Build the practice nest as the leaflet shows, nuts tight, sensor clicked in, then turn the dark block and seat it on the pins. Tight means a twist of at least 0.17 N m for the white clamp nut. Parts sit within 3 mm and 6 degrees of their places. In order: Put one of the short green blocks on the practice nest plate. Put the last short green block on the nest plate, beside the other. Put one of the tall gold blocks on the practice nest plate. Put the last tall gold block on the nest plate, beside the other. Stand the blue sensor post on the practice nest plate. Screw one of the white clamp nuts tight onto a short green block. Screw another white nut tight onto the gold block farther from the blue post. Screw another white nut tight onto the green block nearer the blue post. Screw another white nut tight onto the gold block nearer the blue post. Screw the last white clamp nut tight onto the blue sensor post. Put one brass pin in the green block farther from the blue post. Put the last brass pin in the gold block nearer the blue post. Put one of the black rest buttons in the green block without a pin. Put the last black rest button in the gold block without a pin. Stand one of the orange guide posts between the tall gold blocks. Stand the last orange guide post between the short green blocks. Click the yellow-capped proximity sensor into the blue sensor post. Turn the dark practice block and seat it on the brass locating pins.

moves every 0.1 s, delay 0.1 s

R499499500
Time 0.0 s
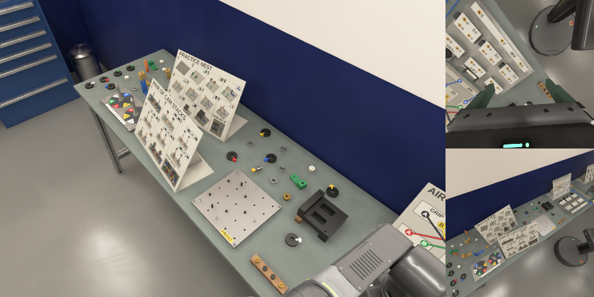C548 R588690297500600500401500487110e510596262

B501501497
B504504490
B509508481
B513512471
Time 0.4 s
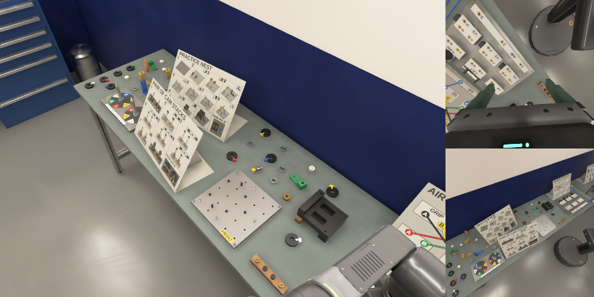C548 R588689295500600500400500490110e508596263

R498500501 B517516461
B520519453
B524521446
B527523439
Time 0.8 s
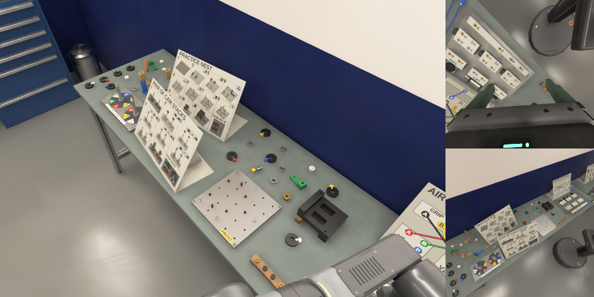C548 R587690289500600500400500504110e504596268

B530526432
B532528428
B534529425
B535529422
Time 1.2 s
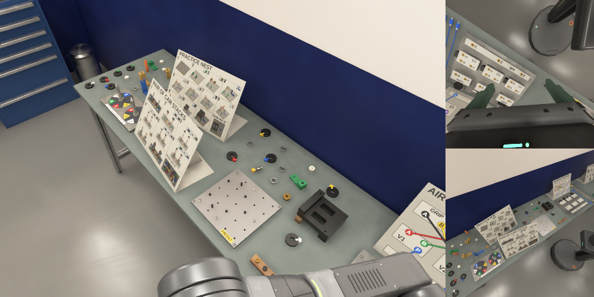C548 R584690279500600500403500526110e498596277

B536530421
B536530421
B535529423
B533528425
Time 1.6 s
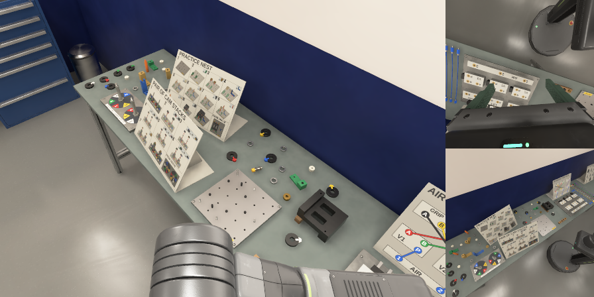C548 R578690270500600500413500549110e495596289

B532527429
B530526434
B526523440
B523520447
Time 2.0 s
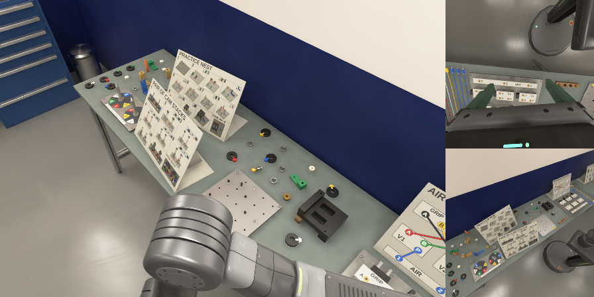C548 R571690263500600500425500566110e494596298

B520518455
B516515464
B511511473
B507507482
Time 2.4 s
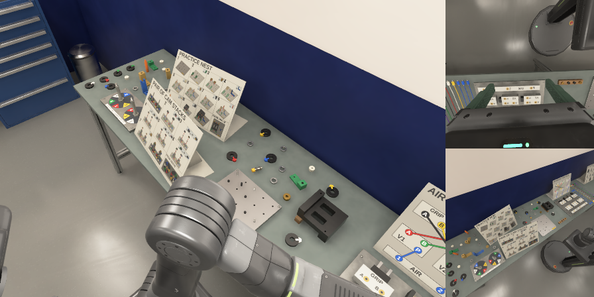C548 R567690260500600500433500574110e494596304

hold
hold
hold
hold
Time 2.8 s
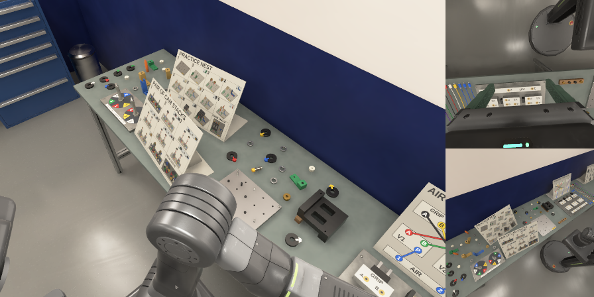C548 R566690259500600500434500575110e494596305

hold
R500502510500500500460
R501505520500499500460
R503508533500498500460
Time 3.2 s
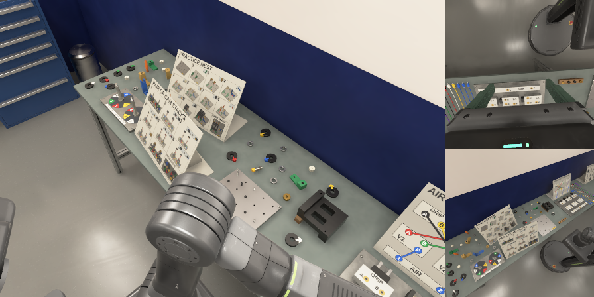C548 R567691263500600500433500574110e493595306

R505511545500497500500
R506513553500494500500
R506514557500491499460
R506515558501488499474
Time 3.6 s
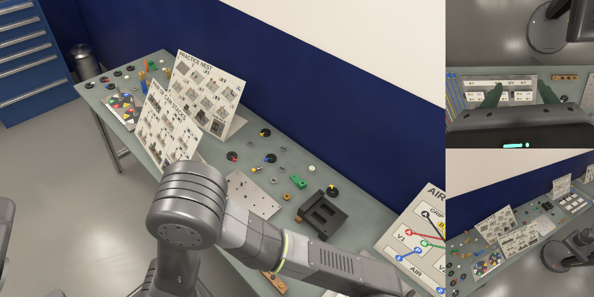C548 R570697285500600499427500568055e492595312

R505515559501486500500
R506515559500485500500
R506515559500485500500
R506515558501485500500
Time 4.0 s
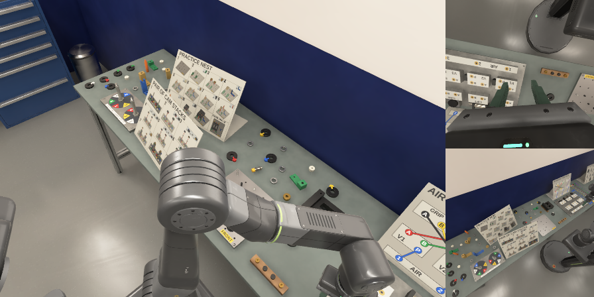C548 R572704311500600499414500550048e494595318

R506515558501485500500
R506515558501485500500
R507515559501485499500
R507515559501485499500
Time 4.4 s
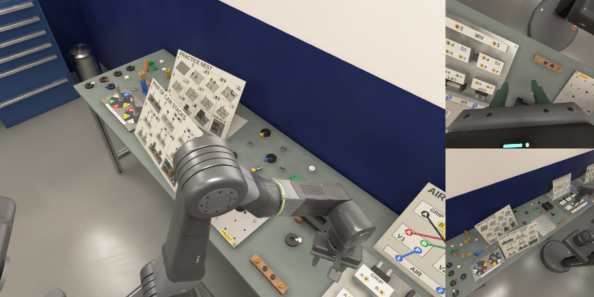C548 R575710337500600499404500530048e501598327

R506515558501485500500
R506515558501485500500
R507515558501485500500
R507515558501485500500
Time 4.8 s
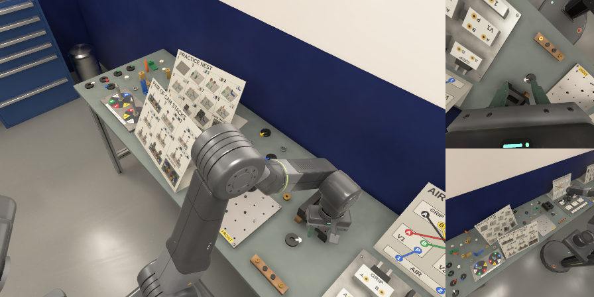C548 R578717363500600499400500507048e508603339

R507515558501485500500
R506515558501485500500
R506515558501485500500
R506515558501485499500
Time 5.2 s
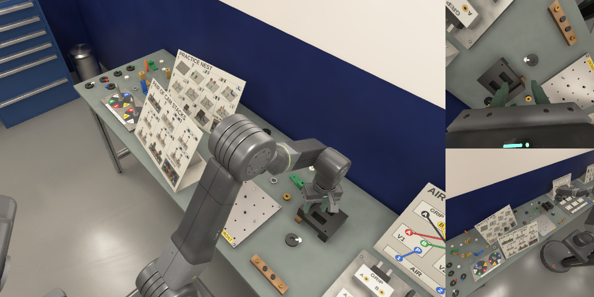C548 R581724388500600500401499484048e515611354

R507515558501486499500
R507515558501486500500
R507516557500487500500
R507519555500489500500
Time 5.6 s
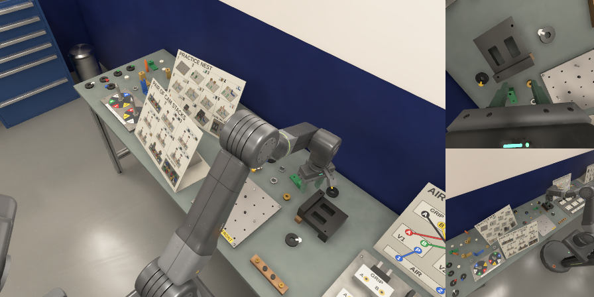C548 R584731414500600499407500464048e520623370

R506522552501492500500
R505525541501495500500
R503526528501497499500
R502523514
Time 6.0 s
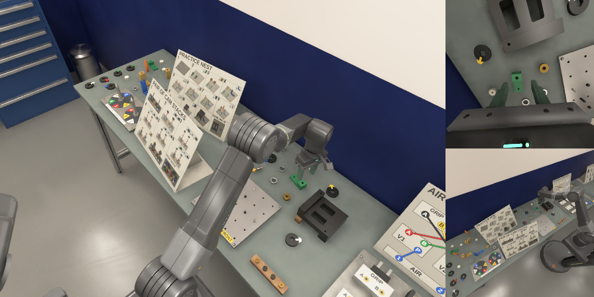C548 R586742433500600499411500455048e524637382

R501518505
R500512500
R499508499
R500503499
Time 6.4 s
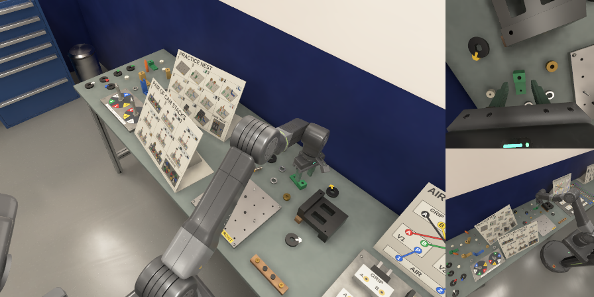C548 R586749435500600500411500455048e525641385

hold
hold
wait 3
R499499498
hold
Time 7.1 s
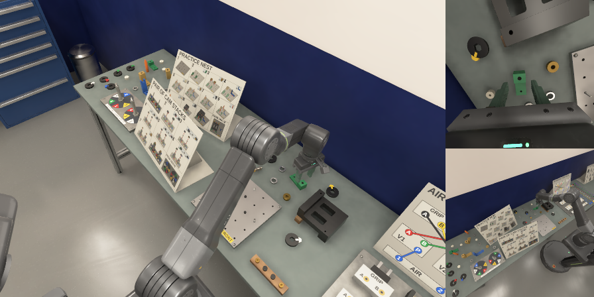C548 R586749434500600500411500455048e525641385

R500498499
hold
hold
R500509499
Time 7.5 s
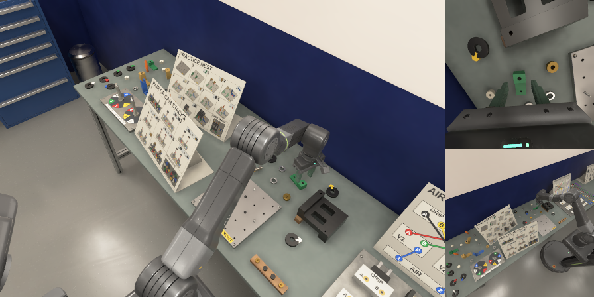C548 R587749434500600500411500455048e525641385

R500518499
R500522499
R500521499
R499516499
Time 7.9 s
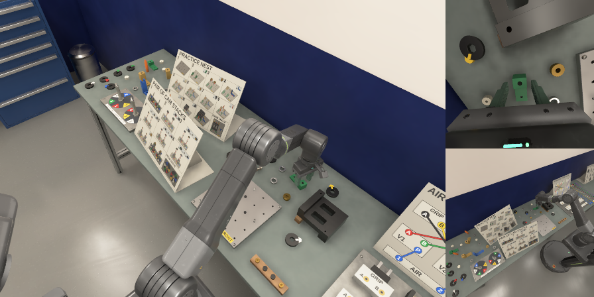C548 R587758434500600500411500455048e527645387

R499511499
R499506499
R500504499
hold
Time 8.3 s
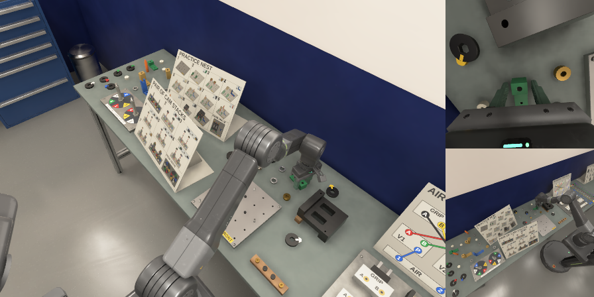C548 R587761434500600500411500455048e528647388

hold
R499499499
hold
R499499499500500501460
R500499499500500501460
R500499499500500500460
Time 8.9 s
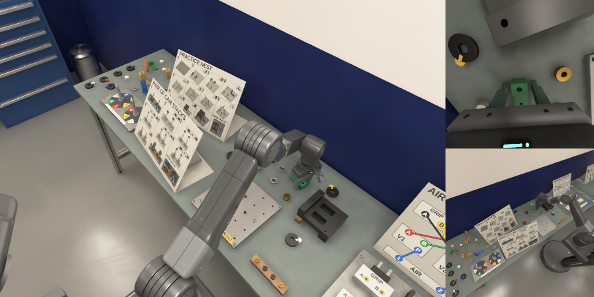C548 R587762434500600500411500455048e528648388

hold
hold
R499499499500500500469
R499498499
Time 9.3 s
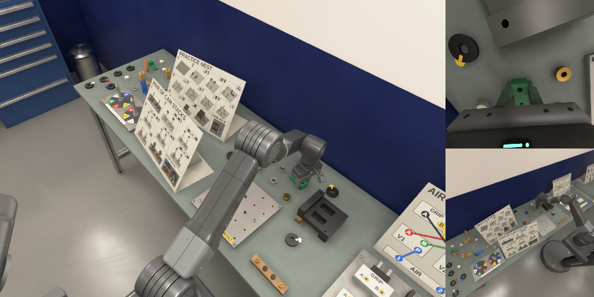C548 R587762434500600500411500455031e528648388

R498491499
R495483499500498500500
R483476498500494500500
R469473496500489500500
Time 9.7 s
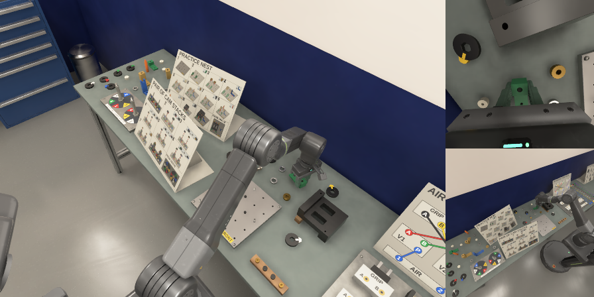C548 R583756434500600500413500452031e525642386

R457475494500480500500
R448480493500471500500
R445486493500467500500
R444489493500466501500
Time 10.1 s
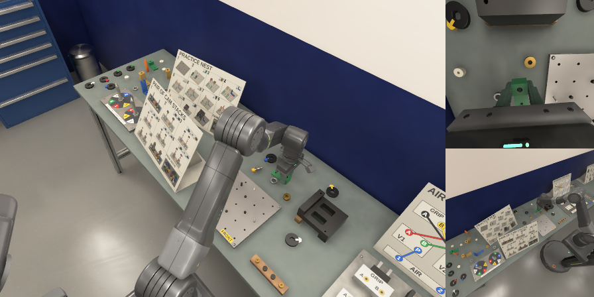C548 R562747431501600500438500421031e511627382

R444490492500465501500
R443490492500465500500
R443490492500466500500
R444491492500466501500
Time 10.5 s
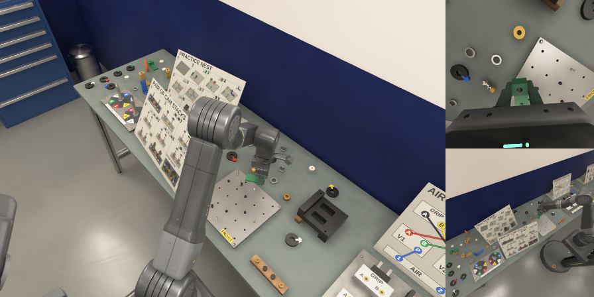C548 R537743428501600500488500401031e496617378

R444491492500465501500
R444491493500465501500
R444492493500466501500
R445495492500468501500
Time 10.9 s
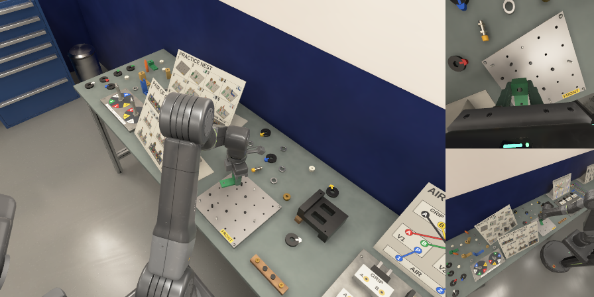C548 R512739425500600500540500408031e482610373

R449500492500475500500
R457506493500483500500
R471512496500491501500
R484515498500496501500
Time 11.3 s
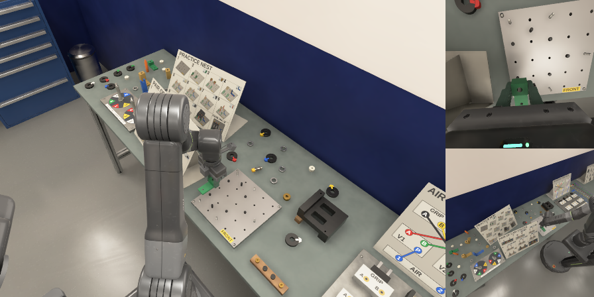C548 R493742423500600500565500424031e473609372

R494514498
R499510499
R500506499
R500504499
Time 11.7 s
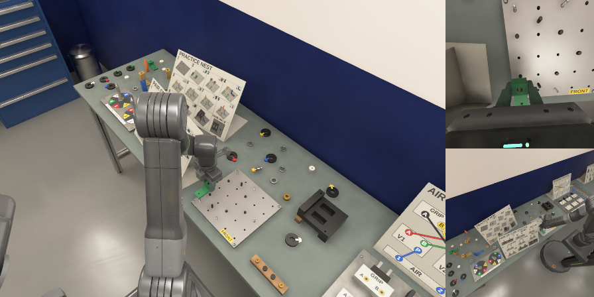C548 R491747423500600500566500424031e472611375

hold
hold
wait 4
R501505498
R501511497
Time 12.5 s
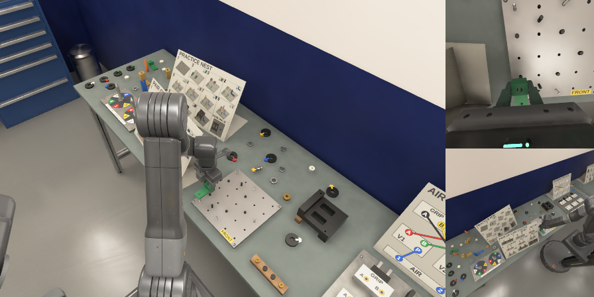C548 R491749423500600500565500424031e472612377

R500514497
R500515498
R500514498
R500512498
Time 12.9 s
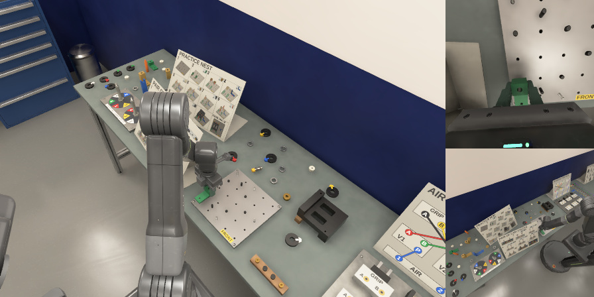C548 R491756422500600500565500424031e473616382

R500508499
R500505499
R500503499
hold
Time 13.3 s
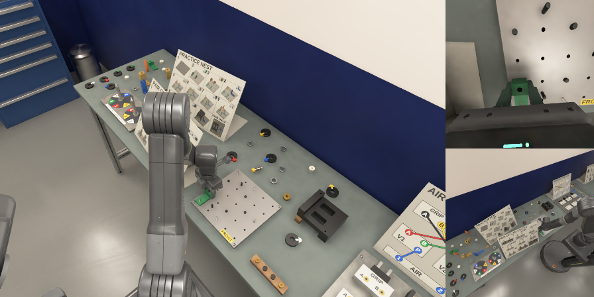C548 R491758422500600500565500424031e473618384

hold
R500500499501500500517
hold
hold
hold
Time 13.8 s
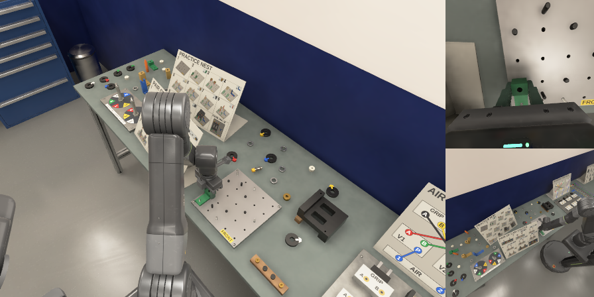C548 R491758422500600500565500424031e473617384

hold
hold
hold
hold
R500492499
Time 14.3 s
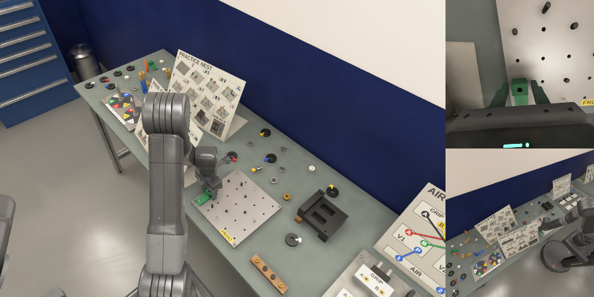C548 R491759422500600501565500424048e473618384

R500483498
R498475496500502500500
R493469493500504500500
R484466486499511500500
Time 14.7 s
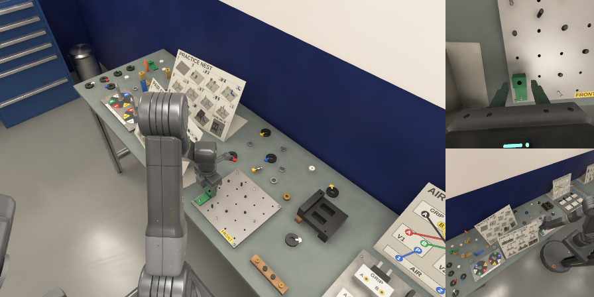C548 R490749421500600501563501422048e472611375

R476466478499517500500
R473469475500519500500
R474474475500519501500
R478479479500515501500
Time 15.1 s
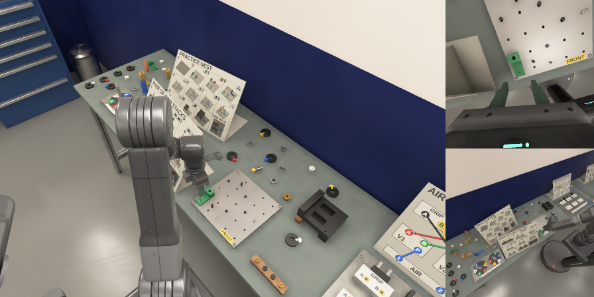C548 R479735411500600500539500408048e466601358

R483484484499510500500
R488489489499505500500
R492492493500502501500
R496496496
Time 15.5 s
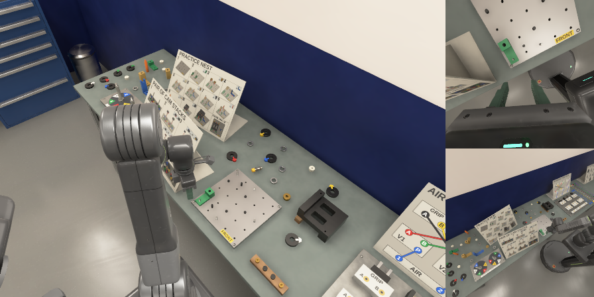C548 R473730406500600500530500405048e464598349

R499499498
hold
hold
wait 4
B500501500
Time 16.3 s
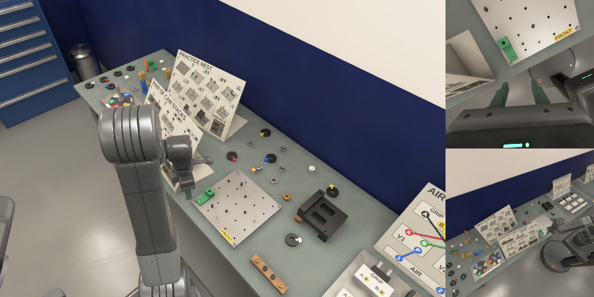C548 R472729406499600500530500405048e464598349

B500505500
B501511500
B502517500
R500500501 B503522499
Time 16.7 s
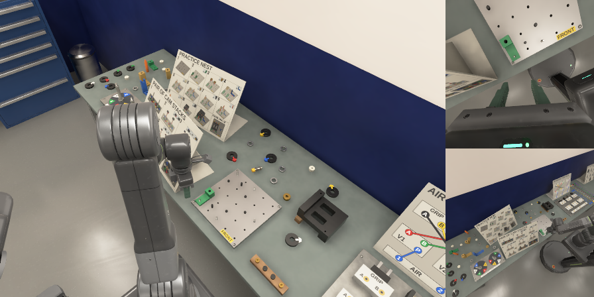C548 R470729409499600500530500405048e461598353

B503527499
B503532500
B504537500
B504542499
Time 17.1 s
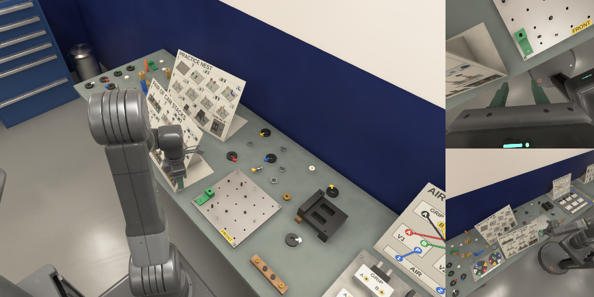C548 R462729420499600500530500405048e453598364

B505547499
B505551499
B506554499
B506558499
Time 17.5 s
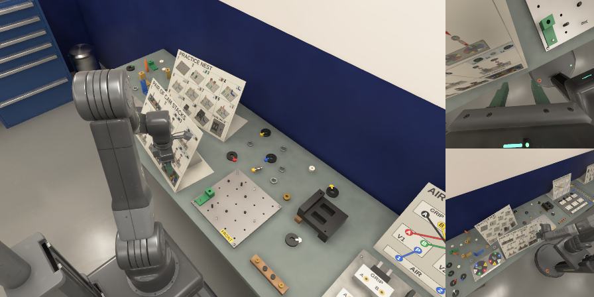C548 R449729439499600500530500404048e441598382

B506561499
B506564499
B507566499
B507568499
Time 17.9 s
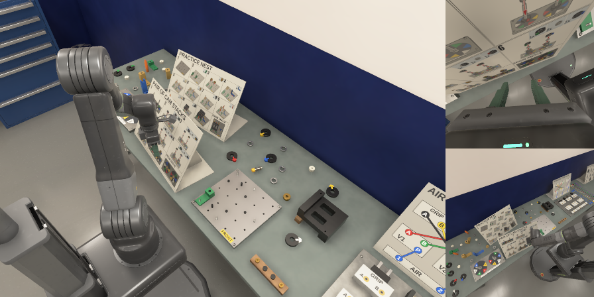C548 R433729462499600500529500404048e424598405

B507570499
B507571499
B507572499
B508572499
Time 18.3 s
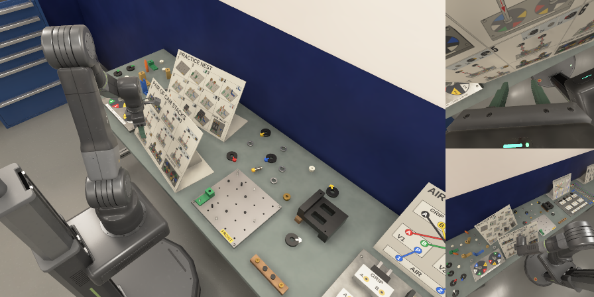C548 R415729488499600500529500404048e406598431

B508572499
B507571499
B507570499
B507569499
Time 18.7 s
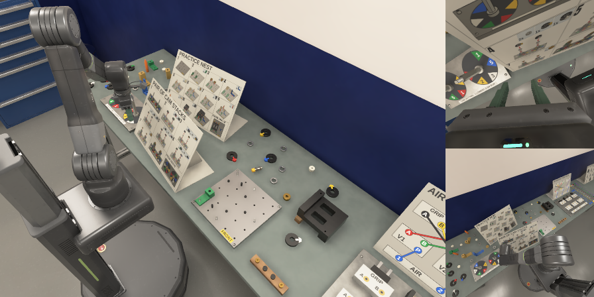C548 R397729514499600500529500404048e388598457

B507567499
B507564499
B506562499
B506559499
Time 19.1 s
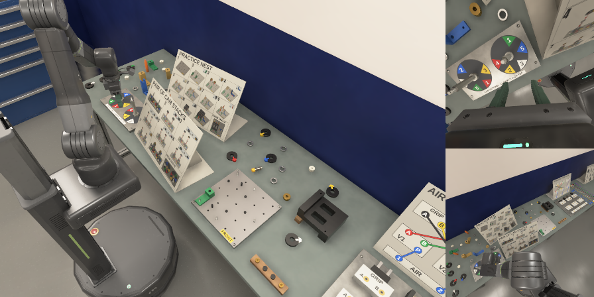C548 R381729538499600500528500404048e371598481

B506555499
B505551499
B505548499
B504543500
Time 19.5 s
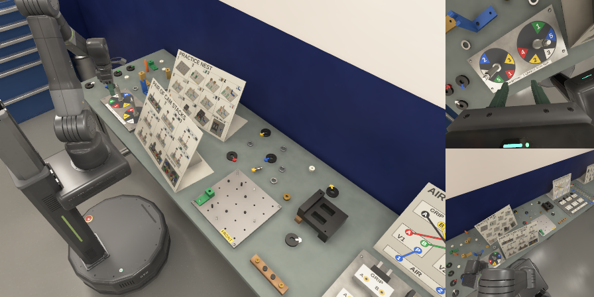C548 R368729557499600500528500404048e358598500

B504538500
B504534499
B503529499
B502523500
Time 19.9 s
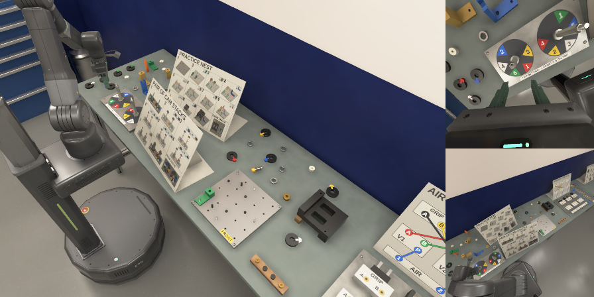C548 R359729570499600500528500404048e349598513

B502517500
B501512500
B500507500
hold
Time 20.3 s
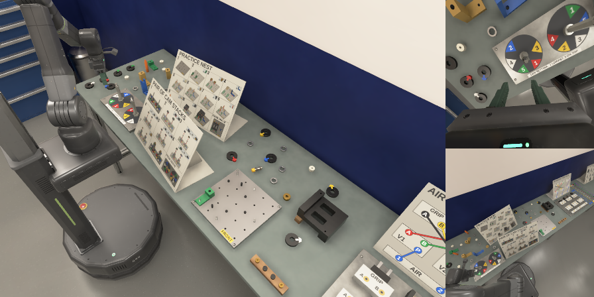C548 R356729574499600500528500404048e346598518

hold
hold
hold
R499502508
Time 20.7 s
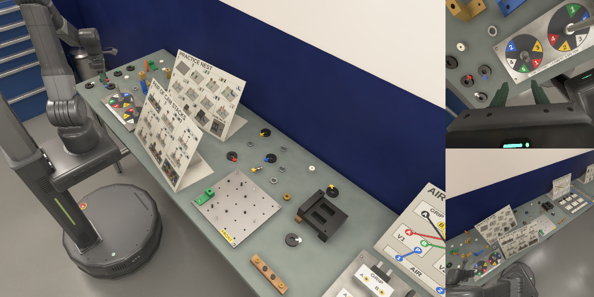C548 R356729574499600500528500404048e346598518

R499505518500502500500
R500508530500505500500
R502510541500509500500
R506510550500516500500
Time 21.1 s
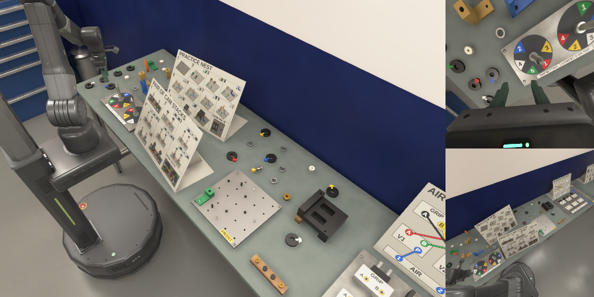C548 R356733587500600500520500402048e345603529

R512509554500521500500
R518507554501524500500
R522505553501524500500
R526503551501524500500
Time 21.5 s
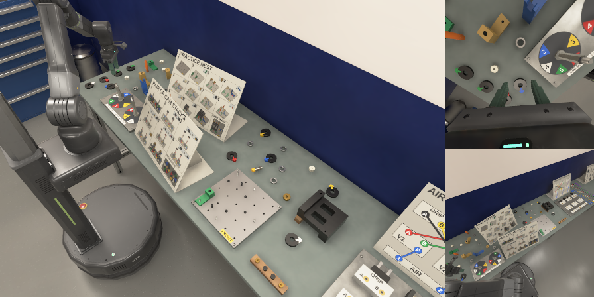C548 R363736612499600500486499401048e348613547

R528502550501524499500
R530501549500524499500
R531500548500524500500
R532500548501524500500
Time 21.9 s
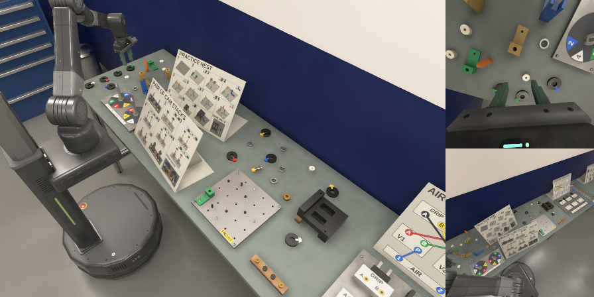C548 R376737634500600499450499413048e355626561

R532501547501523499500
R531504546501522499500
R530508544501519500500
R524514535501513500500
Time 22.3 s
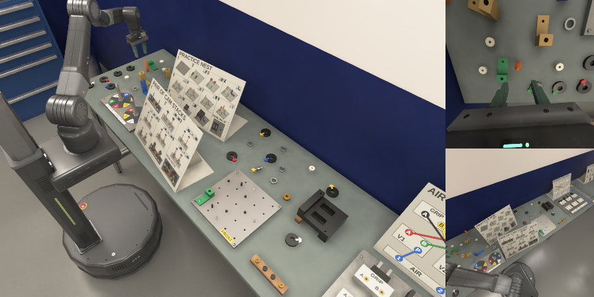C548 R390739655500600499425500434048e362644575

R517518524501507500500
R508517513
R503515504
R500511499
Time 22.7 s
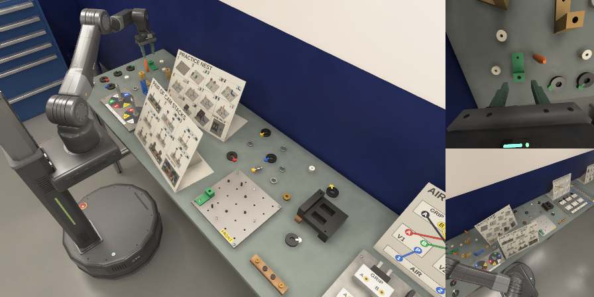C548 R395747662500600500421500439048e365656580

R500507498
R500504499
R500501499
hold
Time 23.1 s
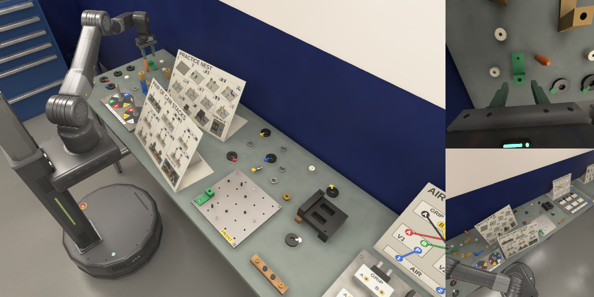C548 R395750662500600500421500439048e365657581

hold
R500499499500501500500
R500500499
R500508498
R500516498500501500500
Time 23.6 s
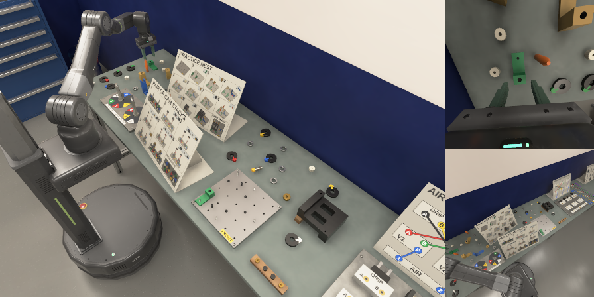C548 R395750662500600500420500440048e365658581

R500520499
R500518499
R500514498
R500509498
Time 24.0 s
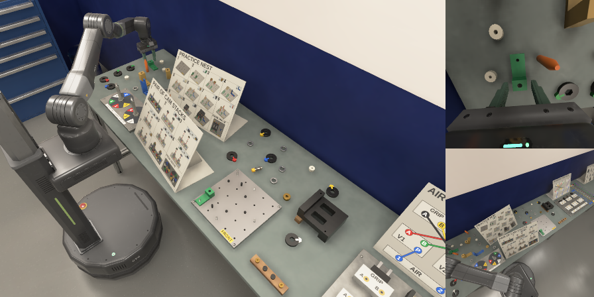C548 R395759662500600500420500440048e366662583

R500505499
R500503499
R500501499
hold
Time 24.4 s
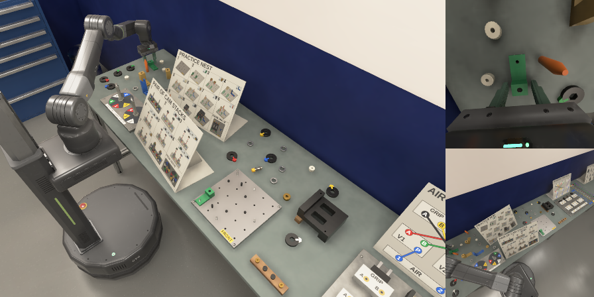C548 R395762662500600500420500440048e366663583

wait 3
R499499498
hold
R499498499
hold
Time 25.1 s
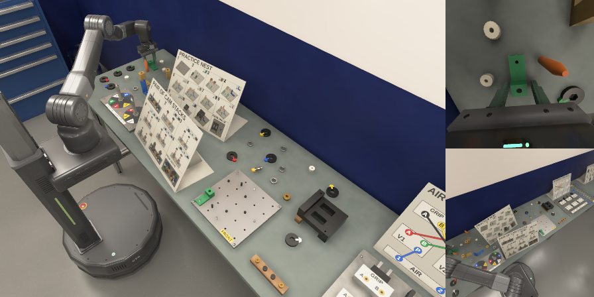C548 R395762662500600500420500440048e366663583

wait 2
R500499498500500500460
R500499498500500500460
R500499499500500500460
hold
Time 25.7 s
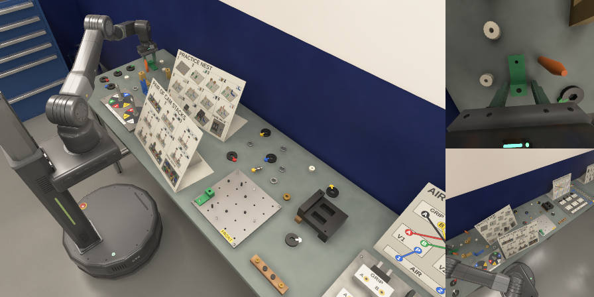C548 R395762662500600500420500440031e366663583

R500499499500500500469
hold
R500494498
R500486498
R500474496
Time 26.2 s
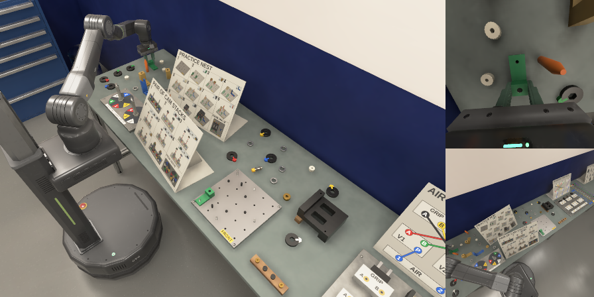C548 R395759662500600500420500440031e366662583

R500461493500502500500
R500453485500503500500
R501451475500505500500
R501455465500507500500
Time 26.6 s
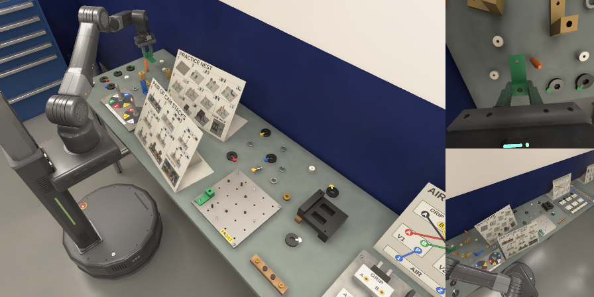C548 R395741656500600500417500444031e365646575

R502462456500508500500
R502471449499509500500
R502479445499509500500
R502487443500509500500
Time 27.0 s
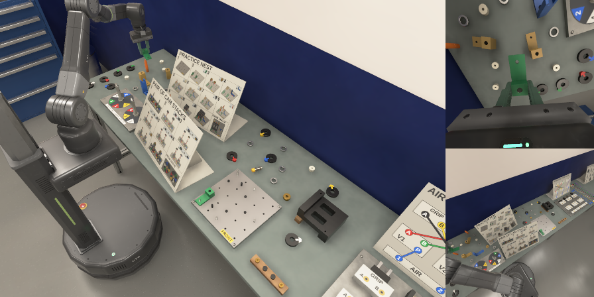C548 R396728635500600500410500456031e364625559

R502492441500509500500
R502494441499509500500
R502495441499509500500
R502496441499509500500
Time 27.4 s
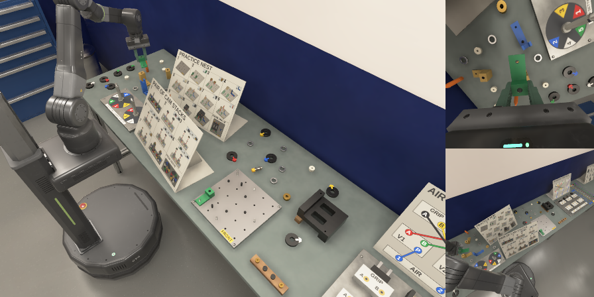C548 R397725609500600500405500469031e364611542

R502496441499509500500
R502496441500509500500
R502496441500510500500
R502496441499510500500
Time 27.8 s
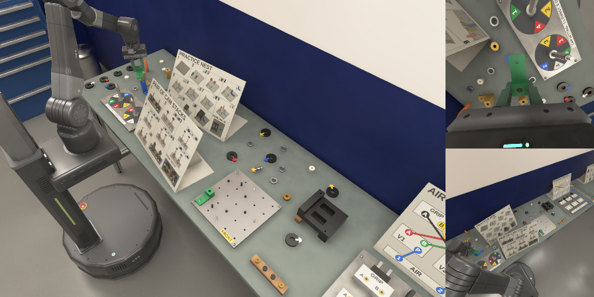C548 R398724583500600501401500483031e363602525

R502497441499509500500
R502497441500509500500
R502496442500509500500
R502496442499509500500
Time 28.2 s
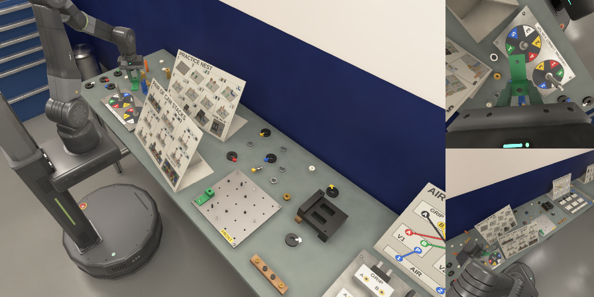C548 R399723557500600501400500497031e360596508

R503497442499509500500
R503497443499507500500
R502497445499505500500
R502497452499504499500
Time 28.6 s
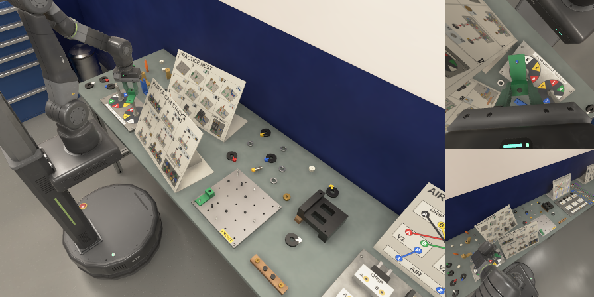C548 R400722532499600501400499509031e355593492

R502497462499503499500
R502498472
R501499481
R501499489
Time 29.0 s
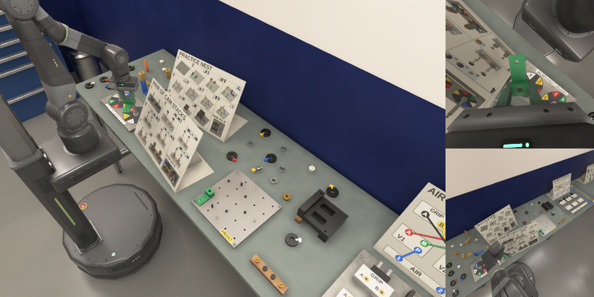C548 R400721519500600500401500511031e351592484

hold
hold
hold
hold
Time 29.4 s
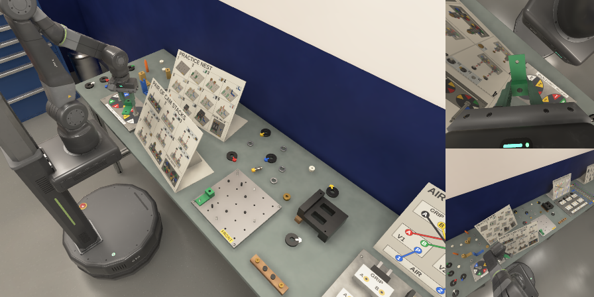C548 R400721518500600500401500511031e350592484

hold
hold
R501500501
hold
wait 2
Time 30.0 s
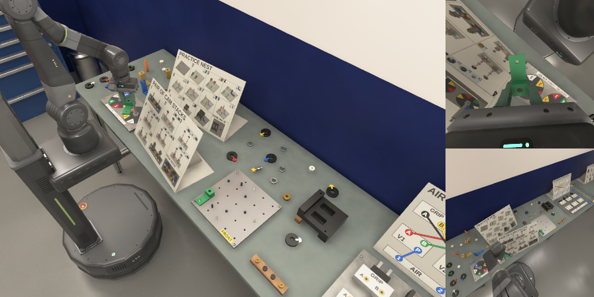C548 R401721518500600500401500511031e351592484

hold
B497493500
B492480500
B486467500
B482457501
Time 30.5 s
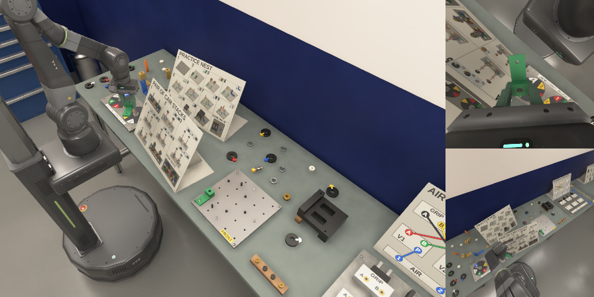C548 R403721510500600499401500511031e353592476

B480450501
B478446501
R500500500 B478447500
B480452500
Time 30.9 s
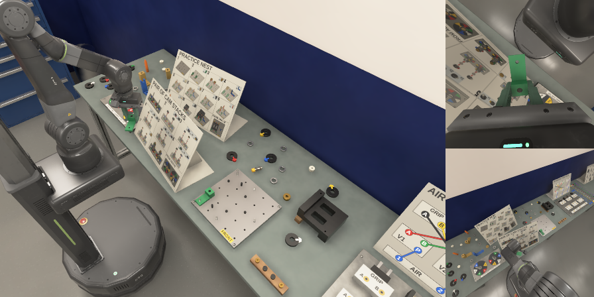C548 R411721486500600500401500511031e361592452

B484461501
B489472501
B494485500
hold
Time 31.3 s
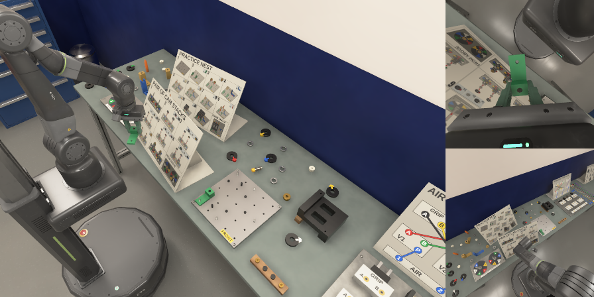C548 R415721472500600500401500511031e365592439

hold
hold
hold
hold
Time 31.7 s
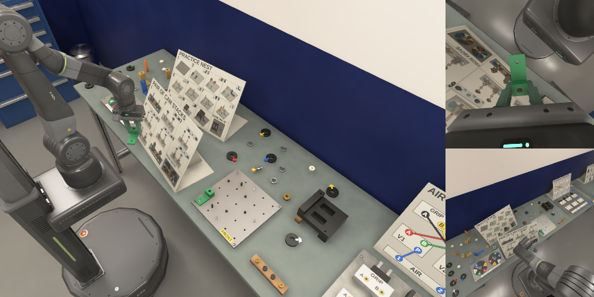C548 R415721473500600500401500511031e365592439

hold
hold
R505502493
R512505485500501500500
R519510476500502500500
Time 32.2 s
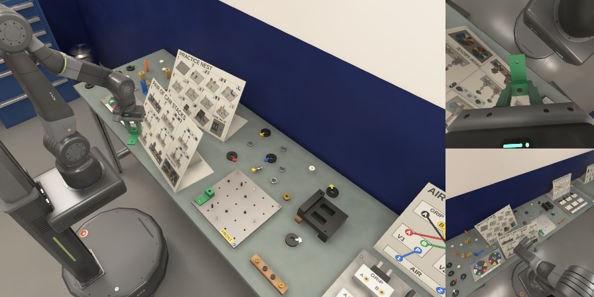C548 R417722471500600500401500511031e367592440

R526513467499504500500
R532515461499508500500
R535516457499511499500
R537516456499512499500
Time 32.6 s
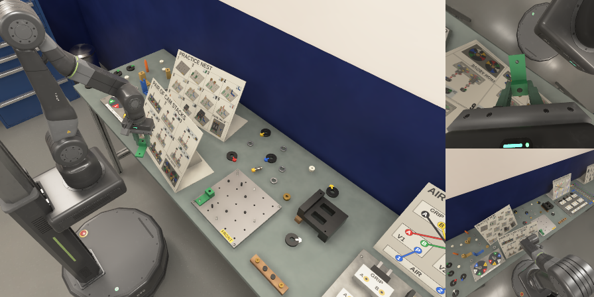C548 R429728456499600500402499520031e380594446

R539515457499512500500
R541513458499512500500
R542512460499513499500
R544510462499513499500
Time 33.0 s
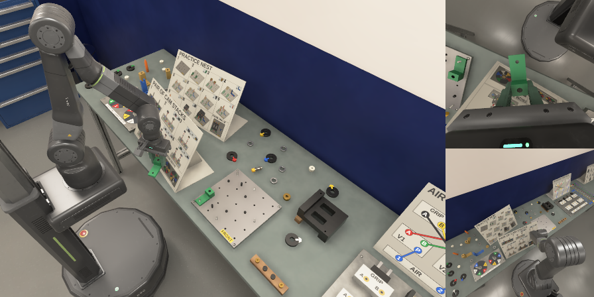C548 R447734437499600501407499538031e400598444

R546509464499513500500
R548507467499513500500
R550505470499512499500
R552502473500512499500
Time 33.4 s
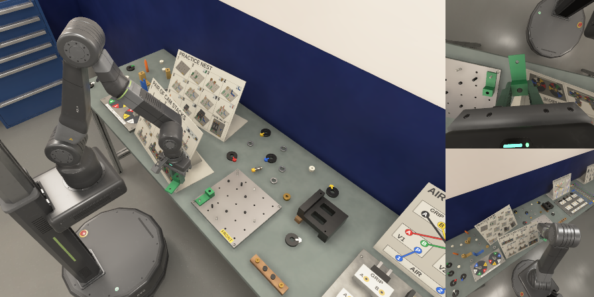C548 R468738422499600500417500555031e417606437

R553501475500513500500
R554501476499513500500
R553503477499512499500
R548507479500509499500
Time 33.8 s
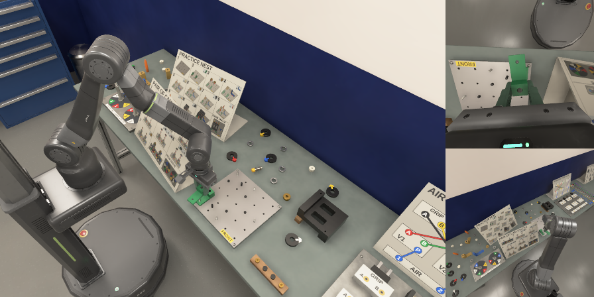C548 R492739410499600500429499570031e432616432

R541511482500506499500
R528515488
R515517494500501499500
R506515497
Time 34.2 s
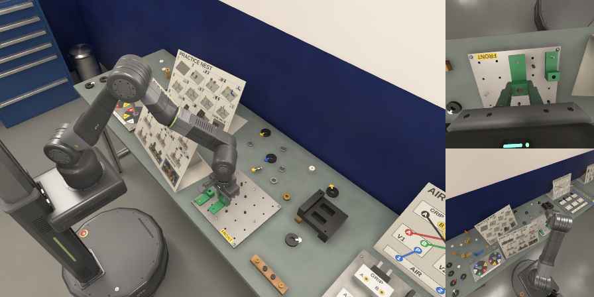C548 R508745404499600500435499576031e443627428

R500511499
R498506500
R498504500
hold
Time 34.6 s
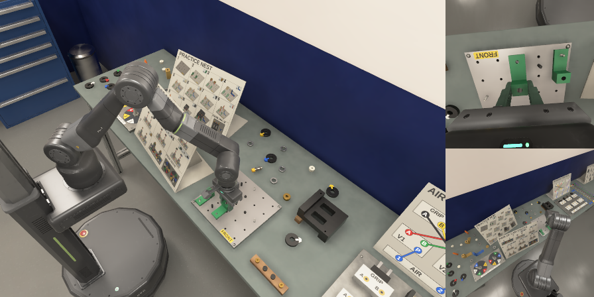C548 R509750403500600500435500576031e445629428

hold
hold
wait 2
R498498501
hold
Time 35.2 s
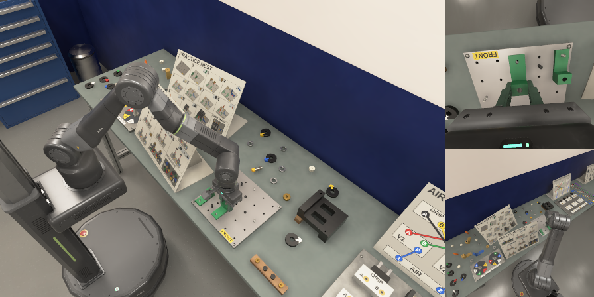C548 R508750403500600500435500576031e445629428

hold
R498499500
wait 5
R500505500
R500512500500501501500
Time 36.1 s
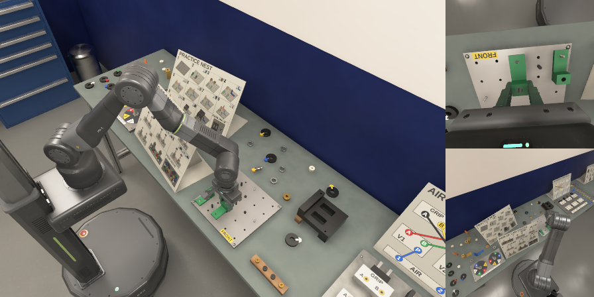C548 R508751403500600500435500576031e445629428

R500514500
R499513500
R498510500
R499506500
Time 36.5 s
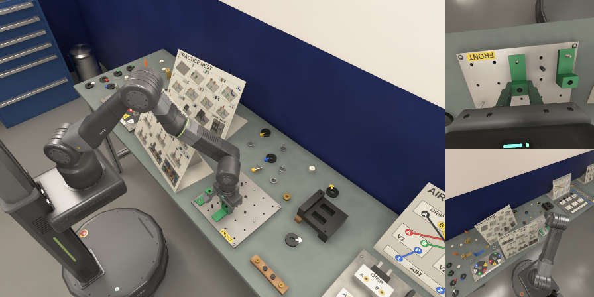C548 R508757403499600500435499576031e448633427

R499502500
hold
hold
R498499500500500499517
hold
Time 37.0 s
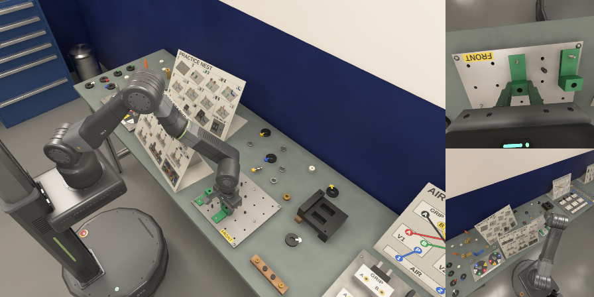C548 R509758403499600500435499576031e449633427

hold
hold
hold
hold
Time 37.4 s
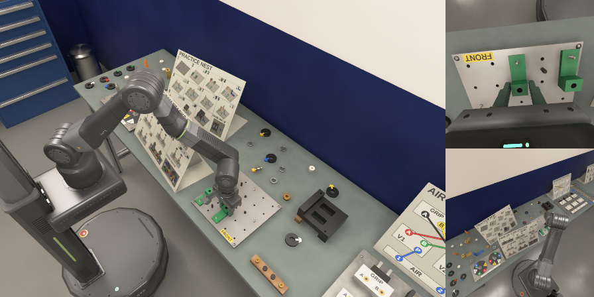C548 R508758403500600500435500576048e448633427

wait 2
R499491501
R499481501
R494471503
R486465507
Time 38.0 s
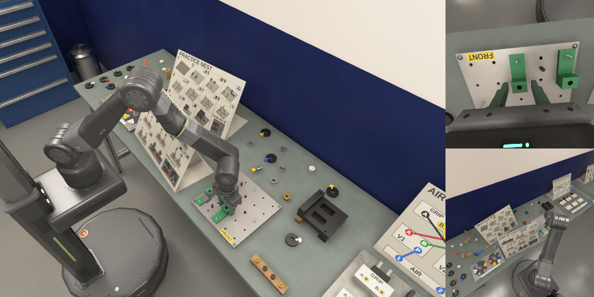C548 R508753403500600500435500576048e445629428

R473465514
R461470521
R454476526
R451480527
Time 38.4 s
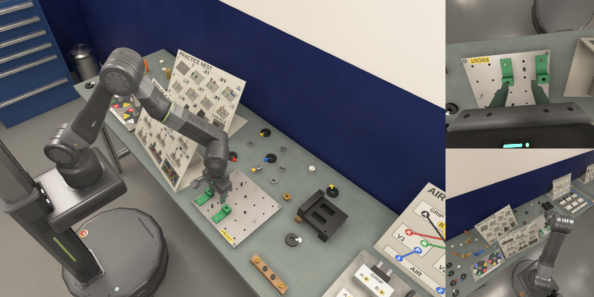C548 R495739411500600500435500576048e430614433

R450482527500500501500
R449483527
R449484529
R450485530
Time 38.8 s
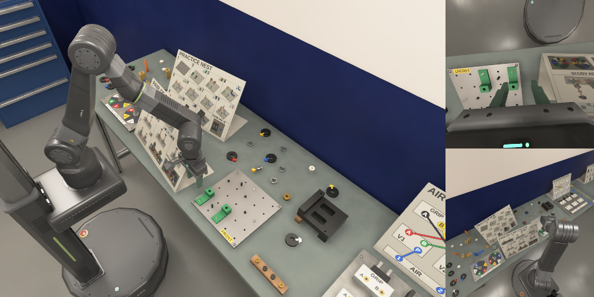C548 R473731423500600500436500576048e411603439

R452486532
R454488535
R456489538500502500500
R457490540500504500500
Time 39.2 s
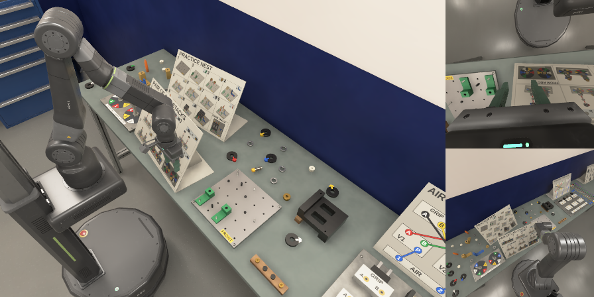C548 R452726437500600500436500577048e390596444

R459492543501506501500
R462493545501508501500
R465495547501511501500
R467497550501514501500
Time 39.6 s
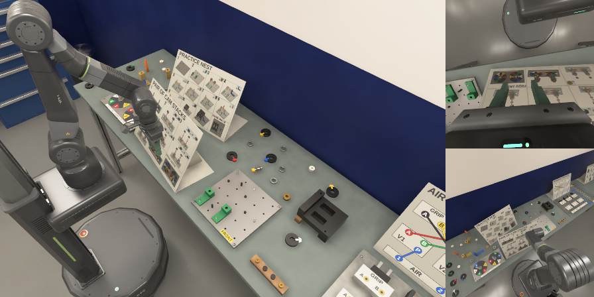C548 R435722456500600500445501583048e375593444

R470498552501516500500
R472499553501516500500
R474501554501516501500
R476501555501516501500
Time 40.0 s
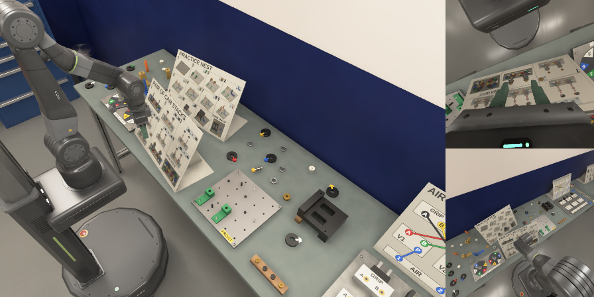C548 R421722479501600499466501594048e371593447

R476501556501516501500
R476501556501516501500
R478502556501516500500
R479502557501516500500
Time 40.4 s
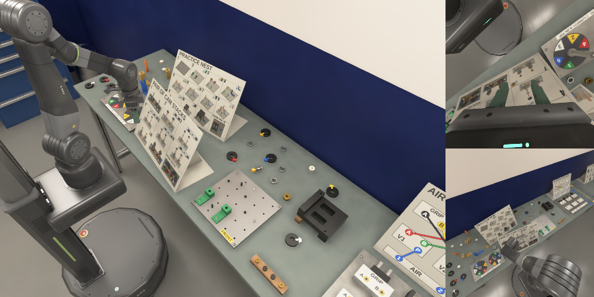C548 R411722503500600499489501599048e372594458

R481502558501516501500
R483503558501516501500
R484503558501516500500
R485503559501516500500
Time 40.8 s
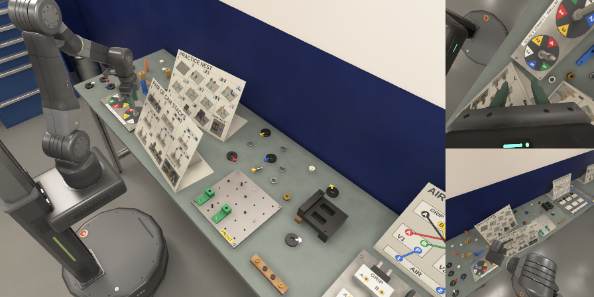C548 R402724527500600499514501599048e372599473

R487503559501516501500
R489504559501516501500
R491504559501516500500
R492504559501516500500
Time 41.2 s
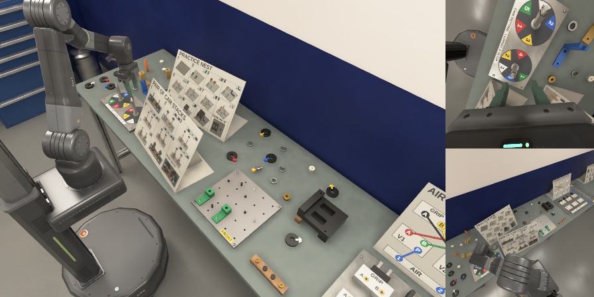C548 R397725553500600500538500593048e371606491

R493504558501516500500
R494504558501516500500
R494504558501515500500
R495504557501515500500
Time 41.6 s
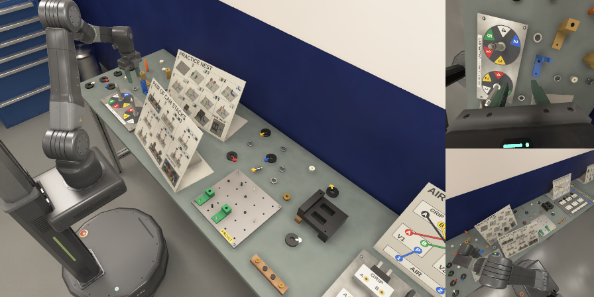C548 R394727580500600500559500581048e371619508

R495505557501514500500
R494506557501512500500
R494509556501510500500
R495512552501508500500
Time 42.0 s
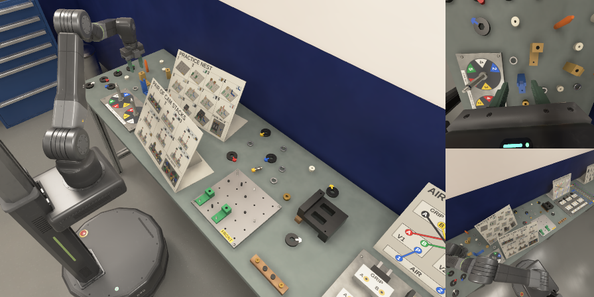C548 R391730606500600500574500567048e370637525

R496517541
R497521528501502500500
R499519514
R500516504
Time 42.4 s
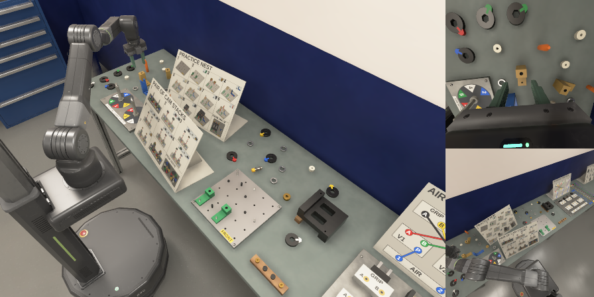C548 R389738622500600500578500562048e369654536

R500511500
R500508499
hold
hold
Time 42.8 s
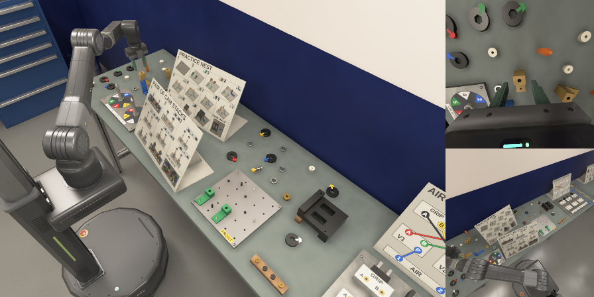C548 R389743623500600500578500562048e369656537

hold
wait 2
R500499497
hold
hold
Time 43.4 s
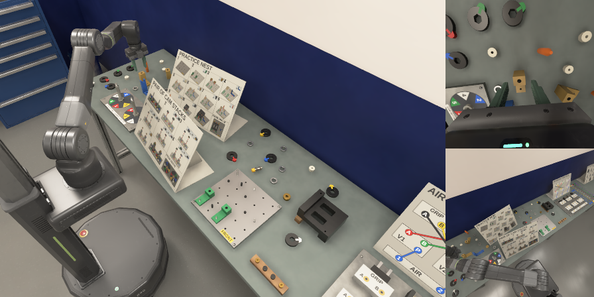C548 R390743623500600500578500562048e369655536

hold
R501506498
R501514498499500500500
R500521498
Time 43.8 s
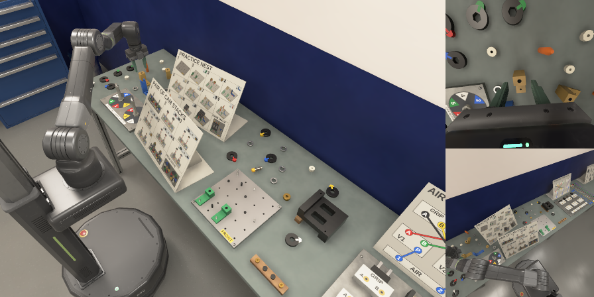C548 R390746622500600500578500562048e369657537

R500524498
R500521499
R500516499
R500510499
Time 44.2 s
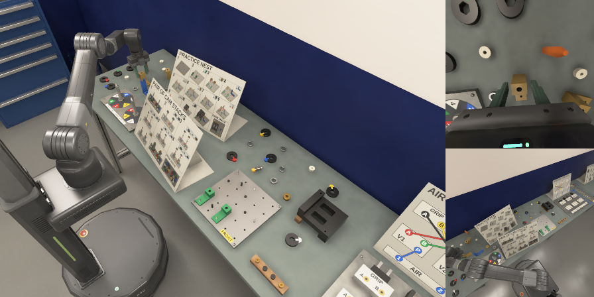C548 R390756622500600499578500562048e370662539

R500506498
R500504498
R500503499
hold
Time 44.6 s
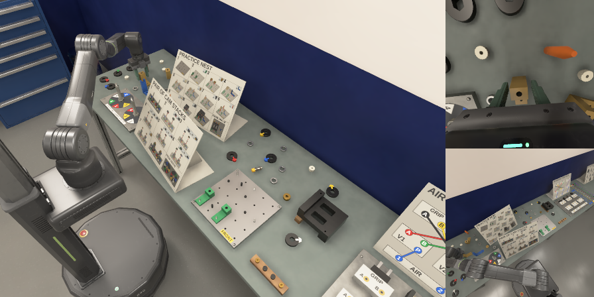C548 R390759622500600499578500562048e370663540

hold
hold
R500499498501500500460
R500499498500500500460
R500499499500500500460
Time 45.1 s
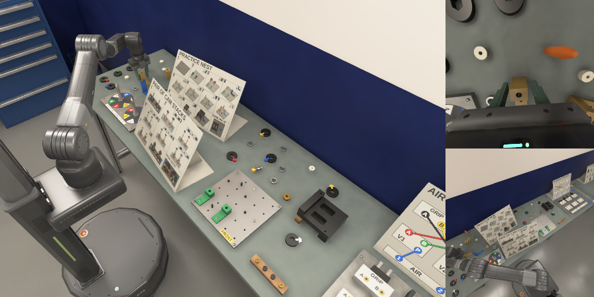C548 R390759622500600500578500562048e370663539

R499499499
R499499498500500500468
hold
R500494499
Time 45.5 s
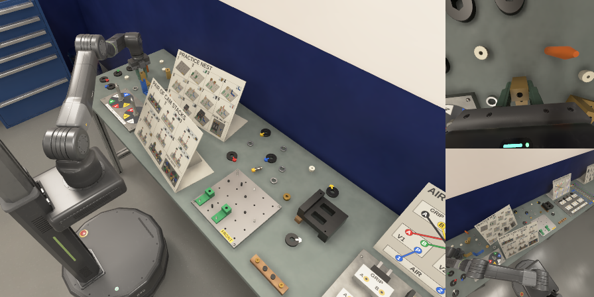C548 R390759622500600500578500562031e369663539

R501485499
R502471496
R505458492
R511451485
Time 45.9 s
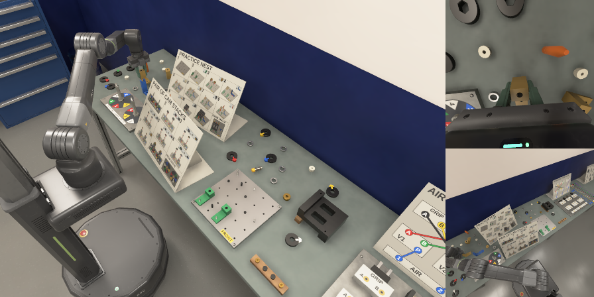C548 R390750621500600500578500562031e370656536

R518451476
R524455469500498500500
R529462463500496500500
R533470458500495500500
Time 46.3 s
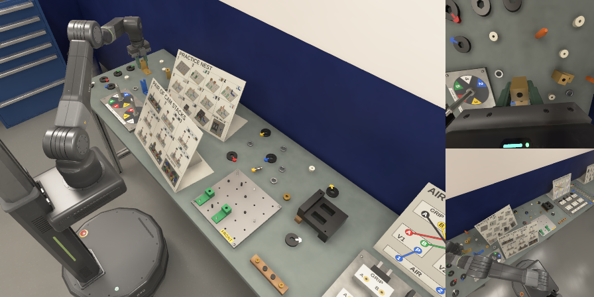C548 R399730611500600500577500564031e375637525

R535477455499493500500
R536482453499491500500
R536485453500489500500
R536486452500487500500
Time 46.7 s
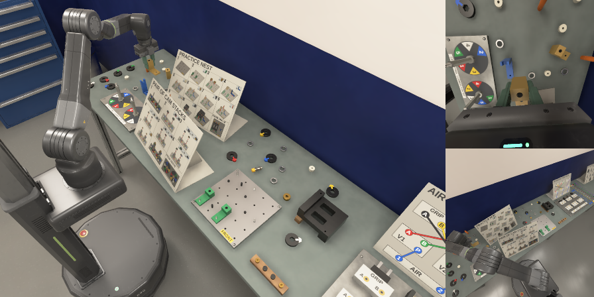C548 R415721591500600500569500573031e382623511

R537488452499487500500
R537489452499487500500
R536489452500487499500
R535490451500487499500
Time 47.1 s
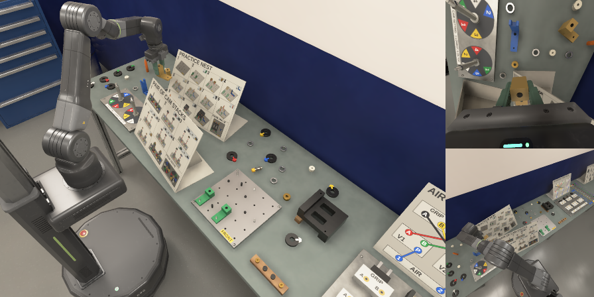C548 R431717570499600500553500585031e389614498

R534491450499487500500
R534492450499487500500
R534493449500487500500
R533494448500487500500
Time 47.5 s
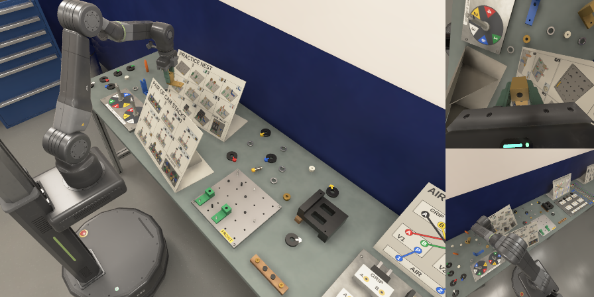C548 R447713548500600500534500594031e394608486

R532495448499487500500
R531496448499486499500
R530498448500486499500
R530499447500487500500
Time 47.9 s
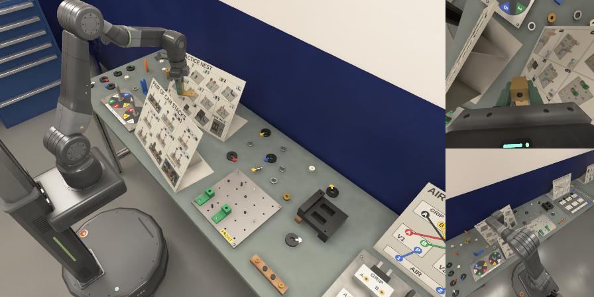C548 R461712525500600500514500599031e399605476

R530500447499487500500
R529501448499487500500
R529502448500487499500
R530504448500487499500
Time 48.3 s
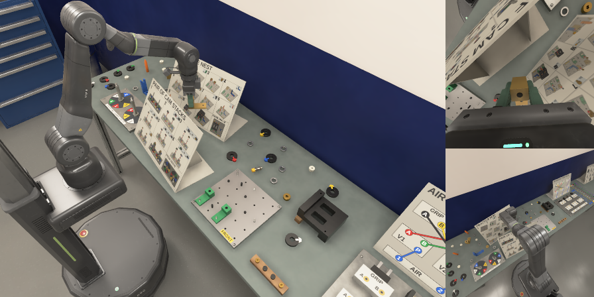C548 R475712502499600500493500600031e405604467

R530505448499487500500
R531507449499487500500
R531508449500487499500
R530509449500487499500
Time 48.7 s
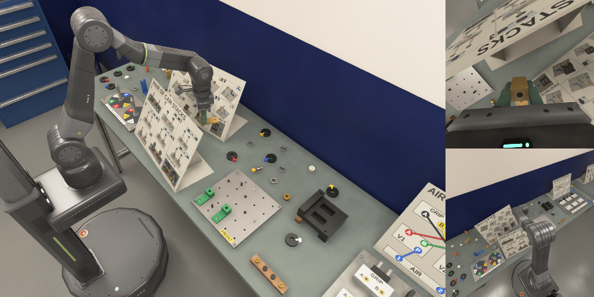C548 R489715479500600500473500596031e414607460

R530511450499487499500
R531513451499487500500
R532514452500486500500
R532515452500487499500
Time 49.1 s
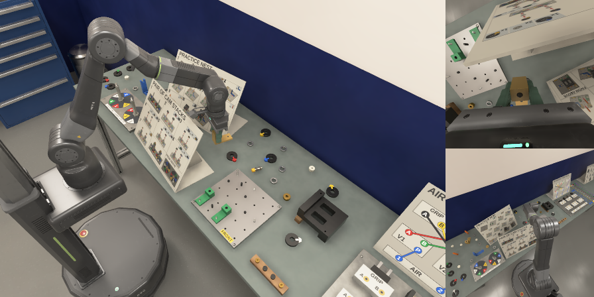C548 R503721457500600500454500589031e427613453

R531515452499489499500
R530517452499490499500
R530519453500491499500
R528522457500494500500
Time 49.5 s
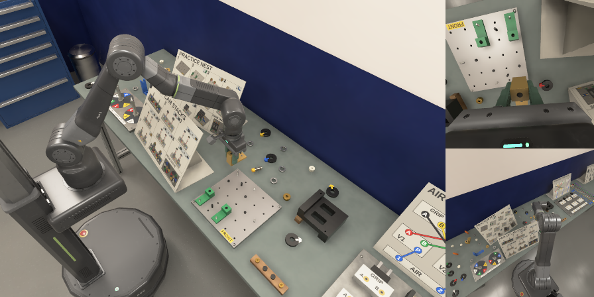C548 R517729435500600500440500580031e440623443

R525526463500496500500
R518527472
R510524483499499499500
R504519493
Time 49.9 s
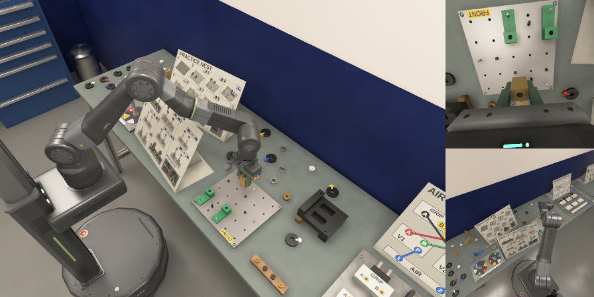C548 R527741420500600500435500576031e450634437

R501514498
R500509500
R499505500
R499502500
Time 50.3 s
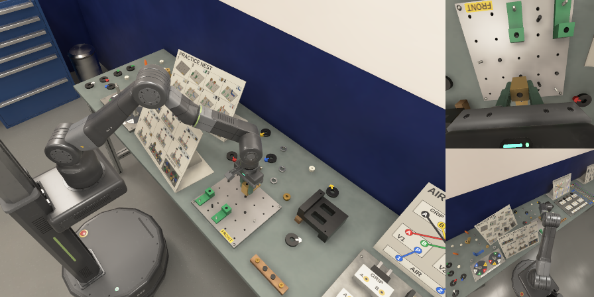C548 R528747419500600499435500576031e452637437

hold
hold
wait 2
R498499501
R497499502
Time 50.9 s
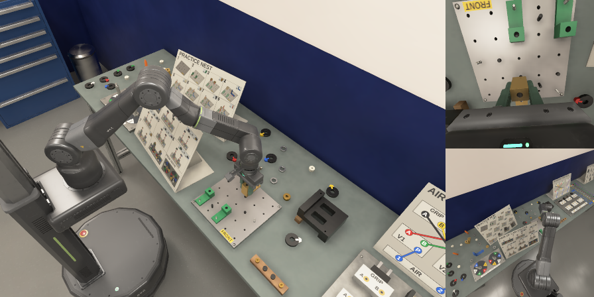C548 R528748419500600499435500576031e452637437

hold
hold
hold
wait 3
R499505500501500499500
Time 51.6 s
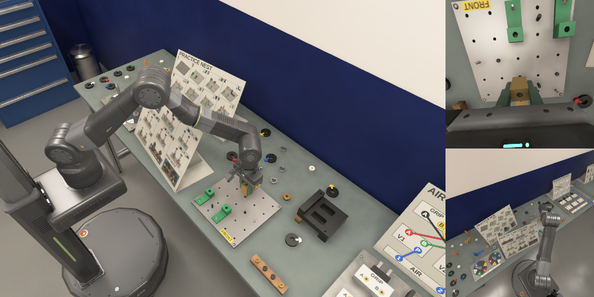C548 R528748420500600499435501576031e452637437

R499511500501499499500
R499514500
R499513501
R498510501
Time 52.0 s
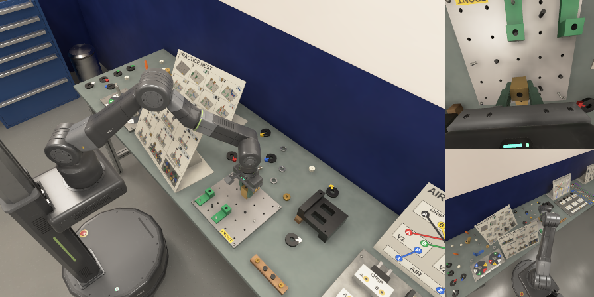C548 R528754420501600500434500575031e454640437

R498506500
R499502500
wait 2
R499499500500500500517
hold
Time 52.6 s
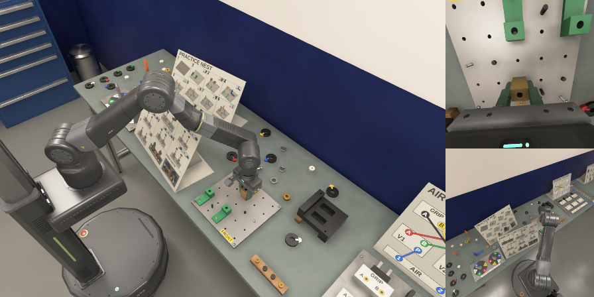C548 R528756420501600500434500576031e455641437

hold
hold
hold
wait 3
R499490500
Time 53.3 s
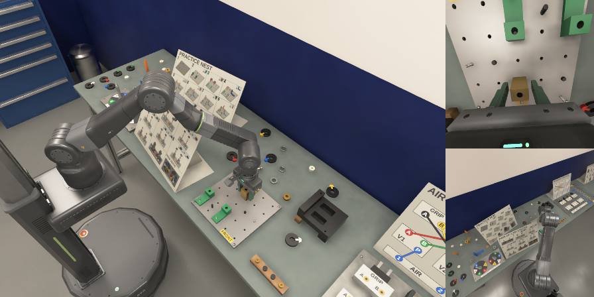C548 R528756420501600500434500576048e455641437

R499479500
R498466501
R496457504
R492451513500501500500
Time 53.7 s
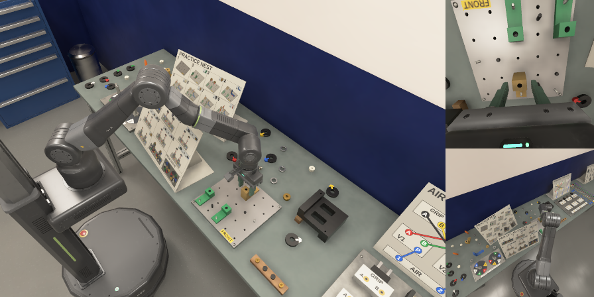C548 R527742420501600500434500576048e450634437

R486451523500502500500
R480459534500503500500
R476468542500503500500
R473477547500503500500
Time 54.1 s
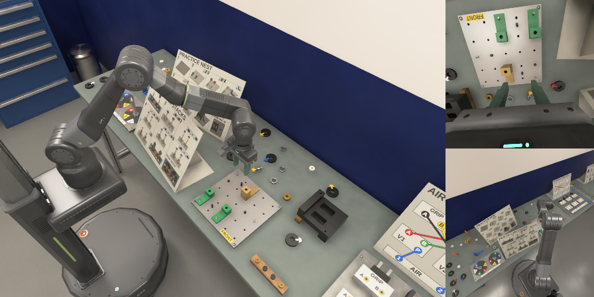C548 R520724434501600500438501578048e438621444

R472483549500503501500
R471488550500503501500
R471491550500504500500
R471493551501504500500
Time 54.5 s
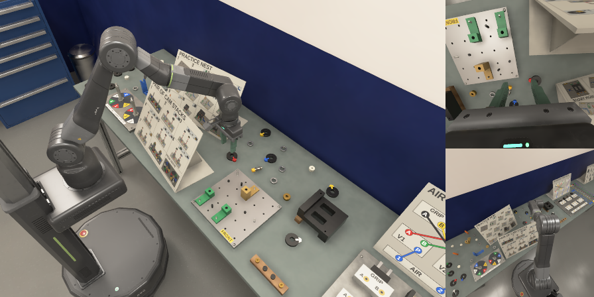C548 R507719457501600499442501581048e427613454

R471494551501503500500
R471494551500503500500
R470493551500503500500
R470494551501503501500
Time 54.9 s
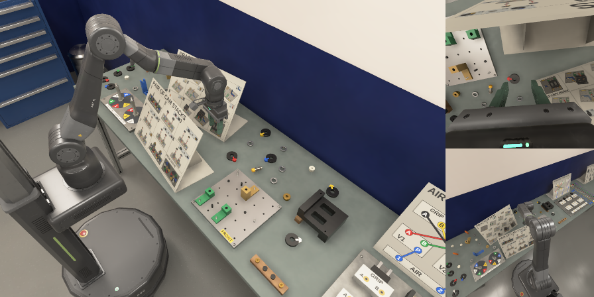C548 R495716479501600499446501584048e417609462

R471494551501503501500
R472495549500503500500
R474494546500503500500
R478495538
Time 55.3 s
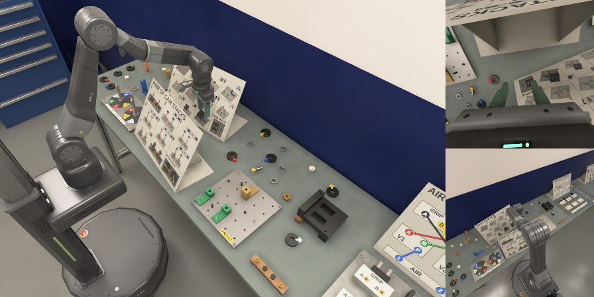C548 R483714501501600499450501587048e410607470

R483496529
R488497520
R491498513
R495499506
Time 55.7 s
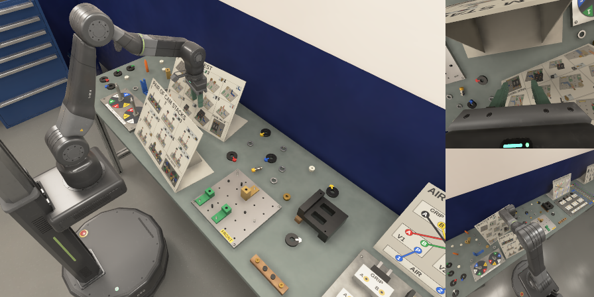C548 R477713511500600500450501587048e406607474

hold
hold
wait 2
R500500499
hold
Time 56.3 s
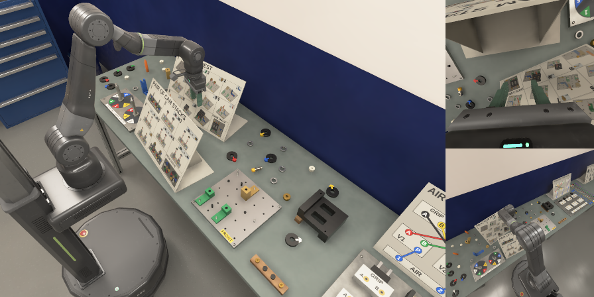C548 R477713512500600500450500587048e406607474

hold
hold
B503504500
B511513500
R499500501 B521525500
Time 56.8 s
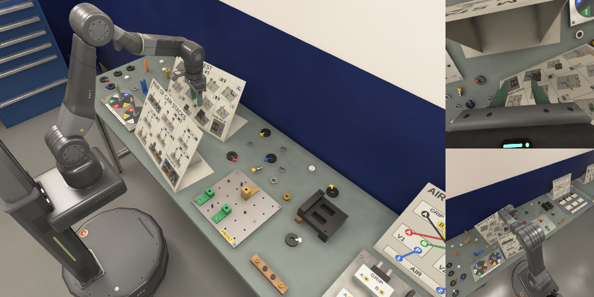C548 R477713513500600500450500587048e407607477

B528534499
B530537499
B527533500
B519523500
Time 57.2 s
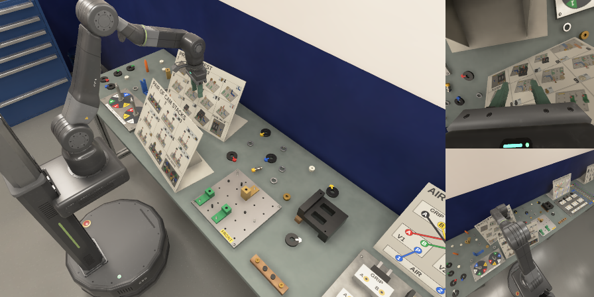C548 R477713533500600500450500587048e406607496

B508510500
hold
hold
hold
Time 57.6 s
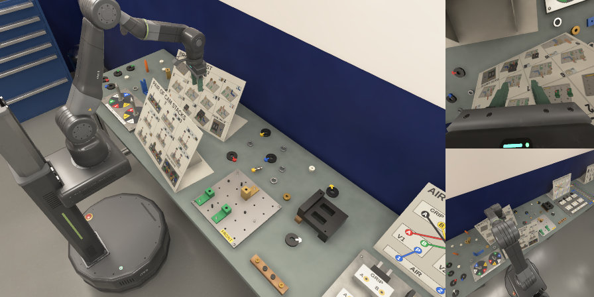C548 R476713537500600500450500587048e406607499

hold
hold
hold
R491501504
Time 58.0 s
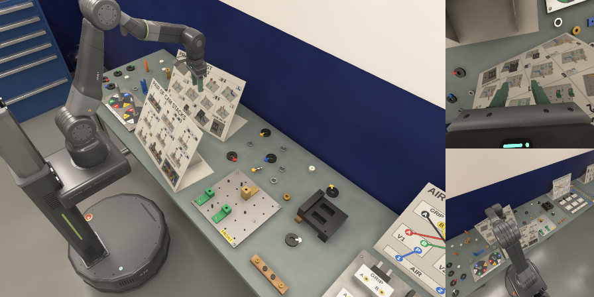C548 R477713537500600500450500587048e406607499

R481503509
R469505516500501500500
R459507522
R453509528500502500500
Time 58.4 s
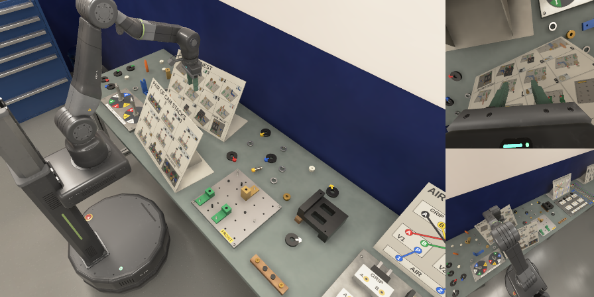C548 R467715543500600500451500587048e400606501

R450509532500503500500
R451509536500503500500
R454509539501503500500
R459508543501504501500
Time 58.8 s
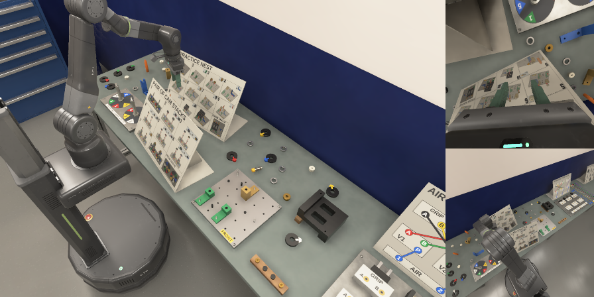C548 R445720558501600499455501589048e391605508

R464506548501504501500
R471505553500503500500
R477504556500503500500
R485502558501504500500
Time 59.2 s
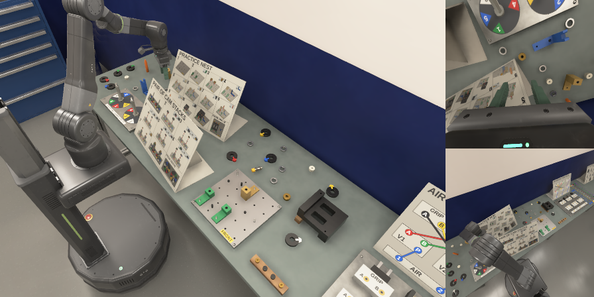C548 R430723581501600499460501592048e387611521

R491501559501504501500
R495502560501503501500
R497506560501503500500
R498512557501503500500
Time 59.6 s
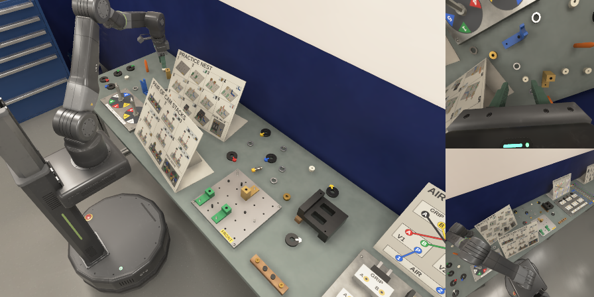C548 R427724608500600499465501594048e387625538

R498519552501502500500
R499527538501502500500
R499531523
R500527510
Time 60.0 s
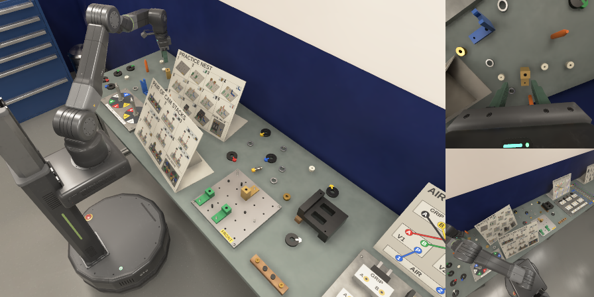C548 R426734628500600499468501595048e388642552

R501520503
R501513499
R500508498
R500503498
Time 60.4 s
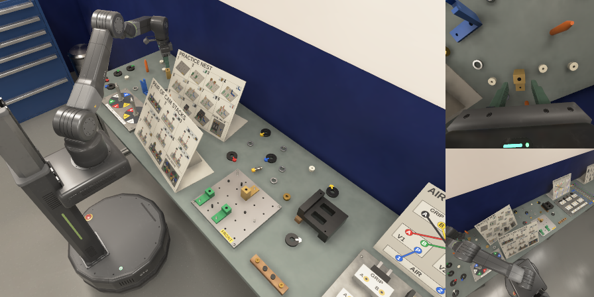C548 R426743630500600500468500595048e388646554

R500500499
hold
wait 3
R500498498
hold
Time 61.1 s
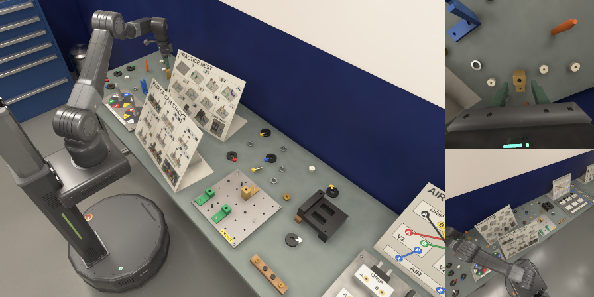C548 R426743630500600500468500595048e388646554

hold
hold
R501506498500502500500
R501514498500503500500
R500521499500502500500
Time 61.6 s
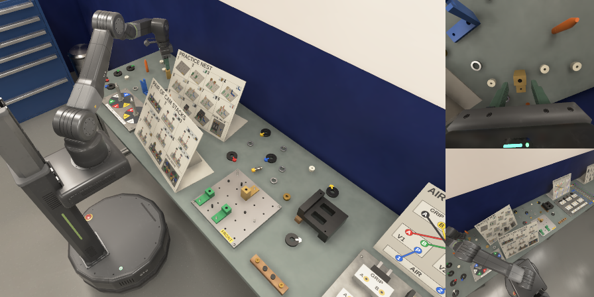C548 R426746630500600500471500596048e389647555

R499524499
R500522499
R500516498
R500510498
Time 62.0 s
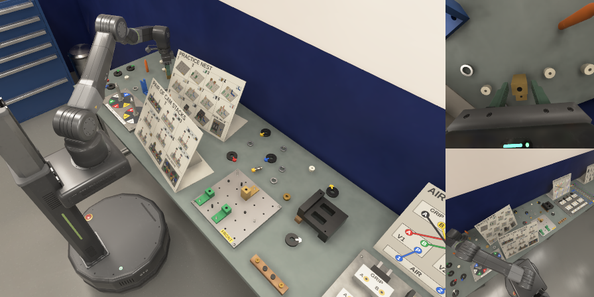C548 R426756630500600500471500596048e389652557

R500506499
R500504499
R500503499
hold
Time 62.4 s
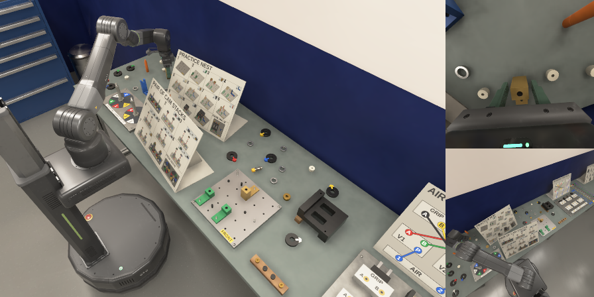C548 R426758630500600500471500596048e390654558

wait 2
R499499498500500500460
R500499498500500500460
R500499499500500500460
hold
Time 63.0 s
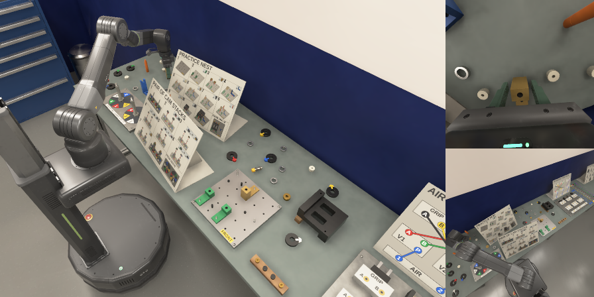C548 R426759630500600500471500596038e390654558

R500499499500500500469
hold
R499494498
R499486497
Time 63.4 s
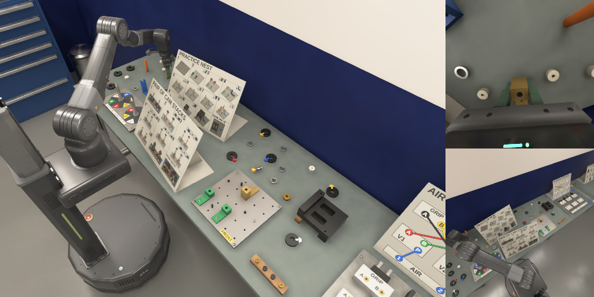C548 R426758630500600500471500596031e390653558

R498474490
R495463479
R492458468500499500500
R490459459500498500500
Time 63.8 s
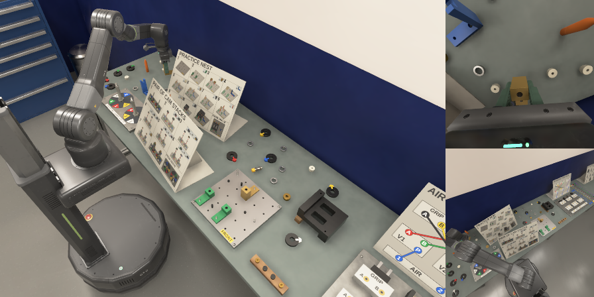C548 R424744621500600500471500596031e387639550

R489461453500497500500
R488463450500497500500
R489466449499496500500
R492468448499496500500
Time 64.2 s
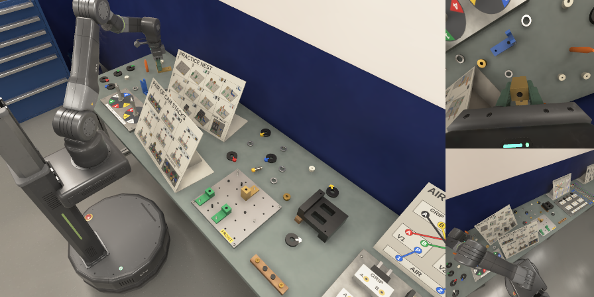C548 R419728600500600500466500594031e383618532

R497471446500496500500
R503474443500496500500
R510478443499496500500
R516482444499496500500
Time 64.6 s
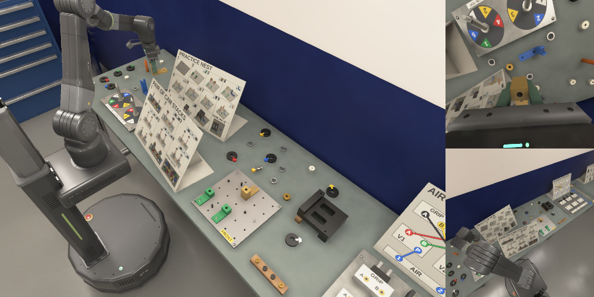C548 R420717576500600501460500592031e380605511

R523487444499496500500
R529492445499495500500
R533496448499495500500
R537499450500496500500
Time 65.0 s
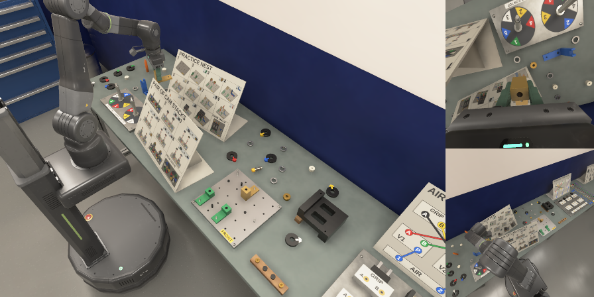C548 R432713553500600500454500589031e383599497

R539501452500496500500
R541503453499496499500
R541504453499496499500
R541504454500496500500
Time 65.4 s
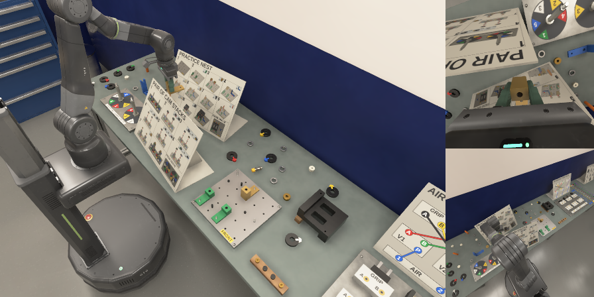C548 R449715532500600500448500586031e389599491

R541504453500496500500
R540504452499496499500
R539503452499496499500
R539503452499495499500
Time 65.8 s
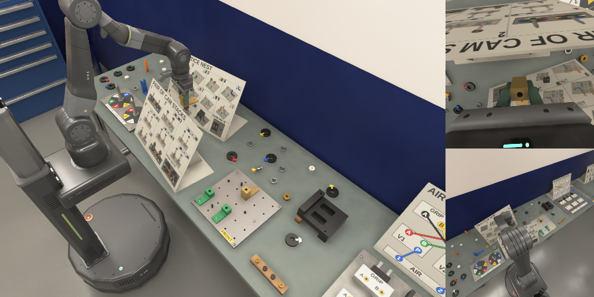C548 R467717511500600501443499582031e399600486

R538503450499495499500
R536504449500496500500
R534503449500497500500
R534503448499497499500
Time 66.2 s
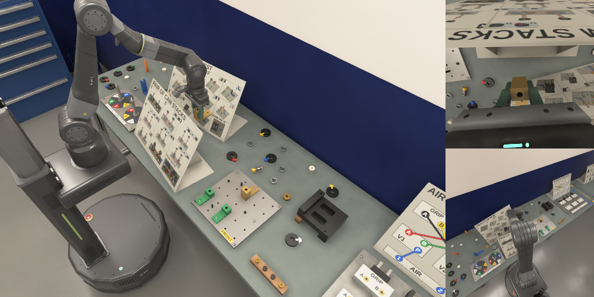C548 R483718489499600501438499578031e410604480

R533503447499497499500
R531503446
R529504446500499500500
R528507446
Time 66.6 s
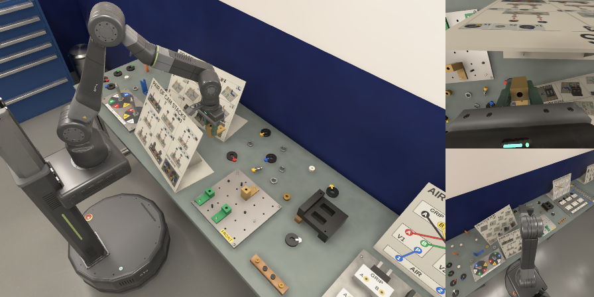C548 R497720466500600501435499576031e421609472

R527513447
R526520450
R522528458
R517536468
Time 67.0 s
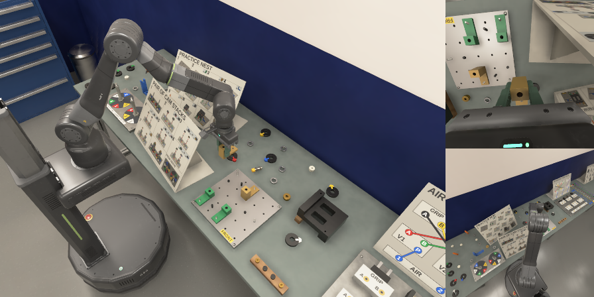C548 R508729444499600501435499576031e434618462

R510537479
R504532490
R501524497
R499516499
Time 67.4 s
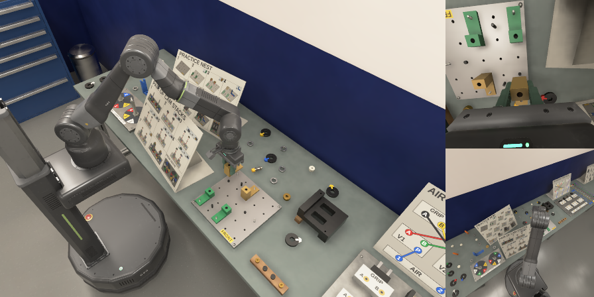C548 R511744439500600500435500576031e443626459

R499509500
R499505500
R499503500
hold
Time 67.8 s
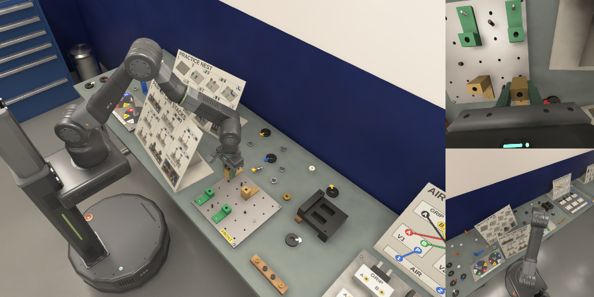C548 R512747438500600500435500576031e444628459

hold
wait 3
R498499502
hold
R498498501
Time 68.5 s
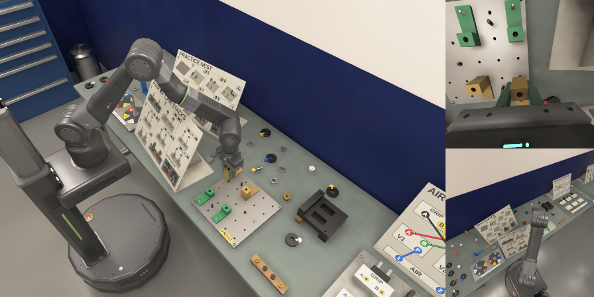C548 R511748439500600500435500576031e444628459

hold
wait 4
R499505500500499499500
R499512500
R499515500
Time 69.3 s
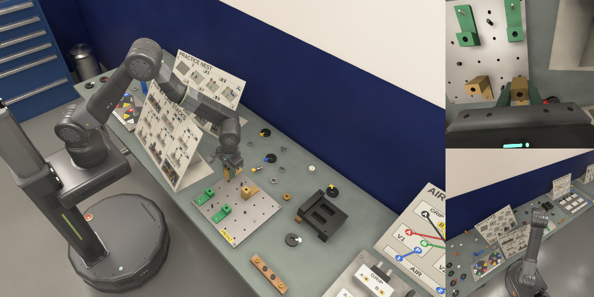C548 R511749439500600500435500576031e445629459

R499513500
R498509500
R498506500
hold
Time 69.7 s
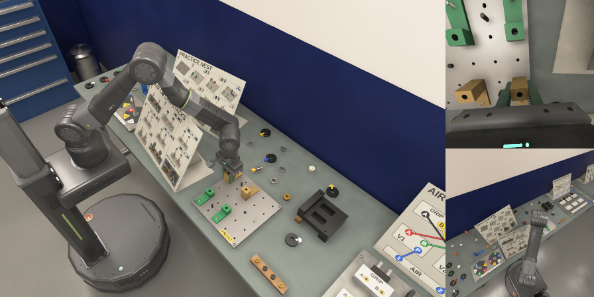C548 R511755439500600500435500576031e447632459

hold
R499500500499500500517
hold
R499500501500500500500
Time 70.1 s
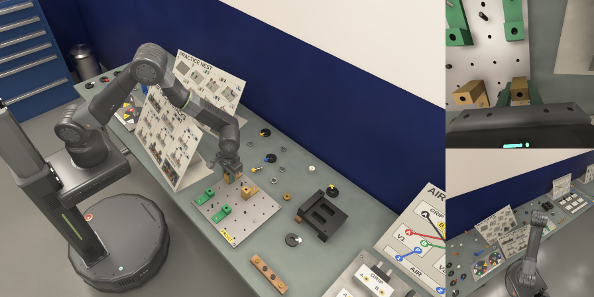C548 R511755439500600500435501576031e448632459

hold
hold
hold
hold
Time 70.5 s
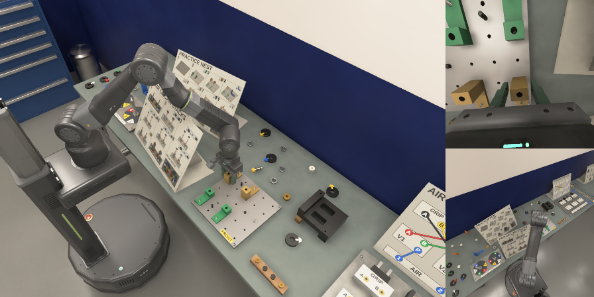C548 R511756439500600500435500576048e448632459

hold
R499490500
R499479500
R498466501
R496456503
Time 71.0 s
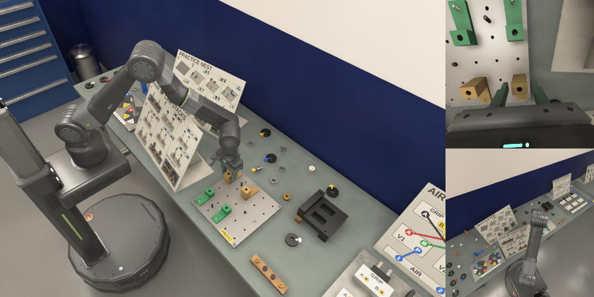C548 R511747439500600500435500576048e444628459

R492450512
R487450522
R481457533
R476466541
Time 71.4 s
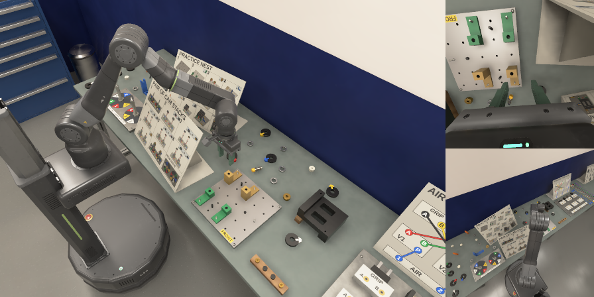C548 R506727448501600500435501576048e431615464

R473475546
R471481549
R471487551
R470491551
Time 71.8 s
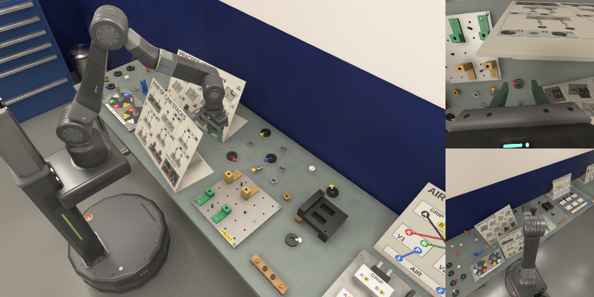C548 R494718470501600499435501576048e417607473

R470493552
R470493552
R470494552
R469495551
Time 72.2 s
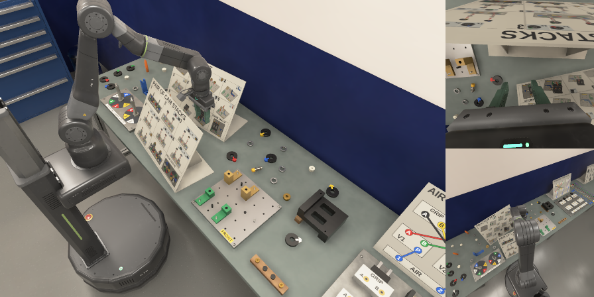C548 R481715493500600499435501576048e406603481

R469496551501497500500
R469497550501493500500
R468499550500487500500
R467500550500481500500
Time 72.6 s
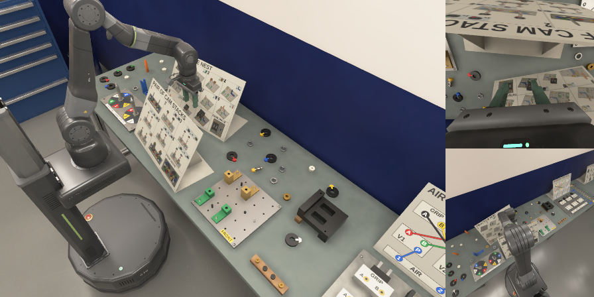C548 R467714516501600499427501568048e398601488

R466501549501476501500
R465502548501474501500
R465504548501473500500
R464506547501473500500
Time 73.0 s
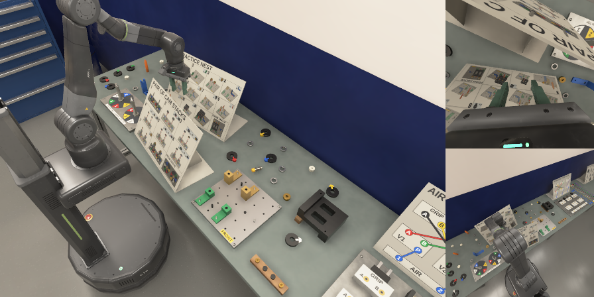C548 R452715537501600500407501536048e392601495

R463507546501473501500
R462507546500473501500
R462507545500473500500
R461507544501473500500
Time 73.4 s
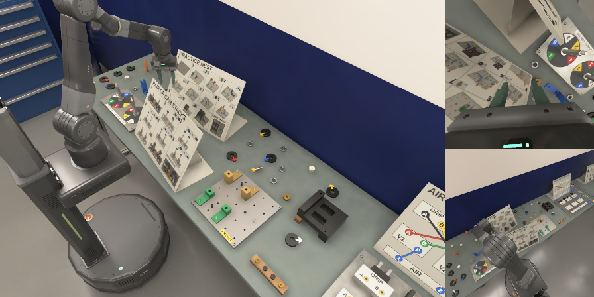C548 R435718558501600499400501495048e386603504

R460506543501473501500
R459506543501473501500
R458505542501473500500
R457505540501473500500
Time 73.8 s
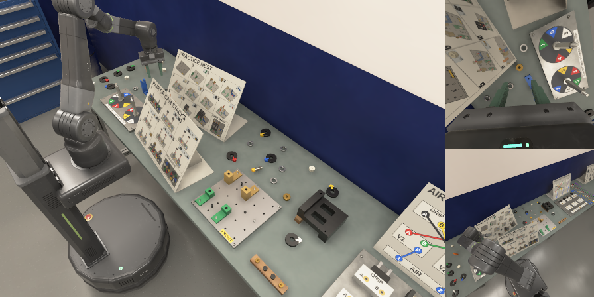C548 R417721577501600500410501456048e380606514

R458507538500476501500
R460511535500481501500
R468517528501487500500
R477521519501493500500
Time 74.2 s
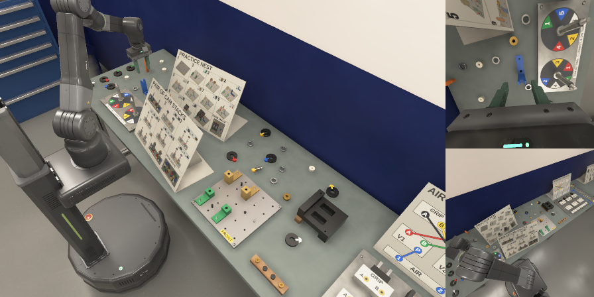C548 R400727592501600500427500431048e373611524

R489521509
R497517502
R500512499
R500508499
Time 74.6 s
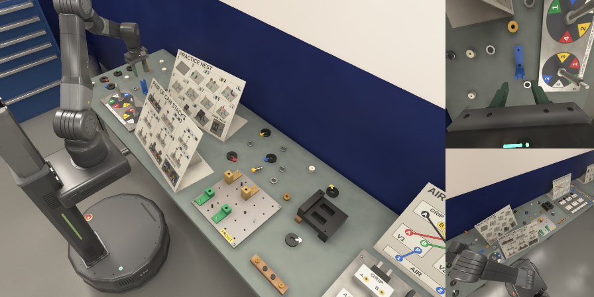C548 R397735595500600500429500430048e372615530

hold
hold
R500499498
hold
hold
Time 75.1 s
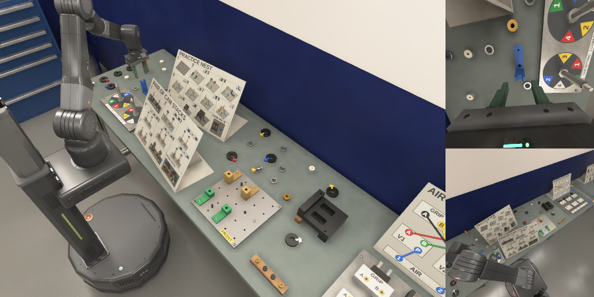C548 R397736595500600500429500430048e372615530

hold
R501499498
hold
hold
R500499498
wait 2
R500508499
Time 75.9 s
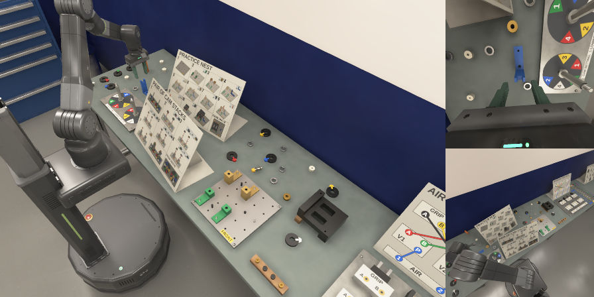C548 R397736595500600500429500430048e372615530

R500517498500501501500
R500524498500502501500
R500528498500501500500
R500525499
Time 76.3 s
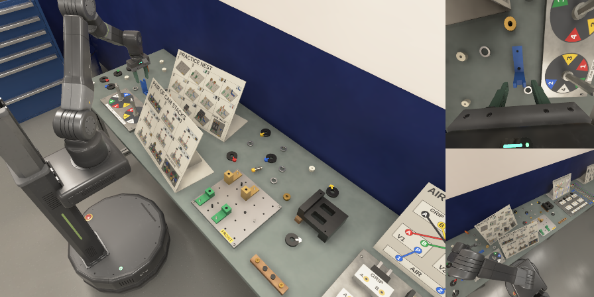C548 R397746595500600500428500431048e373620536

R500520499
R500514498
R500509498
R499505499
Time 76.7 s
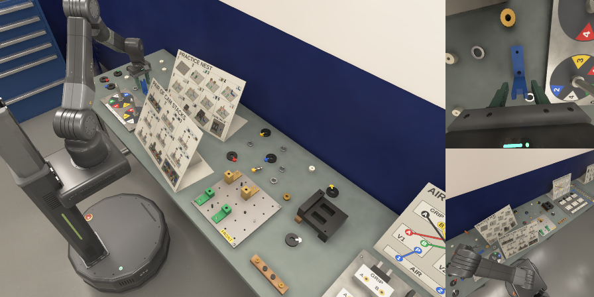C548 R397753595500600500428500431048e374624539

R499503499
R500501499
hold
hold
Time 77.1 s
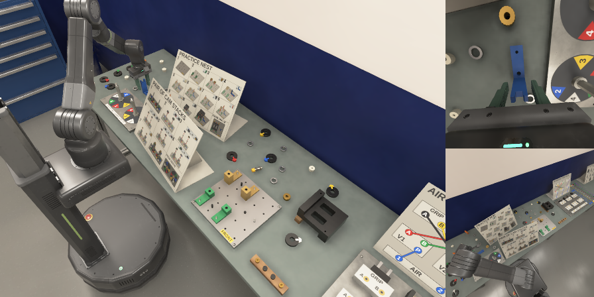C548 R397754595500600500428500431048e374624540

hold
R500499499500500500460
R500499499500500500460
R500499499500500500460
hold
R500499498501500500460
R500499498501500500472
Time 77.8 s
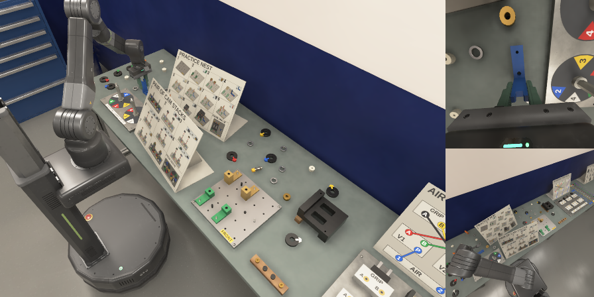C548 R397754595500600500428500431028e374624540

hold
hold
R500495499
R501486498
R508475492
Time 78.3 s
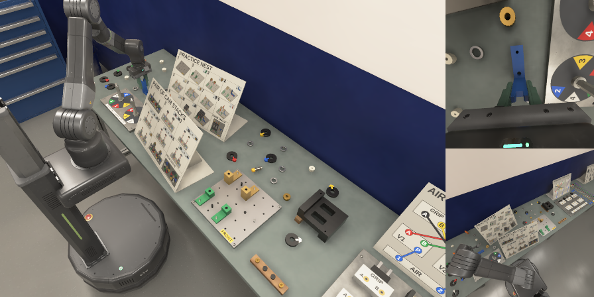C548 R397752595500600500428500431028e374623538

R518467483
R527465475
R535467468
R540471465
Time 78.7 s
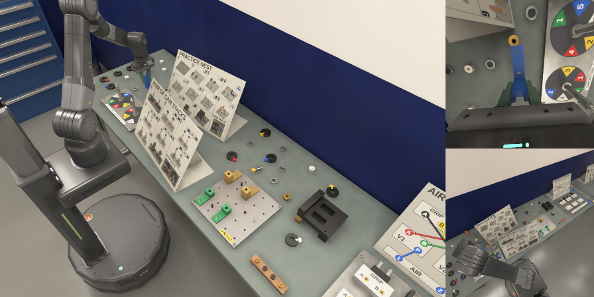C548 R409737585499600501428500431028e379613526

R542474463
R542477462
R542479460
R543481459
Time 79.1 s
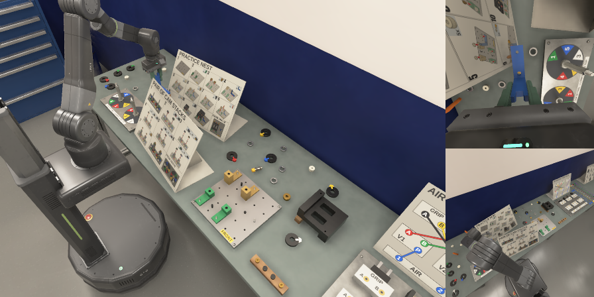C548 R427727568499600501428500431028e386607513

R542483458
R541485456
R541487455
R541490455
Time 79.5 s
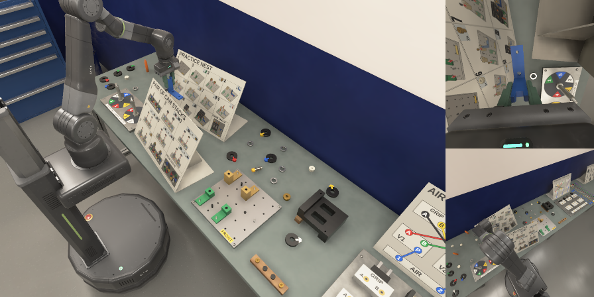C548 R446721549499600501428500431028e392603502

R540492454
R539493453
R538494452
R538495452
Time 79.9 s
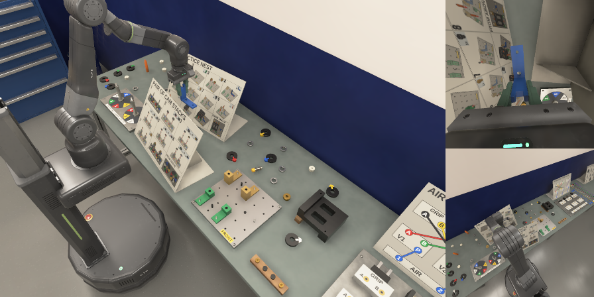C548 R464718529499600501428500431028e399603494

R538497451499501499500
R537498451
R537498451
R537499451499501500500
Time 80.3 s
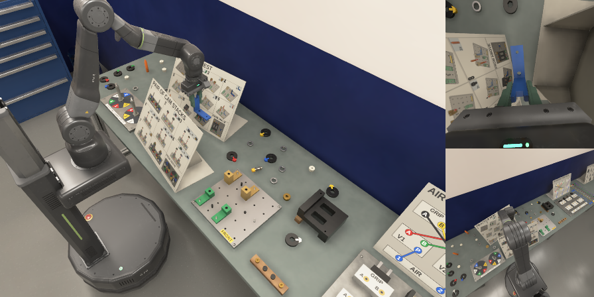C548 R480717507500600501427500432028e408604487

R535500450
R533500449
R532501448
R530502448500501499500
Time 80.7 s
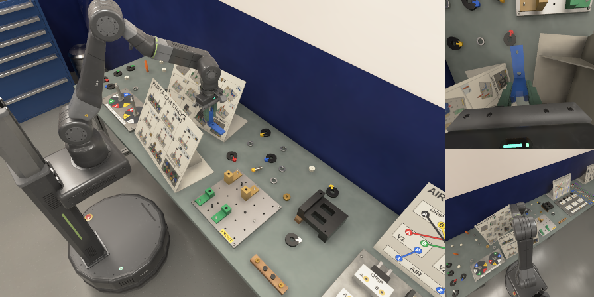C548 R496717485499600500426500432028e418608479

R528503447
R526505445
R523506445499501500500
R521507445
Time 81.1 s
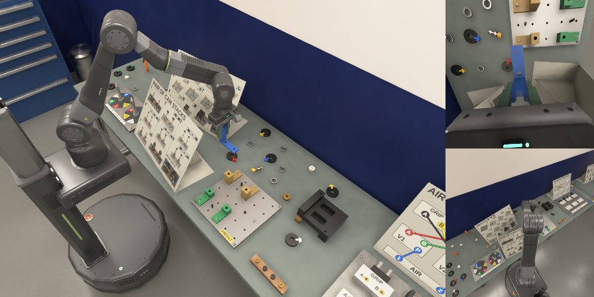C548 R508720460499600501425500433028e429614469

R519508444
R516510443
R514511443500501499500
R513512443
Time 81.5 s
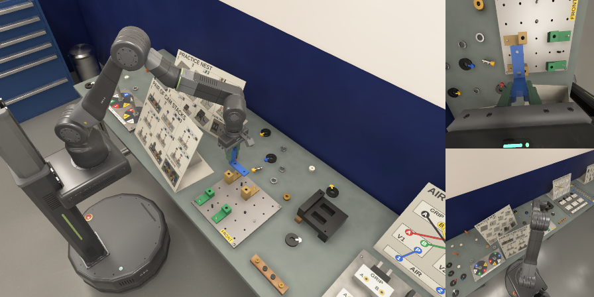C548 R516725435499600501425500434028e438622458

R513513443
R513516447499501500500
R511520452
R508522463
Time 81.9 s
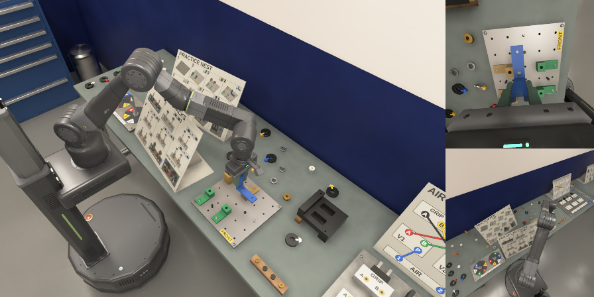C548 R522732411499600500424500435028e446633445

R505521477
R502518489
R500514496
R499509499
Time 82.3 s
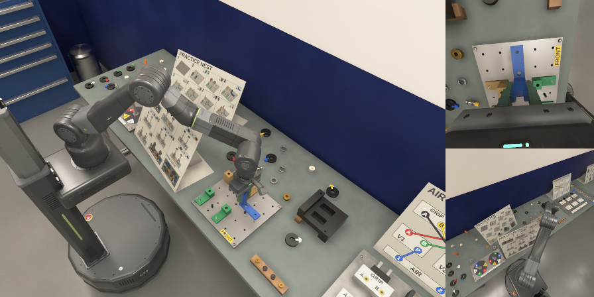C548 R524741404499600500424500435028e450639441

R498505500
R499502500
R499500500
hold
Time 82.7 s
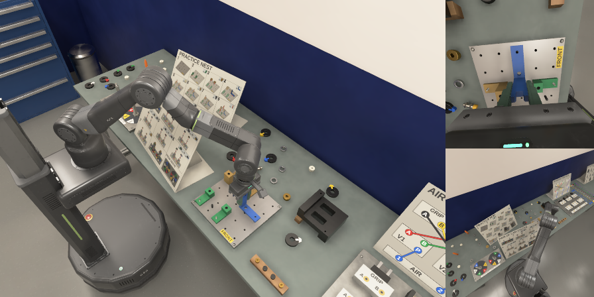C548 R524743404499600500424500435028e451640441

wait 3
R498499501
R498499502
R498498502
hold
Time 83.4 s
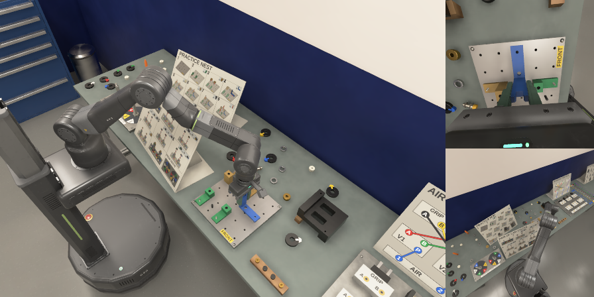C548 R524743405500600500424500435028e451640441

hold
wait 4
R499506500
R499512499
R499514499
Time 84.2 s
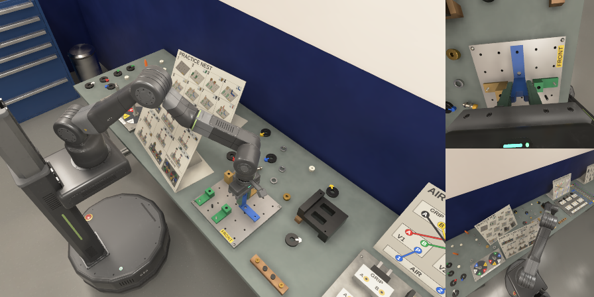C548 R524745405499600500424500435028e452641441

R499513500
R499514500
R499511499
hold
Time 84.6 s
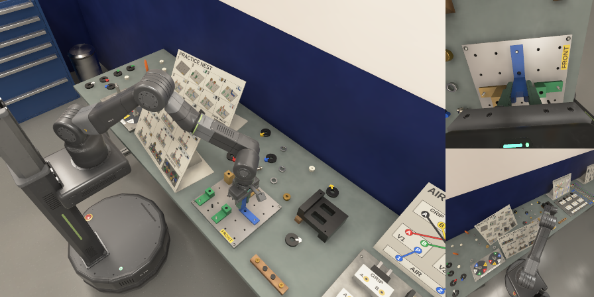C548 R524751405499600501424500435027e453644440

R499499500
hold
hold
R499500499500499499515
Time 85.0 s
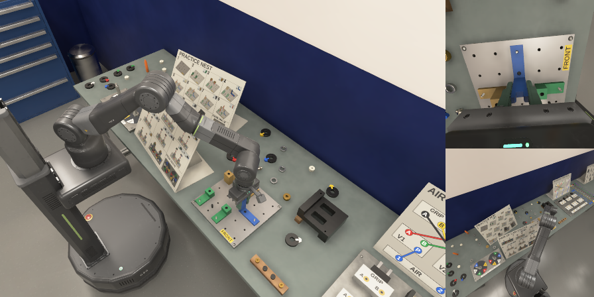C548 R524751405499600501424500435028e453644440

R499500499500499499514
R499500500499500500500
hold
hold
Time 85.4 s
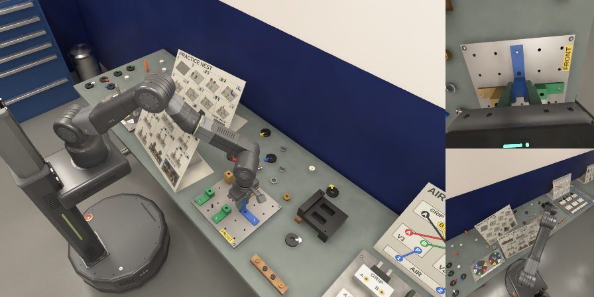C548 R524751405499600501425500434033e453644440

R499499500
hold
hold
hold
R499489500
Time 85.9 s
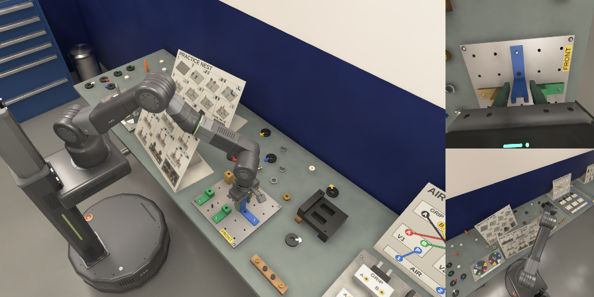C548 R524751405500600500425500434042e453644440

R499478500
R498466500
R495459501
R484458506
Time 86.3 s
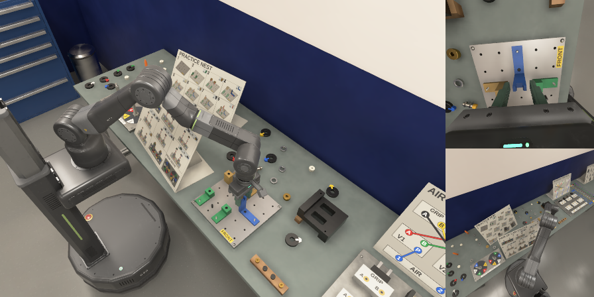C548 R523738405500600500425500434042e449637441

R471464512
R458471517
R449479520
R445485522
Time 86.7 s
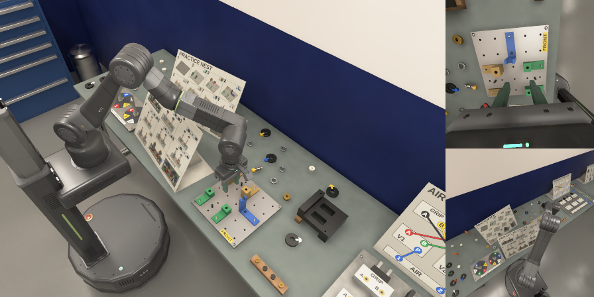C548 R506725412500600500425500434042e434620447

R444489523500501500500
R443491523
R442492523
R443493524
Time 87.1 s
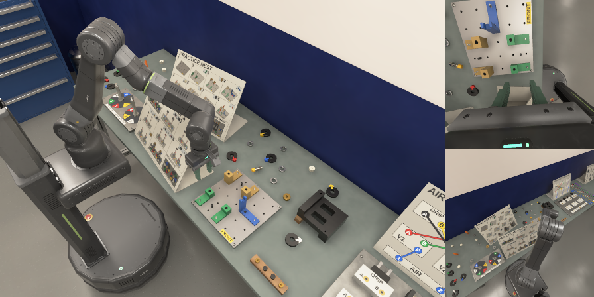C548 R481721422501600500424500435042e415605453

R444493525
R445494527
R446495529501501501500
R449496533
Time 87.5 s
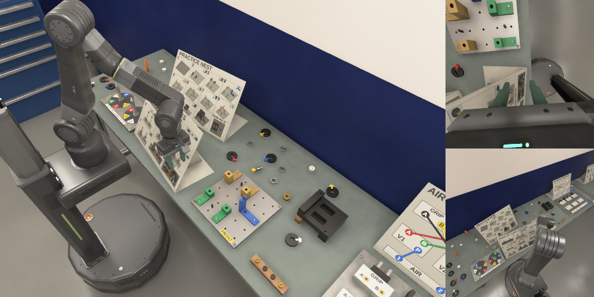C548 R457719433500600500424500435042e394597459

R451498537
R454499540500501500500
R456500543
R460502546
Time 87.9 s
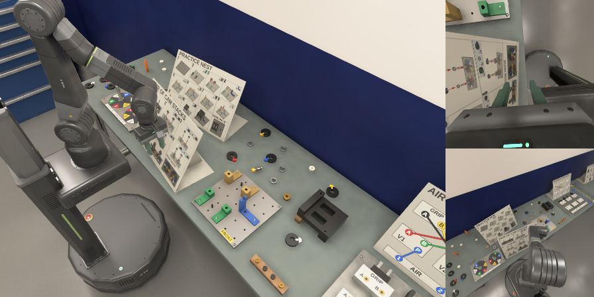C548 R436718451501600500423500436042e374593464

R463503549
R466504551
R469505553
R472506554501501501500
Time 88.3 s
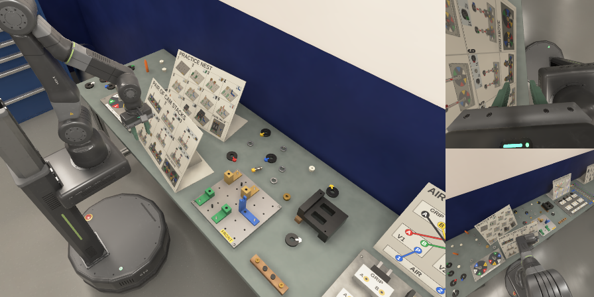C548 R421720473501600499423500436042e360592462

R474507555
R475507556
R476506557
R476505558501501500500
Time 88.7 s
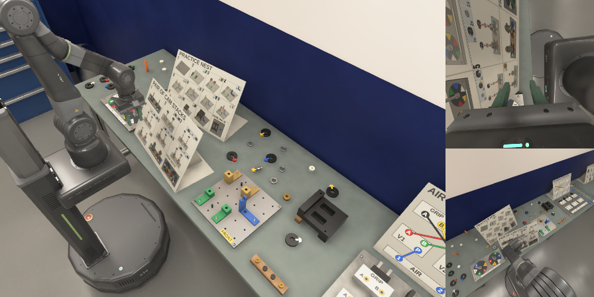C548 R409723496500600499422500437042e363592463

R476504559
R477503559
R478503559
R478503560
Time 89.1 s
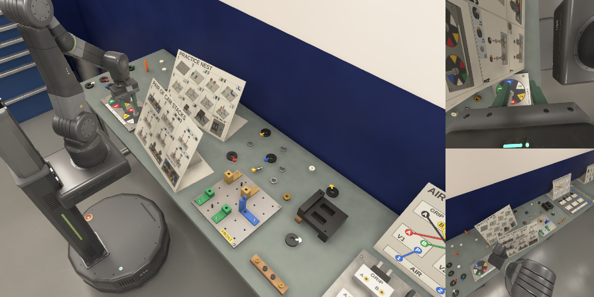C548 R399725521501600499422500438042e367593475

R479502560501501501500
R480501560
R480500560
R481500560
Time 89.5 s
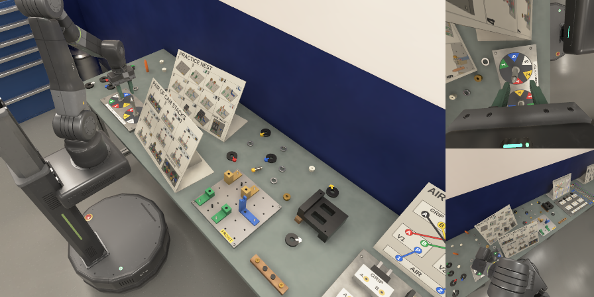C548 R389726547501600499421500438042e367596492

R482500560
R482499561
R482499560501501500500
R482499559
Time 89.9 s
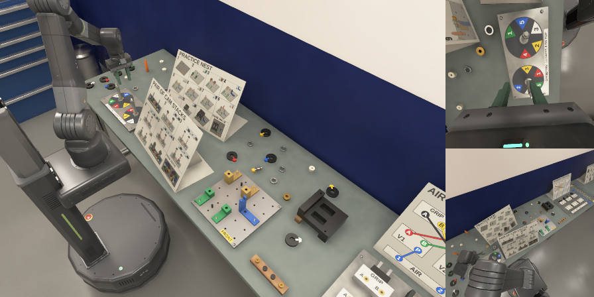C548 R381726574501600499421500439042e364602509

R482500558
R482501558
R483503557
R483508556
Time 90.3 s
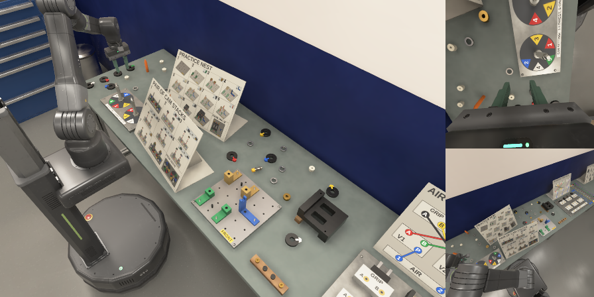C548 R373726600501600499421500439042e361612527

R483513554
R484523550
R486532543
R491537529
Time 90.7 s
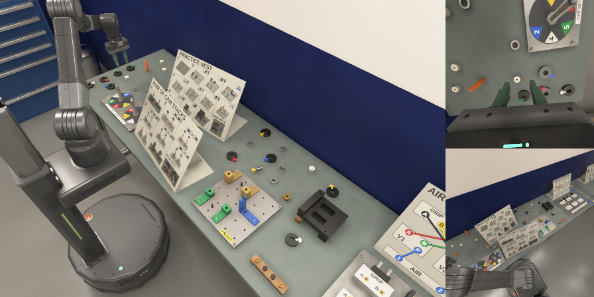C548 R366736622501600499421500439042e357629544

R496536515
R499528505
R499520501
R500513499
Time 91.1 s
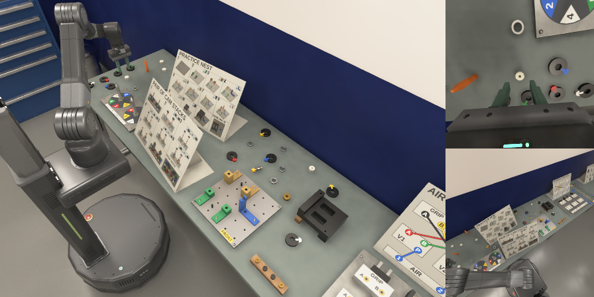C548 R365749627501600500421500439042e356637551

R500508499
hold
hold
R500499498
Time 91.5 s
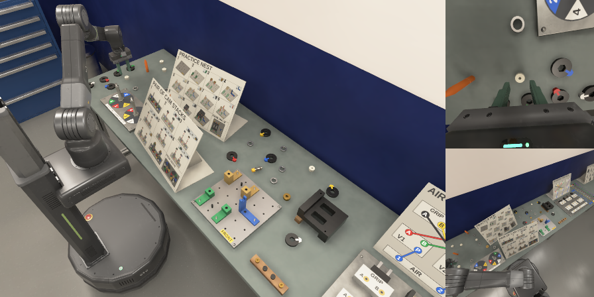C548 R365752627500600500421500439042e355639552

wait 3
R501499498
hold
R501499498
R500499498
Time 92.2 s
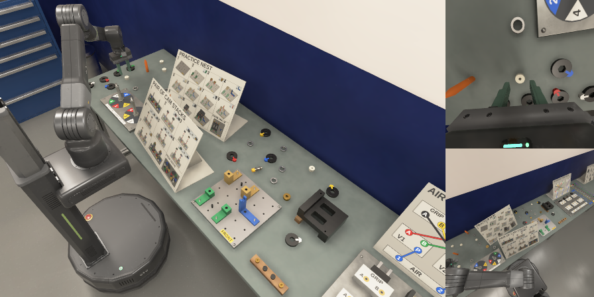C548 R365752626500600500421500439042e356638552

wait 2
R500506498500500500494
R500514497
R500517498
R500515499
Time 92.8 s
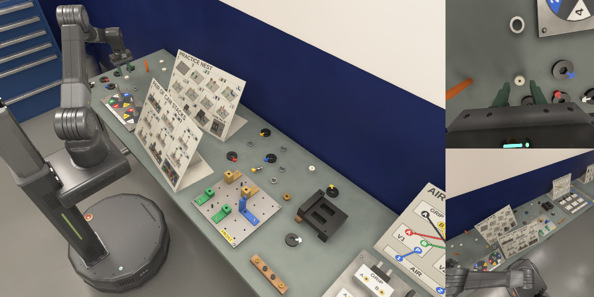C548 R365756626500600500421500439041e355641554

R500511499
R500508498
R500505498
R500502499
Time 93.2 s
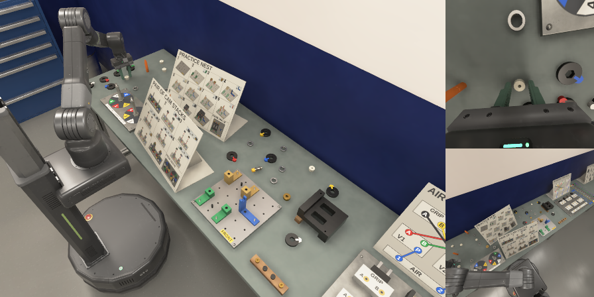C548 R365761626500600500421500439036e355643555

R500500499
hold
R500499499
hold
R500499499500500501464
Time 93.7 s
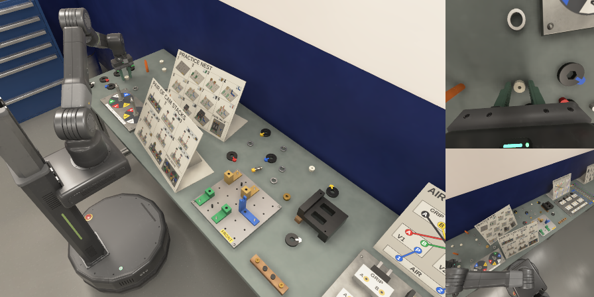C548 R365762626500600500421500439036e355644555

hold
hold
hold
R500498499
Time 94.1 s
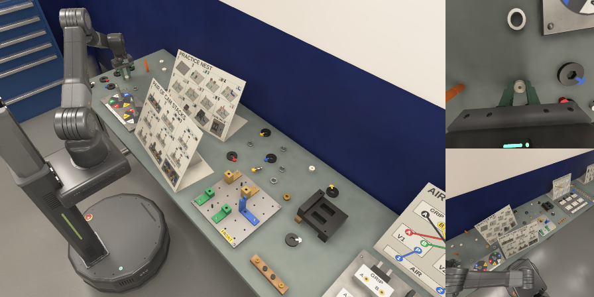C548 R365762626500600500421500439024e356644555

R500490498
R500479497
R501465493
R504455487
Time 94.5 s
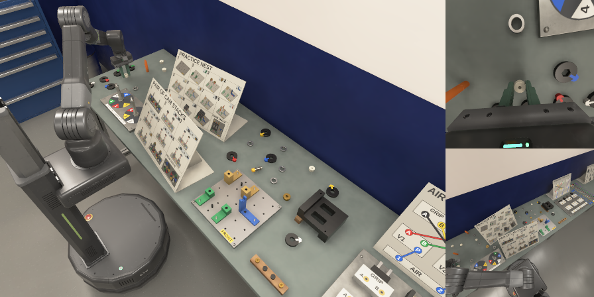C548 R365753625500600500421500439024e356638552

R508451476
R511454465
R514462455
R516471449
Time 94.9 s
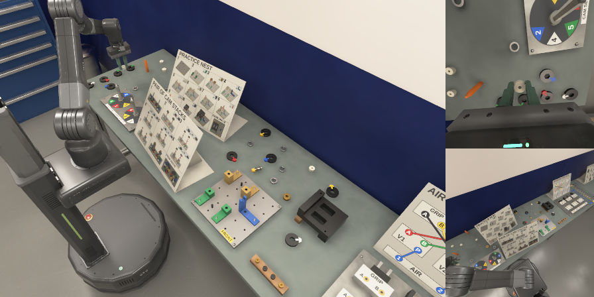C548 R370734611499600501421500439024e359620536

R518481444
R519487442
R518492441
R519494441
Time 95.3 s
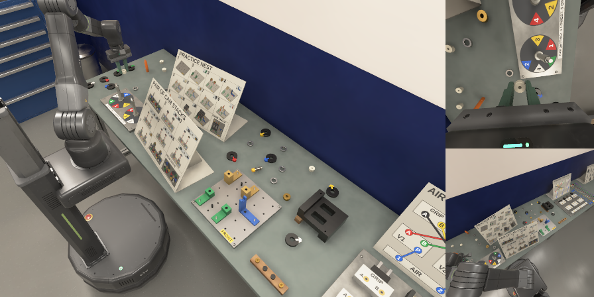C548 R378728586499600500421500439024e363607518

R519496441
R519496441
R519497441
R520497441
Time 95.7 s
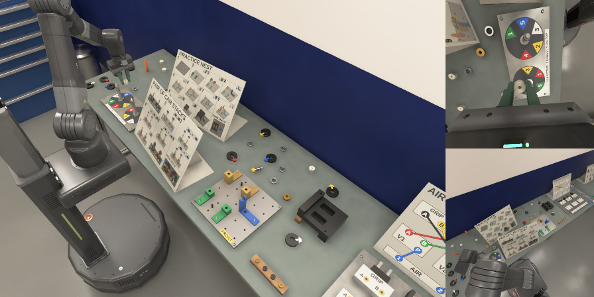C548 R387726560499600500421500439024e367599501

R520497442
R520498442
R520499442
R520499441
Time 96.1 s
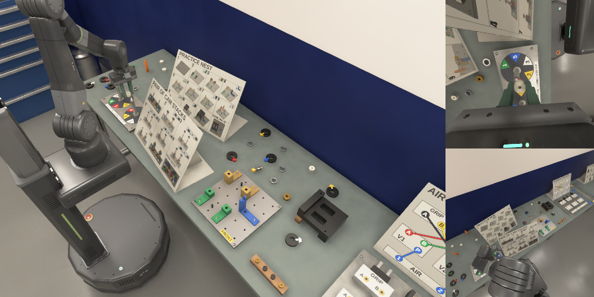C548 R396725534499600500421500439024e368594484

R520499442
R521499442499499499500
R521499442499498499500
R521500442500498499500
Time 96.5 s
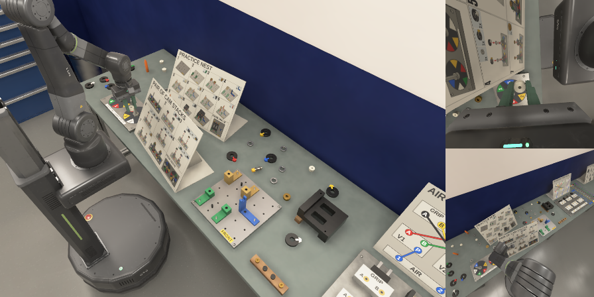C548 R404725508499600501422500438024e366592468

R521500443499498499500
R522500443499497499500
R525500444
R528500445498498499500
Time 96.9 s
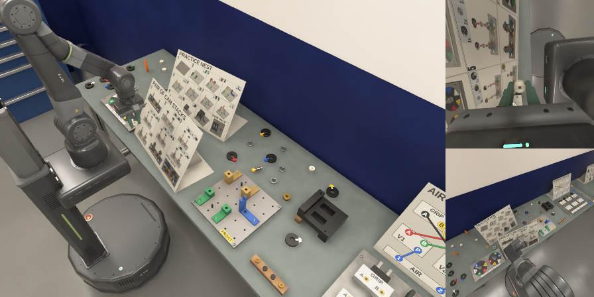C548 R414725483500600502424501435024e363592463

R531500446498497500500
R534501447
R537501449498498499500
R539500451498497499500
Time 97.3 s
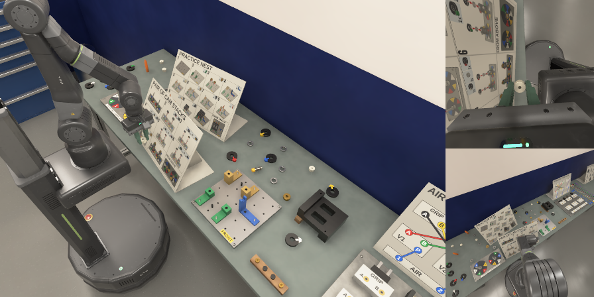C548 R428726460500600501426501433024e373593466

R542500454
R545501456499498500500
R548501458499497500500
R549502460499497499500
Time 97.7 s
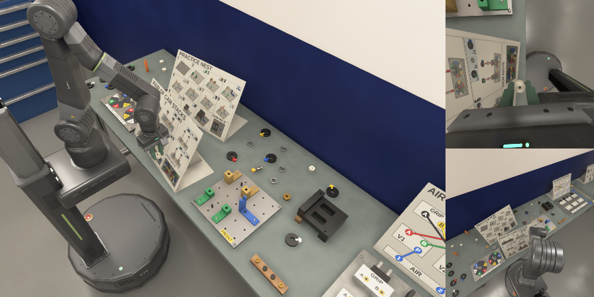C548 R447726440500600501429500430024e392596461

R550504462499498499500
R550506463499498500500
R549512464500498500500
R546519466500498499500
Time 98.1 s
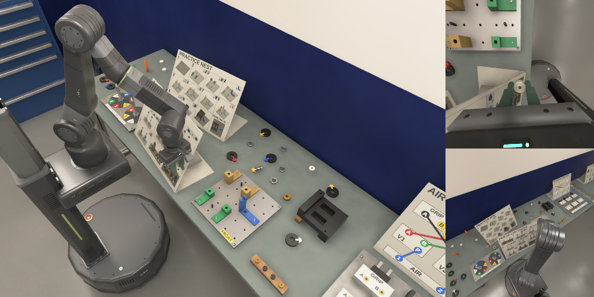C548 R468729424499600501431500428024e412604453

R539528472
R529535480499499499500
R517534488
R508528494
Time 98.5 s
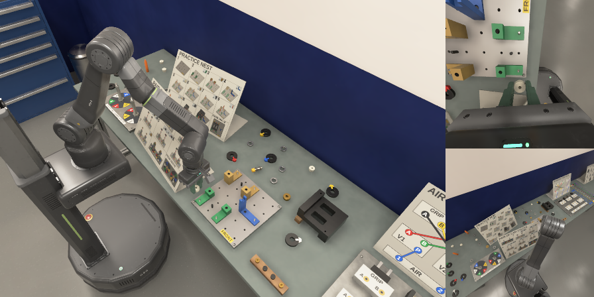C548 R481743414500600500432500427024e428615446

R503520499
R501513500
R499508501
R499505501
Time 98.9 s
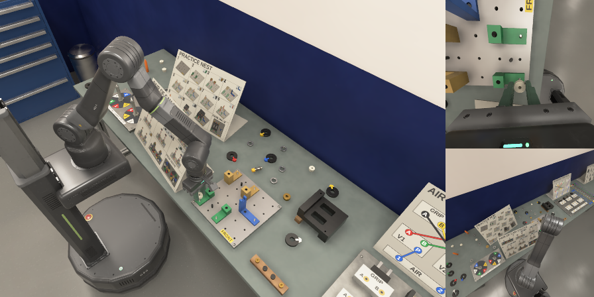C548 R482750413500600500432500427024e433619444

hold
hold
R499499500
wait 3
R499500501
R498500502
hold
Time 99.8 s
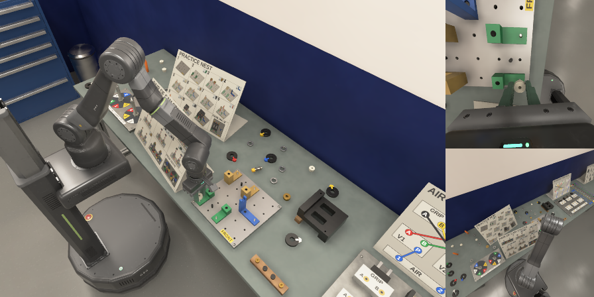C548 R482751414500600500432500427024e433620444

hold
hold
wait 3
R500504500
R500509500
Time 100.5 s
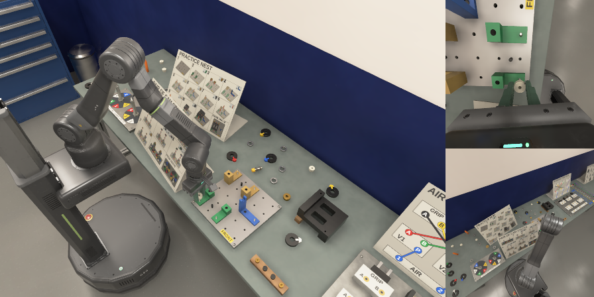C548 R482752414500600500432500427024e434620444

R500509500
R499507501
hold
hold
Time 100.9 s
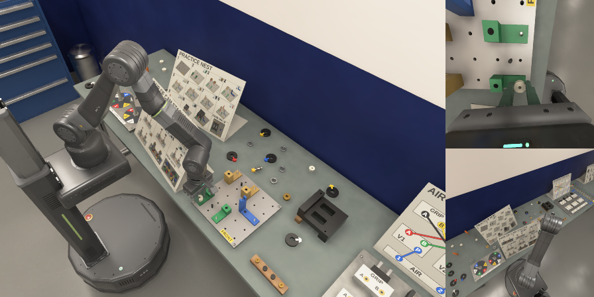C548 R482755414500600500432500427024e436622444

hold
R499499500
hold
R499501500
R499502500
R499502500
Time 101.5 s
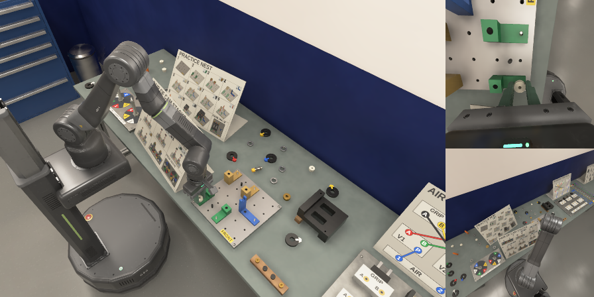C548 R482756414500600500432500427024e436622444

R499501500500504500500
R499500500500523500500
R499500500500544500500
R499501500500553500500
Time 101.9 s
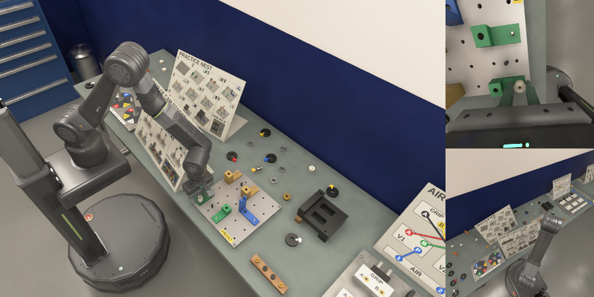C548 R482756414500600500411500454023e436622444

R499501500500554500500
R499501500499554500500
R499501500499555500500
R499501500500555500500
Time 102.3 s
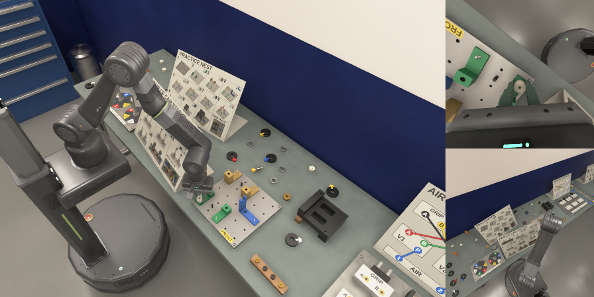C548 R482756414500600500406500535023e436622444

R499501500500554500500
R499501500499554500500
R499501500499555500500
R499501500500555500500
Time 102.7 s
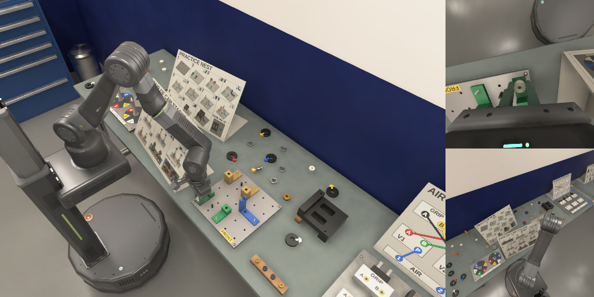C548 R482756414500600500463500593023e436622444

R499501500500554500500
R499501500499554500500
R499501501499555500500
R499501501500555500500
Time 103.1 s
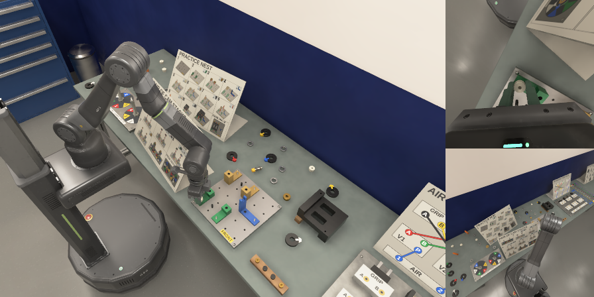C548 R482756414499600500544500590023e436622444

R499501501500551500500
R499501500500531500500
R499501500500511500500
hold
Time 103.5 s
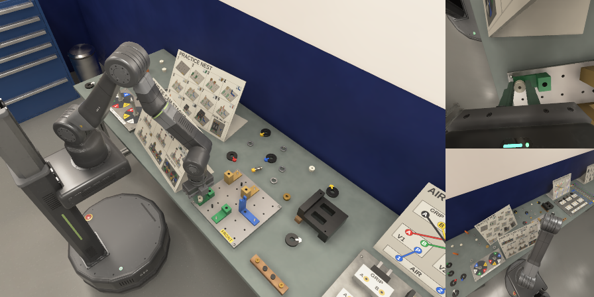C548 R482756414499600500581500559023e436623444

hold
R499501500500500500514
R499501500500500500507
hold
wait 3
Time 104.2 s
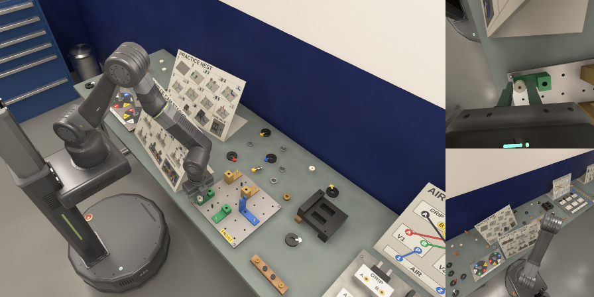C548 R482756414499600500581500558030e437623444

R499499501500496500500
R499498501500476500500
R499498500500456499500
R499499500500447499500
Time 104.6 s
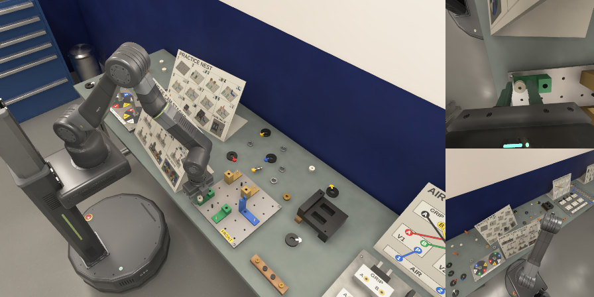C548 R482756414499600500564500577030e436622444

R499499500500446500500
R500499501500445500500
R500499500500445500500
R499499500500446500500
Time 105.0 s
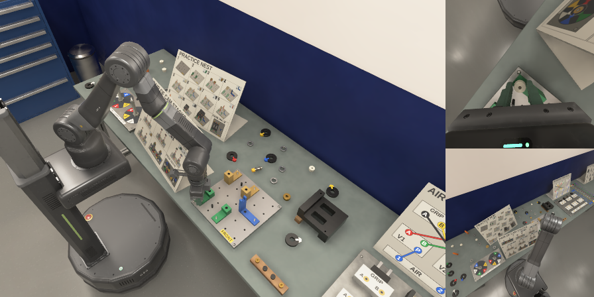C548 R482756414500600500486500599030e436623444

R499500500500446500500
R499500501500445500500
R499499501500445499500
R499499500500446499500
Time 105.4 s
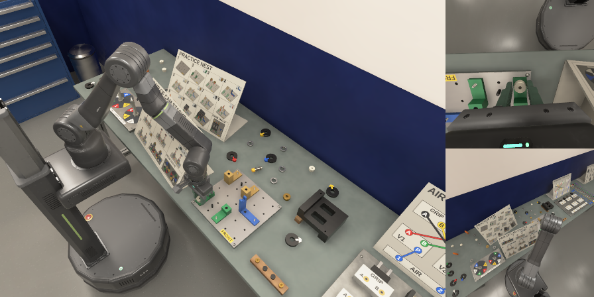C548 R482756414500600500417500555030e436622444

R499499500500446500500
R499499500500446500500
R499499501500446500500
R499499501500445500500
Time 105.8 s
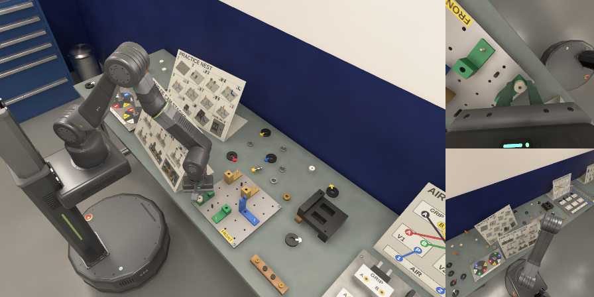C548 R482756414500600500403500476030e436622444

R499500500500449500500
R499500500500469499500
R499499500500490499500
hold
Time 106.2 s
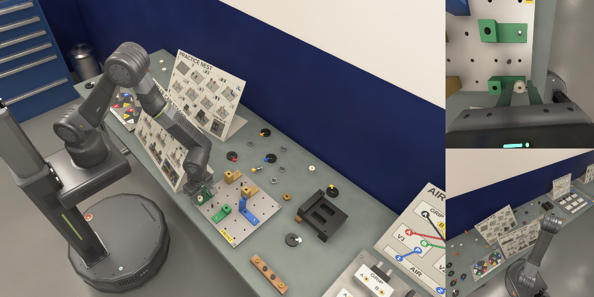C548 R482756414500600500433500426030e436622444

R500499500500500500500
hold
R499500501500500500469
hold
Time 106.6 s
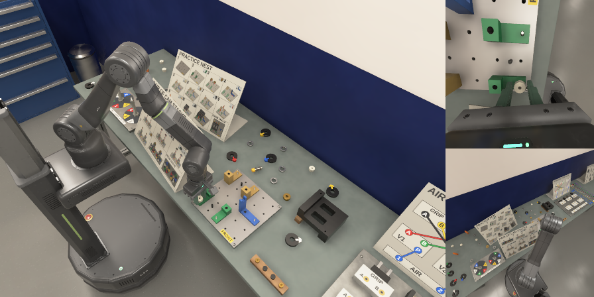C548 R482756414500600500433500425030e436622444

hold
hold
R499499500500504500500
R499499500500523500500
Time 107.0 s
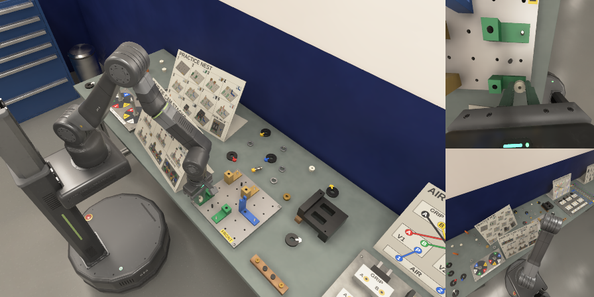C548 R482756414500600500433500426022e436622444

R499499500500544500500
R499499500500553500500
R499499500500554500500
R499499500500555500500
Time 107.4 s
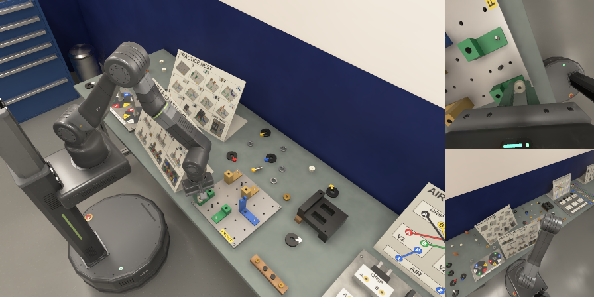C548 R482756414500600500402500482022e436622444

R499499500500555500500
R499499500500554500500
R499499500500554500500
R499499500500555500500
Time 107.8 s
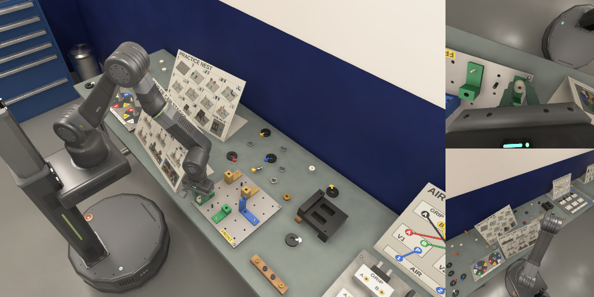C548 R482756414500600500421500561022e436622444

R499499500500555500500
R499499500500555500500
R499499500500554500500
R499499500500554500500
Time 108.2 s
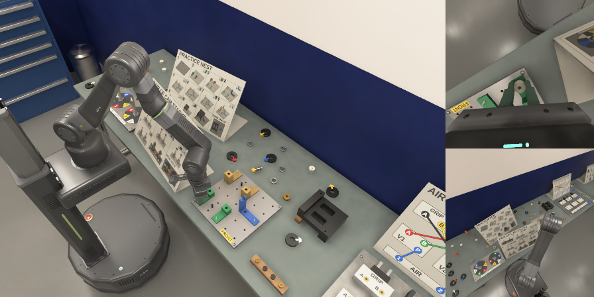C548 R482756414500600500493500600022e436622444

R499499500500555500500
R499499500500555500500
R499499500500551500500
R499499500500531500500
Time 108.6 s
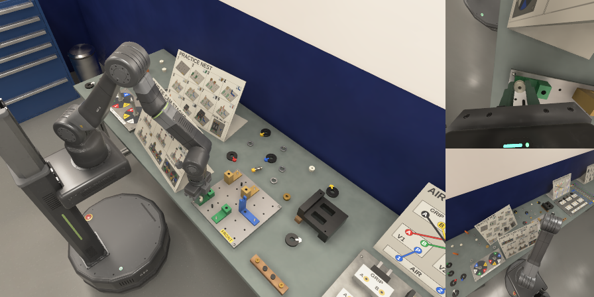C548 R482756414500600500569500572022e436623444

R499499500500510500500
hold
hold
R499499500500500500515
R499499500500500500509
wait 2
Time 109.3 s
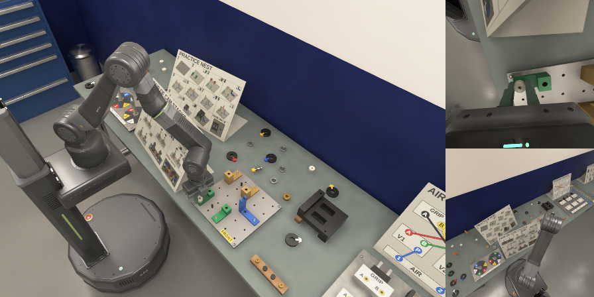C548 R482756414500600500581500559022e436623444

hold
hold
hold
hold
hold
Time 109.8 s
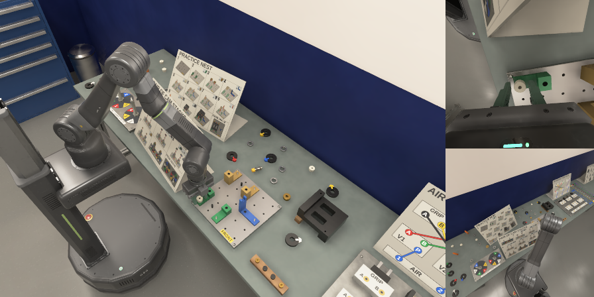C548 R482756414500600500581500559037e436623444

hold
R499500500500488500500
R499500500500466500500
R499499501500450500500
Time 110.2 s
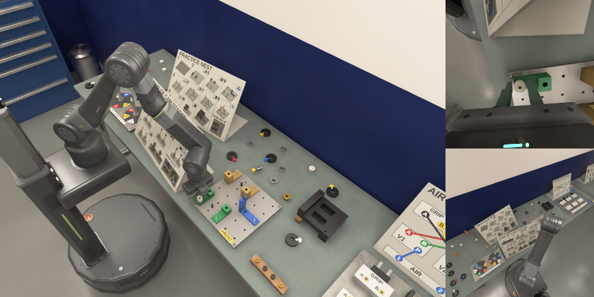C548 R482756414500600500571500570031e436623444

R499499501500446500500
R499499500500446500500
R500499500500445500500
R500499500500445500500
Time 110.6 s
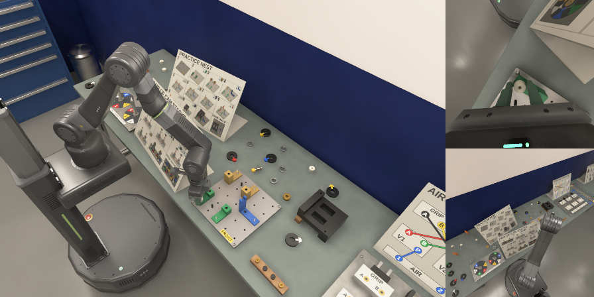C548 R482756414500600500497500600031e436623444

R499500501500446500500
R499500501500446500500
R499499500500445500500
R499499500500445499500
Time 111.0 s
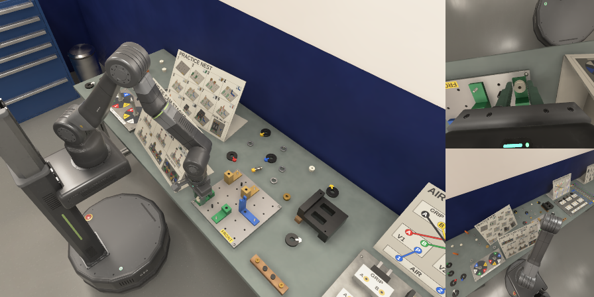C548 R482756414500600500424500565031e436623444

R499499500500446499500
R499499500500446500500
R499499500500446500500
R499499501500446500500
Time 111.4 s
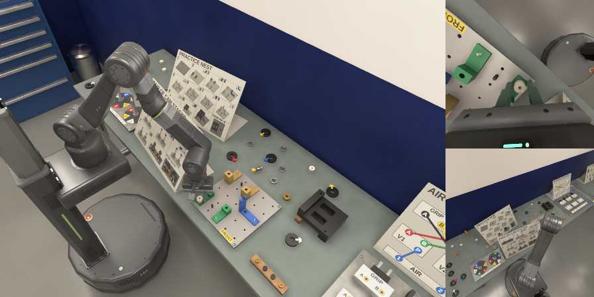C548 R482756414500600500401500486031e436623444

R499499501500445500500
R499499501500458500500
R499500500500481500500
R499500500500495499500
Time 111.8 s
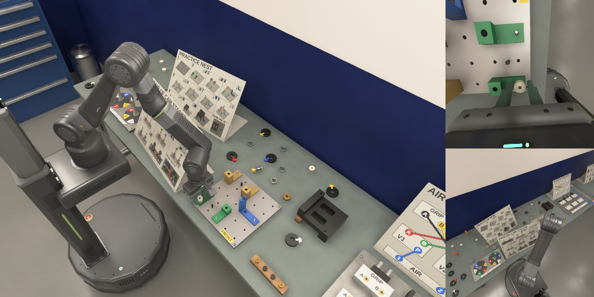C548 R482756414500600500432500427031e436623444

hold
hold
R500499500500501500469
hold
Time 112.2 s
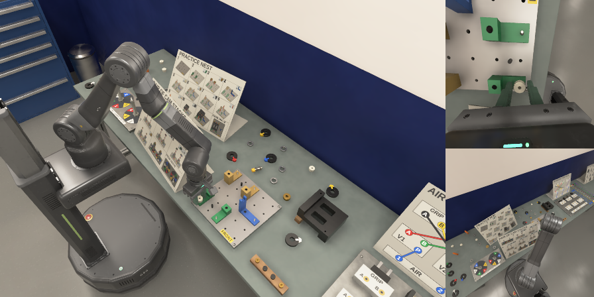C548 R482756414501600500433500426031e436623444

R499499501
hold
hold
hold
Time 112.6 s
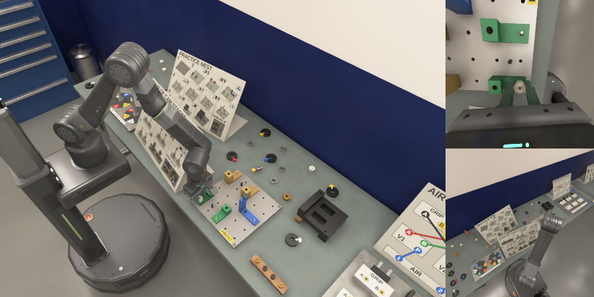C548 R482756414501600500433500426023e436622444

R499499501500512500500
R499499501500534500500
R499499501500550500500
R499499501500555500500
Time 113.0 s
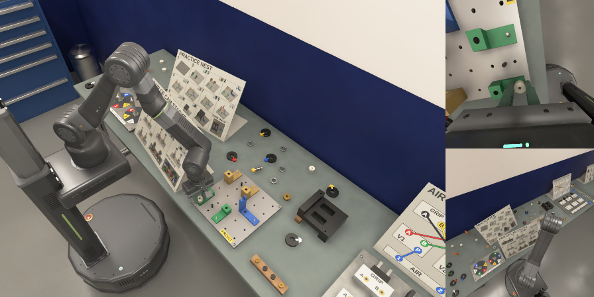C548 R482756414501600500407501463023e436622444

R499499501500555500500
R499499501500555500500
R499499501500555500500
R499499501500555500500
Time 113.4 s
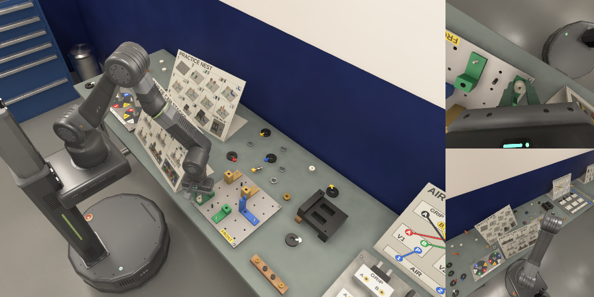C548 R482756414500600500410501544023e436622444

R500499501500555500500
R500499501500554500500
R500499501500554500500
R500499500500555500500
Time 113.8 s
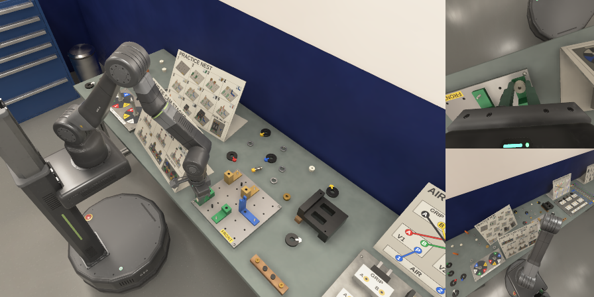C548 R482756414500600499473500596023e436623444

R499499500500555500500
R499500500500554500500
R499500500500554500500
R499500500500555500500
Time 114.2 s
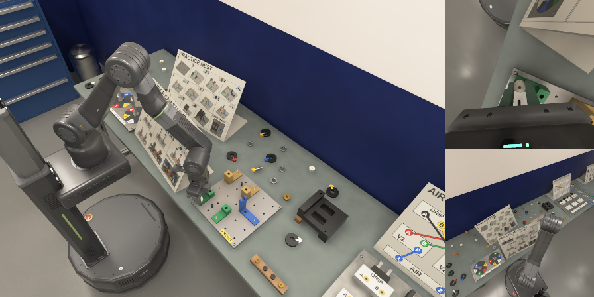C548 R482756414499600500553500585022e437623444

R499500501500542500500
R499500501500520500500
hold
hold
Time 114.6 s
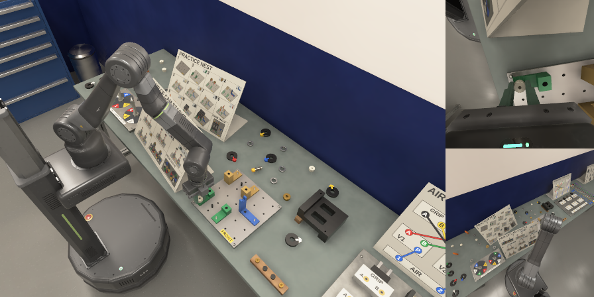C548 R482756414499600500582501558022e437623444

R499500500500500499514
R499500500500500499509
hold
hold
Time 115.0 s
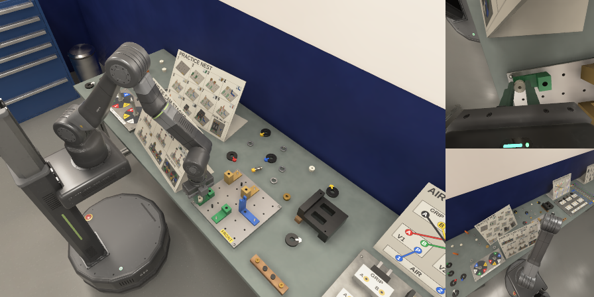C548 R482756414500600500582500558036e437623444

R499499501500496500500
R499499501500477500500
R499499500500456500500
R499499500500447500500
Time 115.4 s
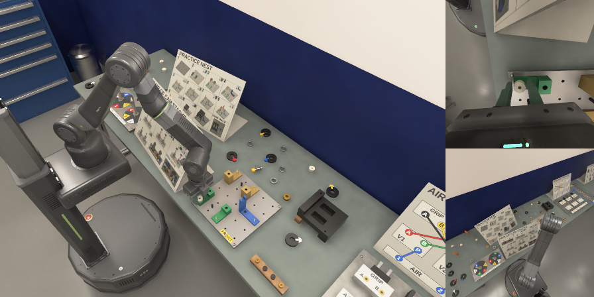C548 R482756414500600500557500582031e437623444

R499499500500445500500
R499499501500445500500
R499499501500446500500
R500499500500446500500
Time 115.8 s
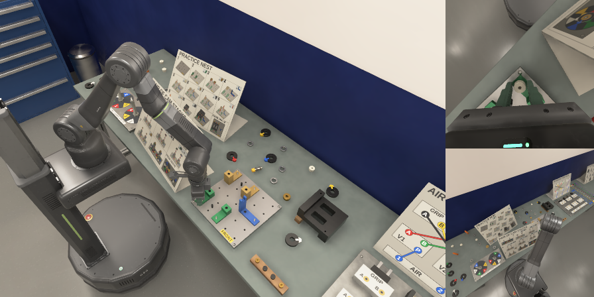C548 R482756414499600500477500597031e436623444

R500499500500445499500
R499500500500445499500
R499499500500446500500
R499499500500446500500
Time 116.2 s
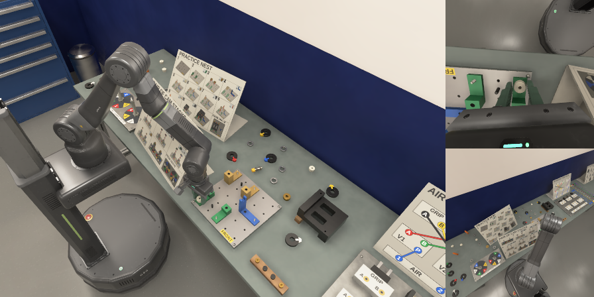C548 R482756414500600500412500547031e436623444

R499499501500445500500
R499499501500445500500
R499500501500445500500
R499500500500446500500
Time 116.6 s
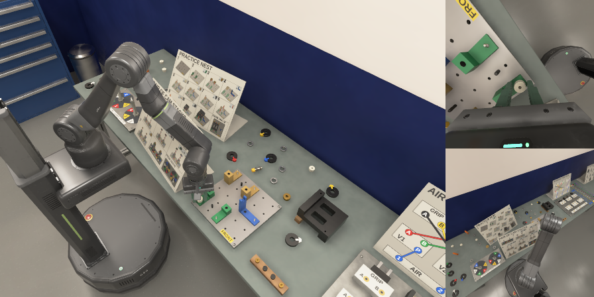C548 R482756414500600500406500466031e436623444

R499499500500450500500
R499499500500469499500
R499499501500489499500
hold
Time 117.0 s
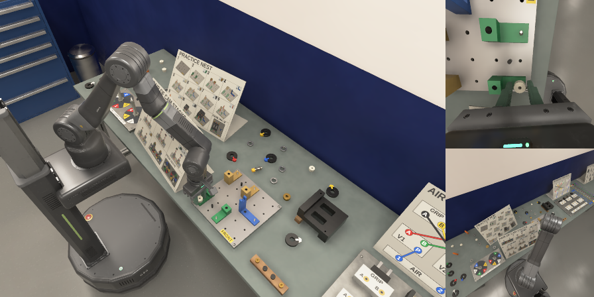C548 R482756414500600500433500426031e436623444

hold
R499500500500500500469
hold
hold
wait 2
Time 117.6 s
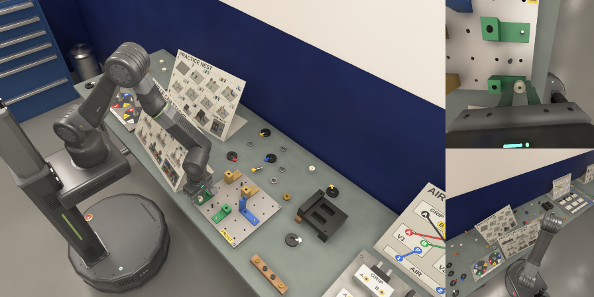C548 R482756414500600500433500425024e436623444

hold
R499499500500504500500
R499499500500524500500
R499499500500544500500
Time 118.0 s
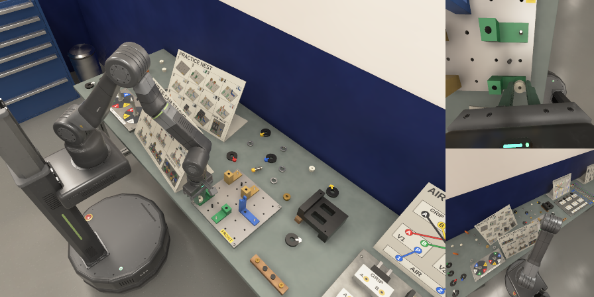C548 R482756414500600500422500437024e436623444

R499499500500553500500
R499499500500554500500
R499499500500554500500
R499499500500555500500
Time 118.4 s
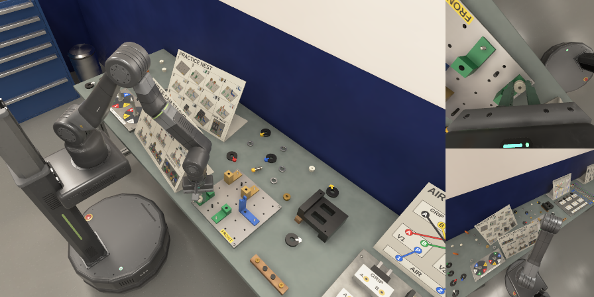C548 R482757414500600500401500514024e436623444

R499499500500555500500
R499499500499554500500
R499499500499554500500
R499499500500555500500
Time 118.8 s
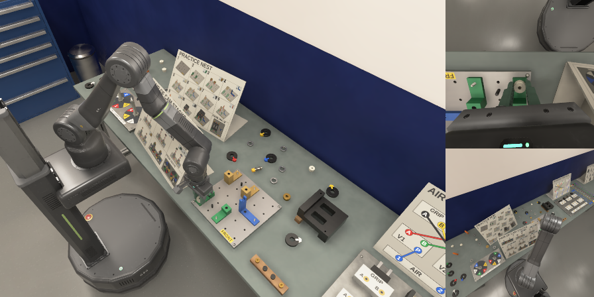C548 R482757414500600499444500583024e437623444

R499499500500555500500
R499499500500555500500
R499499500500555500500
R499499500500554500500
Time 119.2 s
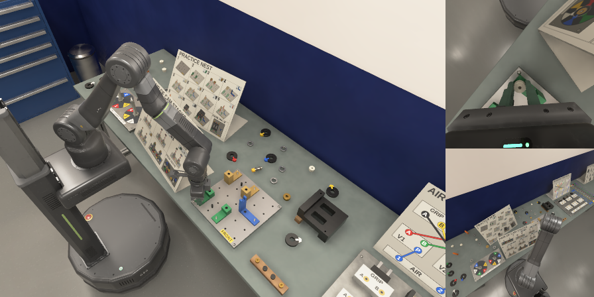C548 R482757414499600500525500597024e437623444

R499499500499554500500
R499499500499551500500
R499499500500531500500
R499499500500511500500
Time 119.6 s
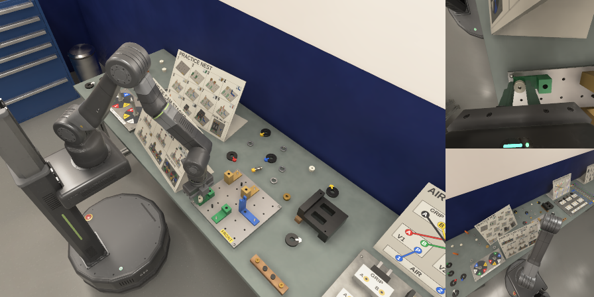C548 R482757414499600500580500560024e437623444

hold
hold
R499499500500499500515
R499499500500499500507
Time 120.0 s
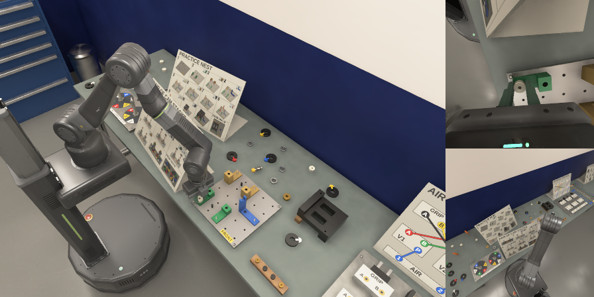C548 R482757414499600500581500558024e437623443

hold
hold
hold
hold
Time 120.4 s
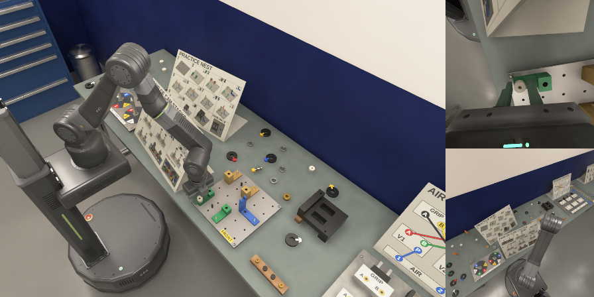C548 R482757414499600500581500558030e437623443

R499499501500496499500
R499499501500477499500
R499499500500457500500
R499500500500447500500
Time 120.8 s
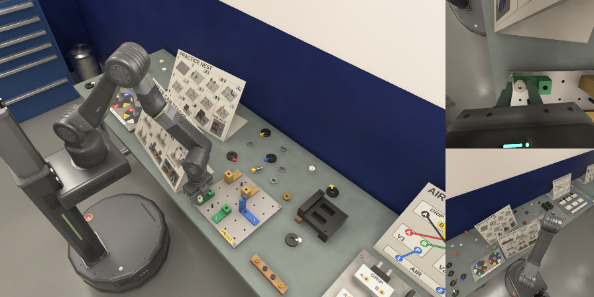C548 R482756414500600500556500583031e437623444

R499500500500445500500
R499499501500446500500
R499499501500446500500
R499499500500445500500
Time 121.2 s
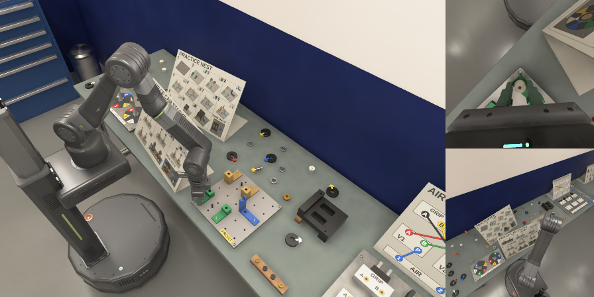C548 R482757414500600500476500597031e437623444

R499499500500445500500
R499499500500446499500
R499500501500446499500
R499500501500445500500
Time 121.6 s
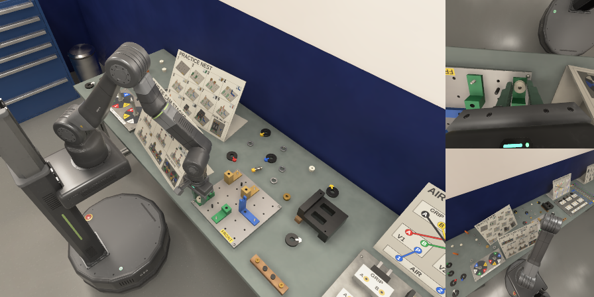C548 R482757414500600500412500547031e436623444

R500499500500445500500
R500499500500446500500
R499499500500446500500
R499499501500445499500
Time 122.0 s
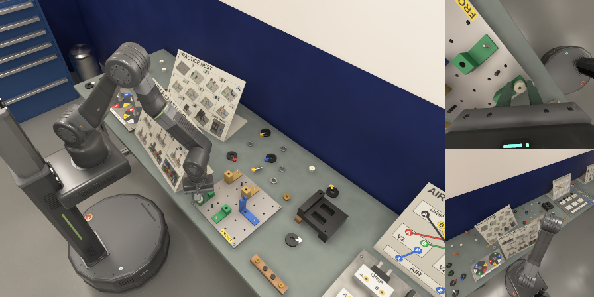C548 R482757414500600500406500466031e437623444

R499499501500449499500
R499499500500469500500
R499499500500489500500
hold
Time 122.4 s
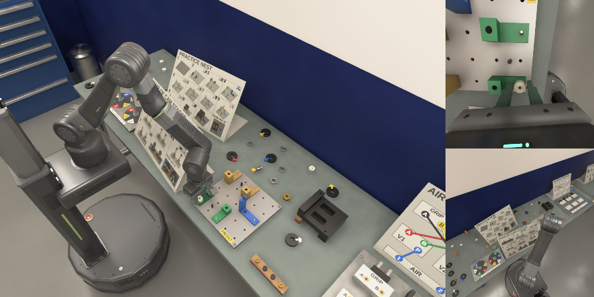C548 R482756414500600500434500425030e436623444

hold
R499500500500501500469
hold
hold
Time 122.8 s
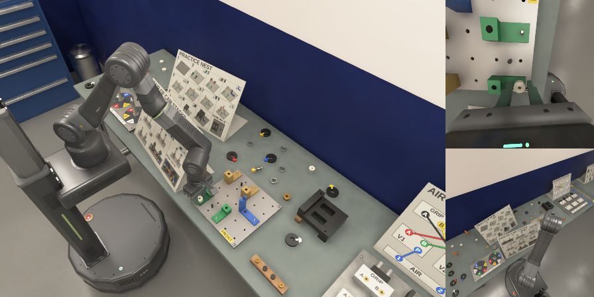C548 R482757414500600500433500426024e436623443

R499499500
R499499500500504500500
R499499500500523500500
R499499500500544500500
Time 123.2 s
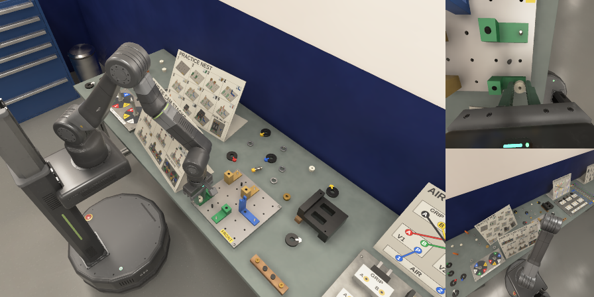C548 R482757414500600500423500437024e436623443

R499499500500553500500
R499499500499554500500
R499499500499554500500
R499499500500555500500
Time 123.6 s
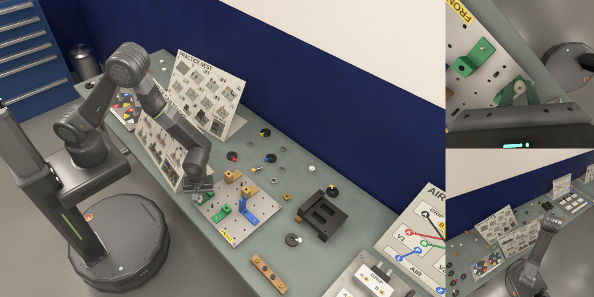C548 R482757414500600500401500514024e436623444

R499499500500555500500
R499499500500555500500
R499499500500555500500
R499499500500554500500
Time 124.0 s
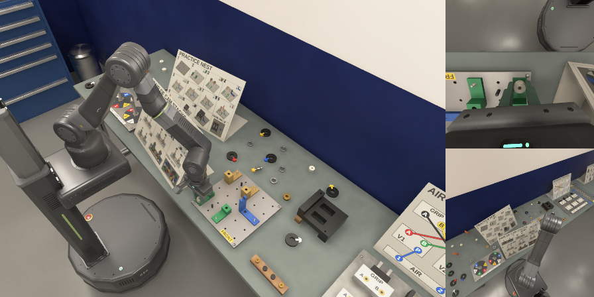C548 R482757414500600500445500583024e437623444

R500499500500554500500
R500499500500555500500
R500499500500555500500
R500499500500555500500
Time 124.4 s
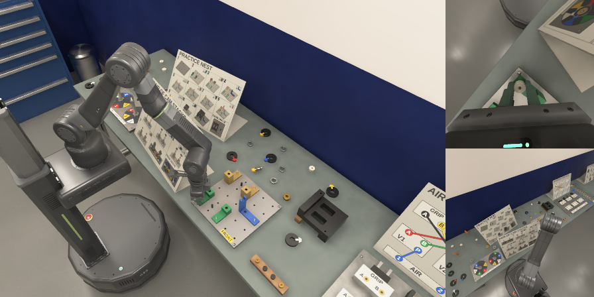C548 R482757414500600500525500597024e437623444

R499499500500555500500
R499499500500551500500
R499499500499531500500
R499499500499511500500
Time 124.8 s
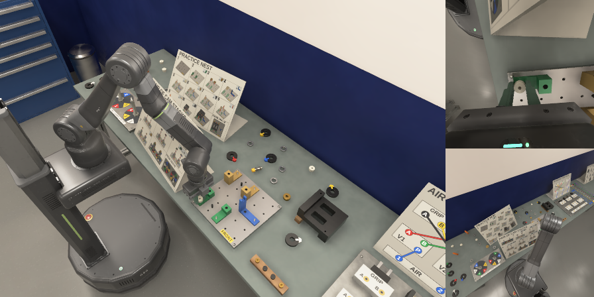C548 R482757414500600500581500559024e437623444

hold
R499499500500500500500
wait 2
R499499500500499500515
R499499500500499500507
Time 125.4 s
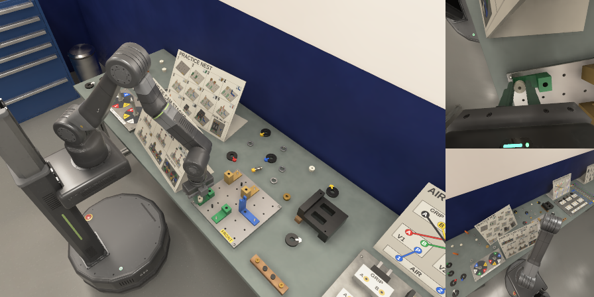C548 R482757414500600500582500558024e437623444

R499499500500500500500
hold
hold
hold
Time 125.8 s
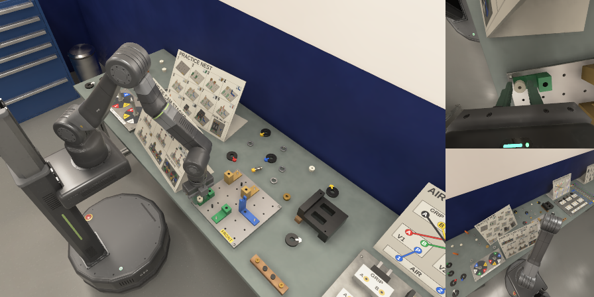C548 R482757414499600500582500558031e437623444

R499499501500496500500
R499499500500477500500
R499500500500456500500
R499500500500447500500
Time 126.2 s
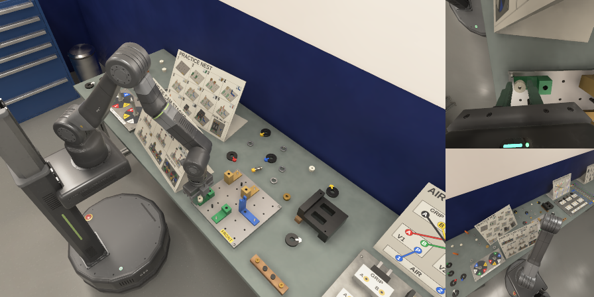C548 R482757414499600500557500582031e437623444

R499499501500445500500
R499499501500445500500
R499499500500446500500
R500499500500446500500
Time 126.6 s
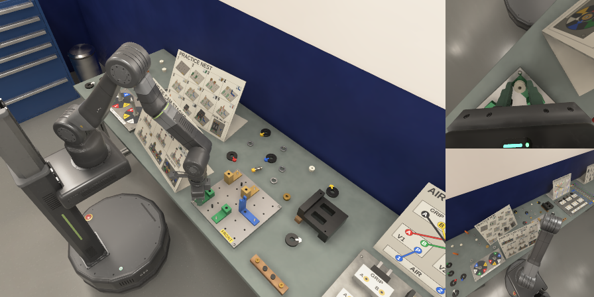C548 R482757414500600500477500597031e437623444

R500499500500445500500
R499500501500445500500
R499500501500445500500
R499499500500445500500
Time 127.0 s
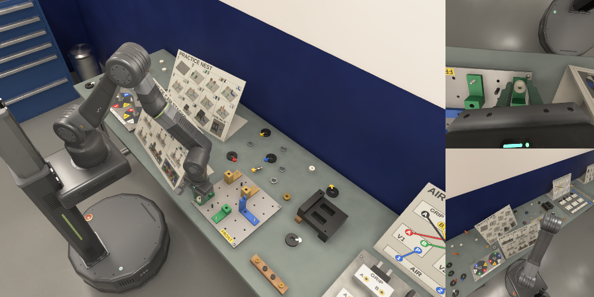C548 R482757414500600500412500547031e437623444

R499499500500445500500
R499499500500446500500
R499499501501446500500
R499499500501445500500
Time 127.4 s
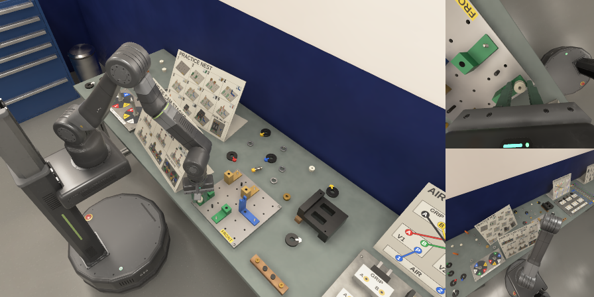C548 R482757414500600500406500466031e437623444

R499500500500449499500
R499500501500469499500
R499499501500489500500
hold
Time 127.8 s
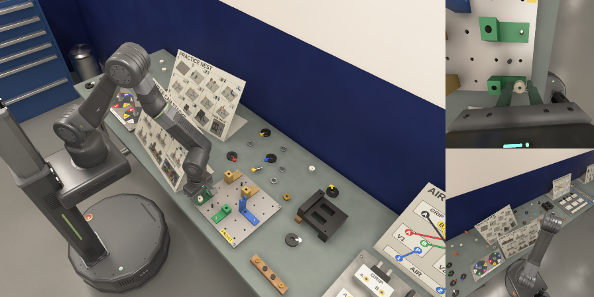C548 R482757414500600500434500425031e437623444

hold
R499499500500501500469
hold
hold
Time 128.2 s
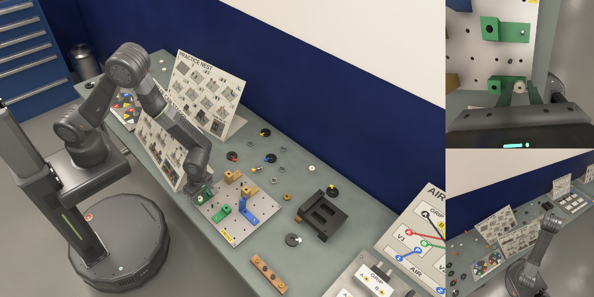C548 R482757414500600500433500425026e437623444

hold
R499500500500504500500
R499500500500523500500
R499500500500544500500
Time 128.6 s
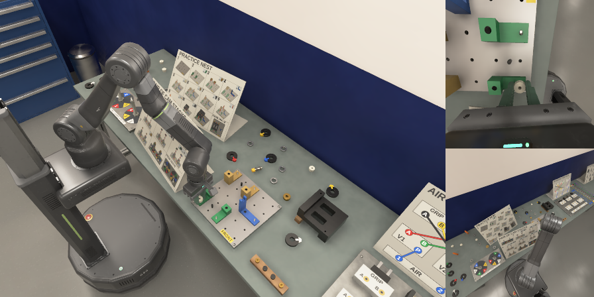C548 R482757414500600500423500436023e437623443

R499500500500553500500
R499500500499554500500
R499500500499555500500
R499500501500555500500
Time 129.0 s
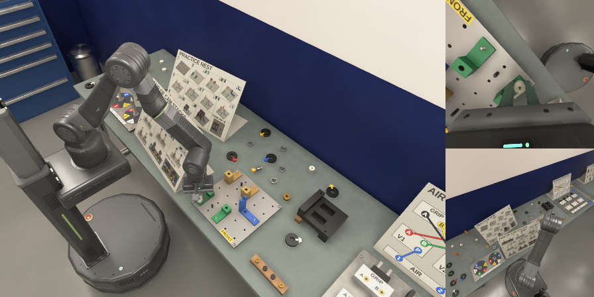C548 R482757414500600500401500514022e437623444

R499500501500555500500
R500500501500555500500
R500500501500554500500
R500500500499554500500
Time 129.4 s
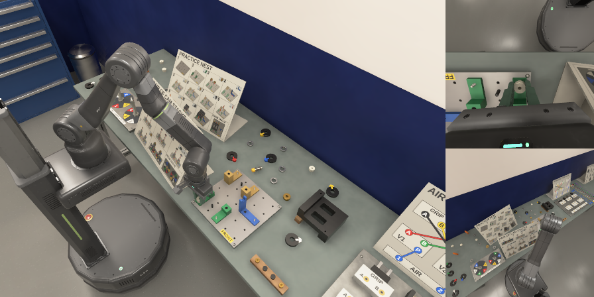C548 R482757414500600500444500583022e437623444

R500500500499555500500
R500500500500555500500
R500500500499555500500
R500500500499555500500
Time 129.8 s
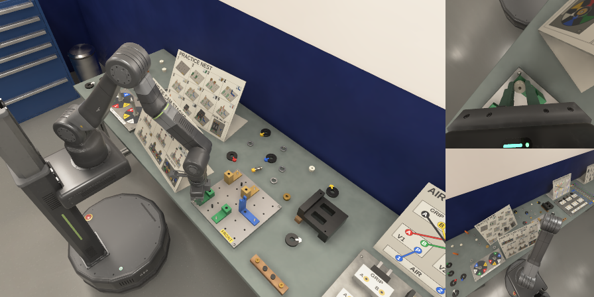C548 R482757414499600500525500597022e437623444

R500500500499554500500
R500500500499550500500
R500500500499532500500
hold
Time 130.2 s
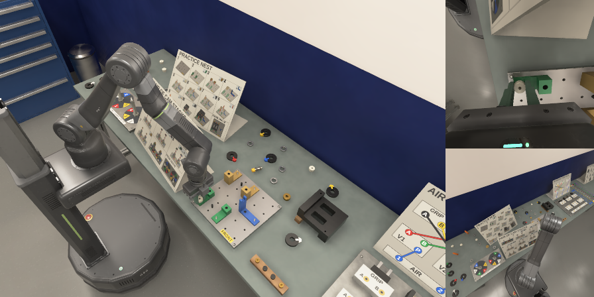C548 R482757414499600500581500559022e437623444

hold
hold
R500500500500500500514
R500500500500500500509
hold
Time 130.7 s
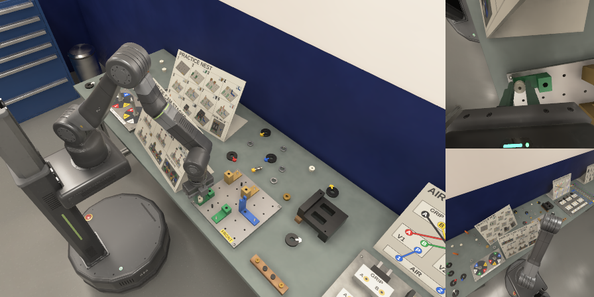C548 R482757414499600500582501557025e437623444

hold
R499499500500487499500
R498499500500465499500
R498499500500450500500
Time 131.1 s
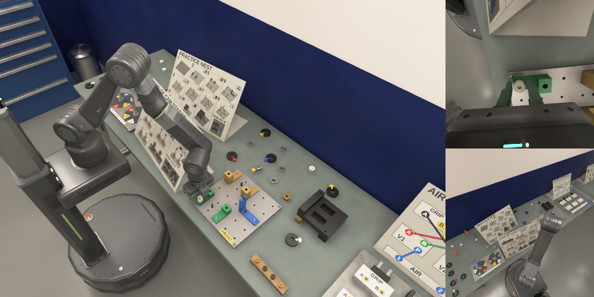C548 R482757414500600500565500576031e437623443

R499499500500445500500
R500499501500445500500
R499499501500446500500
R499499500500446500500
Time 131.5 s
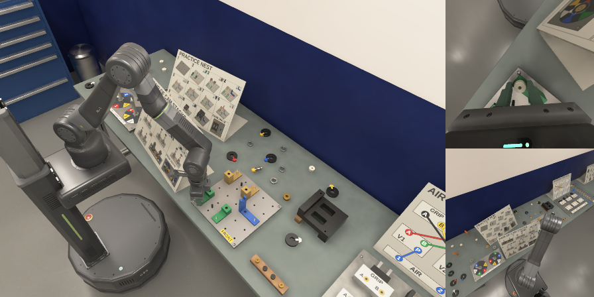C548 R482757414500600500487500599031e437623444

R499500500500445500500
R499500500500445500500
R499499501500445500500
R499499501500445499500
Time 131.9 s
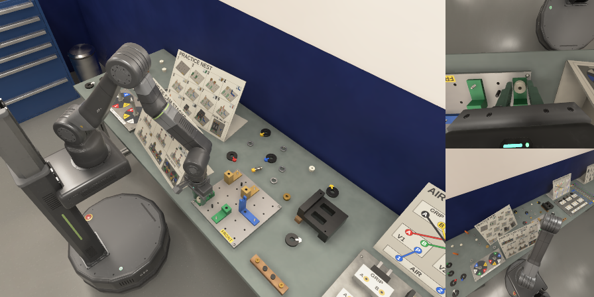C548 R482757414500600500417500556031e437623444

R499499500500446499500
R499499500500446500500
R500499500500445500500
R500500501500445500500
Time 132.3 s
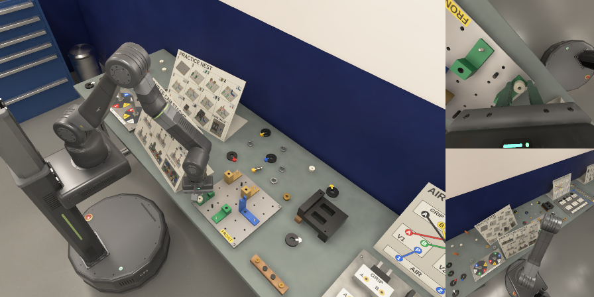C548 R482757414500600500403500475031e437623444

R499500501500446500500
R499499500500458500500
R499499500500480500500
hold
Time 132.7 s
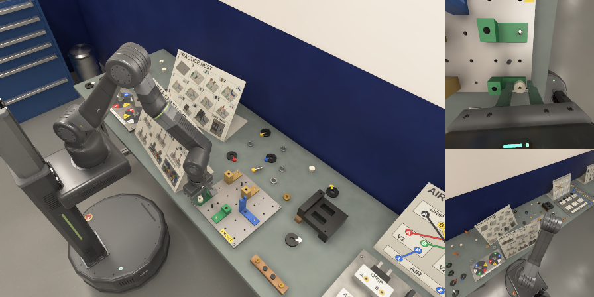C548 R482757414500600500433500425031e437623444

hold
R499499500500500499469
hold
hold
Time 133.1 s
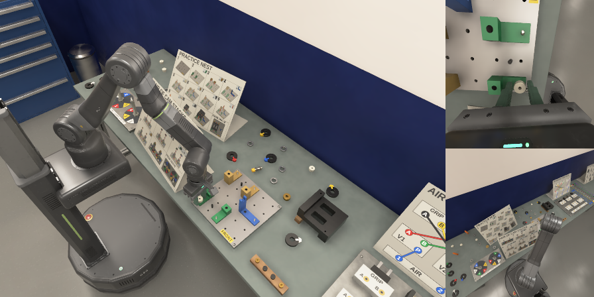C548 R482757414501600500434500425031e437623444

hold
hold
hold
R499499501500504500500
R499500501500524500500
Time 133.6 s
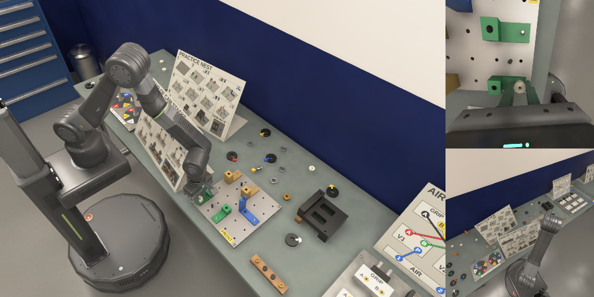C548 R482757414501600500433500426023e437623444

R499500500500544500500
R499500500500553500500
R499500500500554500500
R499500501500554500500
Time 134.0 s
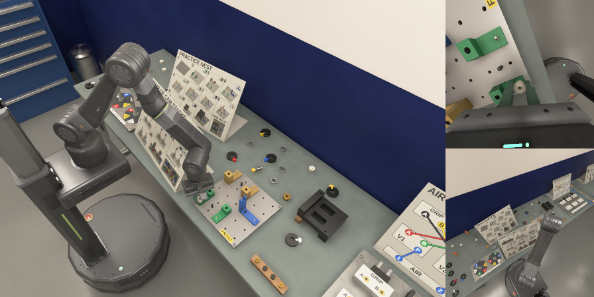C548 R482757414501600500402501482023e437623444

R499500501500555500500
R499500501500555500500
R499500500500555500500
R499500500500555500500
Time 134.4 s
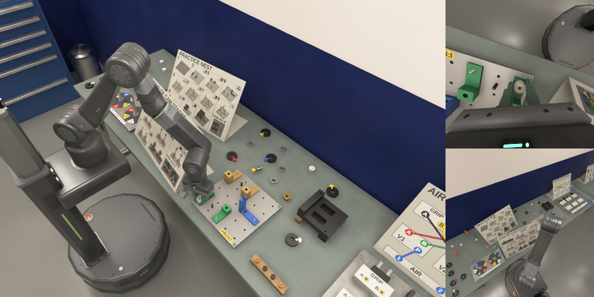C548 R482757414500600500421500562023e437623444

R500500500500554500500
R500500500500554500500
R500500500500555500500
R500500500500555500500
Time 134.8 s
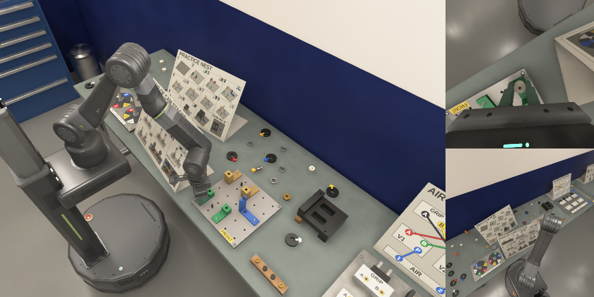C548 R482757414500600500493500600023e437623444

R500500500500554500500
R500500500500554500500
R499500500499551500500
R499500500499532500500
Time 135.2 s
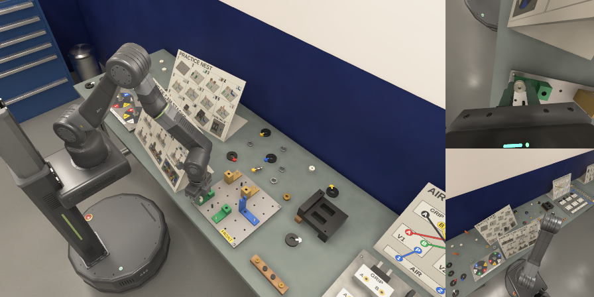C548 R482757414499600500569500572023e437623444

hold
hold
R499500501500500500500
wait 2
R499500501500500500514
R499500501500500500509
hold
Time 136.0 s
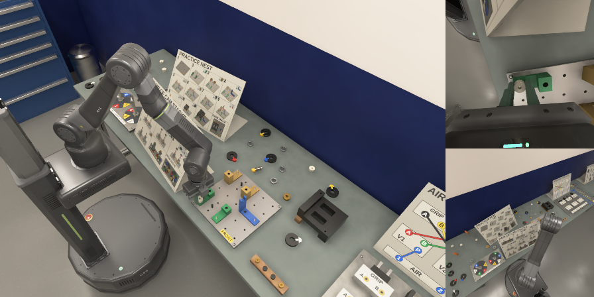C548 R482757414499600500581501558022e437623444

hold
hold
R499499500
R499499500500496500500
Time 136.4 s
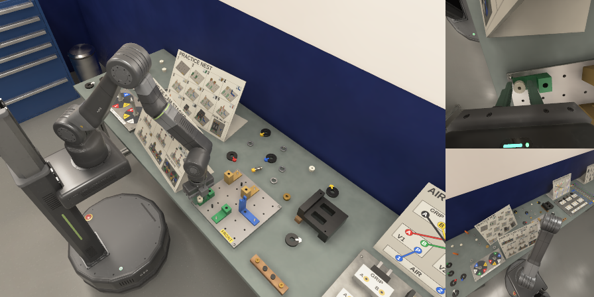C548 R482757414499600500581501559031e437623444

R499499500500478499500
R499499500500458499500
R499499500500449500500
R499499500500448500500
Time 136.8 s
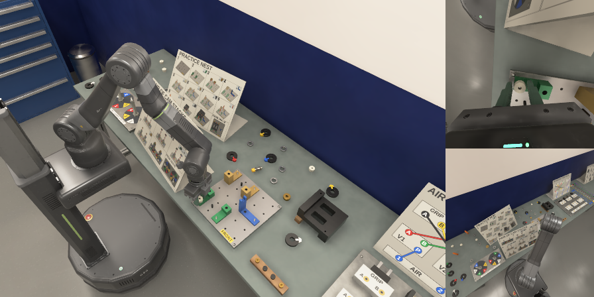C548 R482757414500600500540500592031e437623444

R499499500500448500500
R499499500500447500500
R500500501500447500500
R500500501500448500500
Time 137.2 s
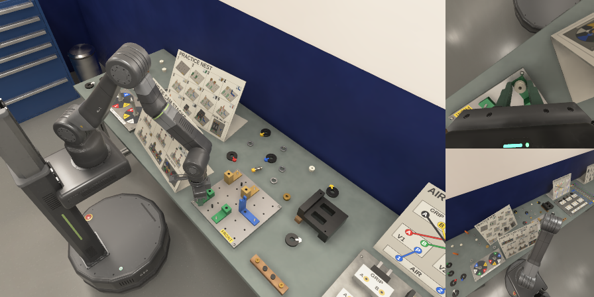C548 R482757414500600500461500592031e437623444

R499499500500448500500
R499499500500448499500
R499499501500448499500
R499499501500447500500
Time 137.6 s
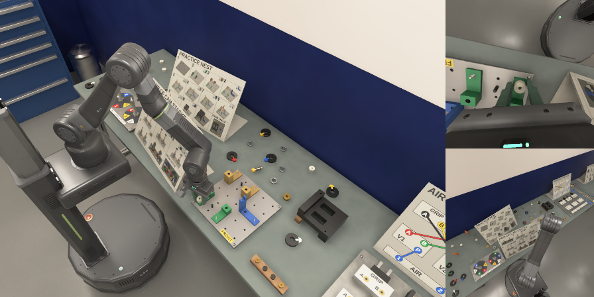C548 R482757414500600500407500536031e437623444

R499499500500447500500
R499500500500448500500
R499500500500448500500
R499499501500451500500
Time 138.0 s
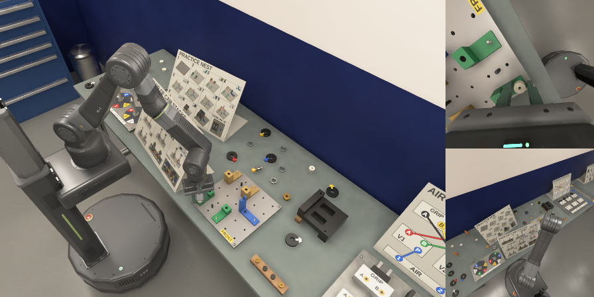C548 R482757414500600500410500457031e437623443

R499499501500470499500
R499499500500490499500
hold
hold
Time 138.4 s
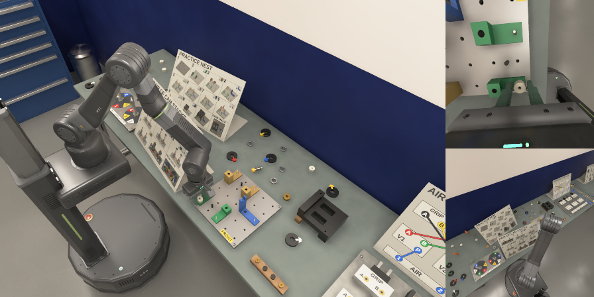C548 R482757414501600500424501435031e437623443

R499499501500500500469
hold
hold
hold
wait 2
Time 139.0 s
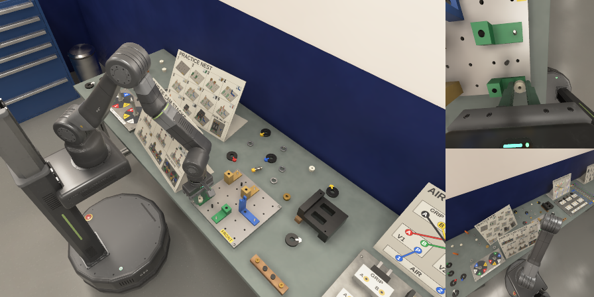C548 R482757414500600500424500435023e437623444

R500500500500504500500
R500500500500522500500
R499500500500541500500
R499500500500549500500
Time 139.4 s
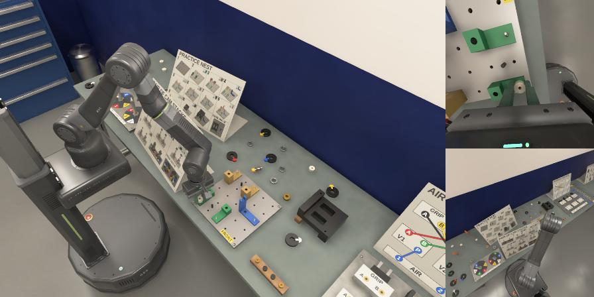C548 R482757414500600500407500463022e437623443

R499500501500550500500
R499500501500550500500
R499500501500550500500
R499500500500550500500
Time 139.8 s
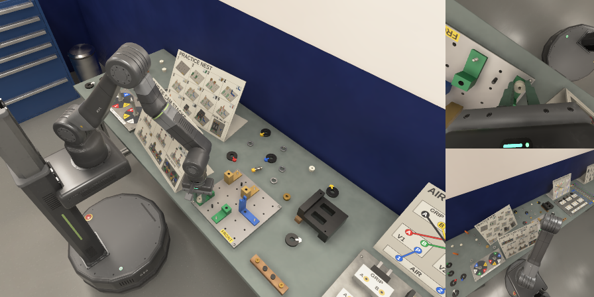C548 R482757414500600500407500538022e437623444

R499500500500551500500
R499500500500551500500
R500500500500550500500
R500500500500550500500
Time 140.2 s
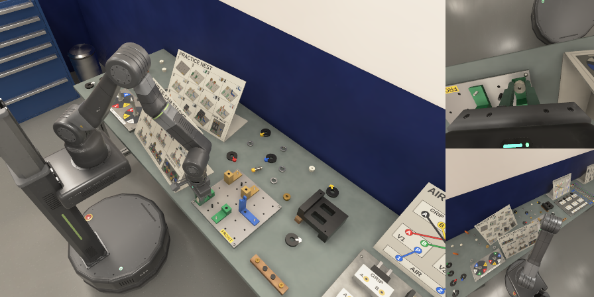C548 R482757414500600500460500592022e437623444

R500500500500551500500
R500500500500551500500
R499500500500548500500
R499500500500530500500
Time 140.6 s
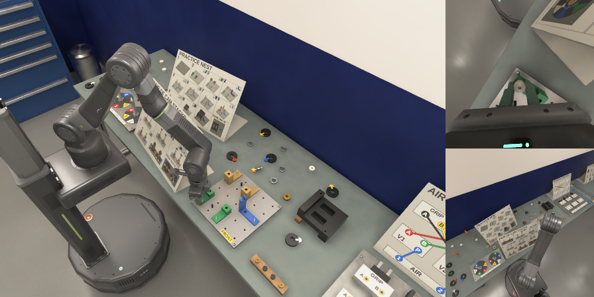C548 R482757414500600500533500594024e437623443

R499500500500511500500
hold
hold
R499500500499500500514
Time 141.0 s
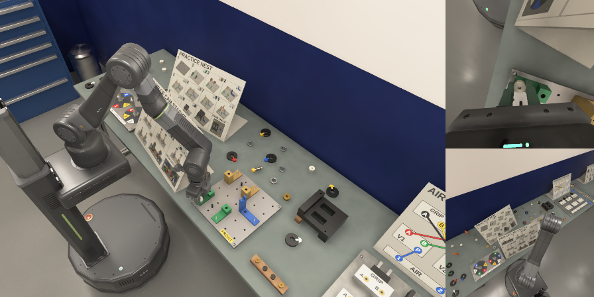C548 R482757414500600500542500591024e437623443

R499500500499500500512
hold
hold
hold
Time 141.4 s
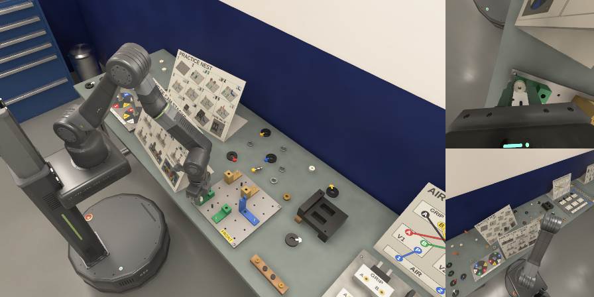C548 R482757414500600500542501591036e437623444

hold
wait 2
R499490501
R498479501
R494467503
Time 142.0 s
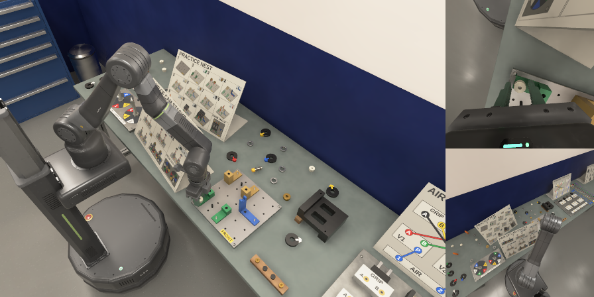C548 R482755414500600499542501591036e435621444

R488459507500499500500
R477457514500497500500
R466460521500495500500
R458467526501493500500
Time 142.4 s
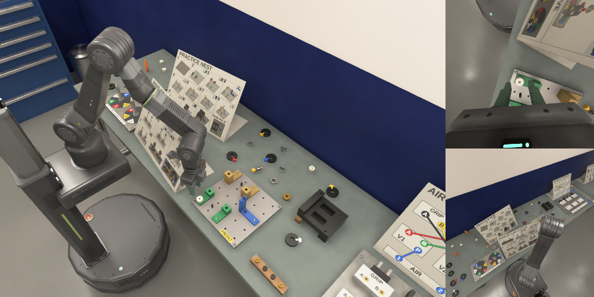C548 R475737418500600499539501592036e418608451

R454475529501492500500
R454480532500490501500
R455481535500488501500
R458482539500488500500
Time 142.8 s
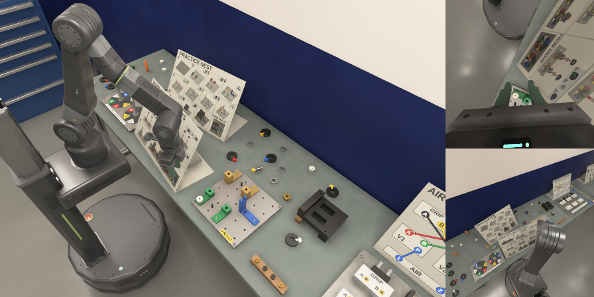C548 R455726432500600499526501597036e397597459

R462483543500487500500
R465483546501487501500
R467483548501487501500
R470484549501487500500
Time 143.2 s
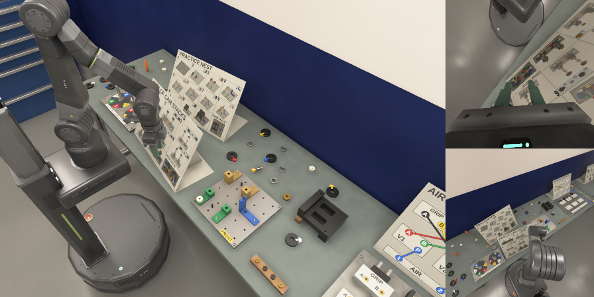C548 R439719451500600499507501600036e373593465

R472484551501487500500
R474484552501487501500
R475485553501487501500
R477486553501487501500
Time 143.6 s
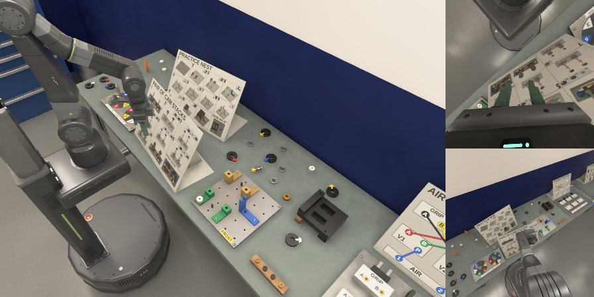C548 R427712473500600499487501599036e356593460

R478486554501487501500
R480488556501487500500
R481491558501486500500
R484494559501486501500
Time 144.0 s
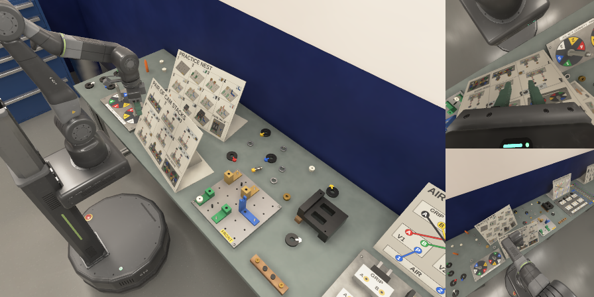C548 R417706497501600499467501594036e356593454

R487497560501487501500
R489500560501487501500
R491503561501487501500
R494506561501487501500
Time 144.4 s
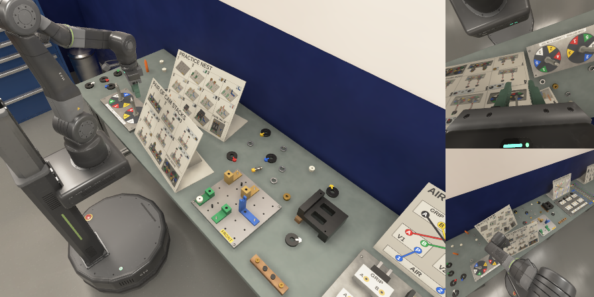C548 R411705522501600499449501586036e365592467

R497509561501487501500
R500512560501487500500
R502515560501487500500
R503516559501487501500
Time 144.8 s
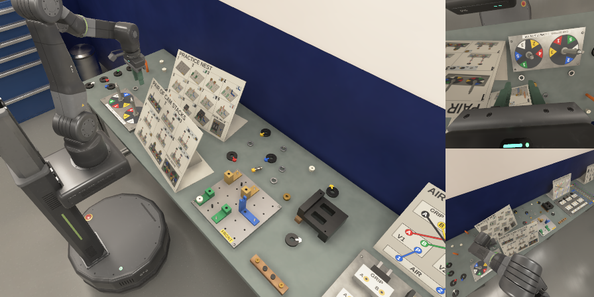C548 R410709548500600499433501574036e372596489

R504517558501487501500
R505518558502487500500
R505518558501487500500
R505518558501487500500
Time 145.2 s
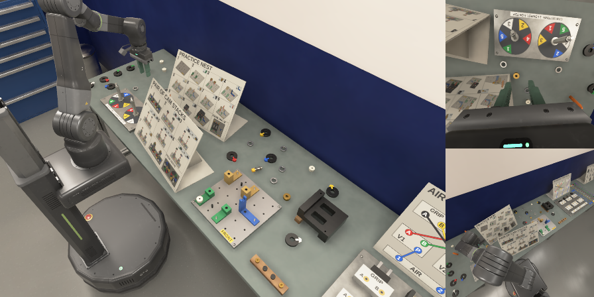C548 R412717574500600500419500559036e377604511

R504518558501488500500
R504518557501490500500
R505518556501492500500
R505518556501493500500
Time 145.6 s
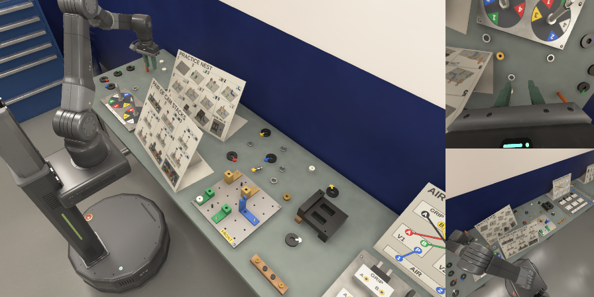C548 R414725599500600499411500545036e380618532

R504518557501495500500
R504518557501497500500
R505519555
R505522553
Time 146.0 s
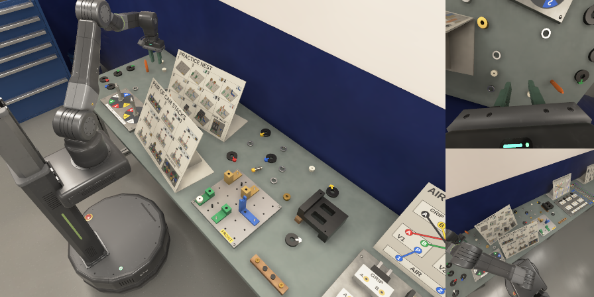C548 R415733625500600499408500539036e383637550

R504524550
R503527539
R502527526
R501523513
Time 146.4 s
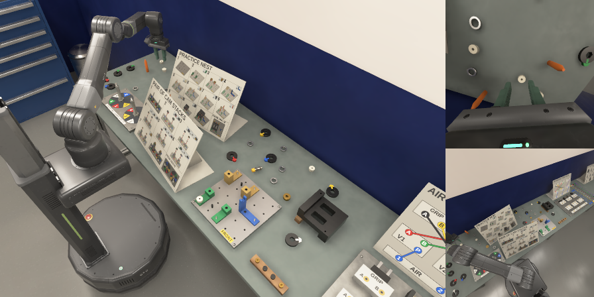C548 R417744644500600499408500539036e384661562

R500518504
R500512500
R500508499
hold
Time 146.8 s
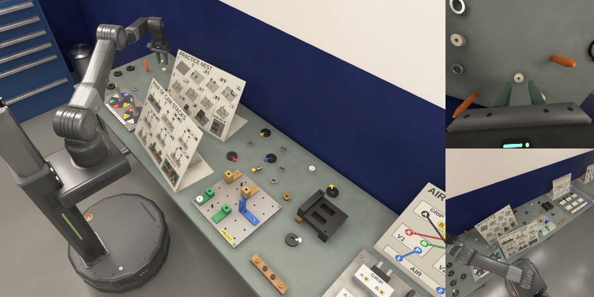C548 R417751647500600500408500539036e384665564

hold
hold
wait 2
R501499497
hold
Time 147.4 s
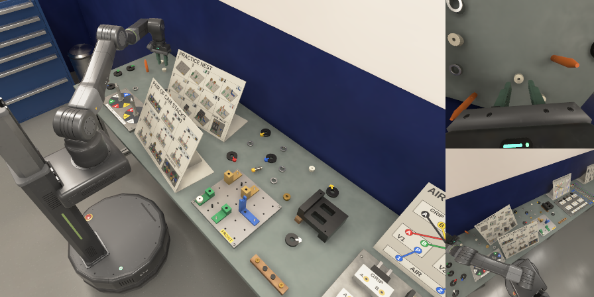C548 R417752647500600500408500539036e384665564

hold
hold
R500506499
R500513499
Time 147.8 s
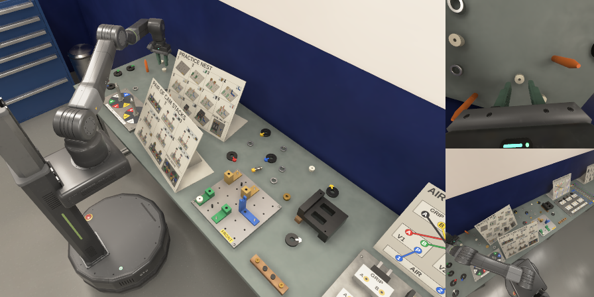C548 R417753646500600500408500539036e384666564

R500517499
R500515498
R500511498
R500507499
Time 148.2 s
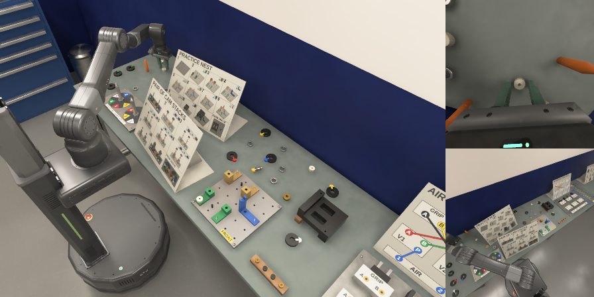C548 R418760646500600500408500539036e385669565

R500505499
R500503499
hold
hold
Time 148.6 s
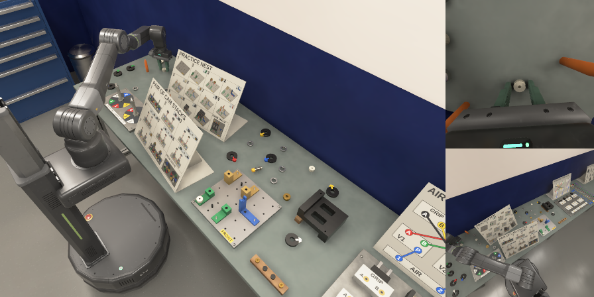C548 R418762646500600500408500539036e385670566

hold
R500499498500499500464
hold
hold
hold
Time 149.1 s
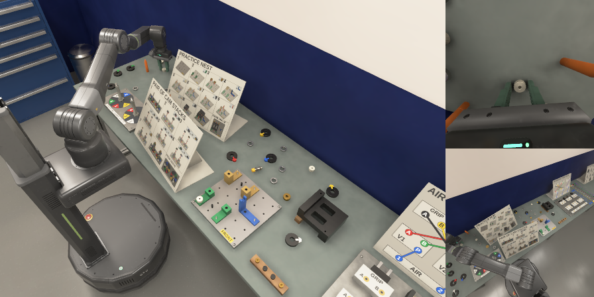C548 R418762646500600500407500538023e385670566

hold
hold
R499494498
R500485497
R501475489
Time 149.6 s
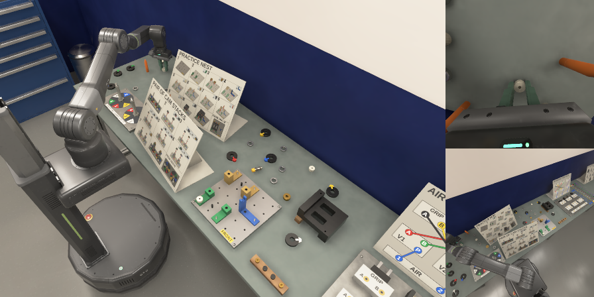C548 R418759646500600500407500538023e385668565

R502466477
R502462465
R503463455
R504467449
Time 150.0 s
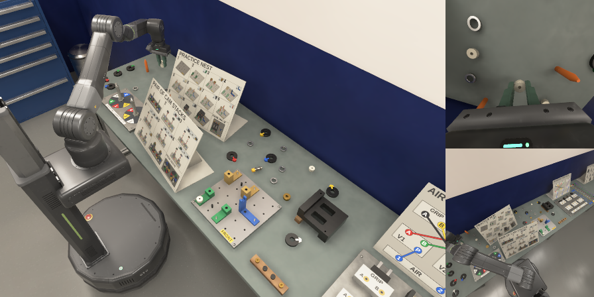C548 R419744632500600501407500538023e385646555

R504469446
R505471445
R505472445
R507474444
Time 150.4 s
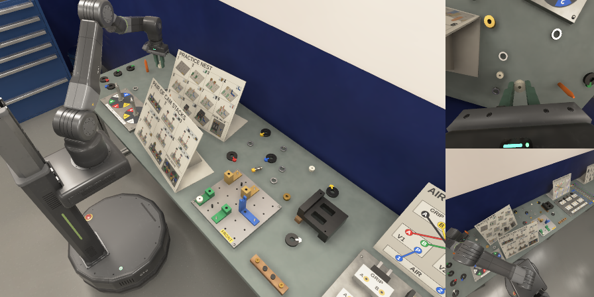C548 R421731608500600501407500538023e385624538

R510477443
R514481443
R518484444
R522488444500498500500
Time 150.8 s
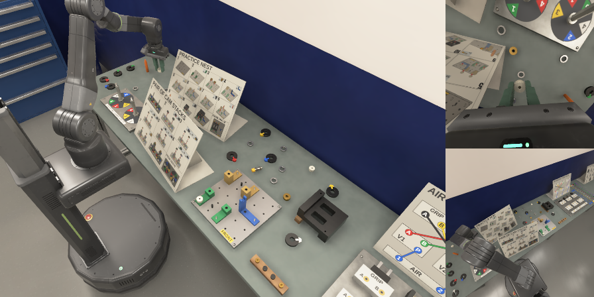C548 R427723583500600501407499538023e385611520

R526493445500494500500
R529497446499491500500
R532500448499487499500
R534504449499484499500
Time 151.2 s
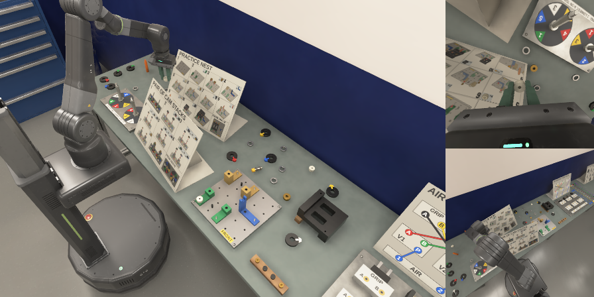C548 R439721560500600501403499525023e390605507

R536508451500483500500
R538510454500482500500
R539511455499482499500
R539512455499482499500
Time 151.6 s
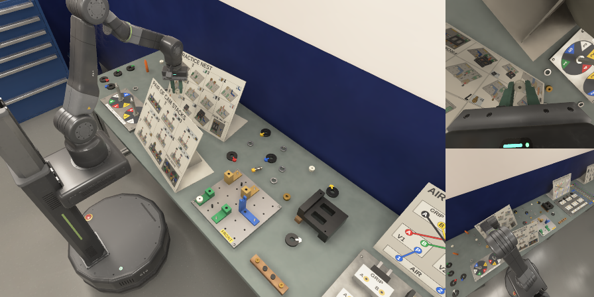C548 R456726539499600500400499498023e399605501

R539512455500481499500
R539512455500481499500
R539512454500482500500
R538511454499482500500
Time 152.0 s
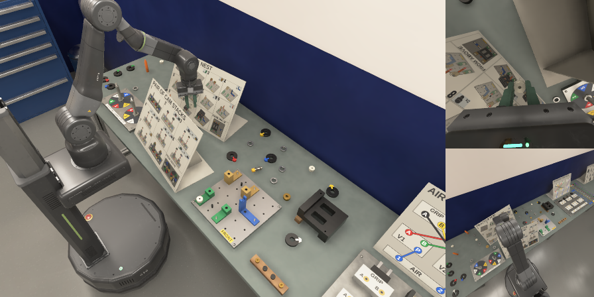C548 R473731519499600501405499470023e411609496

R537510454499482499500
R537509453500482499500
R536509452500482499500
R535507451500482499500
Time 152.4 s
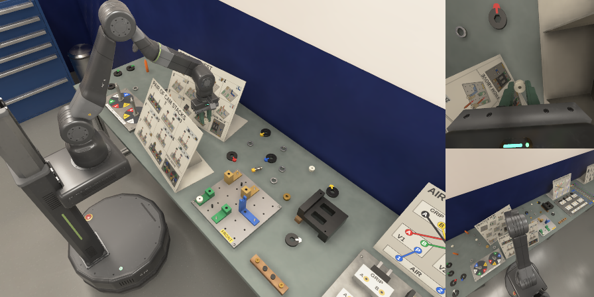C548 R490736498499600501417500445023e424614488

R534506451499482500500
R532505450499481500500
R530503449500481499500
R529501448500483499500
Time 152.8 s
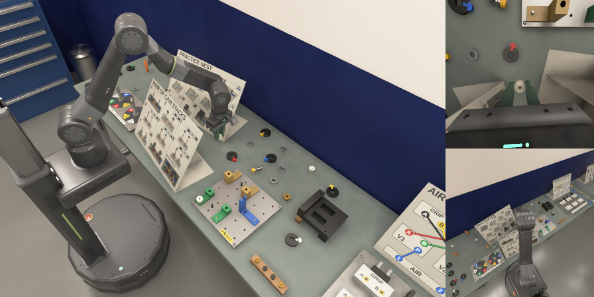C548 R505738476499600500436500423023e434620478

R528502447499485500500
R527505450499487499500
R524509454500491499500
R518514464500495500500
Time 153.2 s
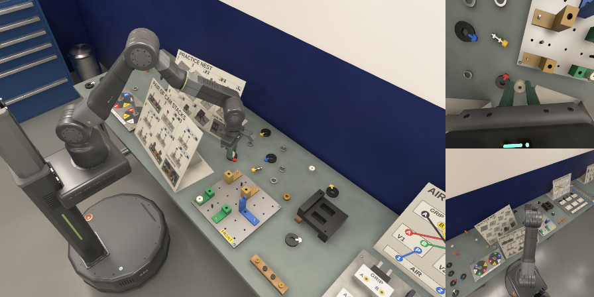C548 R517741453499600500452500412023e444627467

R511518477
R505517489500499499500
R501513496
R499509499
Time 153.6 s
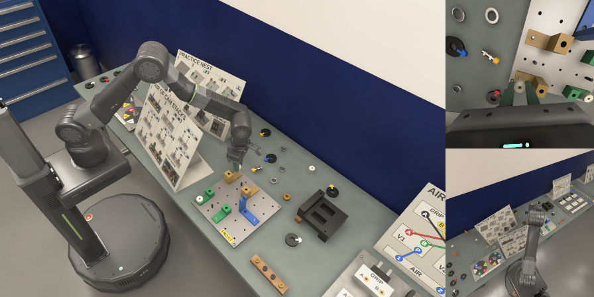C548 R521748447499600500454500411023e449634463

R499506500
R499503501
hold
R498499500
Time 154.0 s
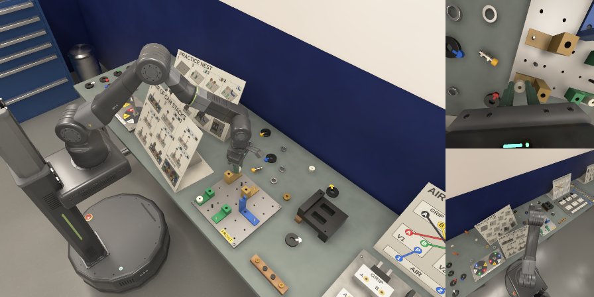C548 R521751447500600500454500411023e450635463

hold
hold
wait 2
R498499502
hold
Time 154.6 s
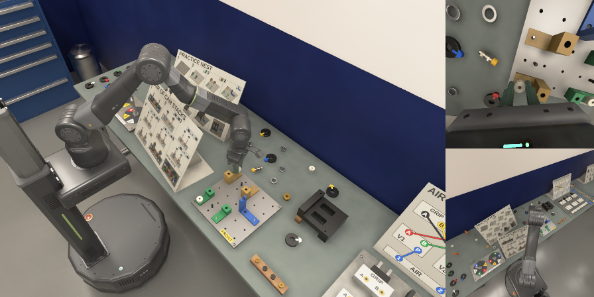C548 R521751447500600500454500411023e450634463

hold
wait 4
R499502500499500500500
R499506500
R499507500
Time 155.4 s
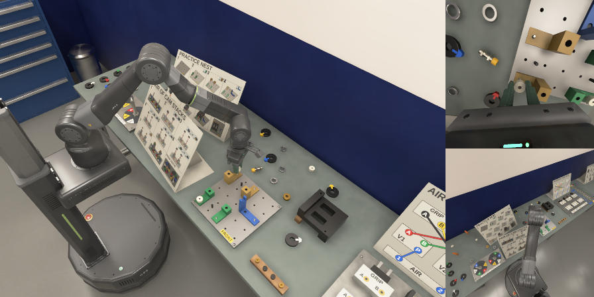C548 R521752447499600500454499411023e450635464

R499506500
R499504500
R499503500
hold
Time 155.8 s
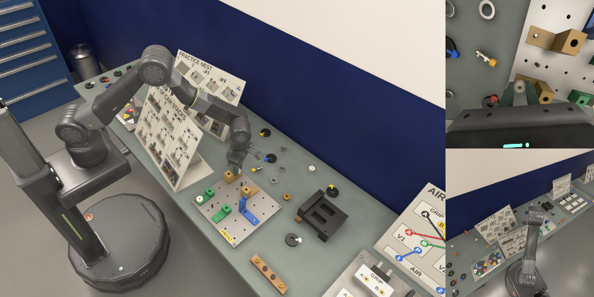C548 R521754447499600499454499411023e451637464

R499500500
hold
hold
R498500500
R498502500
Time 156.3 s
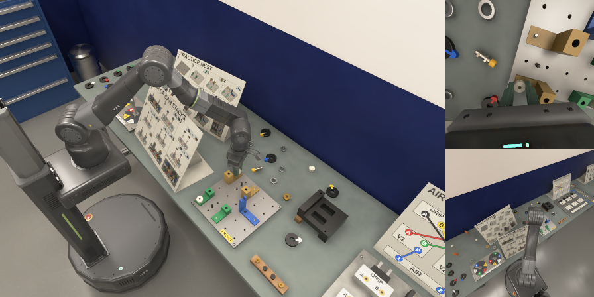C548 R521755447499600499454499411023e451637464

R499502500
R499500500500504499500
R499499500500524499500
R499500500500546500500
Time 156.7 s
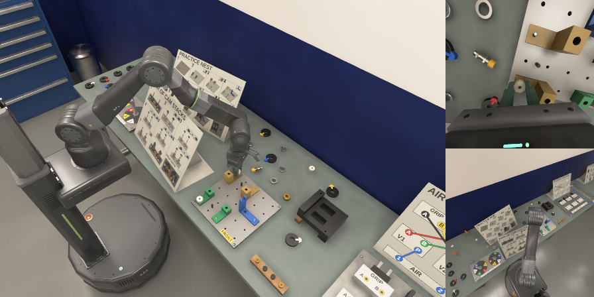C548 R521756447500600500440500420022e452637464

R499500500499556500500
R499500500499558500500
R499500500500558500500
R499500500500558500500
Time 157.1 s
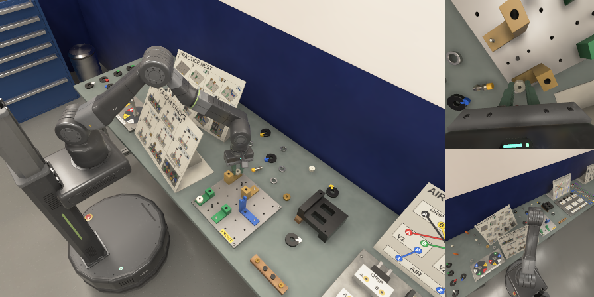C548 R521756447500600500400500494022e452637464

R499500500500558500500
R499500500500558500500
R498500500500558500500
R498500500500558500500
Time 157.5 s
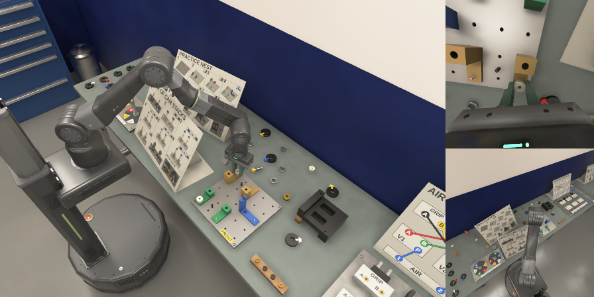C548 R521756447500600500433500574022e452637464

R498500500500558500500
R498500500500558500500
R498500500500558500500
R498500500500558500500
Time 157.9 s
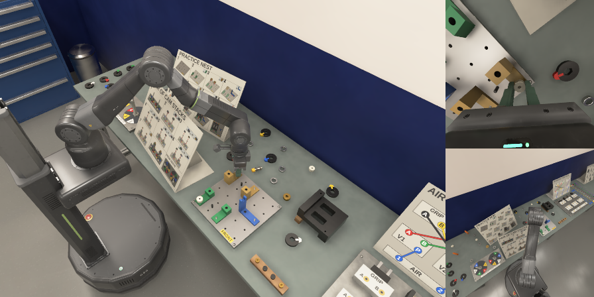C548 R521756447500600501515499599022e452637463

R498500500500558500500
R498500500500557500500
R498500500500557500500
R498500500500558500500
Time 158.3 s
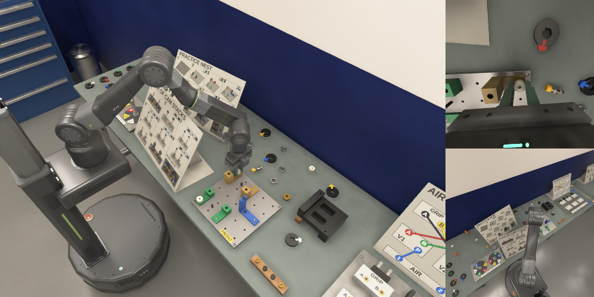C548 R521756447501600500586499551022e452637463

R498500501500558500500
R498500501500558500500
R499500501500558500500
R499500501500558500500
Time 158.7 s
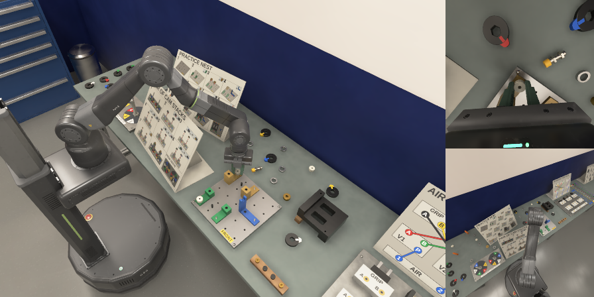C548 R521756447501600499594499465022e452637464

R499500500500558500500
R499500500500554499500
R499500500500533499500
R499500500500511500500
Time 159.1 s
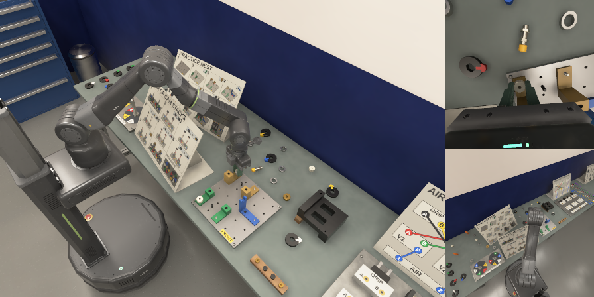C548 R521756447500600499546499411022e452637464

hold
hold
R499500500500499500514
R499500500500499500509
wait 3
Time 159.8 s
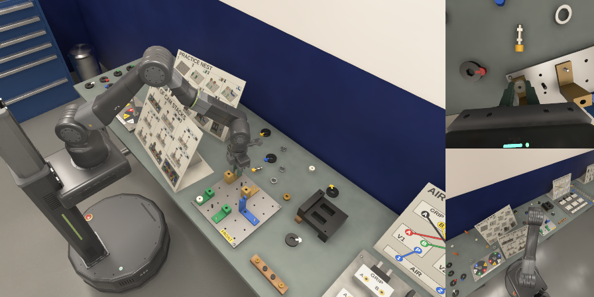C548 R521756447500600499545499411025e452637464

hold
R499498500500496499500
R499498500500476499500
R499498501500453500500
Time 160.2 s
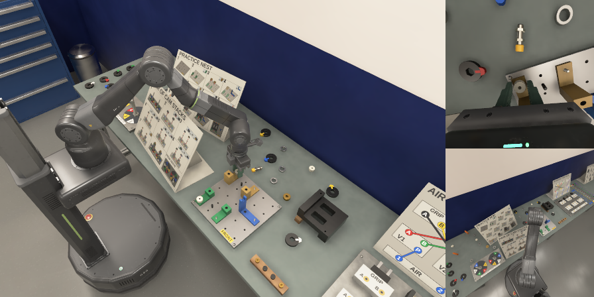C548 R521756447501600499552499414031e452637464

R499499501500444501500
R499499500501443500500
R499499500501442500500
R499498500500442500500
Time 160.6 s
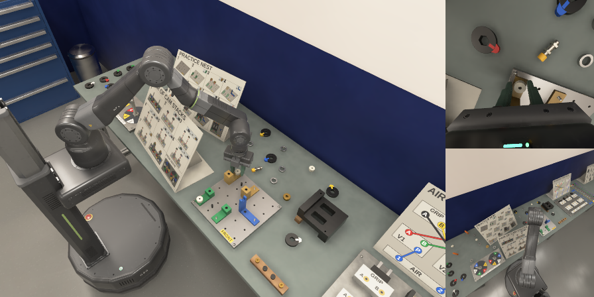C548 R521756447501600500598499482031e452637463

R499499500500442500500
R499499500500442500500
R499499500500442500500
R499499500500442500500
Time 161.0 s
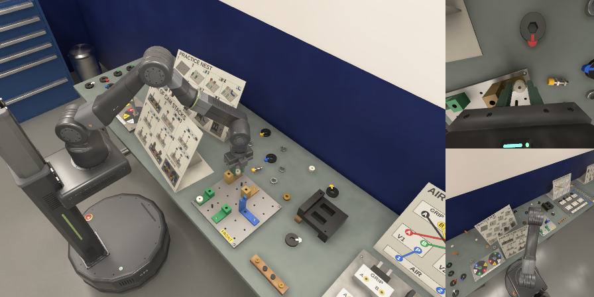C548 R521756447500600500576500565031e452637463

R498499500500442500500
R498499500500442500500
R499498500500442500500
R499499500500443500500
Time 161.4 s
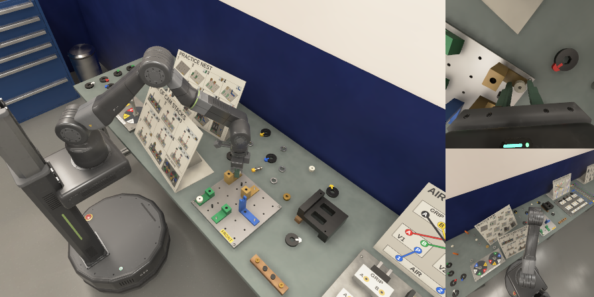C548 R521756447500600500496500600031e452637463

R498499500500443500500
R498499500500442500500
R499499500500442500500
R499499500500442500500
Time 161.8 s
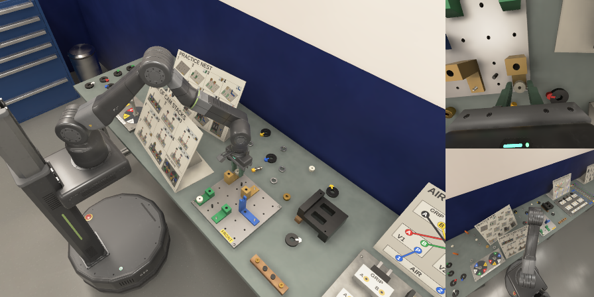C548 R521756447499600500420499560031e452637464

R499499500500442500500
R499499500500442500500
R499499501500442500500
R499499500500442500500
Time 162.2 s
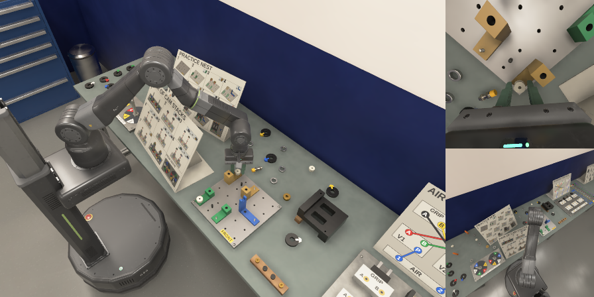C548 R521756447499600500403499476031e452638464

R499499500500443500500
R499499500500447500500
R499499500500467500500
R499498500500488500500
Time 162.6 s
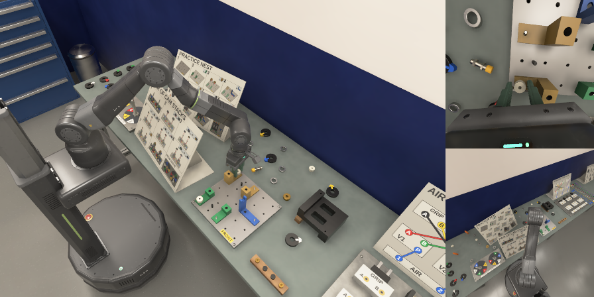C548 R521756447499600499450499413031e452637464

hold
R498499500
R498499500500501499469
R499499500
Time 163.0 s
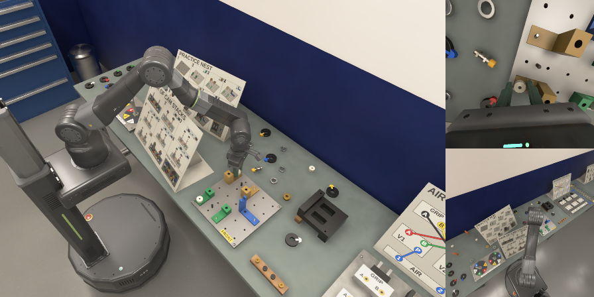C548 R521756447500600499454499411031e452637464

hold
hold
hold
hold
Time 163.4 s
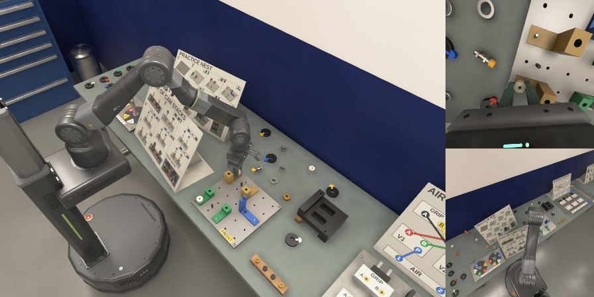C548 R521756447500600499454499411023e452637464

R499499500500504500500
R499499500500524500500
R499499500500546500500
R499499500500556500500
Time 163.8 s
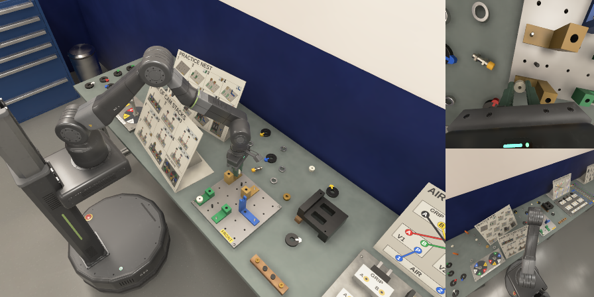C548 R521756447500600499433499426023e452637464

R499499500500558500500
R499499500500558500500
R499499500500558499500
R499499500500558499500
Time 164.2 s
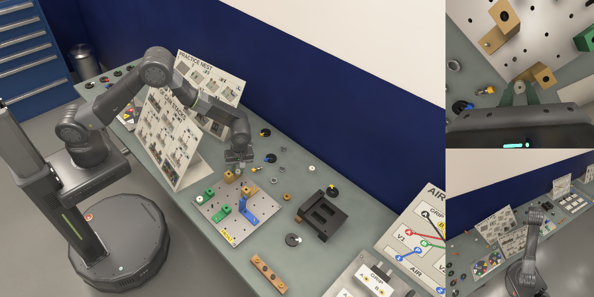C548 R521756447499600500400499505023e452637464

R499499500500558500500
R499499500500558500500
R499499500500558500500
R499499500500558500500
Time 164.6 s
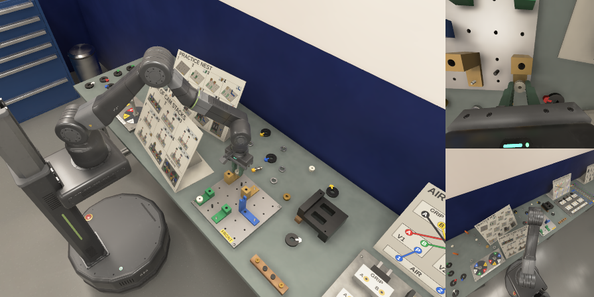C548 R521756447499600500441499581023e452638463

R499499500500558500500
R499499500500558500500
R499499500500558500500
R499499500500558500500
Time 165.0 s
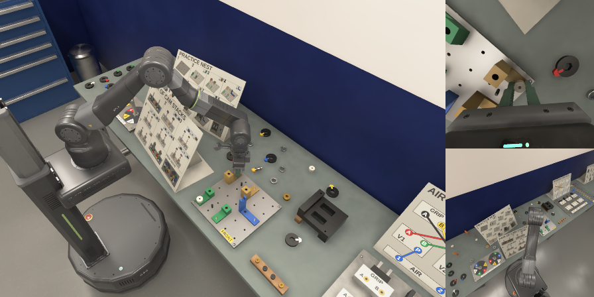C548 R521756447500600501526499596023e452637463

R499499500499557500500
R499499500499557500500
R499499500500558500500
R499500500500558499500
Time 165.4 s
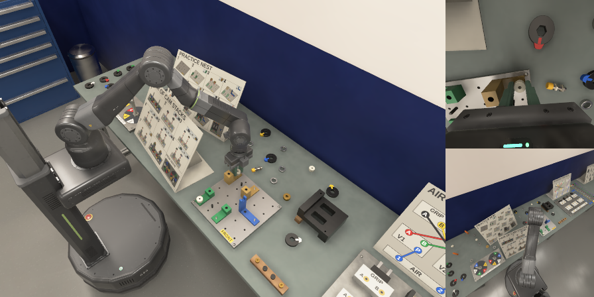C548 R521756447500600500591500541023e452637463

R499500500500558499500
R499500500500558500500
R499500500500558500500
R499500500500558500500
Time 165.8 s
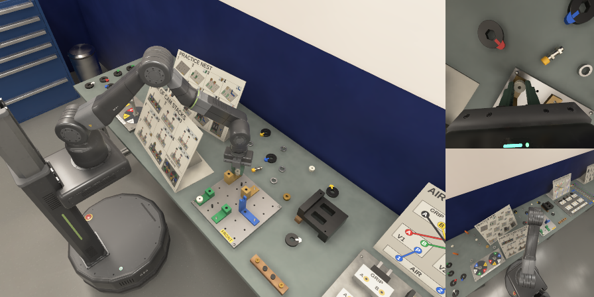C548 R521756447500600500589500455023e452637464

R499500500500554500500
R499499500499533500500
R499499500499511500500
R499499500500502499500
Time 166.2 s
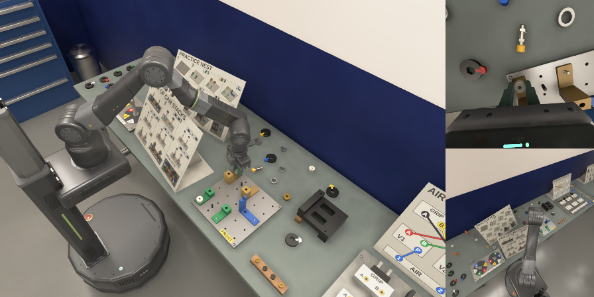C548 R521756447500600500546500411023e452637464

hold
hold
R499499500500500500514
R499499500500500500508
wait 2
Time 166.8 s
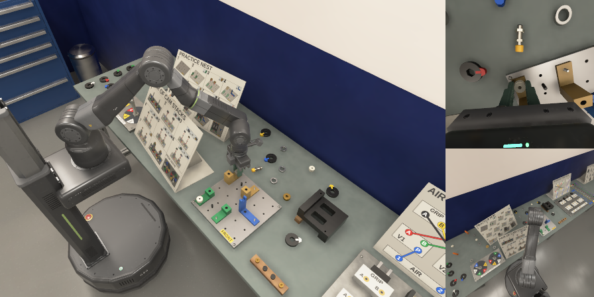C548 R521756447500600500545500411023e452637464

hold
hold
R498499500500496500500
R499499500500475500500
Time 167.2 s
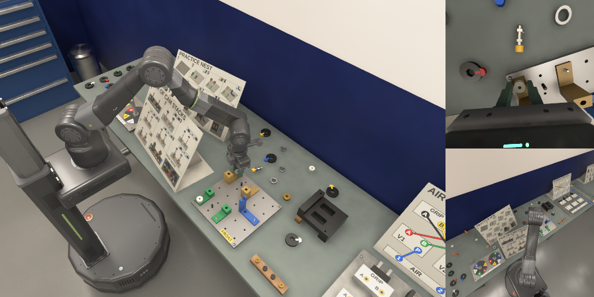C548 R521756447500600500547500412031e452637464

R499499500500453500500
R499499500500444500500
R499499500500443500500
R499499501500442500500
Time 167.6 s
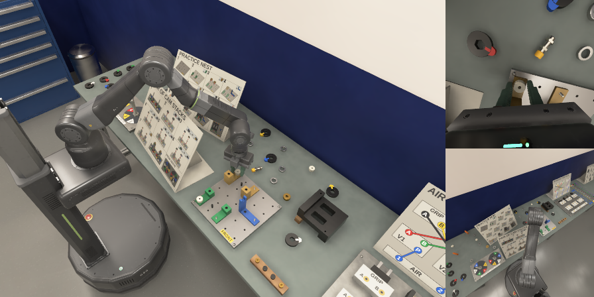C548 R521756447500600500596500472031e452637464

R498499501500442500500
R498499500500442500500
R499499500501442500500
R499499500501442500500
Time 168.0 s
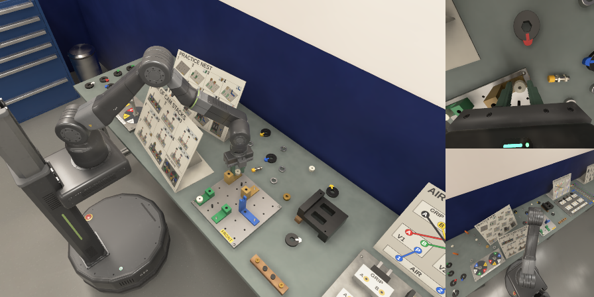C548 R521756447500600501582499557031e452637463

R499499500500443500500
R499499500500443500500
R499499500500442500500
R498499500500442500500
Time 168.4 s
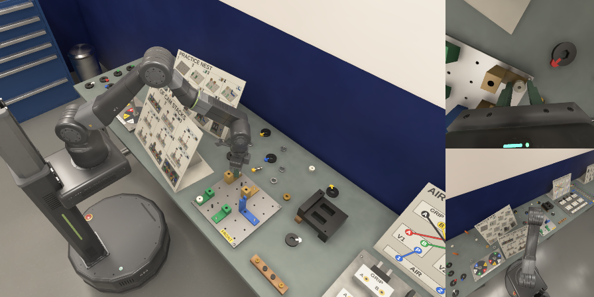C548 R521756447500600501508499600031e452638463

R498499500500442500500
R498499500500442500500
R499499500500442500500
R499499500500442500500
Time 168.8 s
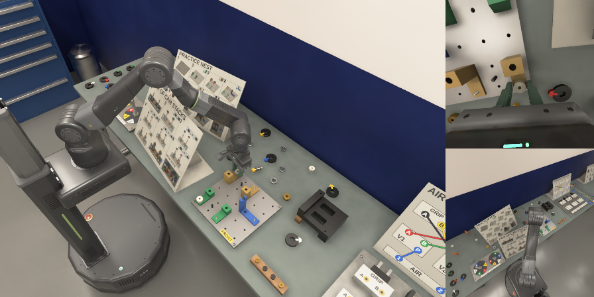C548 R521756447499600500427499569031e452638464

R499499500500442500500
R498499500500442500500
R498499500500443500500
R499499500500443499500
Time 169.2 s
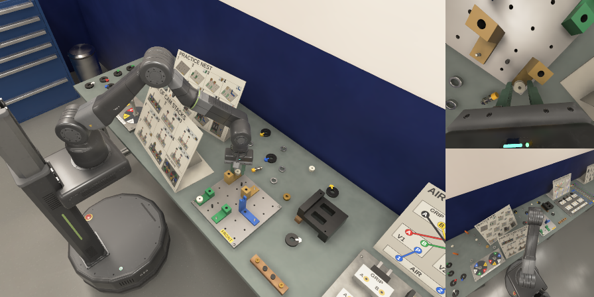C548 R521756447499600499401499487031e452638464

R499499500501442500500
R499498500500442500500
R499499500500446500500
R499499500500467500500
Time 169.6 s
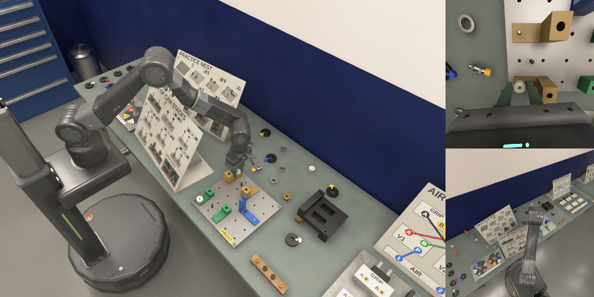C548 R521756447499600499446499416031e452637464

R499499500500489500500
hold
hold
R499499500500500499469
hold
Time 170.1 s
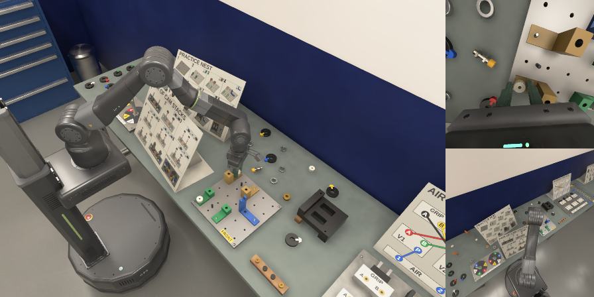C548 R521756447500600499454499411031e452637464

hold
hold
hold
hold
R499499500500504500500
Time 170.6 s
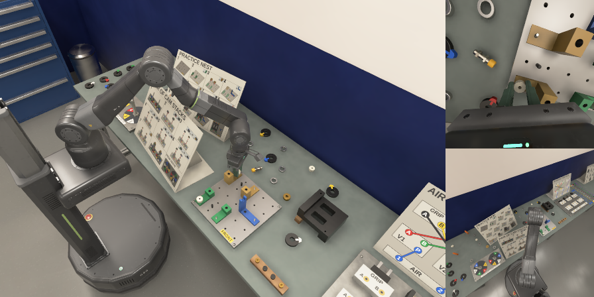C548 R521756447500600499454499411024e452637464

R499499500500525500500
R499499500500547500500
R499499500500556500500
R499499500500558500500
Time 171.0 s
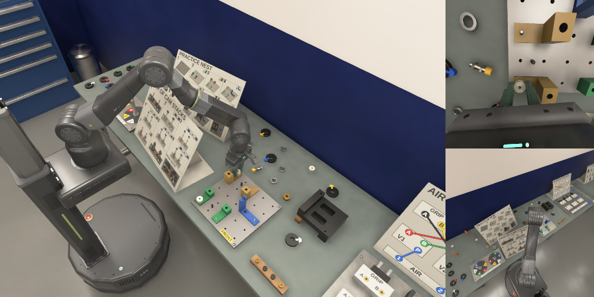C548 R521756447499600499418499443024e452638464

R499499500500558500500
R499499500500558500500
R499499500500558500500
R499499500500558500500
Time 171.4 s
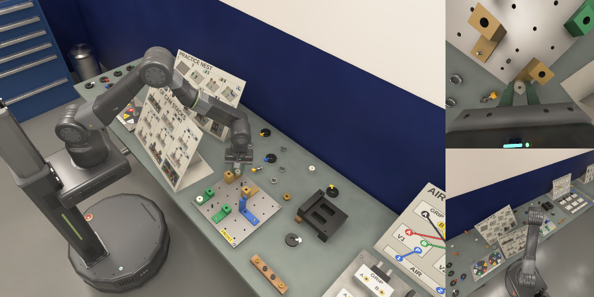C548 R521756447499600500404499528024e452638464

R499499500500558500500
R499499500500557500500
R499499500499557500500
R499499500499558500500
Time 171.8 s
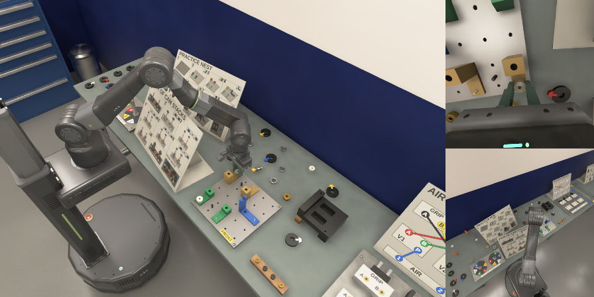C548 R521756447499600501460499592024e452638463

R499499500500558500500
R499499500500558499500
R499499500500558499500
R499499500500558500500
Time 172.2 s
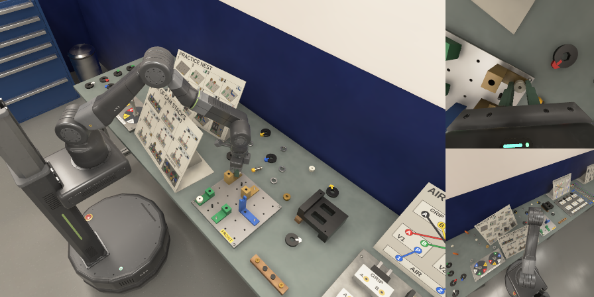C548 R521756447500600501547499589024e452637463

R499499500500558500500
R499499500500558500500
R499499500500558500500
R499499500500558500500
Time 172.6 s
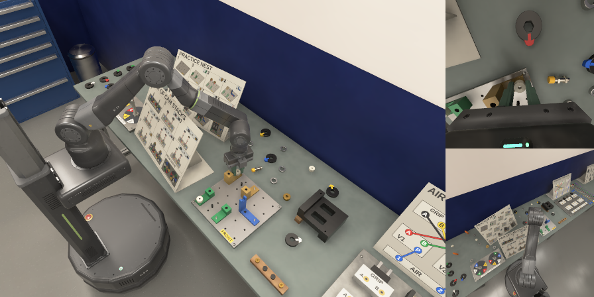C548 R521756447500600501598500519024e452637463

R499499500500558500500
R499499500500558500500
R499499500500558500500
R499499500499554500500
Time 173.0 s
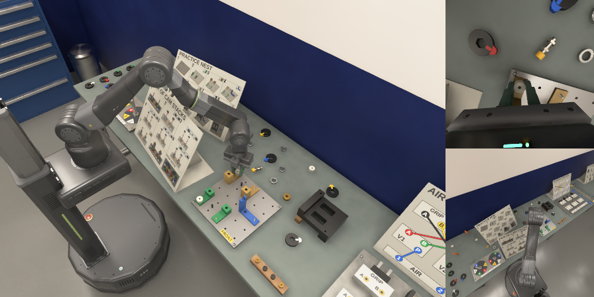C548 R521756447501600500577500436024e452637464

R499499500499533500500
R499499500500511500500
hold
hold
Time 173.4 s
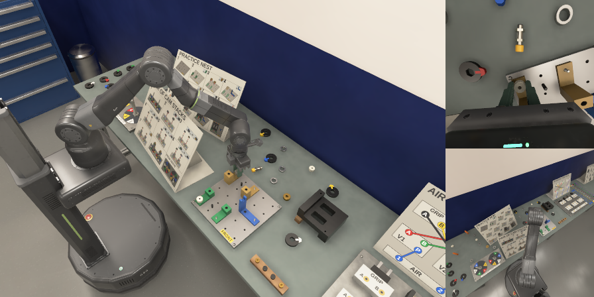C548 R521757447500600500545500411024e452637464

R499499500500500500515
R499499500500500500507
hold
hold
hold
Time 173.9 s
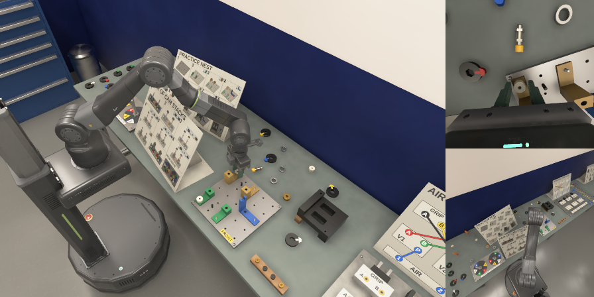C548 R521757447500600500545500411036e452638464

hold
R499499500500486499500
R499499500500463499500
R498499500500448500500
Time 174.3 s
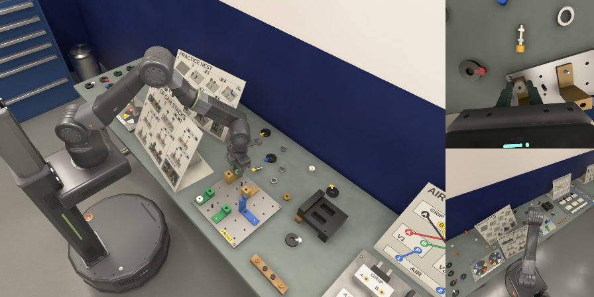C548 R521757447501600500559499419031e452637464

R498499500500443500500
R499499501500442500500
R499499501500442500500
R499499500500442500500
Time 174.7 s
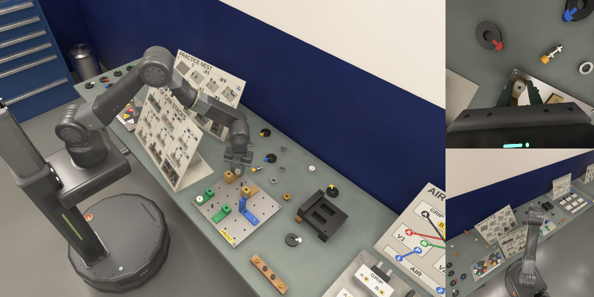C548 R521757447501600500600499493031e452637464

R499499500500442500500
R498499500500442500500
R498499500500442500500
R499499500500442500500
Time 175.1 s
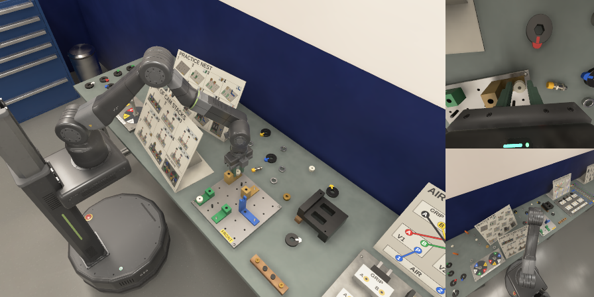C548 R521757447500600501568499574031e452637463

R499499500500442500500
R499499500500443500500
R499499500500443500500
R499499500500442500500
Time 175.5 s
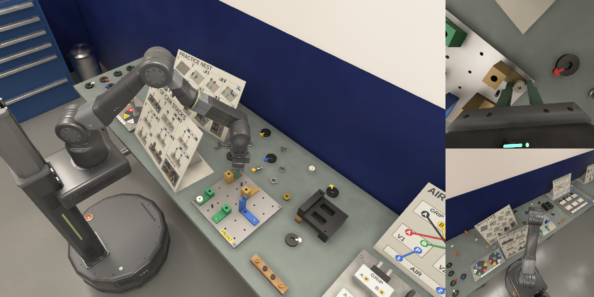C548 R521757447500600501486499599031e452638463

R498499500500442500500
R498499500500442500500
R499499500500442500500
R499499500500442500500
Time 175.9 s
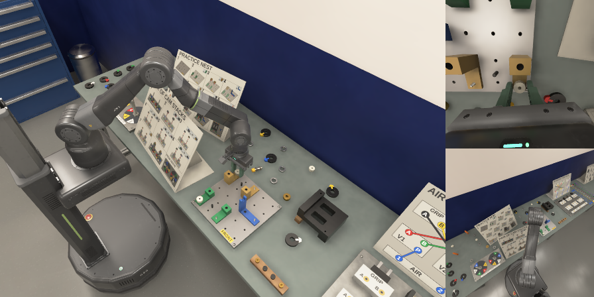C548 R521757447499600500414499551031e452638464

R499499500500442500500
R499498500500442500500
R499499500500443499500
R498499500500443499500
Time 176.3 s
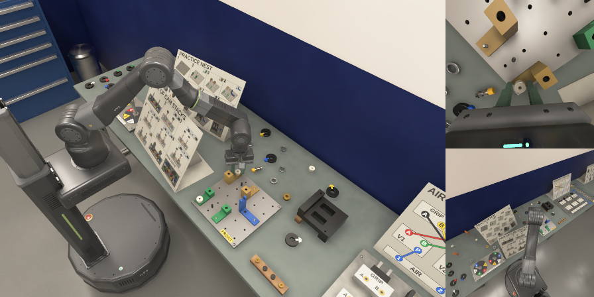C548 R521757447499600499406499465031e452638464

R498499500500442500500
R499499500500455500500
R500499500500479500500
hold
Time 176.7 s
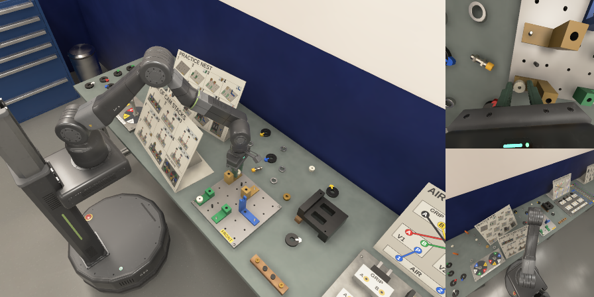C548 R521757447500600499453499412031e452638464

hold
hold
R498499500500500500469
hold
hold
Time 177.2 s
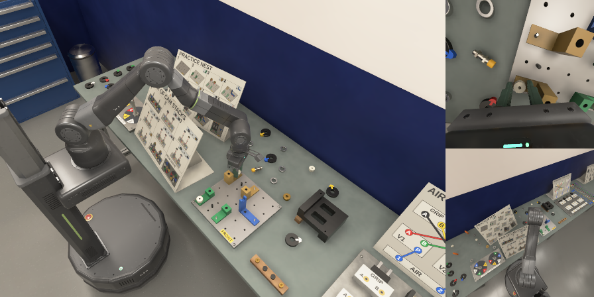C548 R521757447500600499454499411024e452638464

hold
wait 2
R499499500500513500500
R499499500500537500500
R499499500500553500500
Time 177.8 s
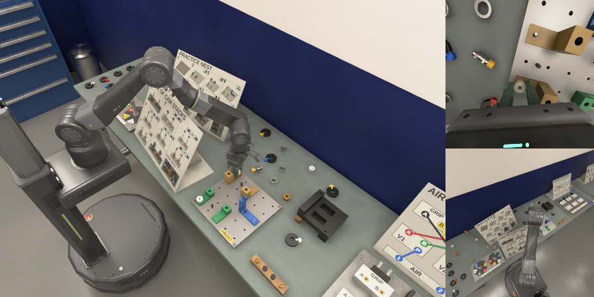C548 R521757447499600499441499420024e452638464

R499499500500557500500
R499499500500558500500
R499499500499558500500
R499499500499558500500
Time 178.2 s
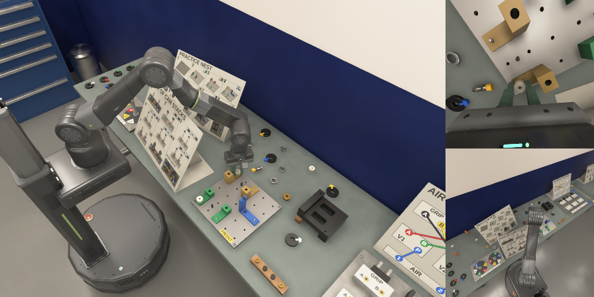C548 R521757447499600500400499494024e452638464

R499499500500558500500
R499499500500558500500
R498499500500558500500
R498499500500558500500
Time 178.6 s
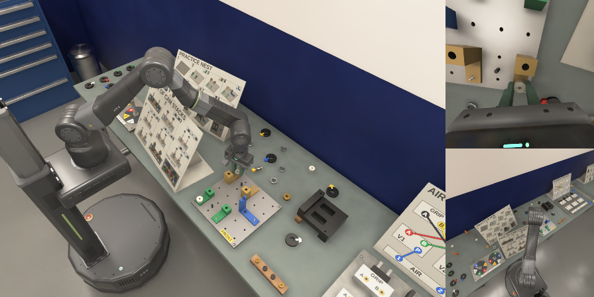C548 R521757447499600501433499574024e452638463

R498499500500558500500
R499499500499558500500
R499499500499557500500
R499499500500557500500
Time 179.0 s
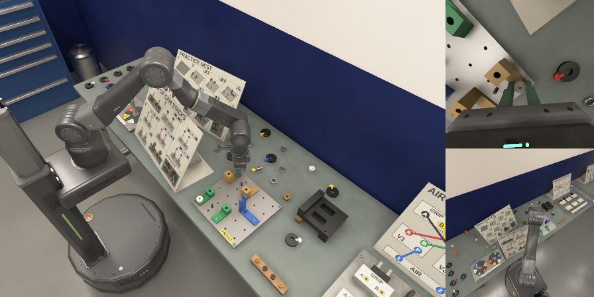C548 R521757447500600501515500599024e452638463

R499499500500558500500
R499499500500558500500
R499499500500558500500
R499499500500558500500
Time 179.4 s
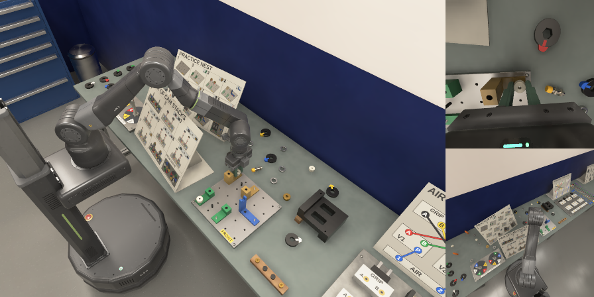C548 R521757447500600501586499551024e452638463

R499499500499558500500
R499499500499558500500
R499499500500558500500
R499499500500558499500
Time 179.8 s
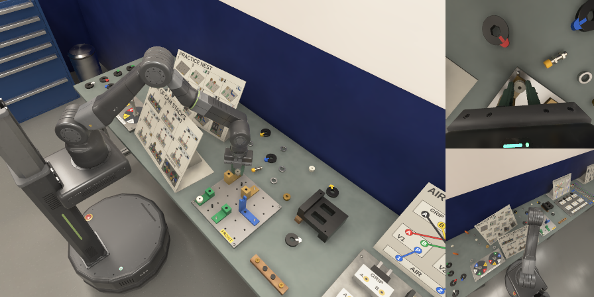C548 R521757447500600500594500465024e452638464

R499499500500558499500
R499499500500545500500
R499499500500521500500
hold
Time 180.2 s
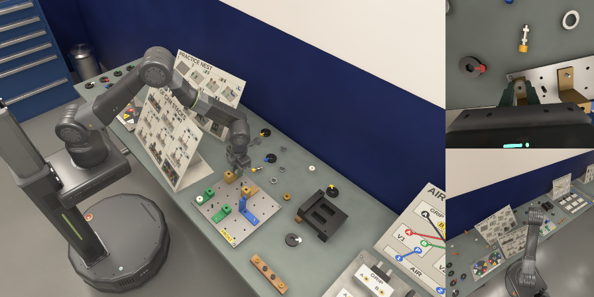C548 R521757447500600500546500411024e452638464

hold
R499499500500500500515
R499499500500500500507
hold
hold
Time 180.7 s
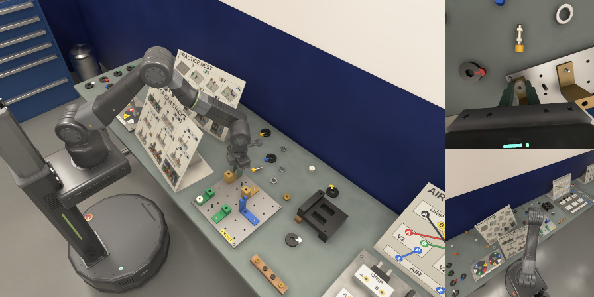C548 R521757447500600500545500411039e452638464

R499499500500496500500
R499499500500476500500
R499499500500455499500
R498499501500446499500
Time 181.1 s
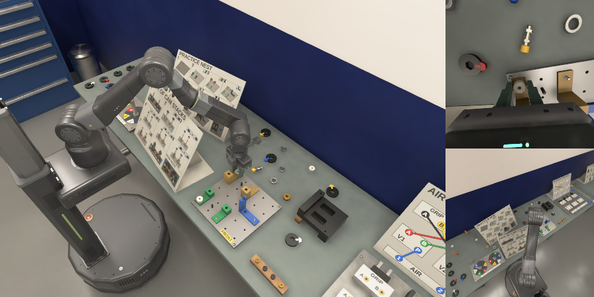C548 R521757447501600500574499432031e452638464

R498499501500444500500
R499499500500444500500
R499499500500444500500
R498499500500444500500
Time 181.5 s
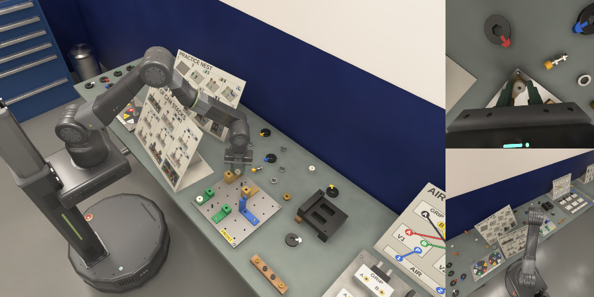C548 R521757447501600500599499512031e452638464

R498499500500444500500
R499499500500444500500
R499499500500444500500
R499499500500444500500
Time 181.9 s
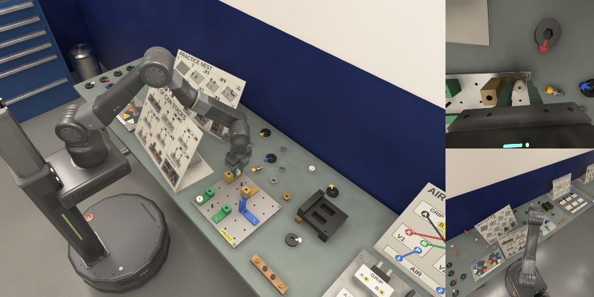C548 R521757447500600501556499583031e452638463

R499498500500444500500
R499499500500445500500
R499499500500445500500
R498499500500444500500
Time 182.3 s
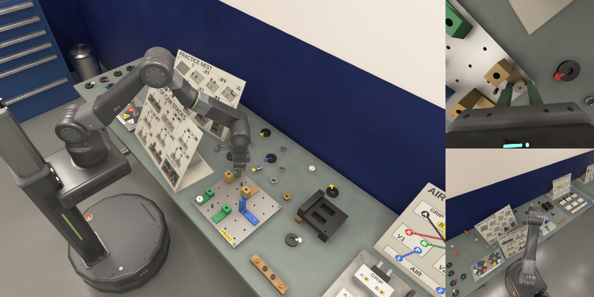C548 R521757447499600501474499597031e452638463

R498499500500444500500
R499499500500444500500
R499499500500444500500
R499499500500444500500
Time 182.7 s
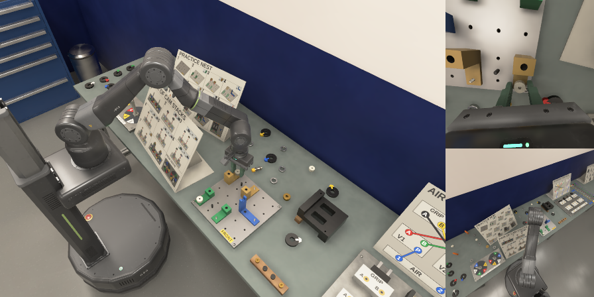C548 R521757447499600500410499543031e452638464

R498499500500444500500
R498499500500444500500
R499499500500444499500
R499499500500444499500
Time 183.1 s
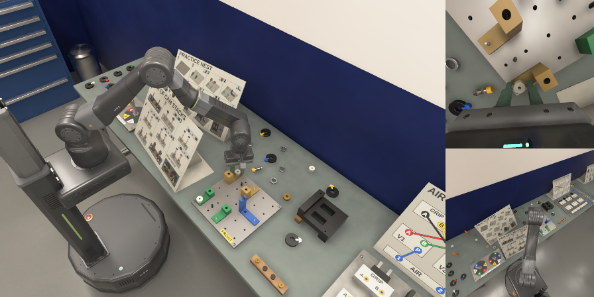C548 R521757447499600499409499459031e452638464

R499498500500448500500
R499498500500468500500
R499499500
hold
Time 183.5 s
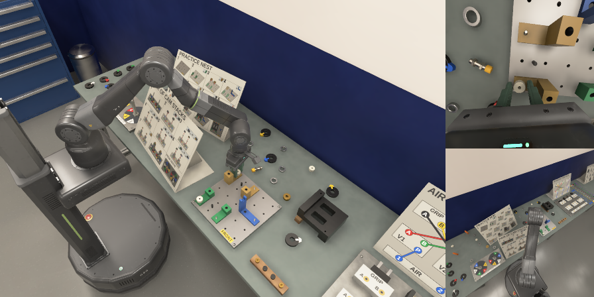C548 R521757447500600499439499421031e452638464

R499499500500500500500
hold
R499499500500500500469
hold
hold
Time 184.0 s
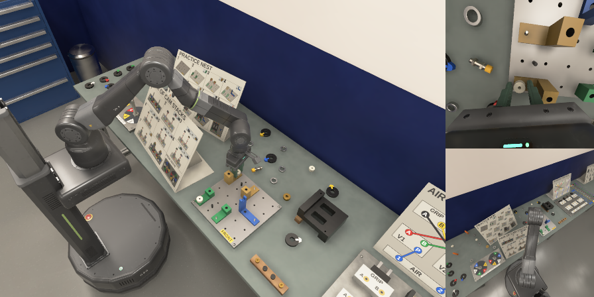C548 R521757447500600499439499420023e452638464

hold
R499499500500504500500
R499499500500525500500
R499499500500547500500
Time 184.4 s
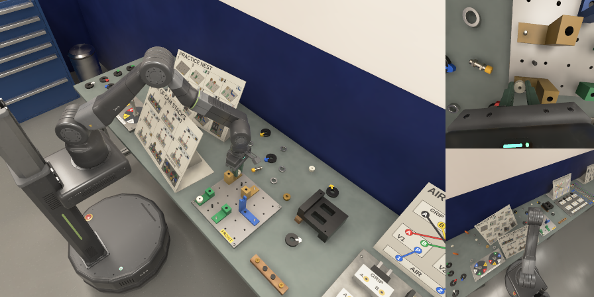C548 R521757447499600499427499432022e452638464

R499499500500556500500
R499499500500557500500
R499499500500557500500
R499499500499557500500
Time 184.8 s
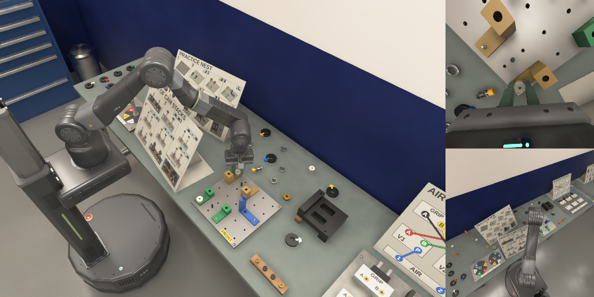C548 R521757447499600500401499511022e452638464

R499499500499557500500
R499499500500558500500
R499499500500558500500
R499499500500557500500
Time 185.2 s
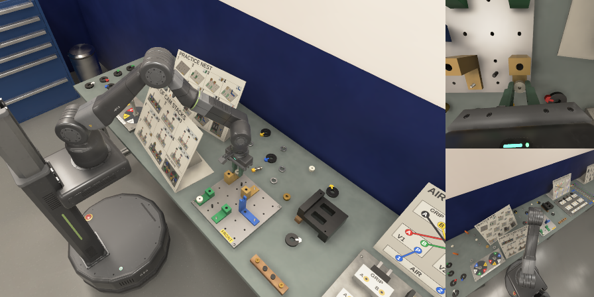C548 R521757447499600501446499584022e452638463

R499499500500557500500
R499499500500558500500
R499499500500558500500
R499499500499557500500
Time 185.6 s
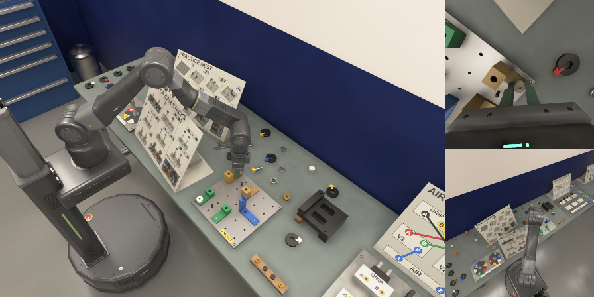C548 R521757447500600501531499595022e452638463

R499499500499557500500
R499499500500558500500
R499499500500558500500
R499499500499557500500
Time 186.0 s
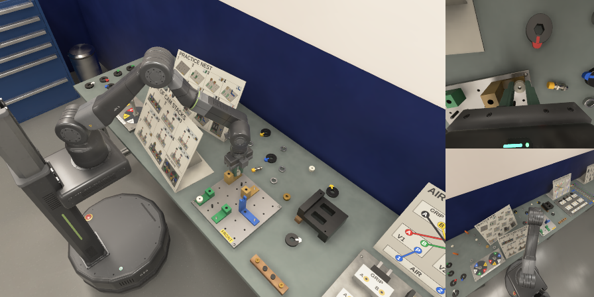C548 R521757447500600501593500537022e452638463

R499499500499557500500
R499499500500558499500
R499499500500559499500
R499499500500555500500
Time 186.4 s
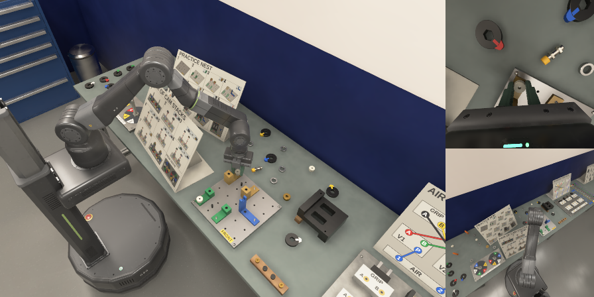C548 R521757447500600500588500452025e452638464

R499499501500534500500
R499499500500512499500
hold
hold
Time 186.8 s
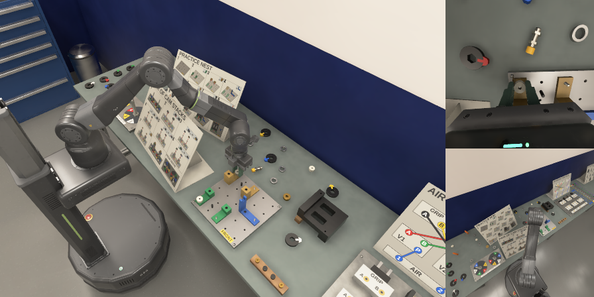C548 R521757447501600500569500428023e452638464

R499499500500513500500
R499499500500525500500
R499499500500518500500
hold
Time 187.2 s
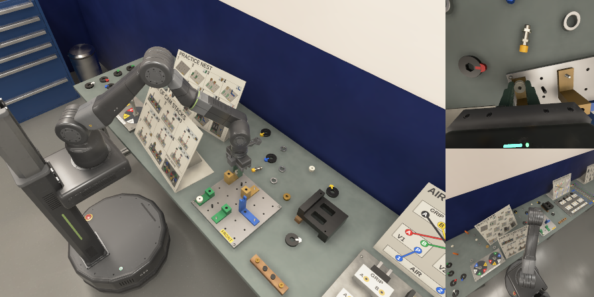C548 R521757447500600500552500414023e452638464

hold
R499499500499501500515
R499499500499501500513
hold
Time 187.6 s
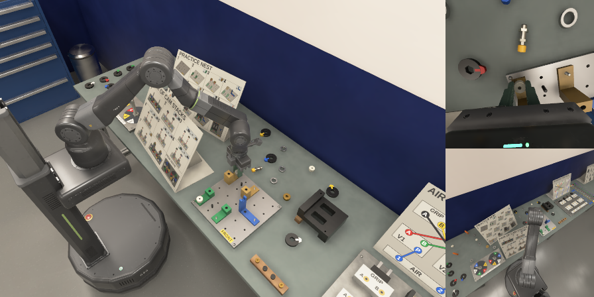C548 R521757447500600499551500414023e452638464

hold
hold
hold
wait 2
R498490500
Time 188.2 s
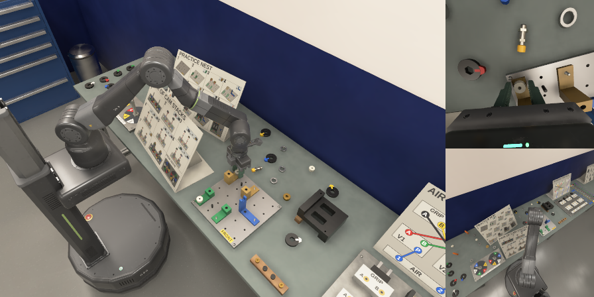C548 R521757447500600499550499414036e452638464

R498480500
R497467503
R494457506
R488451514
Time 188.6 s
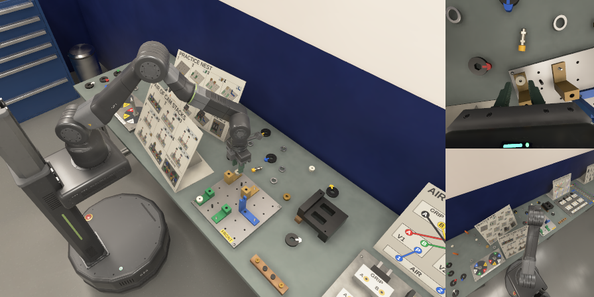C548 R520744448500600499550499414036e446630465

R482452523
R476459532
R471468538
R467478542
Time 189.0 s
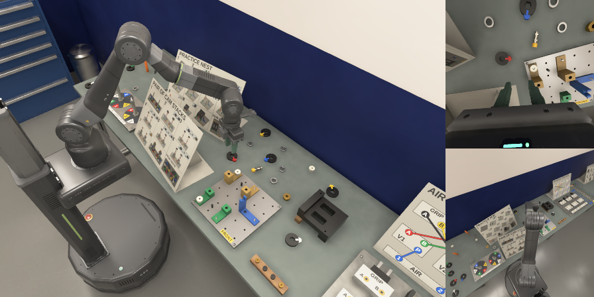C548 R510726462501600499550499414036e432617471

R465486545
R465492546
R464496547
R464498547501498500500
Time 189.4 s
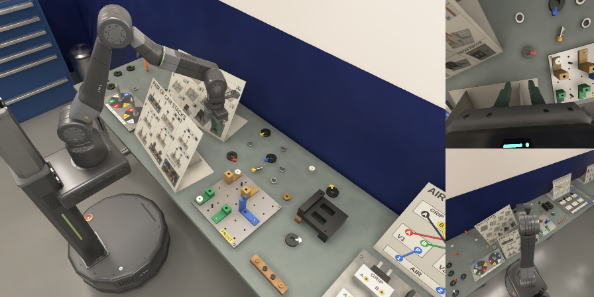C548 R495722482500600499550499414036e420609479

R463499547501496500500
R464499547500492500500
R464499547500488500500
R464499547501486500500
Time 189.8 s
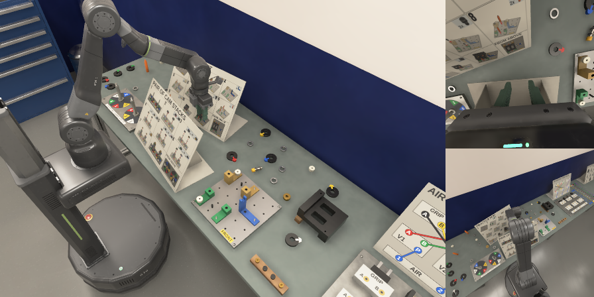C548 R479722503501600499560498420036e409605487

R464499547501486501500
R464499547501486501500
R464500547500485500500
R464500546500485500500
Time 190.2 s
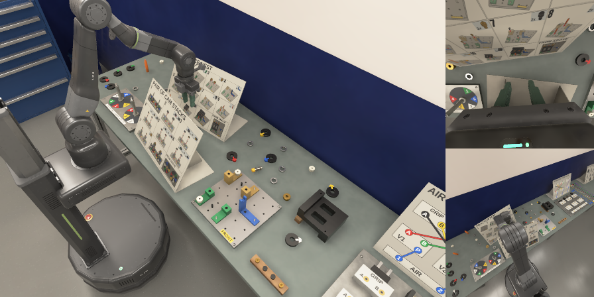C548 R463722524501600499576499436036e400603494

R465499547501484500500
R465499547501478501500
R465499547501471501500
R465500547501467501500
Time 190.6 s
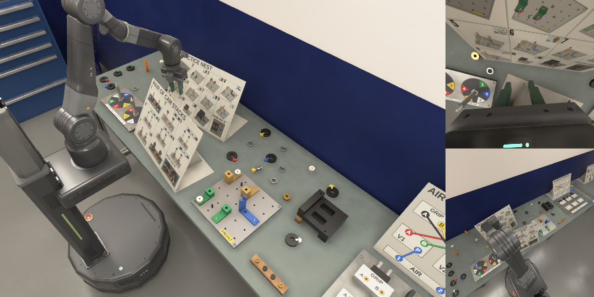C548 R448722545501600499594499465036e393603501

R465499547501465500500
R465499547501464500500
R466500547500464501500
R469500549500464501500
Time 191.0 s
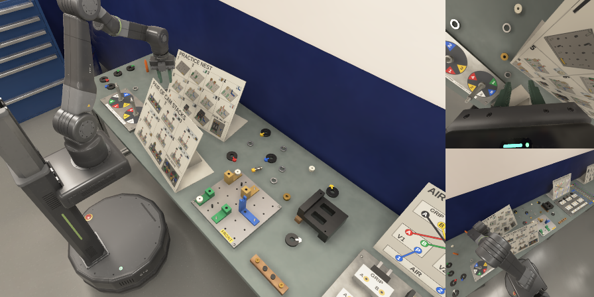C548 R432722566501600500598499518036e386605510

R472499551501464501500
R477499552501464501500
R486500553501465500500
R501500548500467500500
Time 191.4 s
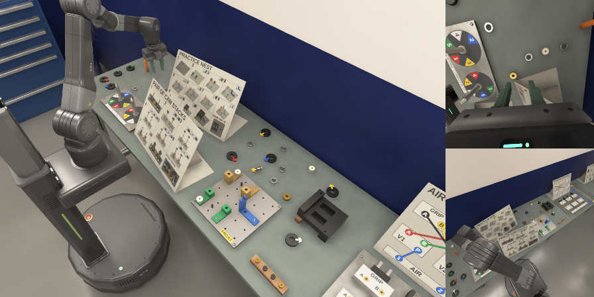C548 R422722590500600500574500567036e383612523

R515501541500470501500
R526509534501471501500
R529520527501472500500
R524534519501475500500
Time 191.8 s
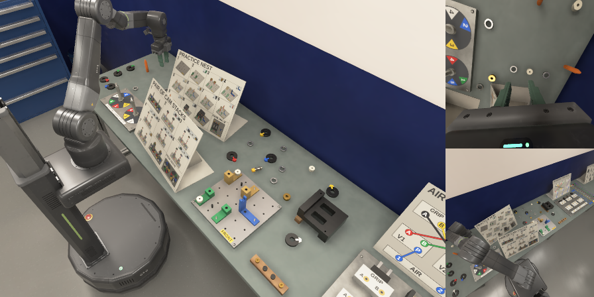C548 R432727606500600500537500593036e390624536

R516544512501478500500
R509544505501485500500
R504538501500493500500
R501527499
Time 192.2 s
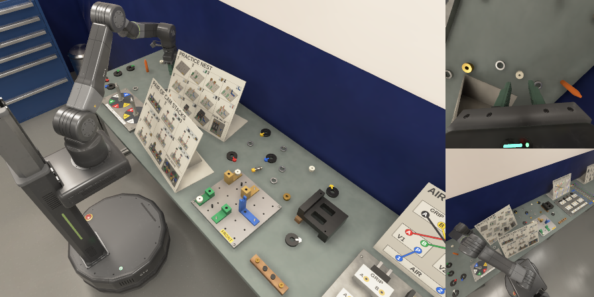C548 R437745610499600500514501599036e395636545

R500518499501499500500
R500511499
R500507499
R500503499
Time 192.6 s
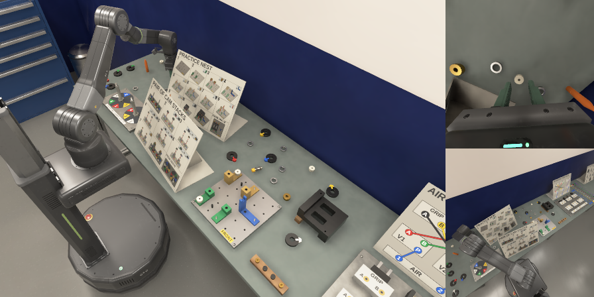C548 R437752610499600500513500599036e396639547

hold
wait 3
R500500498
R500500497
hold
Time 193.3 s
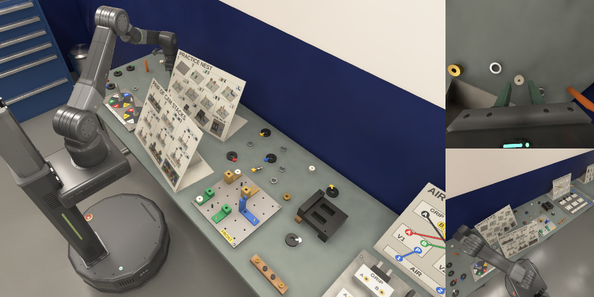C548 R437752610499600500513500599036e396639547

hold
hold
R501506499500500499500
R502513498
R501516498
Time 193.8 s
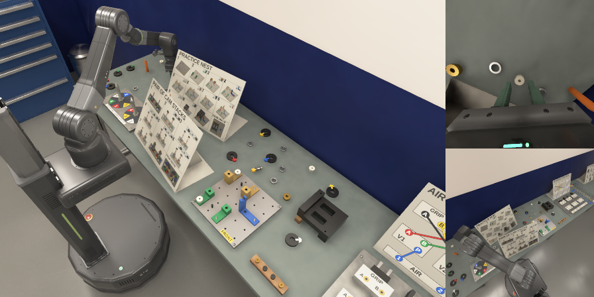C548 R437755610500600500513500599036e396641548

R500515499
R499511499
R500507499
R500504499
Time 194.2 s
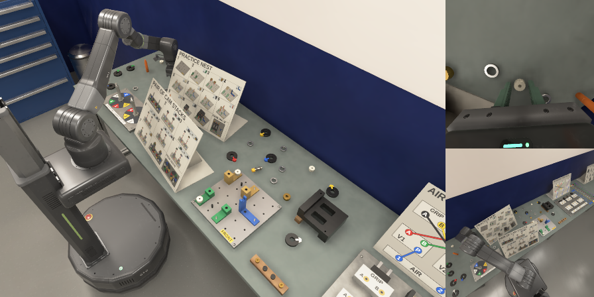C548 R437761610500600500513500599036e397644550

R500503499
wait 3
R500499498500500500464
hold
hold
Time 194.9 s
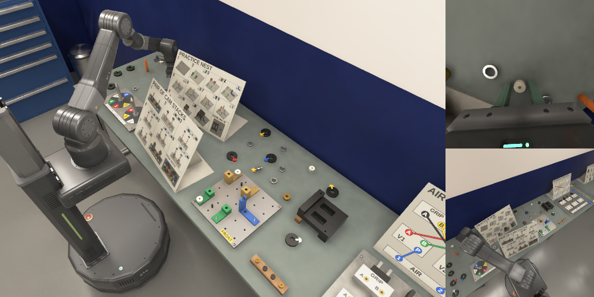C548 R437762610500600500513500599036e397644550

hold
hold
hold
R500494499
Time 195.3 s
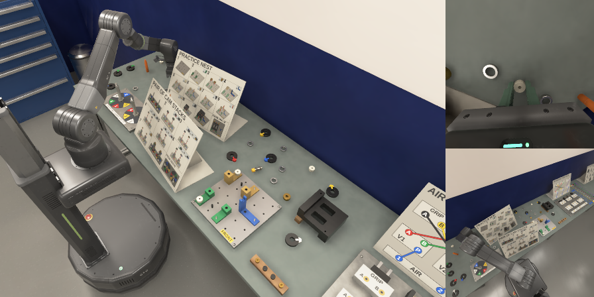C548 R437762610500600500513500599023e397644550

R500485499
R500472499500498500500
R500459499500496500500
R500448499500492500500
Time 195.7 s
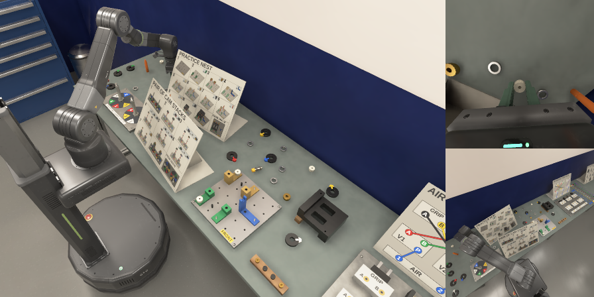C548 R437751610500600500510500599023e396638546

R499442499500486500500
R499439497500480500500
R500439493499475500500
R501440487499473500500
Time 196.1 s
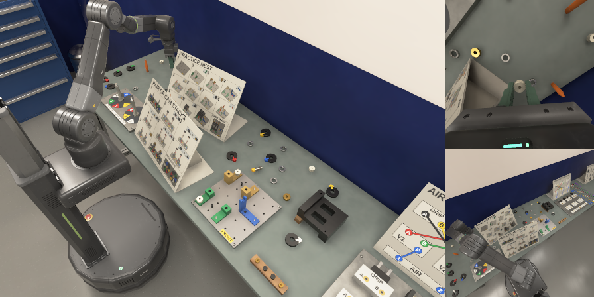C548 R437724609500600500481500598023e392626537

R501443480500472500500
R500448471500472500500
R500455461499472500500
R501464452499472500500
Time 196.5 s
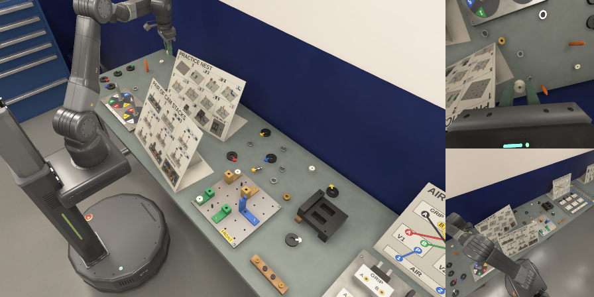C548 R437701597501600500441500581023e389613523

R501475444500472501500
R501485440500471501500
R502493439499471500500
R503496438499472500500
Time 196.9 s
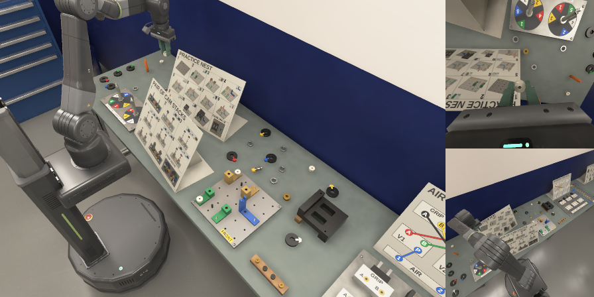C548 R438694571500600501412500548023e385602503

R504497438499472500500
R505496438500472500500
R507495439500472500500
R508495439499471499500
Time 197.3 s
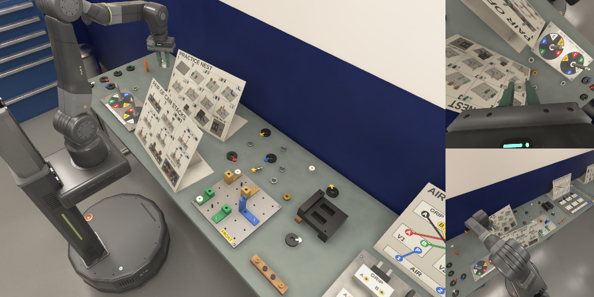C548 R441692544499600501400499506023e380596486

R510495439499471499500
R511494440499472500500
R513494440499472500500
R514494441499473500500
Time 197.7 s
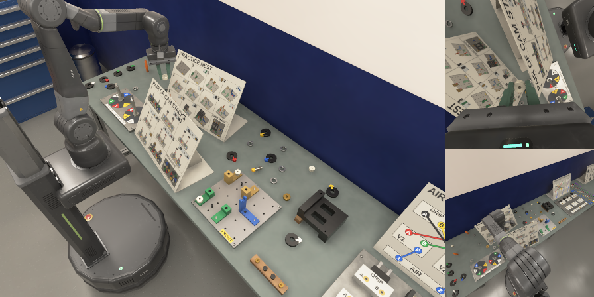C548 R445690518500600501407500463023e374593473

R514493441499476500500
R515493441499480499500
R516494441499485499500
R518496441499491500500
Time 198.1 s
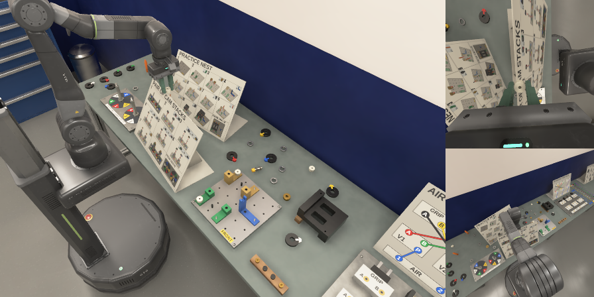C548 R452687492500600501423500436023e370593467

R519499441499496500500
R520503442
R521507443
R522512444
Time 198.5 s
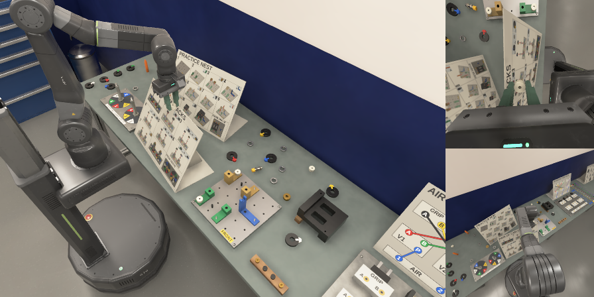C548 R460688466500600501426500433023e376593466

R523516445
R524520447
R525523449
R525527451
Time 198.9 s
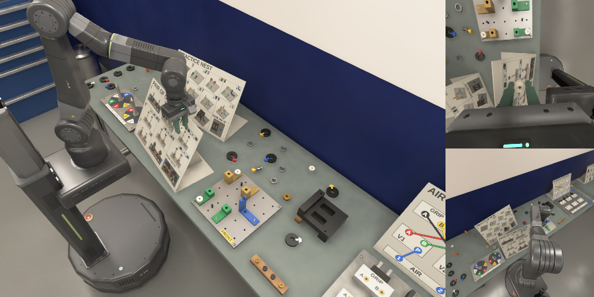C548 R471696443499600500426500433023e391596463

R526531453
R526534455
R526535456
R526536458
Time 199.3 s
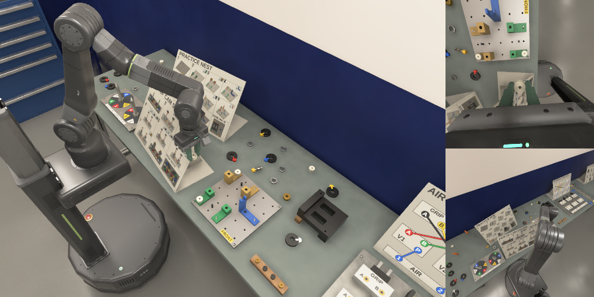C548 R482710423499600500426500433023e410603454

R525538459
R524540459
R523541460
R521543465
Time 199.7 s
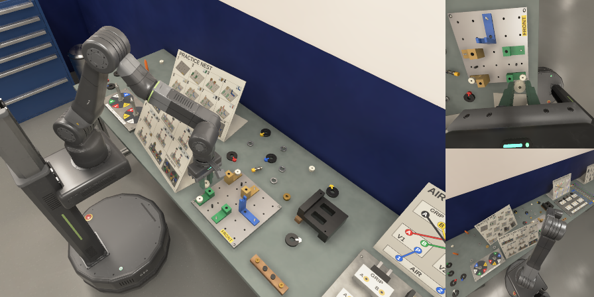C548 R492728404499600500426500433023e427615443

R518543471
R513539479
R508533488
R504525494
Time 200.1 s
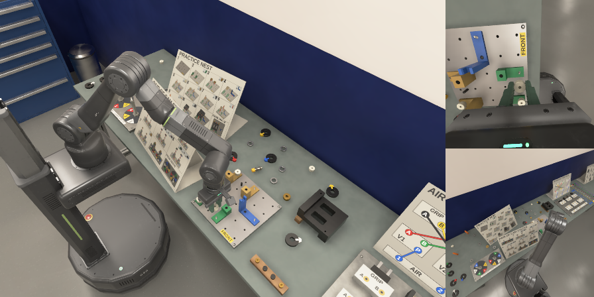C548 R498745395499600500425500433023e439628435

R501517498
R499510500
R499506501
R500503501
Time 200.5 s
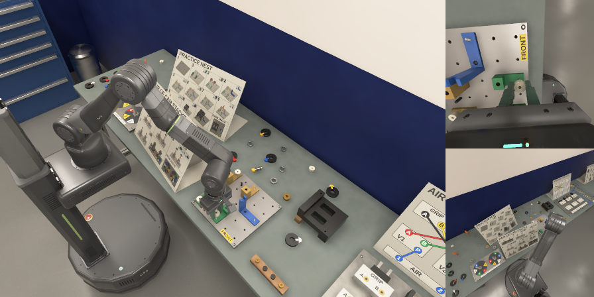C548 R499750394500600500425500434023e441631434

R500501500
R499500500
hold
hold
hold
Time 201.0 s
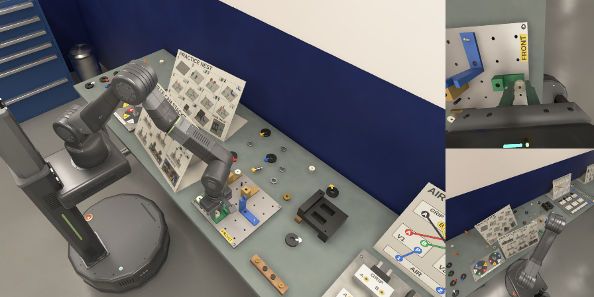C548 R499751394500600500425500434023e441631434

hold
R499499502
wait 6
R499503500
R498507500
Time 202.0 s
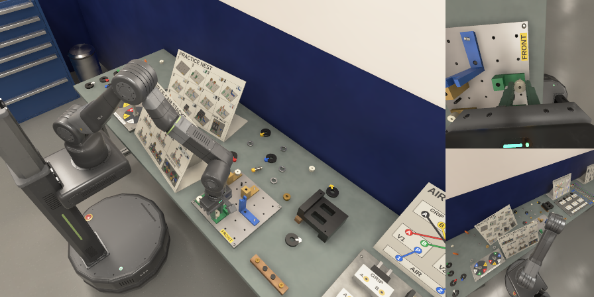C548 R499751395500600500425500434023e442631434

R498508500501500500500
R499506501
R500504501
R500503501
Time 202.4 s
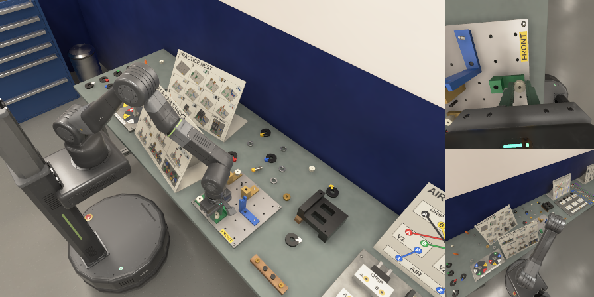C548 R499754395500600501425500434023e443633433

R499502500
R499500500
hold
hold
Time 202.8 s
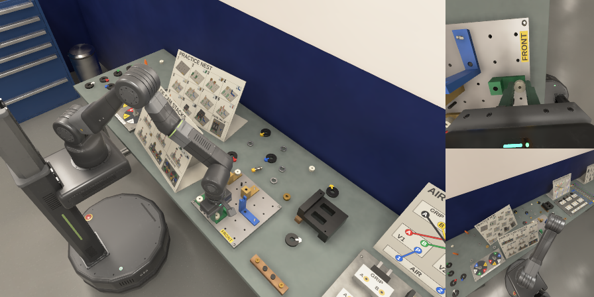C548 R499755395500600501425500434023e443633433

R499501500
R499502500
R499502500
R499501500499504500500
R499501500499525500500
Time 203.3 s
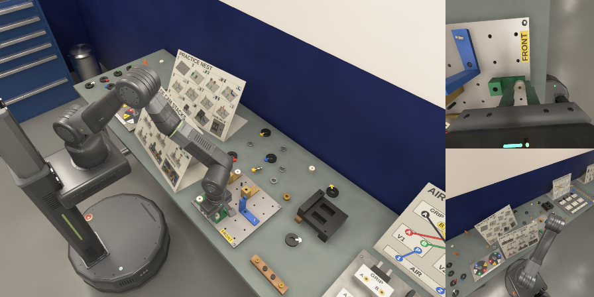C548 R499756395500600501425500434022e443634433

R499501501500547500500
R499501501500556500500
R499501500500558500500
R499501500500559500500
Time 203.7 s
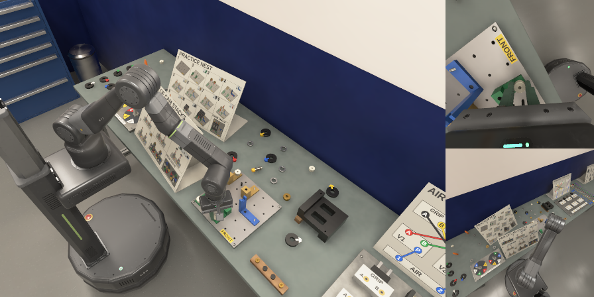C548 R499756395500600500400500497022e443634433

R499501500500559500500
R499501500500558500500
R499501500499558500500
R499501500499559500500
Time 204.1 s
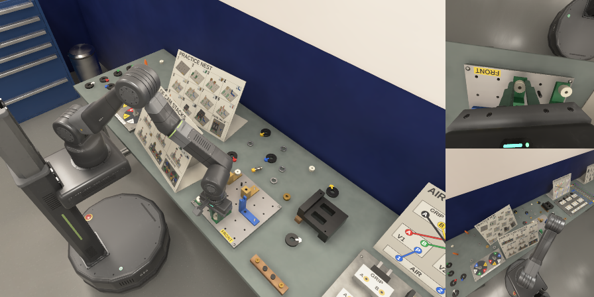C548 R499756395500600500435500576022e443633433

R499501500500559500500
R499501500500559500500
R499501500500559500500
R499501500500558500500
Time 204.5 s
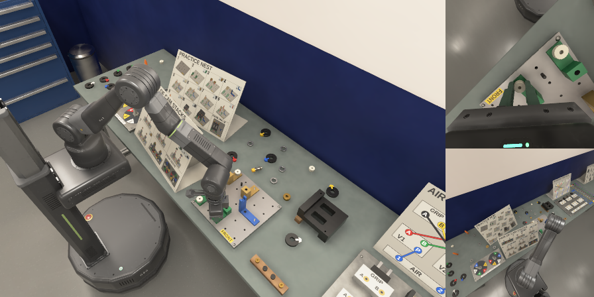C548 R499756395500600500518500598022e443633433

R499501500500558500500
R499501500499559500500
R499501500499559500500
R499501500500558500500
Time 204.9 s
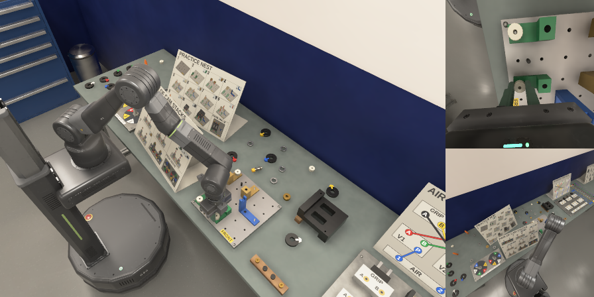C548 R499756395500600500588500548022e443633434

R499501500500558500500
R499501499500559500500
R499501500500559500500
R499501500500559500500
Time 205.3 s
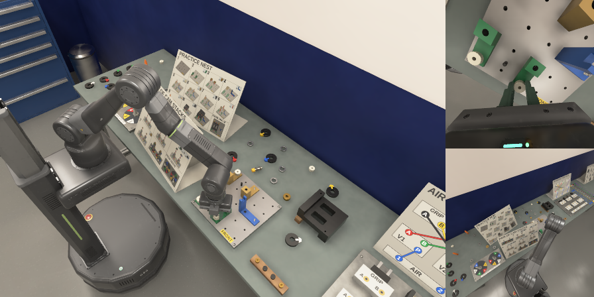C548 R499756395500600500593500462022e443634433

R499501500500559500500
R499501500500559500500
R498501500500554500500
R498501500500534500500
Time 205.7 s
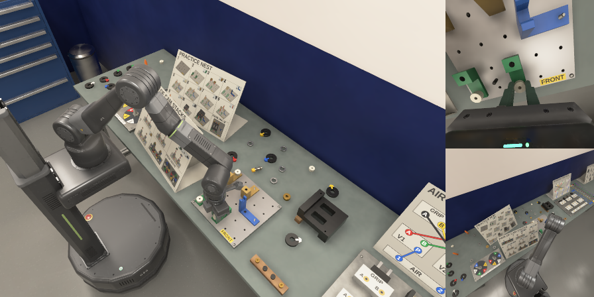C548 R499756395500600500530500404022e443634433

hold
hold
hold
R498501500500501500514
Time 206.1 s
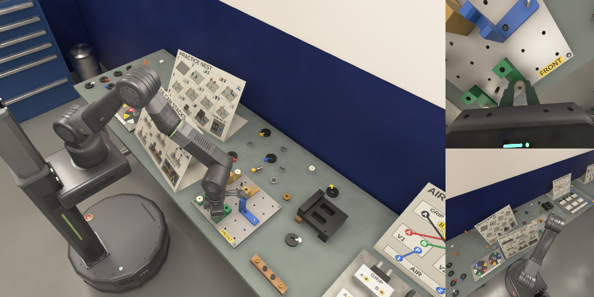C548 R499756395500600500511500401022e443634433

R498501500500501500509
hold
hold
hold
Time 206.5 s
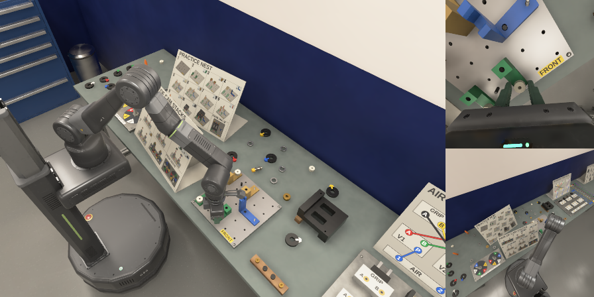C548 R499756394500600500510500400031e444634433

hold
R499499501500486500500
R499499501500463500500
R500499500500448500500
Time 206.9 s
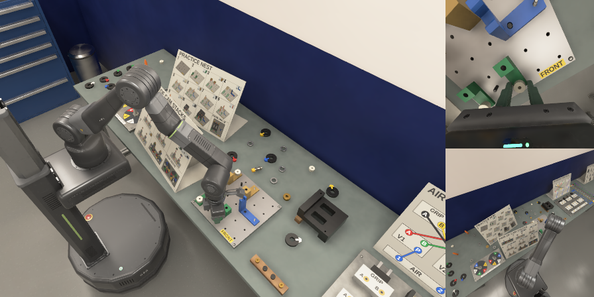C548 R499756395500600500536500407031e443634433

R500498500500443500500
R499499500500442500500
R499499501500442500500
R499499500500442500500
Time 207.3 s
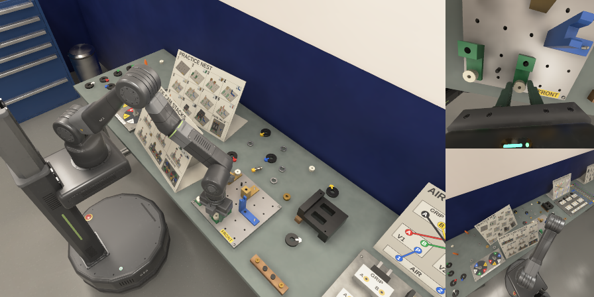C548 R499756395500600500595500468031e443634433

R499499500500442500500
R499499500500442500500
R499499501500442500500
R499499501500442500500
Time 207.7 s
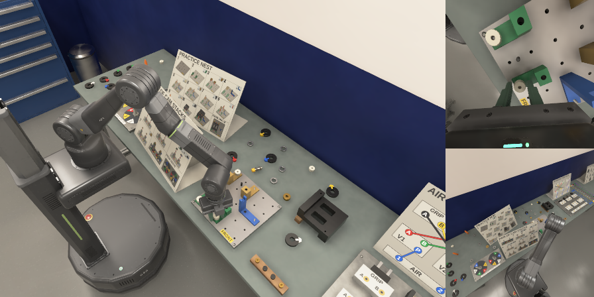C548 R499756395500600500584500554031e443633433

R499499500500442500500
R499499500500442500500
R499499500500443500500
R499499501500443500500
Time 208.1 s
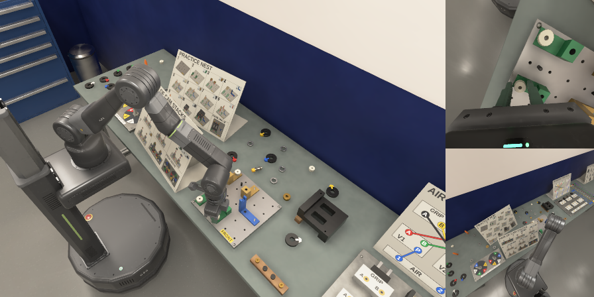C548 R499756394500600500511500599031e443633433

R499500501500442500500
R499500501500442500500
R499499500500442500500
R499499500500442500500
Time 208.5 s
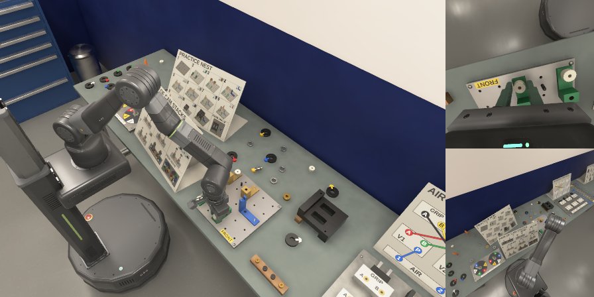C548 R499756395500600500430500571031e443634433

R499499500500442500500
R499499500500442500500
R499499501500442500500
R499499501500442499500
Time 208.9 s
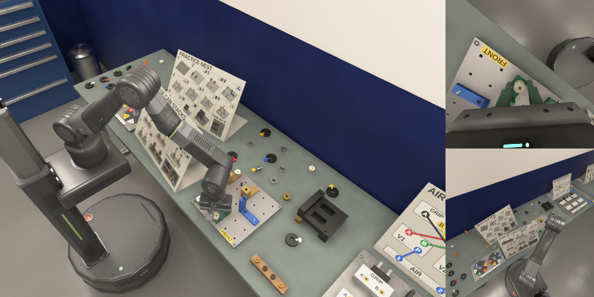C548 R499756395500600500400500490031e443634433

R499499500500443499500
R499499500500456500500
R499500500500479500500
hold
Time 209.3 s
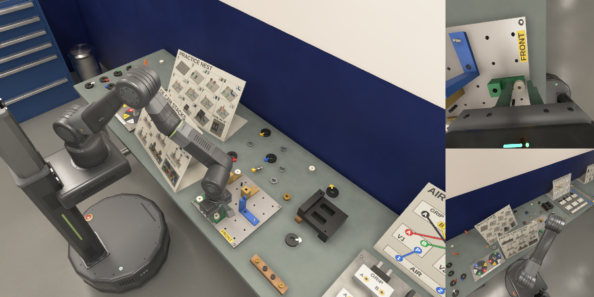C548 R499756395500600500425500434031e443634433

R499499501
hold
R499499500500500500500
R499499500500500500469
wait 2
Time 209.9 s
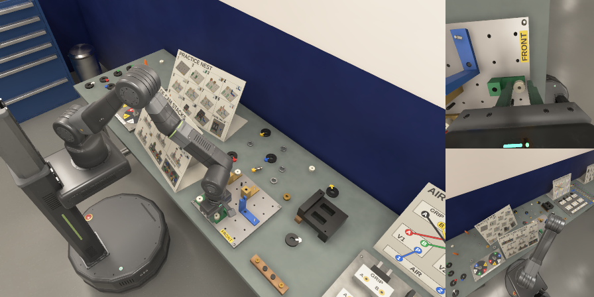C548 R499756395500600500425500434030e443634433

hold
R499499500500504500500
R499499500500524500500
R499500500500547500500
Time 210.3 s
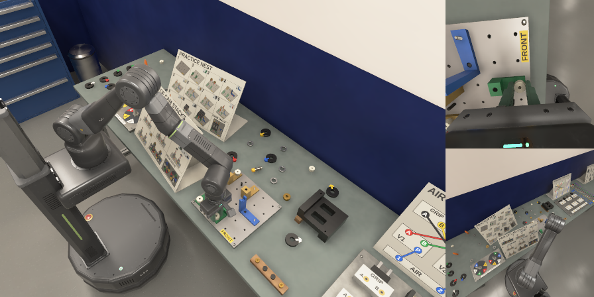C548 R499756395500600501420500440023e443634433

R499500500500556500500
R499500500500557500500
R499500500499558500500
R499500500499558500500
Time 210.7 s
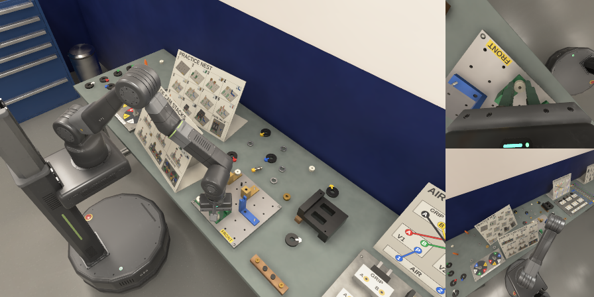C548 R499756395500600501402500520023e443634433

R499500500500558500500
R499500500500558500500
R499500500500558500500
R499500500500558500500
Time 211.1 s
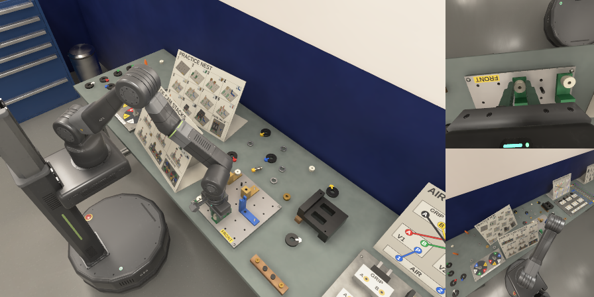C548 R499756395500600500454500589023e443634433

R499500500500558500500
R499500500500558500500
R499500500500558500500
R499500500500558500500
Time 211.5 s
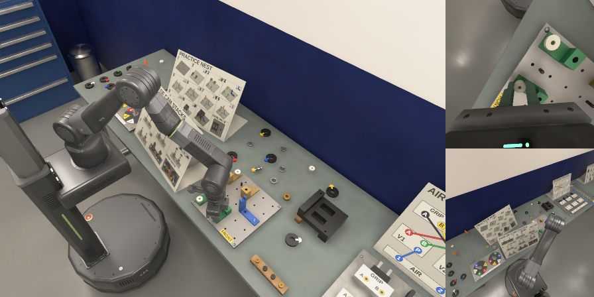C548 R499756395500600500540500592023e443634433

R499500500500558500500
R499500500500558500500
R499500500499558500500
R499500500499557500500
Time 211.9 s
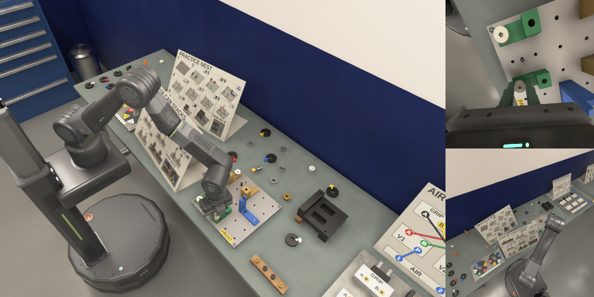C548 R499756395500600500596500527023e444634433

R499500500500557500500
R499500500500558500500
R499500500500558500500
R499500500500558500500
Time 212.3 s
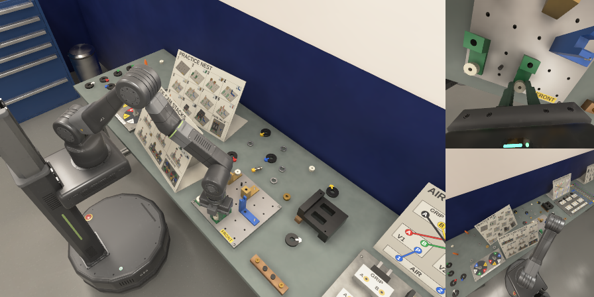C548 R499756395500600500582500442023e444634433

R499500500500558500500
R499500500500554500500
R499500500500533500500
R499500500500511500500
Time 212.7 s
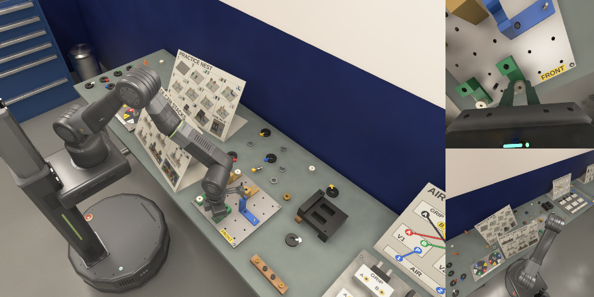C548 R499756395500600500514501401023e444634433

hold
hold
R499500500500500500515
R499500500500500500508
hold
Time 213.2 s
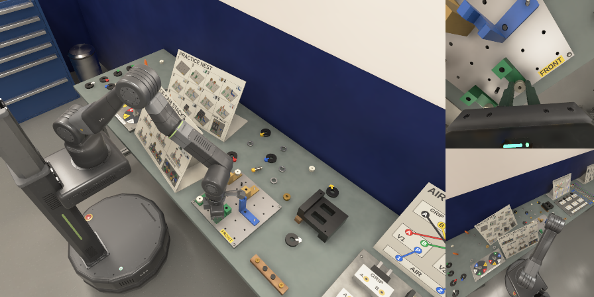C548 R499756395500600500510500400023e444634433

hold
hold
hold
R499498501500496500500
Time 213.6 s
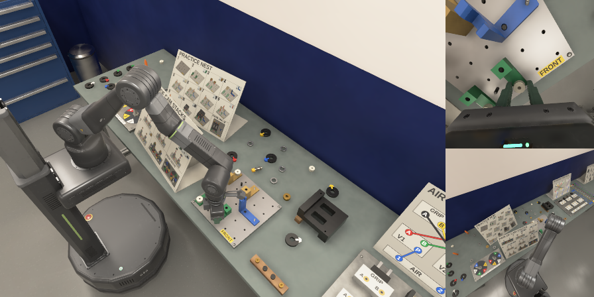C548 R499757394500600500510501400031e444634433

R499499501500475500500
R499499500500453500500
R499499500500444500500
R499499500500443499500
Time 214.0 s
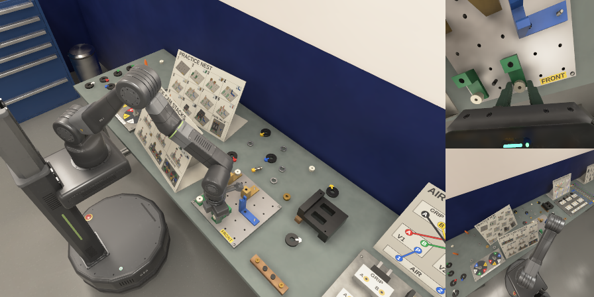C548 R499756394499600500564501423031e444634433

R499499501500442499500
R499499501500442500500
R499500500500442500500
R499500500500442500500
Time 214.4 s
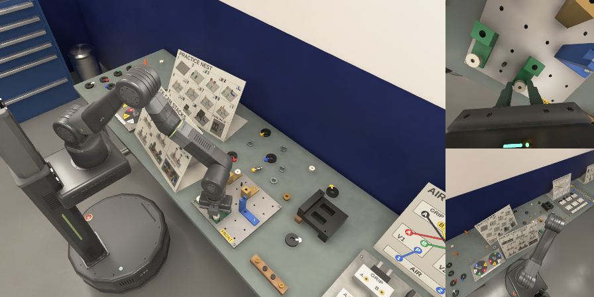C548 R499756395500600500600500501031e443634433

R499499500500442500500
R499499501500442500500
R499499501500443500500
R499499500500443500500
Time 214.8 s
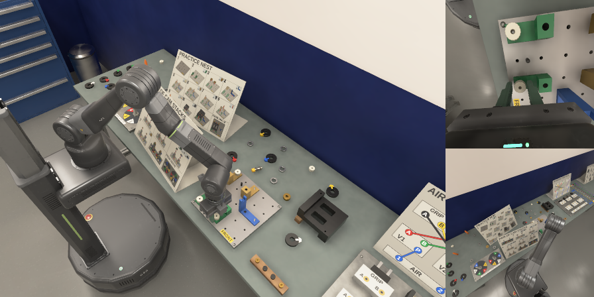C548 R499756395500600500562500578031e443634433

R499499500500442500500
R499500500500442500500
R500500501500442500500
R500499501500442500500
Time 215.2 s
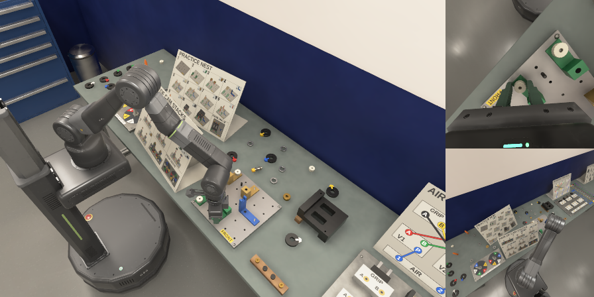C548 R499757395500600500478500598031e444634433

R499499500500442500500
R499499500500442500500
R499499500500442500500
R499499501500442500500
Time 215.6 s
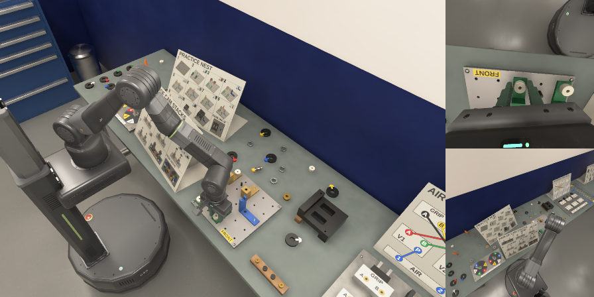C548 R499756395500600500410500544031e444634433

R499499501500443499500
R499499500500443499500
R499499500500442500500
R499499500500446500500
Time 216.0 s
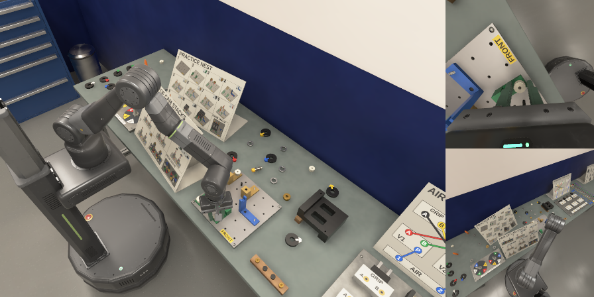C548 R499756395500600500409500458031e444634433

R499499501500467500500
R499499501500489500500
hold
R499500500
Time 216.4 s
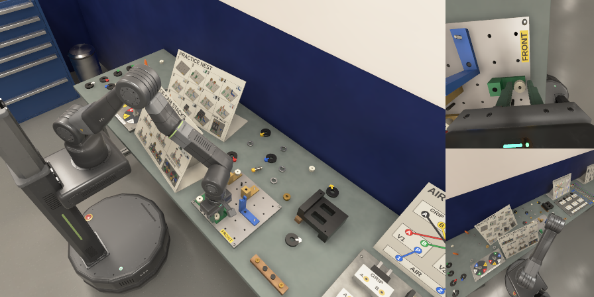C548 R499756395500600500425500434031e444634433

hold
R499499500
R499499500500500500469
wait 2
R499499501
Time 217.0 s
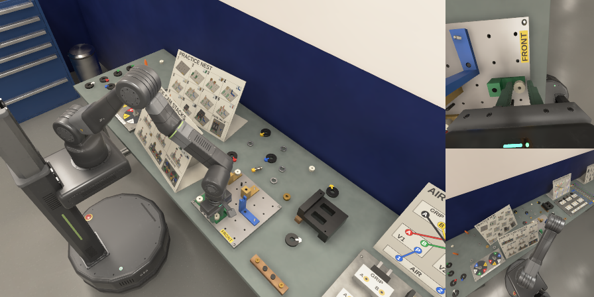C548 R499756394500600500425500434031e444634433

hold
hold
R499499500500513500500
R499499500500537500500
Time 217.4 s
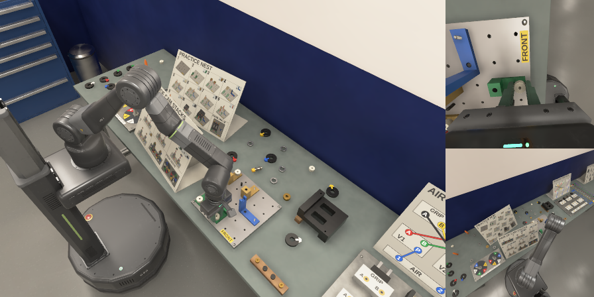C548 R499756395500600501420500440024e444634433

R499499500500553500500
R499499500499557500500
R499499500499557500500
R499499500500558500500
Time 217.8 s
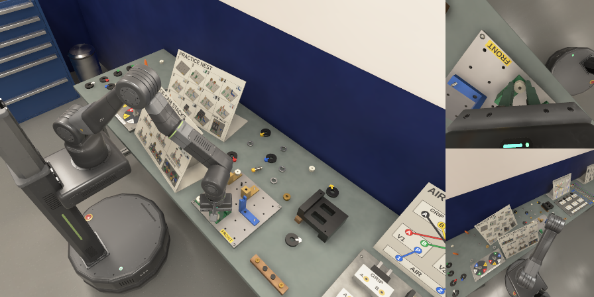C548 R499757395500600500402500520024e444634433

R499499500500558500500
R499499500500558500500
R499499500500558500500
R499499500500558500500
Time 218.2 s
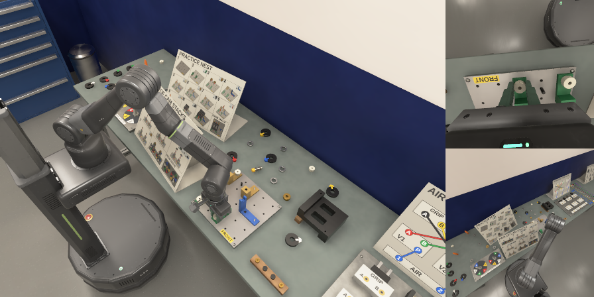C548 R499757395500600500454500589024e443634433

R499499500500558500500
R499499500500558500500
R499499500500558500500
R499499500500558500500
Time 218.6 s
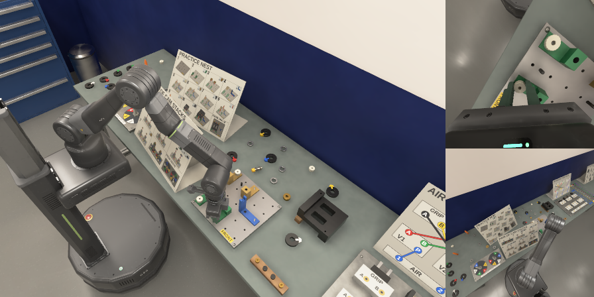C548 R499757395500600500540500592024e443634433

R499499500500558500500
R499499500500557500500
R499499500500557500500
R499499500500558500500
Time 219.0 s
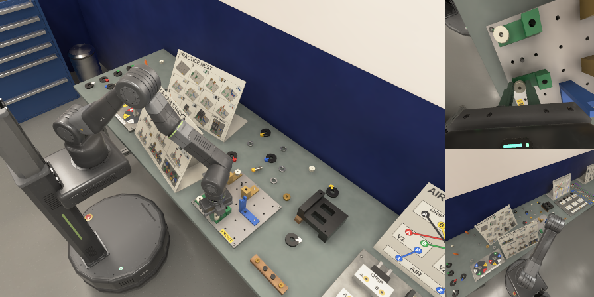C548 R499757395500600500596500527024e443634433

R499499500500558501500
R499499500500558501500
R499499500500558500500
R499499500499558500500
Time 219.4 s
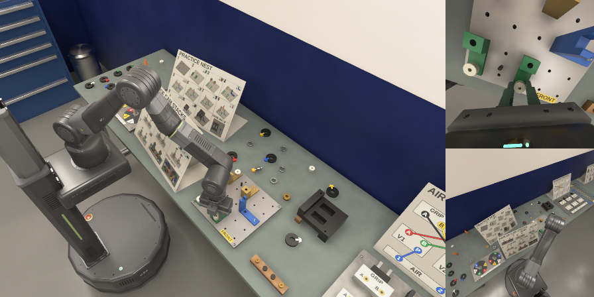C548 R499757395500600500582500442024e444634433

R499499500499558500500
R499499500500558500500
R498499500500545500500
R498499500500521500500
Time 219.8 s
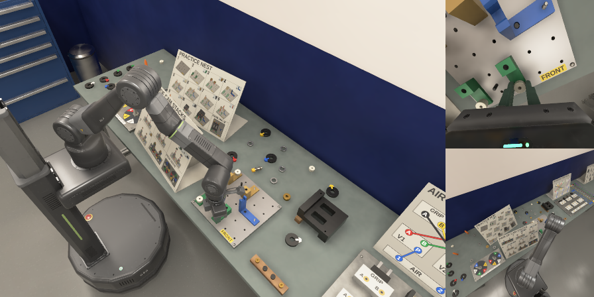C548 R499757395500600500514500401024e444634433

hold
hold
R498499500500500500515
R498499500500500500507
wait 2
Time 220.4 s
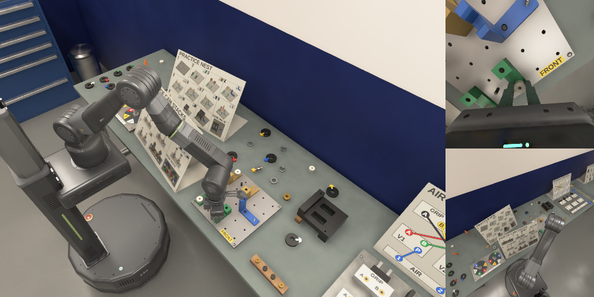C548 R499757395500600500509500400024e444634433

R499499500
hold
R499500501500495500500
R499500501500475500500
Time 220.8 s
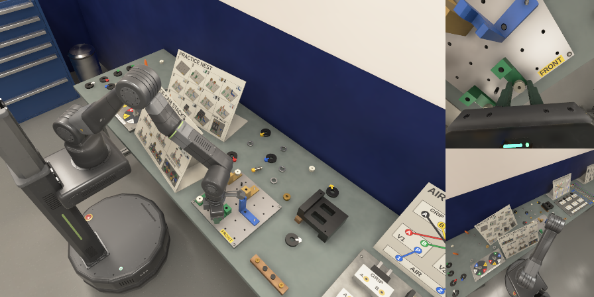C548 R499757394500600500510500401031e444634433

R499499500500453500500
R499499500500444500500
R499499500500443500500
R499499501500442500500
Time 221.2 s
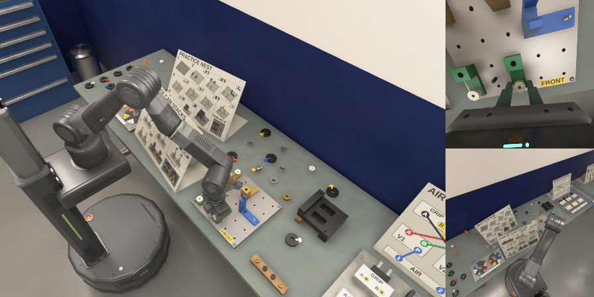C548 R499757394499600500572500430031e444634433

R499499501500442500500
R500499500500442500500
R500499500501442500500
R499499500501442500500
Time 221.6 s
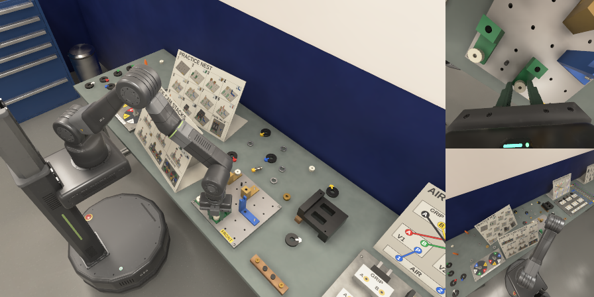C548 R499757395500600499599500512031e444634433

R499499500500442500500
R499499501500442500500
R499500501500442500500
R499500500500443500500
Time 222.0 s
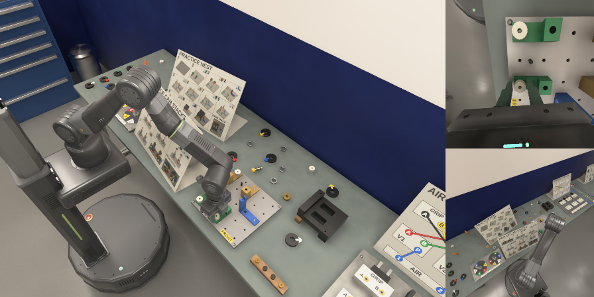C548 R499757395500600500553500585031e444634433

R499499500500443500500
R499499501500442500500
R499499501500442500500
R499499500500442500500
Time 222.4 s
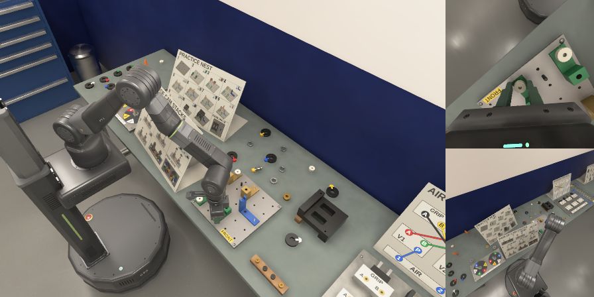C548 R499757395500600500467500595031e444634433

R499499500500442500500
R499499500500442500500
R499499501500442500500
R499499501500442500500
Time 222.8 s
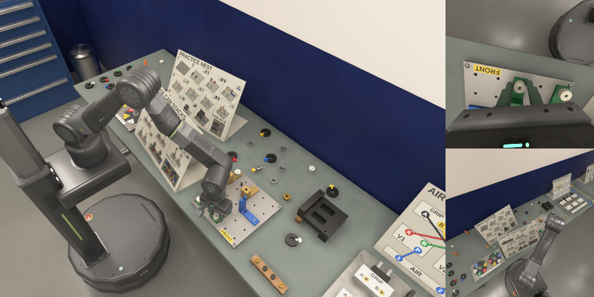C548 R499757395500600500406500534031e444634433

R499499500500442500500
R499499500500443500500
R499500500501447500500
R499500501500467500500
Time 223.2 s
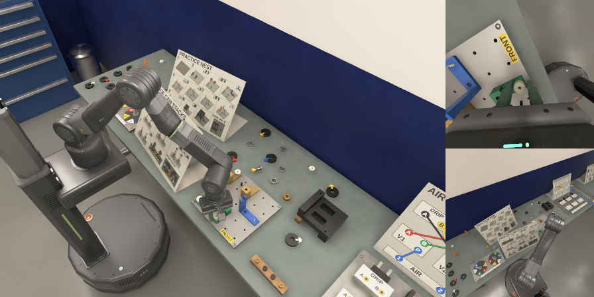C548 R499757395500600500414500449031e444634433

R499499500500489500500
hold
R499499500500500499500
hold
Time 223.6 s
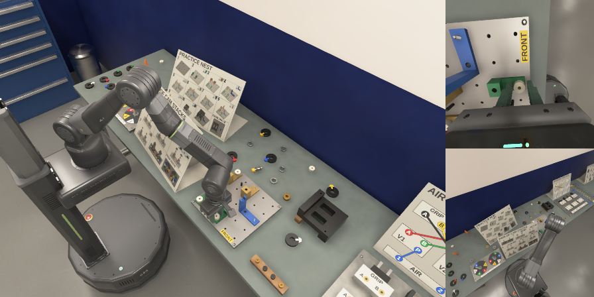C548 R499757394500600500425500434031e444634433

R499499501500500500500
hold
R499499500500500500469
R499499500
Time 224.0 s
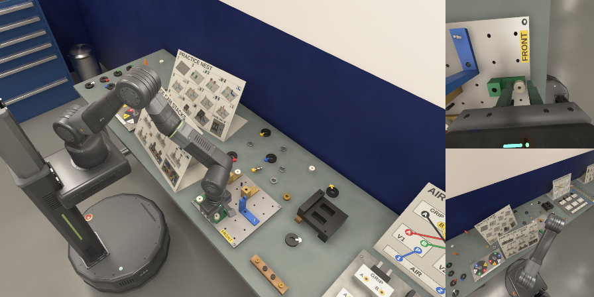C548 R499757394500600500425500433031e444634433

hold
hold
hold
hold
R499500500500504500500
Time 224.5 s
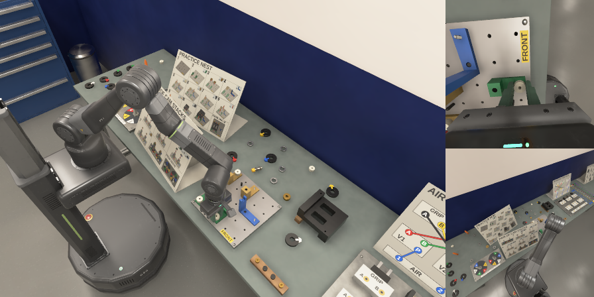C548 R499757395500600500425500433024e444634433

R499500500500525500500
R499500500500547500500
R499500500500556500500
R499500500500557500500
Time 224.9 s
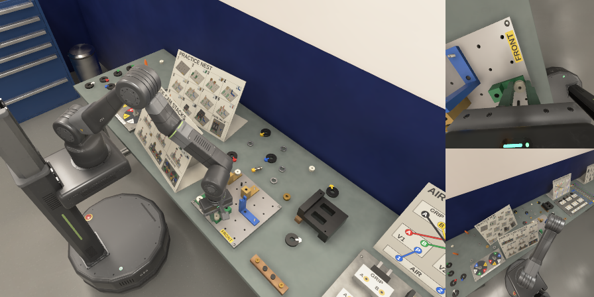C548 R499757395500600500403500476024e444634433

R499500500500558500500
R499500500500558500500
R499500500500558500500
R499500500500558500500
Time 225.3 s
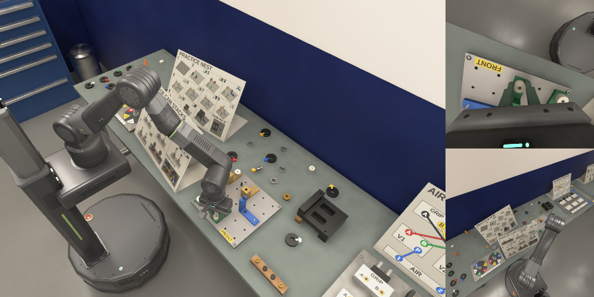C548 R499757395501600500420500560024e443634433

R499500500500558500500
R499500500500558500500
R499500500500558500500
R499500500500558500500
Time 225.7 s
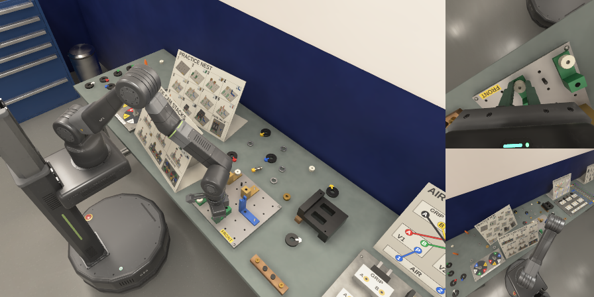C548 R499757395501600500497500600024e444634433

R499500500500558500500
R499500500500557500500
R499500500500557500500
R499500500500558500500
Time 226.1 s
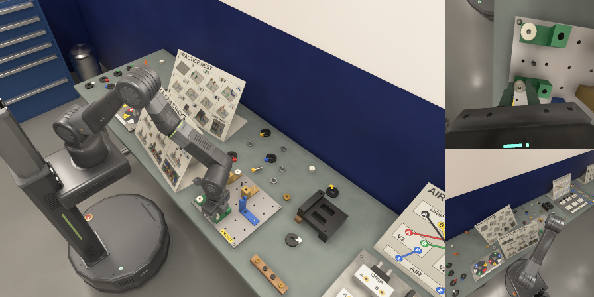C548 R499757395500600500575500566024e444634433

R499500500500558500500
R499500500500558500500
R499500500500558500500
R499500500500558500500
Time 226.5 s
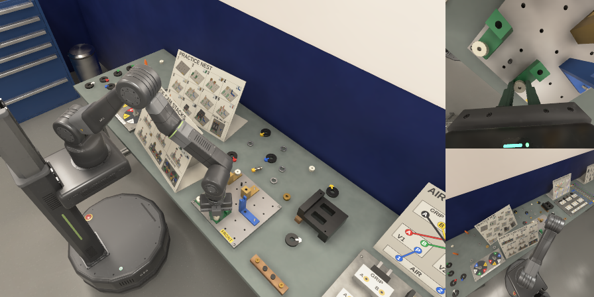C548 R499757395500600500599500483024e444634433

R499500500500558500500
R499500500500558500500
R499500500500558500500
R499500500500554500500
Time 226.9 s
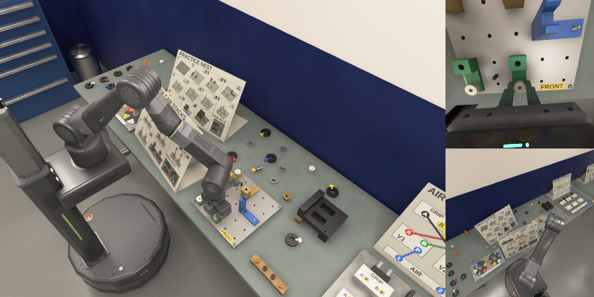C548 R499757395500600500549500413024e444634433

R499500500500533500500
R499500500500511500500
hold
R499500500500500500500
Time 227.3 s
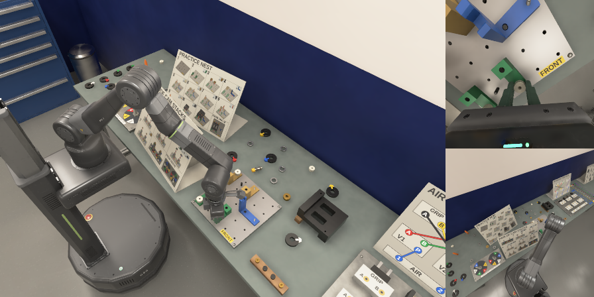C548 R499757395500600500510500400024e444634433

R499500500500500500515
R499500500500500500507
hold
hold
hold
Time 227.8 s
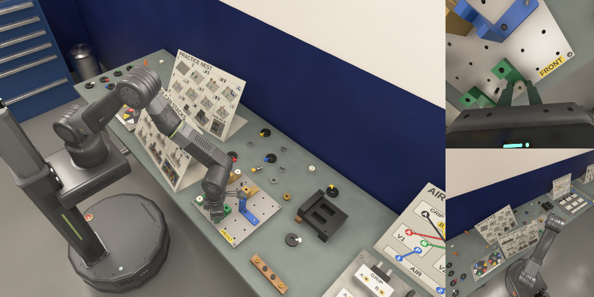C548 R499757395500600500509500400031e444634433

hold
R499498501500495500500
R499499501500476500500
R499499500500455500500
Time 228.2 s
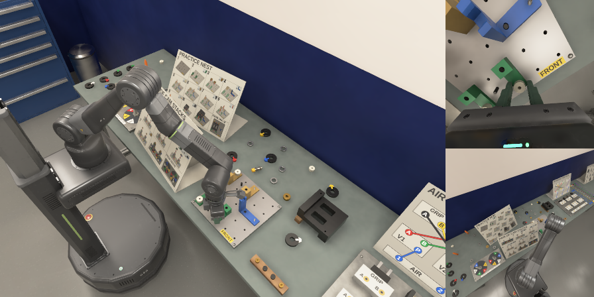C548 R499757395500600500525500403031e444634433

R499499500500446500500
R499499500500444500500
R499499501500444500500
R499499501500444500500
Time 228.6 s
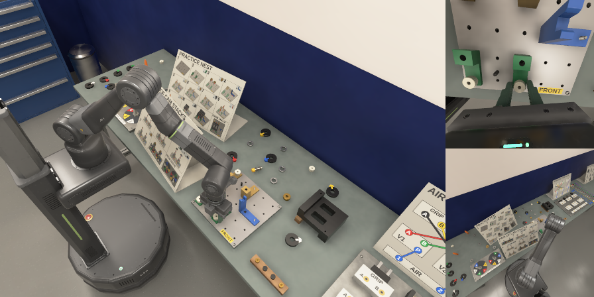C548 R499757395500600500589500455031e444634433

R499499500500444500500
R499500500500444500500
R499500500500444500500
R499499501500444500500
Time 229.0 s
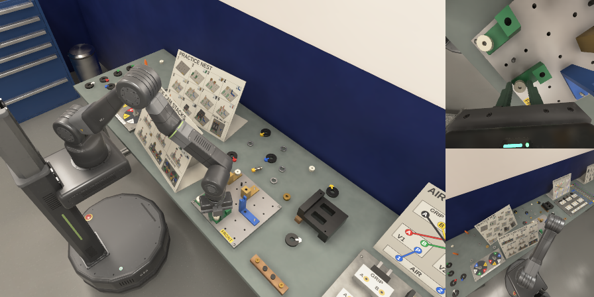C548 R499757395500600499592500539031e444634433

R499499501500444500500
R499499500500444500500
R499500500500445500500
R499499500500445500500
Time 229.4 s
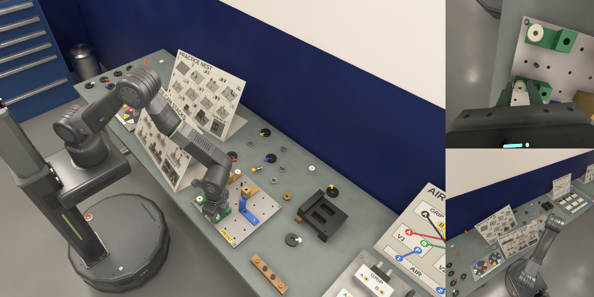C548 R499757395500600500531500595031e444634433

R499499501500444500500
R499499501500444500500
R499500500500444500500
R500499500500444500500
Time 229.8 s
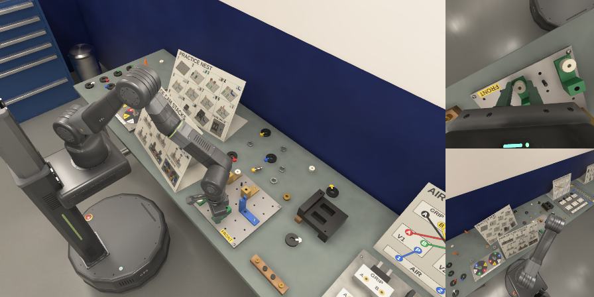C548 R499757395500600500448500586031e444634433

R500499500500444500500
R499499501500444500500
R499499501500444500500
R499499500500444500500
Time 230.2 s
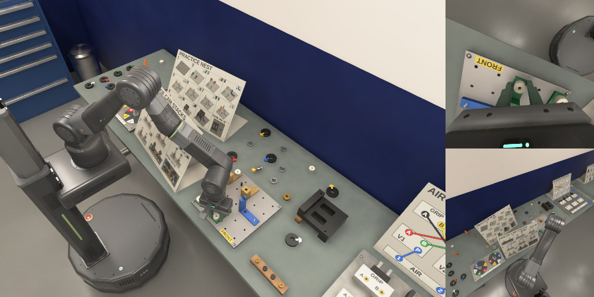C548 R499757395500600500401500517031e444634433

R499499500500444500500
R499499500500448500500
R499499501500468499500
hold
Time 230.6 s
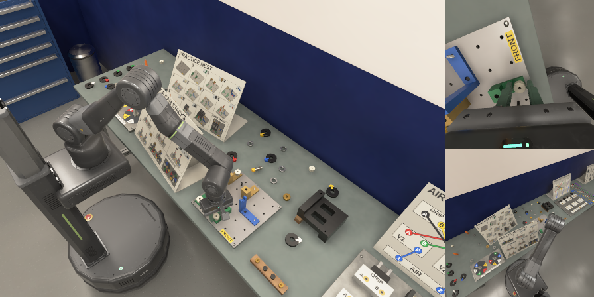C548 R499757395500600500414500449031e444634433

R499499500500499500500
hold
hold
R499499501500500500469
hold
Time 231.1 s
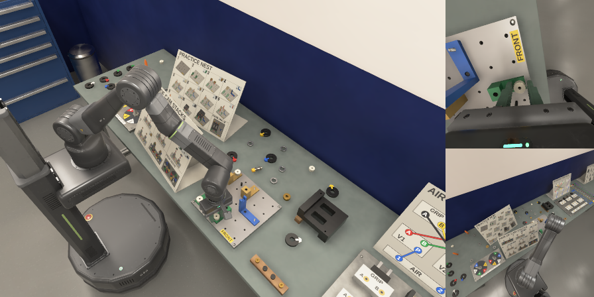C548 R499757395500600500415500448031e444634433

hold
hold
hold
hold
R499500500500504500500
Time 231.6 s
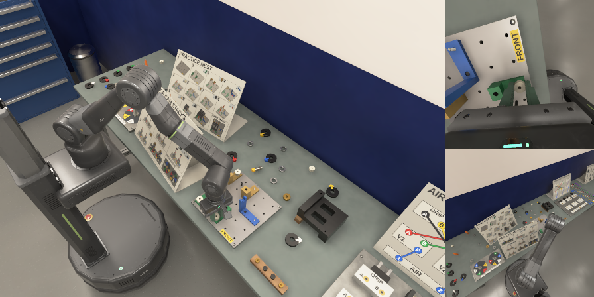C548 R499757395500600500415500448022e444634433

R499500500500525500500
R499500500500546500500
R499500500500555500500
R499500500499557500500
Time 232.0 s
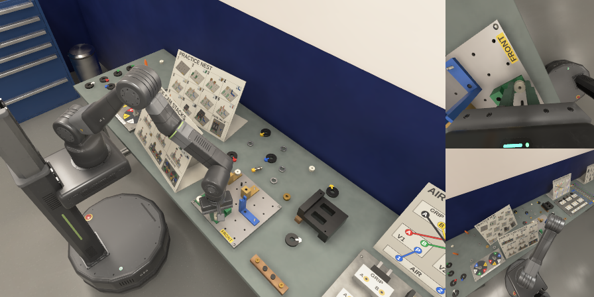C548 R499757395500600501400500493022e444634433

R499500500499558500500
R499500500500558500500
R499500500500557500500
R499500500500557500500
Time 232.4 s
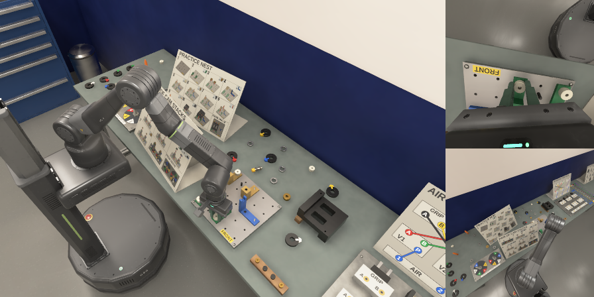C548 R499757395500600500431500573022e444634433

R499500500499558500500
R499500500500558500500
R499500500500557500500
R499500500500557500500
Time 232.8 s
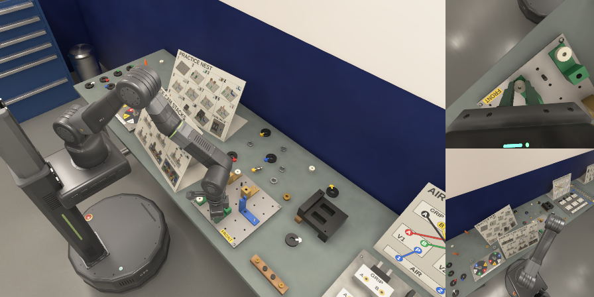C548 R499757395500600500513500599022e444634433

R499500500500558500500
R499500500500558500500
R499500500500557500500
R499500500500557500500
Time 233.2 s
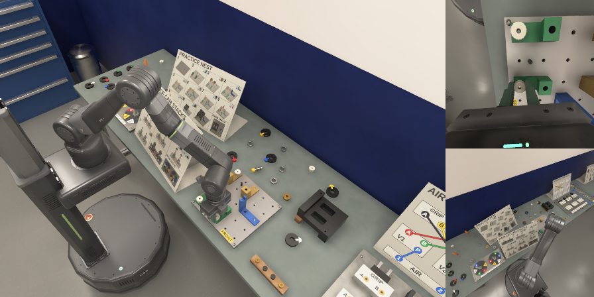C548 R499757395500600500585500553022e444634433

R499500500500558500500
R499500500500558500500
R499500500500558500500
R499500500500558500500
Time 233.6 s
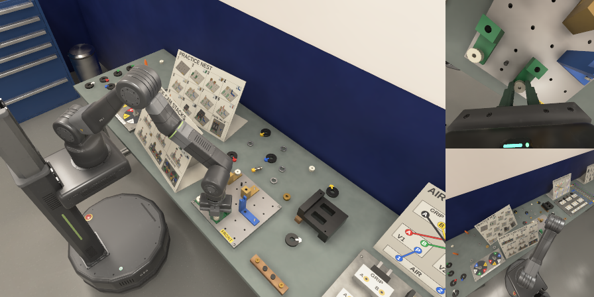C548 R499757395500600500595500469022e444634433

R499500501500559500500
R499500501500555500500
R499499500500533500500
R499499500500511500500
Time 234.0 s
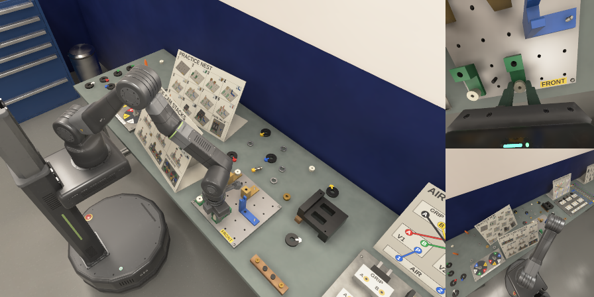C548 R499757395500600500543500410023e444634433

hold
hold
R500499500500514500500
R500499500500526500500
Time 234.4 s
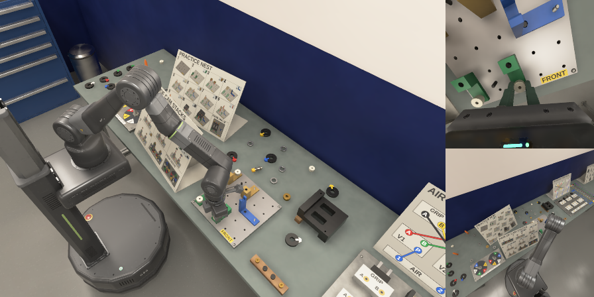C548 R499757395500600500537500407022e444634433

R500499500499519500500
R499499500499507500500
R499499500500502500500
hold
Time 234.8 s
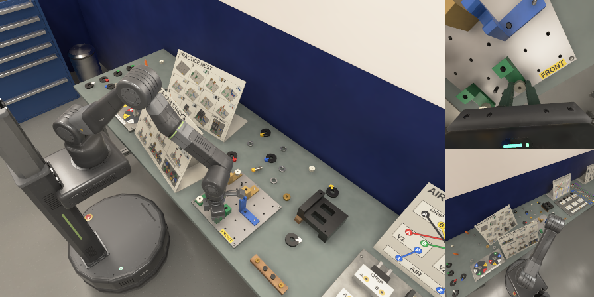C548 R499757395500600500516500401024e444634433

R499499500500501500515
R499499500500501500512
hold
hold
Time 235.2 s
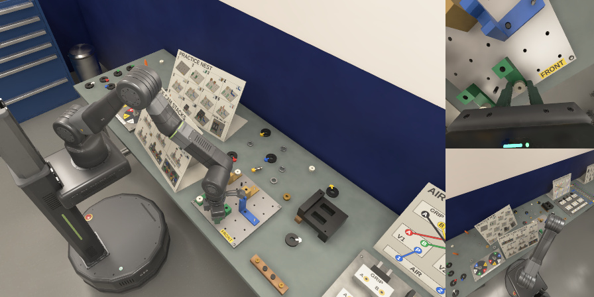C548 R499757394500600500516500401039e444634433

hold
hold
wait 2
R499490501
R497481501500499500500
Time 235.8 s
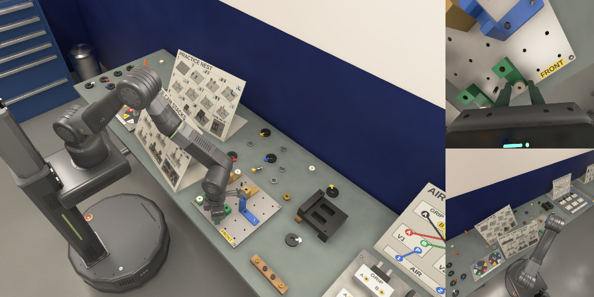C548 R499756395499600500515500401036e443633433

R486475505500498500500
R473475510500495500500
R458480516500489500500
R448488519500483500500
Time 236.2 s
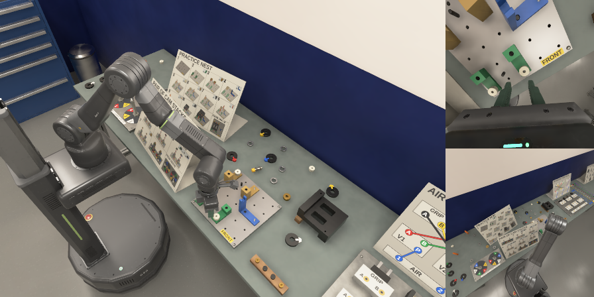C548 R488746399500600500525500403036e434622437

R444494521500479500500
R443497522500476500500
R444497525500474500500
R446496529500474501500
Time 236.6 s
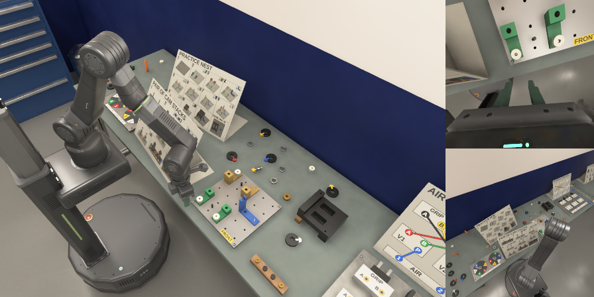C548 R463744409501600500557499418036e420610443

R450494534500475501500
R454491539501475500500
R460488544501474500500
R465485547500474501500
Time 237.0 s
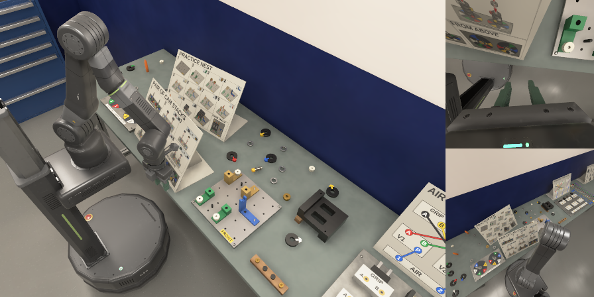C548 R443740425501600500585499447036e405601453

R471483551500475501500
R476482553501475500500
R480481555501474500500
R483480556501475501500
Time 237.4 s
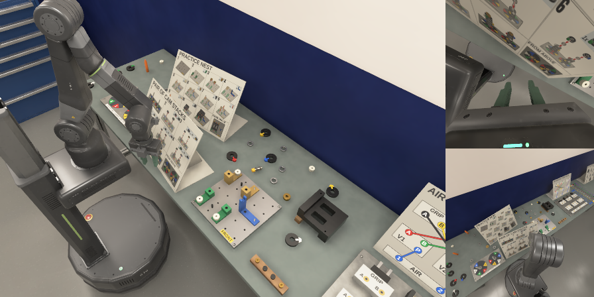C548 R431733448501600499599499484036e386595464

R487480555501478501500
R489481552501482500500
R490484544501488500500
R492487535501494501500
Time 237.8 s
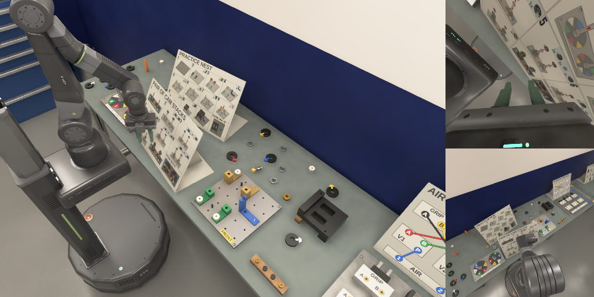C548 R425725470501600499599499512036e370592466

R496491525501497501500
R498494517
R500496509
hold
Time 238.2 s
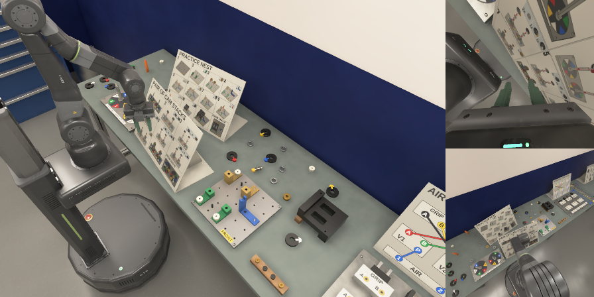C548 R424722478500600500599500515036e366592465

R500500501
hold
B500501500
B500508500
B500522500
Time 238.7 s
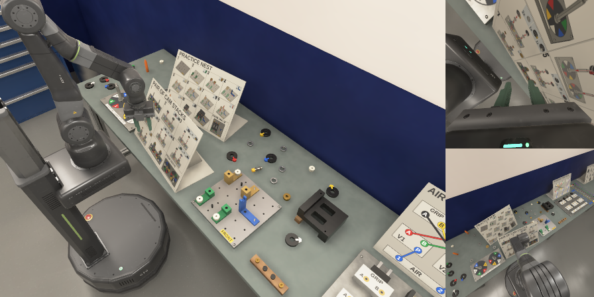C548 R424722478500600500599500515036e366592466

B500537500
B500548500
B500554500
B500555500
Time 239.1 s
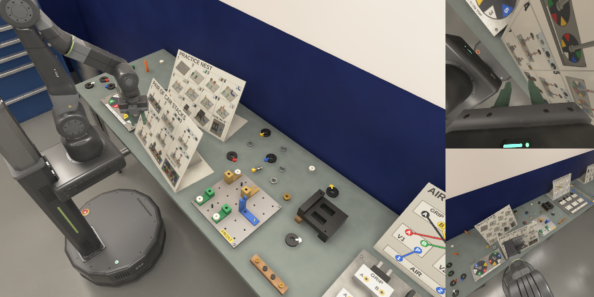C548 R412722492500600500599500515036e353592481

B500552500
B500544500
B500531500
B500516500
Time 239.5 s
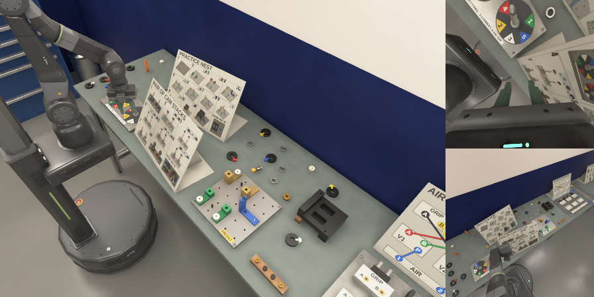C548 R398722509500600500599500515036e340592496

hold
hold
hold
hold
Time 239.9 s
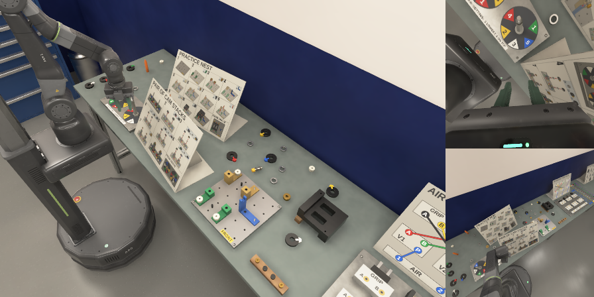C548 R397722510500600500599500515036e340592497

R500500502
R501501510
R501502520500499500500
R502504534500497500500
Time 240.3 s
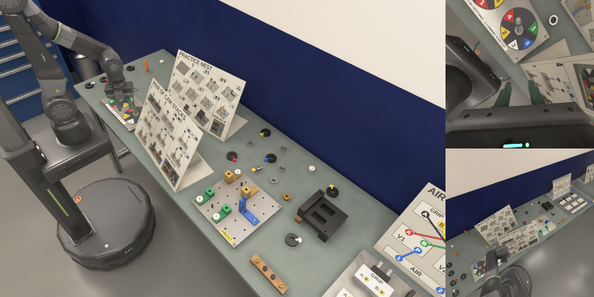C548 R397722513500600500599500515036e341592498

R504505546500494500500
R505506555500490500500
R505506559501486500500
R505506561501482500500
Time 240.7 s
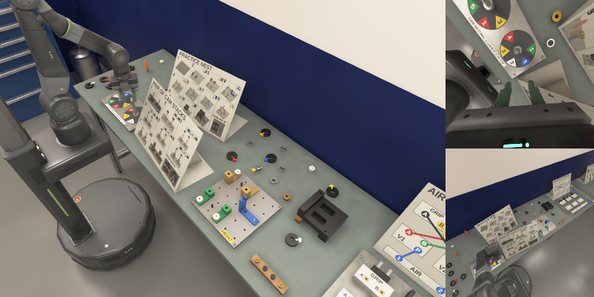C548 R399725534500600499596500527036e350594509

R505507562501480500500
R505507562501479500500
R505506561501479500500
R505506561501479500500
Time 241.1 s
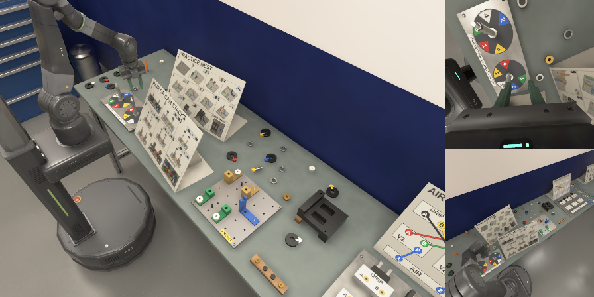C548 R401728561500600499584500554036e357599526

R506506561501480500500
R506507561501480500500
R505507560501479500500
R505506560501479500500
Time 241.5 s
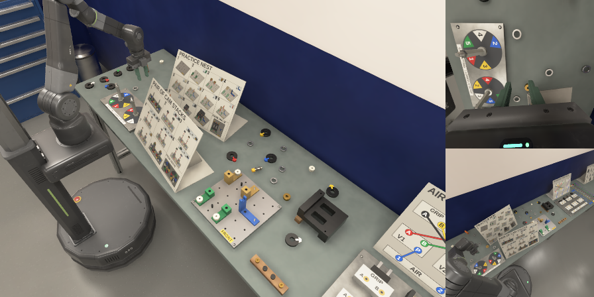C548 R404731588500600499563500577036e361606543

R505506560501479500500
R505506560500479500500
R505506560500480500500
R505506560501480500500
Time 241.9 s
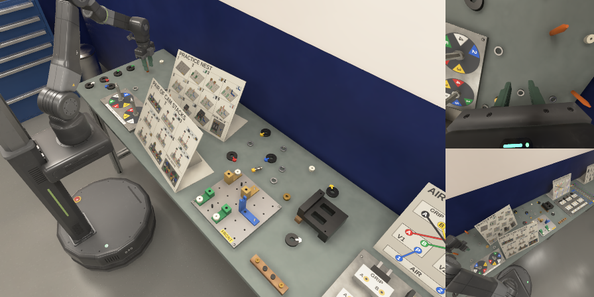C548 R406734615500600499535501593036e364618560

R505506559501480500500
R506506559501480500500
R505507559501481500500
R505510558501484500500
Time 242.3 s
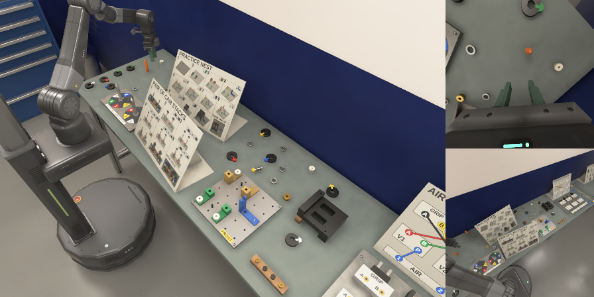C548 R408737643500600499505501600036e366635576

R505513555501487500500
R504518545501491500500
R503522532501495500500
R502521517
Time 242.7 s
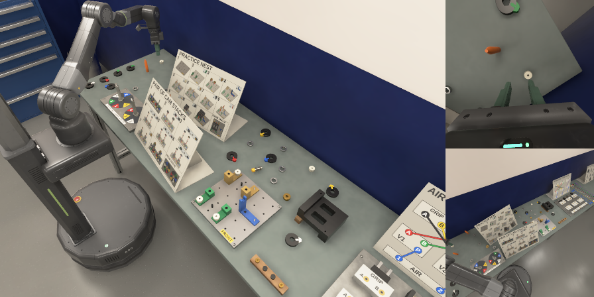C548 R410744665500600499488501599036e368657589

R501518505
R500512500
R500508499
R500503499
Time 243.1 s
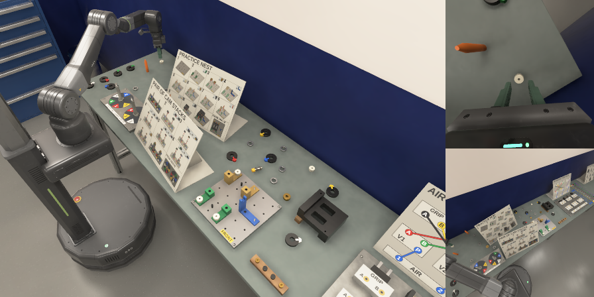C548 R410752668500600500487500599036e368662591

hold
hold
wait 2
R501498498
R501498497
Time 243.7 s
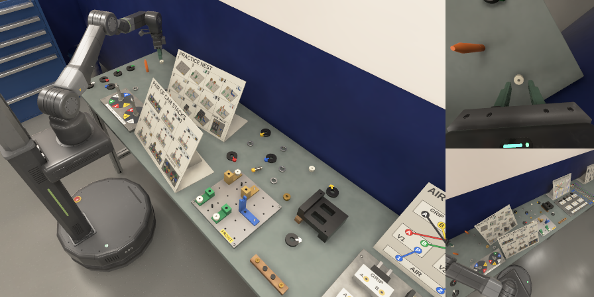C548 R410752668500600500487500599036e368662591

hold
hold
hold
R500507498
R500514498
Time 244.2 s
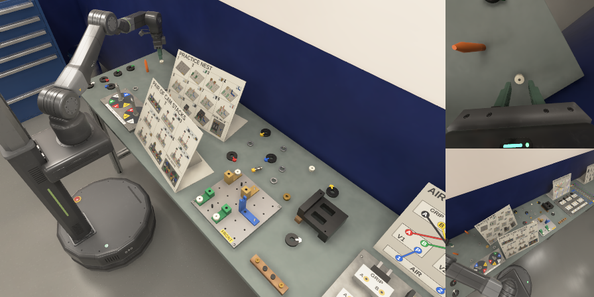C548 R411753668500600500487500599036e368662591

R501517498
R500515499
R500511499
R500507499
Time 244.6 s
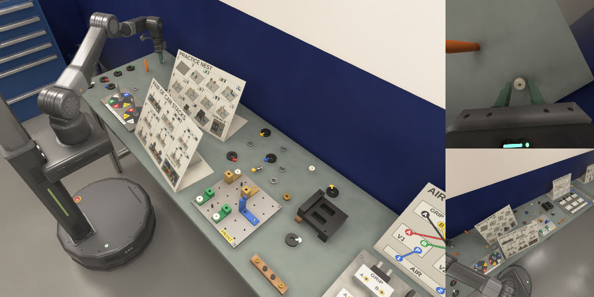C548 R411760668500600500487500599036e369666593

R500504498
R500503498
hold
hold
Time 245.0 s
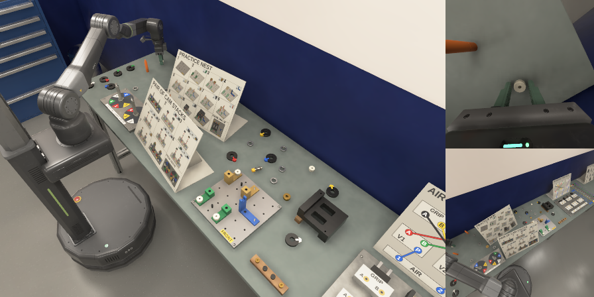C548 R411762668500600500487500599036e369667593

hold
R499499499500500500464
hold
R500499499
hold
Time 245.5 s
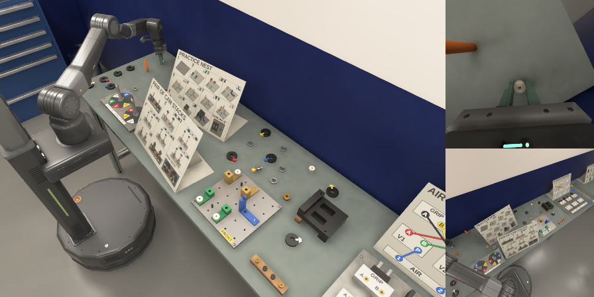C548 R411762668500600500487500599023e369667593

hold
hold
R500494498
R500486497
R499477492500496500500
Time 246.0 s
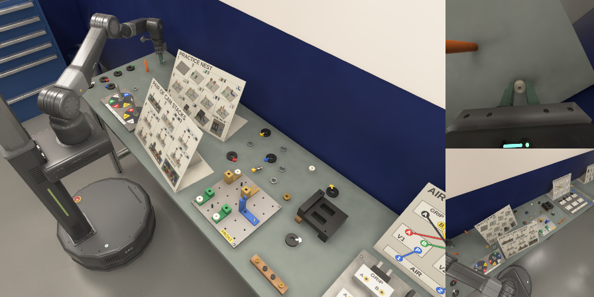C548 R411760667500600500487500599022e369665592

R499469483500489500500
R499463472500480500500
R499461463500470500500
R498462457500464500500
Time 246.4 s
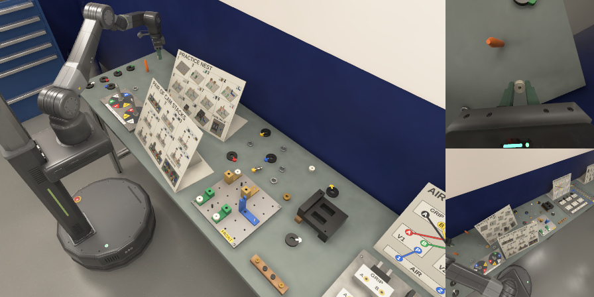C548 R411745656501600501458500591022e368646584

R498465454499461501500
R498467453499460500500
R498468453499461500500
R498467452499461500500
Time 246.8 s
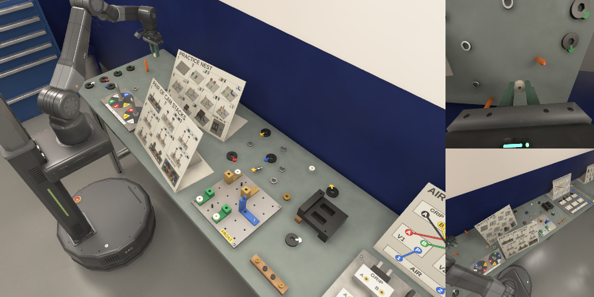C548 R410730636500600501414500551022e366626568

R498468452499461500500
R498469453499463500500
R498471456499466500500
R499474461499473500500
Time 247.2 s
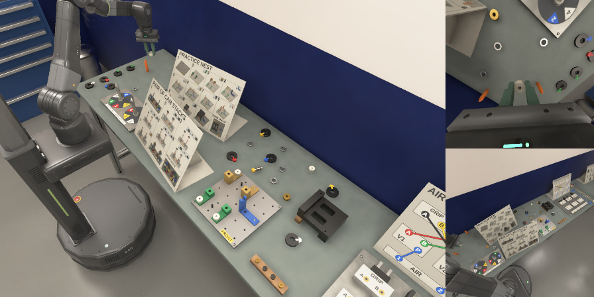C548 R409717616500600500400500497022e362611551

R499479469499483501500
R499485477500491501500
R500489484
R499493490500499500500
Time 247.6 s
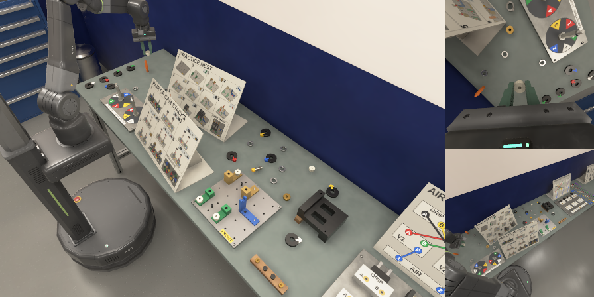C548 R409710605500600500402500480022e360605541

R499497495
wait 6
R499499499
hold
hold
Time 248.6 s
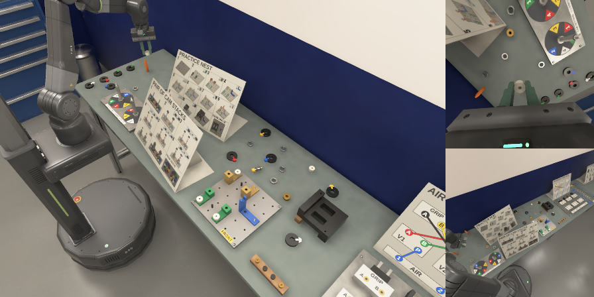C548 R408709605500600500402500479022e359605541

hold
B500498500
B500494500
B500488500
B500481500
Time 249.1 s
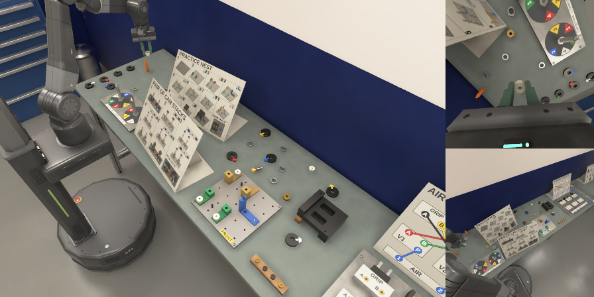C548 R410709603500600500402500479022e361605539

B500474500
B500468501
B500463501
B500458500
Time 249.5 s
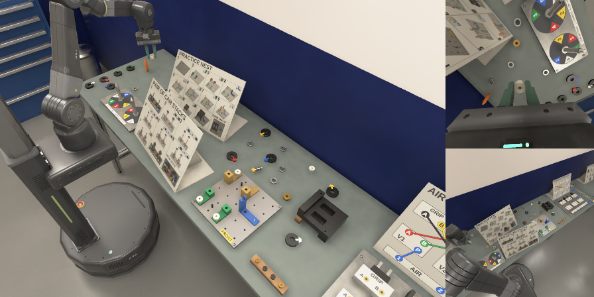C548 R419709592500600500402500479022e370605528

B500453500
B500448501
B500443501
B500440501
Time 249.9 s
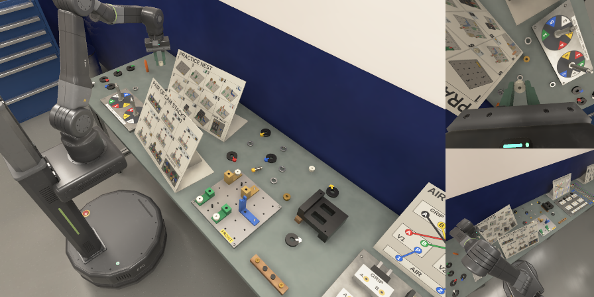C548 R433709575500600500402500479022e385605511

B500437501
B500434500
B500431500
B500430501
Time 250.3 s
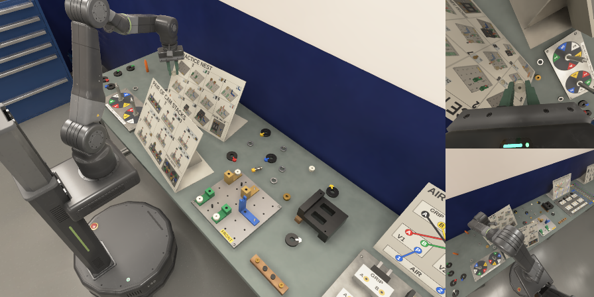C548 R452709553500600500402500479022e404605489

B500429501
B500429501
B500429501
B500429501
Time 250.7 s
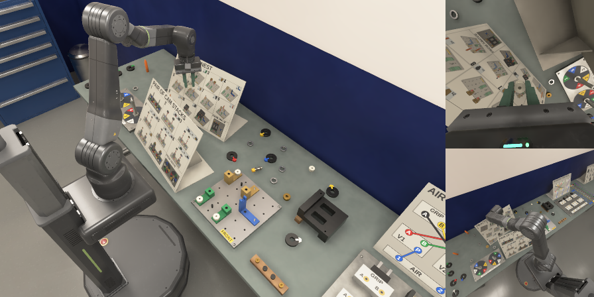C548 R473709529500600500402500479022e424605465

B500431501
B500433501
B500436500
B500439500
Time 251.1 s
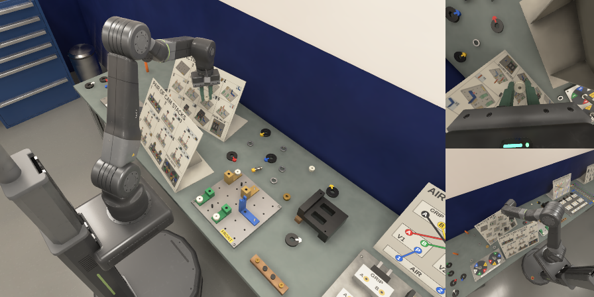C548 R492709507499600500402500478022e444605442

B500442501
B500446501
B500451501
B500456500
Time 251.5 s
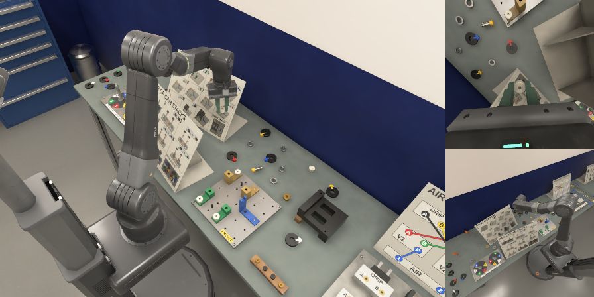C548 R508709489499600500402499478022e460605424

B500461500
B500466500
B500472501
B500479501
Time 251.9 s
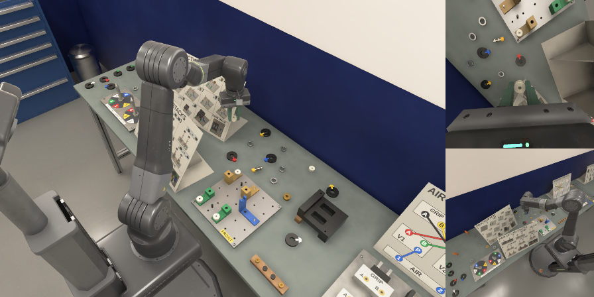C548 R518709477499600500402499478022e470605413

B500486500
B500492500
hold
hold
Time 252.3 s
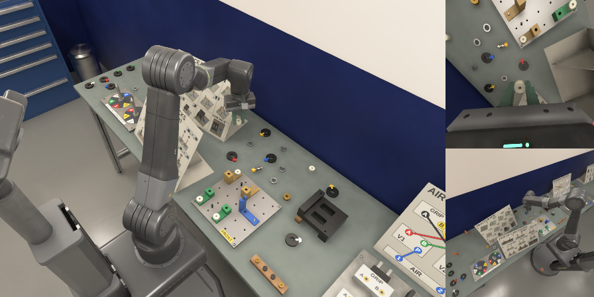C548 R521709474499600500402500478022e472605410

hold
hold
hold
R502504492500499500500
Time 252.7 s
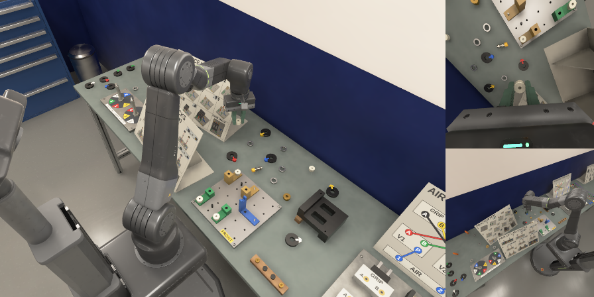C548 R520709474500600500402500478022e472605410

R505509484500495500500
R509515474500484500500
R511521466500473500500
R513524461501463500500
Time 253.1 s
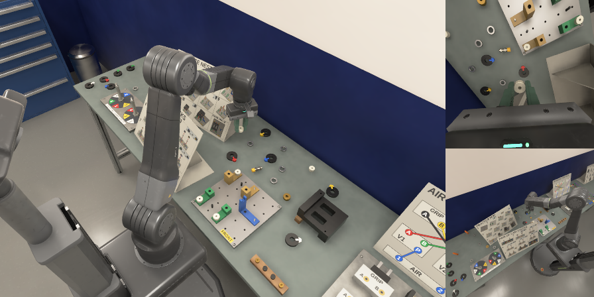C548 R524716464499600500410499456022e475604407

R514526458500457500500
R514527458500454499500
R514527458500454499500
R514527458500454499500
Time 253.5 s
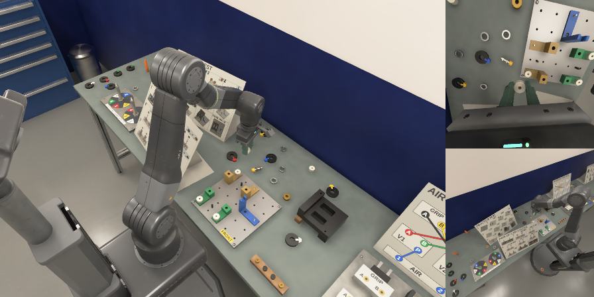C548 R531728446499600500459500409022e480604404

R514529460500454500500
R512530465500459500500
R509530471500466500500
R506526480500478499500
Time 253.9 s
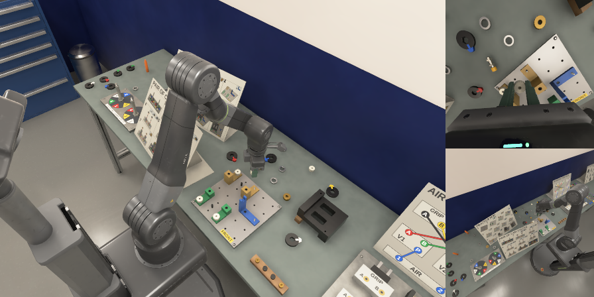C548 R536742431499600500519500402022e489608405

R503521488500490499500
R500515495
R499510498500499500500
R499507499
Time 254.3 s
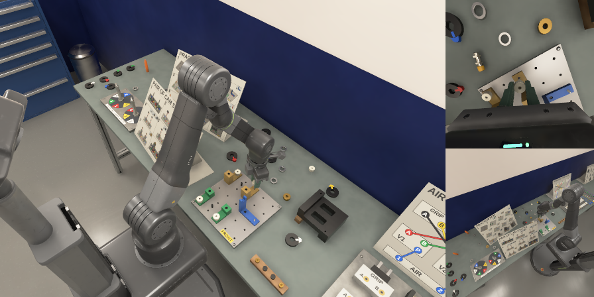C548 R537749427500600500528500404022e494611407

R499504499
R499501500
R500500500
hold
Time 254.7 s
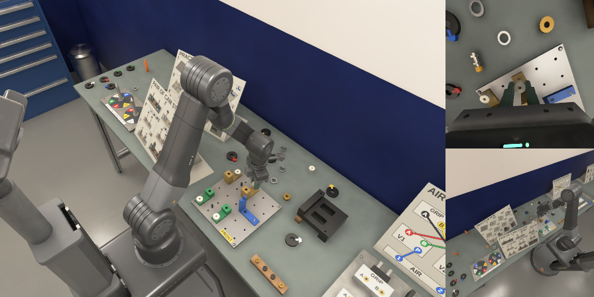C548 R537751427500600500528500404022e495612408

hold
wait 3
R499503500
R499506501
R499507500
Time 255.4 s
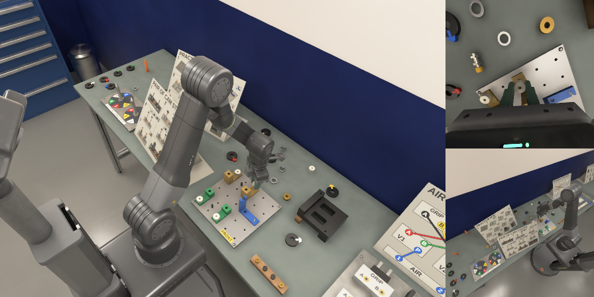C548 R537752428500600500528500404022e496613409

R499506499
R499505499
R499504500
hold
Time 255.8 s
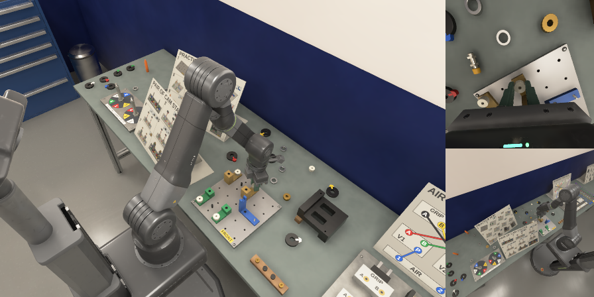C548 R537755428500600500528500404022e497615411

hold
hold
R500501499
R500502499
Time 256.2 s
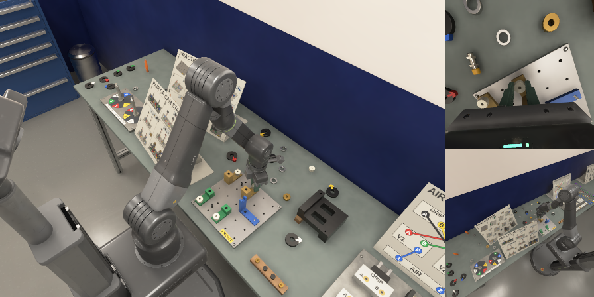C548 R537755428500600500528500404022e497615411

hold
R499501499500504500500
R499500499500525500500
R499500499500547499500
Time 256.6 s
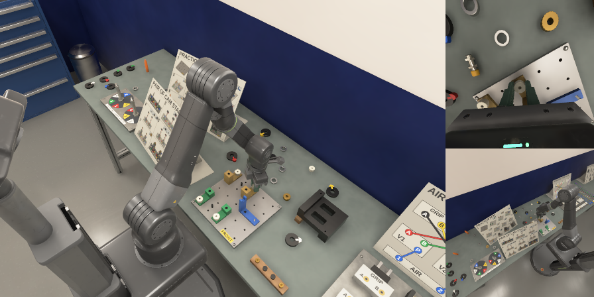C548 R537756428500600500512500401022e498615411

R499500499500556500500
R499500499500557500500
R499500499500557500500
R499500499500558500500
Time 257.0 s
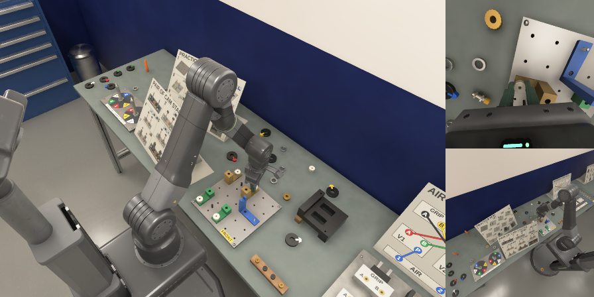C548 R537756428500600500432500427022e498615411

R499500499500558500500
R499500499500558500500
R499500499500558500500
R499500499500557500500
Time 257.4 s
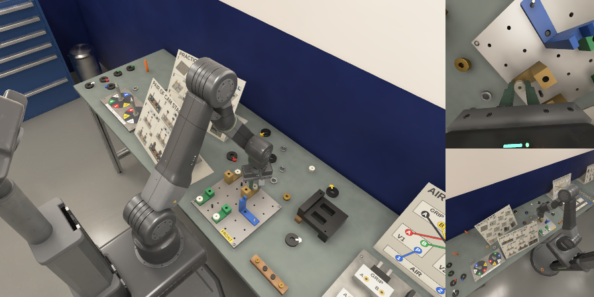C548 R537756428500600500400500507022e498615411

R499501499500558500500
R499501499500558500500
R499501499500558500500
R499501499500558500500
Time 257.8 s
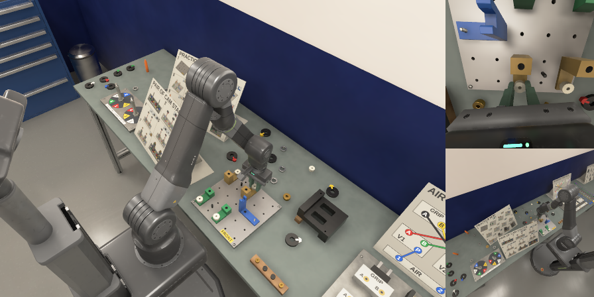C548 R537756428500600500442500582022e498615411

R499501499500557500500
R499501499500557500500
R499501499500558500500
R499501499500558500500
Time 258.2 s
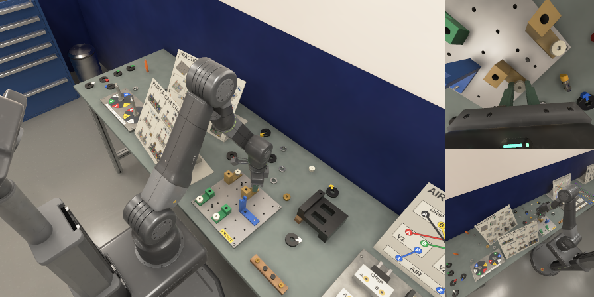C548 R537756428500600500526500596022e498615411

R499501499500558500500
R499501499500558500500
R499501499500558500500
R499501499500558500500
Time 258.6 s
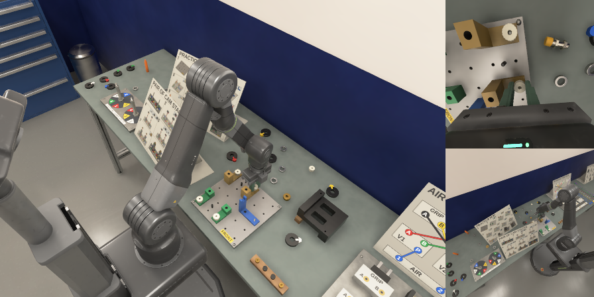C548 R537756428500600500592500540022e498615411

R499501499500558500500
R499501499500553500500
R499501499500533500500
hold
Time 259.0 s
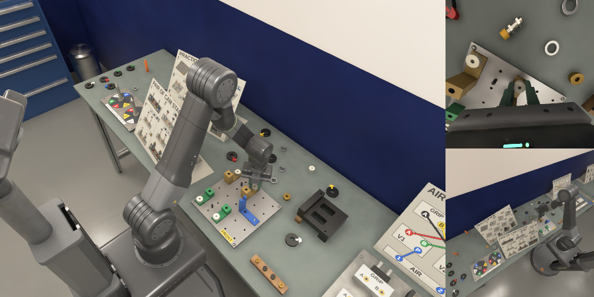C548 R537756428500600500595500470022e498615411

R499501499500502500500
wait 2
R499501499500499500514
R499501499500499500509
hold
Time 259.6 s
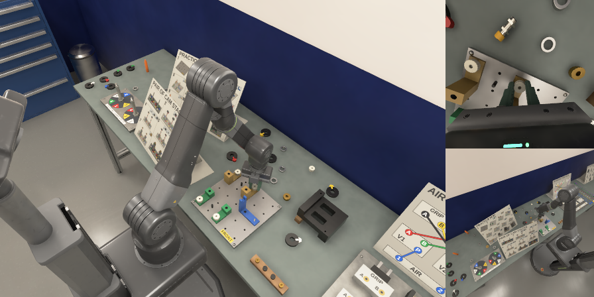C548 R537756428500600500595500468022e498615411

hold
hold
hold
R500499500500496500500
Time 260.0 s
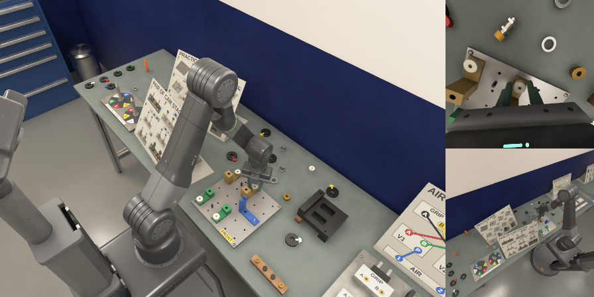C548 R537757428500600500595500468031e498616412

R500498500500475500500
R499498499500453500500
R499499499500444500500
R499499500500443500500
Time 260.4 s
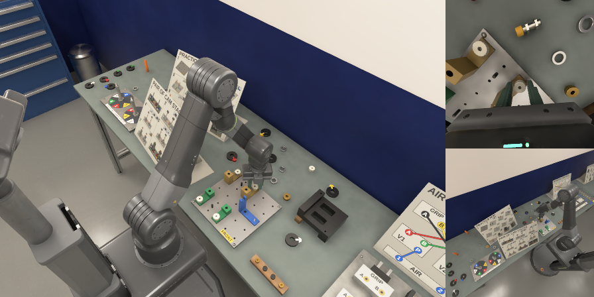C548 R537756428500600500596500526031e498615411

R500499500501442500500
R500499499501442500500
R499499499500442500500
R499499500500442500500
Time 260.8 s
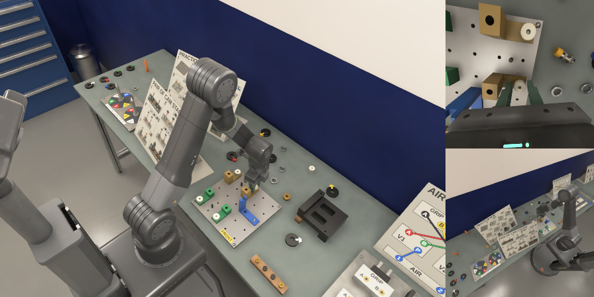C548 R537756428500600500540500592031e498615411

R499499500500442500500
R500499499500442500500
R499499499500442500500
R499500499500443500500
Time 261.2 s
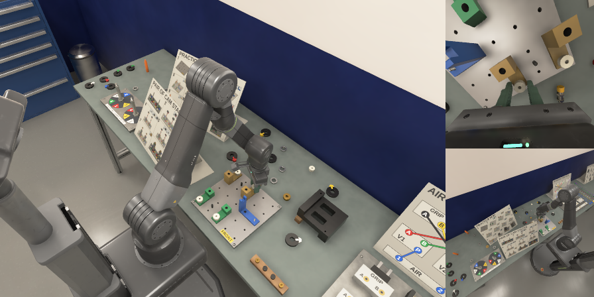C548 R537756428500600500454500589031e498615411

R499500499500443500500
R500500499500442500500
R500499500500442500500
R499499500500442500500
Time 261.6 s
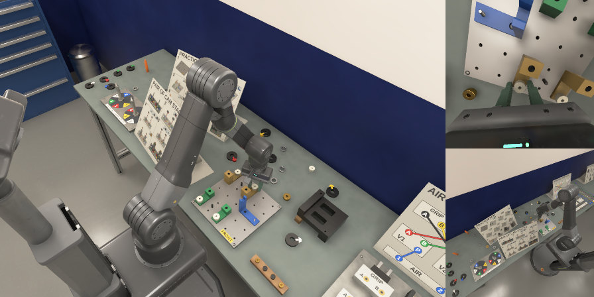C548 R537756428500600500402500520031e498615411

R499499499500442500500
R499499499500442500500
R499500499500442500500
R499500500500442500500
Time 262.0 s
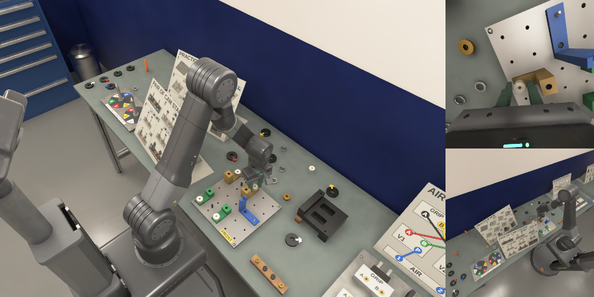C548 R537756428500600500423500436031e498615411

R500499500501443500500
R500499499501443500500
R499499499500442500500
R499500499500446500500
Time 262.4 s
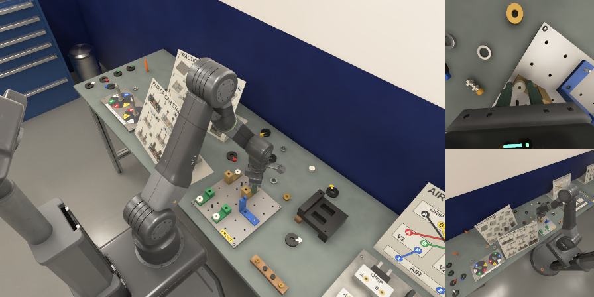C548 R537756428500600500500500400031e498615411

R499500500500467500500
R500499499500489500500
hold
hold
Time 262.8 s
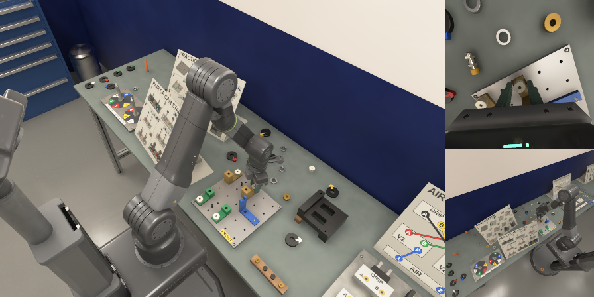C548 R537756428500600500530500405031e498615411

R499500500500500499469
hold
hold
hold
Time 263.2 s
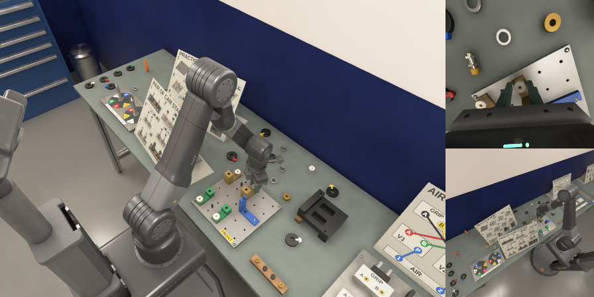C548 R537756428500600499530499405024e498615411

hold
hold
R500499499501504500500
R500499499501525500500
R500499499500547500500
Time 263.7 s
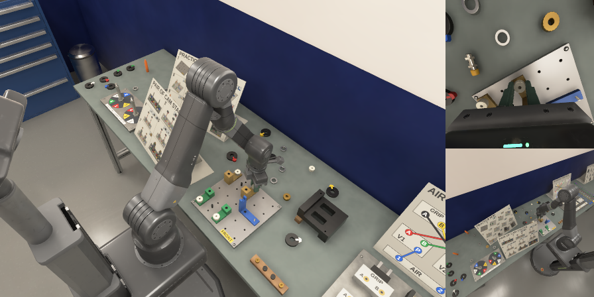C548 R537756428500600500514500401023e498615411

R499499499500556500500
R499499499500558500500
R499499499500558500500
R499499499500558500500
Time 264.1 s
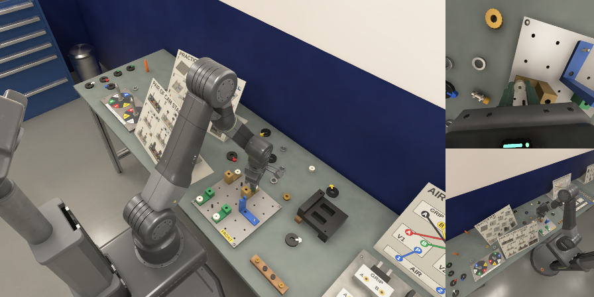C548 R537756428500600500433500426023e498615411

R499499499500558500500
R499499499500558500500
R499499499500558500500
R499499499500558500500
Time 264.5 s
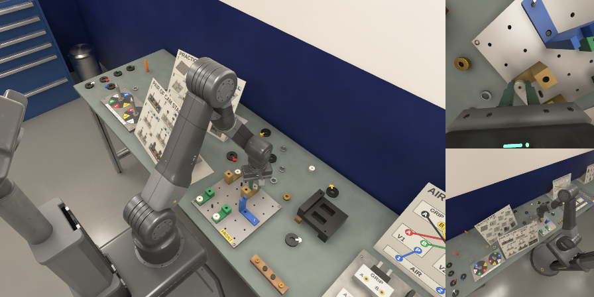C548 R537756428501600500400501506023e498615411

R499499499500558500500
R499499499500558501500
R499499499500558501500
R499499499500558500500
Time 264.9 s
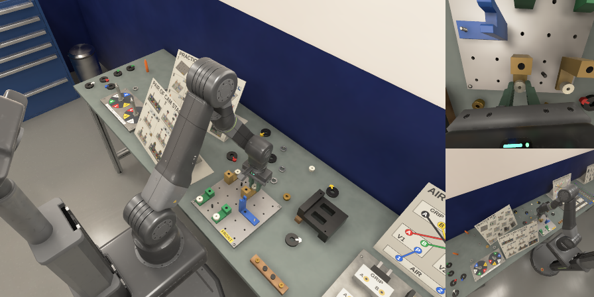C548 R537756428500600500442500581023e498615411

R499499499500558500500
R499499499500558500500
R499499499500558500500
R499499499500558500500
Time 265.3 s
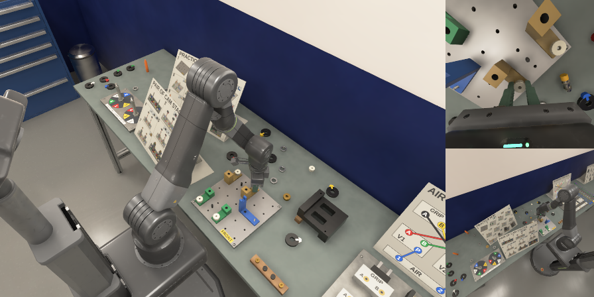C548 R537756428500600500526500596023e498615411

R499499499500558500500
R499499499500557500500
R499499499500557500500
R499499499500558500500
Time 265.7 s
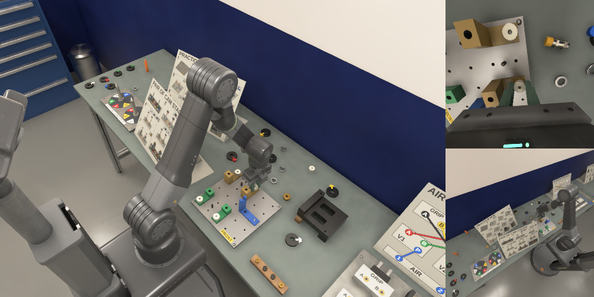C548 R537756428500600500591500541023e498615411

R499499499500558500500
R499499499500554500500
R499499499500533500500
R499499499500511500500
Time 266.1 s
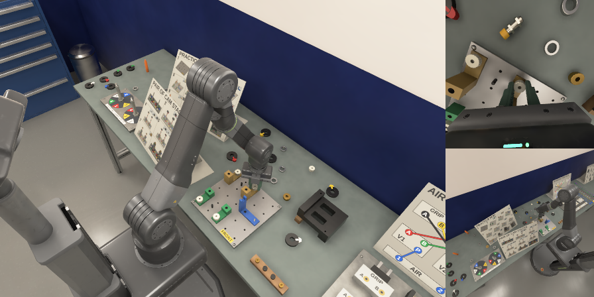C548 R537756428500600500595500470023e498615411

R499499499500502500500
hold
R499499499500500500514
R499499499500499500508
hold
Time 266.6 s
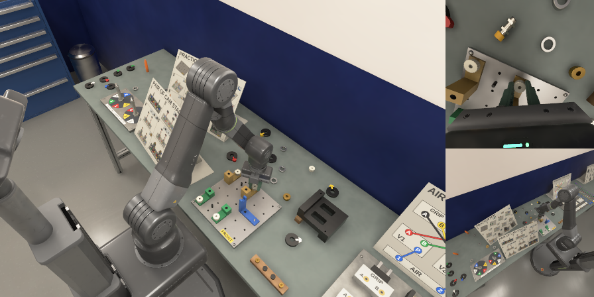C548 R537756428500600500595500467023e498615411

hold
R500500500500500500500
hold
R500499500500496500500
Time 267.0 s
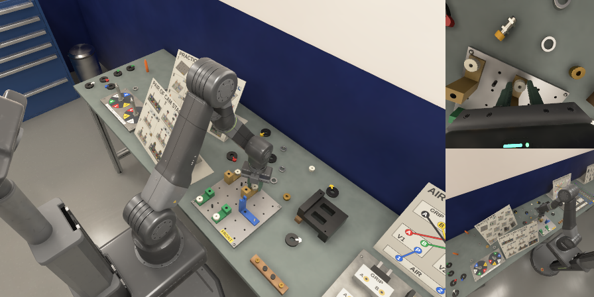C548 R537756428500600500595500468031e498616411

R499499500500475500500
R499499499500453500500
R499500499500444500500
R499499499500443500500
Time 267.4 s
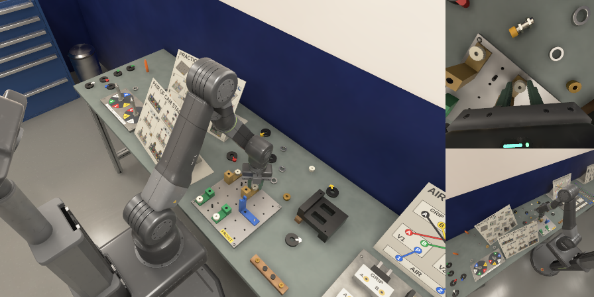C548 R537756428500600500599500516031e498615411

R499499500500442500500
R500499500500442500500
R500500500500442500500
R500500499500442500500
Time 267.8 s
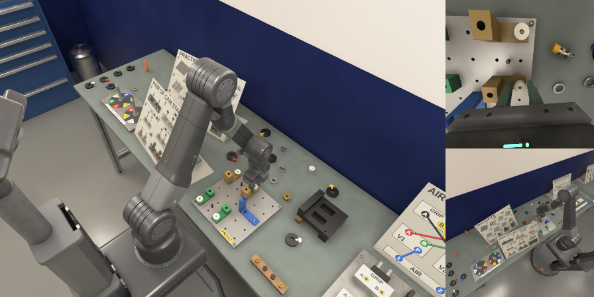C548 R537756428500600500550500587031e498616412

R499499499500442500500
R499499499500443500500
R499499500500443500500
R500500499500442500500
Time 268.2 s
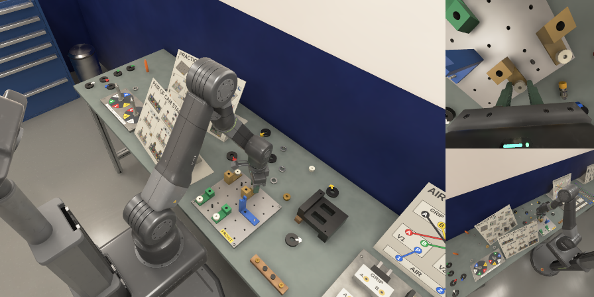C548 R537756428500600500465500594031e498615411

R500500499500442500500
R499499499500442500500
R499499500500442500500
R499499500500442500500
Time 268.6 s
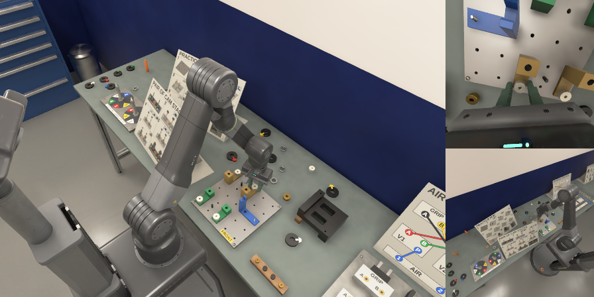C548 R537756428500600500405500531031e498615411

R499499500500442500500
R499499499500442500500
R500500499500442500500
R500500499500443500500
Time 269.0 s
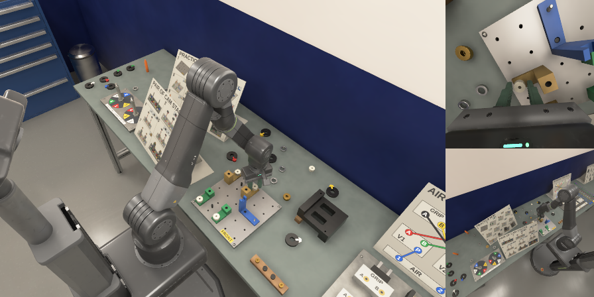C548 R537756428500600500416500445031e498615411

R499499499500443500500
R499499499500442500500
R499499500500442500500
R499500500500446500500
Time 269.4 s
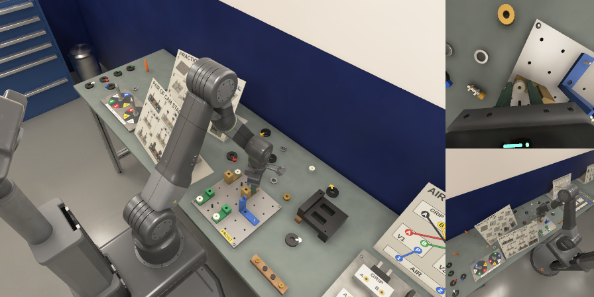C548 R537756428500600500489500401031e498615412

R499499499501467500500
R500499499501489500500
hold
hold
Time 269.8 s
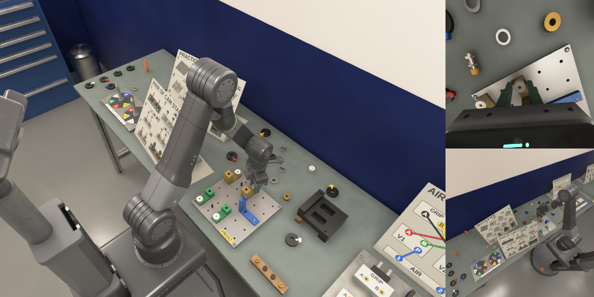C548 R537756428500600500530500405031e498615411

hold
hold
R499499499500500500469
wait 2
R499500500
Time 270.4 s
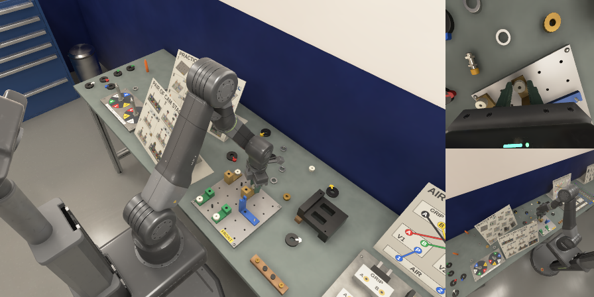C548 R537756428500600500530500404024e498615411

hold
hold
R499500499500513500500
R499500499500537500500
R499500499500553500500
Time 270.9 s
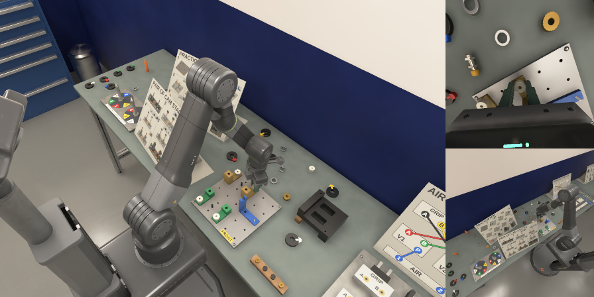C548 R537756428500600500514500401024e498615411

R499500499500557500500
R499500499500558500500
R499500499499558500500
R499500499500558500500
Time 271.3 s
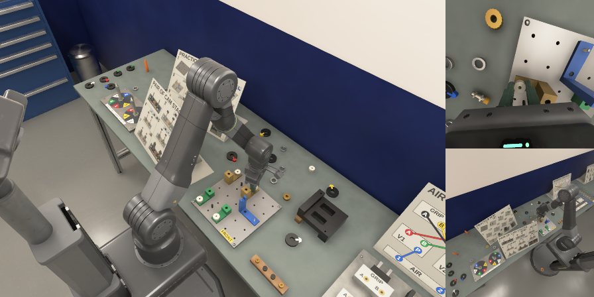C548 R537756428500600500433500426024e498615411

R499500499500558500500
R499500499500558500500
R499500499500558500500
R499500499500558500500
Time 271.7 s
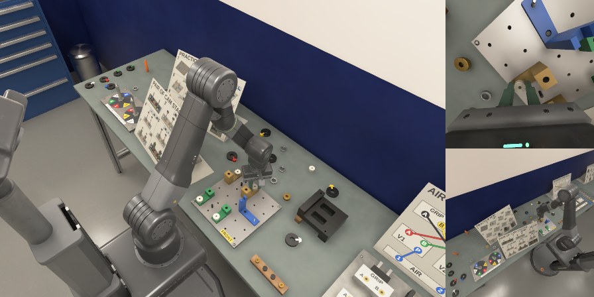C548 R537756428500600500400500506024e498615411

R499500499500558500500
R499500499500557500500
R499500499500557500500
R499500499500558500500
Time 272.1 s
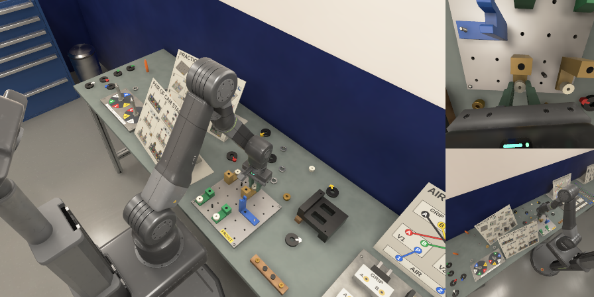C548 R537756428500600500441500581024e498615411

R499500499500558500500
R499500499500558500500
R499500499500558500500
R499500499500558500500
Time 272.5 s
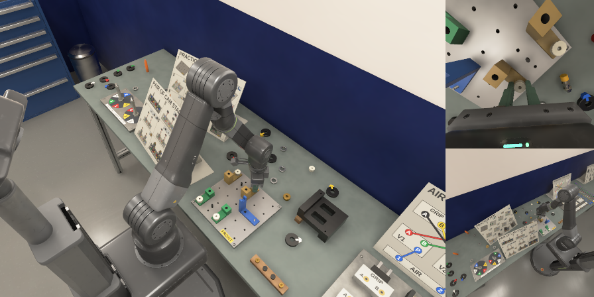C548 R537756428500600500526500597024e498615411

R499500499500558500500
R499500499500558500500
R499500499500558500500
R499500499500558500500
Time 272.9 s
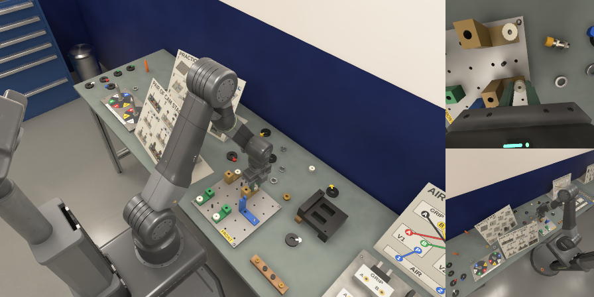C548 R537756428500600500591500541024e498615411

R499500499500558500500
R499500499500545500500
R499500499500521500500
R499500499500505500500
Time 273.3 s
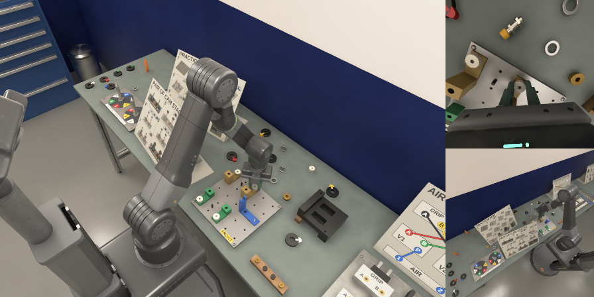C548 R537756428500600500595500469024e498616411

hold
hold
R499500499500500500515
R499500499500500500507
hold
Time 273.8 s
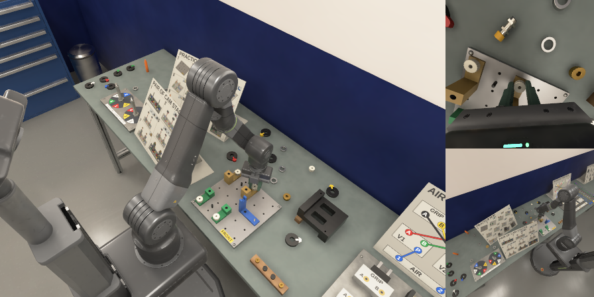C548 R537756428500600500595500468024e498616411

hold
hold
hold
R500499500500486500500
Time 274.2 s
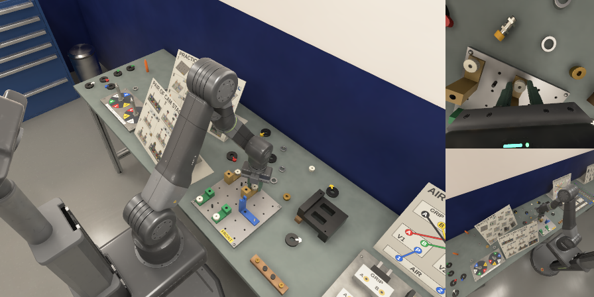C548 R537757428500600500595500468031e498616412

R500499500500463500500
R499500499500447500500
R499500499500443500500
R499499500500442500500
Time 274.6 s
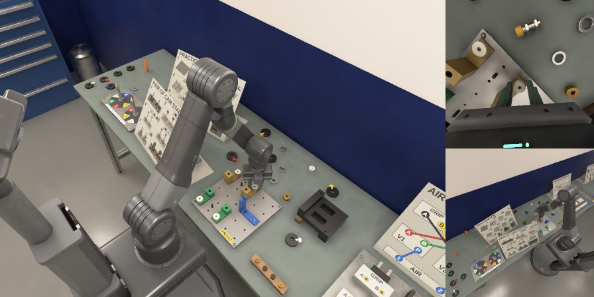C548 R537757428500600500596500527031e498616412

R500499500500442500500
R500499499500442500500
R500500499500442500500
R499500499500443500500
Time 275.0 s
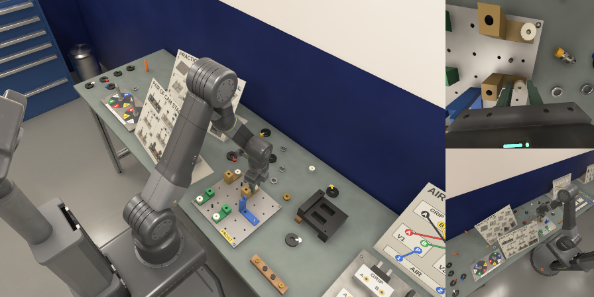C548 R537757428500600500540500592031e498616412

R499499500500443501500
R499499500500442501500
R500500499500442500500
R499500499500442500500
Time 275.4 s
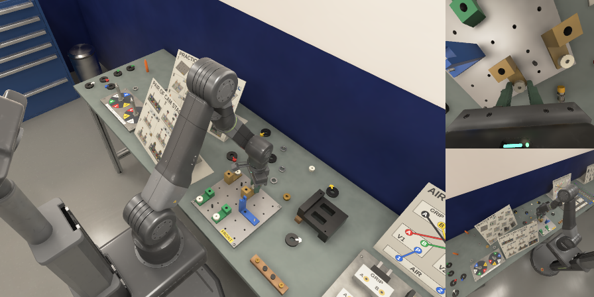C548 R537757428500600500454500589031e498616412

R499499499500442500500
R499499500500442500500
R500499500500442500500
R500499500500442500500
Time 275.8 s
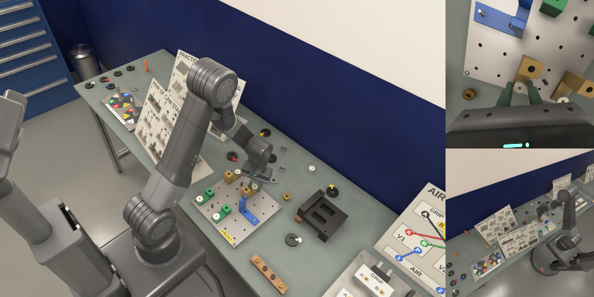C548 R537757428500600500402500520031e498616412

R499500499500443500500
R499500499500443500500
R499499499500442500500
R500499499501442500500
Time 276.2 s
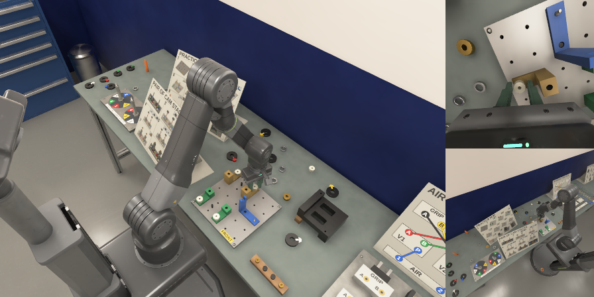C548 R537757428500600500422500437031e498616412

R500499499501442500500
R500499500500442500500
R499499500500442500500
R499500500500455500500
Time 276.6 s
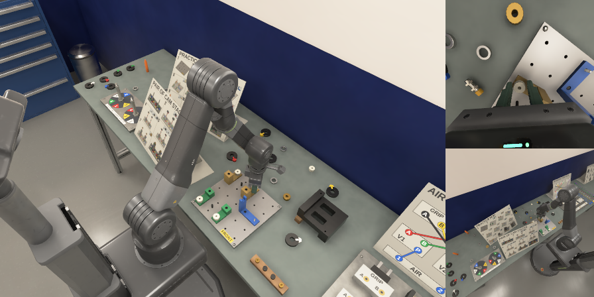C548 R537757428500600500500500400031e498616412

R499500499500479500500
hold
hold
R499499499500500500469
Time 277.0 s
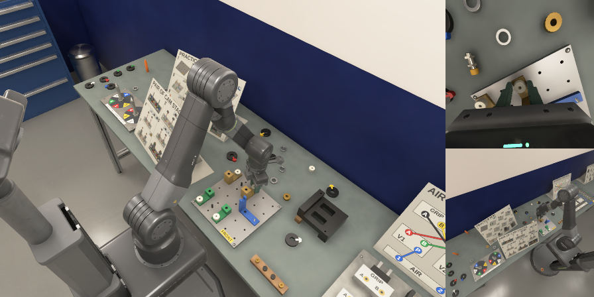C548 R537757428500600500530500405031e498616412

hold
hold
hold
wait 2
R500499499500505500500
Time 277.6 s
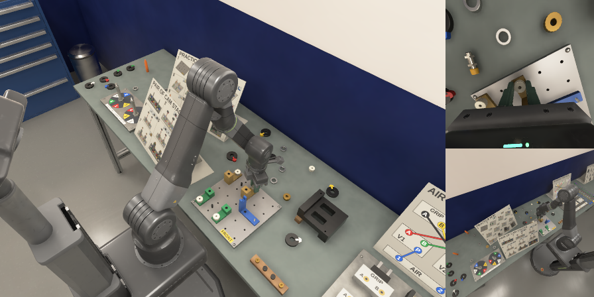C548 R537757428500600500530500405024e498616412

R500499499500525500500
R500500499500547499500
R500500499500556499500
R500500499500558500500
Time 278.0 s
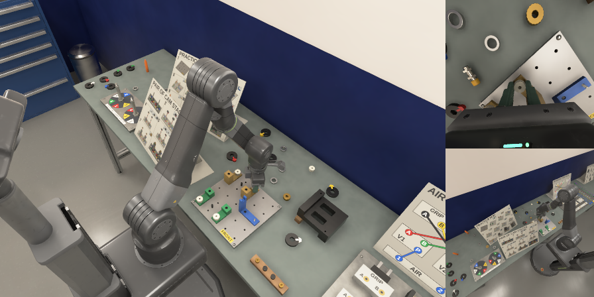C548 R537757428500600500482500402024e498616412

R500500499500558500500
R500500499500558500500
R500500499500558500500
R500500499500558500500
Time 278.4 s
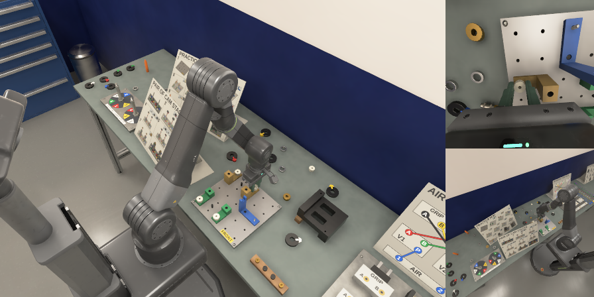C548 R537757428500600500412500452024e498616412

R499500499500558500500
R499500499500558500500
R499500499500558500500
R499500499500558500500
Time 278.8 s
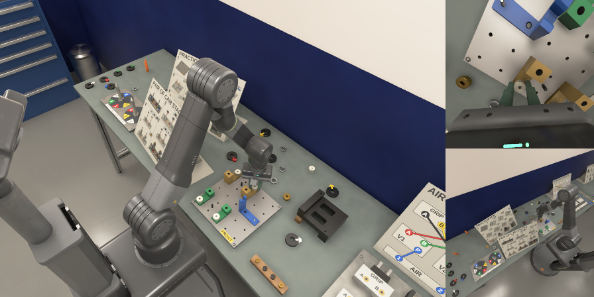C548 R537757428500600500408500538024e498616412

R499500499500557500500
R499500499500557500500
R499500499499558500500
R499500499500558500500
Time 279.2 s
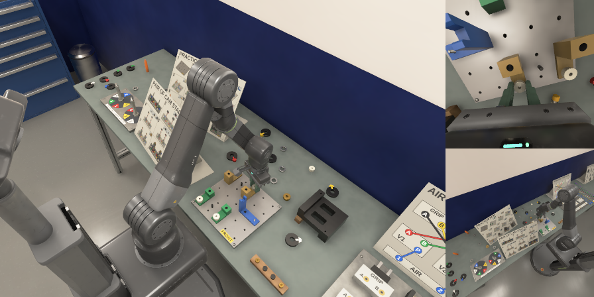C548 R537757428500600500471500596024e498616412

R499500499500558500500
R499500499500558500500
R499500499500558500500
R499500499500558500500
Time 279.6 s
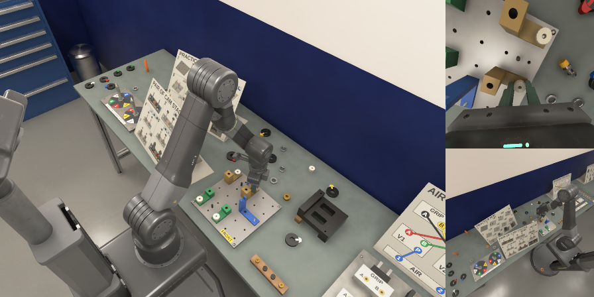C548 R537757428500600500556500583024e498616412

R499500500500558500500
R499500500500558500500
R499500500500558500500
R499500500500554500500
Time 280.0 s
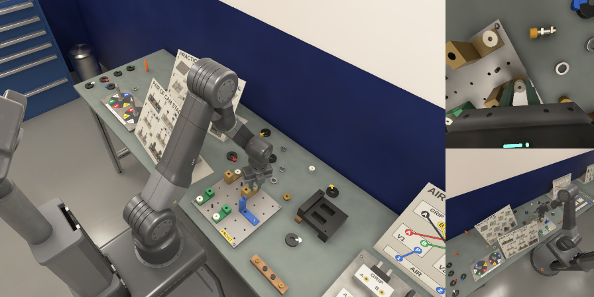C548 R537757428500600500600500508024e498616412

R499500500500533500500
R499500500500511500500
hold
hold
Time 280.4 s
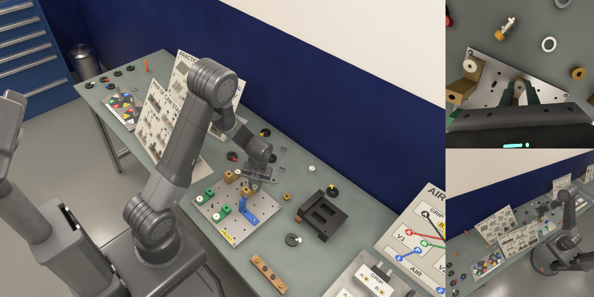C548 R537757428500600500595500468024e498616412

R499500500500500500515
R499500500500500500507
hold
hold
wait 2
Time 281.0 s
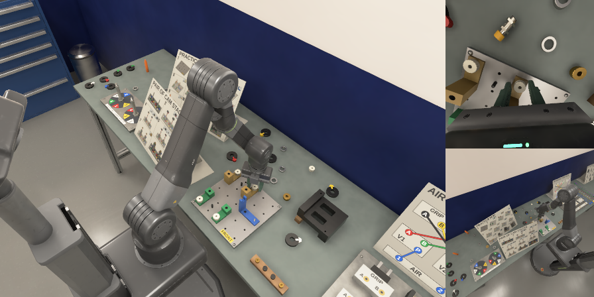C548 R537757428500600500595500468031e498616412

R500499499500496500500
R500499499500476500500
R499499499500454500500
R499499499500445500500
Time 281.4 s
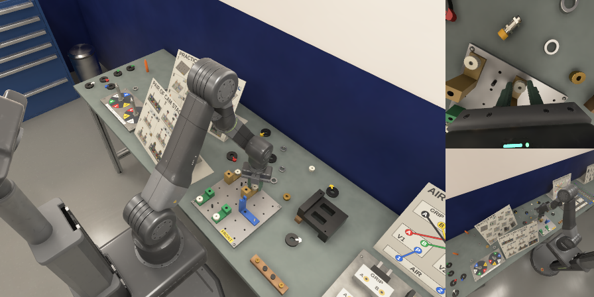C548 R537757428500600500600500493031e498616412

R500499500500444500500
R500500500500444500500
R499500499500444500500
R499499499500444500500
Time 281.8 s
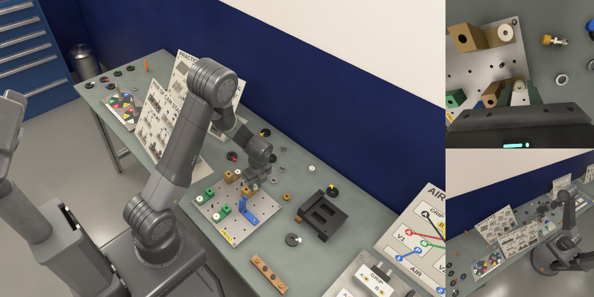C548 R537757428500600500570500571031e498616412

R499499499500444500500
R500500499500444501500
R500500500500444501500
R499499500500444500500
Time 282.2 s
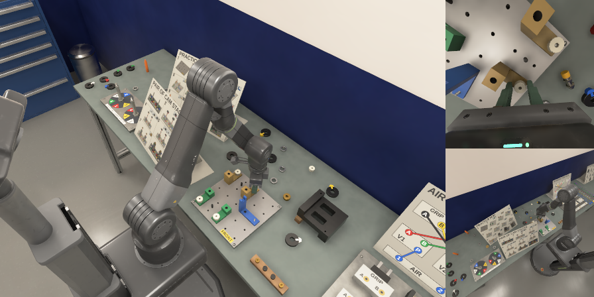C548 R537757428500600500492500600031e498616412

R499499499500444500500
R499499499500444500500
R500500499500444500500
R499499500500444500500
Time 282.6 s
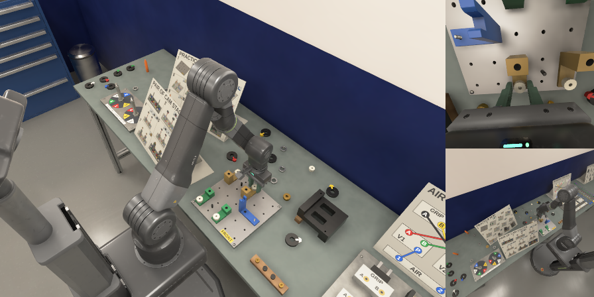C548 R537757428500600500419500558031e498616412

R499499500500444500500
R499499499500444500500
R500500499500444500500
R500500499500444500500
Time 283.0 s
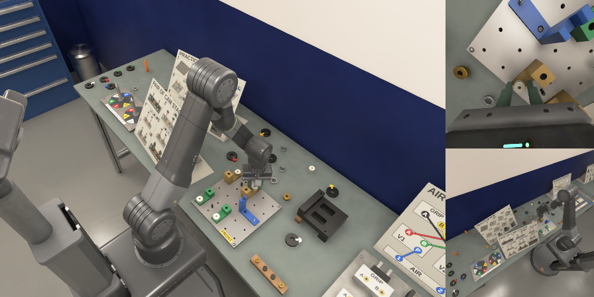C548 R537757428500600500403500476031e498616412

R499499500500444500500
R499499500500444500500
R499499499500443500500
R500500499500443500500
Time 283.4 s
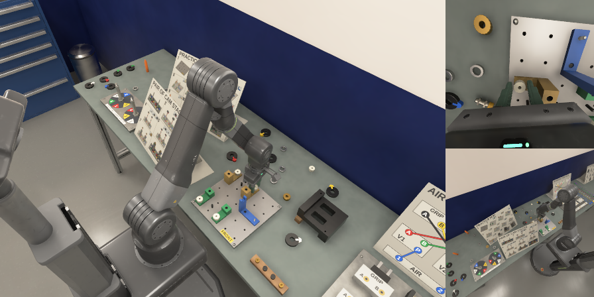C548 R537757428500600500455500411031e498616412

R500499499500448500500
R499499500500468500500
hold
hold
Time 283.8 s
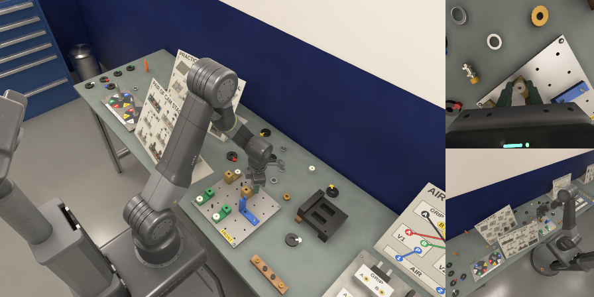C548 R537757428500600500515500401031e498616412

hold
R500500499501500500469
hold
hold
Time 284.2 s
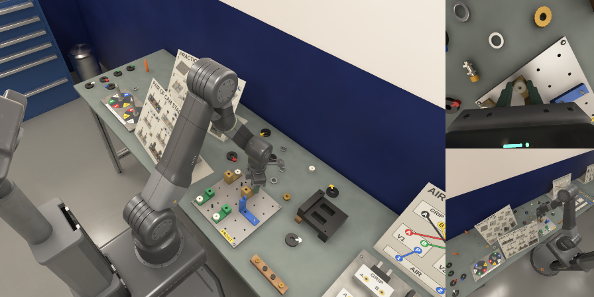C548 R537757428500600501515500401024e498616412

hold
hold
hold
R499499499500513500500
R499499499500537500500
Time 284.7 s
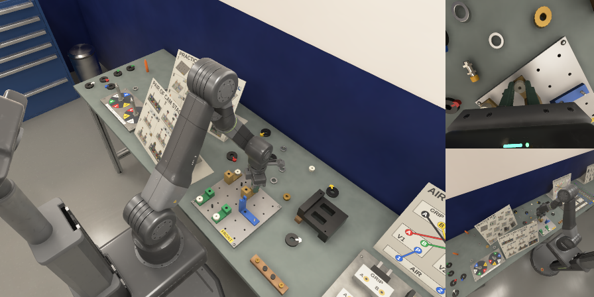C548 R537757428500600501512501401022e498616412

R499499499500553500500
R499499499500557500500
R499499499500557500500
R499499499500557501500
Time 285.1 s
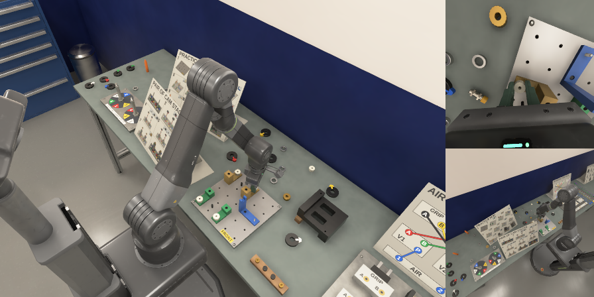C548 R537757428501600500438501421022e498616412

R499499499500558501500
R499499499500558500500
R499499499500558500500
R499499499500558500500
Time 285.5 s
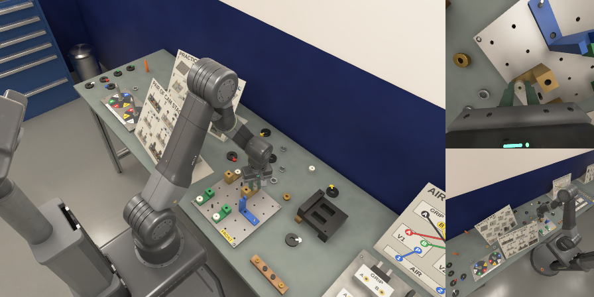C548 R537757428500600500400500498022e498616412

R499499499500557500500
R499499499500557500500
R499499499500558500500
R499499499500558500500
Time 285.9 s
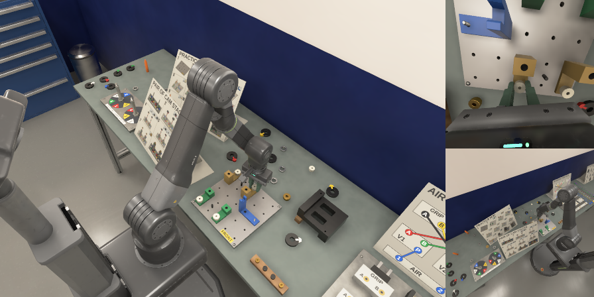C548 R537757428500600500435500576022e498616412

R499499499500558500500
R499499499500558500500
R499499499500557500500
R499499499500557500500
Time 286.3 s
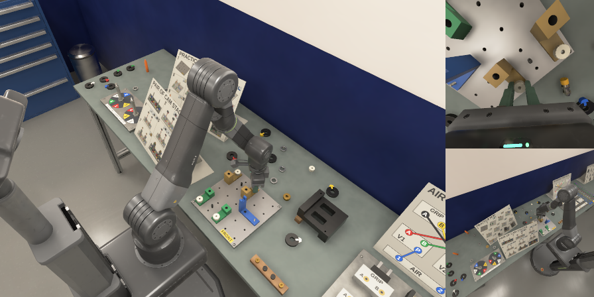C548 R537757428500600500518500598022e498616412

R499499499500558500500
R499499499500558500500
R499499499500558500500
R499500499500559500500
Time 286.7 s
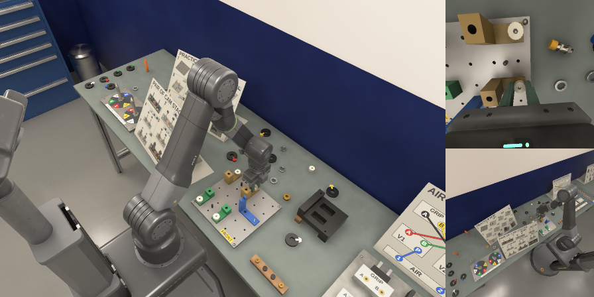C548 R537757428500600500587500549024e498616412

R499500499500546500500
R499500499500522500500
R499499499500506500500
hold
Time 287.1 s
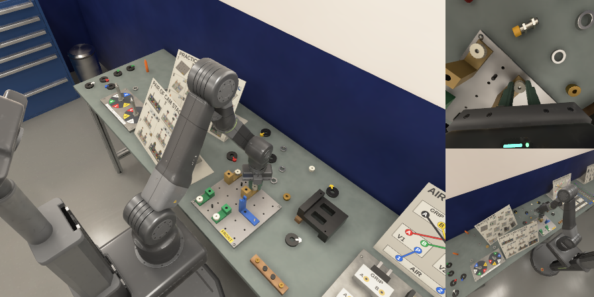C548 R537757428500600500600500499023e498616412

hold
R499499499500513500500
R499499499500525500500
R499499500500518500500
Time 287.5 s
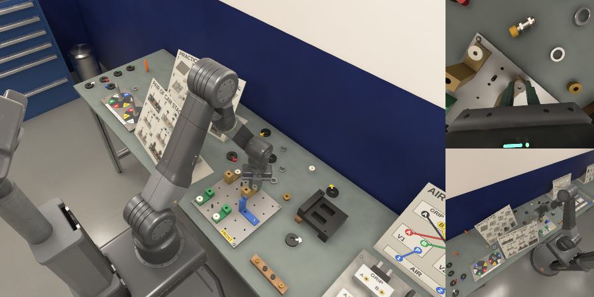C548 R537757428500600500599500485023e498616412

hold
hold
R499500500500501500515
R499500500500501500513
hold
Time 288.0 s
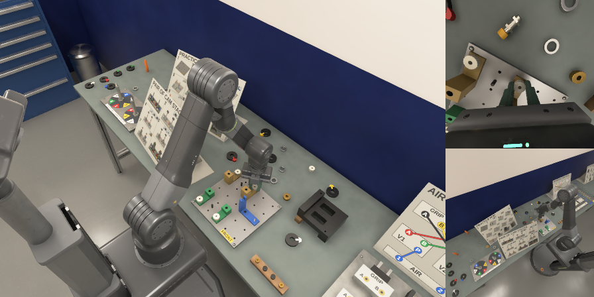C548 R537757428500600500597500475023e498616412

hold
R500499500
hold
hold
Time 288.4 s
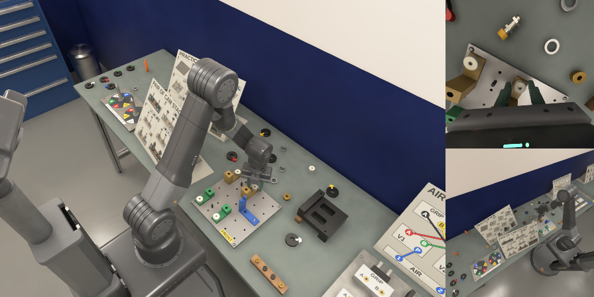C548 R537757428500600500597500474036e498616412

hold
R499491499
R501481500500498500500
R511475504500492500500
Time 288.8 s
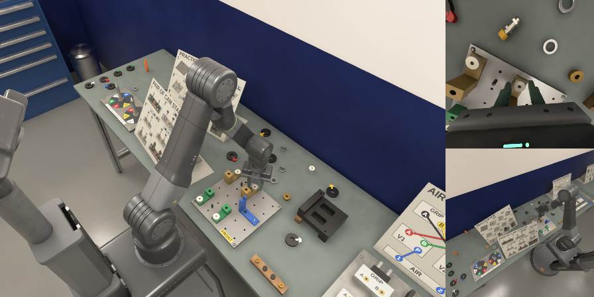C548 R538753428500600500597500475036e496614410

R522474509500483500500
R531479513500470500500
R536486516500459500500
R538492516500454500500
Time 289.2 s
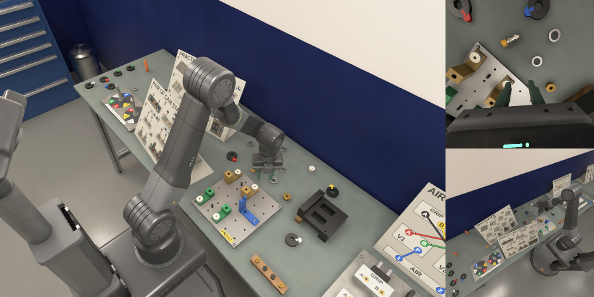C548 R550744434500600500598500518036e498614408

R538494516500452500500
R538495516500452500500
R538496516501452500500
R538497516501452500500
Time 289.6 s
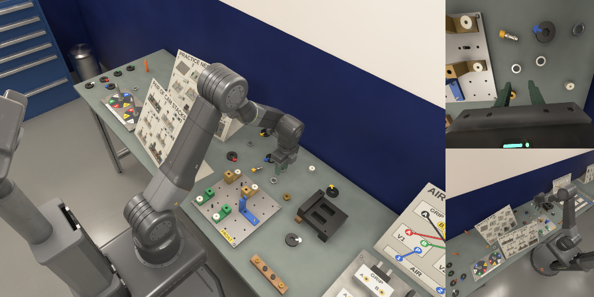C548 R568742441500600500560500580036e507621411

R538497516500452500500
R538497516500452500500
R538498516500453500500
R538501516501453499500
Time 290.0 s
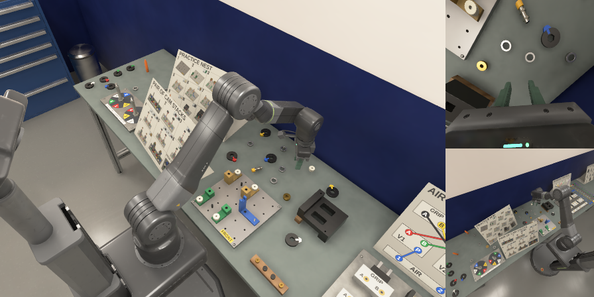C548 R585741448499600499492501600036e516631415

R538504516501455499500
R534511514500465500500
R527517512500477500500
R515518507500489499500
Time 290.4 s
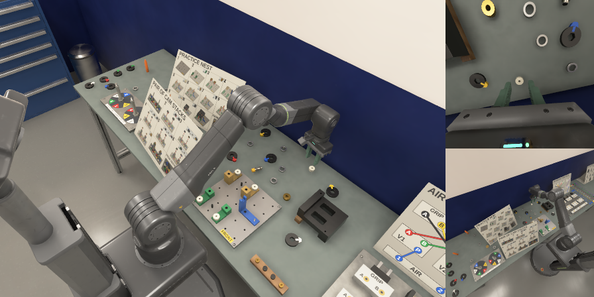C548 R600746455499600499442500581036e526646420

R504515502500497499500
R499511499
R499508499
hold
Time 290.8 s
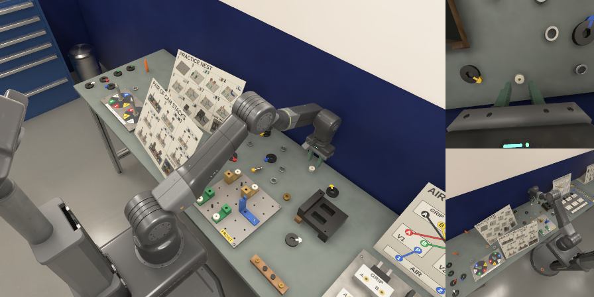C548 R602752455500600499439500580036e527650421

R499500500
hold
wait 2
R500507499
R500514499501499500500
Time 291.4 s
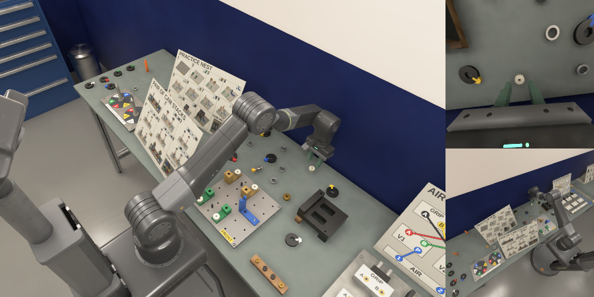C548 R602753455500600499440500580036e528651421

R499517500
R499515500
R499511500
R499508500
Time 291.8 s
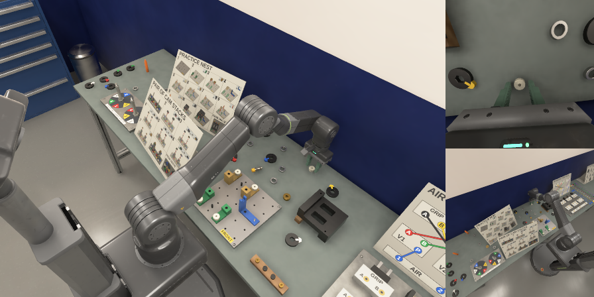C548 R602760456500600500439500579036e529654422

R499505499
R499503499
hold
hold
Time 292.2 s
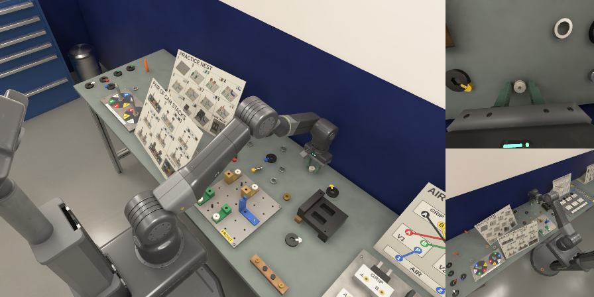C548 R602762455500600500439500579036e530655422

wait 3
R499499501
hold
R499499500
hold
hold
R499499499500500500464
hold
hold
R499499500
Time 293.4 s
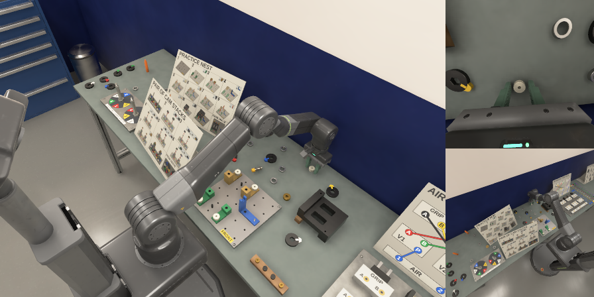C548 R602762456500600500439500579036e530655422

hold
hold
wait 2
R499495499
R498487498
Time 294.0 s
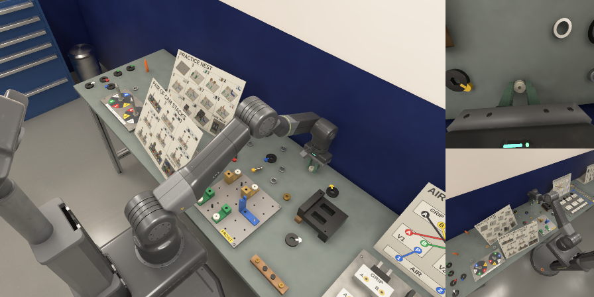C548 R602761456500600500439500579024e530655422

R491479492500495500500
R480474482500488500500
R471475473500477500500
R465480467500465500500
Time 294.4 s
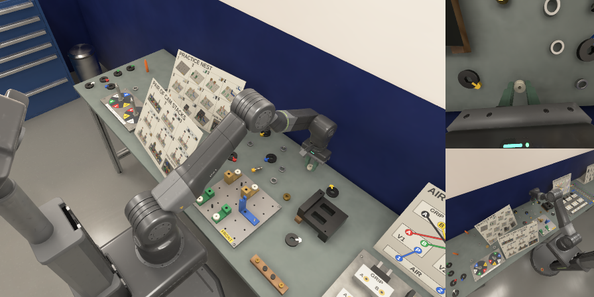C548 R594752448500600500424500565024e524641417

R462486465500457500500
R461489464499454500500
R460491463499453500500
R460492463500453501500
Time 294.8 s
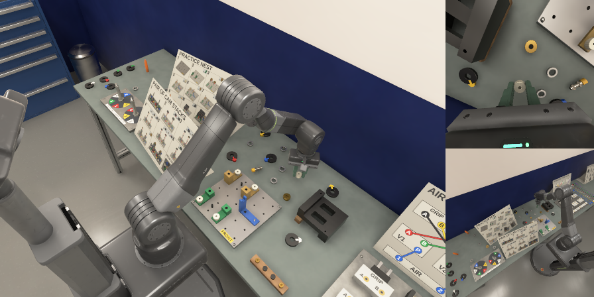C548 R577747433500600500400500502024e514624408

R461492463500453501500
R461493464499453500500
R461493464499453500500
R461492463500453500500
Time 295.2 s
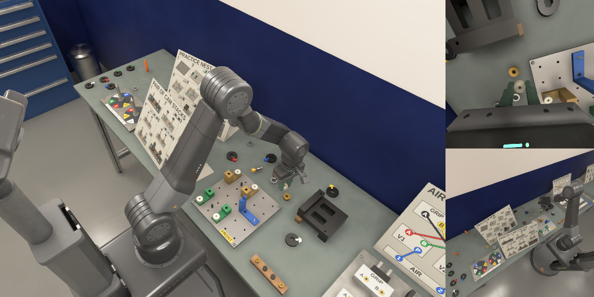C548 R560744416500600500424500436024e504613399

R461493463500453501500
R460495463499453501500
R461499465500459500500
R464504467500468500500
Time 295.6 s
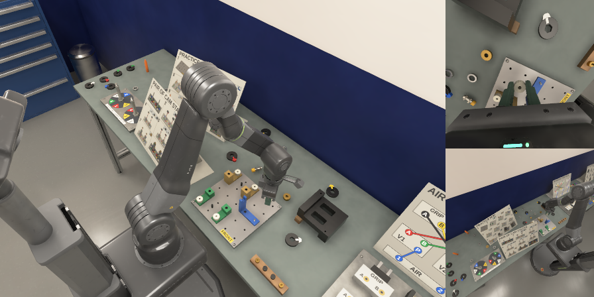C548 R543742400500600500482500402024e494605390

R472509473500479500500
R483514484500489500500
R491516492
R496513497499499500500
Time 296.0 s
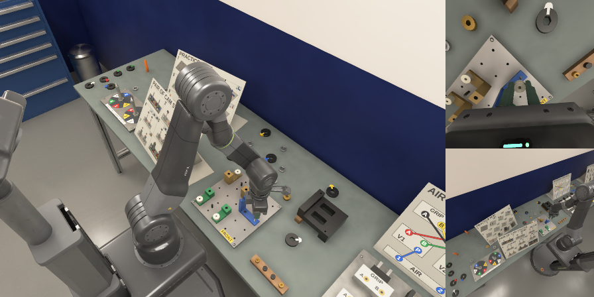C548 R534748392500600500503500400024e495605389

R499509499
R500506500
R500503500
hold
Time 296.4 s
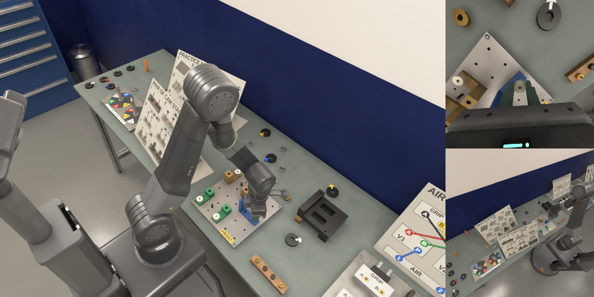C548 R534751392500600499503499400024e498607391

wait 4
R500503500
R500507500
R500508500
R500506500
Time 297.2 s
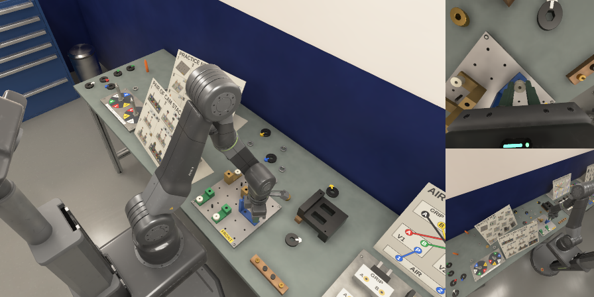C548 R535753392500600499503499400024e500609392

R499505500
R499504500
R499502500
hold
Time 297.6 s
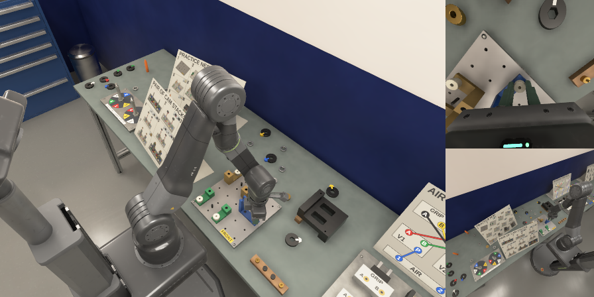C548 R535755392500600499503499400024e502610393

hold
R499501500
R499502500
R499502500
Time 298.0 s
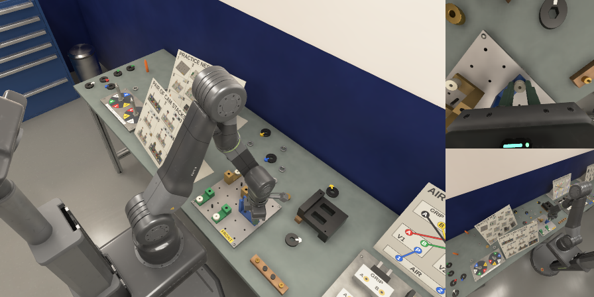C548 R535756392500600499503499400024e503610393

R500501500501504500500
R500501500501525500500
R500501500500547500500
R500501500500556500500
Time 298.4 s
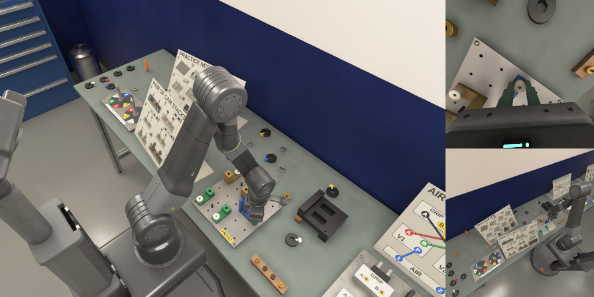C548 R535756392500600500467500406024e503610393

R500501500500558500500
R500501500500558500500
R500501500500558500500
R499501499500559500500
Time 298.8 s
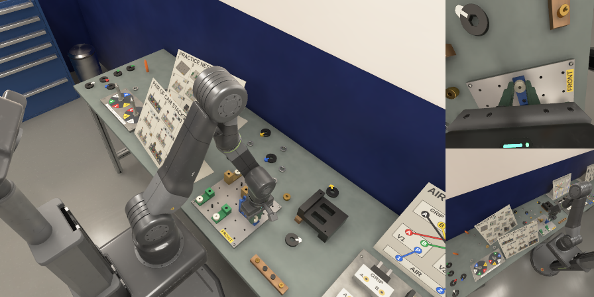C548 R535756392500600500406500466024e503610393

R499501499500559500500
R499501499500558500500
R499501499499558500500
R499501499500559500500
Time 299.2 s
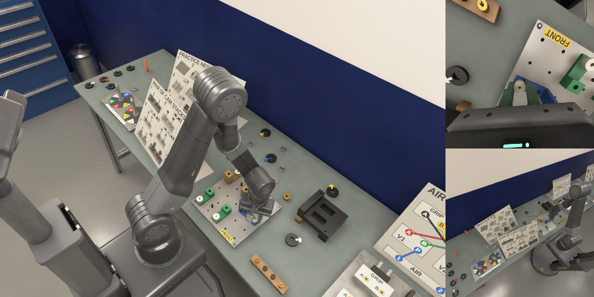C548 R535756392500600500414500551024e503610393

R499501500500559500500
R499501500500558500500
R499501499500558500500
R499501499500559500500
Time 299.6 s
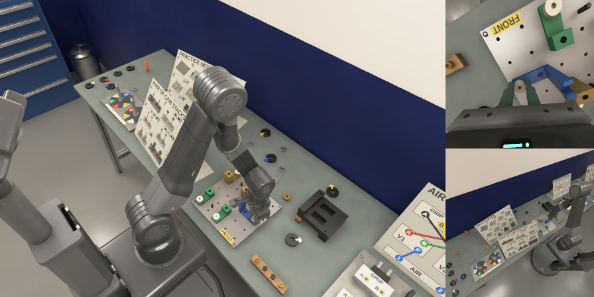C548 R535756392500600500486500599024e503610393

R499501500500559500500
R499501500500558500500
R499501500500558500500
R499501500500558500500
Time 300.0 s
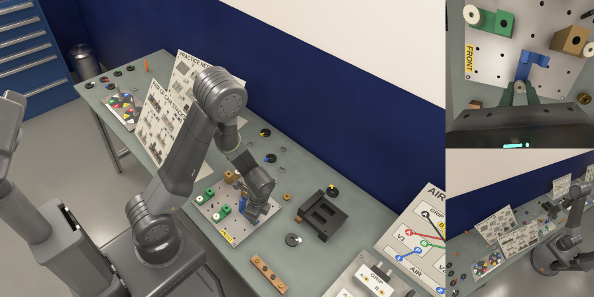C548 R535756392500600500568500574024e503610393

R499501500500559500500
R499501500500559500500
R499501500500558500500
R499501500500558500500
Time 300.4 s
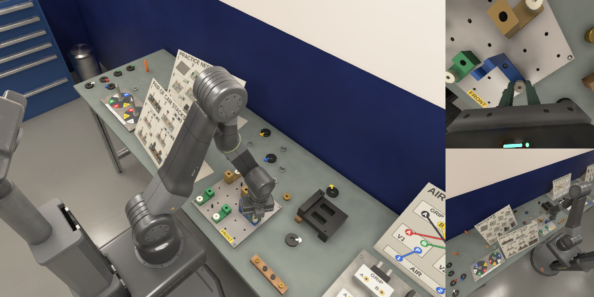C548 R535756392500600500600500494024e503610393

R499501500500555500500
R499501500500534500500
R499501500500512500500
hold
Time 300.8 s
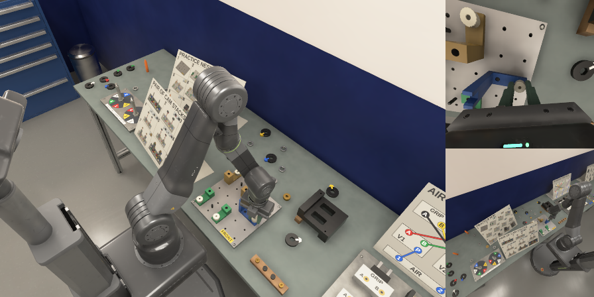C548 R535756392500600500584500445024e503610393

hold
R499501500500500500515
R499501500500500500507
hold
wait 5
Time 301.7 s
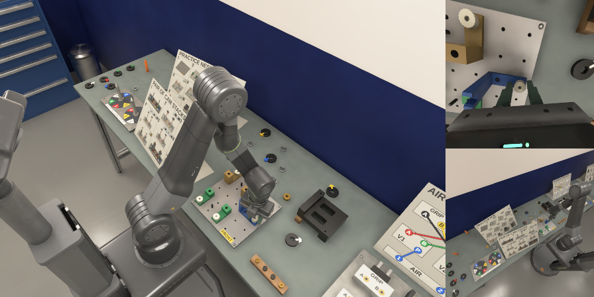C548 R535756392500600500583500445031e503611393

R499500500500496500500
R499499499500475500500
R500499499500453500500
R499499500500444500500
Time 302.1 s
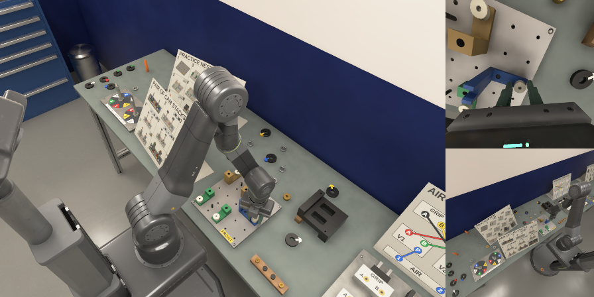C548 R535756392500600500598500479031e503611393

R499499500500443500500
R499499500500443500500
R499499499500442500500
R499499499500442500500
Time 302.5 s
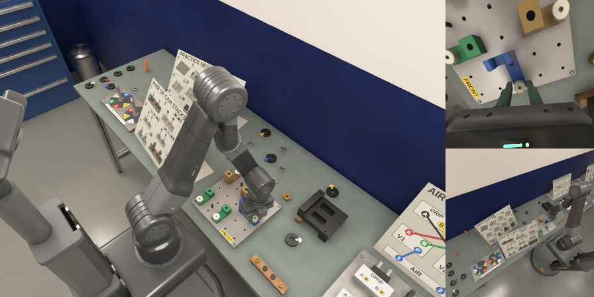C548 R535756392500600500578500562031e503610393

R500499500500442500500
R500499500500442500500
R499500500500442501500
R499500500500442501500
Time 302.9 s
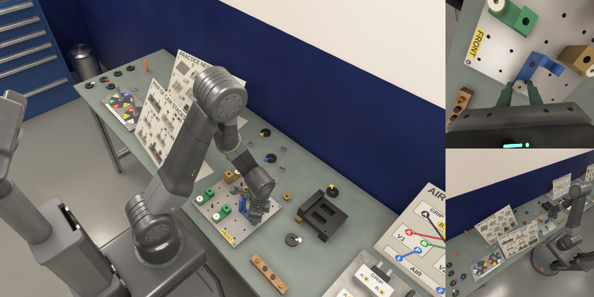C548 R535756392500600500500500600031e503610393

R499499500500442500500
R499499500500443500500
R499500500500443500500
R499500500500442500500
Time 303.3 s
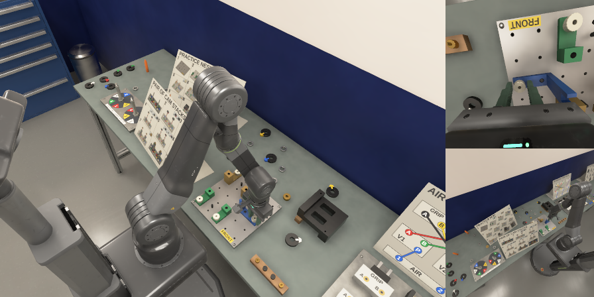C548 R535756392500600500423500564031e503610393

R499499499500442500500
R499499499500442500500
R500500500500442500500
R500500500500442500500
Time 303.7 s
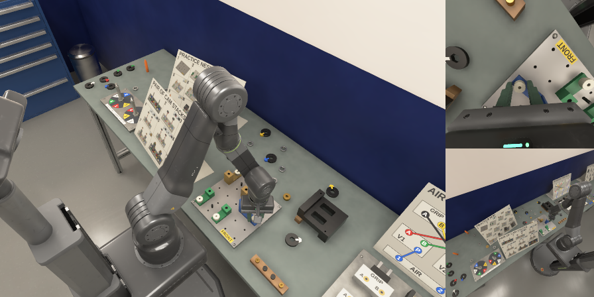C548 R535756392500600500402500480031e503610393

R499499500500442500500
R499499499501442500500
R499500499501442500500
R499500500500443500500
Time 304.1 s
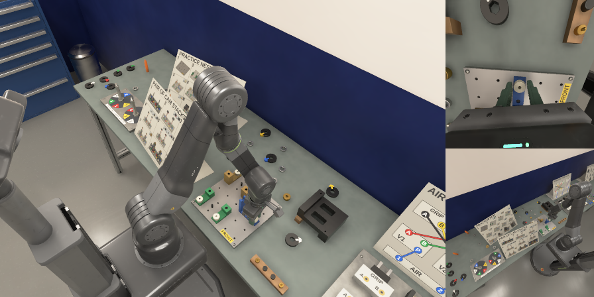C548 R535756392500600500454500411031e503610393

R499499500500447500500
R499499500500467500500
R500500500500489500500
R499500500500498500500
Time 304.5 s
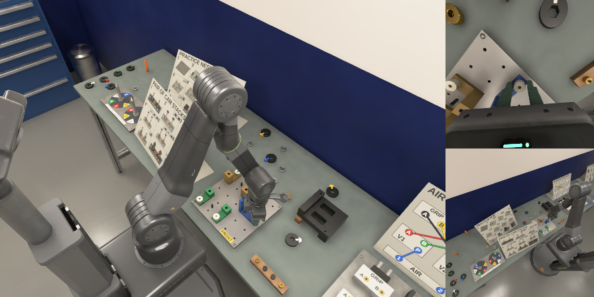C548 R535756392500600500504500400031e503610393

hold
R499499500500500499469
hold
hold
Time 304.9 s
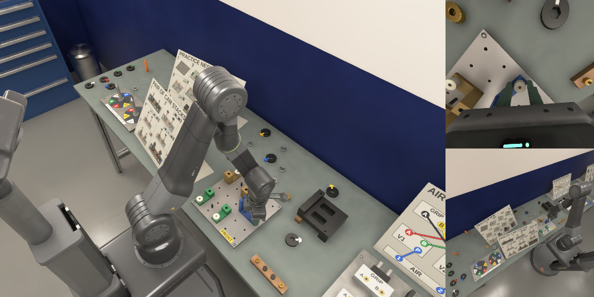C548 R535756392500600500504500400024e503610393

hold
R500500499500504500500
R500500499500525500500
R500500500500547500500
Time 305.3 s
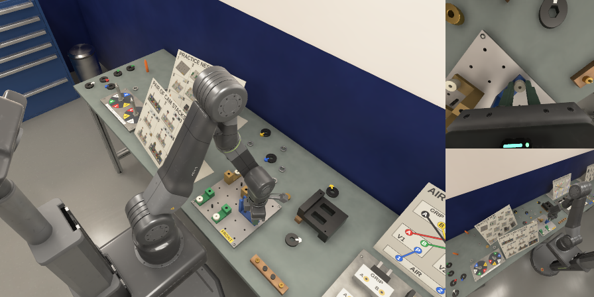C548 R535756392500600500488500401024e503610393

R499500500500557500500
R499500500500558500500
R499500499500558500500
R499500499500558500500
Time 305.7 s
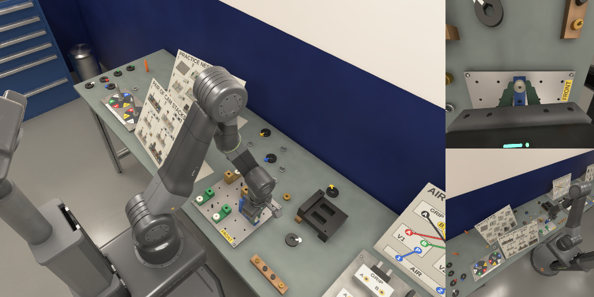C548 R535756392500600500416500446024e503610393

R499500499500558500500
R499500499500558500500
R499500499500558500500
R499500499500558500500
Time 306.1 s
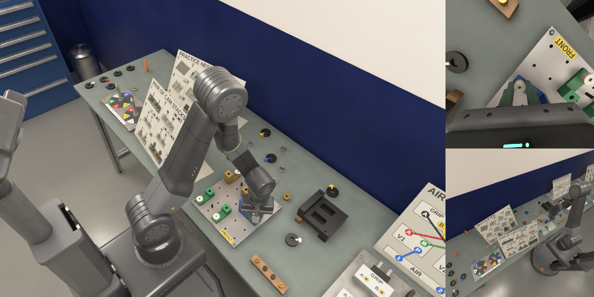C548 R535756392500600500405500531024e503610393

R499500499500558500500
R499500499499557500500
R499500499499557500500
R499500499500558500500
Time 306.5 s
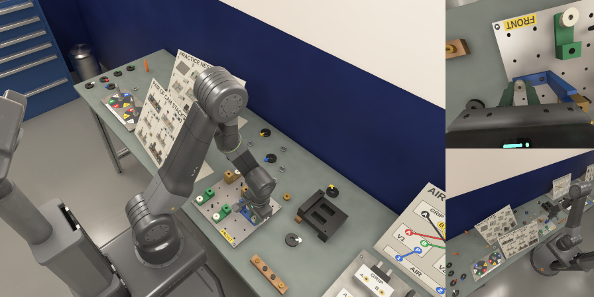C548 R535756392500600500464500593024e503610393

R499500500500558500500
R499500500499558500500
R499500500500558500500
R499500500500558500500
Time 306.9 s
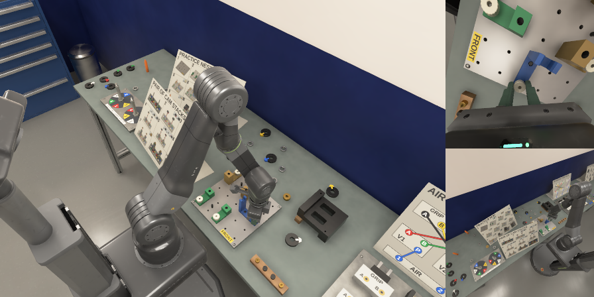C548 R535756392500600500550500587024e503610393

R499500500500558500500
R499500500500558499500
R499500500500558500500
R499500500500558500500
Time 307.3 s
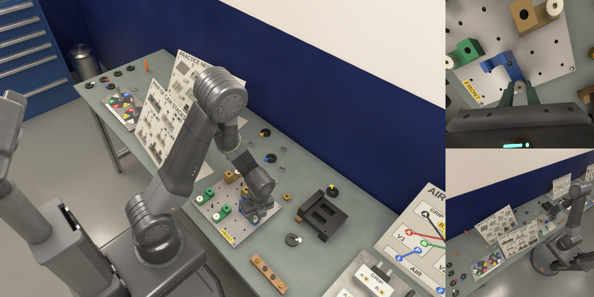C548 R535756392500600500599500516024e503610393

R499500500500558500500
R499500500500554500500
R499500500500533500500
R499500500500511500500
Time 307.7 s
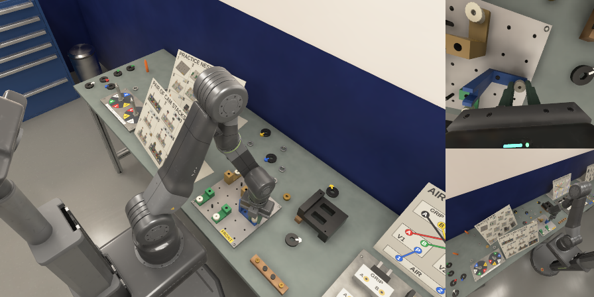C548 R535756392500600500584500446024e503611393

hold
hold
R499500500500500500514
R499500500500500500507
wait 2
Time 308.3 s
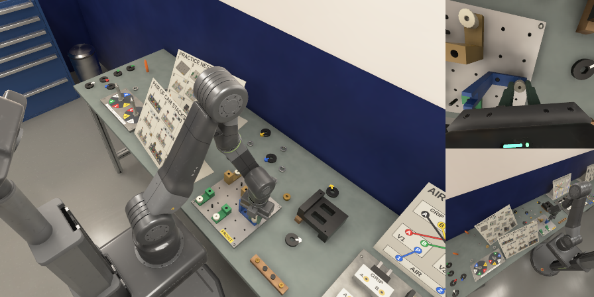C548 R535756392500600500583500445033e503611393

hold
hold
R500499499500496500500
R500499499500475500500
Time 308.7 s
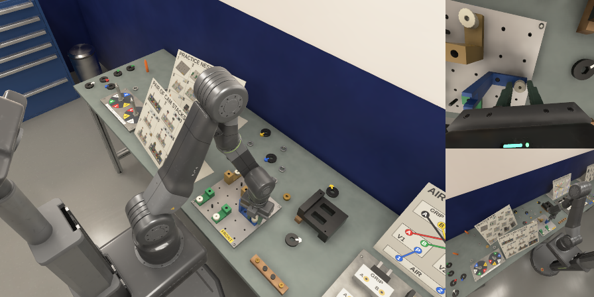C548 R535756392500600500585500447031e503611393

R499500500500453500500
R499500500500444500500
R499499500500443500500
R499499500500442500500
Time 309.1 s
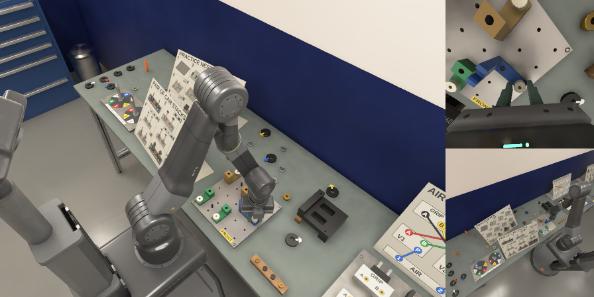C548 R535756392500600500597500523031e503611393

R499500500500442500500
R500500500500442500500
R500499500500442500500
R499499499500442500500
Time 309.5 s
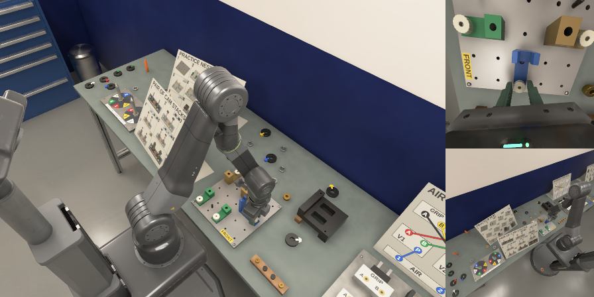C548 R535756392500600500543500590031e503611393

R499500499500442500500
R499500500500443500500
R499499500500443500500
R499499500500442500500
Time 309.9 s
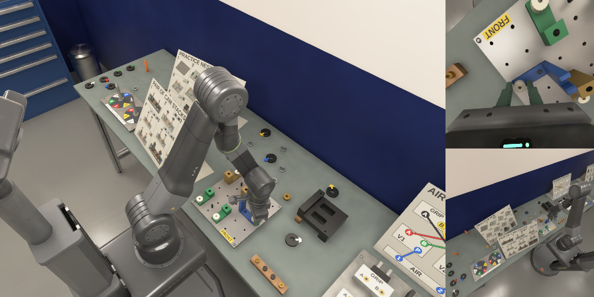C548 R535756392500600500458500591031e503611393

R499500500500442500500
R499500500500442500500
R499499499500442500500
R500499499500442500500
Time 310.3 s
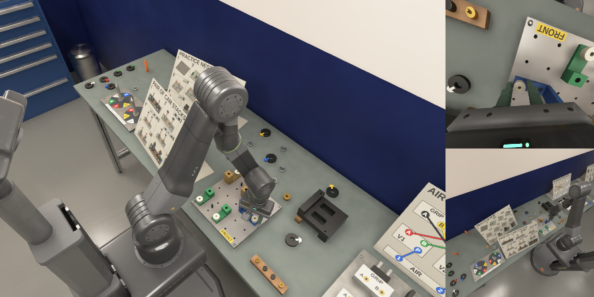C548 R535756392500600500403500524031e503611393

R500500500500442500500
R499500500500442500500
R499499500500442500500
R499499500500443500500
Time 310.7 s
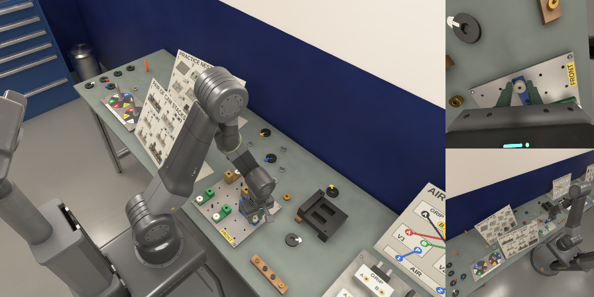C548 R535756392500600500420500439031e503611393

R499500500500443500500
R499500500500442500500
R499499499500446500500
R499499499500467500500
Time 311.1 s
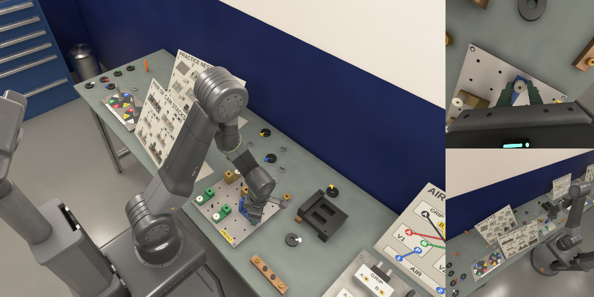C548 R535756392500600500494499400031e503611393

R500500500500489500500
R500500500
hold
R499499500501500499469
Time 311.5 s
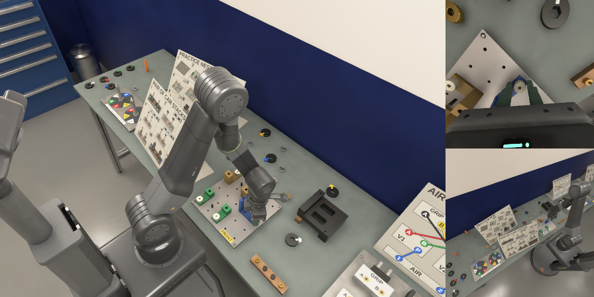C548 R535756392499600499504499400031e503611393

hold
R499499499500500500500
hold
hold
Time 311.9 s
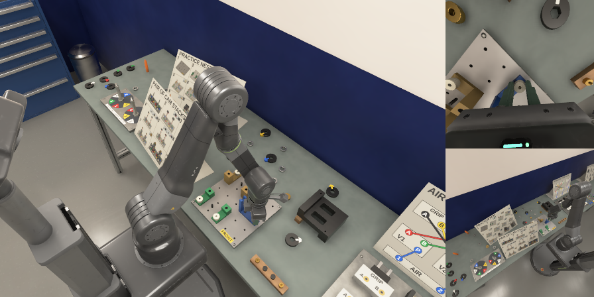C548 R535756392500600500504500400023e503611393

hold
R499500500500504500500
R499500500500525500500
R499500500500547500500
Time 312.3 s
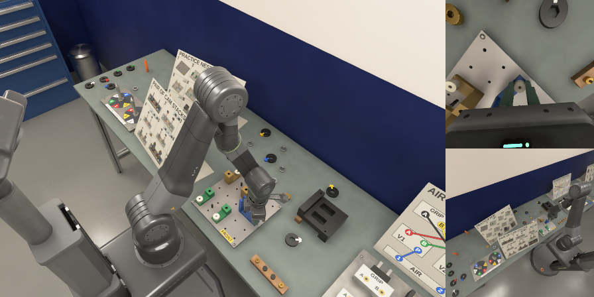C548 R535756392500600500488500401023e503611393

R499500500500556500500
R499500500500558500500
R499500500500558500500
R499500499500558500500
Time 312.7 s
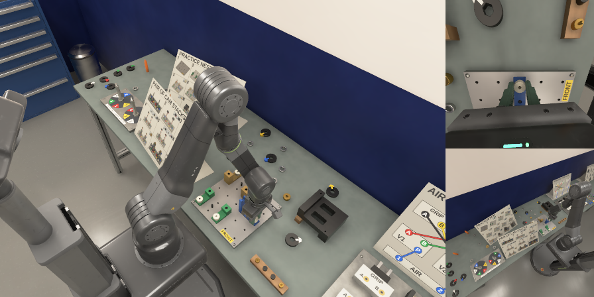C548 R535756392500600500416500446023e503611393

R499500499500558500500
R499500499500558500500
R499500500500557500500
R499500500500557500500
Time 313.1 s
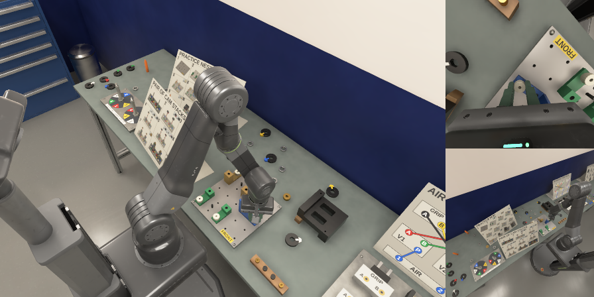C548 R535756392500600500405500531022e503611393

R499500500500558500500
R499500500500558500500
R499500499500558500500
R499500499500558500500
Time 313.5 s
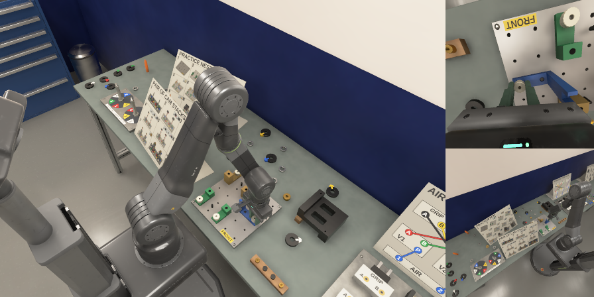C548 R535756392500600500464500593022e503611393

R499500500500558500500
R499500500500558500500
R499500500500558500500
R499500500500558500500
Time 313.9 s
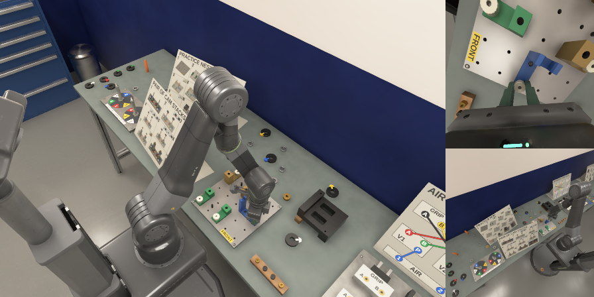C548 R535756392500600500550500587022e503611393

R499500500500558500500
R499500500500558500500
R499500500500558500500
R499500500500558500500
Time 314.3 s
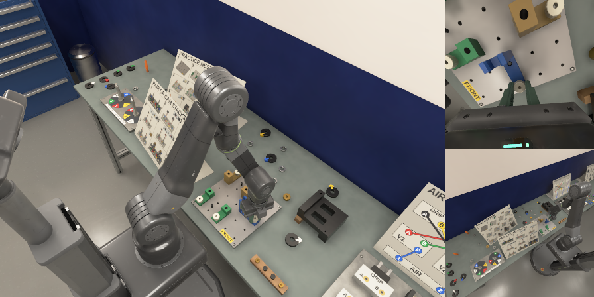C548 R535756392500600500599500516022e503611393

R499500500500558500500
R499500500500554500500
R499500500500533500500
R499500500500511500500
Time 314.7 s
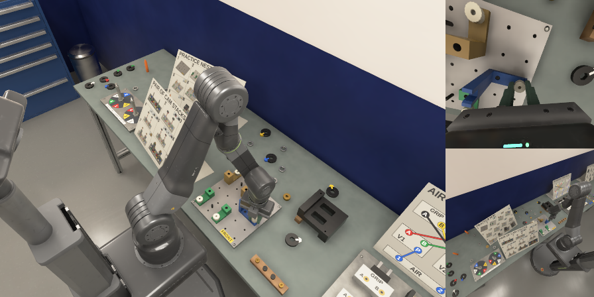C548 R535757392500600500584500446022e503611393

hold
hold
R499500500500500500515
R499500500500500500509
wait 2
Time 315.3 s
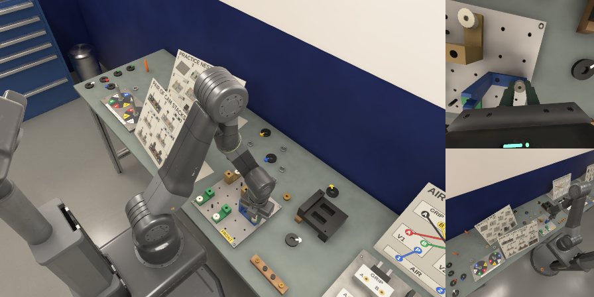C548 R535757392500600500583500445037e504611393

hold
hold
R500499499500496500500
R500499499500475500500
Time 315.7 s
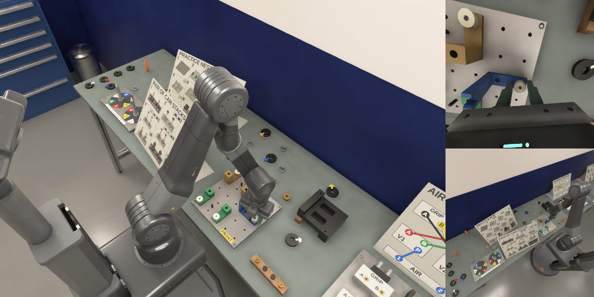C548 R535757392500600500584500445031e504611393

R499500500500453500500
R499500500500444500500
R499500500500443500500
R499499500500442500500
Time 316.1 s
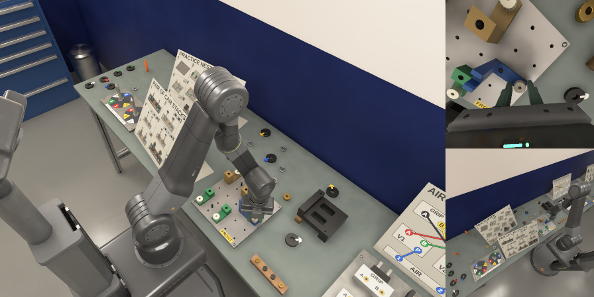C548 R535757392500600500599500512031e504611394

R499499500500442500500
R499499499501442500500
R499500499501442500500
R500500500500442500500
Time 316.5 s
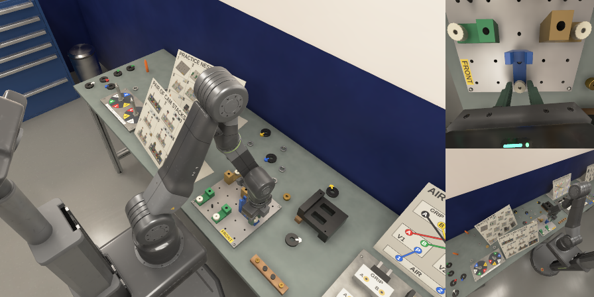C548 R535757392500600500553500585031e504611393

R500500500499442500500
R499499500500443500500
R499499500500443500500
R499499500500442500500
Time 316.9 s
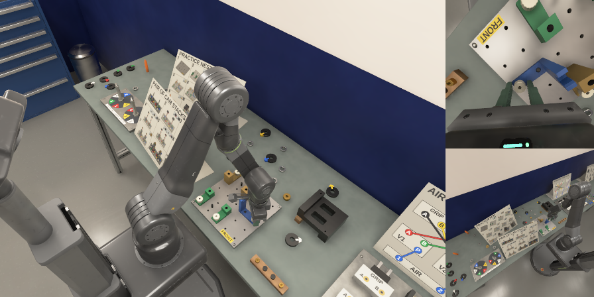C548 R535757392500600500468500595031e504611393

R499500500500442500500
R499500499500442500500
R499500499500442500500
R499499500500442500500
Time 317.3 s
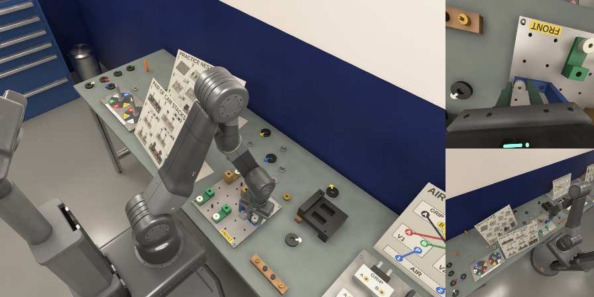C548 R535757392500600500406500534031e504611393

R499499500500442500500
R499499500500442500500
R500500500500443500500
R500500500500443500500
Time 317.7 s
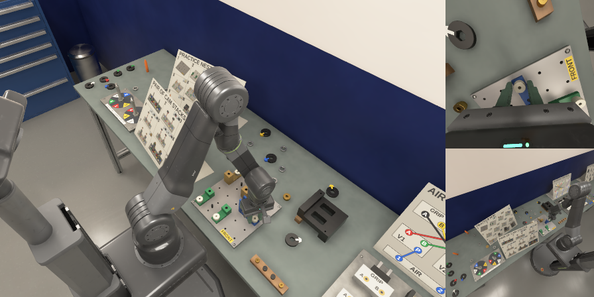C548 R535757392500600500414500449031e504611393

R499499499500442500500
R499499499500442500500
R499500500500446500500
R499500500501467500500
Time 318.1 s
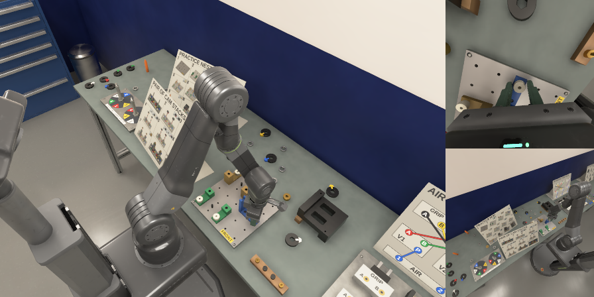C548 R535757392500600499485499401031e504611394

R499499500501489500500
hold
hold
R499500500500500500469
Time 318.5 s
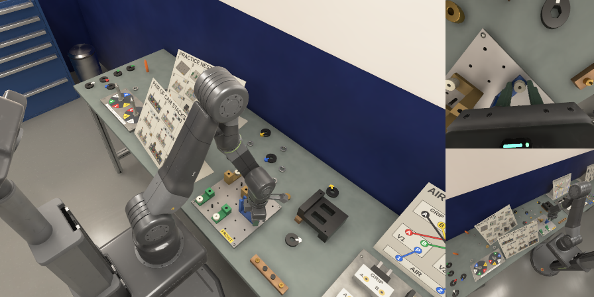C548 R535757392500600500504500400031e504611393

hold
hold
hold
hold
hold
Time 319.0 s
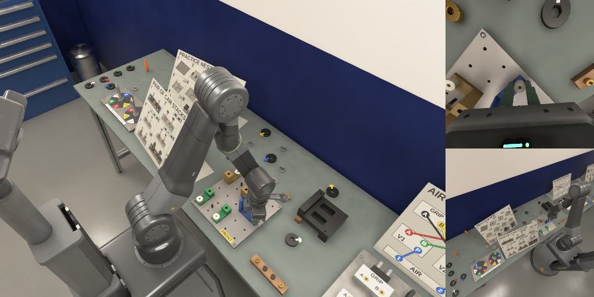C548 R534757392500600500504500400023e504611393

R500499500500504500500
R500499500500525500500
R500499500500547499500
R500499499500556499500
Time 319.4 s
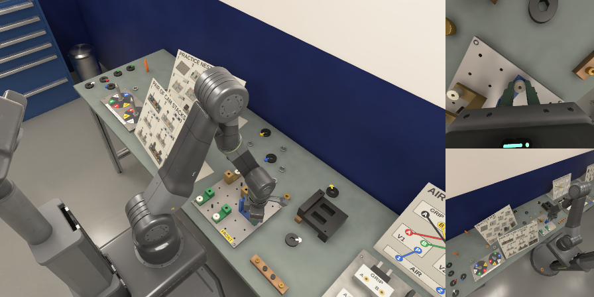C548 R535757392500600500467500406023e504611393

R500499499500557500500
R499499499500558500500
R499499499499558500500
R499499499499558500500
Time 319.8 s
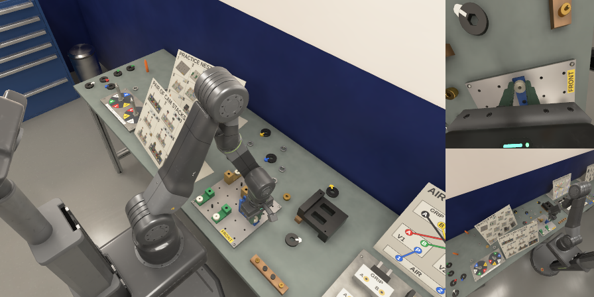C548 R535757392500600500406500466023e504611393

R499499500500558500500
R499499500500558500500
R499500500500558500500
R499500499500558500500
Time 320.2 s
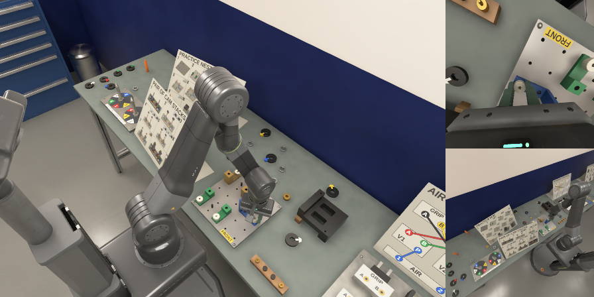C548 R535757392500600500414500551023e504611394

R499500499500558500500
R499500499500558500500
R499500500500558500500
R499500500500558500500
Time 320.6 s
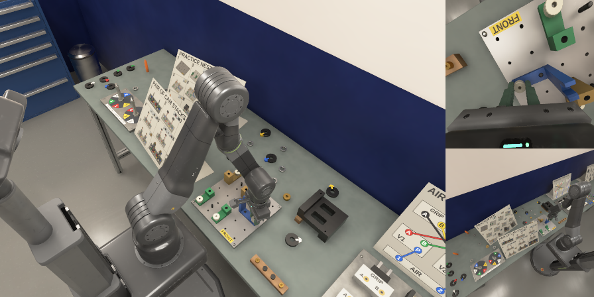C548 R535757392500600500486500599023e504611393

R499500500500558500500
R499500500500558500500
R499500499500557500500
R499500499500557500500
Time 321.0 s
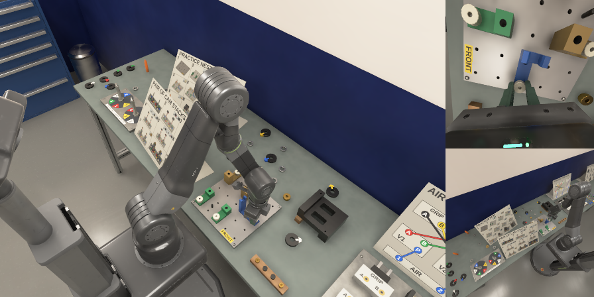C548 R535757392500600500568500574022e504611393

R499500500500558500500
R499500500500558500500
R499500500500558500500
R499500499500558500500
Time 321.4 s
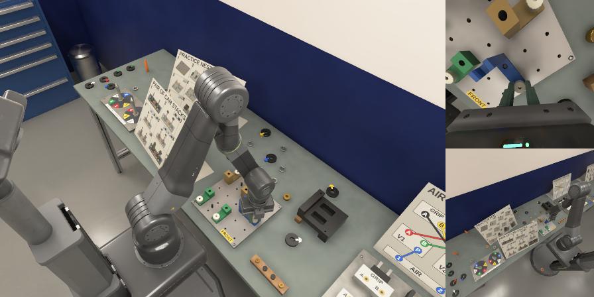C548 R535757392500600500600500494022e504611394

R499500499500554500500
R499500499500533500500
R499500500500512500500
hold
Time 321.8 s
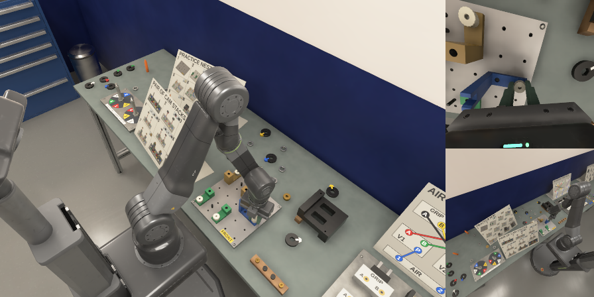C548 R535757392500600500583500445022e504611394

hold
R499500499500499500514
R499500499500499500509
hold
hold
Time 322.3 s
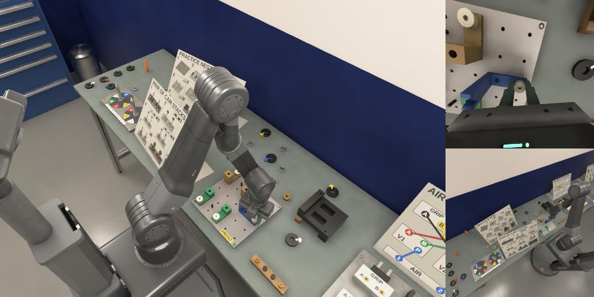C548 R535757392500600500583500445025e504611394

R500499500500496500500
R500499500500476500500
R499499500500455500500
R499500500500446500500
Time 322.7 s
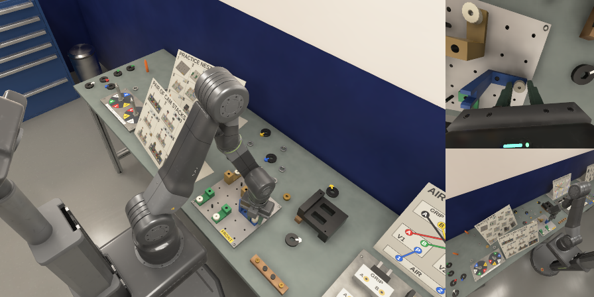C548 R535757392500600500595500468031e504611394

R499500500500444500500
R499499500500444500500
R499499500500444500500
R499499500500444500500
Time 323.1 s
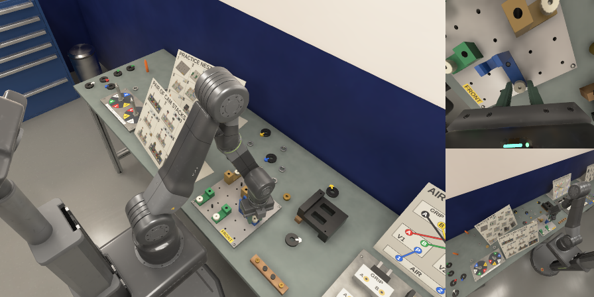C548 R535757392500600500586500550031e504611394

R500500500500444500500
R500500499500444500500
R499500499500444500500
R499499500500444500500
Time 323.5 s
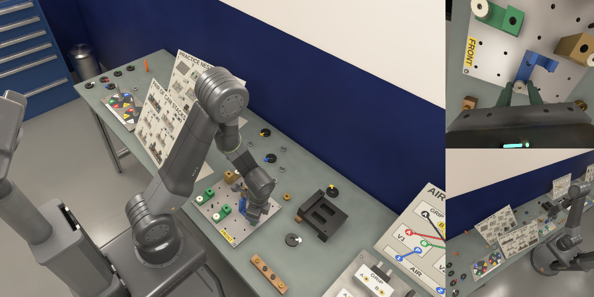C548 R535757392500600500518500598031e504611394

R499499500500444500500
R499499500500444500500
R499500500500444500500
R499500500500444500500
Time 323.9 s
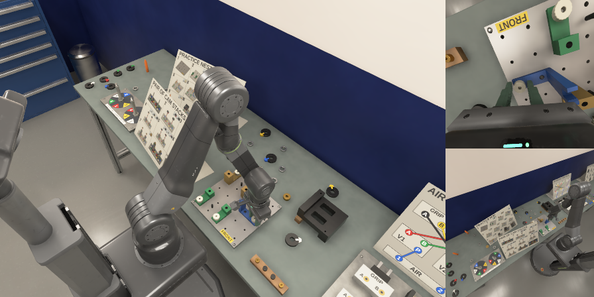C548 R535757392500600500437500578031e504611394

R499499500500444500500
R500499499500444500500
R500500499500444500500
R499500500500444500500
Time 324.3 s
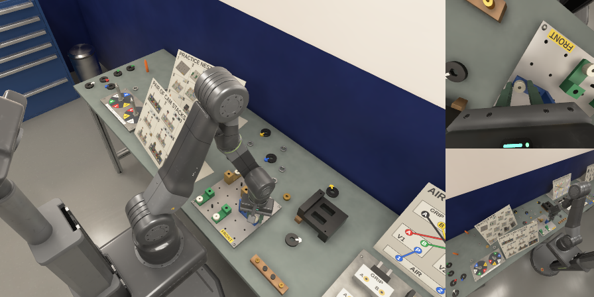C548 R535757392500600500400500503031e504611393

R499499500500444500500
R499499500500444500500
R499500500500444500500
R499500500500444500500
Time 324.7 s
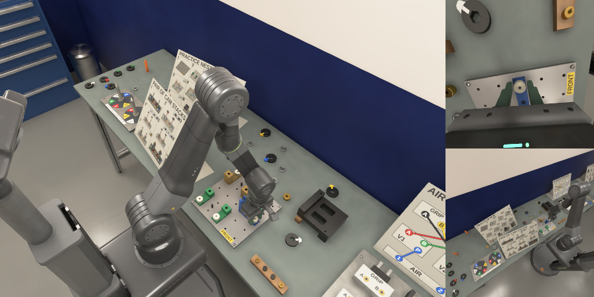C548 R535757392500600500433500426031e504611394

R499499499500448500500
R499499499500468500500
hold
hold
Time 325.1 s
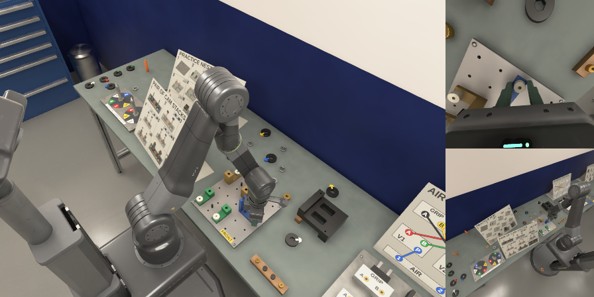C548 R535757392500600499487499401031e504611394

hold
R500500500500500500469
hold
R499499500
hold
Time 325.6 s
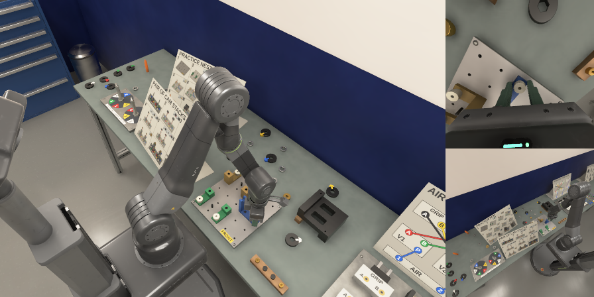C548 R535757392499600499487499401031e504611394

hold
hold
R499499500500513499500
R499500500500537499500
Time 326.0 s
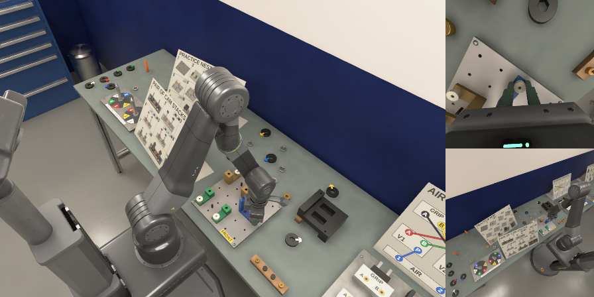C548 R535757392500600499485499401024e504611394

R499500500500552500500
R499500500500557500500
R499500500500558500500
R499500500500557500500
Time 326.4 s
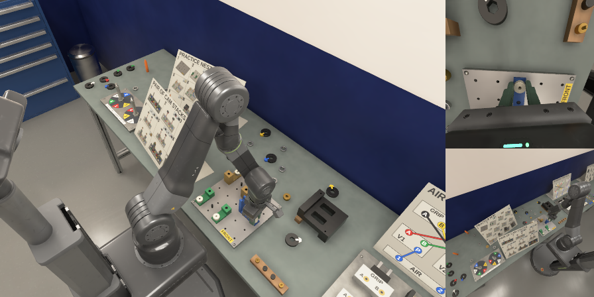C548 R535757392500600500419499441024e504611394

R499500500500557500500
R499500500500558499500
R499500500500558499500
R499500500500558500500
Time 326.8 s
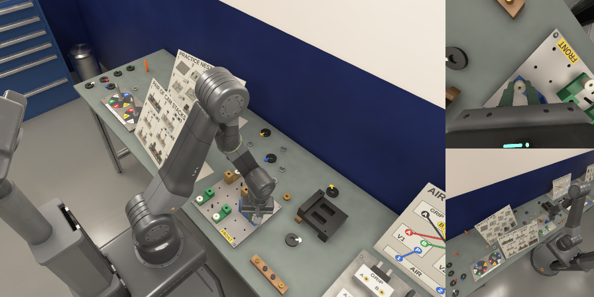C548 R535757392500600500403500525024e504611394

R499500500500558500500
R499500500500557500500
R499500500500557500500
R500500500500558500500
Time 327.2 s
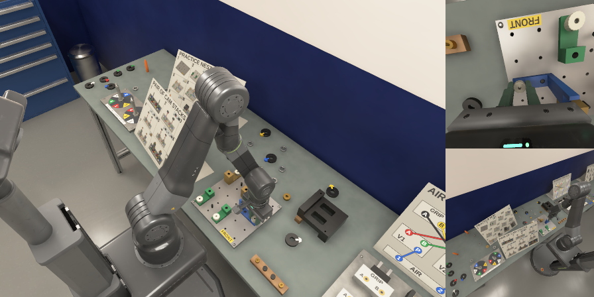C548 R535757392500600500458500591024e504611394

R500500500500558500500
R500500500500557500500
R500500500500557500500
R500500500500558500500
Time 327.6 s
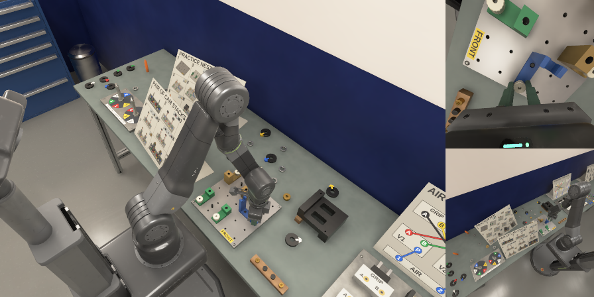C548 R535757392500600500543500590024e504611394

R499500499500558500500
R499500499500558500500
R499500500500558500500
R499500500499558500500
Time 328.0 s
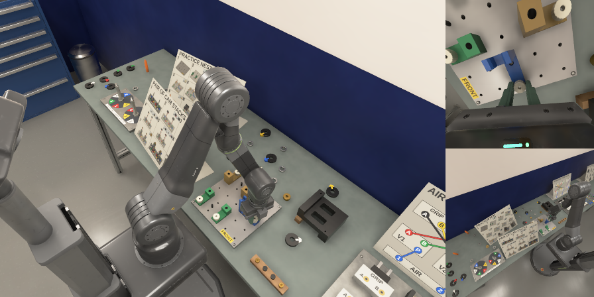C548 R535757392500600501597500523023e504611394

R499500500499545500500
R499500500500522500500
hold
hold
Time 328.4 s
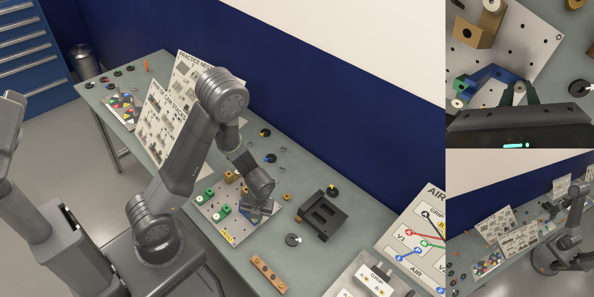C548 R535757392500600500596500472024e504611394

R499499499500500500512
hold
hold
hold
hold
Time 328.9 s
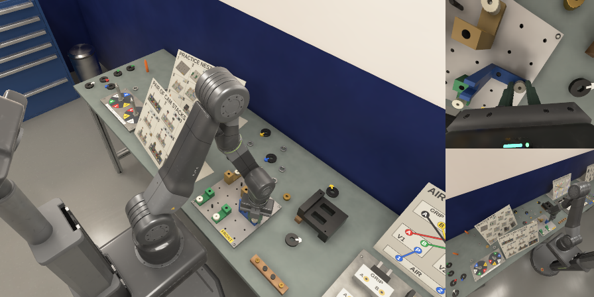C548 R535757392500600500596500472035e504611394

hold
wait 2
R500492500
R500483498
R502475489500497499500
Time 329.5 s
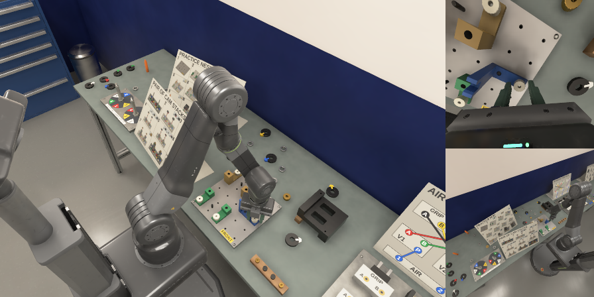C548 R535754392500600500596500472035e501609392

R505472478500492500500
R510476464500484500500
R514481453500477500500
R515486448500474500500
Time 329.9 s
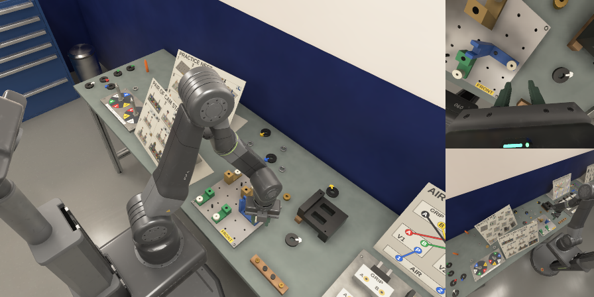C548 R539743377500600501600500495035e495603379

R515490446499473500500
R515492445499472500500
R516493446499472500500
R515497447499473500500
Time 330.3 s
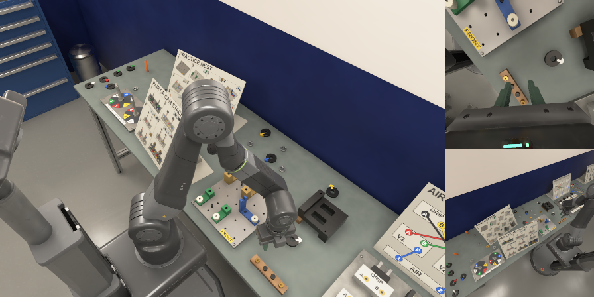C548 R546739353500600501593500536035e497603366

R514502450499476500500
R511509460499483500500
R508516472499490500500
R504518485
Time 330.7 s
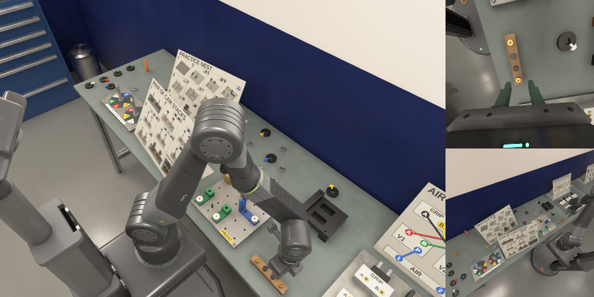C548 R552743335500600501580500560035e505607357

R501515495
R499511500
R499508501
hold
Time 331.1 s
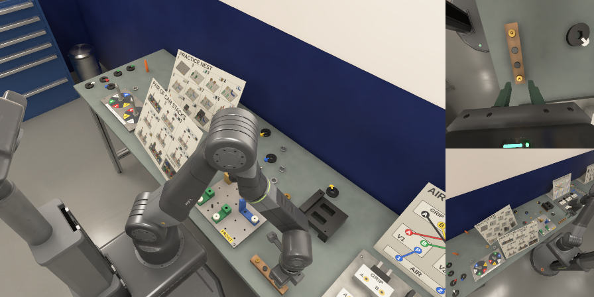C548 R552748334500600500580500560035e510610356

R499500501500499500500
hold
R499500500
R499501500
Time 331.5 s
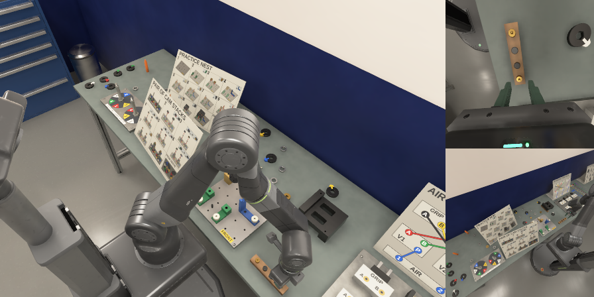C548 R552749334500600500579500561035e510610356

R498507501
R497514503
R497517502
R498516501
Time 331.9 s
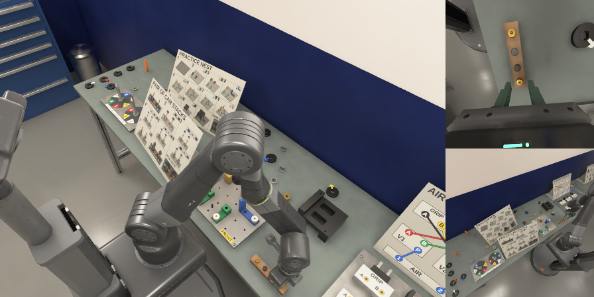C548 R551754334500600500579500561035e514613356

R499512500
R500508500
R499505501
R499503501
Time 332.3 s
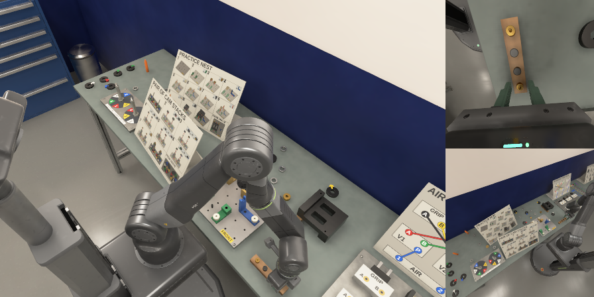C548 R551758334500600500579500561035e518616355

hold
hold
hold
R499499500500500499464
hold
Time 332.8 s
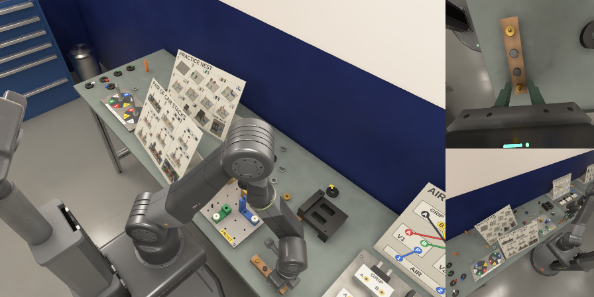C548 R551759334500600500579500561035e518616355

hold
hold
hold
hold
R499496500
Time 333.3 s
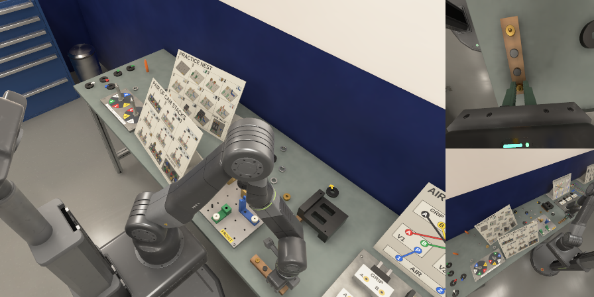C548 R551759334501600500579499561014e518616355

R499490500
R499485501
R498481503
R492478512500499501500
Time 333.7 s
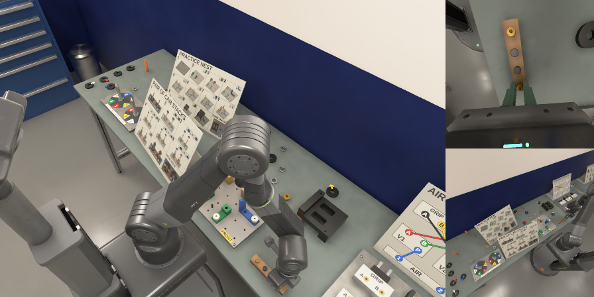C548 R551754335501600500579499561014e513612356

R483476524500497501500
R475478536500494500500
R469483545500491500500
R466489549500489500500
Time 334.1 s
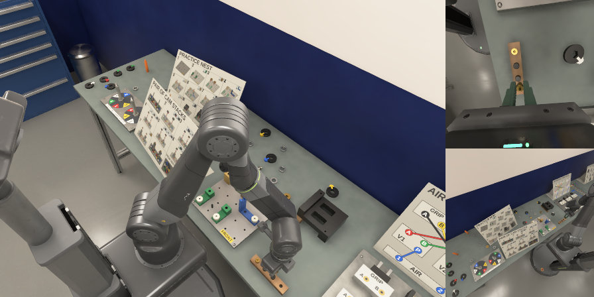C548 R543744347500600500575500566014e499604365

R465492550501487500500
R465493550501487500500
R465493550501487500500
R465494551501487501500
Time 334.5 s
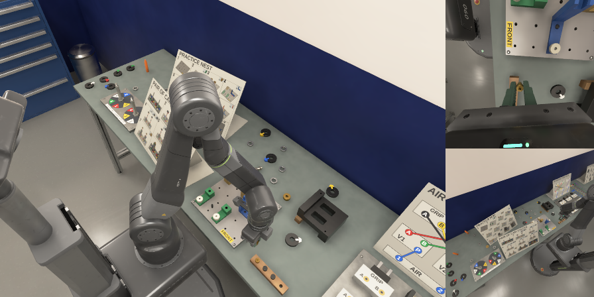C548 R528741369501600499561500579015e485599376

R465494551501487501500
R466494551501487500500
R466494550501487500500
R465494550501486501500
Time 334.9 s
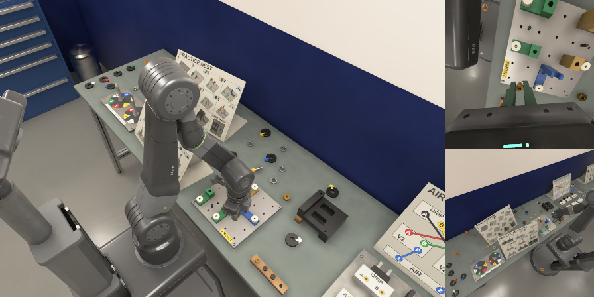C548 R513738391501600499544500590015e472596382

R465495551501487501500
R467499549501489501500
R470504546501491501500
R475510537501494501500
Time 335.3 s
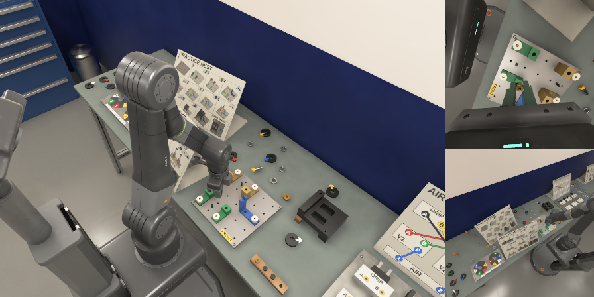C548 R498737413501600499527500596015e464596389

R483515525501497501500
R492517514
R498515505
R500510501
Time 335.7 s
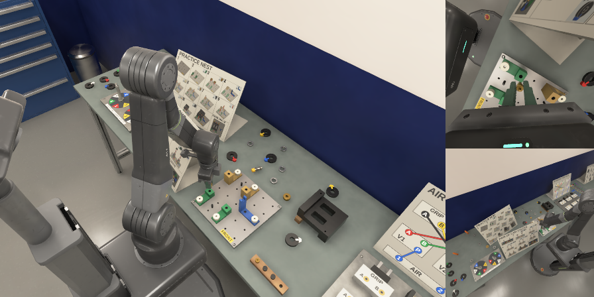C548 R492743422500600500523500597015e465600400

R500506500
R500504499500499500500
hold
hold
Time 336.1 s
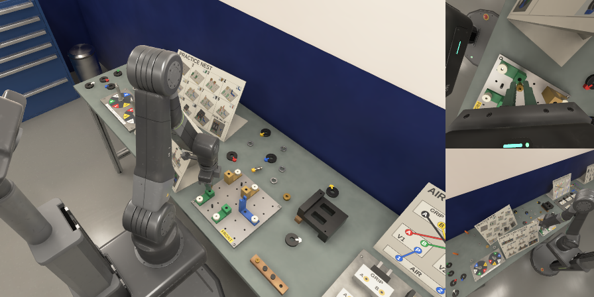C548 R492746422500600500522500597015e466601403

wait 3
R500500500
hold
hold
R500500499
hold
hold
R500504499
R500508499
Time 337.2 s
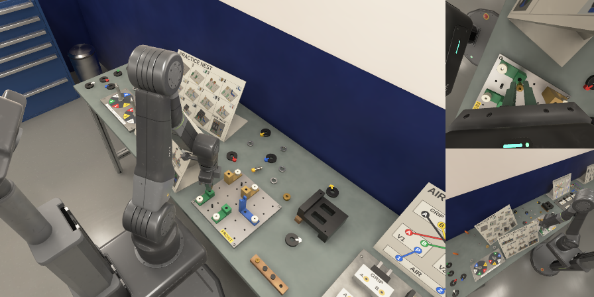C548 R492747422500600500522500597015e467601404

R499509500
R499508500
R500507499
R500508499
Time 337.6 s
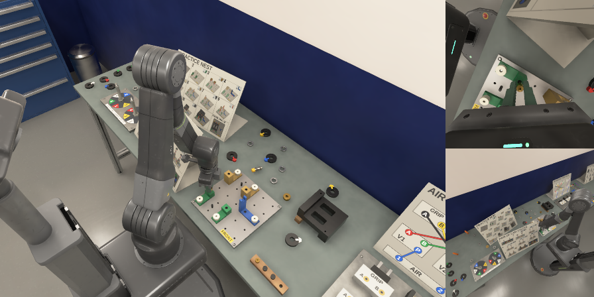C548 R492750422500600500522500597015e468603408

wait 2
R500504499
hold
R500503499
R500499499
R500495499
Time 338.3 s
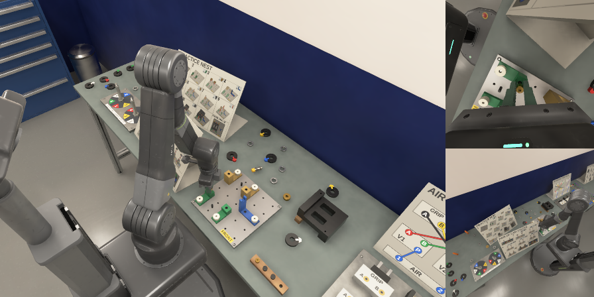C548 R492751422500600500522500597015e469603408

R500492499
R500493500
R500495500
R500496500
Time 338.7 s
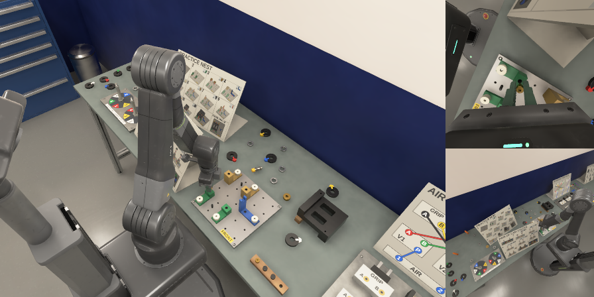C548 R492748422500600500522500597015e467602405

hold
hold
hold
R500504499
R499508499
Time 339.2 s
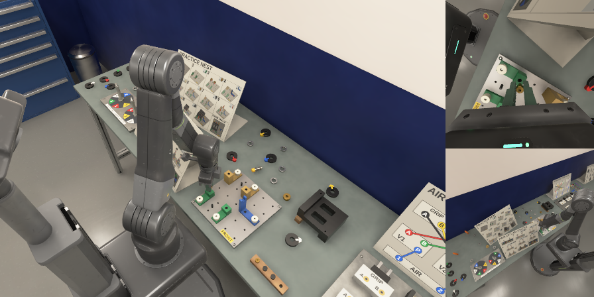C548 R492748422500600500522500597015e467602405

R499510500
R500510500
R500507499
R500507499
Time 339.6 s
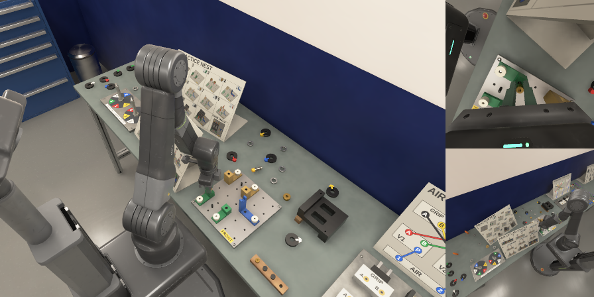C548 R492751422500600500522500597015e469604409

R500507499
hold
hold
hold
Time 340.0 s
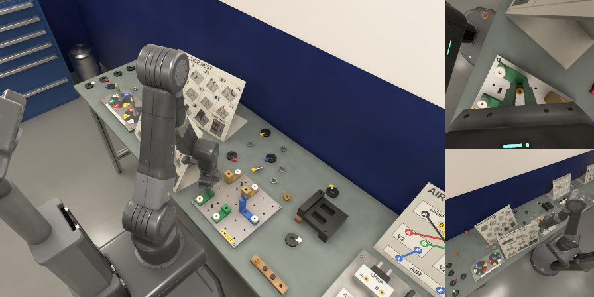C548 R492752422500600500522500597015e469604410

R500499499
R500495499
R500492499
R500493499
R500495500
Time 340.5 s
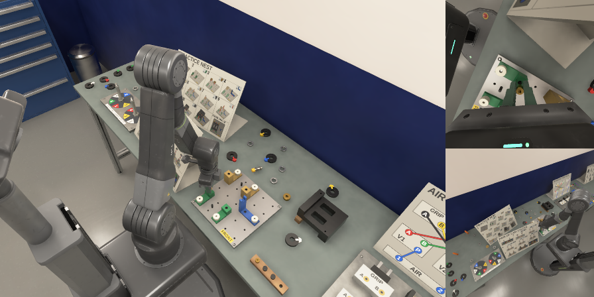C548 R492750422500600500522500597015e468603407

R500496500
hold
hold
hold
R499504500
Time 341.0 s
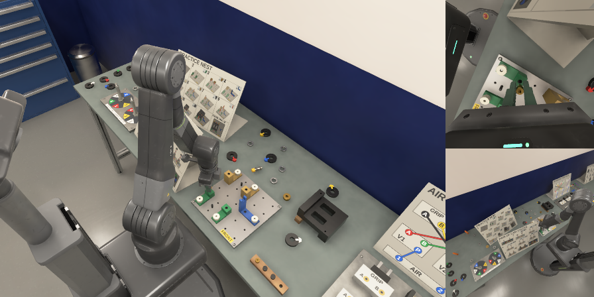C548 R492749422500600500522500597015e468602406

R499508500499500500500
R499510500
R500509500
R500507499
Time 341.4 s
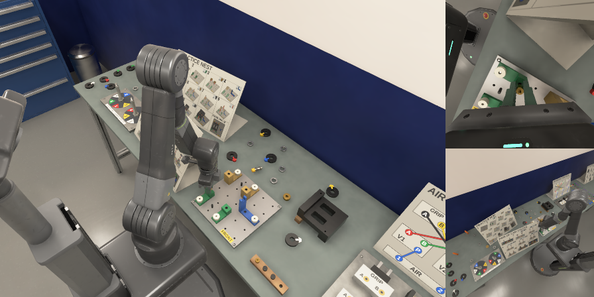C548 R491752422500600499522501597015e469605411

R500507499
R500507499
hold
hold
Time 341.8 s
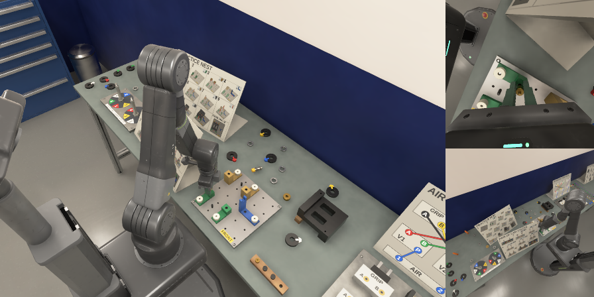C548 R491753423500600500522500597015e469605412

R500500499
R500496499
R500494499
R500493499
R500494499
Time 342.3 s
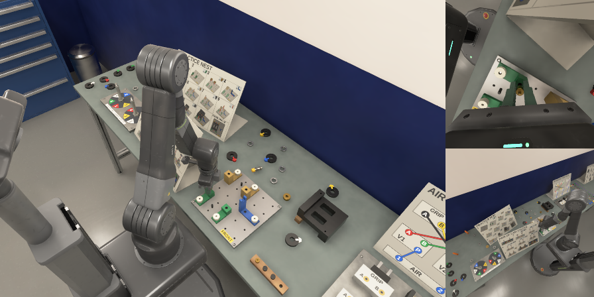C548 R491751422500600499522501597015e468604409

R500496500
hold
hold
hold
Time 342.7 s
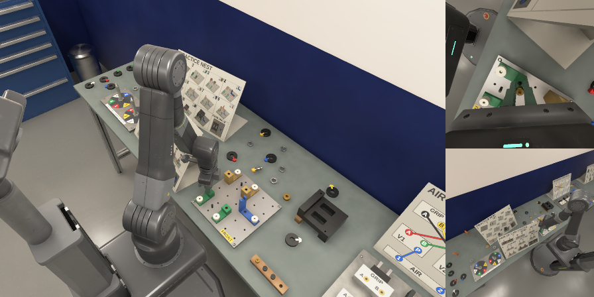C548 R491750422500600499522501597015e468603408

R501505499
R502509499501500501500
R502509499
R501507499
hold
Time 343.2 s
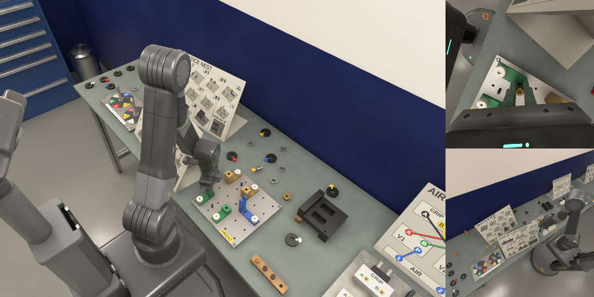C548 R492753422499600500522500598015e470605411

hold
R500500499
R500496499
R500493499
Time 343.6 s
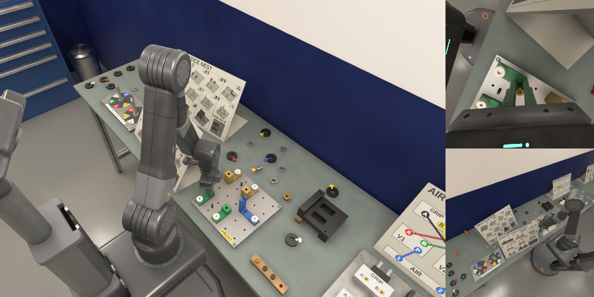C548 R492753422499600500522500597015e470605410

R500493500
R500495500
R500497500
R500498499
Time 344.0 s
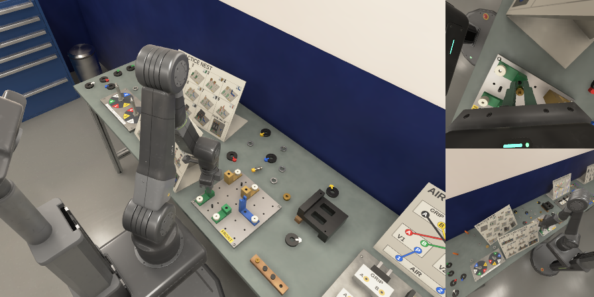C548 R492750422499600500522500597015e469603408

hold
hold
hold
R498503500500500499500
R497506501
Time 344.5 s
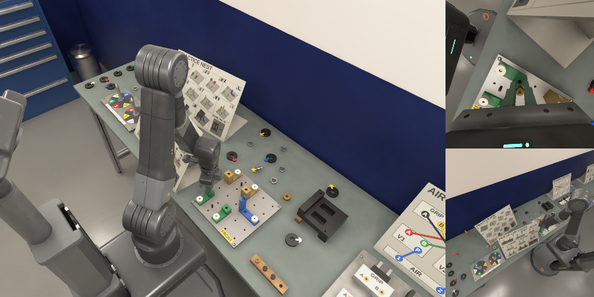C548 R492750422499600500522500597015e469604408

R498507501
R499507499
R500506499
R500504499
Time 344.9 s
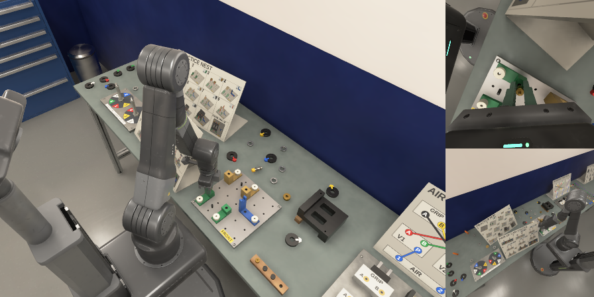C548 R491753423500600500522500597015e470605412

R500505499
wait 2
R500500499
R500496499
R500493499
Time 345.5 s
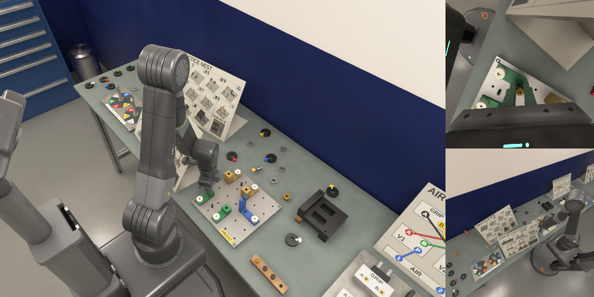C548 R491753423500600500522500597015e469605411

R500493500
R500495500
R500497499
R500498499
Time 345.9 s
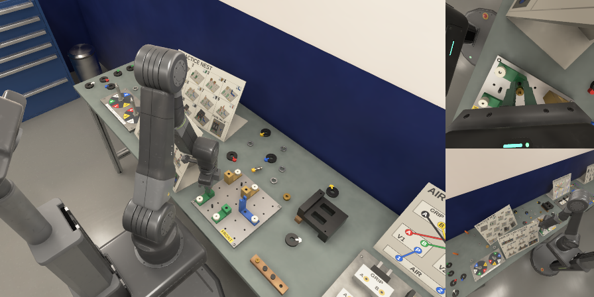C548 R491750423500600500522500597015e468603408

hold
hold
R500505499
R499509498
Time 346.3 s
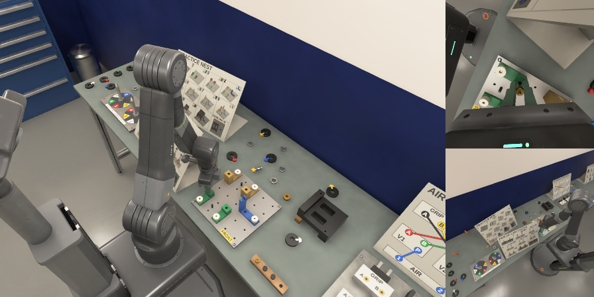C548 R491751422500600500522500597015e469604409

R499509498
R500507499
hold
hold
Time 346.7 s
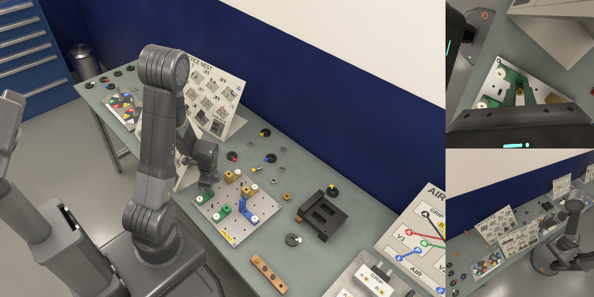C548 R491753422500600500522500597015e470605412

R500500499
R500496499
R500493499
R500493500
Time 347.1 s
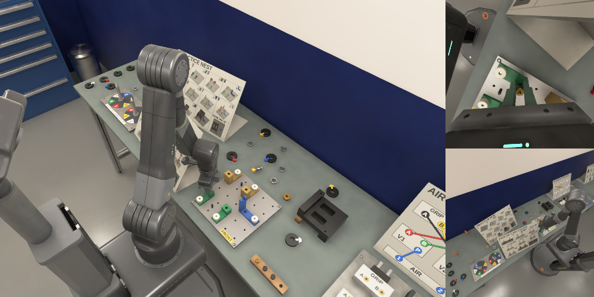C548 R491752422500600500522500597015e469604410

R500495500
R500496499
hold
hold
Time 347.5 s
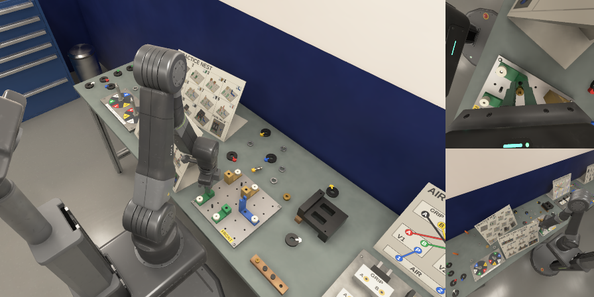C548 R491750422500600500522500597015e468603408

hold
R498503501
R497506501
R498507501
R499507500
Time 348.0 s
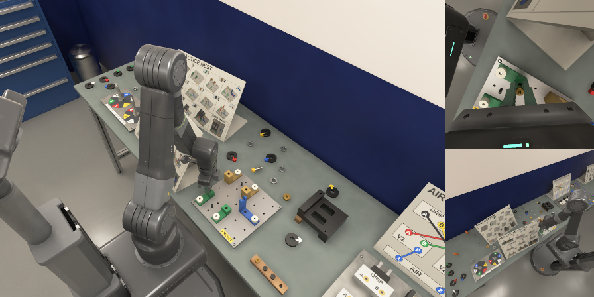C548 R491752423500600500522500597015e469605411

R500506499
R500504499
hold
hold
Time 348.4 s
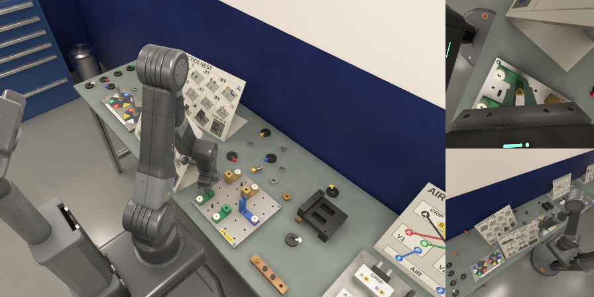C548 R490753423500600500522500597015e469605412

R500500499
R500496499
R500493499
R500493499
R500495499
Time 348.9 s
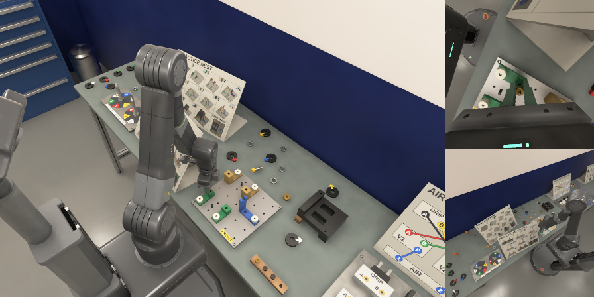C548 R490751423500600500522500597015e468604409

R500496499
hold
hold
R500500500
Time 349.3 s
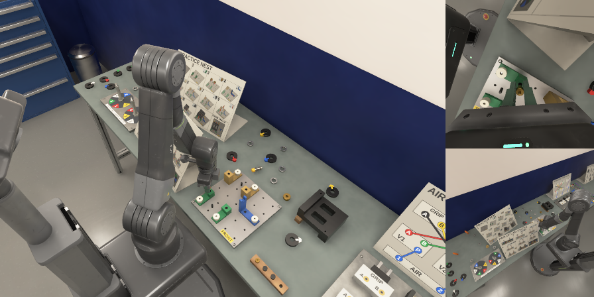C548 R490750423500600500522500597015e467603408

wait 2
R502502499
R504505499
R503507499
R501508499
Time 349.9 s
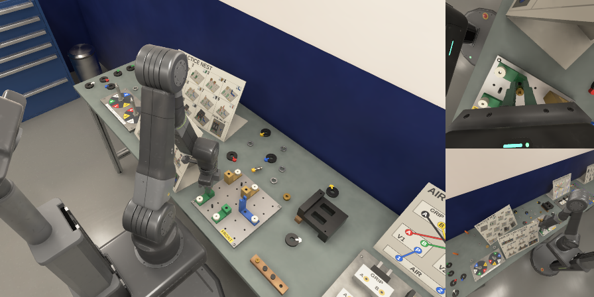C548 R492752422500600500522500597015e469605410

R500506499
R500504499
hold
R500505499
hold
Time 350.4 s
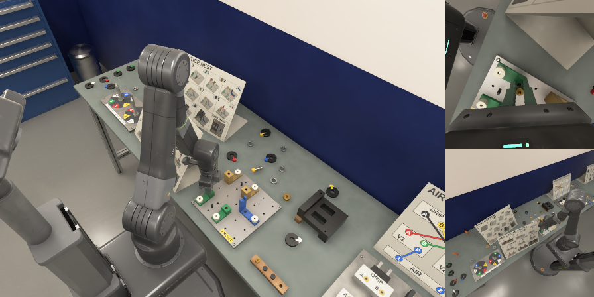C548 R492753422500600500522500597015e470605412

hold
R500500499
R500496499
R500494499
R500493500
R500494500
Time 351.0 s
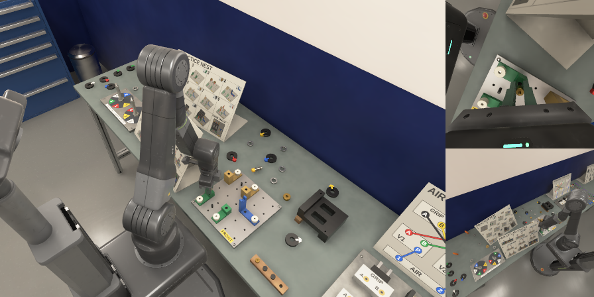C548 R492751422500600500522500597015e469604409

hold
R500498500
hold
hold
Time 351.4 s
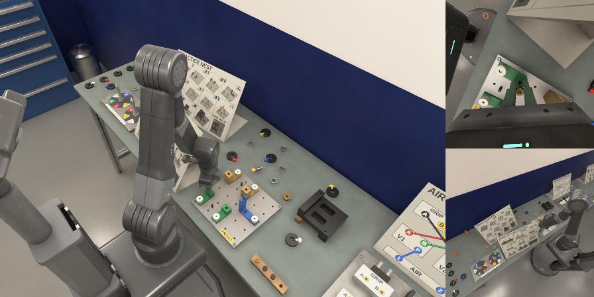C548 R492750423500600500522500597015e468603408

hold
R501491497
R503482493500501500500
R512480480500502501500
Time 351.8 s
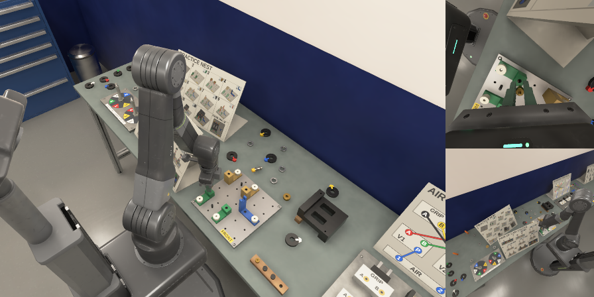C548 R492746421500600500523500597015e467601402

R522482467500504501500
R529488457500507501500
R532495451500510501500
R533499449500512501500
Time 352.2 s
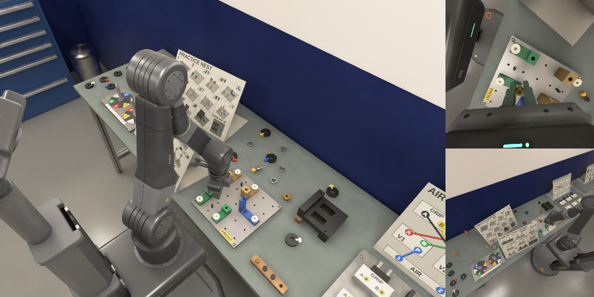C548 R504741404498600502533499595015e472597389

R534501449499512501500
R534503449499512501500
R534503449499512500500
R534502448500512500500
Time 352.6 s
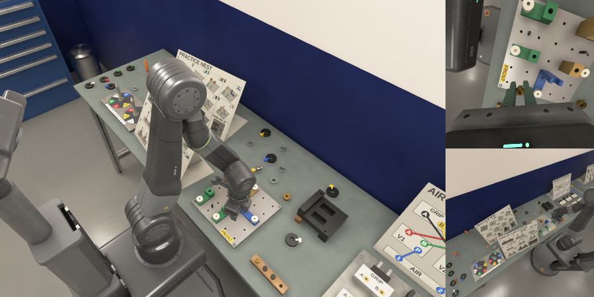C548 R519741382496600503550499587015e483599380

R534502448500512501500
R534503449500512501500
R533503449500512501500
R533504449500512501500
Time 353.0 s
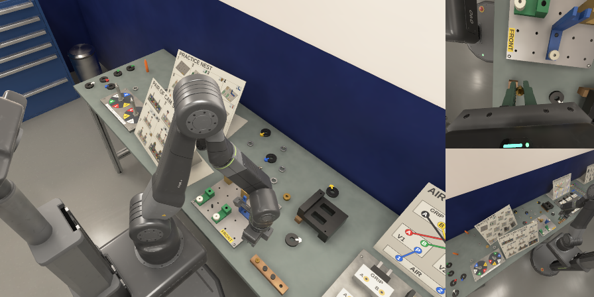C548 R534742359495600506565499576015e495602368

R533505450500511501500
R531509454500509501500
R527514459499507500500
R519518471499504500500
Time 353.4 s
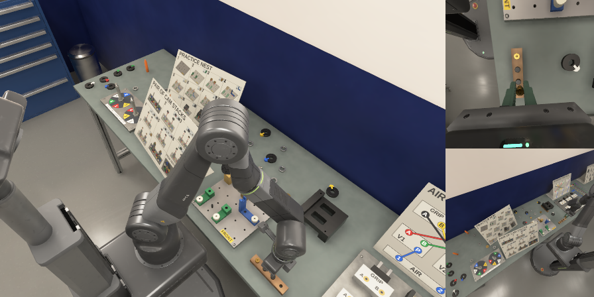C548 R548746339494600507575500566015e508609357

R511520483
R505517493
R501512498
R499508500
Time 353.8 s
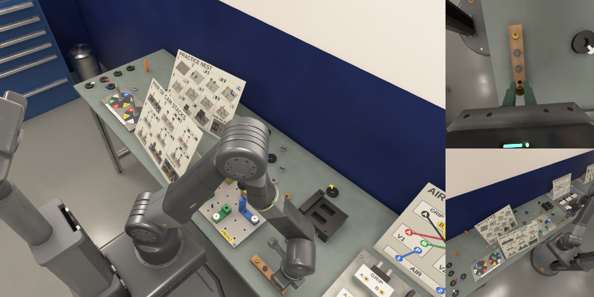C548 R551754334494600507576500565015e515614353

R499505501
R499502501
hold
hold
hold
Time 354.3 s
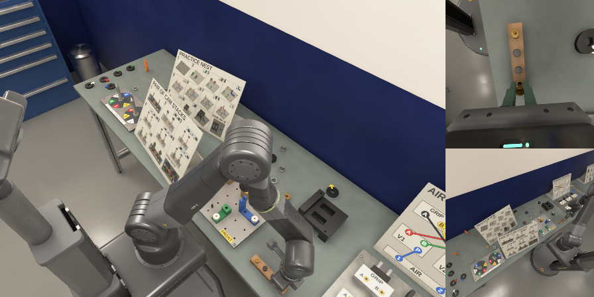C548 R551755335494600507576500565015e516615353

hold
hold
R499499501
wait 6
R499504500
R499508500
R499508500
R499505500
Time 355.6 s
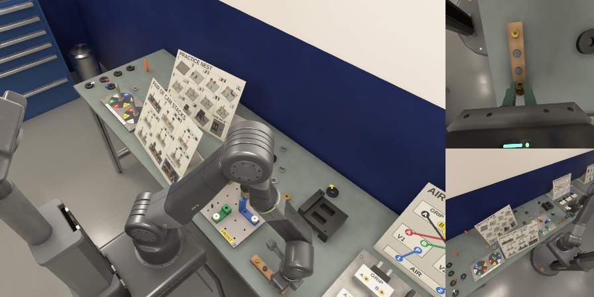C548 R551758334494600507576500566015e518617353

R499503500
hold
hold
R499499500500501500515
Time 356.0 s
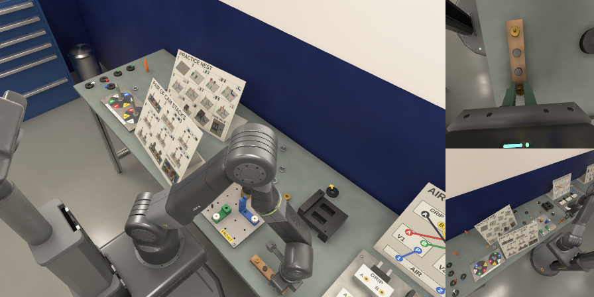C548 R551759334494600507576500566015e519618353

R499499500500501500506
hold
hold
hold
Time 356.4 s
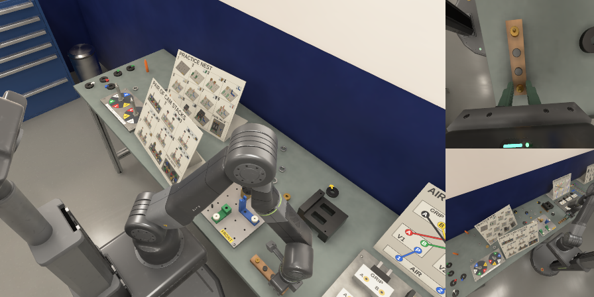C548 R551759334494600507576500565021e519617353

hold
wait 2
R500499499496499496500
R502499498493499494500
R501499499495500496500
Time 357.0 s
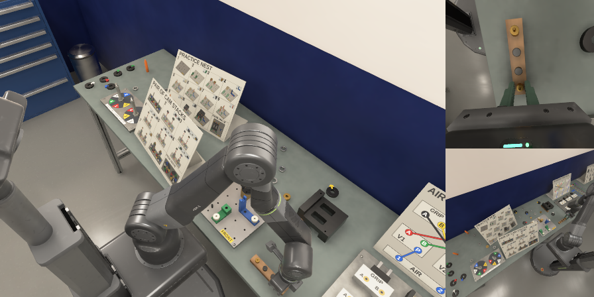C548 R551759334498600503576500565021e518617354

hold
R499499500500500499500
hold
hold
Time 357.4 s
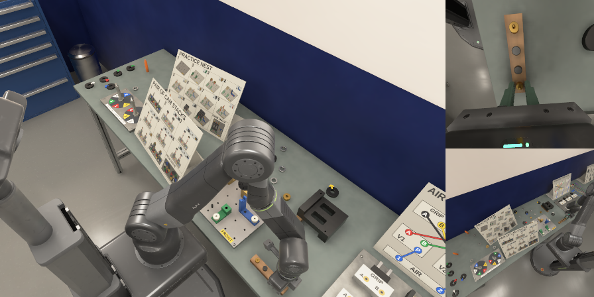C548 R552759334500600500576500565021e518616355

R499500500500500500479
hold
hold
R499499501
hold
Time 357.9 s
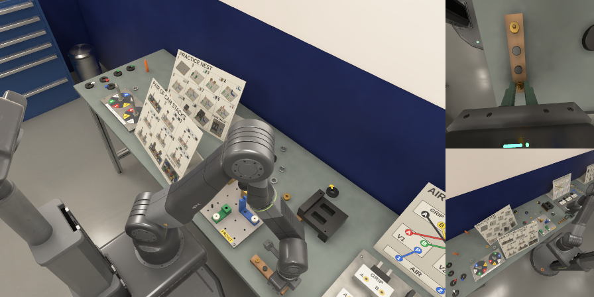C548 R552759334500600500576500565015e518616355

hold
R499498500
R499493500
R499487501
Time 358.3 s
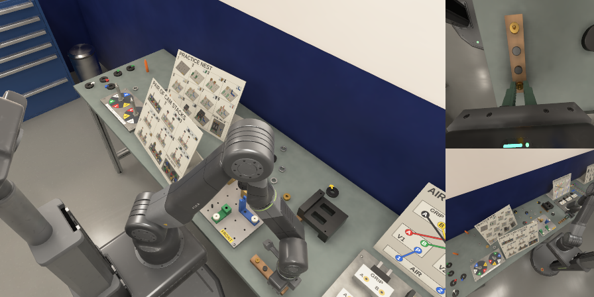C548 R552757334500600500576500565015e517615355

R498482502
R495479506
R488477518500498500500
R479477531500496500500
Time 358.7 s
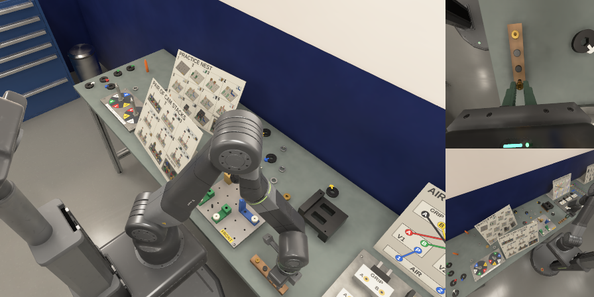C548 R549749337500600500575500566015e509609358

R471481541500494500500
R467486547500492500500
R466490550500491500500
R465492551501491501500
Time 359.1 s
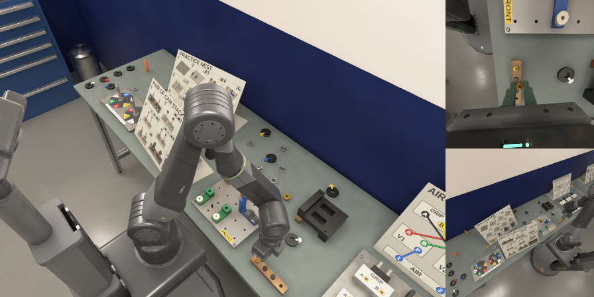C548 R536742357501600499567500574015e494601369

R465493551501490501500
R465494551501490500500
R465494551501490500500
R465494551501490501500
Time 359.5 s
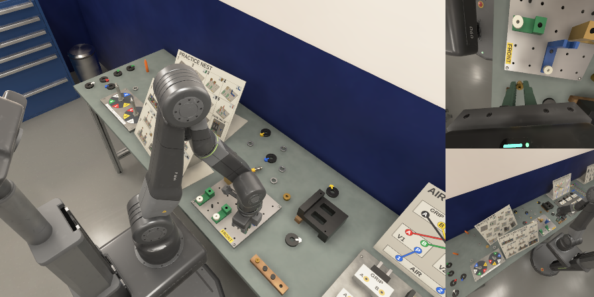C548 R521739380501600499555500584015e480597378

R465494551501490501500
R465494551501490500500
R465495551501490500500
R466496551501491501500
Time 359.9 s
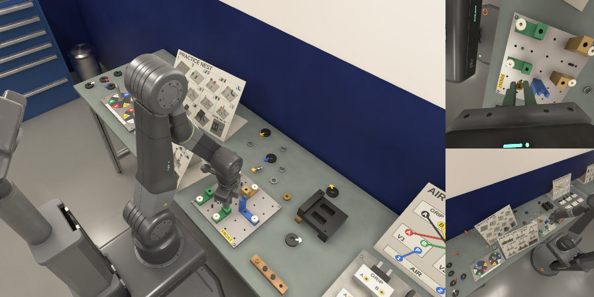C548 R505737402502600499542500591015e467595384

R468501548501493501500
R471506543501494501500
R479513531
R488517519501499501500
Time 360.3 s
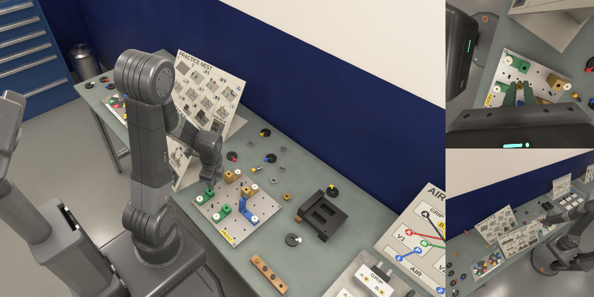C548 R493739420501600499533500594015e463597393

R495516510
R499512503
R500508500
R500505499
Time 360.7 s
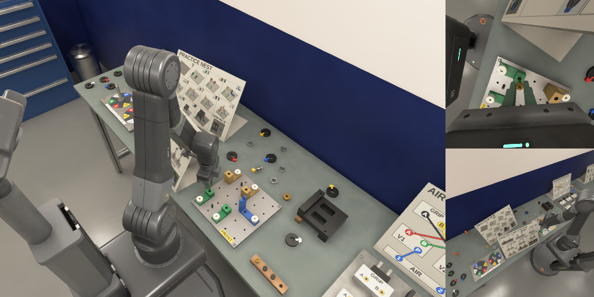C548 R492745423500600500533500594015e466600402

R500503500
R500501500
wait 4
R500500499
hold
hold
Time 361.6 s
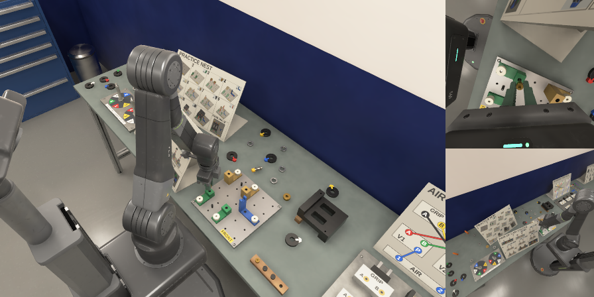C548 R492746422500600500533500594015e466601403

R500499499
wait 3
R500505499
R500510499
R500510500
R500506500
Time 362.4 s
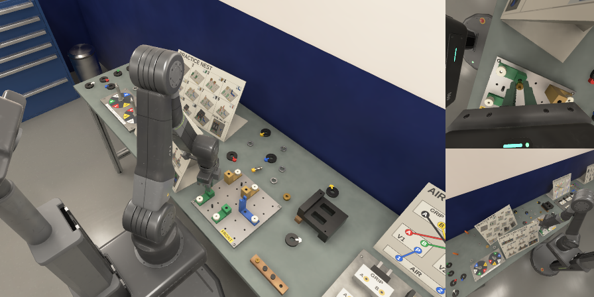C548 R492749422500600500533500594015e468603407

R500503499
hold
hold
R500503499
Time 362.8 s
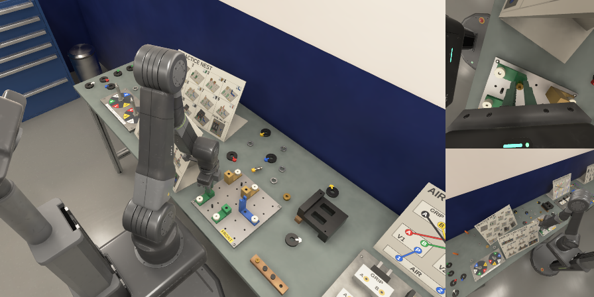C548 R492750422500600500533500594015e468603408

R500506499
R500506499
R500504500
hold
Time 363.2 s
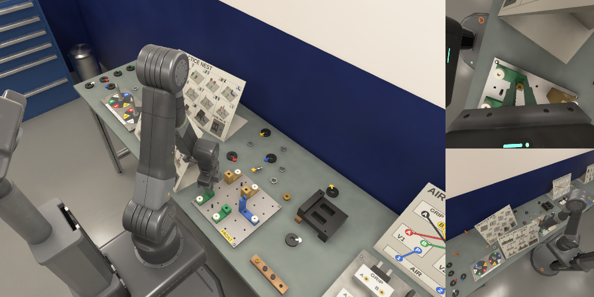C548 R492752422500600500533500594015e469605411

hold
R500500499500500500521
hold
hold
hold
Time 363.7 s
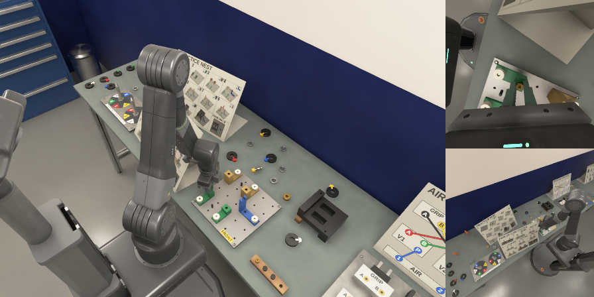C548 R492753422500600500533500594024e470605411

hold
hold
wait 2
R500490500
R501480498
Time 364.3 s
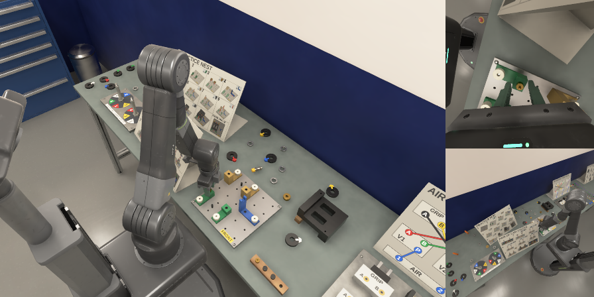C548 R492751422500600500533500594036e469604409

R506474490
R512473480500501500500
R520478466500504500500
R528485455500506500500
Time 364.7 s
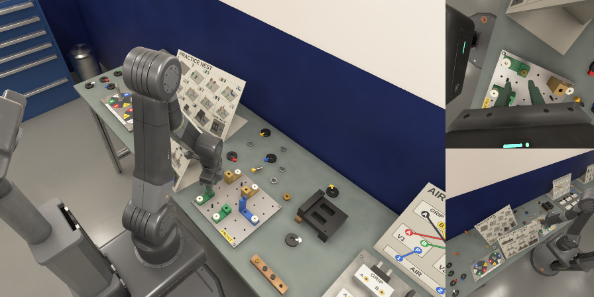C548 R497740414500600500536500593036e466597392

R531491450500507500500
R532495448500508500500
R533497447499508500500
R533498447499508499500
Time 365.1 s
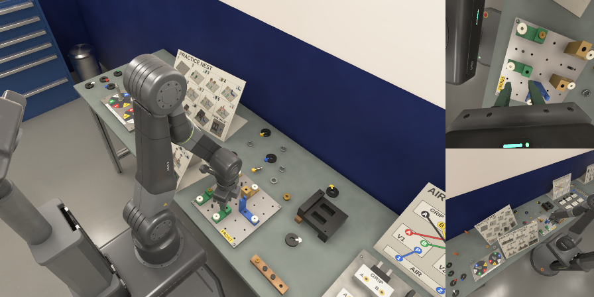C548 R511737391499600501546499589036e472596380

R532499448499508499500
R532500448499508500500
R532502448499507500500
R531506450498507499500
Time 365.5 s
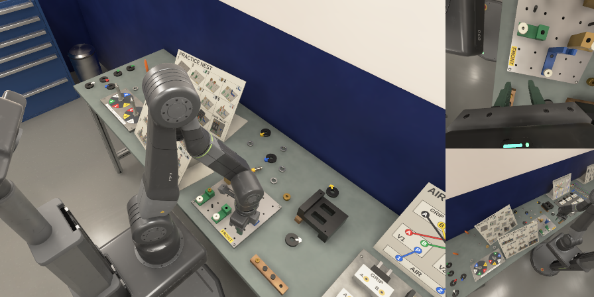C548 R525737368499600502556499583036e482597372

R526512458498505499500
R519518469499503500500
R511520483
R504519494
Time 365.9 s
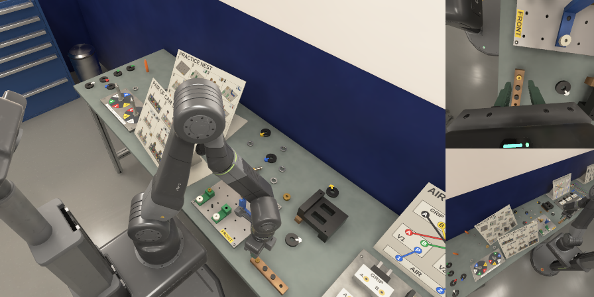C548 R534744354499600501561500579036e496602367

R501514499499500499500
R500509500
hold
hold
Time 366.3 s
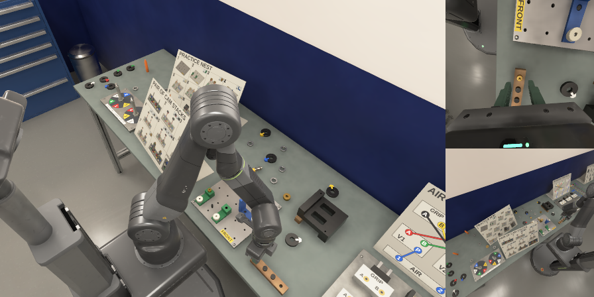C548 R535748354500600500561500580036e501605368

hold
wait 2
R498500501
hold
hold
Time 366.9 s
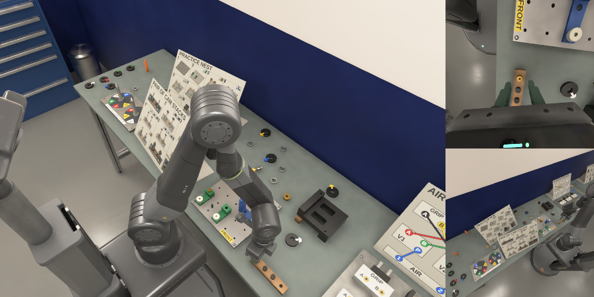C548 R534748354500600500561500579036e501605368

hold
R499507501
R499515501
R499517500
R499516500
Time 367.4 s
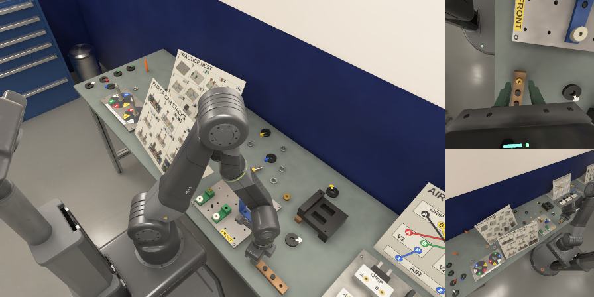C548 R534754354500600500561500579036e506608368

R499512500
R499508501
R499505500
R499504500
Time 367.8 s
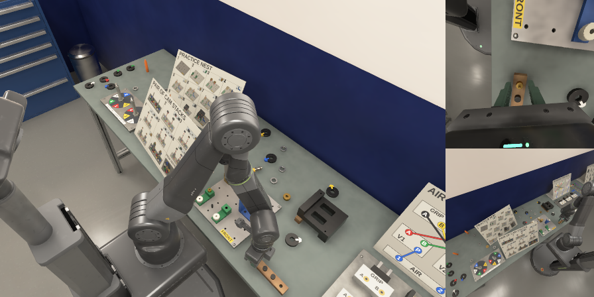C548 R534758354500600500561500579036e511611369

hold
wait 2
R499499500500500500464
hold
hold
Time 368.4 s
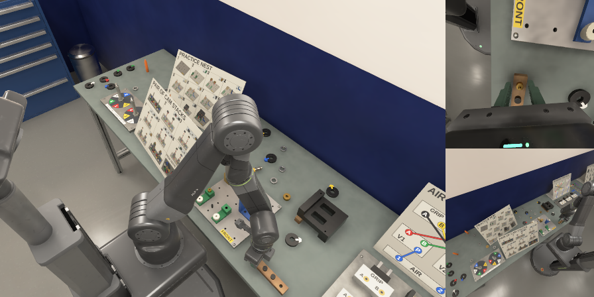C548 R534758354500600500561500579036e512611369

hold
hold
hold
R499496501
R499490501
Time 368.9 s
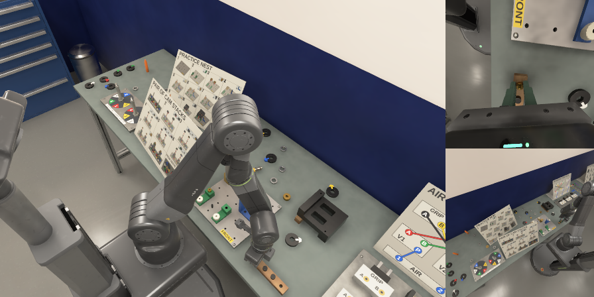C548 R534758354500600500561500579015e511611369

R499484500
R499480500
R499472503500501500500
R499461508500502500500
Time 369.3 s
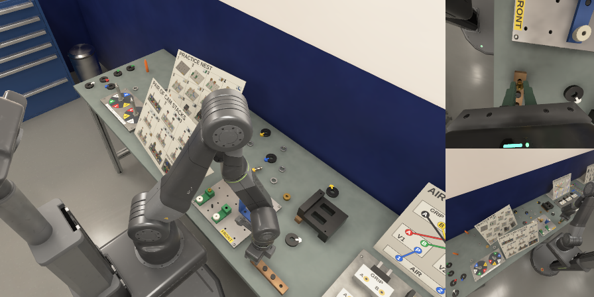C548 R534751354500600500561500579015e501605368

R497454518500502500500
R496454531500503500500
R495462544500504500500
R495473553500505500500
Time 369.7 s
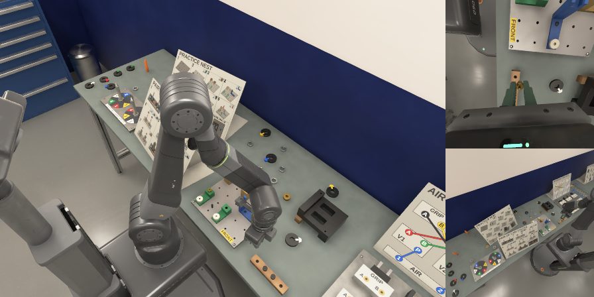C548 R533731365500600500564500577015e478596371

R494484558500504500500
R494493560501504501500
R494500562501504501500
R494504562501504500500
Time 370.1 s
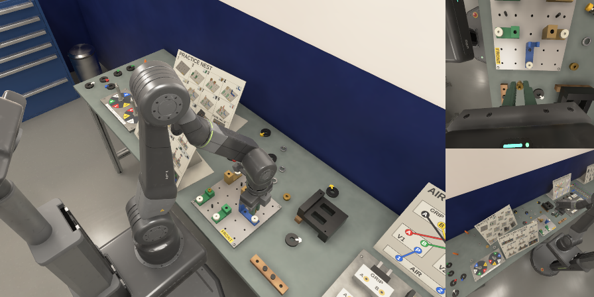C548 R531725390500600499569501572015e473596378

R494509559501504500500
R494515553501504500500
R495520542501503500500
R497522526
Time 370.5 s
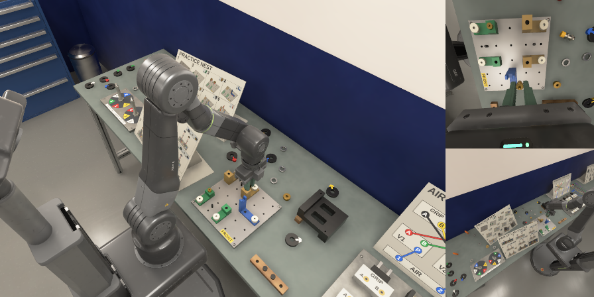C548 R528730414500600499573501568015e478599390

R499521513
R499517504
R499511500
R500506500
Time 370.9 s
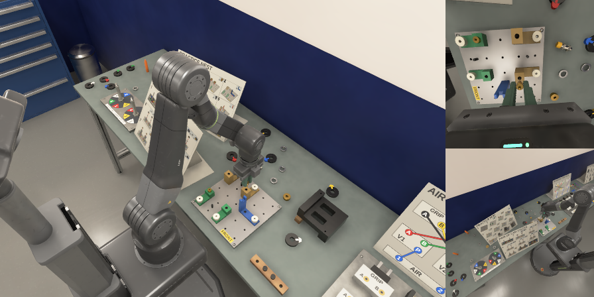C548 R527738420500600500574500567015e482602397

R500504500
hold
hold
hold
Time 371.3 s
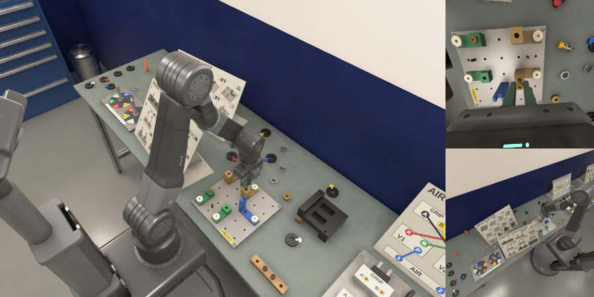C548 R528740420500600500574500568015e483603398

hold
hold
R500499498
hold
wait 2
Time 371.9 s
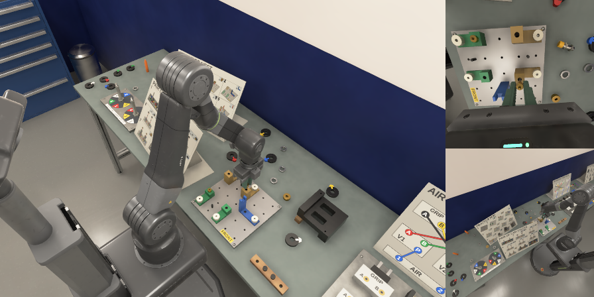C548 R528739420500600500574500568015e483603397

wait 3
R499503500
R499507500501500500500
R499508500
R499507500
R499505500
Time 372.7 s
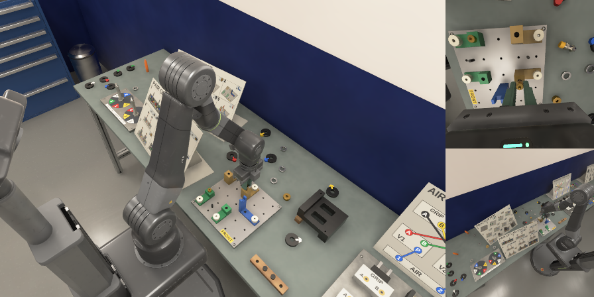C548 R528742420500600501574500568015e485604399

R500503500
R500501499
hold
hold
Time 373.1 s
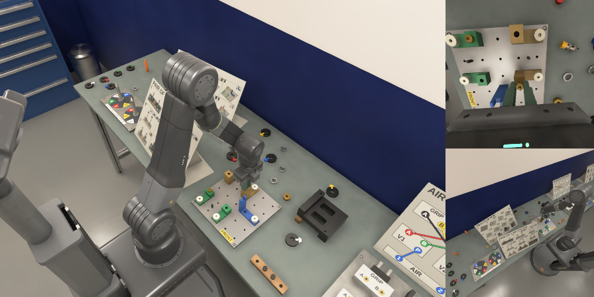C548 R528744420500600501574500568015e486605400

R499503500
R499506500
R500506499
R500504499
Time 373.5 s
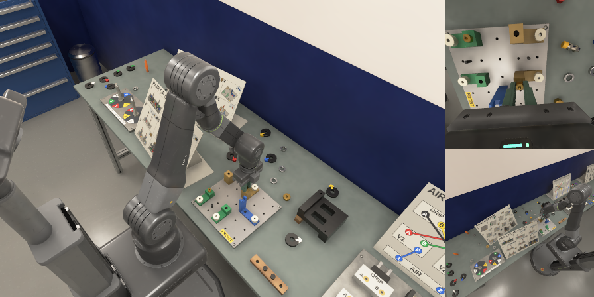C548 R528746420500600501574500568015e487606401

hold
hold
R499501500500500500521
hold
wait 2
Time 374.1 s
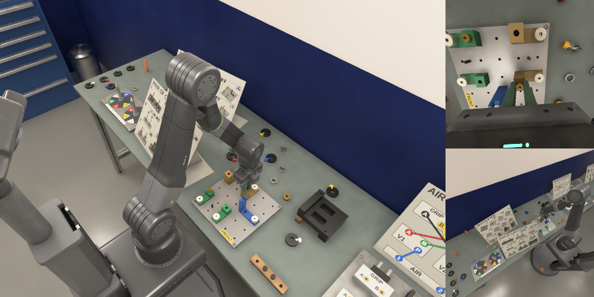C548 R528746420500600501574500568029e487606402

hold
hold
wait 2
R500490499
R500480498
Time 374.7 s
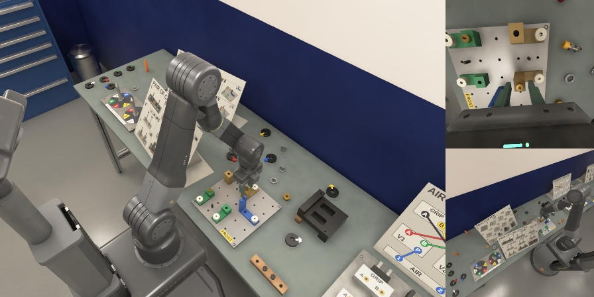C548 R528745420500600500574500568036e487605401

R501472490
R503468480500501500500
R505472464
R508480451500502500500
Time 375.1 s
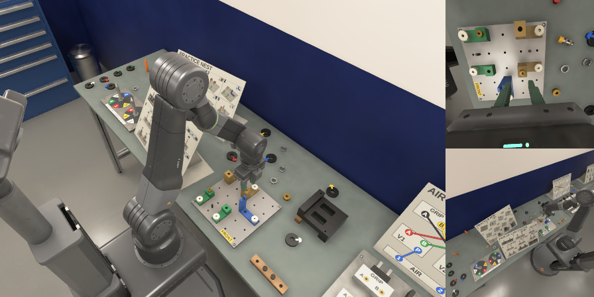C548 R529732411500600501574499567036e479599388

R509488443
R510493441499502500500
R510497440499502500500
R510500440499502500500
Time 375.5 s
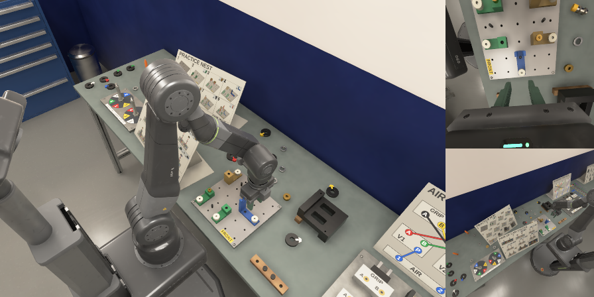C548 R534728385500600501576499564036e478597377

R510503440499502500500
R510507441499502500500
R510515443498502499500
R509522448498502499500
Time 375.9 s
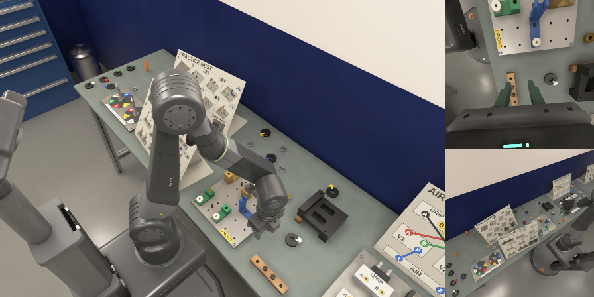C548 R538732359500600501578499562036e485598368

R506528461499502500500
R503531476
R501527489
R500520497
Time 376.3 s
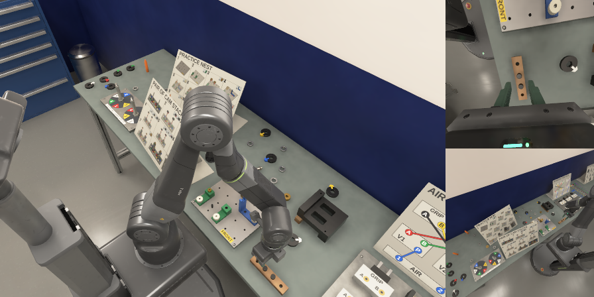C548 R540744347500600501580500561036e499604364

R499513500
R499508500
R499504500
hold
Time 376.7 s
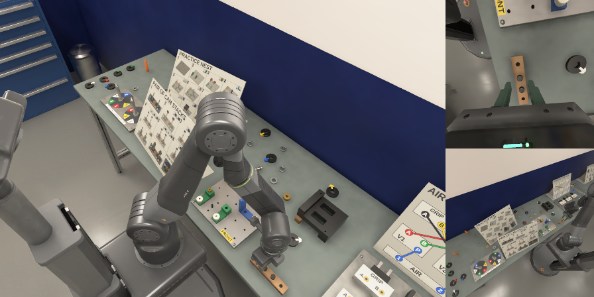C548 R540749347500600500580500561036e504606364

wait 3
R499499501
R499499502
hold
hold
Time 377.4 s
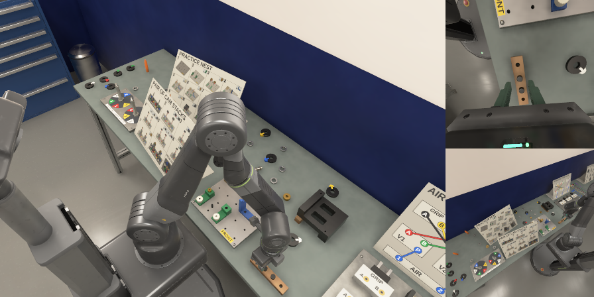C548 R540748347500600500580500561036e504606364

hold
R499508500
R500515500
R500517500
R499516500
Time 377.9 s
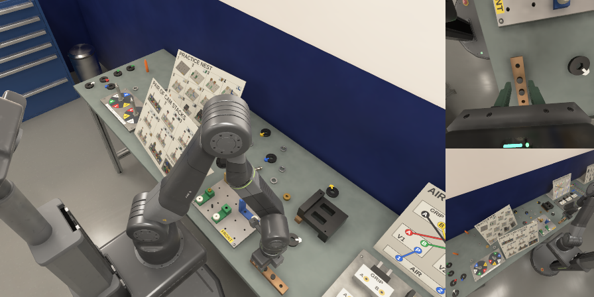C548 R540753347500600500580500561036e509609364

R498512500
R499508500
R499505500
R499503501
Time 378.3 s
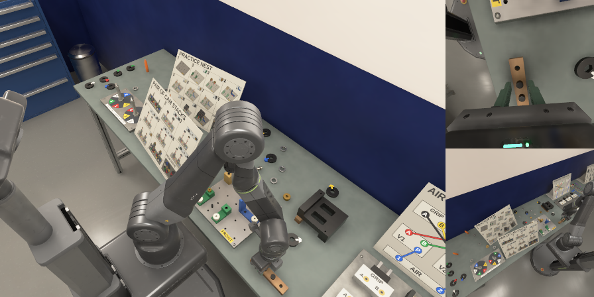C548 R540758347500600500580500561036e513612364

R499501501
hold
hold
R499500500500500500464
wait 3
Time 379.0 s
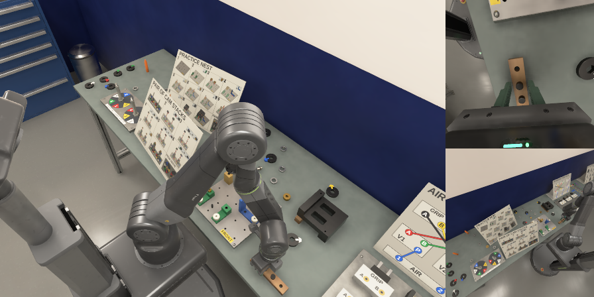C548 R540759347500600500580500561036e514613364

hold
hold
hold
hold
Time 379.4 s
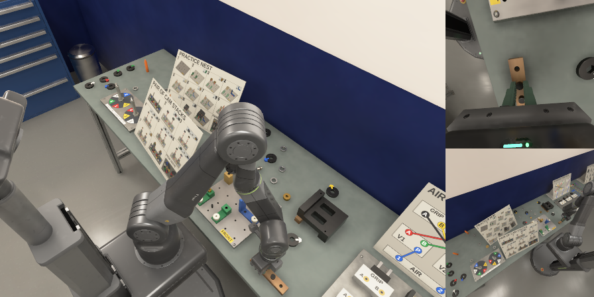C548 R540759347500600500580500561014e514613364

R499496500
R499490500
R498484501
R498480503
R493478511
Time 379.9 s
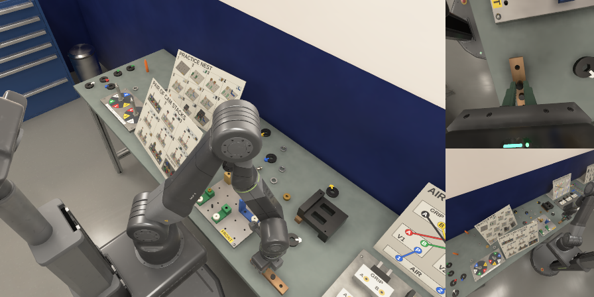C548 R540754347500600500580500561015e508609364

R486475524
R478476536
R473480545
R471484550
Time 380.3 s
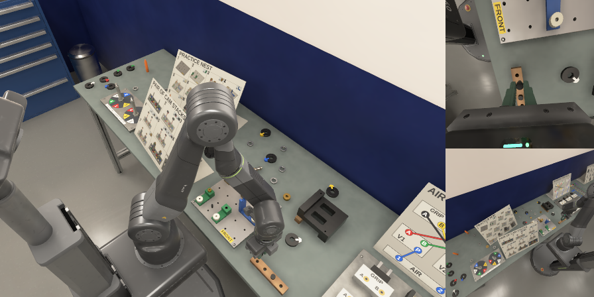C548 R533744359500600500580500561015e492601372

R470487552
R470490552
R470492553
R470495551
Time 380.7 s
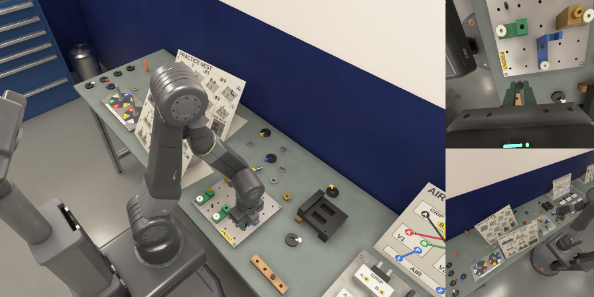C548 R520738382500600499580500561015e477597380

R472500547
R478507537
R486514525
R493516514
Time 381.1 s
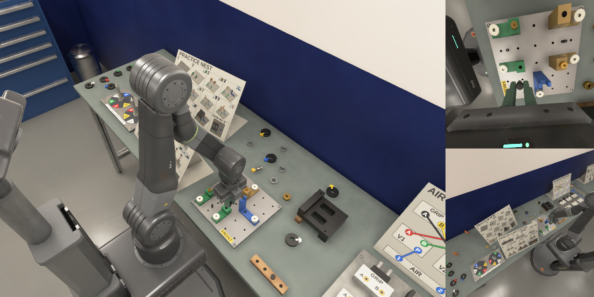C548 R509740401500600499579500561015e474598388

R497514505
R499510501
R500507500
R500504500
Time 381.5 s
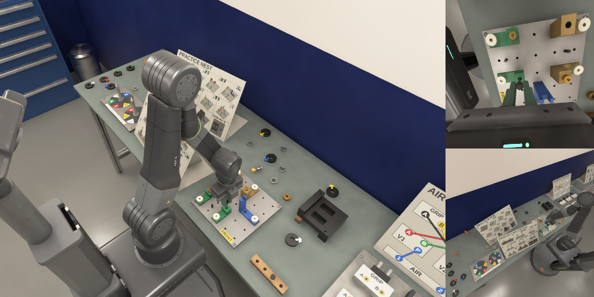C548 R508745403500600500580500561015e478600394

hold
hold
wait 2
R500500499
R500500498
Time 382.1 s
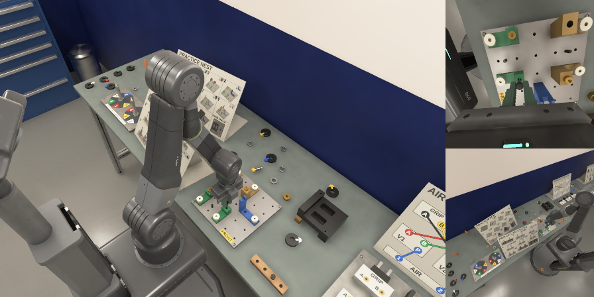C548 R508746403500600500580500561015e478600394

hold
hold
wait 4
R499505500
R499509501
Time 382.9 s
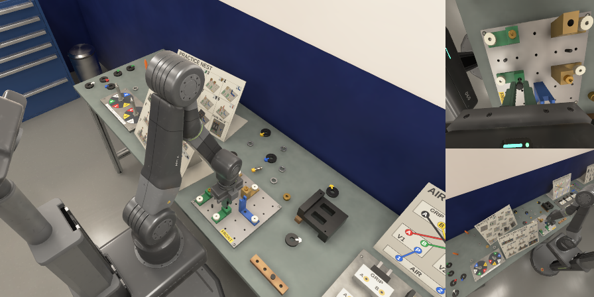C548 R508747403500600500580500561015e479601395

R500509501
R500507500
hold
hold
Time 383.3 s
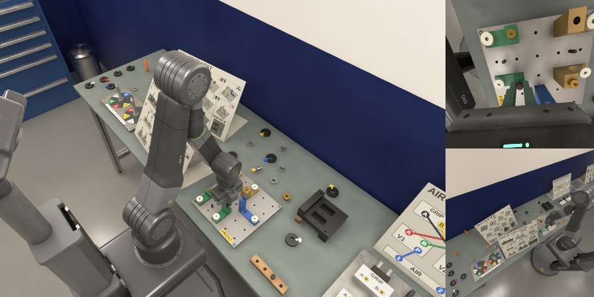C548 R508750403500600500580500561015e482603398

hold
R499503500
R499506500
R500506500
R500504500
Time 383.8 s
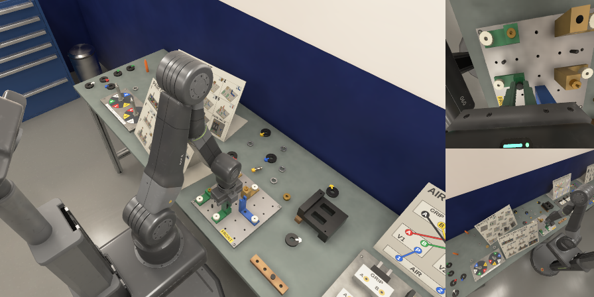C548 R508752403500600500580500561015e484604400

hold
hold
hold
R499500500500500499521
hold
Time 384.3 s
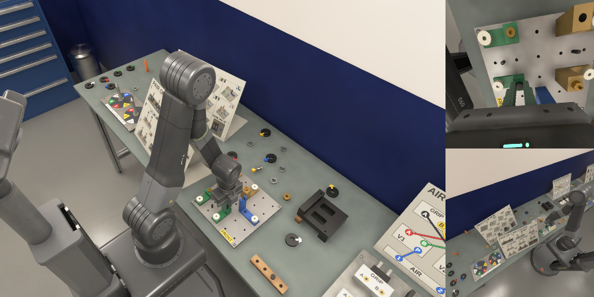C548 R508753403500600500580500561015e484605401

R500500500500500500500
hold
hold
hold
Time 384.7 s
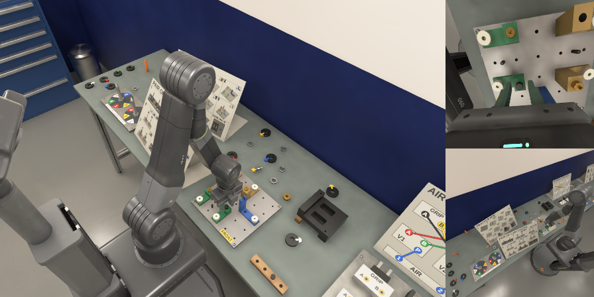C548 R508753403500600500580500561036e484605401

hold
hold
R499491499
R500482497
R501476486
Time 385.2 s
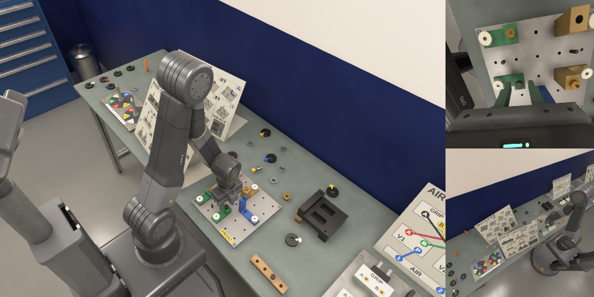C548 R509749403500600500580500561036e481602397

R504475474
R507482459
R509490448
R512495444
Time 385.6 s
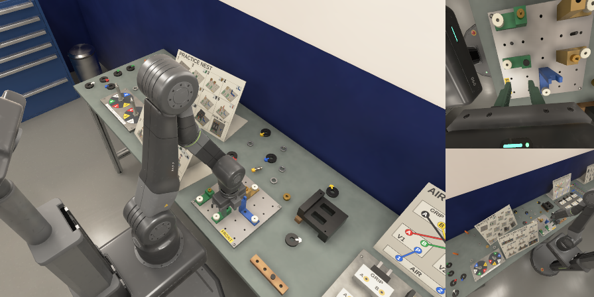C548 R511741386500600501580499561036e476597381

R515498443
R521499445
R527498448
R534496453
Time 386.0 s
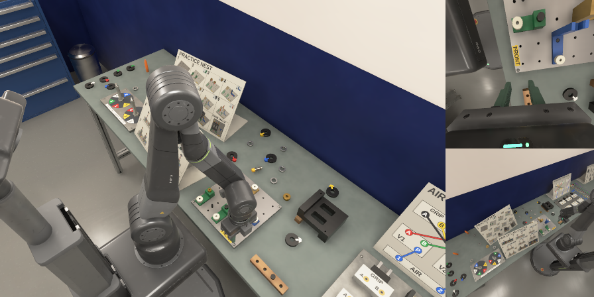C548 R521740362500600501580499561036e482597370

R540495458
R544497463
R543501467
R535510474
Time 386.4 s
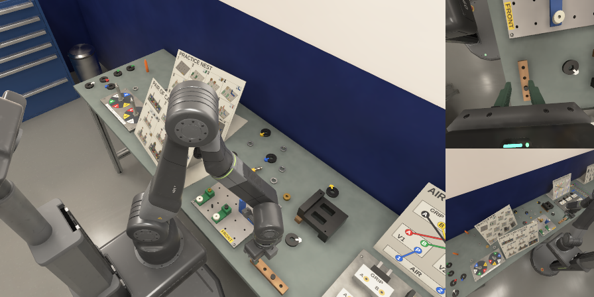C548 R539738345500600501580499560036e493601363

R525518482
R513520492
R504517498
R500512500
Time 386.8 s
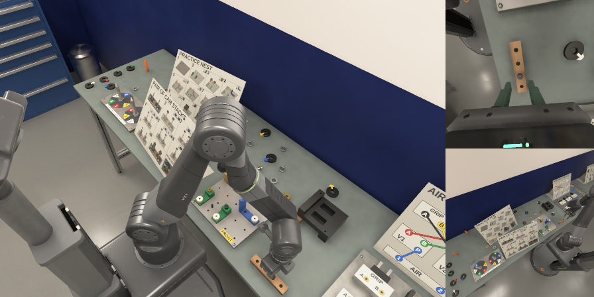C548 R546746340500600500580500561036e505607360

R499508500
hold
hold
hold
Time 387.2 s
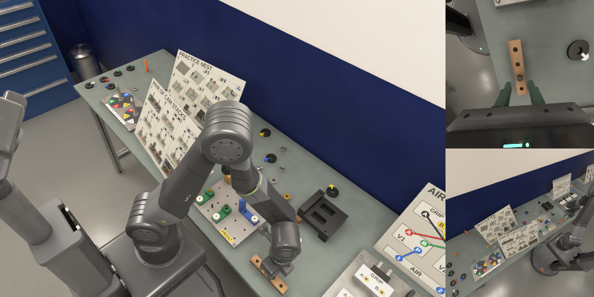C548 R546749340500600500580500561036e507608360

R499500501
R499501501
R499507501
R499514500
R499517500
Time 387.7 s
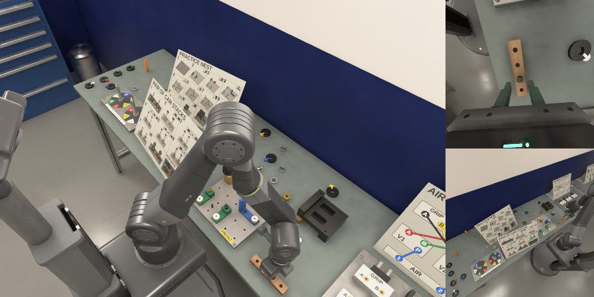C548 R546752340500600500580500561036e510610359

R499515501
R499512501
R499508500
R499505500
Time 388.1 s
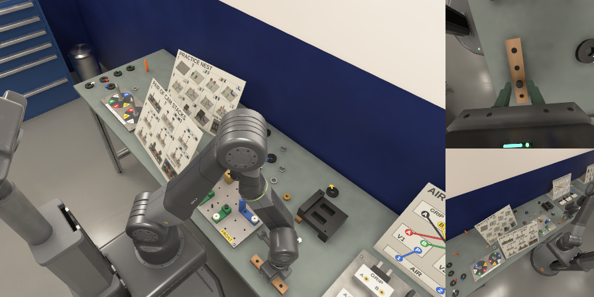C548 R546758340500600500580500561036e515614359

R499503500
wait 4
R499499501500500500464
hold
hold
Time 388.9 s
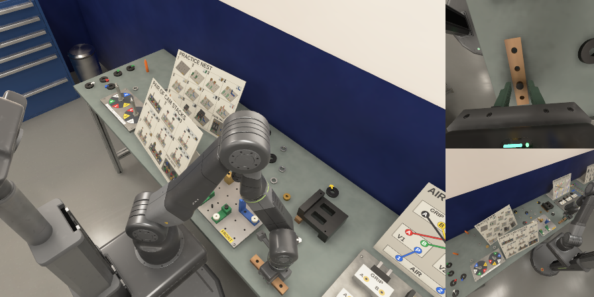C548 R546759340500600500580500561036e516614359

R499500500
hold
hold
R499499500
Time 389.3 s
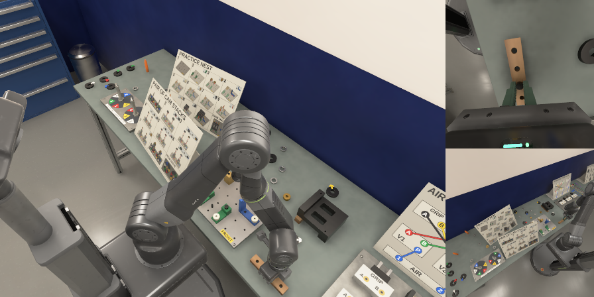C548 R546759340500600500580500561014e516614359

R499494500
R499487501
R500482501
R502479500
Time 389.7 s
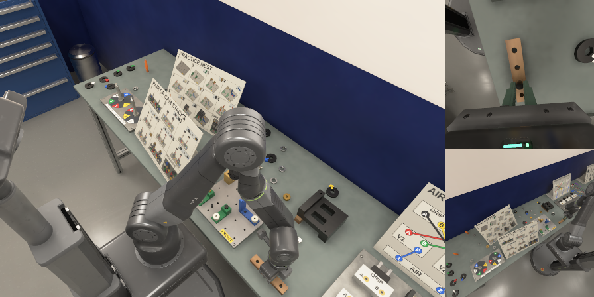C548 R546754340500600500580500561015e512611359

R511472500
R521467500
R535467500
R546470499
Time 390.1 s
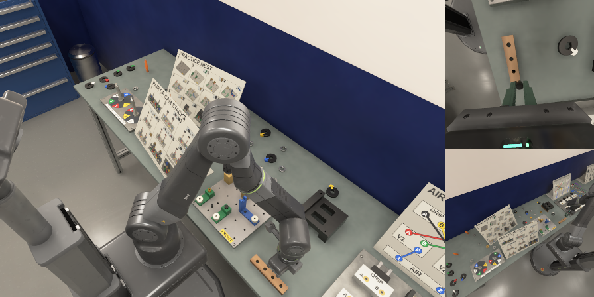C548 R556741340500600500580500561015e505607360

R552476499
R554481499
R554484499
R551487500
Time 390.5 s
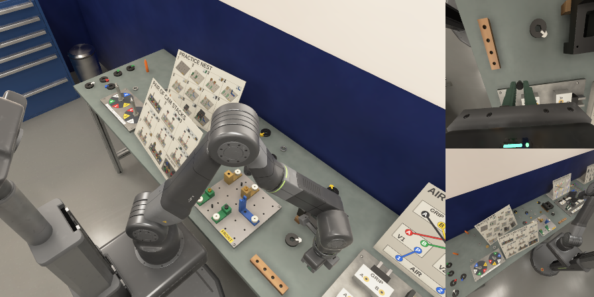C548 R580731339500600500580500561015e513612360

R542490500
R533493499
R523495499
R514496500
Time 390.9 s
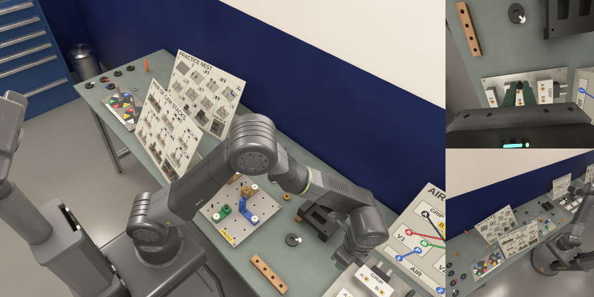C548 R596728339500600500580500561015e521618360

R506497500
R501499500
hold
hold
hold
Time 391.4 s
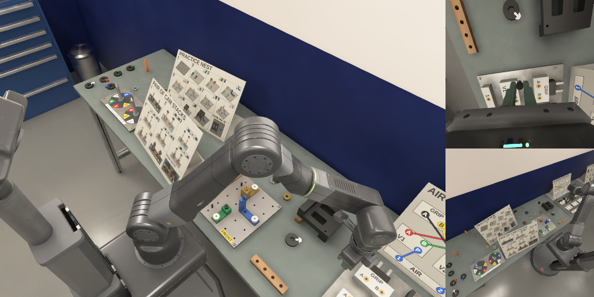C548 R598728339500600500580500561015e522619360

hold
R498498500
hold
hold
R498499501
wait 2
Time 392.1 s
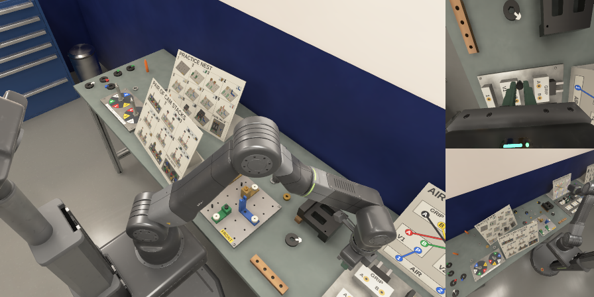C548 R597728339500600500580500561015e522619360

B500502500
B500507500
B500516500
B500524500
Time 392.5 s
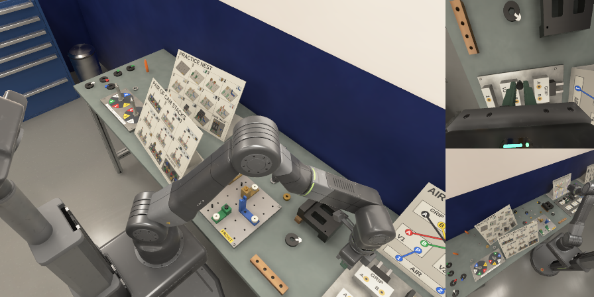C548 R596728341500600500580500561015e519619363

B500532500
B500539500
B500546500
B501552500
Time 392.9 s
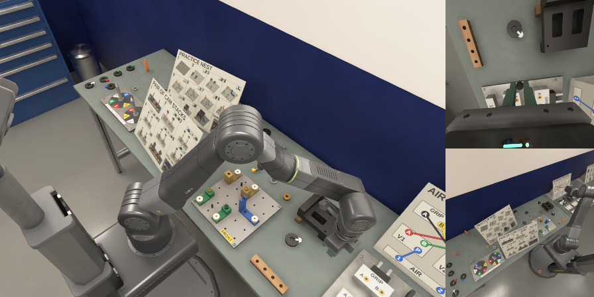C548 R586728352500600500580500561015e508619375

B501557500
B500561500
B500564500
B500567500
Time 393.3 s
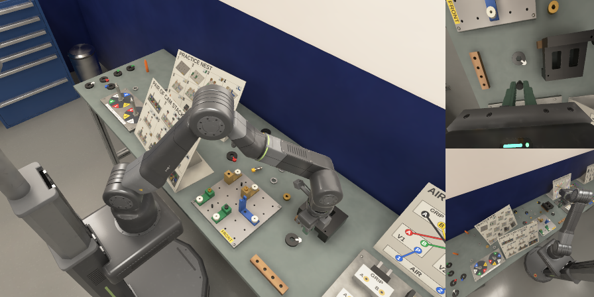C548 R569728372500600500580500561015e491619396

B500569500
B501570500
B501569500
B500567500
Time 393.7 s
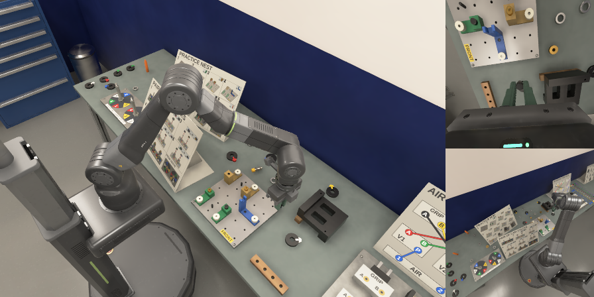C548 R549728395500600500580500561015e471619419

B500565500
B500562500
R499499500 B500557500
B501552500
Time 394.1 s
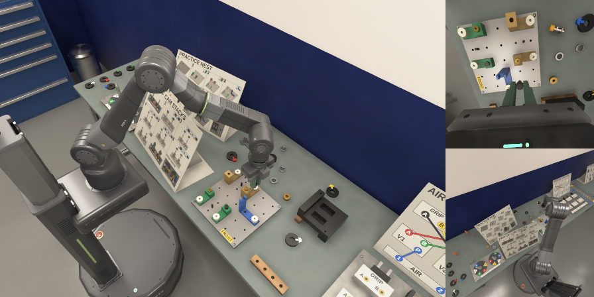C548 R530728417500600500580500561015e453619439

B501546500
B500540500
B500533500
B500525500
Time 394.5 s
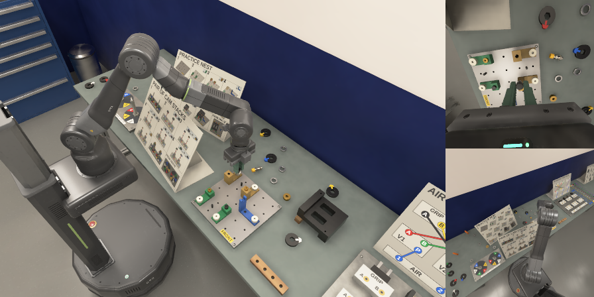C548 R517728431500600500580500561015e441619453

B500517500
B500509500
hold
hold
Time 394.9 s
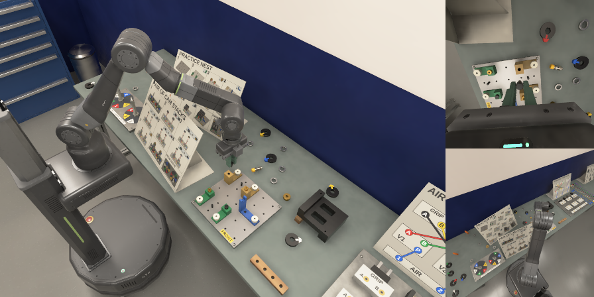C548 R513728436500600500580500561015e438619457

hold
hold
hold
R496506503
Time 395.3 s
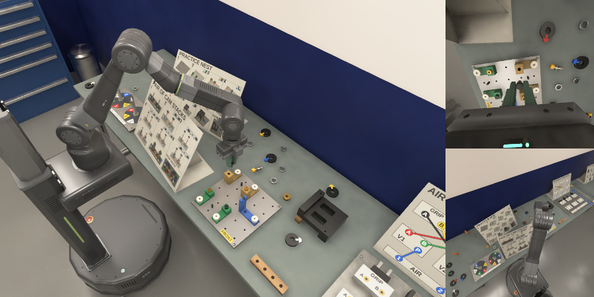C548 R513728436500600500580500561015e438619457

R494514506
R494518507
R495519506
R497515503
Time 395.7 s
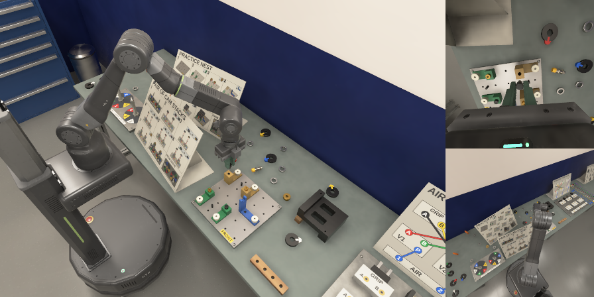C548 R511734438500600500580500561015e440621458

R498511501
R498506500
R499503500
R499501500
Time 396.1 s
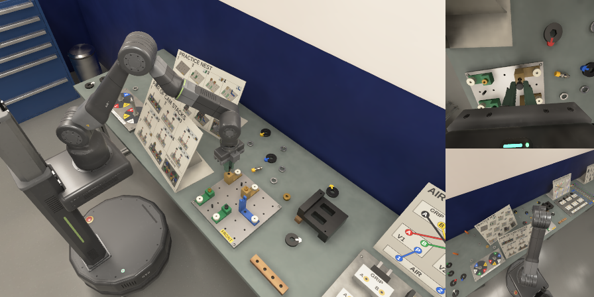C548 R511739439500600500580500561015e441622458

hold
hold
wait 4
R499504500
R499509500
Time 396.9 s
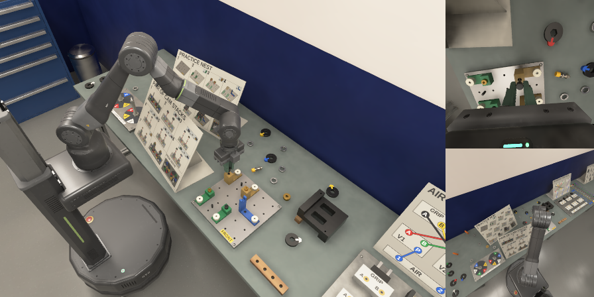C548 R511740439500600500580500561015e442623458

R499509500
R498506500
R498503500
hold
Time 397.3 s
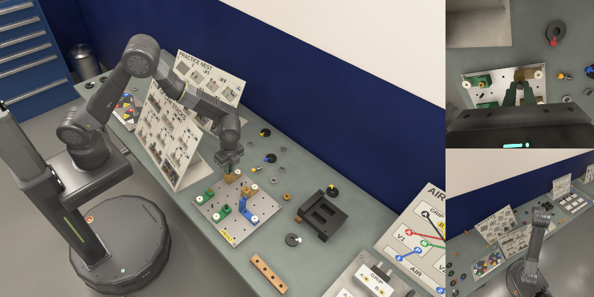C548 R511744439500600500580500561015e443624458

hold
hold
R499502500
R499505500
R499505500
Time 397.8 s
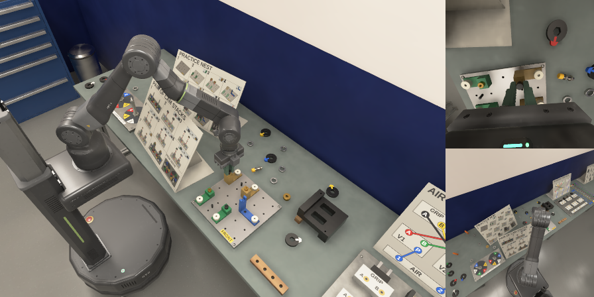C548 R511745439500600500580500561015e444625458

R499503500
hold
R499500500
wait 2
R499500500500500499521
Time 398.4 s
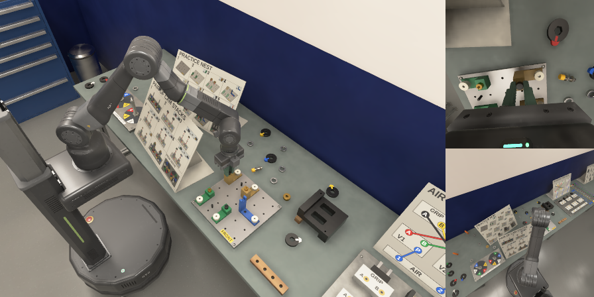C548 R511746439500600500580500561015e444626458

hold
hold
hold
hold
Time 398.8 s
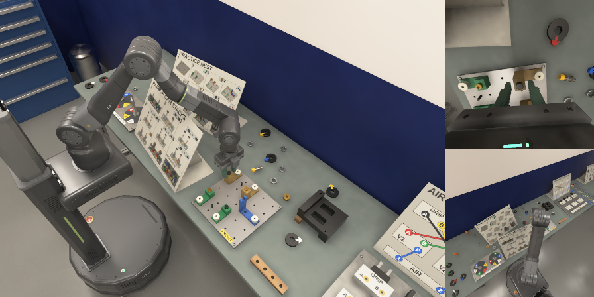C548 R511746439501600500580499561036e444626458

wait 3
R498490501
R498480503
R497471514
R496467527500499500500
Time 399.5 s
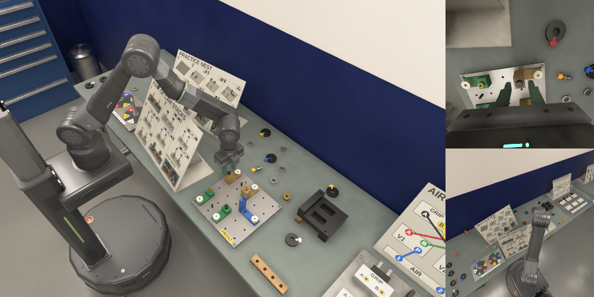C548 R511741440501600500580499560036e440622459

R495469540499497500500
R495473549499495500500
R494477554499493499500
R494479555499491499500
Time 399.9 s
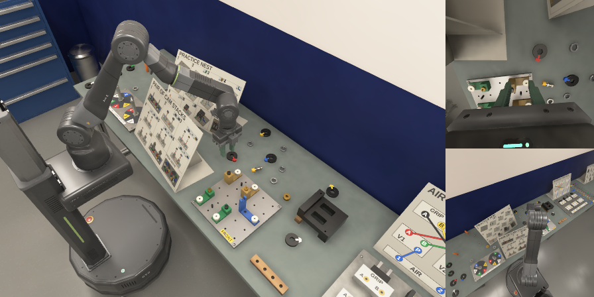C548 R509728459501600499576500565036e432615469

R493480555499489499500
R493481555499488499500
R491480554499488498500
R490478554499488498500
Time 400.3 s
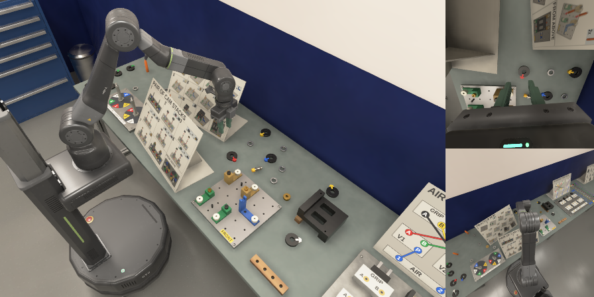C548 R507719484503600497564500577036e425612480

R488477553499488498500
R487477553499488498500
R486476552499488498500
R484475551500488498500
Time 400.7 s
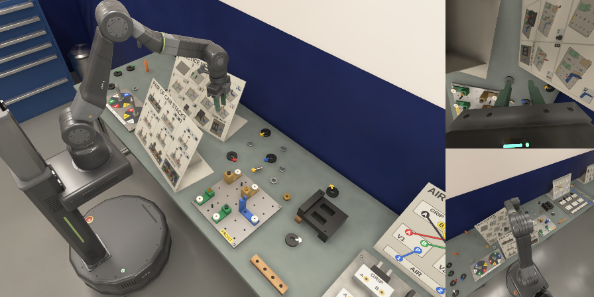C548 R502710507507600496548500587036e417609488

R483475550500488498500
R482474549499488498500
R481473549500488498500
R479473549500488498500
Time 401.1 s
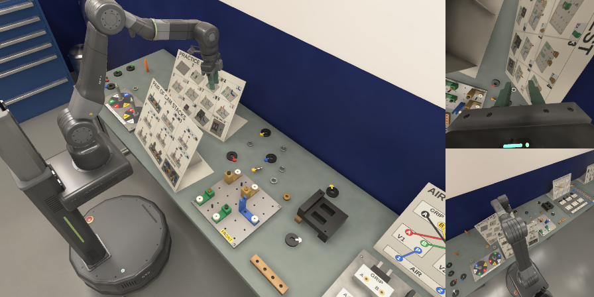C548 R494698530512599496531500595036e409607494

R479476550500488498500
R479480551500488498500
R479485552500488499500
R479489553500488498500
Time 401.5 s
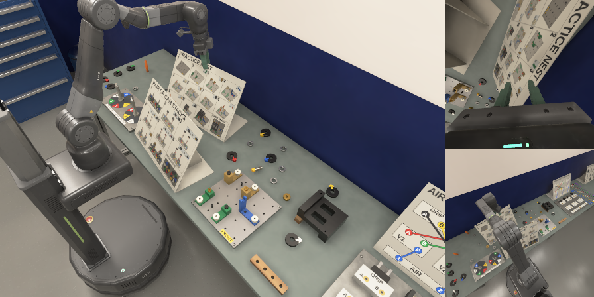C548 R485688553515599498513500599036e404608502

R479495554500488498500
R479500554500488498500
R480506554501488498500
R480510554501488498500
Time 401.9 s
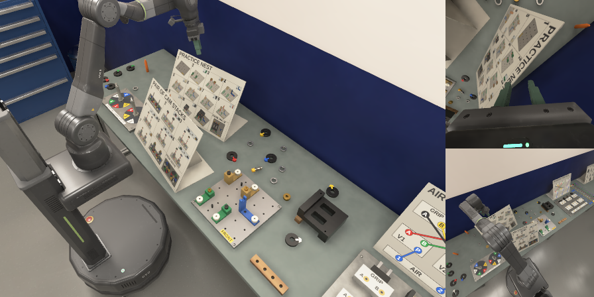C548 R476687577518598500495501600036e401613514

R481515553501488498500
R482519552501488498500
R483522551501489498500
R483524550501490498500
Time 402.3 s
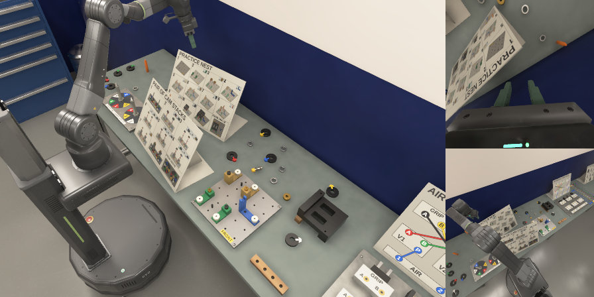C548 R468695601521598504476501597036e400623528

R484526549501491498500
R484526548501492498500
R484529547501495499500
R485532545501497500500
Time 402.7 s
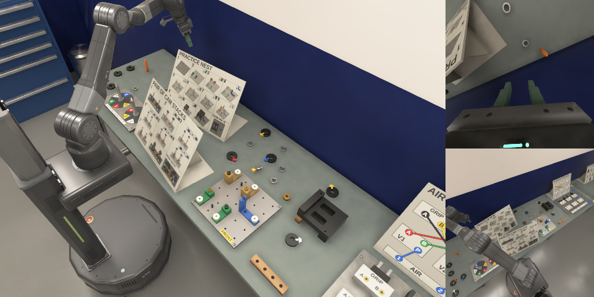C548 R461707624523597508464501593036e399639544

R486536541501498500500
R488537536
R491536526
R495533515
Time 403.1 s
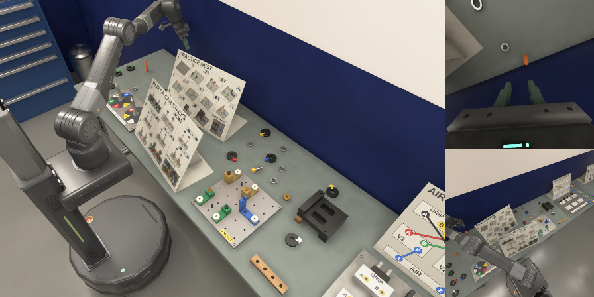C548 R455723642522597508462501593036e398660556

R497525506
R499518500
R500512498
R500507498
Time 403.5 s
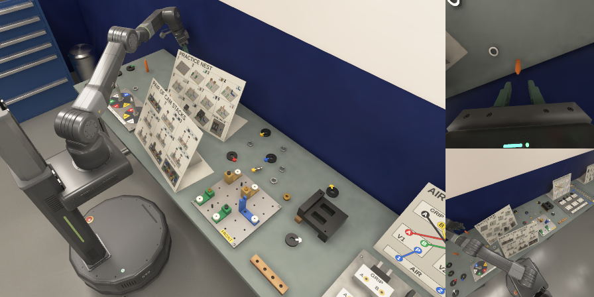C548 R454734644522597509462501593036e398665558

R500502499
hold
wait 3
R500499498
R501499497
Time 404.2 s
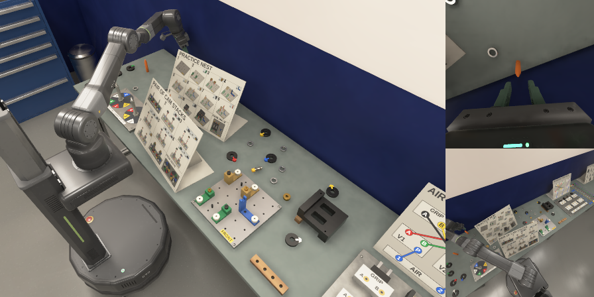C548 R454735644522597509462500593036e398665558

hold
hold
hold
R499507497
R500516497
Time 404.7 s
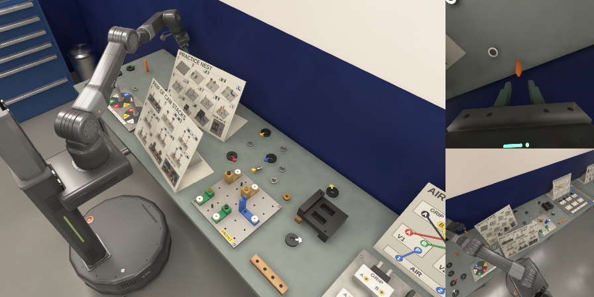C548 R454736644522597509462500593036e398665558

R500524498
R500528498
R500526498
R500520499
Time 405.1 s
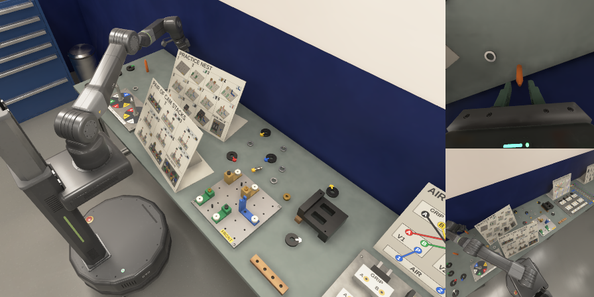C548 R454747644522597509462500593036e399669559

R500514498
R500509498
R500505499
R500503499
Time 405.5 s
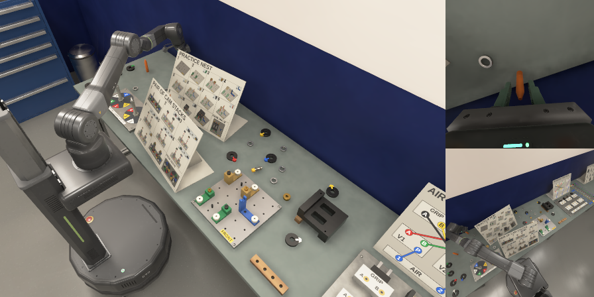C548 R454753644522597509462500593036e399672560

hold
hold
hold
R499499498501500500464
hold
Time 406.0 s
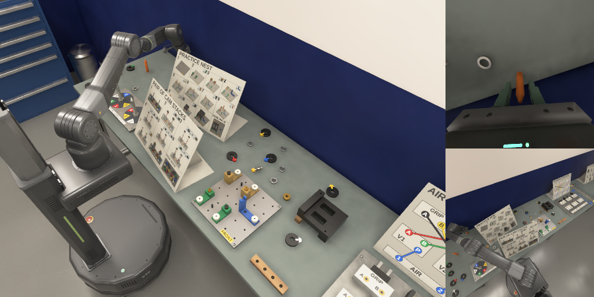C548 R454754644522597509462500593036e399671560

R500498499
hold
hold
hold
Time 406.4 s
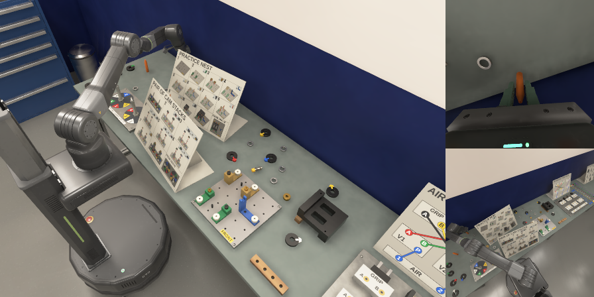C548 R454754644522597509462500593015e399671560

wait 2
R499494498
R499485497
R496475490
R490468478500502500500
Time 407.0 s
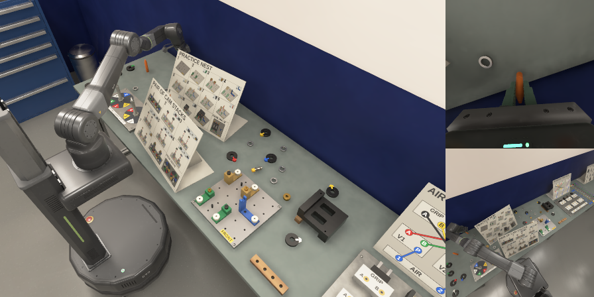C548 R454750643522597510462500593015e398665558

R485463467500505500500
R481464458499509500500
R479468453499512500500
R477471450499514500500
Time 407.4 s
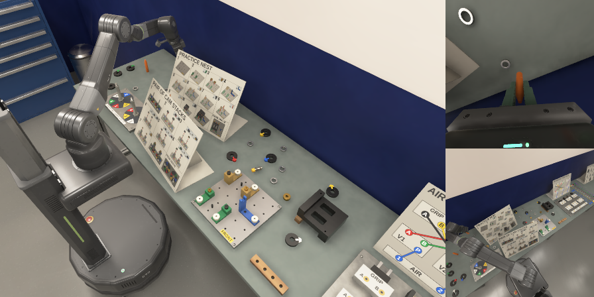C548 R447735628524597507472500596015e392639546

R477472448499515500500
R477473448500515500500
R480475447500516501500
R484476445499516501500
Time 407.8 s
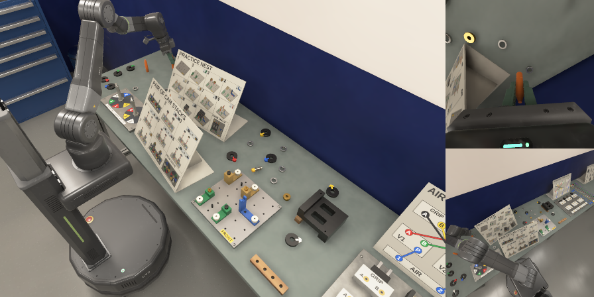C548 R437723605525597503493499600015e385619530

R490479442499516500500
R496482440499516500500
R505487440499516500500
R514492441499515500500
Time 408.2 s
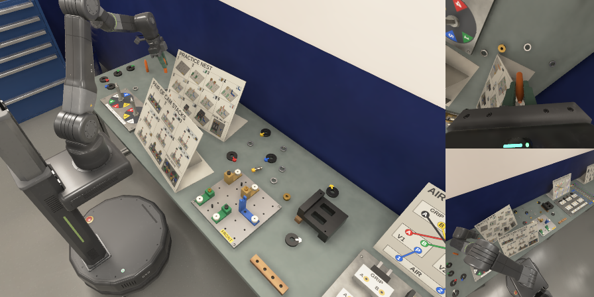C548 R433715580524597496517499598015e383607512

R522497443499515501500
R530502447500516500500
R535506450500516500500
R538508453499515500500
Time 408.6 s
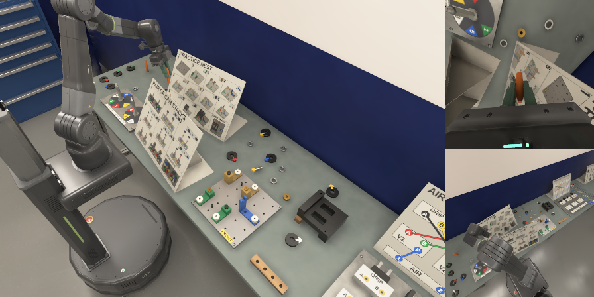C548 R444715556522597491540500592015e387603502

R540510454499515500500
R540510454500516499500
R539509453500515499500
R538508453500512500500
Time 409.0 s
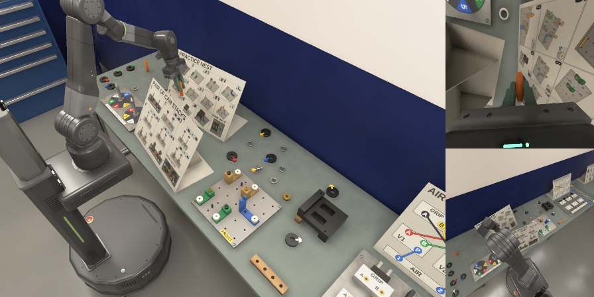C548 R462719536519597486560500580015e397604498

R536507452499509500500
R535506451499506499500
R535506450500504499500
R534505449
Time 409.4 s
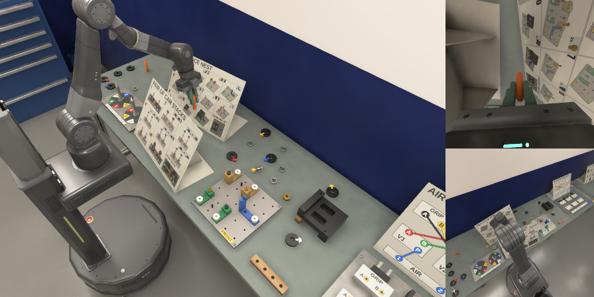C548 R477722515517597483570500572015e407605492

R532504448
R531504448
R531503448
R530502447
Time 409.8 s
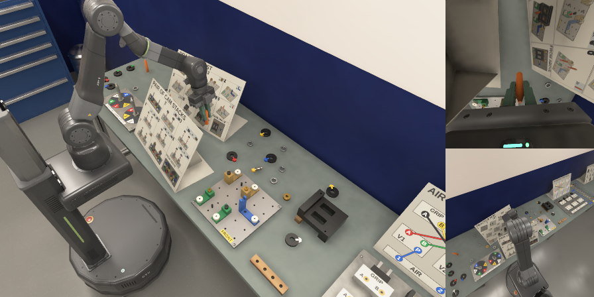C548 R492724492517597484570500571015e416607484

R529502447
R530502447
R530503447
R529503447
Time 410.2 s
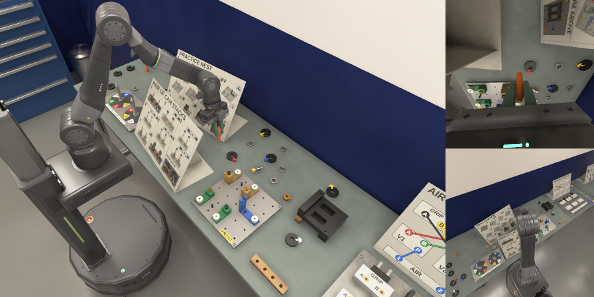C548 R505726468517597484570500571015e425611475

R528505447
R528507448
R527512452
R523517457
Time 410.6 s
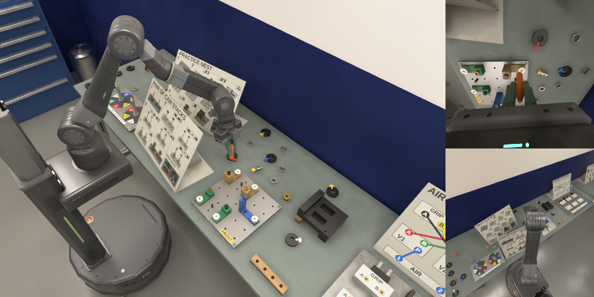C548 R518729445517597484570500571015e436618464

R517521467
R510522480
R504519491
R500514498
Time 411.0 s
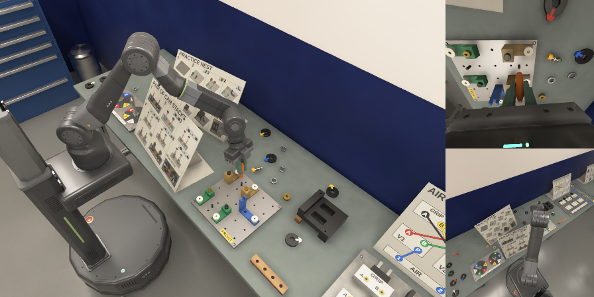C548 R525739433517597483570500571015e444625460

R499509500
R499506500
R499503500
hold
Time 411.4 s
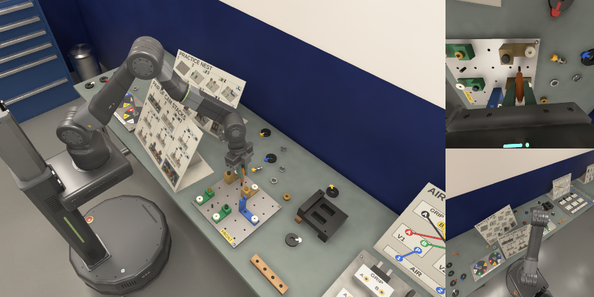C548 R525743432517597483570500571015e446627459

hold
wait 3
R498499502
hold
hold
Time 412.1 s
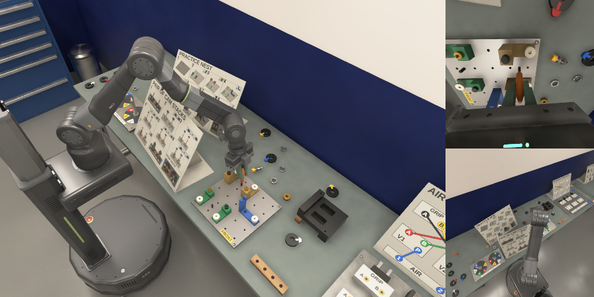C548 R525743433517597483570500571015e446627460

hold
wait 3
R499504500
R499508500
R498509500
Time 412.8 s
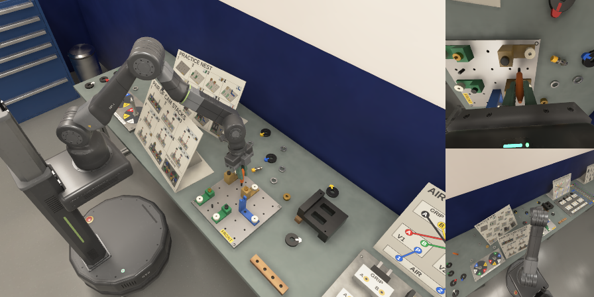C548 R525745433517597483570500571015e447628460

R498506500
R499503500
hold
hold
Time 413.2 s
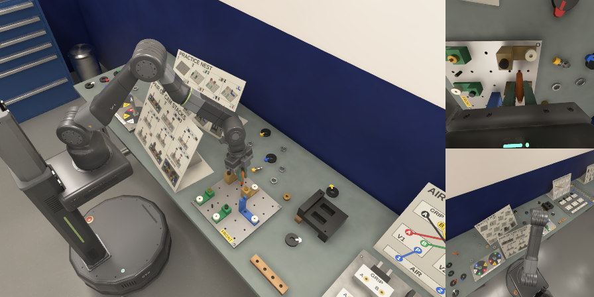C548 R525747433517597483570500571015e448629460

hold
R498504500
R498509500
R499509500
R499505500
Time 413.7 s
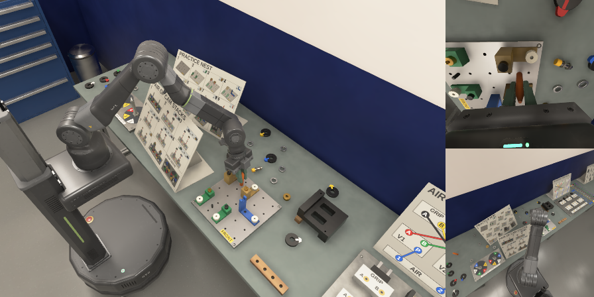C548 R525750433517597483570500571015e449631460

R499502500
hold
hold
R498499500500500500521
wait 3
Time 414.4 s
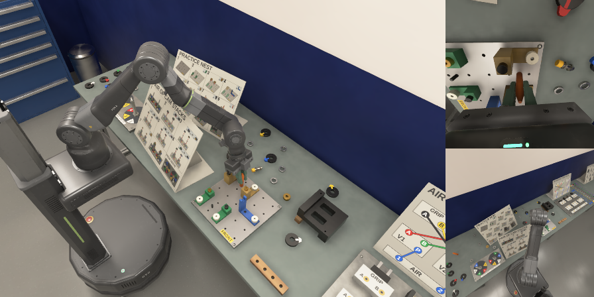C548 R525751433517597483570500571015e449631460

hold
hold
R499499501
hold
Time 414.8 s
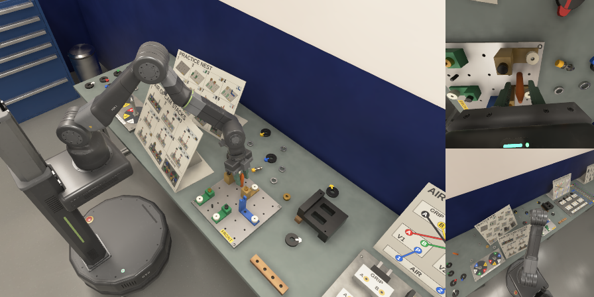C548 R525751433517597483570500571036e449631460

hold
hold
R499490500
R499480500
R498468500
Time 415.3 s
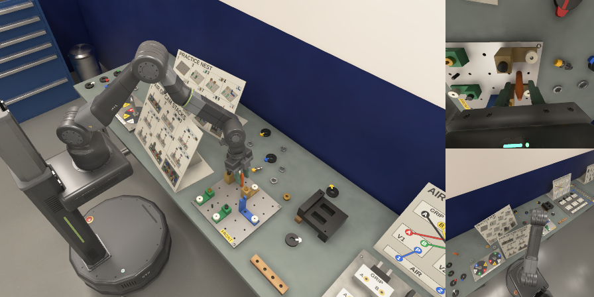C548 R525747433517597483570500571036e448629460

R498461502
R493463511
R487470523
R479478537500499501500
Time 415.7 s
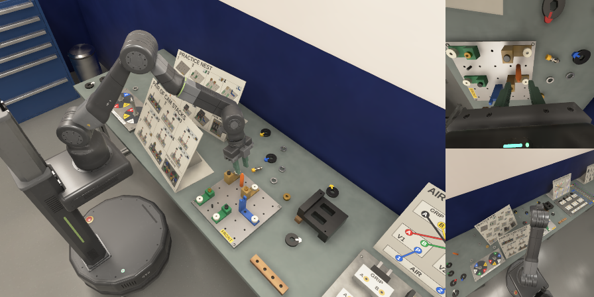C548 R522732438517597483570500571036e439620462

R473485546
R471490550
R471494552501500501500
R471496553502499502500
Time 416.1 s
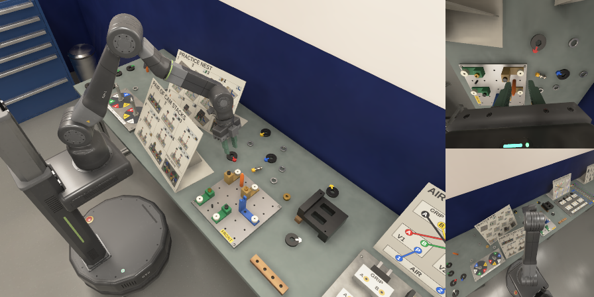C548 R510727460516597483570500572036e429613472

R470496552
R469496552502499501500
R469496552502499502500
R469497551502499502500
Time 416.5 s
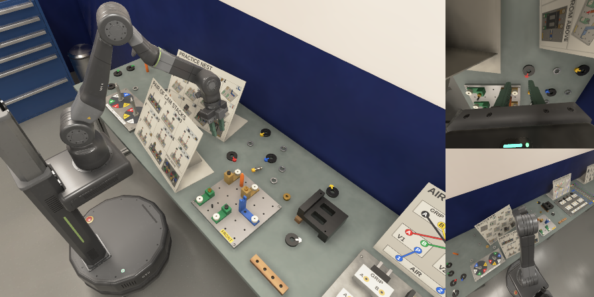C548 R497726483515598486568500573036e419608481

R468497551502499502500
R467497550
R466497549502499501500
R465497549502499502500
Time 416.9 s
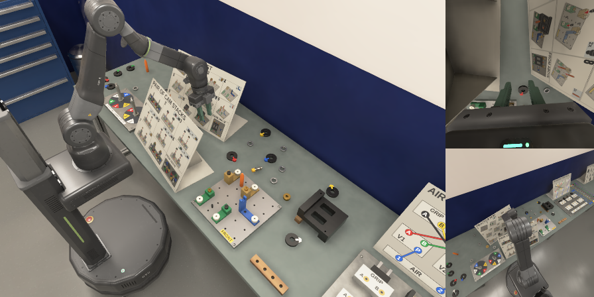C548 R483725505513598488567500574036e411606489

R464497548502499502500
R463497547502499502500
R462497546502499502500
R461498546502499502500
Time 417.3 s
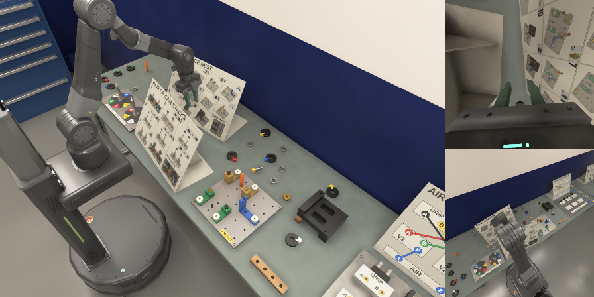C548 R467724527511599490566500575036e402605496

R460498545502499502500
R460498544502499502500
R460498544502499502500
R461498546502499502500
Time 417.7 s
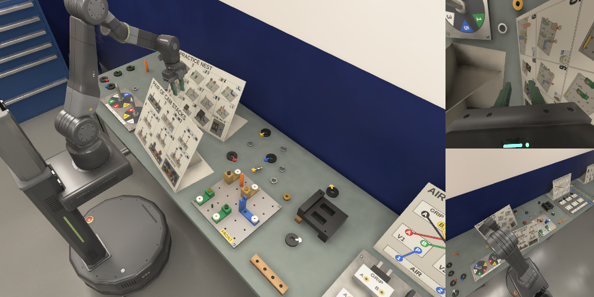C548 R449723547508599492565501576036e394605503

R462498547502499502500
R463499547502499502500
R465499548502498502500
R467499549502498502500
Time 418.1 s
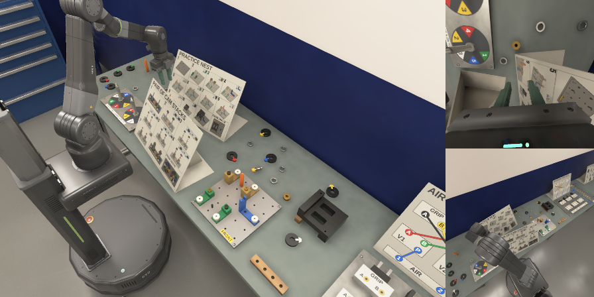C548 R433723568506600494564500577036e387607512

R468499550502499502500
R469499551502499502500
R470500551502499502500
R471500551502499502500
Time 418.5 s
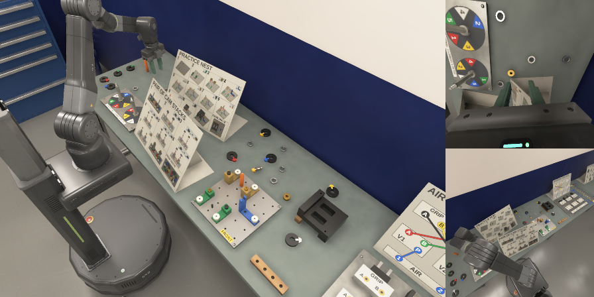C548 R419723591504600496562501578036e382614523

R472500552502499502500
R473500552502499502500
R474500552
R475500552502500501500
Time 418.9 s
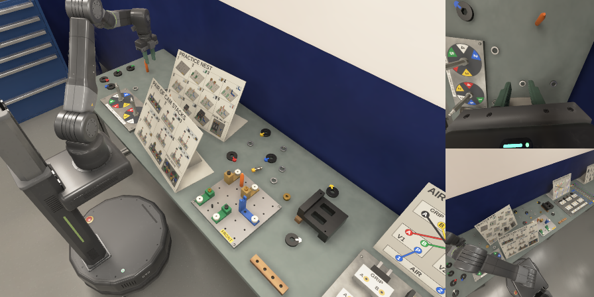C548 R407723615502600498561501579036e378624537

R475502552502499501500
R475505551
R476508548501500501500
R481514539
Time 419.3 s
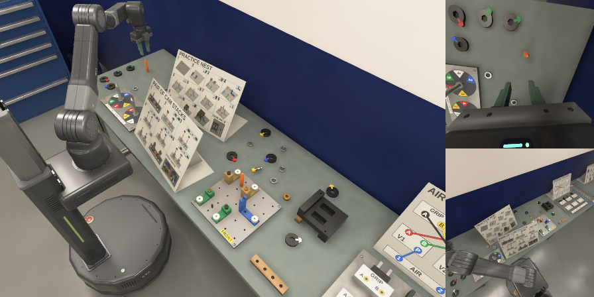C548 R396725638500600499561501579036e373642552

R487519527
R493519514
R498516504
R500511499
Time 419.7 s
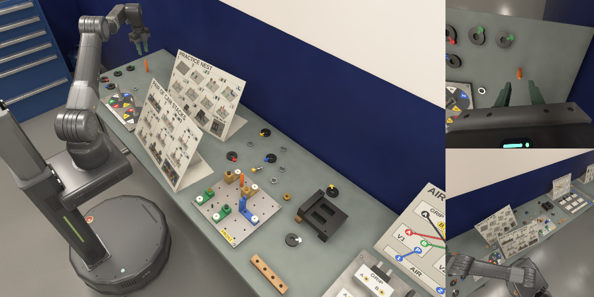C548 R392734646500600499561501579036e371653558

R500507498
R500504498
R500501499
hold
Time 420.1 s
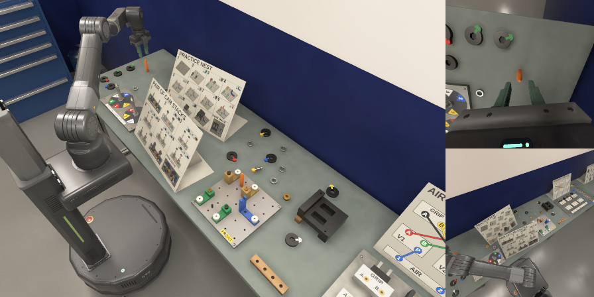C548 R392736646500600499561500579036e371654558

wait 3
R501498498
R501499497
R501499497
hold
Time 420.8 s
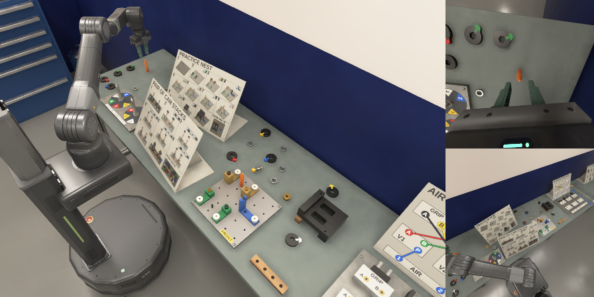C548 R392736645500600500561500579036e371653558

hold
hold
R499507498
R499516497
R500524497
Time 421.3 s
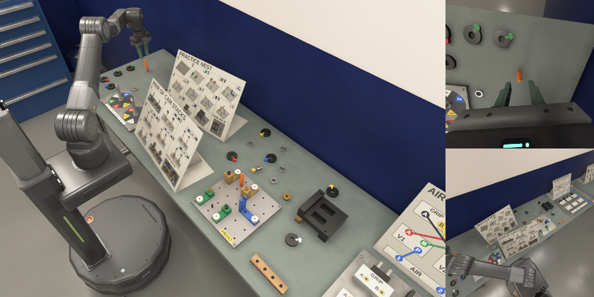C548 R392740645500600499561500579036e371654559

R500527498
R500525499
R500519499
R500513499
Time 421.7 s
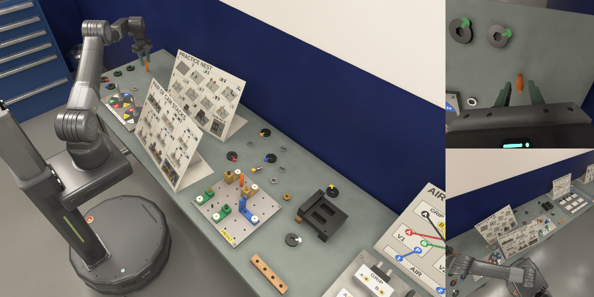C548 R392751645500600499561500579036e372659561

R500508498
R500505498
R500503499
R500501499
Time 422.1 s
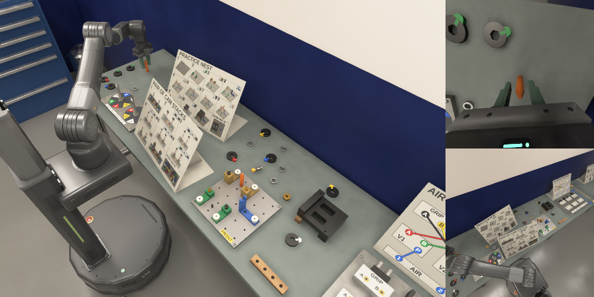C548 R392754645500600499561500579036e372661561

hold
hold
R500499499501500500464
hold
R500499498500500500500
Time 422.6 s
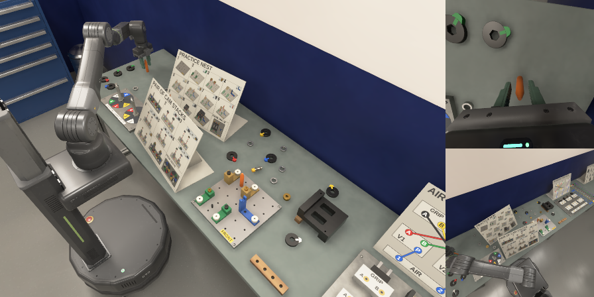C548 R392754645500600500561500579036e372660561

hold
hold
hold
R500497499
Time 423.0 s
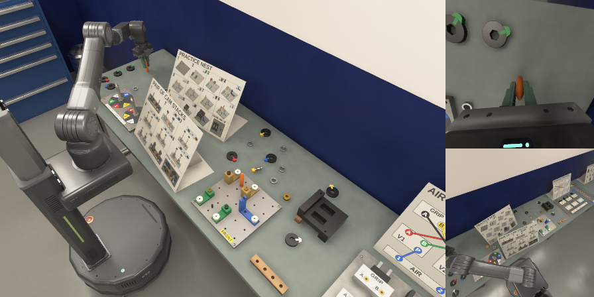C548 R392754645500600500561500579015e372660561

R500489498
R499480496
R498469487
R497462476
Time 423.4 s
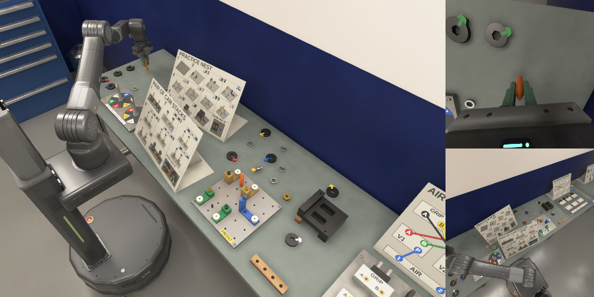C548 R392749644500600500561500579015e371654558

R495464461
R494473449
R493481443499499500500
R493488441
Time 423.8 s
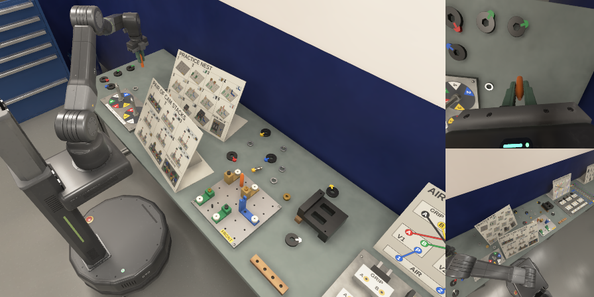C548 R390735626500600501561499579015e370631543

R493494439
R492497439500499500500
R492498439
R492499439
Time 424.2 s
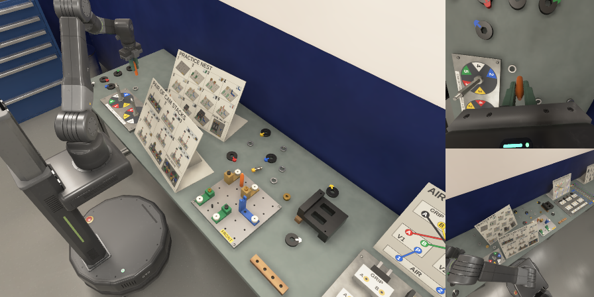C548 R387733599500600501559499580015e368615527

R493499439499499500500
R493499439
R493499439
R494499440
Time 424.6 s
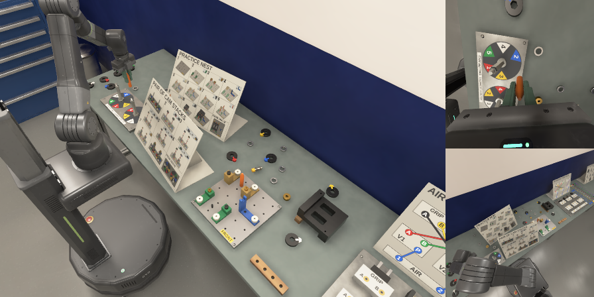C548 R383733572500600500559499581015e366604510

R496499440
R497499439500499500500
R500499439
R504500440499499500500
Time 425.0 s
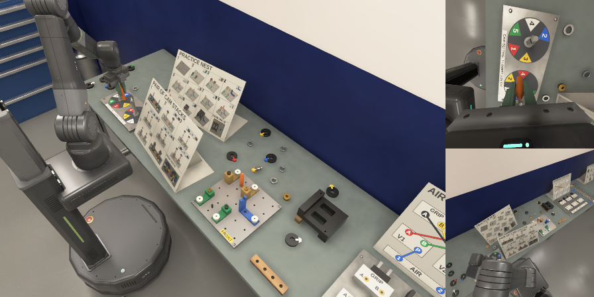C548 R382733546501600501558499581015e366597493

R511500443
R516501448
R516505458
R514510470
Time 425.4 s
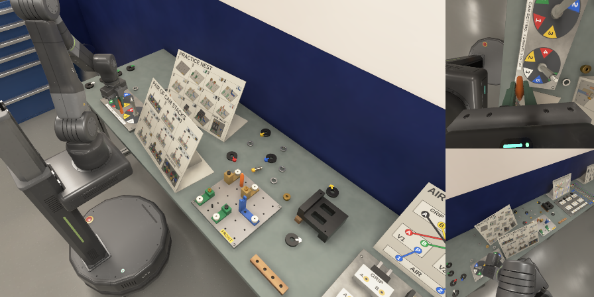C548 R387733522500600500557500582015e368594480

R509513483
R504512492
R502507497
hold
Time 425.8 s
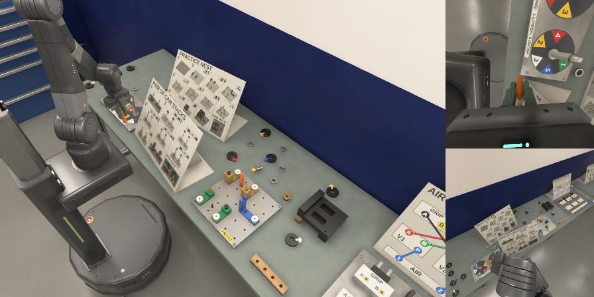C548 R390738515500600500558500582015e369595485

hold
hold
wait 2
R500501501
hold
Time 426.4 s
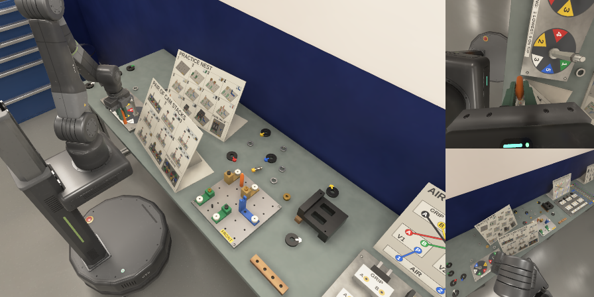C548 R390739515501600500558500582015e369595485

hold
hold
hold
B499496500
B498488500
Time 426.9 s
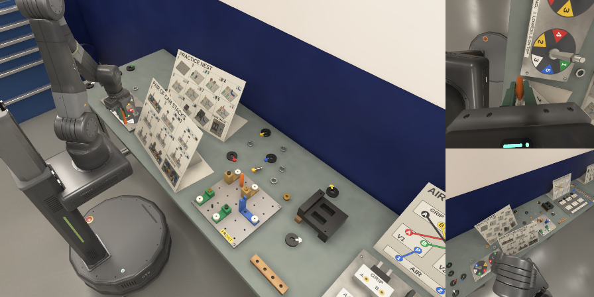C548 R390739515501600500558500582015e370595485

B497479500
B496470500
B495463500
B494456501
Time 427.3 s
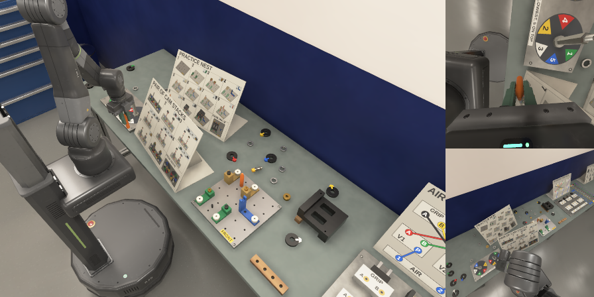C548 R397739504501600500558500582015e377595474

B493450501
B492444500
B491440500
B491437501
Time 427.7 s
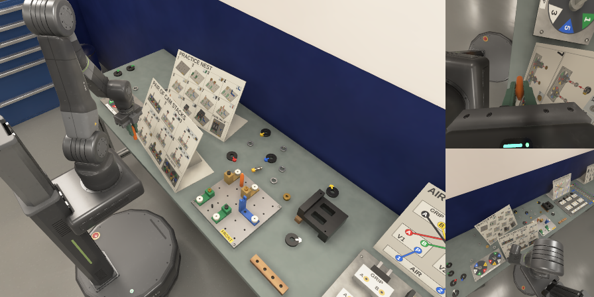C548 R411739484501600500557500582015e390595454

B491434501
B490432500
B490432500
B490433501
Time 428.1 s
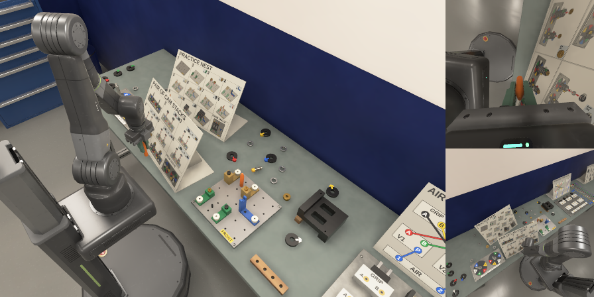C548 R427739458500600500557500582015e407595429

B491435501
B491439500
B492443500
B492447500
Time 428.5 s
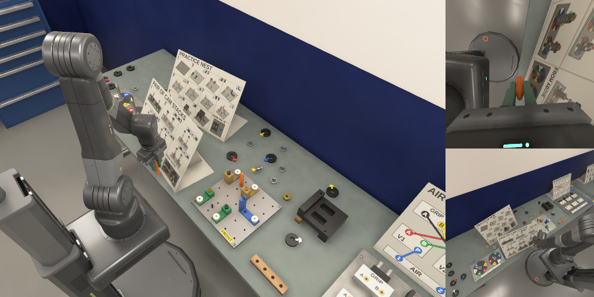C548 R442739435500600500557500582015e422595405

B493453500
B494460501
B496468501
B497476500
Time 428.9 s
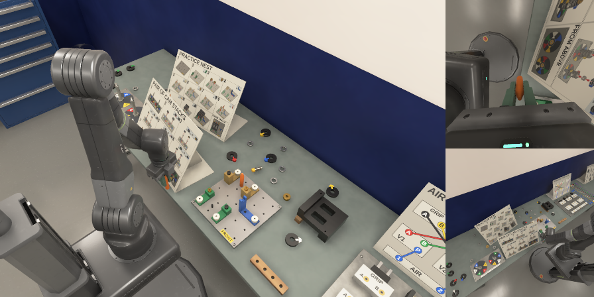C548 R452739420500600500557500582015e432595390

B498484500
B499492500
hold
hold
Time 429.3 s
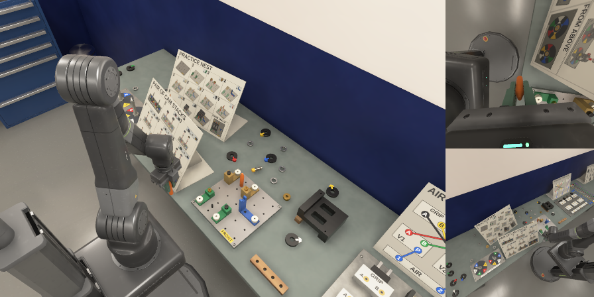C548 R455739416500600500557500582015e435595386

hold
hold
R509499497
R519497495
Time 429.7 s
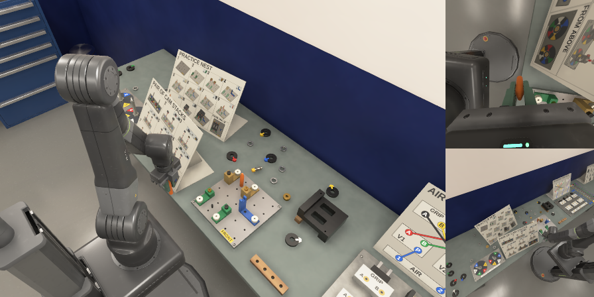C548 R456739416500600500557500582015e435595386

R531495493
R541494492
R549494489
R554495488
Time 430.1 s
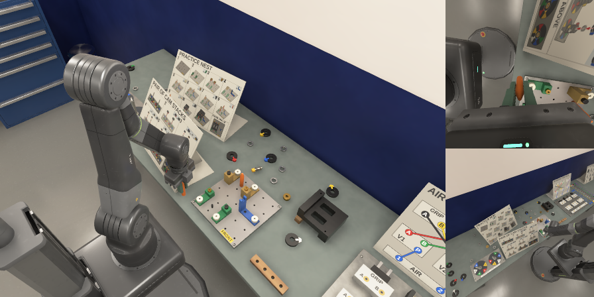C548 R473736412500600500557500582015e442595384

R552498488499499499500
R545502490
R532509493
R519514496
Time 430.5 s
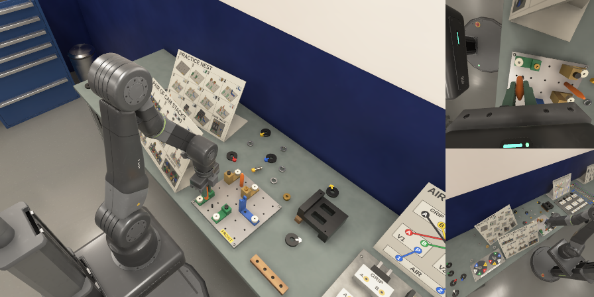C548 R492738408500600500556500583015e453598388

R508513498
R502510499500500500500
R500507500
R499505500
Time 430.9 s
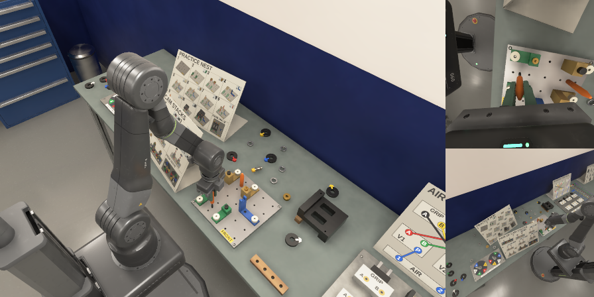C548 R495742408500600499556501583015e459600392

hold
hold
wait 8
R499506499
R499513499
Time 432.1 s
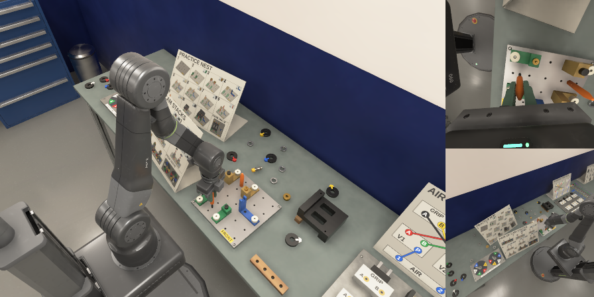C548 R495743408500600499556500583015e460601394

R499515500
R499513500
R499511499
R499507499
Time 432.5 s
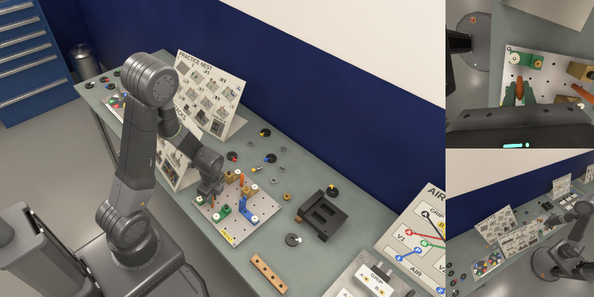C548 R494750408500600499556500583015e465604399

R499503499
hold
hold
R499500499500500500521
hold
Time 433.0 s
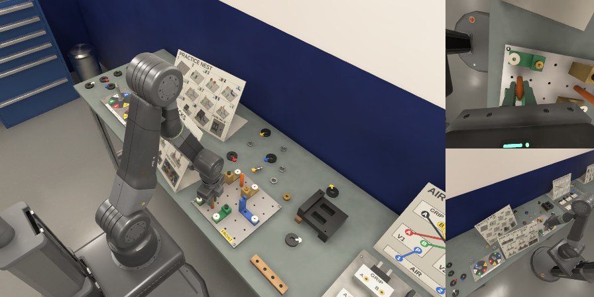C548 R494751408500600500556500583015e465605400

hold
hold
hold
hold
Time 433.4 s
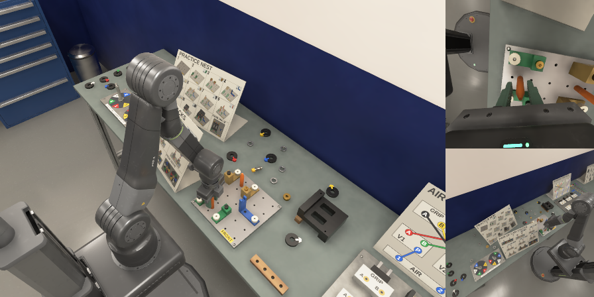C548 R494751408500600500556500583036e465605400

hold
hold
R500491500500500500527
R500482500
R499471499
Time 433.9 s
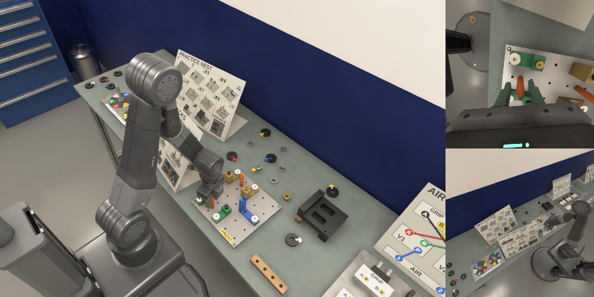C548 R494749408500600500556500583036e462603396

R500464501
R507466507500501500500
R515473515500504500500
R526482525500509500500
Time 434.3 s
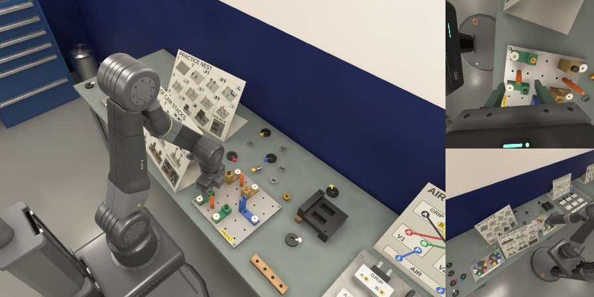C548 R497734410500600500558500582063e453597386

R534490534500514500500
R539496539500517500500
R540500540500518500500
R540502539500518500500
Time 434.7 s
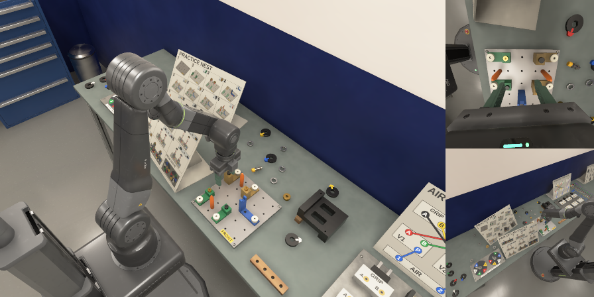C548 R512730425500600499574500567063e462602396

R540504539501518500500
R539507539501519500500
R538511538500519499500
R535518535500517499500
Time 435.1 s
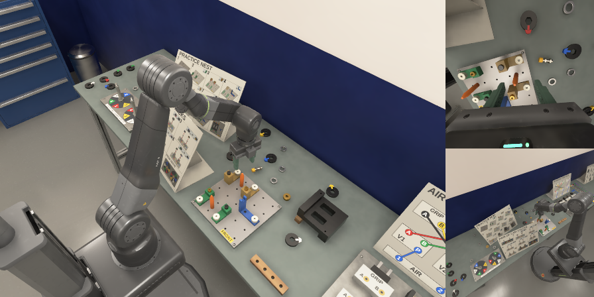C548 R530733443499600499590501543063e475613408

R530525530501515499500
R520529520501510499500
R511528511501505499500
R504523505
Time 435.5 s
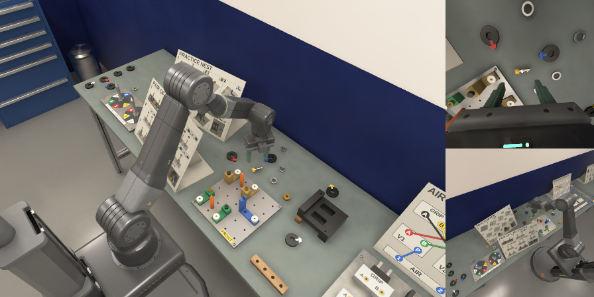C548 R542745455500600499597500525063e484625418

R501517501
R499511499500500500500
R499507499
hold
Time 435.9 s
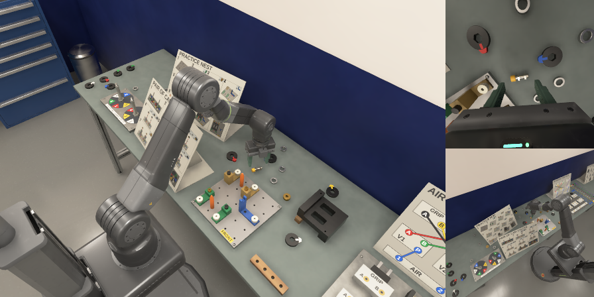C548 R542752455500600500597500524063e487628420

hold
hold
hold
R499508499
R499515499
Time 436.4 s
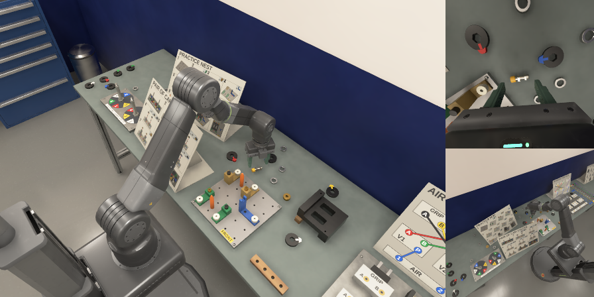C548 R542752455500600500597500524063e487629421

R499518499
R500516499
R499512499
R499508500
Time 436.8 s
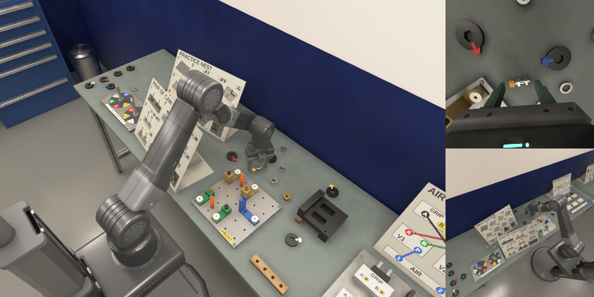C548 R542760455500600500597500524063e489633423

R499505500
R500503499
R500501499
hold
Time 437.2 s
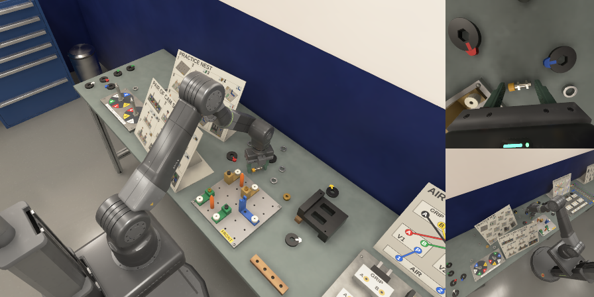C548 R542763455500600500597500524063e490634424

hold
R499499500501495500500
R499499501501490500500
R499499501500492500500
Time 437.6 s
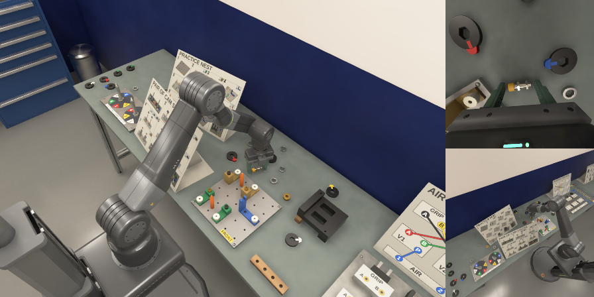C548 R542762456500600500595500531063e490634424

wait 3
R500499499500500500460
R500499499500500500460
R499500499500500499460
hold
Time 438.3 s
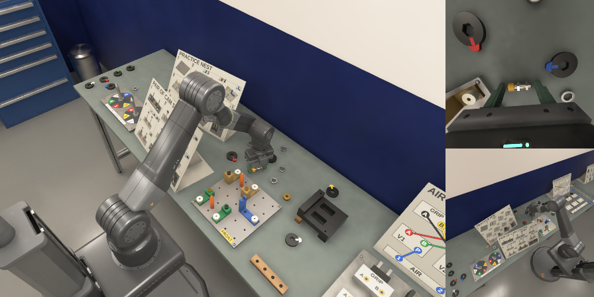C548 R542763456500600500594500534061e490634424

R499499500500500500460
R500499500500500500490
R500495499500500500490
R499486499501499500490
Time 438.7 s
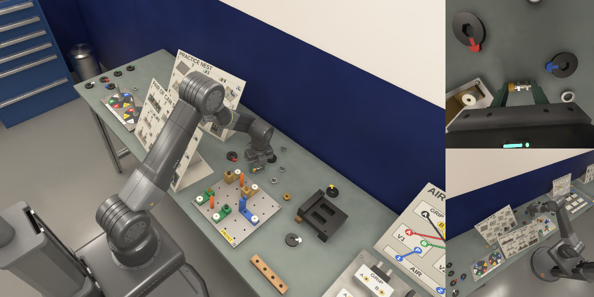C548 R542762456500600500594500534046e490634424

R498475496501493500500
R496464490500483500500
R494459482500472500500
R491460473500461500500
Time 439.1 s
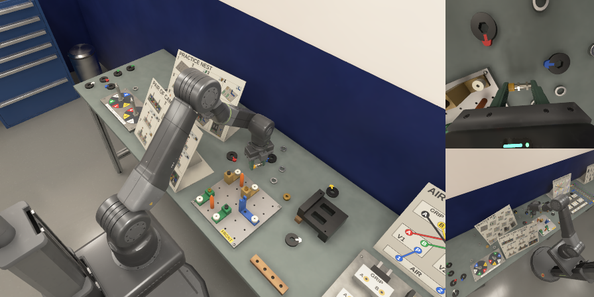C548 R541750453501600501586499551046e484624417

R488466466499455500500
R486472461499454501500
R486477458499453501500
R485481456500453500500
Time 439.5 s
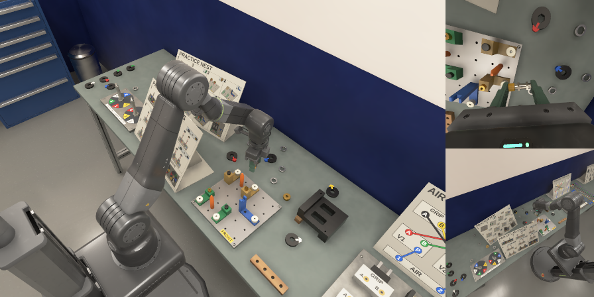C548 R536736437500600501535499594046e477611403

R484484454500453500500
R484486453499453500500
R484489455499457500500
R485494457499463500500
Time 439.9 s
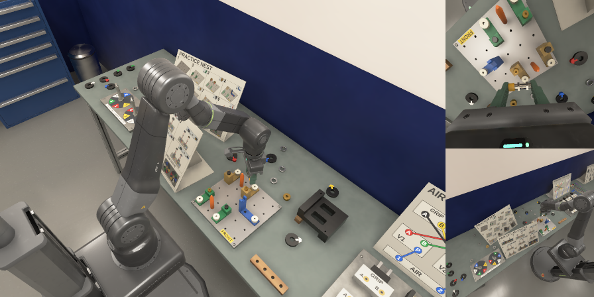C548 R529729417500600501465499594046e469603390

R487502464499473500500
R491510476499485500500
R496513488500494500500
R498511495
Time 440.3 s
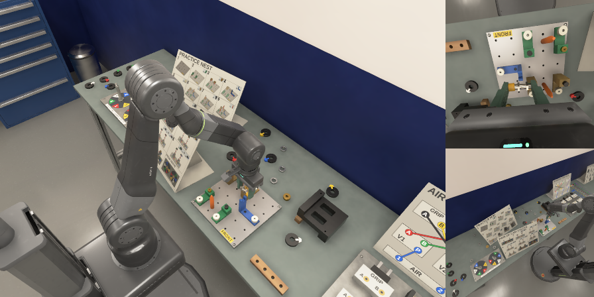C548 R525732404500600500435500576046e469602386

R499508498
R499506500
R499504500
hold
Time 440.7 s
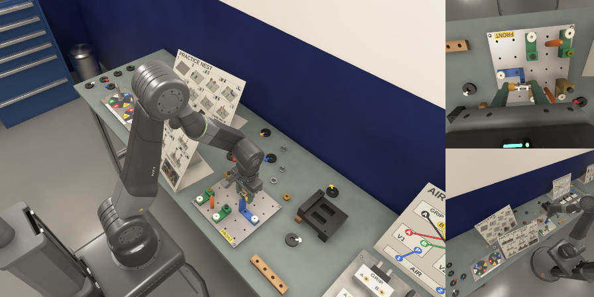C548 R524735403499600500435500576046e471603388

R500499500
hold
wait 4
R499504500
R499508500
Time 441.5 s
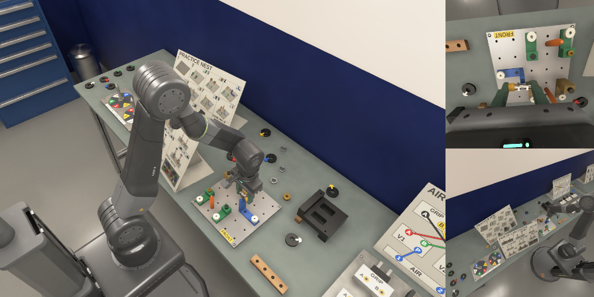C548 R525736403500600500435500576046e471603388

R499510500499500500500
R499509500
R499507500
R499505500
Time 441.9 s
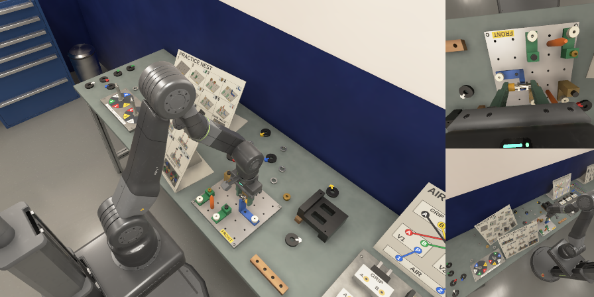C548 R525740404499600499435500576046e474605390

R499503499
hold
hold
R499499500
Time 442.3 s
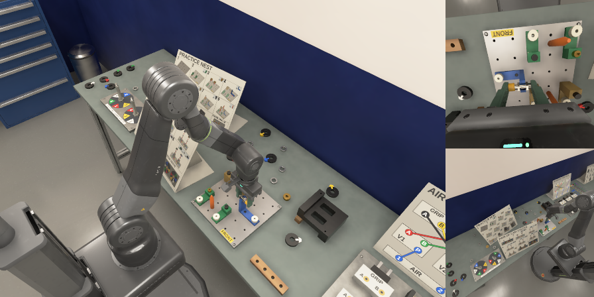C548 R525741404499600499435500576046e475606391

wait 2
R499502500
R499505500
R499505499
R499504499
hold
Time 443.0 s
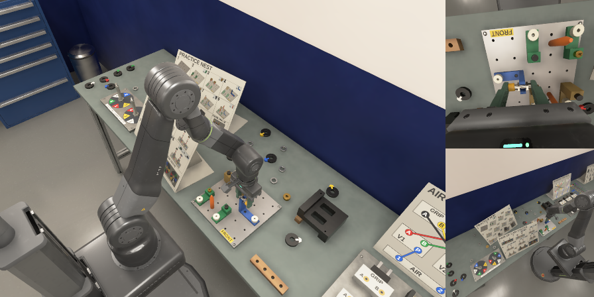C548 R525743404499600499435500576046e476606391

hold
hold
R499500500
R499498500
hold
R499497500
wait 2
R499497500500500499515
hold
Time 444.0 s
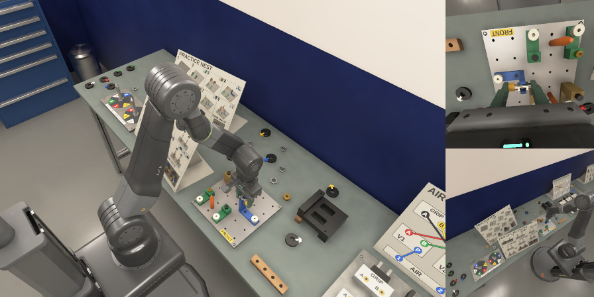C548 R525743404500600499435500576046e476606391

hold
hold
hold
hold
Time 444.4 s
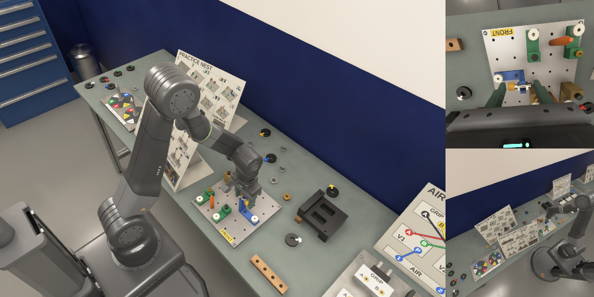C548 R525742404500600499435501576061e475606391

R499500499
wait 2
R499491499
R500482499501499500500
R508476499501497500500
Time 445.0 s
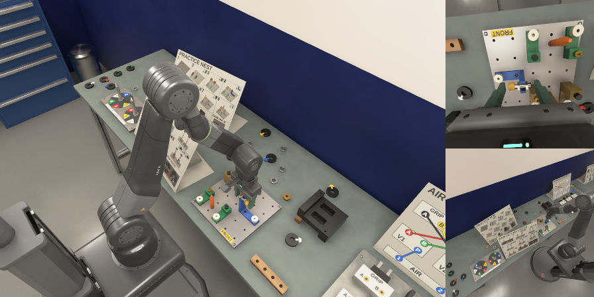C548 R525740404500600499435501576061e473604389

R519473498500492500500
R535477496500481500500
R548484494500471500500
R555490493500465501500
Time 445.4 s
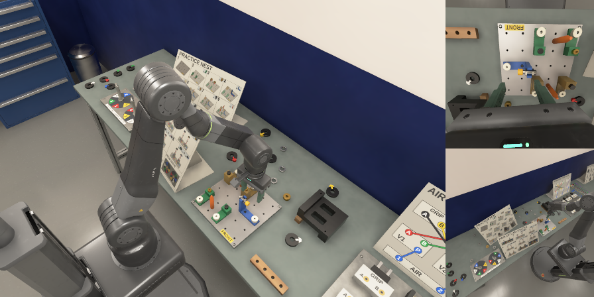C548 R536729402500600500420500560061e476605386

R557494493500461500500
R557496493500460499500
R556496493500460499500
R556497492500461500500
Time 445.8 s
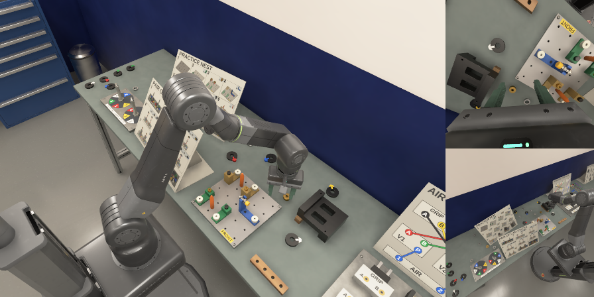C548 R562727399500600500400500505061e491614386

R556498492500461500500
R555502493500462499500
R551506494500466499500
R540512495500476499500
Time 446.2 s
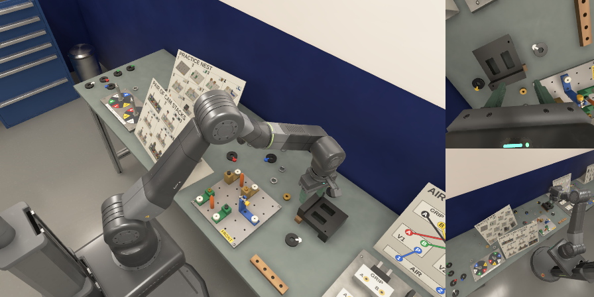C548 R587727396499600500414499449061e508628386

R528517497500487499500
R514517498500495499500
R504515499
R500511500
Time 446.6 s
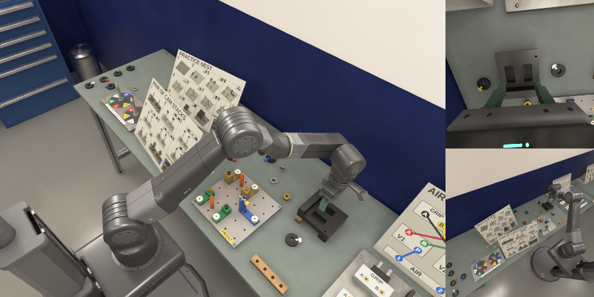C548 R598735394499600500424499435061e515636387

R499508501
hold
hold
hold
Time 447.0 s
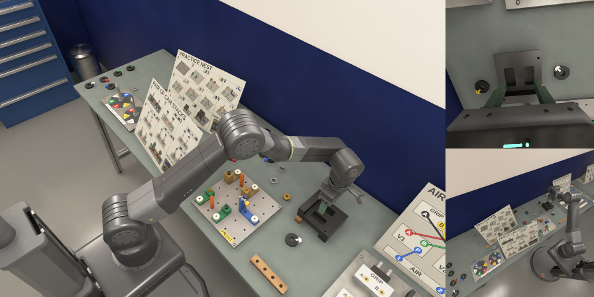C548 R598738395500600500424499435061e516637387

R498499500
R498499500500499500479
hold
hold
hold
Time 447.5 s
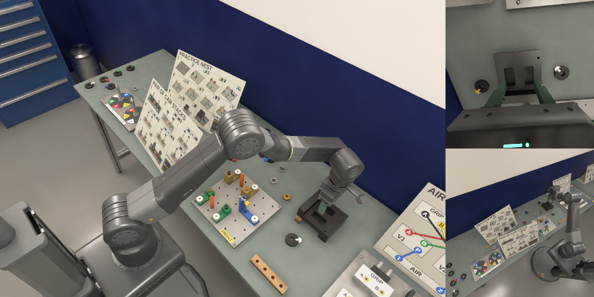C548 R598738395500600500425499434061e516637387

hold
hold
R499500500
R499507500
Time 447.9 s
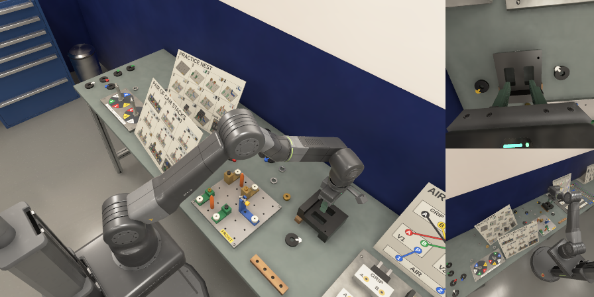C548 R598738395499600500425499434040e516637387

R499516500501501499500
R499524500
R498528500
R498525500
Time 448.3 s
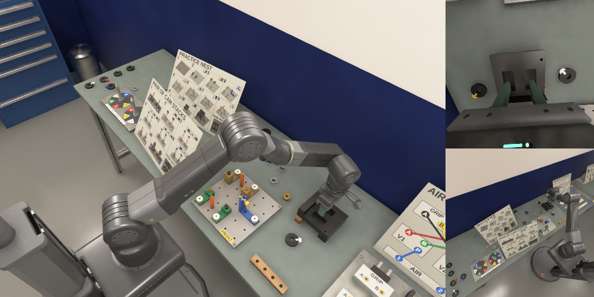C548 R598748395500600500424500435040e518642388

R499519500
R499513500
R499508500
R498505500
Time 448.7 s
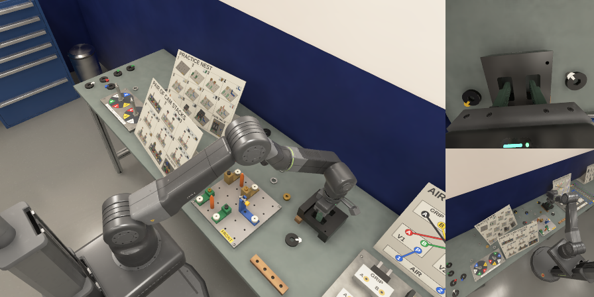C548 R598755395500600500424500435040e521645388

R498503500
R499501500
hold
hold
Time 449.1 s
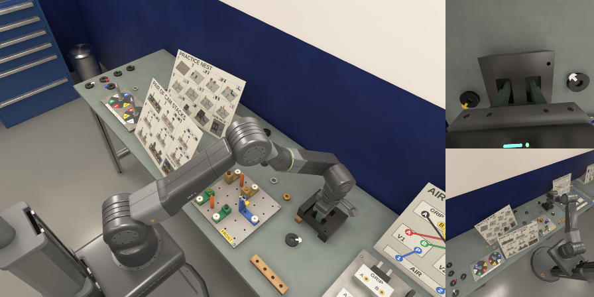C548 R598756395500600500424500435040e521646388

hold
hold
hold
R498498501
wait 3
R499499500500500500460
hold
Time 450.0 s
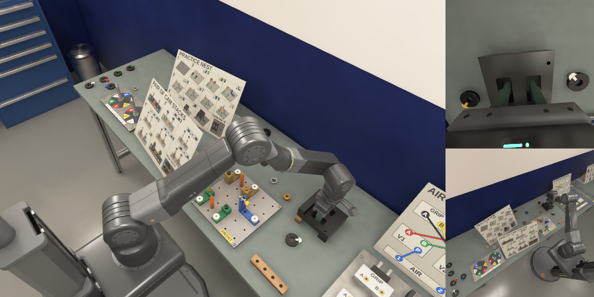C548 R598756395500600500424500435040e521645389

hold
hold
R498499500
hold
R498494500
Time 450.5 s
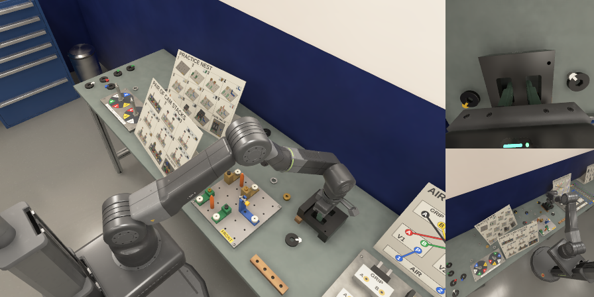C548 R598756395500600500424500435026e521645389

R498485500
R494471501500502500500
R487457504500506499500
R477449507500511499500
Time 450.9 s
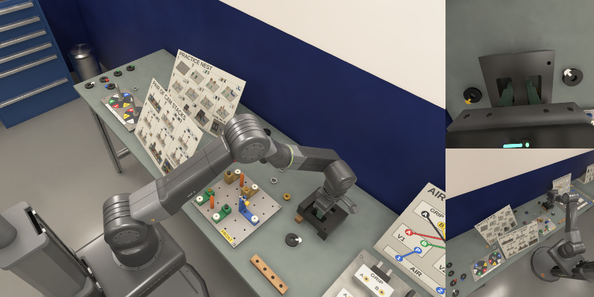C548 R595747396500600500421500438026e516639388

R468454509500517500500
R462464511500522500500
R458473512500524500500
R455476512500525500500
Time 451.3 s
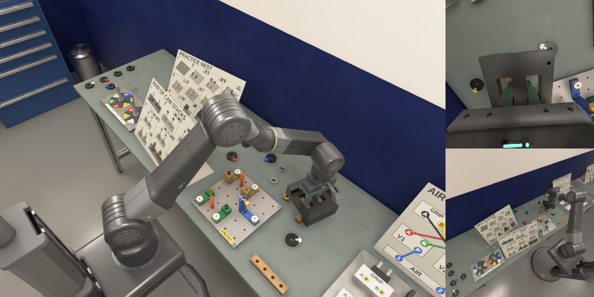C548 R580732400500600500406500467026e502623388

R453478513500525500500
R453481514500524500500
R453484514500524500500
R452485513500525500500
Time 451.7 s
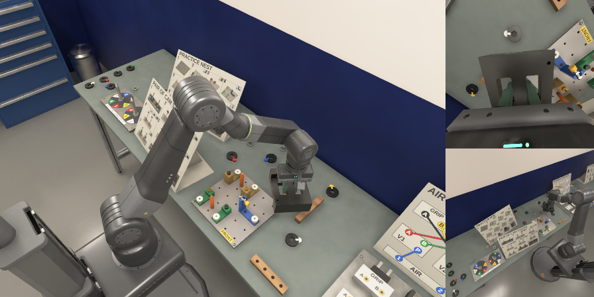C548 R559726406500600500400500505026e487611389

R452484513500525500500
R452485513500525501500
R452485514500525500500
R452486514500524500500
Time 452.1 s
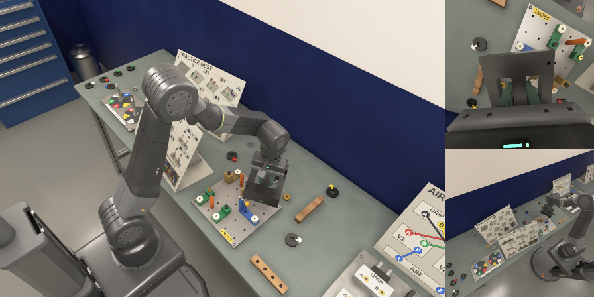C548 R538722412501600500410501544026e471603388

R452487513500524500500
R453490513500522500500
R453494513500518500500
R460501511500512501500
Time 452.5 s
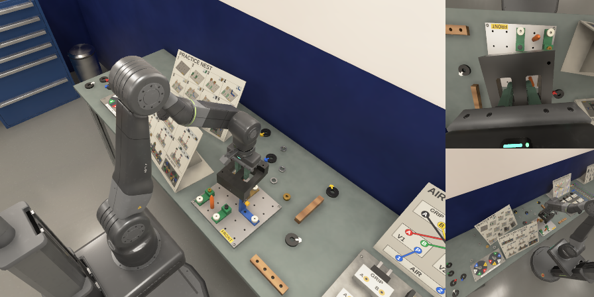C548 R517719418501600500430501571026e457598385

R472509507500507501500
R485512504
R494509501
R498505499
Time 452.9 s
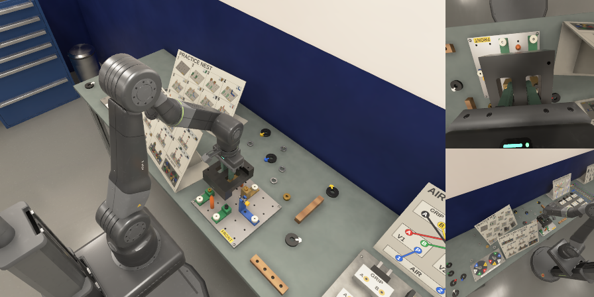C548 R509725420500600500435500576026e456598388

R499502499
R499499500
hold
hold
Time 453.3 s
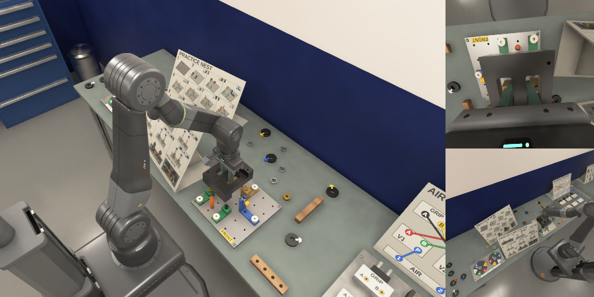C548 R509727420500600500435500576026e457599389

R500495499
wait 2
R499495499
hold
R499496498
hold
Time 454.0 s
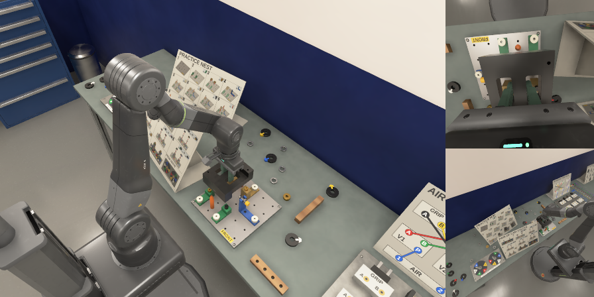C548 R509727420500600500435500576026e457599389

hold
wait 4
R500500500
R500505501500500499500
R500508501
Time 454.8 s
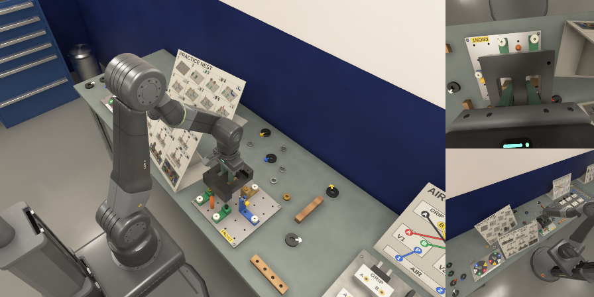C548 R510729420500600500435500576026e458600390

R499509500
R499509499
R499508499
R499508499
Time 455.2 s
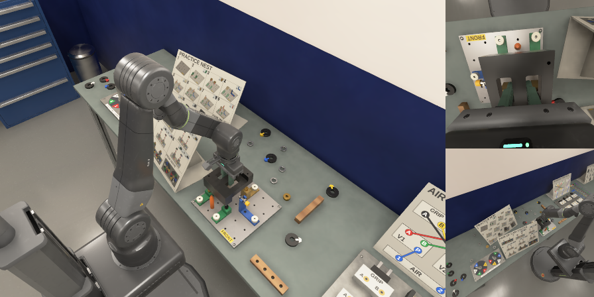C548 R510735420501600500435501576026e462602394

R499508499
R499508499
R499506499
R499503499
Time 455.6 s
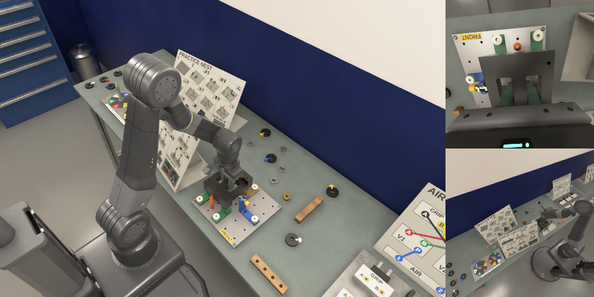C548 R510741420501600500435501576026e465604398

R499500499
hold
hold
hold
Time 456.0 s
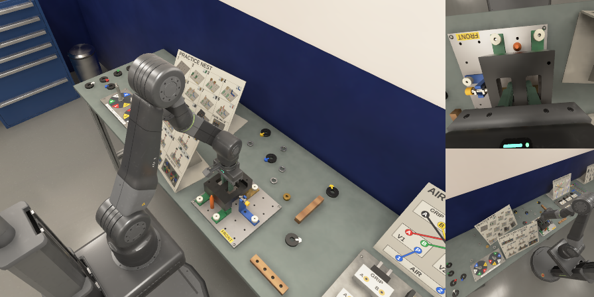C548 R510743420501600500435501576026e466605399

R499500500500500500514
R499500500500500500513
hold
hold
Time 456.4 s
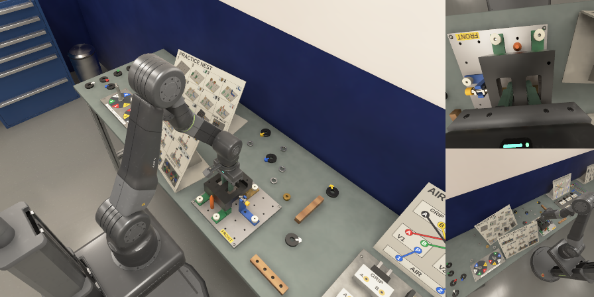C548 R510743420500600500435500576026e467605399

hold
hold
hold
hold
R499492499
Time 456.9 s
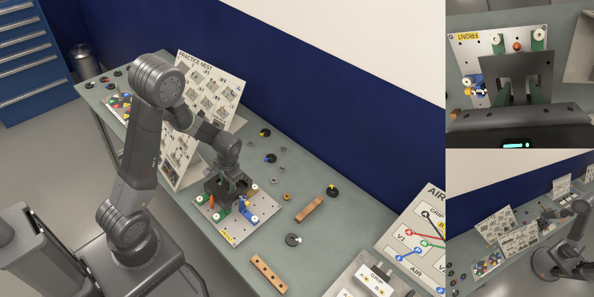C548 R510743420501600500435501576039e466605399

R500482499
R500471499
R498464498
R491463493
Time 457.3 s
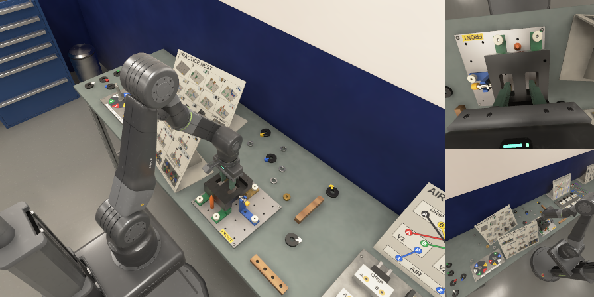C548 R510734420501600500435501576039e459600391

R483465486
R475468479
R471471475
R473476476
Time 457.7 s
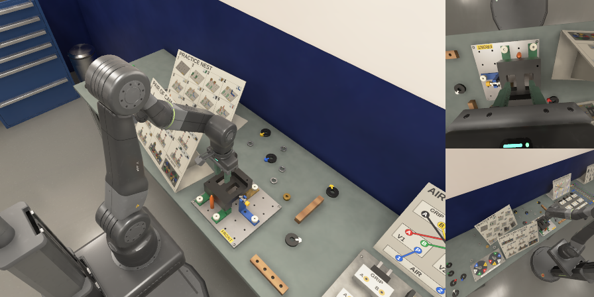C548 R501719413501600500435501576039e444594376

R477482480
R483487486
R489491490
R493494493
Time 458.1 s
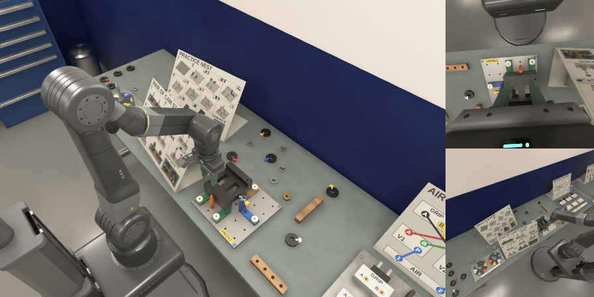C548 R492711405501600500435501576039e434592365

R496496496
R498498498
hold
hold
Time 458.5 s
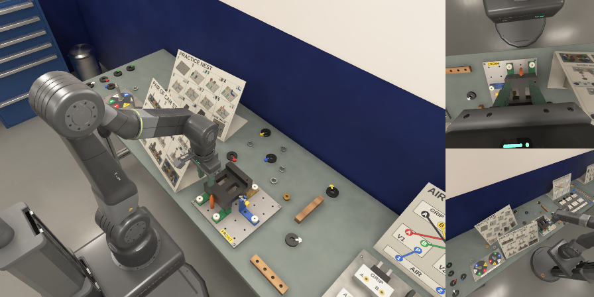C548 R491710404501600500435501576039e432592363

hold
hold
R500500501
hold
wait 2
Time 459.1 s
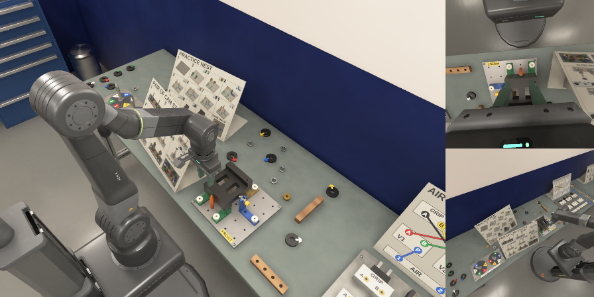C548 R491710404501600500435501576039e432592363

hold
hold
hold
hold
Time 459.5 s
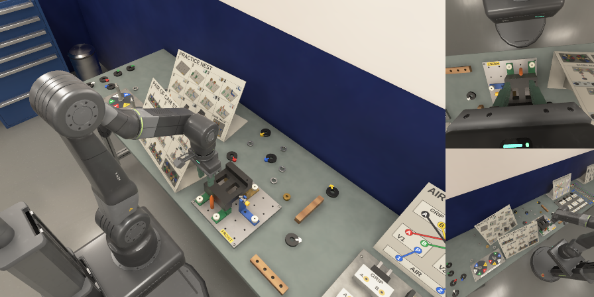C548 R491710404501600500435501576039e432592363

hold
hold
hold
hold
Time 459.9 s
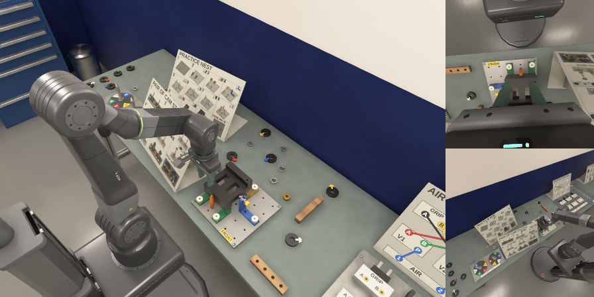C548 R491710404501600500435501576039e432592363

done
